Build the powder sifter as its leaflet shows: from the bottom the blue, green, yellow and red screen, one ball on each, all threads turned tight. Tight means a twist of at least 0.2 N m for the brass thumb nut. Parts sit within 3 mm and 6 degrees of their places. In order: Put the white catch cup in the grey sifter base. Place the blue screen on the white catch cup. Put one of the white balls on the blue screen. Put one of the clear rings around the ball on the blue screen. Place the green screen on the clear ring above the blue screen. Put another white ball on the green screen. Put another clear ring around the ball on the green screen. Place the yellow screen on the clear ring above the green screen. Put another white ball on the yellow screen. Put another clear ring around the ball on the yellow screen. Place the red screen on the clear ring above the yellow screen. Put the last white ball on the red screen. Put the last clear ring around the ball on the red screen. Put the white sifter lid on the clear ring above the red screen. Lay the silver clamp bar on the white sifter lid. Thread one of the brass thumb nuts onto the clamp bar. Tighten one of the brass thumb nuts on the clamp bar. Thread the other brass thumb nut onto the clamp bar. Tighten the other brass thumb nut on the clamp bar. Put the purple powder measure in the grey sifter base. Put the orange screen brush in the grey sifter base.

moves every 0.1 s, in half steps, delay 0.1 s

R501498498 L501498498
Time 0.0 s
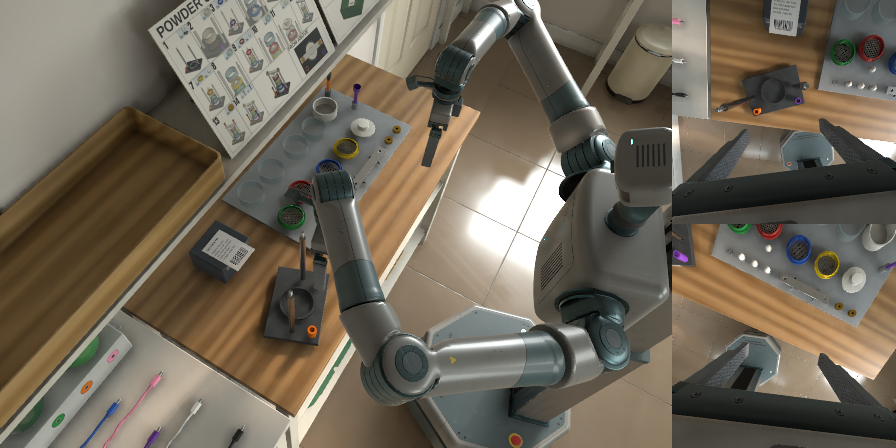C558 R573766482500600500525500597128e625711548 L507766393500600500524500597128e536712314

L500498494
L498498488500498500500
L492500475500494500500
L488502460500492500500
L482504441500488500500
L477504425500484500500
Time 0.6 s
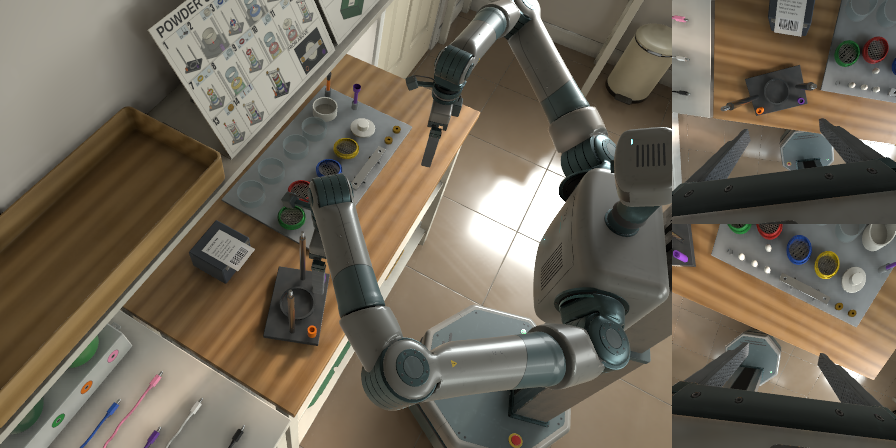C558 R573766482500600500525500597128e625711548 L506766390500600500522500598128e537713312

L472506410500480500500
L470506396500478500500
L473506385500476500500e526512423
L475506378500474500500
L480506372501474502500
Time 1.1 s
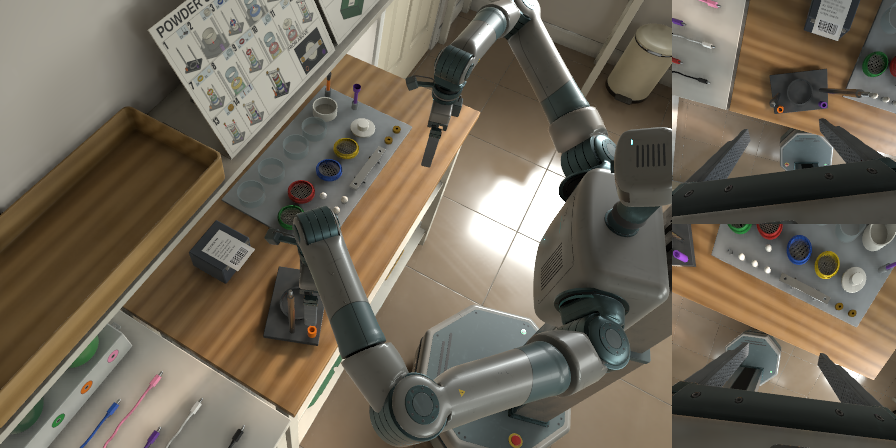C558 R573766482500600500525500597128e625711548 L500768371501600500508500600128e541716298

L485508369500474500500
L490508371498474501500
L495508376498474501500
L500506385498476501500e544512432
L503504394500478500500
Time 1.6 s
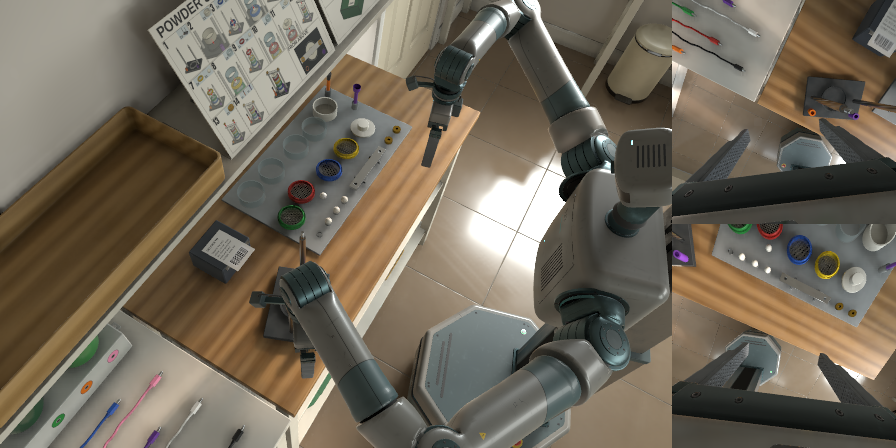C558 R573766482500600500525500597128e625711548 L496770343500600500488500599128e549720279

L503504409500482500500
L506504423498484501500
L506502444498488501500
L507500460
L506500477500496500500
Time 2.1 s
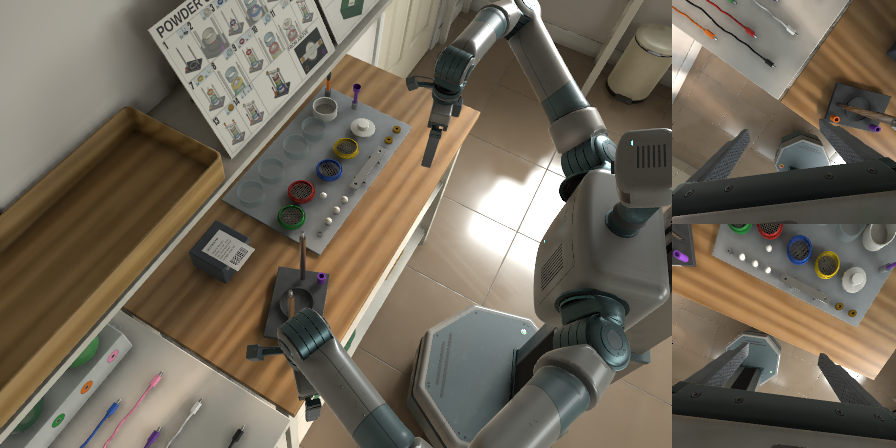C558 R573766482500600500525500597128e625712548 L497771324500600500475500597128e558722268

hold
L503498497
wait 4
L504496501
hold
hold
hold
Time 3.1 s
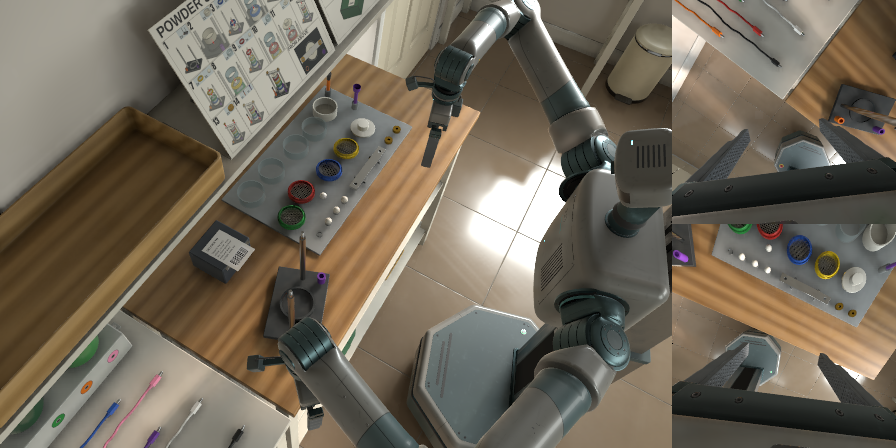C558 R573766482500600500525500597128e625712548 L497771321500600500473500596128e559723266

B501501500
B506506497
B516514493
B527524489
L492506496 B536532487
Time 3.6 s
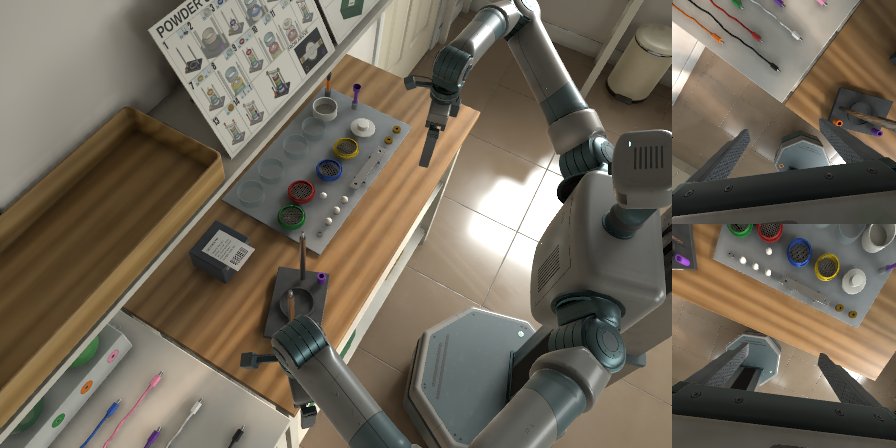C558 R571766481499600500526501597128e623712547 L492770321499600500474500597128e554723265

B542537484
B544539483
B544539483
B541536484
B535531486
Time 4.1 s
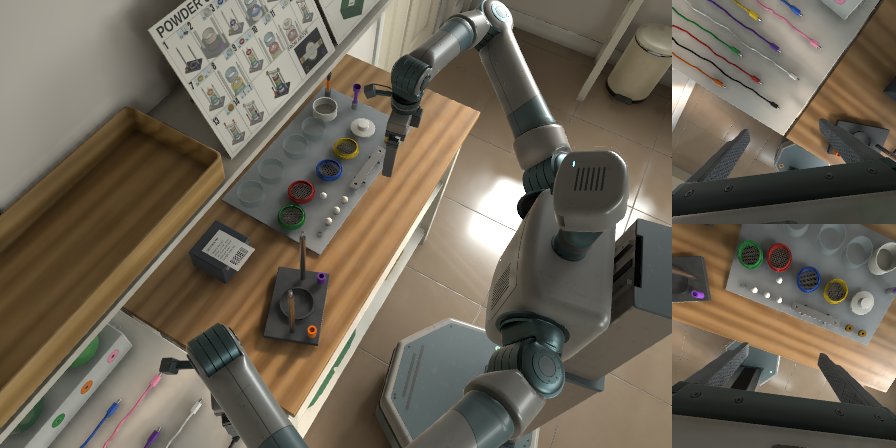C558 R547766472500600500532500595128e605712536 L459771318500600500480500598128e520723259

B527524489
R508498503 B517516493
B507506497
hold
hold
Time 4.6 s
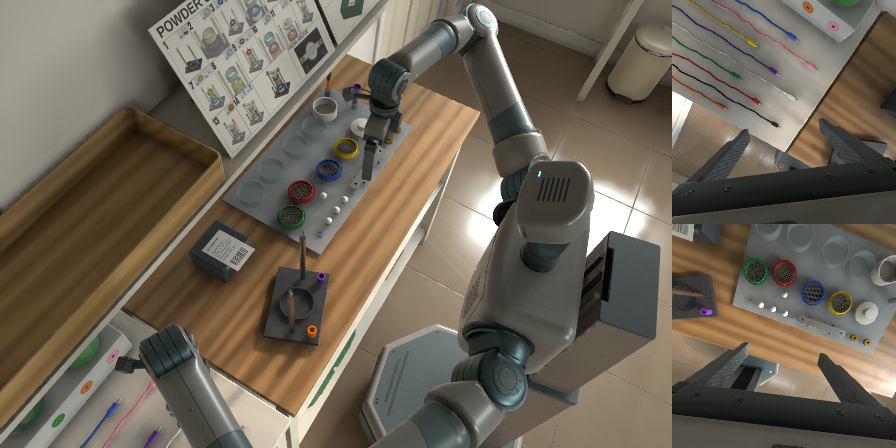C558 R537766469500600500535500594128e596712530 L444771317501600500483500599128e501723256

hold
hold
hold
hold
hold
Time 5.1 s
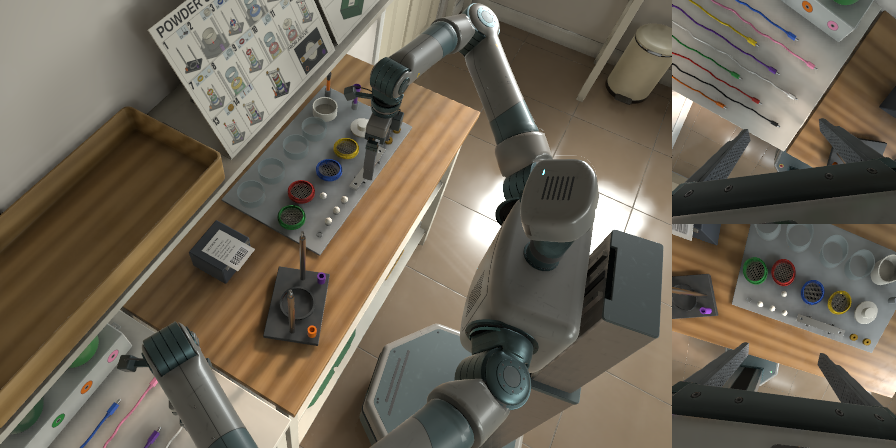C558 R537766469500600500535500594128e596712530 L445771318500600500483500599128e501723256

hold
hold
hold
hold
R502500499
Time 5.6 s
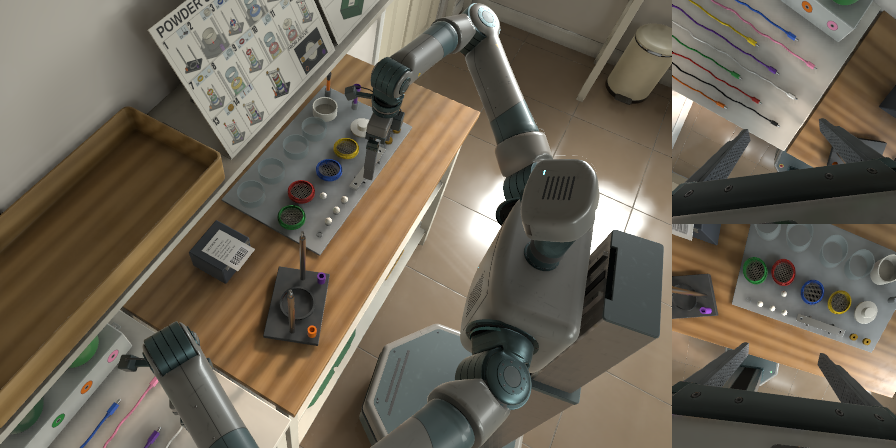C558 R537766470500600500535500594128e596712530 L445771318500600500483500599128e501723256

R504506500e497508499 L504496500e496504506
R504516500e497518499 Le497510508
R503526501e497528499 Le496516510
R502532499e496536500 Le496520510
R502538499e496542500 Le495522513
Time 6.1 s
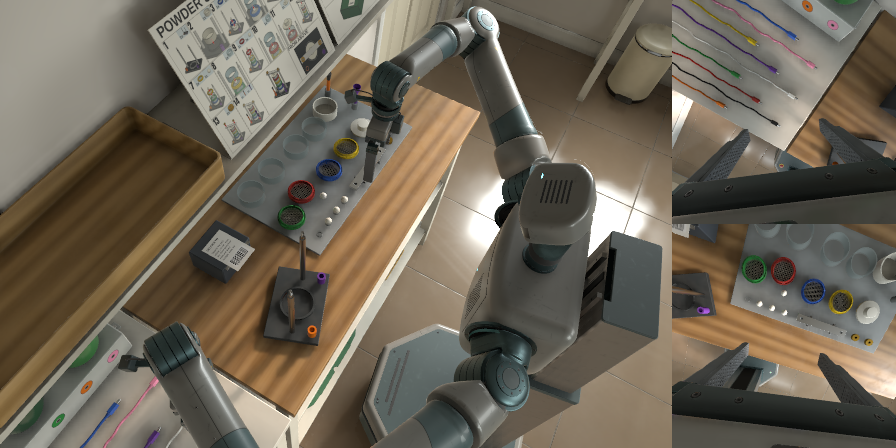C558 R538769470500600500535500594128e596714530 L445771318500600500483500599128e501724257

R502544499e496546500 L502496499e495526515
R503546501e497550499 L502496499e495528515
R503546501e497550499 Le495528515
R503542501e497546499 Le495526515
R502538499e497542499 L503498501e495522515
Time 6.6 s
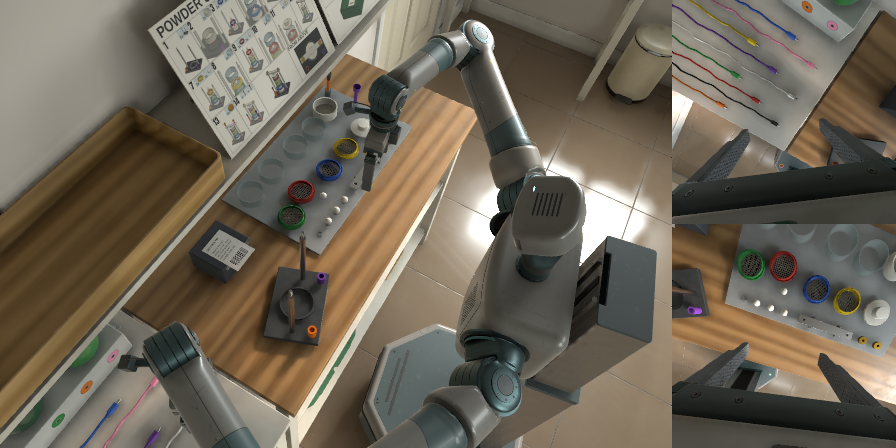C558 R538779470500600500535500594128e596724530 L445771318500600500483500599128e501730259

R502530499e497534499 Le497518512
R502522499e495524498 L502500499
L502500499
hold
hold
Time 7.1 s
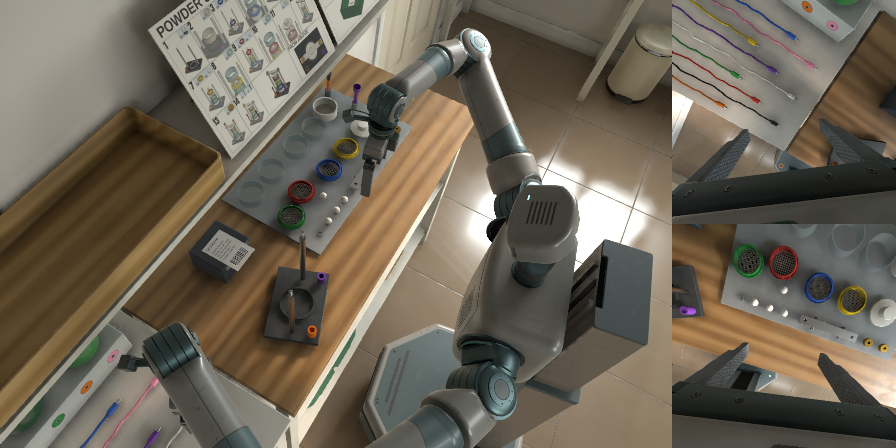C558 R537784470500600500535500594128e596730530 L445771318500600500483500599128e500733260

R499512518500506500500
R493524540500510500500
R486538565500518500500
R481546582501522502500
R476554597501526502500
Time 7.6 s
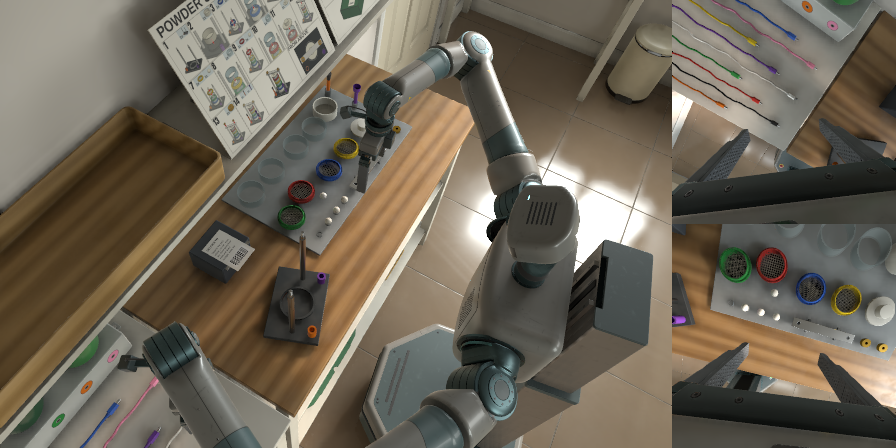C558 R536789477500600500541500591128e598733532 L445771318500600500483500599128e500733260

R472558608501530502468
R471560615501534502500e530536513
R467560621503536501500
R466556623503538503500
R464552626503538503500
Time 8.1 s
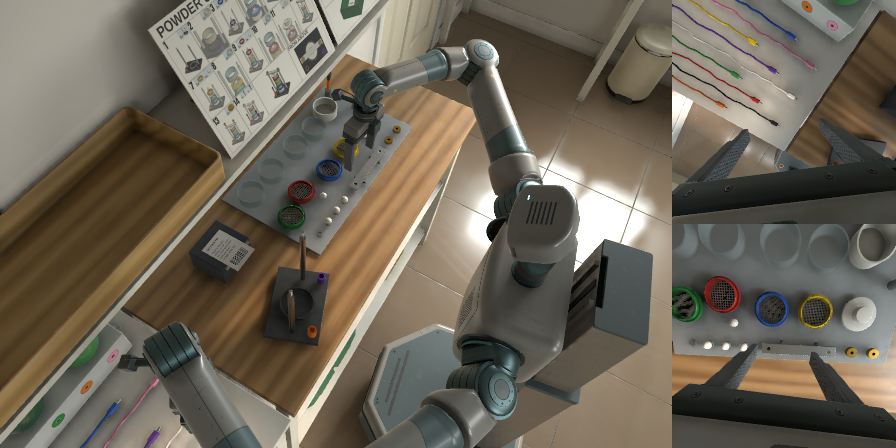C558 R529802500500600500561500579096e605742536 L445771318500600500483500599128e500733260

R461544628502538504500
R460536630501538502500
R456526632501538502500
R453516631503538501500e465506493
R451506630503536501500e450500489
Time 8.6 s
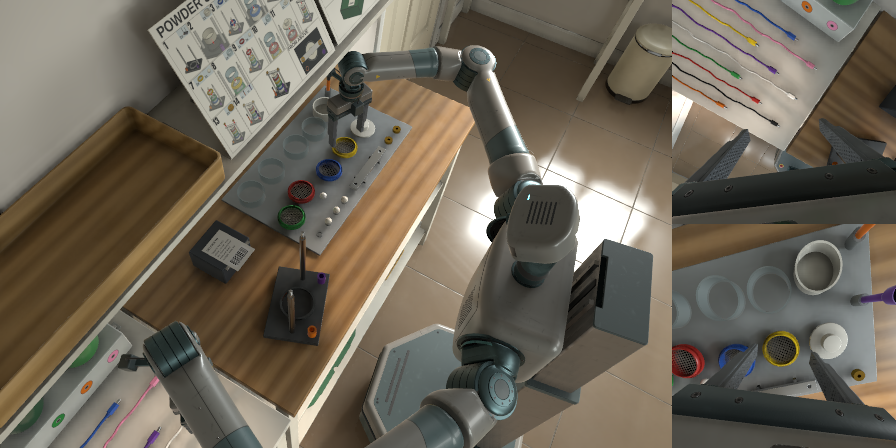C558 R520811528500600499581501559096e606748537 L445771318500600500483500599128e500733260

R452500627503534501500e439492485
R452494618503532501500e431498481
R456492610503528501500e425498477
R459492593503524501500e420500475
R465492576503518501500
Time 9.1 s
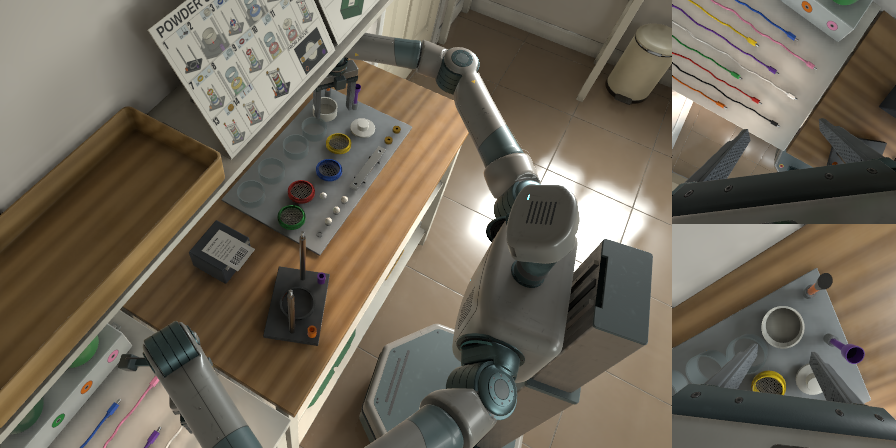C558 R510811554500600499593500538096e594748534 L445771318500600500483500599128e500733260

R473494549
R481498526
R489498509501502502500
R494498502
hold
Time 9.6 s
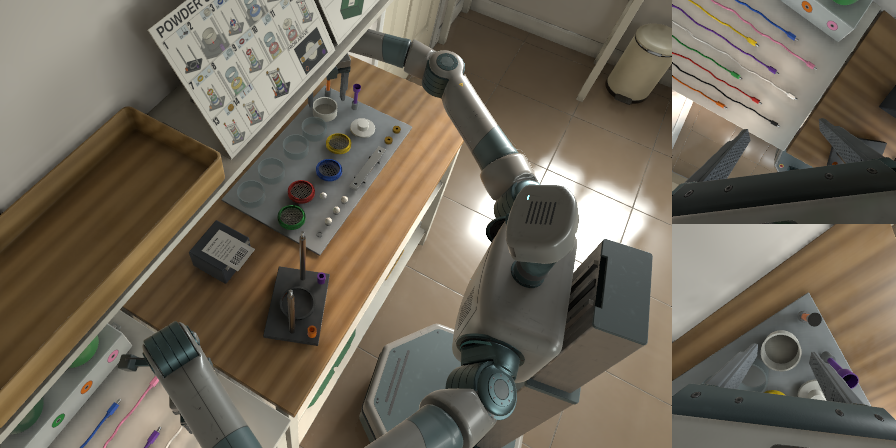C558 R505811563500600500595500531096e584748530 L445771318500600500483500599128e500733260

hold
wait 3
R503496497
R503494497
hold
hold
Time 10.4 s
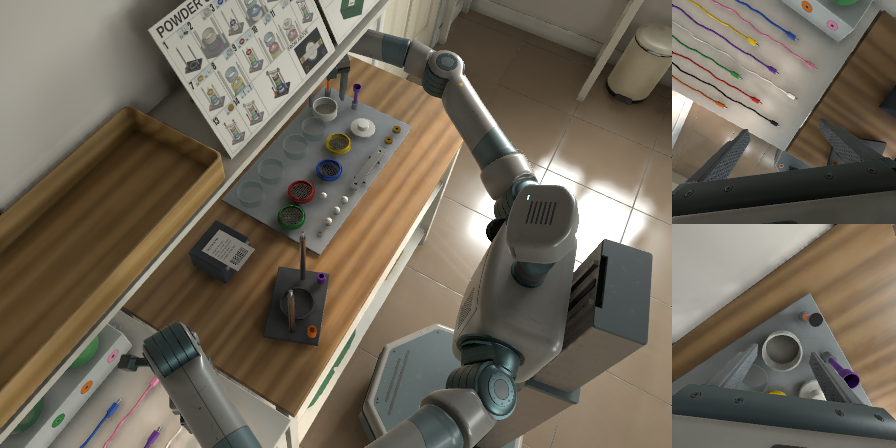C558 R505811563500600500595500531096e584748530 L445771318500600500483500599128e500733260

hold
R501524493
R500548489
R501556491
R500544496
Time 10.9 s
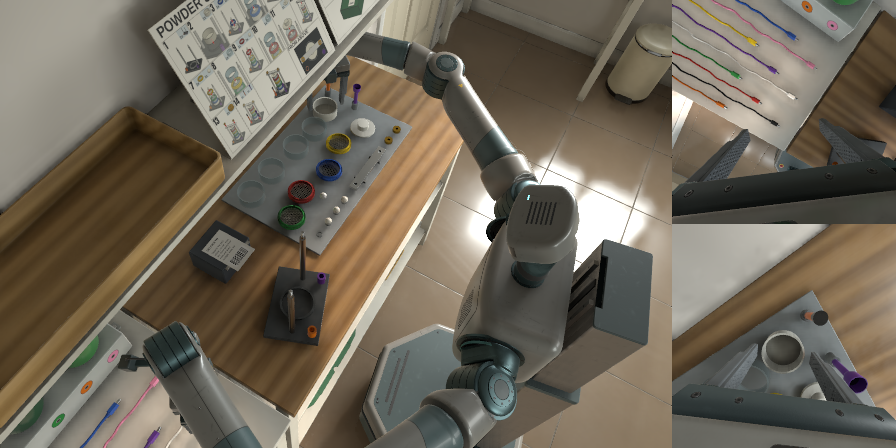C558 R504815562500600500595500531096e584749530 L445771318500600500483500599128e500733260

R501524497500500500500
hold
hold
R504498498500500500479
hold
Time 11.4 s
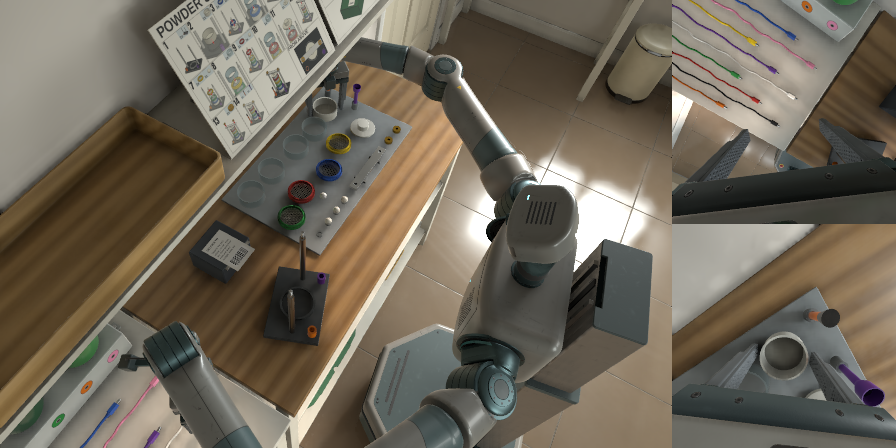C558 R504820561500600500595500531094e584752531 L445771318500600500483500599128e500733260

hold
hold
R502498499500500500495
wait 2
R501484497
R505470496500502500500
R525460487500512496500
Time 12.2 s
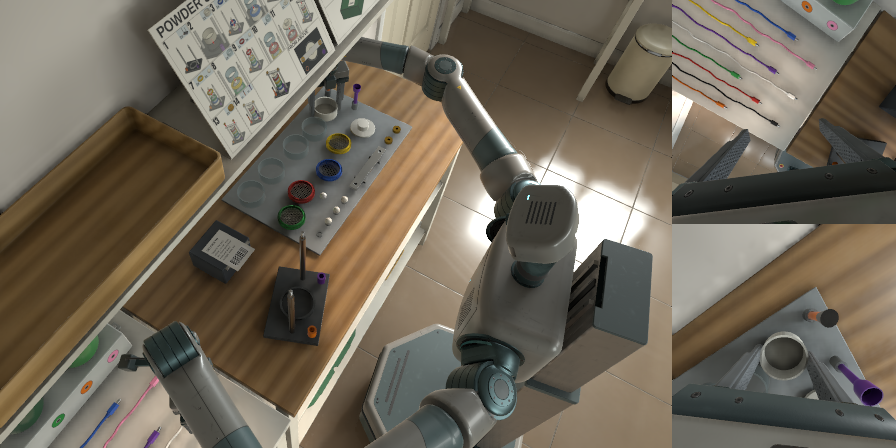C558 R504819562500600500595500531079e584752531 L445771318500600500483500599128e500733260

R549458477499524492500
R569460464497532488500
R581464450496534486500
R575472431496530484500e545484513
R563482412496524484500e534486509
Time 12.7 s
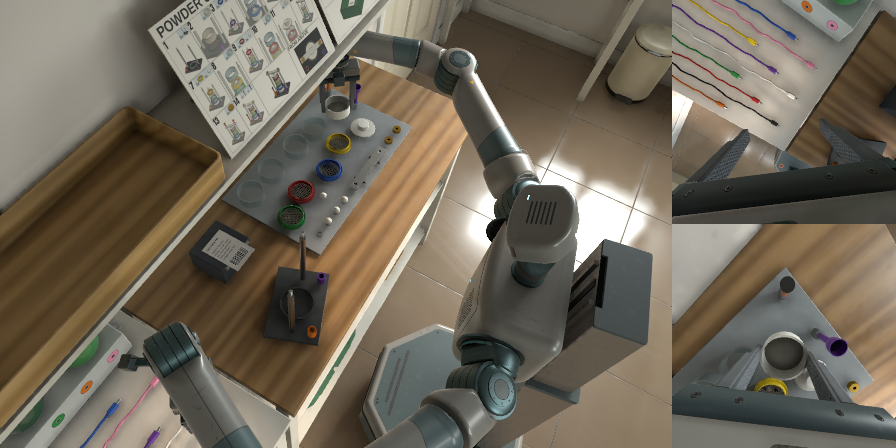C558 R516811555507600499599494513079e593748533 L445771318500600500483500599128e500733260

R539490392495516487500
R519496377
R506500365498502501500
R499502359499498507500
R500500357500494511500e504496500
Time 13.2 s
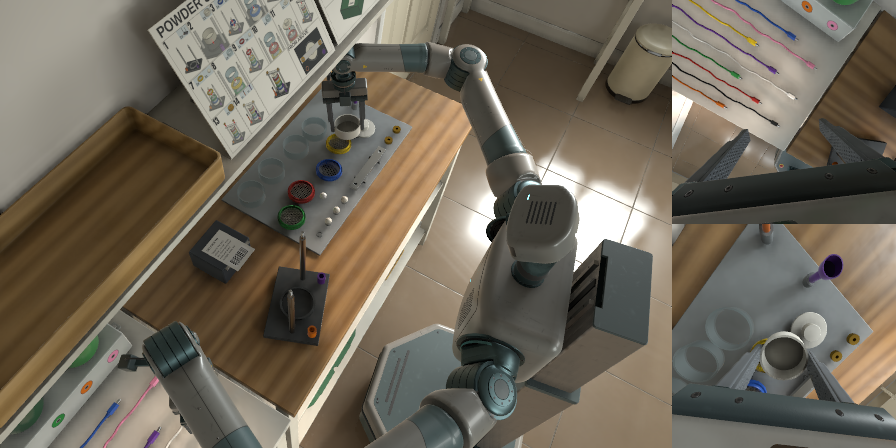C558 R522810531512599497599488504079e599746535 L445771318500600500483500599128e500733260

R499498355499492513500e495494498
R501494354500488511500e484486494
R501492354500486511500
R502490356501484508500
R504488357501482506500
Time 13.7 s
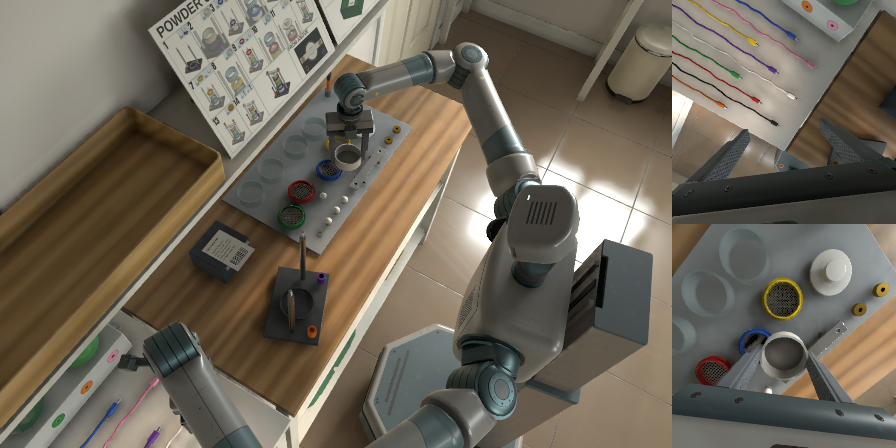C558 R522809501504600499599497511079e599744535 L445771318500600500483500599128e500733260

R504488355500482504500
R506488356500482504500e428474470
R504488355500480504500e418470461
R504488357499480503500e413468454
R502488356499480503500e406472447
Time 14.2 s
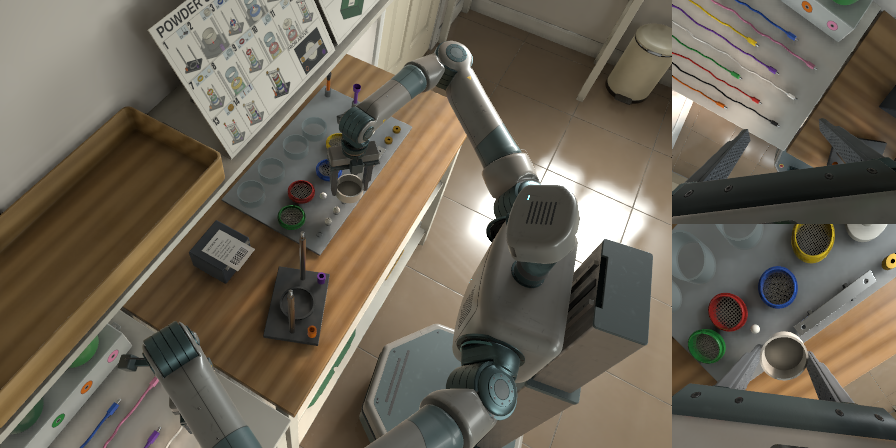C558 R523807470500600501597500525079e586740529 L445771318500600500483500599128e500733260

R500488357499482503500e399472436
R496488358501484502500e396470429
R494490359501484502500e393472417
R490492359501486502500e394474408
R484492359499488503500e397478400
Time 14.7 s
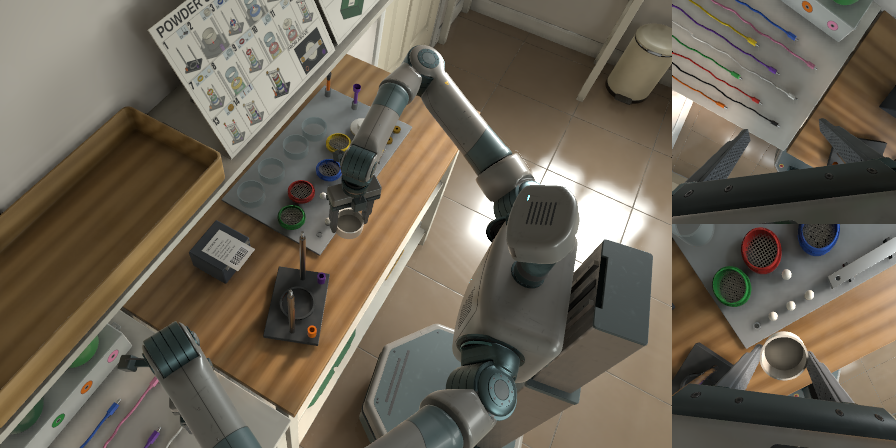C558 R522805440498600502593501537079e565732515 L445771318500600500483500599128e500733260

R474494361499490503500e400480393
R467496366
R454500372
R442502379499500503500
R430506393499504503500
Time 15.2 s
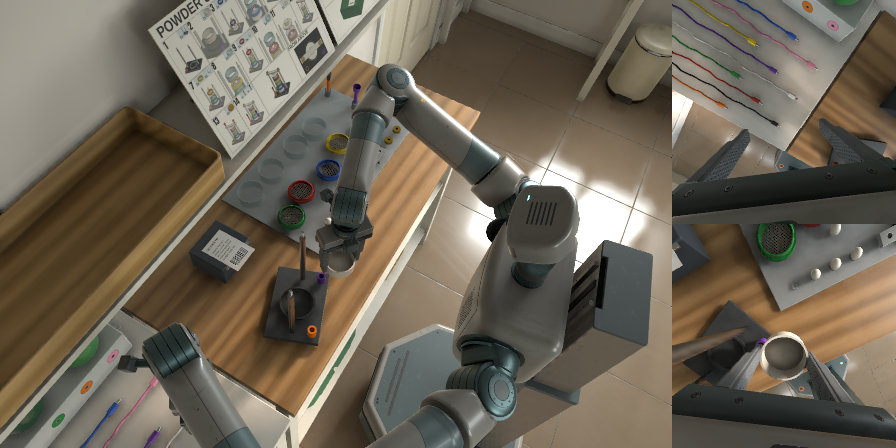C558 R515805410498600502591501542079e543728492 L445771318500600500483500599128e500733260

R423512407498508501500e442512399
R419520426497512499500
R417526444497512497500
R423532463496512500500
R434532478496512500500
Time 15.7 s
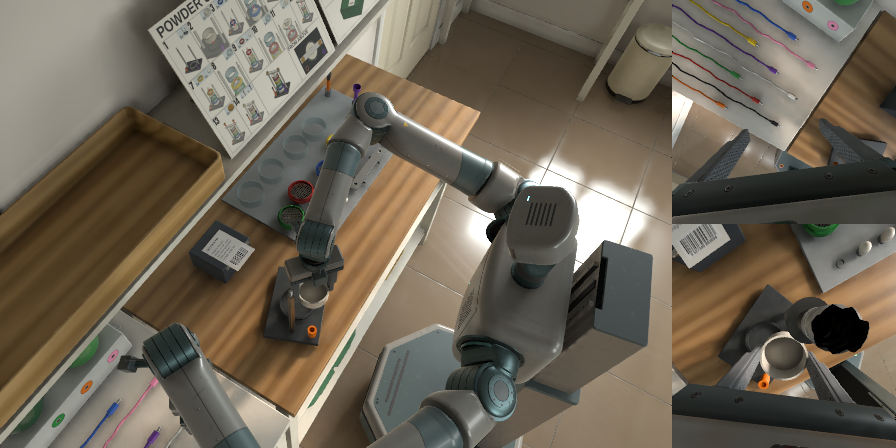C558 R498809392500600502593500536079e531731471 L445771318500600500483500599128e500733260

R459528489
R481518497
R496510500
hold
hold
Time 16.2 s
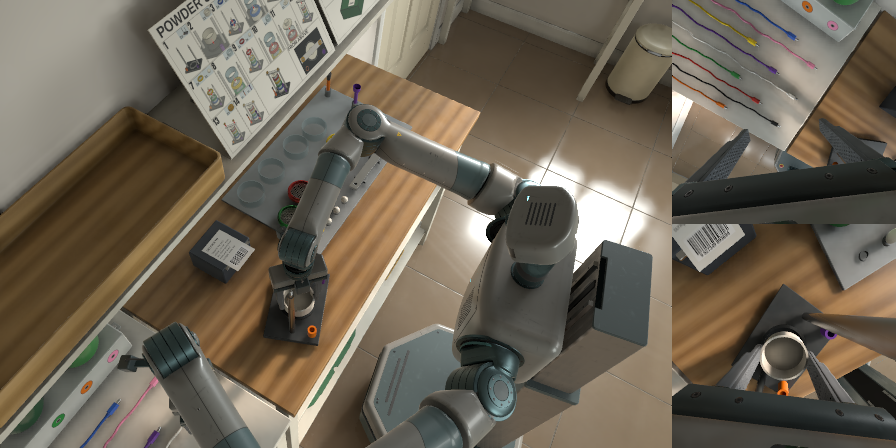C558 R490814389500600500595500532079e527736466 L445771318500600500483500599128e500733260

hold
hold
hold
R504498505
hold
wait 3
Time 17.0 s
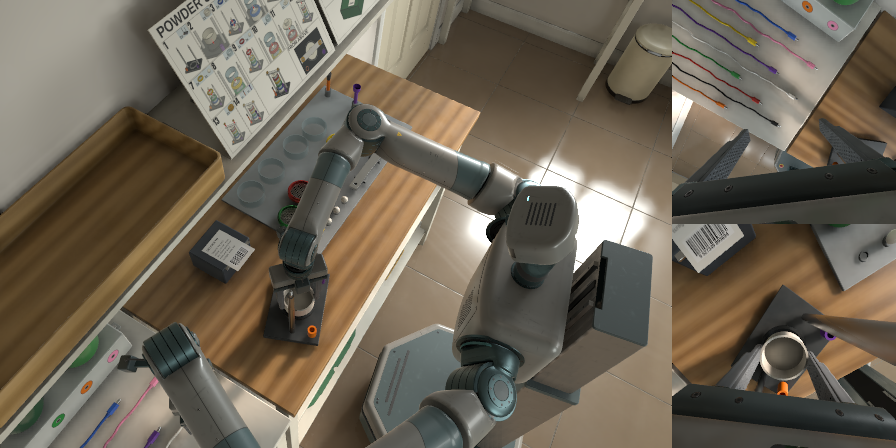C558 R490814390500600500595500532079e528736466 L445771318500600500483500599128e500733260

R500506504
R498514505
hold
hold
hold
R503498501
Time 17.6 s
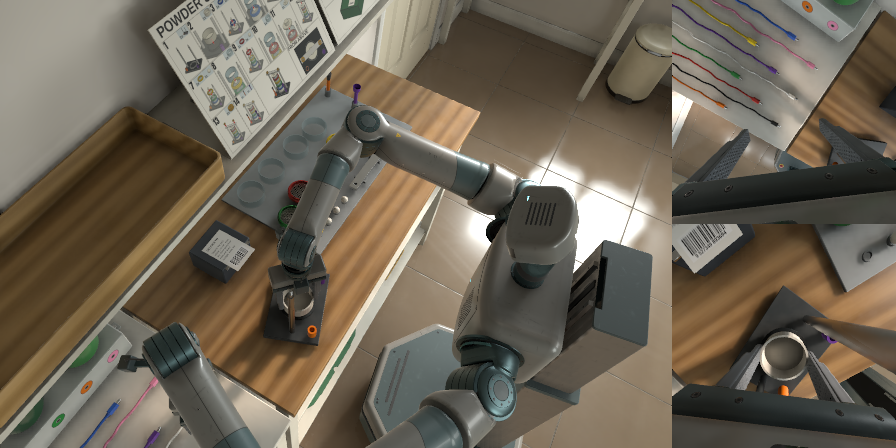C558 R490816390500600500595500532079e527738466 L445771318500600500483500599128e500733260

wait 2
R503500501
R503502501
R503504501
R503508501
R503508501
R503508501
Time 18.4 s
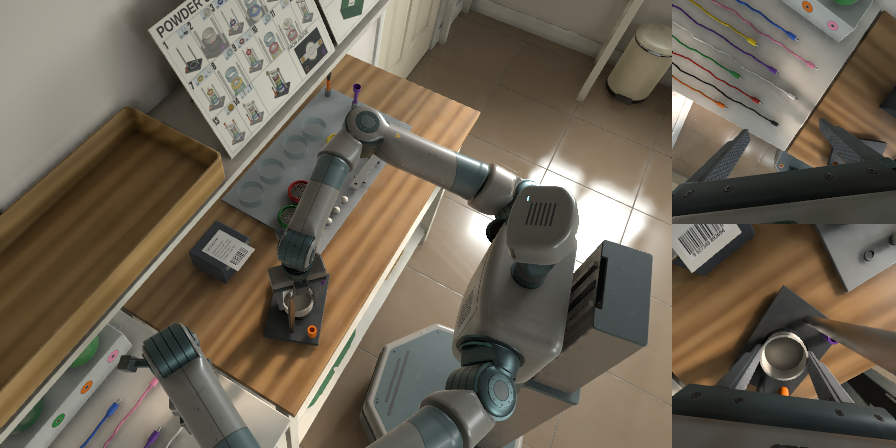C558 R490817391500600500595500532079e527738467 L445771318500600500483500599128e500733260

R503506501
R503502501
hold
hold
R503502501500500500514
hold
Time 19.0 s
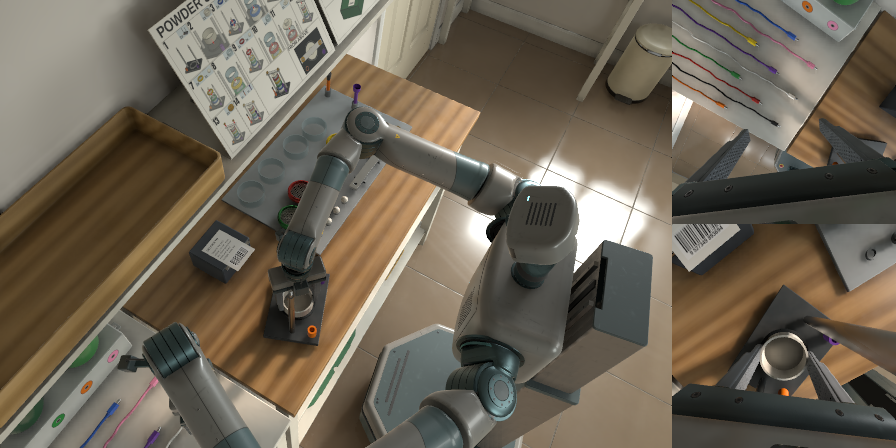C558 R490818391500600500595500532080e527739466 L445771318500600500483500599128e500733260

hold
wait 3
R503482501
R503464501501500502500
R507446501502496504500
R518436506502492506500
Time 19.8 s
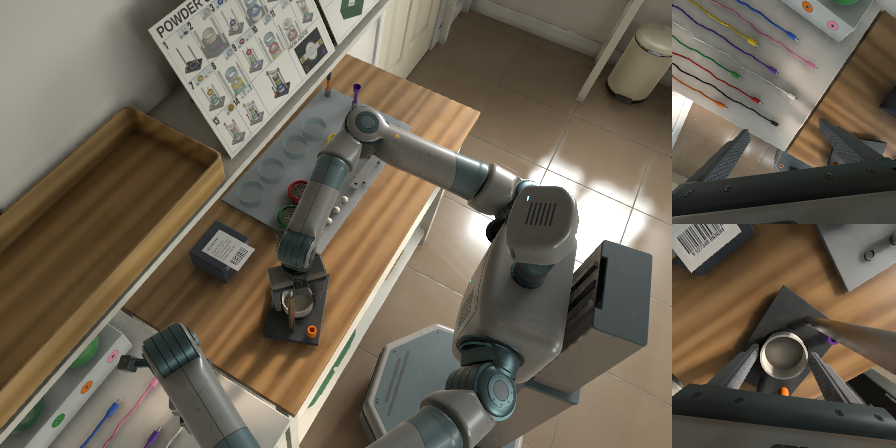C558 R490816391500600500595500532093e527738466 L445771318500600500483500599128e500733260

R538432518504486505500
R560436533505484507500
R579444553504484505500
R590456573504484505500e551460578
R589468592503486501500e560472594
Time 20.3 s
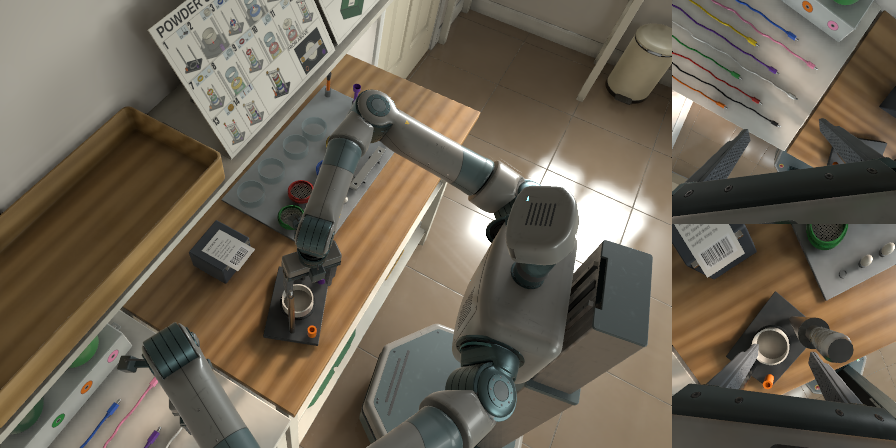C558 R498803395495600503591503540093e532729473 L445771318500600500483500599128e500733260

R583478608502488499500
R571490622501492497500
R556496632498494496500
R541504637498498494500e588526615
R527508641498502494500
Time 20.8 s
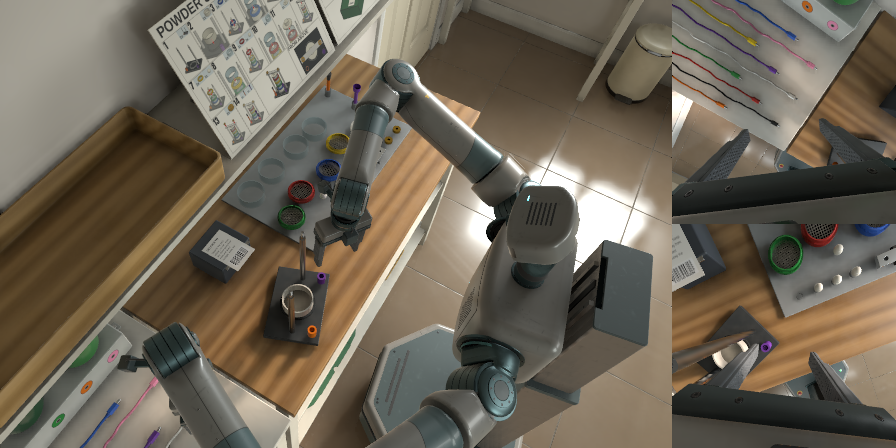C558 R514799418494600503588504548093e547726496 L445771318500600500483500599128e500733260

R516512641499506494500
R508514640499508494503
R499518642498508494500
R492520640498510496500e580536566
R489522642499510498500
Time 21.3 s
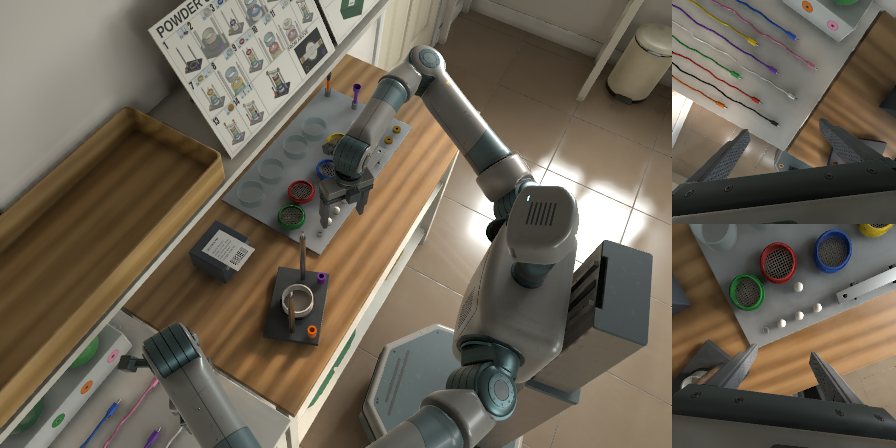C558 R517801448498600501589501545096e567734517 L445771318500600500483500599128e500734260

R485522639501512497500
R483524638501512497500
R480524637502512499500
R479526630500510500500e543526525
R480526622501510502500
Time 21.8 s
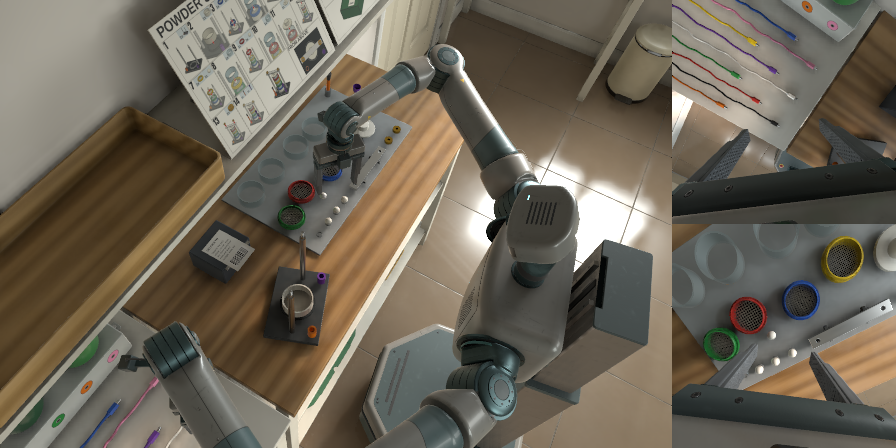C558 R513807478500600500593500537096e582741528 L445771318500600500483500599128e500733260

R482524606501508502500
R486520584503508501500
R492518553
R498514525
R501508506
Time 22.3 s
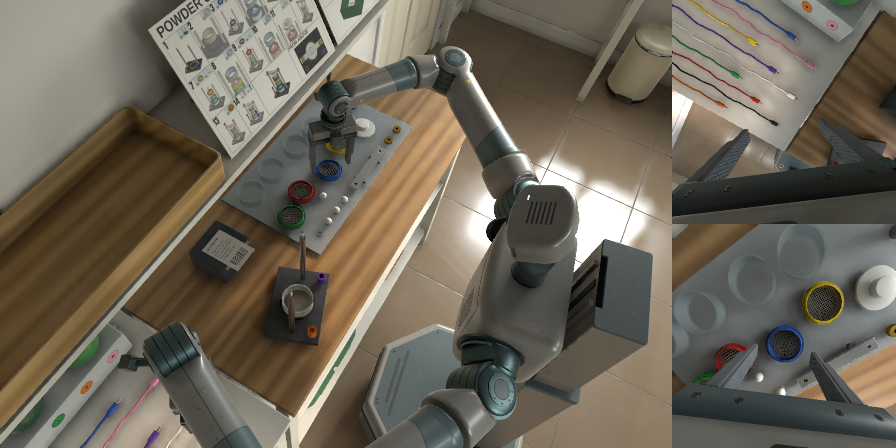C558 R509812499500600499595500531096e588746531 L445771318500600500483500599128e500733260

hold
R502500499
hold
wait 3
R501498497
hold
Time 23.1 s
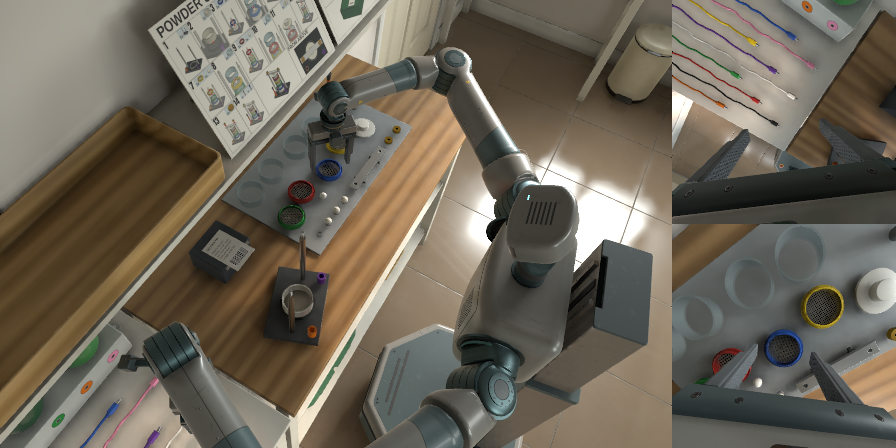C558 R509813500500600500595500531096e588746532 L445771318500600500483500599128e500733260

R501498497
hold
hold
R503518501
R501536502
R502544504
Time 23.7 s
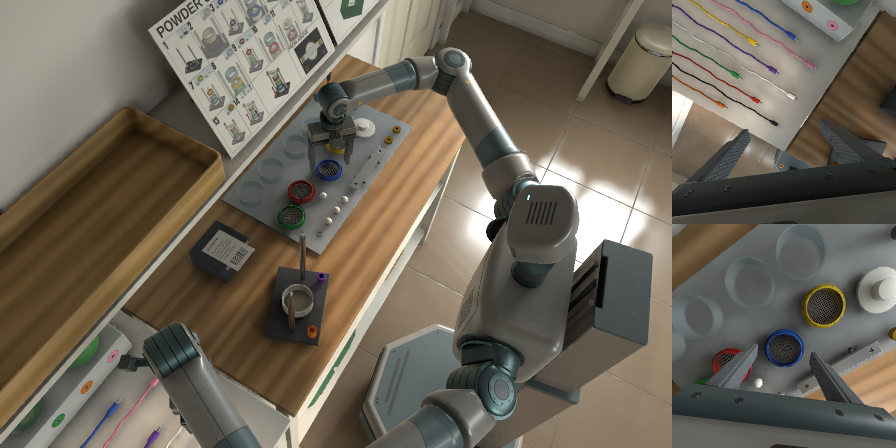C558 R509815500500600500595500531096e588747531 L445771318500600500483500599128e500733260

R501534502
R502520499
hold
hold
R503498501500500500479
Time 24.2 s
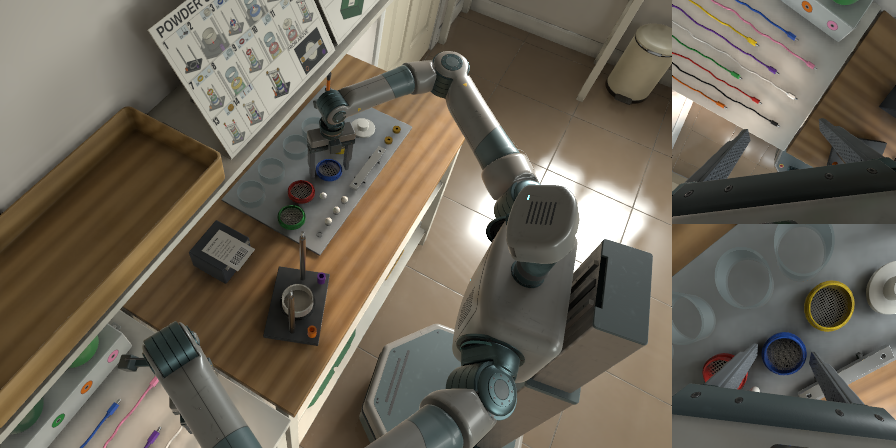C558 R509821500500600500595500531096e588750532 L445771318500600500483500599128e500733260

hold
hold
R502498499
hold
R502498499500500500495
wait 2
R502484499
R502472495
R507460471501498502500
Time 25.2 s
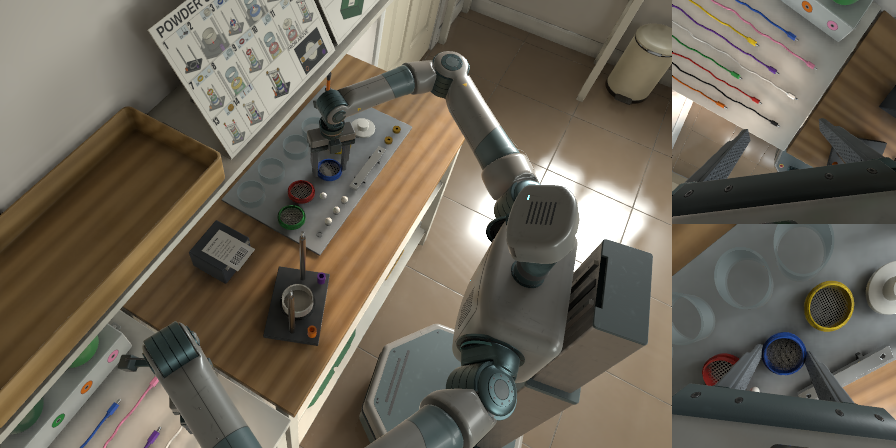C558 R509820500500600500595500531079e588750532 L445771318500600500483500599128e500733260

R512460443500496500500e488476492
R519462412500494500500e477470486
R524466388500492500500
R527470373500492500500
R527476365500492500500
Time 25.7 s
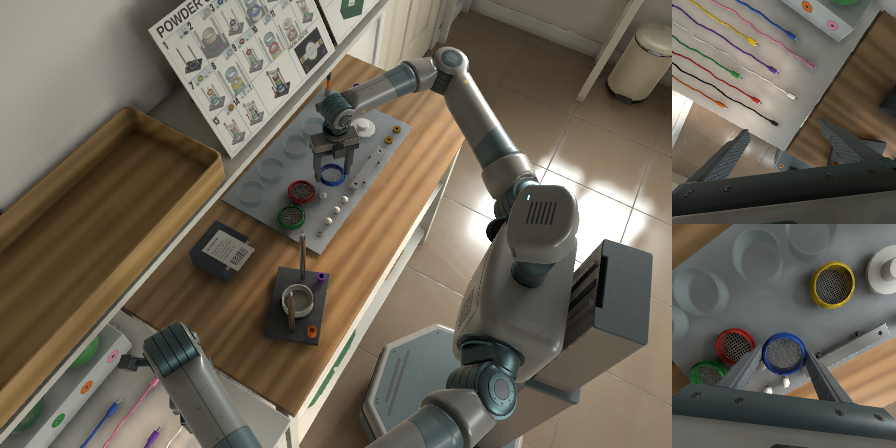C558 R511813487500600501594500534079e585744530 L445771318500600500483500599128e500733260

R526482363498492501500
R523486360498490501500e429474456
R521488361499490503500
R518490360501492502500
R515492361502494504500
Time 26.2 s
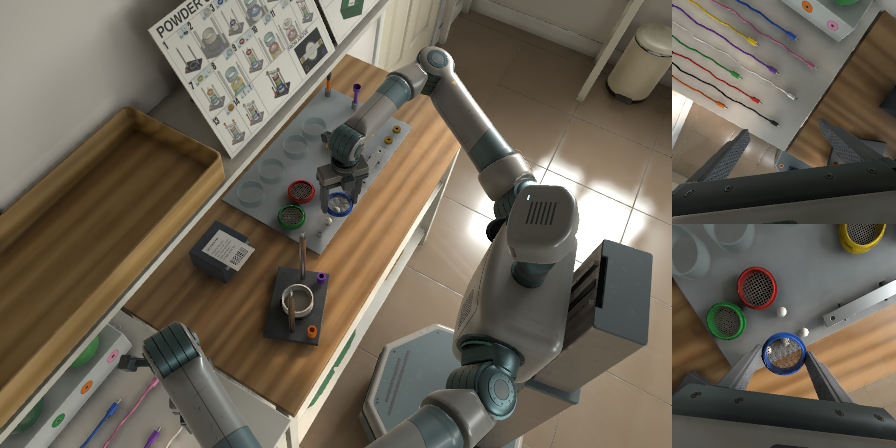C558 R516809458499600501591501540079e572739522 L445771318500600500483500599128e500733260

R510494359502494504500e405474419
R503494360502496504500e404472408
R495496361502498504500e404474397
R482496362500500504500e407480389
R469494365500504504500
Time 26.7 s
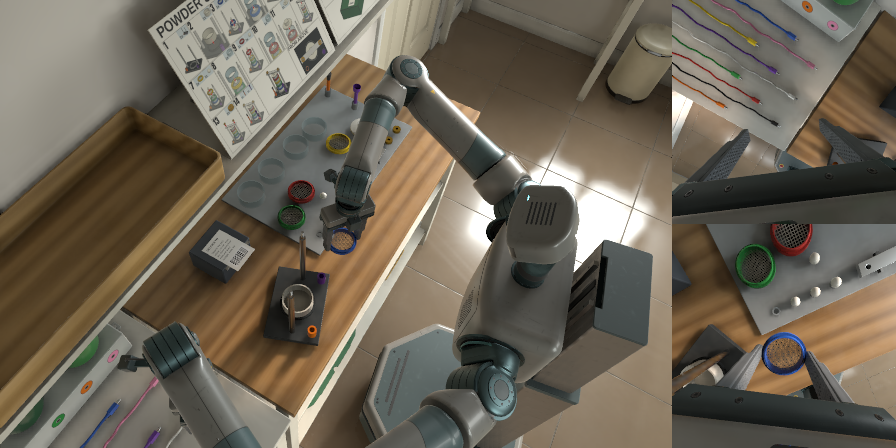C558 R517808428496600504590502544079e551732504 L445771318500600500483500599128e500733260

R451494371499508503500
R434494380498510501500
R417496396497512497500
R407496414494514496500
R407498435494514496500
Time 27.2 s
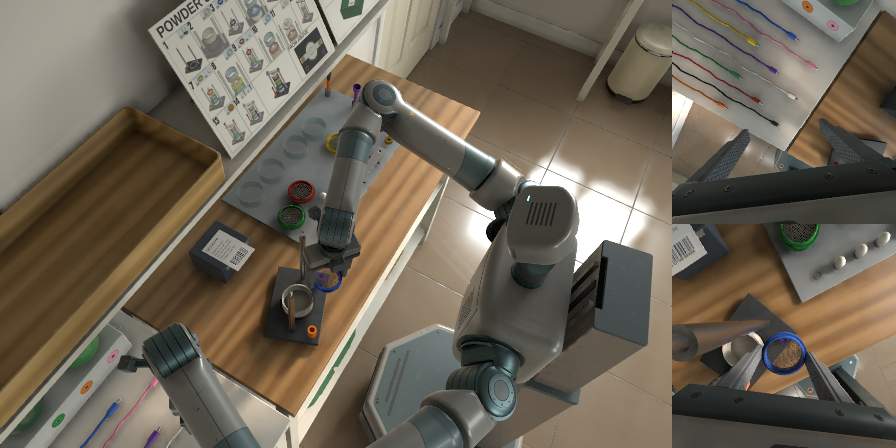C558 R506807400496600504592502539079e534731478 L445771318500600500483500599128e500733260

R415500454494512496500
R441504475
R470506491
R492506501
hold
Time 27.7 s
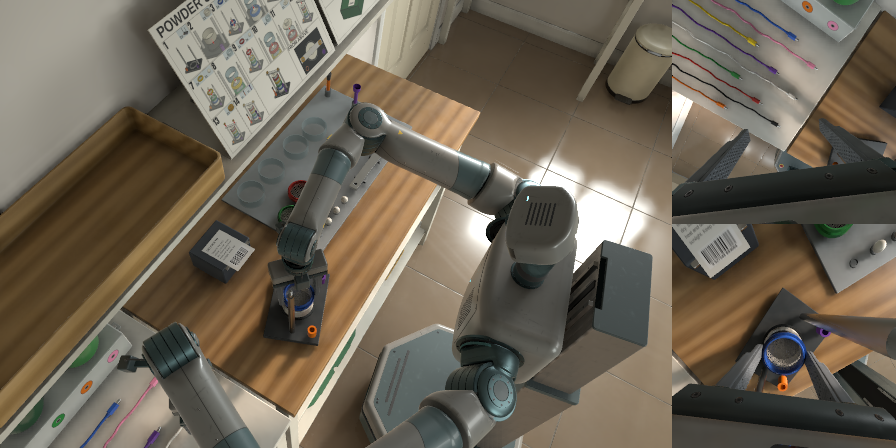C558 R490808390500600501595500532079e528735466 L445771318500600500483500599128e500733260

hold
hold
hold
R503498501
hold
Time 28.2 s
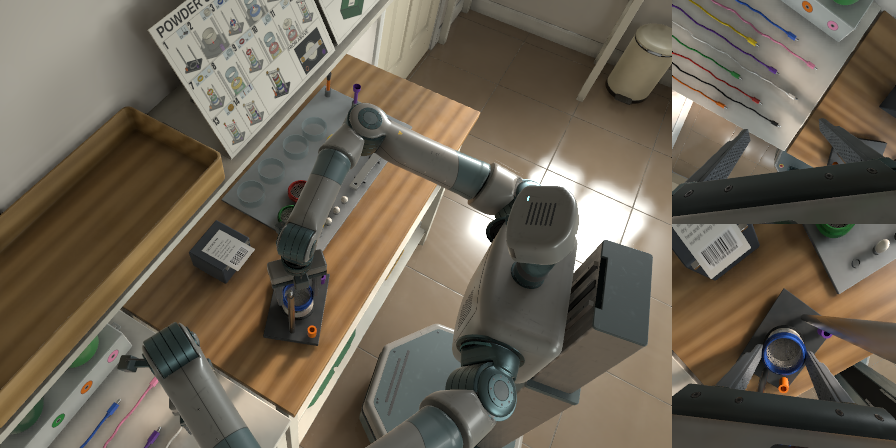C558 R490808390500600501595500532079e528735466 L445771318500600500483500599128e500733260

R503498503
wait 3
R503506501e499502498
R503514501497500499500e498508501
R503518501
R503514501
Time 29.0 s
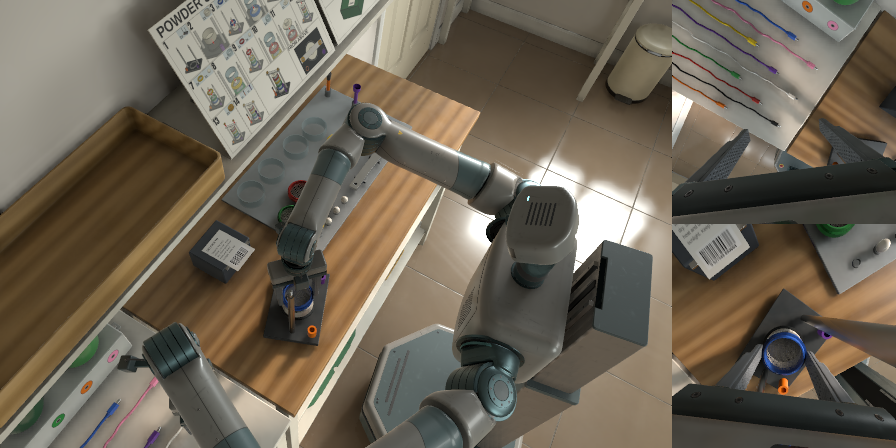C558 R490809390500600501595500532079e528735466 L445771318500600500483500599128e500733260

R503512501
R503508501
hold
hold
hold
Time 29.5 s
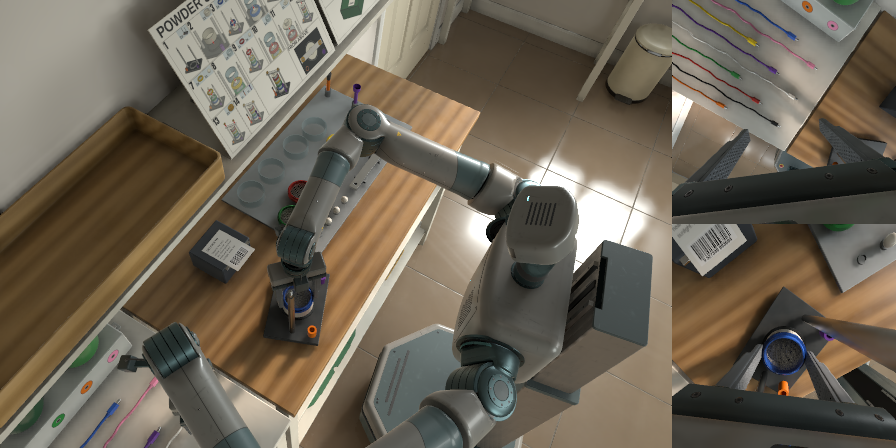C558 R490812390500600500595500532079e527737466 L445771318500600500483500599128e500733260

R503500501500500500514
hold
hold
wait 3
R503482501
R505466502501500502500
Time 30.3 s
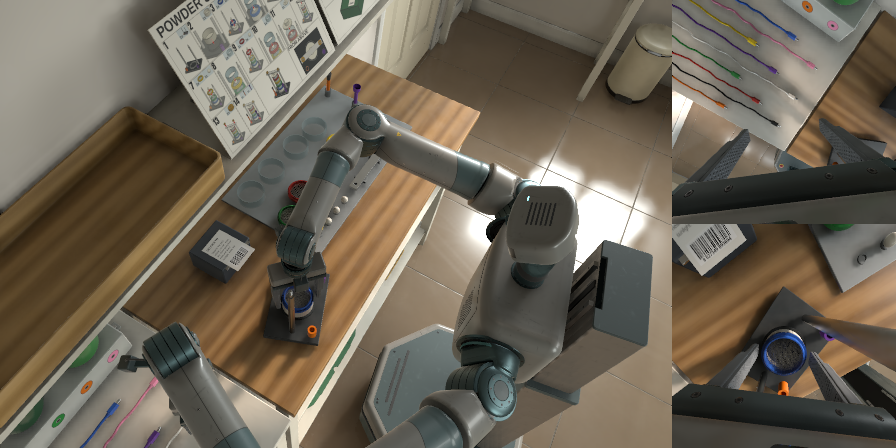C558 R490813390500600500595500532093e527737466 L445771318500600500483500599128e500733260

R519448509502498504500
R541440520502496506500
R566442537502494506500
R584452554503494507500
R593468571503494507500
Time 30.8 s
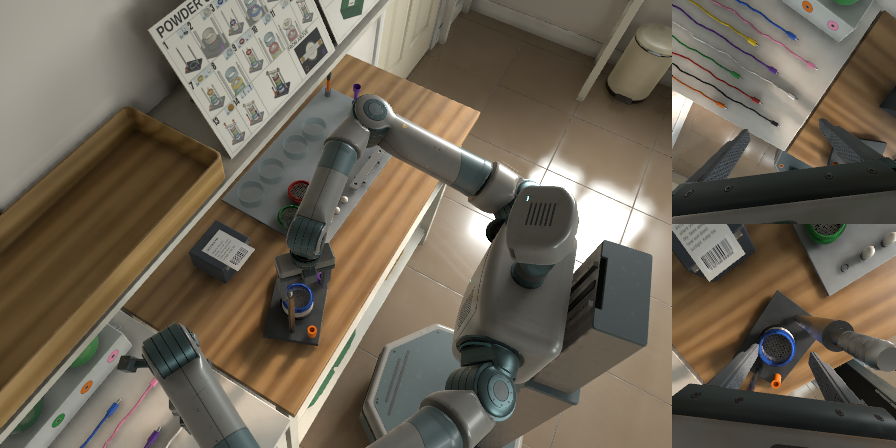C558 R495803393497600501594502533093e531730470 L445771318500600500483500599128e500733260

R593480586504496505500
R582494602e562492600
R566504613502500499460e569504605
R544516625498502496460e574518608
R524524629498506494460e573536606
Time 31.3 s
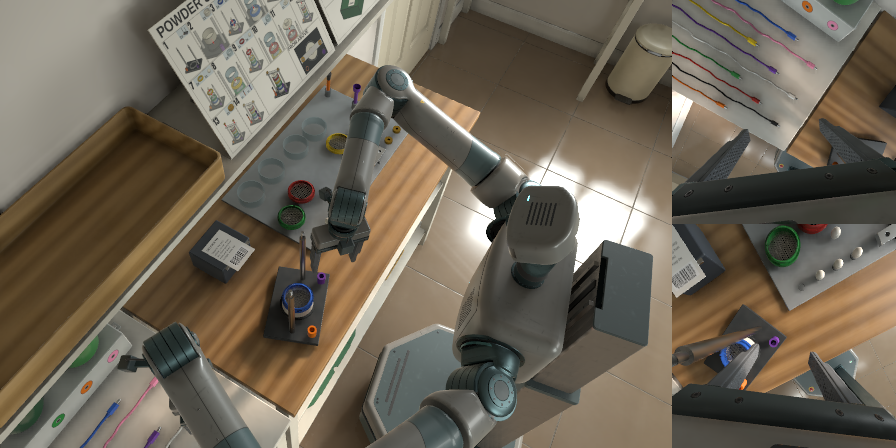C558 R513799412493600503593505536078e543726490 L445771318500600500483500599128e500733260

R505532630497508493481e569546597
R492536629499508492500
R483538623499510494500
R476536612498510496500
R475536595498508496500
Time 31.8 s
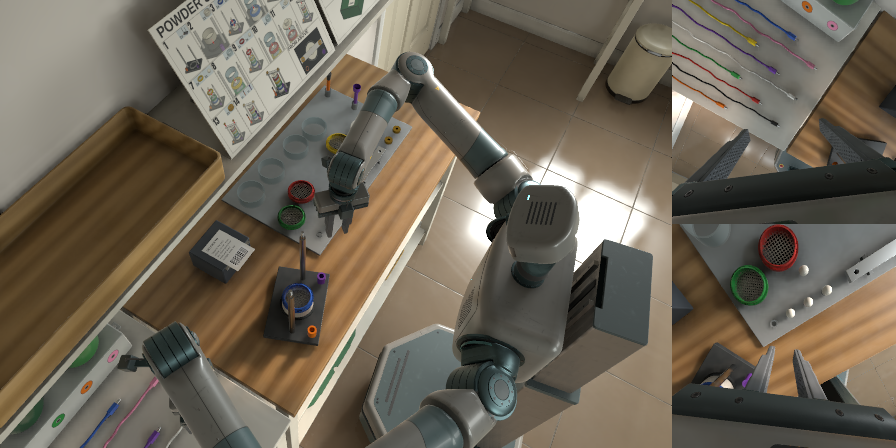C558 R513806439498600501595502531034e559735511 L445771318500600500483500599128e500733260

R478532577498508496500
R485526547
R494518522
hold
R503502501
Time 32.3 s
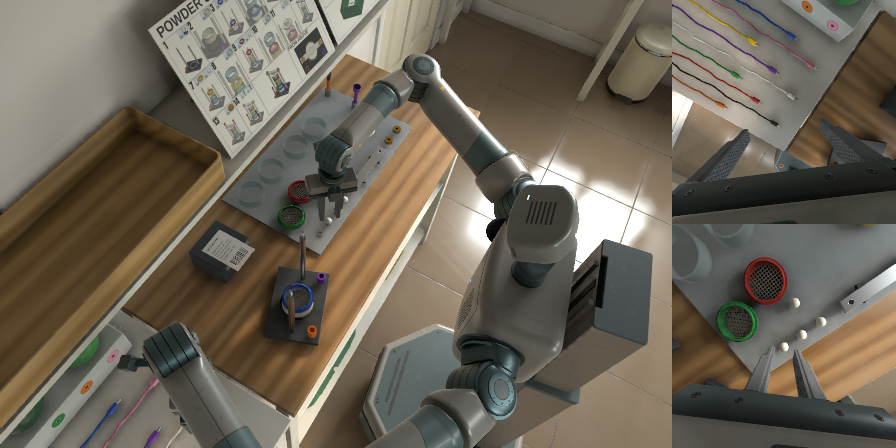C558 R509813454500600499596500526034e565741518 L445771318500600500483500599128e500733260

hold
hold
R501520502
R499538503
R501546502
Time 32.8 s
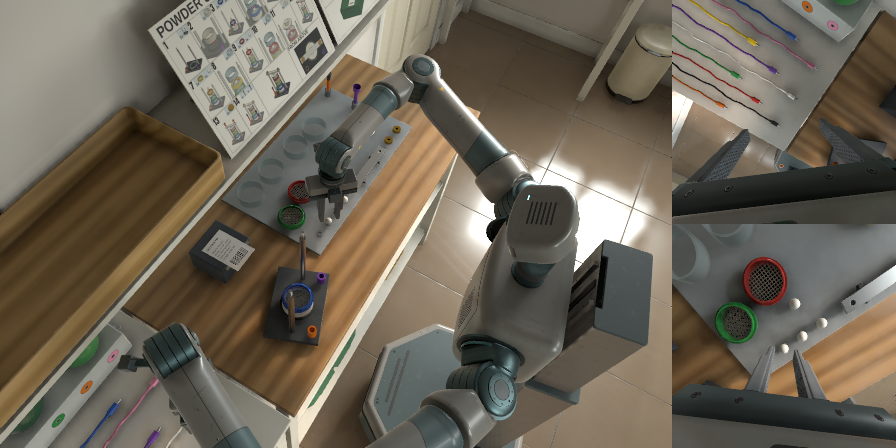C558 R509815454500600500596500526034e565742518 L445771318500600500483500599128e500733260

R501536502e496516500
R503520501
hold
hold
R503498501500500500482
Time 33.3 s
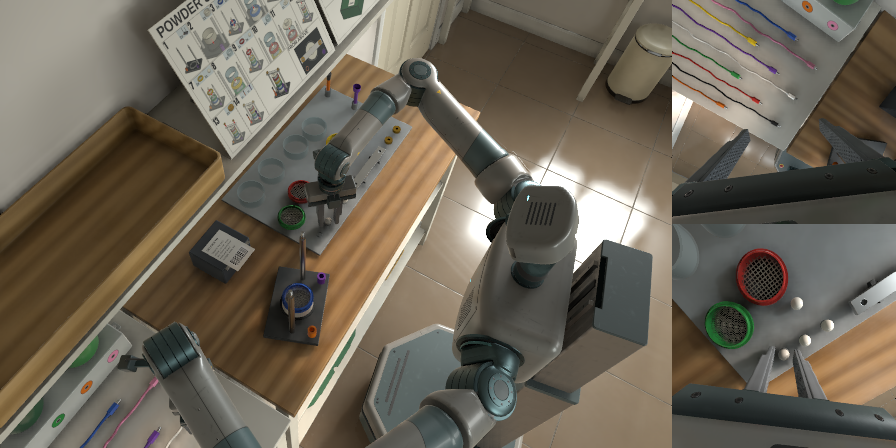C558 R509821454500600500596500526034e564745518 L445771318500600500483500599128e500734260

hold
hold
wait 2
R502498499501500502496
hold
hold
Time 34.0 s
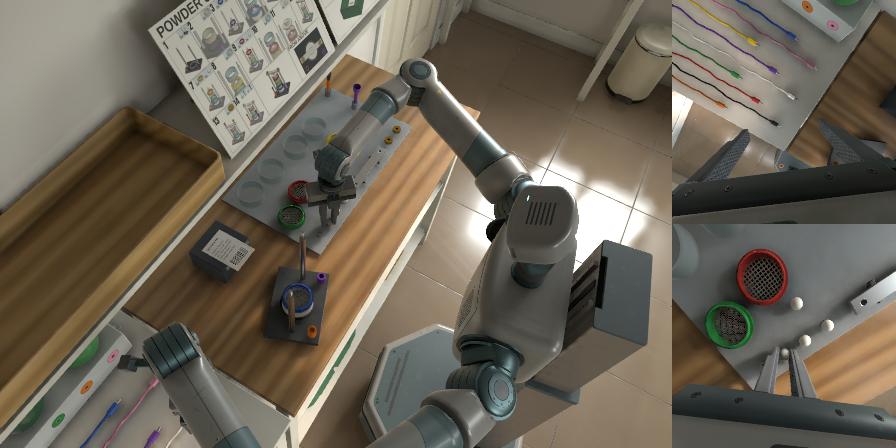C558 R509821454500600500596500526019e564745518 L445771318500600500483500599128e500734260

R503500501
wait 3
R503486501
R503472497
R508462479500498500500
R518462455501496502500
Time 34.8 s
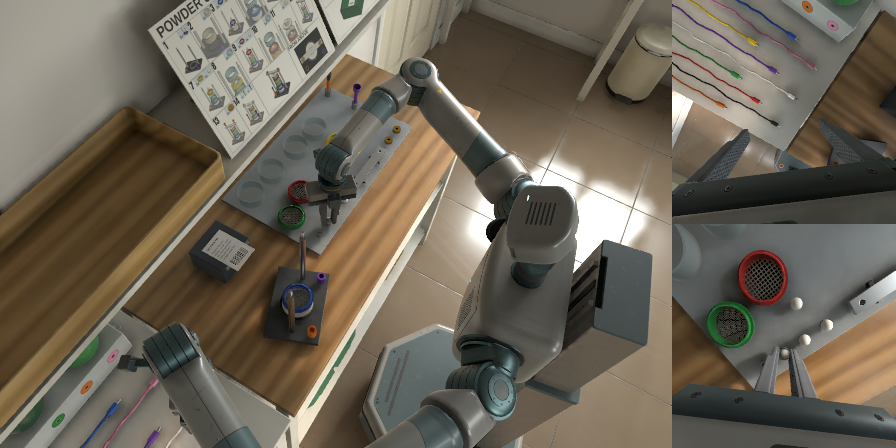C558 R509819454500600500596500526019e564744518 L445771318500600500483500599128e500734260

R526466428501492502500
R531468409502490504500
R530470392502490504500e443466442
R527472380502490506500e432464427
R519474372502490506500e424466413
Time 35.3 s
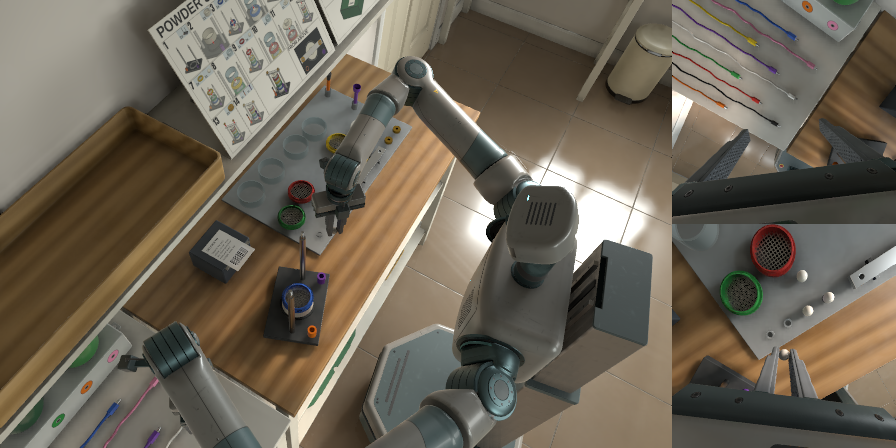C558 R513812439498600501595502531019e557738511 L445771318500600500483500599128e500734260

R510476370502492506500e422468403
R492480373502494504500e422474394
R472480377e427480390
R450480387497500499500e435490393
R431482399497502497500
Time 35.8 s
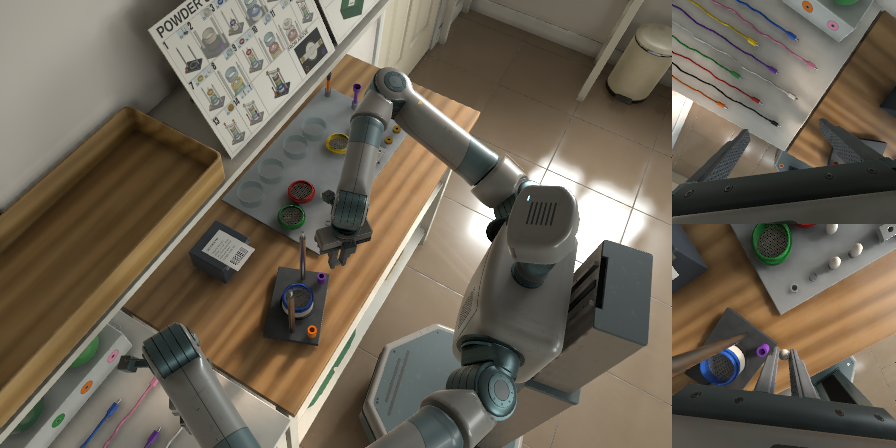C558 R513807411495600504593504537019e541731490 L445771318500600500483500599128e500733260

R418484415496504495500
R412488431496506495500
R415492449496508495500
R425496467495506498500
R452504484497504499500
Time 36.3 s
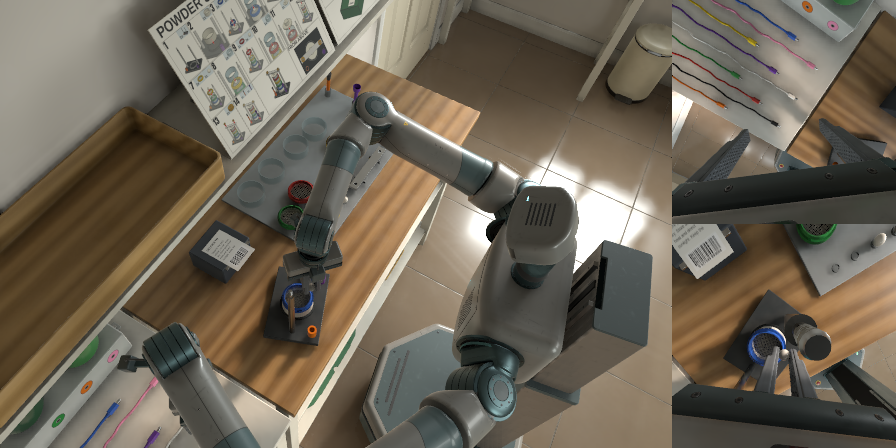C558 R496804393499600502594500533019e530732470 L445771318500600500483500599128e500733260

R476508495498502501500
hold
hold
hold
R503508501
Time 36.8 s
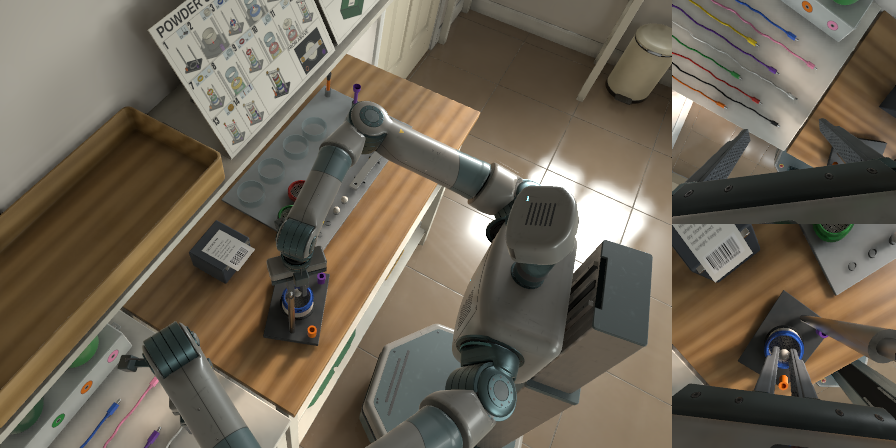C558 R490805391500600500595500532019e528734466 L445771318500600500483500599128e500733260

R503516501
R503522501
R503520501
R503516501
R503512501
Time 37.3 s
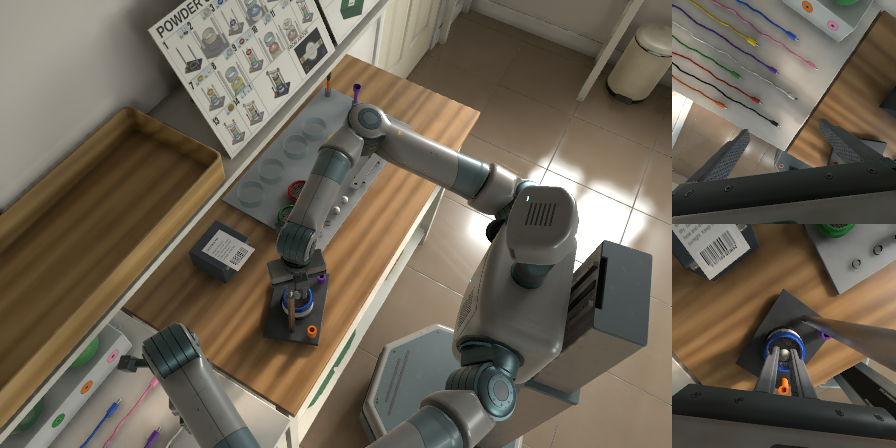C558 R490809391500600500595500532019e528736466 L445771318500600500483500599128e500733260

hold
hold
R503502501500500500510
hold
hold
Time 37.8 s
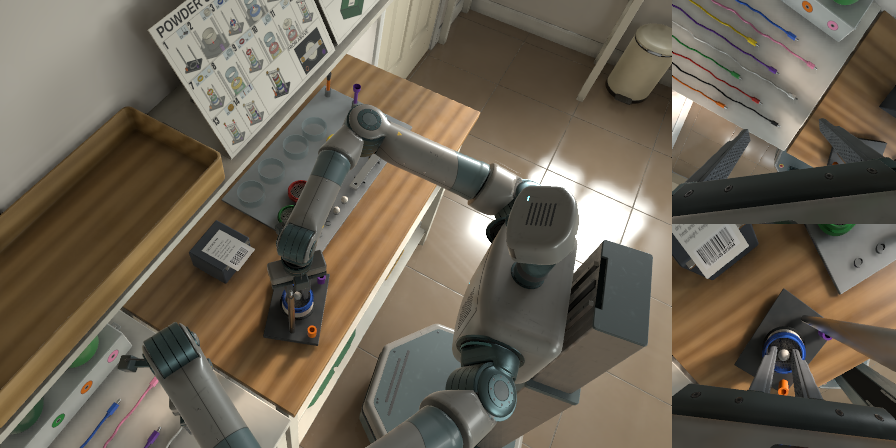C558 R490811391500600500595500532029e528737466 L445771318500600500483500599128e500733260

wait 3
R503496501 L503496501
Re502502499 Le496506506
R503496501e504506498 L503494501e496512510
Re504514498 Le497518512
Re505520496 L503496503e495520515
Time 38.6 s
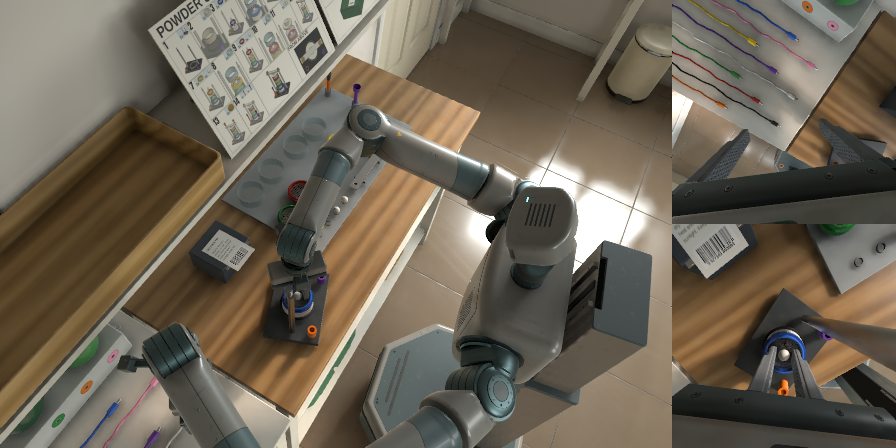C558 R490811391500600500595500532029e528737466 L445771318500600500483500599128e500734261

Re505522496 Le495522515
R503498501e503520497 Le495520515
R503498501e503516497 L503498501e497516512
hold
hold
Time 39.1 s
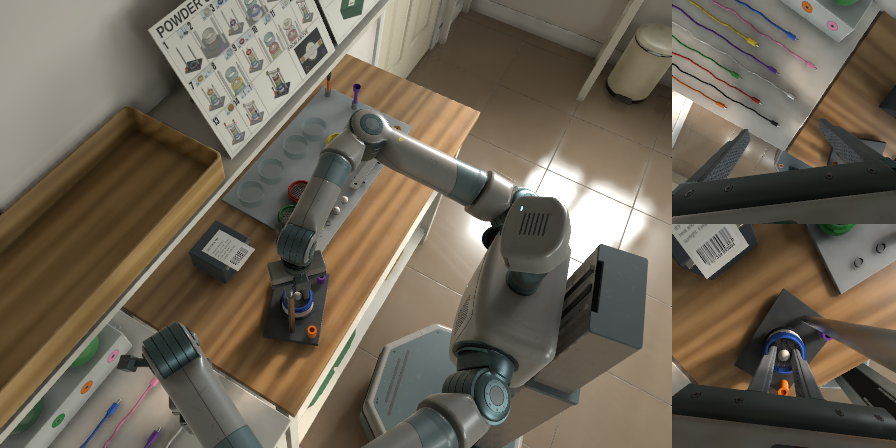C558 R490810391500600500595500532029e529741466 L445771318500600500483500599128e500738263

hold
hold
R503480501
R505460502
R525446513502498504500
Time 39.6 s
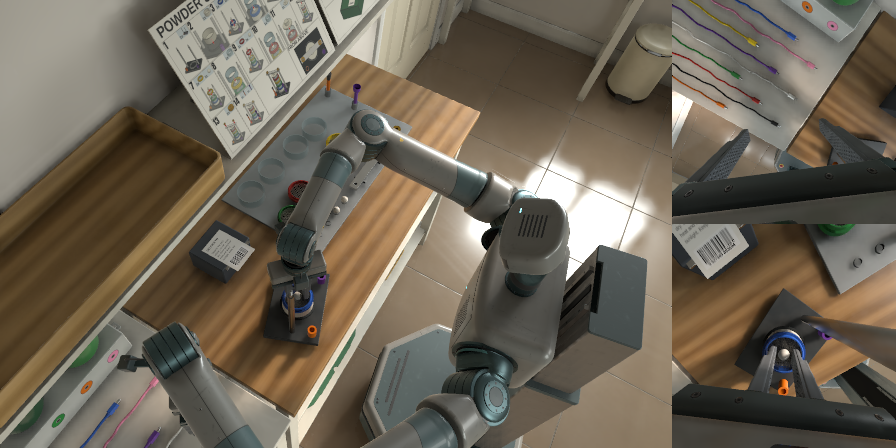C558 R490809390500600500595500532029e529741466 L445771318500600500483500599128e500739263

R550444526503492507500
R578454545504488509500
R592464563505486511500
R594480582506486508500
R583492597505486507500
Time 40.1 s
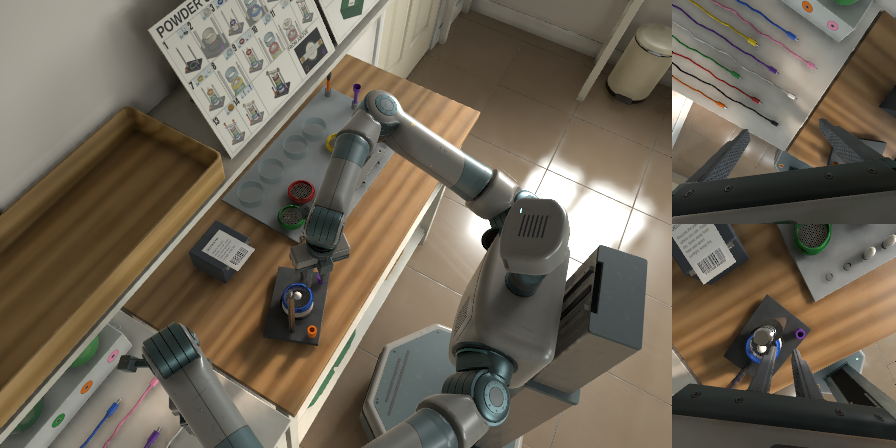C558 R502799399493600503592505538029e535733474 L445771318500600500483500599128e500739263

R558506610503488503500e560508600
R529516618502490499500e560522600
R493524622
R466528623499498494500
R442530618499502492500
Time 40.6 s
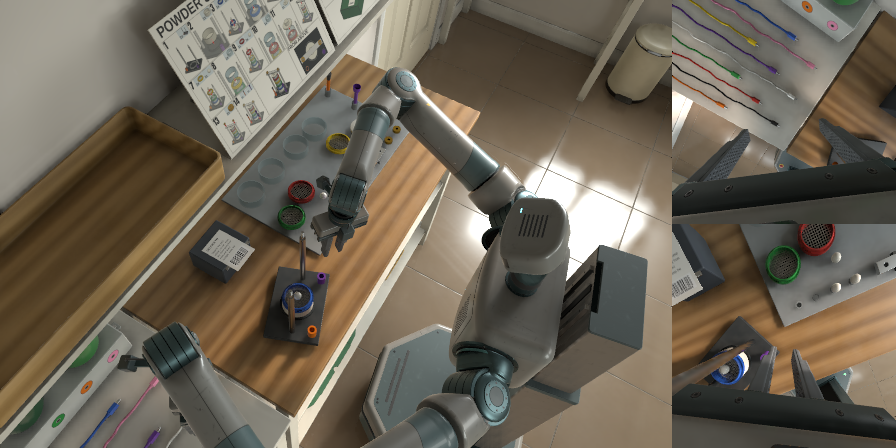C558 R510801422491600503589506545029e548734496 L445771318500600500483500599128e500739263

R426530612497506493500
R414530604497508493500
R407528598498508494540
R401526594498508496540e486532497
R397522590498510496540e479526487
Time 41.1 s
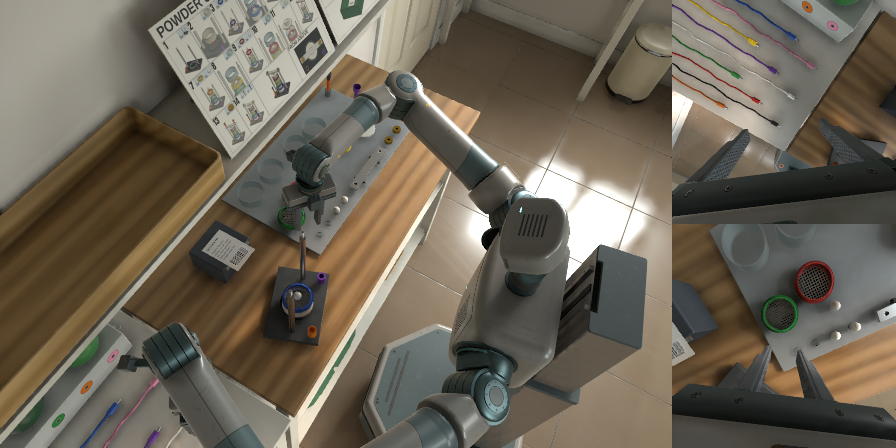C558 R492808445498600501591502541061e553745506 L445771318500600500483500599128e500739263

R392516587499510498527e470522476
R389510586500510500500e461520464
R388506585500510500500
R389500582501510502500
R399498574501508502500
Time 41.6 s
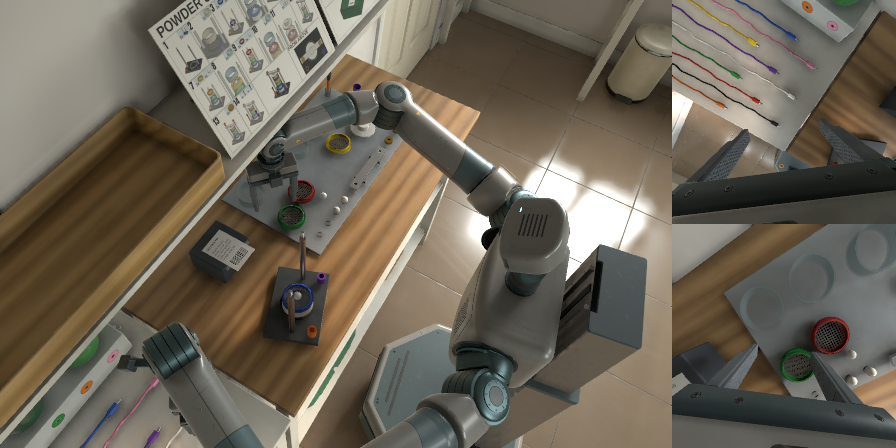C558 R468811464501600499594499535096e546750501 L445771318500600500483500599128e500739263

R411496562502506504500
R439496541
R464498524
hold
hold
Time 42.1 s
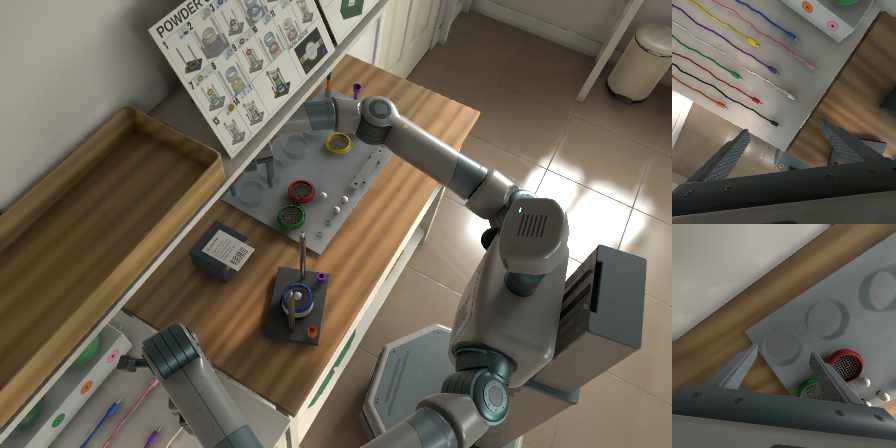C558 R453811474500600499595500531096e537752489 L445771318500600500483500599128e500739263

hold
hold
R502498499
hold
R501498497
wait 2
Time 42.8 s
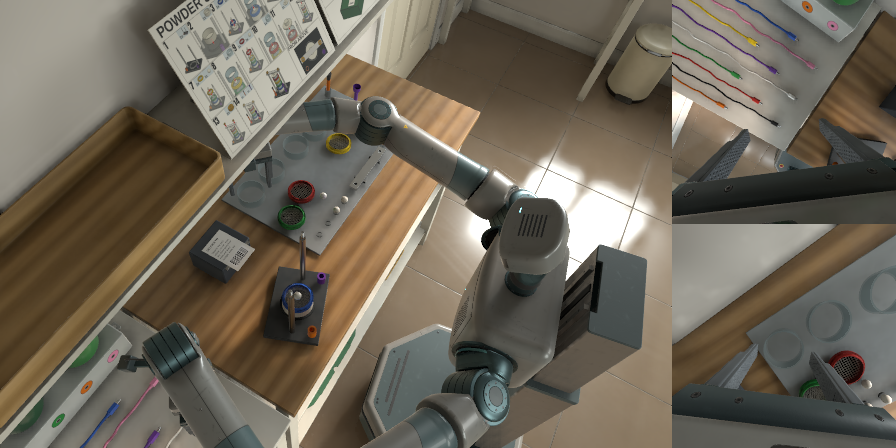C558 R453811474500600500595500531096e537752489 L445771318500600500483500599128e500739263

hold
hold
R503526503
R504550505
R504558505
R502544504500500500500
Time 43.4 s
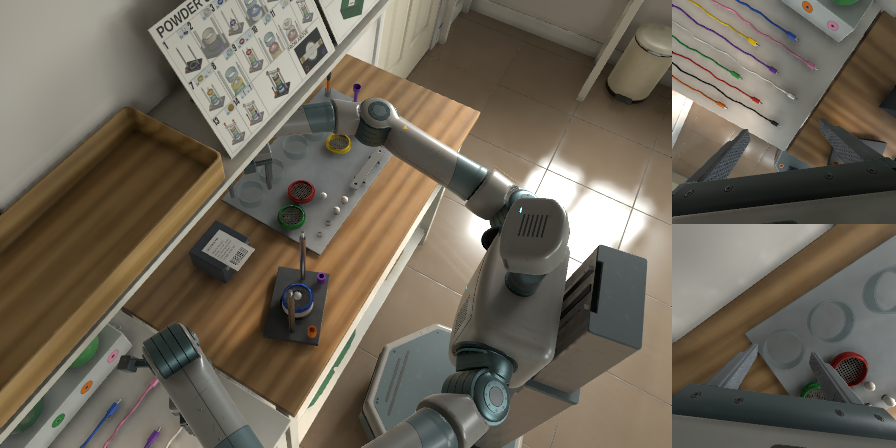C558 R453815474500600500595500531096e537754489 L445771318500600500483500599128e500739263

R503524501
R503510501
hold
R503500503500500500480
hold
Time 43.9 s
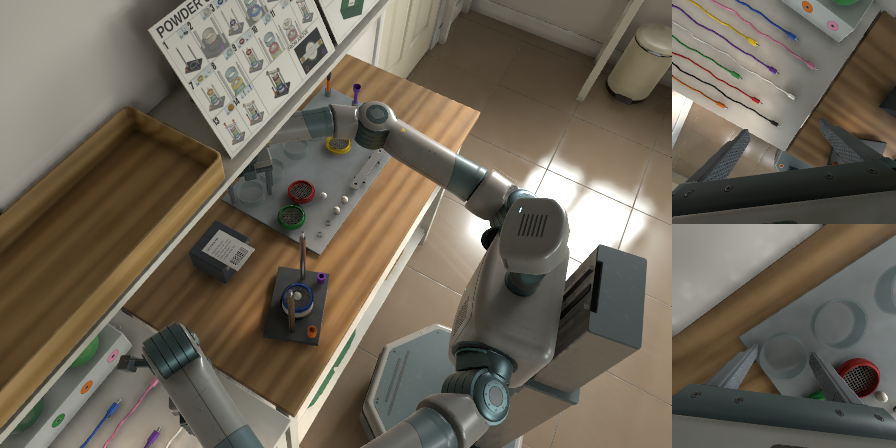C558 R452821474500600500595500531096e537757490 L445771318500600500483500599128e500739263

R503498501
hold
R504498500500500500495
hold
hold
R503498501
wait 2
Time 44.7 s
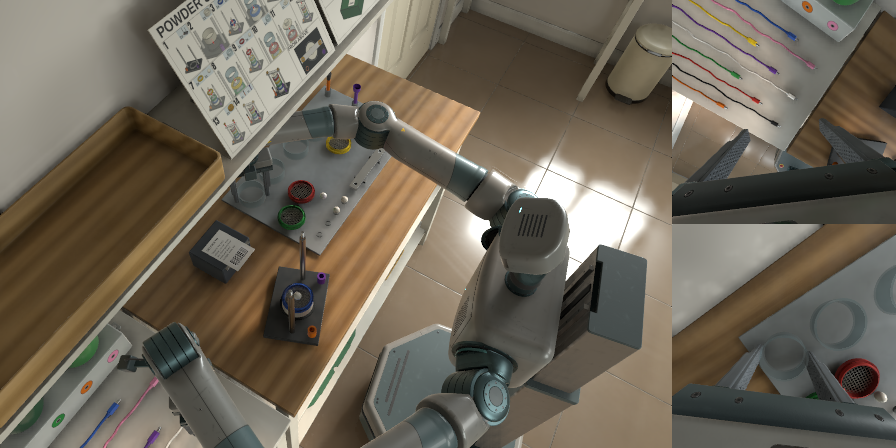C558 R452821475500600500595500531079e537758490 L445771318500600500483500599128e500739263

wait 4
R505498502
hold
hold
R503498501
hold
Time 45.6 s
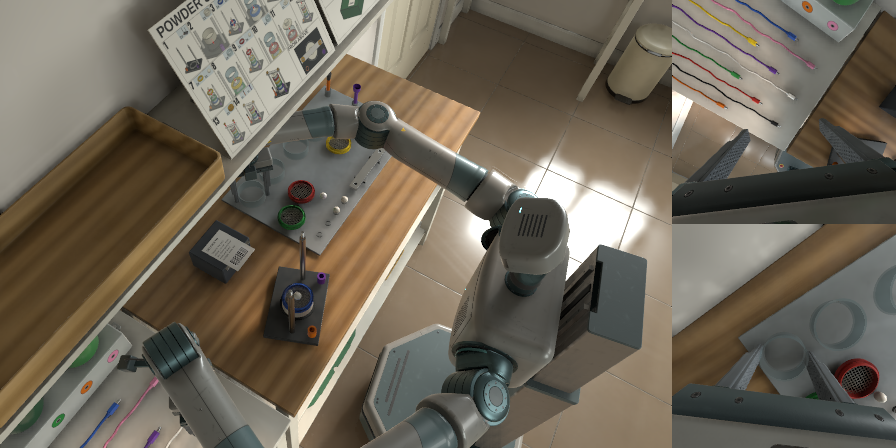C558 R453821475500600500595500531079e537758490 L445771318500600500483500599128e500739263

hold
R503484501
R506472499
R524462485500498500500
R548462469500496500500
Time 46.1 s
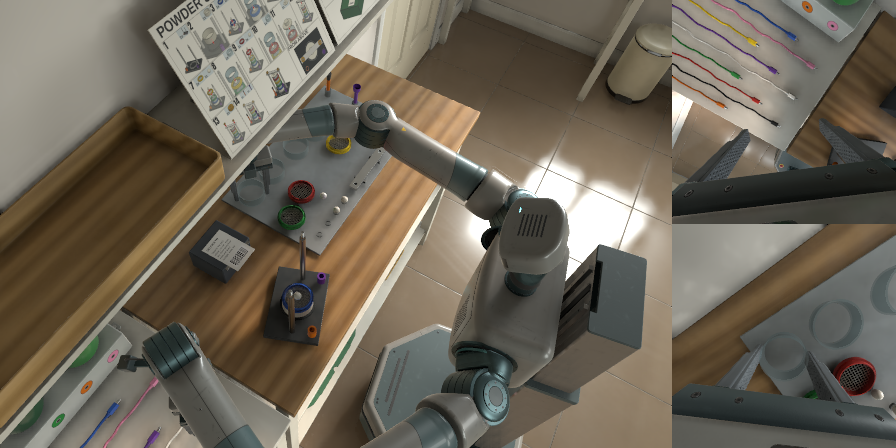C558 R453819475500600500595500531079e537757490 L445771318500600500483500599128e500739263

R575466451500492500500
R593468439498490501500
R607472429497488499500e545474548
R614478421499486498500
R616480416499484498500
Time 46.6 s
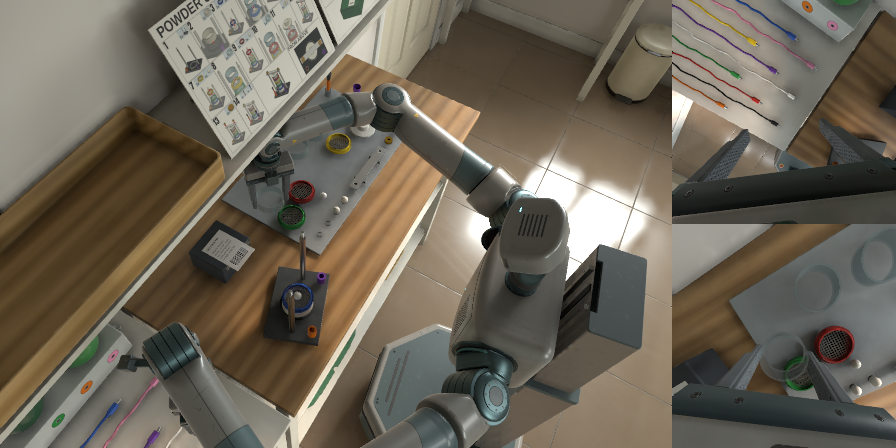C558 R469812463499600501593501538079e545751500 L445771318500600500483500599128e500739263

R616484414500484500500
R613484413500484500500
R611486409500486500500
R607486404501486502500
R603486400501488502500e496472484
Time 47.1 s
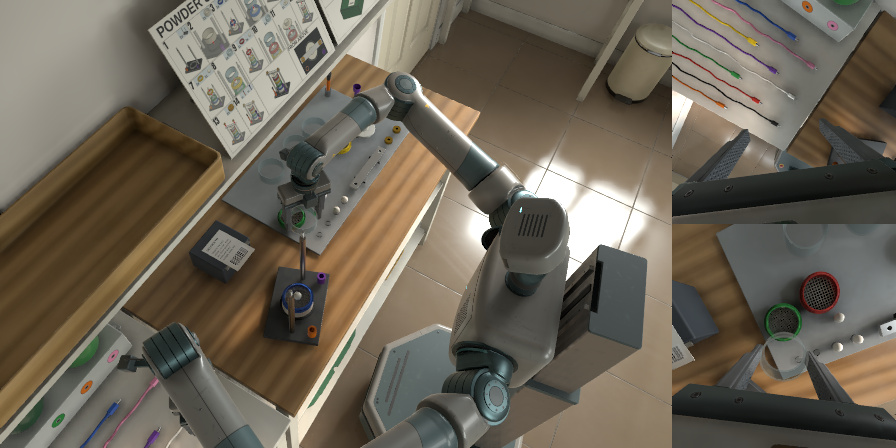C558 R493809444497600502588502548079e552746506 L445771318500600500483500599128e500739263

R594484395502490504500
R586484390502492504500
R569482386
R549482386501500502500
R518482390498506501500
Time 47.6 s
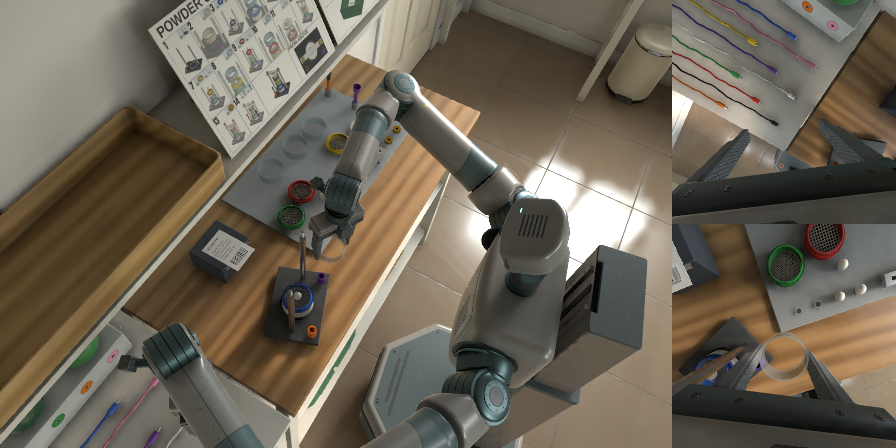C558 R511805421494600503585503553079e549739499 L445771318500600500483500599128e500739263

R489482394497512499500e446476410
R460484402497516497500
R438484411496520495500
R422488424494522496500
R416492436494522496500
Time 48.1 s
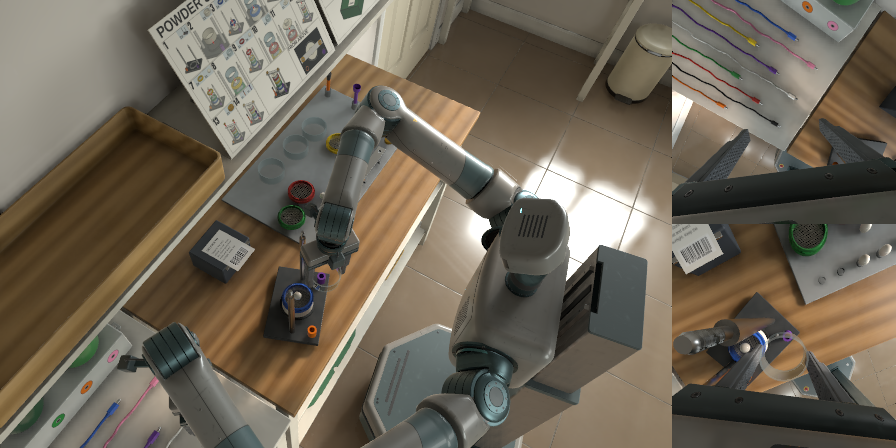C558 R505802400497600503590502544079e537734480 L445771318500600500483500599128e500739263

R419496452495520498500
R430500464497518497500
R455506480
R477510492
hold
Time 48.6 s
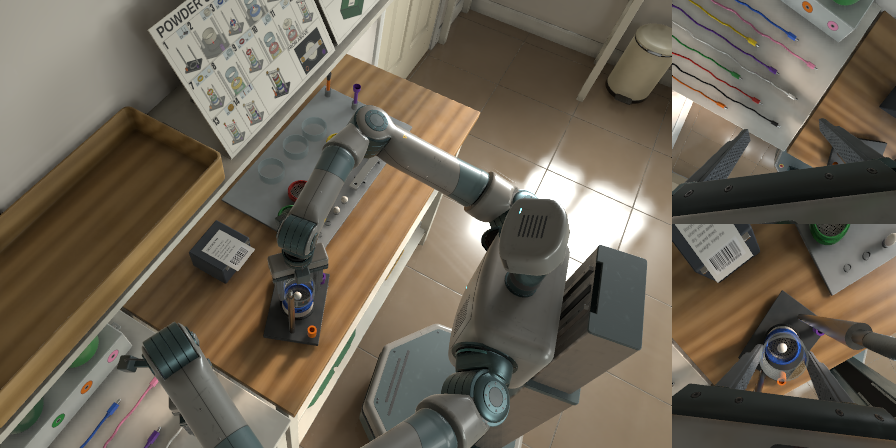C558 R490802390500600500595500532079e530737466 L445771318500600500483500599128e500739263

hold
hold
hold
R504516500
R505530502
R505534502
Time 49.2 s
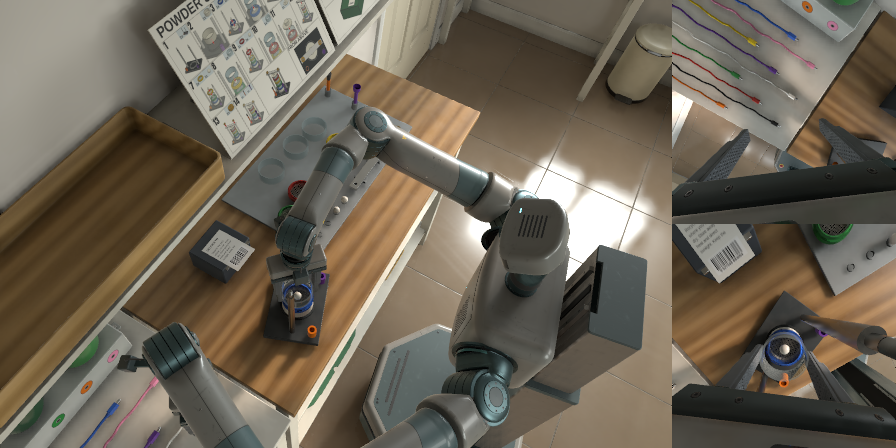C558 R490804390500600500595500532079e530738465 L445771318500600500483500599128e500739263

R503524503
R503514501
R503508501
hold
hold
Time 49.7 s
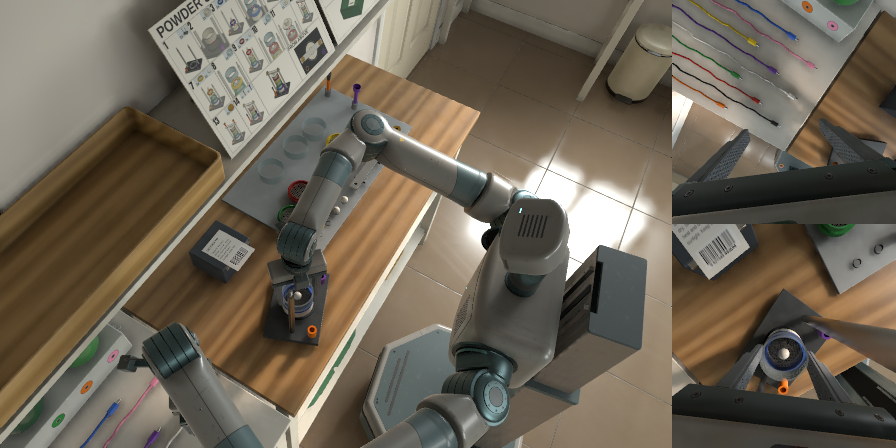C558 R490809390500600500595500532079e529741466 L445771318500600500483500599128e500739263

R503502501501502502514
hold
hold
R503496501500500500500
hold
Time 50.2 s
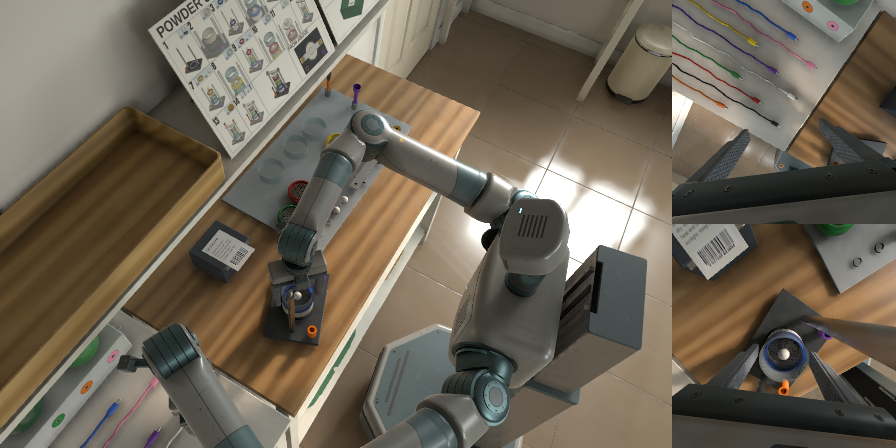C558 R490810390499600500595501531093e529741466 L445771318500600500483500599128e500739263

hold
hold
R503484501
R503466501500498500500
R506444504500494500500e510468498
R515432509501490502500
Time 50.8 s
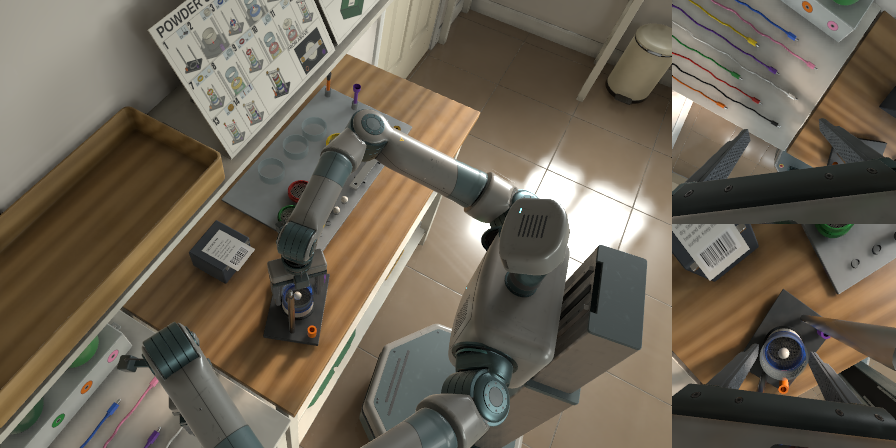C558 R490807391500600500595500531093e529740466 L445771318500600500483500599128e500739263

R537432521501486502500
R558438534501482502500
R577450552501480502500
R587460565500480500500
R588476580500482500500
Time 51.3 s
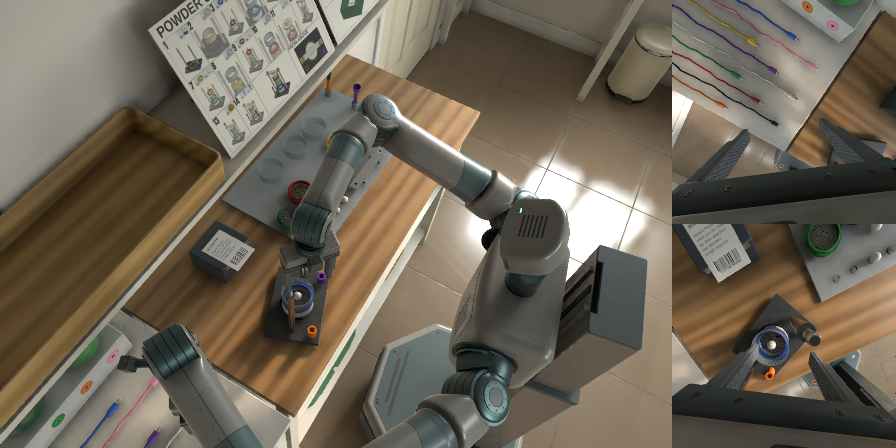C558 R498794395498600501591502541093e535732472 L445771318500600500483500599128e500739263

R581486589500484500500
R562500600501488497500e555512594
R538510605501492497500e554524590
R508524610501500497500e549534584
R481532613501506497503e543542575
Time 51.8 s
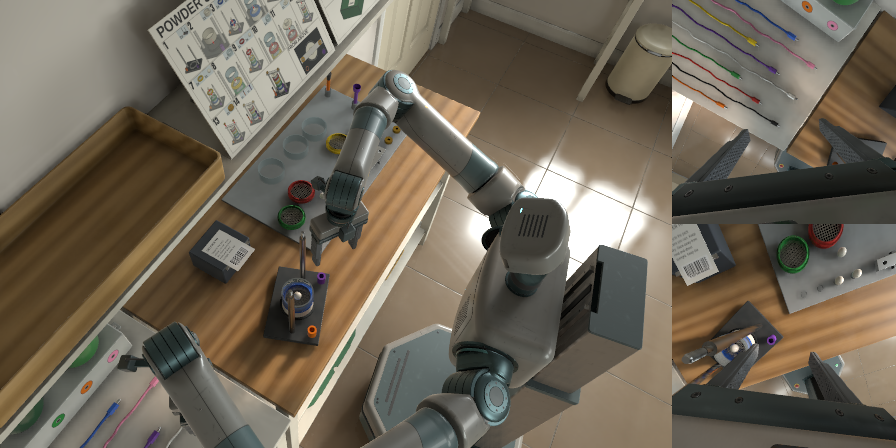C558 R512792415498600500586502551093e547732492 L445771318500600500483500599128e500739263

R456540610499510498500e532548560
R438544609499514498500e523552549
R423548605499516498500e512550534
R416550599502518499500
R415550591502520499500
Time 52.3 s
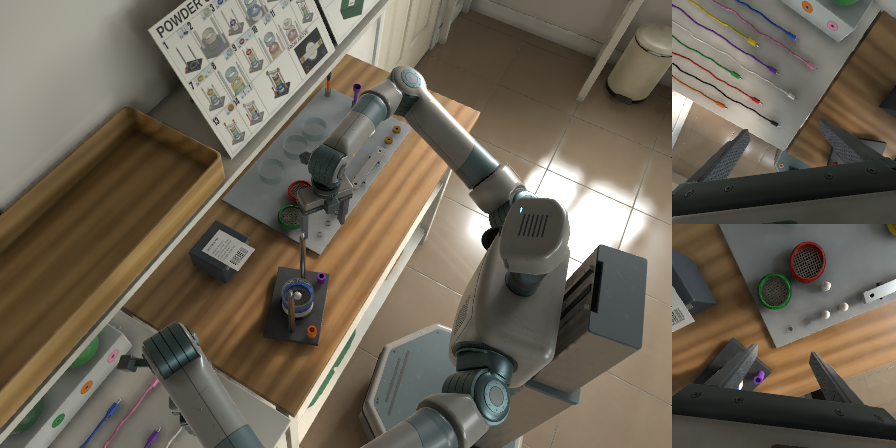C558 R503800438499600500589501545096e554742506 L445771318500600500483500599128e500739263

R417546581500518500500
R425542569501516502500
R438538553501512502500
R459528532501508502500
R480520515
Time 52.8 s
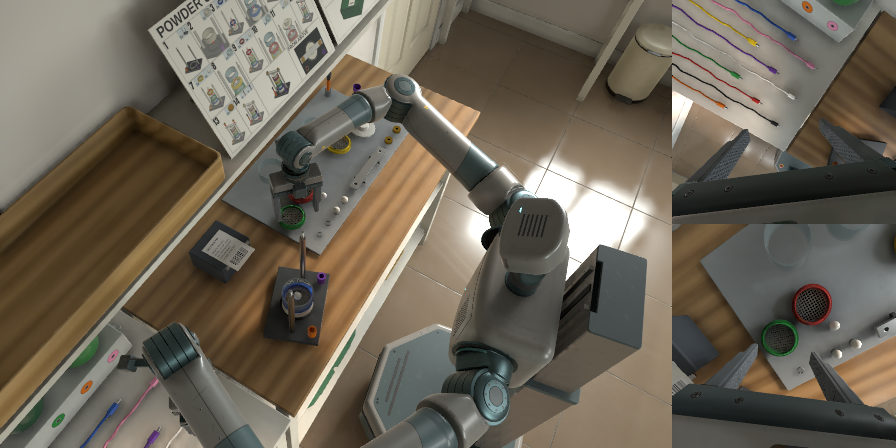C558 R485811455501600500594499533096e552750507 L445771318500600500483500599128e500739263

hold
hold
hold
hold
R503518501
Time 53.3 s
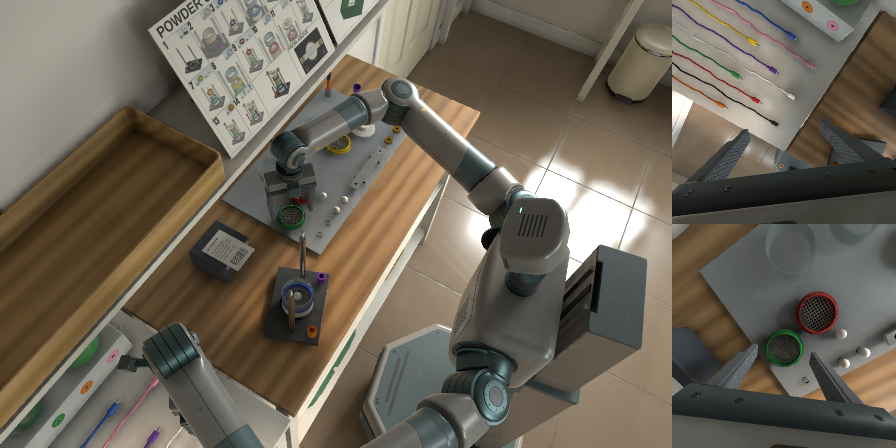C558 R483813456500600500595500532096e551752507 L445771318500600500483500599128e500739263

R502536504
R502542504
R501534502
hold
hold
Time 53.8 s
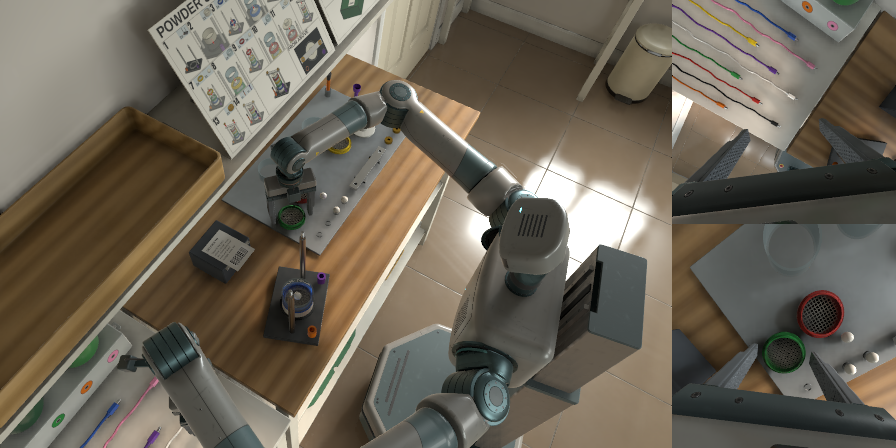C558 R482820457500600500595500532096e551755507 L445771318500600500483500599128e500739263

R503500501
R503500501501500502479
hold
R503498501
hold
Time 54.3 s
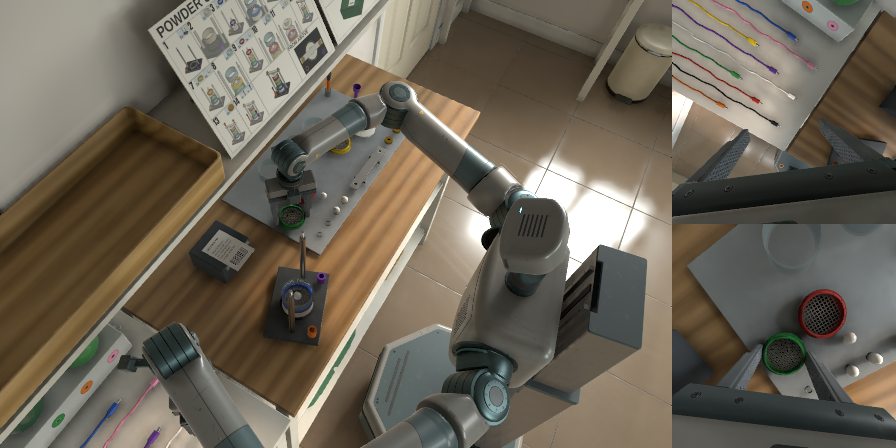C558 R482821457500600500595500532079e551756507 L445771318500600500483500599128e500739263

R503498501500500500495
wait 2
R503484501
R506472498
R522460484e503474497
R542456465501498502500e506468498
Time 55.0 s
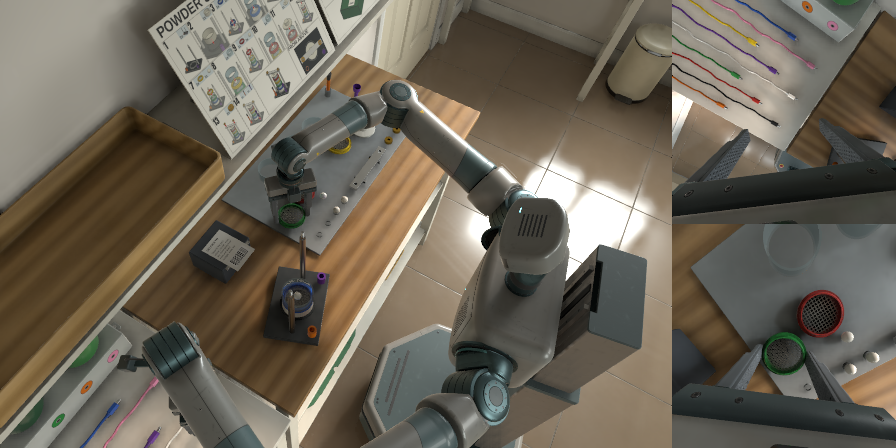C558 R483818456500600500595500532079e551755507 L445771318500600500483500599128e500739263

R563454443501496502500e508466499
R576454428501496502500e504466494
R586456416501496502500
R588458406502494504500
R587462398502494504500
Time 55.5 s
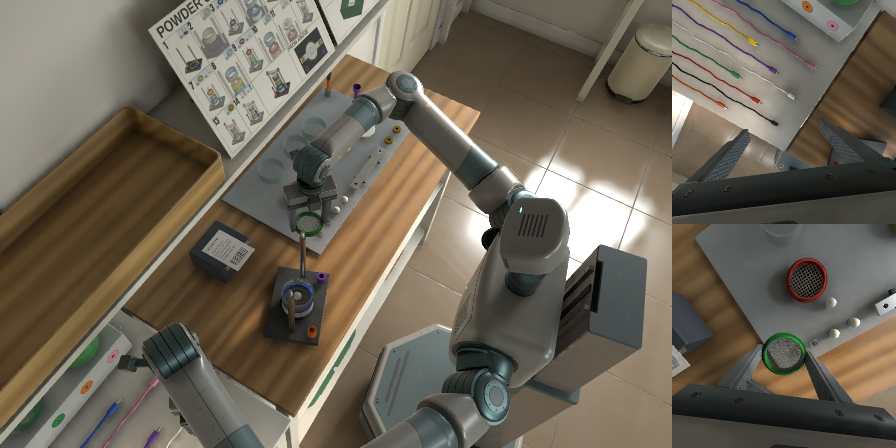C558 R497809443497600502594502534079e553747507 L445771318500600500483500599128e500739263

R582462391502494504500
R570464388502496504500e467452442
R555464385502498504500
R532468386
R507474388
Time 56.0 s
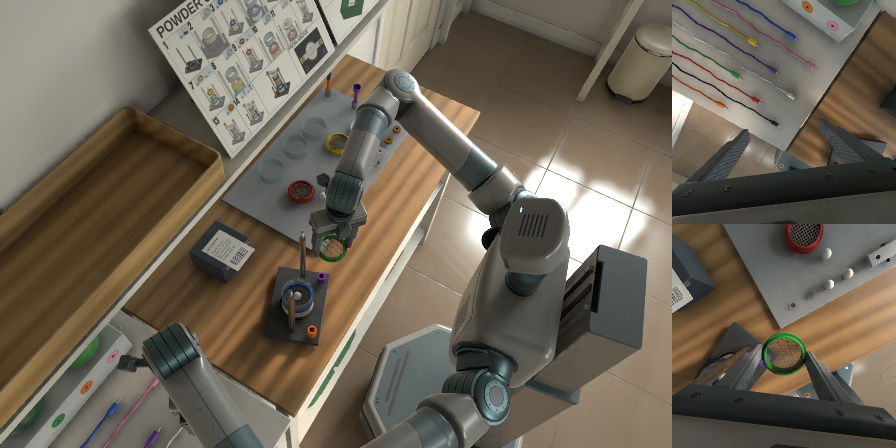C558 R511801419494600504593505537079e548737497 L445771318500600500483500599128e500739263

R473478396497502499500
R446482403497504497500
R425488415495506493500
R413494428495508493500
R413498444496508495500
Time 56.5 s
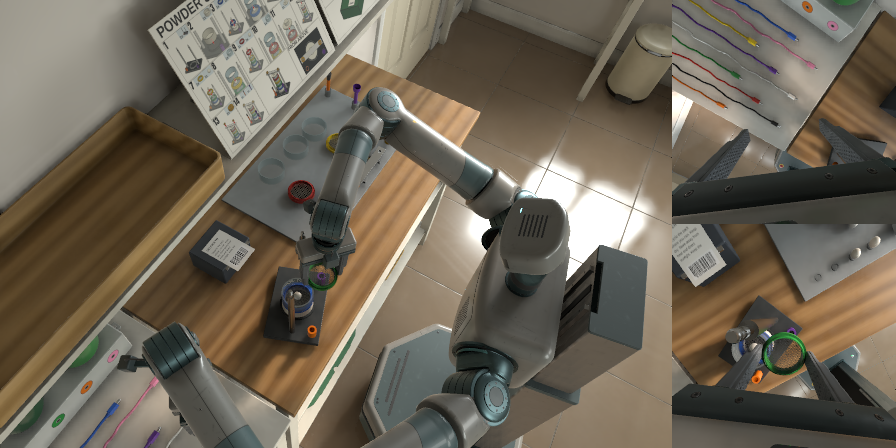C558 R502797397497600502594502535079e536733477 L445771318500600500483500599128e500739263

R424502459497506497500
R449506476e481512460
R475510491e490510481
Re498504496
R501504502498500501500
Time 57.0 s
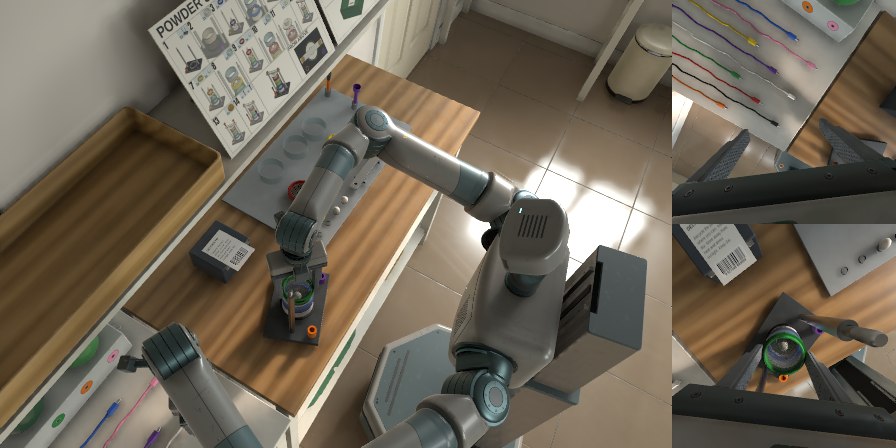C558 R490798390500600501595500531079e530736465 L445771318500600500483500599128e500739263

hold
R503498501
hold
hold
R503506503
R503514503
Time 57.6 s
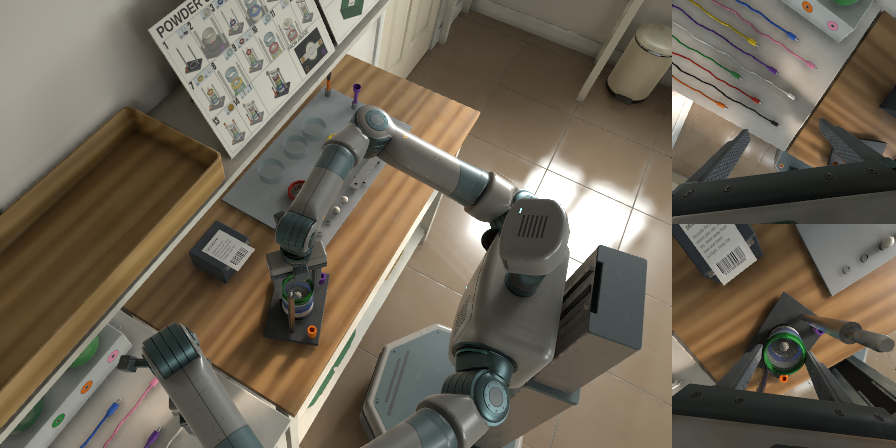C558 R490799390500600500595500531079e530736465 L445771318500600500483500599128e500739263

R503518501
R503516501
R503512501
R504508500
hold
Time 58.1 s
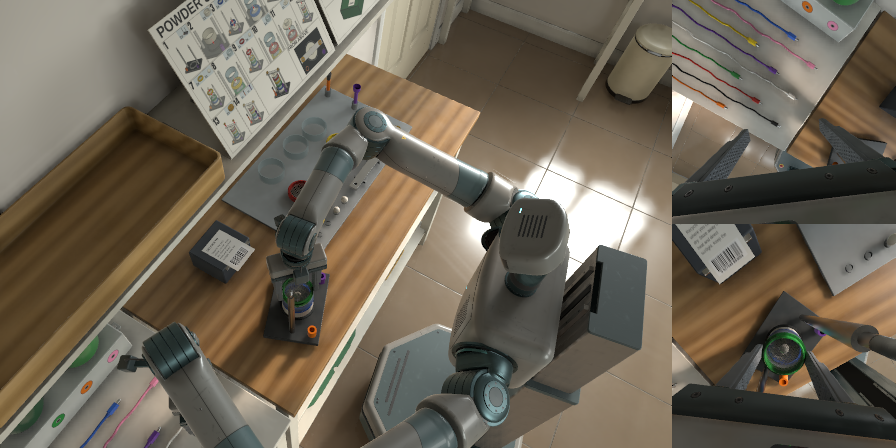C558 R490802390500600500595500531079e530738466 L445771318500600500483500599128e500739263

hold
hold
R503500501500500500514
hold
hold
hold
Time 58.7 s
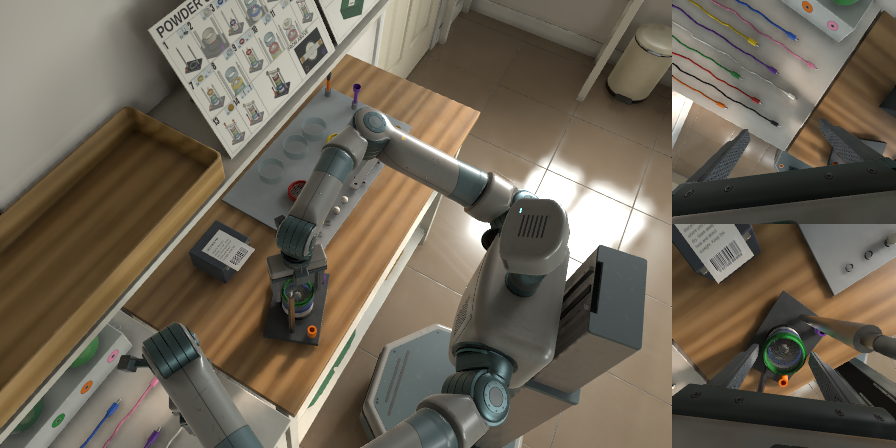C558 R490803390500600500595500531093e530739466 L445771318500600500483500599128e500739263

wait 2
R503482501
R503466503
R515452509500494500500
R528448519501488502500
R547452534501482502500
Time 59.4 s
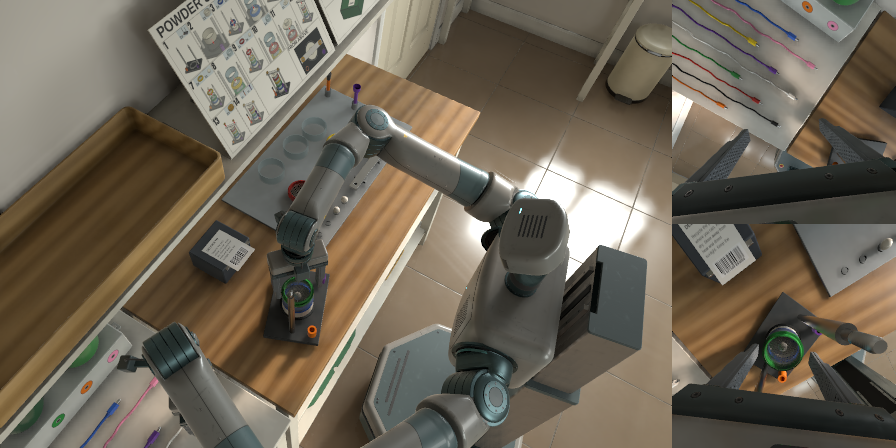C558 R491798391500600500594500533093e531736466 L445771318500600500483500599128e500739263

R563458547501478502500
R579470562501476502500
R584480575501478502500
R584494590500482500500e553500595
R576506602502486499500
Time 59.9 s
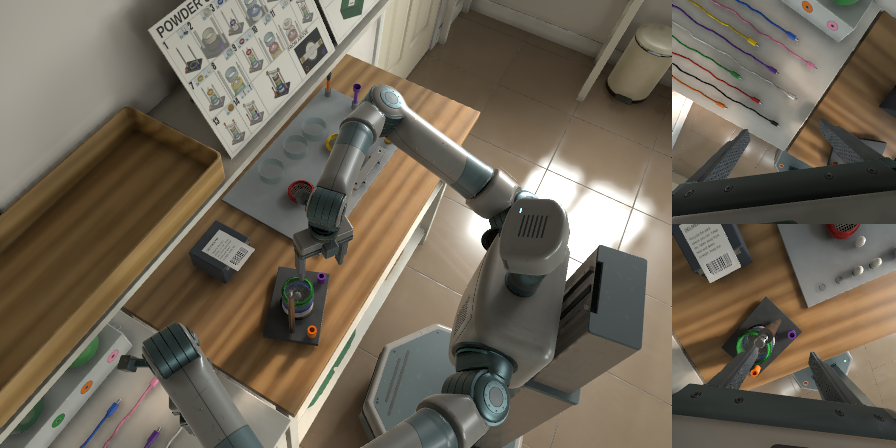C558 R505791403498600500588502548093e538732479 L445771318500600500483500599128e500739263

R565518616501494497500
R551530624501502497460
R536538630499512498460
R524544633499518498462e577546600
R513548633499522498500e578548591
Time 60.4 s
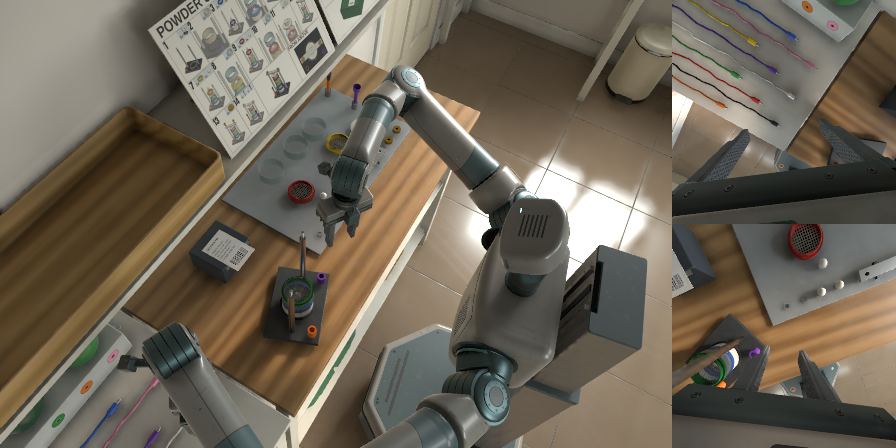C558 R516796428498600500588502548039e552737502 L445771318500600500483500599128e500739263

R504552631501522497500e573552580
R499552624501524497500e568552569
R495552615501524497500e561548557
R492548599499522498500e552542545
R492542579500516500500e540534533
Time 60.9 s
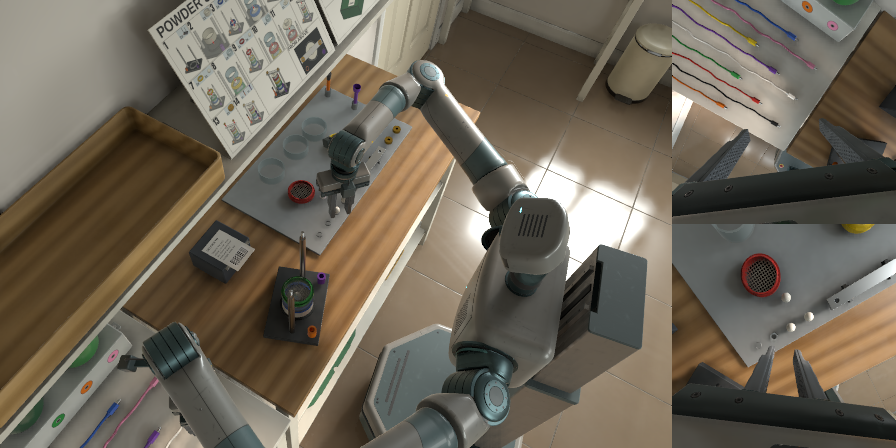C558 R516807455500600500595500532034e568748519 L445771318500600500483500599128e500739263

R495530550500510500500
R499520524
R501510506
hold
hold
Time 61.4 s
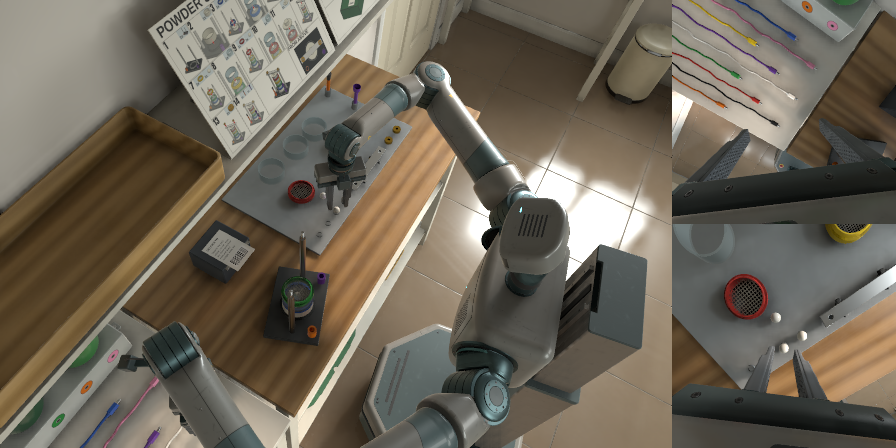C558 R515813463500600499596500527034e574753524 L445771318500600500483500599128e500739263

hold
R501520502
R501538502
R501544502
R501536502
R503520501501500502500
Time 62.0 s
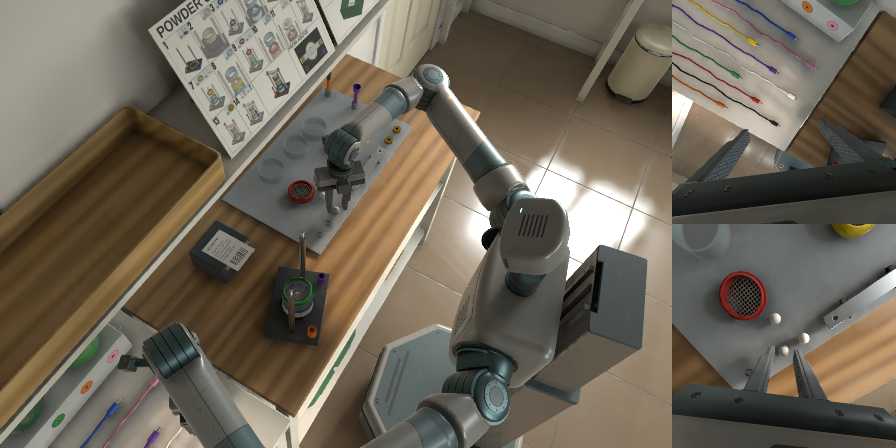C558 R514818464500600500596500527034e574756524 L445771318500600500483500599128e500739263

hold
hold
R502498499500500500481
hold
hold
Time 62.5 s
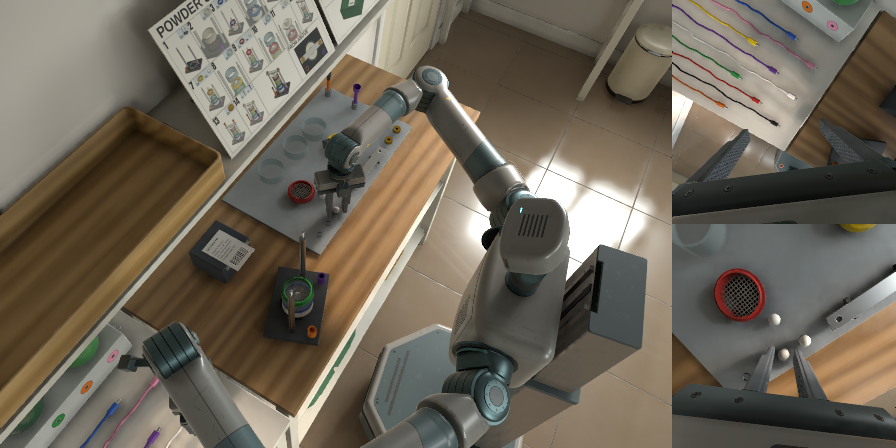C558 R514821464500600500596500527034e574757525 L445771318500600500483500599128e500739263

R503498501
hold
R503498501500500500496
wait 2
R502486499
R502472495
R505458472501498502500
R508452442501494502500
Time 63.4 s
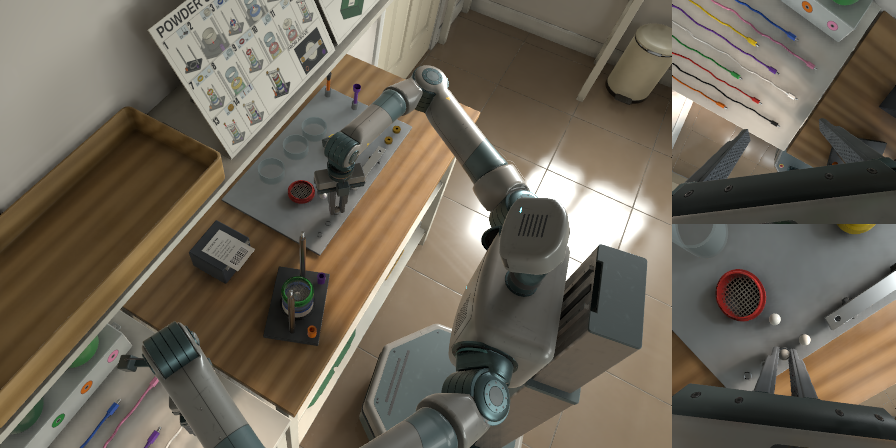C558 R514819463500600500596500527019e573756524 L445771318500600500483500599128e500739263

R514450409501490502500e447458457
R513450388501486502500e435452445
R514450375502484504500
R510452370502484506500
R504456366502486506500
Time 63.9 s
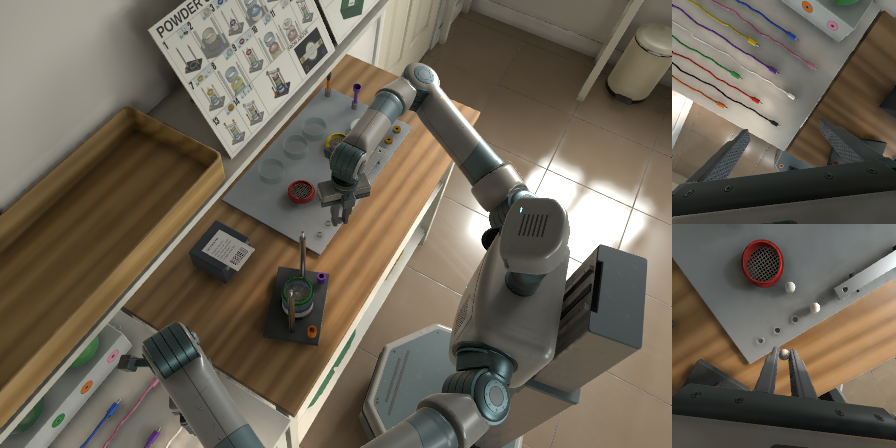C558 R516809445498600501594501534019e563747516 L445771318500600500483500599128e500739263

R495458365502488504500
R482460366502492504500e418458394
R470462369e424458387
R452464377e429466385
R435468384497504499500e436478386
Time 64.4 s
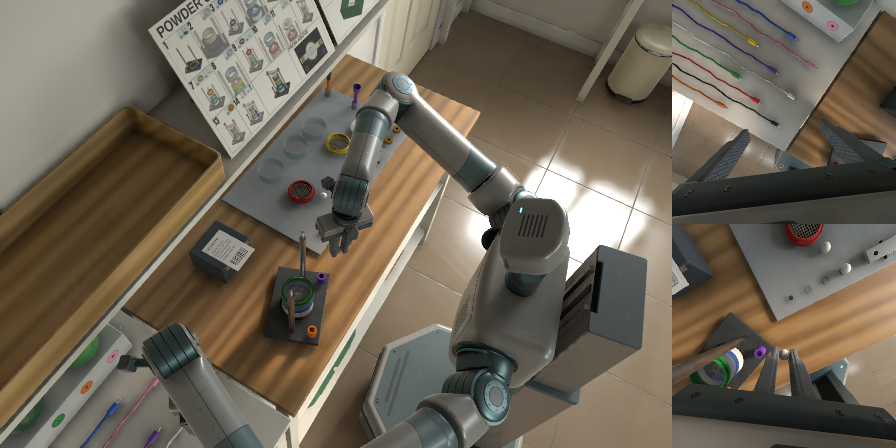C558 R514800416495600503591503541019e545737494 L445771318500600500483500599128e500739263

R418474398495510498500
R407480414494514496500
R408488433494514496500
R418496450496512495500
R446504471497508497500
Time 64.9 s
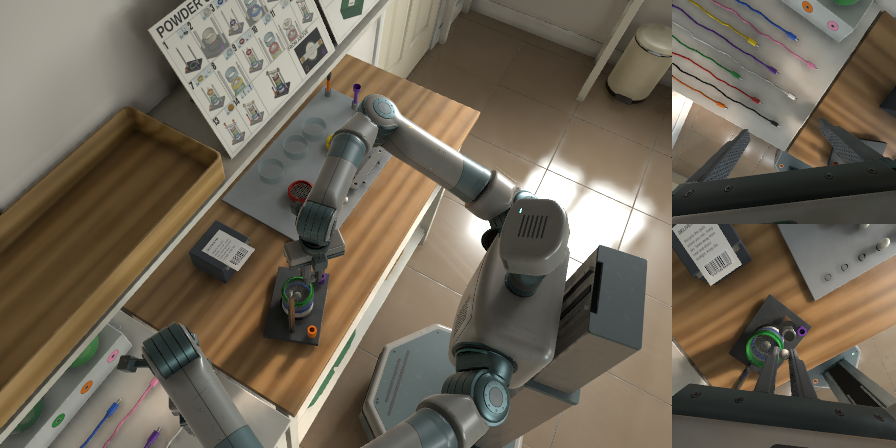C558 R497795394499600501594501535019e533734470 L445771318500600500483500599128e500739263

R473510488
hold
hold
hold
hold
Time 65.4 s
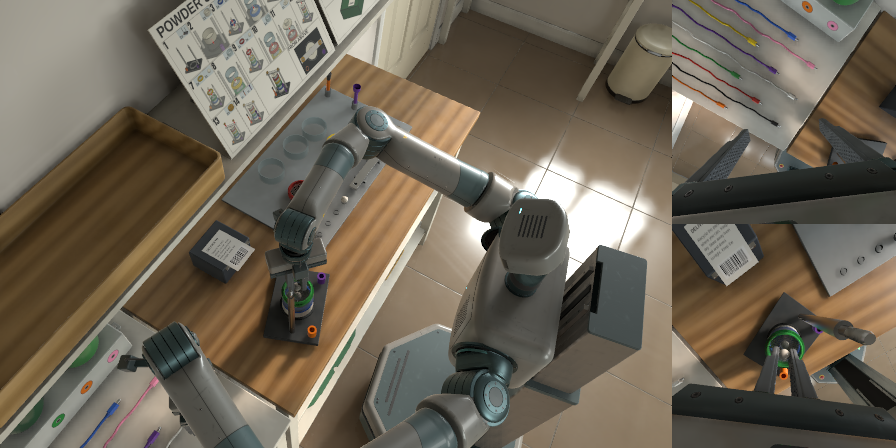C558 R490796390500600500595500532019e530737465 L445771318500600500483500599128e500739263

R503508503
R503516503
R503520503
R503518503
R503516501
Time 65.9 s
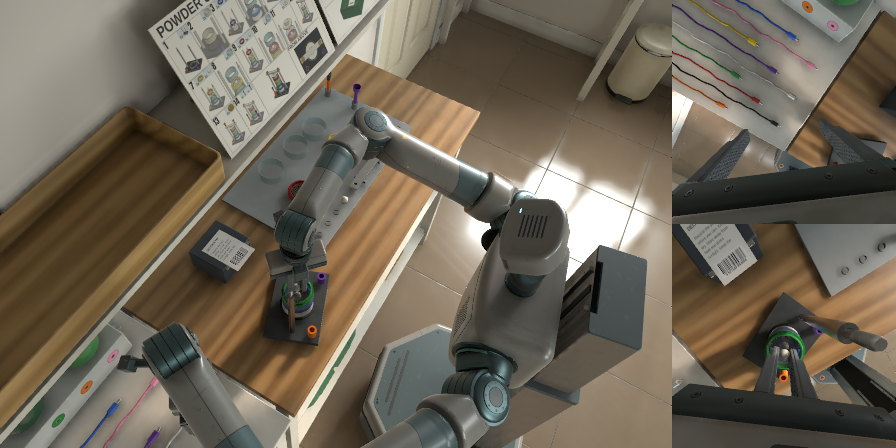C558 R490798390500600500595500532019e530738465 L445771318500600500483500599128e500739263

R503512501
hold
R503502501
hold
hold
R503502501500500500510
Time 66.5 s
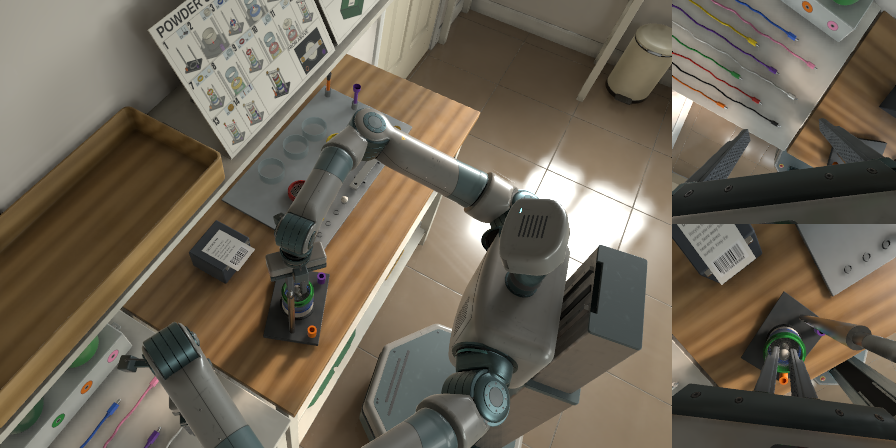C558 R490801390500600500595500532019e530739466 L445771318500600500483500599128e500739263

hold
hold
hold
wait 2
R503476501
R506456504
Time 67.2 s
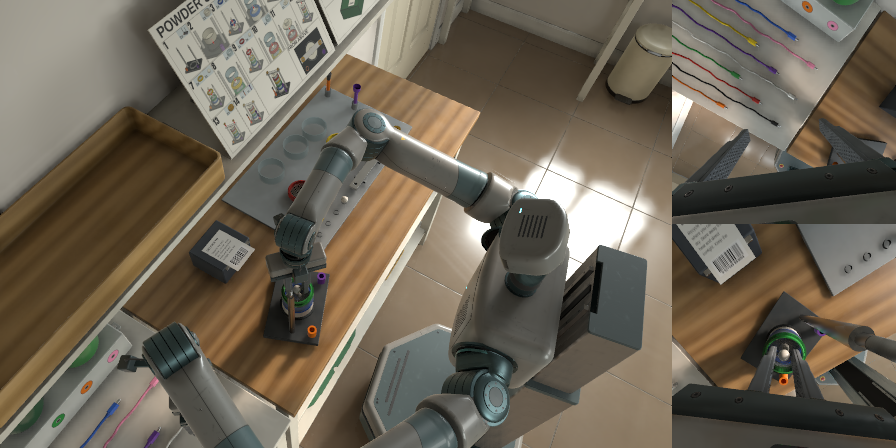C558 R490801390500600500595500532029e529740466 L445771318500600500483500599128e500739263

R521442513501498502500
R540444527501494502500
R556452546501490502500
R568464562501488502500
R571478581501488502500e545488585
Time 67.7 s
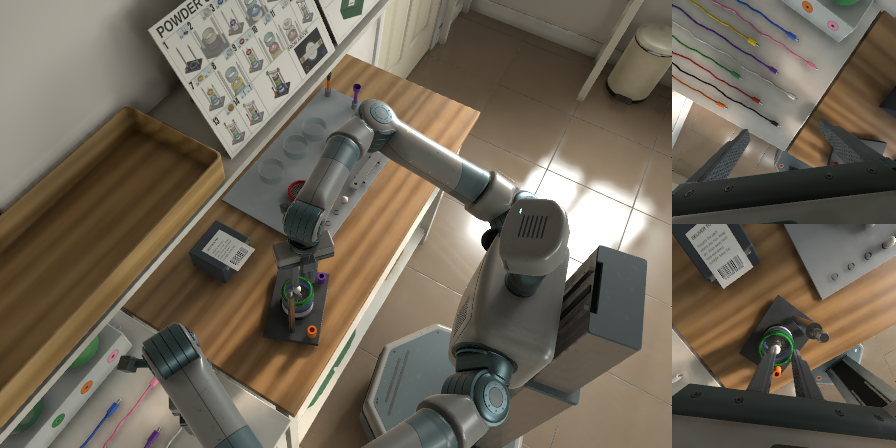C558 R495791394499600500594501534029e533734470 L445771318500600500483500599128e500739263

R569490595501490502500e552496595
R554502607500492500500e556510600
R539516618500494500500
R517528627
R501538630
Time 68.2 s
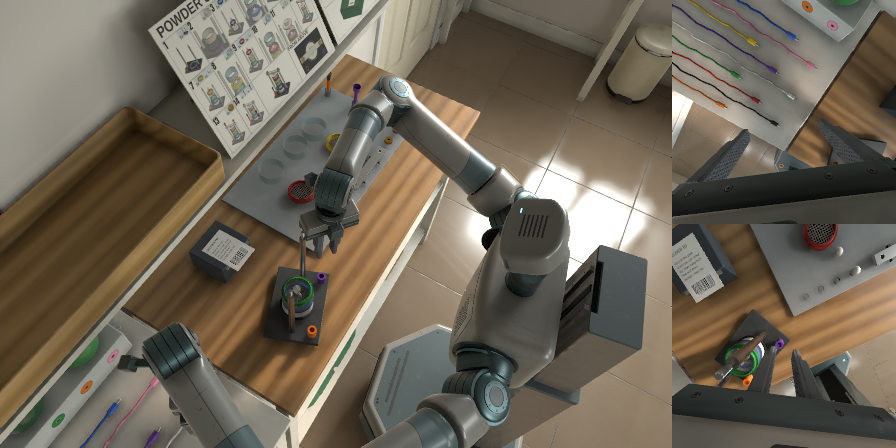C558 R507790414497600500591502541029e544734491 L445771318500600500483500599128e500739263

R484546631
R472552627501502497500
R460552626502504499500
R452554623502504499540e532544545
R444552619503506501540
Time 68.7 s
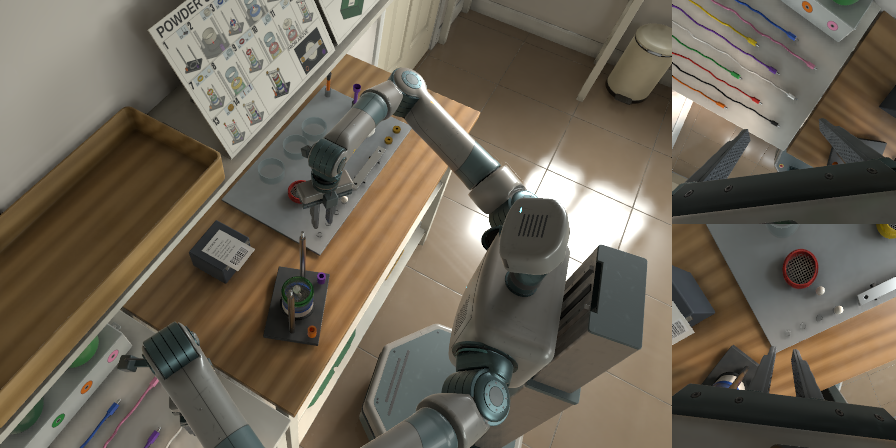C558 R503800442498600500591502541029e555745508 L445771318500600500483500599128e500739263

R439546617503506501540
R432540616501508502529
R427532616501508502500
R423522615500508500500
R420512614
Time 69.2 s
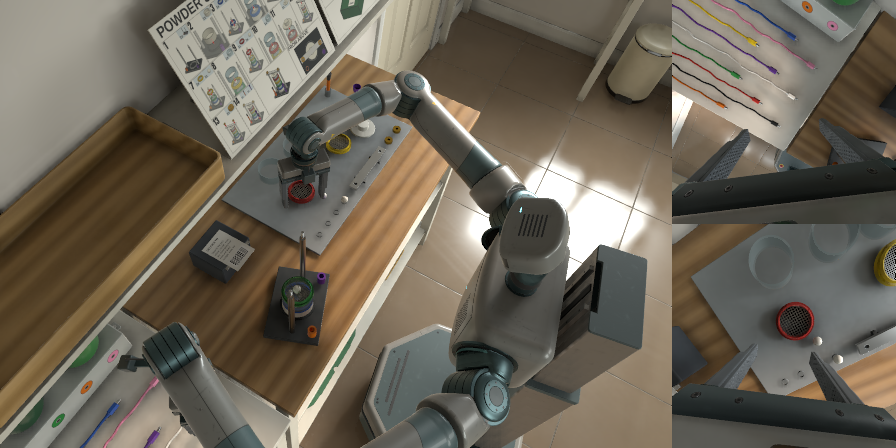C558 R489810467499600500593501537096e560753514 L445771318500600500483500599128e500739263

R420502608500506500500
R423496600502506499500
R431492588
R439492572501504502500
R458496548
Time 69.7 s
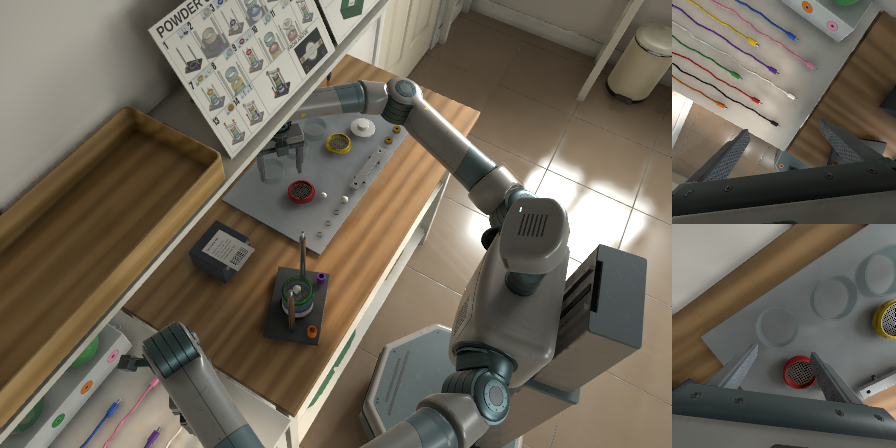C558 R472811490501600499595499532096e554756510 L445771318500600500483500599128e500739263

R473498524
R487498510
hold
hold
hold
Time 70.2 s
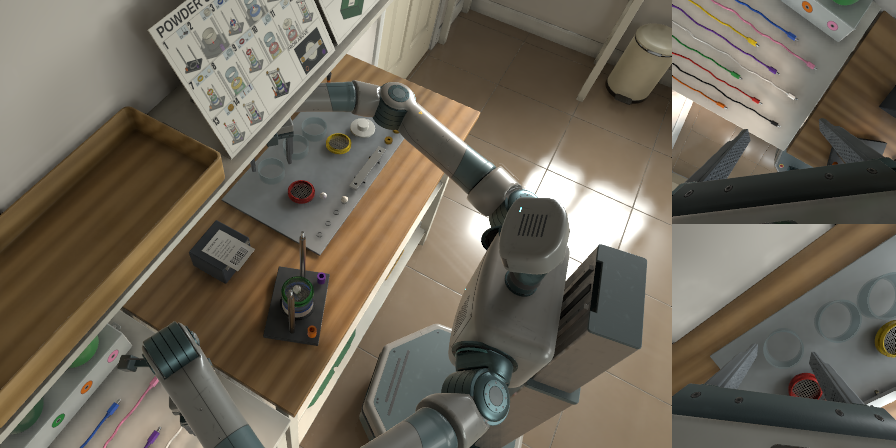C558 R466811496500600499595500531096e550756506 L445771318500600500483500599128e500739263

hold
hold
R503524501
R503550501
R503560501
R503548501
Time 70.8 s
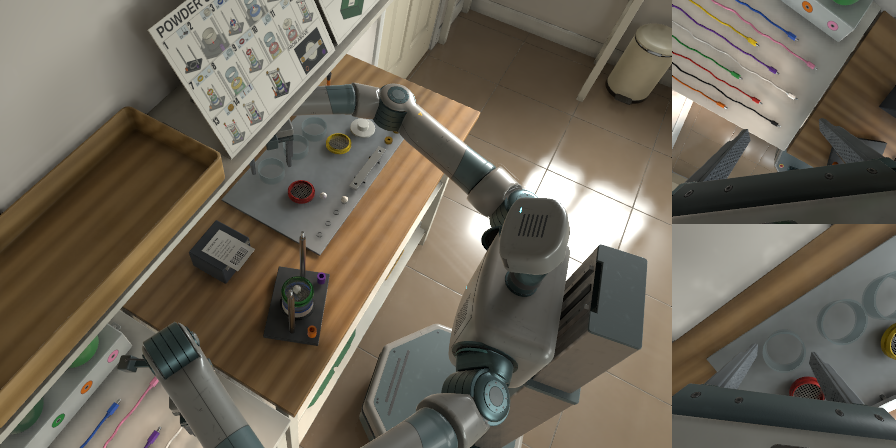C558 R466816496500600500595500531096e550758507 L445771318500600500483500599128e500739263

R503526501
hold
hold
R502498499500500500479
hold
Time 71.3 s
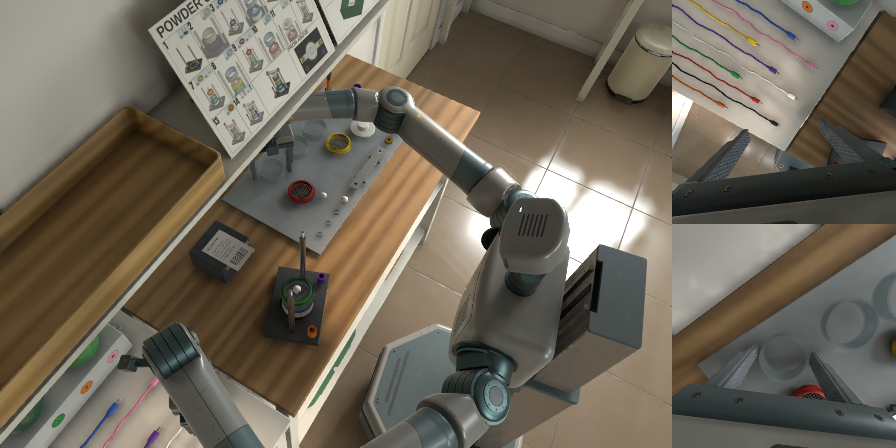C558 R466821497500600500595500531091e550761508 L445771318500600500483500599128e500739263

hold
hold
R503498501500500500495
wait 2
R502484499
R505470496
R520456476500498500500
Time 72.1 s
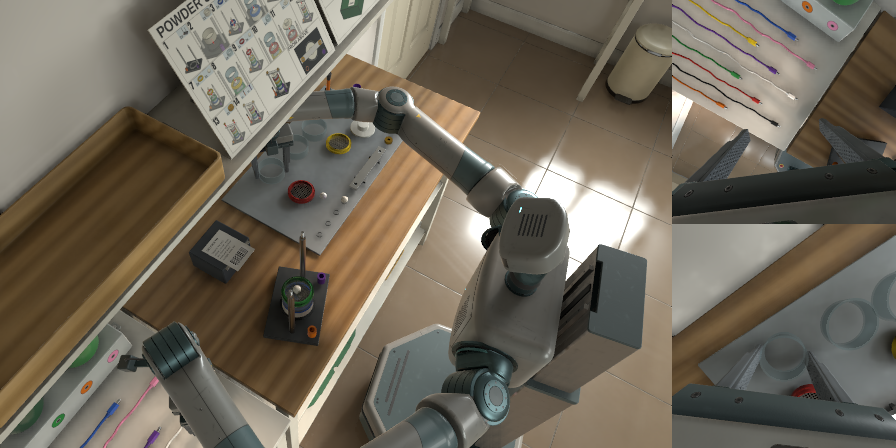C558 R465820496500600500595500531079e550761507 L445771318500600500483500599128e500739263

R540452455e518470512
R559458429500496500500
R575466411500494500500
R584480397500492500500
R588486391500492500500 L503498501
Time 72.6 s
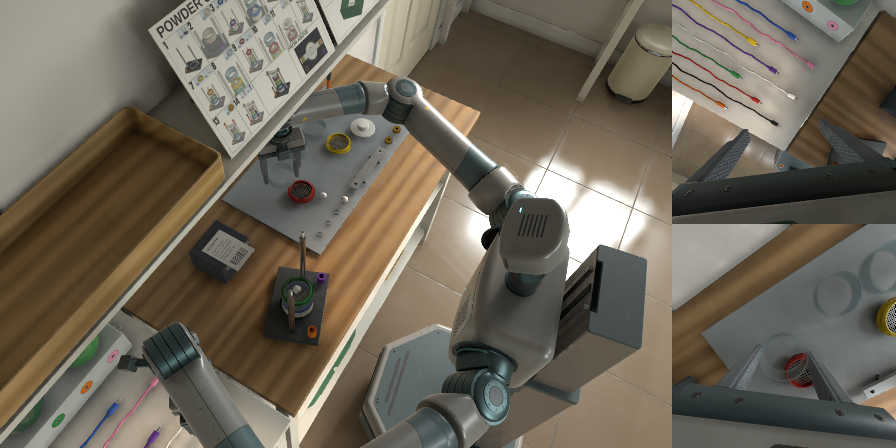C558 R475812484499600501594501534079e555755511 L445771318500600500483500599128e500739263

R589488388498492501500
R587484387498492501500
R585476388497492499500
R582468387497492499500
R579460384499492498500e484464477
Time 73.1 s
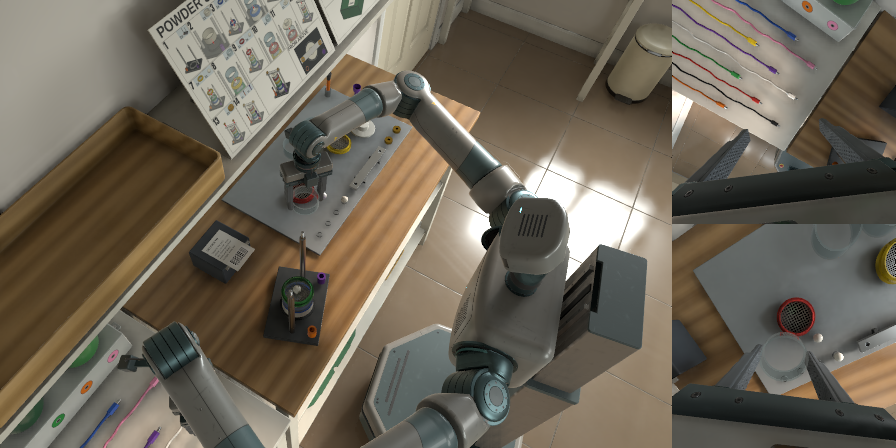C558 R493808460498600501592502540079e559752514 L445771318500600500483500599128e500739263

R574454384500492500500
R567450382500492500500
R562450380
R552450376497496499500
R541452372
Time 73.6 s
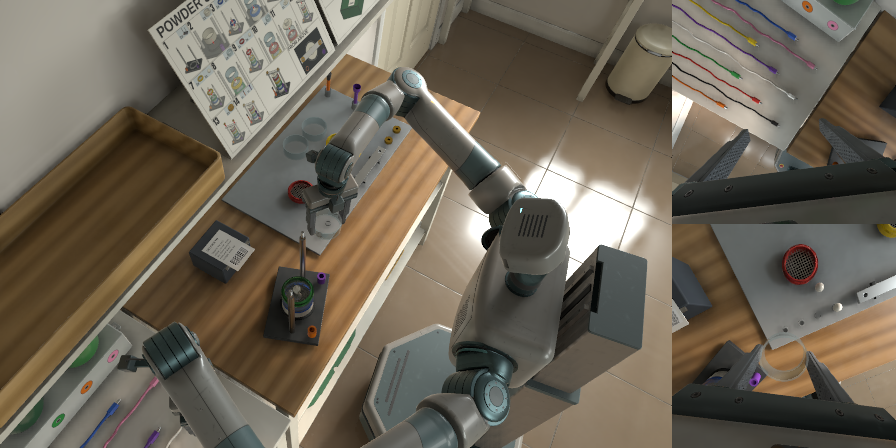C558 R508799435497600502590502544079e555743507 L445771318500600500483500599128e500739263

R522456367498500501500e442450410
R502462367498504501500e439454398
R476472371497508499500e438464390
R454484381497512499500
R431494399497514497500
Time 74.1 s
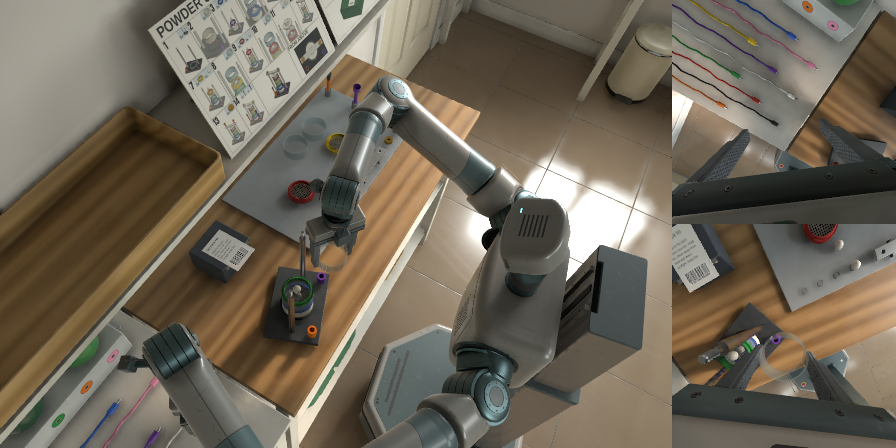C558 R509791407498600501591501542079e542733487 L445771318500600500483500599128e500739263

R417502418497516499500
R413508439497514499500
R419512458498512501500
R445514478499508503500
R473512492
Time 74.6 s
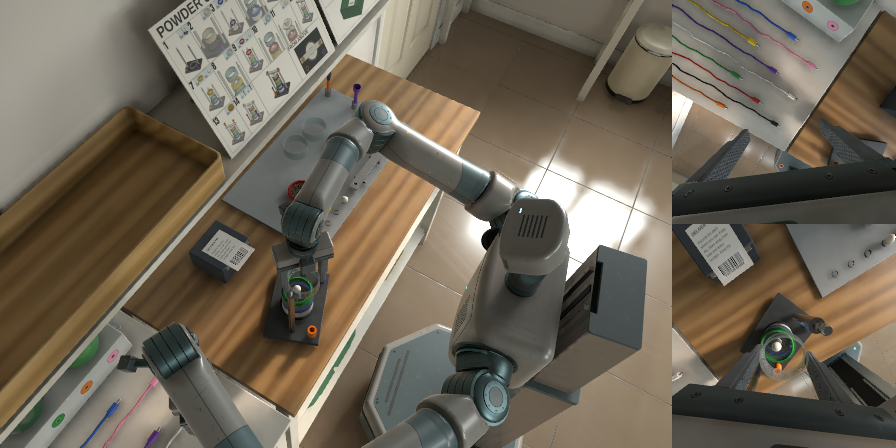C558 R492792391501600500595499533079e532734467 L445771318500600500483500599128e500739263

R494508501499502503500
hold
hold
hold
R501516502
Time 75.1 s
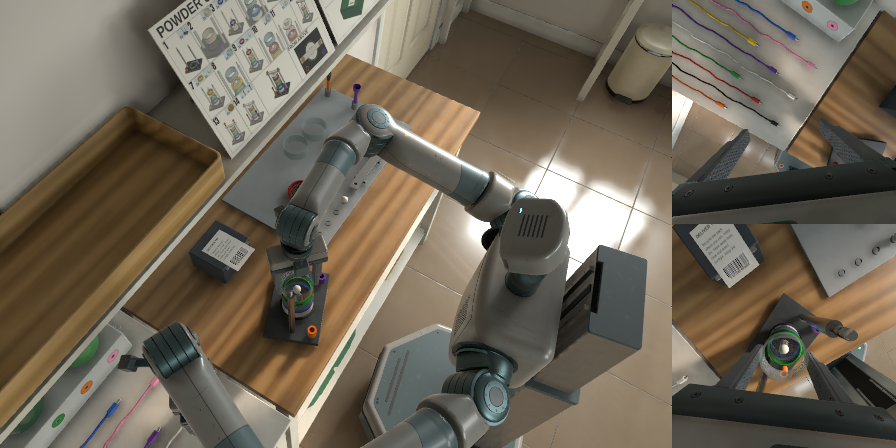C558 R490794390499600499595501531079e531735465 L445771318500600500483500599128e500739263

R503532501
R503534503
R503524503
R503514501
R503508501
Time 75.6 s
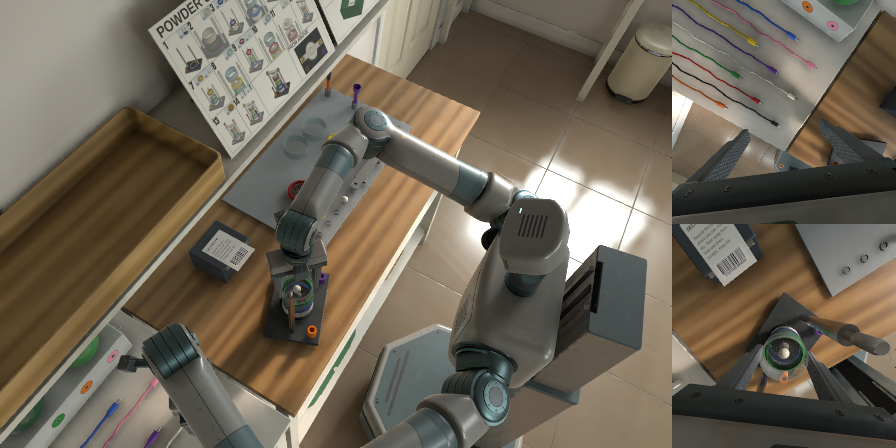C558 R490799391499600499595501531079e530738466 L445771318500600500483500599128e500739263

hold
hold
R503502501500500500514
hold
hold
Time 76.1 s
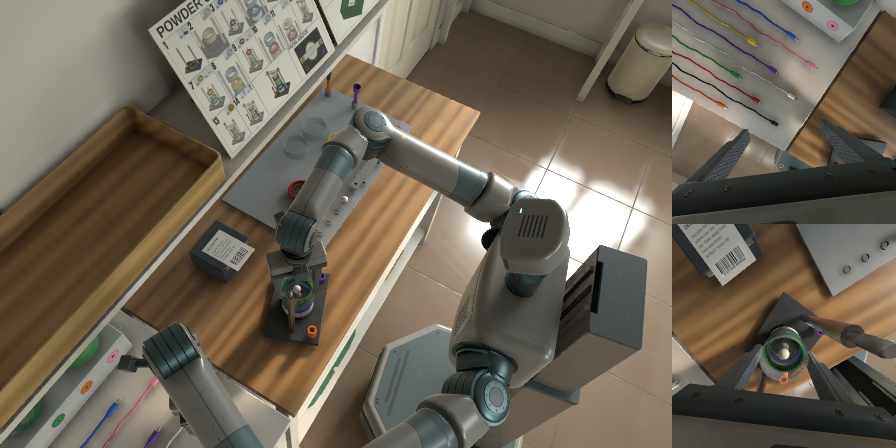C558 R490800391500600500595500531093e530739466 L445771318500600500483500599128e500739263

hold
R503496501
hold
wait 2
R503482501
R503466503501498502500
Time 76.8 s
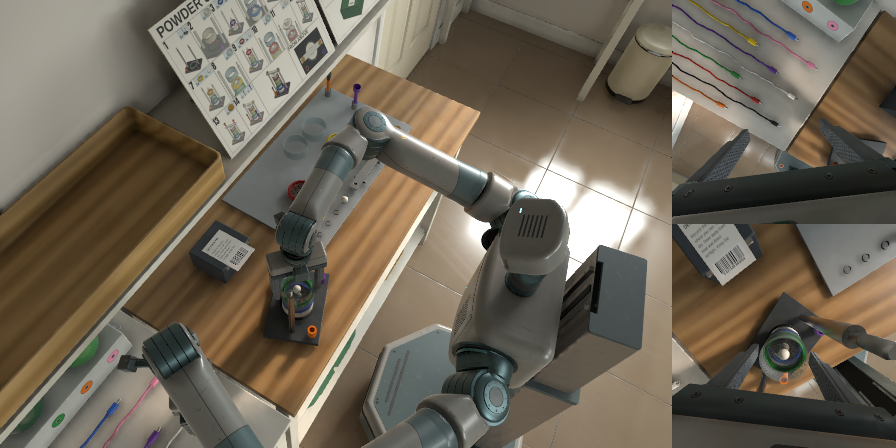C558 R490800391500600500595500531093e530739466 L445771318500600500483500599128e500739263

R506446508501492502500
R512438517500482500500
R529440533500472500500
R550452551500464500500
R573470569500460500500
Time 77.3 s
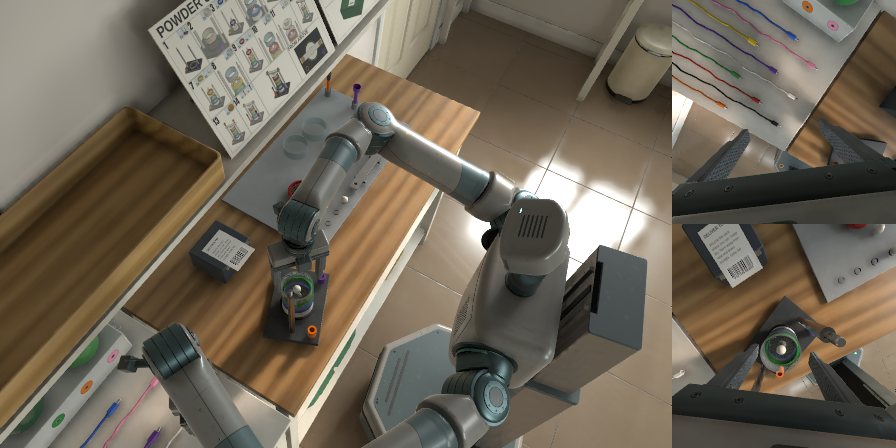C558 R491790393499600500592501540093e532734467 L445771318500600500483500599128e500739263

R585482583500460500500e545500591
R590496599502462499500e553508604
R589506608502466499500e559518608
R580514616502472499500e566528613
R568520623501480497500e572536613
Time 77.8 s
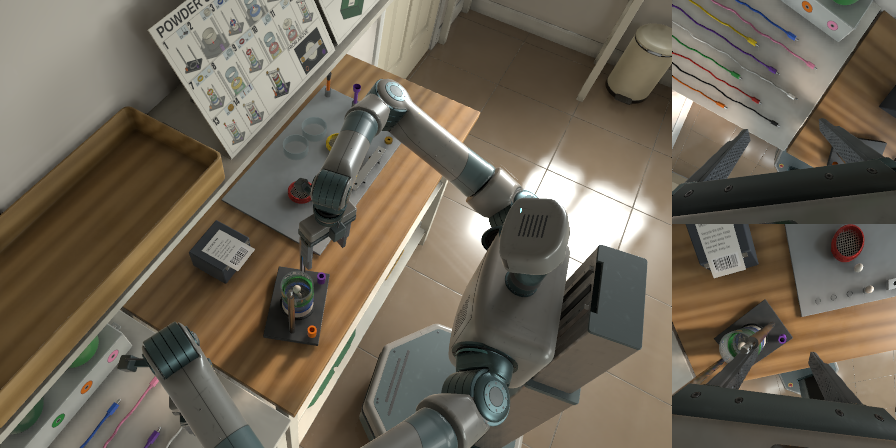C558 R507787411498600500577501564093e542734488 L445771318500600500483500599128e500739263

R552524632e579540610
R541528637501498497500
R530530637501506497500
R524530638499510498503
R518532638500514500500
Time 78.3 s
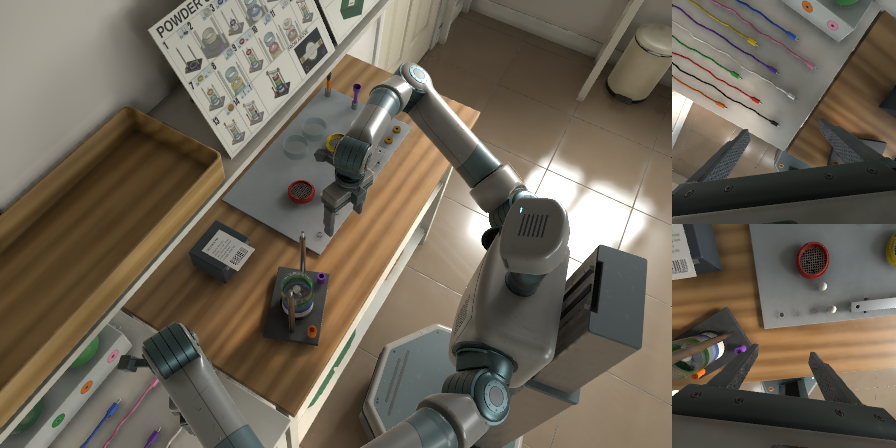C558 R518792439499600500572501570093e559742511 L445771318500600500483500599128e500739263

R511532639502518499500e589544571
R507532638502522499500e586536559
R502532638502526499500e583534552
R502532638502526499500e578536545
R500532637502526499500e573534539
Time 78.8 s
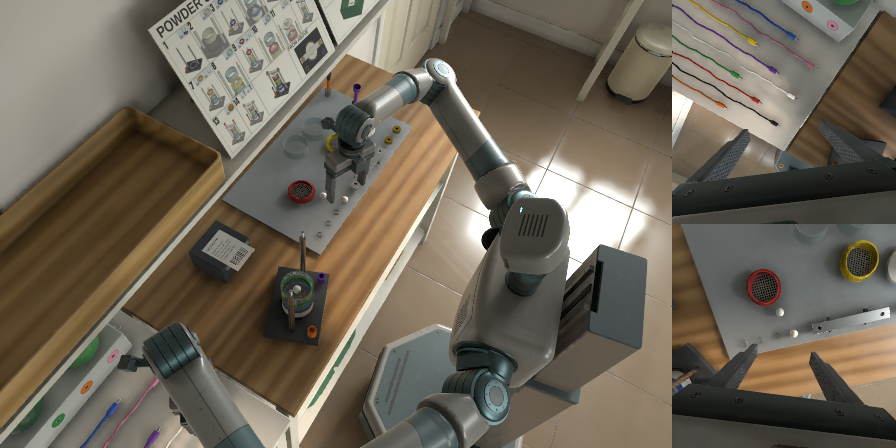C558 R520799468500600499581501559096e579752527 L445771318500600500483500599128e500739263

R498530638501526502500
R495530637501528502500
R494530639503526501500
R493530638503526501500
R491528632502524499500
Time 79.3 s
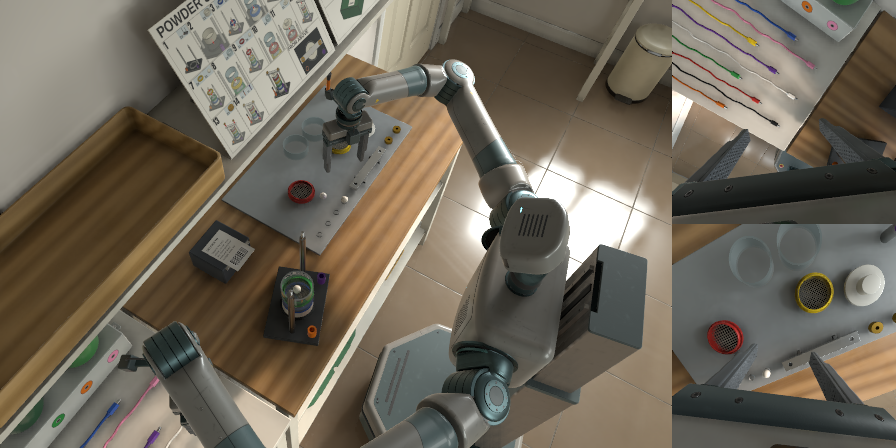C558 R518806498499600499591501542096e594759534 L445771318500600500483500599128e500739263

R492524623502522499500e523512508
R491518606502516499500
R493516586503514501500
R495514554
R498512525
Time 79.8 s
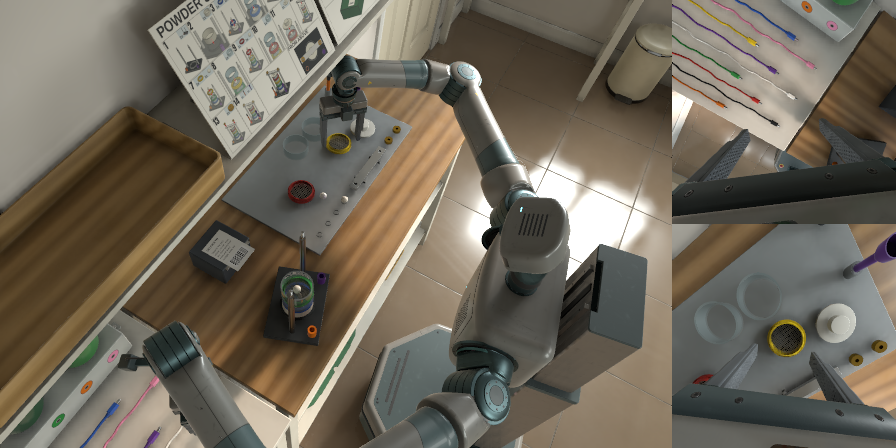C558 R516812524500600499596500528096e599762536 L445771318500600500483500599128e500739263

hold
hold
hold
R502498499500500500500
hold
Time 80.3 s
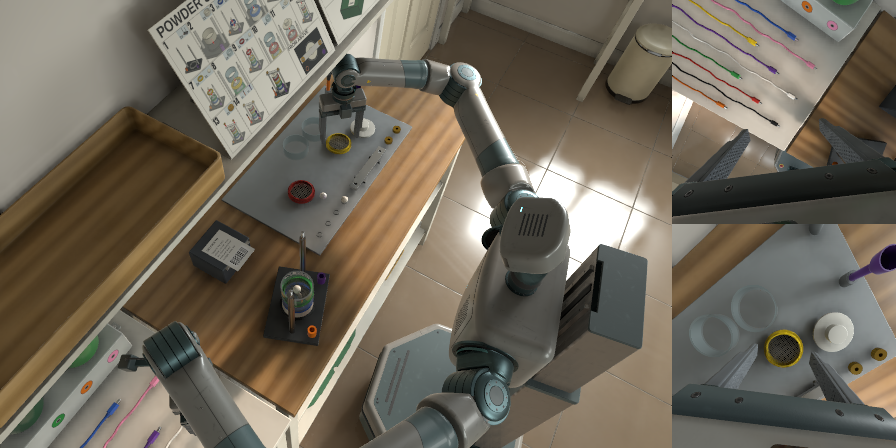C558 R516813527500600500596500526096e599762536 L445771318500600500483500599128e500739263

hold
R500518500
R500536500
R500542500
R502534499
R502518499
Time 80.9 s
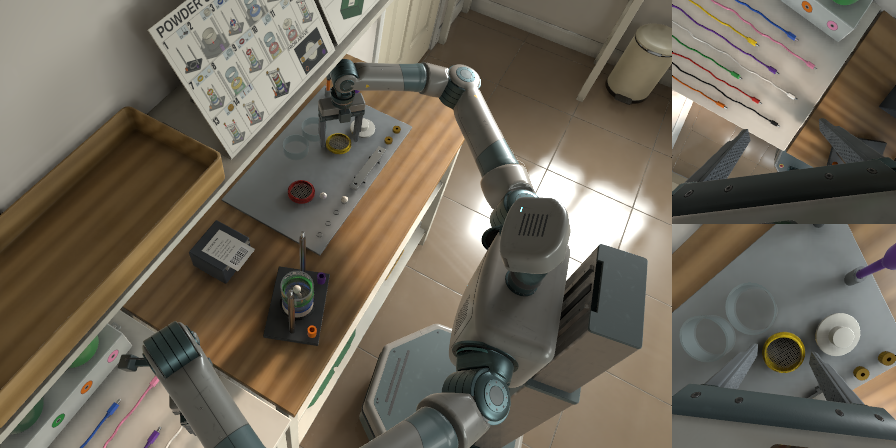C558 R516819527500600500596500526096e599764536 L445771318500600500483500599128e500739263

hold
hold
R502498499500500500479
hold
hold
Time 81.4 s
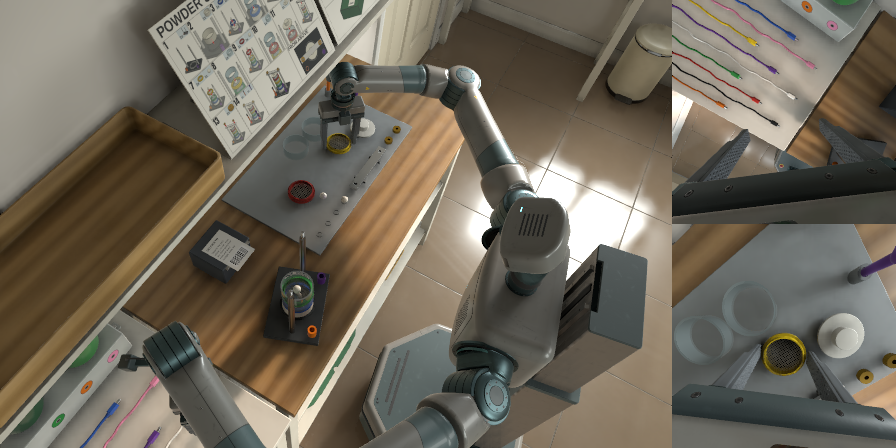C558 R516821527500600500596500526079e600766536 L445771318500600500483500599128e500739263

hold
hold
R501498497500500500494
hold
hold
R502498499
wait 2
R502486499
R503472497
R502460475
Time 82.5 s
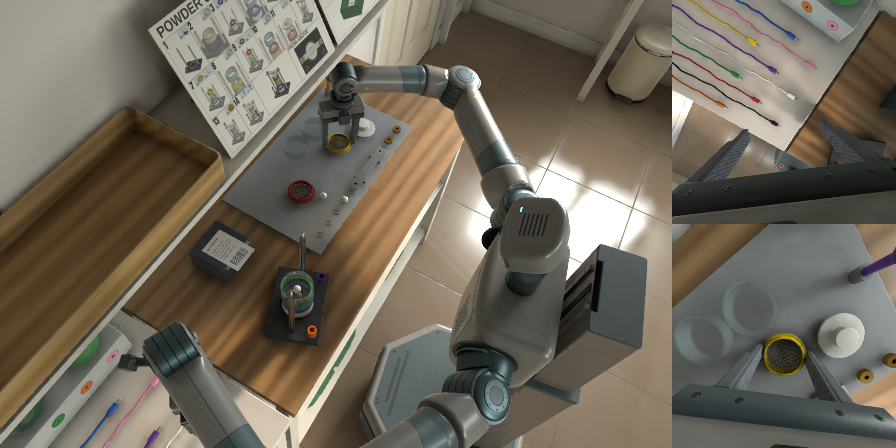C558 R516820527500600500596500526079e600765536 L445771318500600500483500599128e500739263

R503456451500498500500
R506456421500496500500
R507456399500494500500e479474492
R508458381500492500500
R508458371500492500500
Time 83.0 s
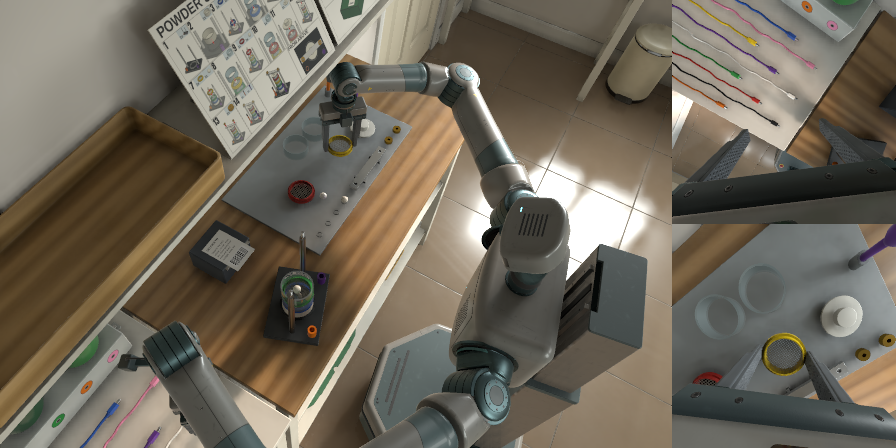C558 R516812516500600500596500528079e597762535 L445771318500600500483500599128e500739263

R507462364498492501500
R507464364497492499500
R508468362497492499500
R506468361499490498500
R506470361500490500500e424466460
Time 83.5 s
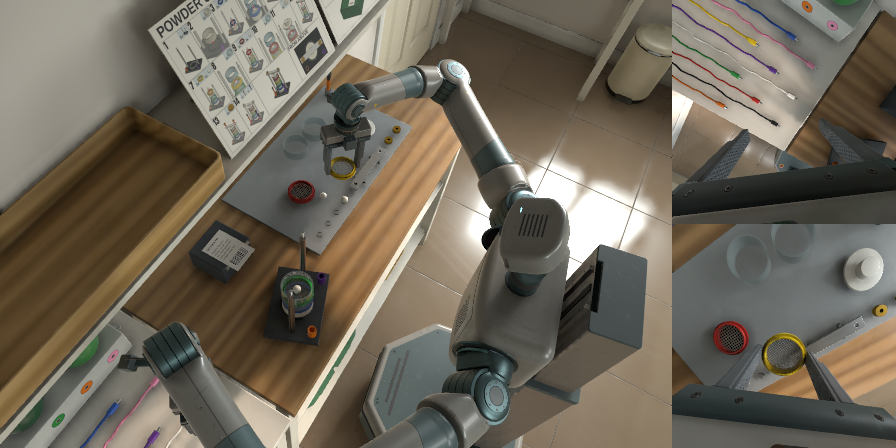C558 R518804487500600501594500534079e588756531 L445771318500600500483500599128e500739263

R505470359498490501500e421460453
R503472360498492501500
R501472360498492501500
R500472361497494499500
R495472361497494499500
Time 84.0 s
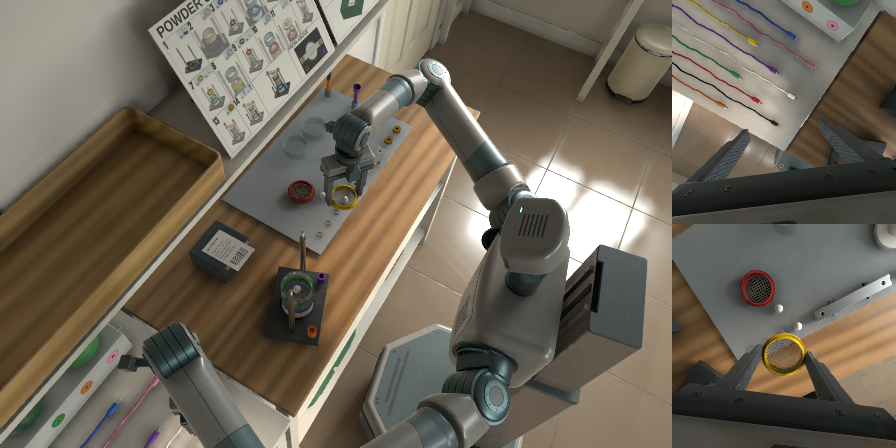C558 R518798457499600501592500540079e571748521 L445771318500600500483500599128e500739263

R491474362500494500500e409460415
R487476362e413458407
R481476363
R474474363498500501500
R466476369498504501500
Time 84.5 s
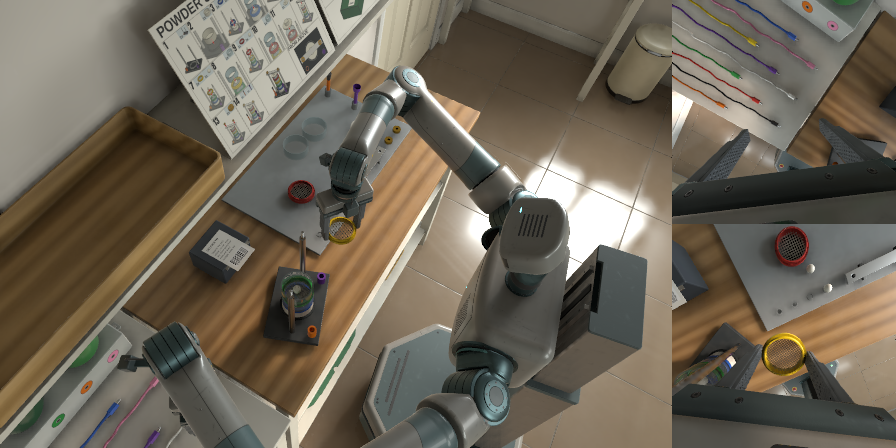C558 R515793427500600501590500543079e551739502 L445771318500600500483500599128e500739263

R456478375498506501500
R444482389498508501500
R434484402498510501500e450484397
R427490420499512503500
R423492437499512503500
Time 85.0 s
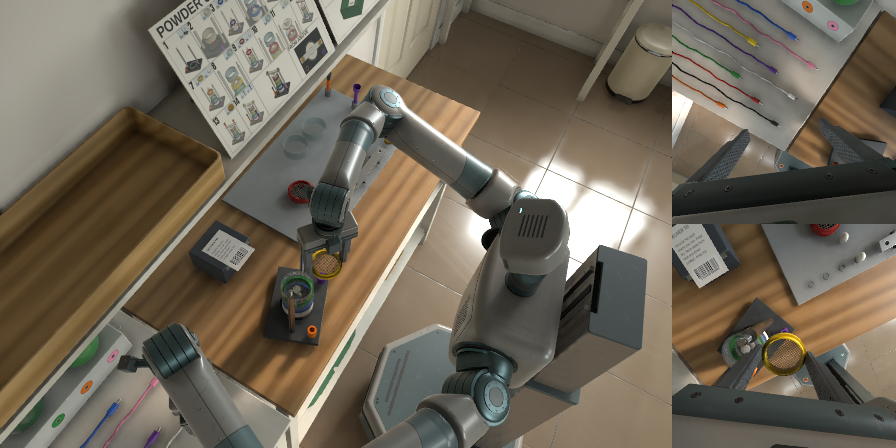C558 R505788401501600501592499539079e537734478 L445771318500600500483500599128e500739263

R427496457499512503500
R438500472499510503500
R460506487
R481510495
hold
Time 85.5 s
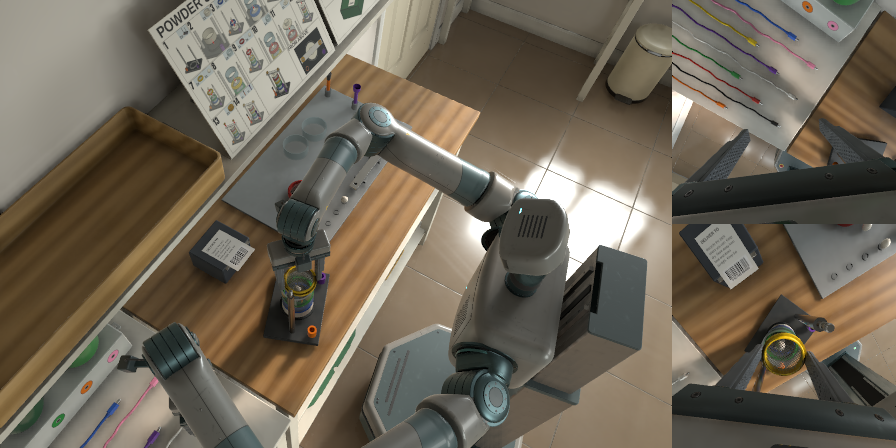C558 R491788391500600501595499532079e531734464 L445771318500600500483500599128e500739263

hold
hold
hold
R503506501
R503514503
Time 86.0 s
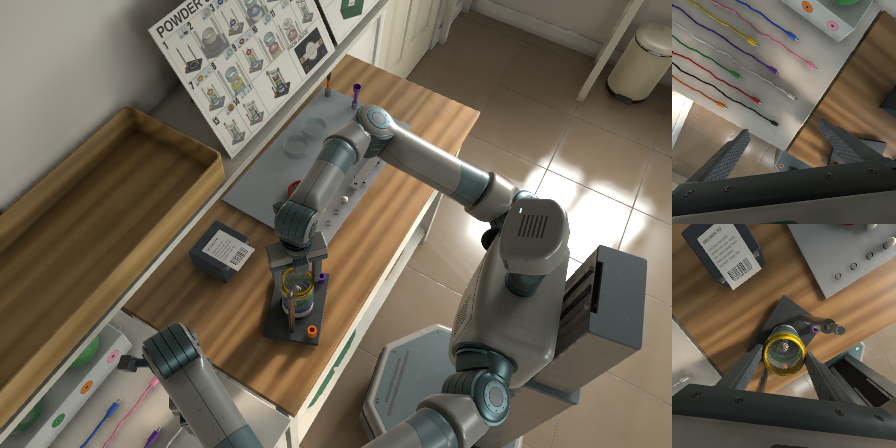C558 R490789390500600501595500532079e531734464 L445771318500600500483500599128e500739263

R503518503
R503516503
R503512501
R503508501
hold
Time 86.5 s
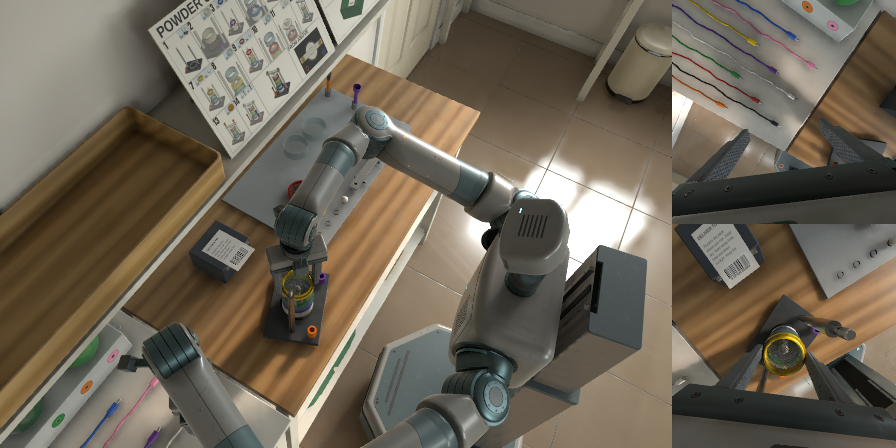C558 R490793391500600501595500532079e530736465 L445771318500600500483500599128e500739263

hold
R503500501500500500514
hold
hold
hold
hold
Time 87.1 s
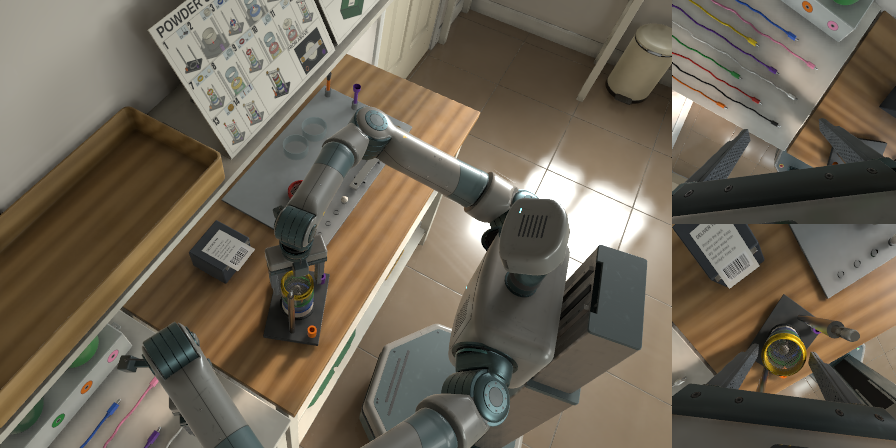C558 R490794391500600501595500532093e530737464 L445771318500600500483500599128e500739263

R503498501
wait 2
R503484501
R505468502
R513456510498490501500
R521456519498478501500
R537464536500466500500
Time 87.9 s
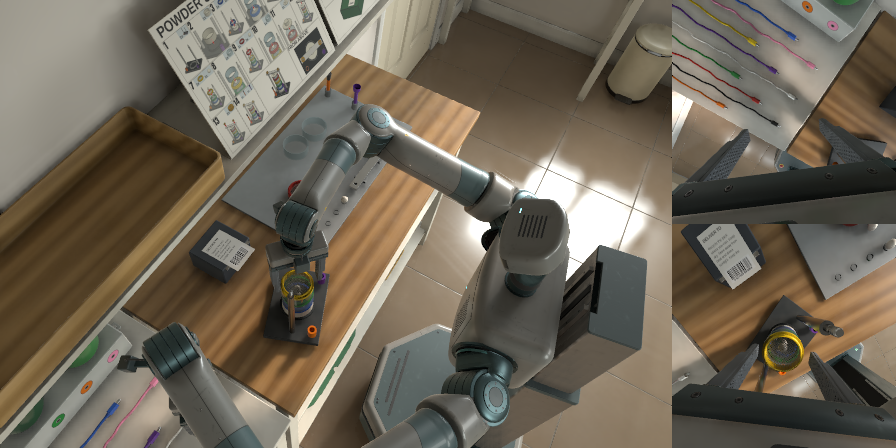C558 R490789391500600500594500535093e531735465 L445771318500600500483500599128e500739263

R552476550500458500500
R565490566500454500500
R572502578500452500500
R574514592502452499500e543520597
R568522604502454499500e559506603
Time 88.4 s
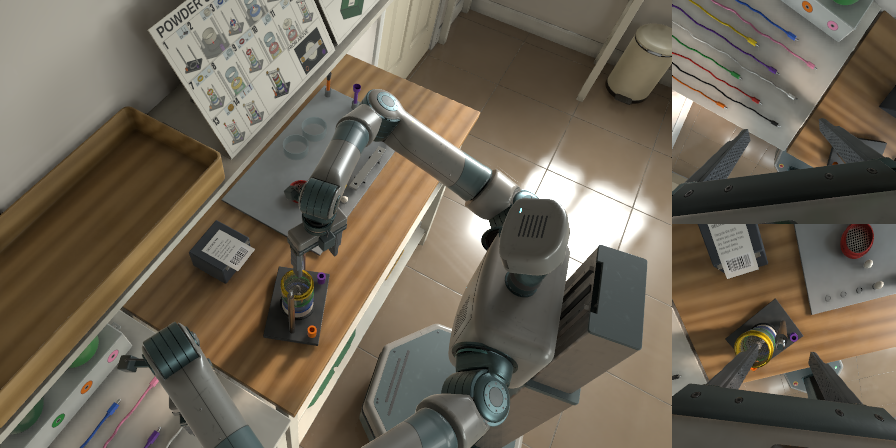C558 R502786404499600500578501562093e536735478 L445771318500600500483500599128e500739263

R556532615502458499500e567510606
R544538623502464499500e570528607
R529542629501472497500e567546602
R515544633499480498460
R503546634499486498460
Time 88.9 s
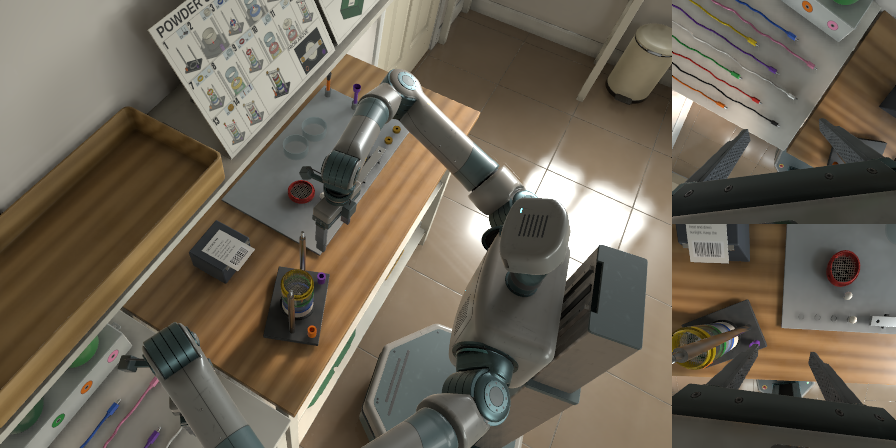C558 R511793429499600500558501582093e550739501 L445771318500600500483500599128e500739263

R496548634501490497460
R487550634502494499474
R483550629
R479550624e555540548
R480548617500502500500
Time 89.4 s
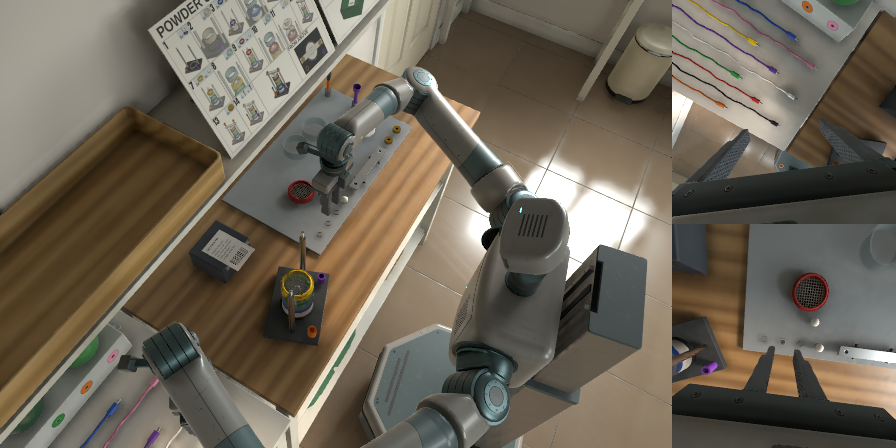C558 R509804458500600500553500585034e564752518 L445771318500600500483500599128e500739263

R480542602
R484538581500504500500
R489528550503502501500
R495520524
hold
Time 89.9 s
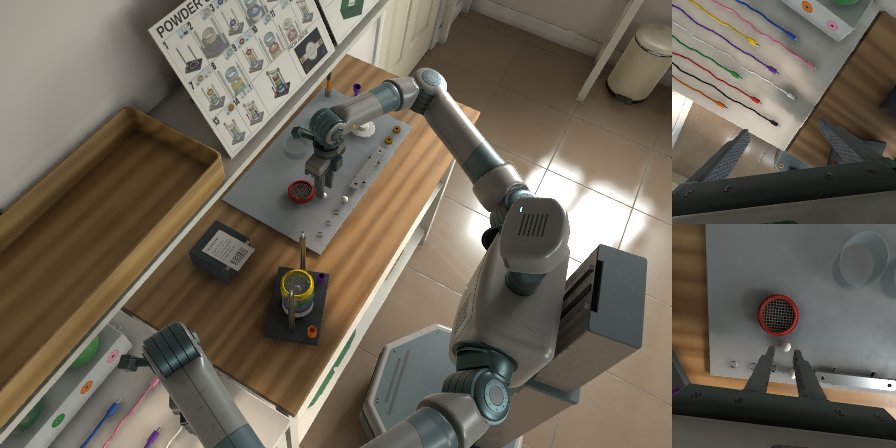C558 R505813476500600499554500584034e573759525 L445771318500600500483500599128e500739263

R503502501
hold
hold
hold
R503520501
R502538504
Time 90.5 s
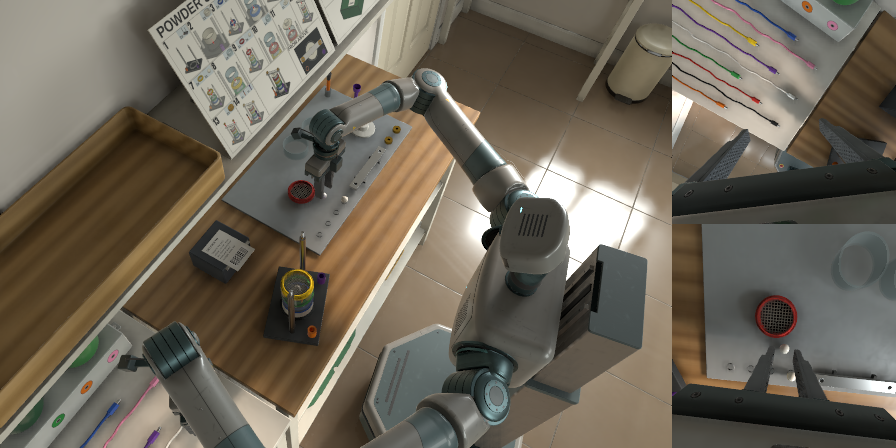C558 R505814476500600500554500584034e573759525 L445771318500600500483500599128e500739263

R502546504
R501536502
R502520499
hold
hold
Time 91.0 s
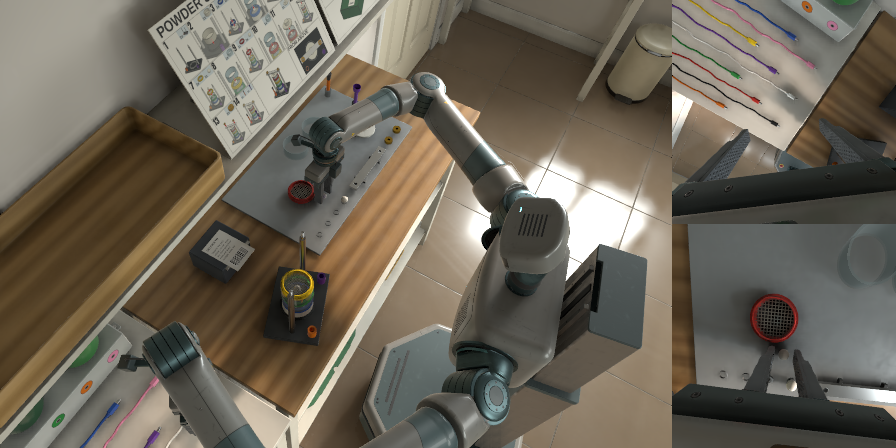C558 R505821476500600500554500584034e573763525 L445771318500600500483500599128e500739263

R502498499500500500481
hold
hold
R503498501
R503498501500500500496
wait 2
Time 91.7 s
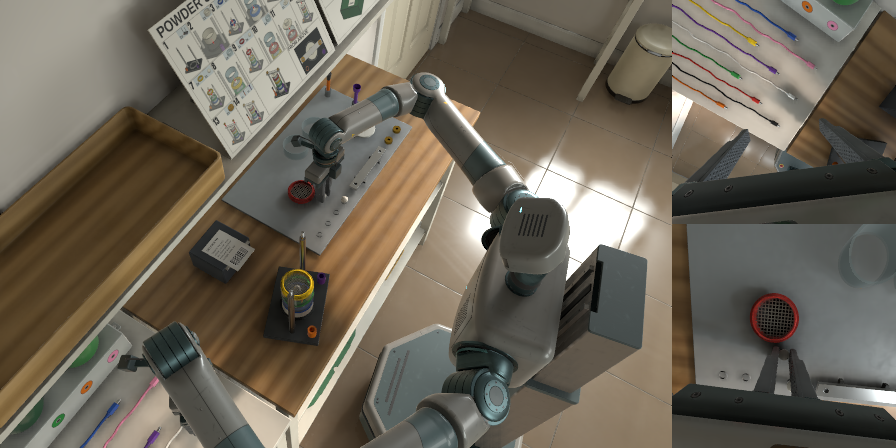C558 R505821476500600500554500584019e573763525 L445771318500600500483500599128e500739263

R502486499
R502470495
R506454473500504500500
R509444444500506500500
R513436412500510500500
R517434391500514500500e448454459
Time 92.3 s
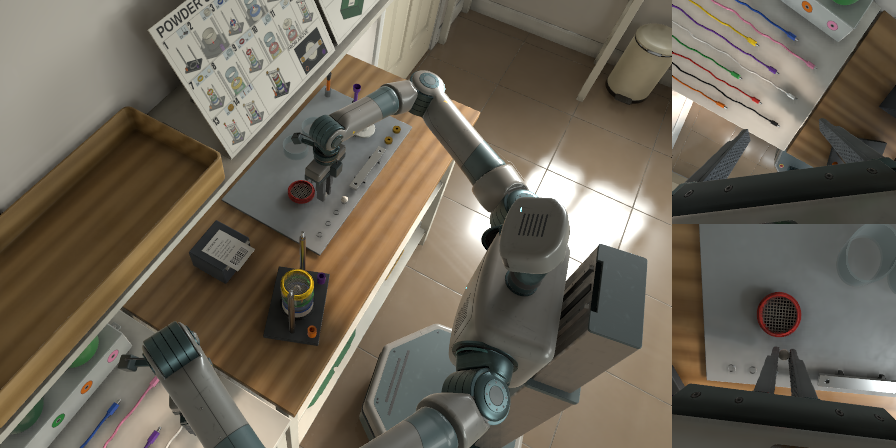C558 R505815473500600500555500583019e572760524 L445771318500600500483500599128e500739263

R516434380500518500500e442446451
R517436376498520501500e439446443
R513440373498522501500e435446434
R512442371498522501500
R507446369498526501500
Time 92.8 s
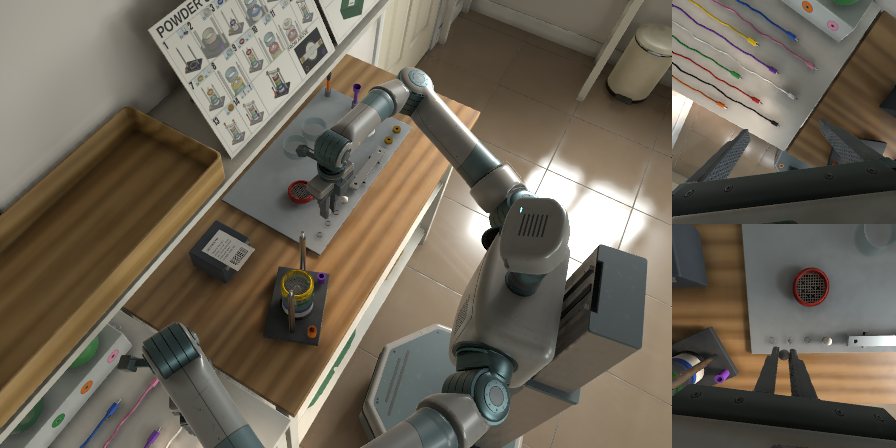C558 R508801447500600501566500576019e559749513 L445771318500600500483500599128e500739263

R500448367498528501500
R491454367498530501500
R483458368499530503500e435450393
R469462372498532501500e439452387
R456464375498534501500
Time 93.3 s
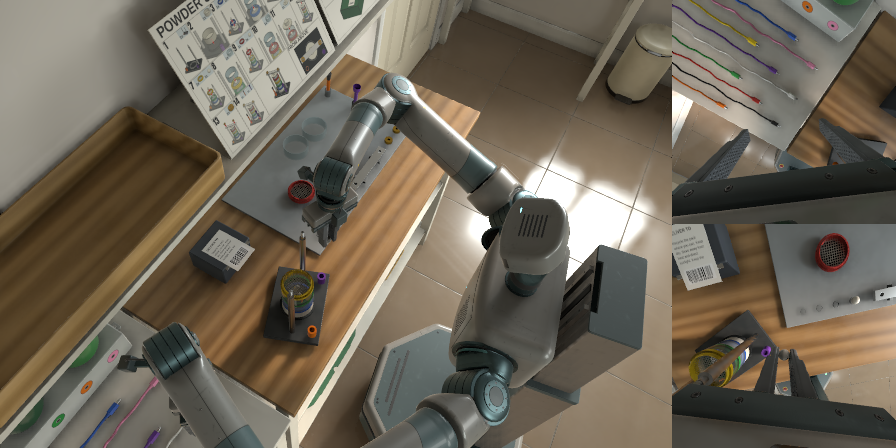C558 R507791419499600501580500560019e545737493 L445771318500600500483500599128e500739263

R443472387498536501500
R434480402498534501500
R435488423498530501500
R441496443498526501500
R460502467
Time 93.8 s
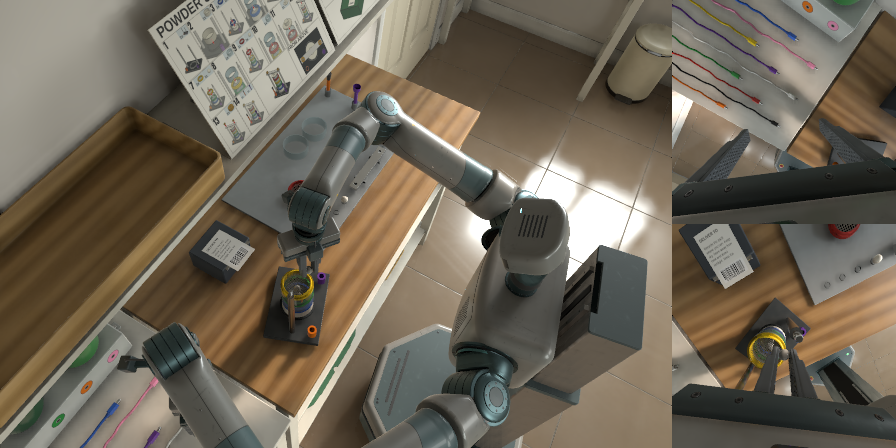C558 R495786395501600500592499538019e534731469 L445771318500600500483500599128e500739263

R481508486
R497506497501502502500
hold
R503500501
hold
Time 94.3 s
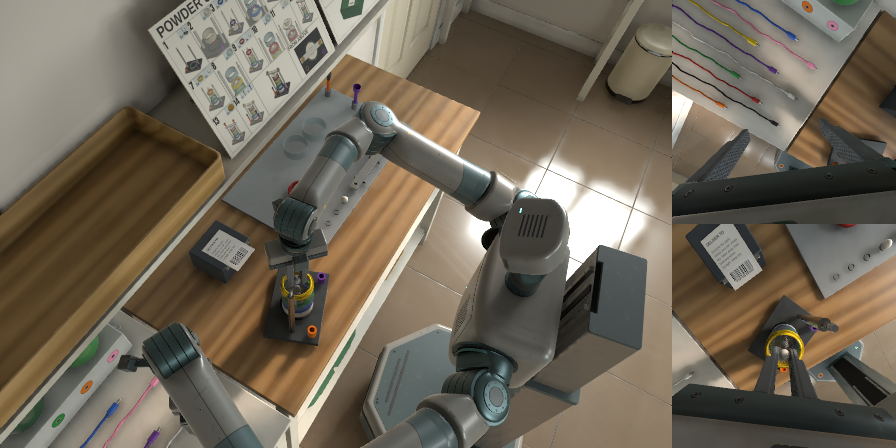C558 R490787390500600500595500532019e532731463 L445771318500600500483500599128e500739263

hold
hold
R503506503
R503514503
R503520503
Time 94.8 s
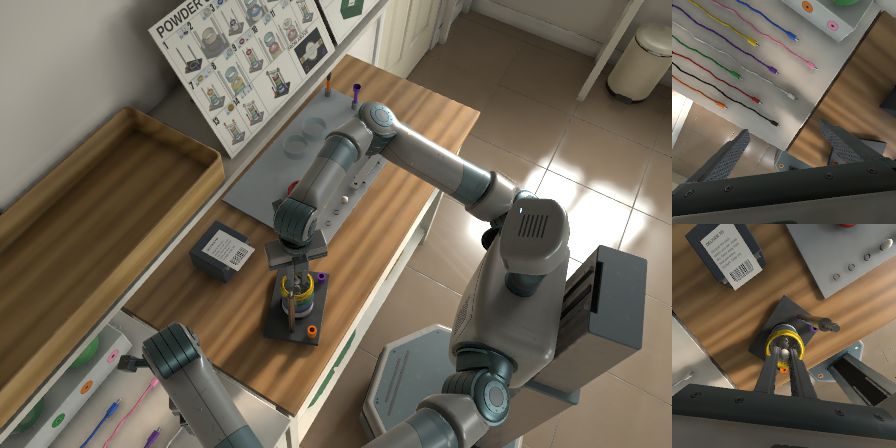C558 R490787390500600500595500532019e532731463 L445771318500600500483500599128e500739263

R503520503
R503516501
R503512501
hold
hold
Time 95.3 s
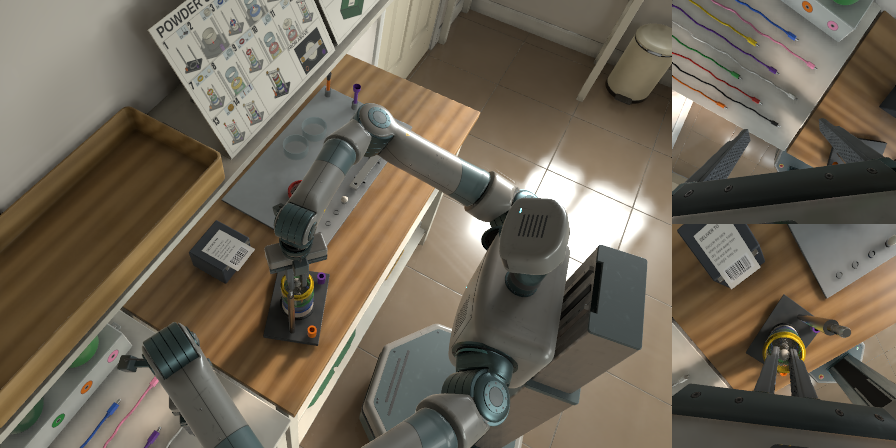C558 R490791390500600500595500532019e531734464 L445771318500600500483500599128e500739263

hold
R503500501500500500510
hold
R503500501
hold
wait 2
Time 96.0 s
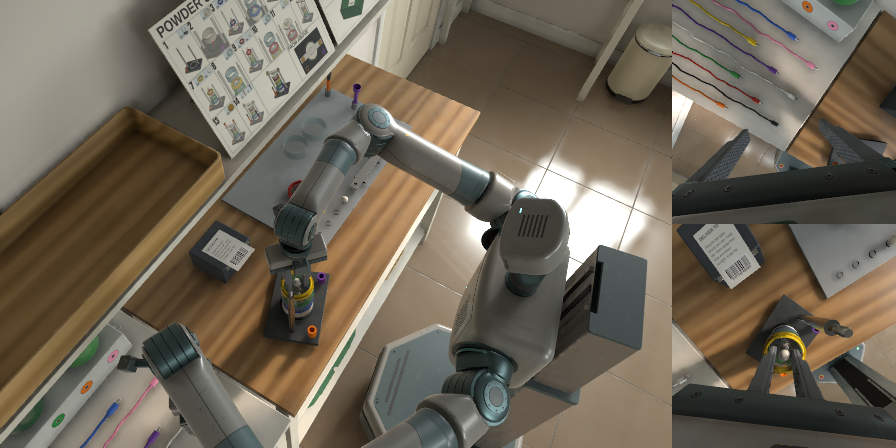C558 R490792390500600500595500532029e531734464 L445771318500600500483500599128e500739263

R503478501
R506458504
R522446517498498501500
R542448532499496503500
R562464554501494502500e535478561
R576482572501492502500e543486580
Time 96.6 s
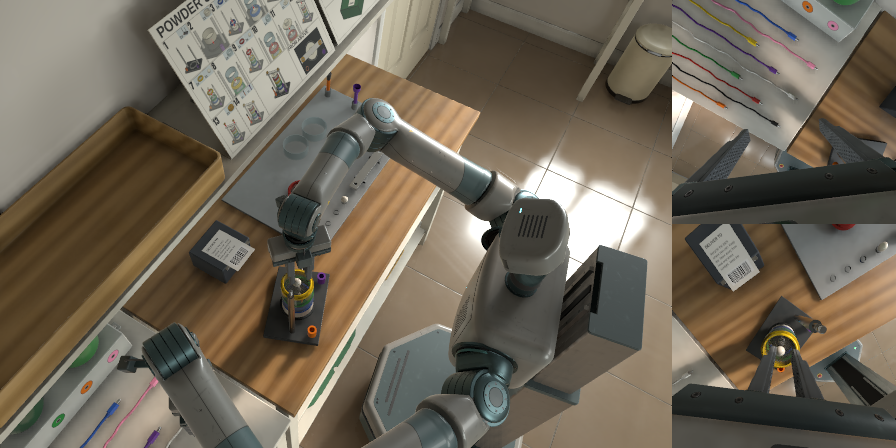C558 R492784393499600500595501532029e533730467 L445771318500600500483500599128e500739263

R578502591500492500500e548502597
R573518606500492500500
R557530619
R541540628501496497500
R525546631
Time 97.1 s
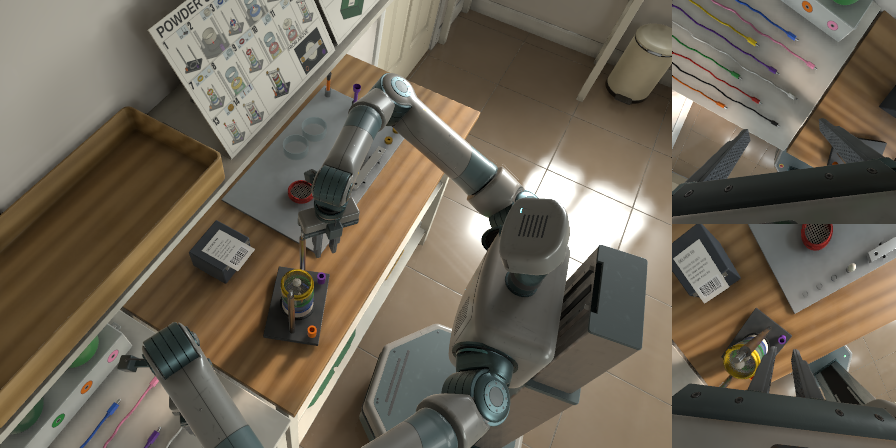C558 R507785412498600500593502538029e544730488 L445771318500600500483500599128e500739263

R511550632501500497500e560550594
R500550633501502497500
R493550631
R485552633500504500500
R479552630500506500540
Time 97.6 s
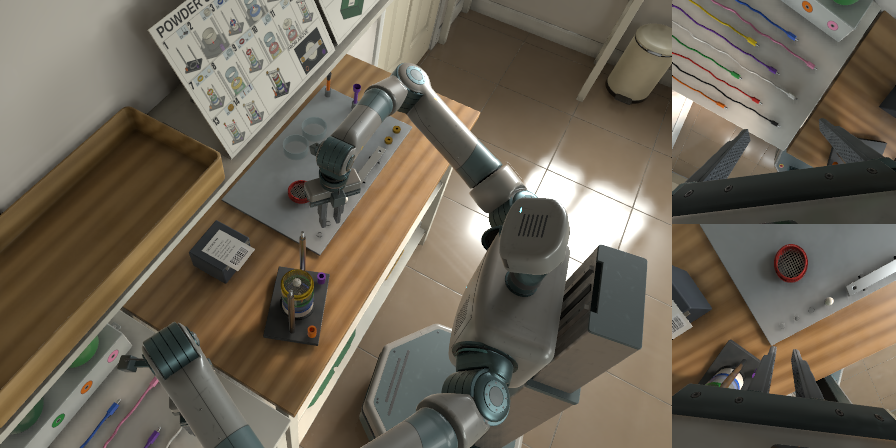C558 R508795440499600500593501538029e557741509 L445771318500600500483500599128e500739263

R475548630500506500540
R471546630503506501540
R467542631503506501527e542534537
R465538632503506501500
R462530631501506502500
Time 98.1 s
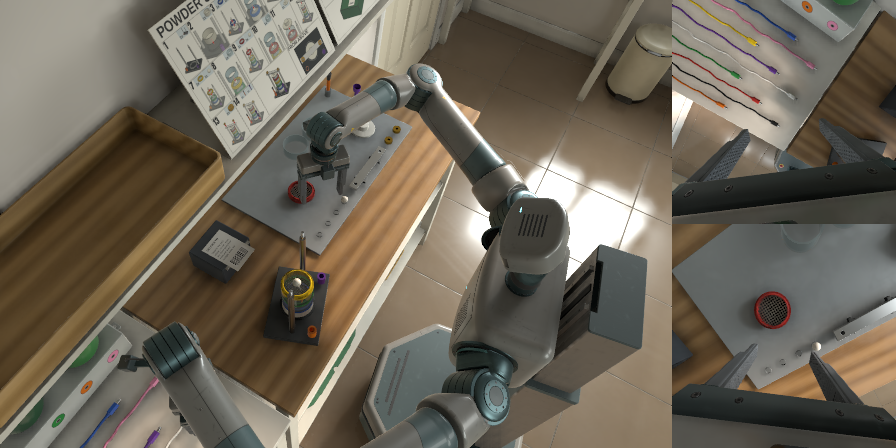C558 R502806468500600500594500534096e568752521 L445771318500600500483500599128e500739263

R461524632501506502500
R457516634501506502500
R454508633502506499500
R453500631502506499500
R454496622503506501500
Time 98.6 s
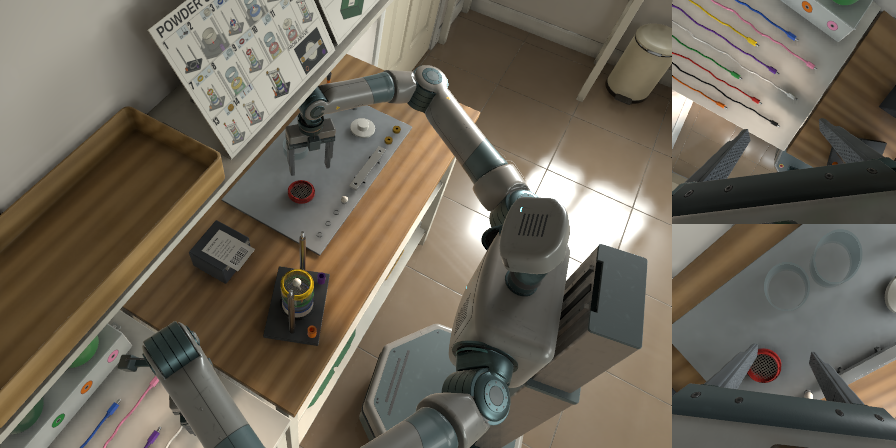C558 R493811497500600499595500530096e573757524 L445771318500600500483500599128e500739263

R458492607501504502500
R462492590501504502500
R471494560
R480498530
R489498509503500501500
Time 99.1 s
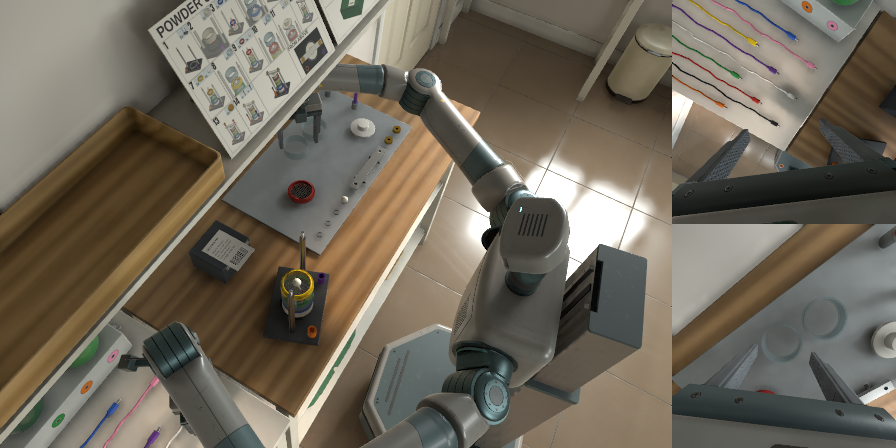C558 R484811519500600499596500526096e568757522 L445771318500600500483500599128e500739263

hold
hold
hold
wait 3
R501498497
hold
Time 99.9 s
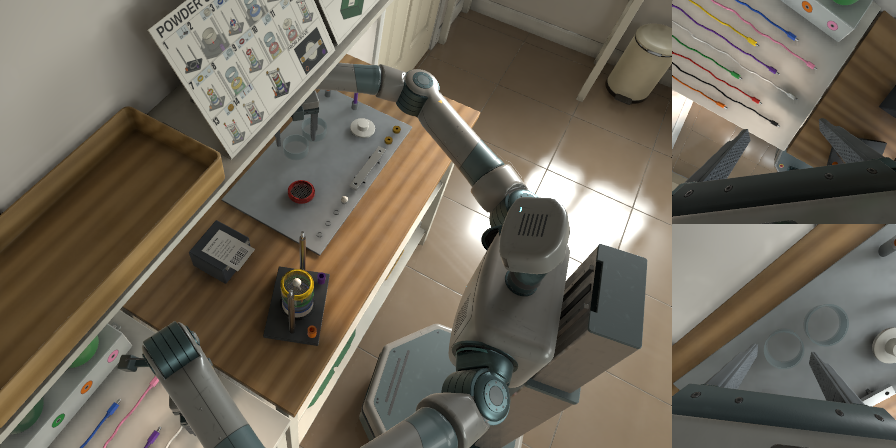C558 R482811520500600500596500526096e567757521 L445771318500600500483500599128e500739263

hold
hold
R503526501
R503550501
R503558503
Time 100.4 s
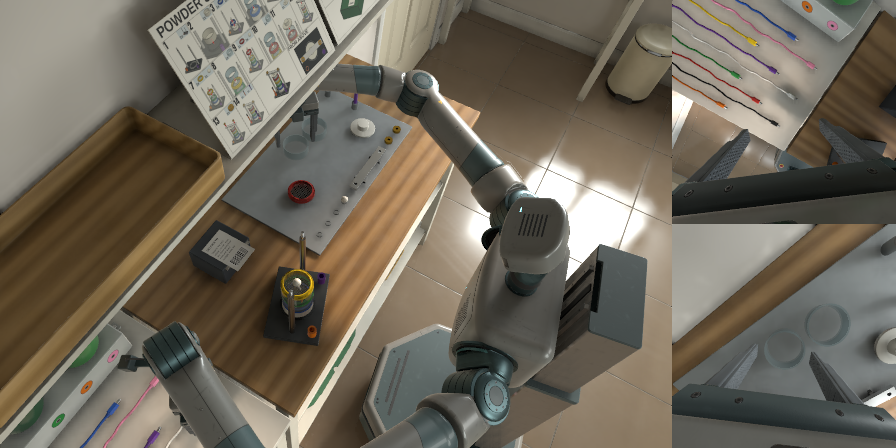C558 R482813520500600500596500526096e567757521 L445771318500600500483500599128e500739263

R503546501
R503526501
hold
hold
R502498499500500500480
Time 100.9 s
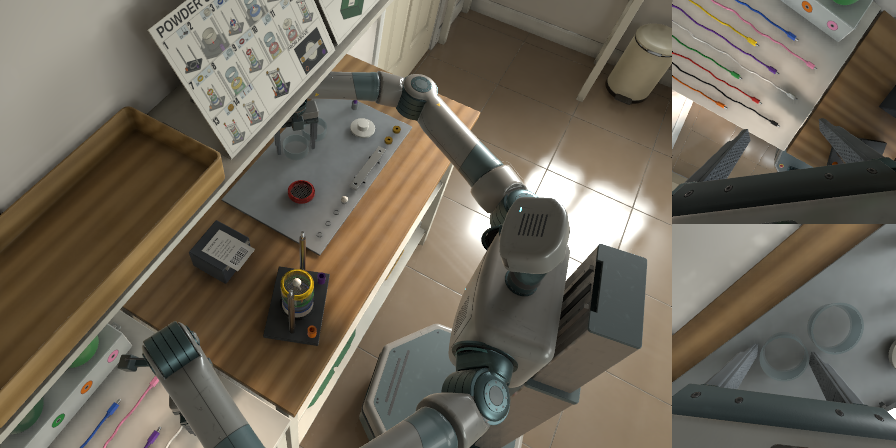C558 R482821521500600500596500526096e568762522 L445771318500600500483500599128e500739263

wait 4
R502498499500500500495
hold
hold
R502484499e498486494
R505472496e493482494
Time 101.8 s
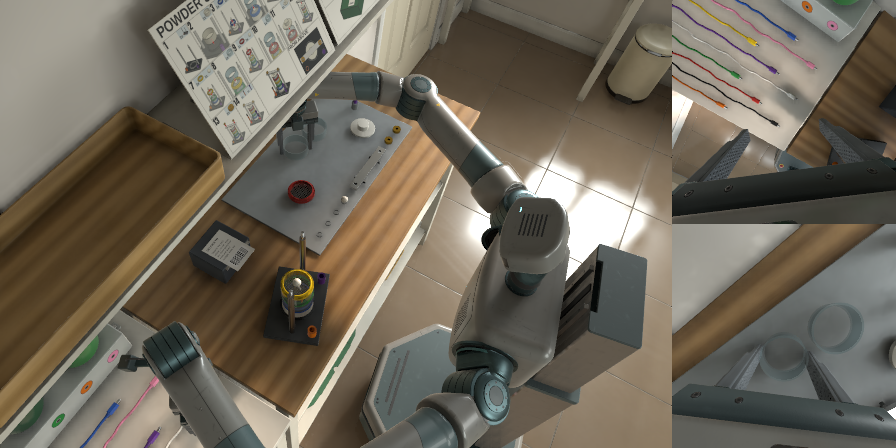C558 R482821520500600500596500526079e567762522 L445771318500600500483500599128e500739263

R512464477501498502500
R524466455
R535470429501496502500
R543474408500494500500
R551478391499494498500
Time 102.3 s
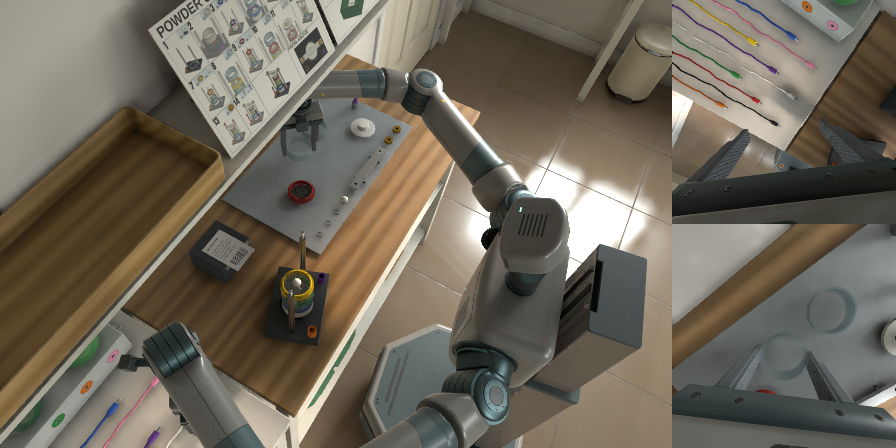C558 R486815512499600501596501528079e570758523 L445771318500600500483500599128e500739263

R556480381497494499500
R557478374497492499500
R555476370498492501500
R555472368497492499500e486480488
R553472369499492498500e477474482
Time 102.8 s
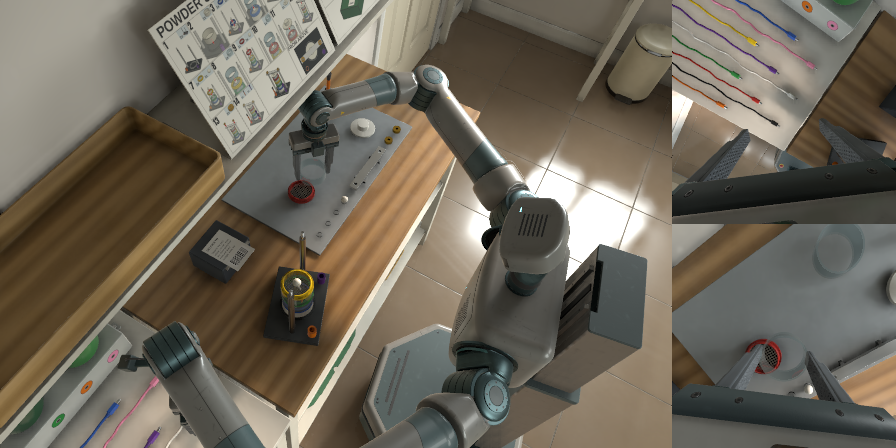C558 R497810486498600501594501533079e573756524 L445771318500600500483500599128e500739263

R550468368499490498500e468472475
R548464369499490498500e461470469
R546460367497490497500e452466459
R541456367497492499500e447462453
R537456367497492499500e441458443
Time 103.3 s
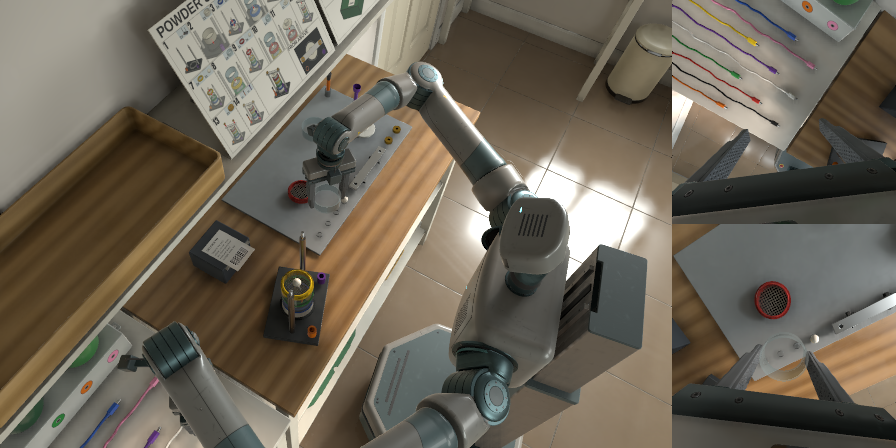C558 R507803458499600501592501539079e567749519 L445771318500600500483500599128e500739263

R532456367497494499500e438456437
R526454367497494499500
R520452368
R511452367
R500454367
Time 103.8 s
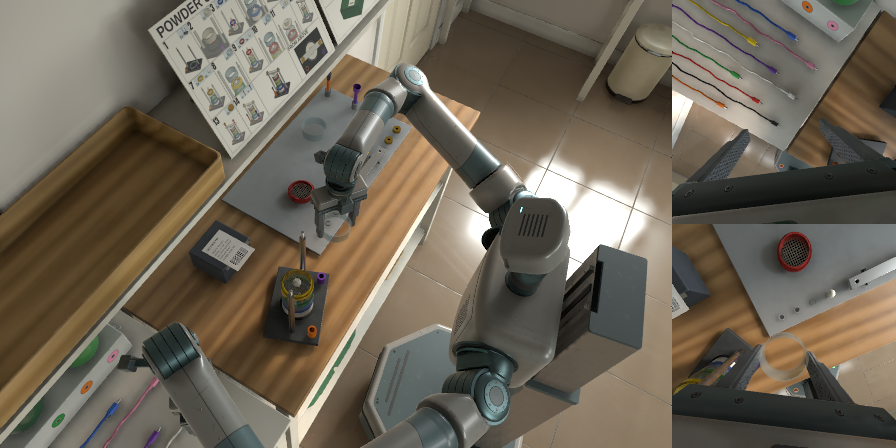C558 R513793430499600500590500543079e555739505 L445771318500600500483500599128e500739263

R484454370500502500500e437454392
R469458376500504500500e441458388
R452462388498508501500e447466390
R439468402498512501500
R427476420498512501500
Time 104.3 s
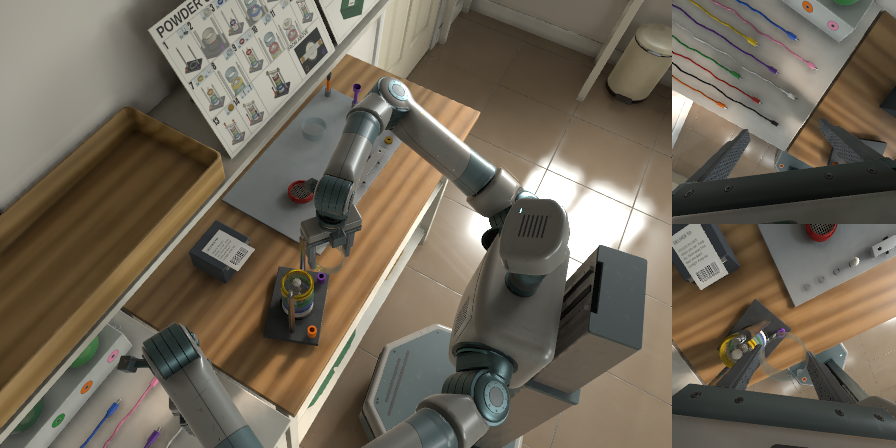C558 R507784403500600501592500540079e541729482 L445771318500600500483500599128e500739263

R423484437498512501500
R424494454499512503500
R435502469499510503500
R456508484
R481510495
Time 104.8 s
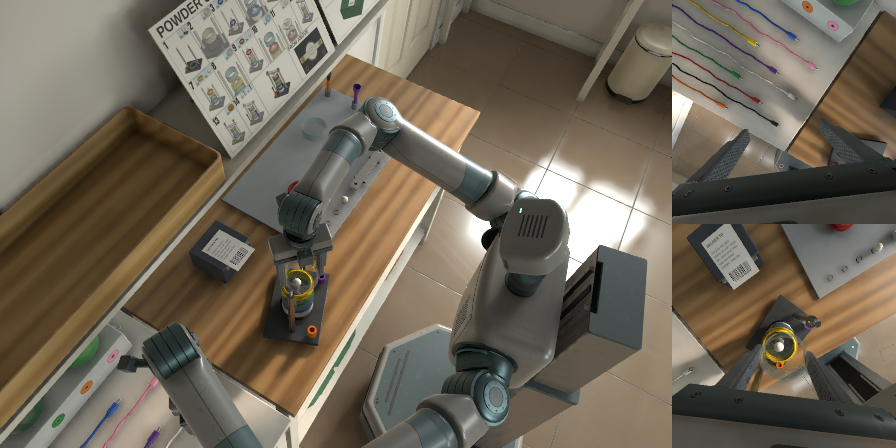C558 R491783391501600500595499532079e533728464 L445771318500600500483500599128e500739263

R496508502
hold
hold
hold
hold
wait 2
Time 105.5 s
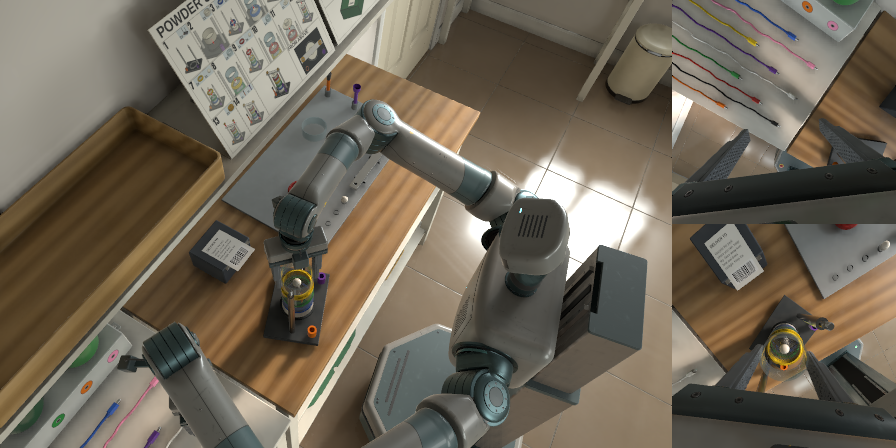C558 R490784390500600500595500532079e532730463 L445771318500600500483500599128e500739263

R503498503
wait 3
R503516503
R503530503
R503534503
R503524501
R503514501
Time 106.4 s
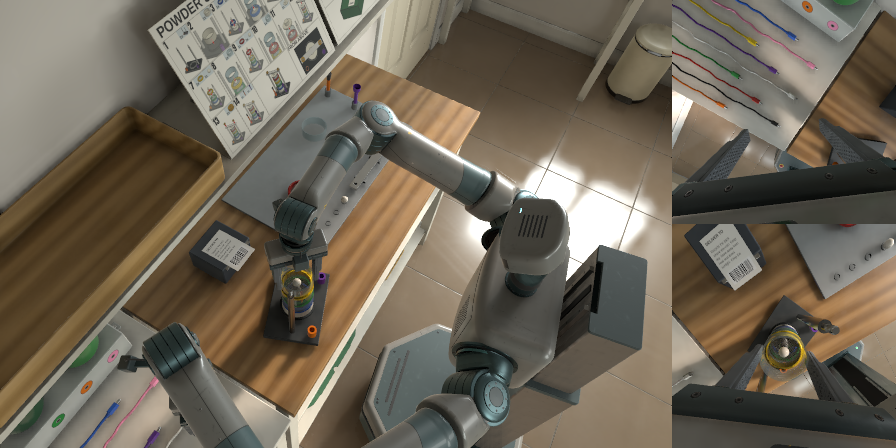C558 R490788391500600500595500532079e532732464 L445771318500600500483500599128e500739263

R503508501
hold
hold
R503500501500502500514
hold
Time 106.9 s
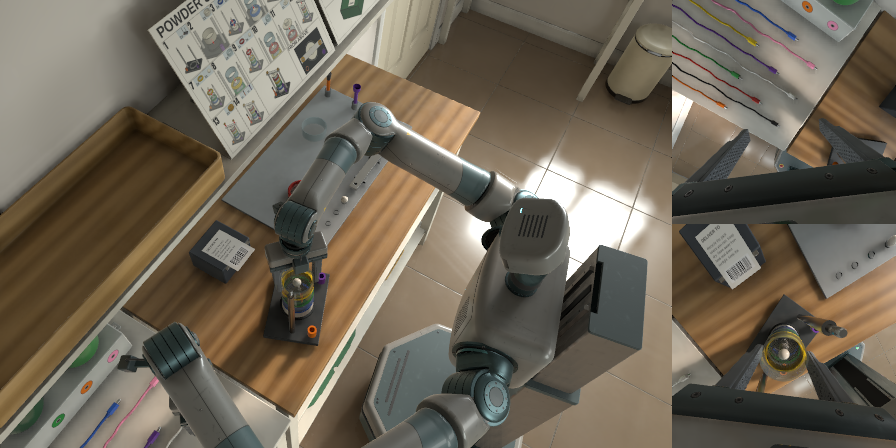C558 R490790391500600500595500532079e531733464 L445771318500600500483500599128e500739263

R503500501
hold
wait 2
R503482501
R502466504
R498452516
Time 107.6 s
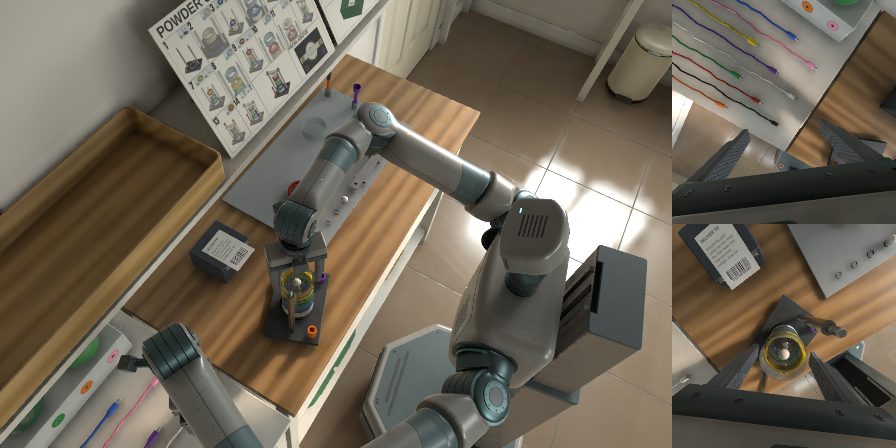C558 R490789391500600500595500531093e531733464 L445771318500600500483500599128e500739263

R494448533
R494460557500502500500
R495476574
R498498592e525506563
R503514603
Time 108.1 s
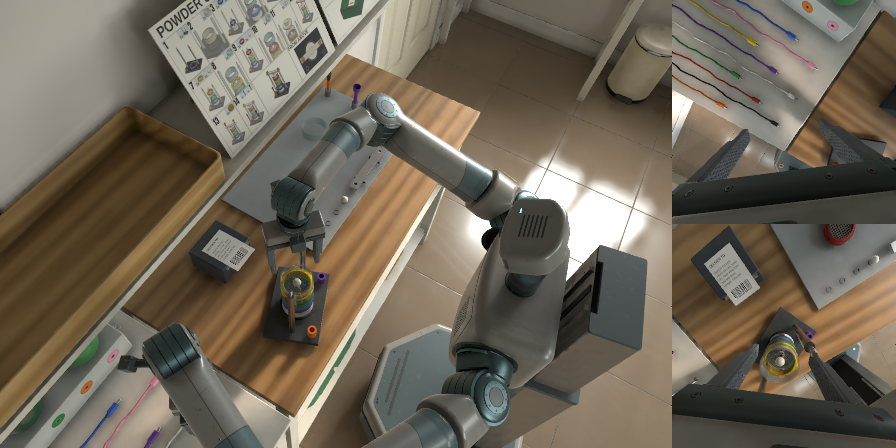C558 R488781400500600500595500530093e534729469 L445771318500600500483500599128e500739263

R507530612
R509542618501500502500
R511552623
R510558626
R511560628503500501500
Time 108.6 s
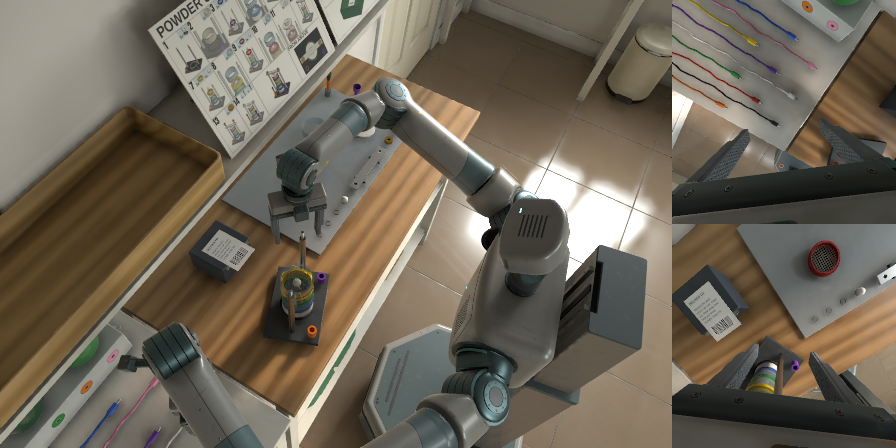C558 R489789425499600500595501530093e542735488 L445771318500600500483500599128e500739263

R511562628503500501503e550546583
R510562626e553544578
R508562627501498502500e555544574
R506558626
R503552620
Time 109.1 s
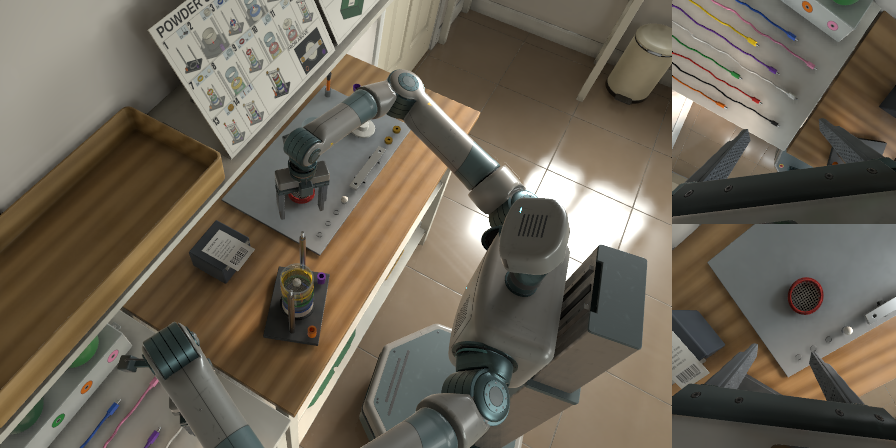C558 R490803452498600500595502531096e553745506 L445771318500600500483500599128e500739263

R500542613
R496532604501500497500
R495522589
R496516571499500498500
R497514545499500498500
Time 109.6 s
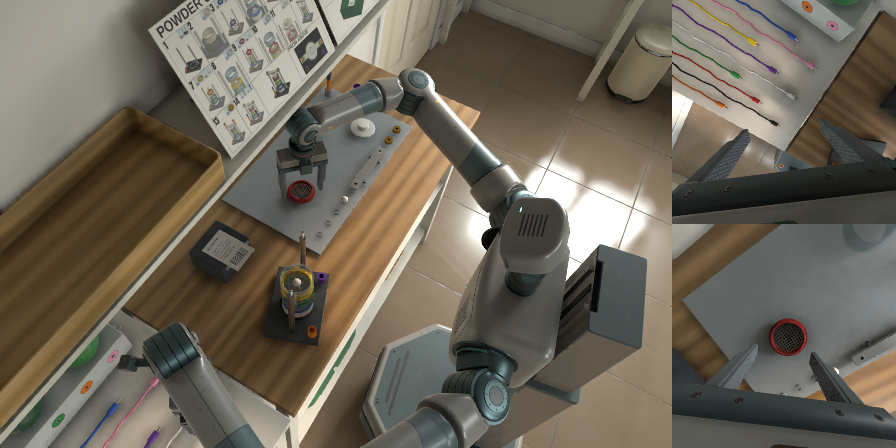C558 R489811475499600500595501531096e563752517 L445771318500600500483500599128e500739263

R500510522
R501506506
hold
hold
hold
hold
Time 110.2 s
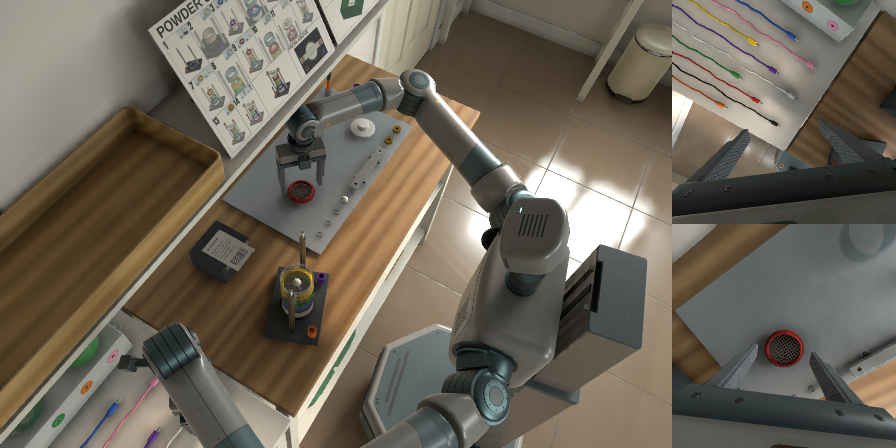C558 R488813479500600500595500531096e564754518 L445771318500600500483500599128e500739263

hold
R502498499
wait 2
R502518499
R503536501
R503544501
R502536504
hold
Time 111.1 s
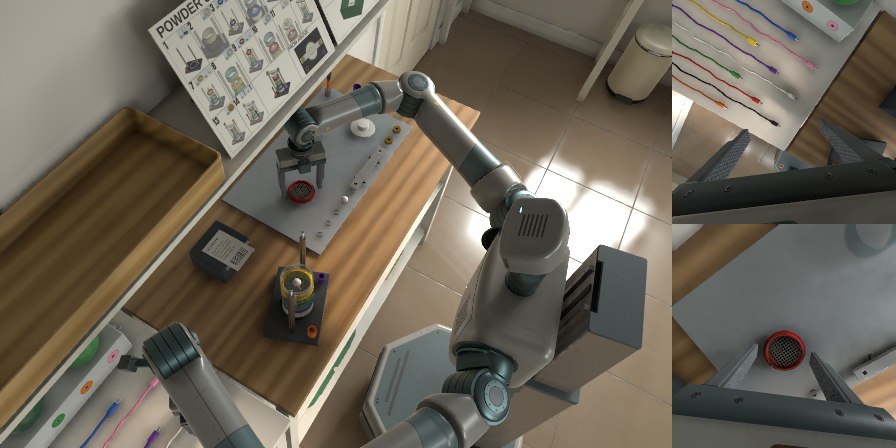C558 R488818479500600500595500531096e564757518 L445771318500600500483500599128e500739263

R503508501
hold
R504500498500500500479
hold
hold
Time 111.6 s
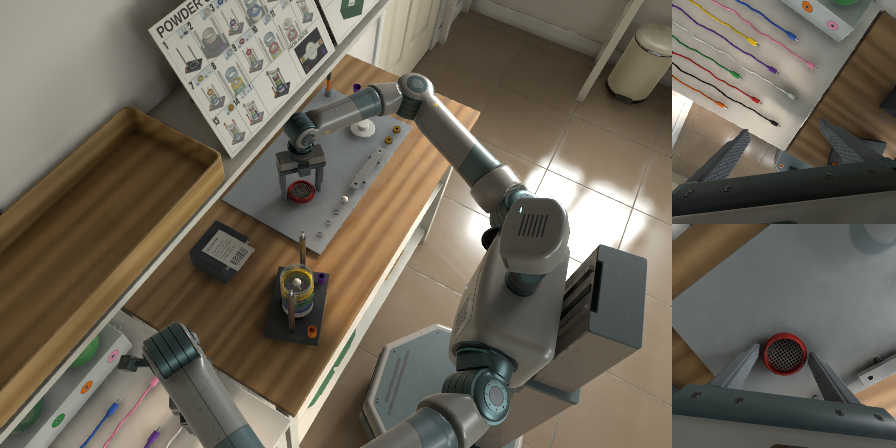C558 R488821479500600500595500531079e564758519 L445771318500600500483500599128e500739263

R503498501
R503498501500500500495
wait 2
R503484501
R505470496
R515452474500498500500
R529444446500494500500e496468491
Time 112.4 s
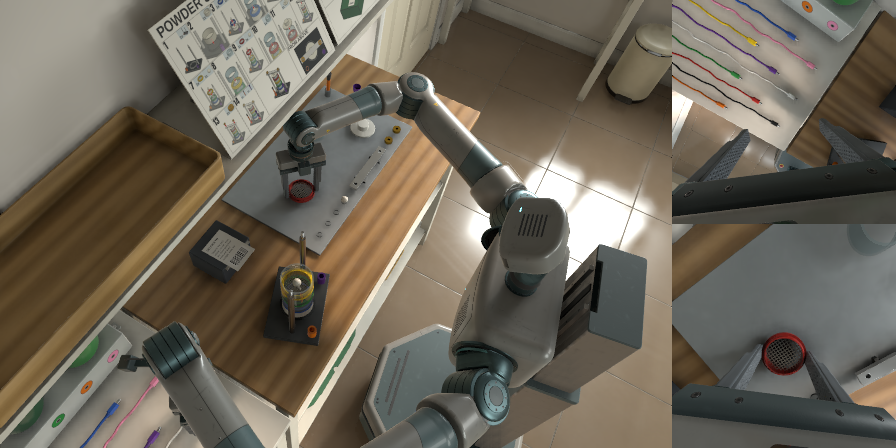C558 R488819479500600500595500531079e564757519 L445771318500600500483500599128e500739263

R544436418501490502500e491456484
R554434401500488500500
R558434391500488500500
R559436388499488498500
R557438384499488498500
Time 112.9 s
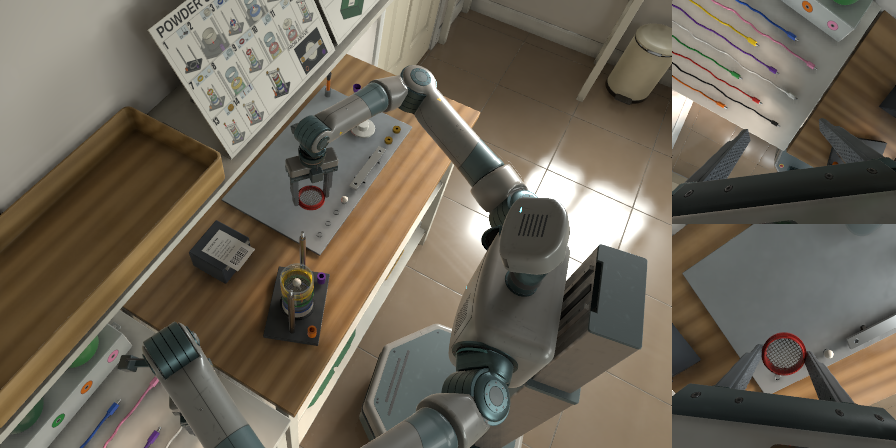C558 R497806462499600501593500537079e563749516 L445771318500600500483500599128e500739263

R555440383499486498500
R553442380500488500500
R549442379500488500500e460448441
R541442376e455444430
R531442374497494499500e453444420
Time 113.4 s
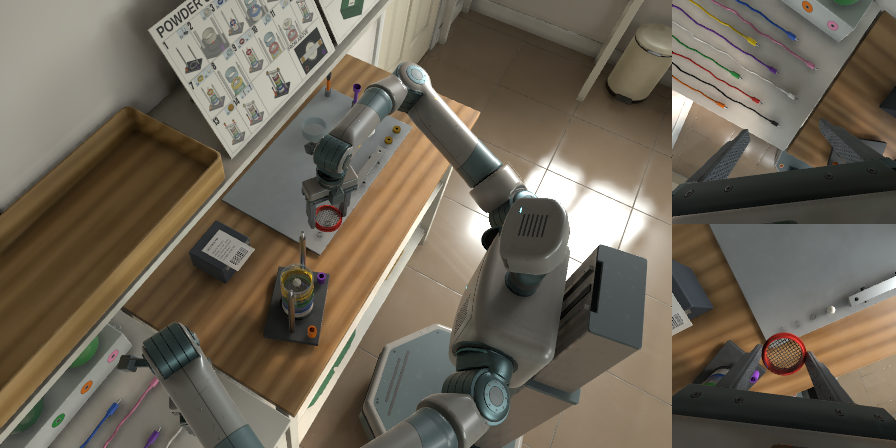C558 R508794437499600501589500546079e556738506 L445771318500600500483500599128e500739263

R515444372497498499500
R500448372498504501500
R475452376498510501500
R452458381498514501500
R430470397498516501500
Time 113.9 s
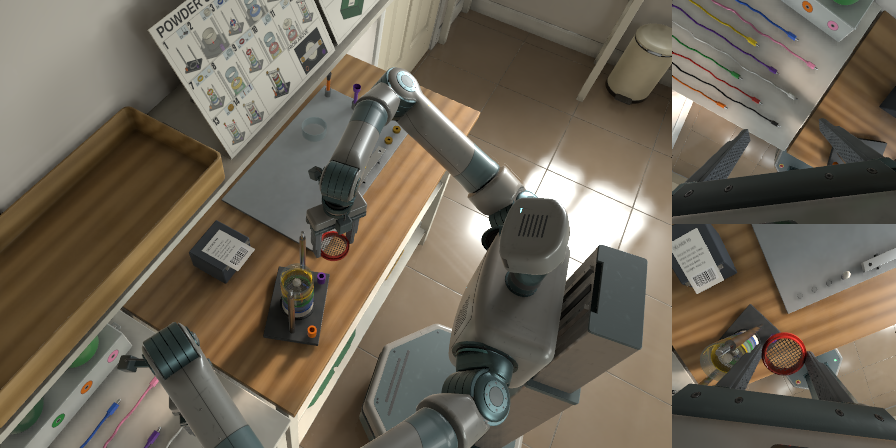C558 R510782410500600501589500546079e545727486 L445771318500600500483500599128e500739263

R416482414498518501500e455488393
R413494439500518500500
R419502458501518502500
R446508480
R473510492
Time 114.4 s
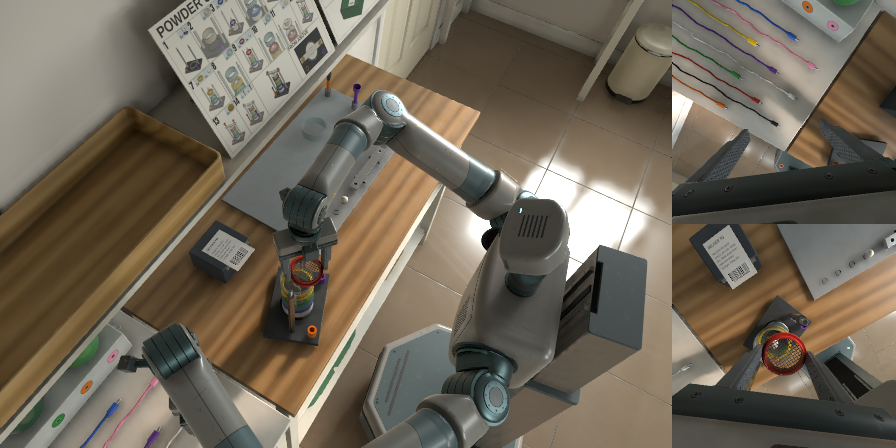C558 R493778391501600501594498534079e535724463 L445771318500600500483500599128e500739263

hold
R502504504
hold
R503500501
hold
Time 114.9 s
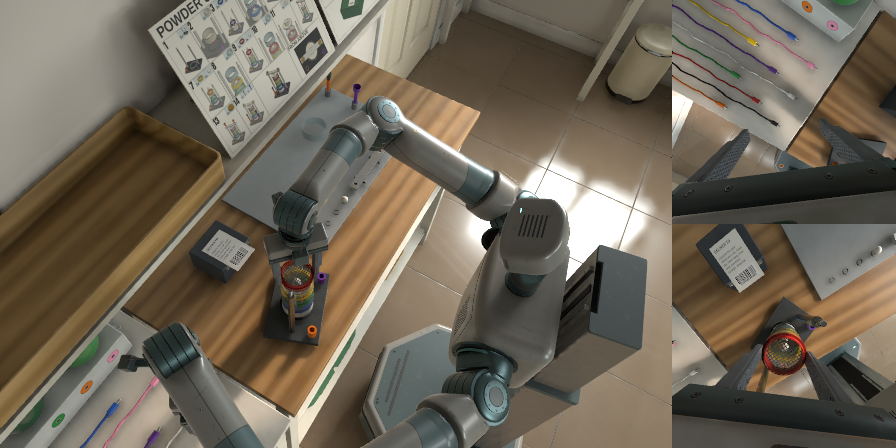C558 R490780390500600501595500532079e534725461 L445771318500600500483500599128e500739263

hold
R503506503498500501500
R505514502
R503518503
R503516501
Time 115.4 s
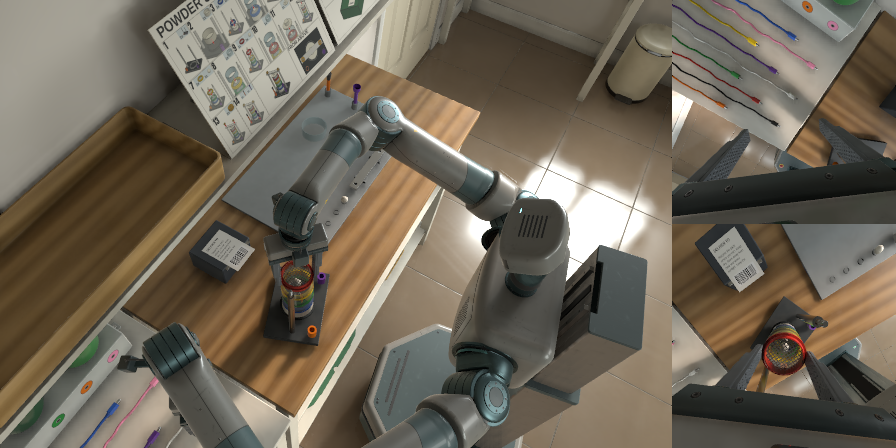C558 R490781390500600500595500532079e534726462 L445771318500600500483500599128e500739263

R503512501
R503508501
hold
hold
R503500501500500500514
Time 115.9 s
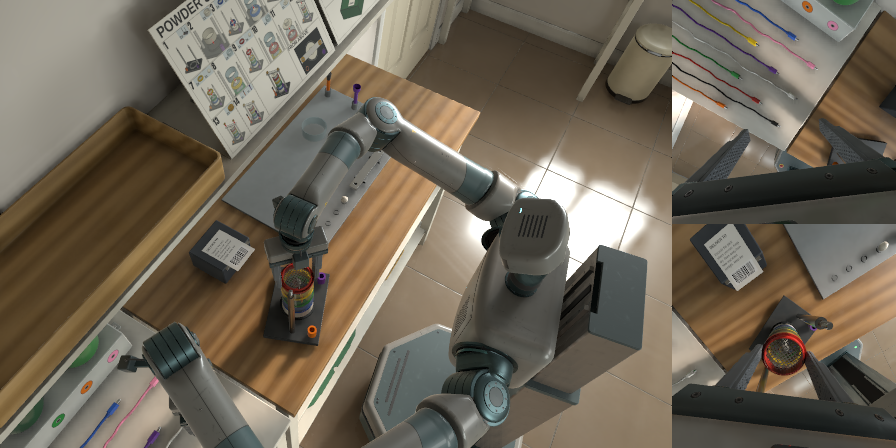C558 R490784390500600500595500532079e533727463 L445771318500600500483500599128e500739263

hold
hold
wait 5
R503498503
hold
hold
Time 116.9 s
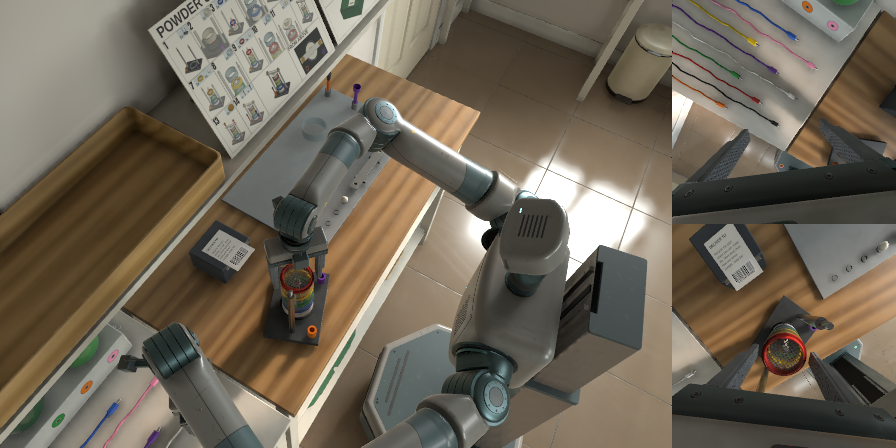C558 R490784390500600500595500532093e533727463 L445771318500600500483500599128e500739263

hold
R503482501
R503466503
R515454511498494501500
R530454524500488500500
R552464541500482500500
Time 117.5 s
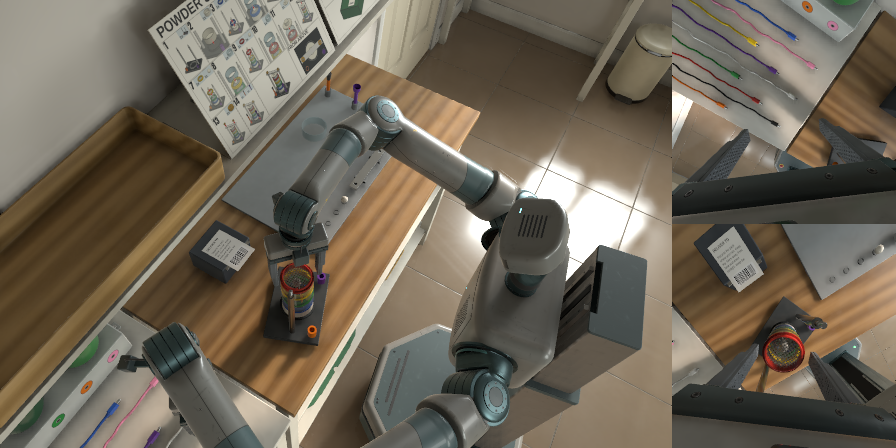C558 R490780391500600500595500532093e534725463 L445771318500600500483500599128e500739263

R569476555501480502500
R583494571501478502500
R590508583500478500500e547510600
R591524596499480498500e551522609
R584536606499484498500e557532613
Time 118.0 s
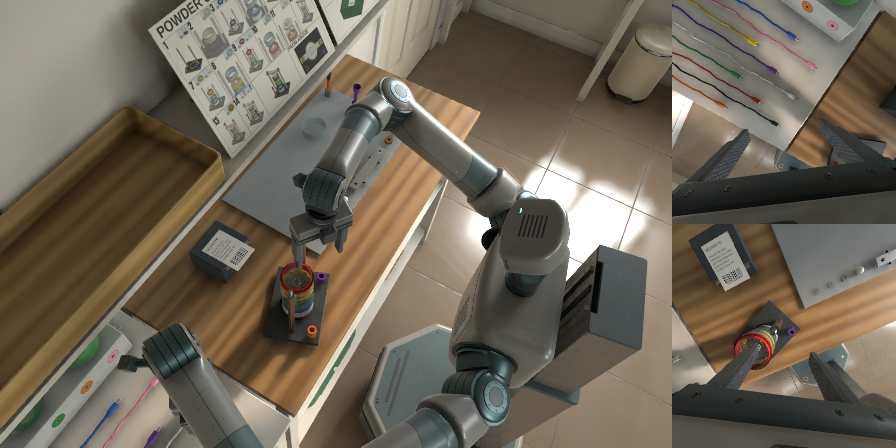C558 R504776403498600500589501546093e542724478 L445771318500600500483500599128e500739263

R572546613e559542612
R560552620501498497500e564550610
R546558624501504497500e566556604
R534560625501510497460e570558598
R523562625501512497460
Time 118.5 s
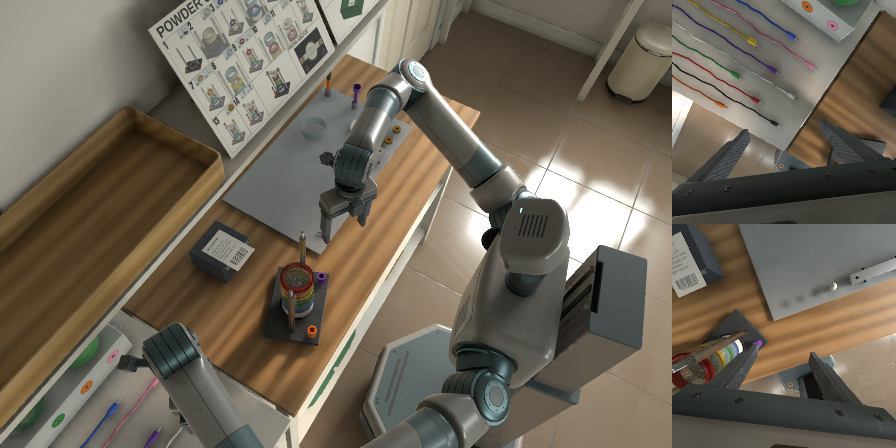C558 R518786427499600500586501551093e556732503 L445771318500600500483500599128e500739263

R516564626501516497460
R509566624500516500474
R507566623500518500500
R504564616500518500500e570556557
R502562608502518499500e563548547
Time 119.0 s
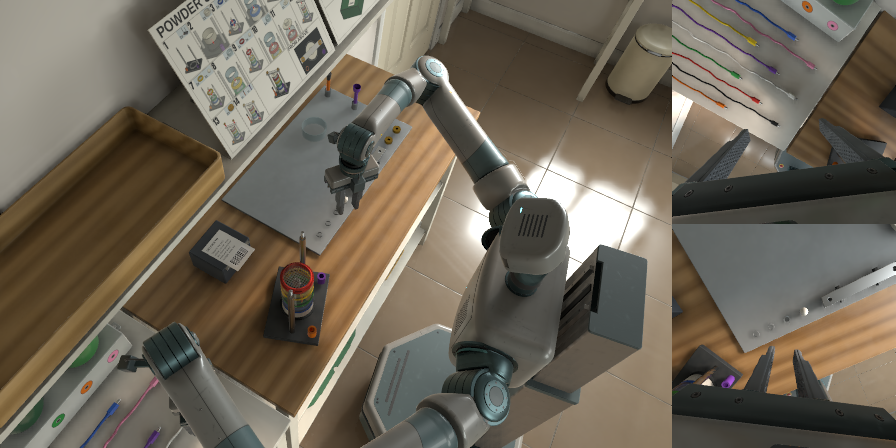C558 R521800454500600499591501542034e572746521 L445771318500600500483500599128e500739263

R500554591502514499500e552536535
R499546574503512501500
R500534546
R500522522
R501510506
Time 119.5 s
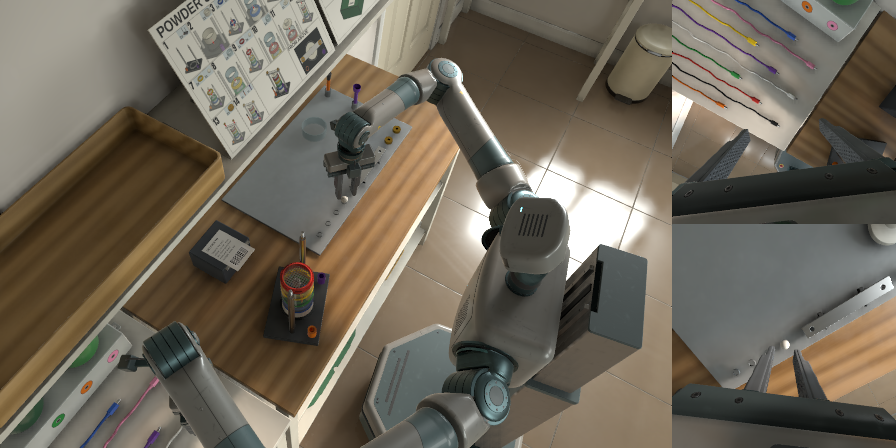C558 R520812473500600500595500532034e583754529 L445771318500600500483500599128e500739263

R502504499500500500500
R502500499
hold
hold
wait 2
R501498497
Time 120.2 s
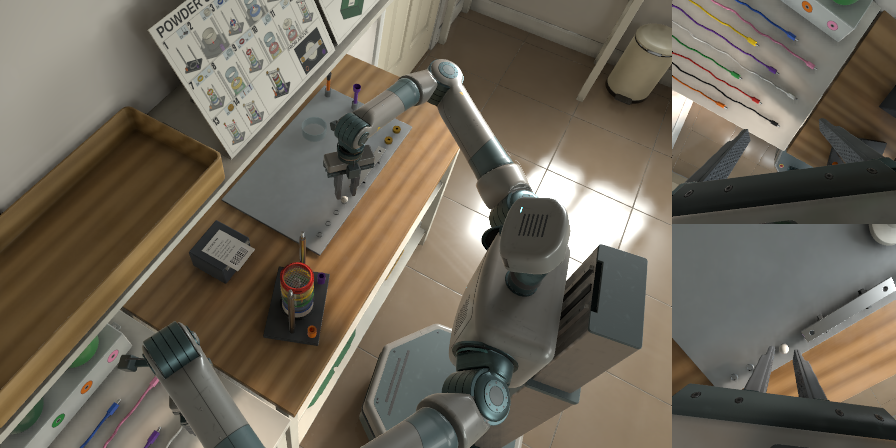C558 R520813473500600500595500532034e584755529 L445771318500600500483500599128e500739263

hold
hold
hold
hold
R503520501
R503538501
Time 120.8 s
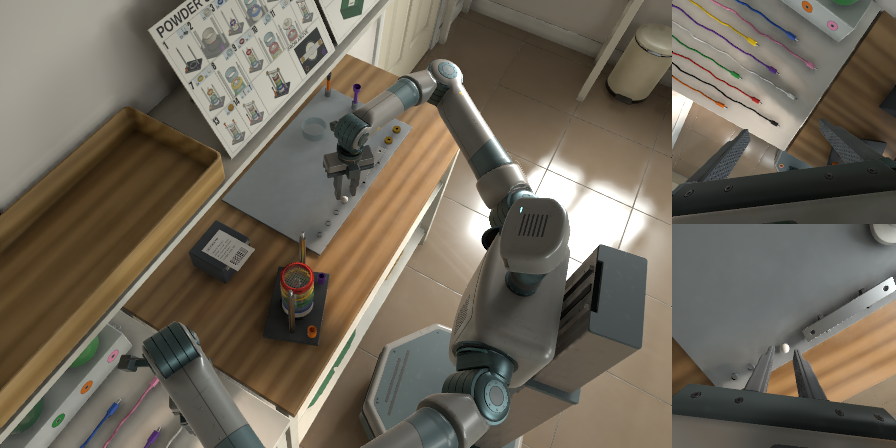C558 R520813473500600500595500532034e583755529 L445771318500600500483500599128e500739263

R503546503
R501536502
R501520502
R502508499
hold
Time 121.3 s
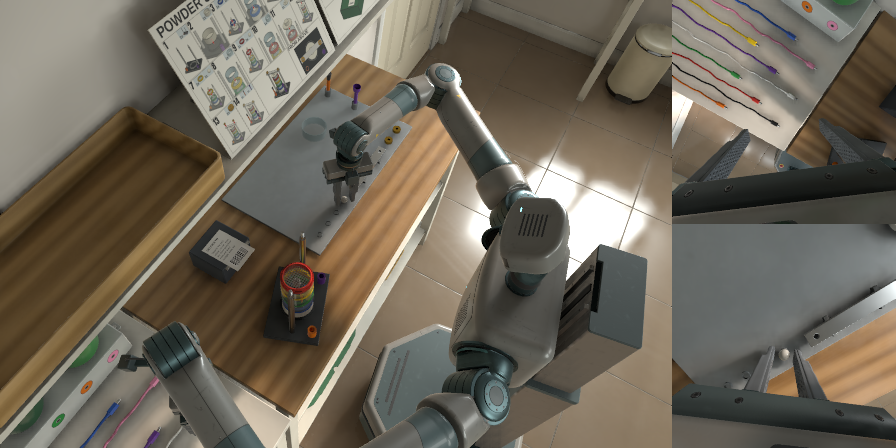C558 R520821473500600500595500532034e583759530 L445771318500600500483500599128e500739263

R502500499500500500481
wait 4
R503498501500500500496
hold
hold
R502484499
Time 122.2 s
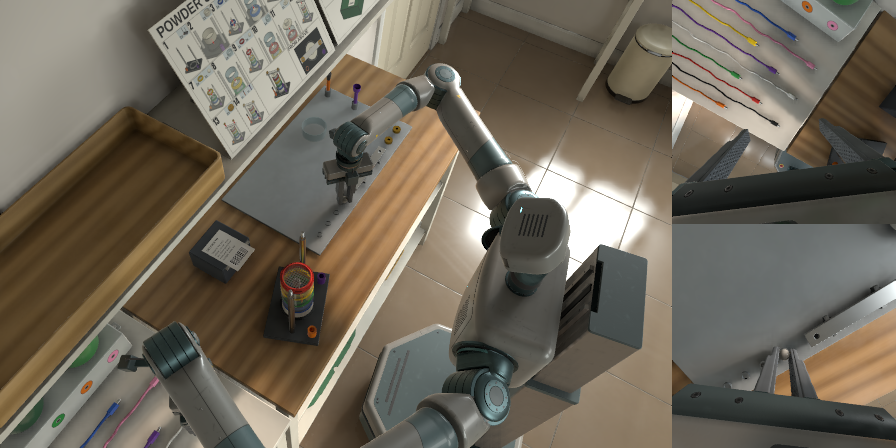C558 R520821473500600500595500532019e583759530 L445771318500600500483500599128e500739263

R500470496
R497450473
R494438446
R490428415500498500500e440448460
R488424396500496500500
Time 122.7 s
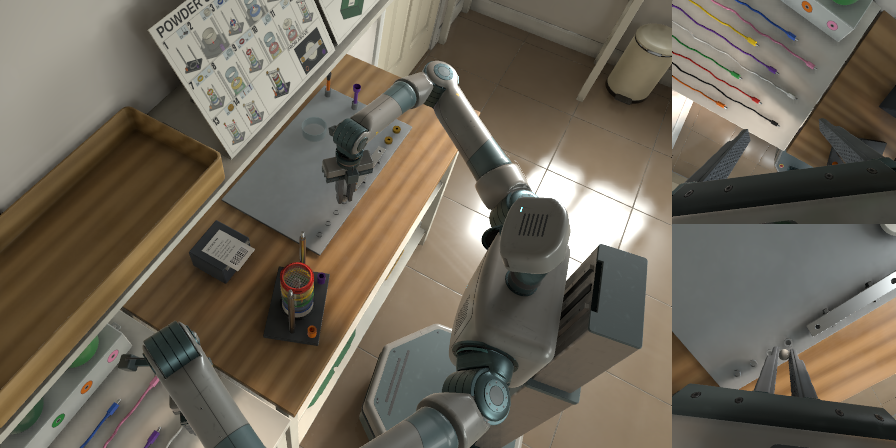C558 R519813468500600500595500532019e580755528 L445771318500600500483500599128e500739263

R486424384500496500500
R484426381500496500500
R483428379498496501500
R481430378498496501500e424440417
R479432379
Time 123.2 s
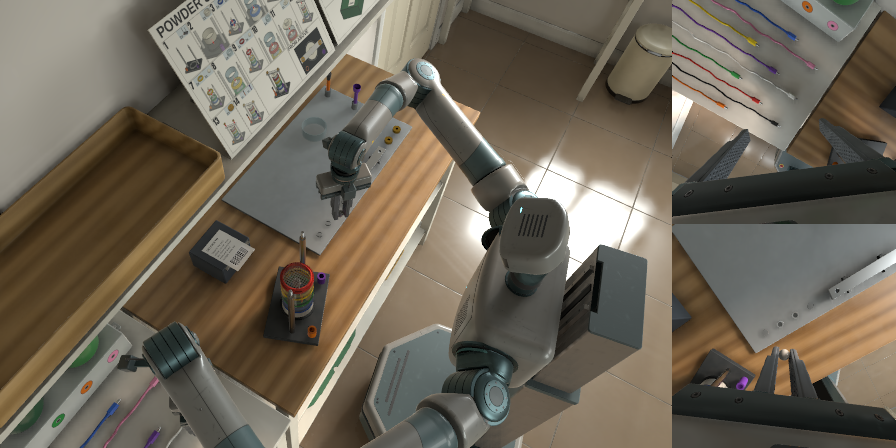C558 R515797443500600500594500534019e564743514 L445771318500600500483500599128e500739263

R474432378
R470436378
R464440379
R455444380
R445448382e441464382
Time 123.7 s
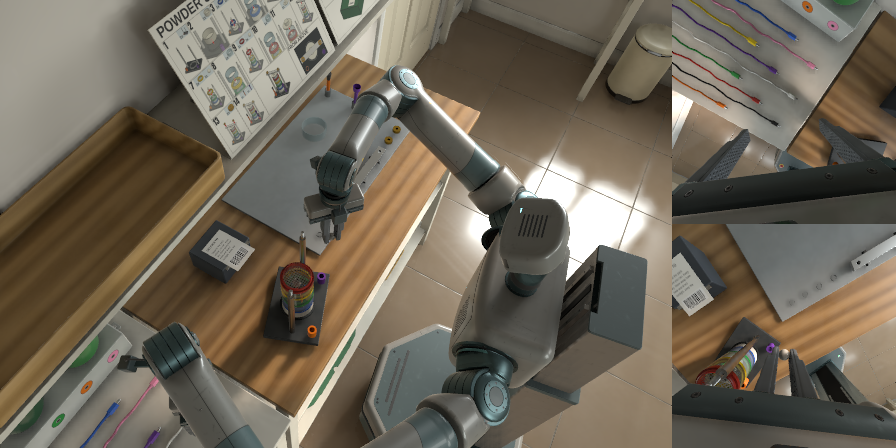C558 R509783416500600500594500535019e548730493 L445771318500600500483500599128e500739263

R433458389499504503500e447470381
R426468399499506503500e451480384
R427484416499506503500e456494397
R433494435499504503500
R455504460499504503500
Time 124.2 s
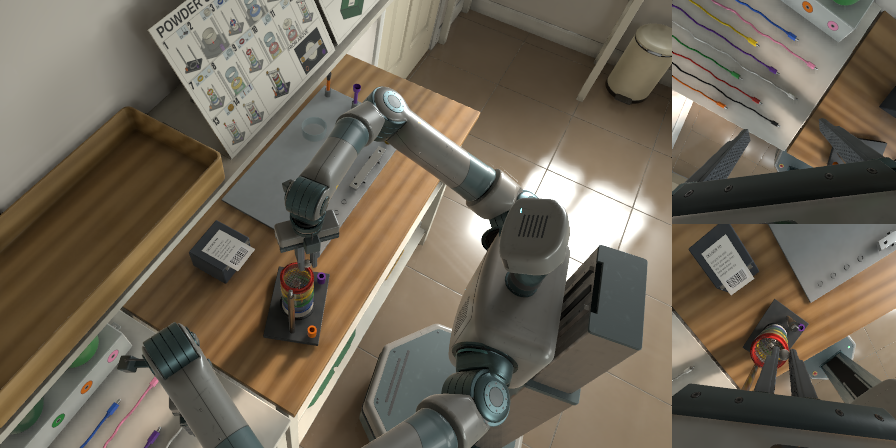C558 R494776394501600500595499533019e537724468 L445771318500600500483500599128e500739263

R478510483
hold
hold
hold
hold
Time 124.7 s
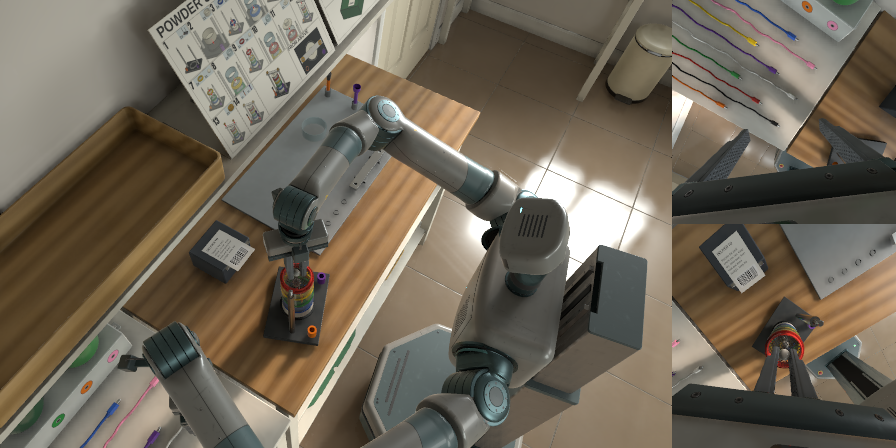C558 R489777390500600500595500531019e534725462 L445771318500600500483500599128e500739263

R503508501
R505516502
R505520502
R503518503
R503514501
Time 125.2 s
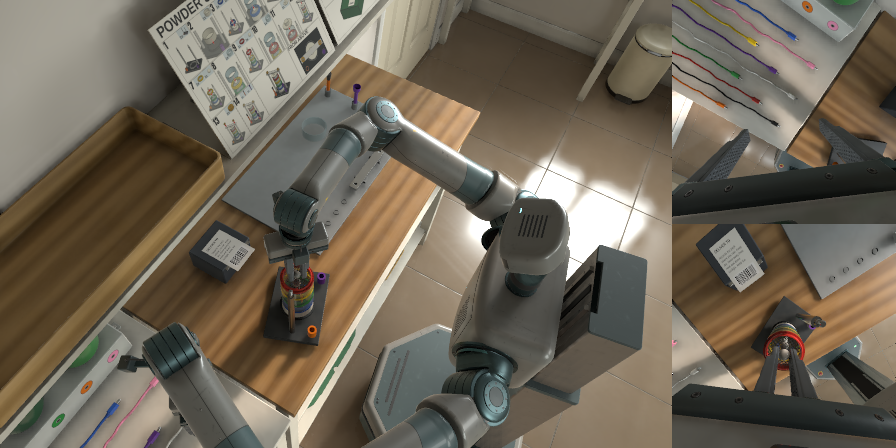C558 R490780390500600500595500531019e534726462 L445771318500600500483500599128e500739263

R503512501
hold
hold
hold
R503500501500500500510
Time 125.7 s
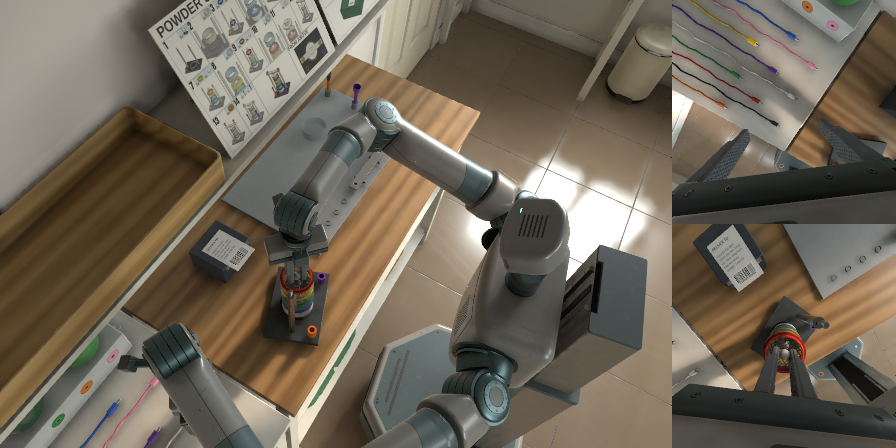C558 R490782390500600500595501531019e533728463 L445771318500600500483500599128e500739263

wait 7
R503498503
hold
hold
R505478502
R506460504
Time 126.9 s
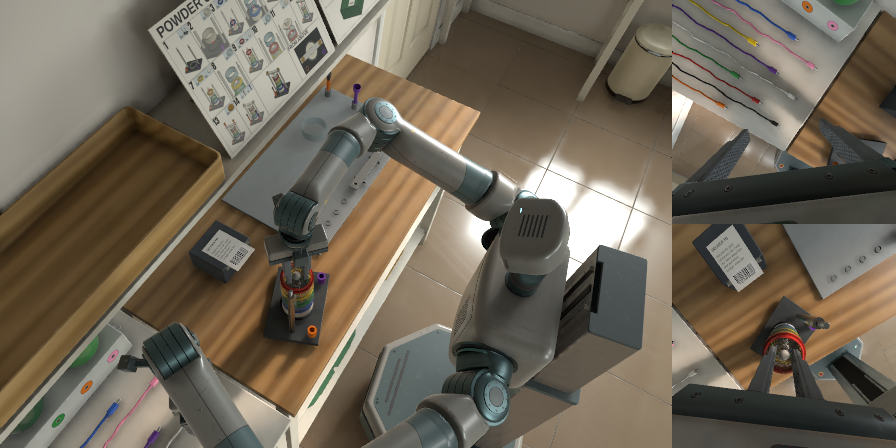C558 R490782390500600500595500531029e533728463 L445771318500600500483500599128e500739263

R519448514500498500500
R533450527500496500500
R552464545500494500500
R565482561500494500500
R571500581500494500500e539502588
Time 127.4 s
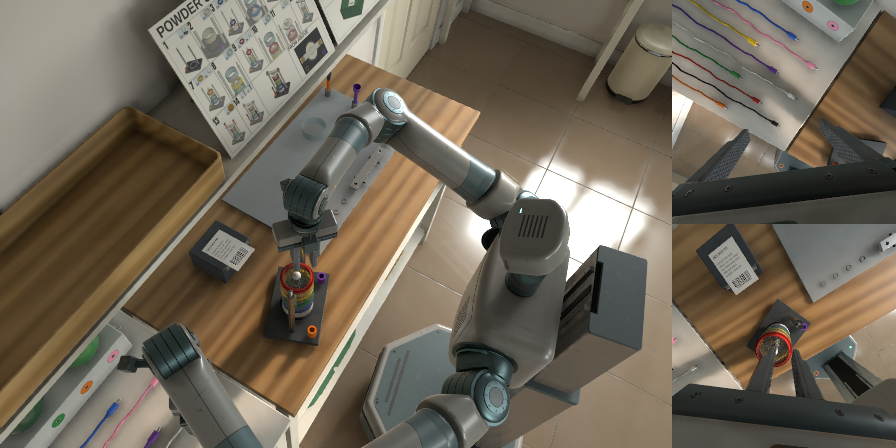C558 R495773395500600500594501533029e537723466 L445771318500600500483500599128e500739263

R569514595500494500500e547512600
R563528608e550524607
R555538618499496498500e553536610
R542546625
R533550629
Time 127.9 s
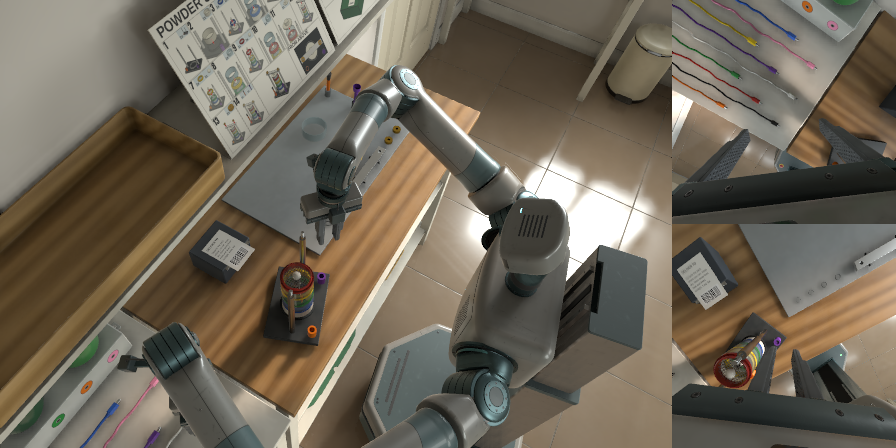C558 R508778417499600499593501537029e547726489 L445771318500600500483500599128e500739263

R523554630
R516554630502500499500
R512556630
R507556629502502499540e567552576
R502556632502502499540
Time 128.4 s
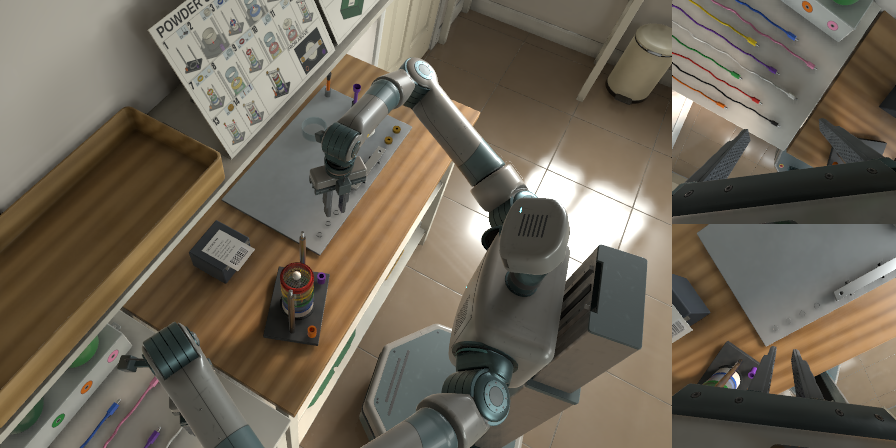C558 R512790445499600499593501537029e561738510 L445771318500600500483500599128e500739263

R499556631502502499540
R495554632503502501535
R493552631
R491548632501504502500
R489546633e554540536
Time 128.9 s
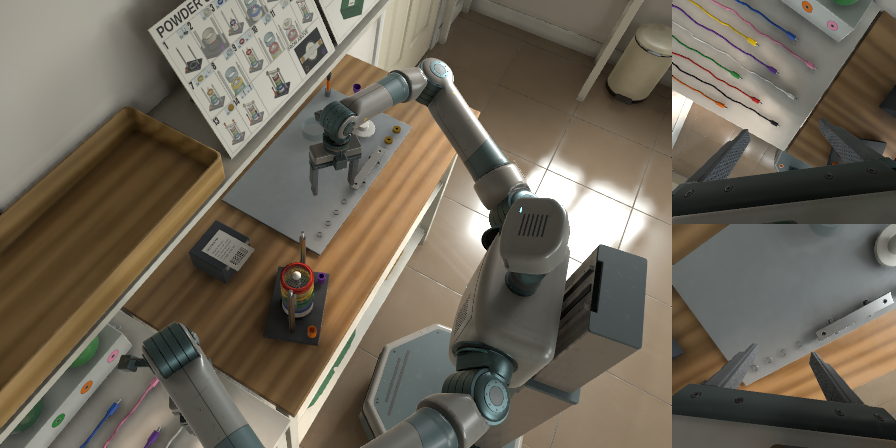C558 R510802473500600500593501536096e575750524 L445771318500600500483500599128e500739263

R485542634503504501500e547530528
R484536635
R480526637503502501500
R478520638501504502500
R476510638
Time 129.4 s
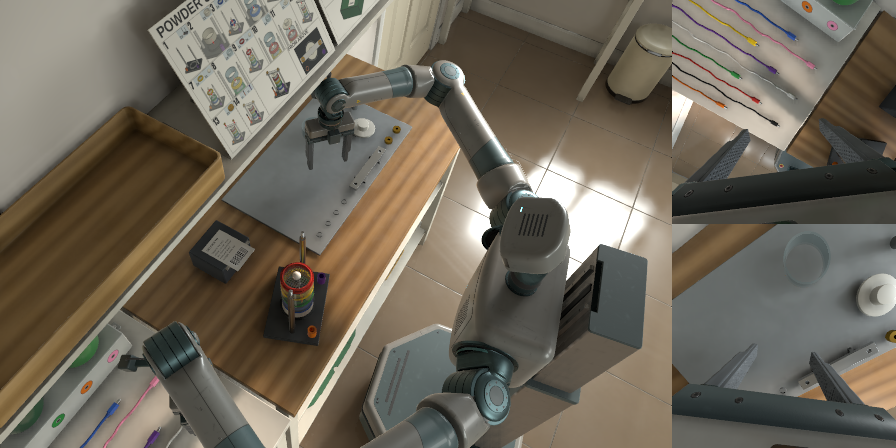C558 R506810502499600500594501534096e585757530 L445771318500600500483500599128e500739263

R474504637502504499500
R472498629
R470494619
R472492603
R475492585503502501500
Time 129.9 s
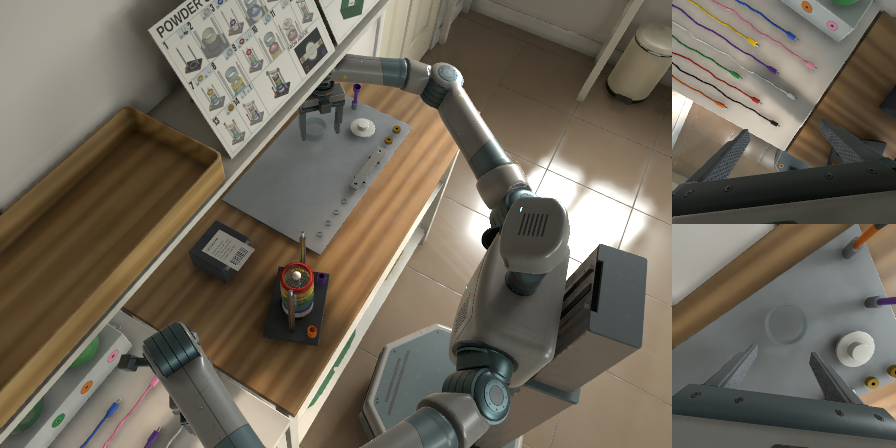C558 R500811531500600499595500532096e585759531 L445771318500600500483500599128e500739263

R480494554
R484498529
hold
hold
hold
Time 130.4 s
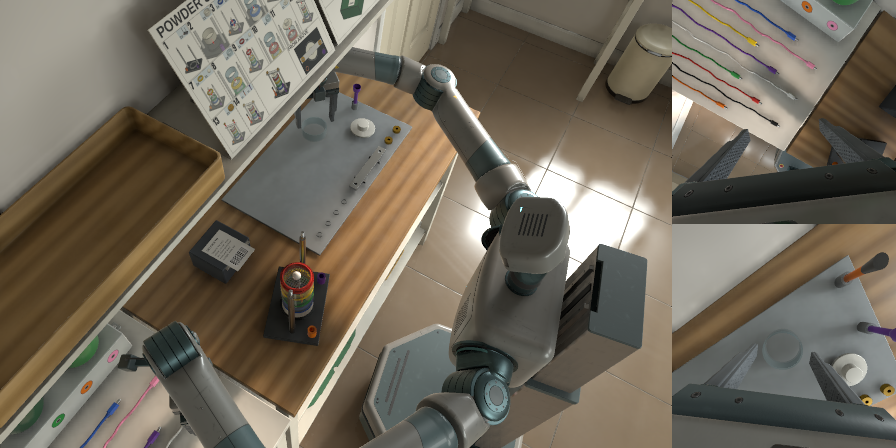C558 R497811540500600500595500531096e580758528 L445771318500600500483500599128e500739263

hold
hold
hold
R500496496
hold
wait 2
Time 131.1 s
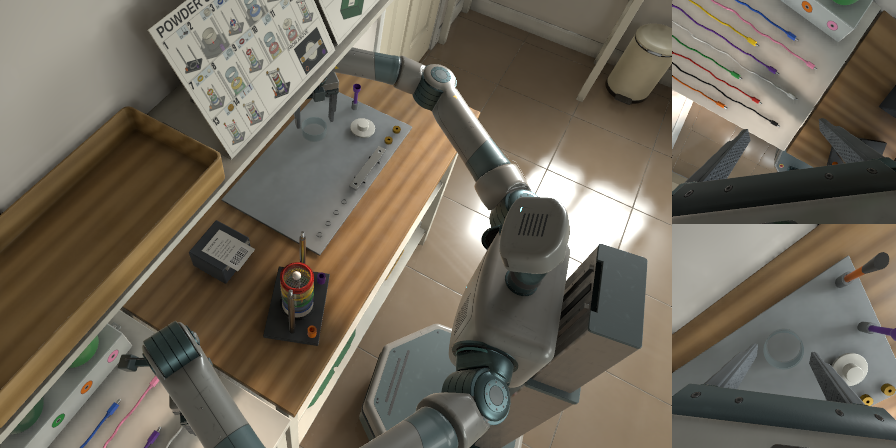C558 R496811540500600500595500531096e580758528 L445771318500600500483500599128e500739263

hold
R500526500
R500550500e498518501
R502560499
R502546499
R502526499
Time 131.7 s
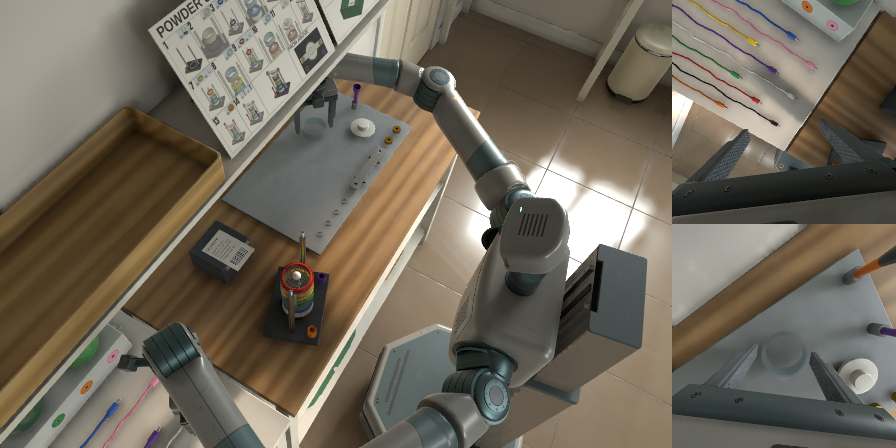C558 R496819540500600500595500531096e580761529 L445771318500600500483500599128e500739263

hold
hold
R502498499500500500479
hold
R502498499
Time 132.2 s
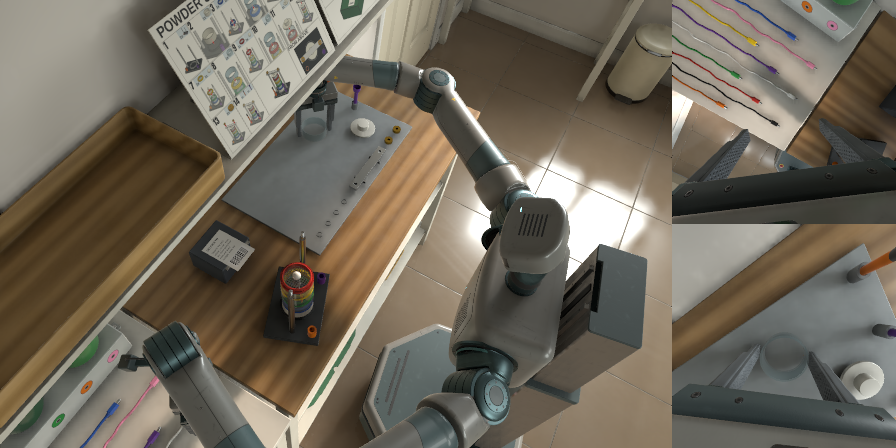C558 R496821540500600500595500531079e581762529 L445771318500600500483500599128e500739263

hold
hold
R502498499500500500495
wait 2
R502484499
R504472494
R508464473
R516466445500498500500
R525470415500496500500
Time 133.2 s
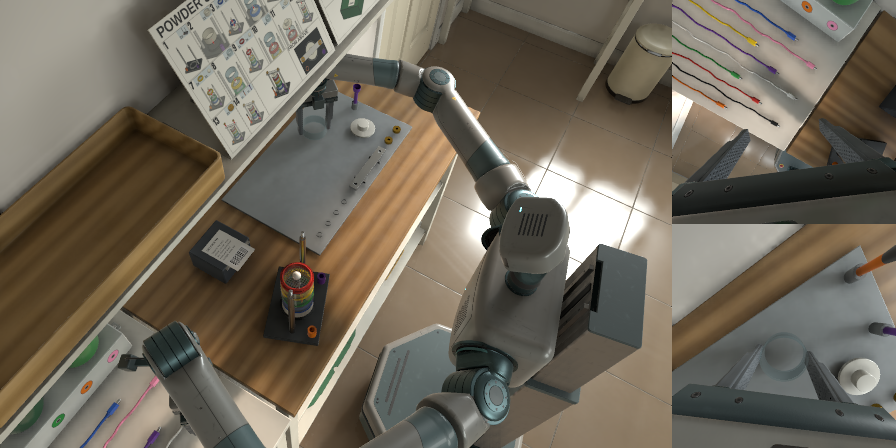C558 R496818539500600500595500531079e581761529 L445771318500600500483500599128e500739263

R531476393498494501500
R534480377498494501500
R535480368498494501500
R535478363
R534476361498494501500e491480493
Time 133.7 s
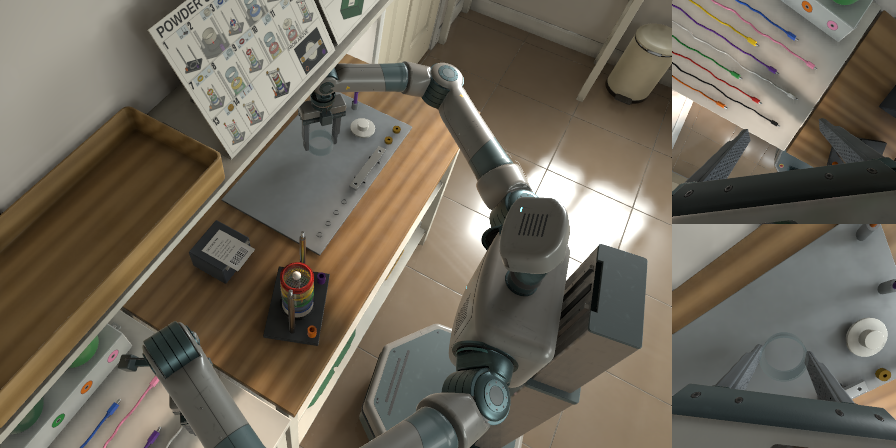C558 R502813517499600501594501535079e586759531 L445771318500600500483500599128e500739263

R533472362498494501500e480480489
R531468363499492498500e469476483
R529462364e460474478
R527458365499494498500e451470471
R525454365497494499500e449464467
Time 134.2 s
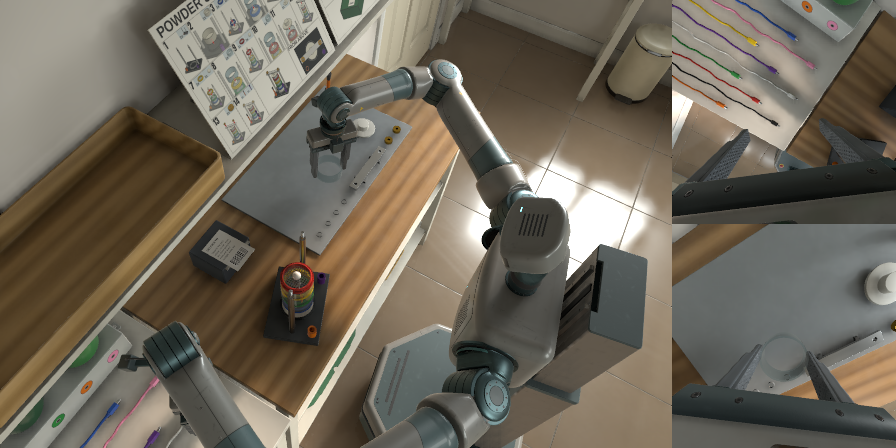C558 R508807487498600501592501539079e582754529 L445771318500600500483500599128e500739263

R524452364497494499500
R523450364497494497500
R519448366
R515448367497496499500
R513446368497496499500e432448431
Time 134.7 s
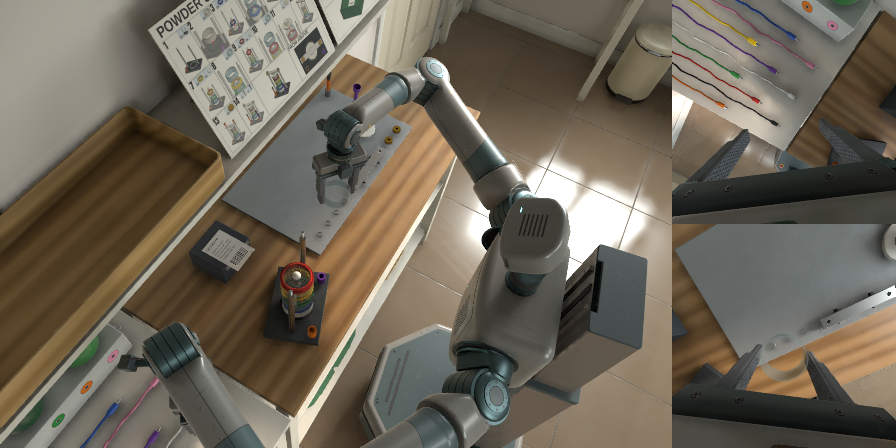C558 R513797459499600501591500542079e570746520 L445771318500600500483500599128e500739263

R512446369e432442422
R507446369
R501446369
R492448369500502500500
R482448371500504500500
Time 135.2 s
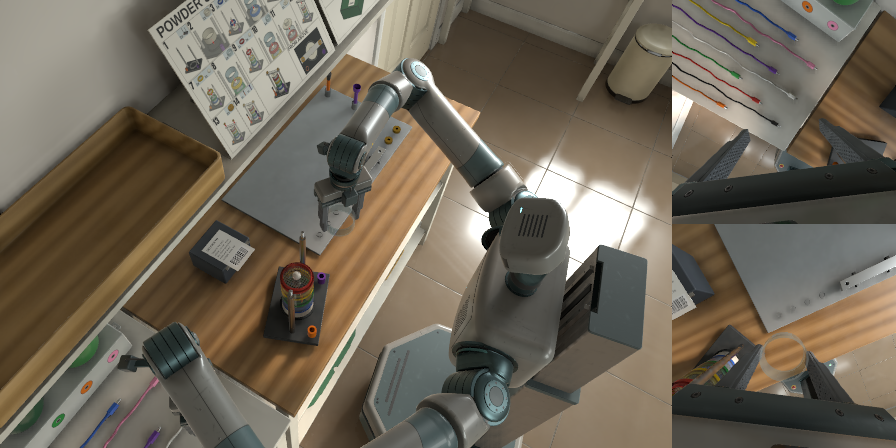C558 R515786430500600500590500544079e555733503 L445771318500600500483500599128e500739263

R470450374498506501500e441452388
R456452382498508501500
R442458390498510501500
R428468407499512503500
R417478422499514503500
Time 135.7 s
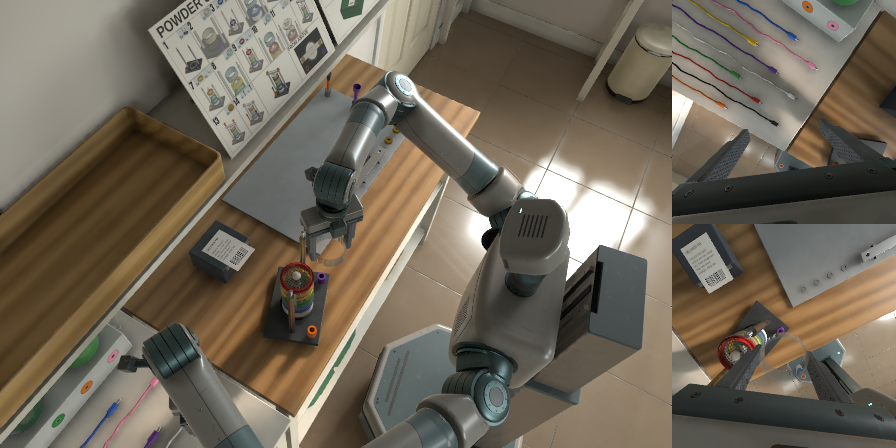C558 R507775403501600500592499540079e542723478 L445771318500600500483500599128e500739263

R416490445499512503500
R423500463499510503500
R448508481
R475510493
R494506501
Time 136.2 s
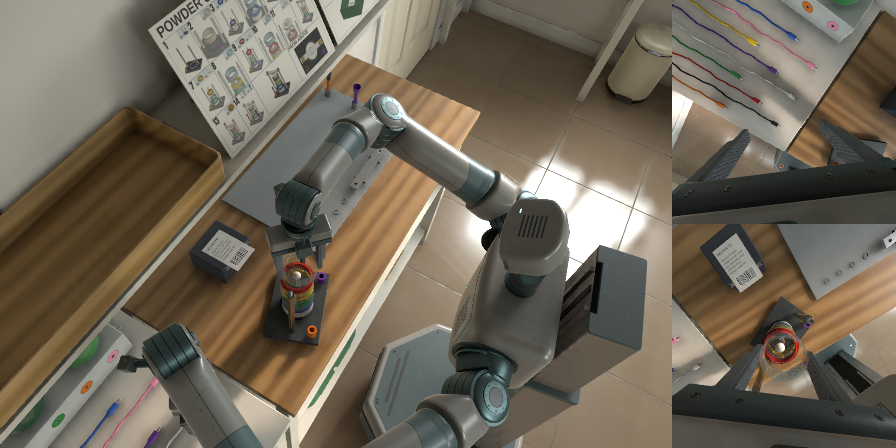C558 R491773390501600500595499532079e535723461 L445771318500600500483500599128e500739263

hold
hold
hold
hold
hold
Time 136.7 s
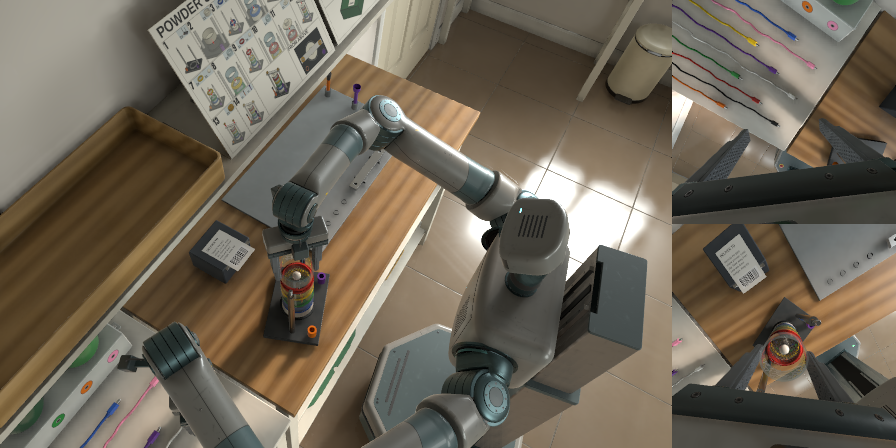C558 R489774390500600500595500532079e535724461 L445771318500600500483500599128e500739263

hold
R505500502
hold
R503498503
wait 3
R505516502
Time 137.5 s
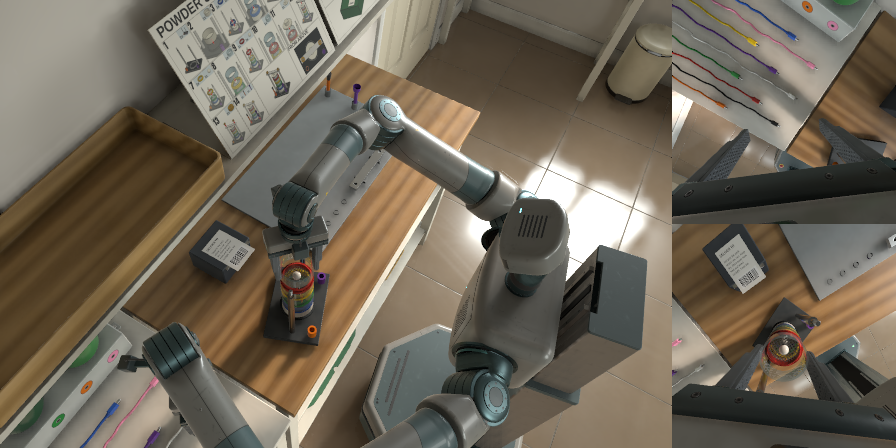C558 R489775391500600500595500532079e535724461 L445771318500600500483500599128e500739263

R505532502501502502500
R503534503
R503524501
R503514501500500500500
R503510501
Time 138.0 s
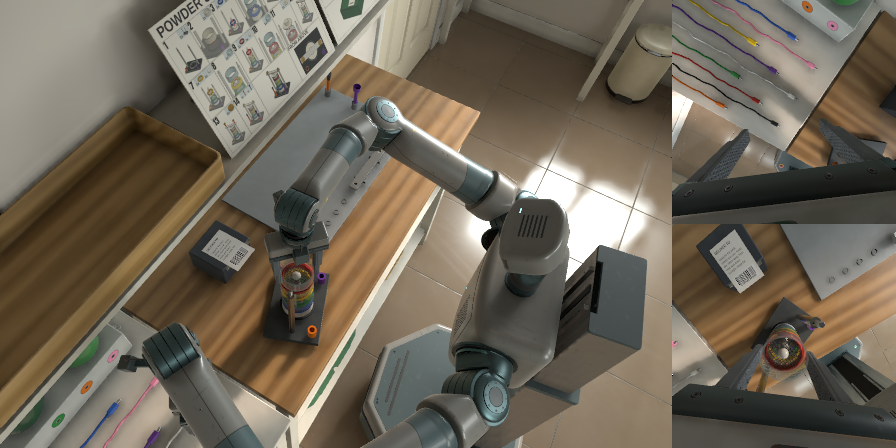C558 R490780391499600500595501531079e534726462 L445771318500600500483500599128e500739263

hold
hold
hold
R503500501500500500514
hold
hold
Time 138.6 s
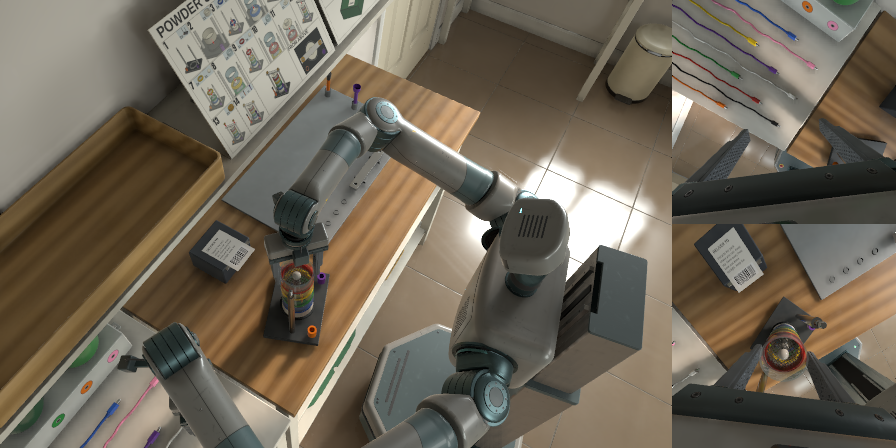C558 R490781391500600500595500531093e533727462 L445771318500600500483500599128e500739263

hold
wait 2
R503484501
R503466503
R505448507500492500500
R511440515498486501500
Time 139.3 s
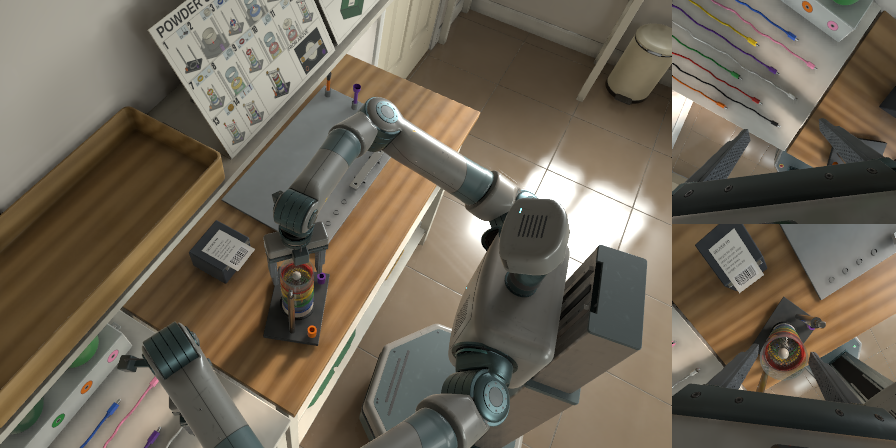C558 R490779391500600500595500531093e534726462 L445771318500600500483500599128e500739263

R526448530498476501500e518478523
R546460546498472501500
R568478562500468500500
R582492576500466500500e550484587
R589506591501468497500e560490600
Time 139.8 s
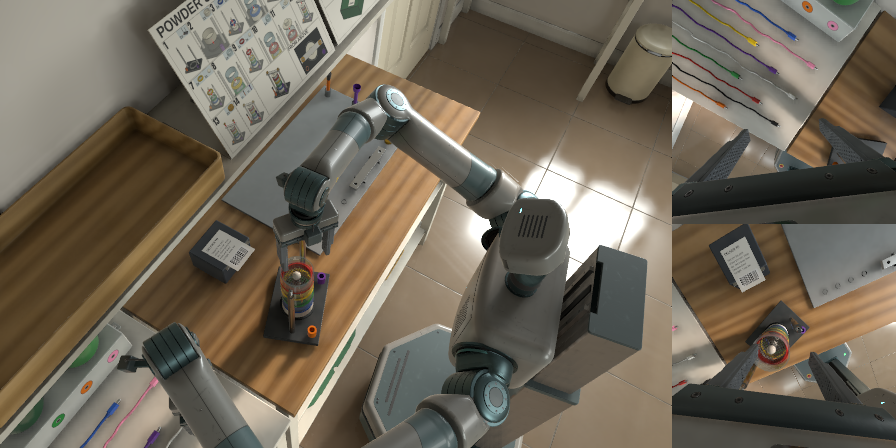C558 R496769397499600499589501546093e539722469 L445771318500600500483500599128e500739263

R590514603501470497500e564502610
R585522612501476497500e561524613
R575526620501482497500e564536614
R564532625e567544611
R557534628e574546608
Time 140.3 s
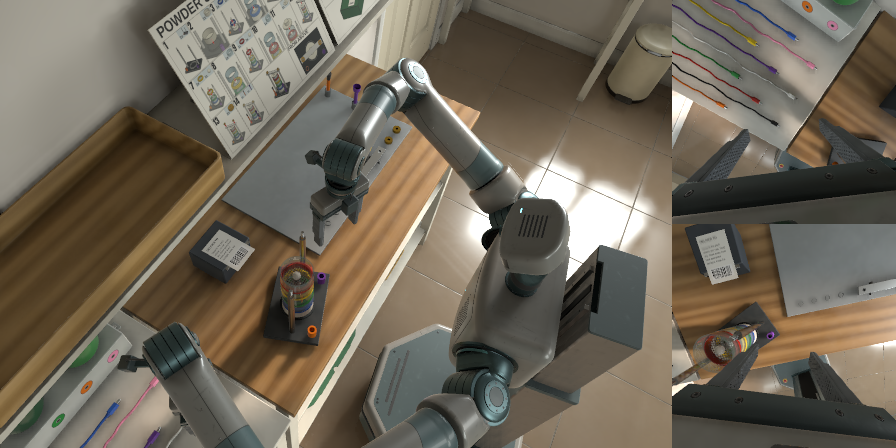C558 R513773419500600500577500564093e552723493 L445771318500600500483500599128e500739263

R549536629500500500500e578550602
R543536632500504500460e582554596
R537536634502508499460e585554588
R534538636502510499476e588554580
R529540635502512499500e590554573
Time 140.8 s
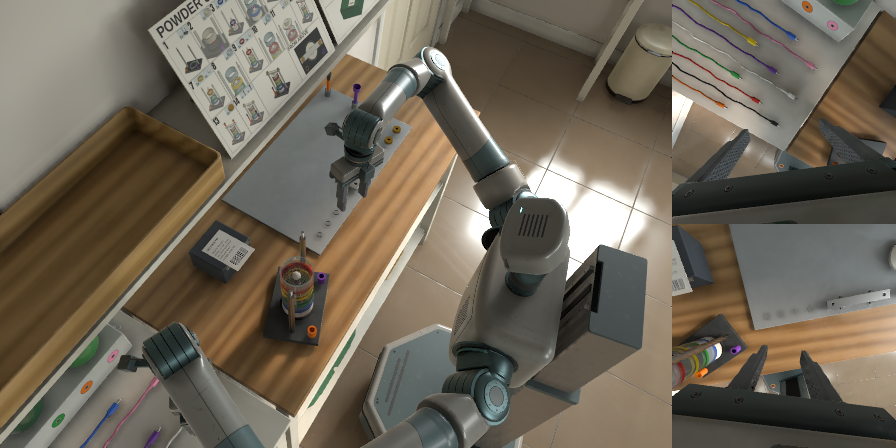C558 R523780447500600500577501564053e570733515 L445771318500600500483500599128e500739263

R529538633500514500500e591554566
R527540634502516499500e590552557
R524540633502516499500
R522540634503516501500
R520540635501518502500
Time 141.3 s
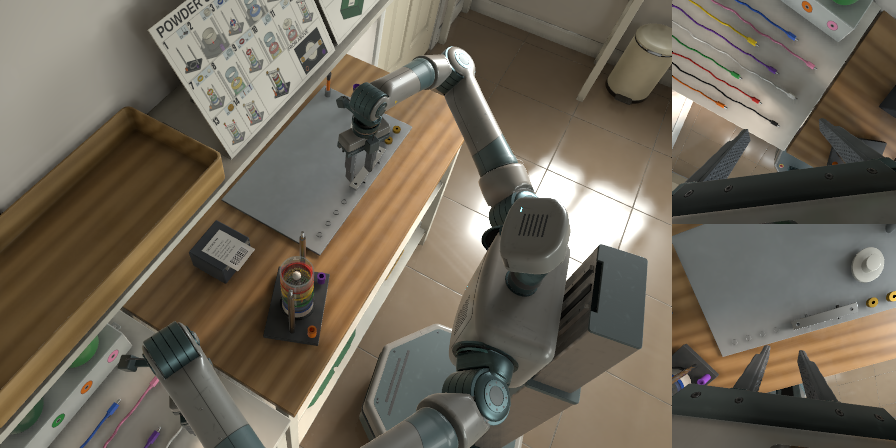C558 R528789476500600500583500555052e590745530 L445771318500600500483500599128e500739263

R519538636501518502500
R519540636502518499500e571538524
R518538634502516499500e564532518
R518540634503516501500e558530514
R516538634503516501500e550530511
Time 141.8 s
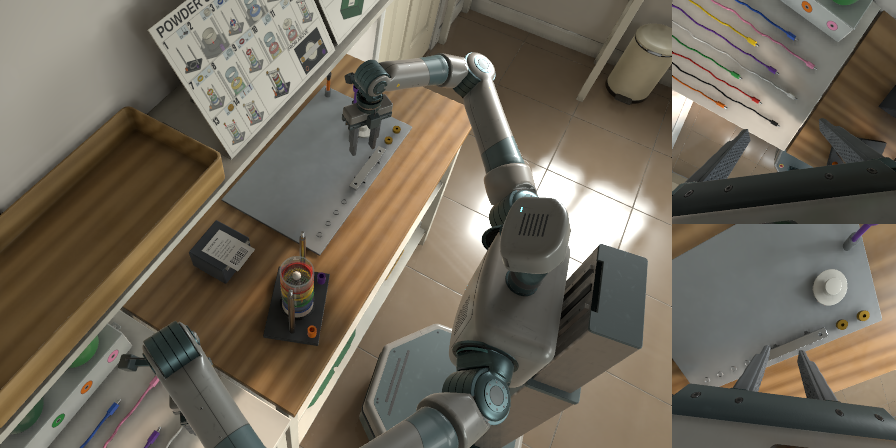C558 R532798505500600499590500544052e608754537 L445771318500600500483500599128e500739263

R513538633503514501500e541528509
R513536627503512501500e531524506
R512534619503512501500e521516504
R509530603502510499500
R505524583500508500500
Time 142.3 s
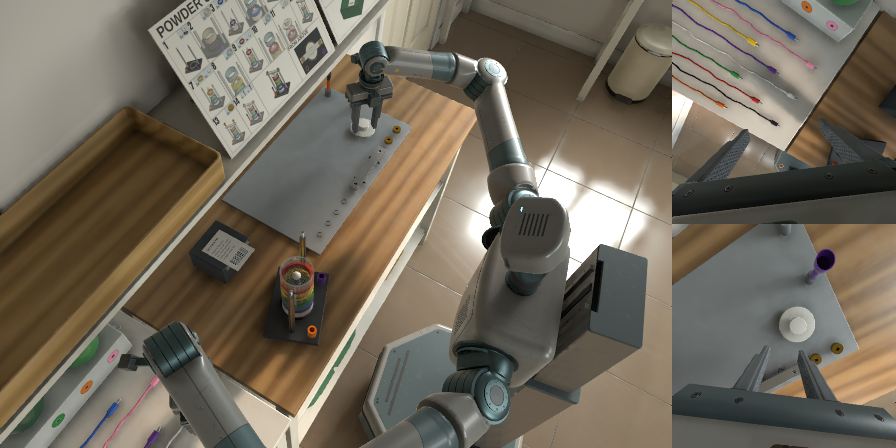C558 R535807534500600500594501535052e617760539 L445771318500600500483500599128e500739263

R502518551
R499514524
hold
hold
hold
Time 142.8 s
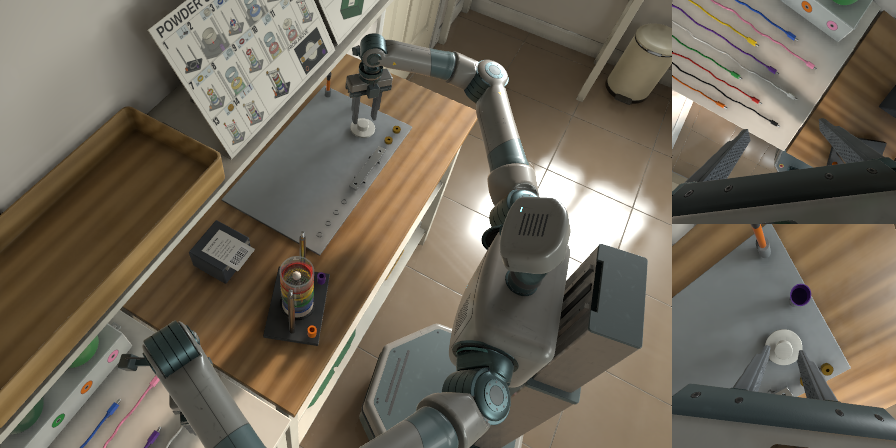C558 R535811545500600499595500531052e618762539 L445771318500600500483500599128e500739263

hold
hold
R500498496
hold
hold
hold
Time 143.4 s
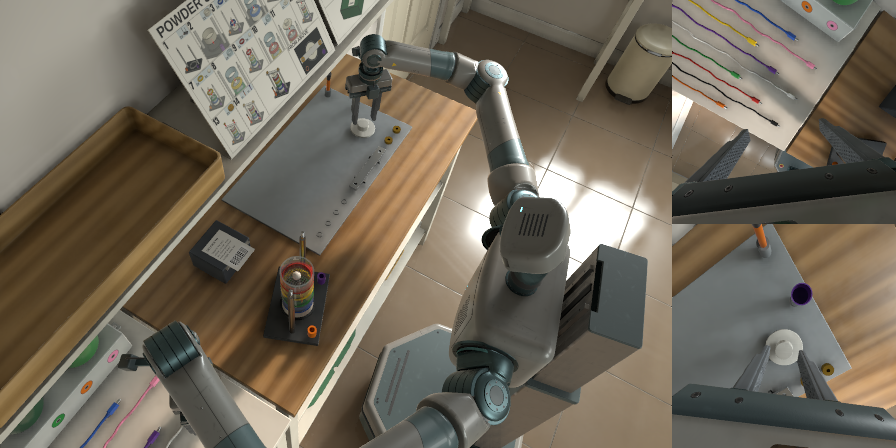C558 R535811545500600500595500531052e618762539 L445771318500600500483500599128e500739263

hold
R502518499
R502536499
R502542499
R502534499
hold
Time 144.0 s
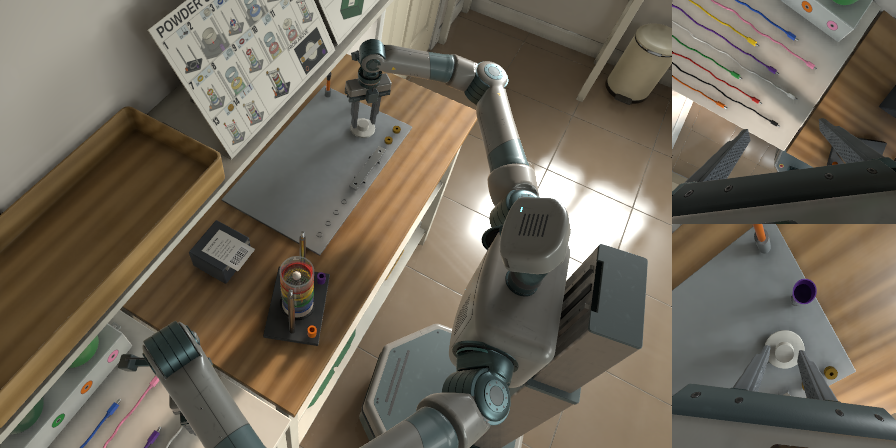C558 R535816545500600500595500531052e619764539 L445771318500600500483500599128e500739263

R501508497
hold
R501498497500500500480
hold
hold
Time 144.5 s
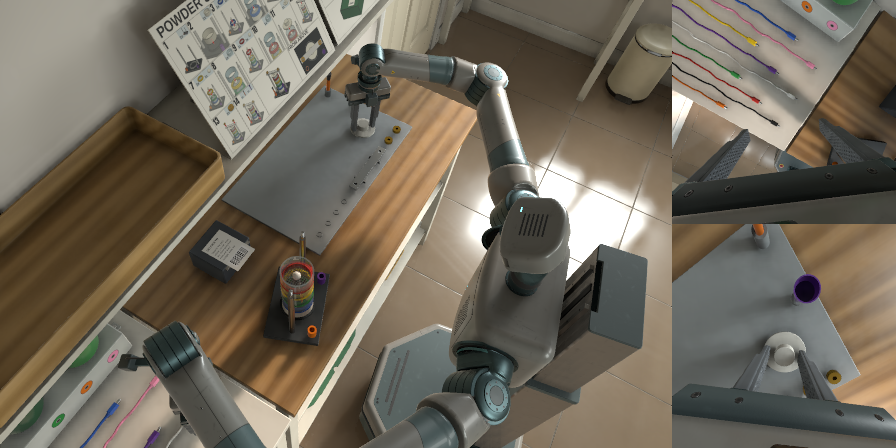C558 R535819544500600500595500531040e619764539 L445771318500600500483500599128e500739263

hold
hold
R502498499502500499495
hold
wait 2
R502484499
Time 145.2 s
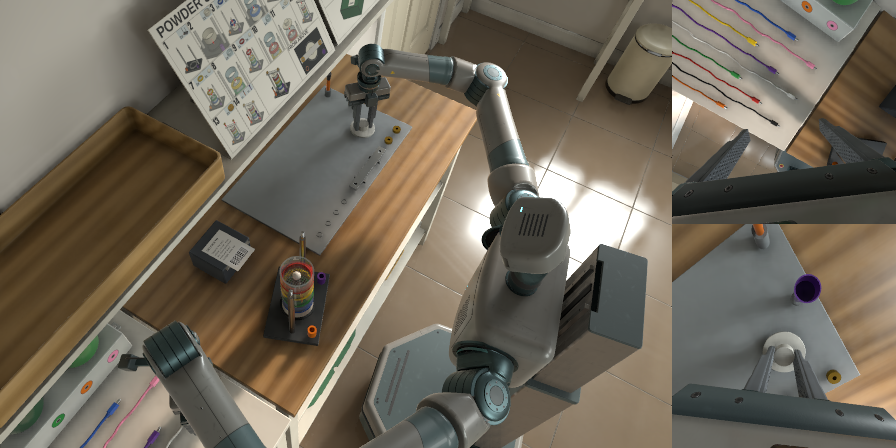C558 R535819544500600500595500531035e619764539 L445771318500600500483500599128e500739263

R501470493
R497454468
R493446438
R488442405
R486442384e467474494
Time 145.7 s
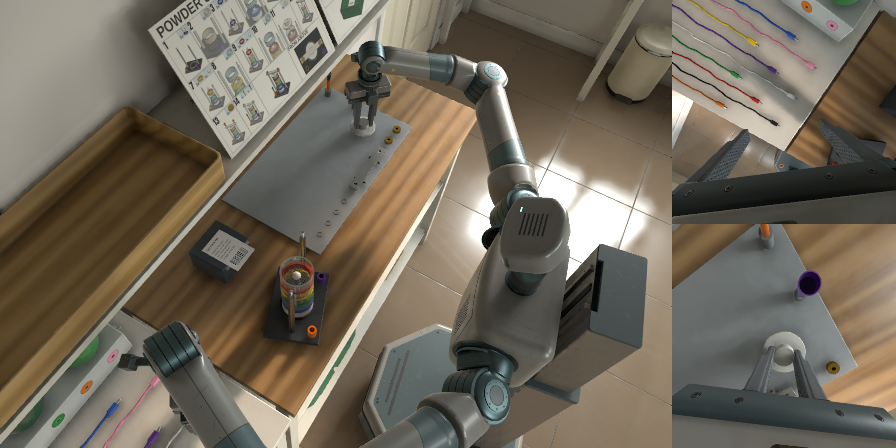C558 R534813540500600500595500531035e618763539 L445771318500600500483500599128e500739263

R485444372498500501500e457470492
R483446368e452466490
R482448366e444464487
R484450366
R484452366
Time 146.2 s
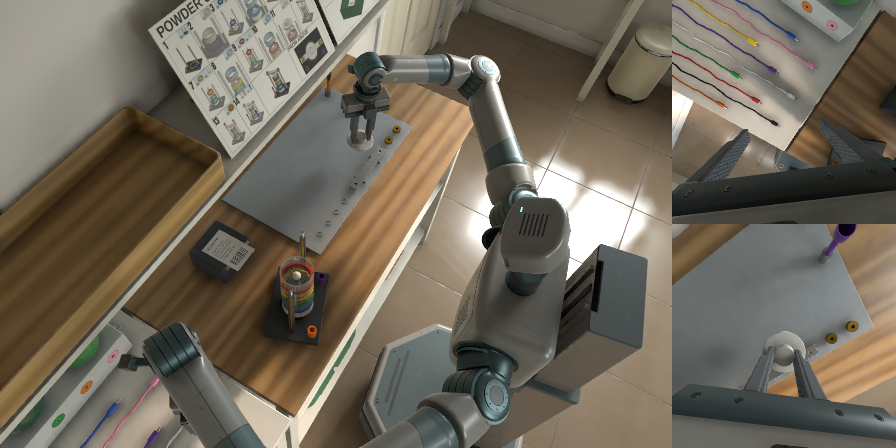C558 R531801514499600501595500531035e610756537 L445771318500600500483500599128e500739263

R483454364
R481456364
R481456364e417450464
R481454364
R484456366
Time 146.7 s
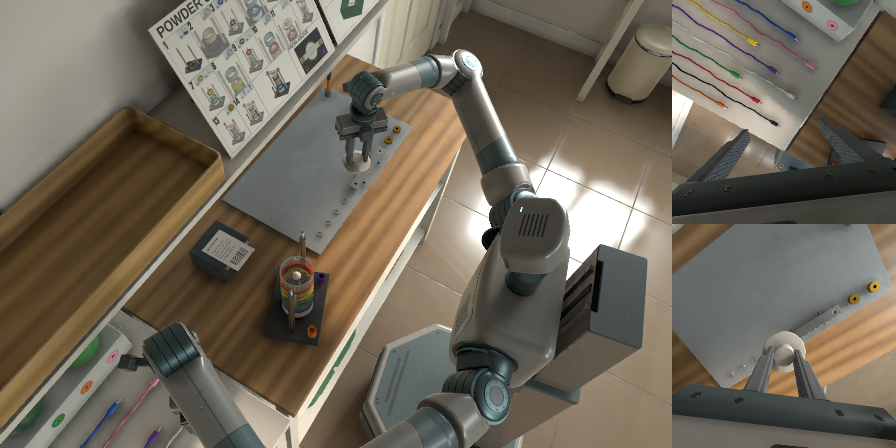C558 R527792485500600501595500531035e594747532 L445771318500600500483500599128e500739263

R484456366
R481458364
R480458365e411444429
R480458365
R480458365
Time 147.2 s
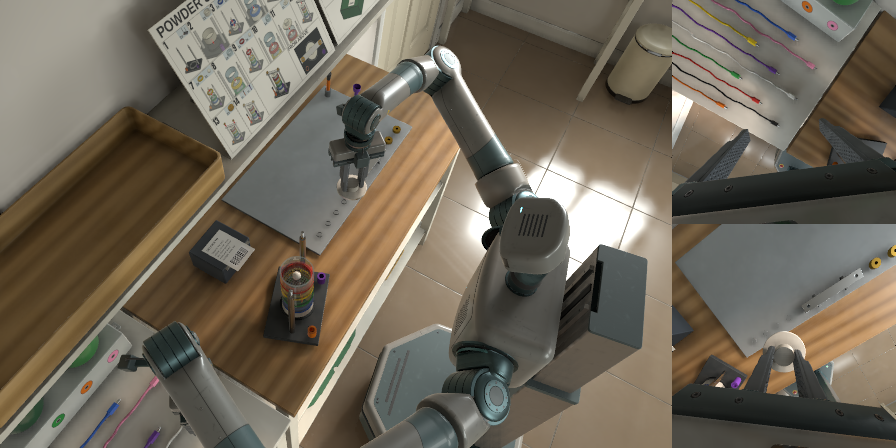C558 R522782456500600500595500531035e575736519 L445771318500600500483500599128e500739263

R478458366
R474460368e422452405
R470460369497500499500e426454399
R466462369e429458393
R460464369e431466390
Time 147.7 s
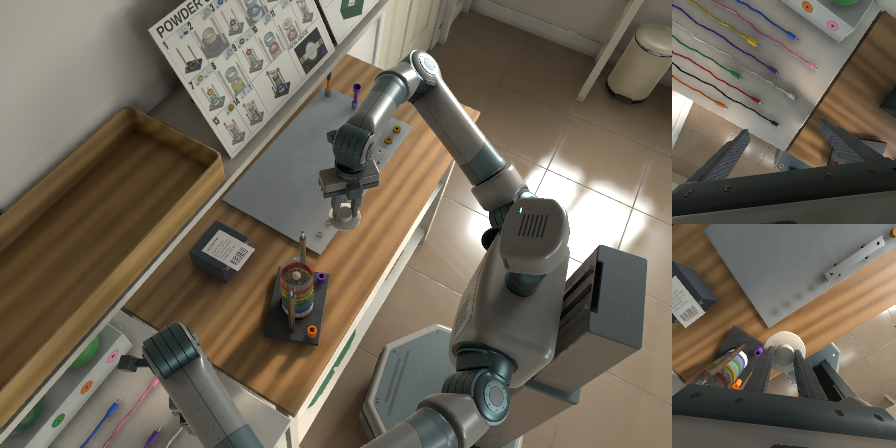C558 R517774427500600500595500531035e557724499 L445771318500600500483500599128e500739263

R450470373496500502500e434474387
R438474381e440480384
R425480395497500503500
R414486410
R412494435502500504500
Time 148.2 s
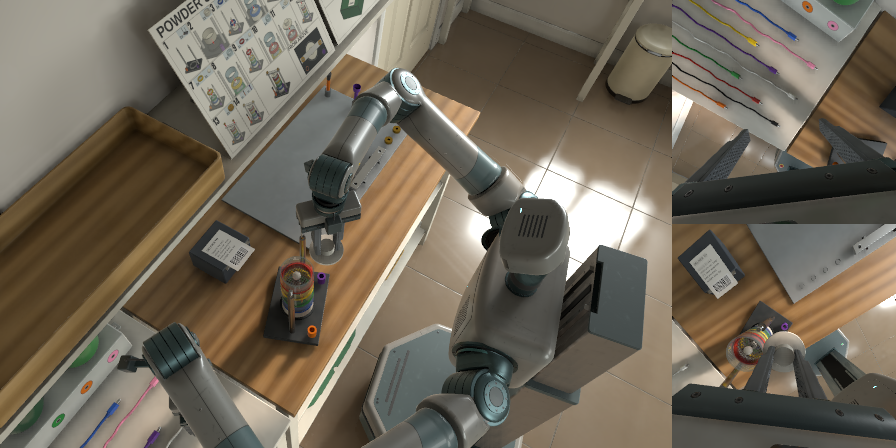C558 R505768400501600499595500531035e544717474 L445771318500600500483500599128e500739263

R418500456
R445506478
R473508492
hold
R502502504
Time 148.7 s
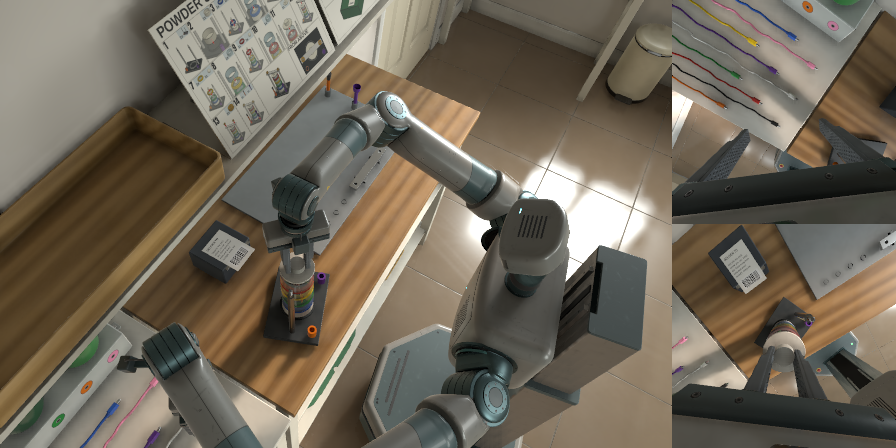C558 R490768390500600499595500531035e537719459 L445771318500600500483500599128e500739263

hold
R503500501
hold
hold
hold
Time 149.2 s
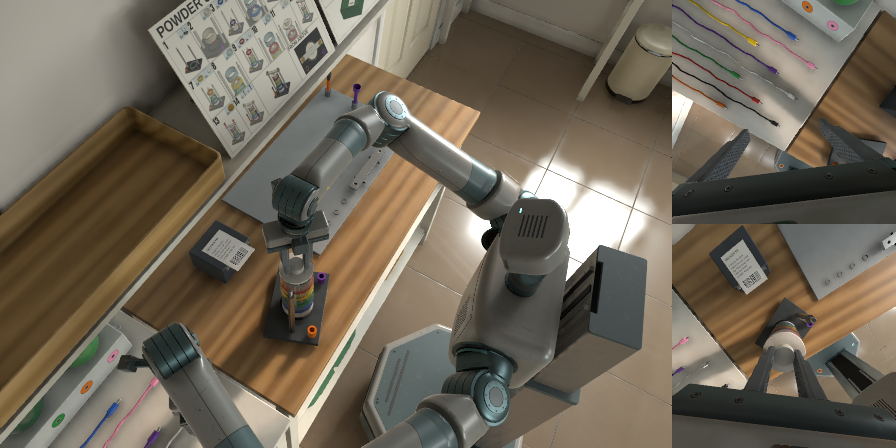C558 R489769390499600499595501531035e537719459 L445771318500600500483500599128e500739263

R503498503
R504498505
hold
R506498504
hold
hold
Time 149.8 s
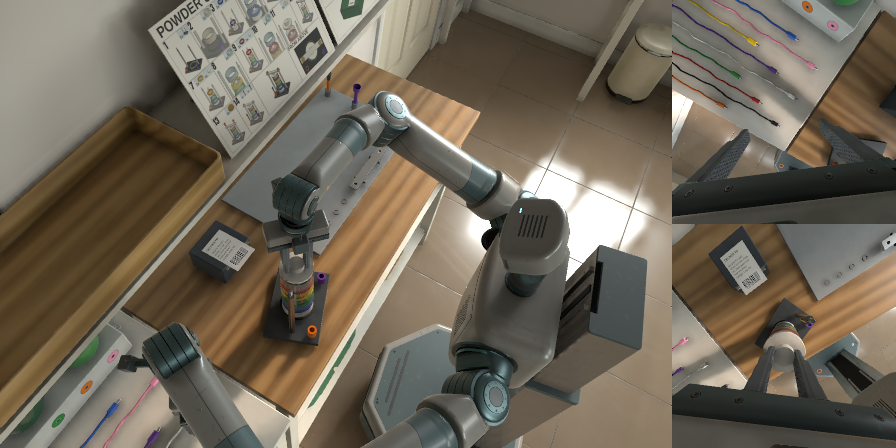C558 R490769390499600499595501531035e537719460 L445771318500600500483500599128e500739263

hold
R503506501
R503514501
R503518501
R503516501
R503512501
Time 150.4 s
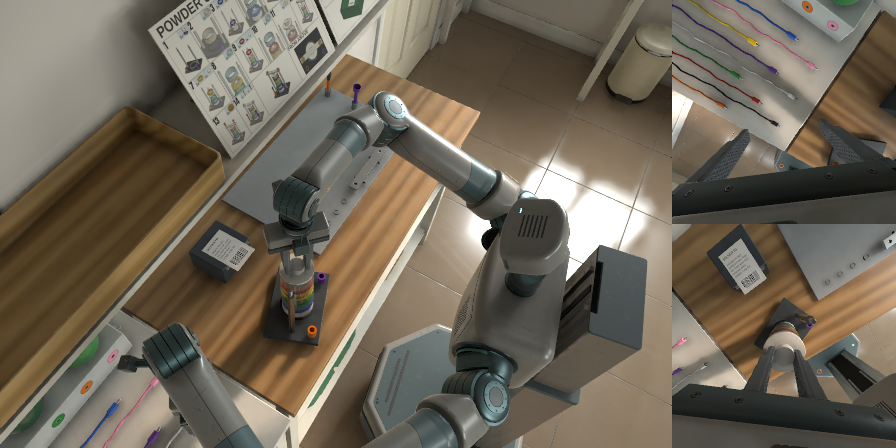C558 R490771390499600499595501531035e536721460 L445771318500600500483500599128e500739263

R503508501
hold
hold
R503502501500500500514
hold
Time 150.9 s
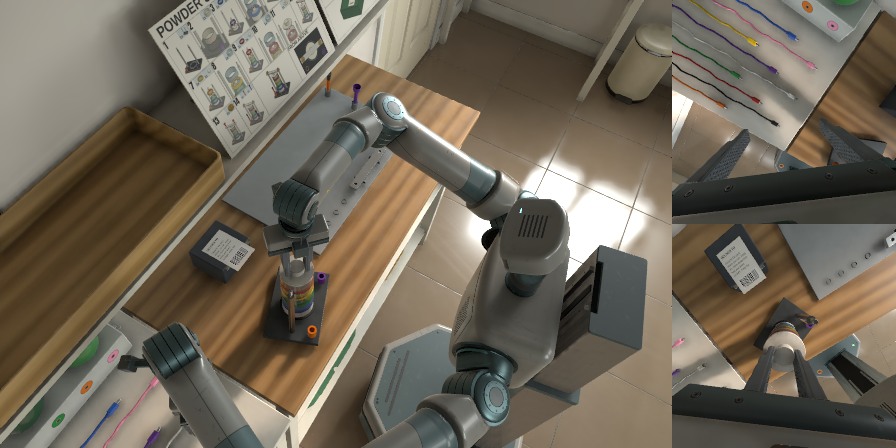C558 R490772390500600500595500531035e536721461 L445771318500600500483500599128e500739263

hold
hold
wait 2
R503482503
R504468505
R503458523499508503500
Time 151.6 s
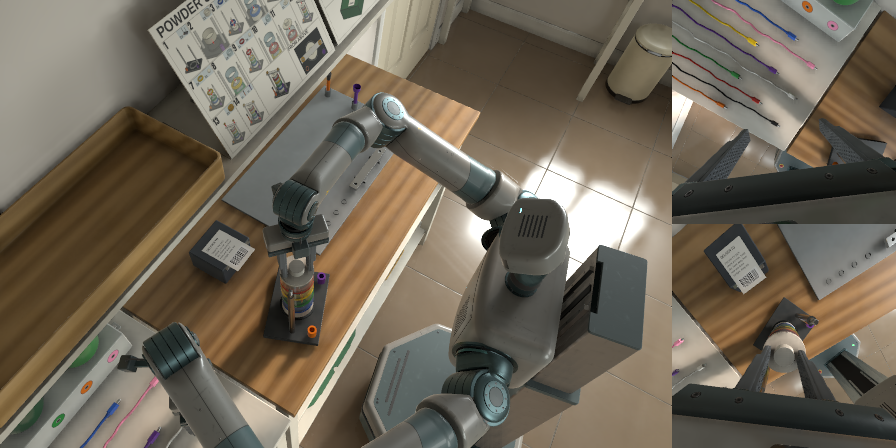C558 R490772390500600500595500531049e536721461 L445771318500600500483500599128e500739263

R502460545497516503500
R507470577497524503500
R514486600497528503500
R527502619500532500500e545500596
R535514629502532499500
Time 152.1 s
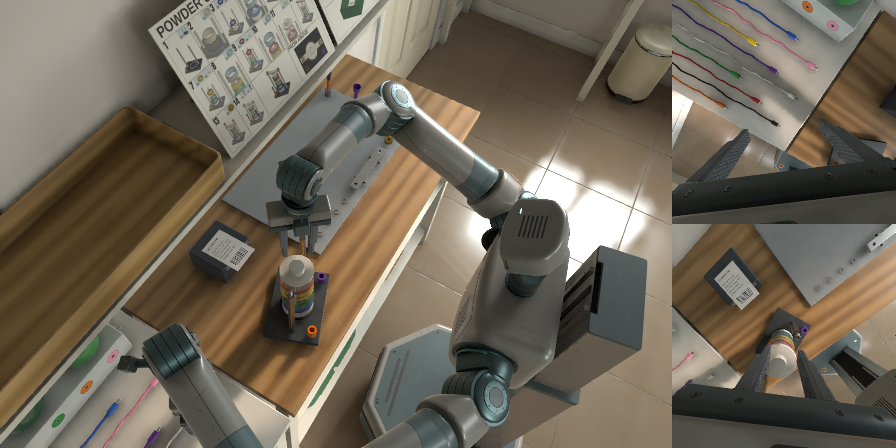C558 R490766401498600498598503520049e541719469 L445771318500600500483500599128e500739263

R543526632503532497500
R549534629501532497500
R553542625501530497500
R557546624501530497500e569530601
R560550620501528497500e574532597
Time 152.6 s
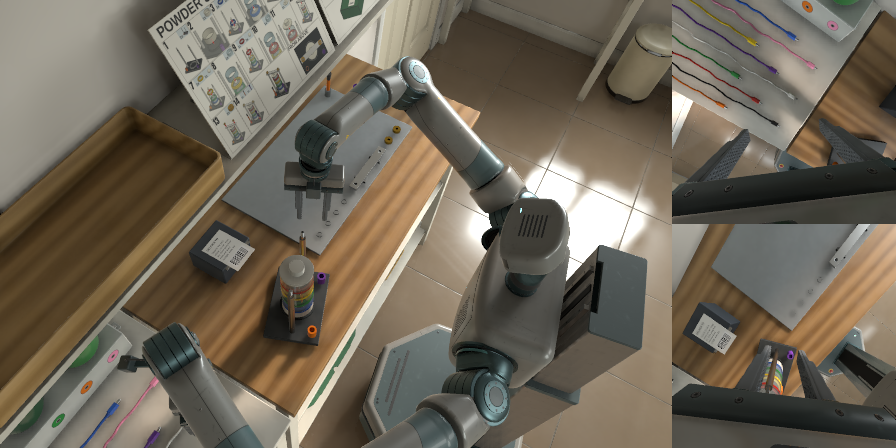C558 R498772429498600499600502496049e553722493 L445771318500600500483500599128e500739263

R564552619501528497500
R564554614499528498500
R564556614499526498493
R564556614500526500500
R566558613502524499500e592548574
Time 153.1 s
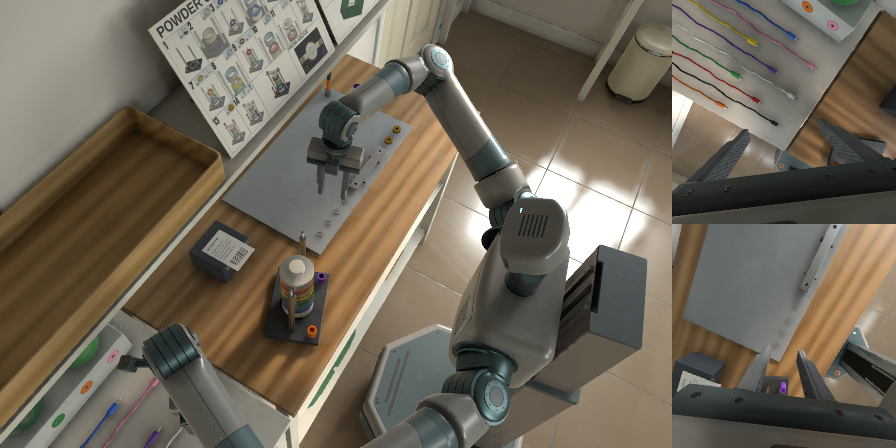C558 R511783454499600499597501475042e571730514 L445771318500600500483500599128e500739263

R567560613502522499500e596548568
R567560611501520497500e598550562
R567560611499520498500
R564560610499518498500
R564562610502518499500
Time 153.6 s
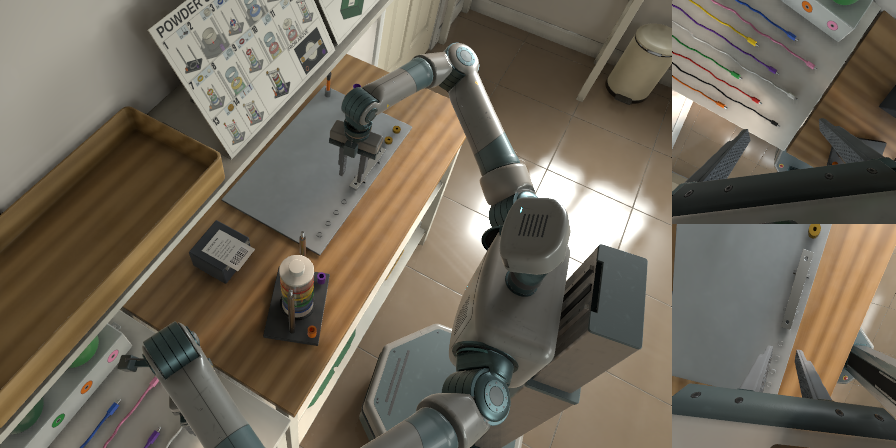C558 R525796478500600499591500459042e592741529 L445771318500600500483500599128e500739263

R562562604502514499500
R557556593502512499500
R548550577500510500500e575536518
R532536549e545522509
R516522523
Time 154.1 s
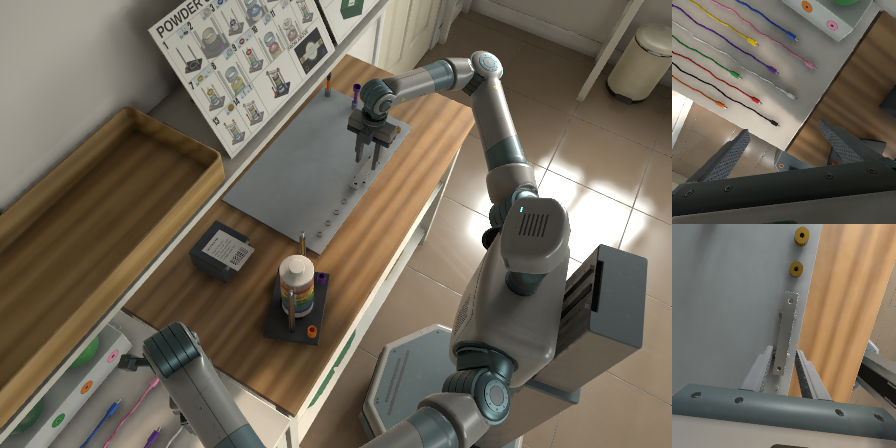C558 R537809500500600499586500450042e613753537 L445771318500600500483500599128e500739263

R504510505
R502504499502500499500
hold
R502498499
hold
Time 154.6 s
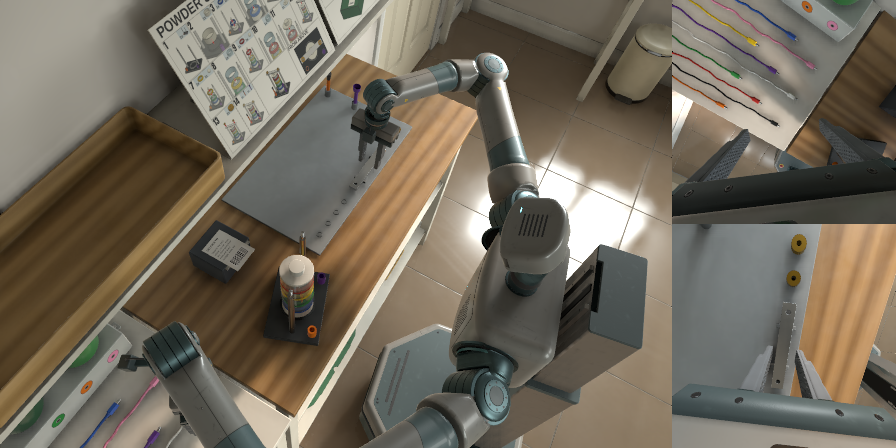C558 R539813503500600500586500449042e616755538 L445771318500600500483500599128e500739263

hold
hold
hold
R500498496
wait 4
R501518502
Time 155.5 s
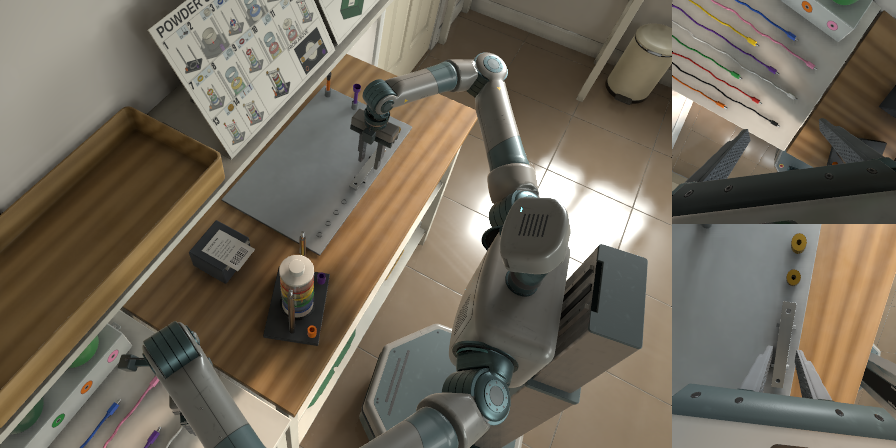C558 R538812503500600500586500449042e615755538 L445771318500600500483500599128e500739263

R500536504
R500542504
R499534503
R500518500
R502508499
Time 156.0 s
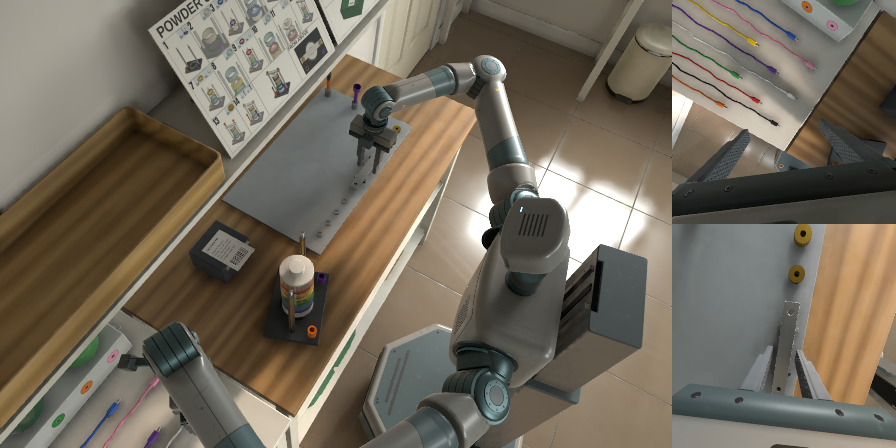C558 R538819503500600500586500449042e615757538 L445771318500600500483500599128e500739263

hold
R502498499500500500476
hold
hold
hold
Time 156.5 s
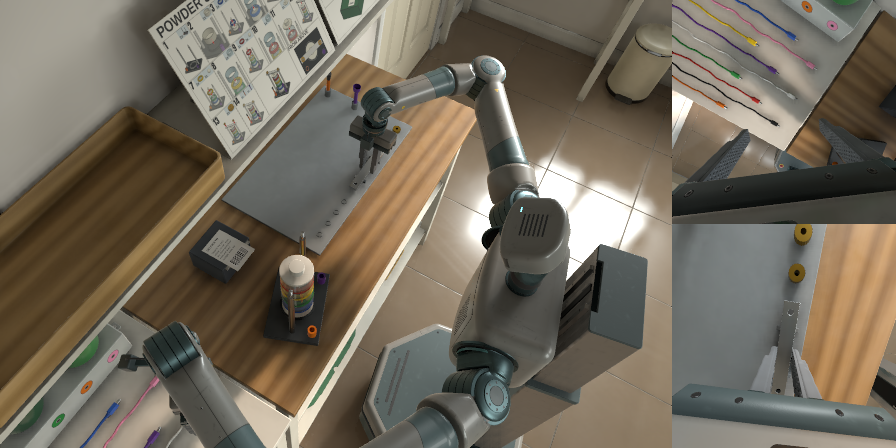C558 R538820503500600500586500449025e615758538 L445771318500600500483500599128e500739263

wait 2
R502484499501500502490
R500470496
R493452475
R486440447500498500500
R476432419499496498500e433448481
R470426400500494500500
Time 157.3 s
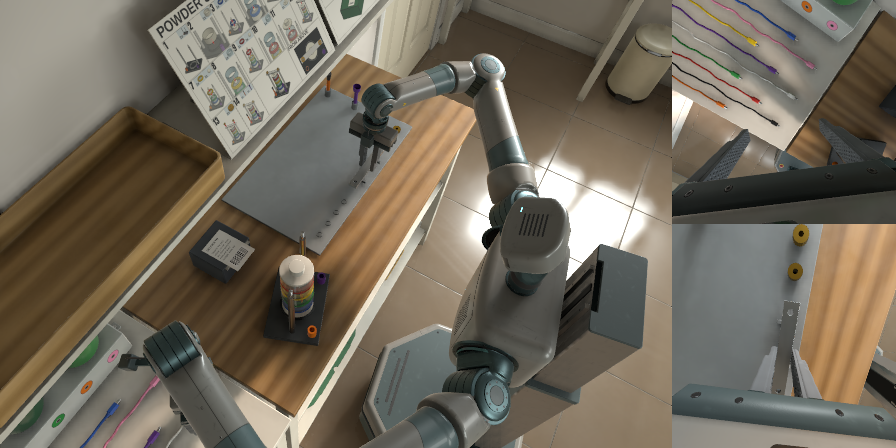C558 R537813500499600500586500449025e613755537 L445771318500600500483500599128e500739263

R466424389500494500500
R465426382500492500500
R464430380500492500500
R464434379500492500500e401438446
R464434379500490500500e404434439
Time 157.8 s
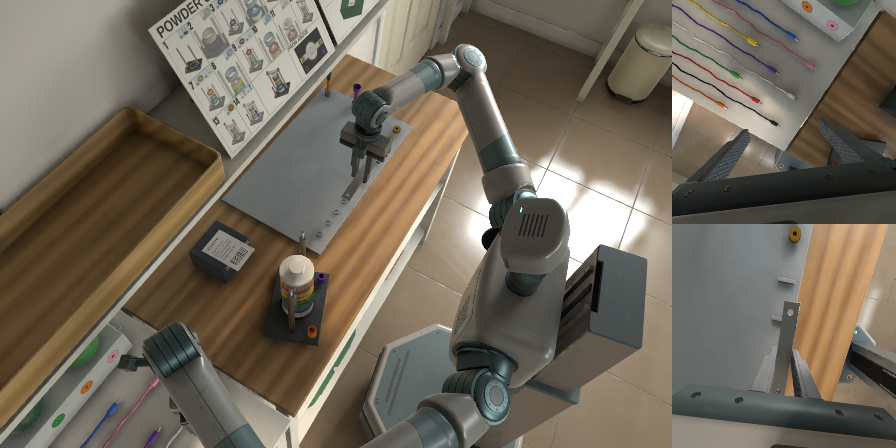C558 R529798477500600501588500453025e594742530 L445771318500600500483500599128e500739263

R464434379498490501500e407434431
R464434379498490501500
R462436379498488501500
R462438379500488500500
R460438380500488500500
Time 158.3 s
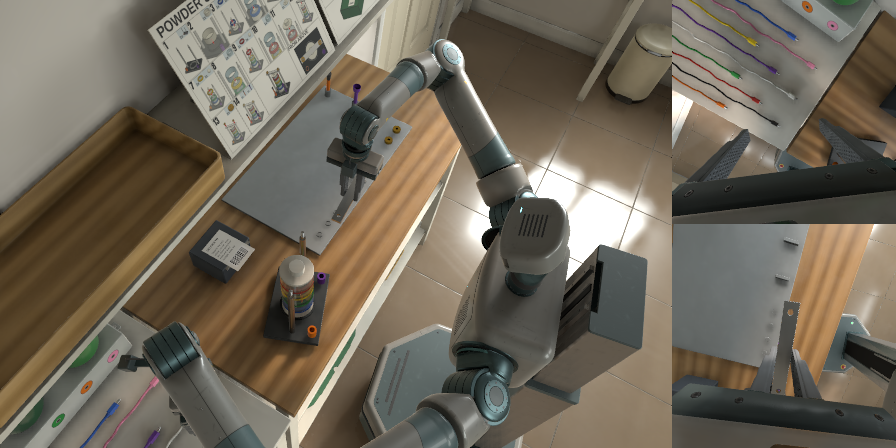C558 R521784450500600501592500460025e574728515 L445771318500600500483500599128e500739263

R460438380498488501500e425450406
R458438381497488503500e432452403
R455438380495486504500e438458400
R452440381495486504500e439464398
R448440383495486504500
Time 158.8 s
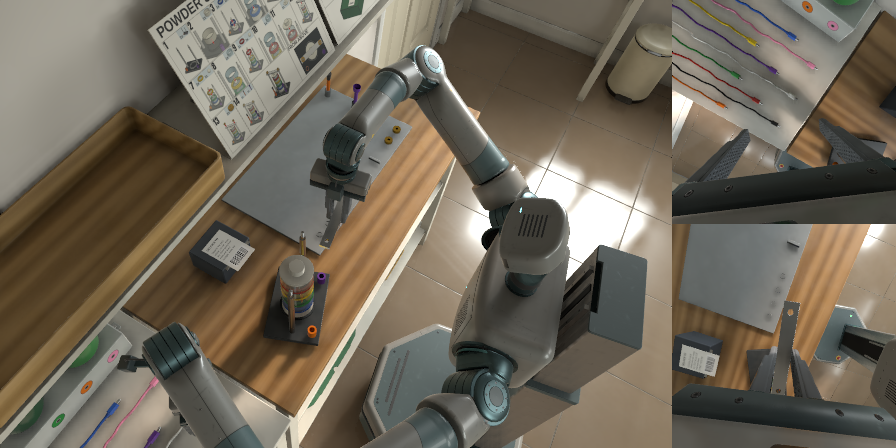C558 R511771424500600500595500469025e558717494 L445771318500600500483500599128e500739263

R443442385497484503500
R438446390499484503500
R433454398503484501500
R432470412504484498500
R437484429506486498500
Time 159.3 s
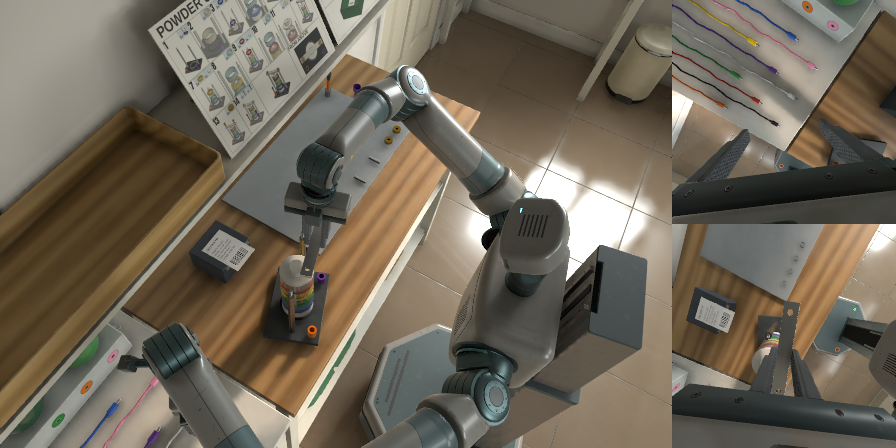C558 R498759400499600499598501480025e546711469 L445771318500600500483500599128e500739263

R458500457504490498500
R480506483
R497506497
hold
hold
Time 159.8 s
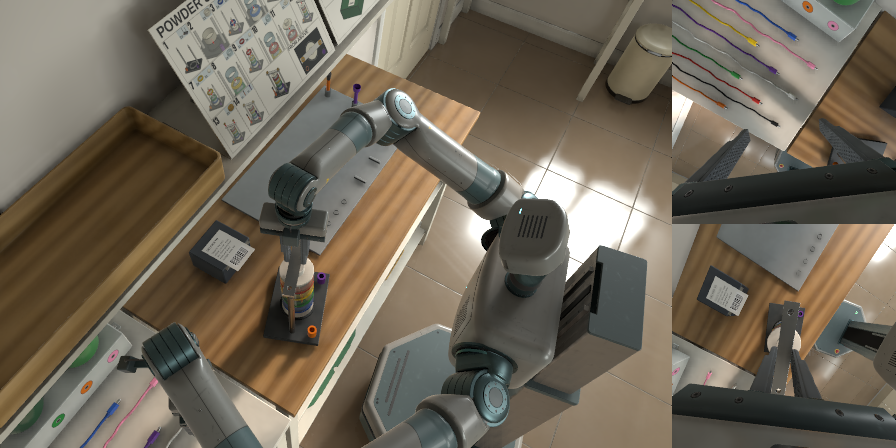C558 R489759390501600501599500486025e540712455 L445771318500600500483500599128e500739263

R503498501
hold
hold
hold
hold
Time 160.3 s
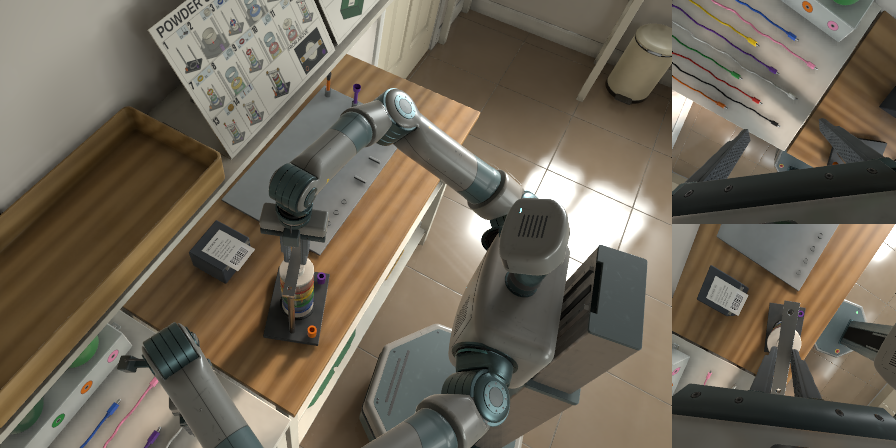C558 R489759390500600501599500486025e540712455 L445771318500600500483500599128e500739263

R506498504
hold
R506498504
hold
hold
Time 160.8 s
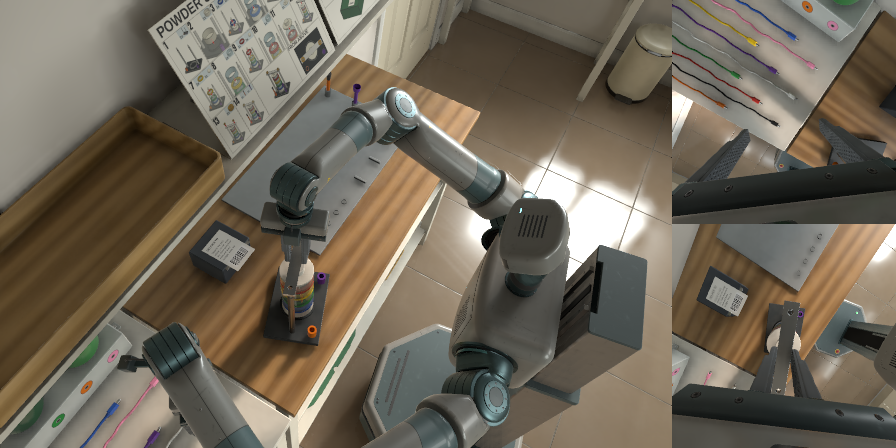C558 R490759390500600501599500486025e540712455 L445771318500600500483500599128e500739263

hold
R503504501498500501500
R503512501
R503518503
R503520503498498501500
R503520501
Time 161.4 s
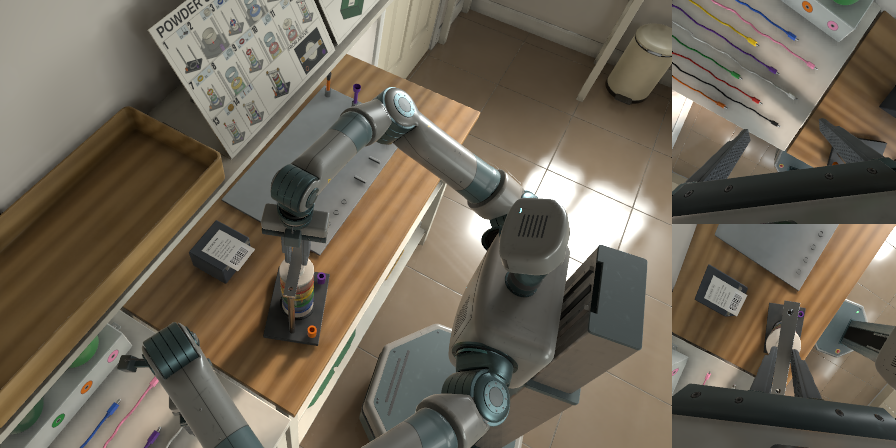C558 R490761390500600500599500486025e540713456 L445771318500600500483500599128e500739263

R503522501
hold
hold
R503500501
hold
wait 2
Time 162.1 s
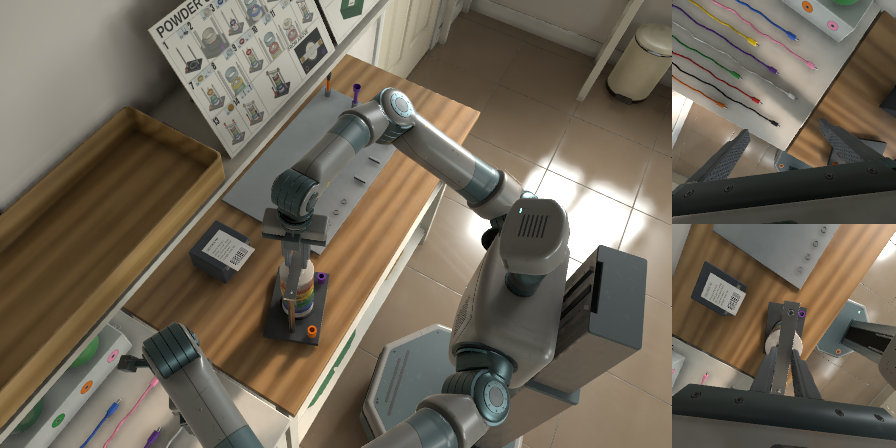C558 R490765390500600500599500487025e539715458 L445771318500600500483500599128e500739263

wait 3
R504500498501502502500
R504504498503502501500
R504506498
R503508501
R503510501e497504497
R503516501e497504497
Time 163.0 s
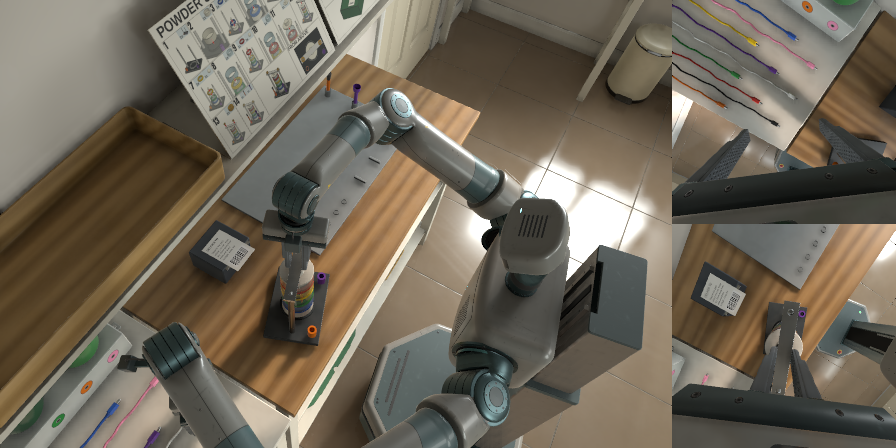C558 R490766390499600500599501486025e539715458 L445771318500600500483500599128e500739263

hold
hold
hold
R503504503
R503494503
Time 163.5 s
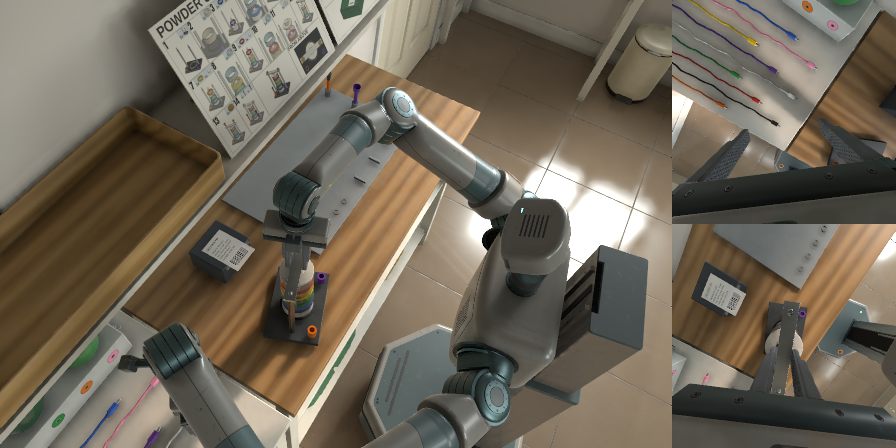C558 R490766390499600500599501486025e539715458 L445771318500600500483500599128e500739263

R503492503
hold
hold
hold
hold
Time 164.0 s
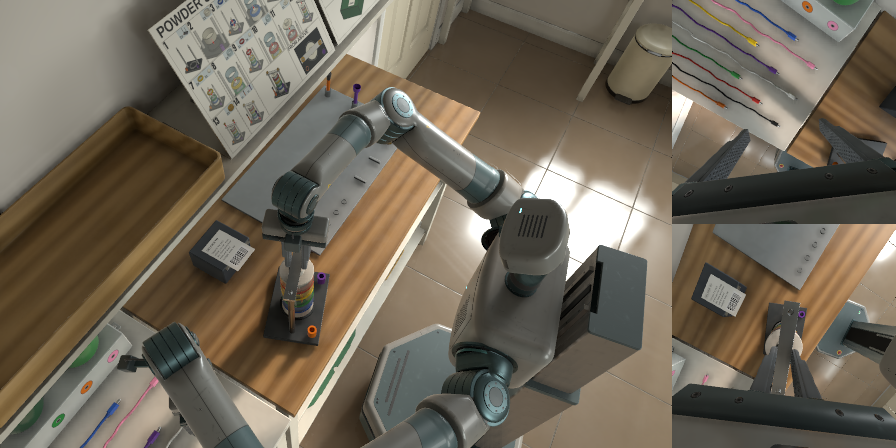C558 R490765390500600501599500486025e539714457 L445771318500600500483500599128e500739263

hold
R501500502
R501504502
R502506504
R503508503
R503510503
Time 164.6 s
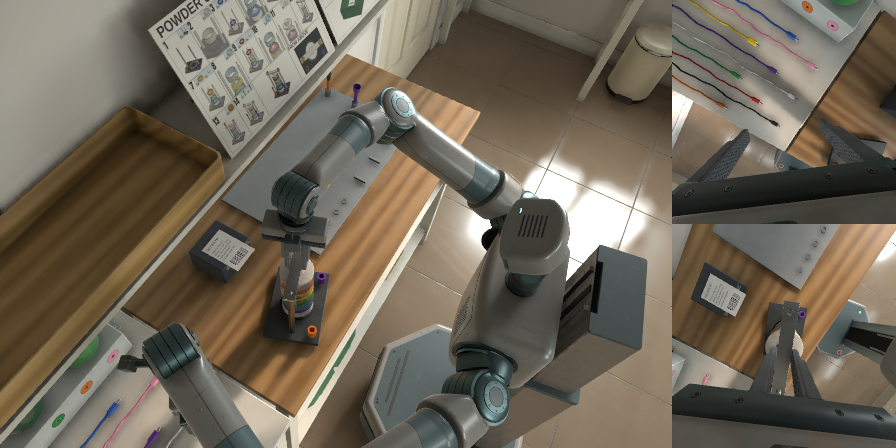C558 R489766390500600500599500487025e539715458 L445771318500600500483500599128e500739263

R503514503
R503514503504500498500
hold
hold
R503496501506500499500
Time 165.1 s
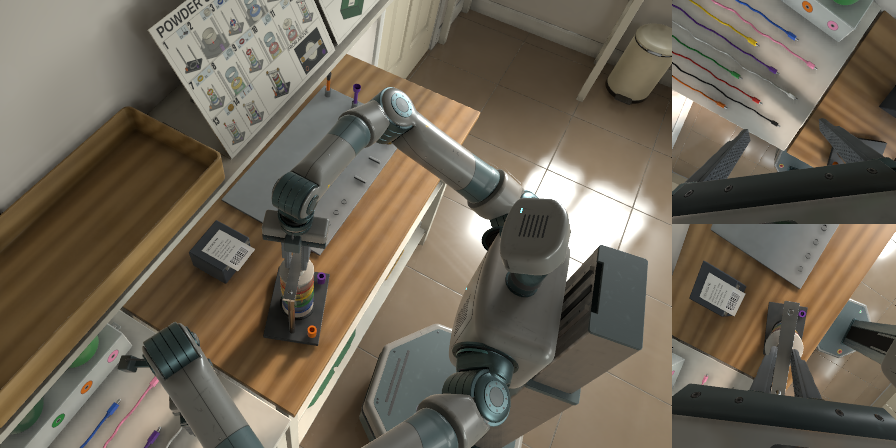C558 R490767390500600500599500486025e539715458 L445771318500600500483500599128e500739263

R505486502510498498500
R505484502
R504486500506500499500
hold
hold
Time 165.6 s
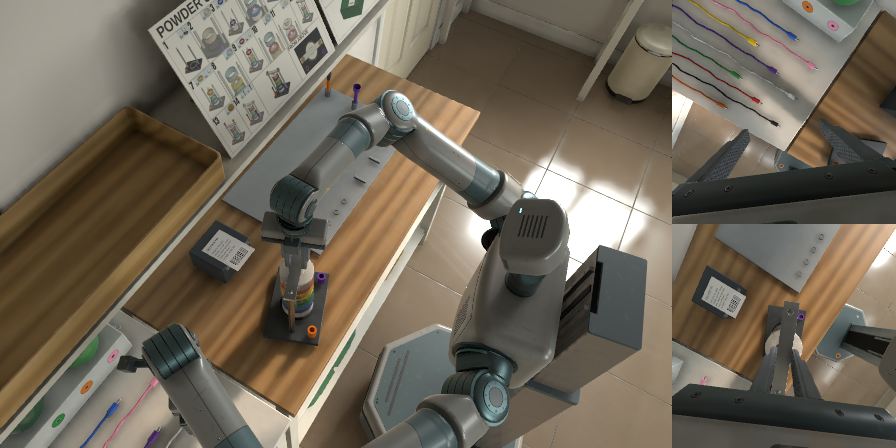C558 R490765390501600505599500487025e539714455 L445771318500600500483500599128e500739263

hold
hold
R503500501498500501500
R503502501496498502500
R503504501
R503506501
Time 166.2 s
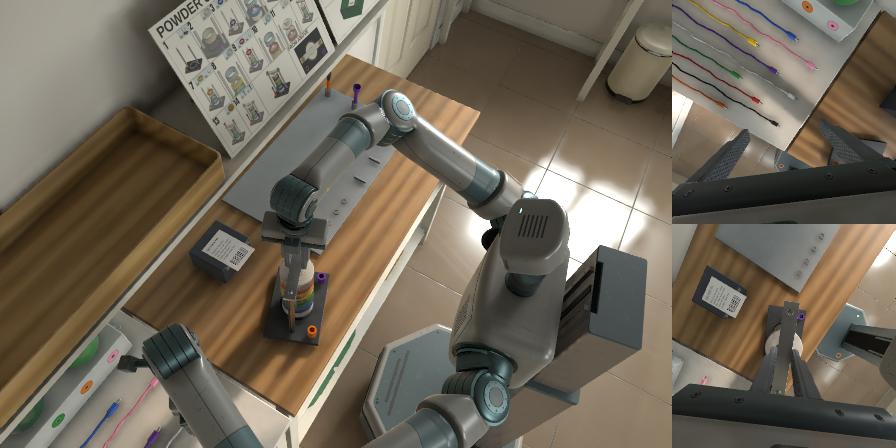C558 R490765390500600504599500487025e539714455 L445771318500600500483500599128e500739263

R503510501
R503512501
hold
hold
R503500501
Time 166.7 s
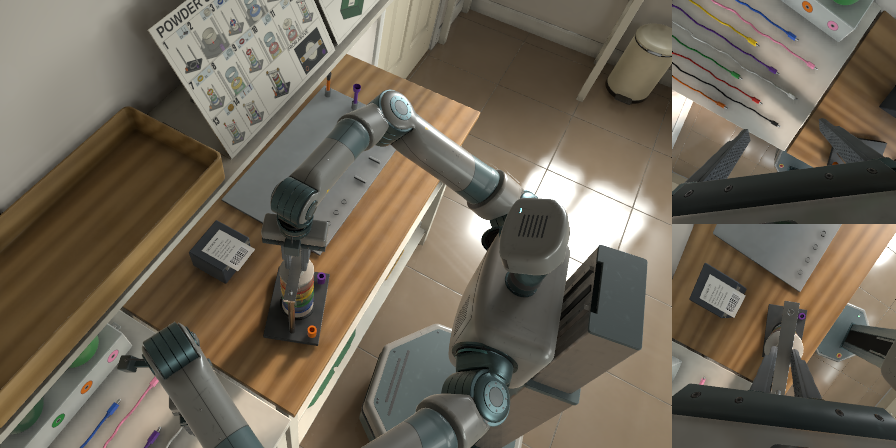C558 R490767390500600504599500487025e538715456 L445771318500600500483500599128e500739263

hold
hold
R503500501498500501514
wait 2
R504498500500500500500
hold
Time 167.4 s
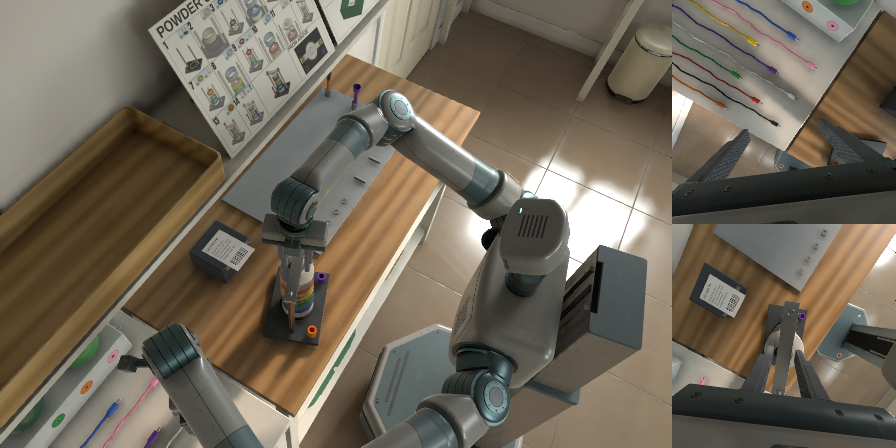C558 R490768390500600504599500487039e538715457 L445771318500600500483500599128e500739263

hold
hold
hold
R503488503e498492496 L503488501e497492503
R503474503e498478496 L503472501e497476503
R503454501e498460496 L503454501e498460505
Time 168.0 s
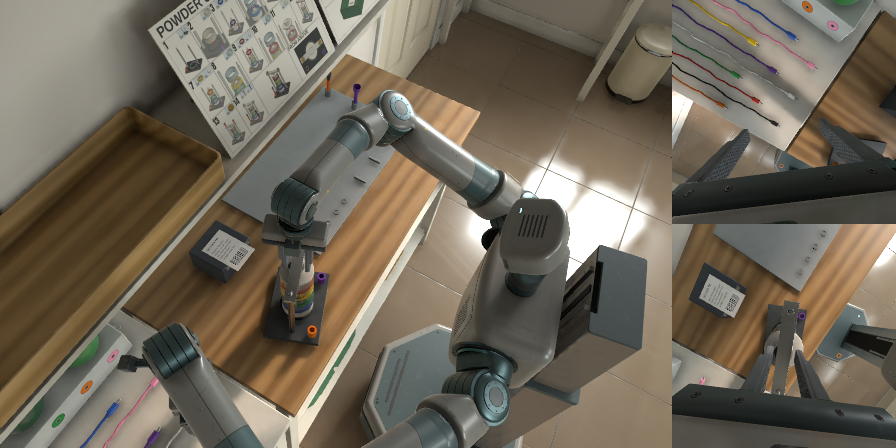C558 R490767390500600504599500487039e538715456 L445771318500600500483500599128e500738263

R503440501e498450494 L505438502e496448506
R503434501e498446494 L505432502e496442506
R503436501e498446494 L503434503e496442506
R504442500e497448497 L503442501e498446505
R504446500e497450497 L503446501e497448503
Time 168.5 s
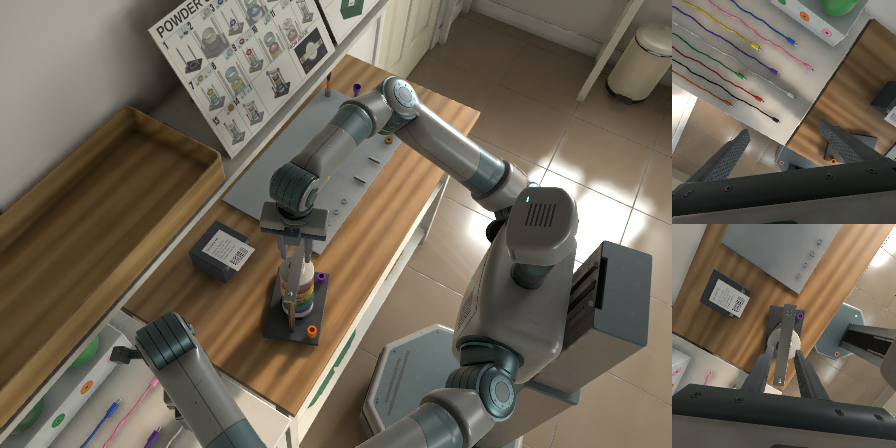C558 R490756390500600504599500487039e539704456 L445759318500600500483500599128e500727264

R503456501e496454500 L503456501e497454499
R503472503e494470501 L503472501e497468499
R503488503
L503496501
hold
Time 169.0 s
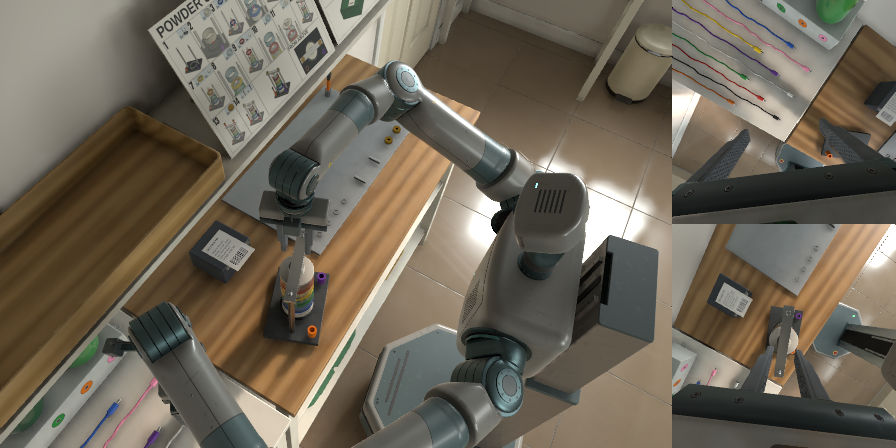C558 R490748390500600504599500487039e538695456 L445751318500600500483500599128e500719263

hold
hold
R514508522498498501500
R524520546498494501500
R537532576498490501500
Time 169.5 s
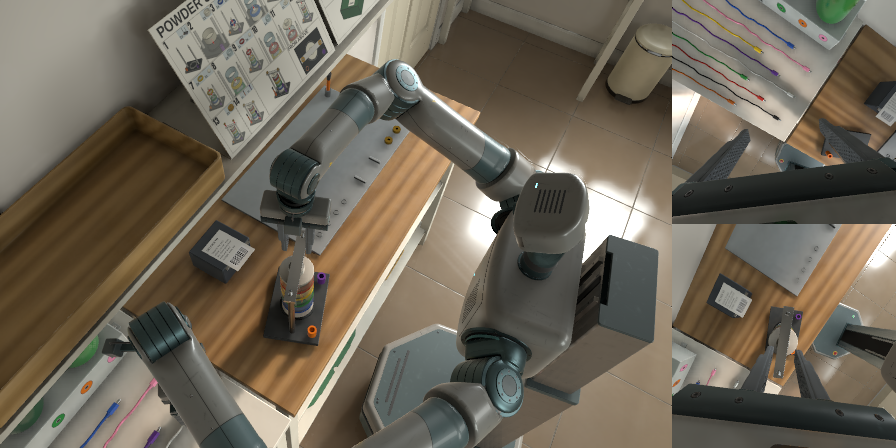C558 R491749392500600503599500488039e539695457 L445751317500600500483500599128e500719263

R547538595498486501500
R554544607499484498500
R559548614499482498500e541538617
R561548618499478498500e549540616
R562550619499476498500e556544615
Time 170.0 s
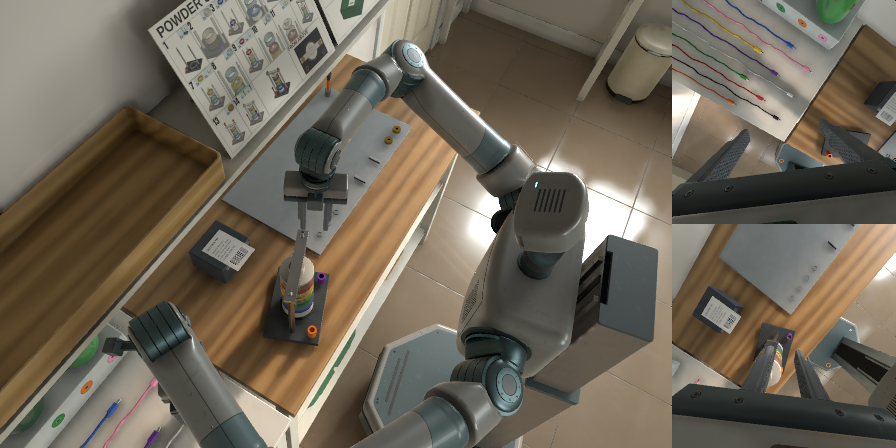C558 R500758413499600502600501499039e545701480 L445751318500600500483500599128e500719263

R560550620501474497500
R560550620501474497500
R560552620501474497500
R559550618499472498500
R559550618499470498500e584560595
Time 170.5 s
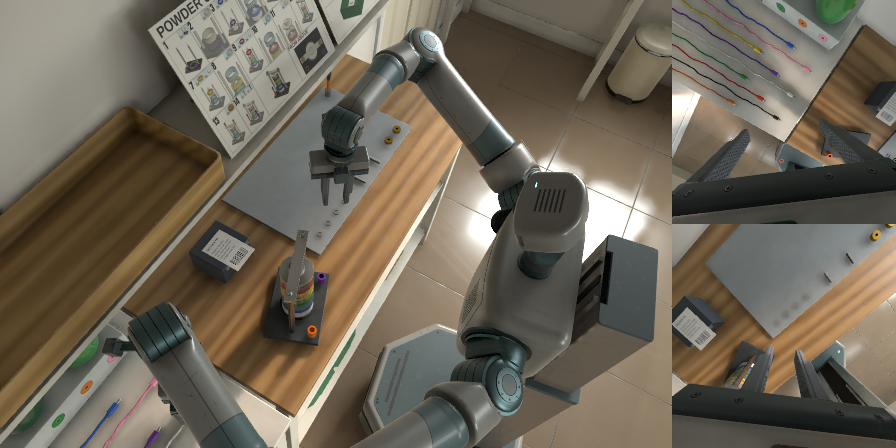C558 R512769439500600502598500519039e558711505 L445751318500600500483500599128e500719263

R559550618499470498500e591556587
R560552620500470500500
R560552620502470499500
R560552620502470499500
R559552618501470497500
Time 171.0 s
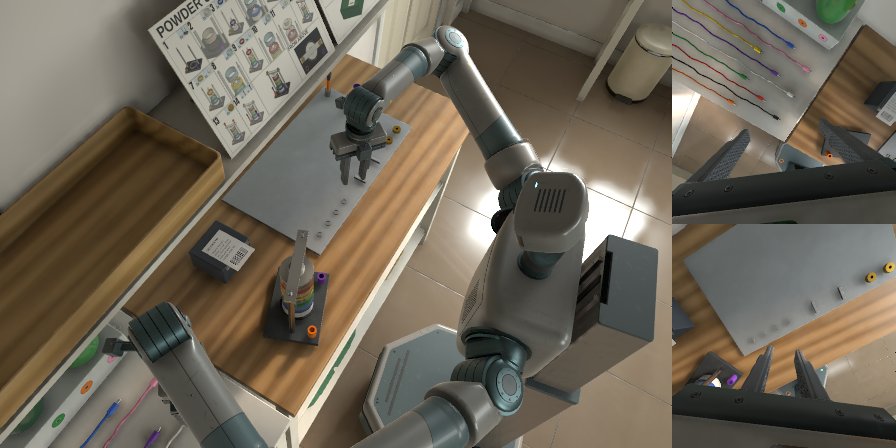C558 R524781465499600501591500540039e579724525 L445751318500600500483500599128e500719263

R559552618499470498500e611552551
R559552618499470498500
R559552618500472500500
R558552616500472500500
R558552616500474500500
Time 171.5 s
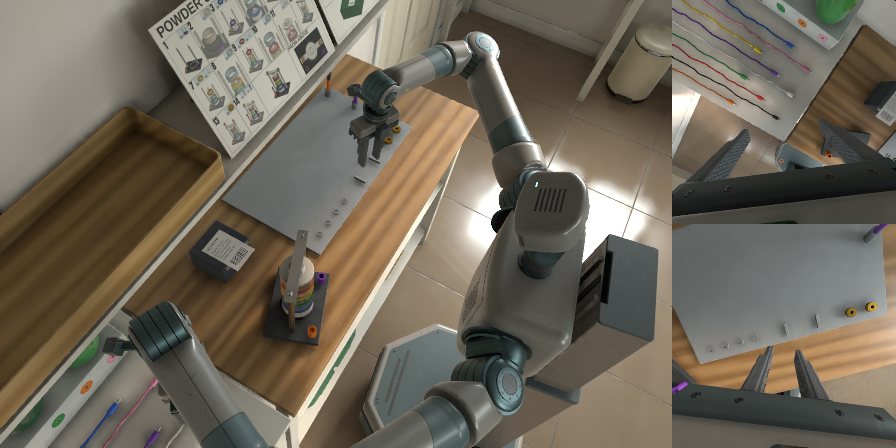C558 R537792490500600500580500560039e604737536 L445751318500600500483500599128e500719263

R558554616500474500500
R558554616502476499500
R556554615502476499500
R554552612502480499500
R550552603500482500500
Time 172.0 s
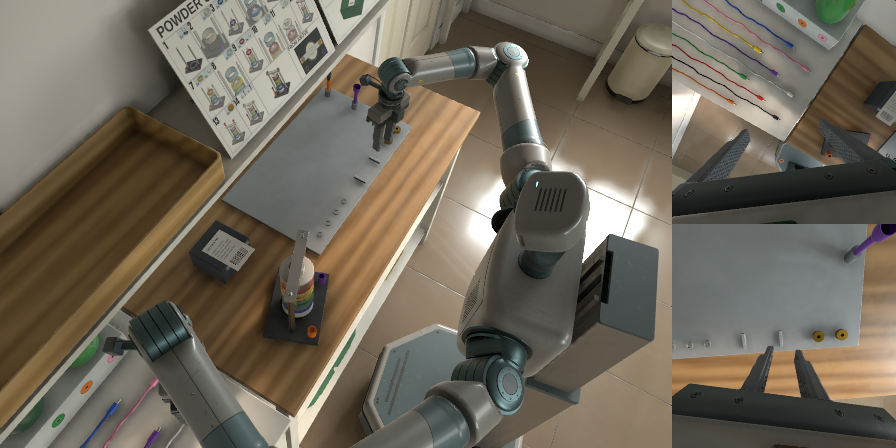C558 R548804516500600500568500574039e627746540 L445751318500600500483500599128e500719263

R544546588501486502500
R537540571501488502500
R525530544
R511520521
hold
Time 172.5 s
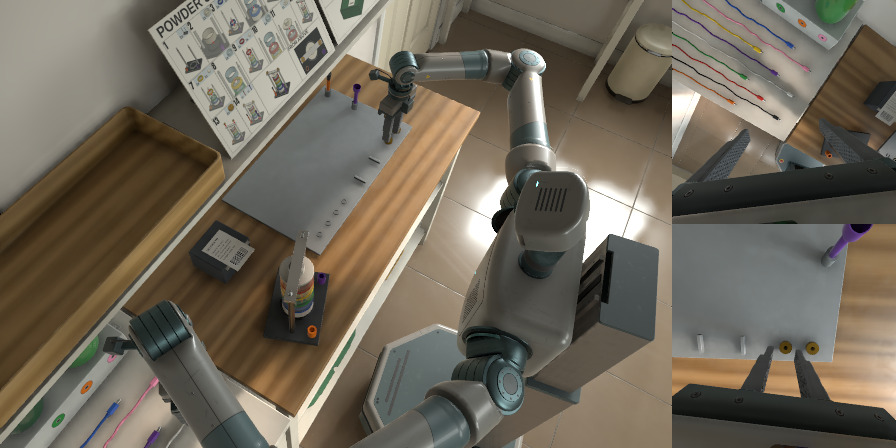C558 R556814532500600499561501579039e641750539 L445751318500600500483500599128e500719263

hold
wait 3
R501498497
R500498496
hold
hold
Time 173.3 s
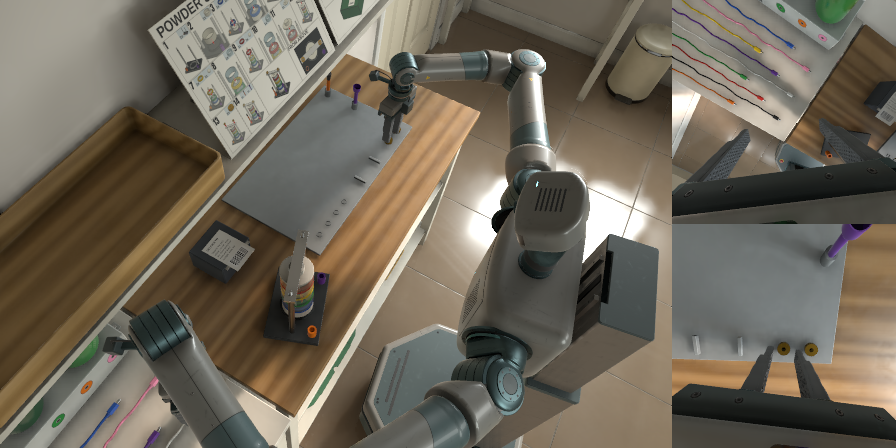C558 R556815532500600500561500579039e641751539 L445751318500600500483500599128e500719263

hold
R500516500
R498534501
R498540501
R500530500e492498501 Le497502503
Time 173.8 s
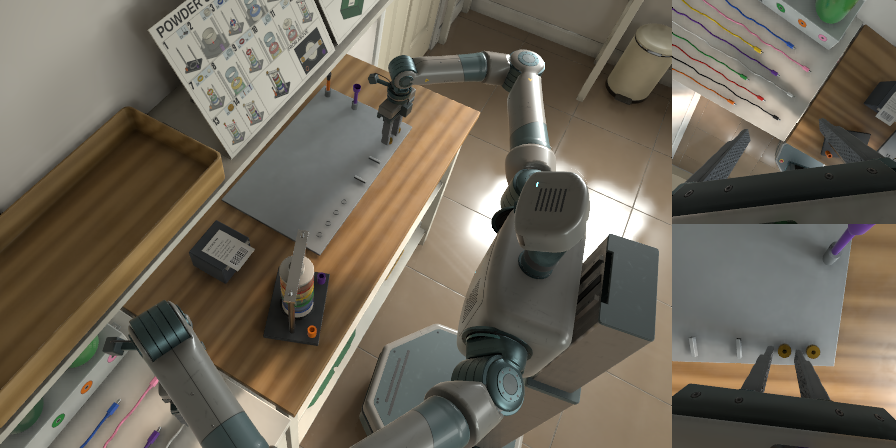C558 R556818532500600500561500579039e641751539 L445751318500600500483500599128e500719263

R500516500
hold
hold
R502498499500500500474
R502498499
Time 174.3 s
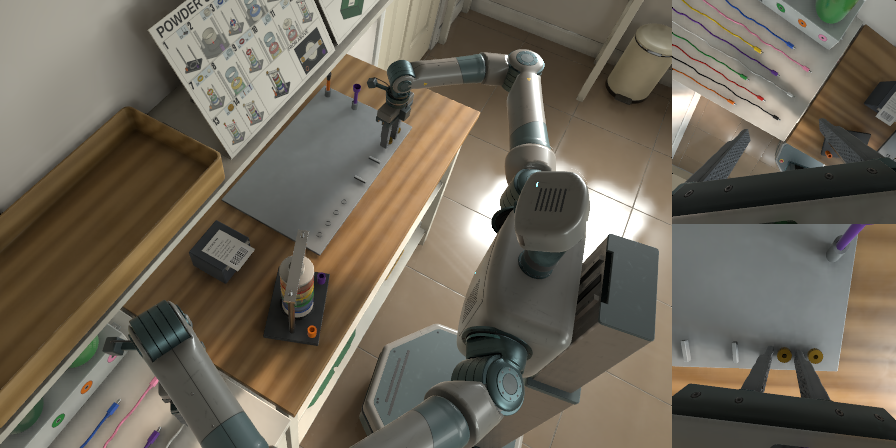C558 R555821532500600500561500579039e641751539 L445751318500600500483500599128e500719263

hold
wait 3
R501484497
R499470494
R488452472500496500500
R475440447500492500500
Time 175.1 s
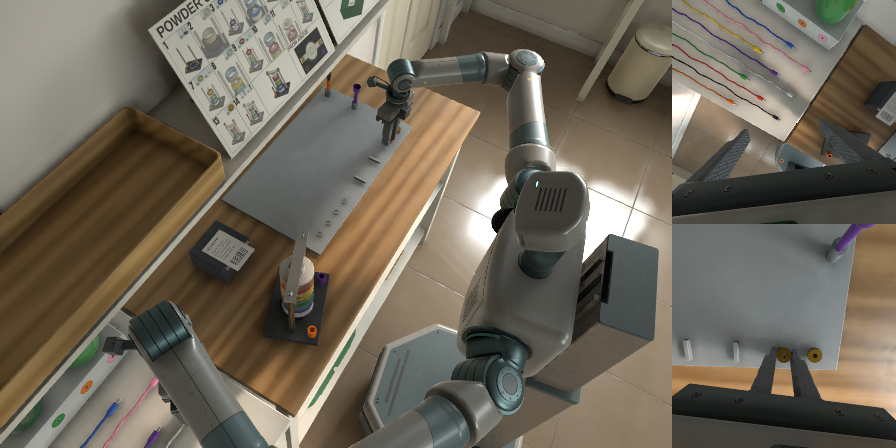C558 R555820532500600500561500579024e640751539 L445751318500600500483500599128e500719263

R459432420500486500500
R451430401500482500500
R445430391500478500500
R445432386500476500500e402464498
R445434386500474500500
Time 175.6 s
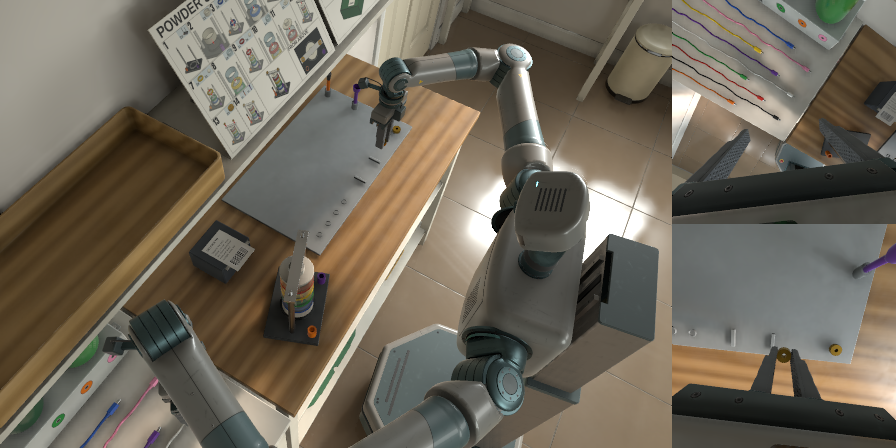C558 R547806516500600500552500585024e629747540 L445751318500600500483500599128e500719263

R443434387500472500500
R444436385497468499500
R443438385497468499500
R442440385498466501500e382456468
R442440385500466500500e381450460
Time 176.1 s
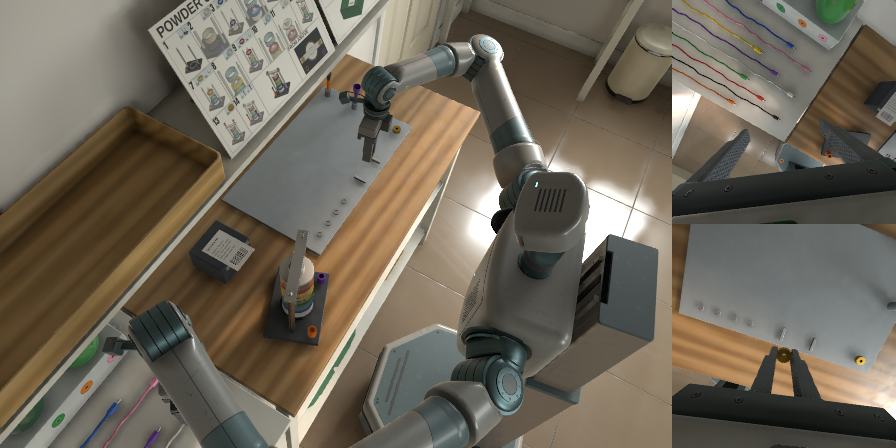C558 R534792491500600500533500594024e605739537 L445751318500600500483500599128e500719263

R442440384500464500500
R444440383500464500500
R444440383498464501500
R444442385498466501500e390456431
R443442385498466501500e396452425
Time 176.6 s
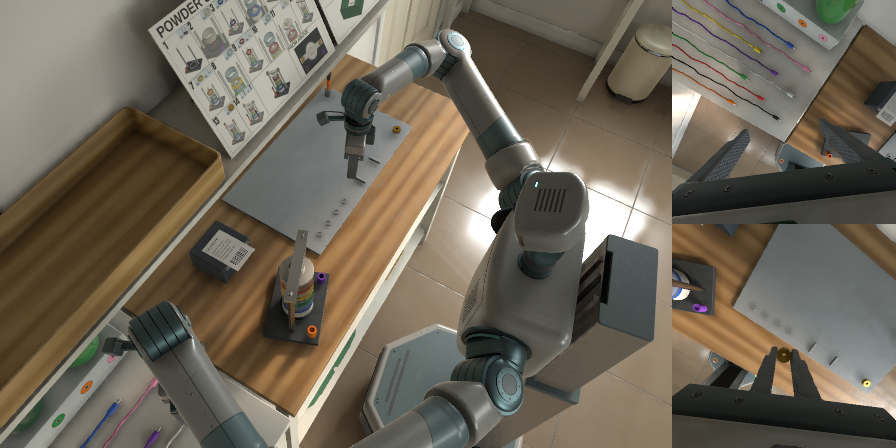C558 R522780467500600500507500600024e580728526 L445751318500600500483500599128e500719263

R442444385499466503500
R442444384499468503500
R442446384499468503500
R442446384500470500500
R444450383500472500500e416466394
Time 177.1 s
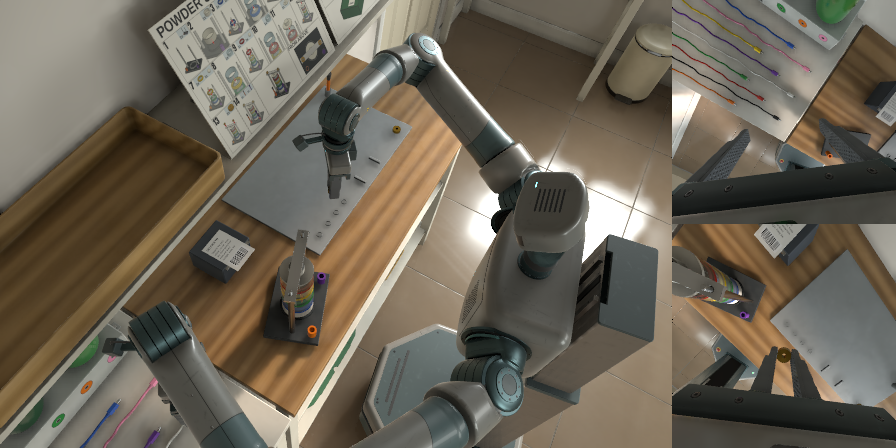C558 R508768441500600500482500598024e558719508 L445751318500600500483500599128e500719263

R443454381498476501500e423466390
R444458383499478503500e431470390
R449470396499482503500e441478397
R456482412499486503500
R472496445
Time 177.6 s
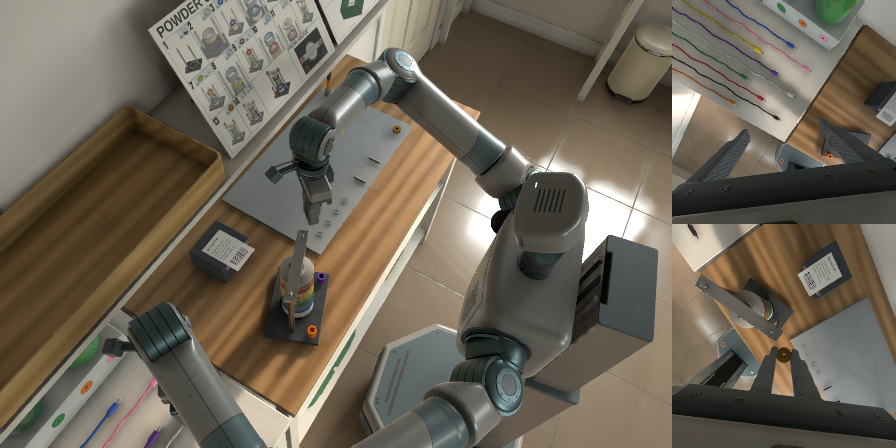C558 R496758416501600500464500593024e542711485 L445751318500600500483500599128e500719263

R487504475
hold
hold
R504500500
hold
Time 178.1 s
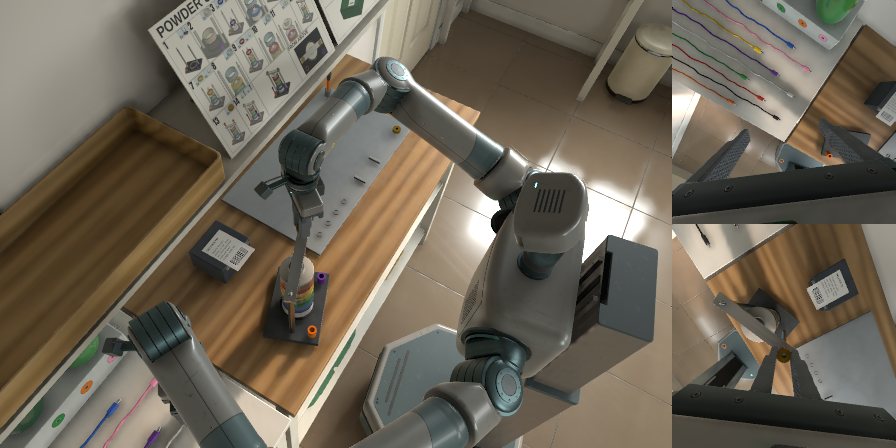C558 R492759409500600499461500592024e538711478 L445751318500600500483500599128e500719263

hold
hold
hold
R503498503
R504498505
R504498505
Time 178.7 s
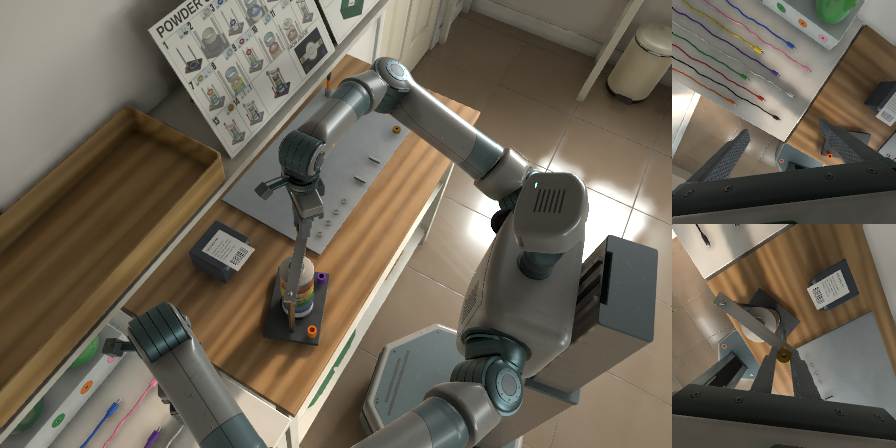C558 R492759409500600499461500592024e538711478 L445751318500600500483500599128e500719263

R506498504
hold
hold
hold
R503506501
R502512499
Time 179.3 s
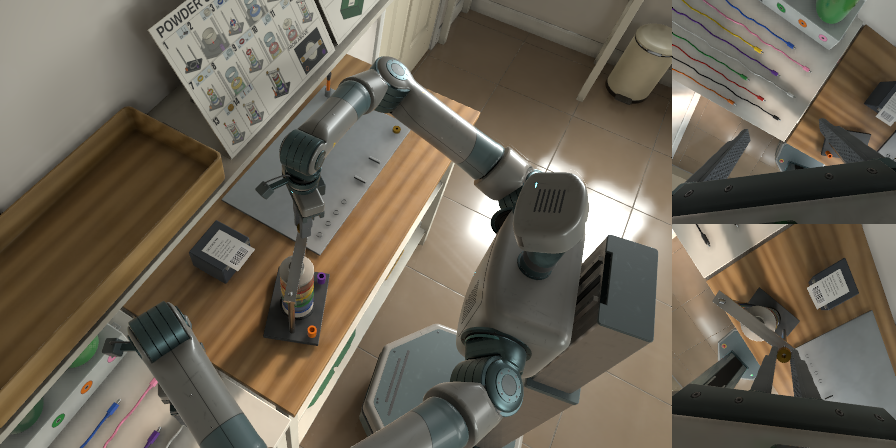C558 R492759409500600499461500592024e538711479 L445751318500600500483500599128e500719263

R502516499
R502516499
R503520501
R503522501
R503518501
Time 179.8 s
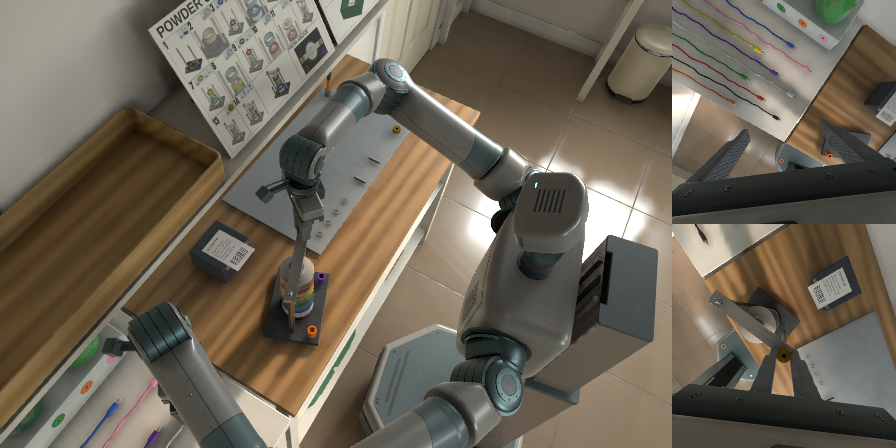C558 R492762409500600500461500592024e538713479 L445751318500600500483500599128e500719263

hold
hold
R503502501500544500500
R503502501500588500500
R503502501500620500500e511470495
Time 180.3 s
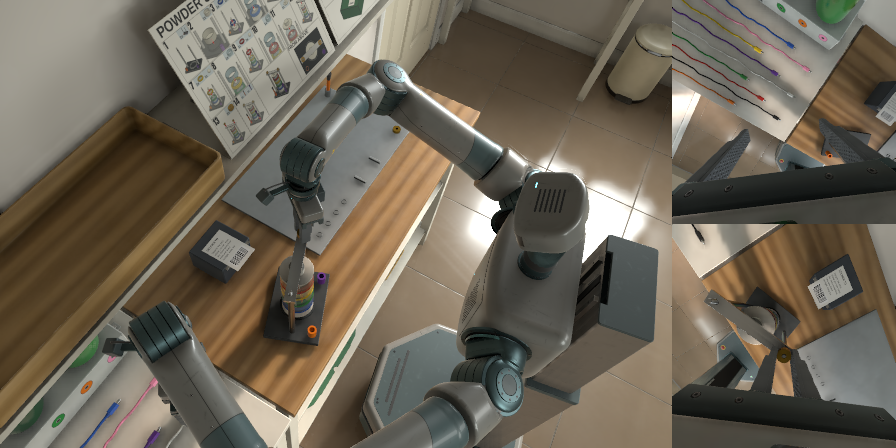C558 R492764409500600500466500594024e537714479 L445751318500600500483500599128e500719263

R503502501500630500500
R503502501500634500500
R503502501500634500500e514466492
R503502501499634498500
R503502501500634500500
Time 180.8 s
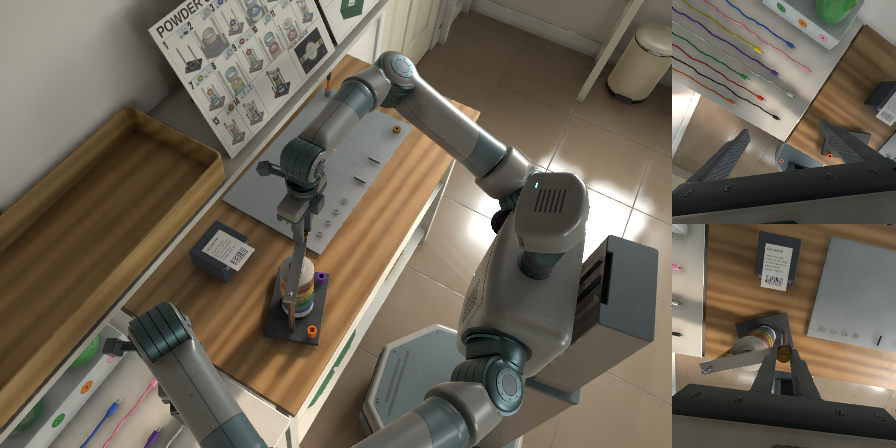C558 R492764409500600500556500583024e541707479 L445751318500600500483500599128e500719263

R503502501500636500500e514462487
R503502501500636500500
R502502499500636500500e516458482
R502502499500634500500
R502502499500634500500
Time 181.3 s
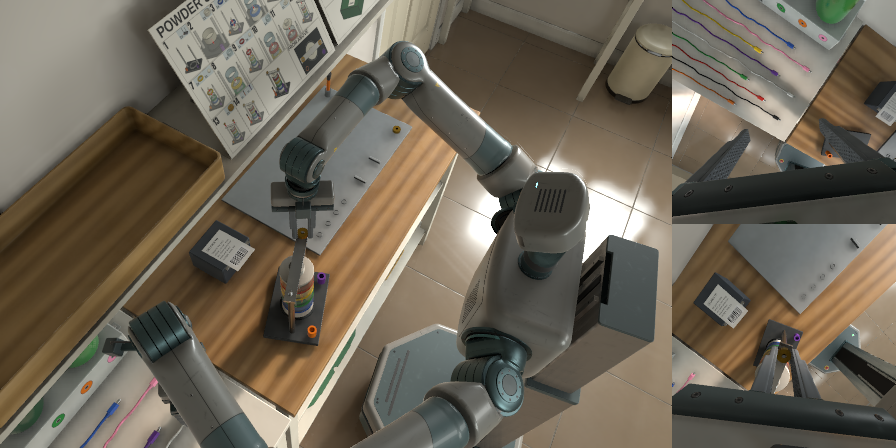C558 R492764409500600500600500498024e544698477 L445751318500600500483500599128e500719263

R502502499500634500500e518458477
R502502499500634500500
R502502499500634500500e522454469
R502502499500634500500
R502502499500634500500
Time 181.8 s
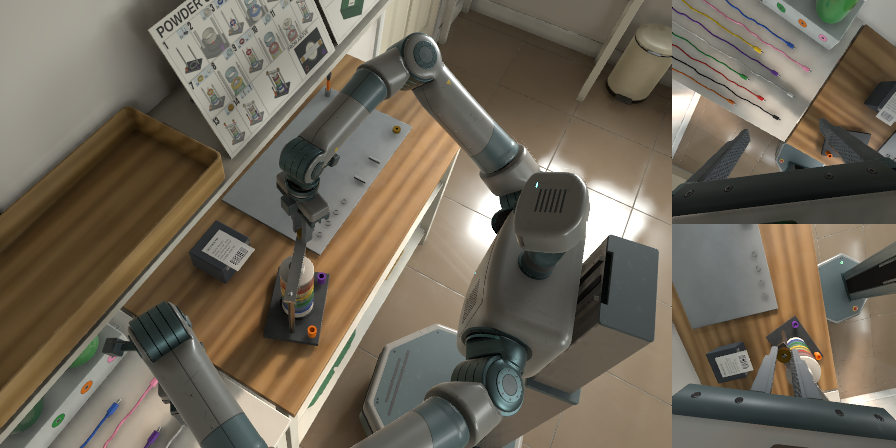C558 R492764409500600500553500415024e549689472 L445751318500600500483500599128e500719263

R503502501500634500500e522454460
R503502501500634500500
R503502501500634500500
R503502501500634500500
R503502501500634500500
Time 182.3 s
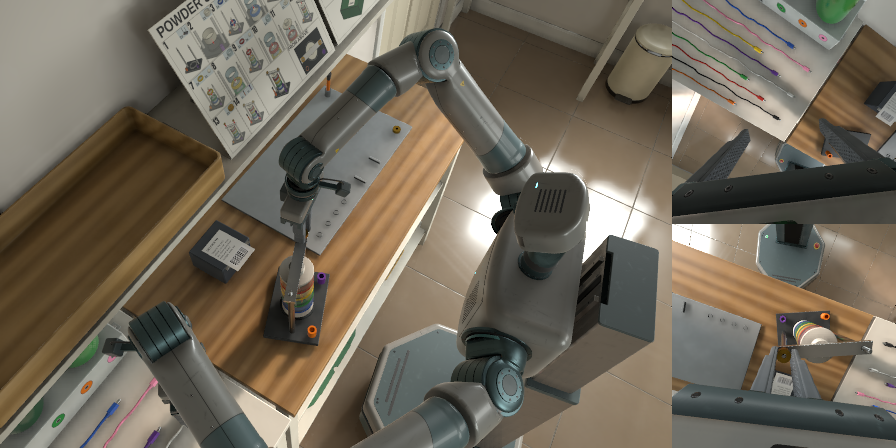C558 R492764409500600499457500410024e555678464 L445751318500600500483500599128e500719263

R503502501502634499500e522458434
R503502501502634499500
R503502501502628499500
R503502501502590499500
R503502501502548499500
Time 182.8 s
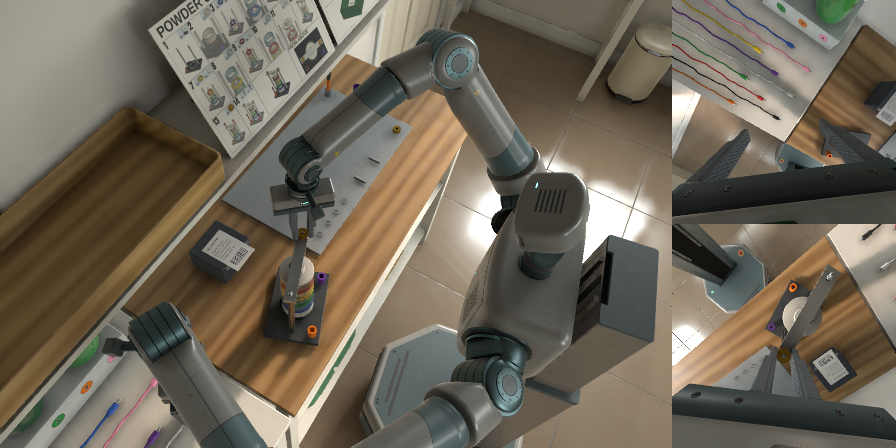C558 R492765409500600499401500486024e561669452 L445751318500600500483500599128e500719263

hold
R503502501500504500500
hold
hold
R503502501500498500510
R503502501500498500509
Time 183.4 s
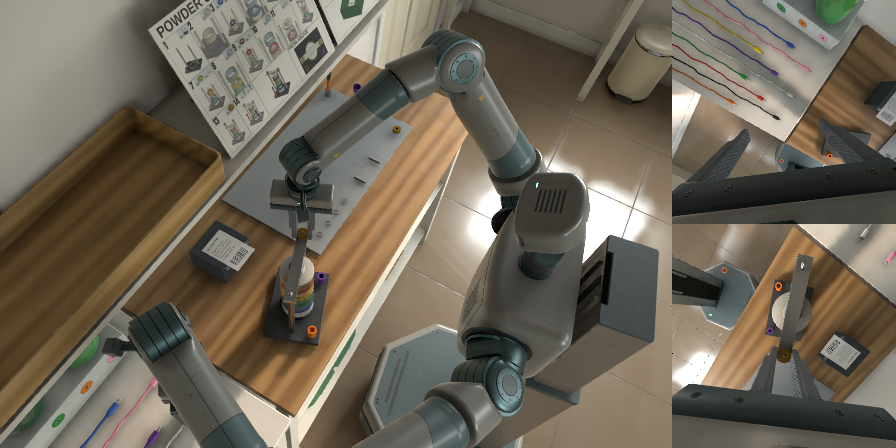C558 R492765409500600500400500507024e562667449 L445751318500600500483500599128e500719263

hold
hold
R504498500500476500500e485518526
R504498500500436500500
R503500503500398500500
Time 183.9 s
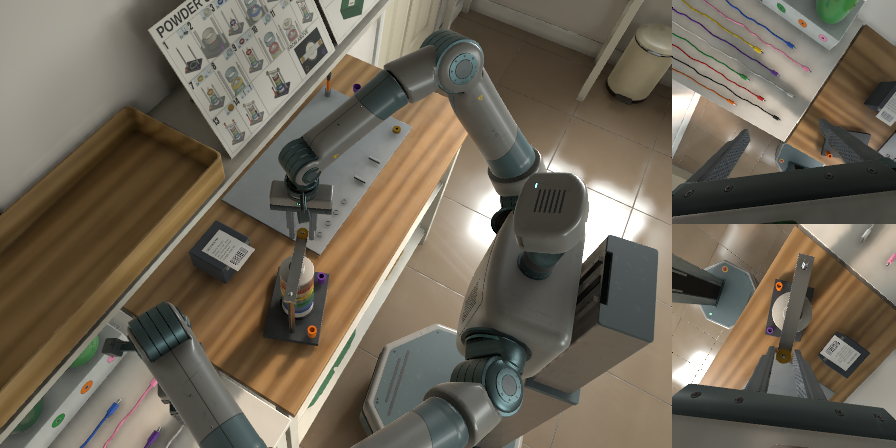C558 R492765409500600500400500503033e562668450 L445751318500600500483500599128e500719263

R502498504500378500500
R503498501498370501500
R503498501498368501500
R503498501498368501500
R503498501500370500500
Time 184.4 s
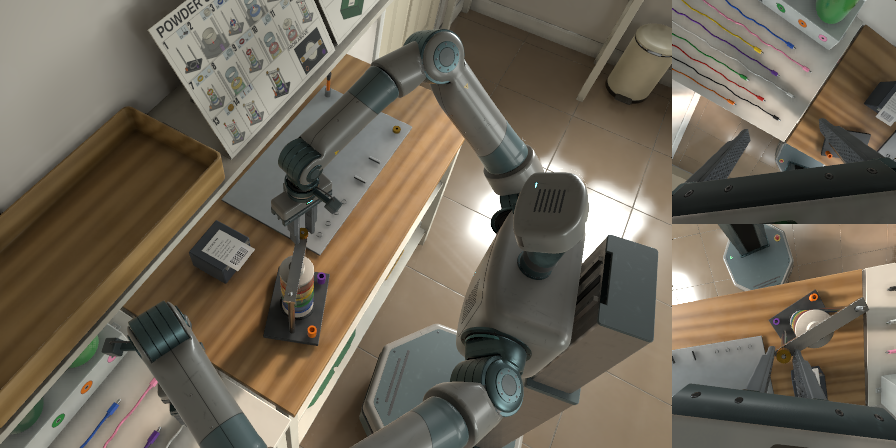C558 R492765409500600500432500427033e556677463 L445751318500600500483500599128e500719263

R503498501500370500500
R503500501500370500500
R503500503498368501500e474550531
R505500502498368501500
R503498503498368501500
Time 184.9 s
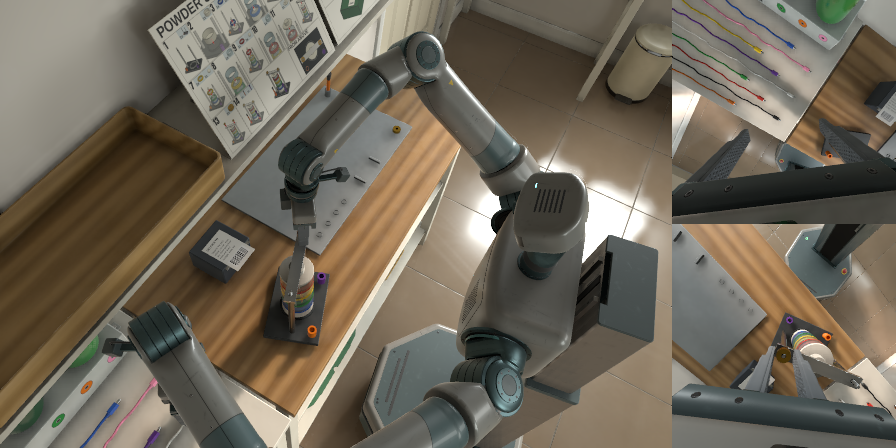C558 R492765409500600500523500403033e550688472 L445751318500600500483500599128e500719263

R503498501500370500500
R503498501500370500500
R503500501500370500500e475544513
R503498501500370500500
R504498500500372500500e485528506
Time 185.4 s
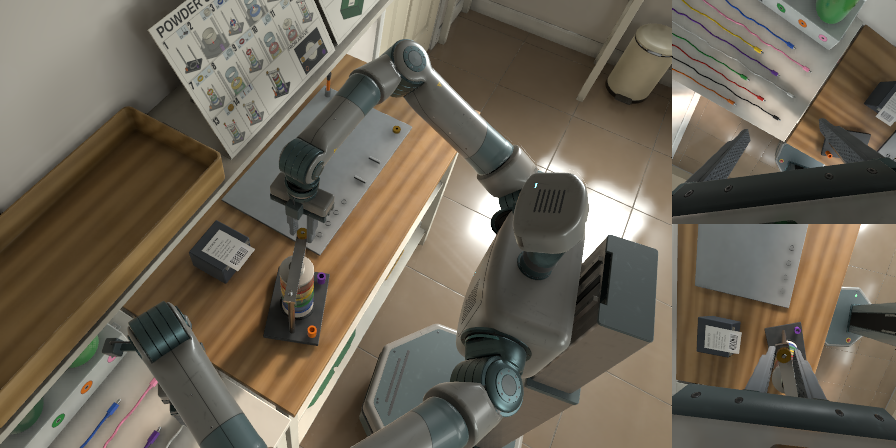C558 R492765409500600500594500465033e545698476 L445751318500600500483500599128e500719263

R504500500500372500500
R504498500500372500500e485532506
R503498501500370500500
R503498503500368500500
R503500503500368500500e483540507
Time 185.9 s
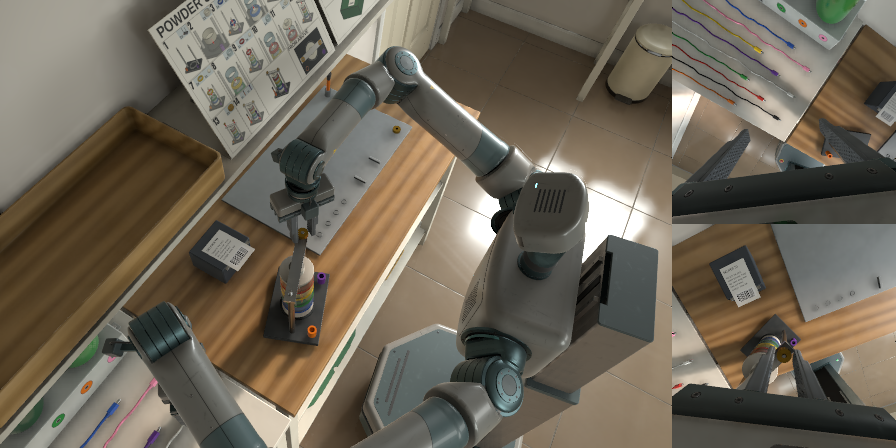C558 R492765409500600500582500557033e542704478 L445751318500600500483500599128e500719263

R503500501500368500500
R503498501500368500500
R504498498500368500500
R503498501500370500500e485534500
R503500503500370500500
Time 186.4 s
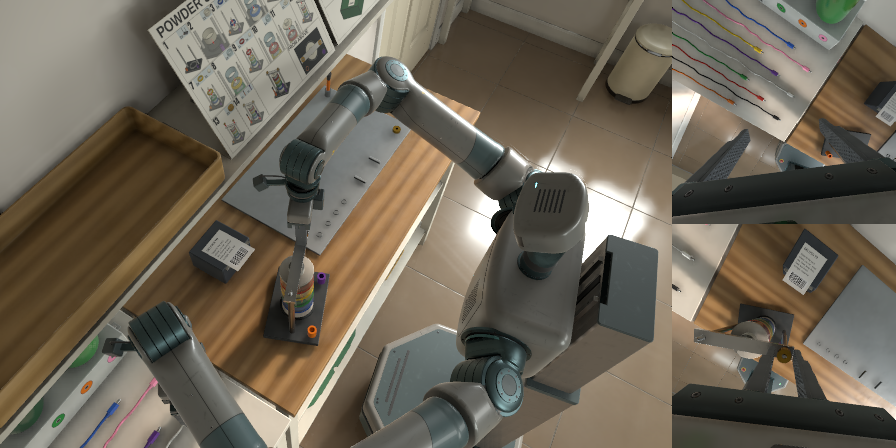C558 R492765409500600500498500600033e538713479 L445751318500600500483500599128e500719263

R503498503500388500500
R504498500500428500500
hold
hold
R503500501500498500480
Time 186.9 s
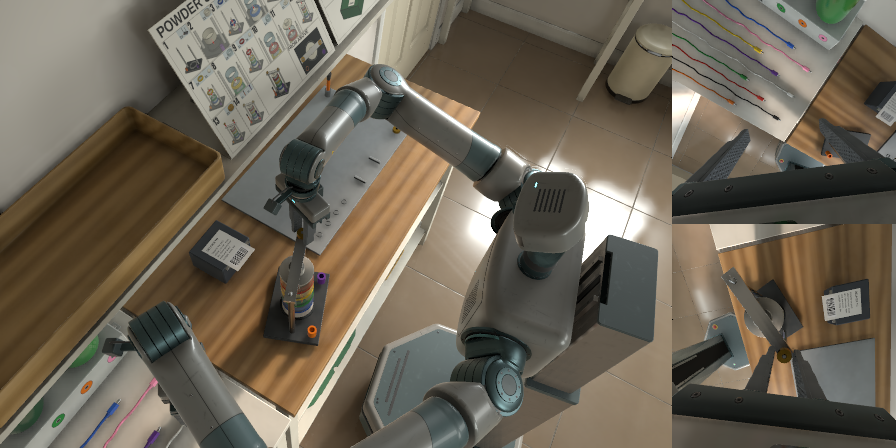C558 R492765409500600500435500576033e536718479 L445751318500600500483500599128e500719263

hold
hold
hold
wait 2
R504500500500544500500
R504500500500588500500e509480501
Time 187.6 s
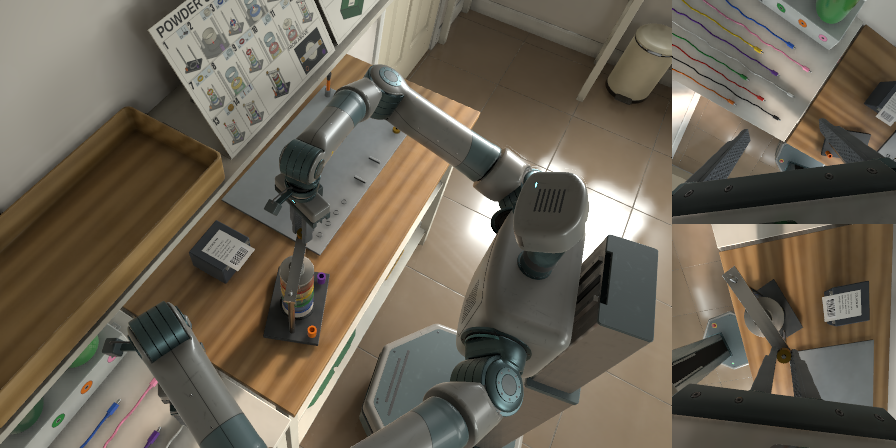C558 R492765409500600500434500575024e536718479 L445751318500600500483500599128e500719263

R504500500500620500500
R504500500500630500500
R504500500500632500500
R504500500500632500500e514466496
R504500500500632500500
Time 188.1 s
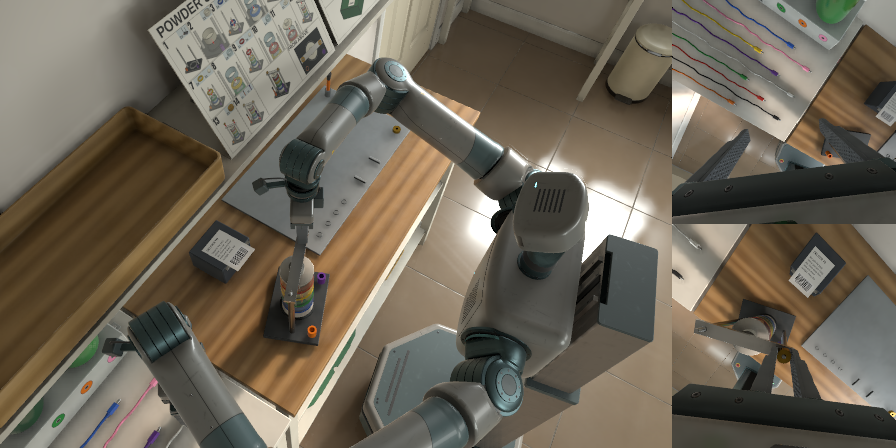C558 R492765409500600500507500600024e538712479 L445751318500600500483500599128e500719263

R504500500500632500500
R504500500500632500500
R504500500500632500500e515462489
R504500500500632500500
R504500500500632500500
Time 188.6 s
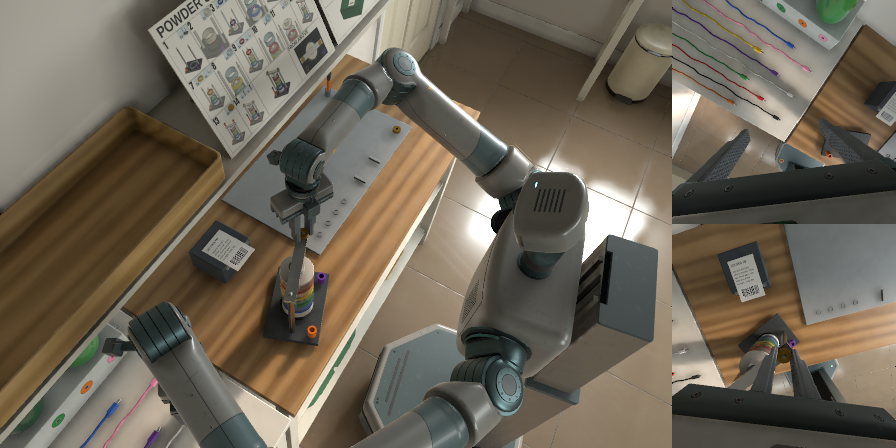C558 R492765409500600500587500550024e542704478 L445751318500600500483500599128e500719263

R504500500500632500500e517460484
R504500500500632500500
R504500500500632500500
R504500500500632500500e518458477
R504500500500632500500
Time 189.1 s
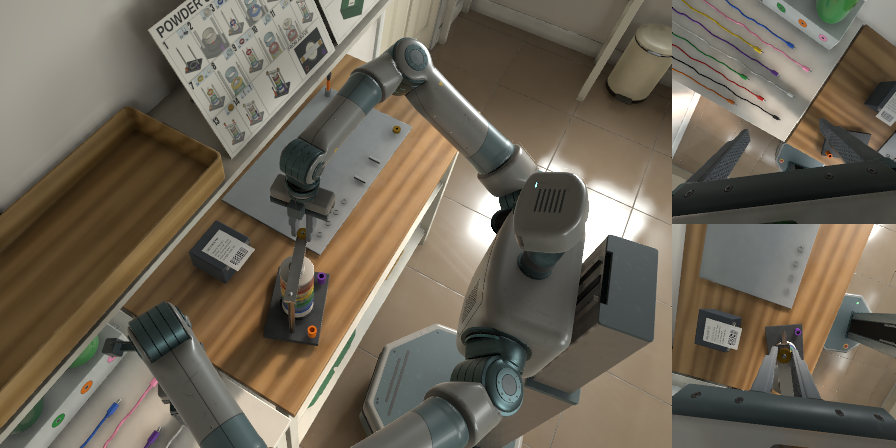C558 R492765409500600500590500456024e546695475 L445751318500600500483500599128e500719263

R504500500500632500500
R504500500500632500500e519456468
R504500500500632500500
R504500500500632500500
R504500500500632500500e521456456
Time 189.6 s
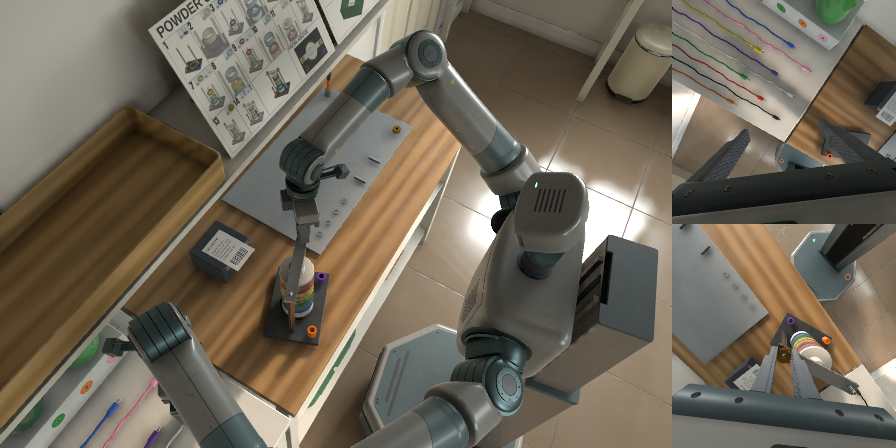C558 R492765409500600500513500401024e551685470 L445751318500600500483500599128e500719263

R504500500500632500500
R504500500500632500500
R503500501500630500500
R503500501502624499500e521462441
R503500501502588499500
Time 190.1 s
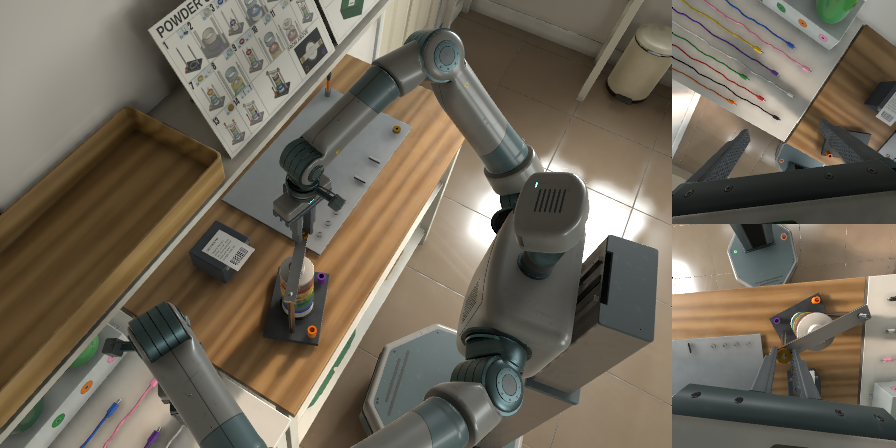C558 R492765409500600499425499434024e557675461 L445751318500600500483500599128e500719263

hold
R503498501500516500500
hold
hold
hold
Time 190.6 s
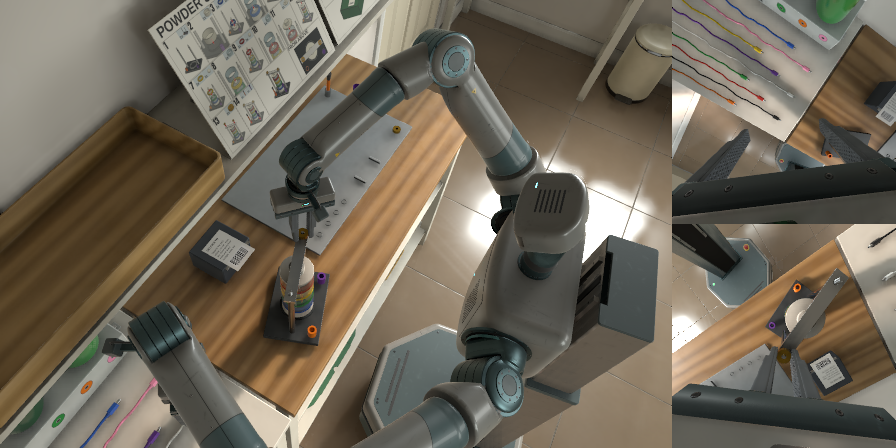C558 R492765409500600500405500468024e559671456 L445751318500600500483500599128e500719263

R503498501500500500510
R503498501500500500509
hold
hold
R505498502500476500500
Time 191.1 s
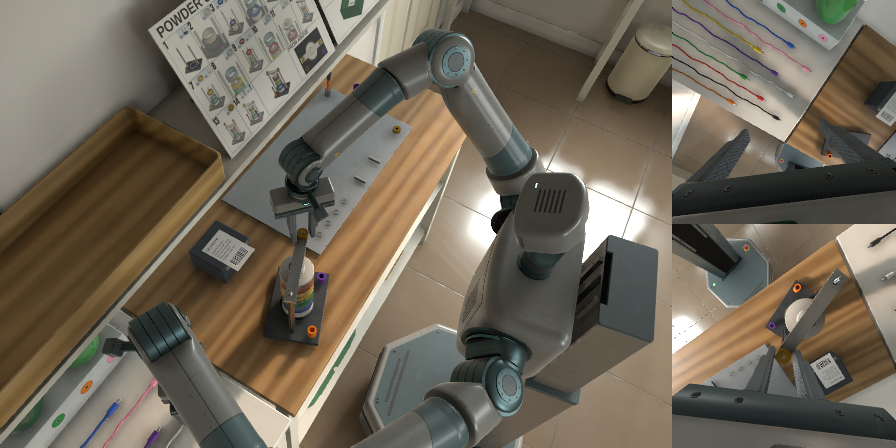C558 R492765409500600500405500468033e559671455 L445751318500600500483500599128e500719263

R505500502500434500500
R503500503500396500500
R503500503500376500500
R501498502498372501500e469548546
R503498501498370501500
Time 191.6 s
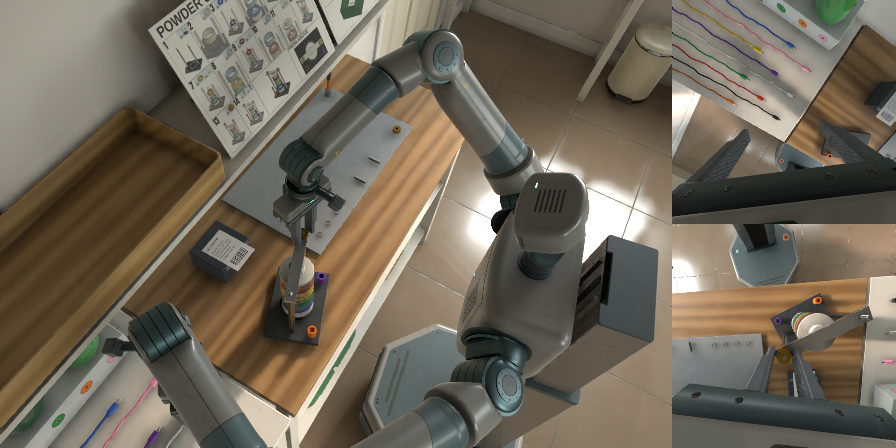C558 R492765409500600500440500420033e556676462 L445751318500600500483500599128e500719263

R503498501500370500500
R504498500500368500500
R503498501500368500500
R503500501500368500500e472550527
R503500501500370500500
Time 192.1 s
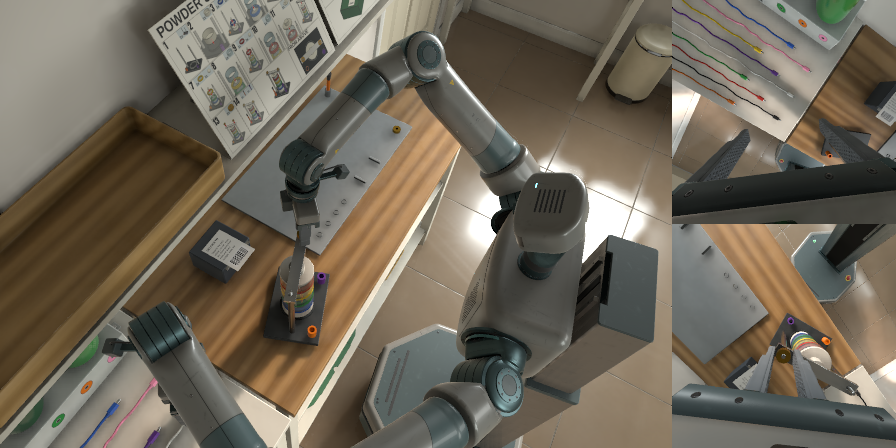C558 R492765409500600500533500405033e550687471 L445751318500600500483500599128e500719263

R503498501500370500500
R503498501498368501500e474548520
R503498501498368501500
R505500502500368500500
R505500502500370500500
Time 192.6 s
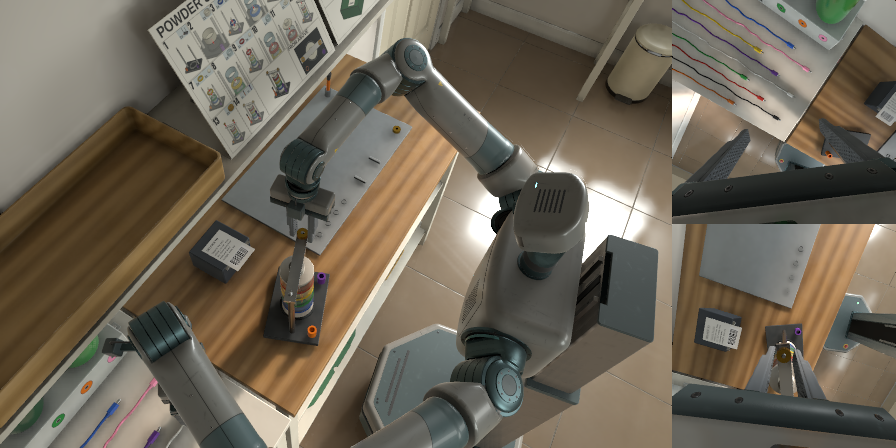C558 R492765409500600500597500475033e546696476 L445751318500600500483500599128e500719263

R503498501500370500500e477544508
R503498501500368500500
R503498501500368500500
R503498501500368500500e480540504
R503498501500368500500
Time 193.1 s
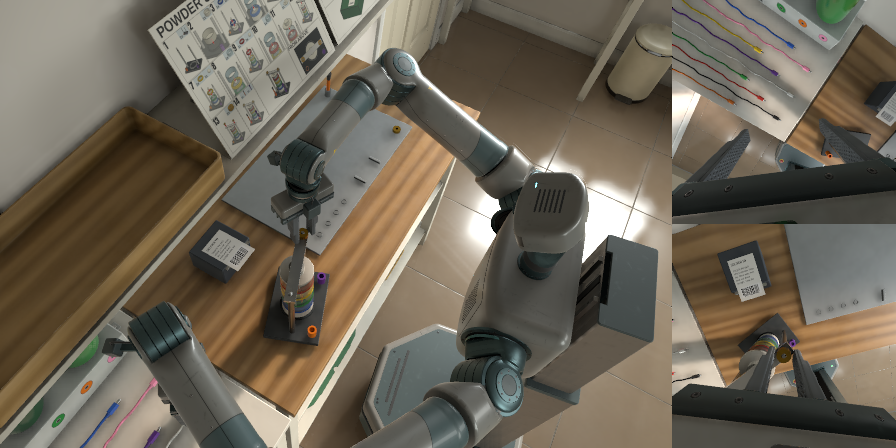C558 R492765409500600500575500566033e541706479 L445751318500600500483500599128e500719263

R503498501500368500500
R504500500500368500500
R503500501500370500500e484536498
R503500501500392500500
R503498501501434502500
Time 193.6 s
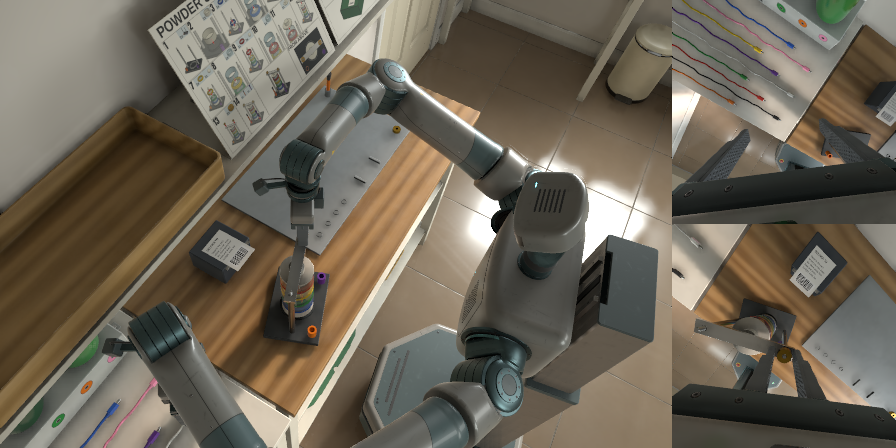C558 R492765409500600500487500599033e538714480 L445751318500600500483500599128e500719263

hold
hold
R503498503500498500480
hold
R504498500
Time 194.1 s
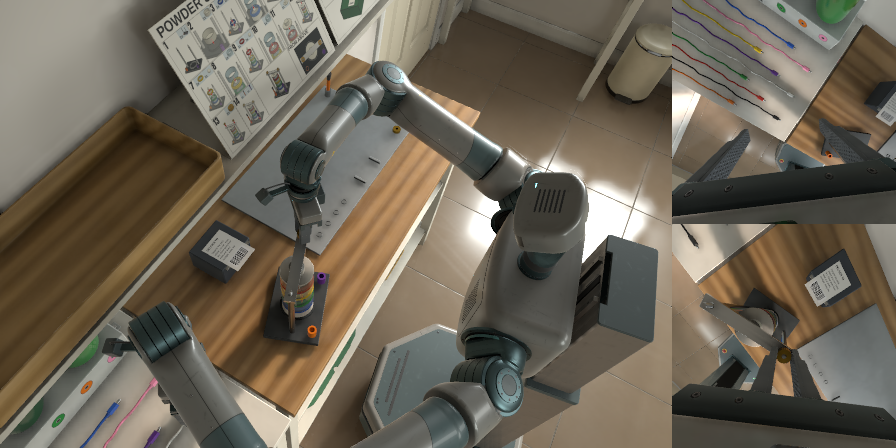C558 R492765409500600500468500595024e537715479 L445751318500600500483500599128e500719263

hold
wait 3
R504498500500544500500
R504498500500588500500
R504498500500620500500e511470495
R504498500500628500500
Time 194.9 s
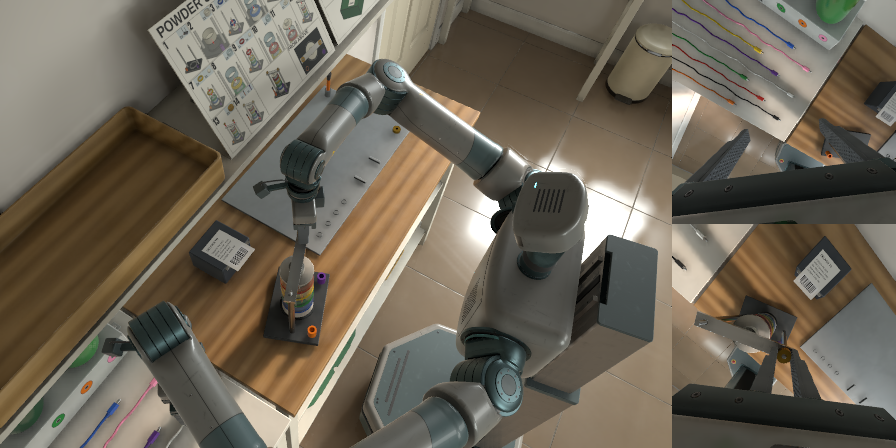C558 R492765409500600500497500600024e538714479 L445751318500600500483500599128e500719263

R504498500500632500500
R503498501500632500500
R503498501500632500500e514464492
R503498501500632500500
R503498501500632500500
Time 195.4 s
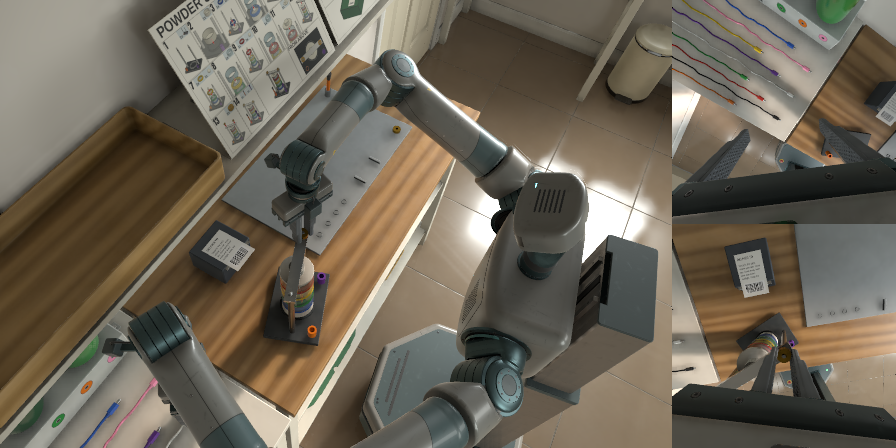C558 R492765409500600500581500558023e541707479 L445751318500600500483500599128e500719263

R503498503500632500500e517460488
R503498503500632500500
R503498503500632500500
R503498503500632500500e518460481
R505498502500632500500
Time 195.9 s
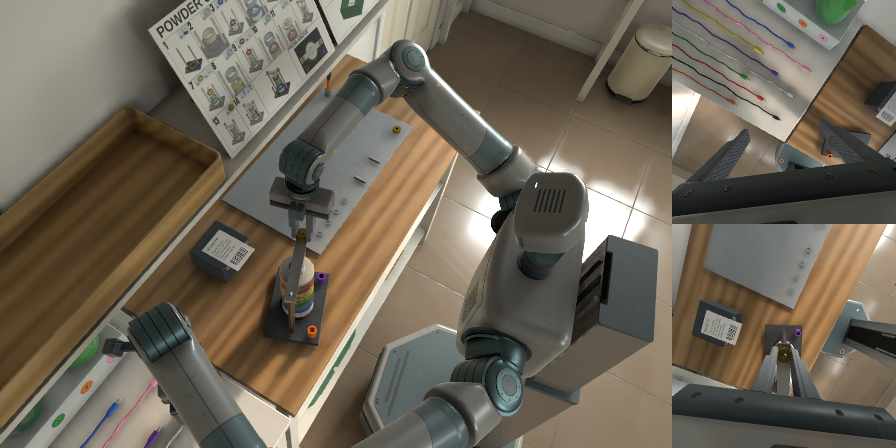C558 R492765409500600500593500464023e545698476 L445751318500600500483500599128e500719263

R505498502500630500500
R505498502500630500500e521456472
R505498502502632499500
R505498502502632499500
R507498501502632499500
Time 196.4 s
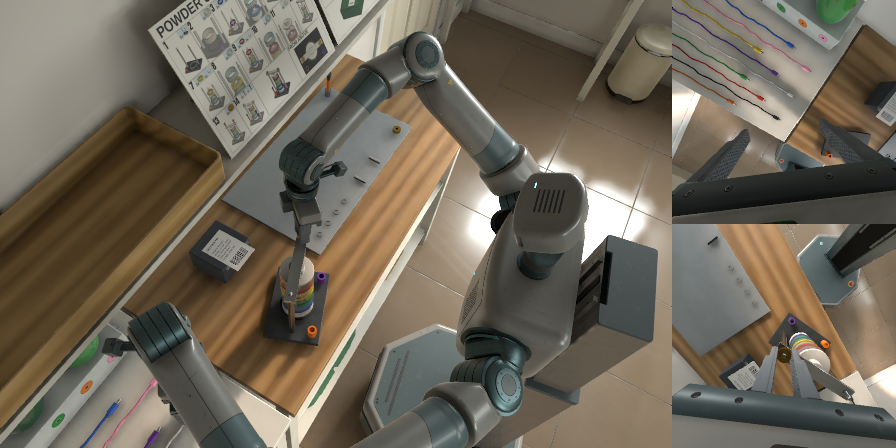C558 R492766409500600499522499403023e550688472 L445751318500600500483500599128e500719263

R507498501500632500500e520456459
R506498499500632500500
R506498499500630500500
R506498499499630498500e521458443
R506498499499624498500
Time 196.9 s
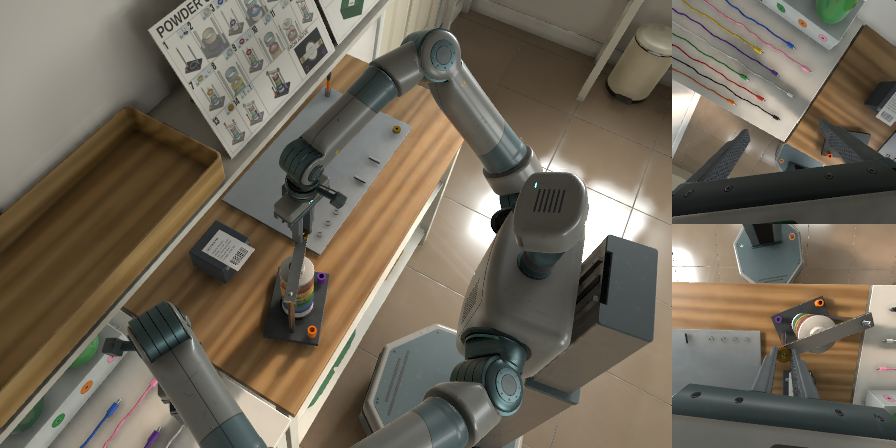C558 R492766409499600500431499427023e555678464 L445751318500600500483500599128e500719263

R506498499500588500500
R504498500502546499500
hold
hold
R504498498500500500500
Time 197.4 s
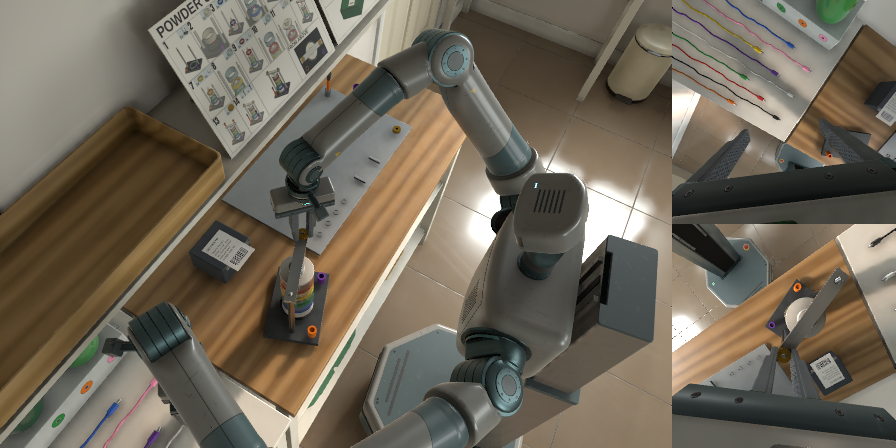C558 R492766409500600500405500468023e559672456 L445751318500600500483500599128e500719263

hold
hold
R504498498500500500510
hold
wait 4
R504498500500476500500
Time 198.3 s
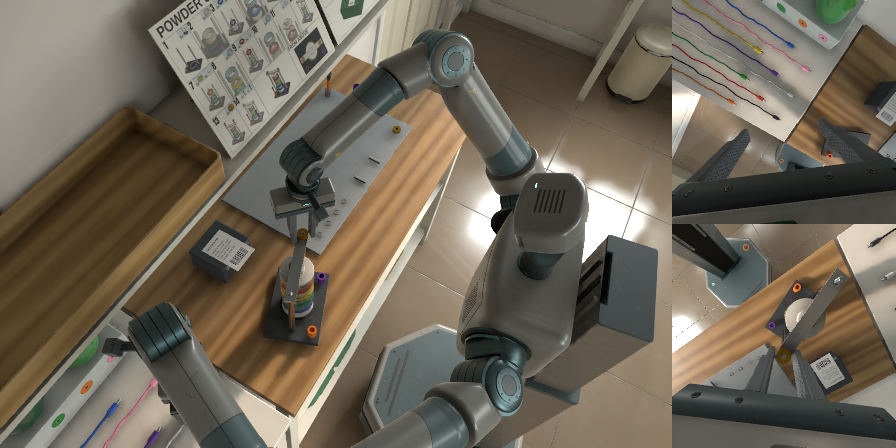C558 R492766409500600500405500468033e559672456 L445751318500600500483500599128e500719263

R503498503500434500500
R503498503500398500500
R503500503500378500500
R503498503500370500500
R503498501500368500500
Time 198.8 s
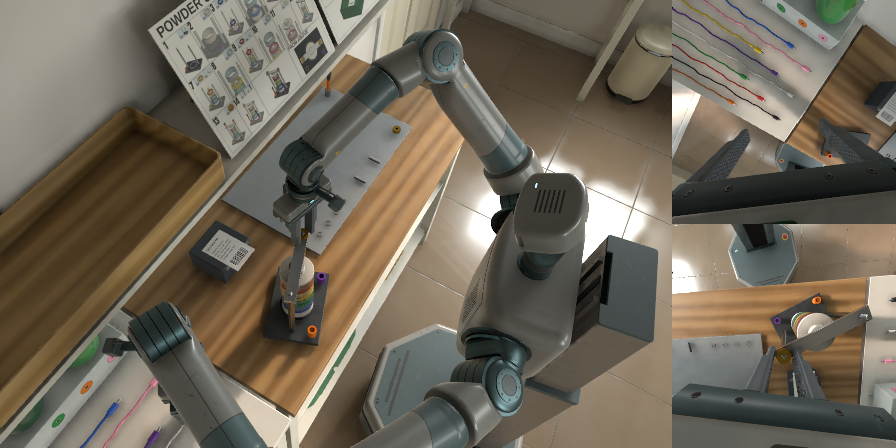C558 R492766409500600500439500421033e556677462 L445751318500600500483500599128e500719263

R503498501500368500500e468550537
R503498501500370500500
R503498501500370500500
R503500501500370500500
R503500501500368500500e473550524
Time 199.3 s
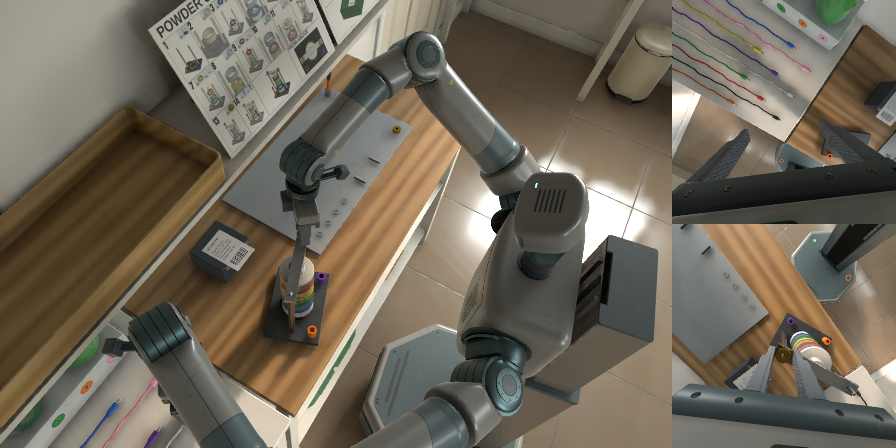C558 R492765409500600500532500405033e550687471 L445751318500600500483500599128e500719263

R503500503500368500500
R503498501500368500500
R503498501500368500500e476546515
R503498501500370500500
R503498501500370500500
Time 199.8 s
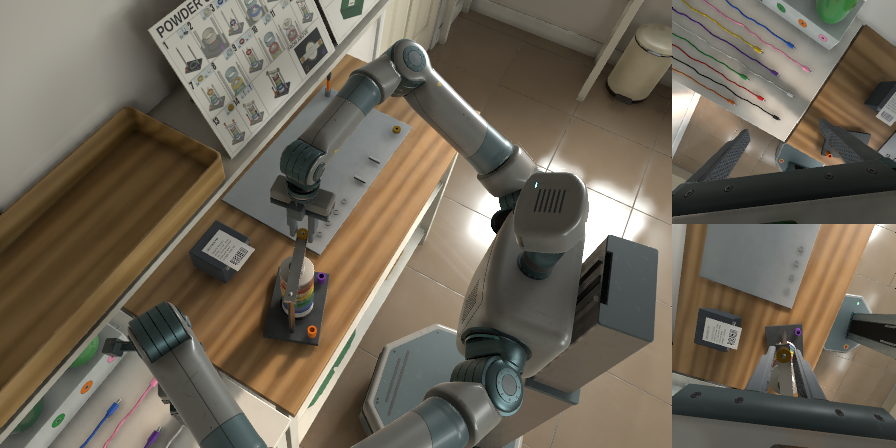C558 R492766409500600500597500475033e545697476 L445751318500600500483500599128e500719263

R503498501500368500500
R503498501500368500500e479542507
R503500503500368500500
R503500503500370500500
R504498500500368500500
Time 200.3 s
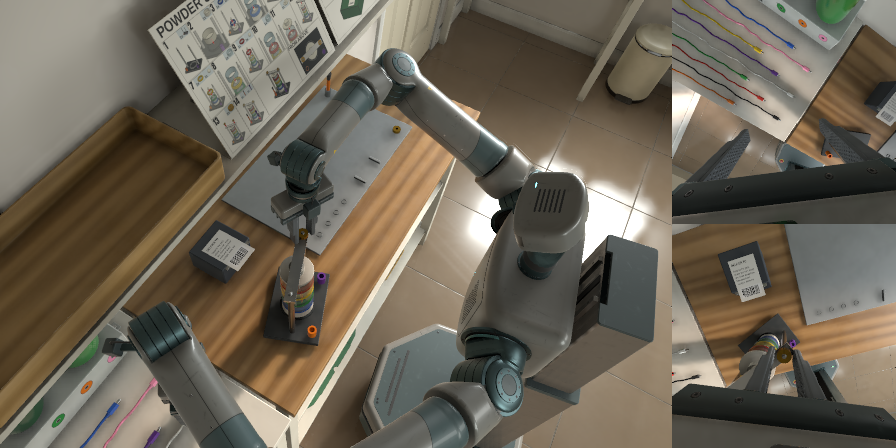C558 R492765409500600500575500566033e541706479 L445751318500600500483500599128e500719263

R503498501500368500500e482536499
R503498501500368500500
R503498501500370500500
R504500500500392500500
R503498501500434500500
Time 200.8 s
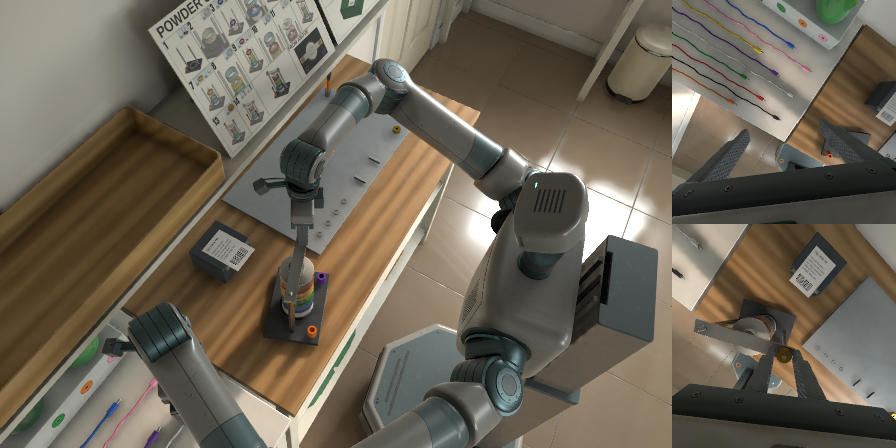C558 R492765409500600499488501599033e538714480 L445751318500600500483500599128e500719263

hold
hold
R504498500501498502480
hold
hold
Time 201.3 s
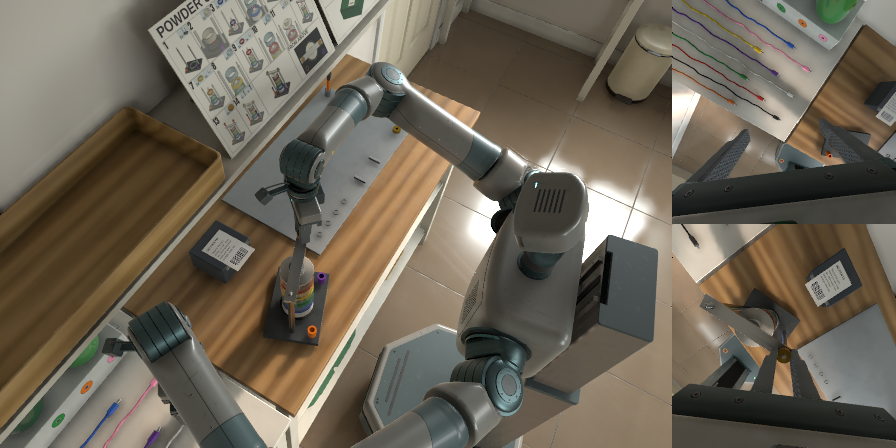C558 R492765409500600500468500595023e537716480 L445751318500600500483500599128e500719263

hold
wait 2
R504500500500544500500
R504500500500588500500e507478497
R504500500500620500500
R504500500500628500500
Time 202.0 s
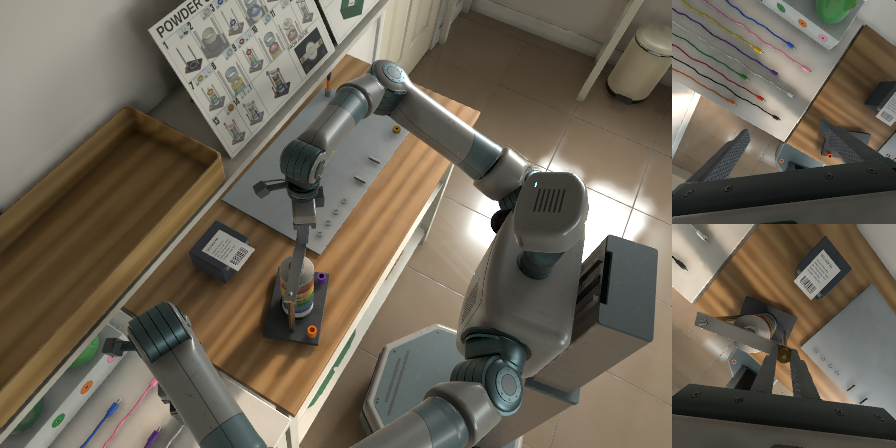C558 R492765409500600500497500600023e537715480 L445751318500600500483500599128e500719263

R504500500500630500500e512466493
R504500500500632500500
R504500500500632500500
R504500500499632498500e513464490
R504500500499632498500
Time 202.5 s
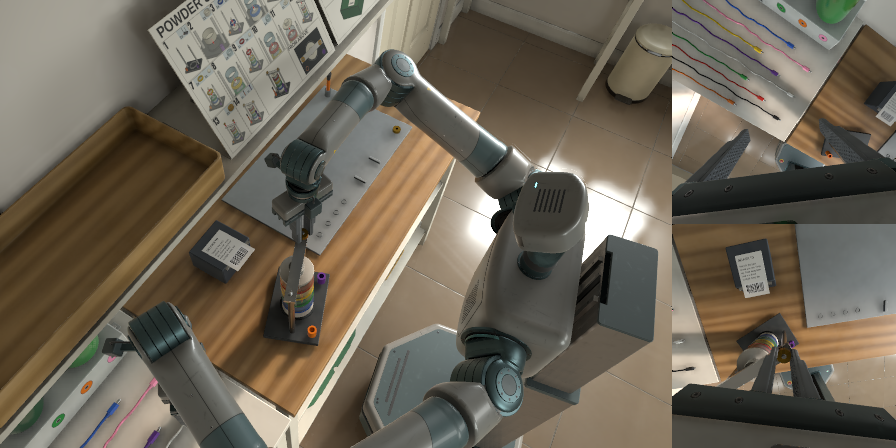C558 R492766409499600500581501559023e541707479 L445751318500600500483500599128e500719263

R504500500499632498500
R504500500500630500500
R504500500500630500500e516460482
R504500500500630500500
R504500500500632500500
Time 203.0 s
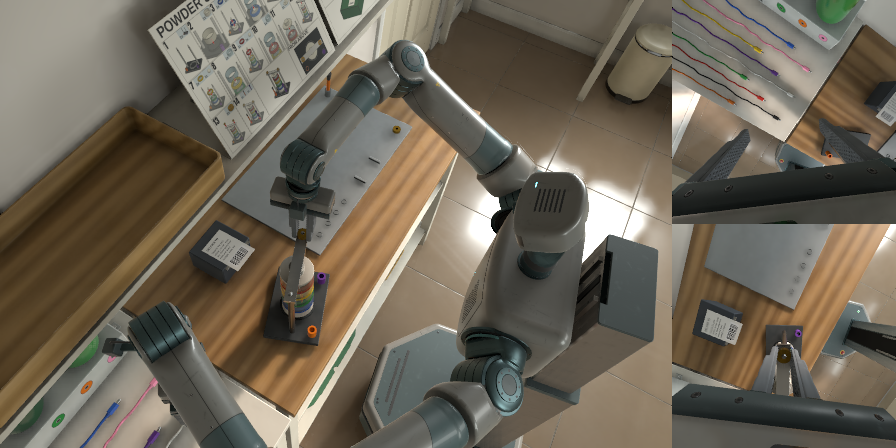C558 R492766409500600500594500466023e544698477 L445751318500600500483500599128e500719263

R504500500500632500500e518458475
R504500500500632500500
R504500500500630500500
R504500500500630500500e519458468
R504500500500630500500
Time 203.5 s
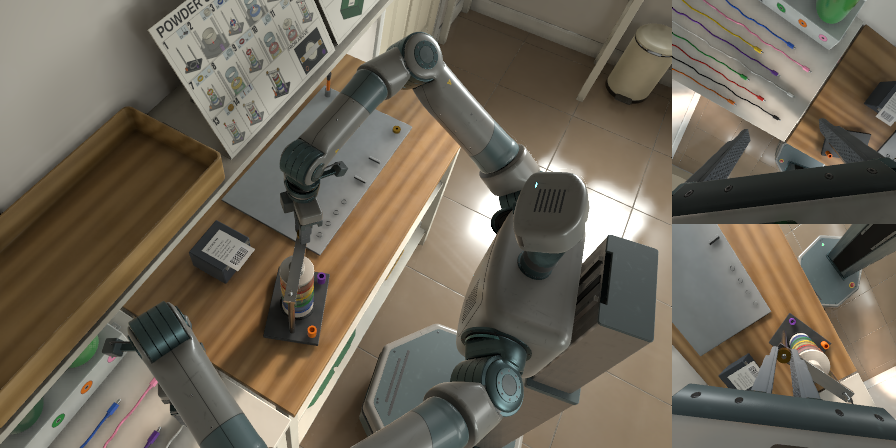C558 R492766409500600500524500403023e549689472 L445751318500600500483500599128e500719263

R504500500500632500500
R504500500500632500500e522456456
R504500500500632500500
R504500500500630500500
R504500500500624500500
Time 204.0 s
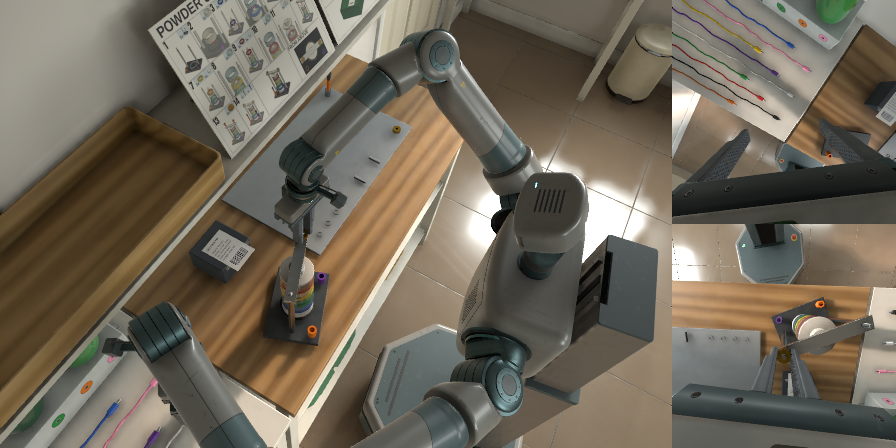C558 R492766409500600500433500426023e555678464 L445751318500600500483500599128e500719263

R503498501500588500500
R503498503500550500500
R502498504
hold
hold
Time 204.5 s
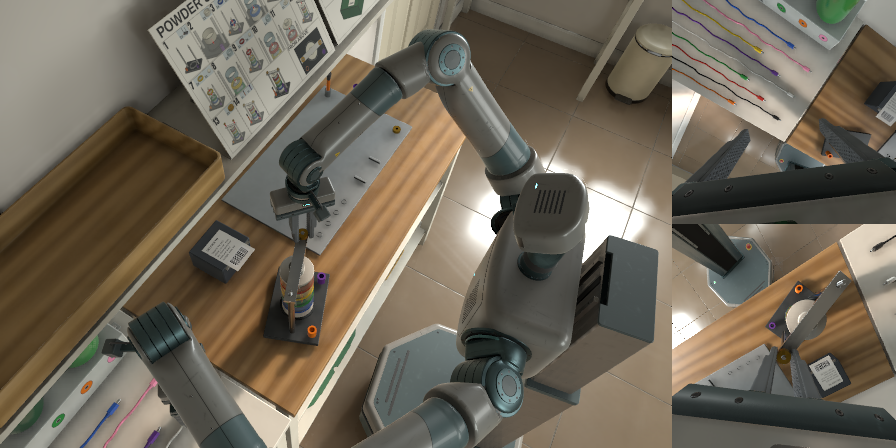C558 R492766409500600500406500465024e558673458 L445751318500600500483500599128e500719263

hold
R503498503500500500512
hold
hold
hold
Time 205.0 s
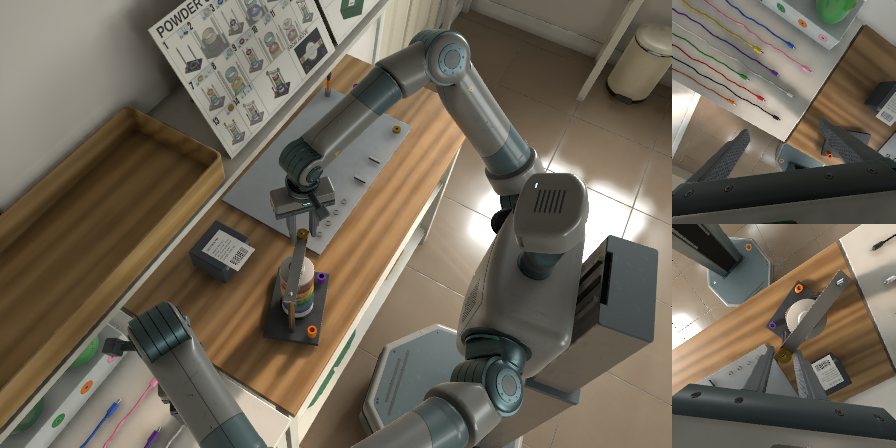C558 R492766409500600499406500465036e558673458 L445751318500600500483500599128e500719263

hold
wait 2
R503484501
R503468503500498500500
R502458510501488502500
R505460522501474502500
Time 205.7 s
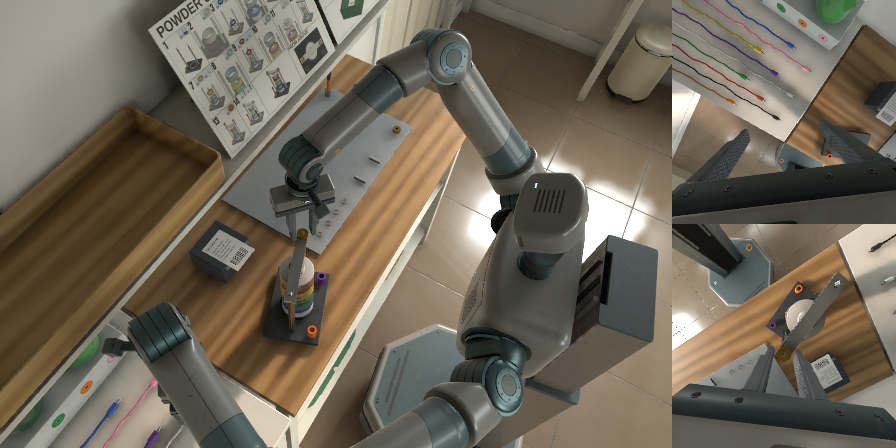C558 R492763409500600500406500465036e559673458 L445751318500600500483500599128e500719263

R509470537500462500500e508504534
R516480552500454500500
R525492563500452500500
R534502575500452500500
R542510584500452500500
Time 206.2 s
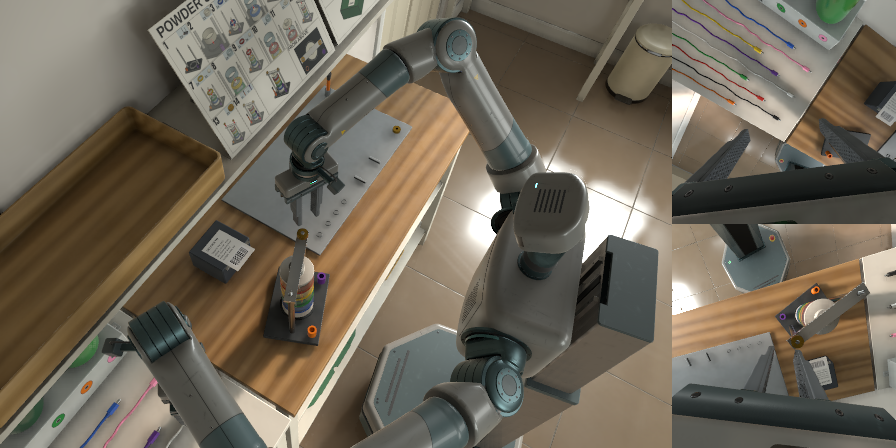C558 R495758418500600500421500439036e562673467 L445751318500600500483500599128e500719263

R545518591500452500500
R550524598500452500500
R555530603500452500500
R559536608502452499500e550540598
R562540610502452499500e557544598
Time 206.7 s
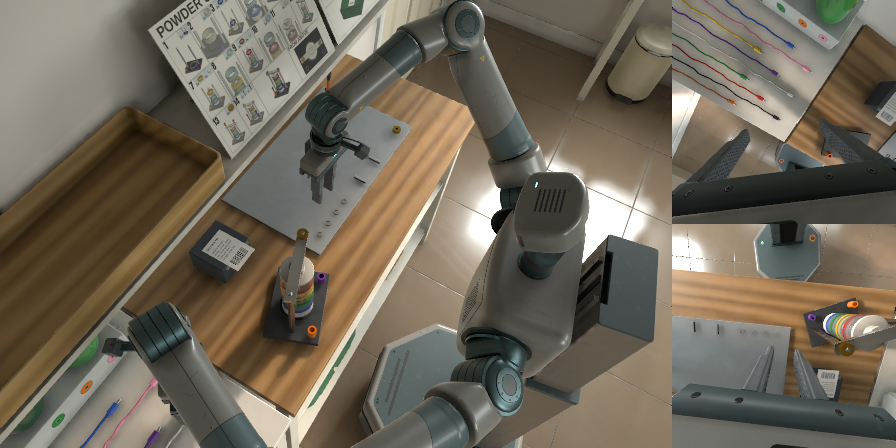C558 R505763439499600499448499415036e571678488 L445751318500600500483500599128e500719263

R566542613502452499500e563550597
R566544613500452500504e568556597
R566546615500452500500e572562593
R566550615499452498500e575568590
R569552616501452497500e577572584
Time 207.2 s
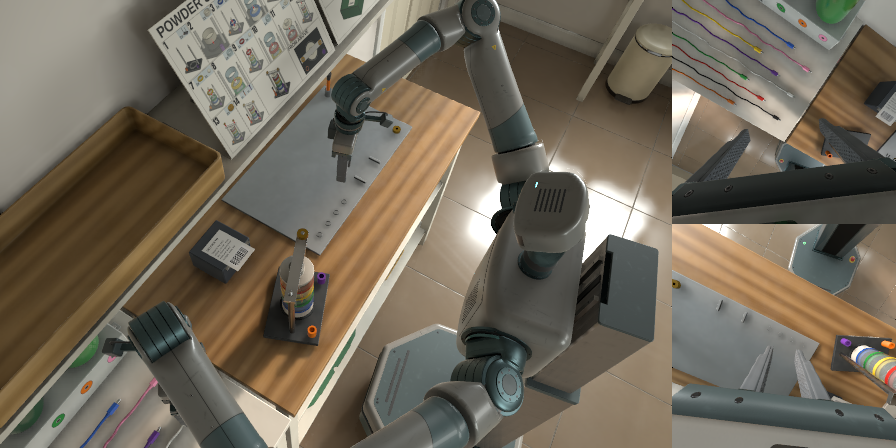C558 R518772463499600500482499402040e586689509 L445751318500600500483500599128e500719263

R568552614502452499500e581574578
R568550614502452499500e583590578
R568552614502452499500e585602572
R566552615500454500500e588602563
R566552613500454500500e591590550
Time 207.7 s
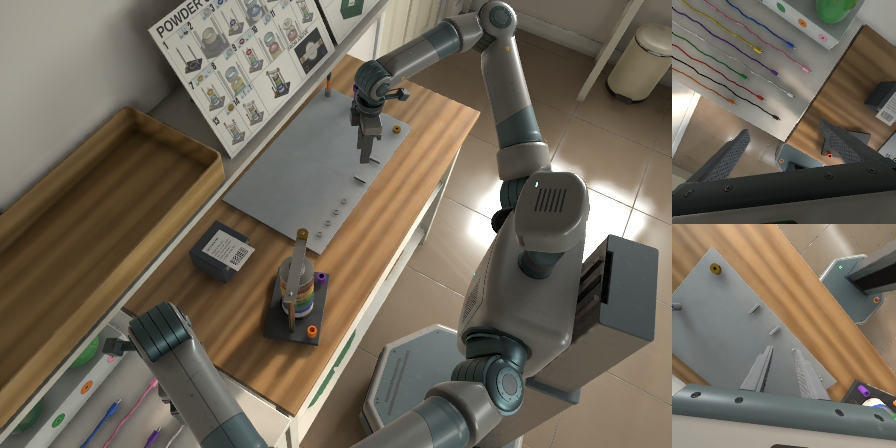C558 R532784488500600500518500402040e605707527 L445751318500600500483500599128e500719263

R566552613500452500500e591582540
R565554612502452499500
R564554610502452499500e583588526
R563552606502452499500
R562550604502452499500
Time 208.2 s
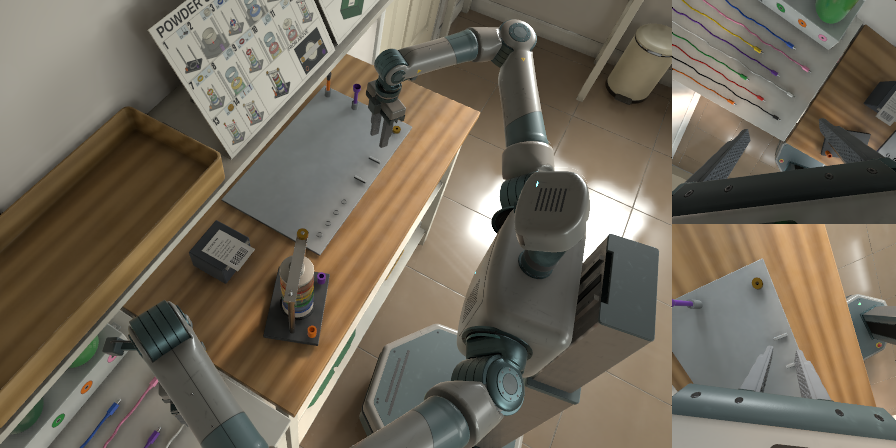C558 R545796513500600499551499414040e625726537 L445751318500600500483500599128e500719263

R558548601503452501500
R555548594503452501500
R552546587502452499500
R548542577502450499500
R542538569502452499500
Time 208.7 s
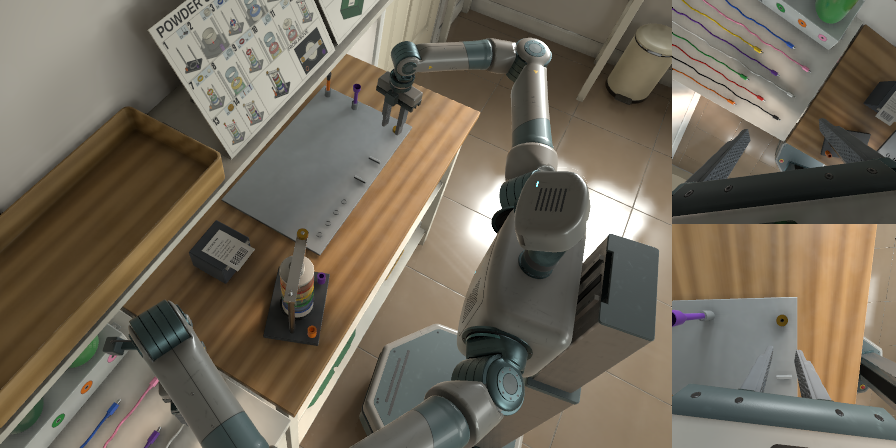C558 R557807534500600499578500437040e641741538 L445751318500600500483500599128e500719263

R533534558502454499500
R528530545502458499500
R518524527502470499500
R509516511
hold
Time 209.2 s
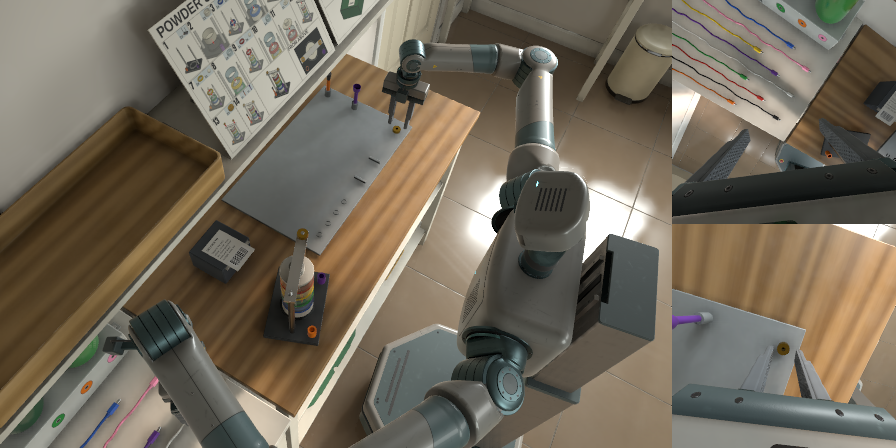C558 R563814544500600500593500463040e648747537 L445751318500600500483500599128e500719263

hold
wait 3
R501498497
R498498496
hold
R500498496
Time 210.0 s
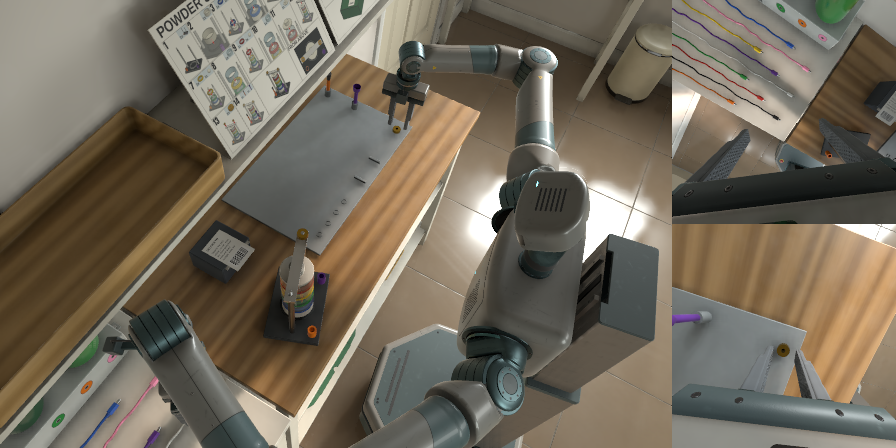C558 R563815544500600500593500464040e648747537 L445751318500600500483500599128e500719263

hold
hold
hold
R500516500
R500534500
R500540500
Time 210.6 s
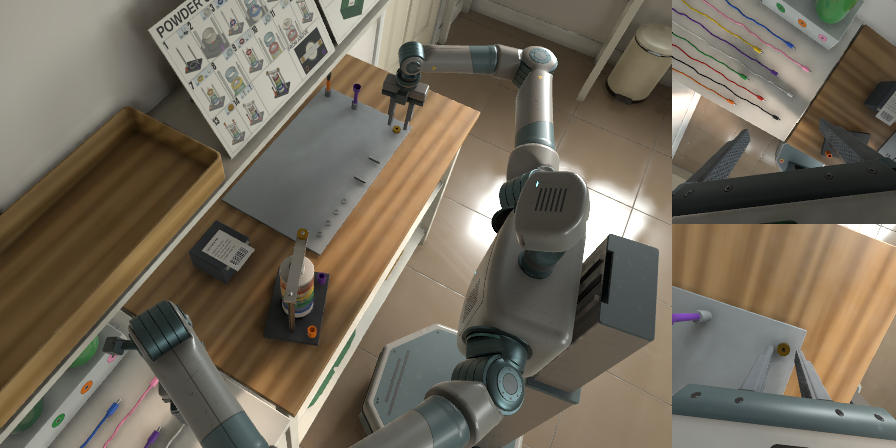C558 R563815544500600500593500464040e647747537 L445751318500600500483500599128e500719263

R502532499
R502516499
hold
hold
R502498499501500502473
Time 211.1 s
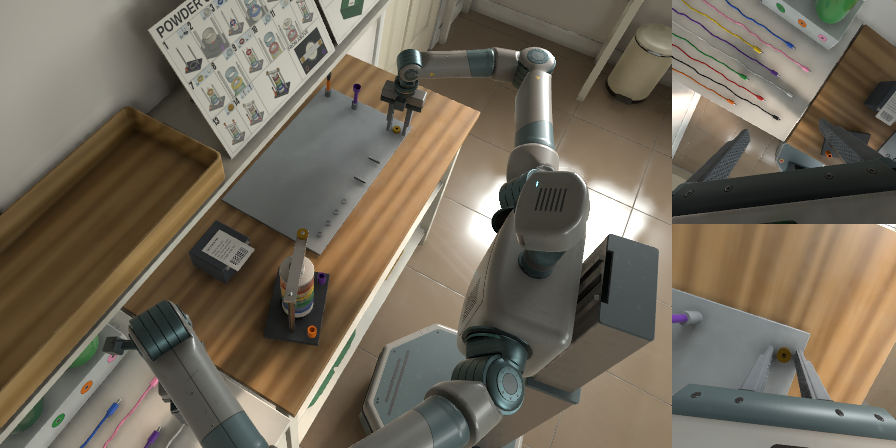C558 R562822544500600500593500464040e647748538 L445751318500600500483500599128e500719263

hold
hold
hold
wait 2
R501484497
R499470494500498500500
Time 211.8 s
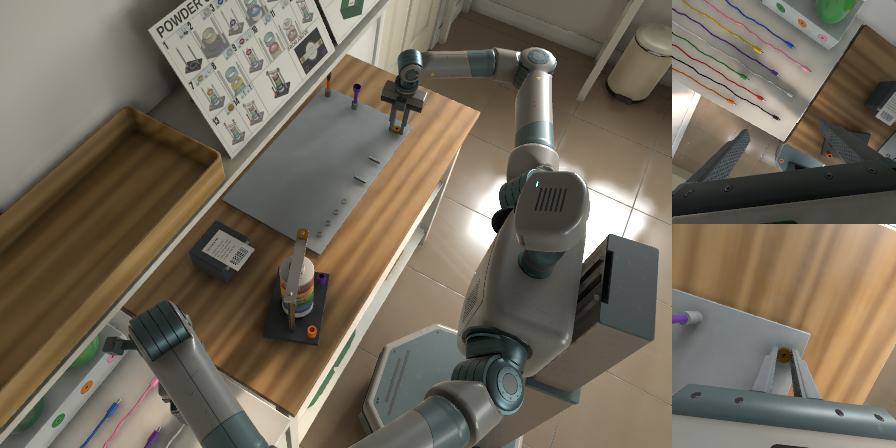C558 R563822544500600500593500464024e648748537 L445751318500600500483500599128e500719263

R490454472500486500500
R479448446499472498500
R467442416499460498500
R456440397500454500500
R453442383498452501500
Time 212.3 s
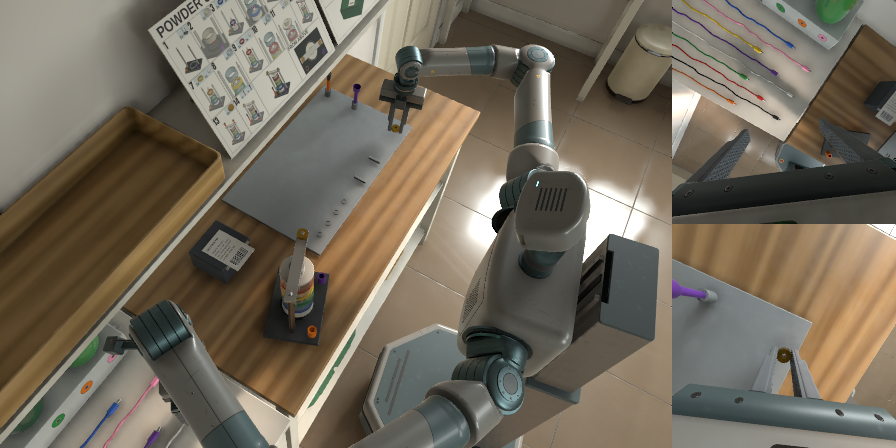C558 R559813537500600500597500477024e645745538 L445751318500600500483500599128e500719263

R452444377498452501500e427448503
R452448377497452499500e415442499
R451450375500452500500e412440496
R449450376498452501500e405440491
R449452374498452501500e398438485
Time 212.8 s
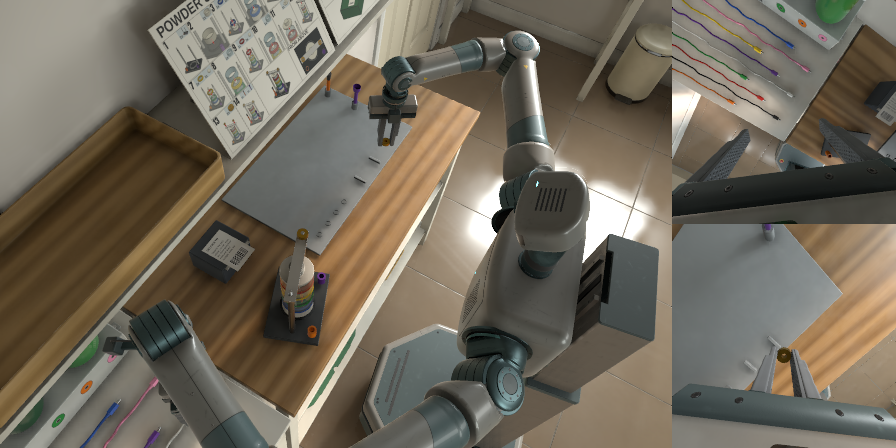C558 R549802511500600501599500513024e629735538 L445751318500600500483500599128e500719263

R449452376497452499500e394440480
R449454374498452501500e388440472
R449454374498452501500e387440465
R450456373498452501500e386440457
R450456373498452501500e385442449
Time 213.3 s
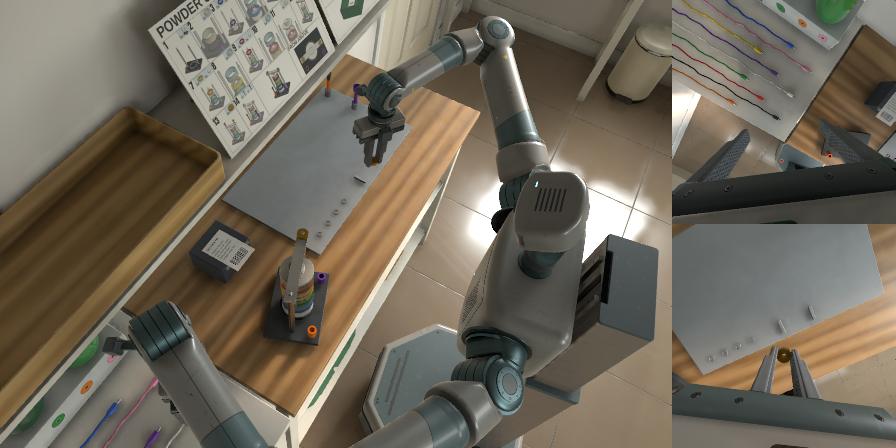C558 R537792485500600501588500547024e607721533 L445751318500600500483500599128e500719263

R451456375498452501500e386446442
R449456376498452501500e387452435
R449456376498452501500e390456430
R449456376498452501500e391460423
R451456375500452500500e393464417
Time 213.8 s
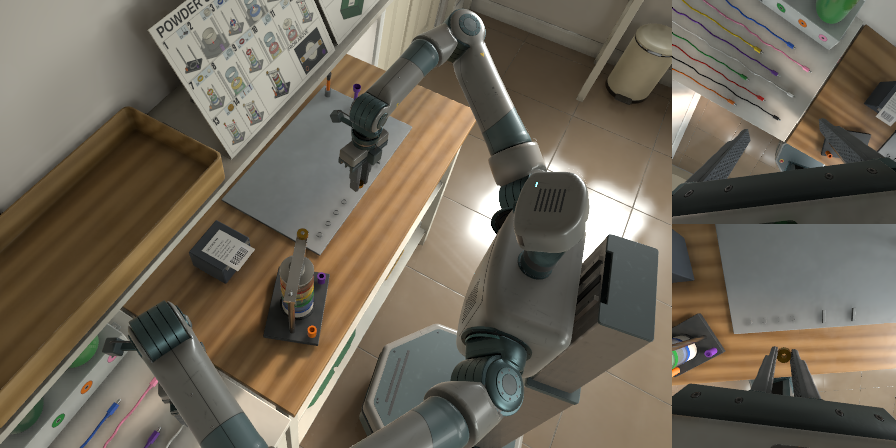C558 R526782458500600500566500575024e583709521 L445751318500600500483500599128e500719263

R449458376500452500500e398468413
R449458376498452501500e402474407
R449456376498452501500e409476404
R449456376498452501500e415480402
R449458376499452503500e417486396
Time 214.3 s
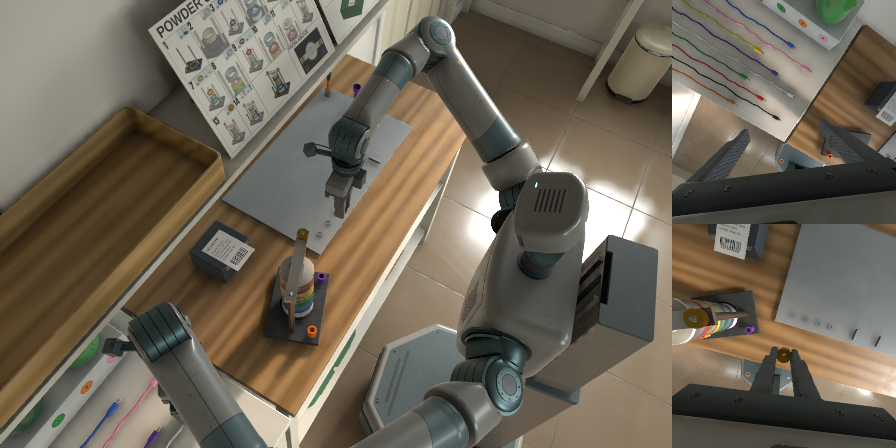C558 R515773431501600500535499594024e561702501 L445751318500600500483500599128e500719263

R448460377499452503500e421490392
R448460377498452501500e426494388
R446462377498452501500
R444462378498452501500
R444464378499452503500
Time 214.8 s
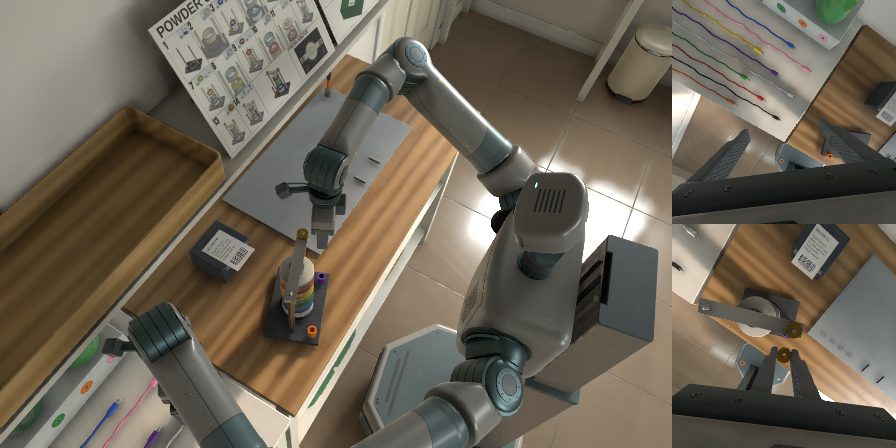C558 R503765403501600500499500600024e545699477 L445751318500600500483500599128e500719263

R443468381499452503500e448508372
R447472386499454503500
R452480399499456503500
R460488417499458503500
R474498450499472503500
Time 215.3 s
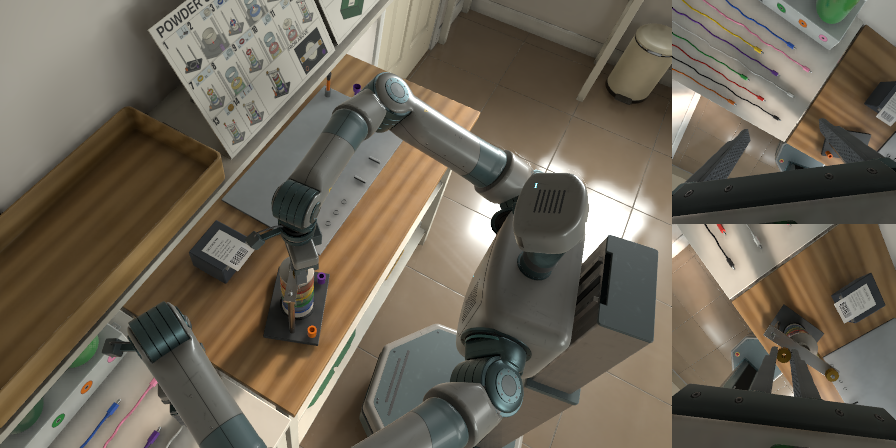C558 R490758378501600500465500594024e534700451 L445751318500600500483500599128e500719263

R489506479
hold
hold
hold
R504498498500498500500
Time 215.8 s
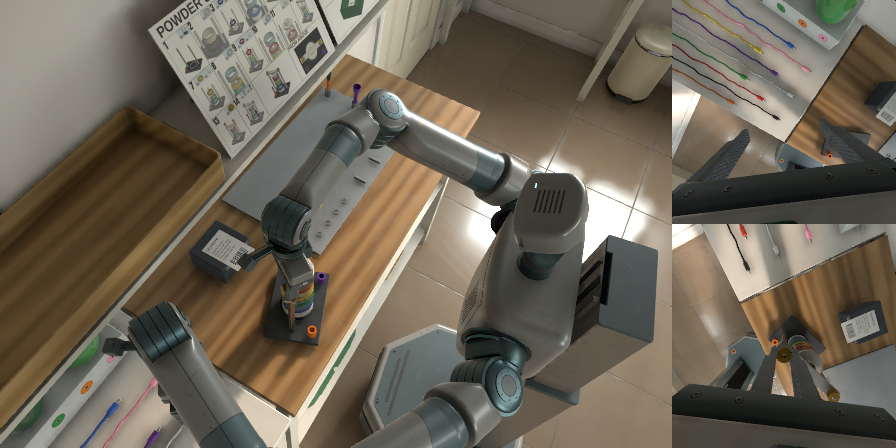C558 R487759372500600500453500589024e532703444 L445751318500600500483500599128e500719263

hold
R503498501
R503498503
hold
hold
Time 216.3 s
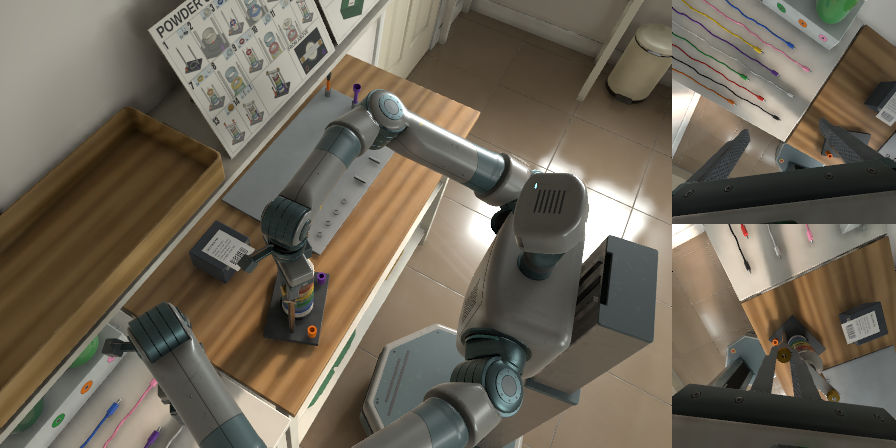C558 R487759371500600500453500588024e531703444 L445751318500600500483500599128e500719263

R506500504
hold
R504498505
hold
hold
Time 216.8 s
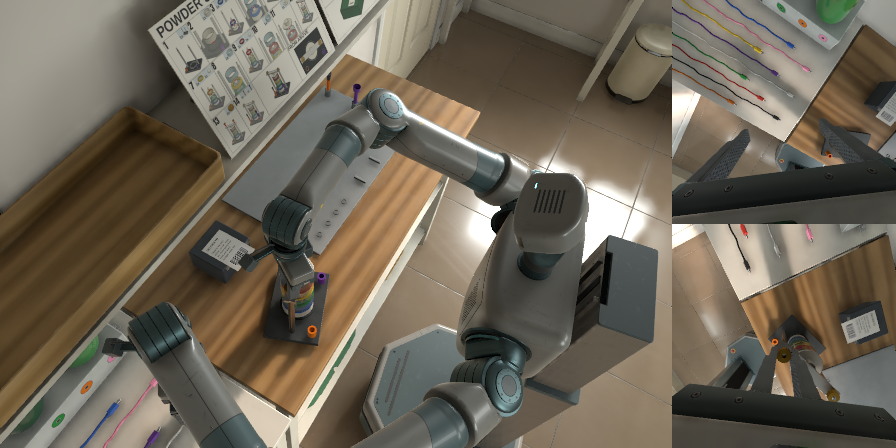C558 R487759372500600500453500588024e532703444 L445751318500600500483500599128e500719263

hold
R505506502
R505512502
R505516502
R503514503
R503518501
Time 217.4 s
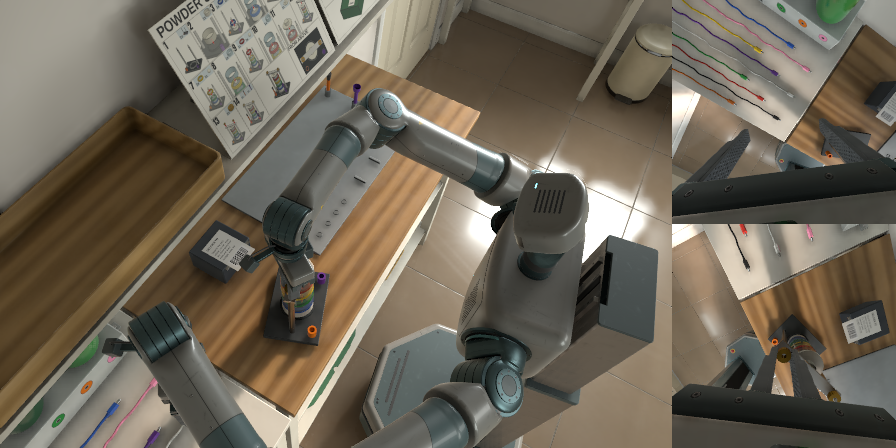C558 R487761372500600500453500588024e531704445 L445751318500600500483500599128e500719263

R503522501
R503518501
hold
hold
hold
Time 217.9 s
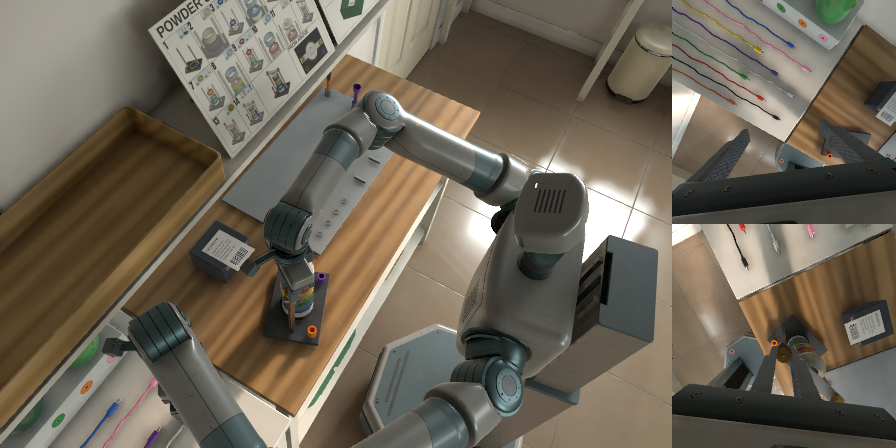C558 R487764372500600500453500588024e530705445 L445751318500600500483500599128e500719263

R503502501500546500500e505490496
R503502501500590500500
R503502501500622500500e518466490
R503502501498632501500
R503502501498636501500
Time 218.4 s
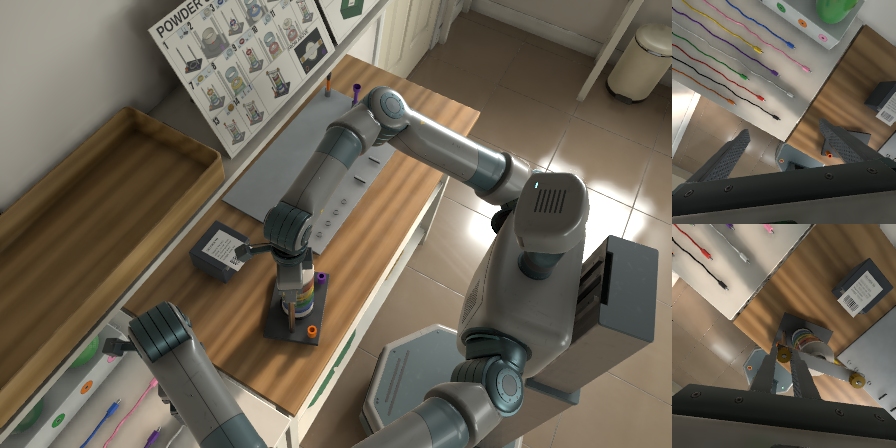C558 R487764372500600500501500600024e532702445 L445751318500600500483500599128e500719263

R503502501498636501500
R503502501500636500500e520464481
R503502501500636500500
R503502501500636500500
R503502501498636501500e526460474
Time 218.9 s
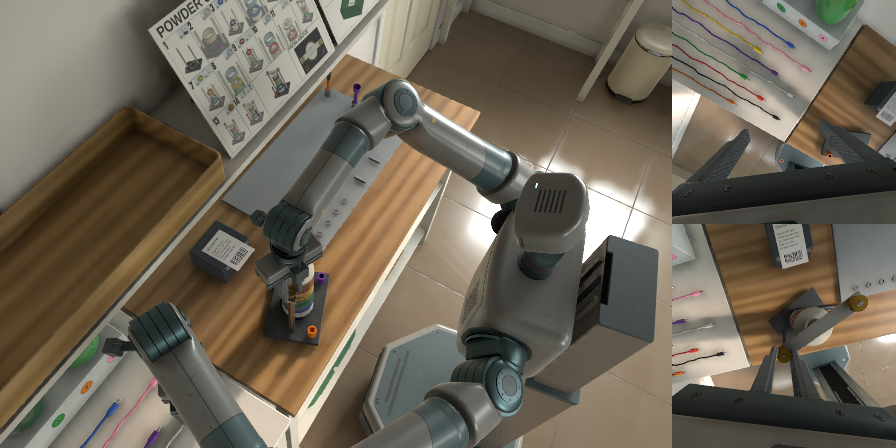C558 R487764372500600500585501553024e537693442 L445751318500600500483500599128e500719263

R503502501498638501500
R503502501500638500500
R503502501500636500500e527464462
R503502501500636500500
R503502501500636500500
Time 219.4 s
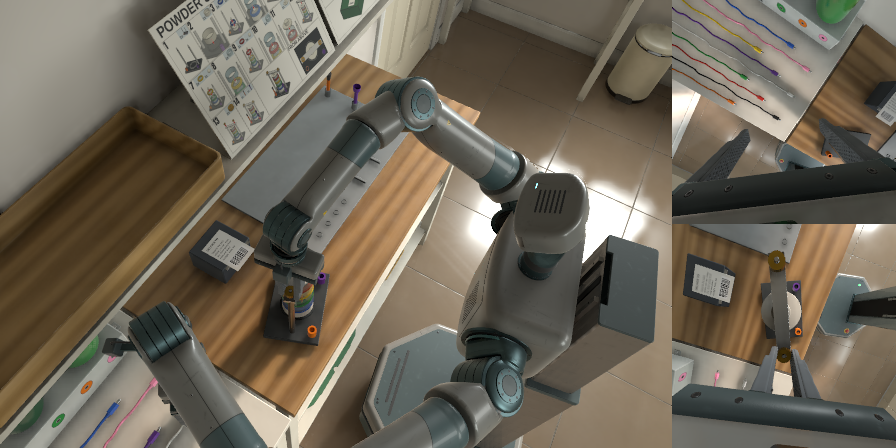C558 R487765372500600500590500456024e543685436 L445751318500600500483500599128e500719263

R503502501500636500500e530466453
R503502501500636500500
R503502501500636500500
R503502501500632500500
R503502501500628500500e513490470
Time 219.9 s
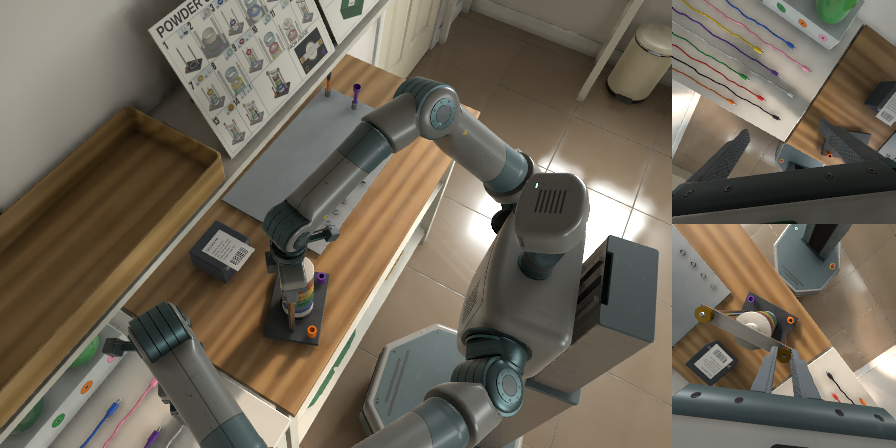C558 R487765372500600500511500401024e550677427 L445751318500600500483500599128e500719263

R503502501498626501500e506496482
R503502501498624501500e499502494
R503502501498624501500e495506498
R503502501500624500500e491508504
R503502501498624501500e493506499
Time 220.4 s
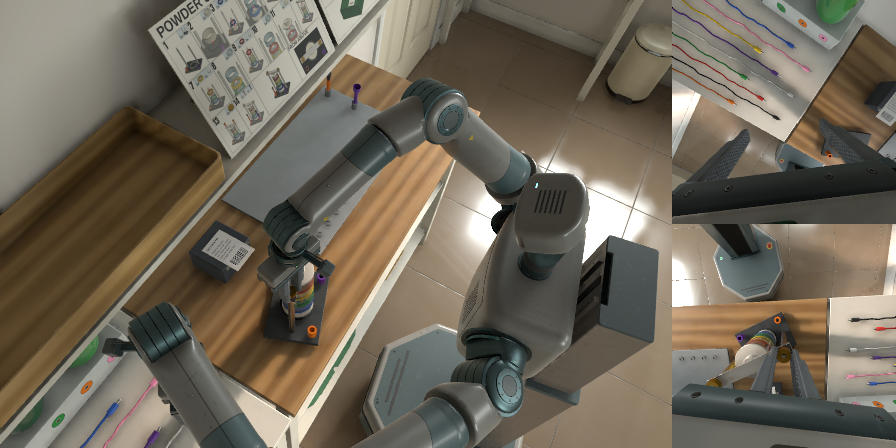C558 R487765372499600500427499432024e553674423 L445751318500600500483500599128e500719263

R503502501498622501500e495506498
R503502501498610501500e494508501
R503502501500574500500
R503502501500538500500
hold
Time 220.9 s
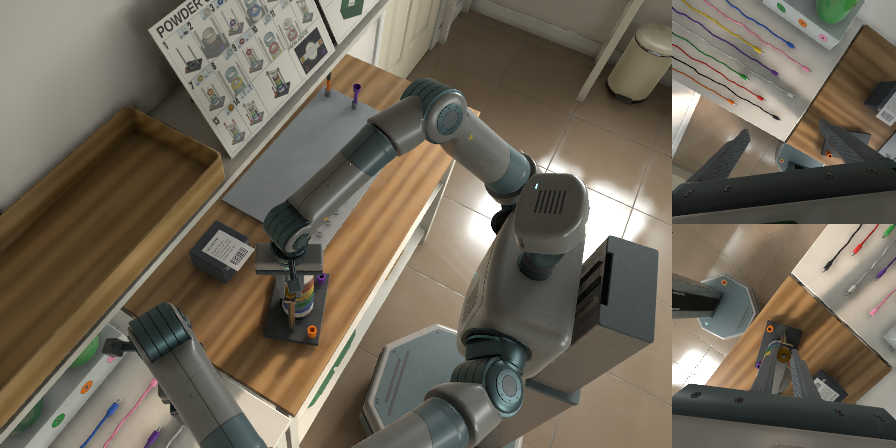C558 R487765372499600500400499500024e552675424 L445751318500600500483500599128e500719263

hold
hold
R503502501500500500510
R503502501500500500509
hold
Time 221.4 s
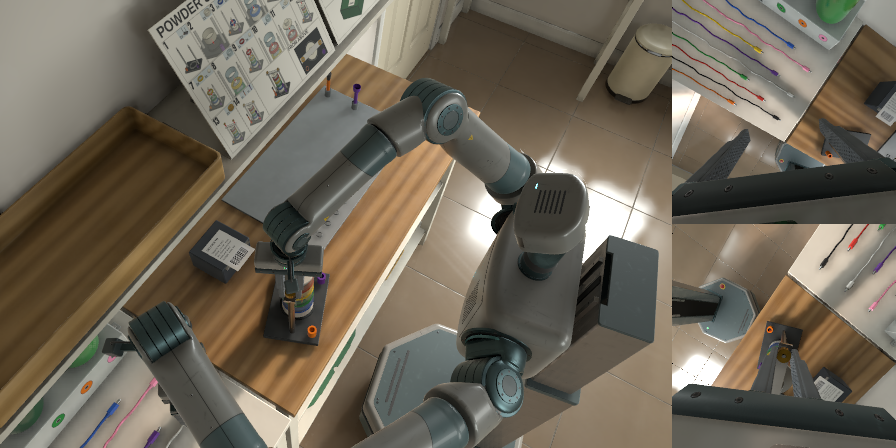C558 R487765372499600500400499504033e553675424 L445751318500600500483500599128e500719263

hold
R504498500500498500500
R504498500500468500500e472524531
R504498500500426500500
R503498503500392500500
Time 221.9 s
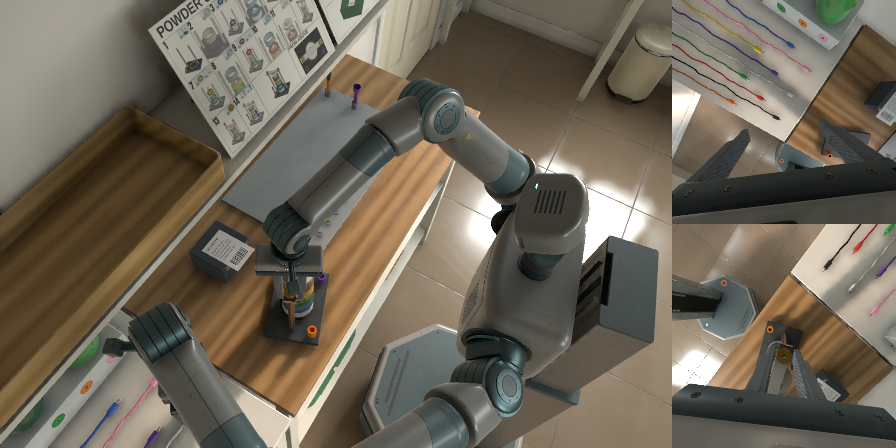C558 R487765372500600500400500494033e552675425 L445751317500600500483500599128e500719263

R502498504500374500500
R503498503500370500500
R503498501501370502500
R503498501501370502500
R503498501500368500500
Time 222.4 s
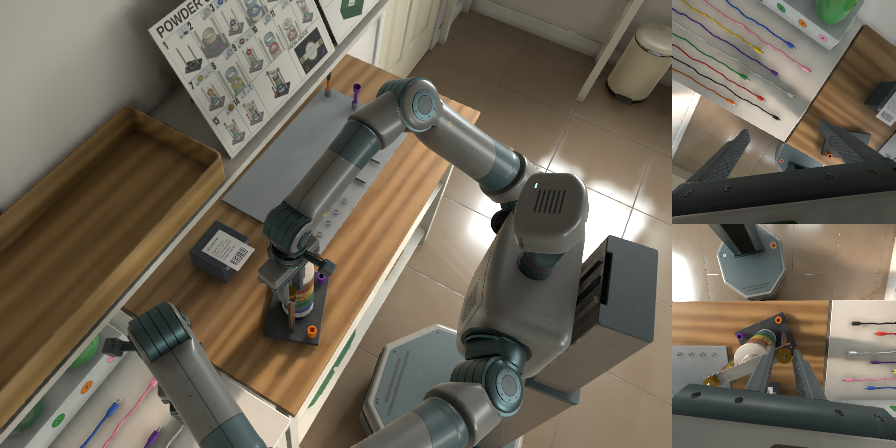C558 R487765372499600500445500416033e543684435 L445751318500600500483500599128e500719263

R503498503500368500500
R503498501500368500500
R503498501500370500500
R503498501500370500500e474542515
R503500501500370500500
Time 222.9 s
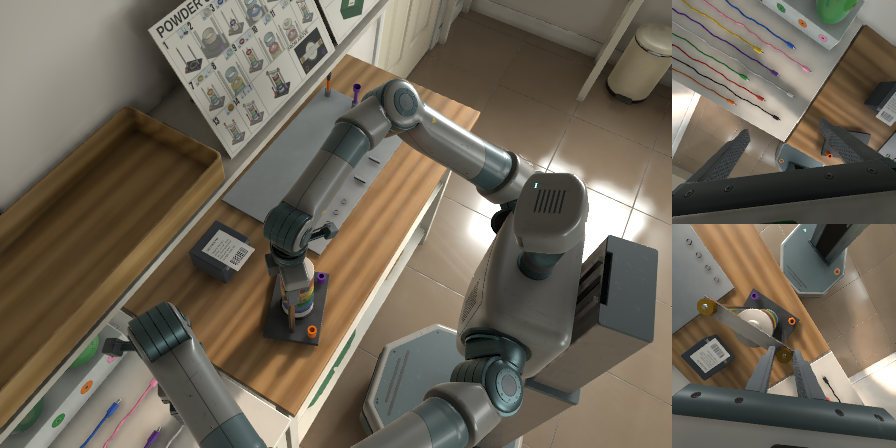C558 R487765372500600500539500408033e537693442 L445751318500600500483500599128e500719263

R504500500501368502500
R504500500501370502500
R503498501500372500500e484530504
R503498503500372500500
R503496501500372500500
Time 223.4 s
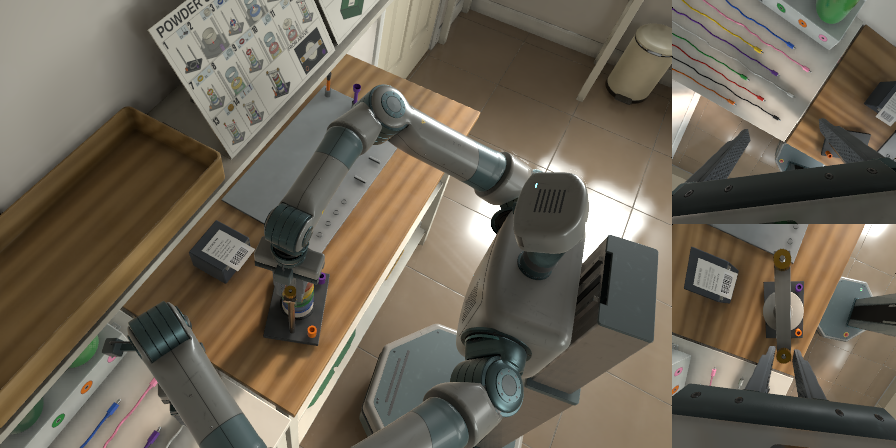C558 R487765372499600500598501480033e533701445 L445751318500600500483500599128e500719263

R505498502500370500500
R503498501501370502500e485534500
R503500503501368502500
R503498501503368501500
R503498501503368501500
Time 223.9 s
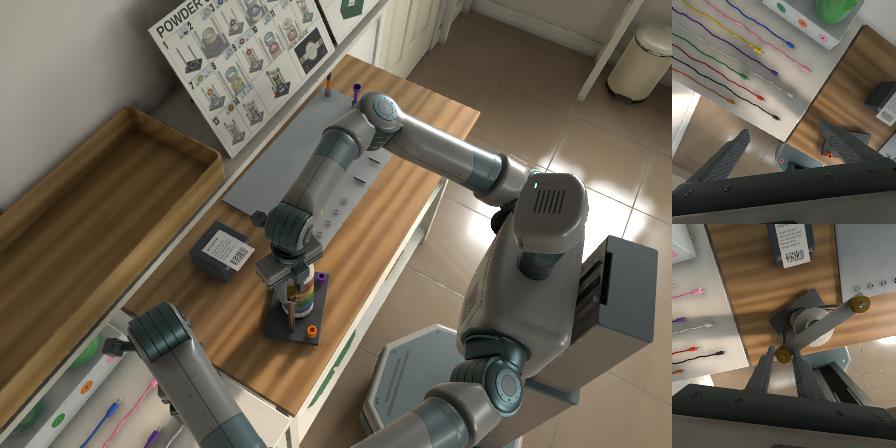C558 R487765372499600499572501570033e530707446 L445751318500600500483500599128e500719263

R503498501503368501500
R503500501500368500500
R503498501500368500500
R504498500500370500500e490524496
R504498500501370502500
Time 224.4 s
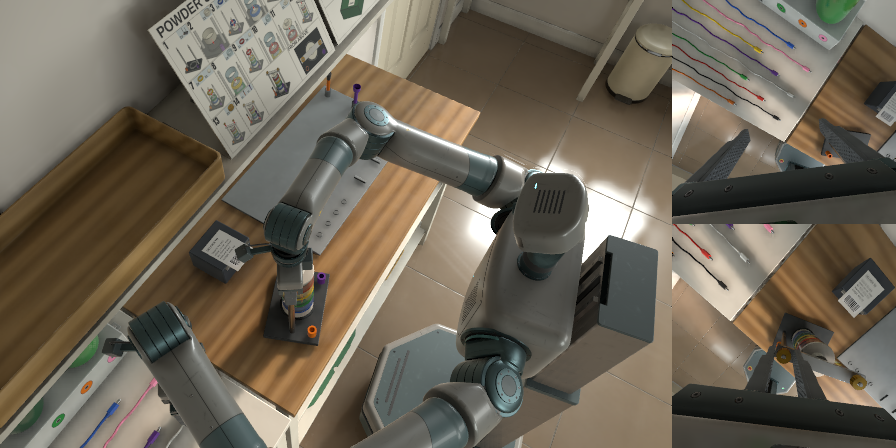C558 R487765372500600499482501598033e527715446 L445751318500600500483500599128e500719263

R505498502501396502500
R503498503503438501500
R503498501
R503498501500492500480
hold
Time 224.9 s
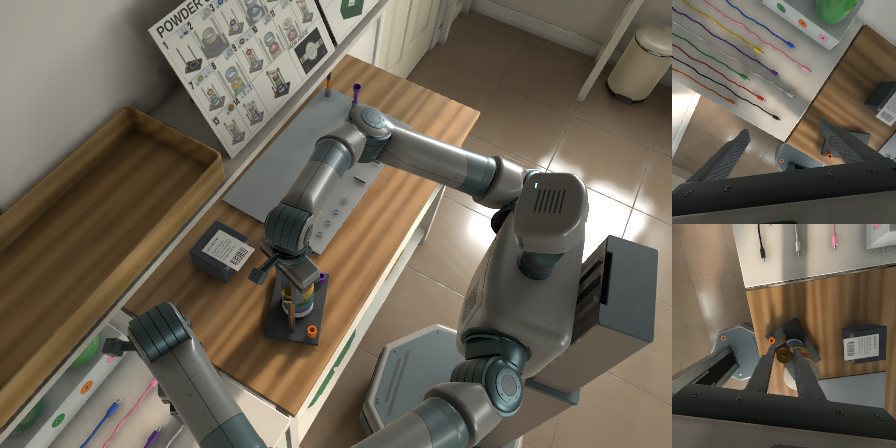C558 R487765372499600500432500573033e525717446 L445751318500600500483500599128e500719263

hold
hold
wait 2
R503498501500544500500
R503498501500588500500
R503498501498620501500
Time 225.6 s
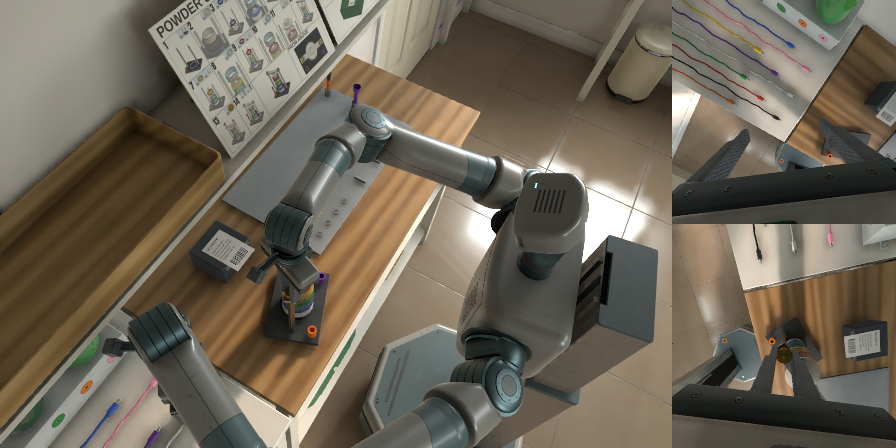C558 R487765372499600500441500581024e526717446 L445751318500600500483500599128e500719263

R503498501498628501500
R503498501497632499500
R503498501497632499500e510474498
R503498503498632501500
R503498503498632501500
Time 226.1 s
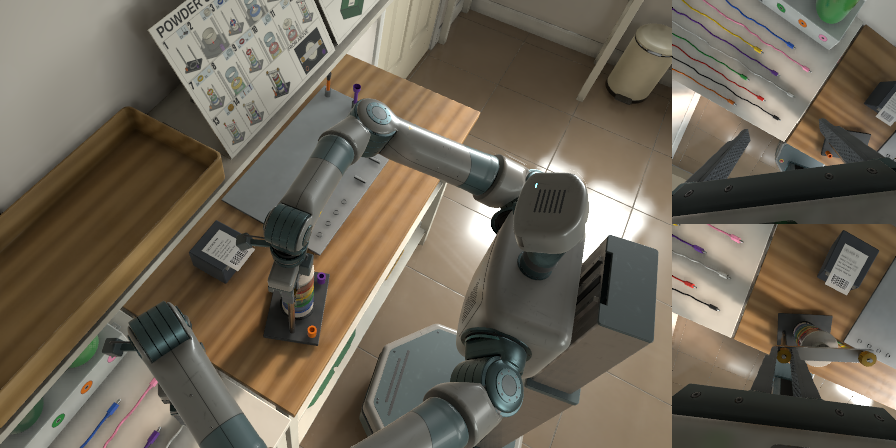C558 R487765372500600500533500595024e527712446 L445751318500600500483500599128e500719263

R503498503498632501500
R503498503498632501500
R503498503498632501500e514468492
R503498503500632500500
R503498503500632500500
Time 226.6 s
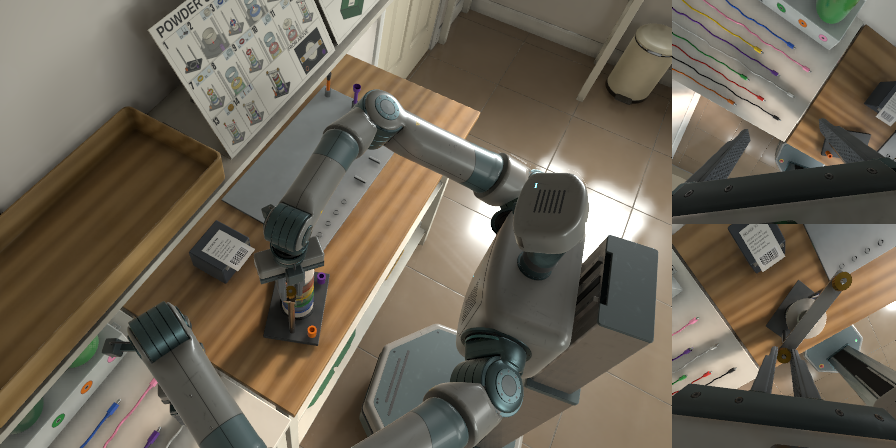C558 R487765372500600499597501525024e530705446 L445751318500600500483500599128e500719263

R503498503500632500500
R503498503500632500500e520462485
R503498503500632500500
R503498503500630500500
R503498503500630500500
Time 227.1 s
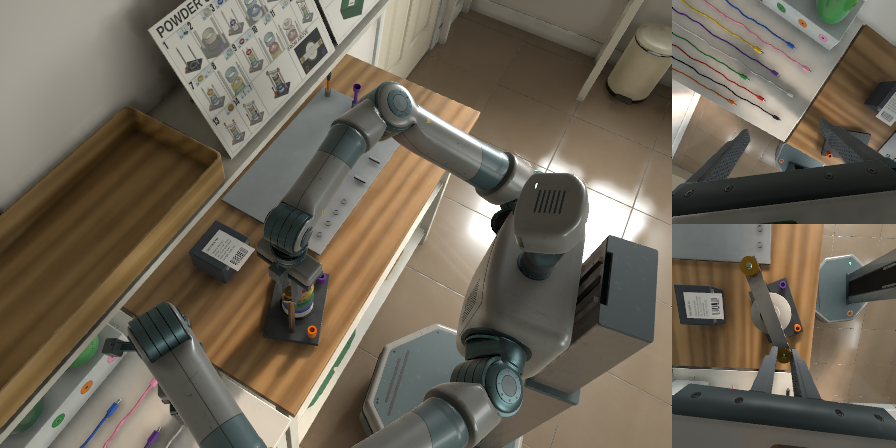C558 R487765372499600500575500434024e535697444 L445751318500600500483500599128e500719263

R503498503500632500500
R505498502498632501500e523462473
R505498502498632501500
R505498502500632500500
R505498502499632498500
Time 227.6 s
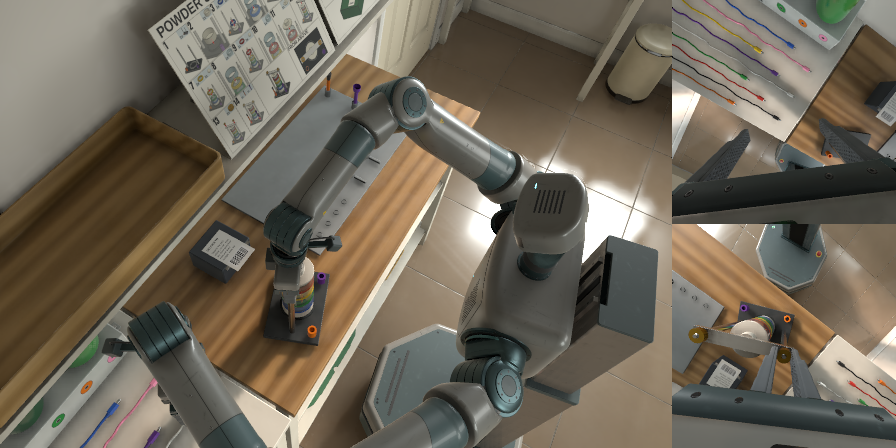C558 R487765372499600499487499401024e540688440 L445751318500600500483500599128e500719263

R505498502499632498500
R505498502500630500500e529464455
R503498503500630500500
R503498503500632500500
R503498503500624500500
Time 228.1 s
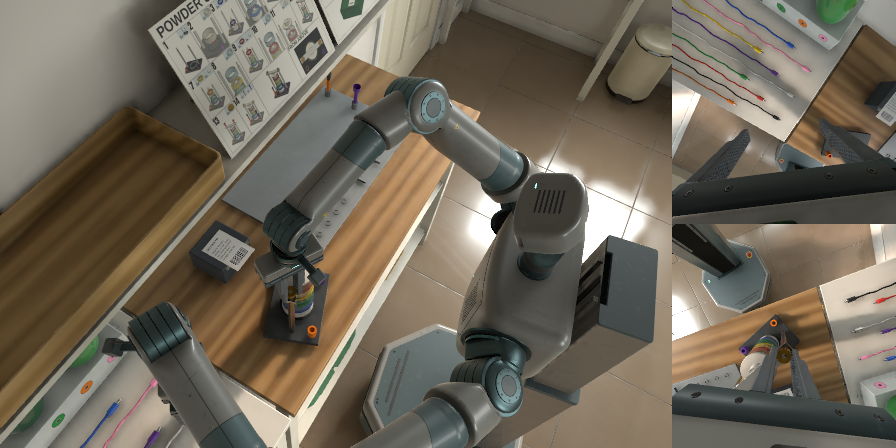C558 R487765372499600499410499456024e547680432 L445751318500600500483500599128e500719263

R503498503502588499500
R503498503502546499500
hold
R503498503500504500500
hold
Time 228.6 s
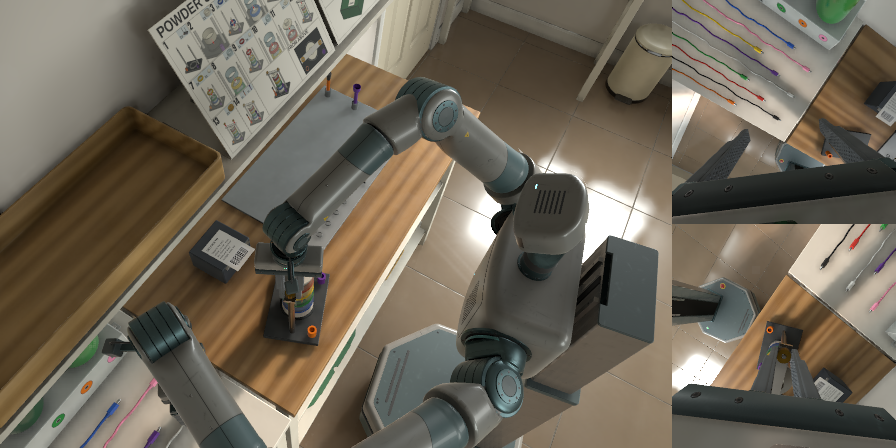C558 R487765372499600500400499503024e551676426 L445751318500600500483500599128e500719263

hold
R503498501500500500510
R503498501500500500509
hold
R504498500
R504498500500476500500e482516519
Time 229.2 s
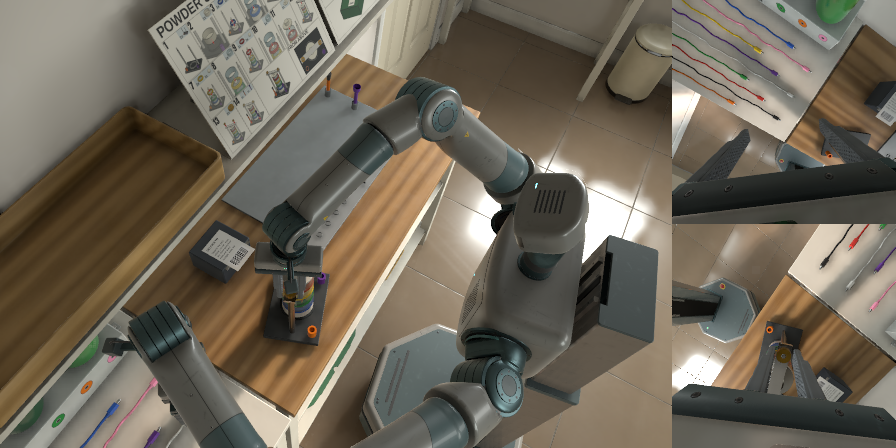C558 R487765372499600500400499504033e551676426 L445751318500600500483500599128e500719263

R504498500500434500500
R503500503500398500500
R502500504501378502500
R503498503501370502500
R503496501501368502500
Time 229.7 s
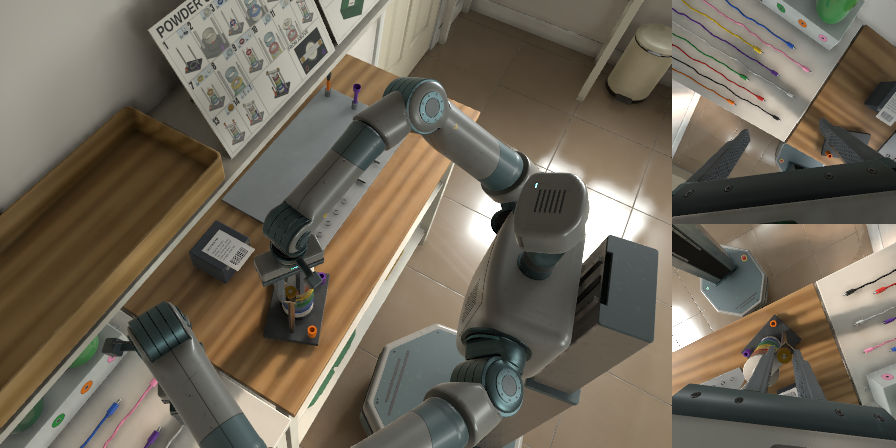C558 R487766372499600500415499447033e546680432 L445751318500600500483500599128e500719263

R502498499500368500500
R503498501500370500500
R503500501500370500500
R503498503500370500500
R503498501501368502500
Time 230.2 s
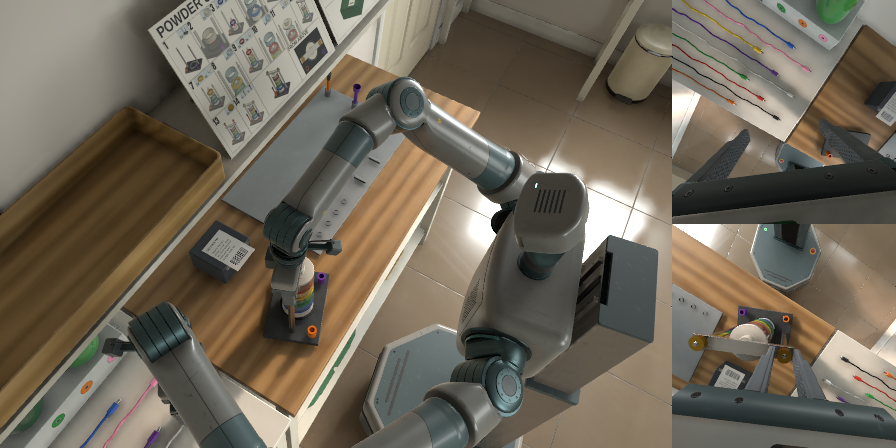C558 R487766372500600500497500400033e539690440 L445751318500600500483500599128e500719263

R503498501501368502500
R504498500501368502500
R503498501500370500500
R503498503500370500500e481536506
R503500501500372500500e487526501
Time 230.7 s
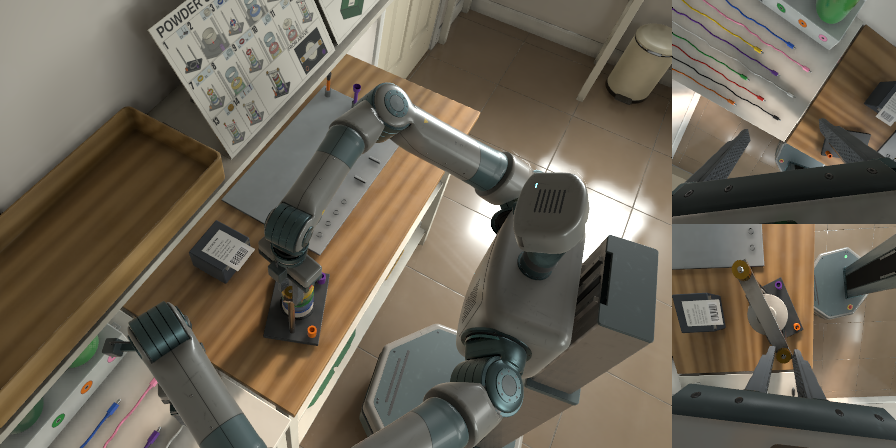C558 R487765372499600499581500442033e534699444 L445751318500600500483500599128e500719263

R503498501501372502500
R504498500501372502500
R505498502503370501500
R503498503502370499500
R503500501502368499500
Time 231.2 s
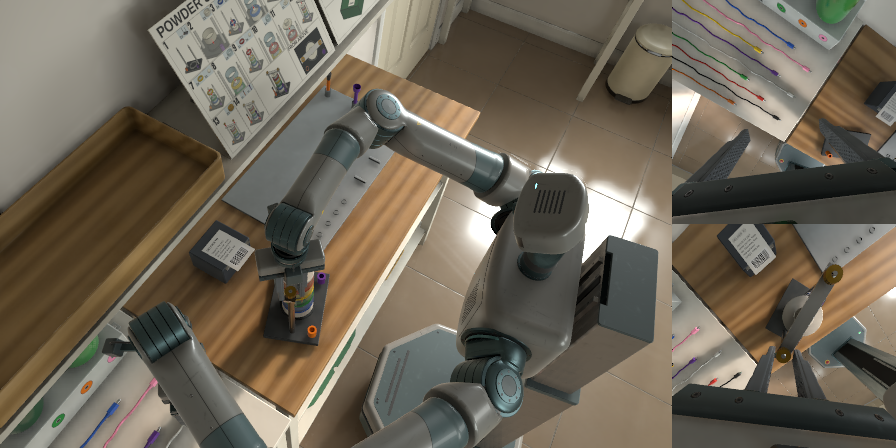C558 R487765372499600500594501534033e531705446 L445751318500600500483500599128e500719263

R503498501500368500500e484532498
R503498501501368502500
R503498501501370502500
R503498501501370502500
R503498501502368499500
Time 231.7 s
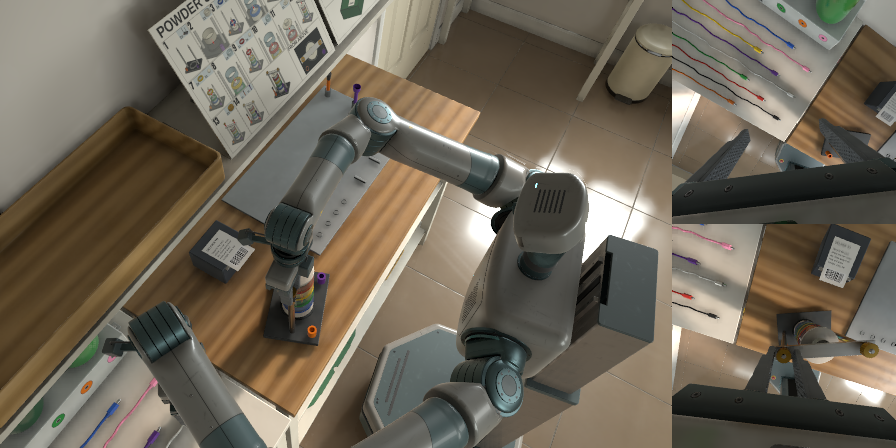C558 R487765372499600500525501597033e528712447 L445751318500600500483500599128e500719263

R503498501502368499500
R504500500501368502500
R505500502501388502500
R505498502501430502500
R503498503500468500500
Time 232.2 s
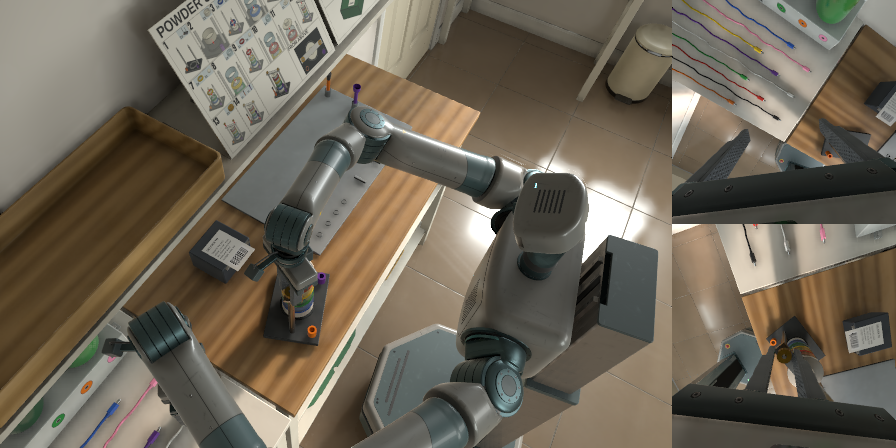C558 R487766372499600499438500578033e525718446 L445751318500600500483500599128e500719263

hold
R503498501500498500480
hold
hold
hold
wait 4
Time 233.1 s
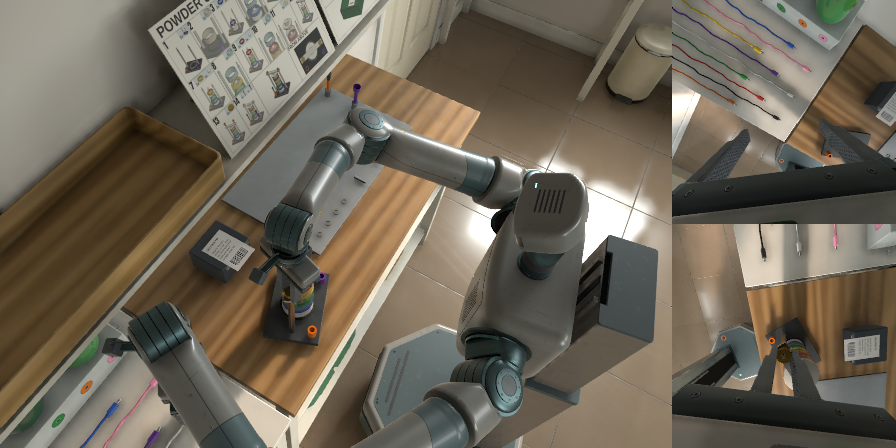C558 R487766372500600499432500573024e525719446 L445751318500600500483500599128e500719263

R502498499
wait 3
R502498499500544500500e507480497
R502498499500588500500e516454497
R502498499500620500500
R502498499500630500500
R502498499498632501500e514464496
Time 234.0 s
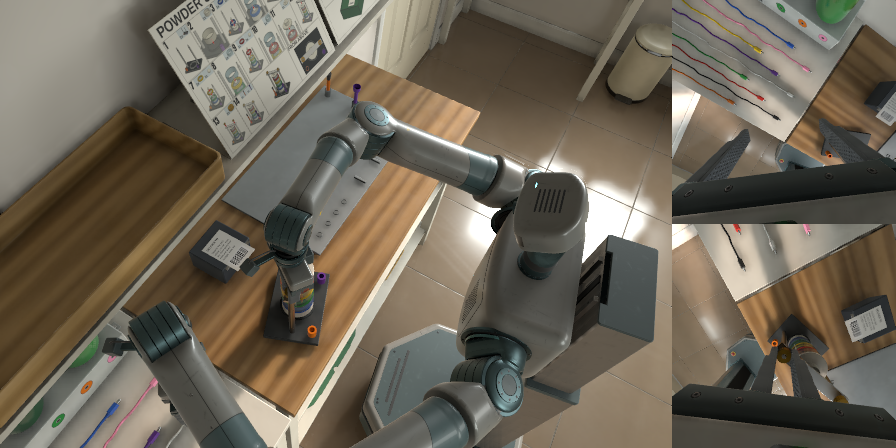C558 R487766372500600500465500594024e527713446 L445751318500600500483500599128e500719263

R502498499498632501500
R503498501498632501500
R503498501498632501500
R503498501498632501500
R503498501498632501500
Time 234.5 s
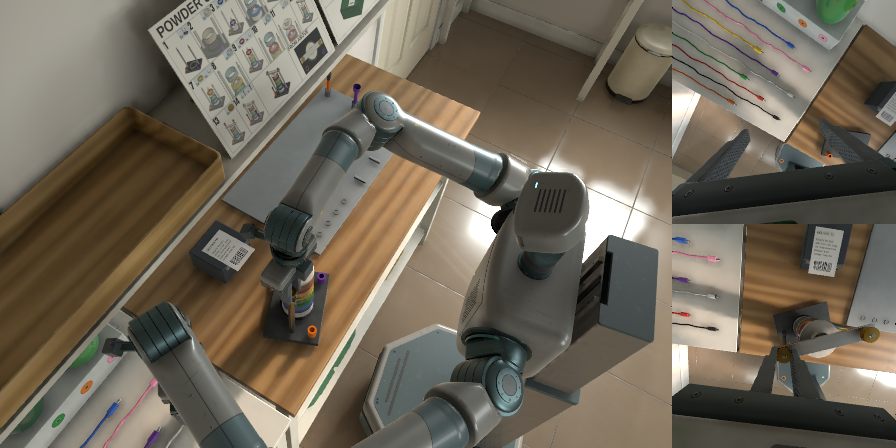C558 R487766372500600500559500581024e530706445 L445751318500600500483500599128e500719263

R503498501498630501500
R503498501498628501500
R503498501500628500500
R503498501500628500500
R503498501500630500500
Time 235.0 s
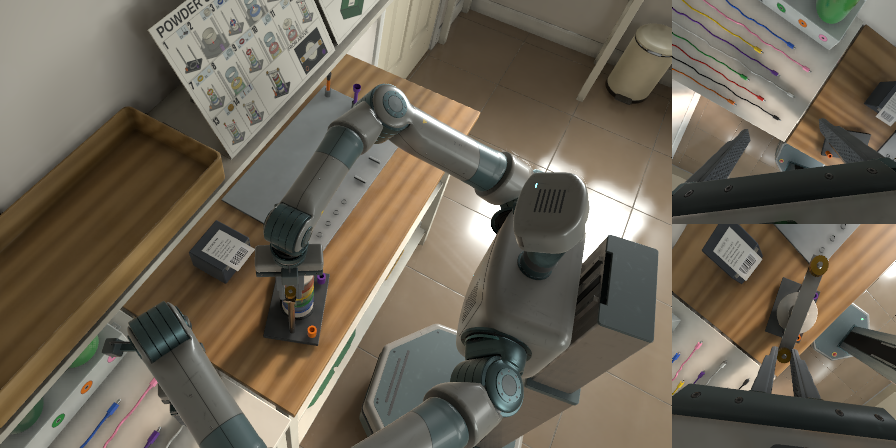C558 R487766372499600499600501497024e533699444 L445751318500600500483500599128e500719263

R503498501500632500500
R503498501500632500500e523464477
R503498501498632501500
R504498500498632501500
R504498500500632500500
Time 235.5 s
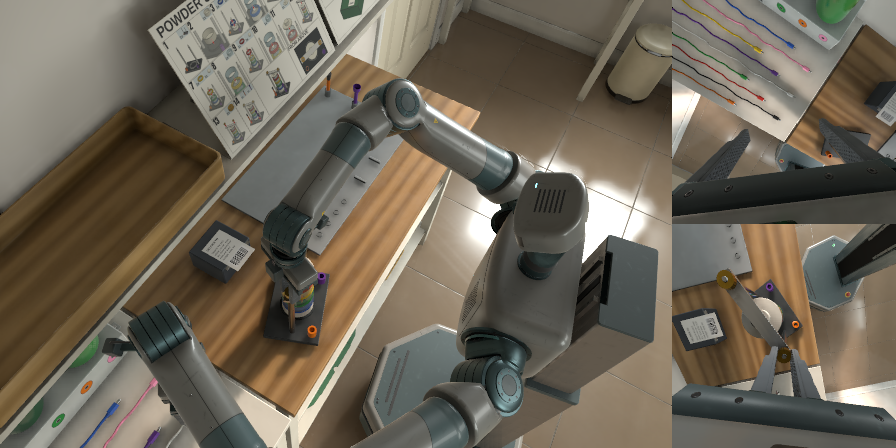C558 R487766372500600500554500416024e538691441 L445751318500600500483500599128e500719263

R504498500500632500500e526462465
R504498500500632500500
R504498500500630500500
R504498500500630500500
R504498500498632501500e530468453
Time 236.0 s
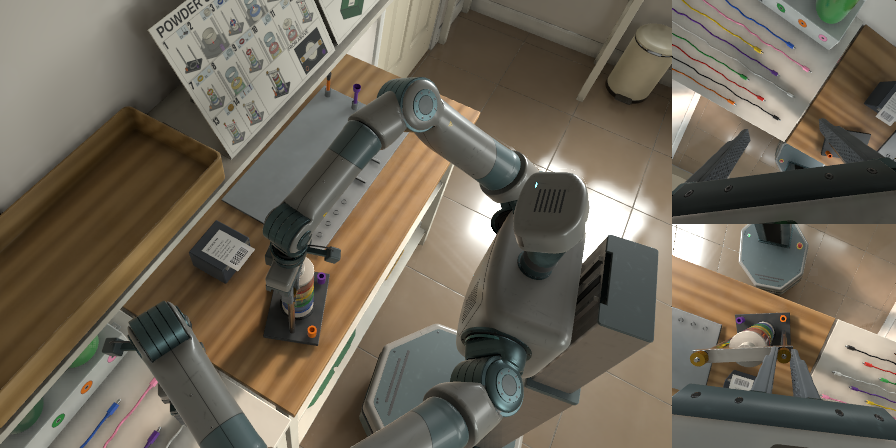C558 R487766372499600500460500409023e544682434 L445751318500600500483500599128e500719263

R504498500498628501500
R503496501500592500500
R503496501500550500500
hold
hold
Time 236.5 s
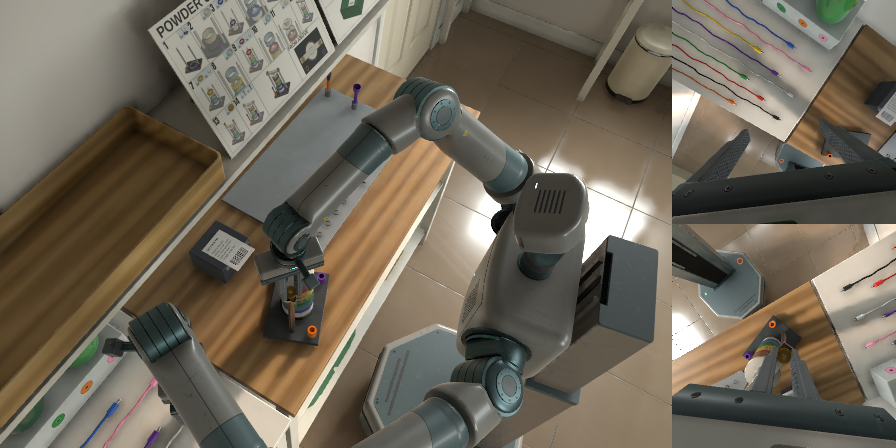C558 R487766372499600500407499464023e550676426 L445751318500600500483500599128e500719263

hold
hold
R503496501500500500510
hold
R504498500
hold
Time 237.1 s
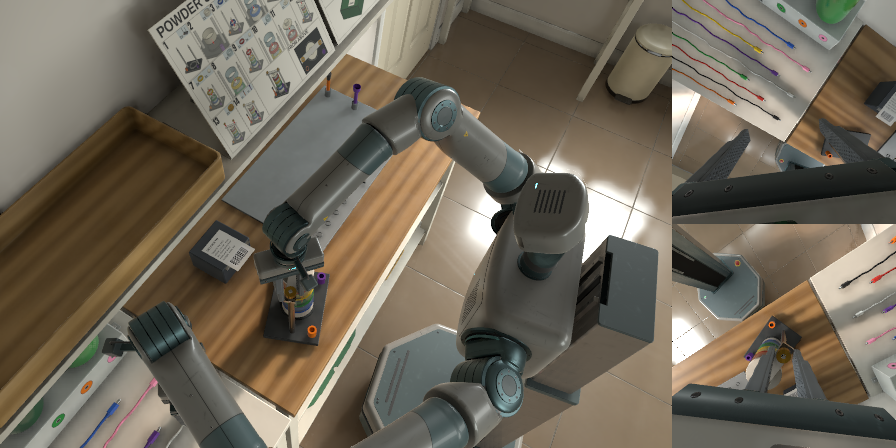C558 R487766372499600500406499466033e550676426 L445751318500600500483500599128e500719263

R504500500500480500500e481518517
R503498501500438500500
R503498503500400500500
R502498504500378500500
R503498501500372500500
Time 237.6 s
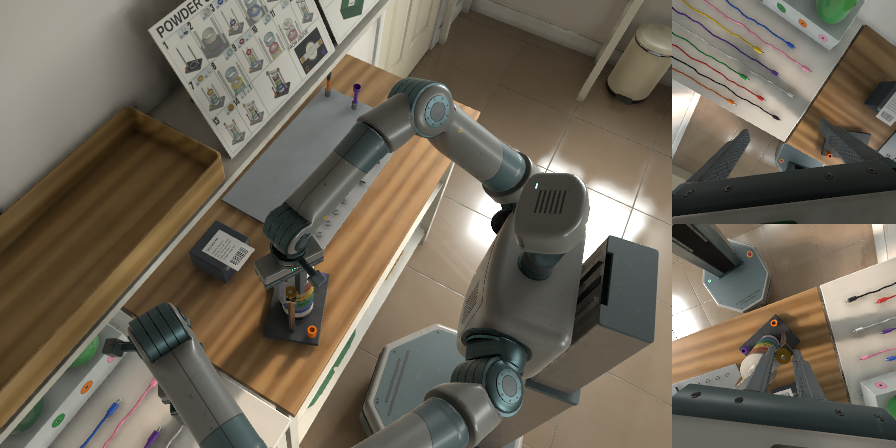C558 R487766372500600500420500440033e547679431 L445751318500600500483500599128e500719263

R503498501501370502500
R503498501501368502500
R503498501500368500500
R503498501500368500500
R503500501500370500500
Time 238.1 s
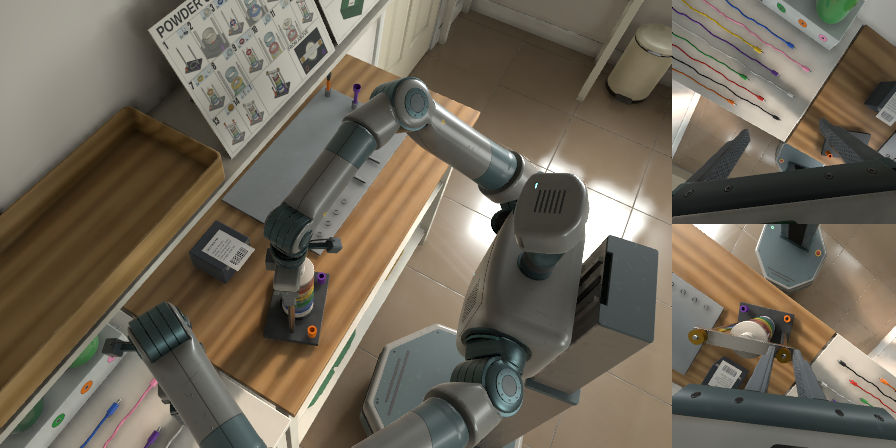C558 R487766372499600500504500400033e540688439 L445751318500600500483500599128e500719263

R503500503500370500500
R505498502500368500500e476542515
R504498500500368500500
R503498501501368502500
R503500501501370502500e481536506
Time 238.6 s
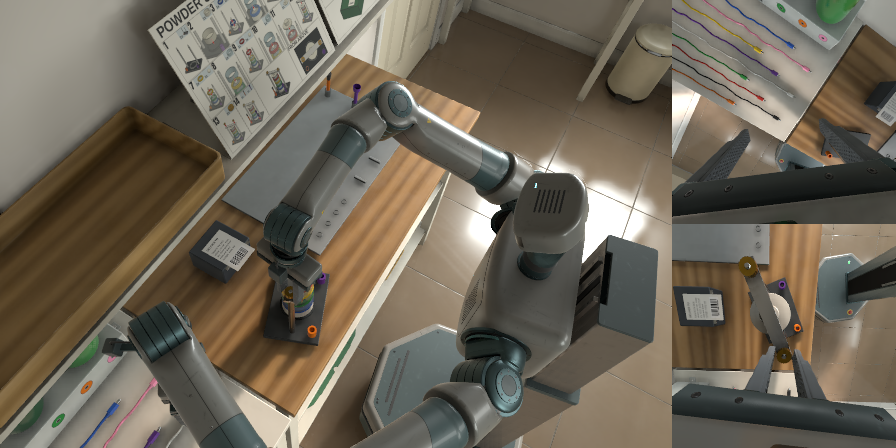C558 R487766372500600500585500448033e535697444 L445751318500600500483500599128e500719263

R503498501500372500500e484528503
R503498501500374500500
R503498501500372500500
R503500503501370502500
R503498501501368502500
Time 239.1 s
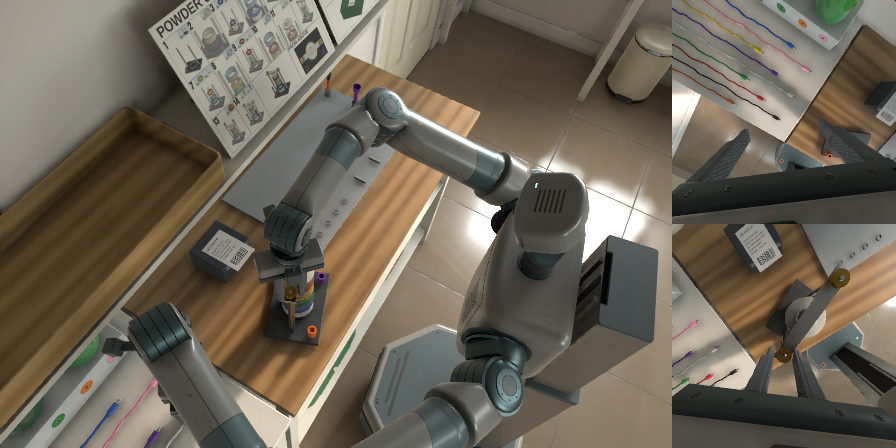C558 R487766372499600499592501540033e531704446 L445751318500600500483500599128e500719263

R503498501501368502500e486532497
R503498501503368501500
R504498500503370501500
R504498500503370501500
R503498503500386500500
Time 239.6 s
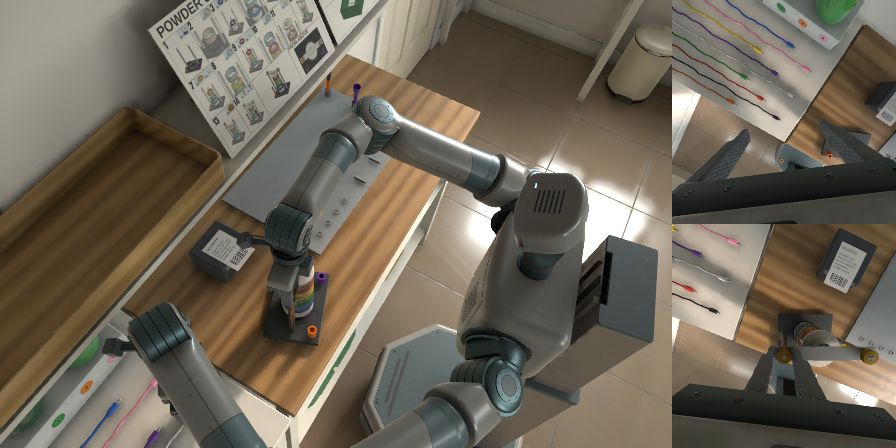C558 R487766372499600500517501598033e528711446 L445751318500600500483500599128e500719263

R503498503500424500500
hold
hold
R504498500500498500480
hold
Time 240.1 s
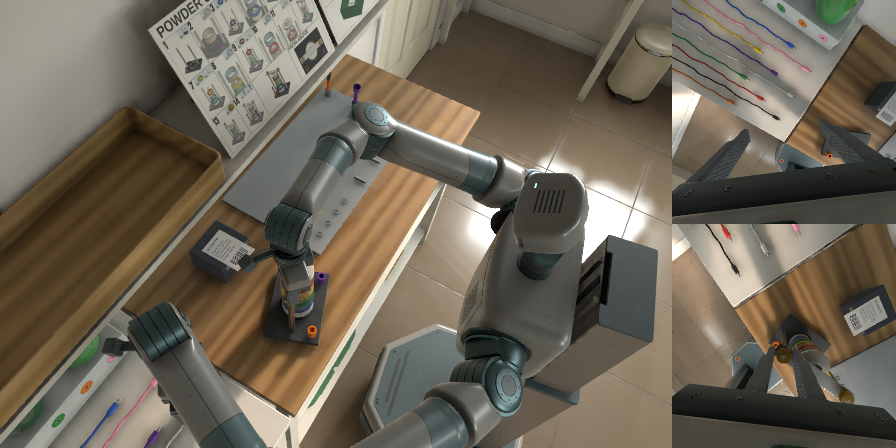C558 R487766372499600499466500594033e527715446 L445751318500600500483500599128e500719263

hold
hold
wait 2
R503498501500542500500
R503500501500586500500
R503500501500616500500e508474494
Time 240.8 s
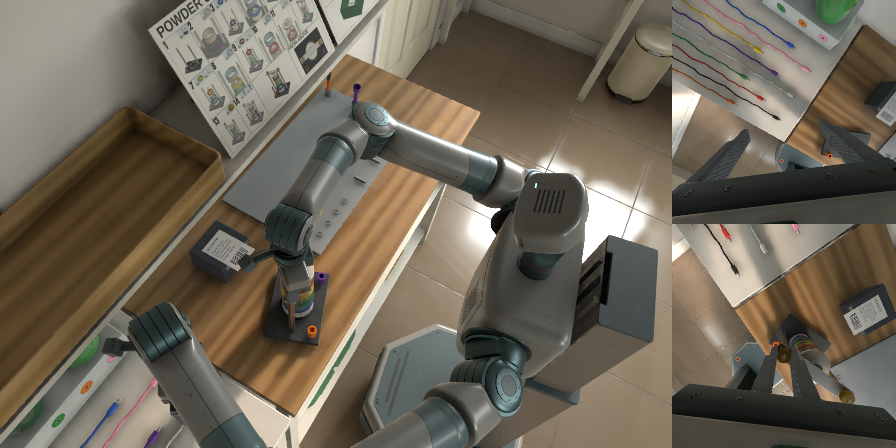C558 R487766372499600499471500596023e527714446 L445751318500600500483500599128e500719263

R503500501500626500500
R503500501500628500500
R503500501497628499500
R503500501497628499500
R503498501497630499500e514468492
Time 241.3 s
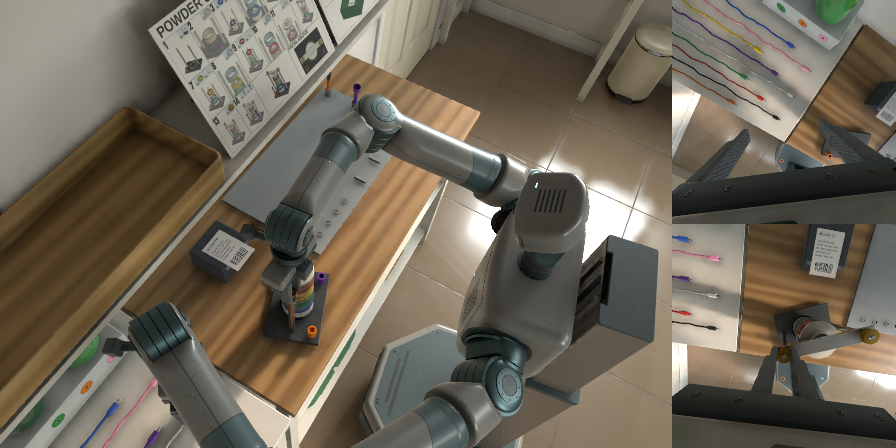C558 R487766372499600500557500582023e529708446 L445751318500600500483500599128e500719263

R503498501498630501500
R503500501500630500500
R503500501500628500500
R503500501498628501500
R503498501498628501500e517466484
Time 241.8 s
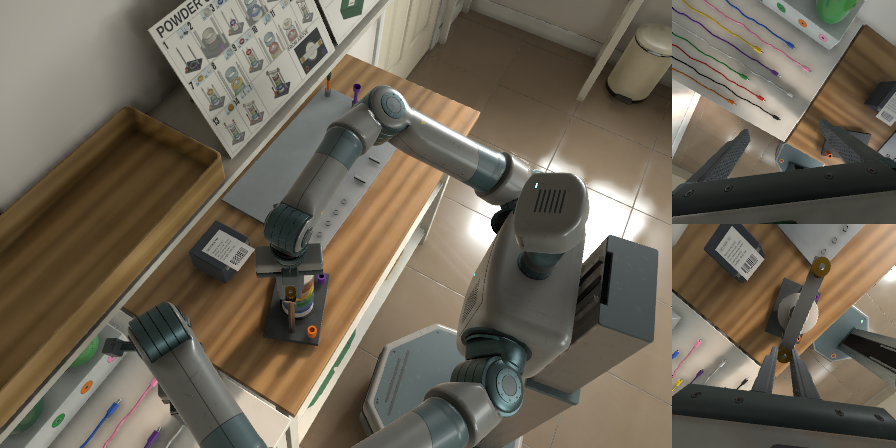C558 R487766372499600500600501500023e533701444 L445751318500600500483500599128e500719263

R503498501498628501500
R503498501498628501500
R503498501498630501500e520464476
R503498501497630499500
R503498501497630499500
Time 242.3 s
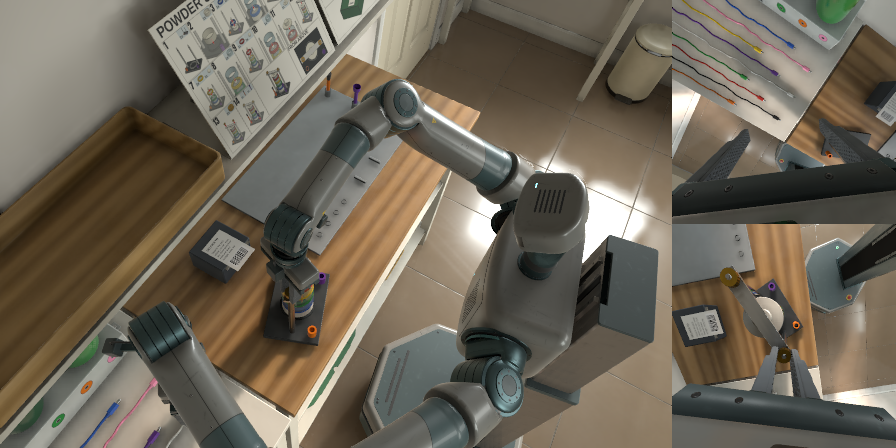C558 R487766372499600500558500418023e537692441 L445751318500600500483500599128e500719263

R503498501500630500500e525464467
R504498500500626500500
R504498500500590500500
hold
hold
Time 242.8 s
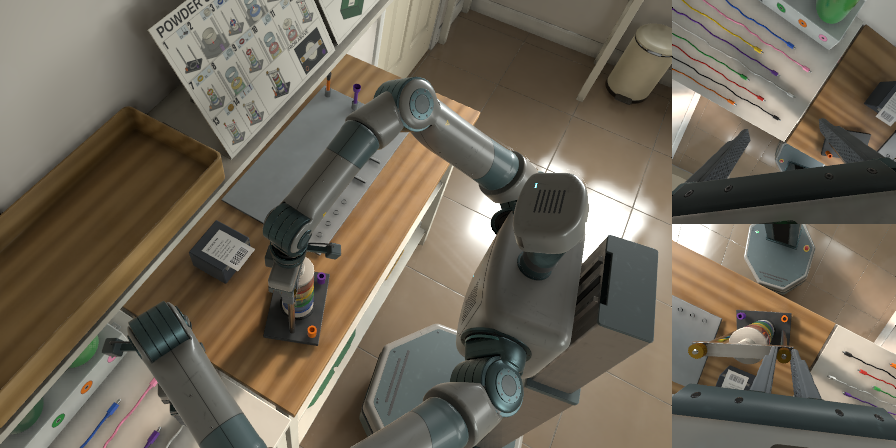C558 R487766372500600499473499404024e543684436 L445751318500600500483500599128e500719263

hold
hold
hold
R503498501500526500500
R503498501500548500500
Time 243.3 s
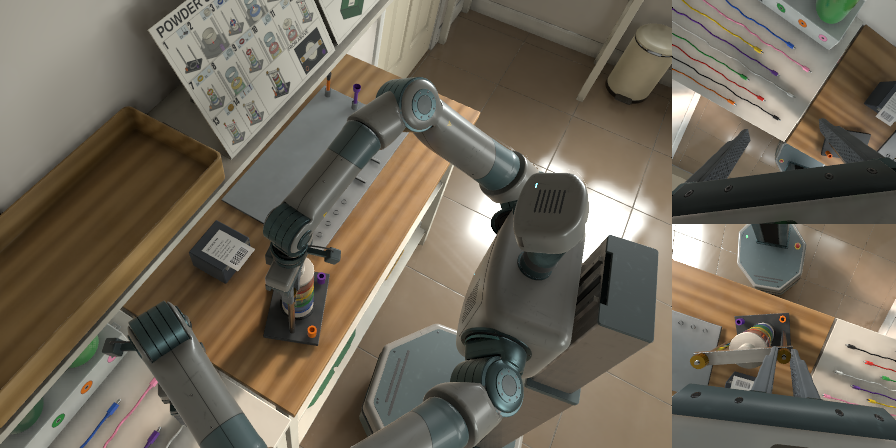C558 R487766372500600499466499406023e543684436 L445751318500600500483500599128e500719263

R503498501500546500500
hold
hold
hold
hold
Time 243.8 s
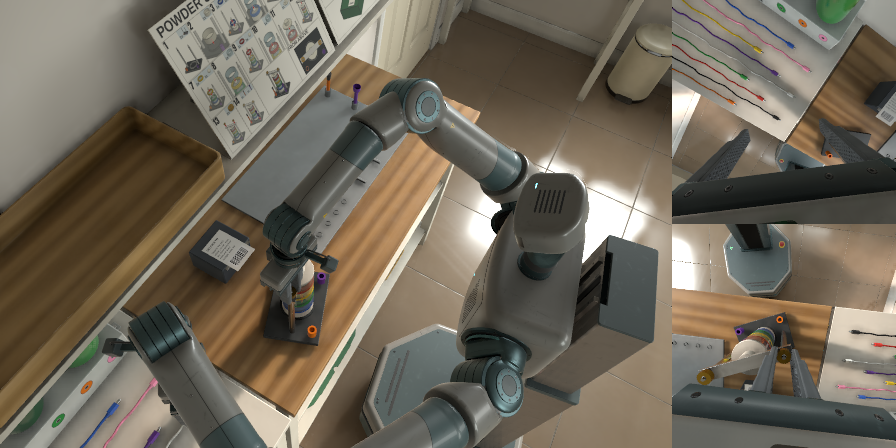C558 R487766372500600500447500415024e545682434 L445751318500600500483500599128e500719263

R503498501500502500512
hold
hold
hold
R503498501501484502500
R503498501501450502500
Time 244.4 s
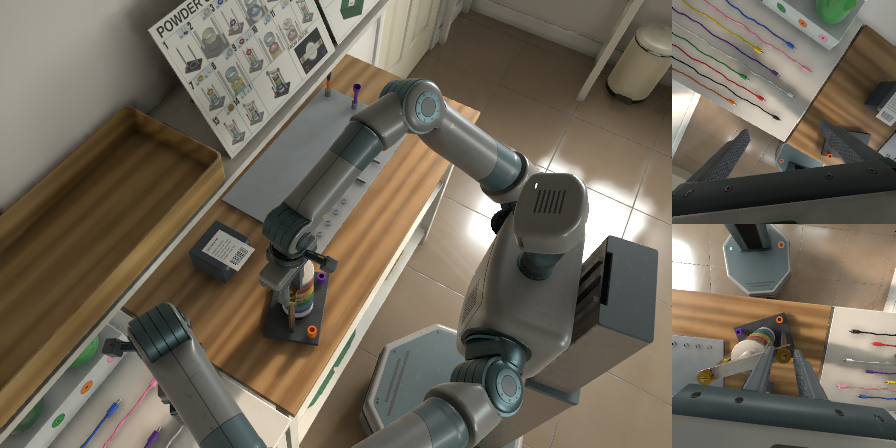C558 R487766372500600500446500416036e545682434 L445751318500600500483500599128e500719263

R503498501500420500500
R503498503500404500500e474532522
R502498504500398500500
R503498503500398500500
R504498500500416500500
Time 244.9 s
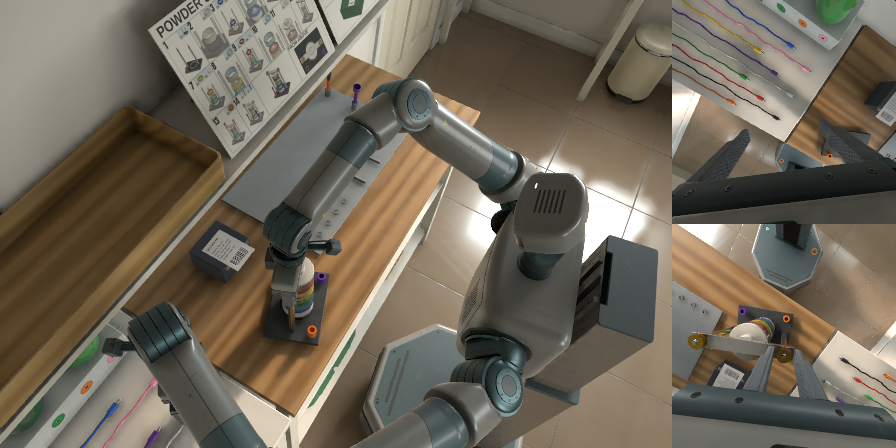C558 R487766372499600500497500400036e541687438 L445751318500600500483500599128e500719263

R504498500500448500500
hold
hold
hold
hold
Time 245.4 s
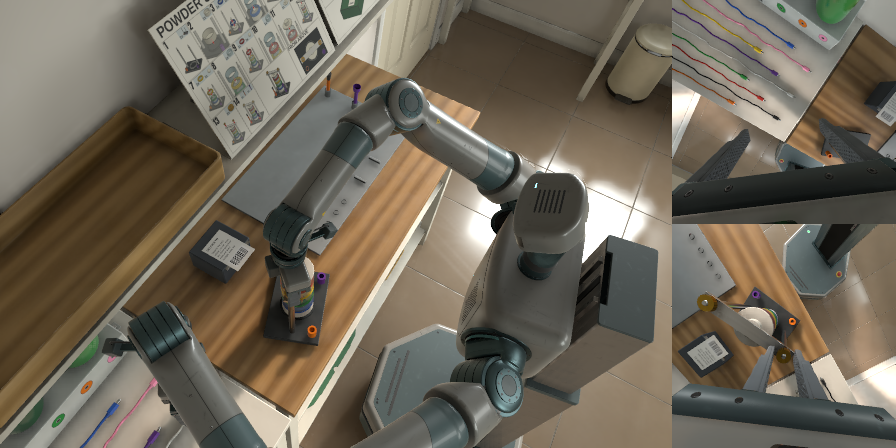C558 R487766372500600500534500406036e539690440 L445751318500600500483500599128e500719263

R503482501
R503468503
R516456513501494502500
R529454527502488504500
R540462553504480505500
R544474579507474506500e533472568
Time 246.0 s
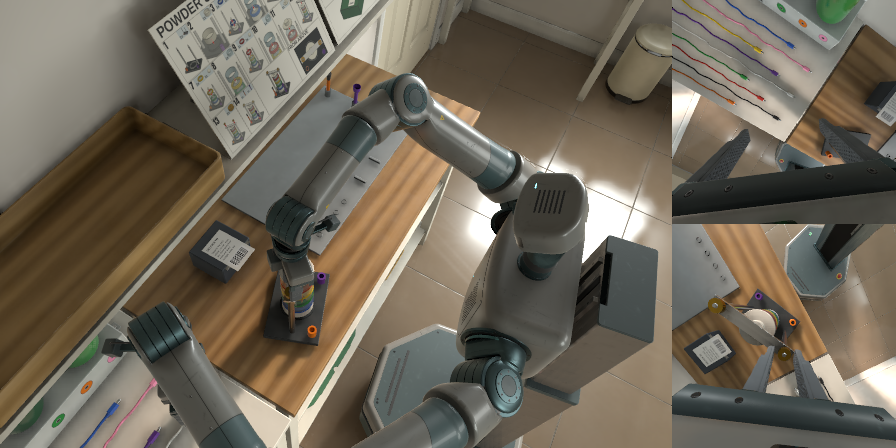C558 R489760373499600500537501407036e541687442 L445751318500600500483500599128e500719263

R545486605509468507500e538478590
R544496623509466507500e542486604
R541504632509462507500e542498615
R541510637510460504500e544508618
R539514638510458504500e545516616
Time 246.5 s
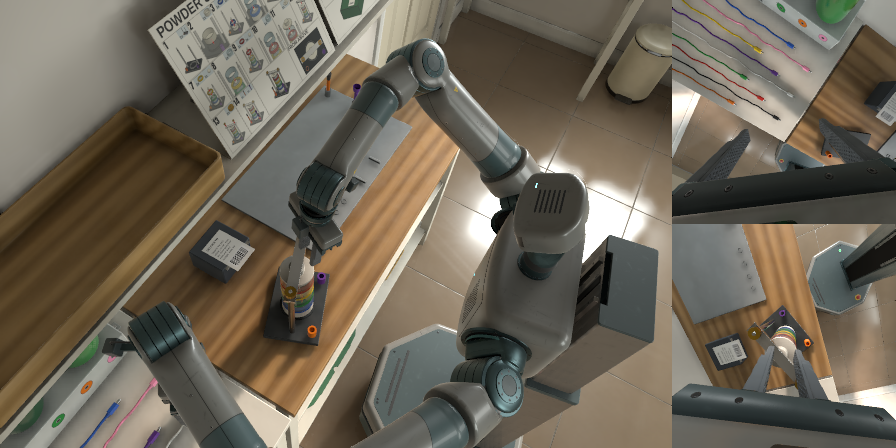C558 R497757395492600505557509418036e550682462 L445751318500600500483500599128e500719263

R537518638512458503500e549522614
R535520637512456503500e550528613
R535522637514456503500e553534610
R533524638513454501500e557540608
R533526638513454501506e562546604
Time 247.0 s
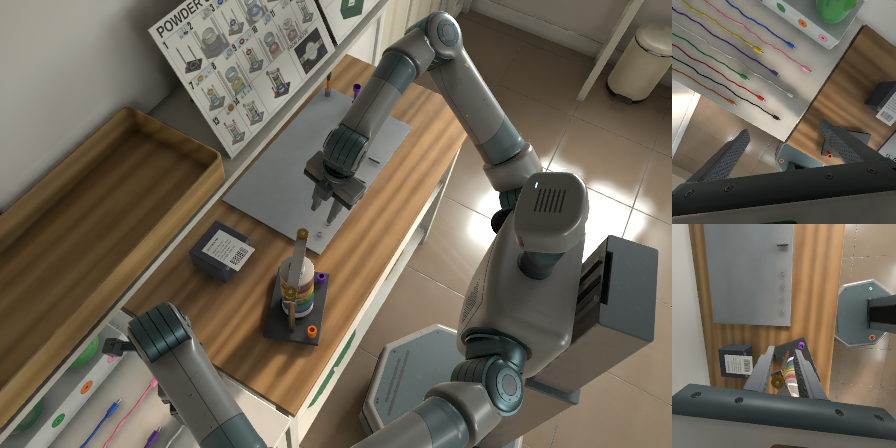C558 R504761425486599510580517442036e562686488 L445751318500600500483500599128e500719263

R533528638515454500500e567550602
R533528638515454500500e571554596
R533528638515456500500e576556592
R532528636514456498500e580556586
R532528636516456497500
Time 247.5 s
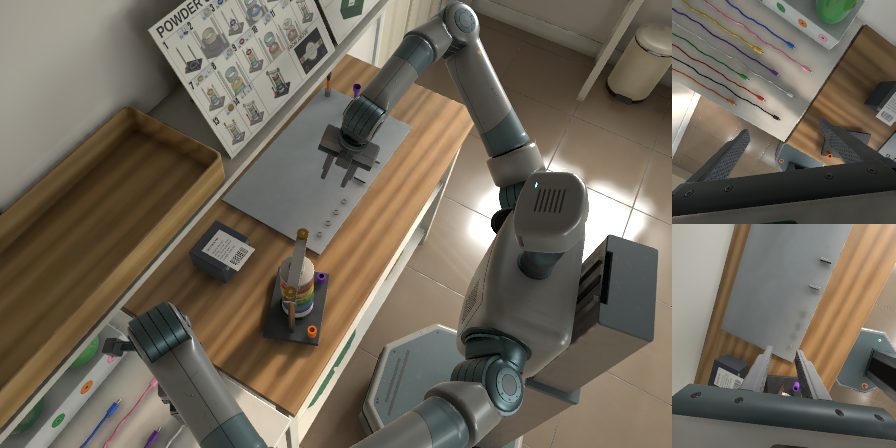C558 R511767455481597515594522474042e577697510 L445751318500600500483500599128e500719263

R530528637516454497500
R530528637516454497500
R530530637517456499500e590564559
R530530637519456498500e592562552
R530530637519456498500e590562544
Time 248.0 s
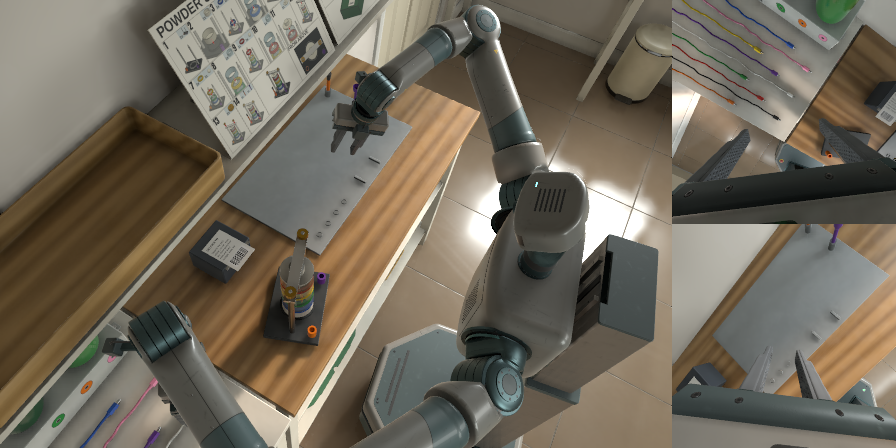C558 R516774484477596518597522510042e597711527 L445751318500600500483500599128e500719263

R530530637518458497500e591564540
R530530637518460497500e588562532
R529530635521460498500e585562527
R529530635521460498500e580558520
R529530635521462498500e576558515
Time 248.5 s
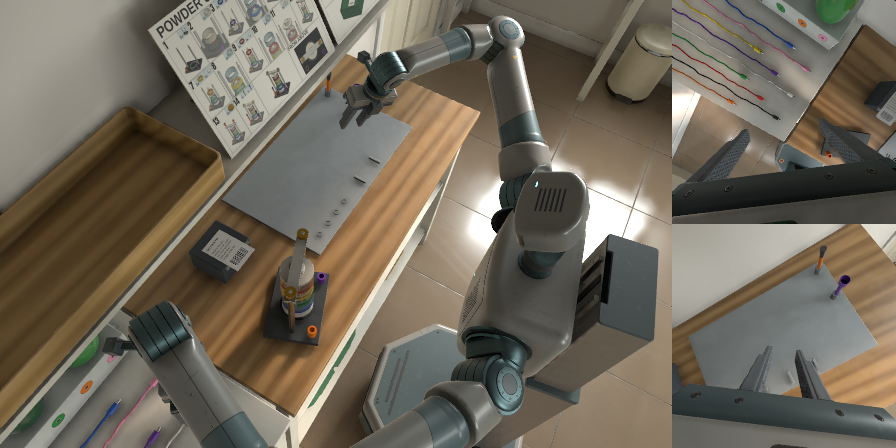C558 R522781514472593522589517542042e618725536 L445751318500600500483500599128e500719263

R529528635521464498500e572554511
R529530635522468500500e566552507
R528530636520470500500e562546504
R526532632520472500500
R525530624518476501500
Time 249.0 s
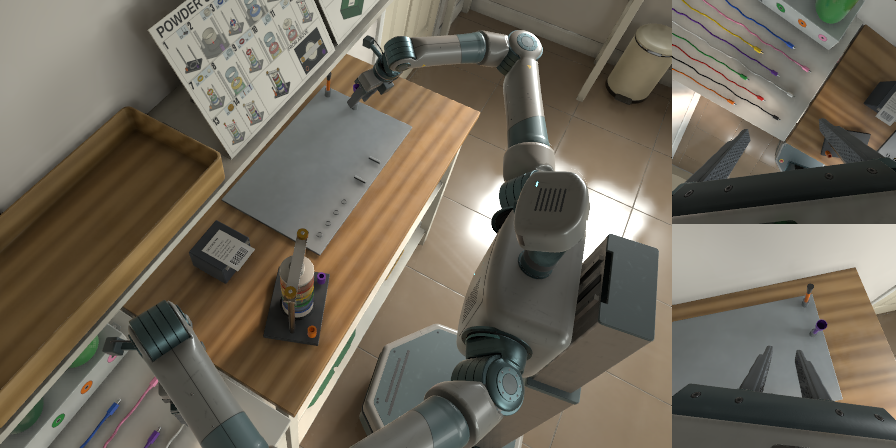C558 R528788543466590527575508566042e634737538 L445751318500600500483500599128e500719263

R520528609518480501500
R516524589513486501500
R507518558509492501500
R502514530
hold
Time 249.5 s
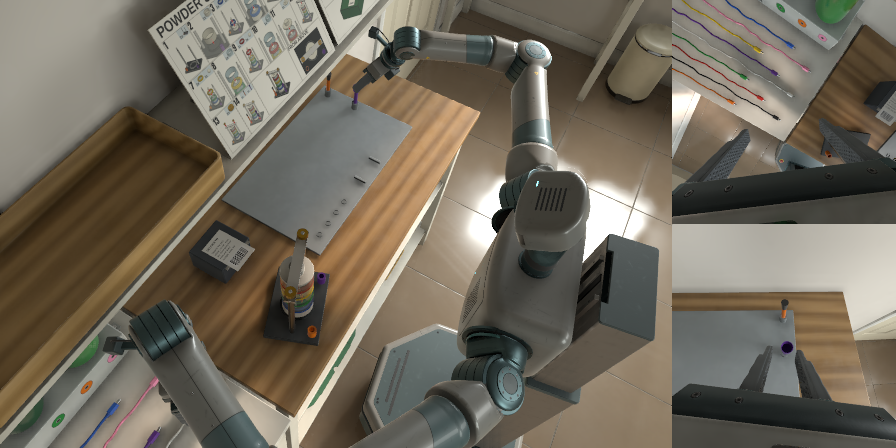C558 R531794566462587531565501576042e642743538 L445751318500600500483500599128e500719263

hold
hold
hold
hold
R500498496
hold
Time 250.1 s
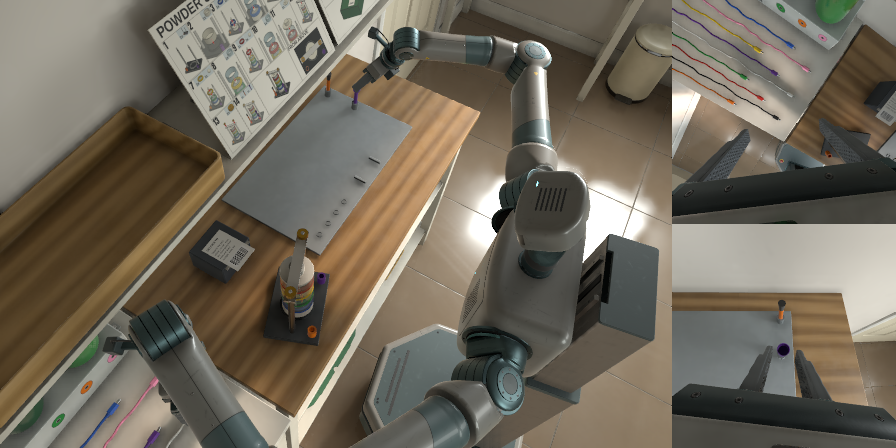C558 R531795567462587532565500576042e642743538 L445751318500600500483500599128e500719263

R500498496
hold
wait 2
R493518505
R487536510
R484542513
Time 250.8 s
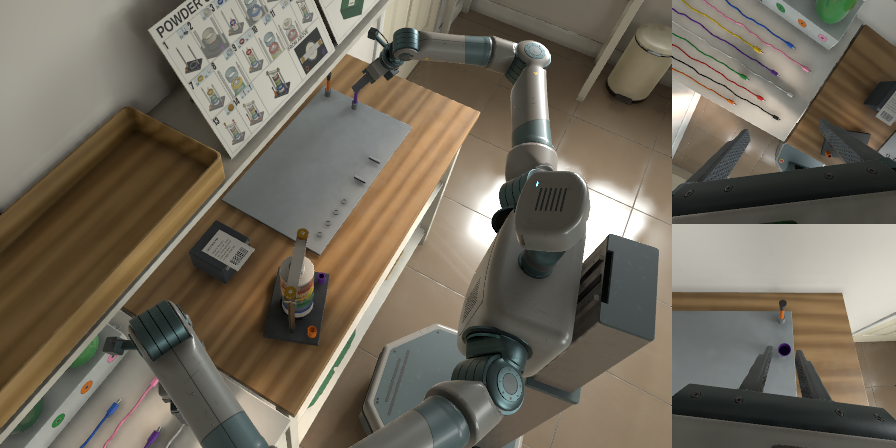C558 R531796567462587532565500576042e641743538 L445751318500600500483500599128e500719263

R488532512
R494516507
hold
hold
R501498497500500500478
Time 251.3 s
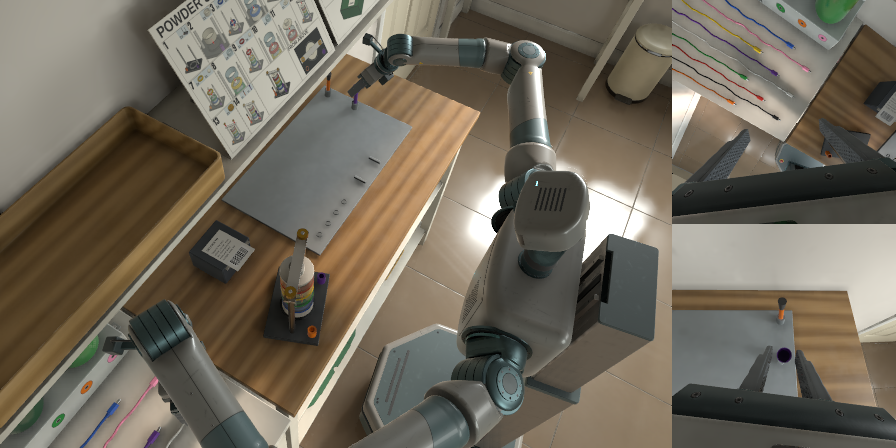C558 R528803569462587532565500576042e639744539 L445751318500600500483500599128e500719263

hold
hold
hold
R502498499501500502494
hold
hold
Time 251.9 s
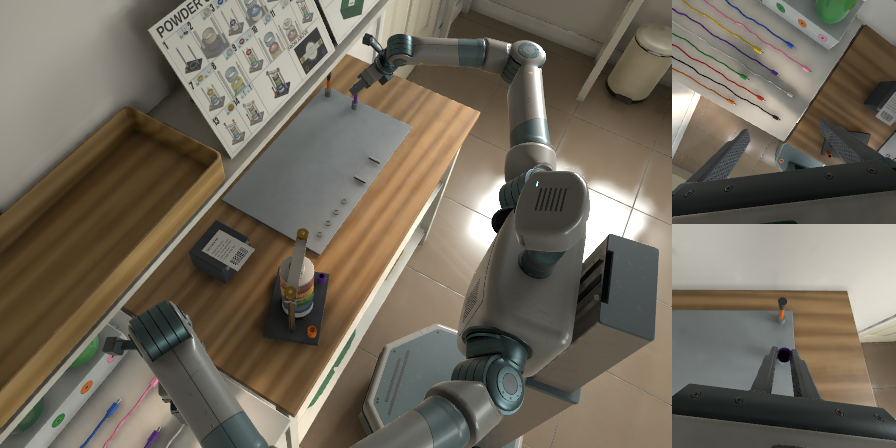C558 R528803569462587532565500576024e639744539 L445751318500600500483500599128e500719263

hold
R501488497
R501476497
R501456497
R499444494
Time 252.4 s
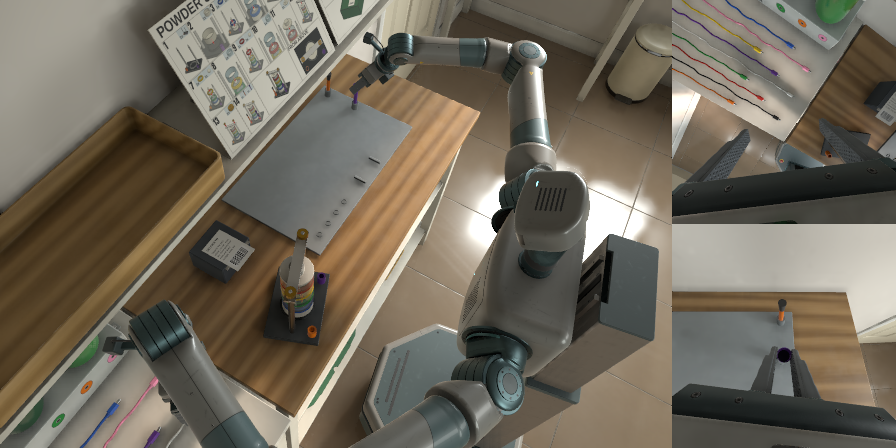C558 R528801569461586532565501576024e639744539 L445751318500600500483500599128e500719263

R497440467500498500500e493478499
R490446435498496501500
R486454400496494502500
R483464379496494500500
R480474365496492502500
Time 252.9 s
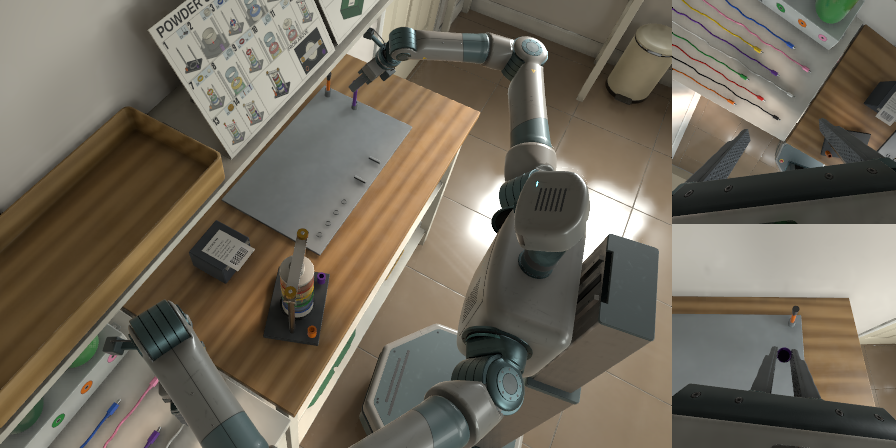C558 R526790558460586530563502578024e638740538 L445751318500600500483500599128e500719263

R479482359498492501500e461472499
R478488357498492501500e454466498
R480490356499490498500e445460497
R481494358499490498500e435460495
R481498358499490498500e427456492
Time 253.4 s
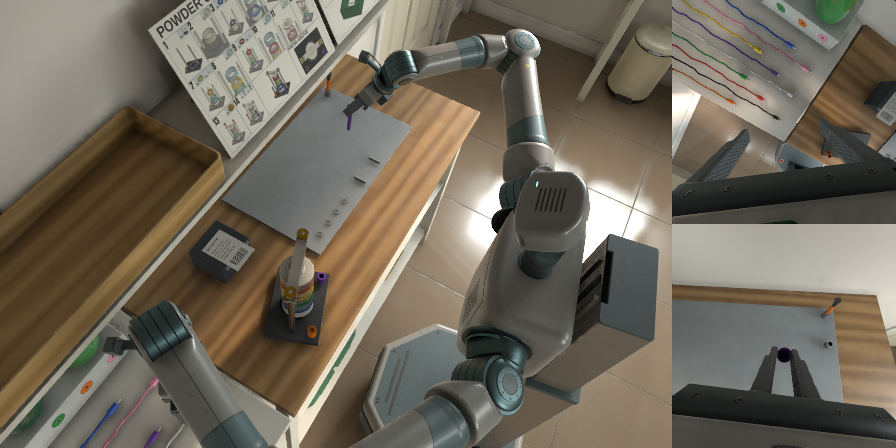C558 R522786528458587528558502581024e631735538 L445751318500600500483500599128e500719263

R481500358500490500500
R481500358500490500500
R480500356500488500500
R478502357499488498500e390450471
R478504357499488498500e383444461
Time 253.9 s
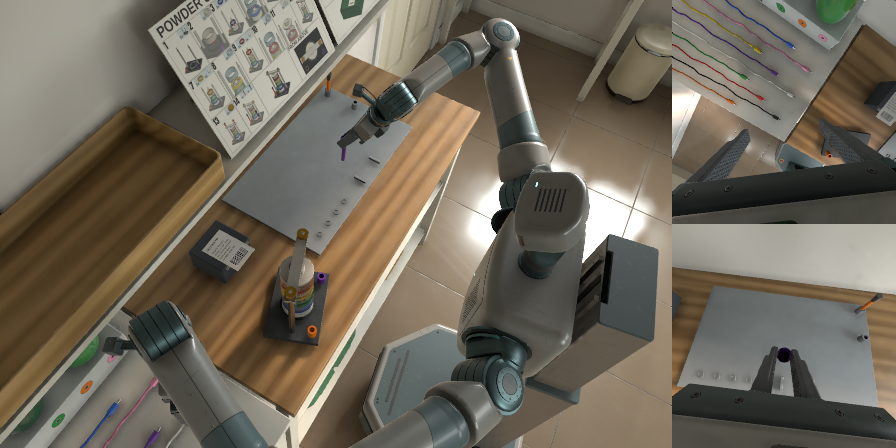C558 R517786497457586525552501585024e613725535 L445751318500600500483500599128e500719263

R479502359500490500500
R481502358502490499500
R481502358502490499500
R481504358500488500500e373460426
R481504358500488500500e374462414
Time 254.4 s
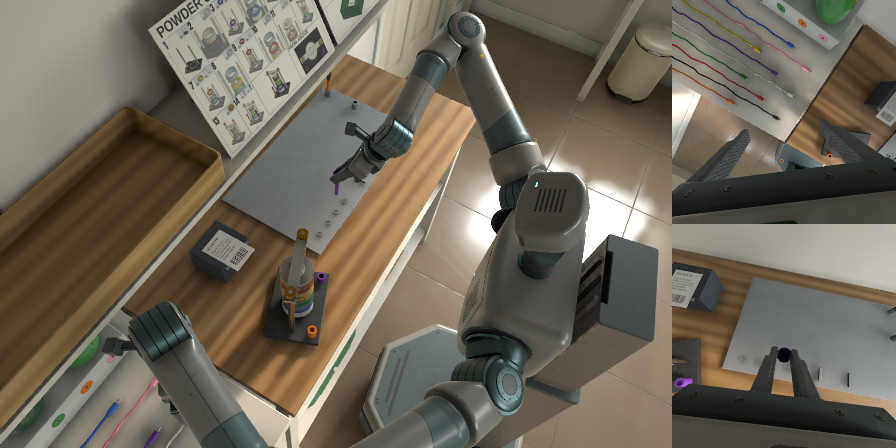C558 R512787467456586524546499589024e587714525 L445751318500600500483500599128e500719263

R482506360500490500500e377466405
R482504360500490500500e380472397
R481506358498490501500e387478392
R481506358498490501500e395482386
R480506361498492501500
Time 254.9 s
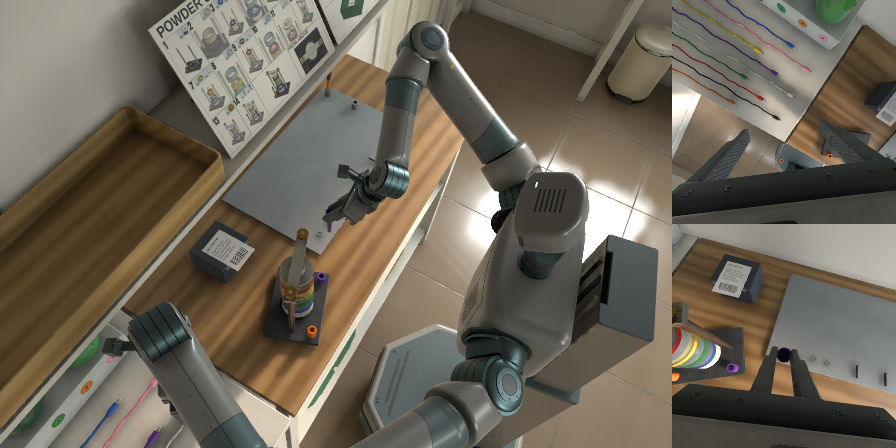C558 R507789436454586521539499592024e560706503 L445751318500600500483500599128e500719263

R482508366498494501500
R483508379497494503500
R487510399497494503500
R492508436
R498508470
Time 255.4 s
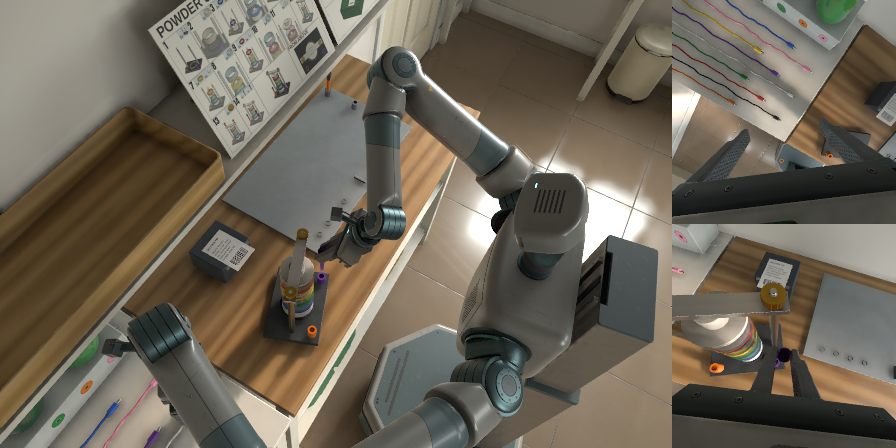C558 R503791409452586518535500594024e542704479 L445751317500600500483500599128e500719263

R501506493
hold
hold
hold
hold
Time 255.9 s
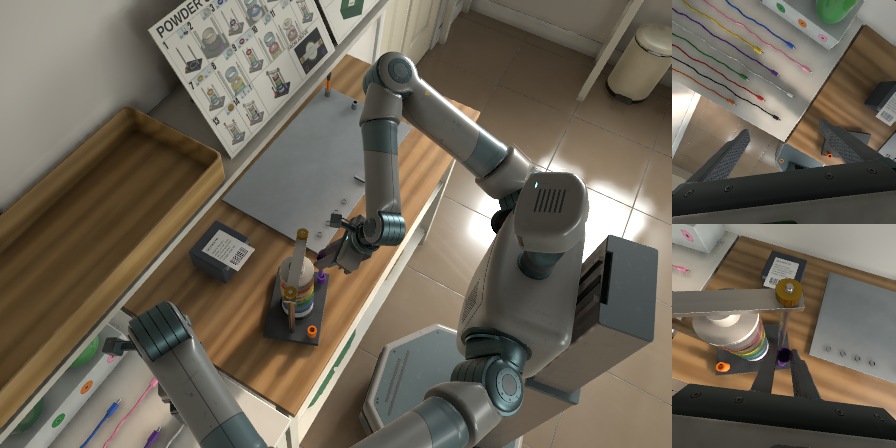C558 R503792407452586517534501594024e540705476 L445751318500600500483500599128e500719263

hold
R503498503
R504498505
hold
hold
hold
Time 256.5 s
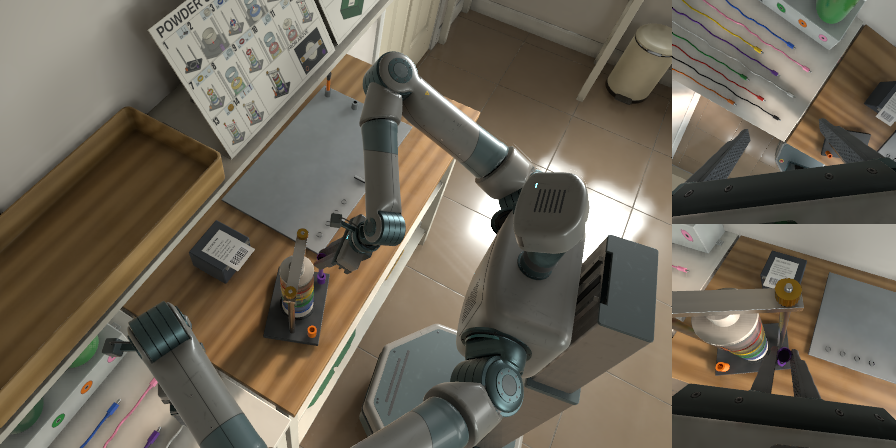C558 R503792408452586517534501594024e540705476 L445751318500600500483500599128e500719263

R503504503499500498500
R503510503
R503514503497500499500e497510503
R503514501
hold
R503504501
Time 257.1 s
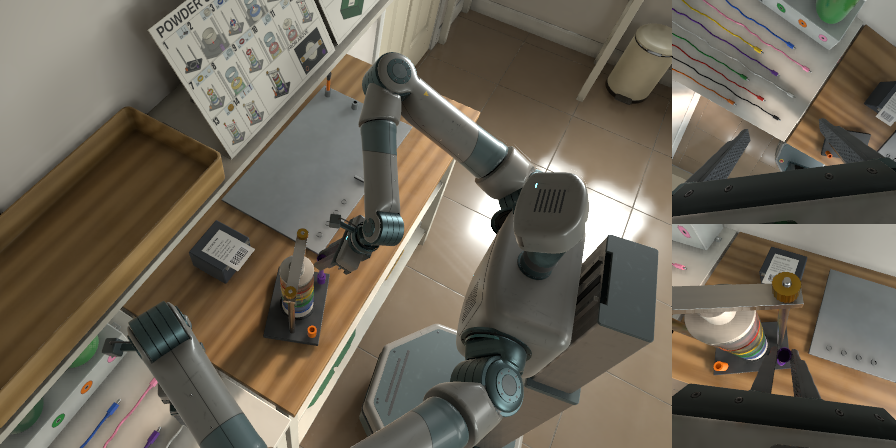C558 R503794408453587516534501594024e540706476 L445751318500600500483500599128e500719263

hold
hold
hold
R503514501
R503528501
R504534500
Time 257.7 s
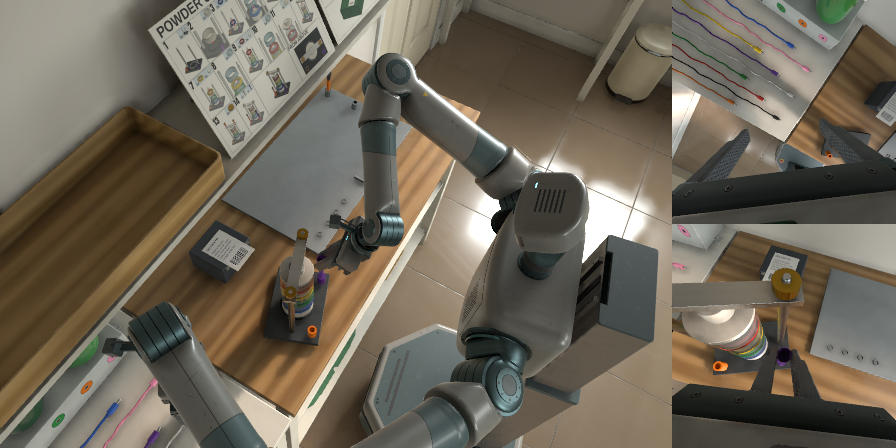C558 R503795408453587516534501594024e539707477 L445751318500600500483500599128e500719263

R503528501
R503516501
hold
hold
hold
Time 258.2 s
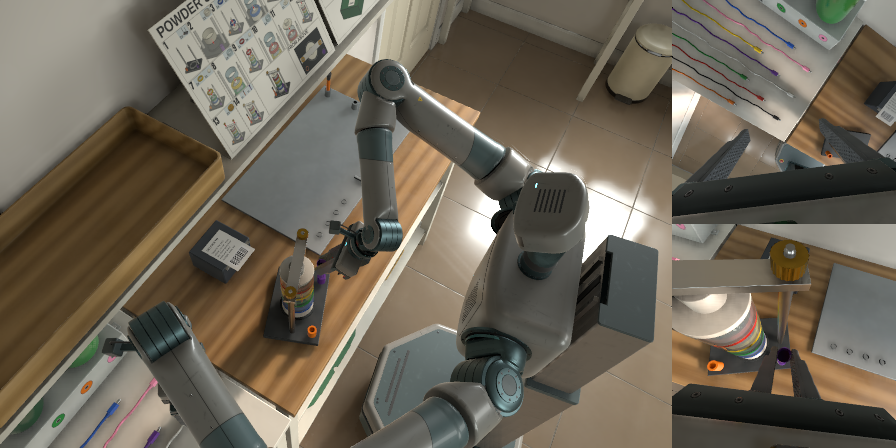C558 R503801408452586516534501594024e537711476 L445751318500600500483500599128e500719263

hold
R503502501499500498514
hold
hold
hold
hold
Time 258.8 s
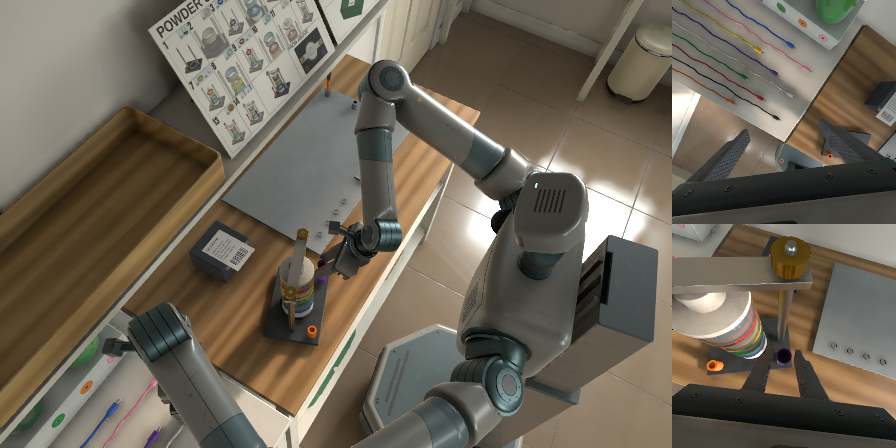C558 R503801408453587516534501594038e537711476 L445751318500600500483500599128e500719263

hold
R512480497
R523460497
R532440504503502501500
R535432520503504501500
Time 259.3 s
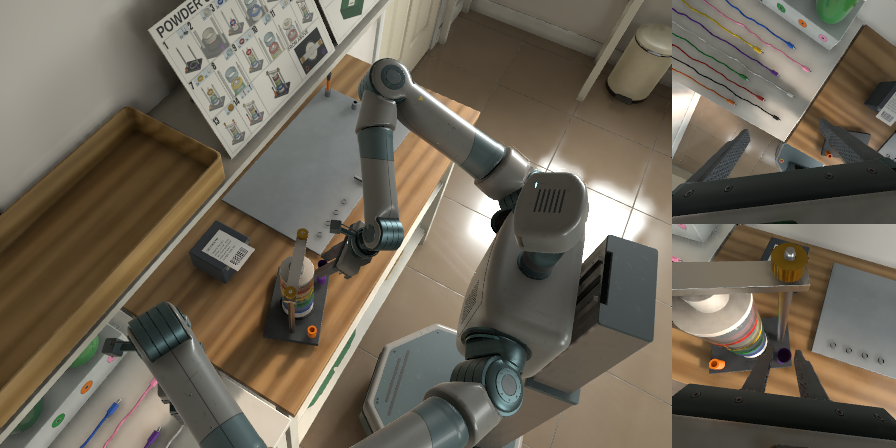C558 R505799407453587516534501594038e538709476 L445751318500600500483500599128e500719263

R533436547504504500500e547450530
R528444571505506502500e556460554
R526456596505506502500e566476578
R522466612506508504500e571492596
R517474627506508504500e582504606
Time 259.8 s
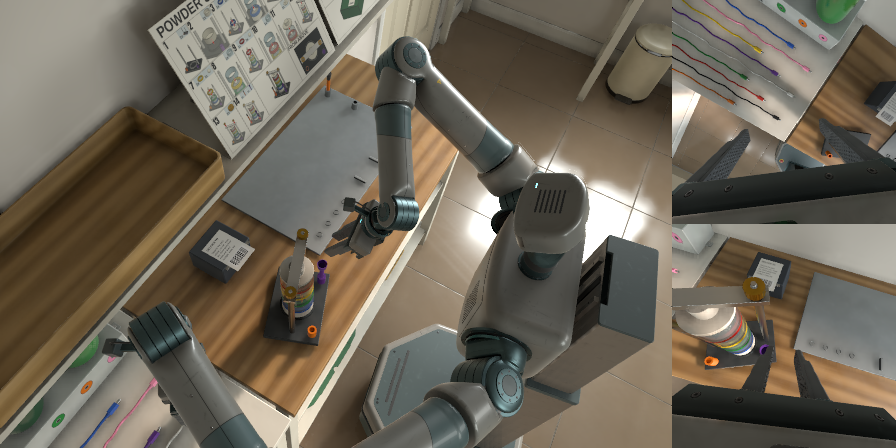C558 R511786418452586520537499593038e548700484 L445751318500600500483500599128e500719263

R514482635504508505500e591516611
R510488641504508505500e601526614
R509494644504508505500e606536611
R507498645504510505500e608546606
R507502645502510506500e611554598
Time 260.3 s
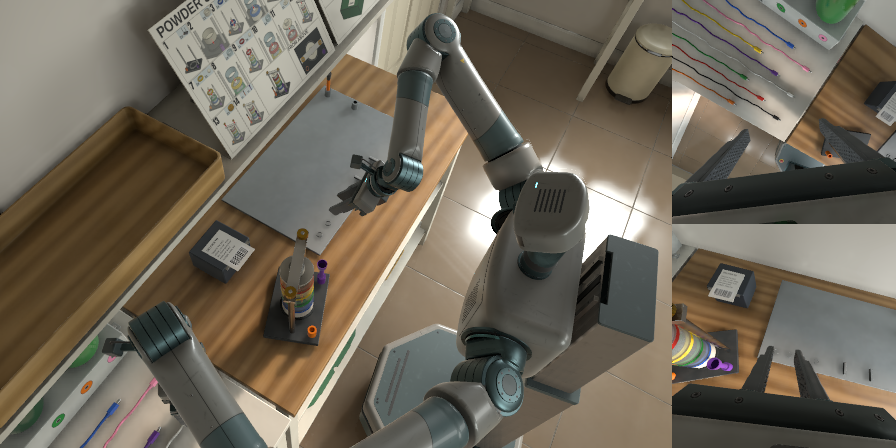C558 R513782447451584525542498591038e568703508 L445751318500600500483500599128e500719263

R505504644502510506500e614556589
R505508644502510506496e614558580
R503508644502510506500e613560567
R503510644502510506500e609562558
R502510643502508506500e605562547
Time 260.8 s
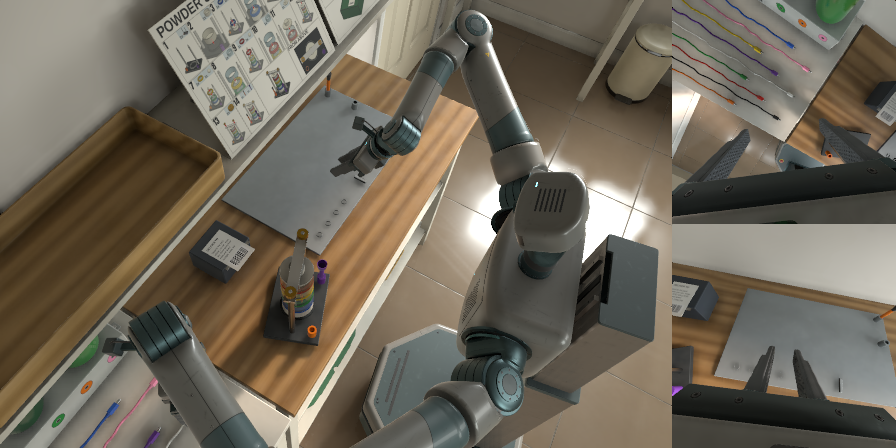C558 R513784478450581529548499587034e594715528 L445751318500600500483500599128e500719263

R502510643503508507500e602562539
R502512643503510507500e591558531
R502512643503510507500e584554523
R499512642502510506500
R499512642502508506500
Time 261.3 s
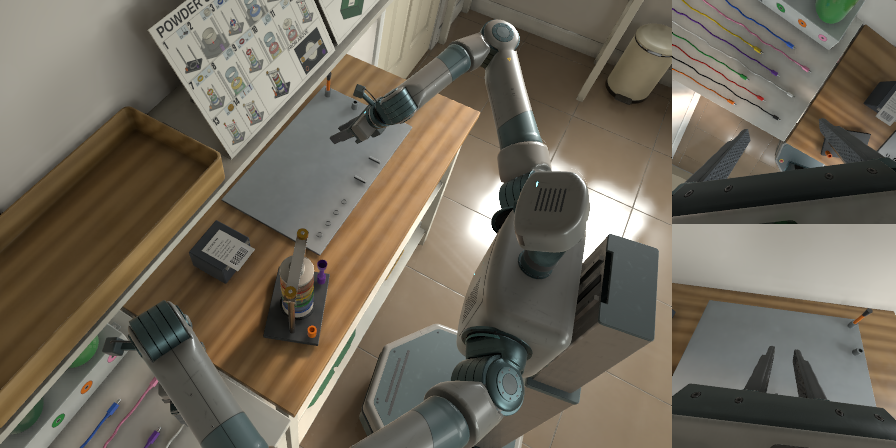C558 R513786509449579533554500584034e616728536 L445751318500600500483500599128e500719263

R499512642503508507500
R499514642503508507500
R499514642505508507500
R499514642505508507500e531520502
R499514640505508507500
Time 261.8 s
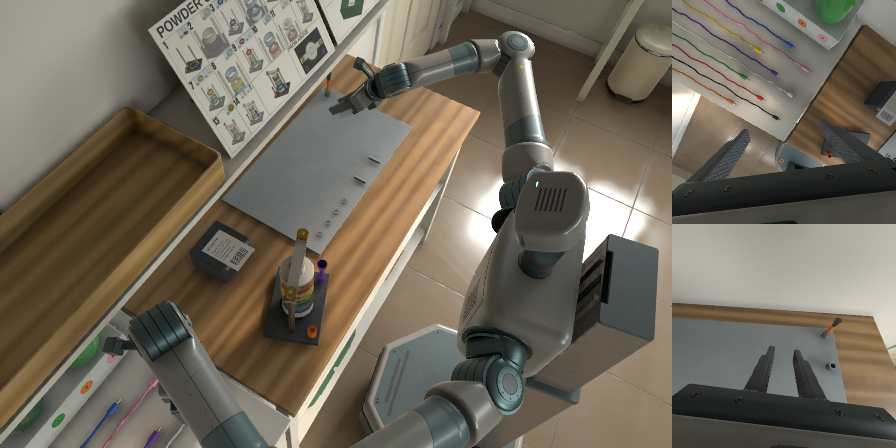C558 R512790539447576537559501581034e629737539 L445751318500600500483500599128e500719263

R497512636505508507500
R496514628505506507500
R496514617507506506500
R496512602507506506500
R495510580506504504500
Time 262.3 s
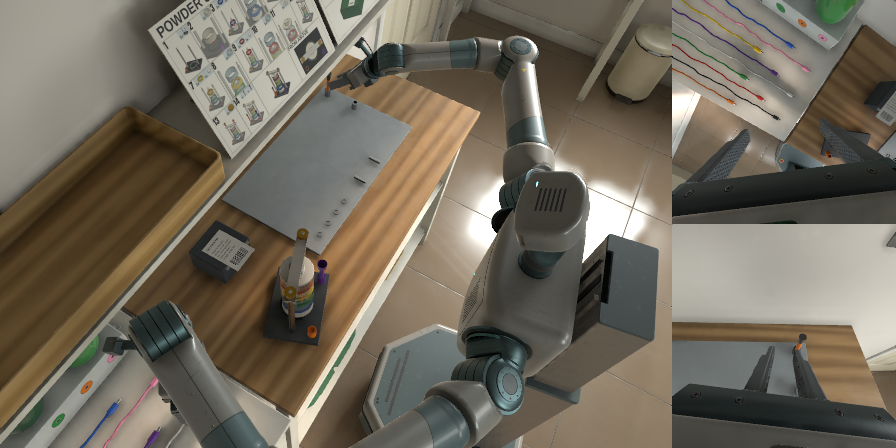C558 R511794569446573542563501578034e633741539 L445751318500600500483500599128e500719263

R494508553
R494506527503502501500
R495502509503502501500
hold
hold
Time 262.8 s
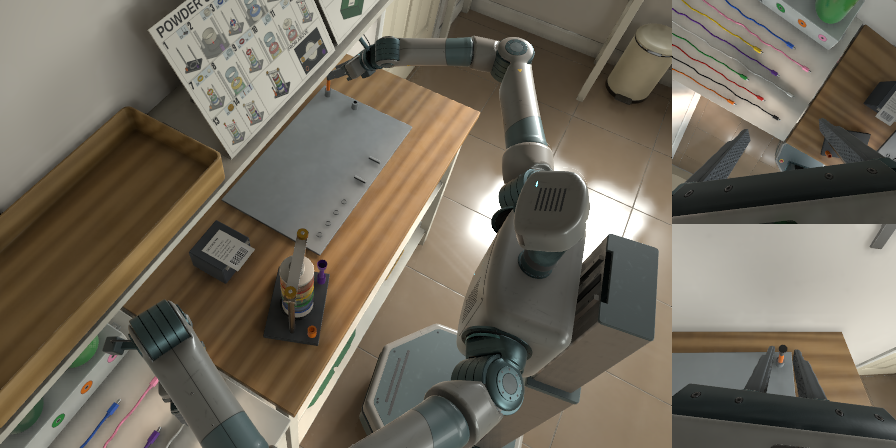C558 R510796580446571545564500577034e631742539 L445751318500600500483500599128e500719263

R501498497
hold
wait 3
R500496496
hold
R500496496
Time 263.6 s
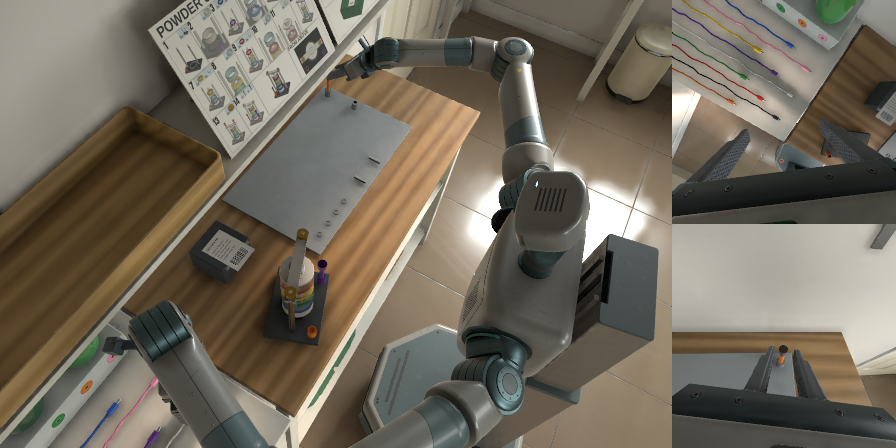C558 R509796580446571546565500576034e630742539 L445751318500600500483500599128e500719263

hold
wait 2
R490514507
R480530515e470494500
R477536518
R483526516
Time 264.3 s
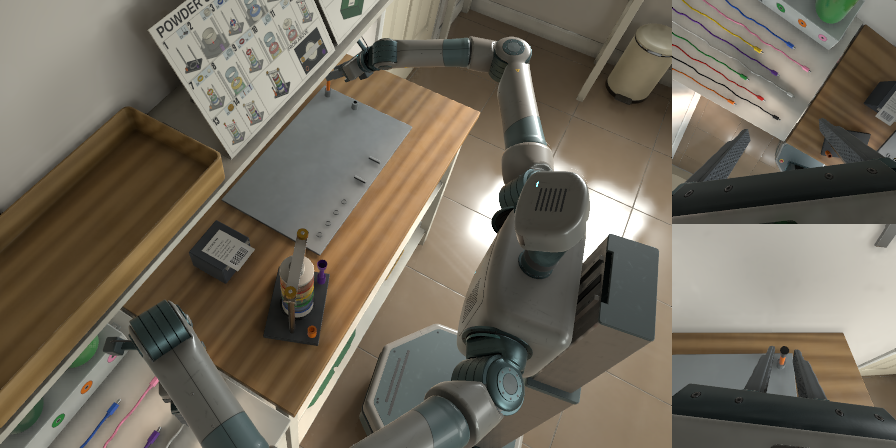C558 R508798581446571546564500576034e628742539 L445751318500600500483500599128e500719263

R492514508
R499504503
hold
R502498499500500500478
hold
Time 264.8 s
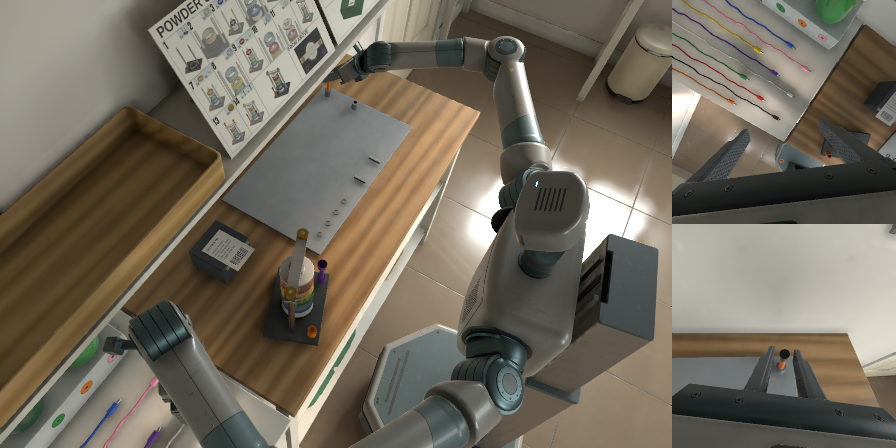C558 R505802583446571546565500576034e625741539 L445751318500600500483500599128e500719263

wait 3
R502498499500500500495
hold
hold
R502488499
R502476499
R501456497
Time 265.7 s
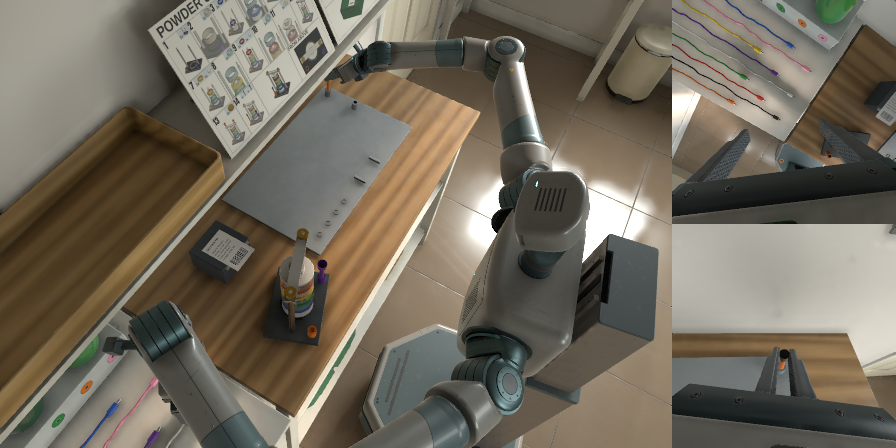C558 R505802583446571546565500576017e625741539 L445751318500600500483500599128e500719263

R501442493
R500436470497496503500
R501438441493494503500
R502444408493492503500
R502450386492490501500
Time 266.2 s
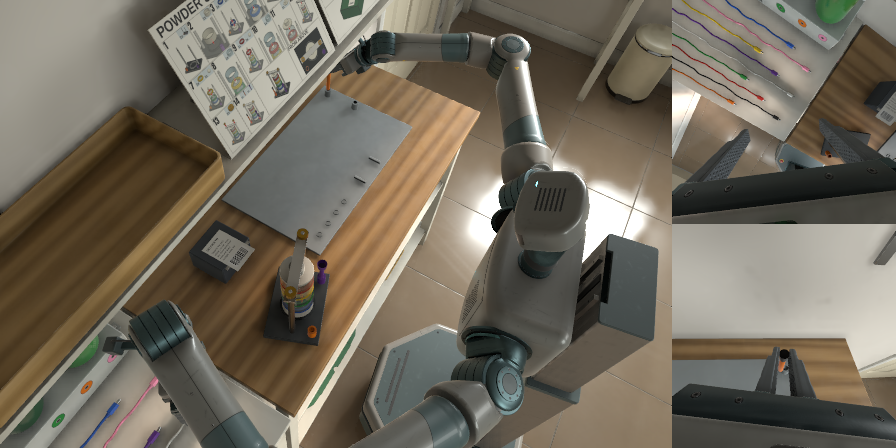C558 R505790577444571543563502578017e627739539 L445751318500600500483500599128e500719263

R502456371494490501500e506484498
R500462363494490501500e501480497
R501468358496488500500e492478497
R502472356497488499500e483476496
R502474356497488497500
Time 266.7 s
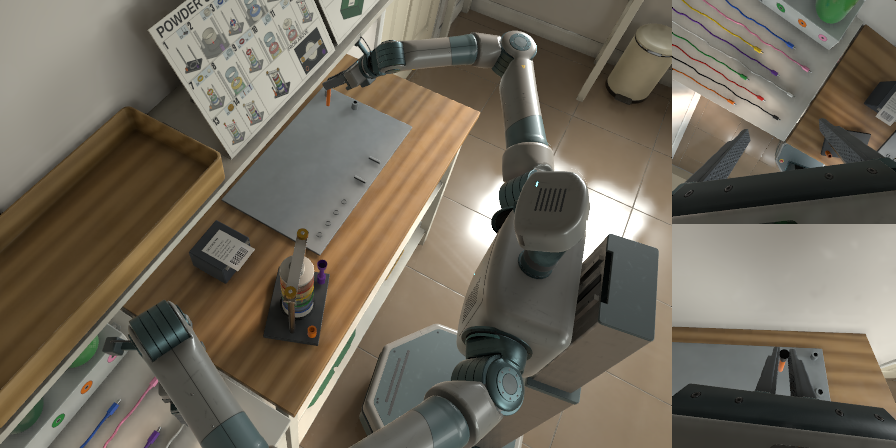C558 R505782550441572536557506582017e630736538 L445751318500600500483500599128e500719263

R501478354498488496500
R501480354498488496500
R501482354499486498500
R502482356499486498500e445458489
R502482356499486498500e437452485
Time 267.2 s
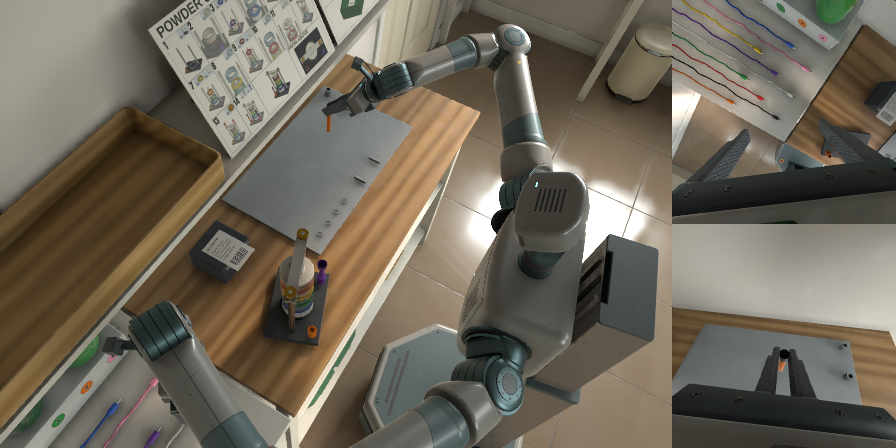C558 R505777519439573530550505587017e623731538 L445751318500600500483500599128e500719263

R502482356501486497500e426446479
R502484356501486497500e420446475
R502486356501486497500e413446470
R502486356501486497500e406444464
R504486355499486498500e402442455
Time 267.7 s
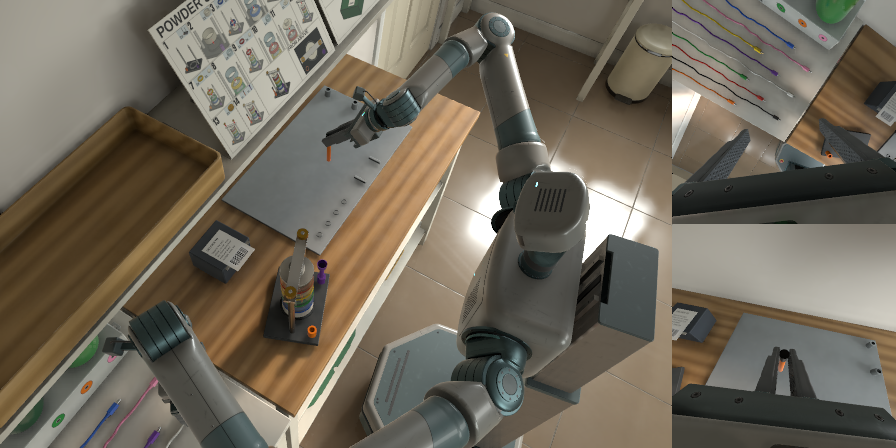C558 R505774488438574525541504591017e608720533 L445751318500600500483500599128e500719263

R504488355499486498500e399440445
R506488356499486498500e397440437
R506490356501486497500e393440426
R506492356501486497500e394442419
R508494355501484497500e396446409
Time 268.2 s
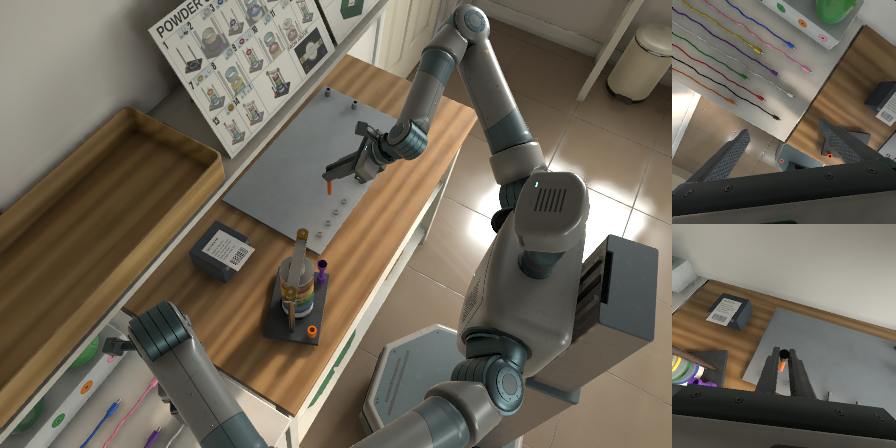C558 R506772456437575519532503595017e586706521 L445751318500600500483500599128e500719263

R511496356501484497500e400450403
R513500357501484497500e402456396
R513504357499486498500e405462388
R513508357500486500500e408468381
R514514359500486500500e411476373
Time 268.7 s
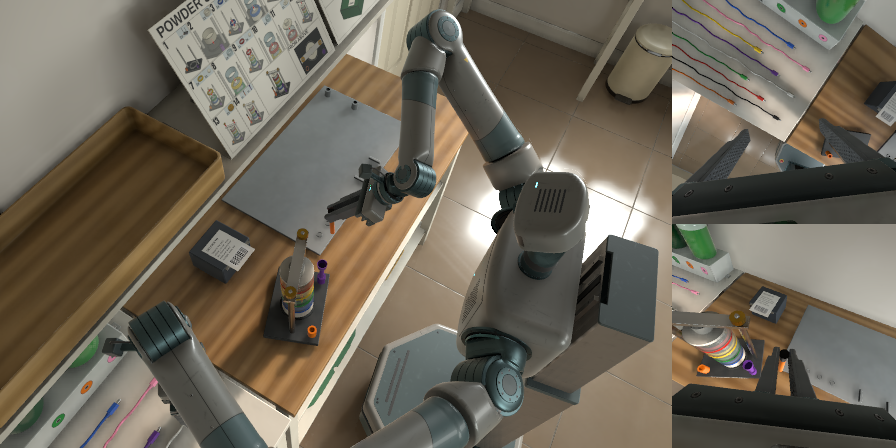C558 R508772425436576513522501598017e564694498 L445751318500600500483500599128e500719263

R514520359501486502500e413486367
R508528362501486502500e418496363
R502534362502486504500
R491540367502486504500
R483546373500486504500
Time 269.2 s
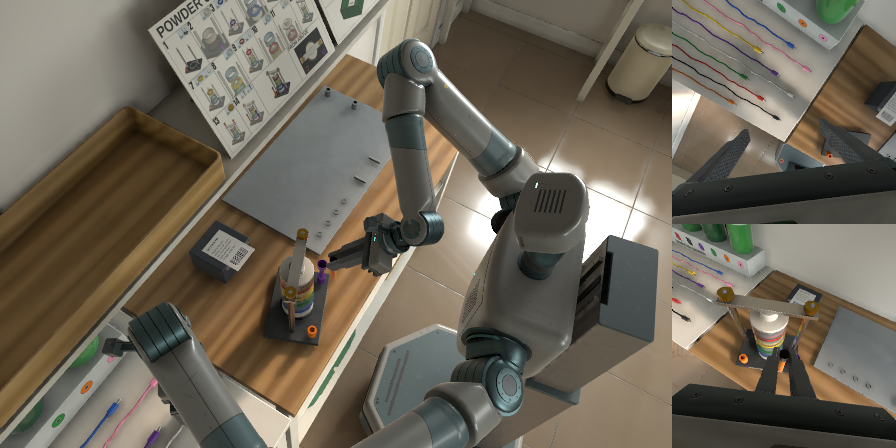C558 R509777395434575508512499599017e546690468 L445751318500600500483500599128e500719263

R469548387500486504500
R458550401499486507500
R450546423497488508500e461546438
R449540446497490508500
R463528470
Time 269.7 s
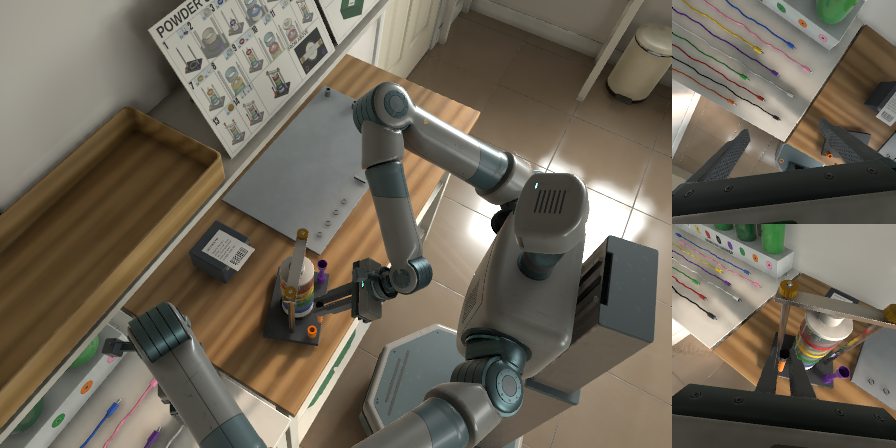C558 R501788372431572502503500600017e534699446 L445751318500600500483500599128e500719263

R482518488
R497508497499498503500
R503502501
hold
hold
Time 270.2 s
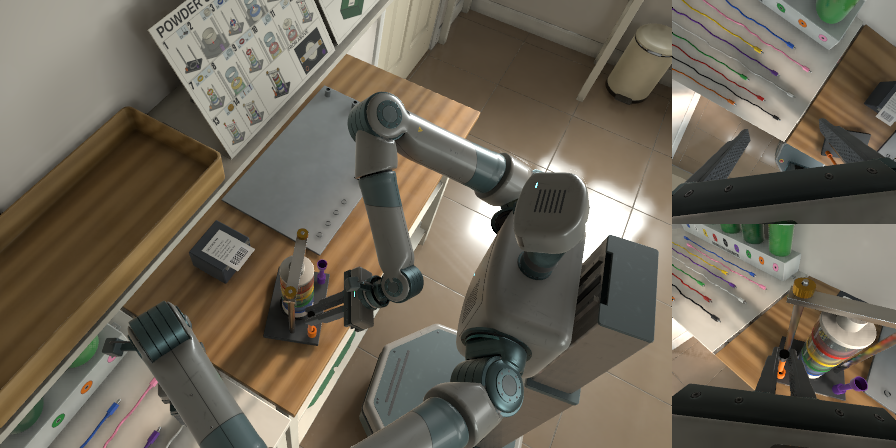C558 R497792370429571500500501600017e531703443 L445751318500600500483500599128e500719263

hold
hold
hold
R504498505
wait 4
R503504501501500497500
R503510503
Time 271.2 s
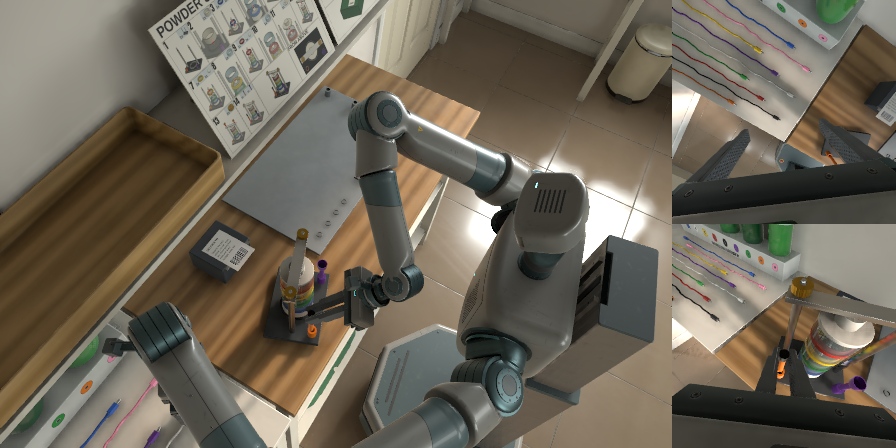C558 R497792370429571500500501600017e531703443 L445751318500600500483500599128e500719263

R503516503501500497500
R503514501
R503510501
hold
R503500501
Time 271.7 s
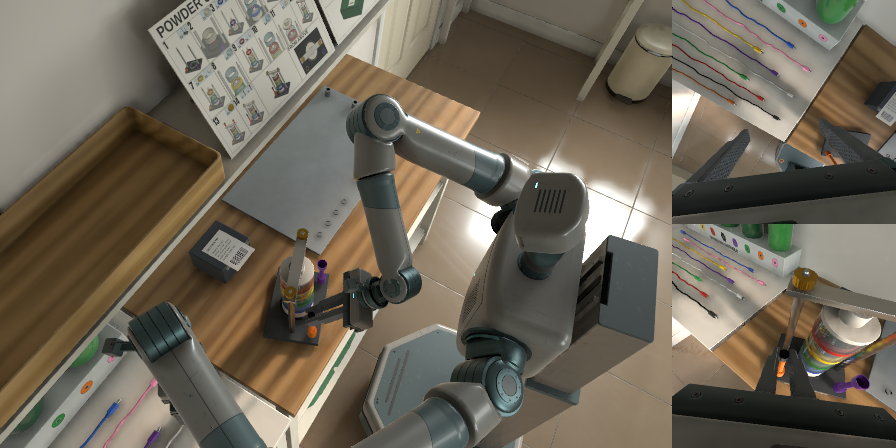C558 R497794370431572500500500600017e530705443 L445751318500600500483500599128e500719263

hold
hold
R503514501
R503528501
R503534501
R503528501
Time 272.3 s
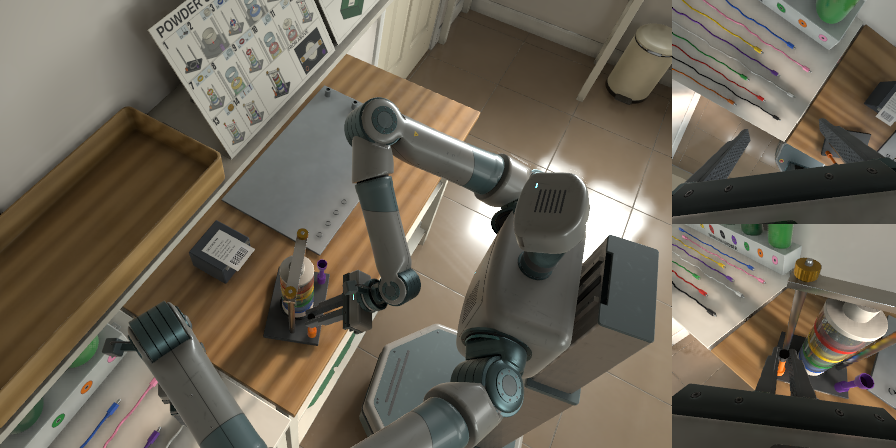C558 R497798370430572500501500600017e529706442 L445751318500600500483500599128e500719263

hold
R504506500
hold
hold
hold
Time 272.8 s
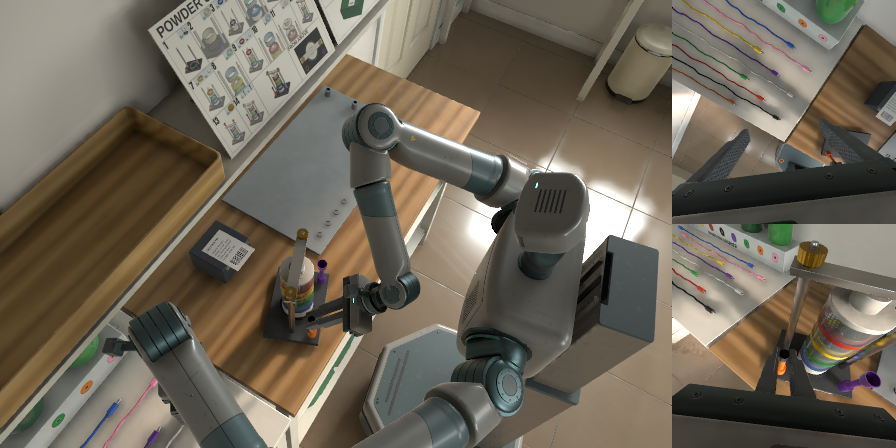C558 R497800370430571500500500600017e528709441 L445751318500600500483500599128e500719263

hold
R501502502499500498513
hold
R501500502
hold
hold
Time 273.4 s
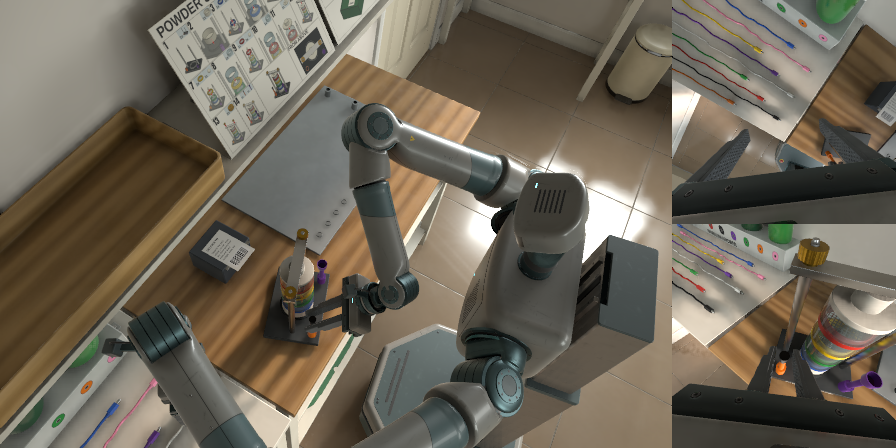C558 R497801370431572500500500600030e528709441 L445751318500600500483500599128e500719263

hold
hold
R518482501
R532466499
R546446491
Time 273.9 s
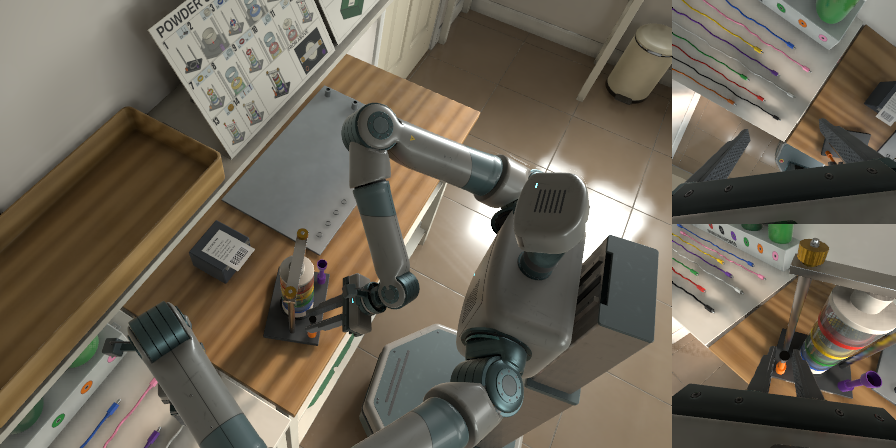C558 R498800370431572500500500600030e528709441 L445751318500600500483500599128e500719263

R552434478
R552426465
R548424455
R541430454
R535442459
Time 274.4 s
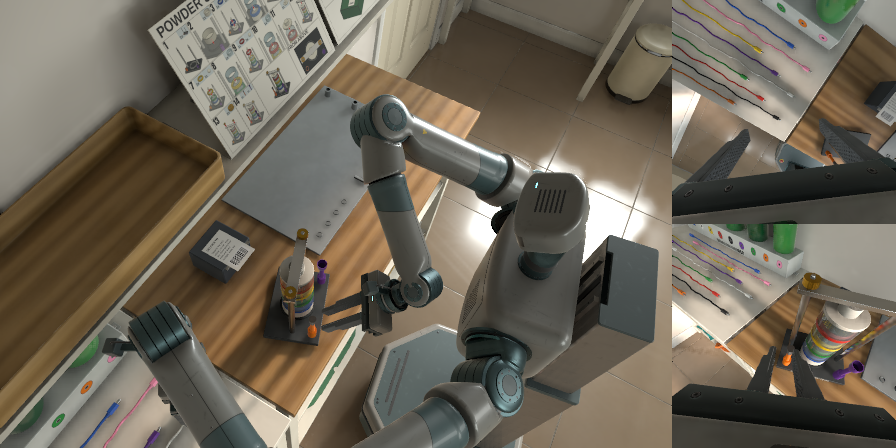C558 R508787365431572500500500600030e533699437 L445751318500600500483500599128e500719263

R521462474
R512480486
hold
hold
hold
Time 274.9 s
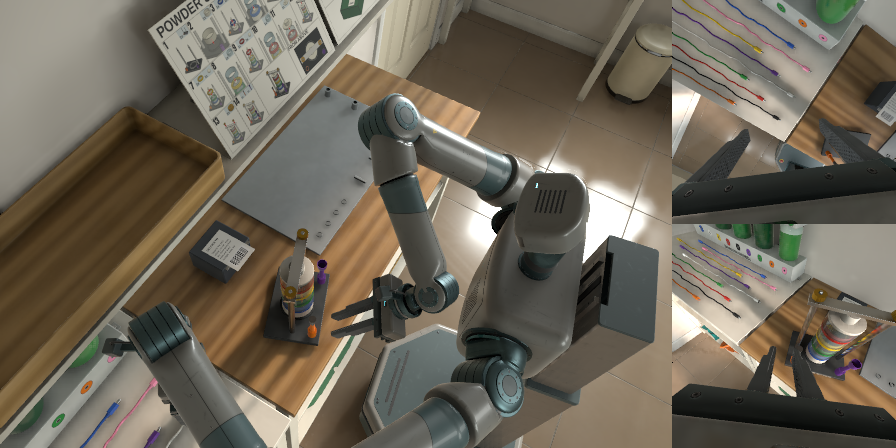C558 R512779359431572500501500600030e536694432 L445751318500600500483500599128e500719263

hold
hold
hold
hold
hold
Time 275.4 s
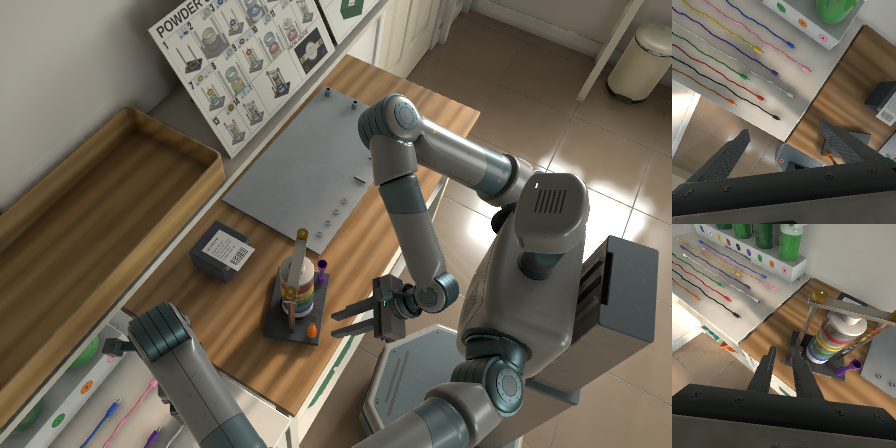C558 R512779359431572500500500600030e536694432 L445751318500600500483500599128e500719263

hold
hold
hold
hold
hold
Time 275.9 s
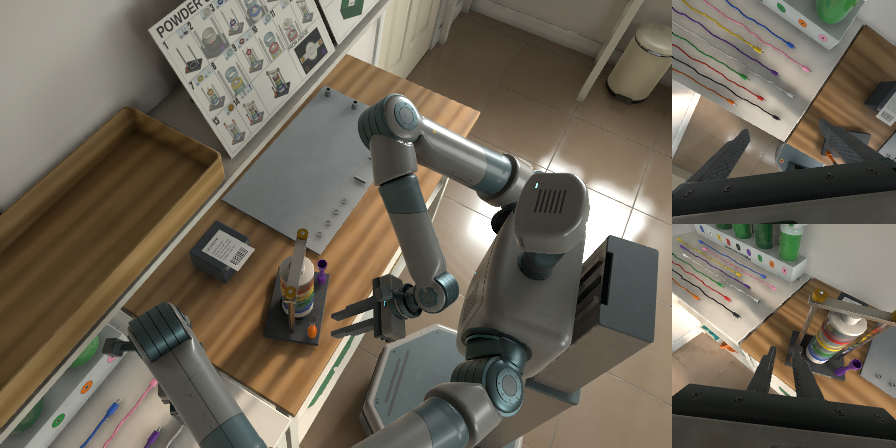C558 R512779359431572500500500600030e536694432 L445751318500600500483500599128e500719263

done
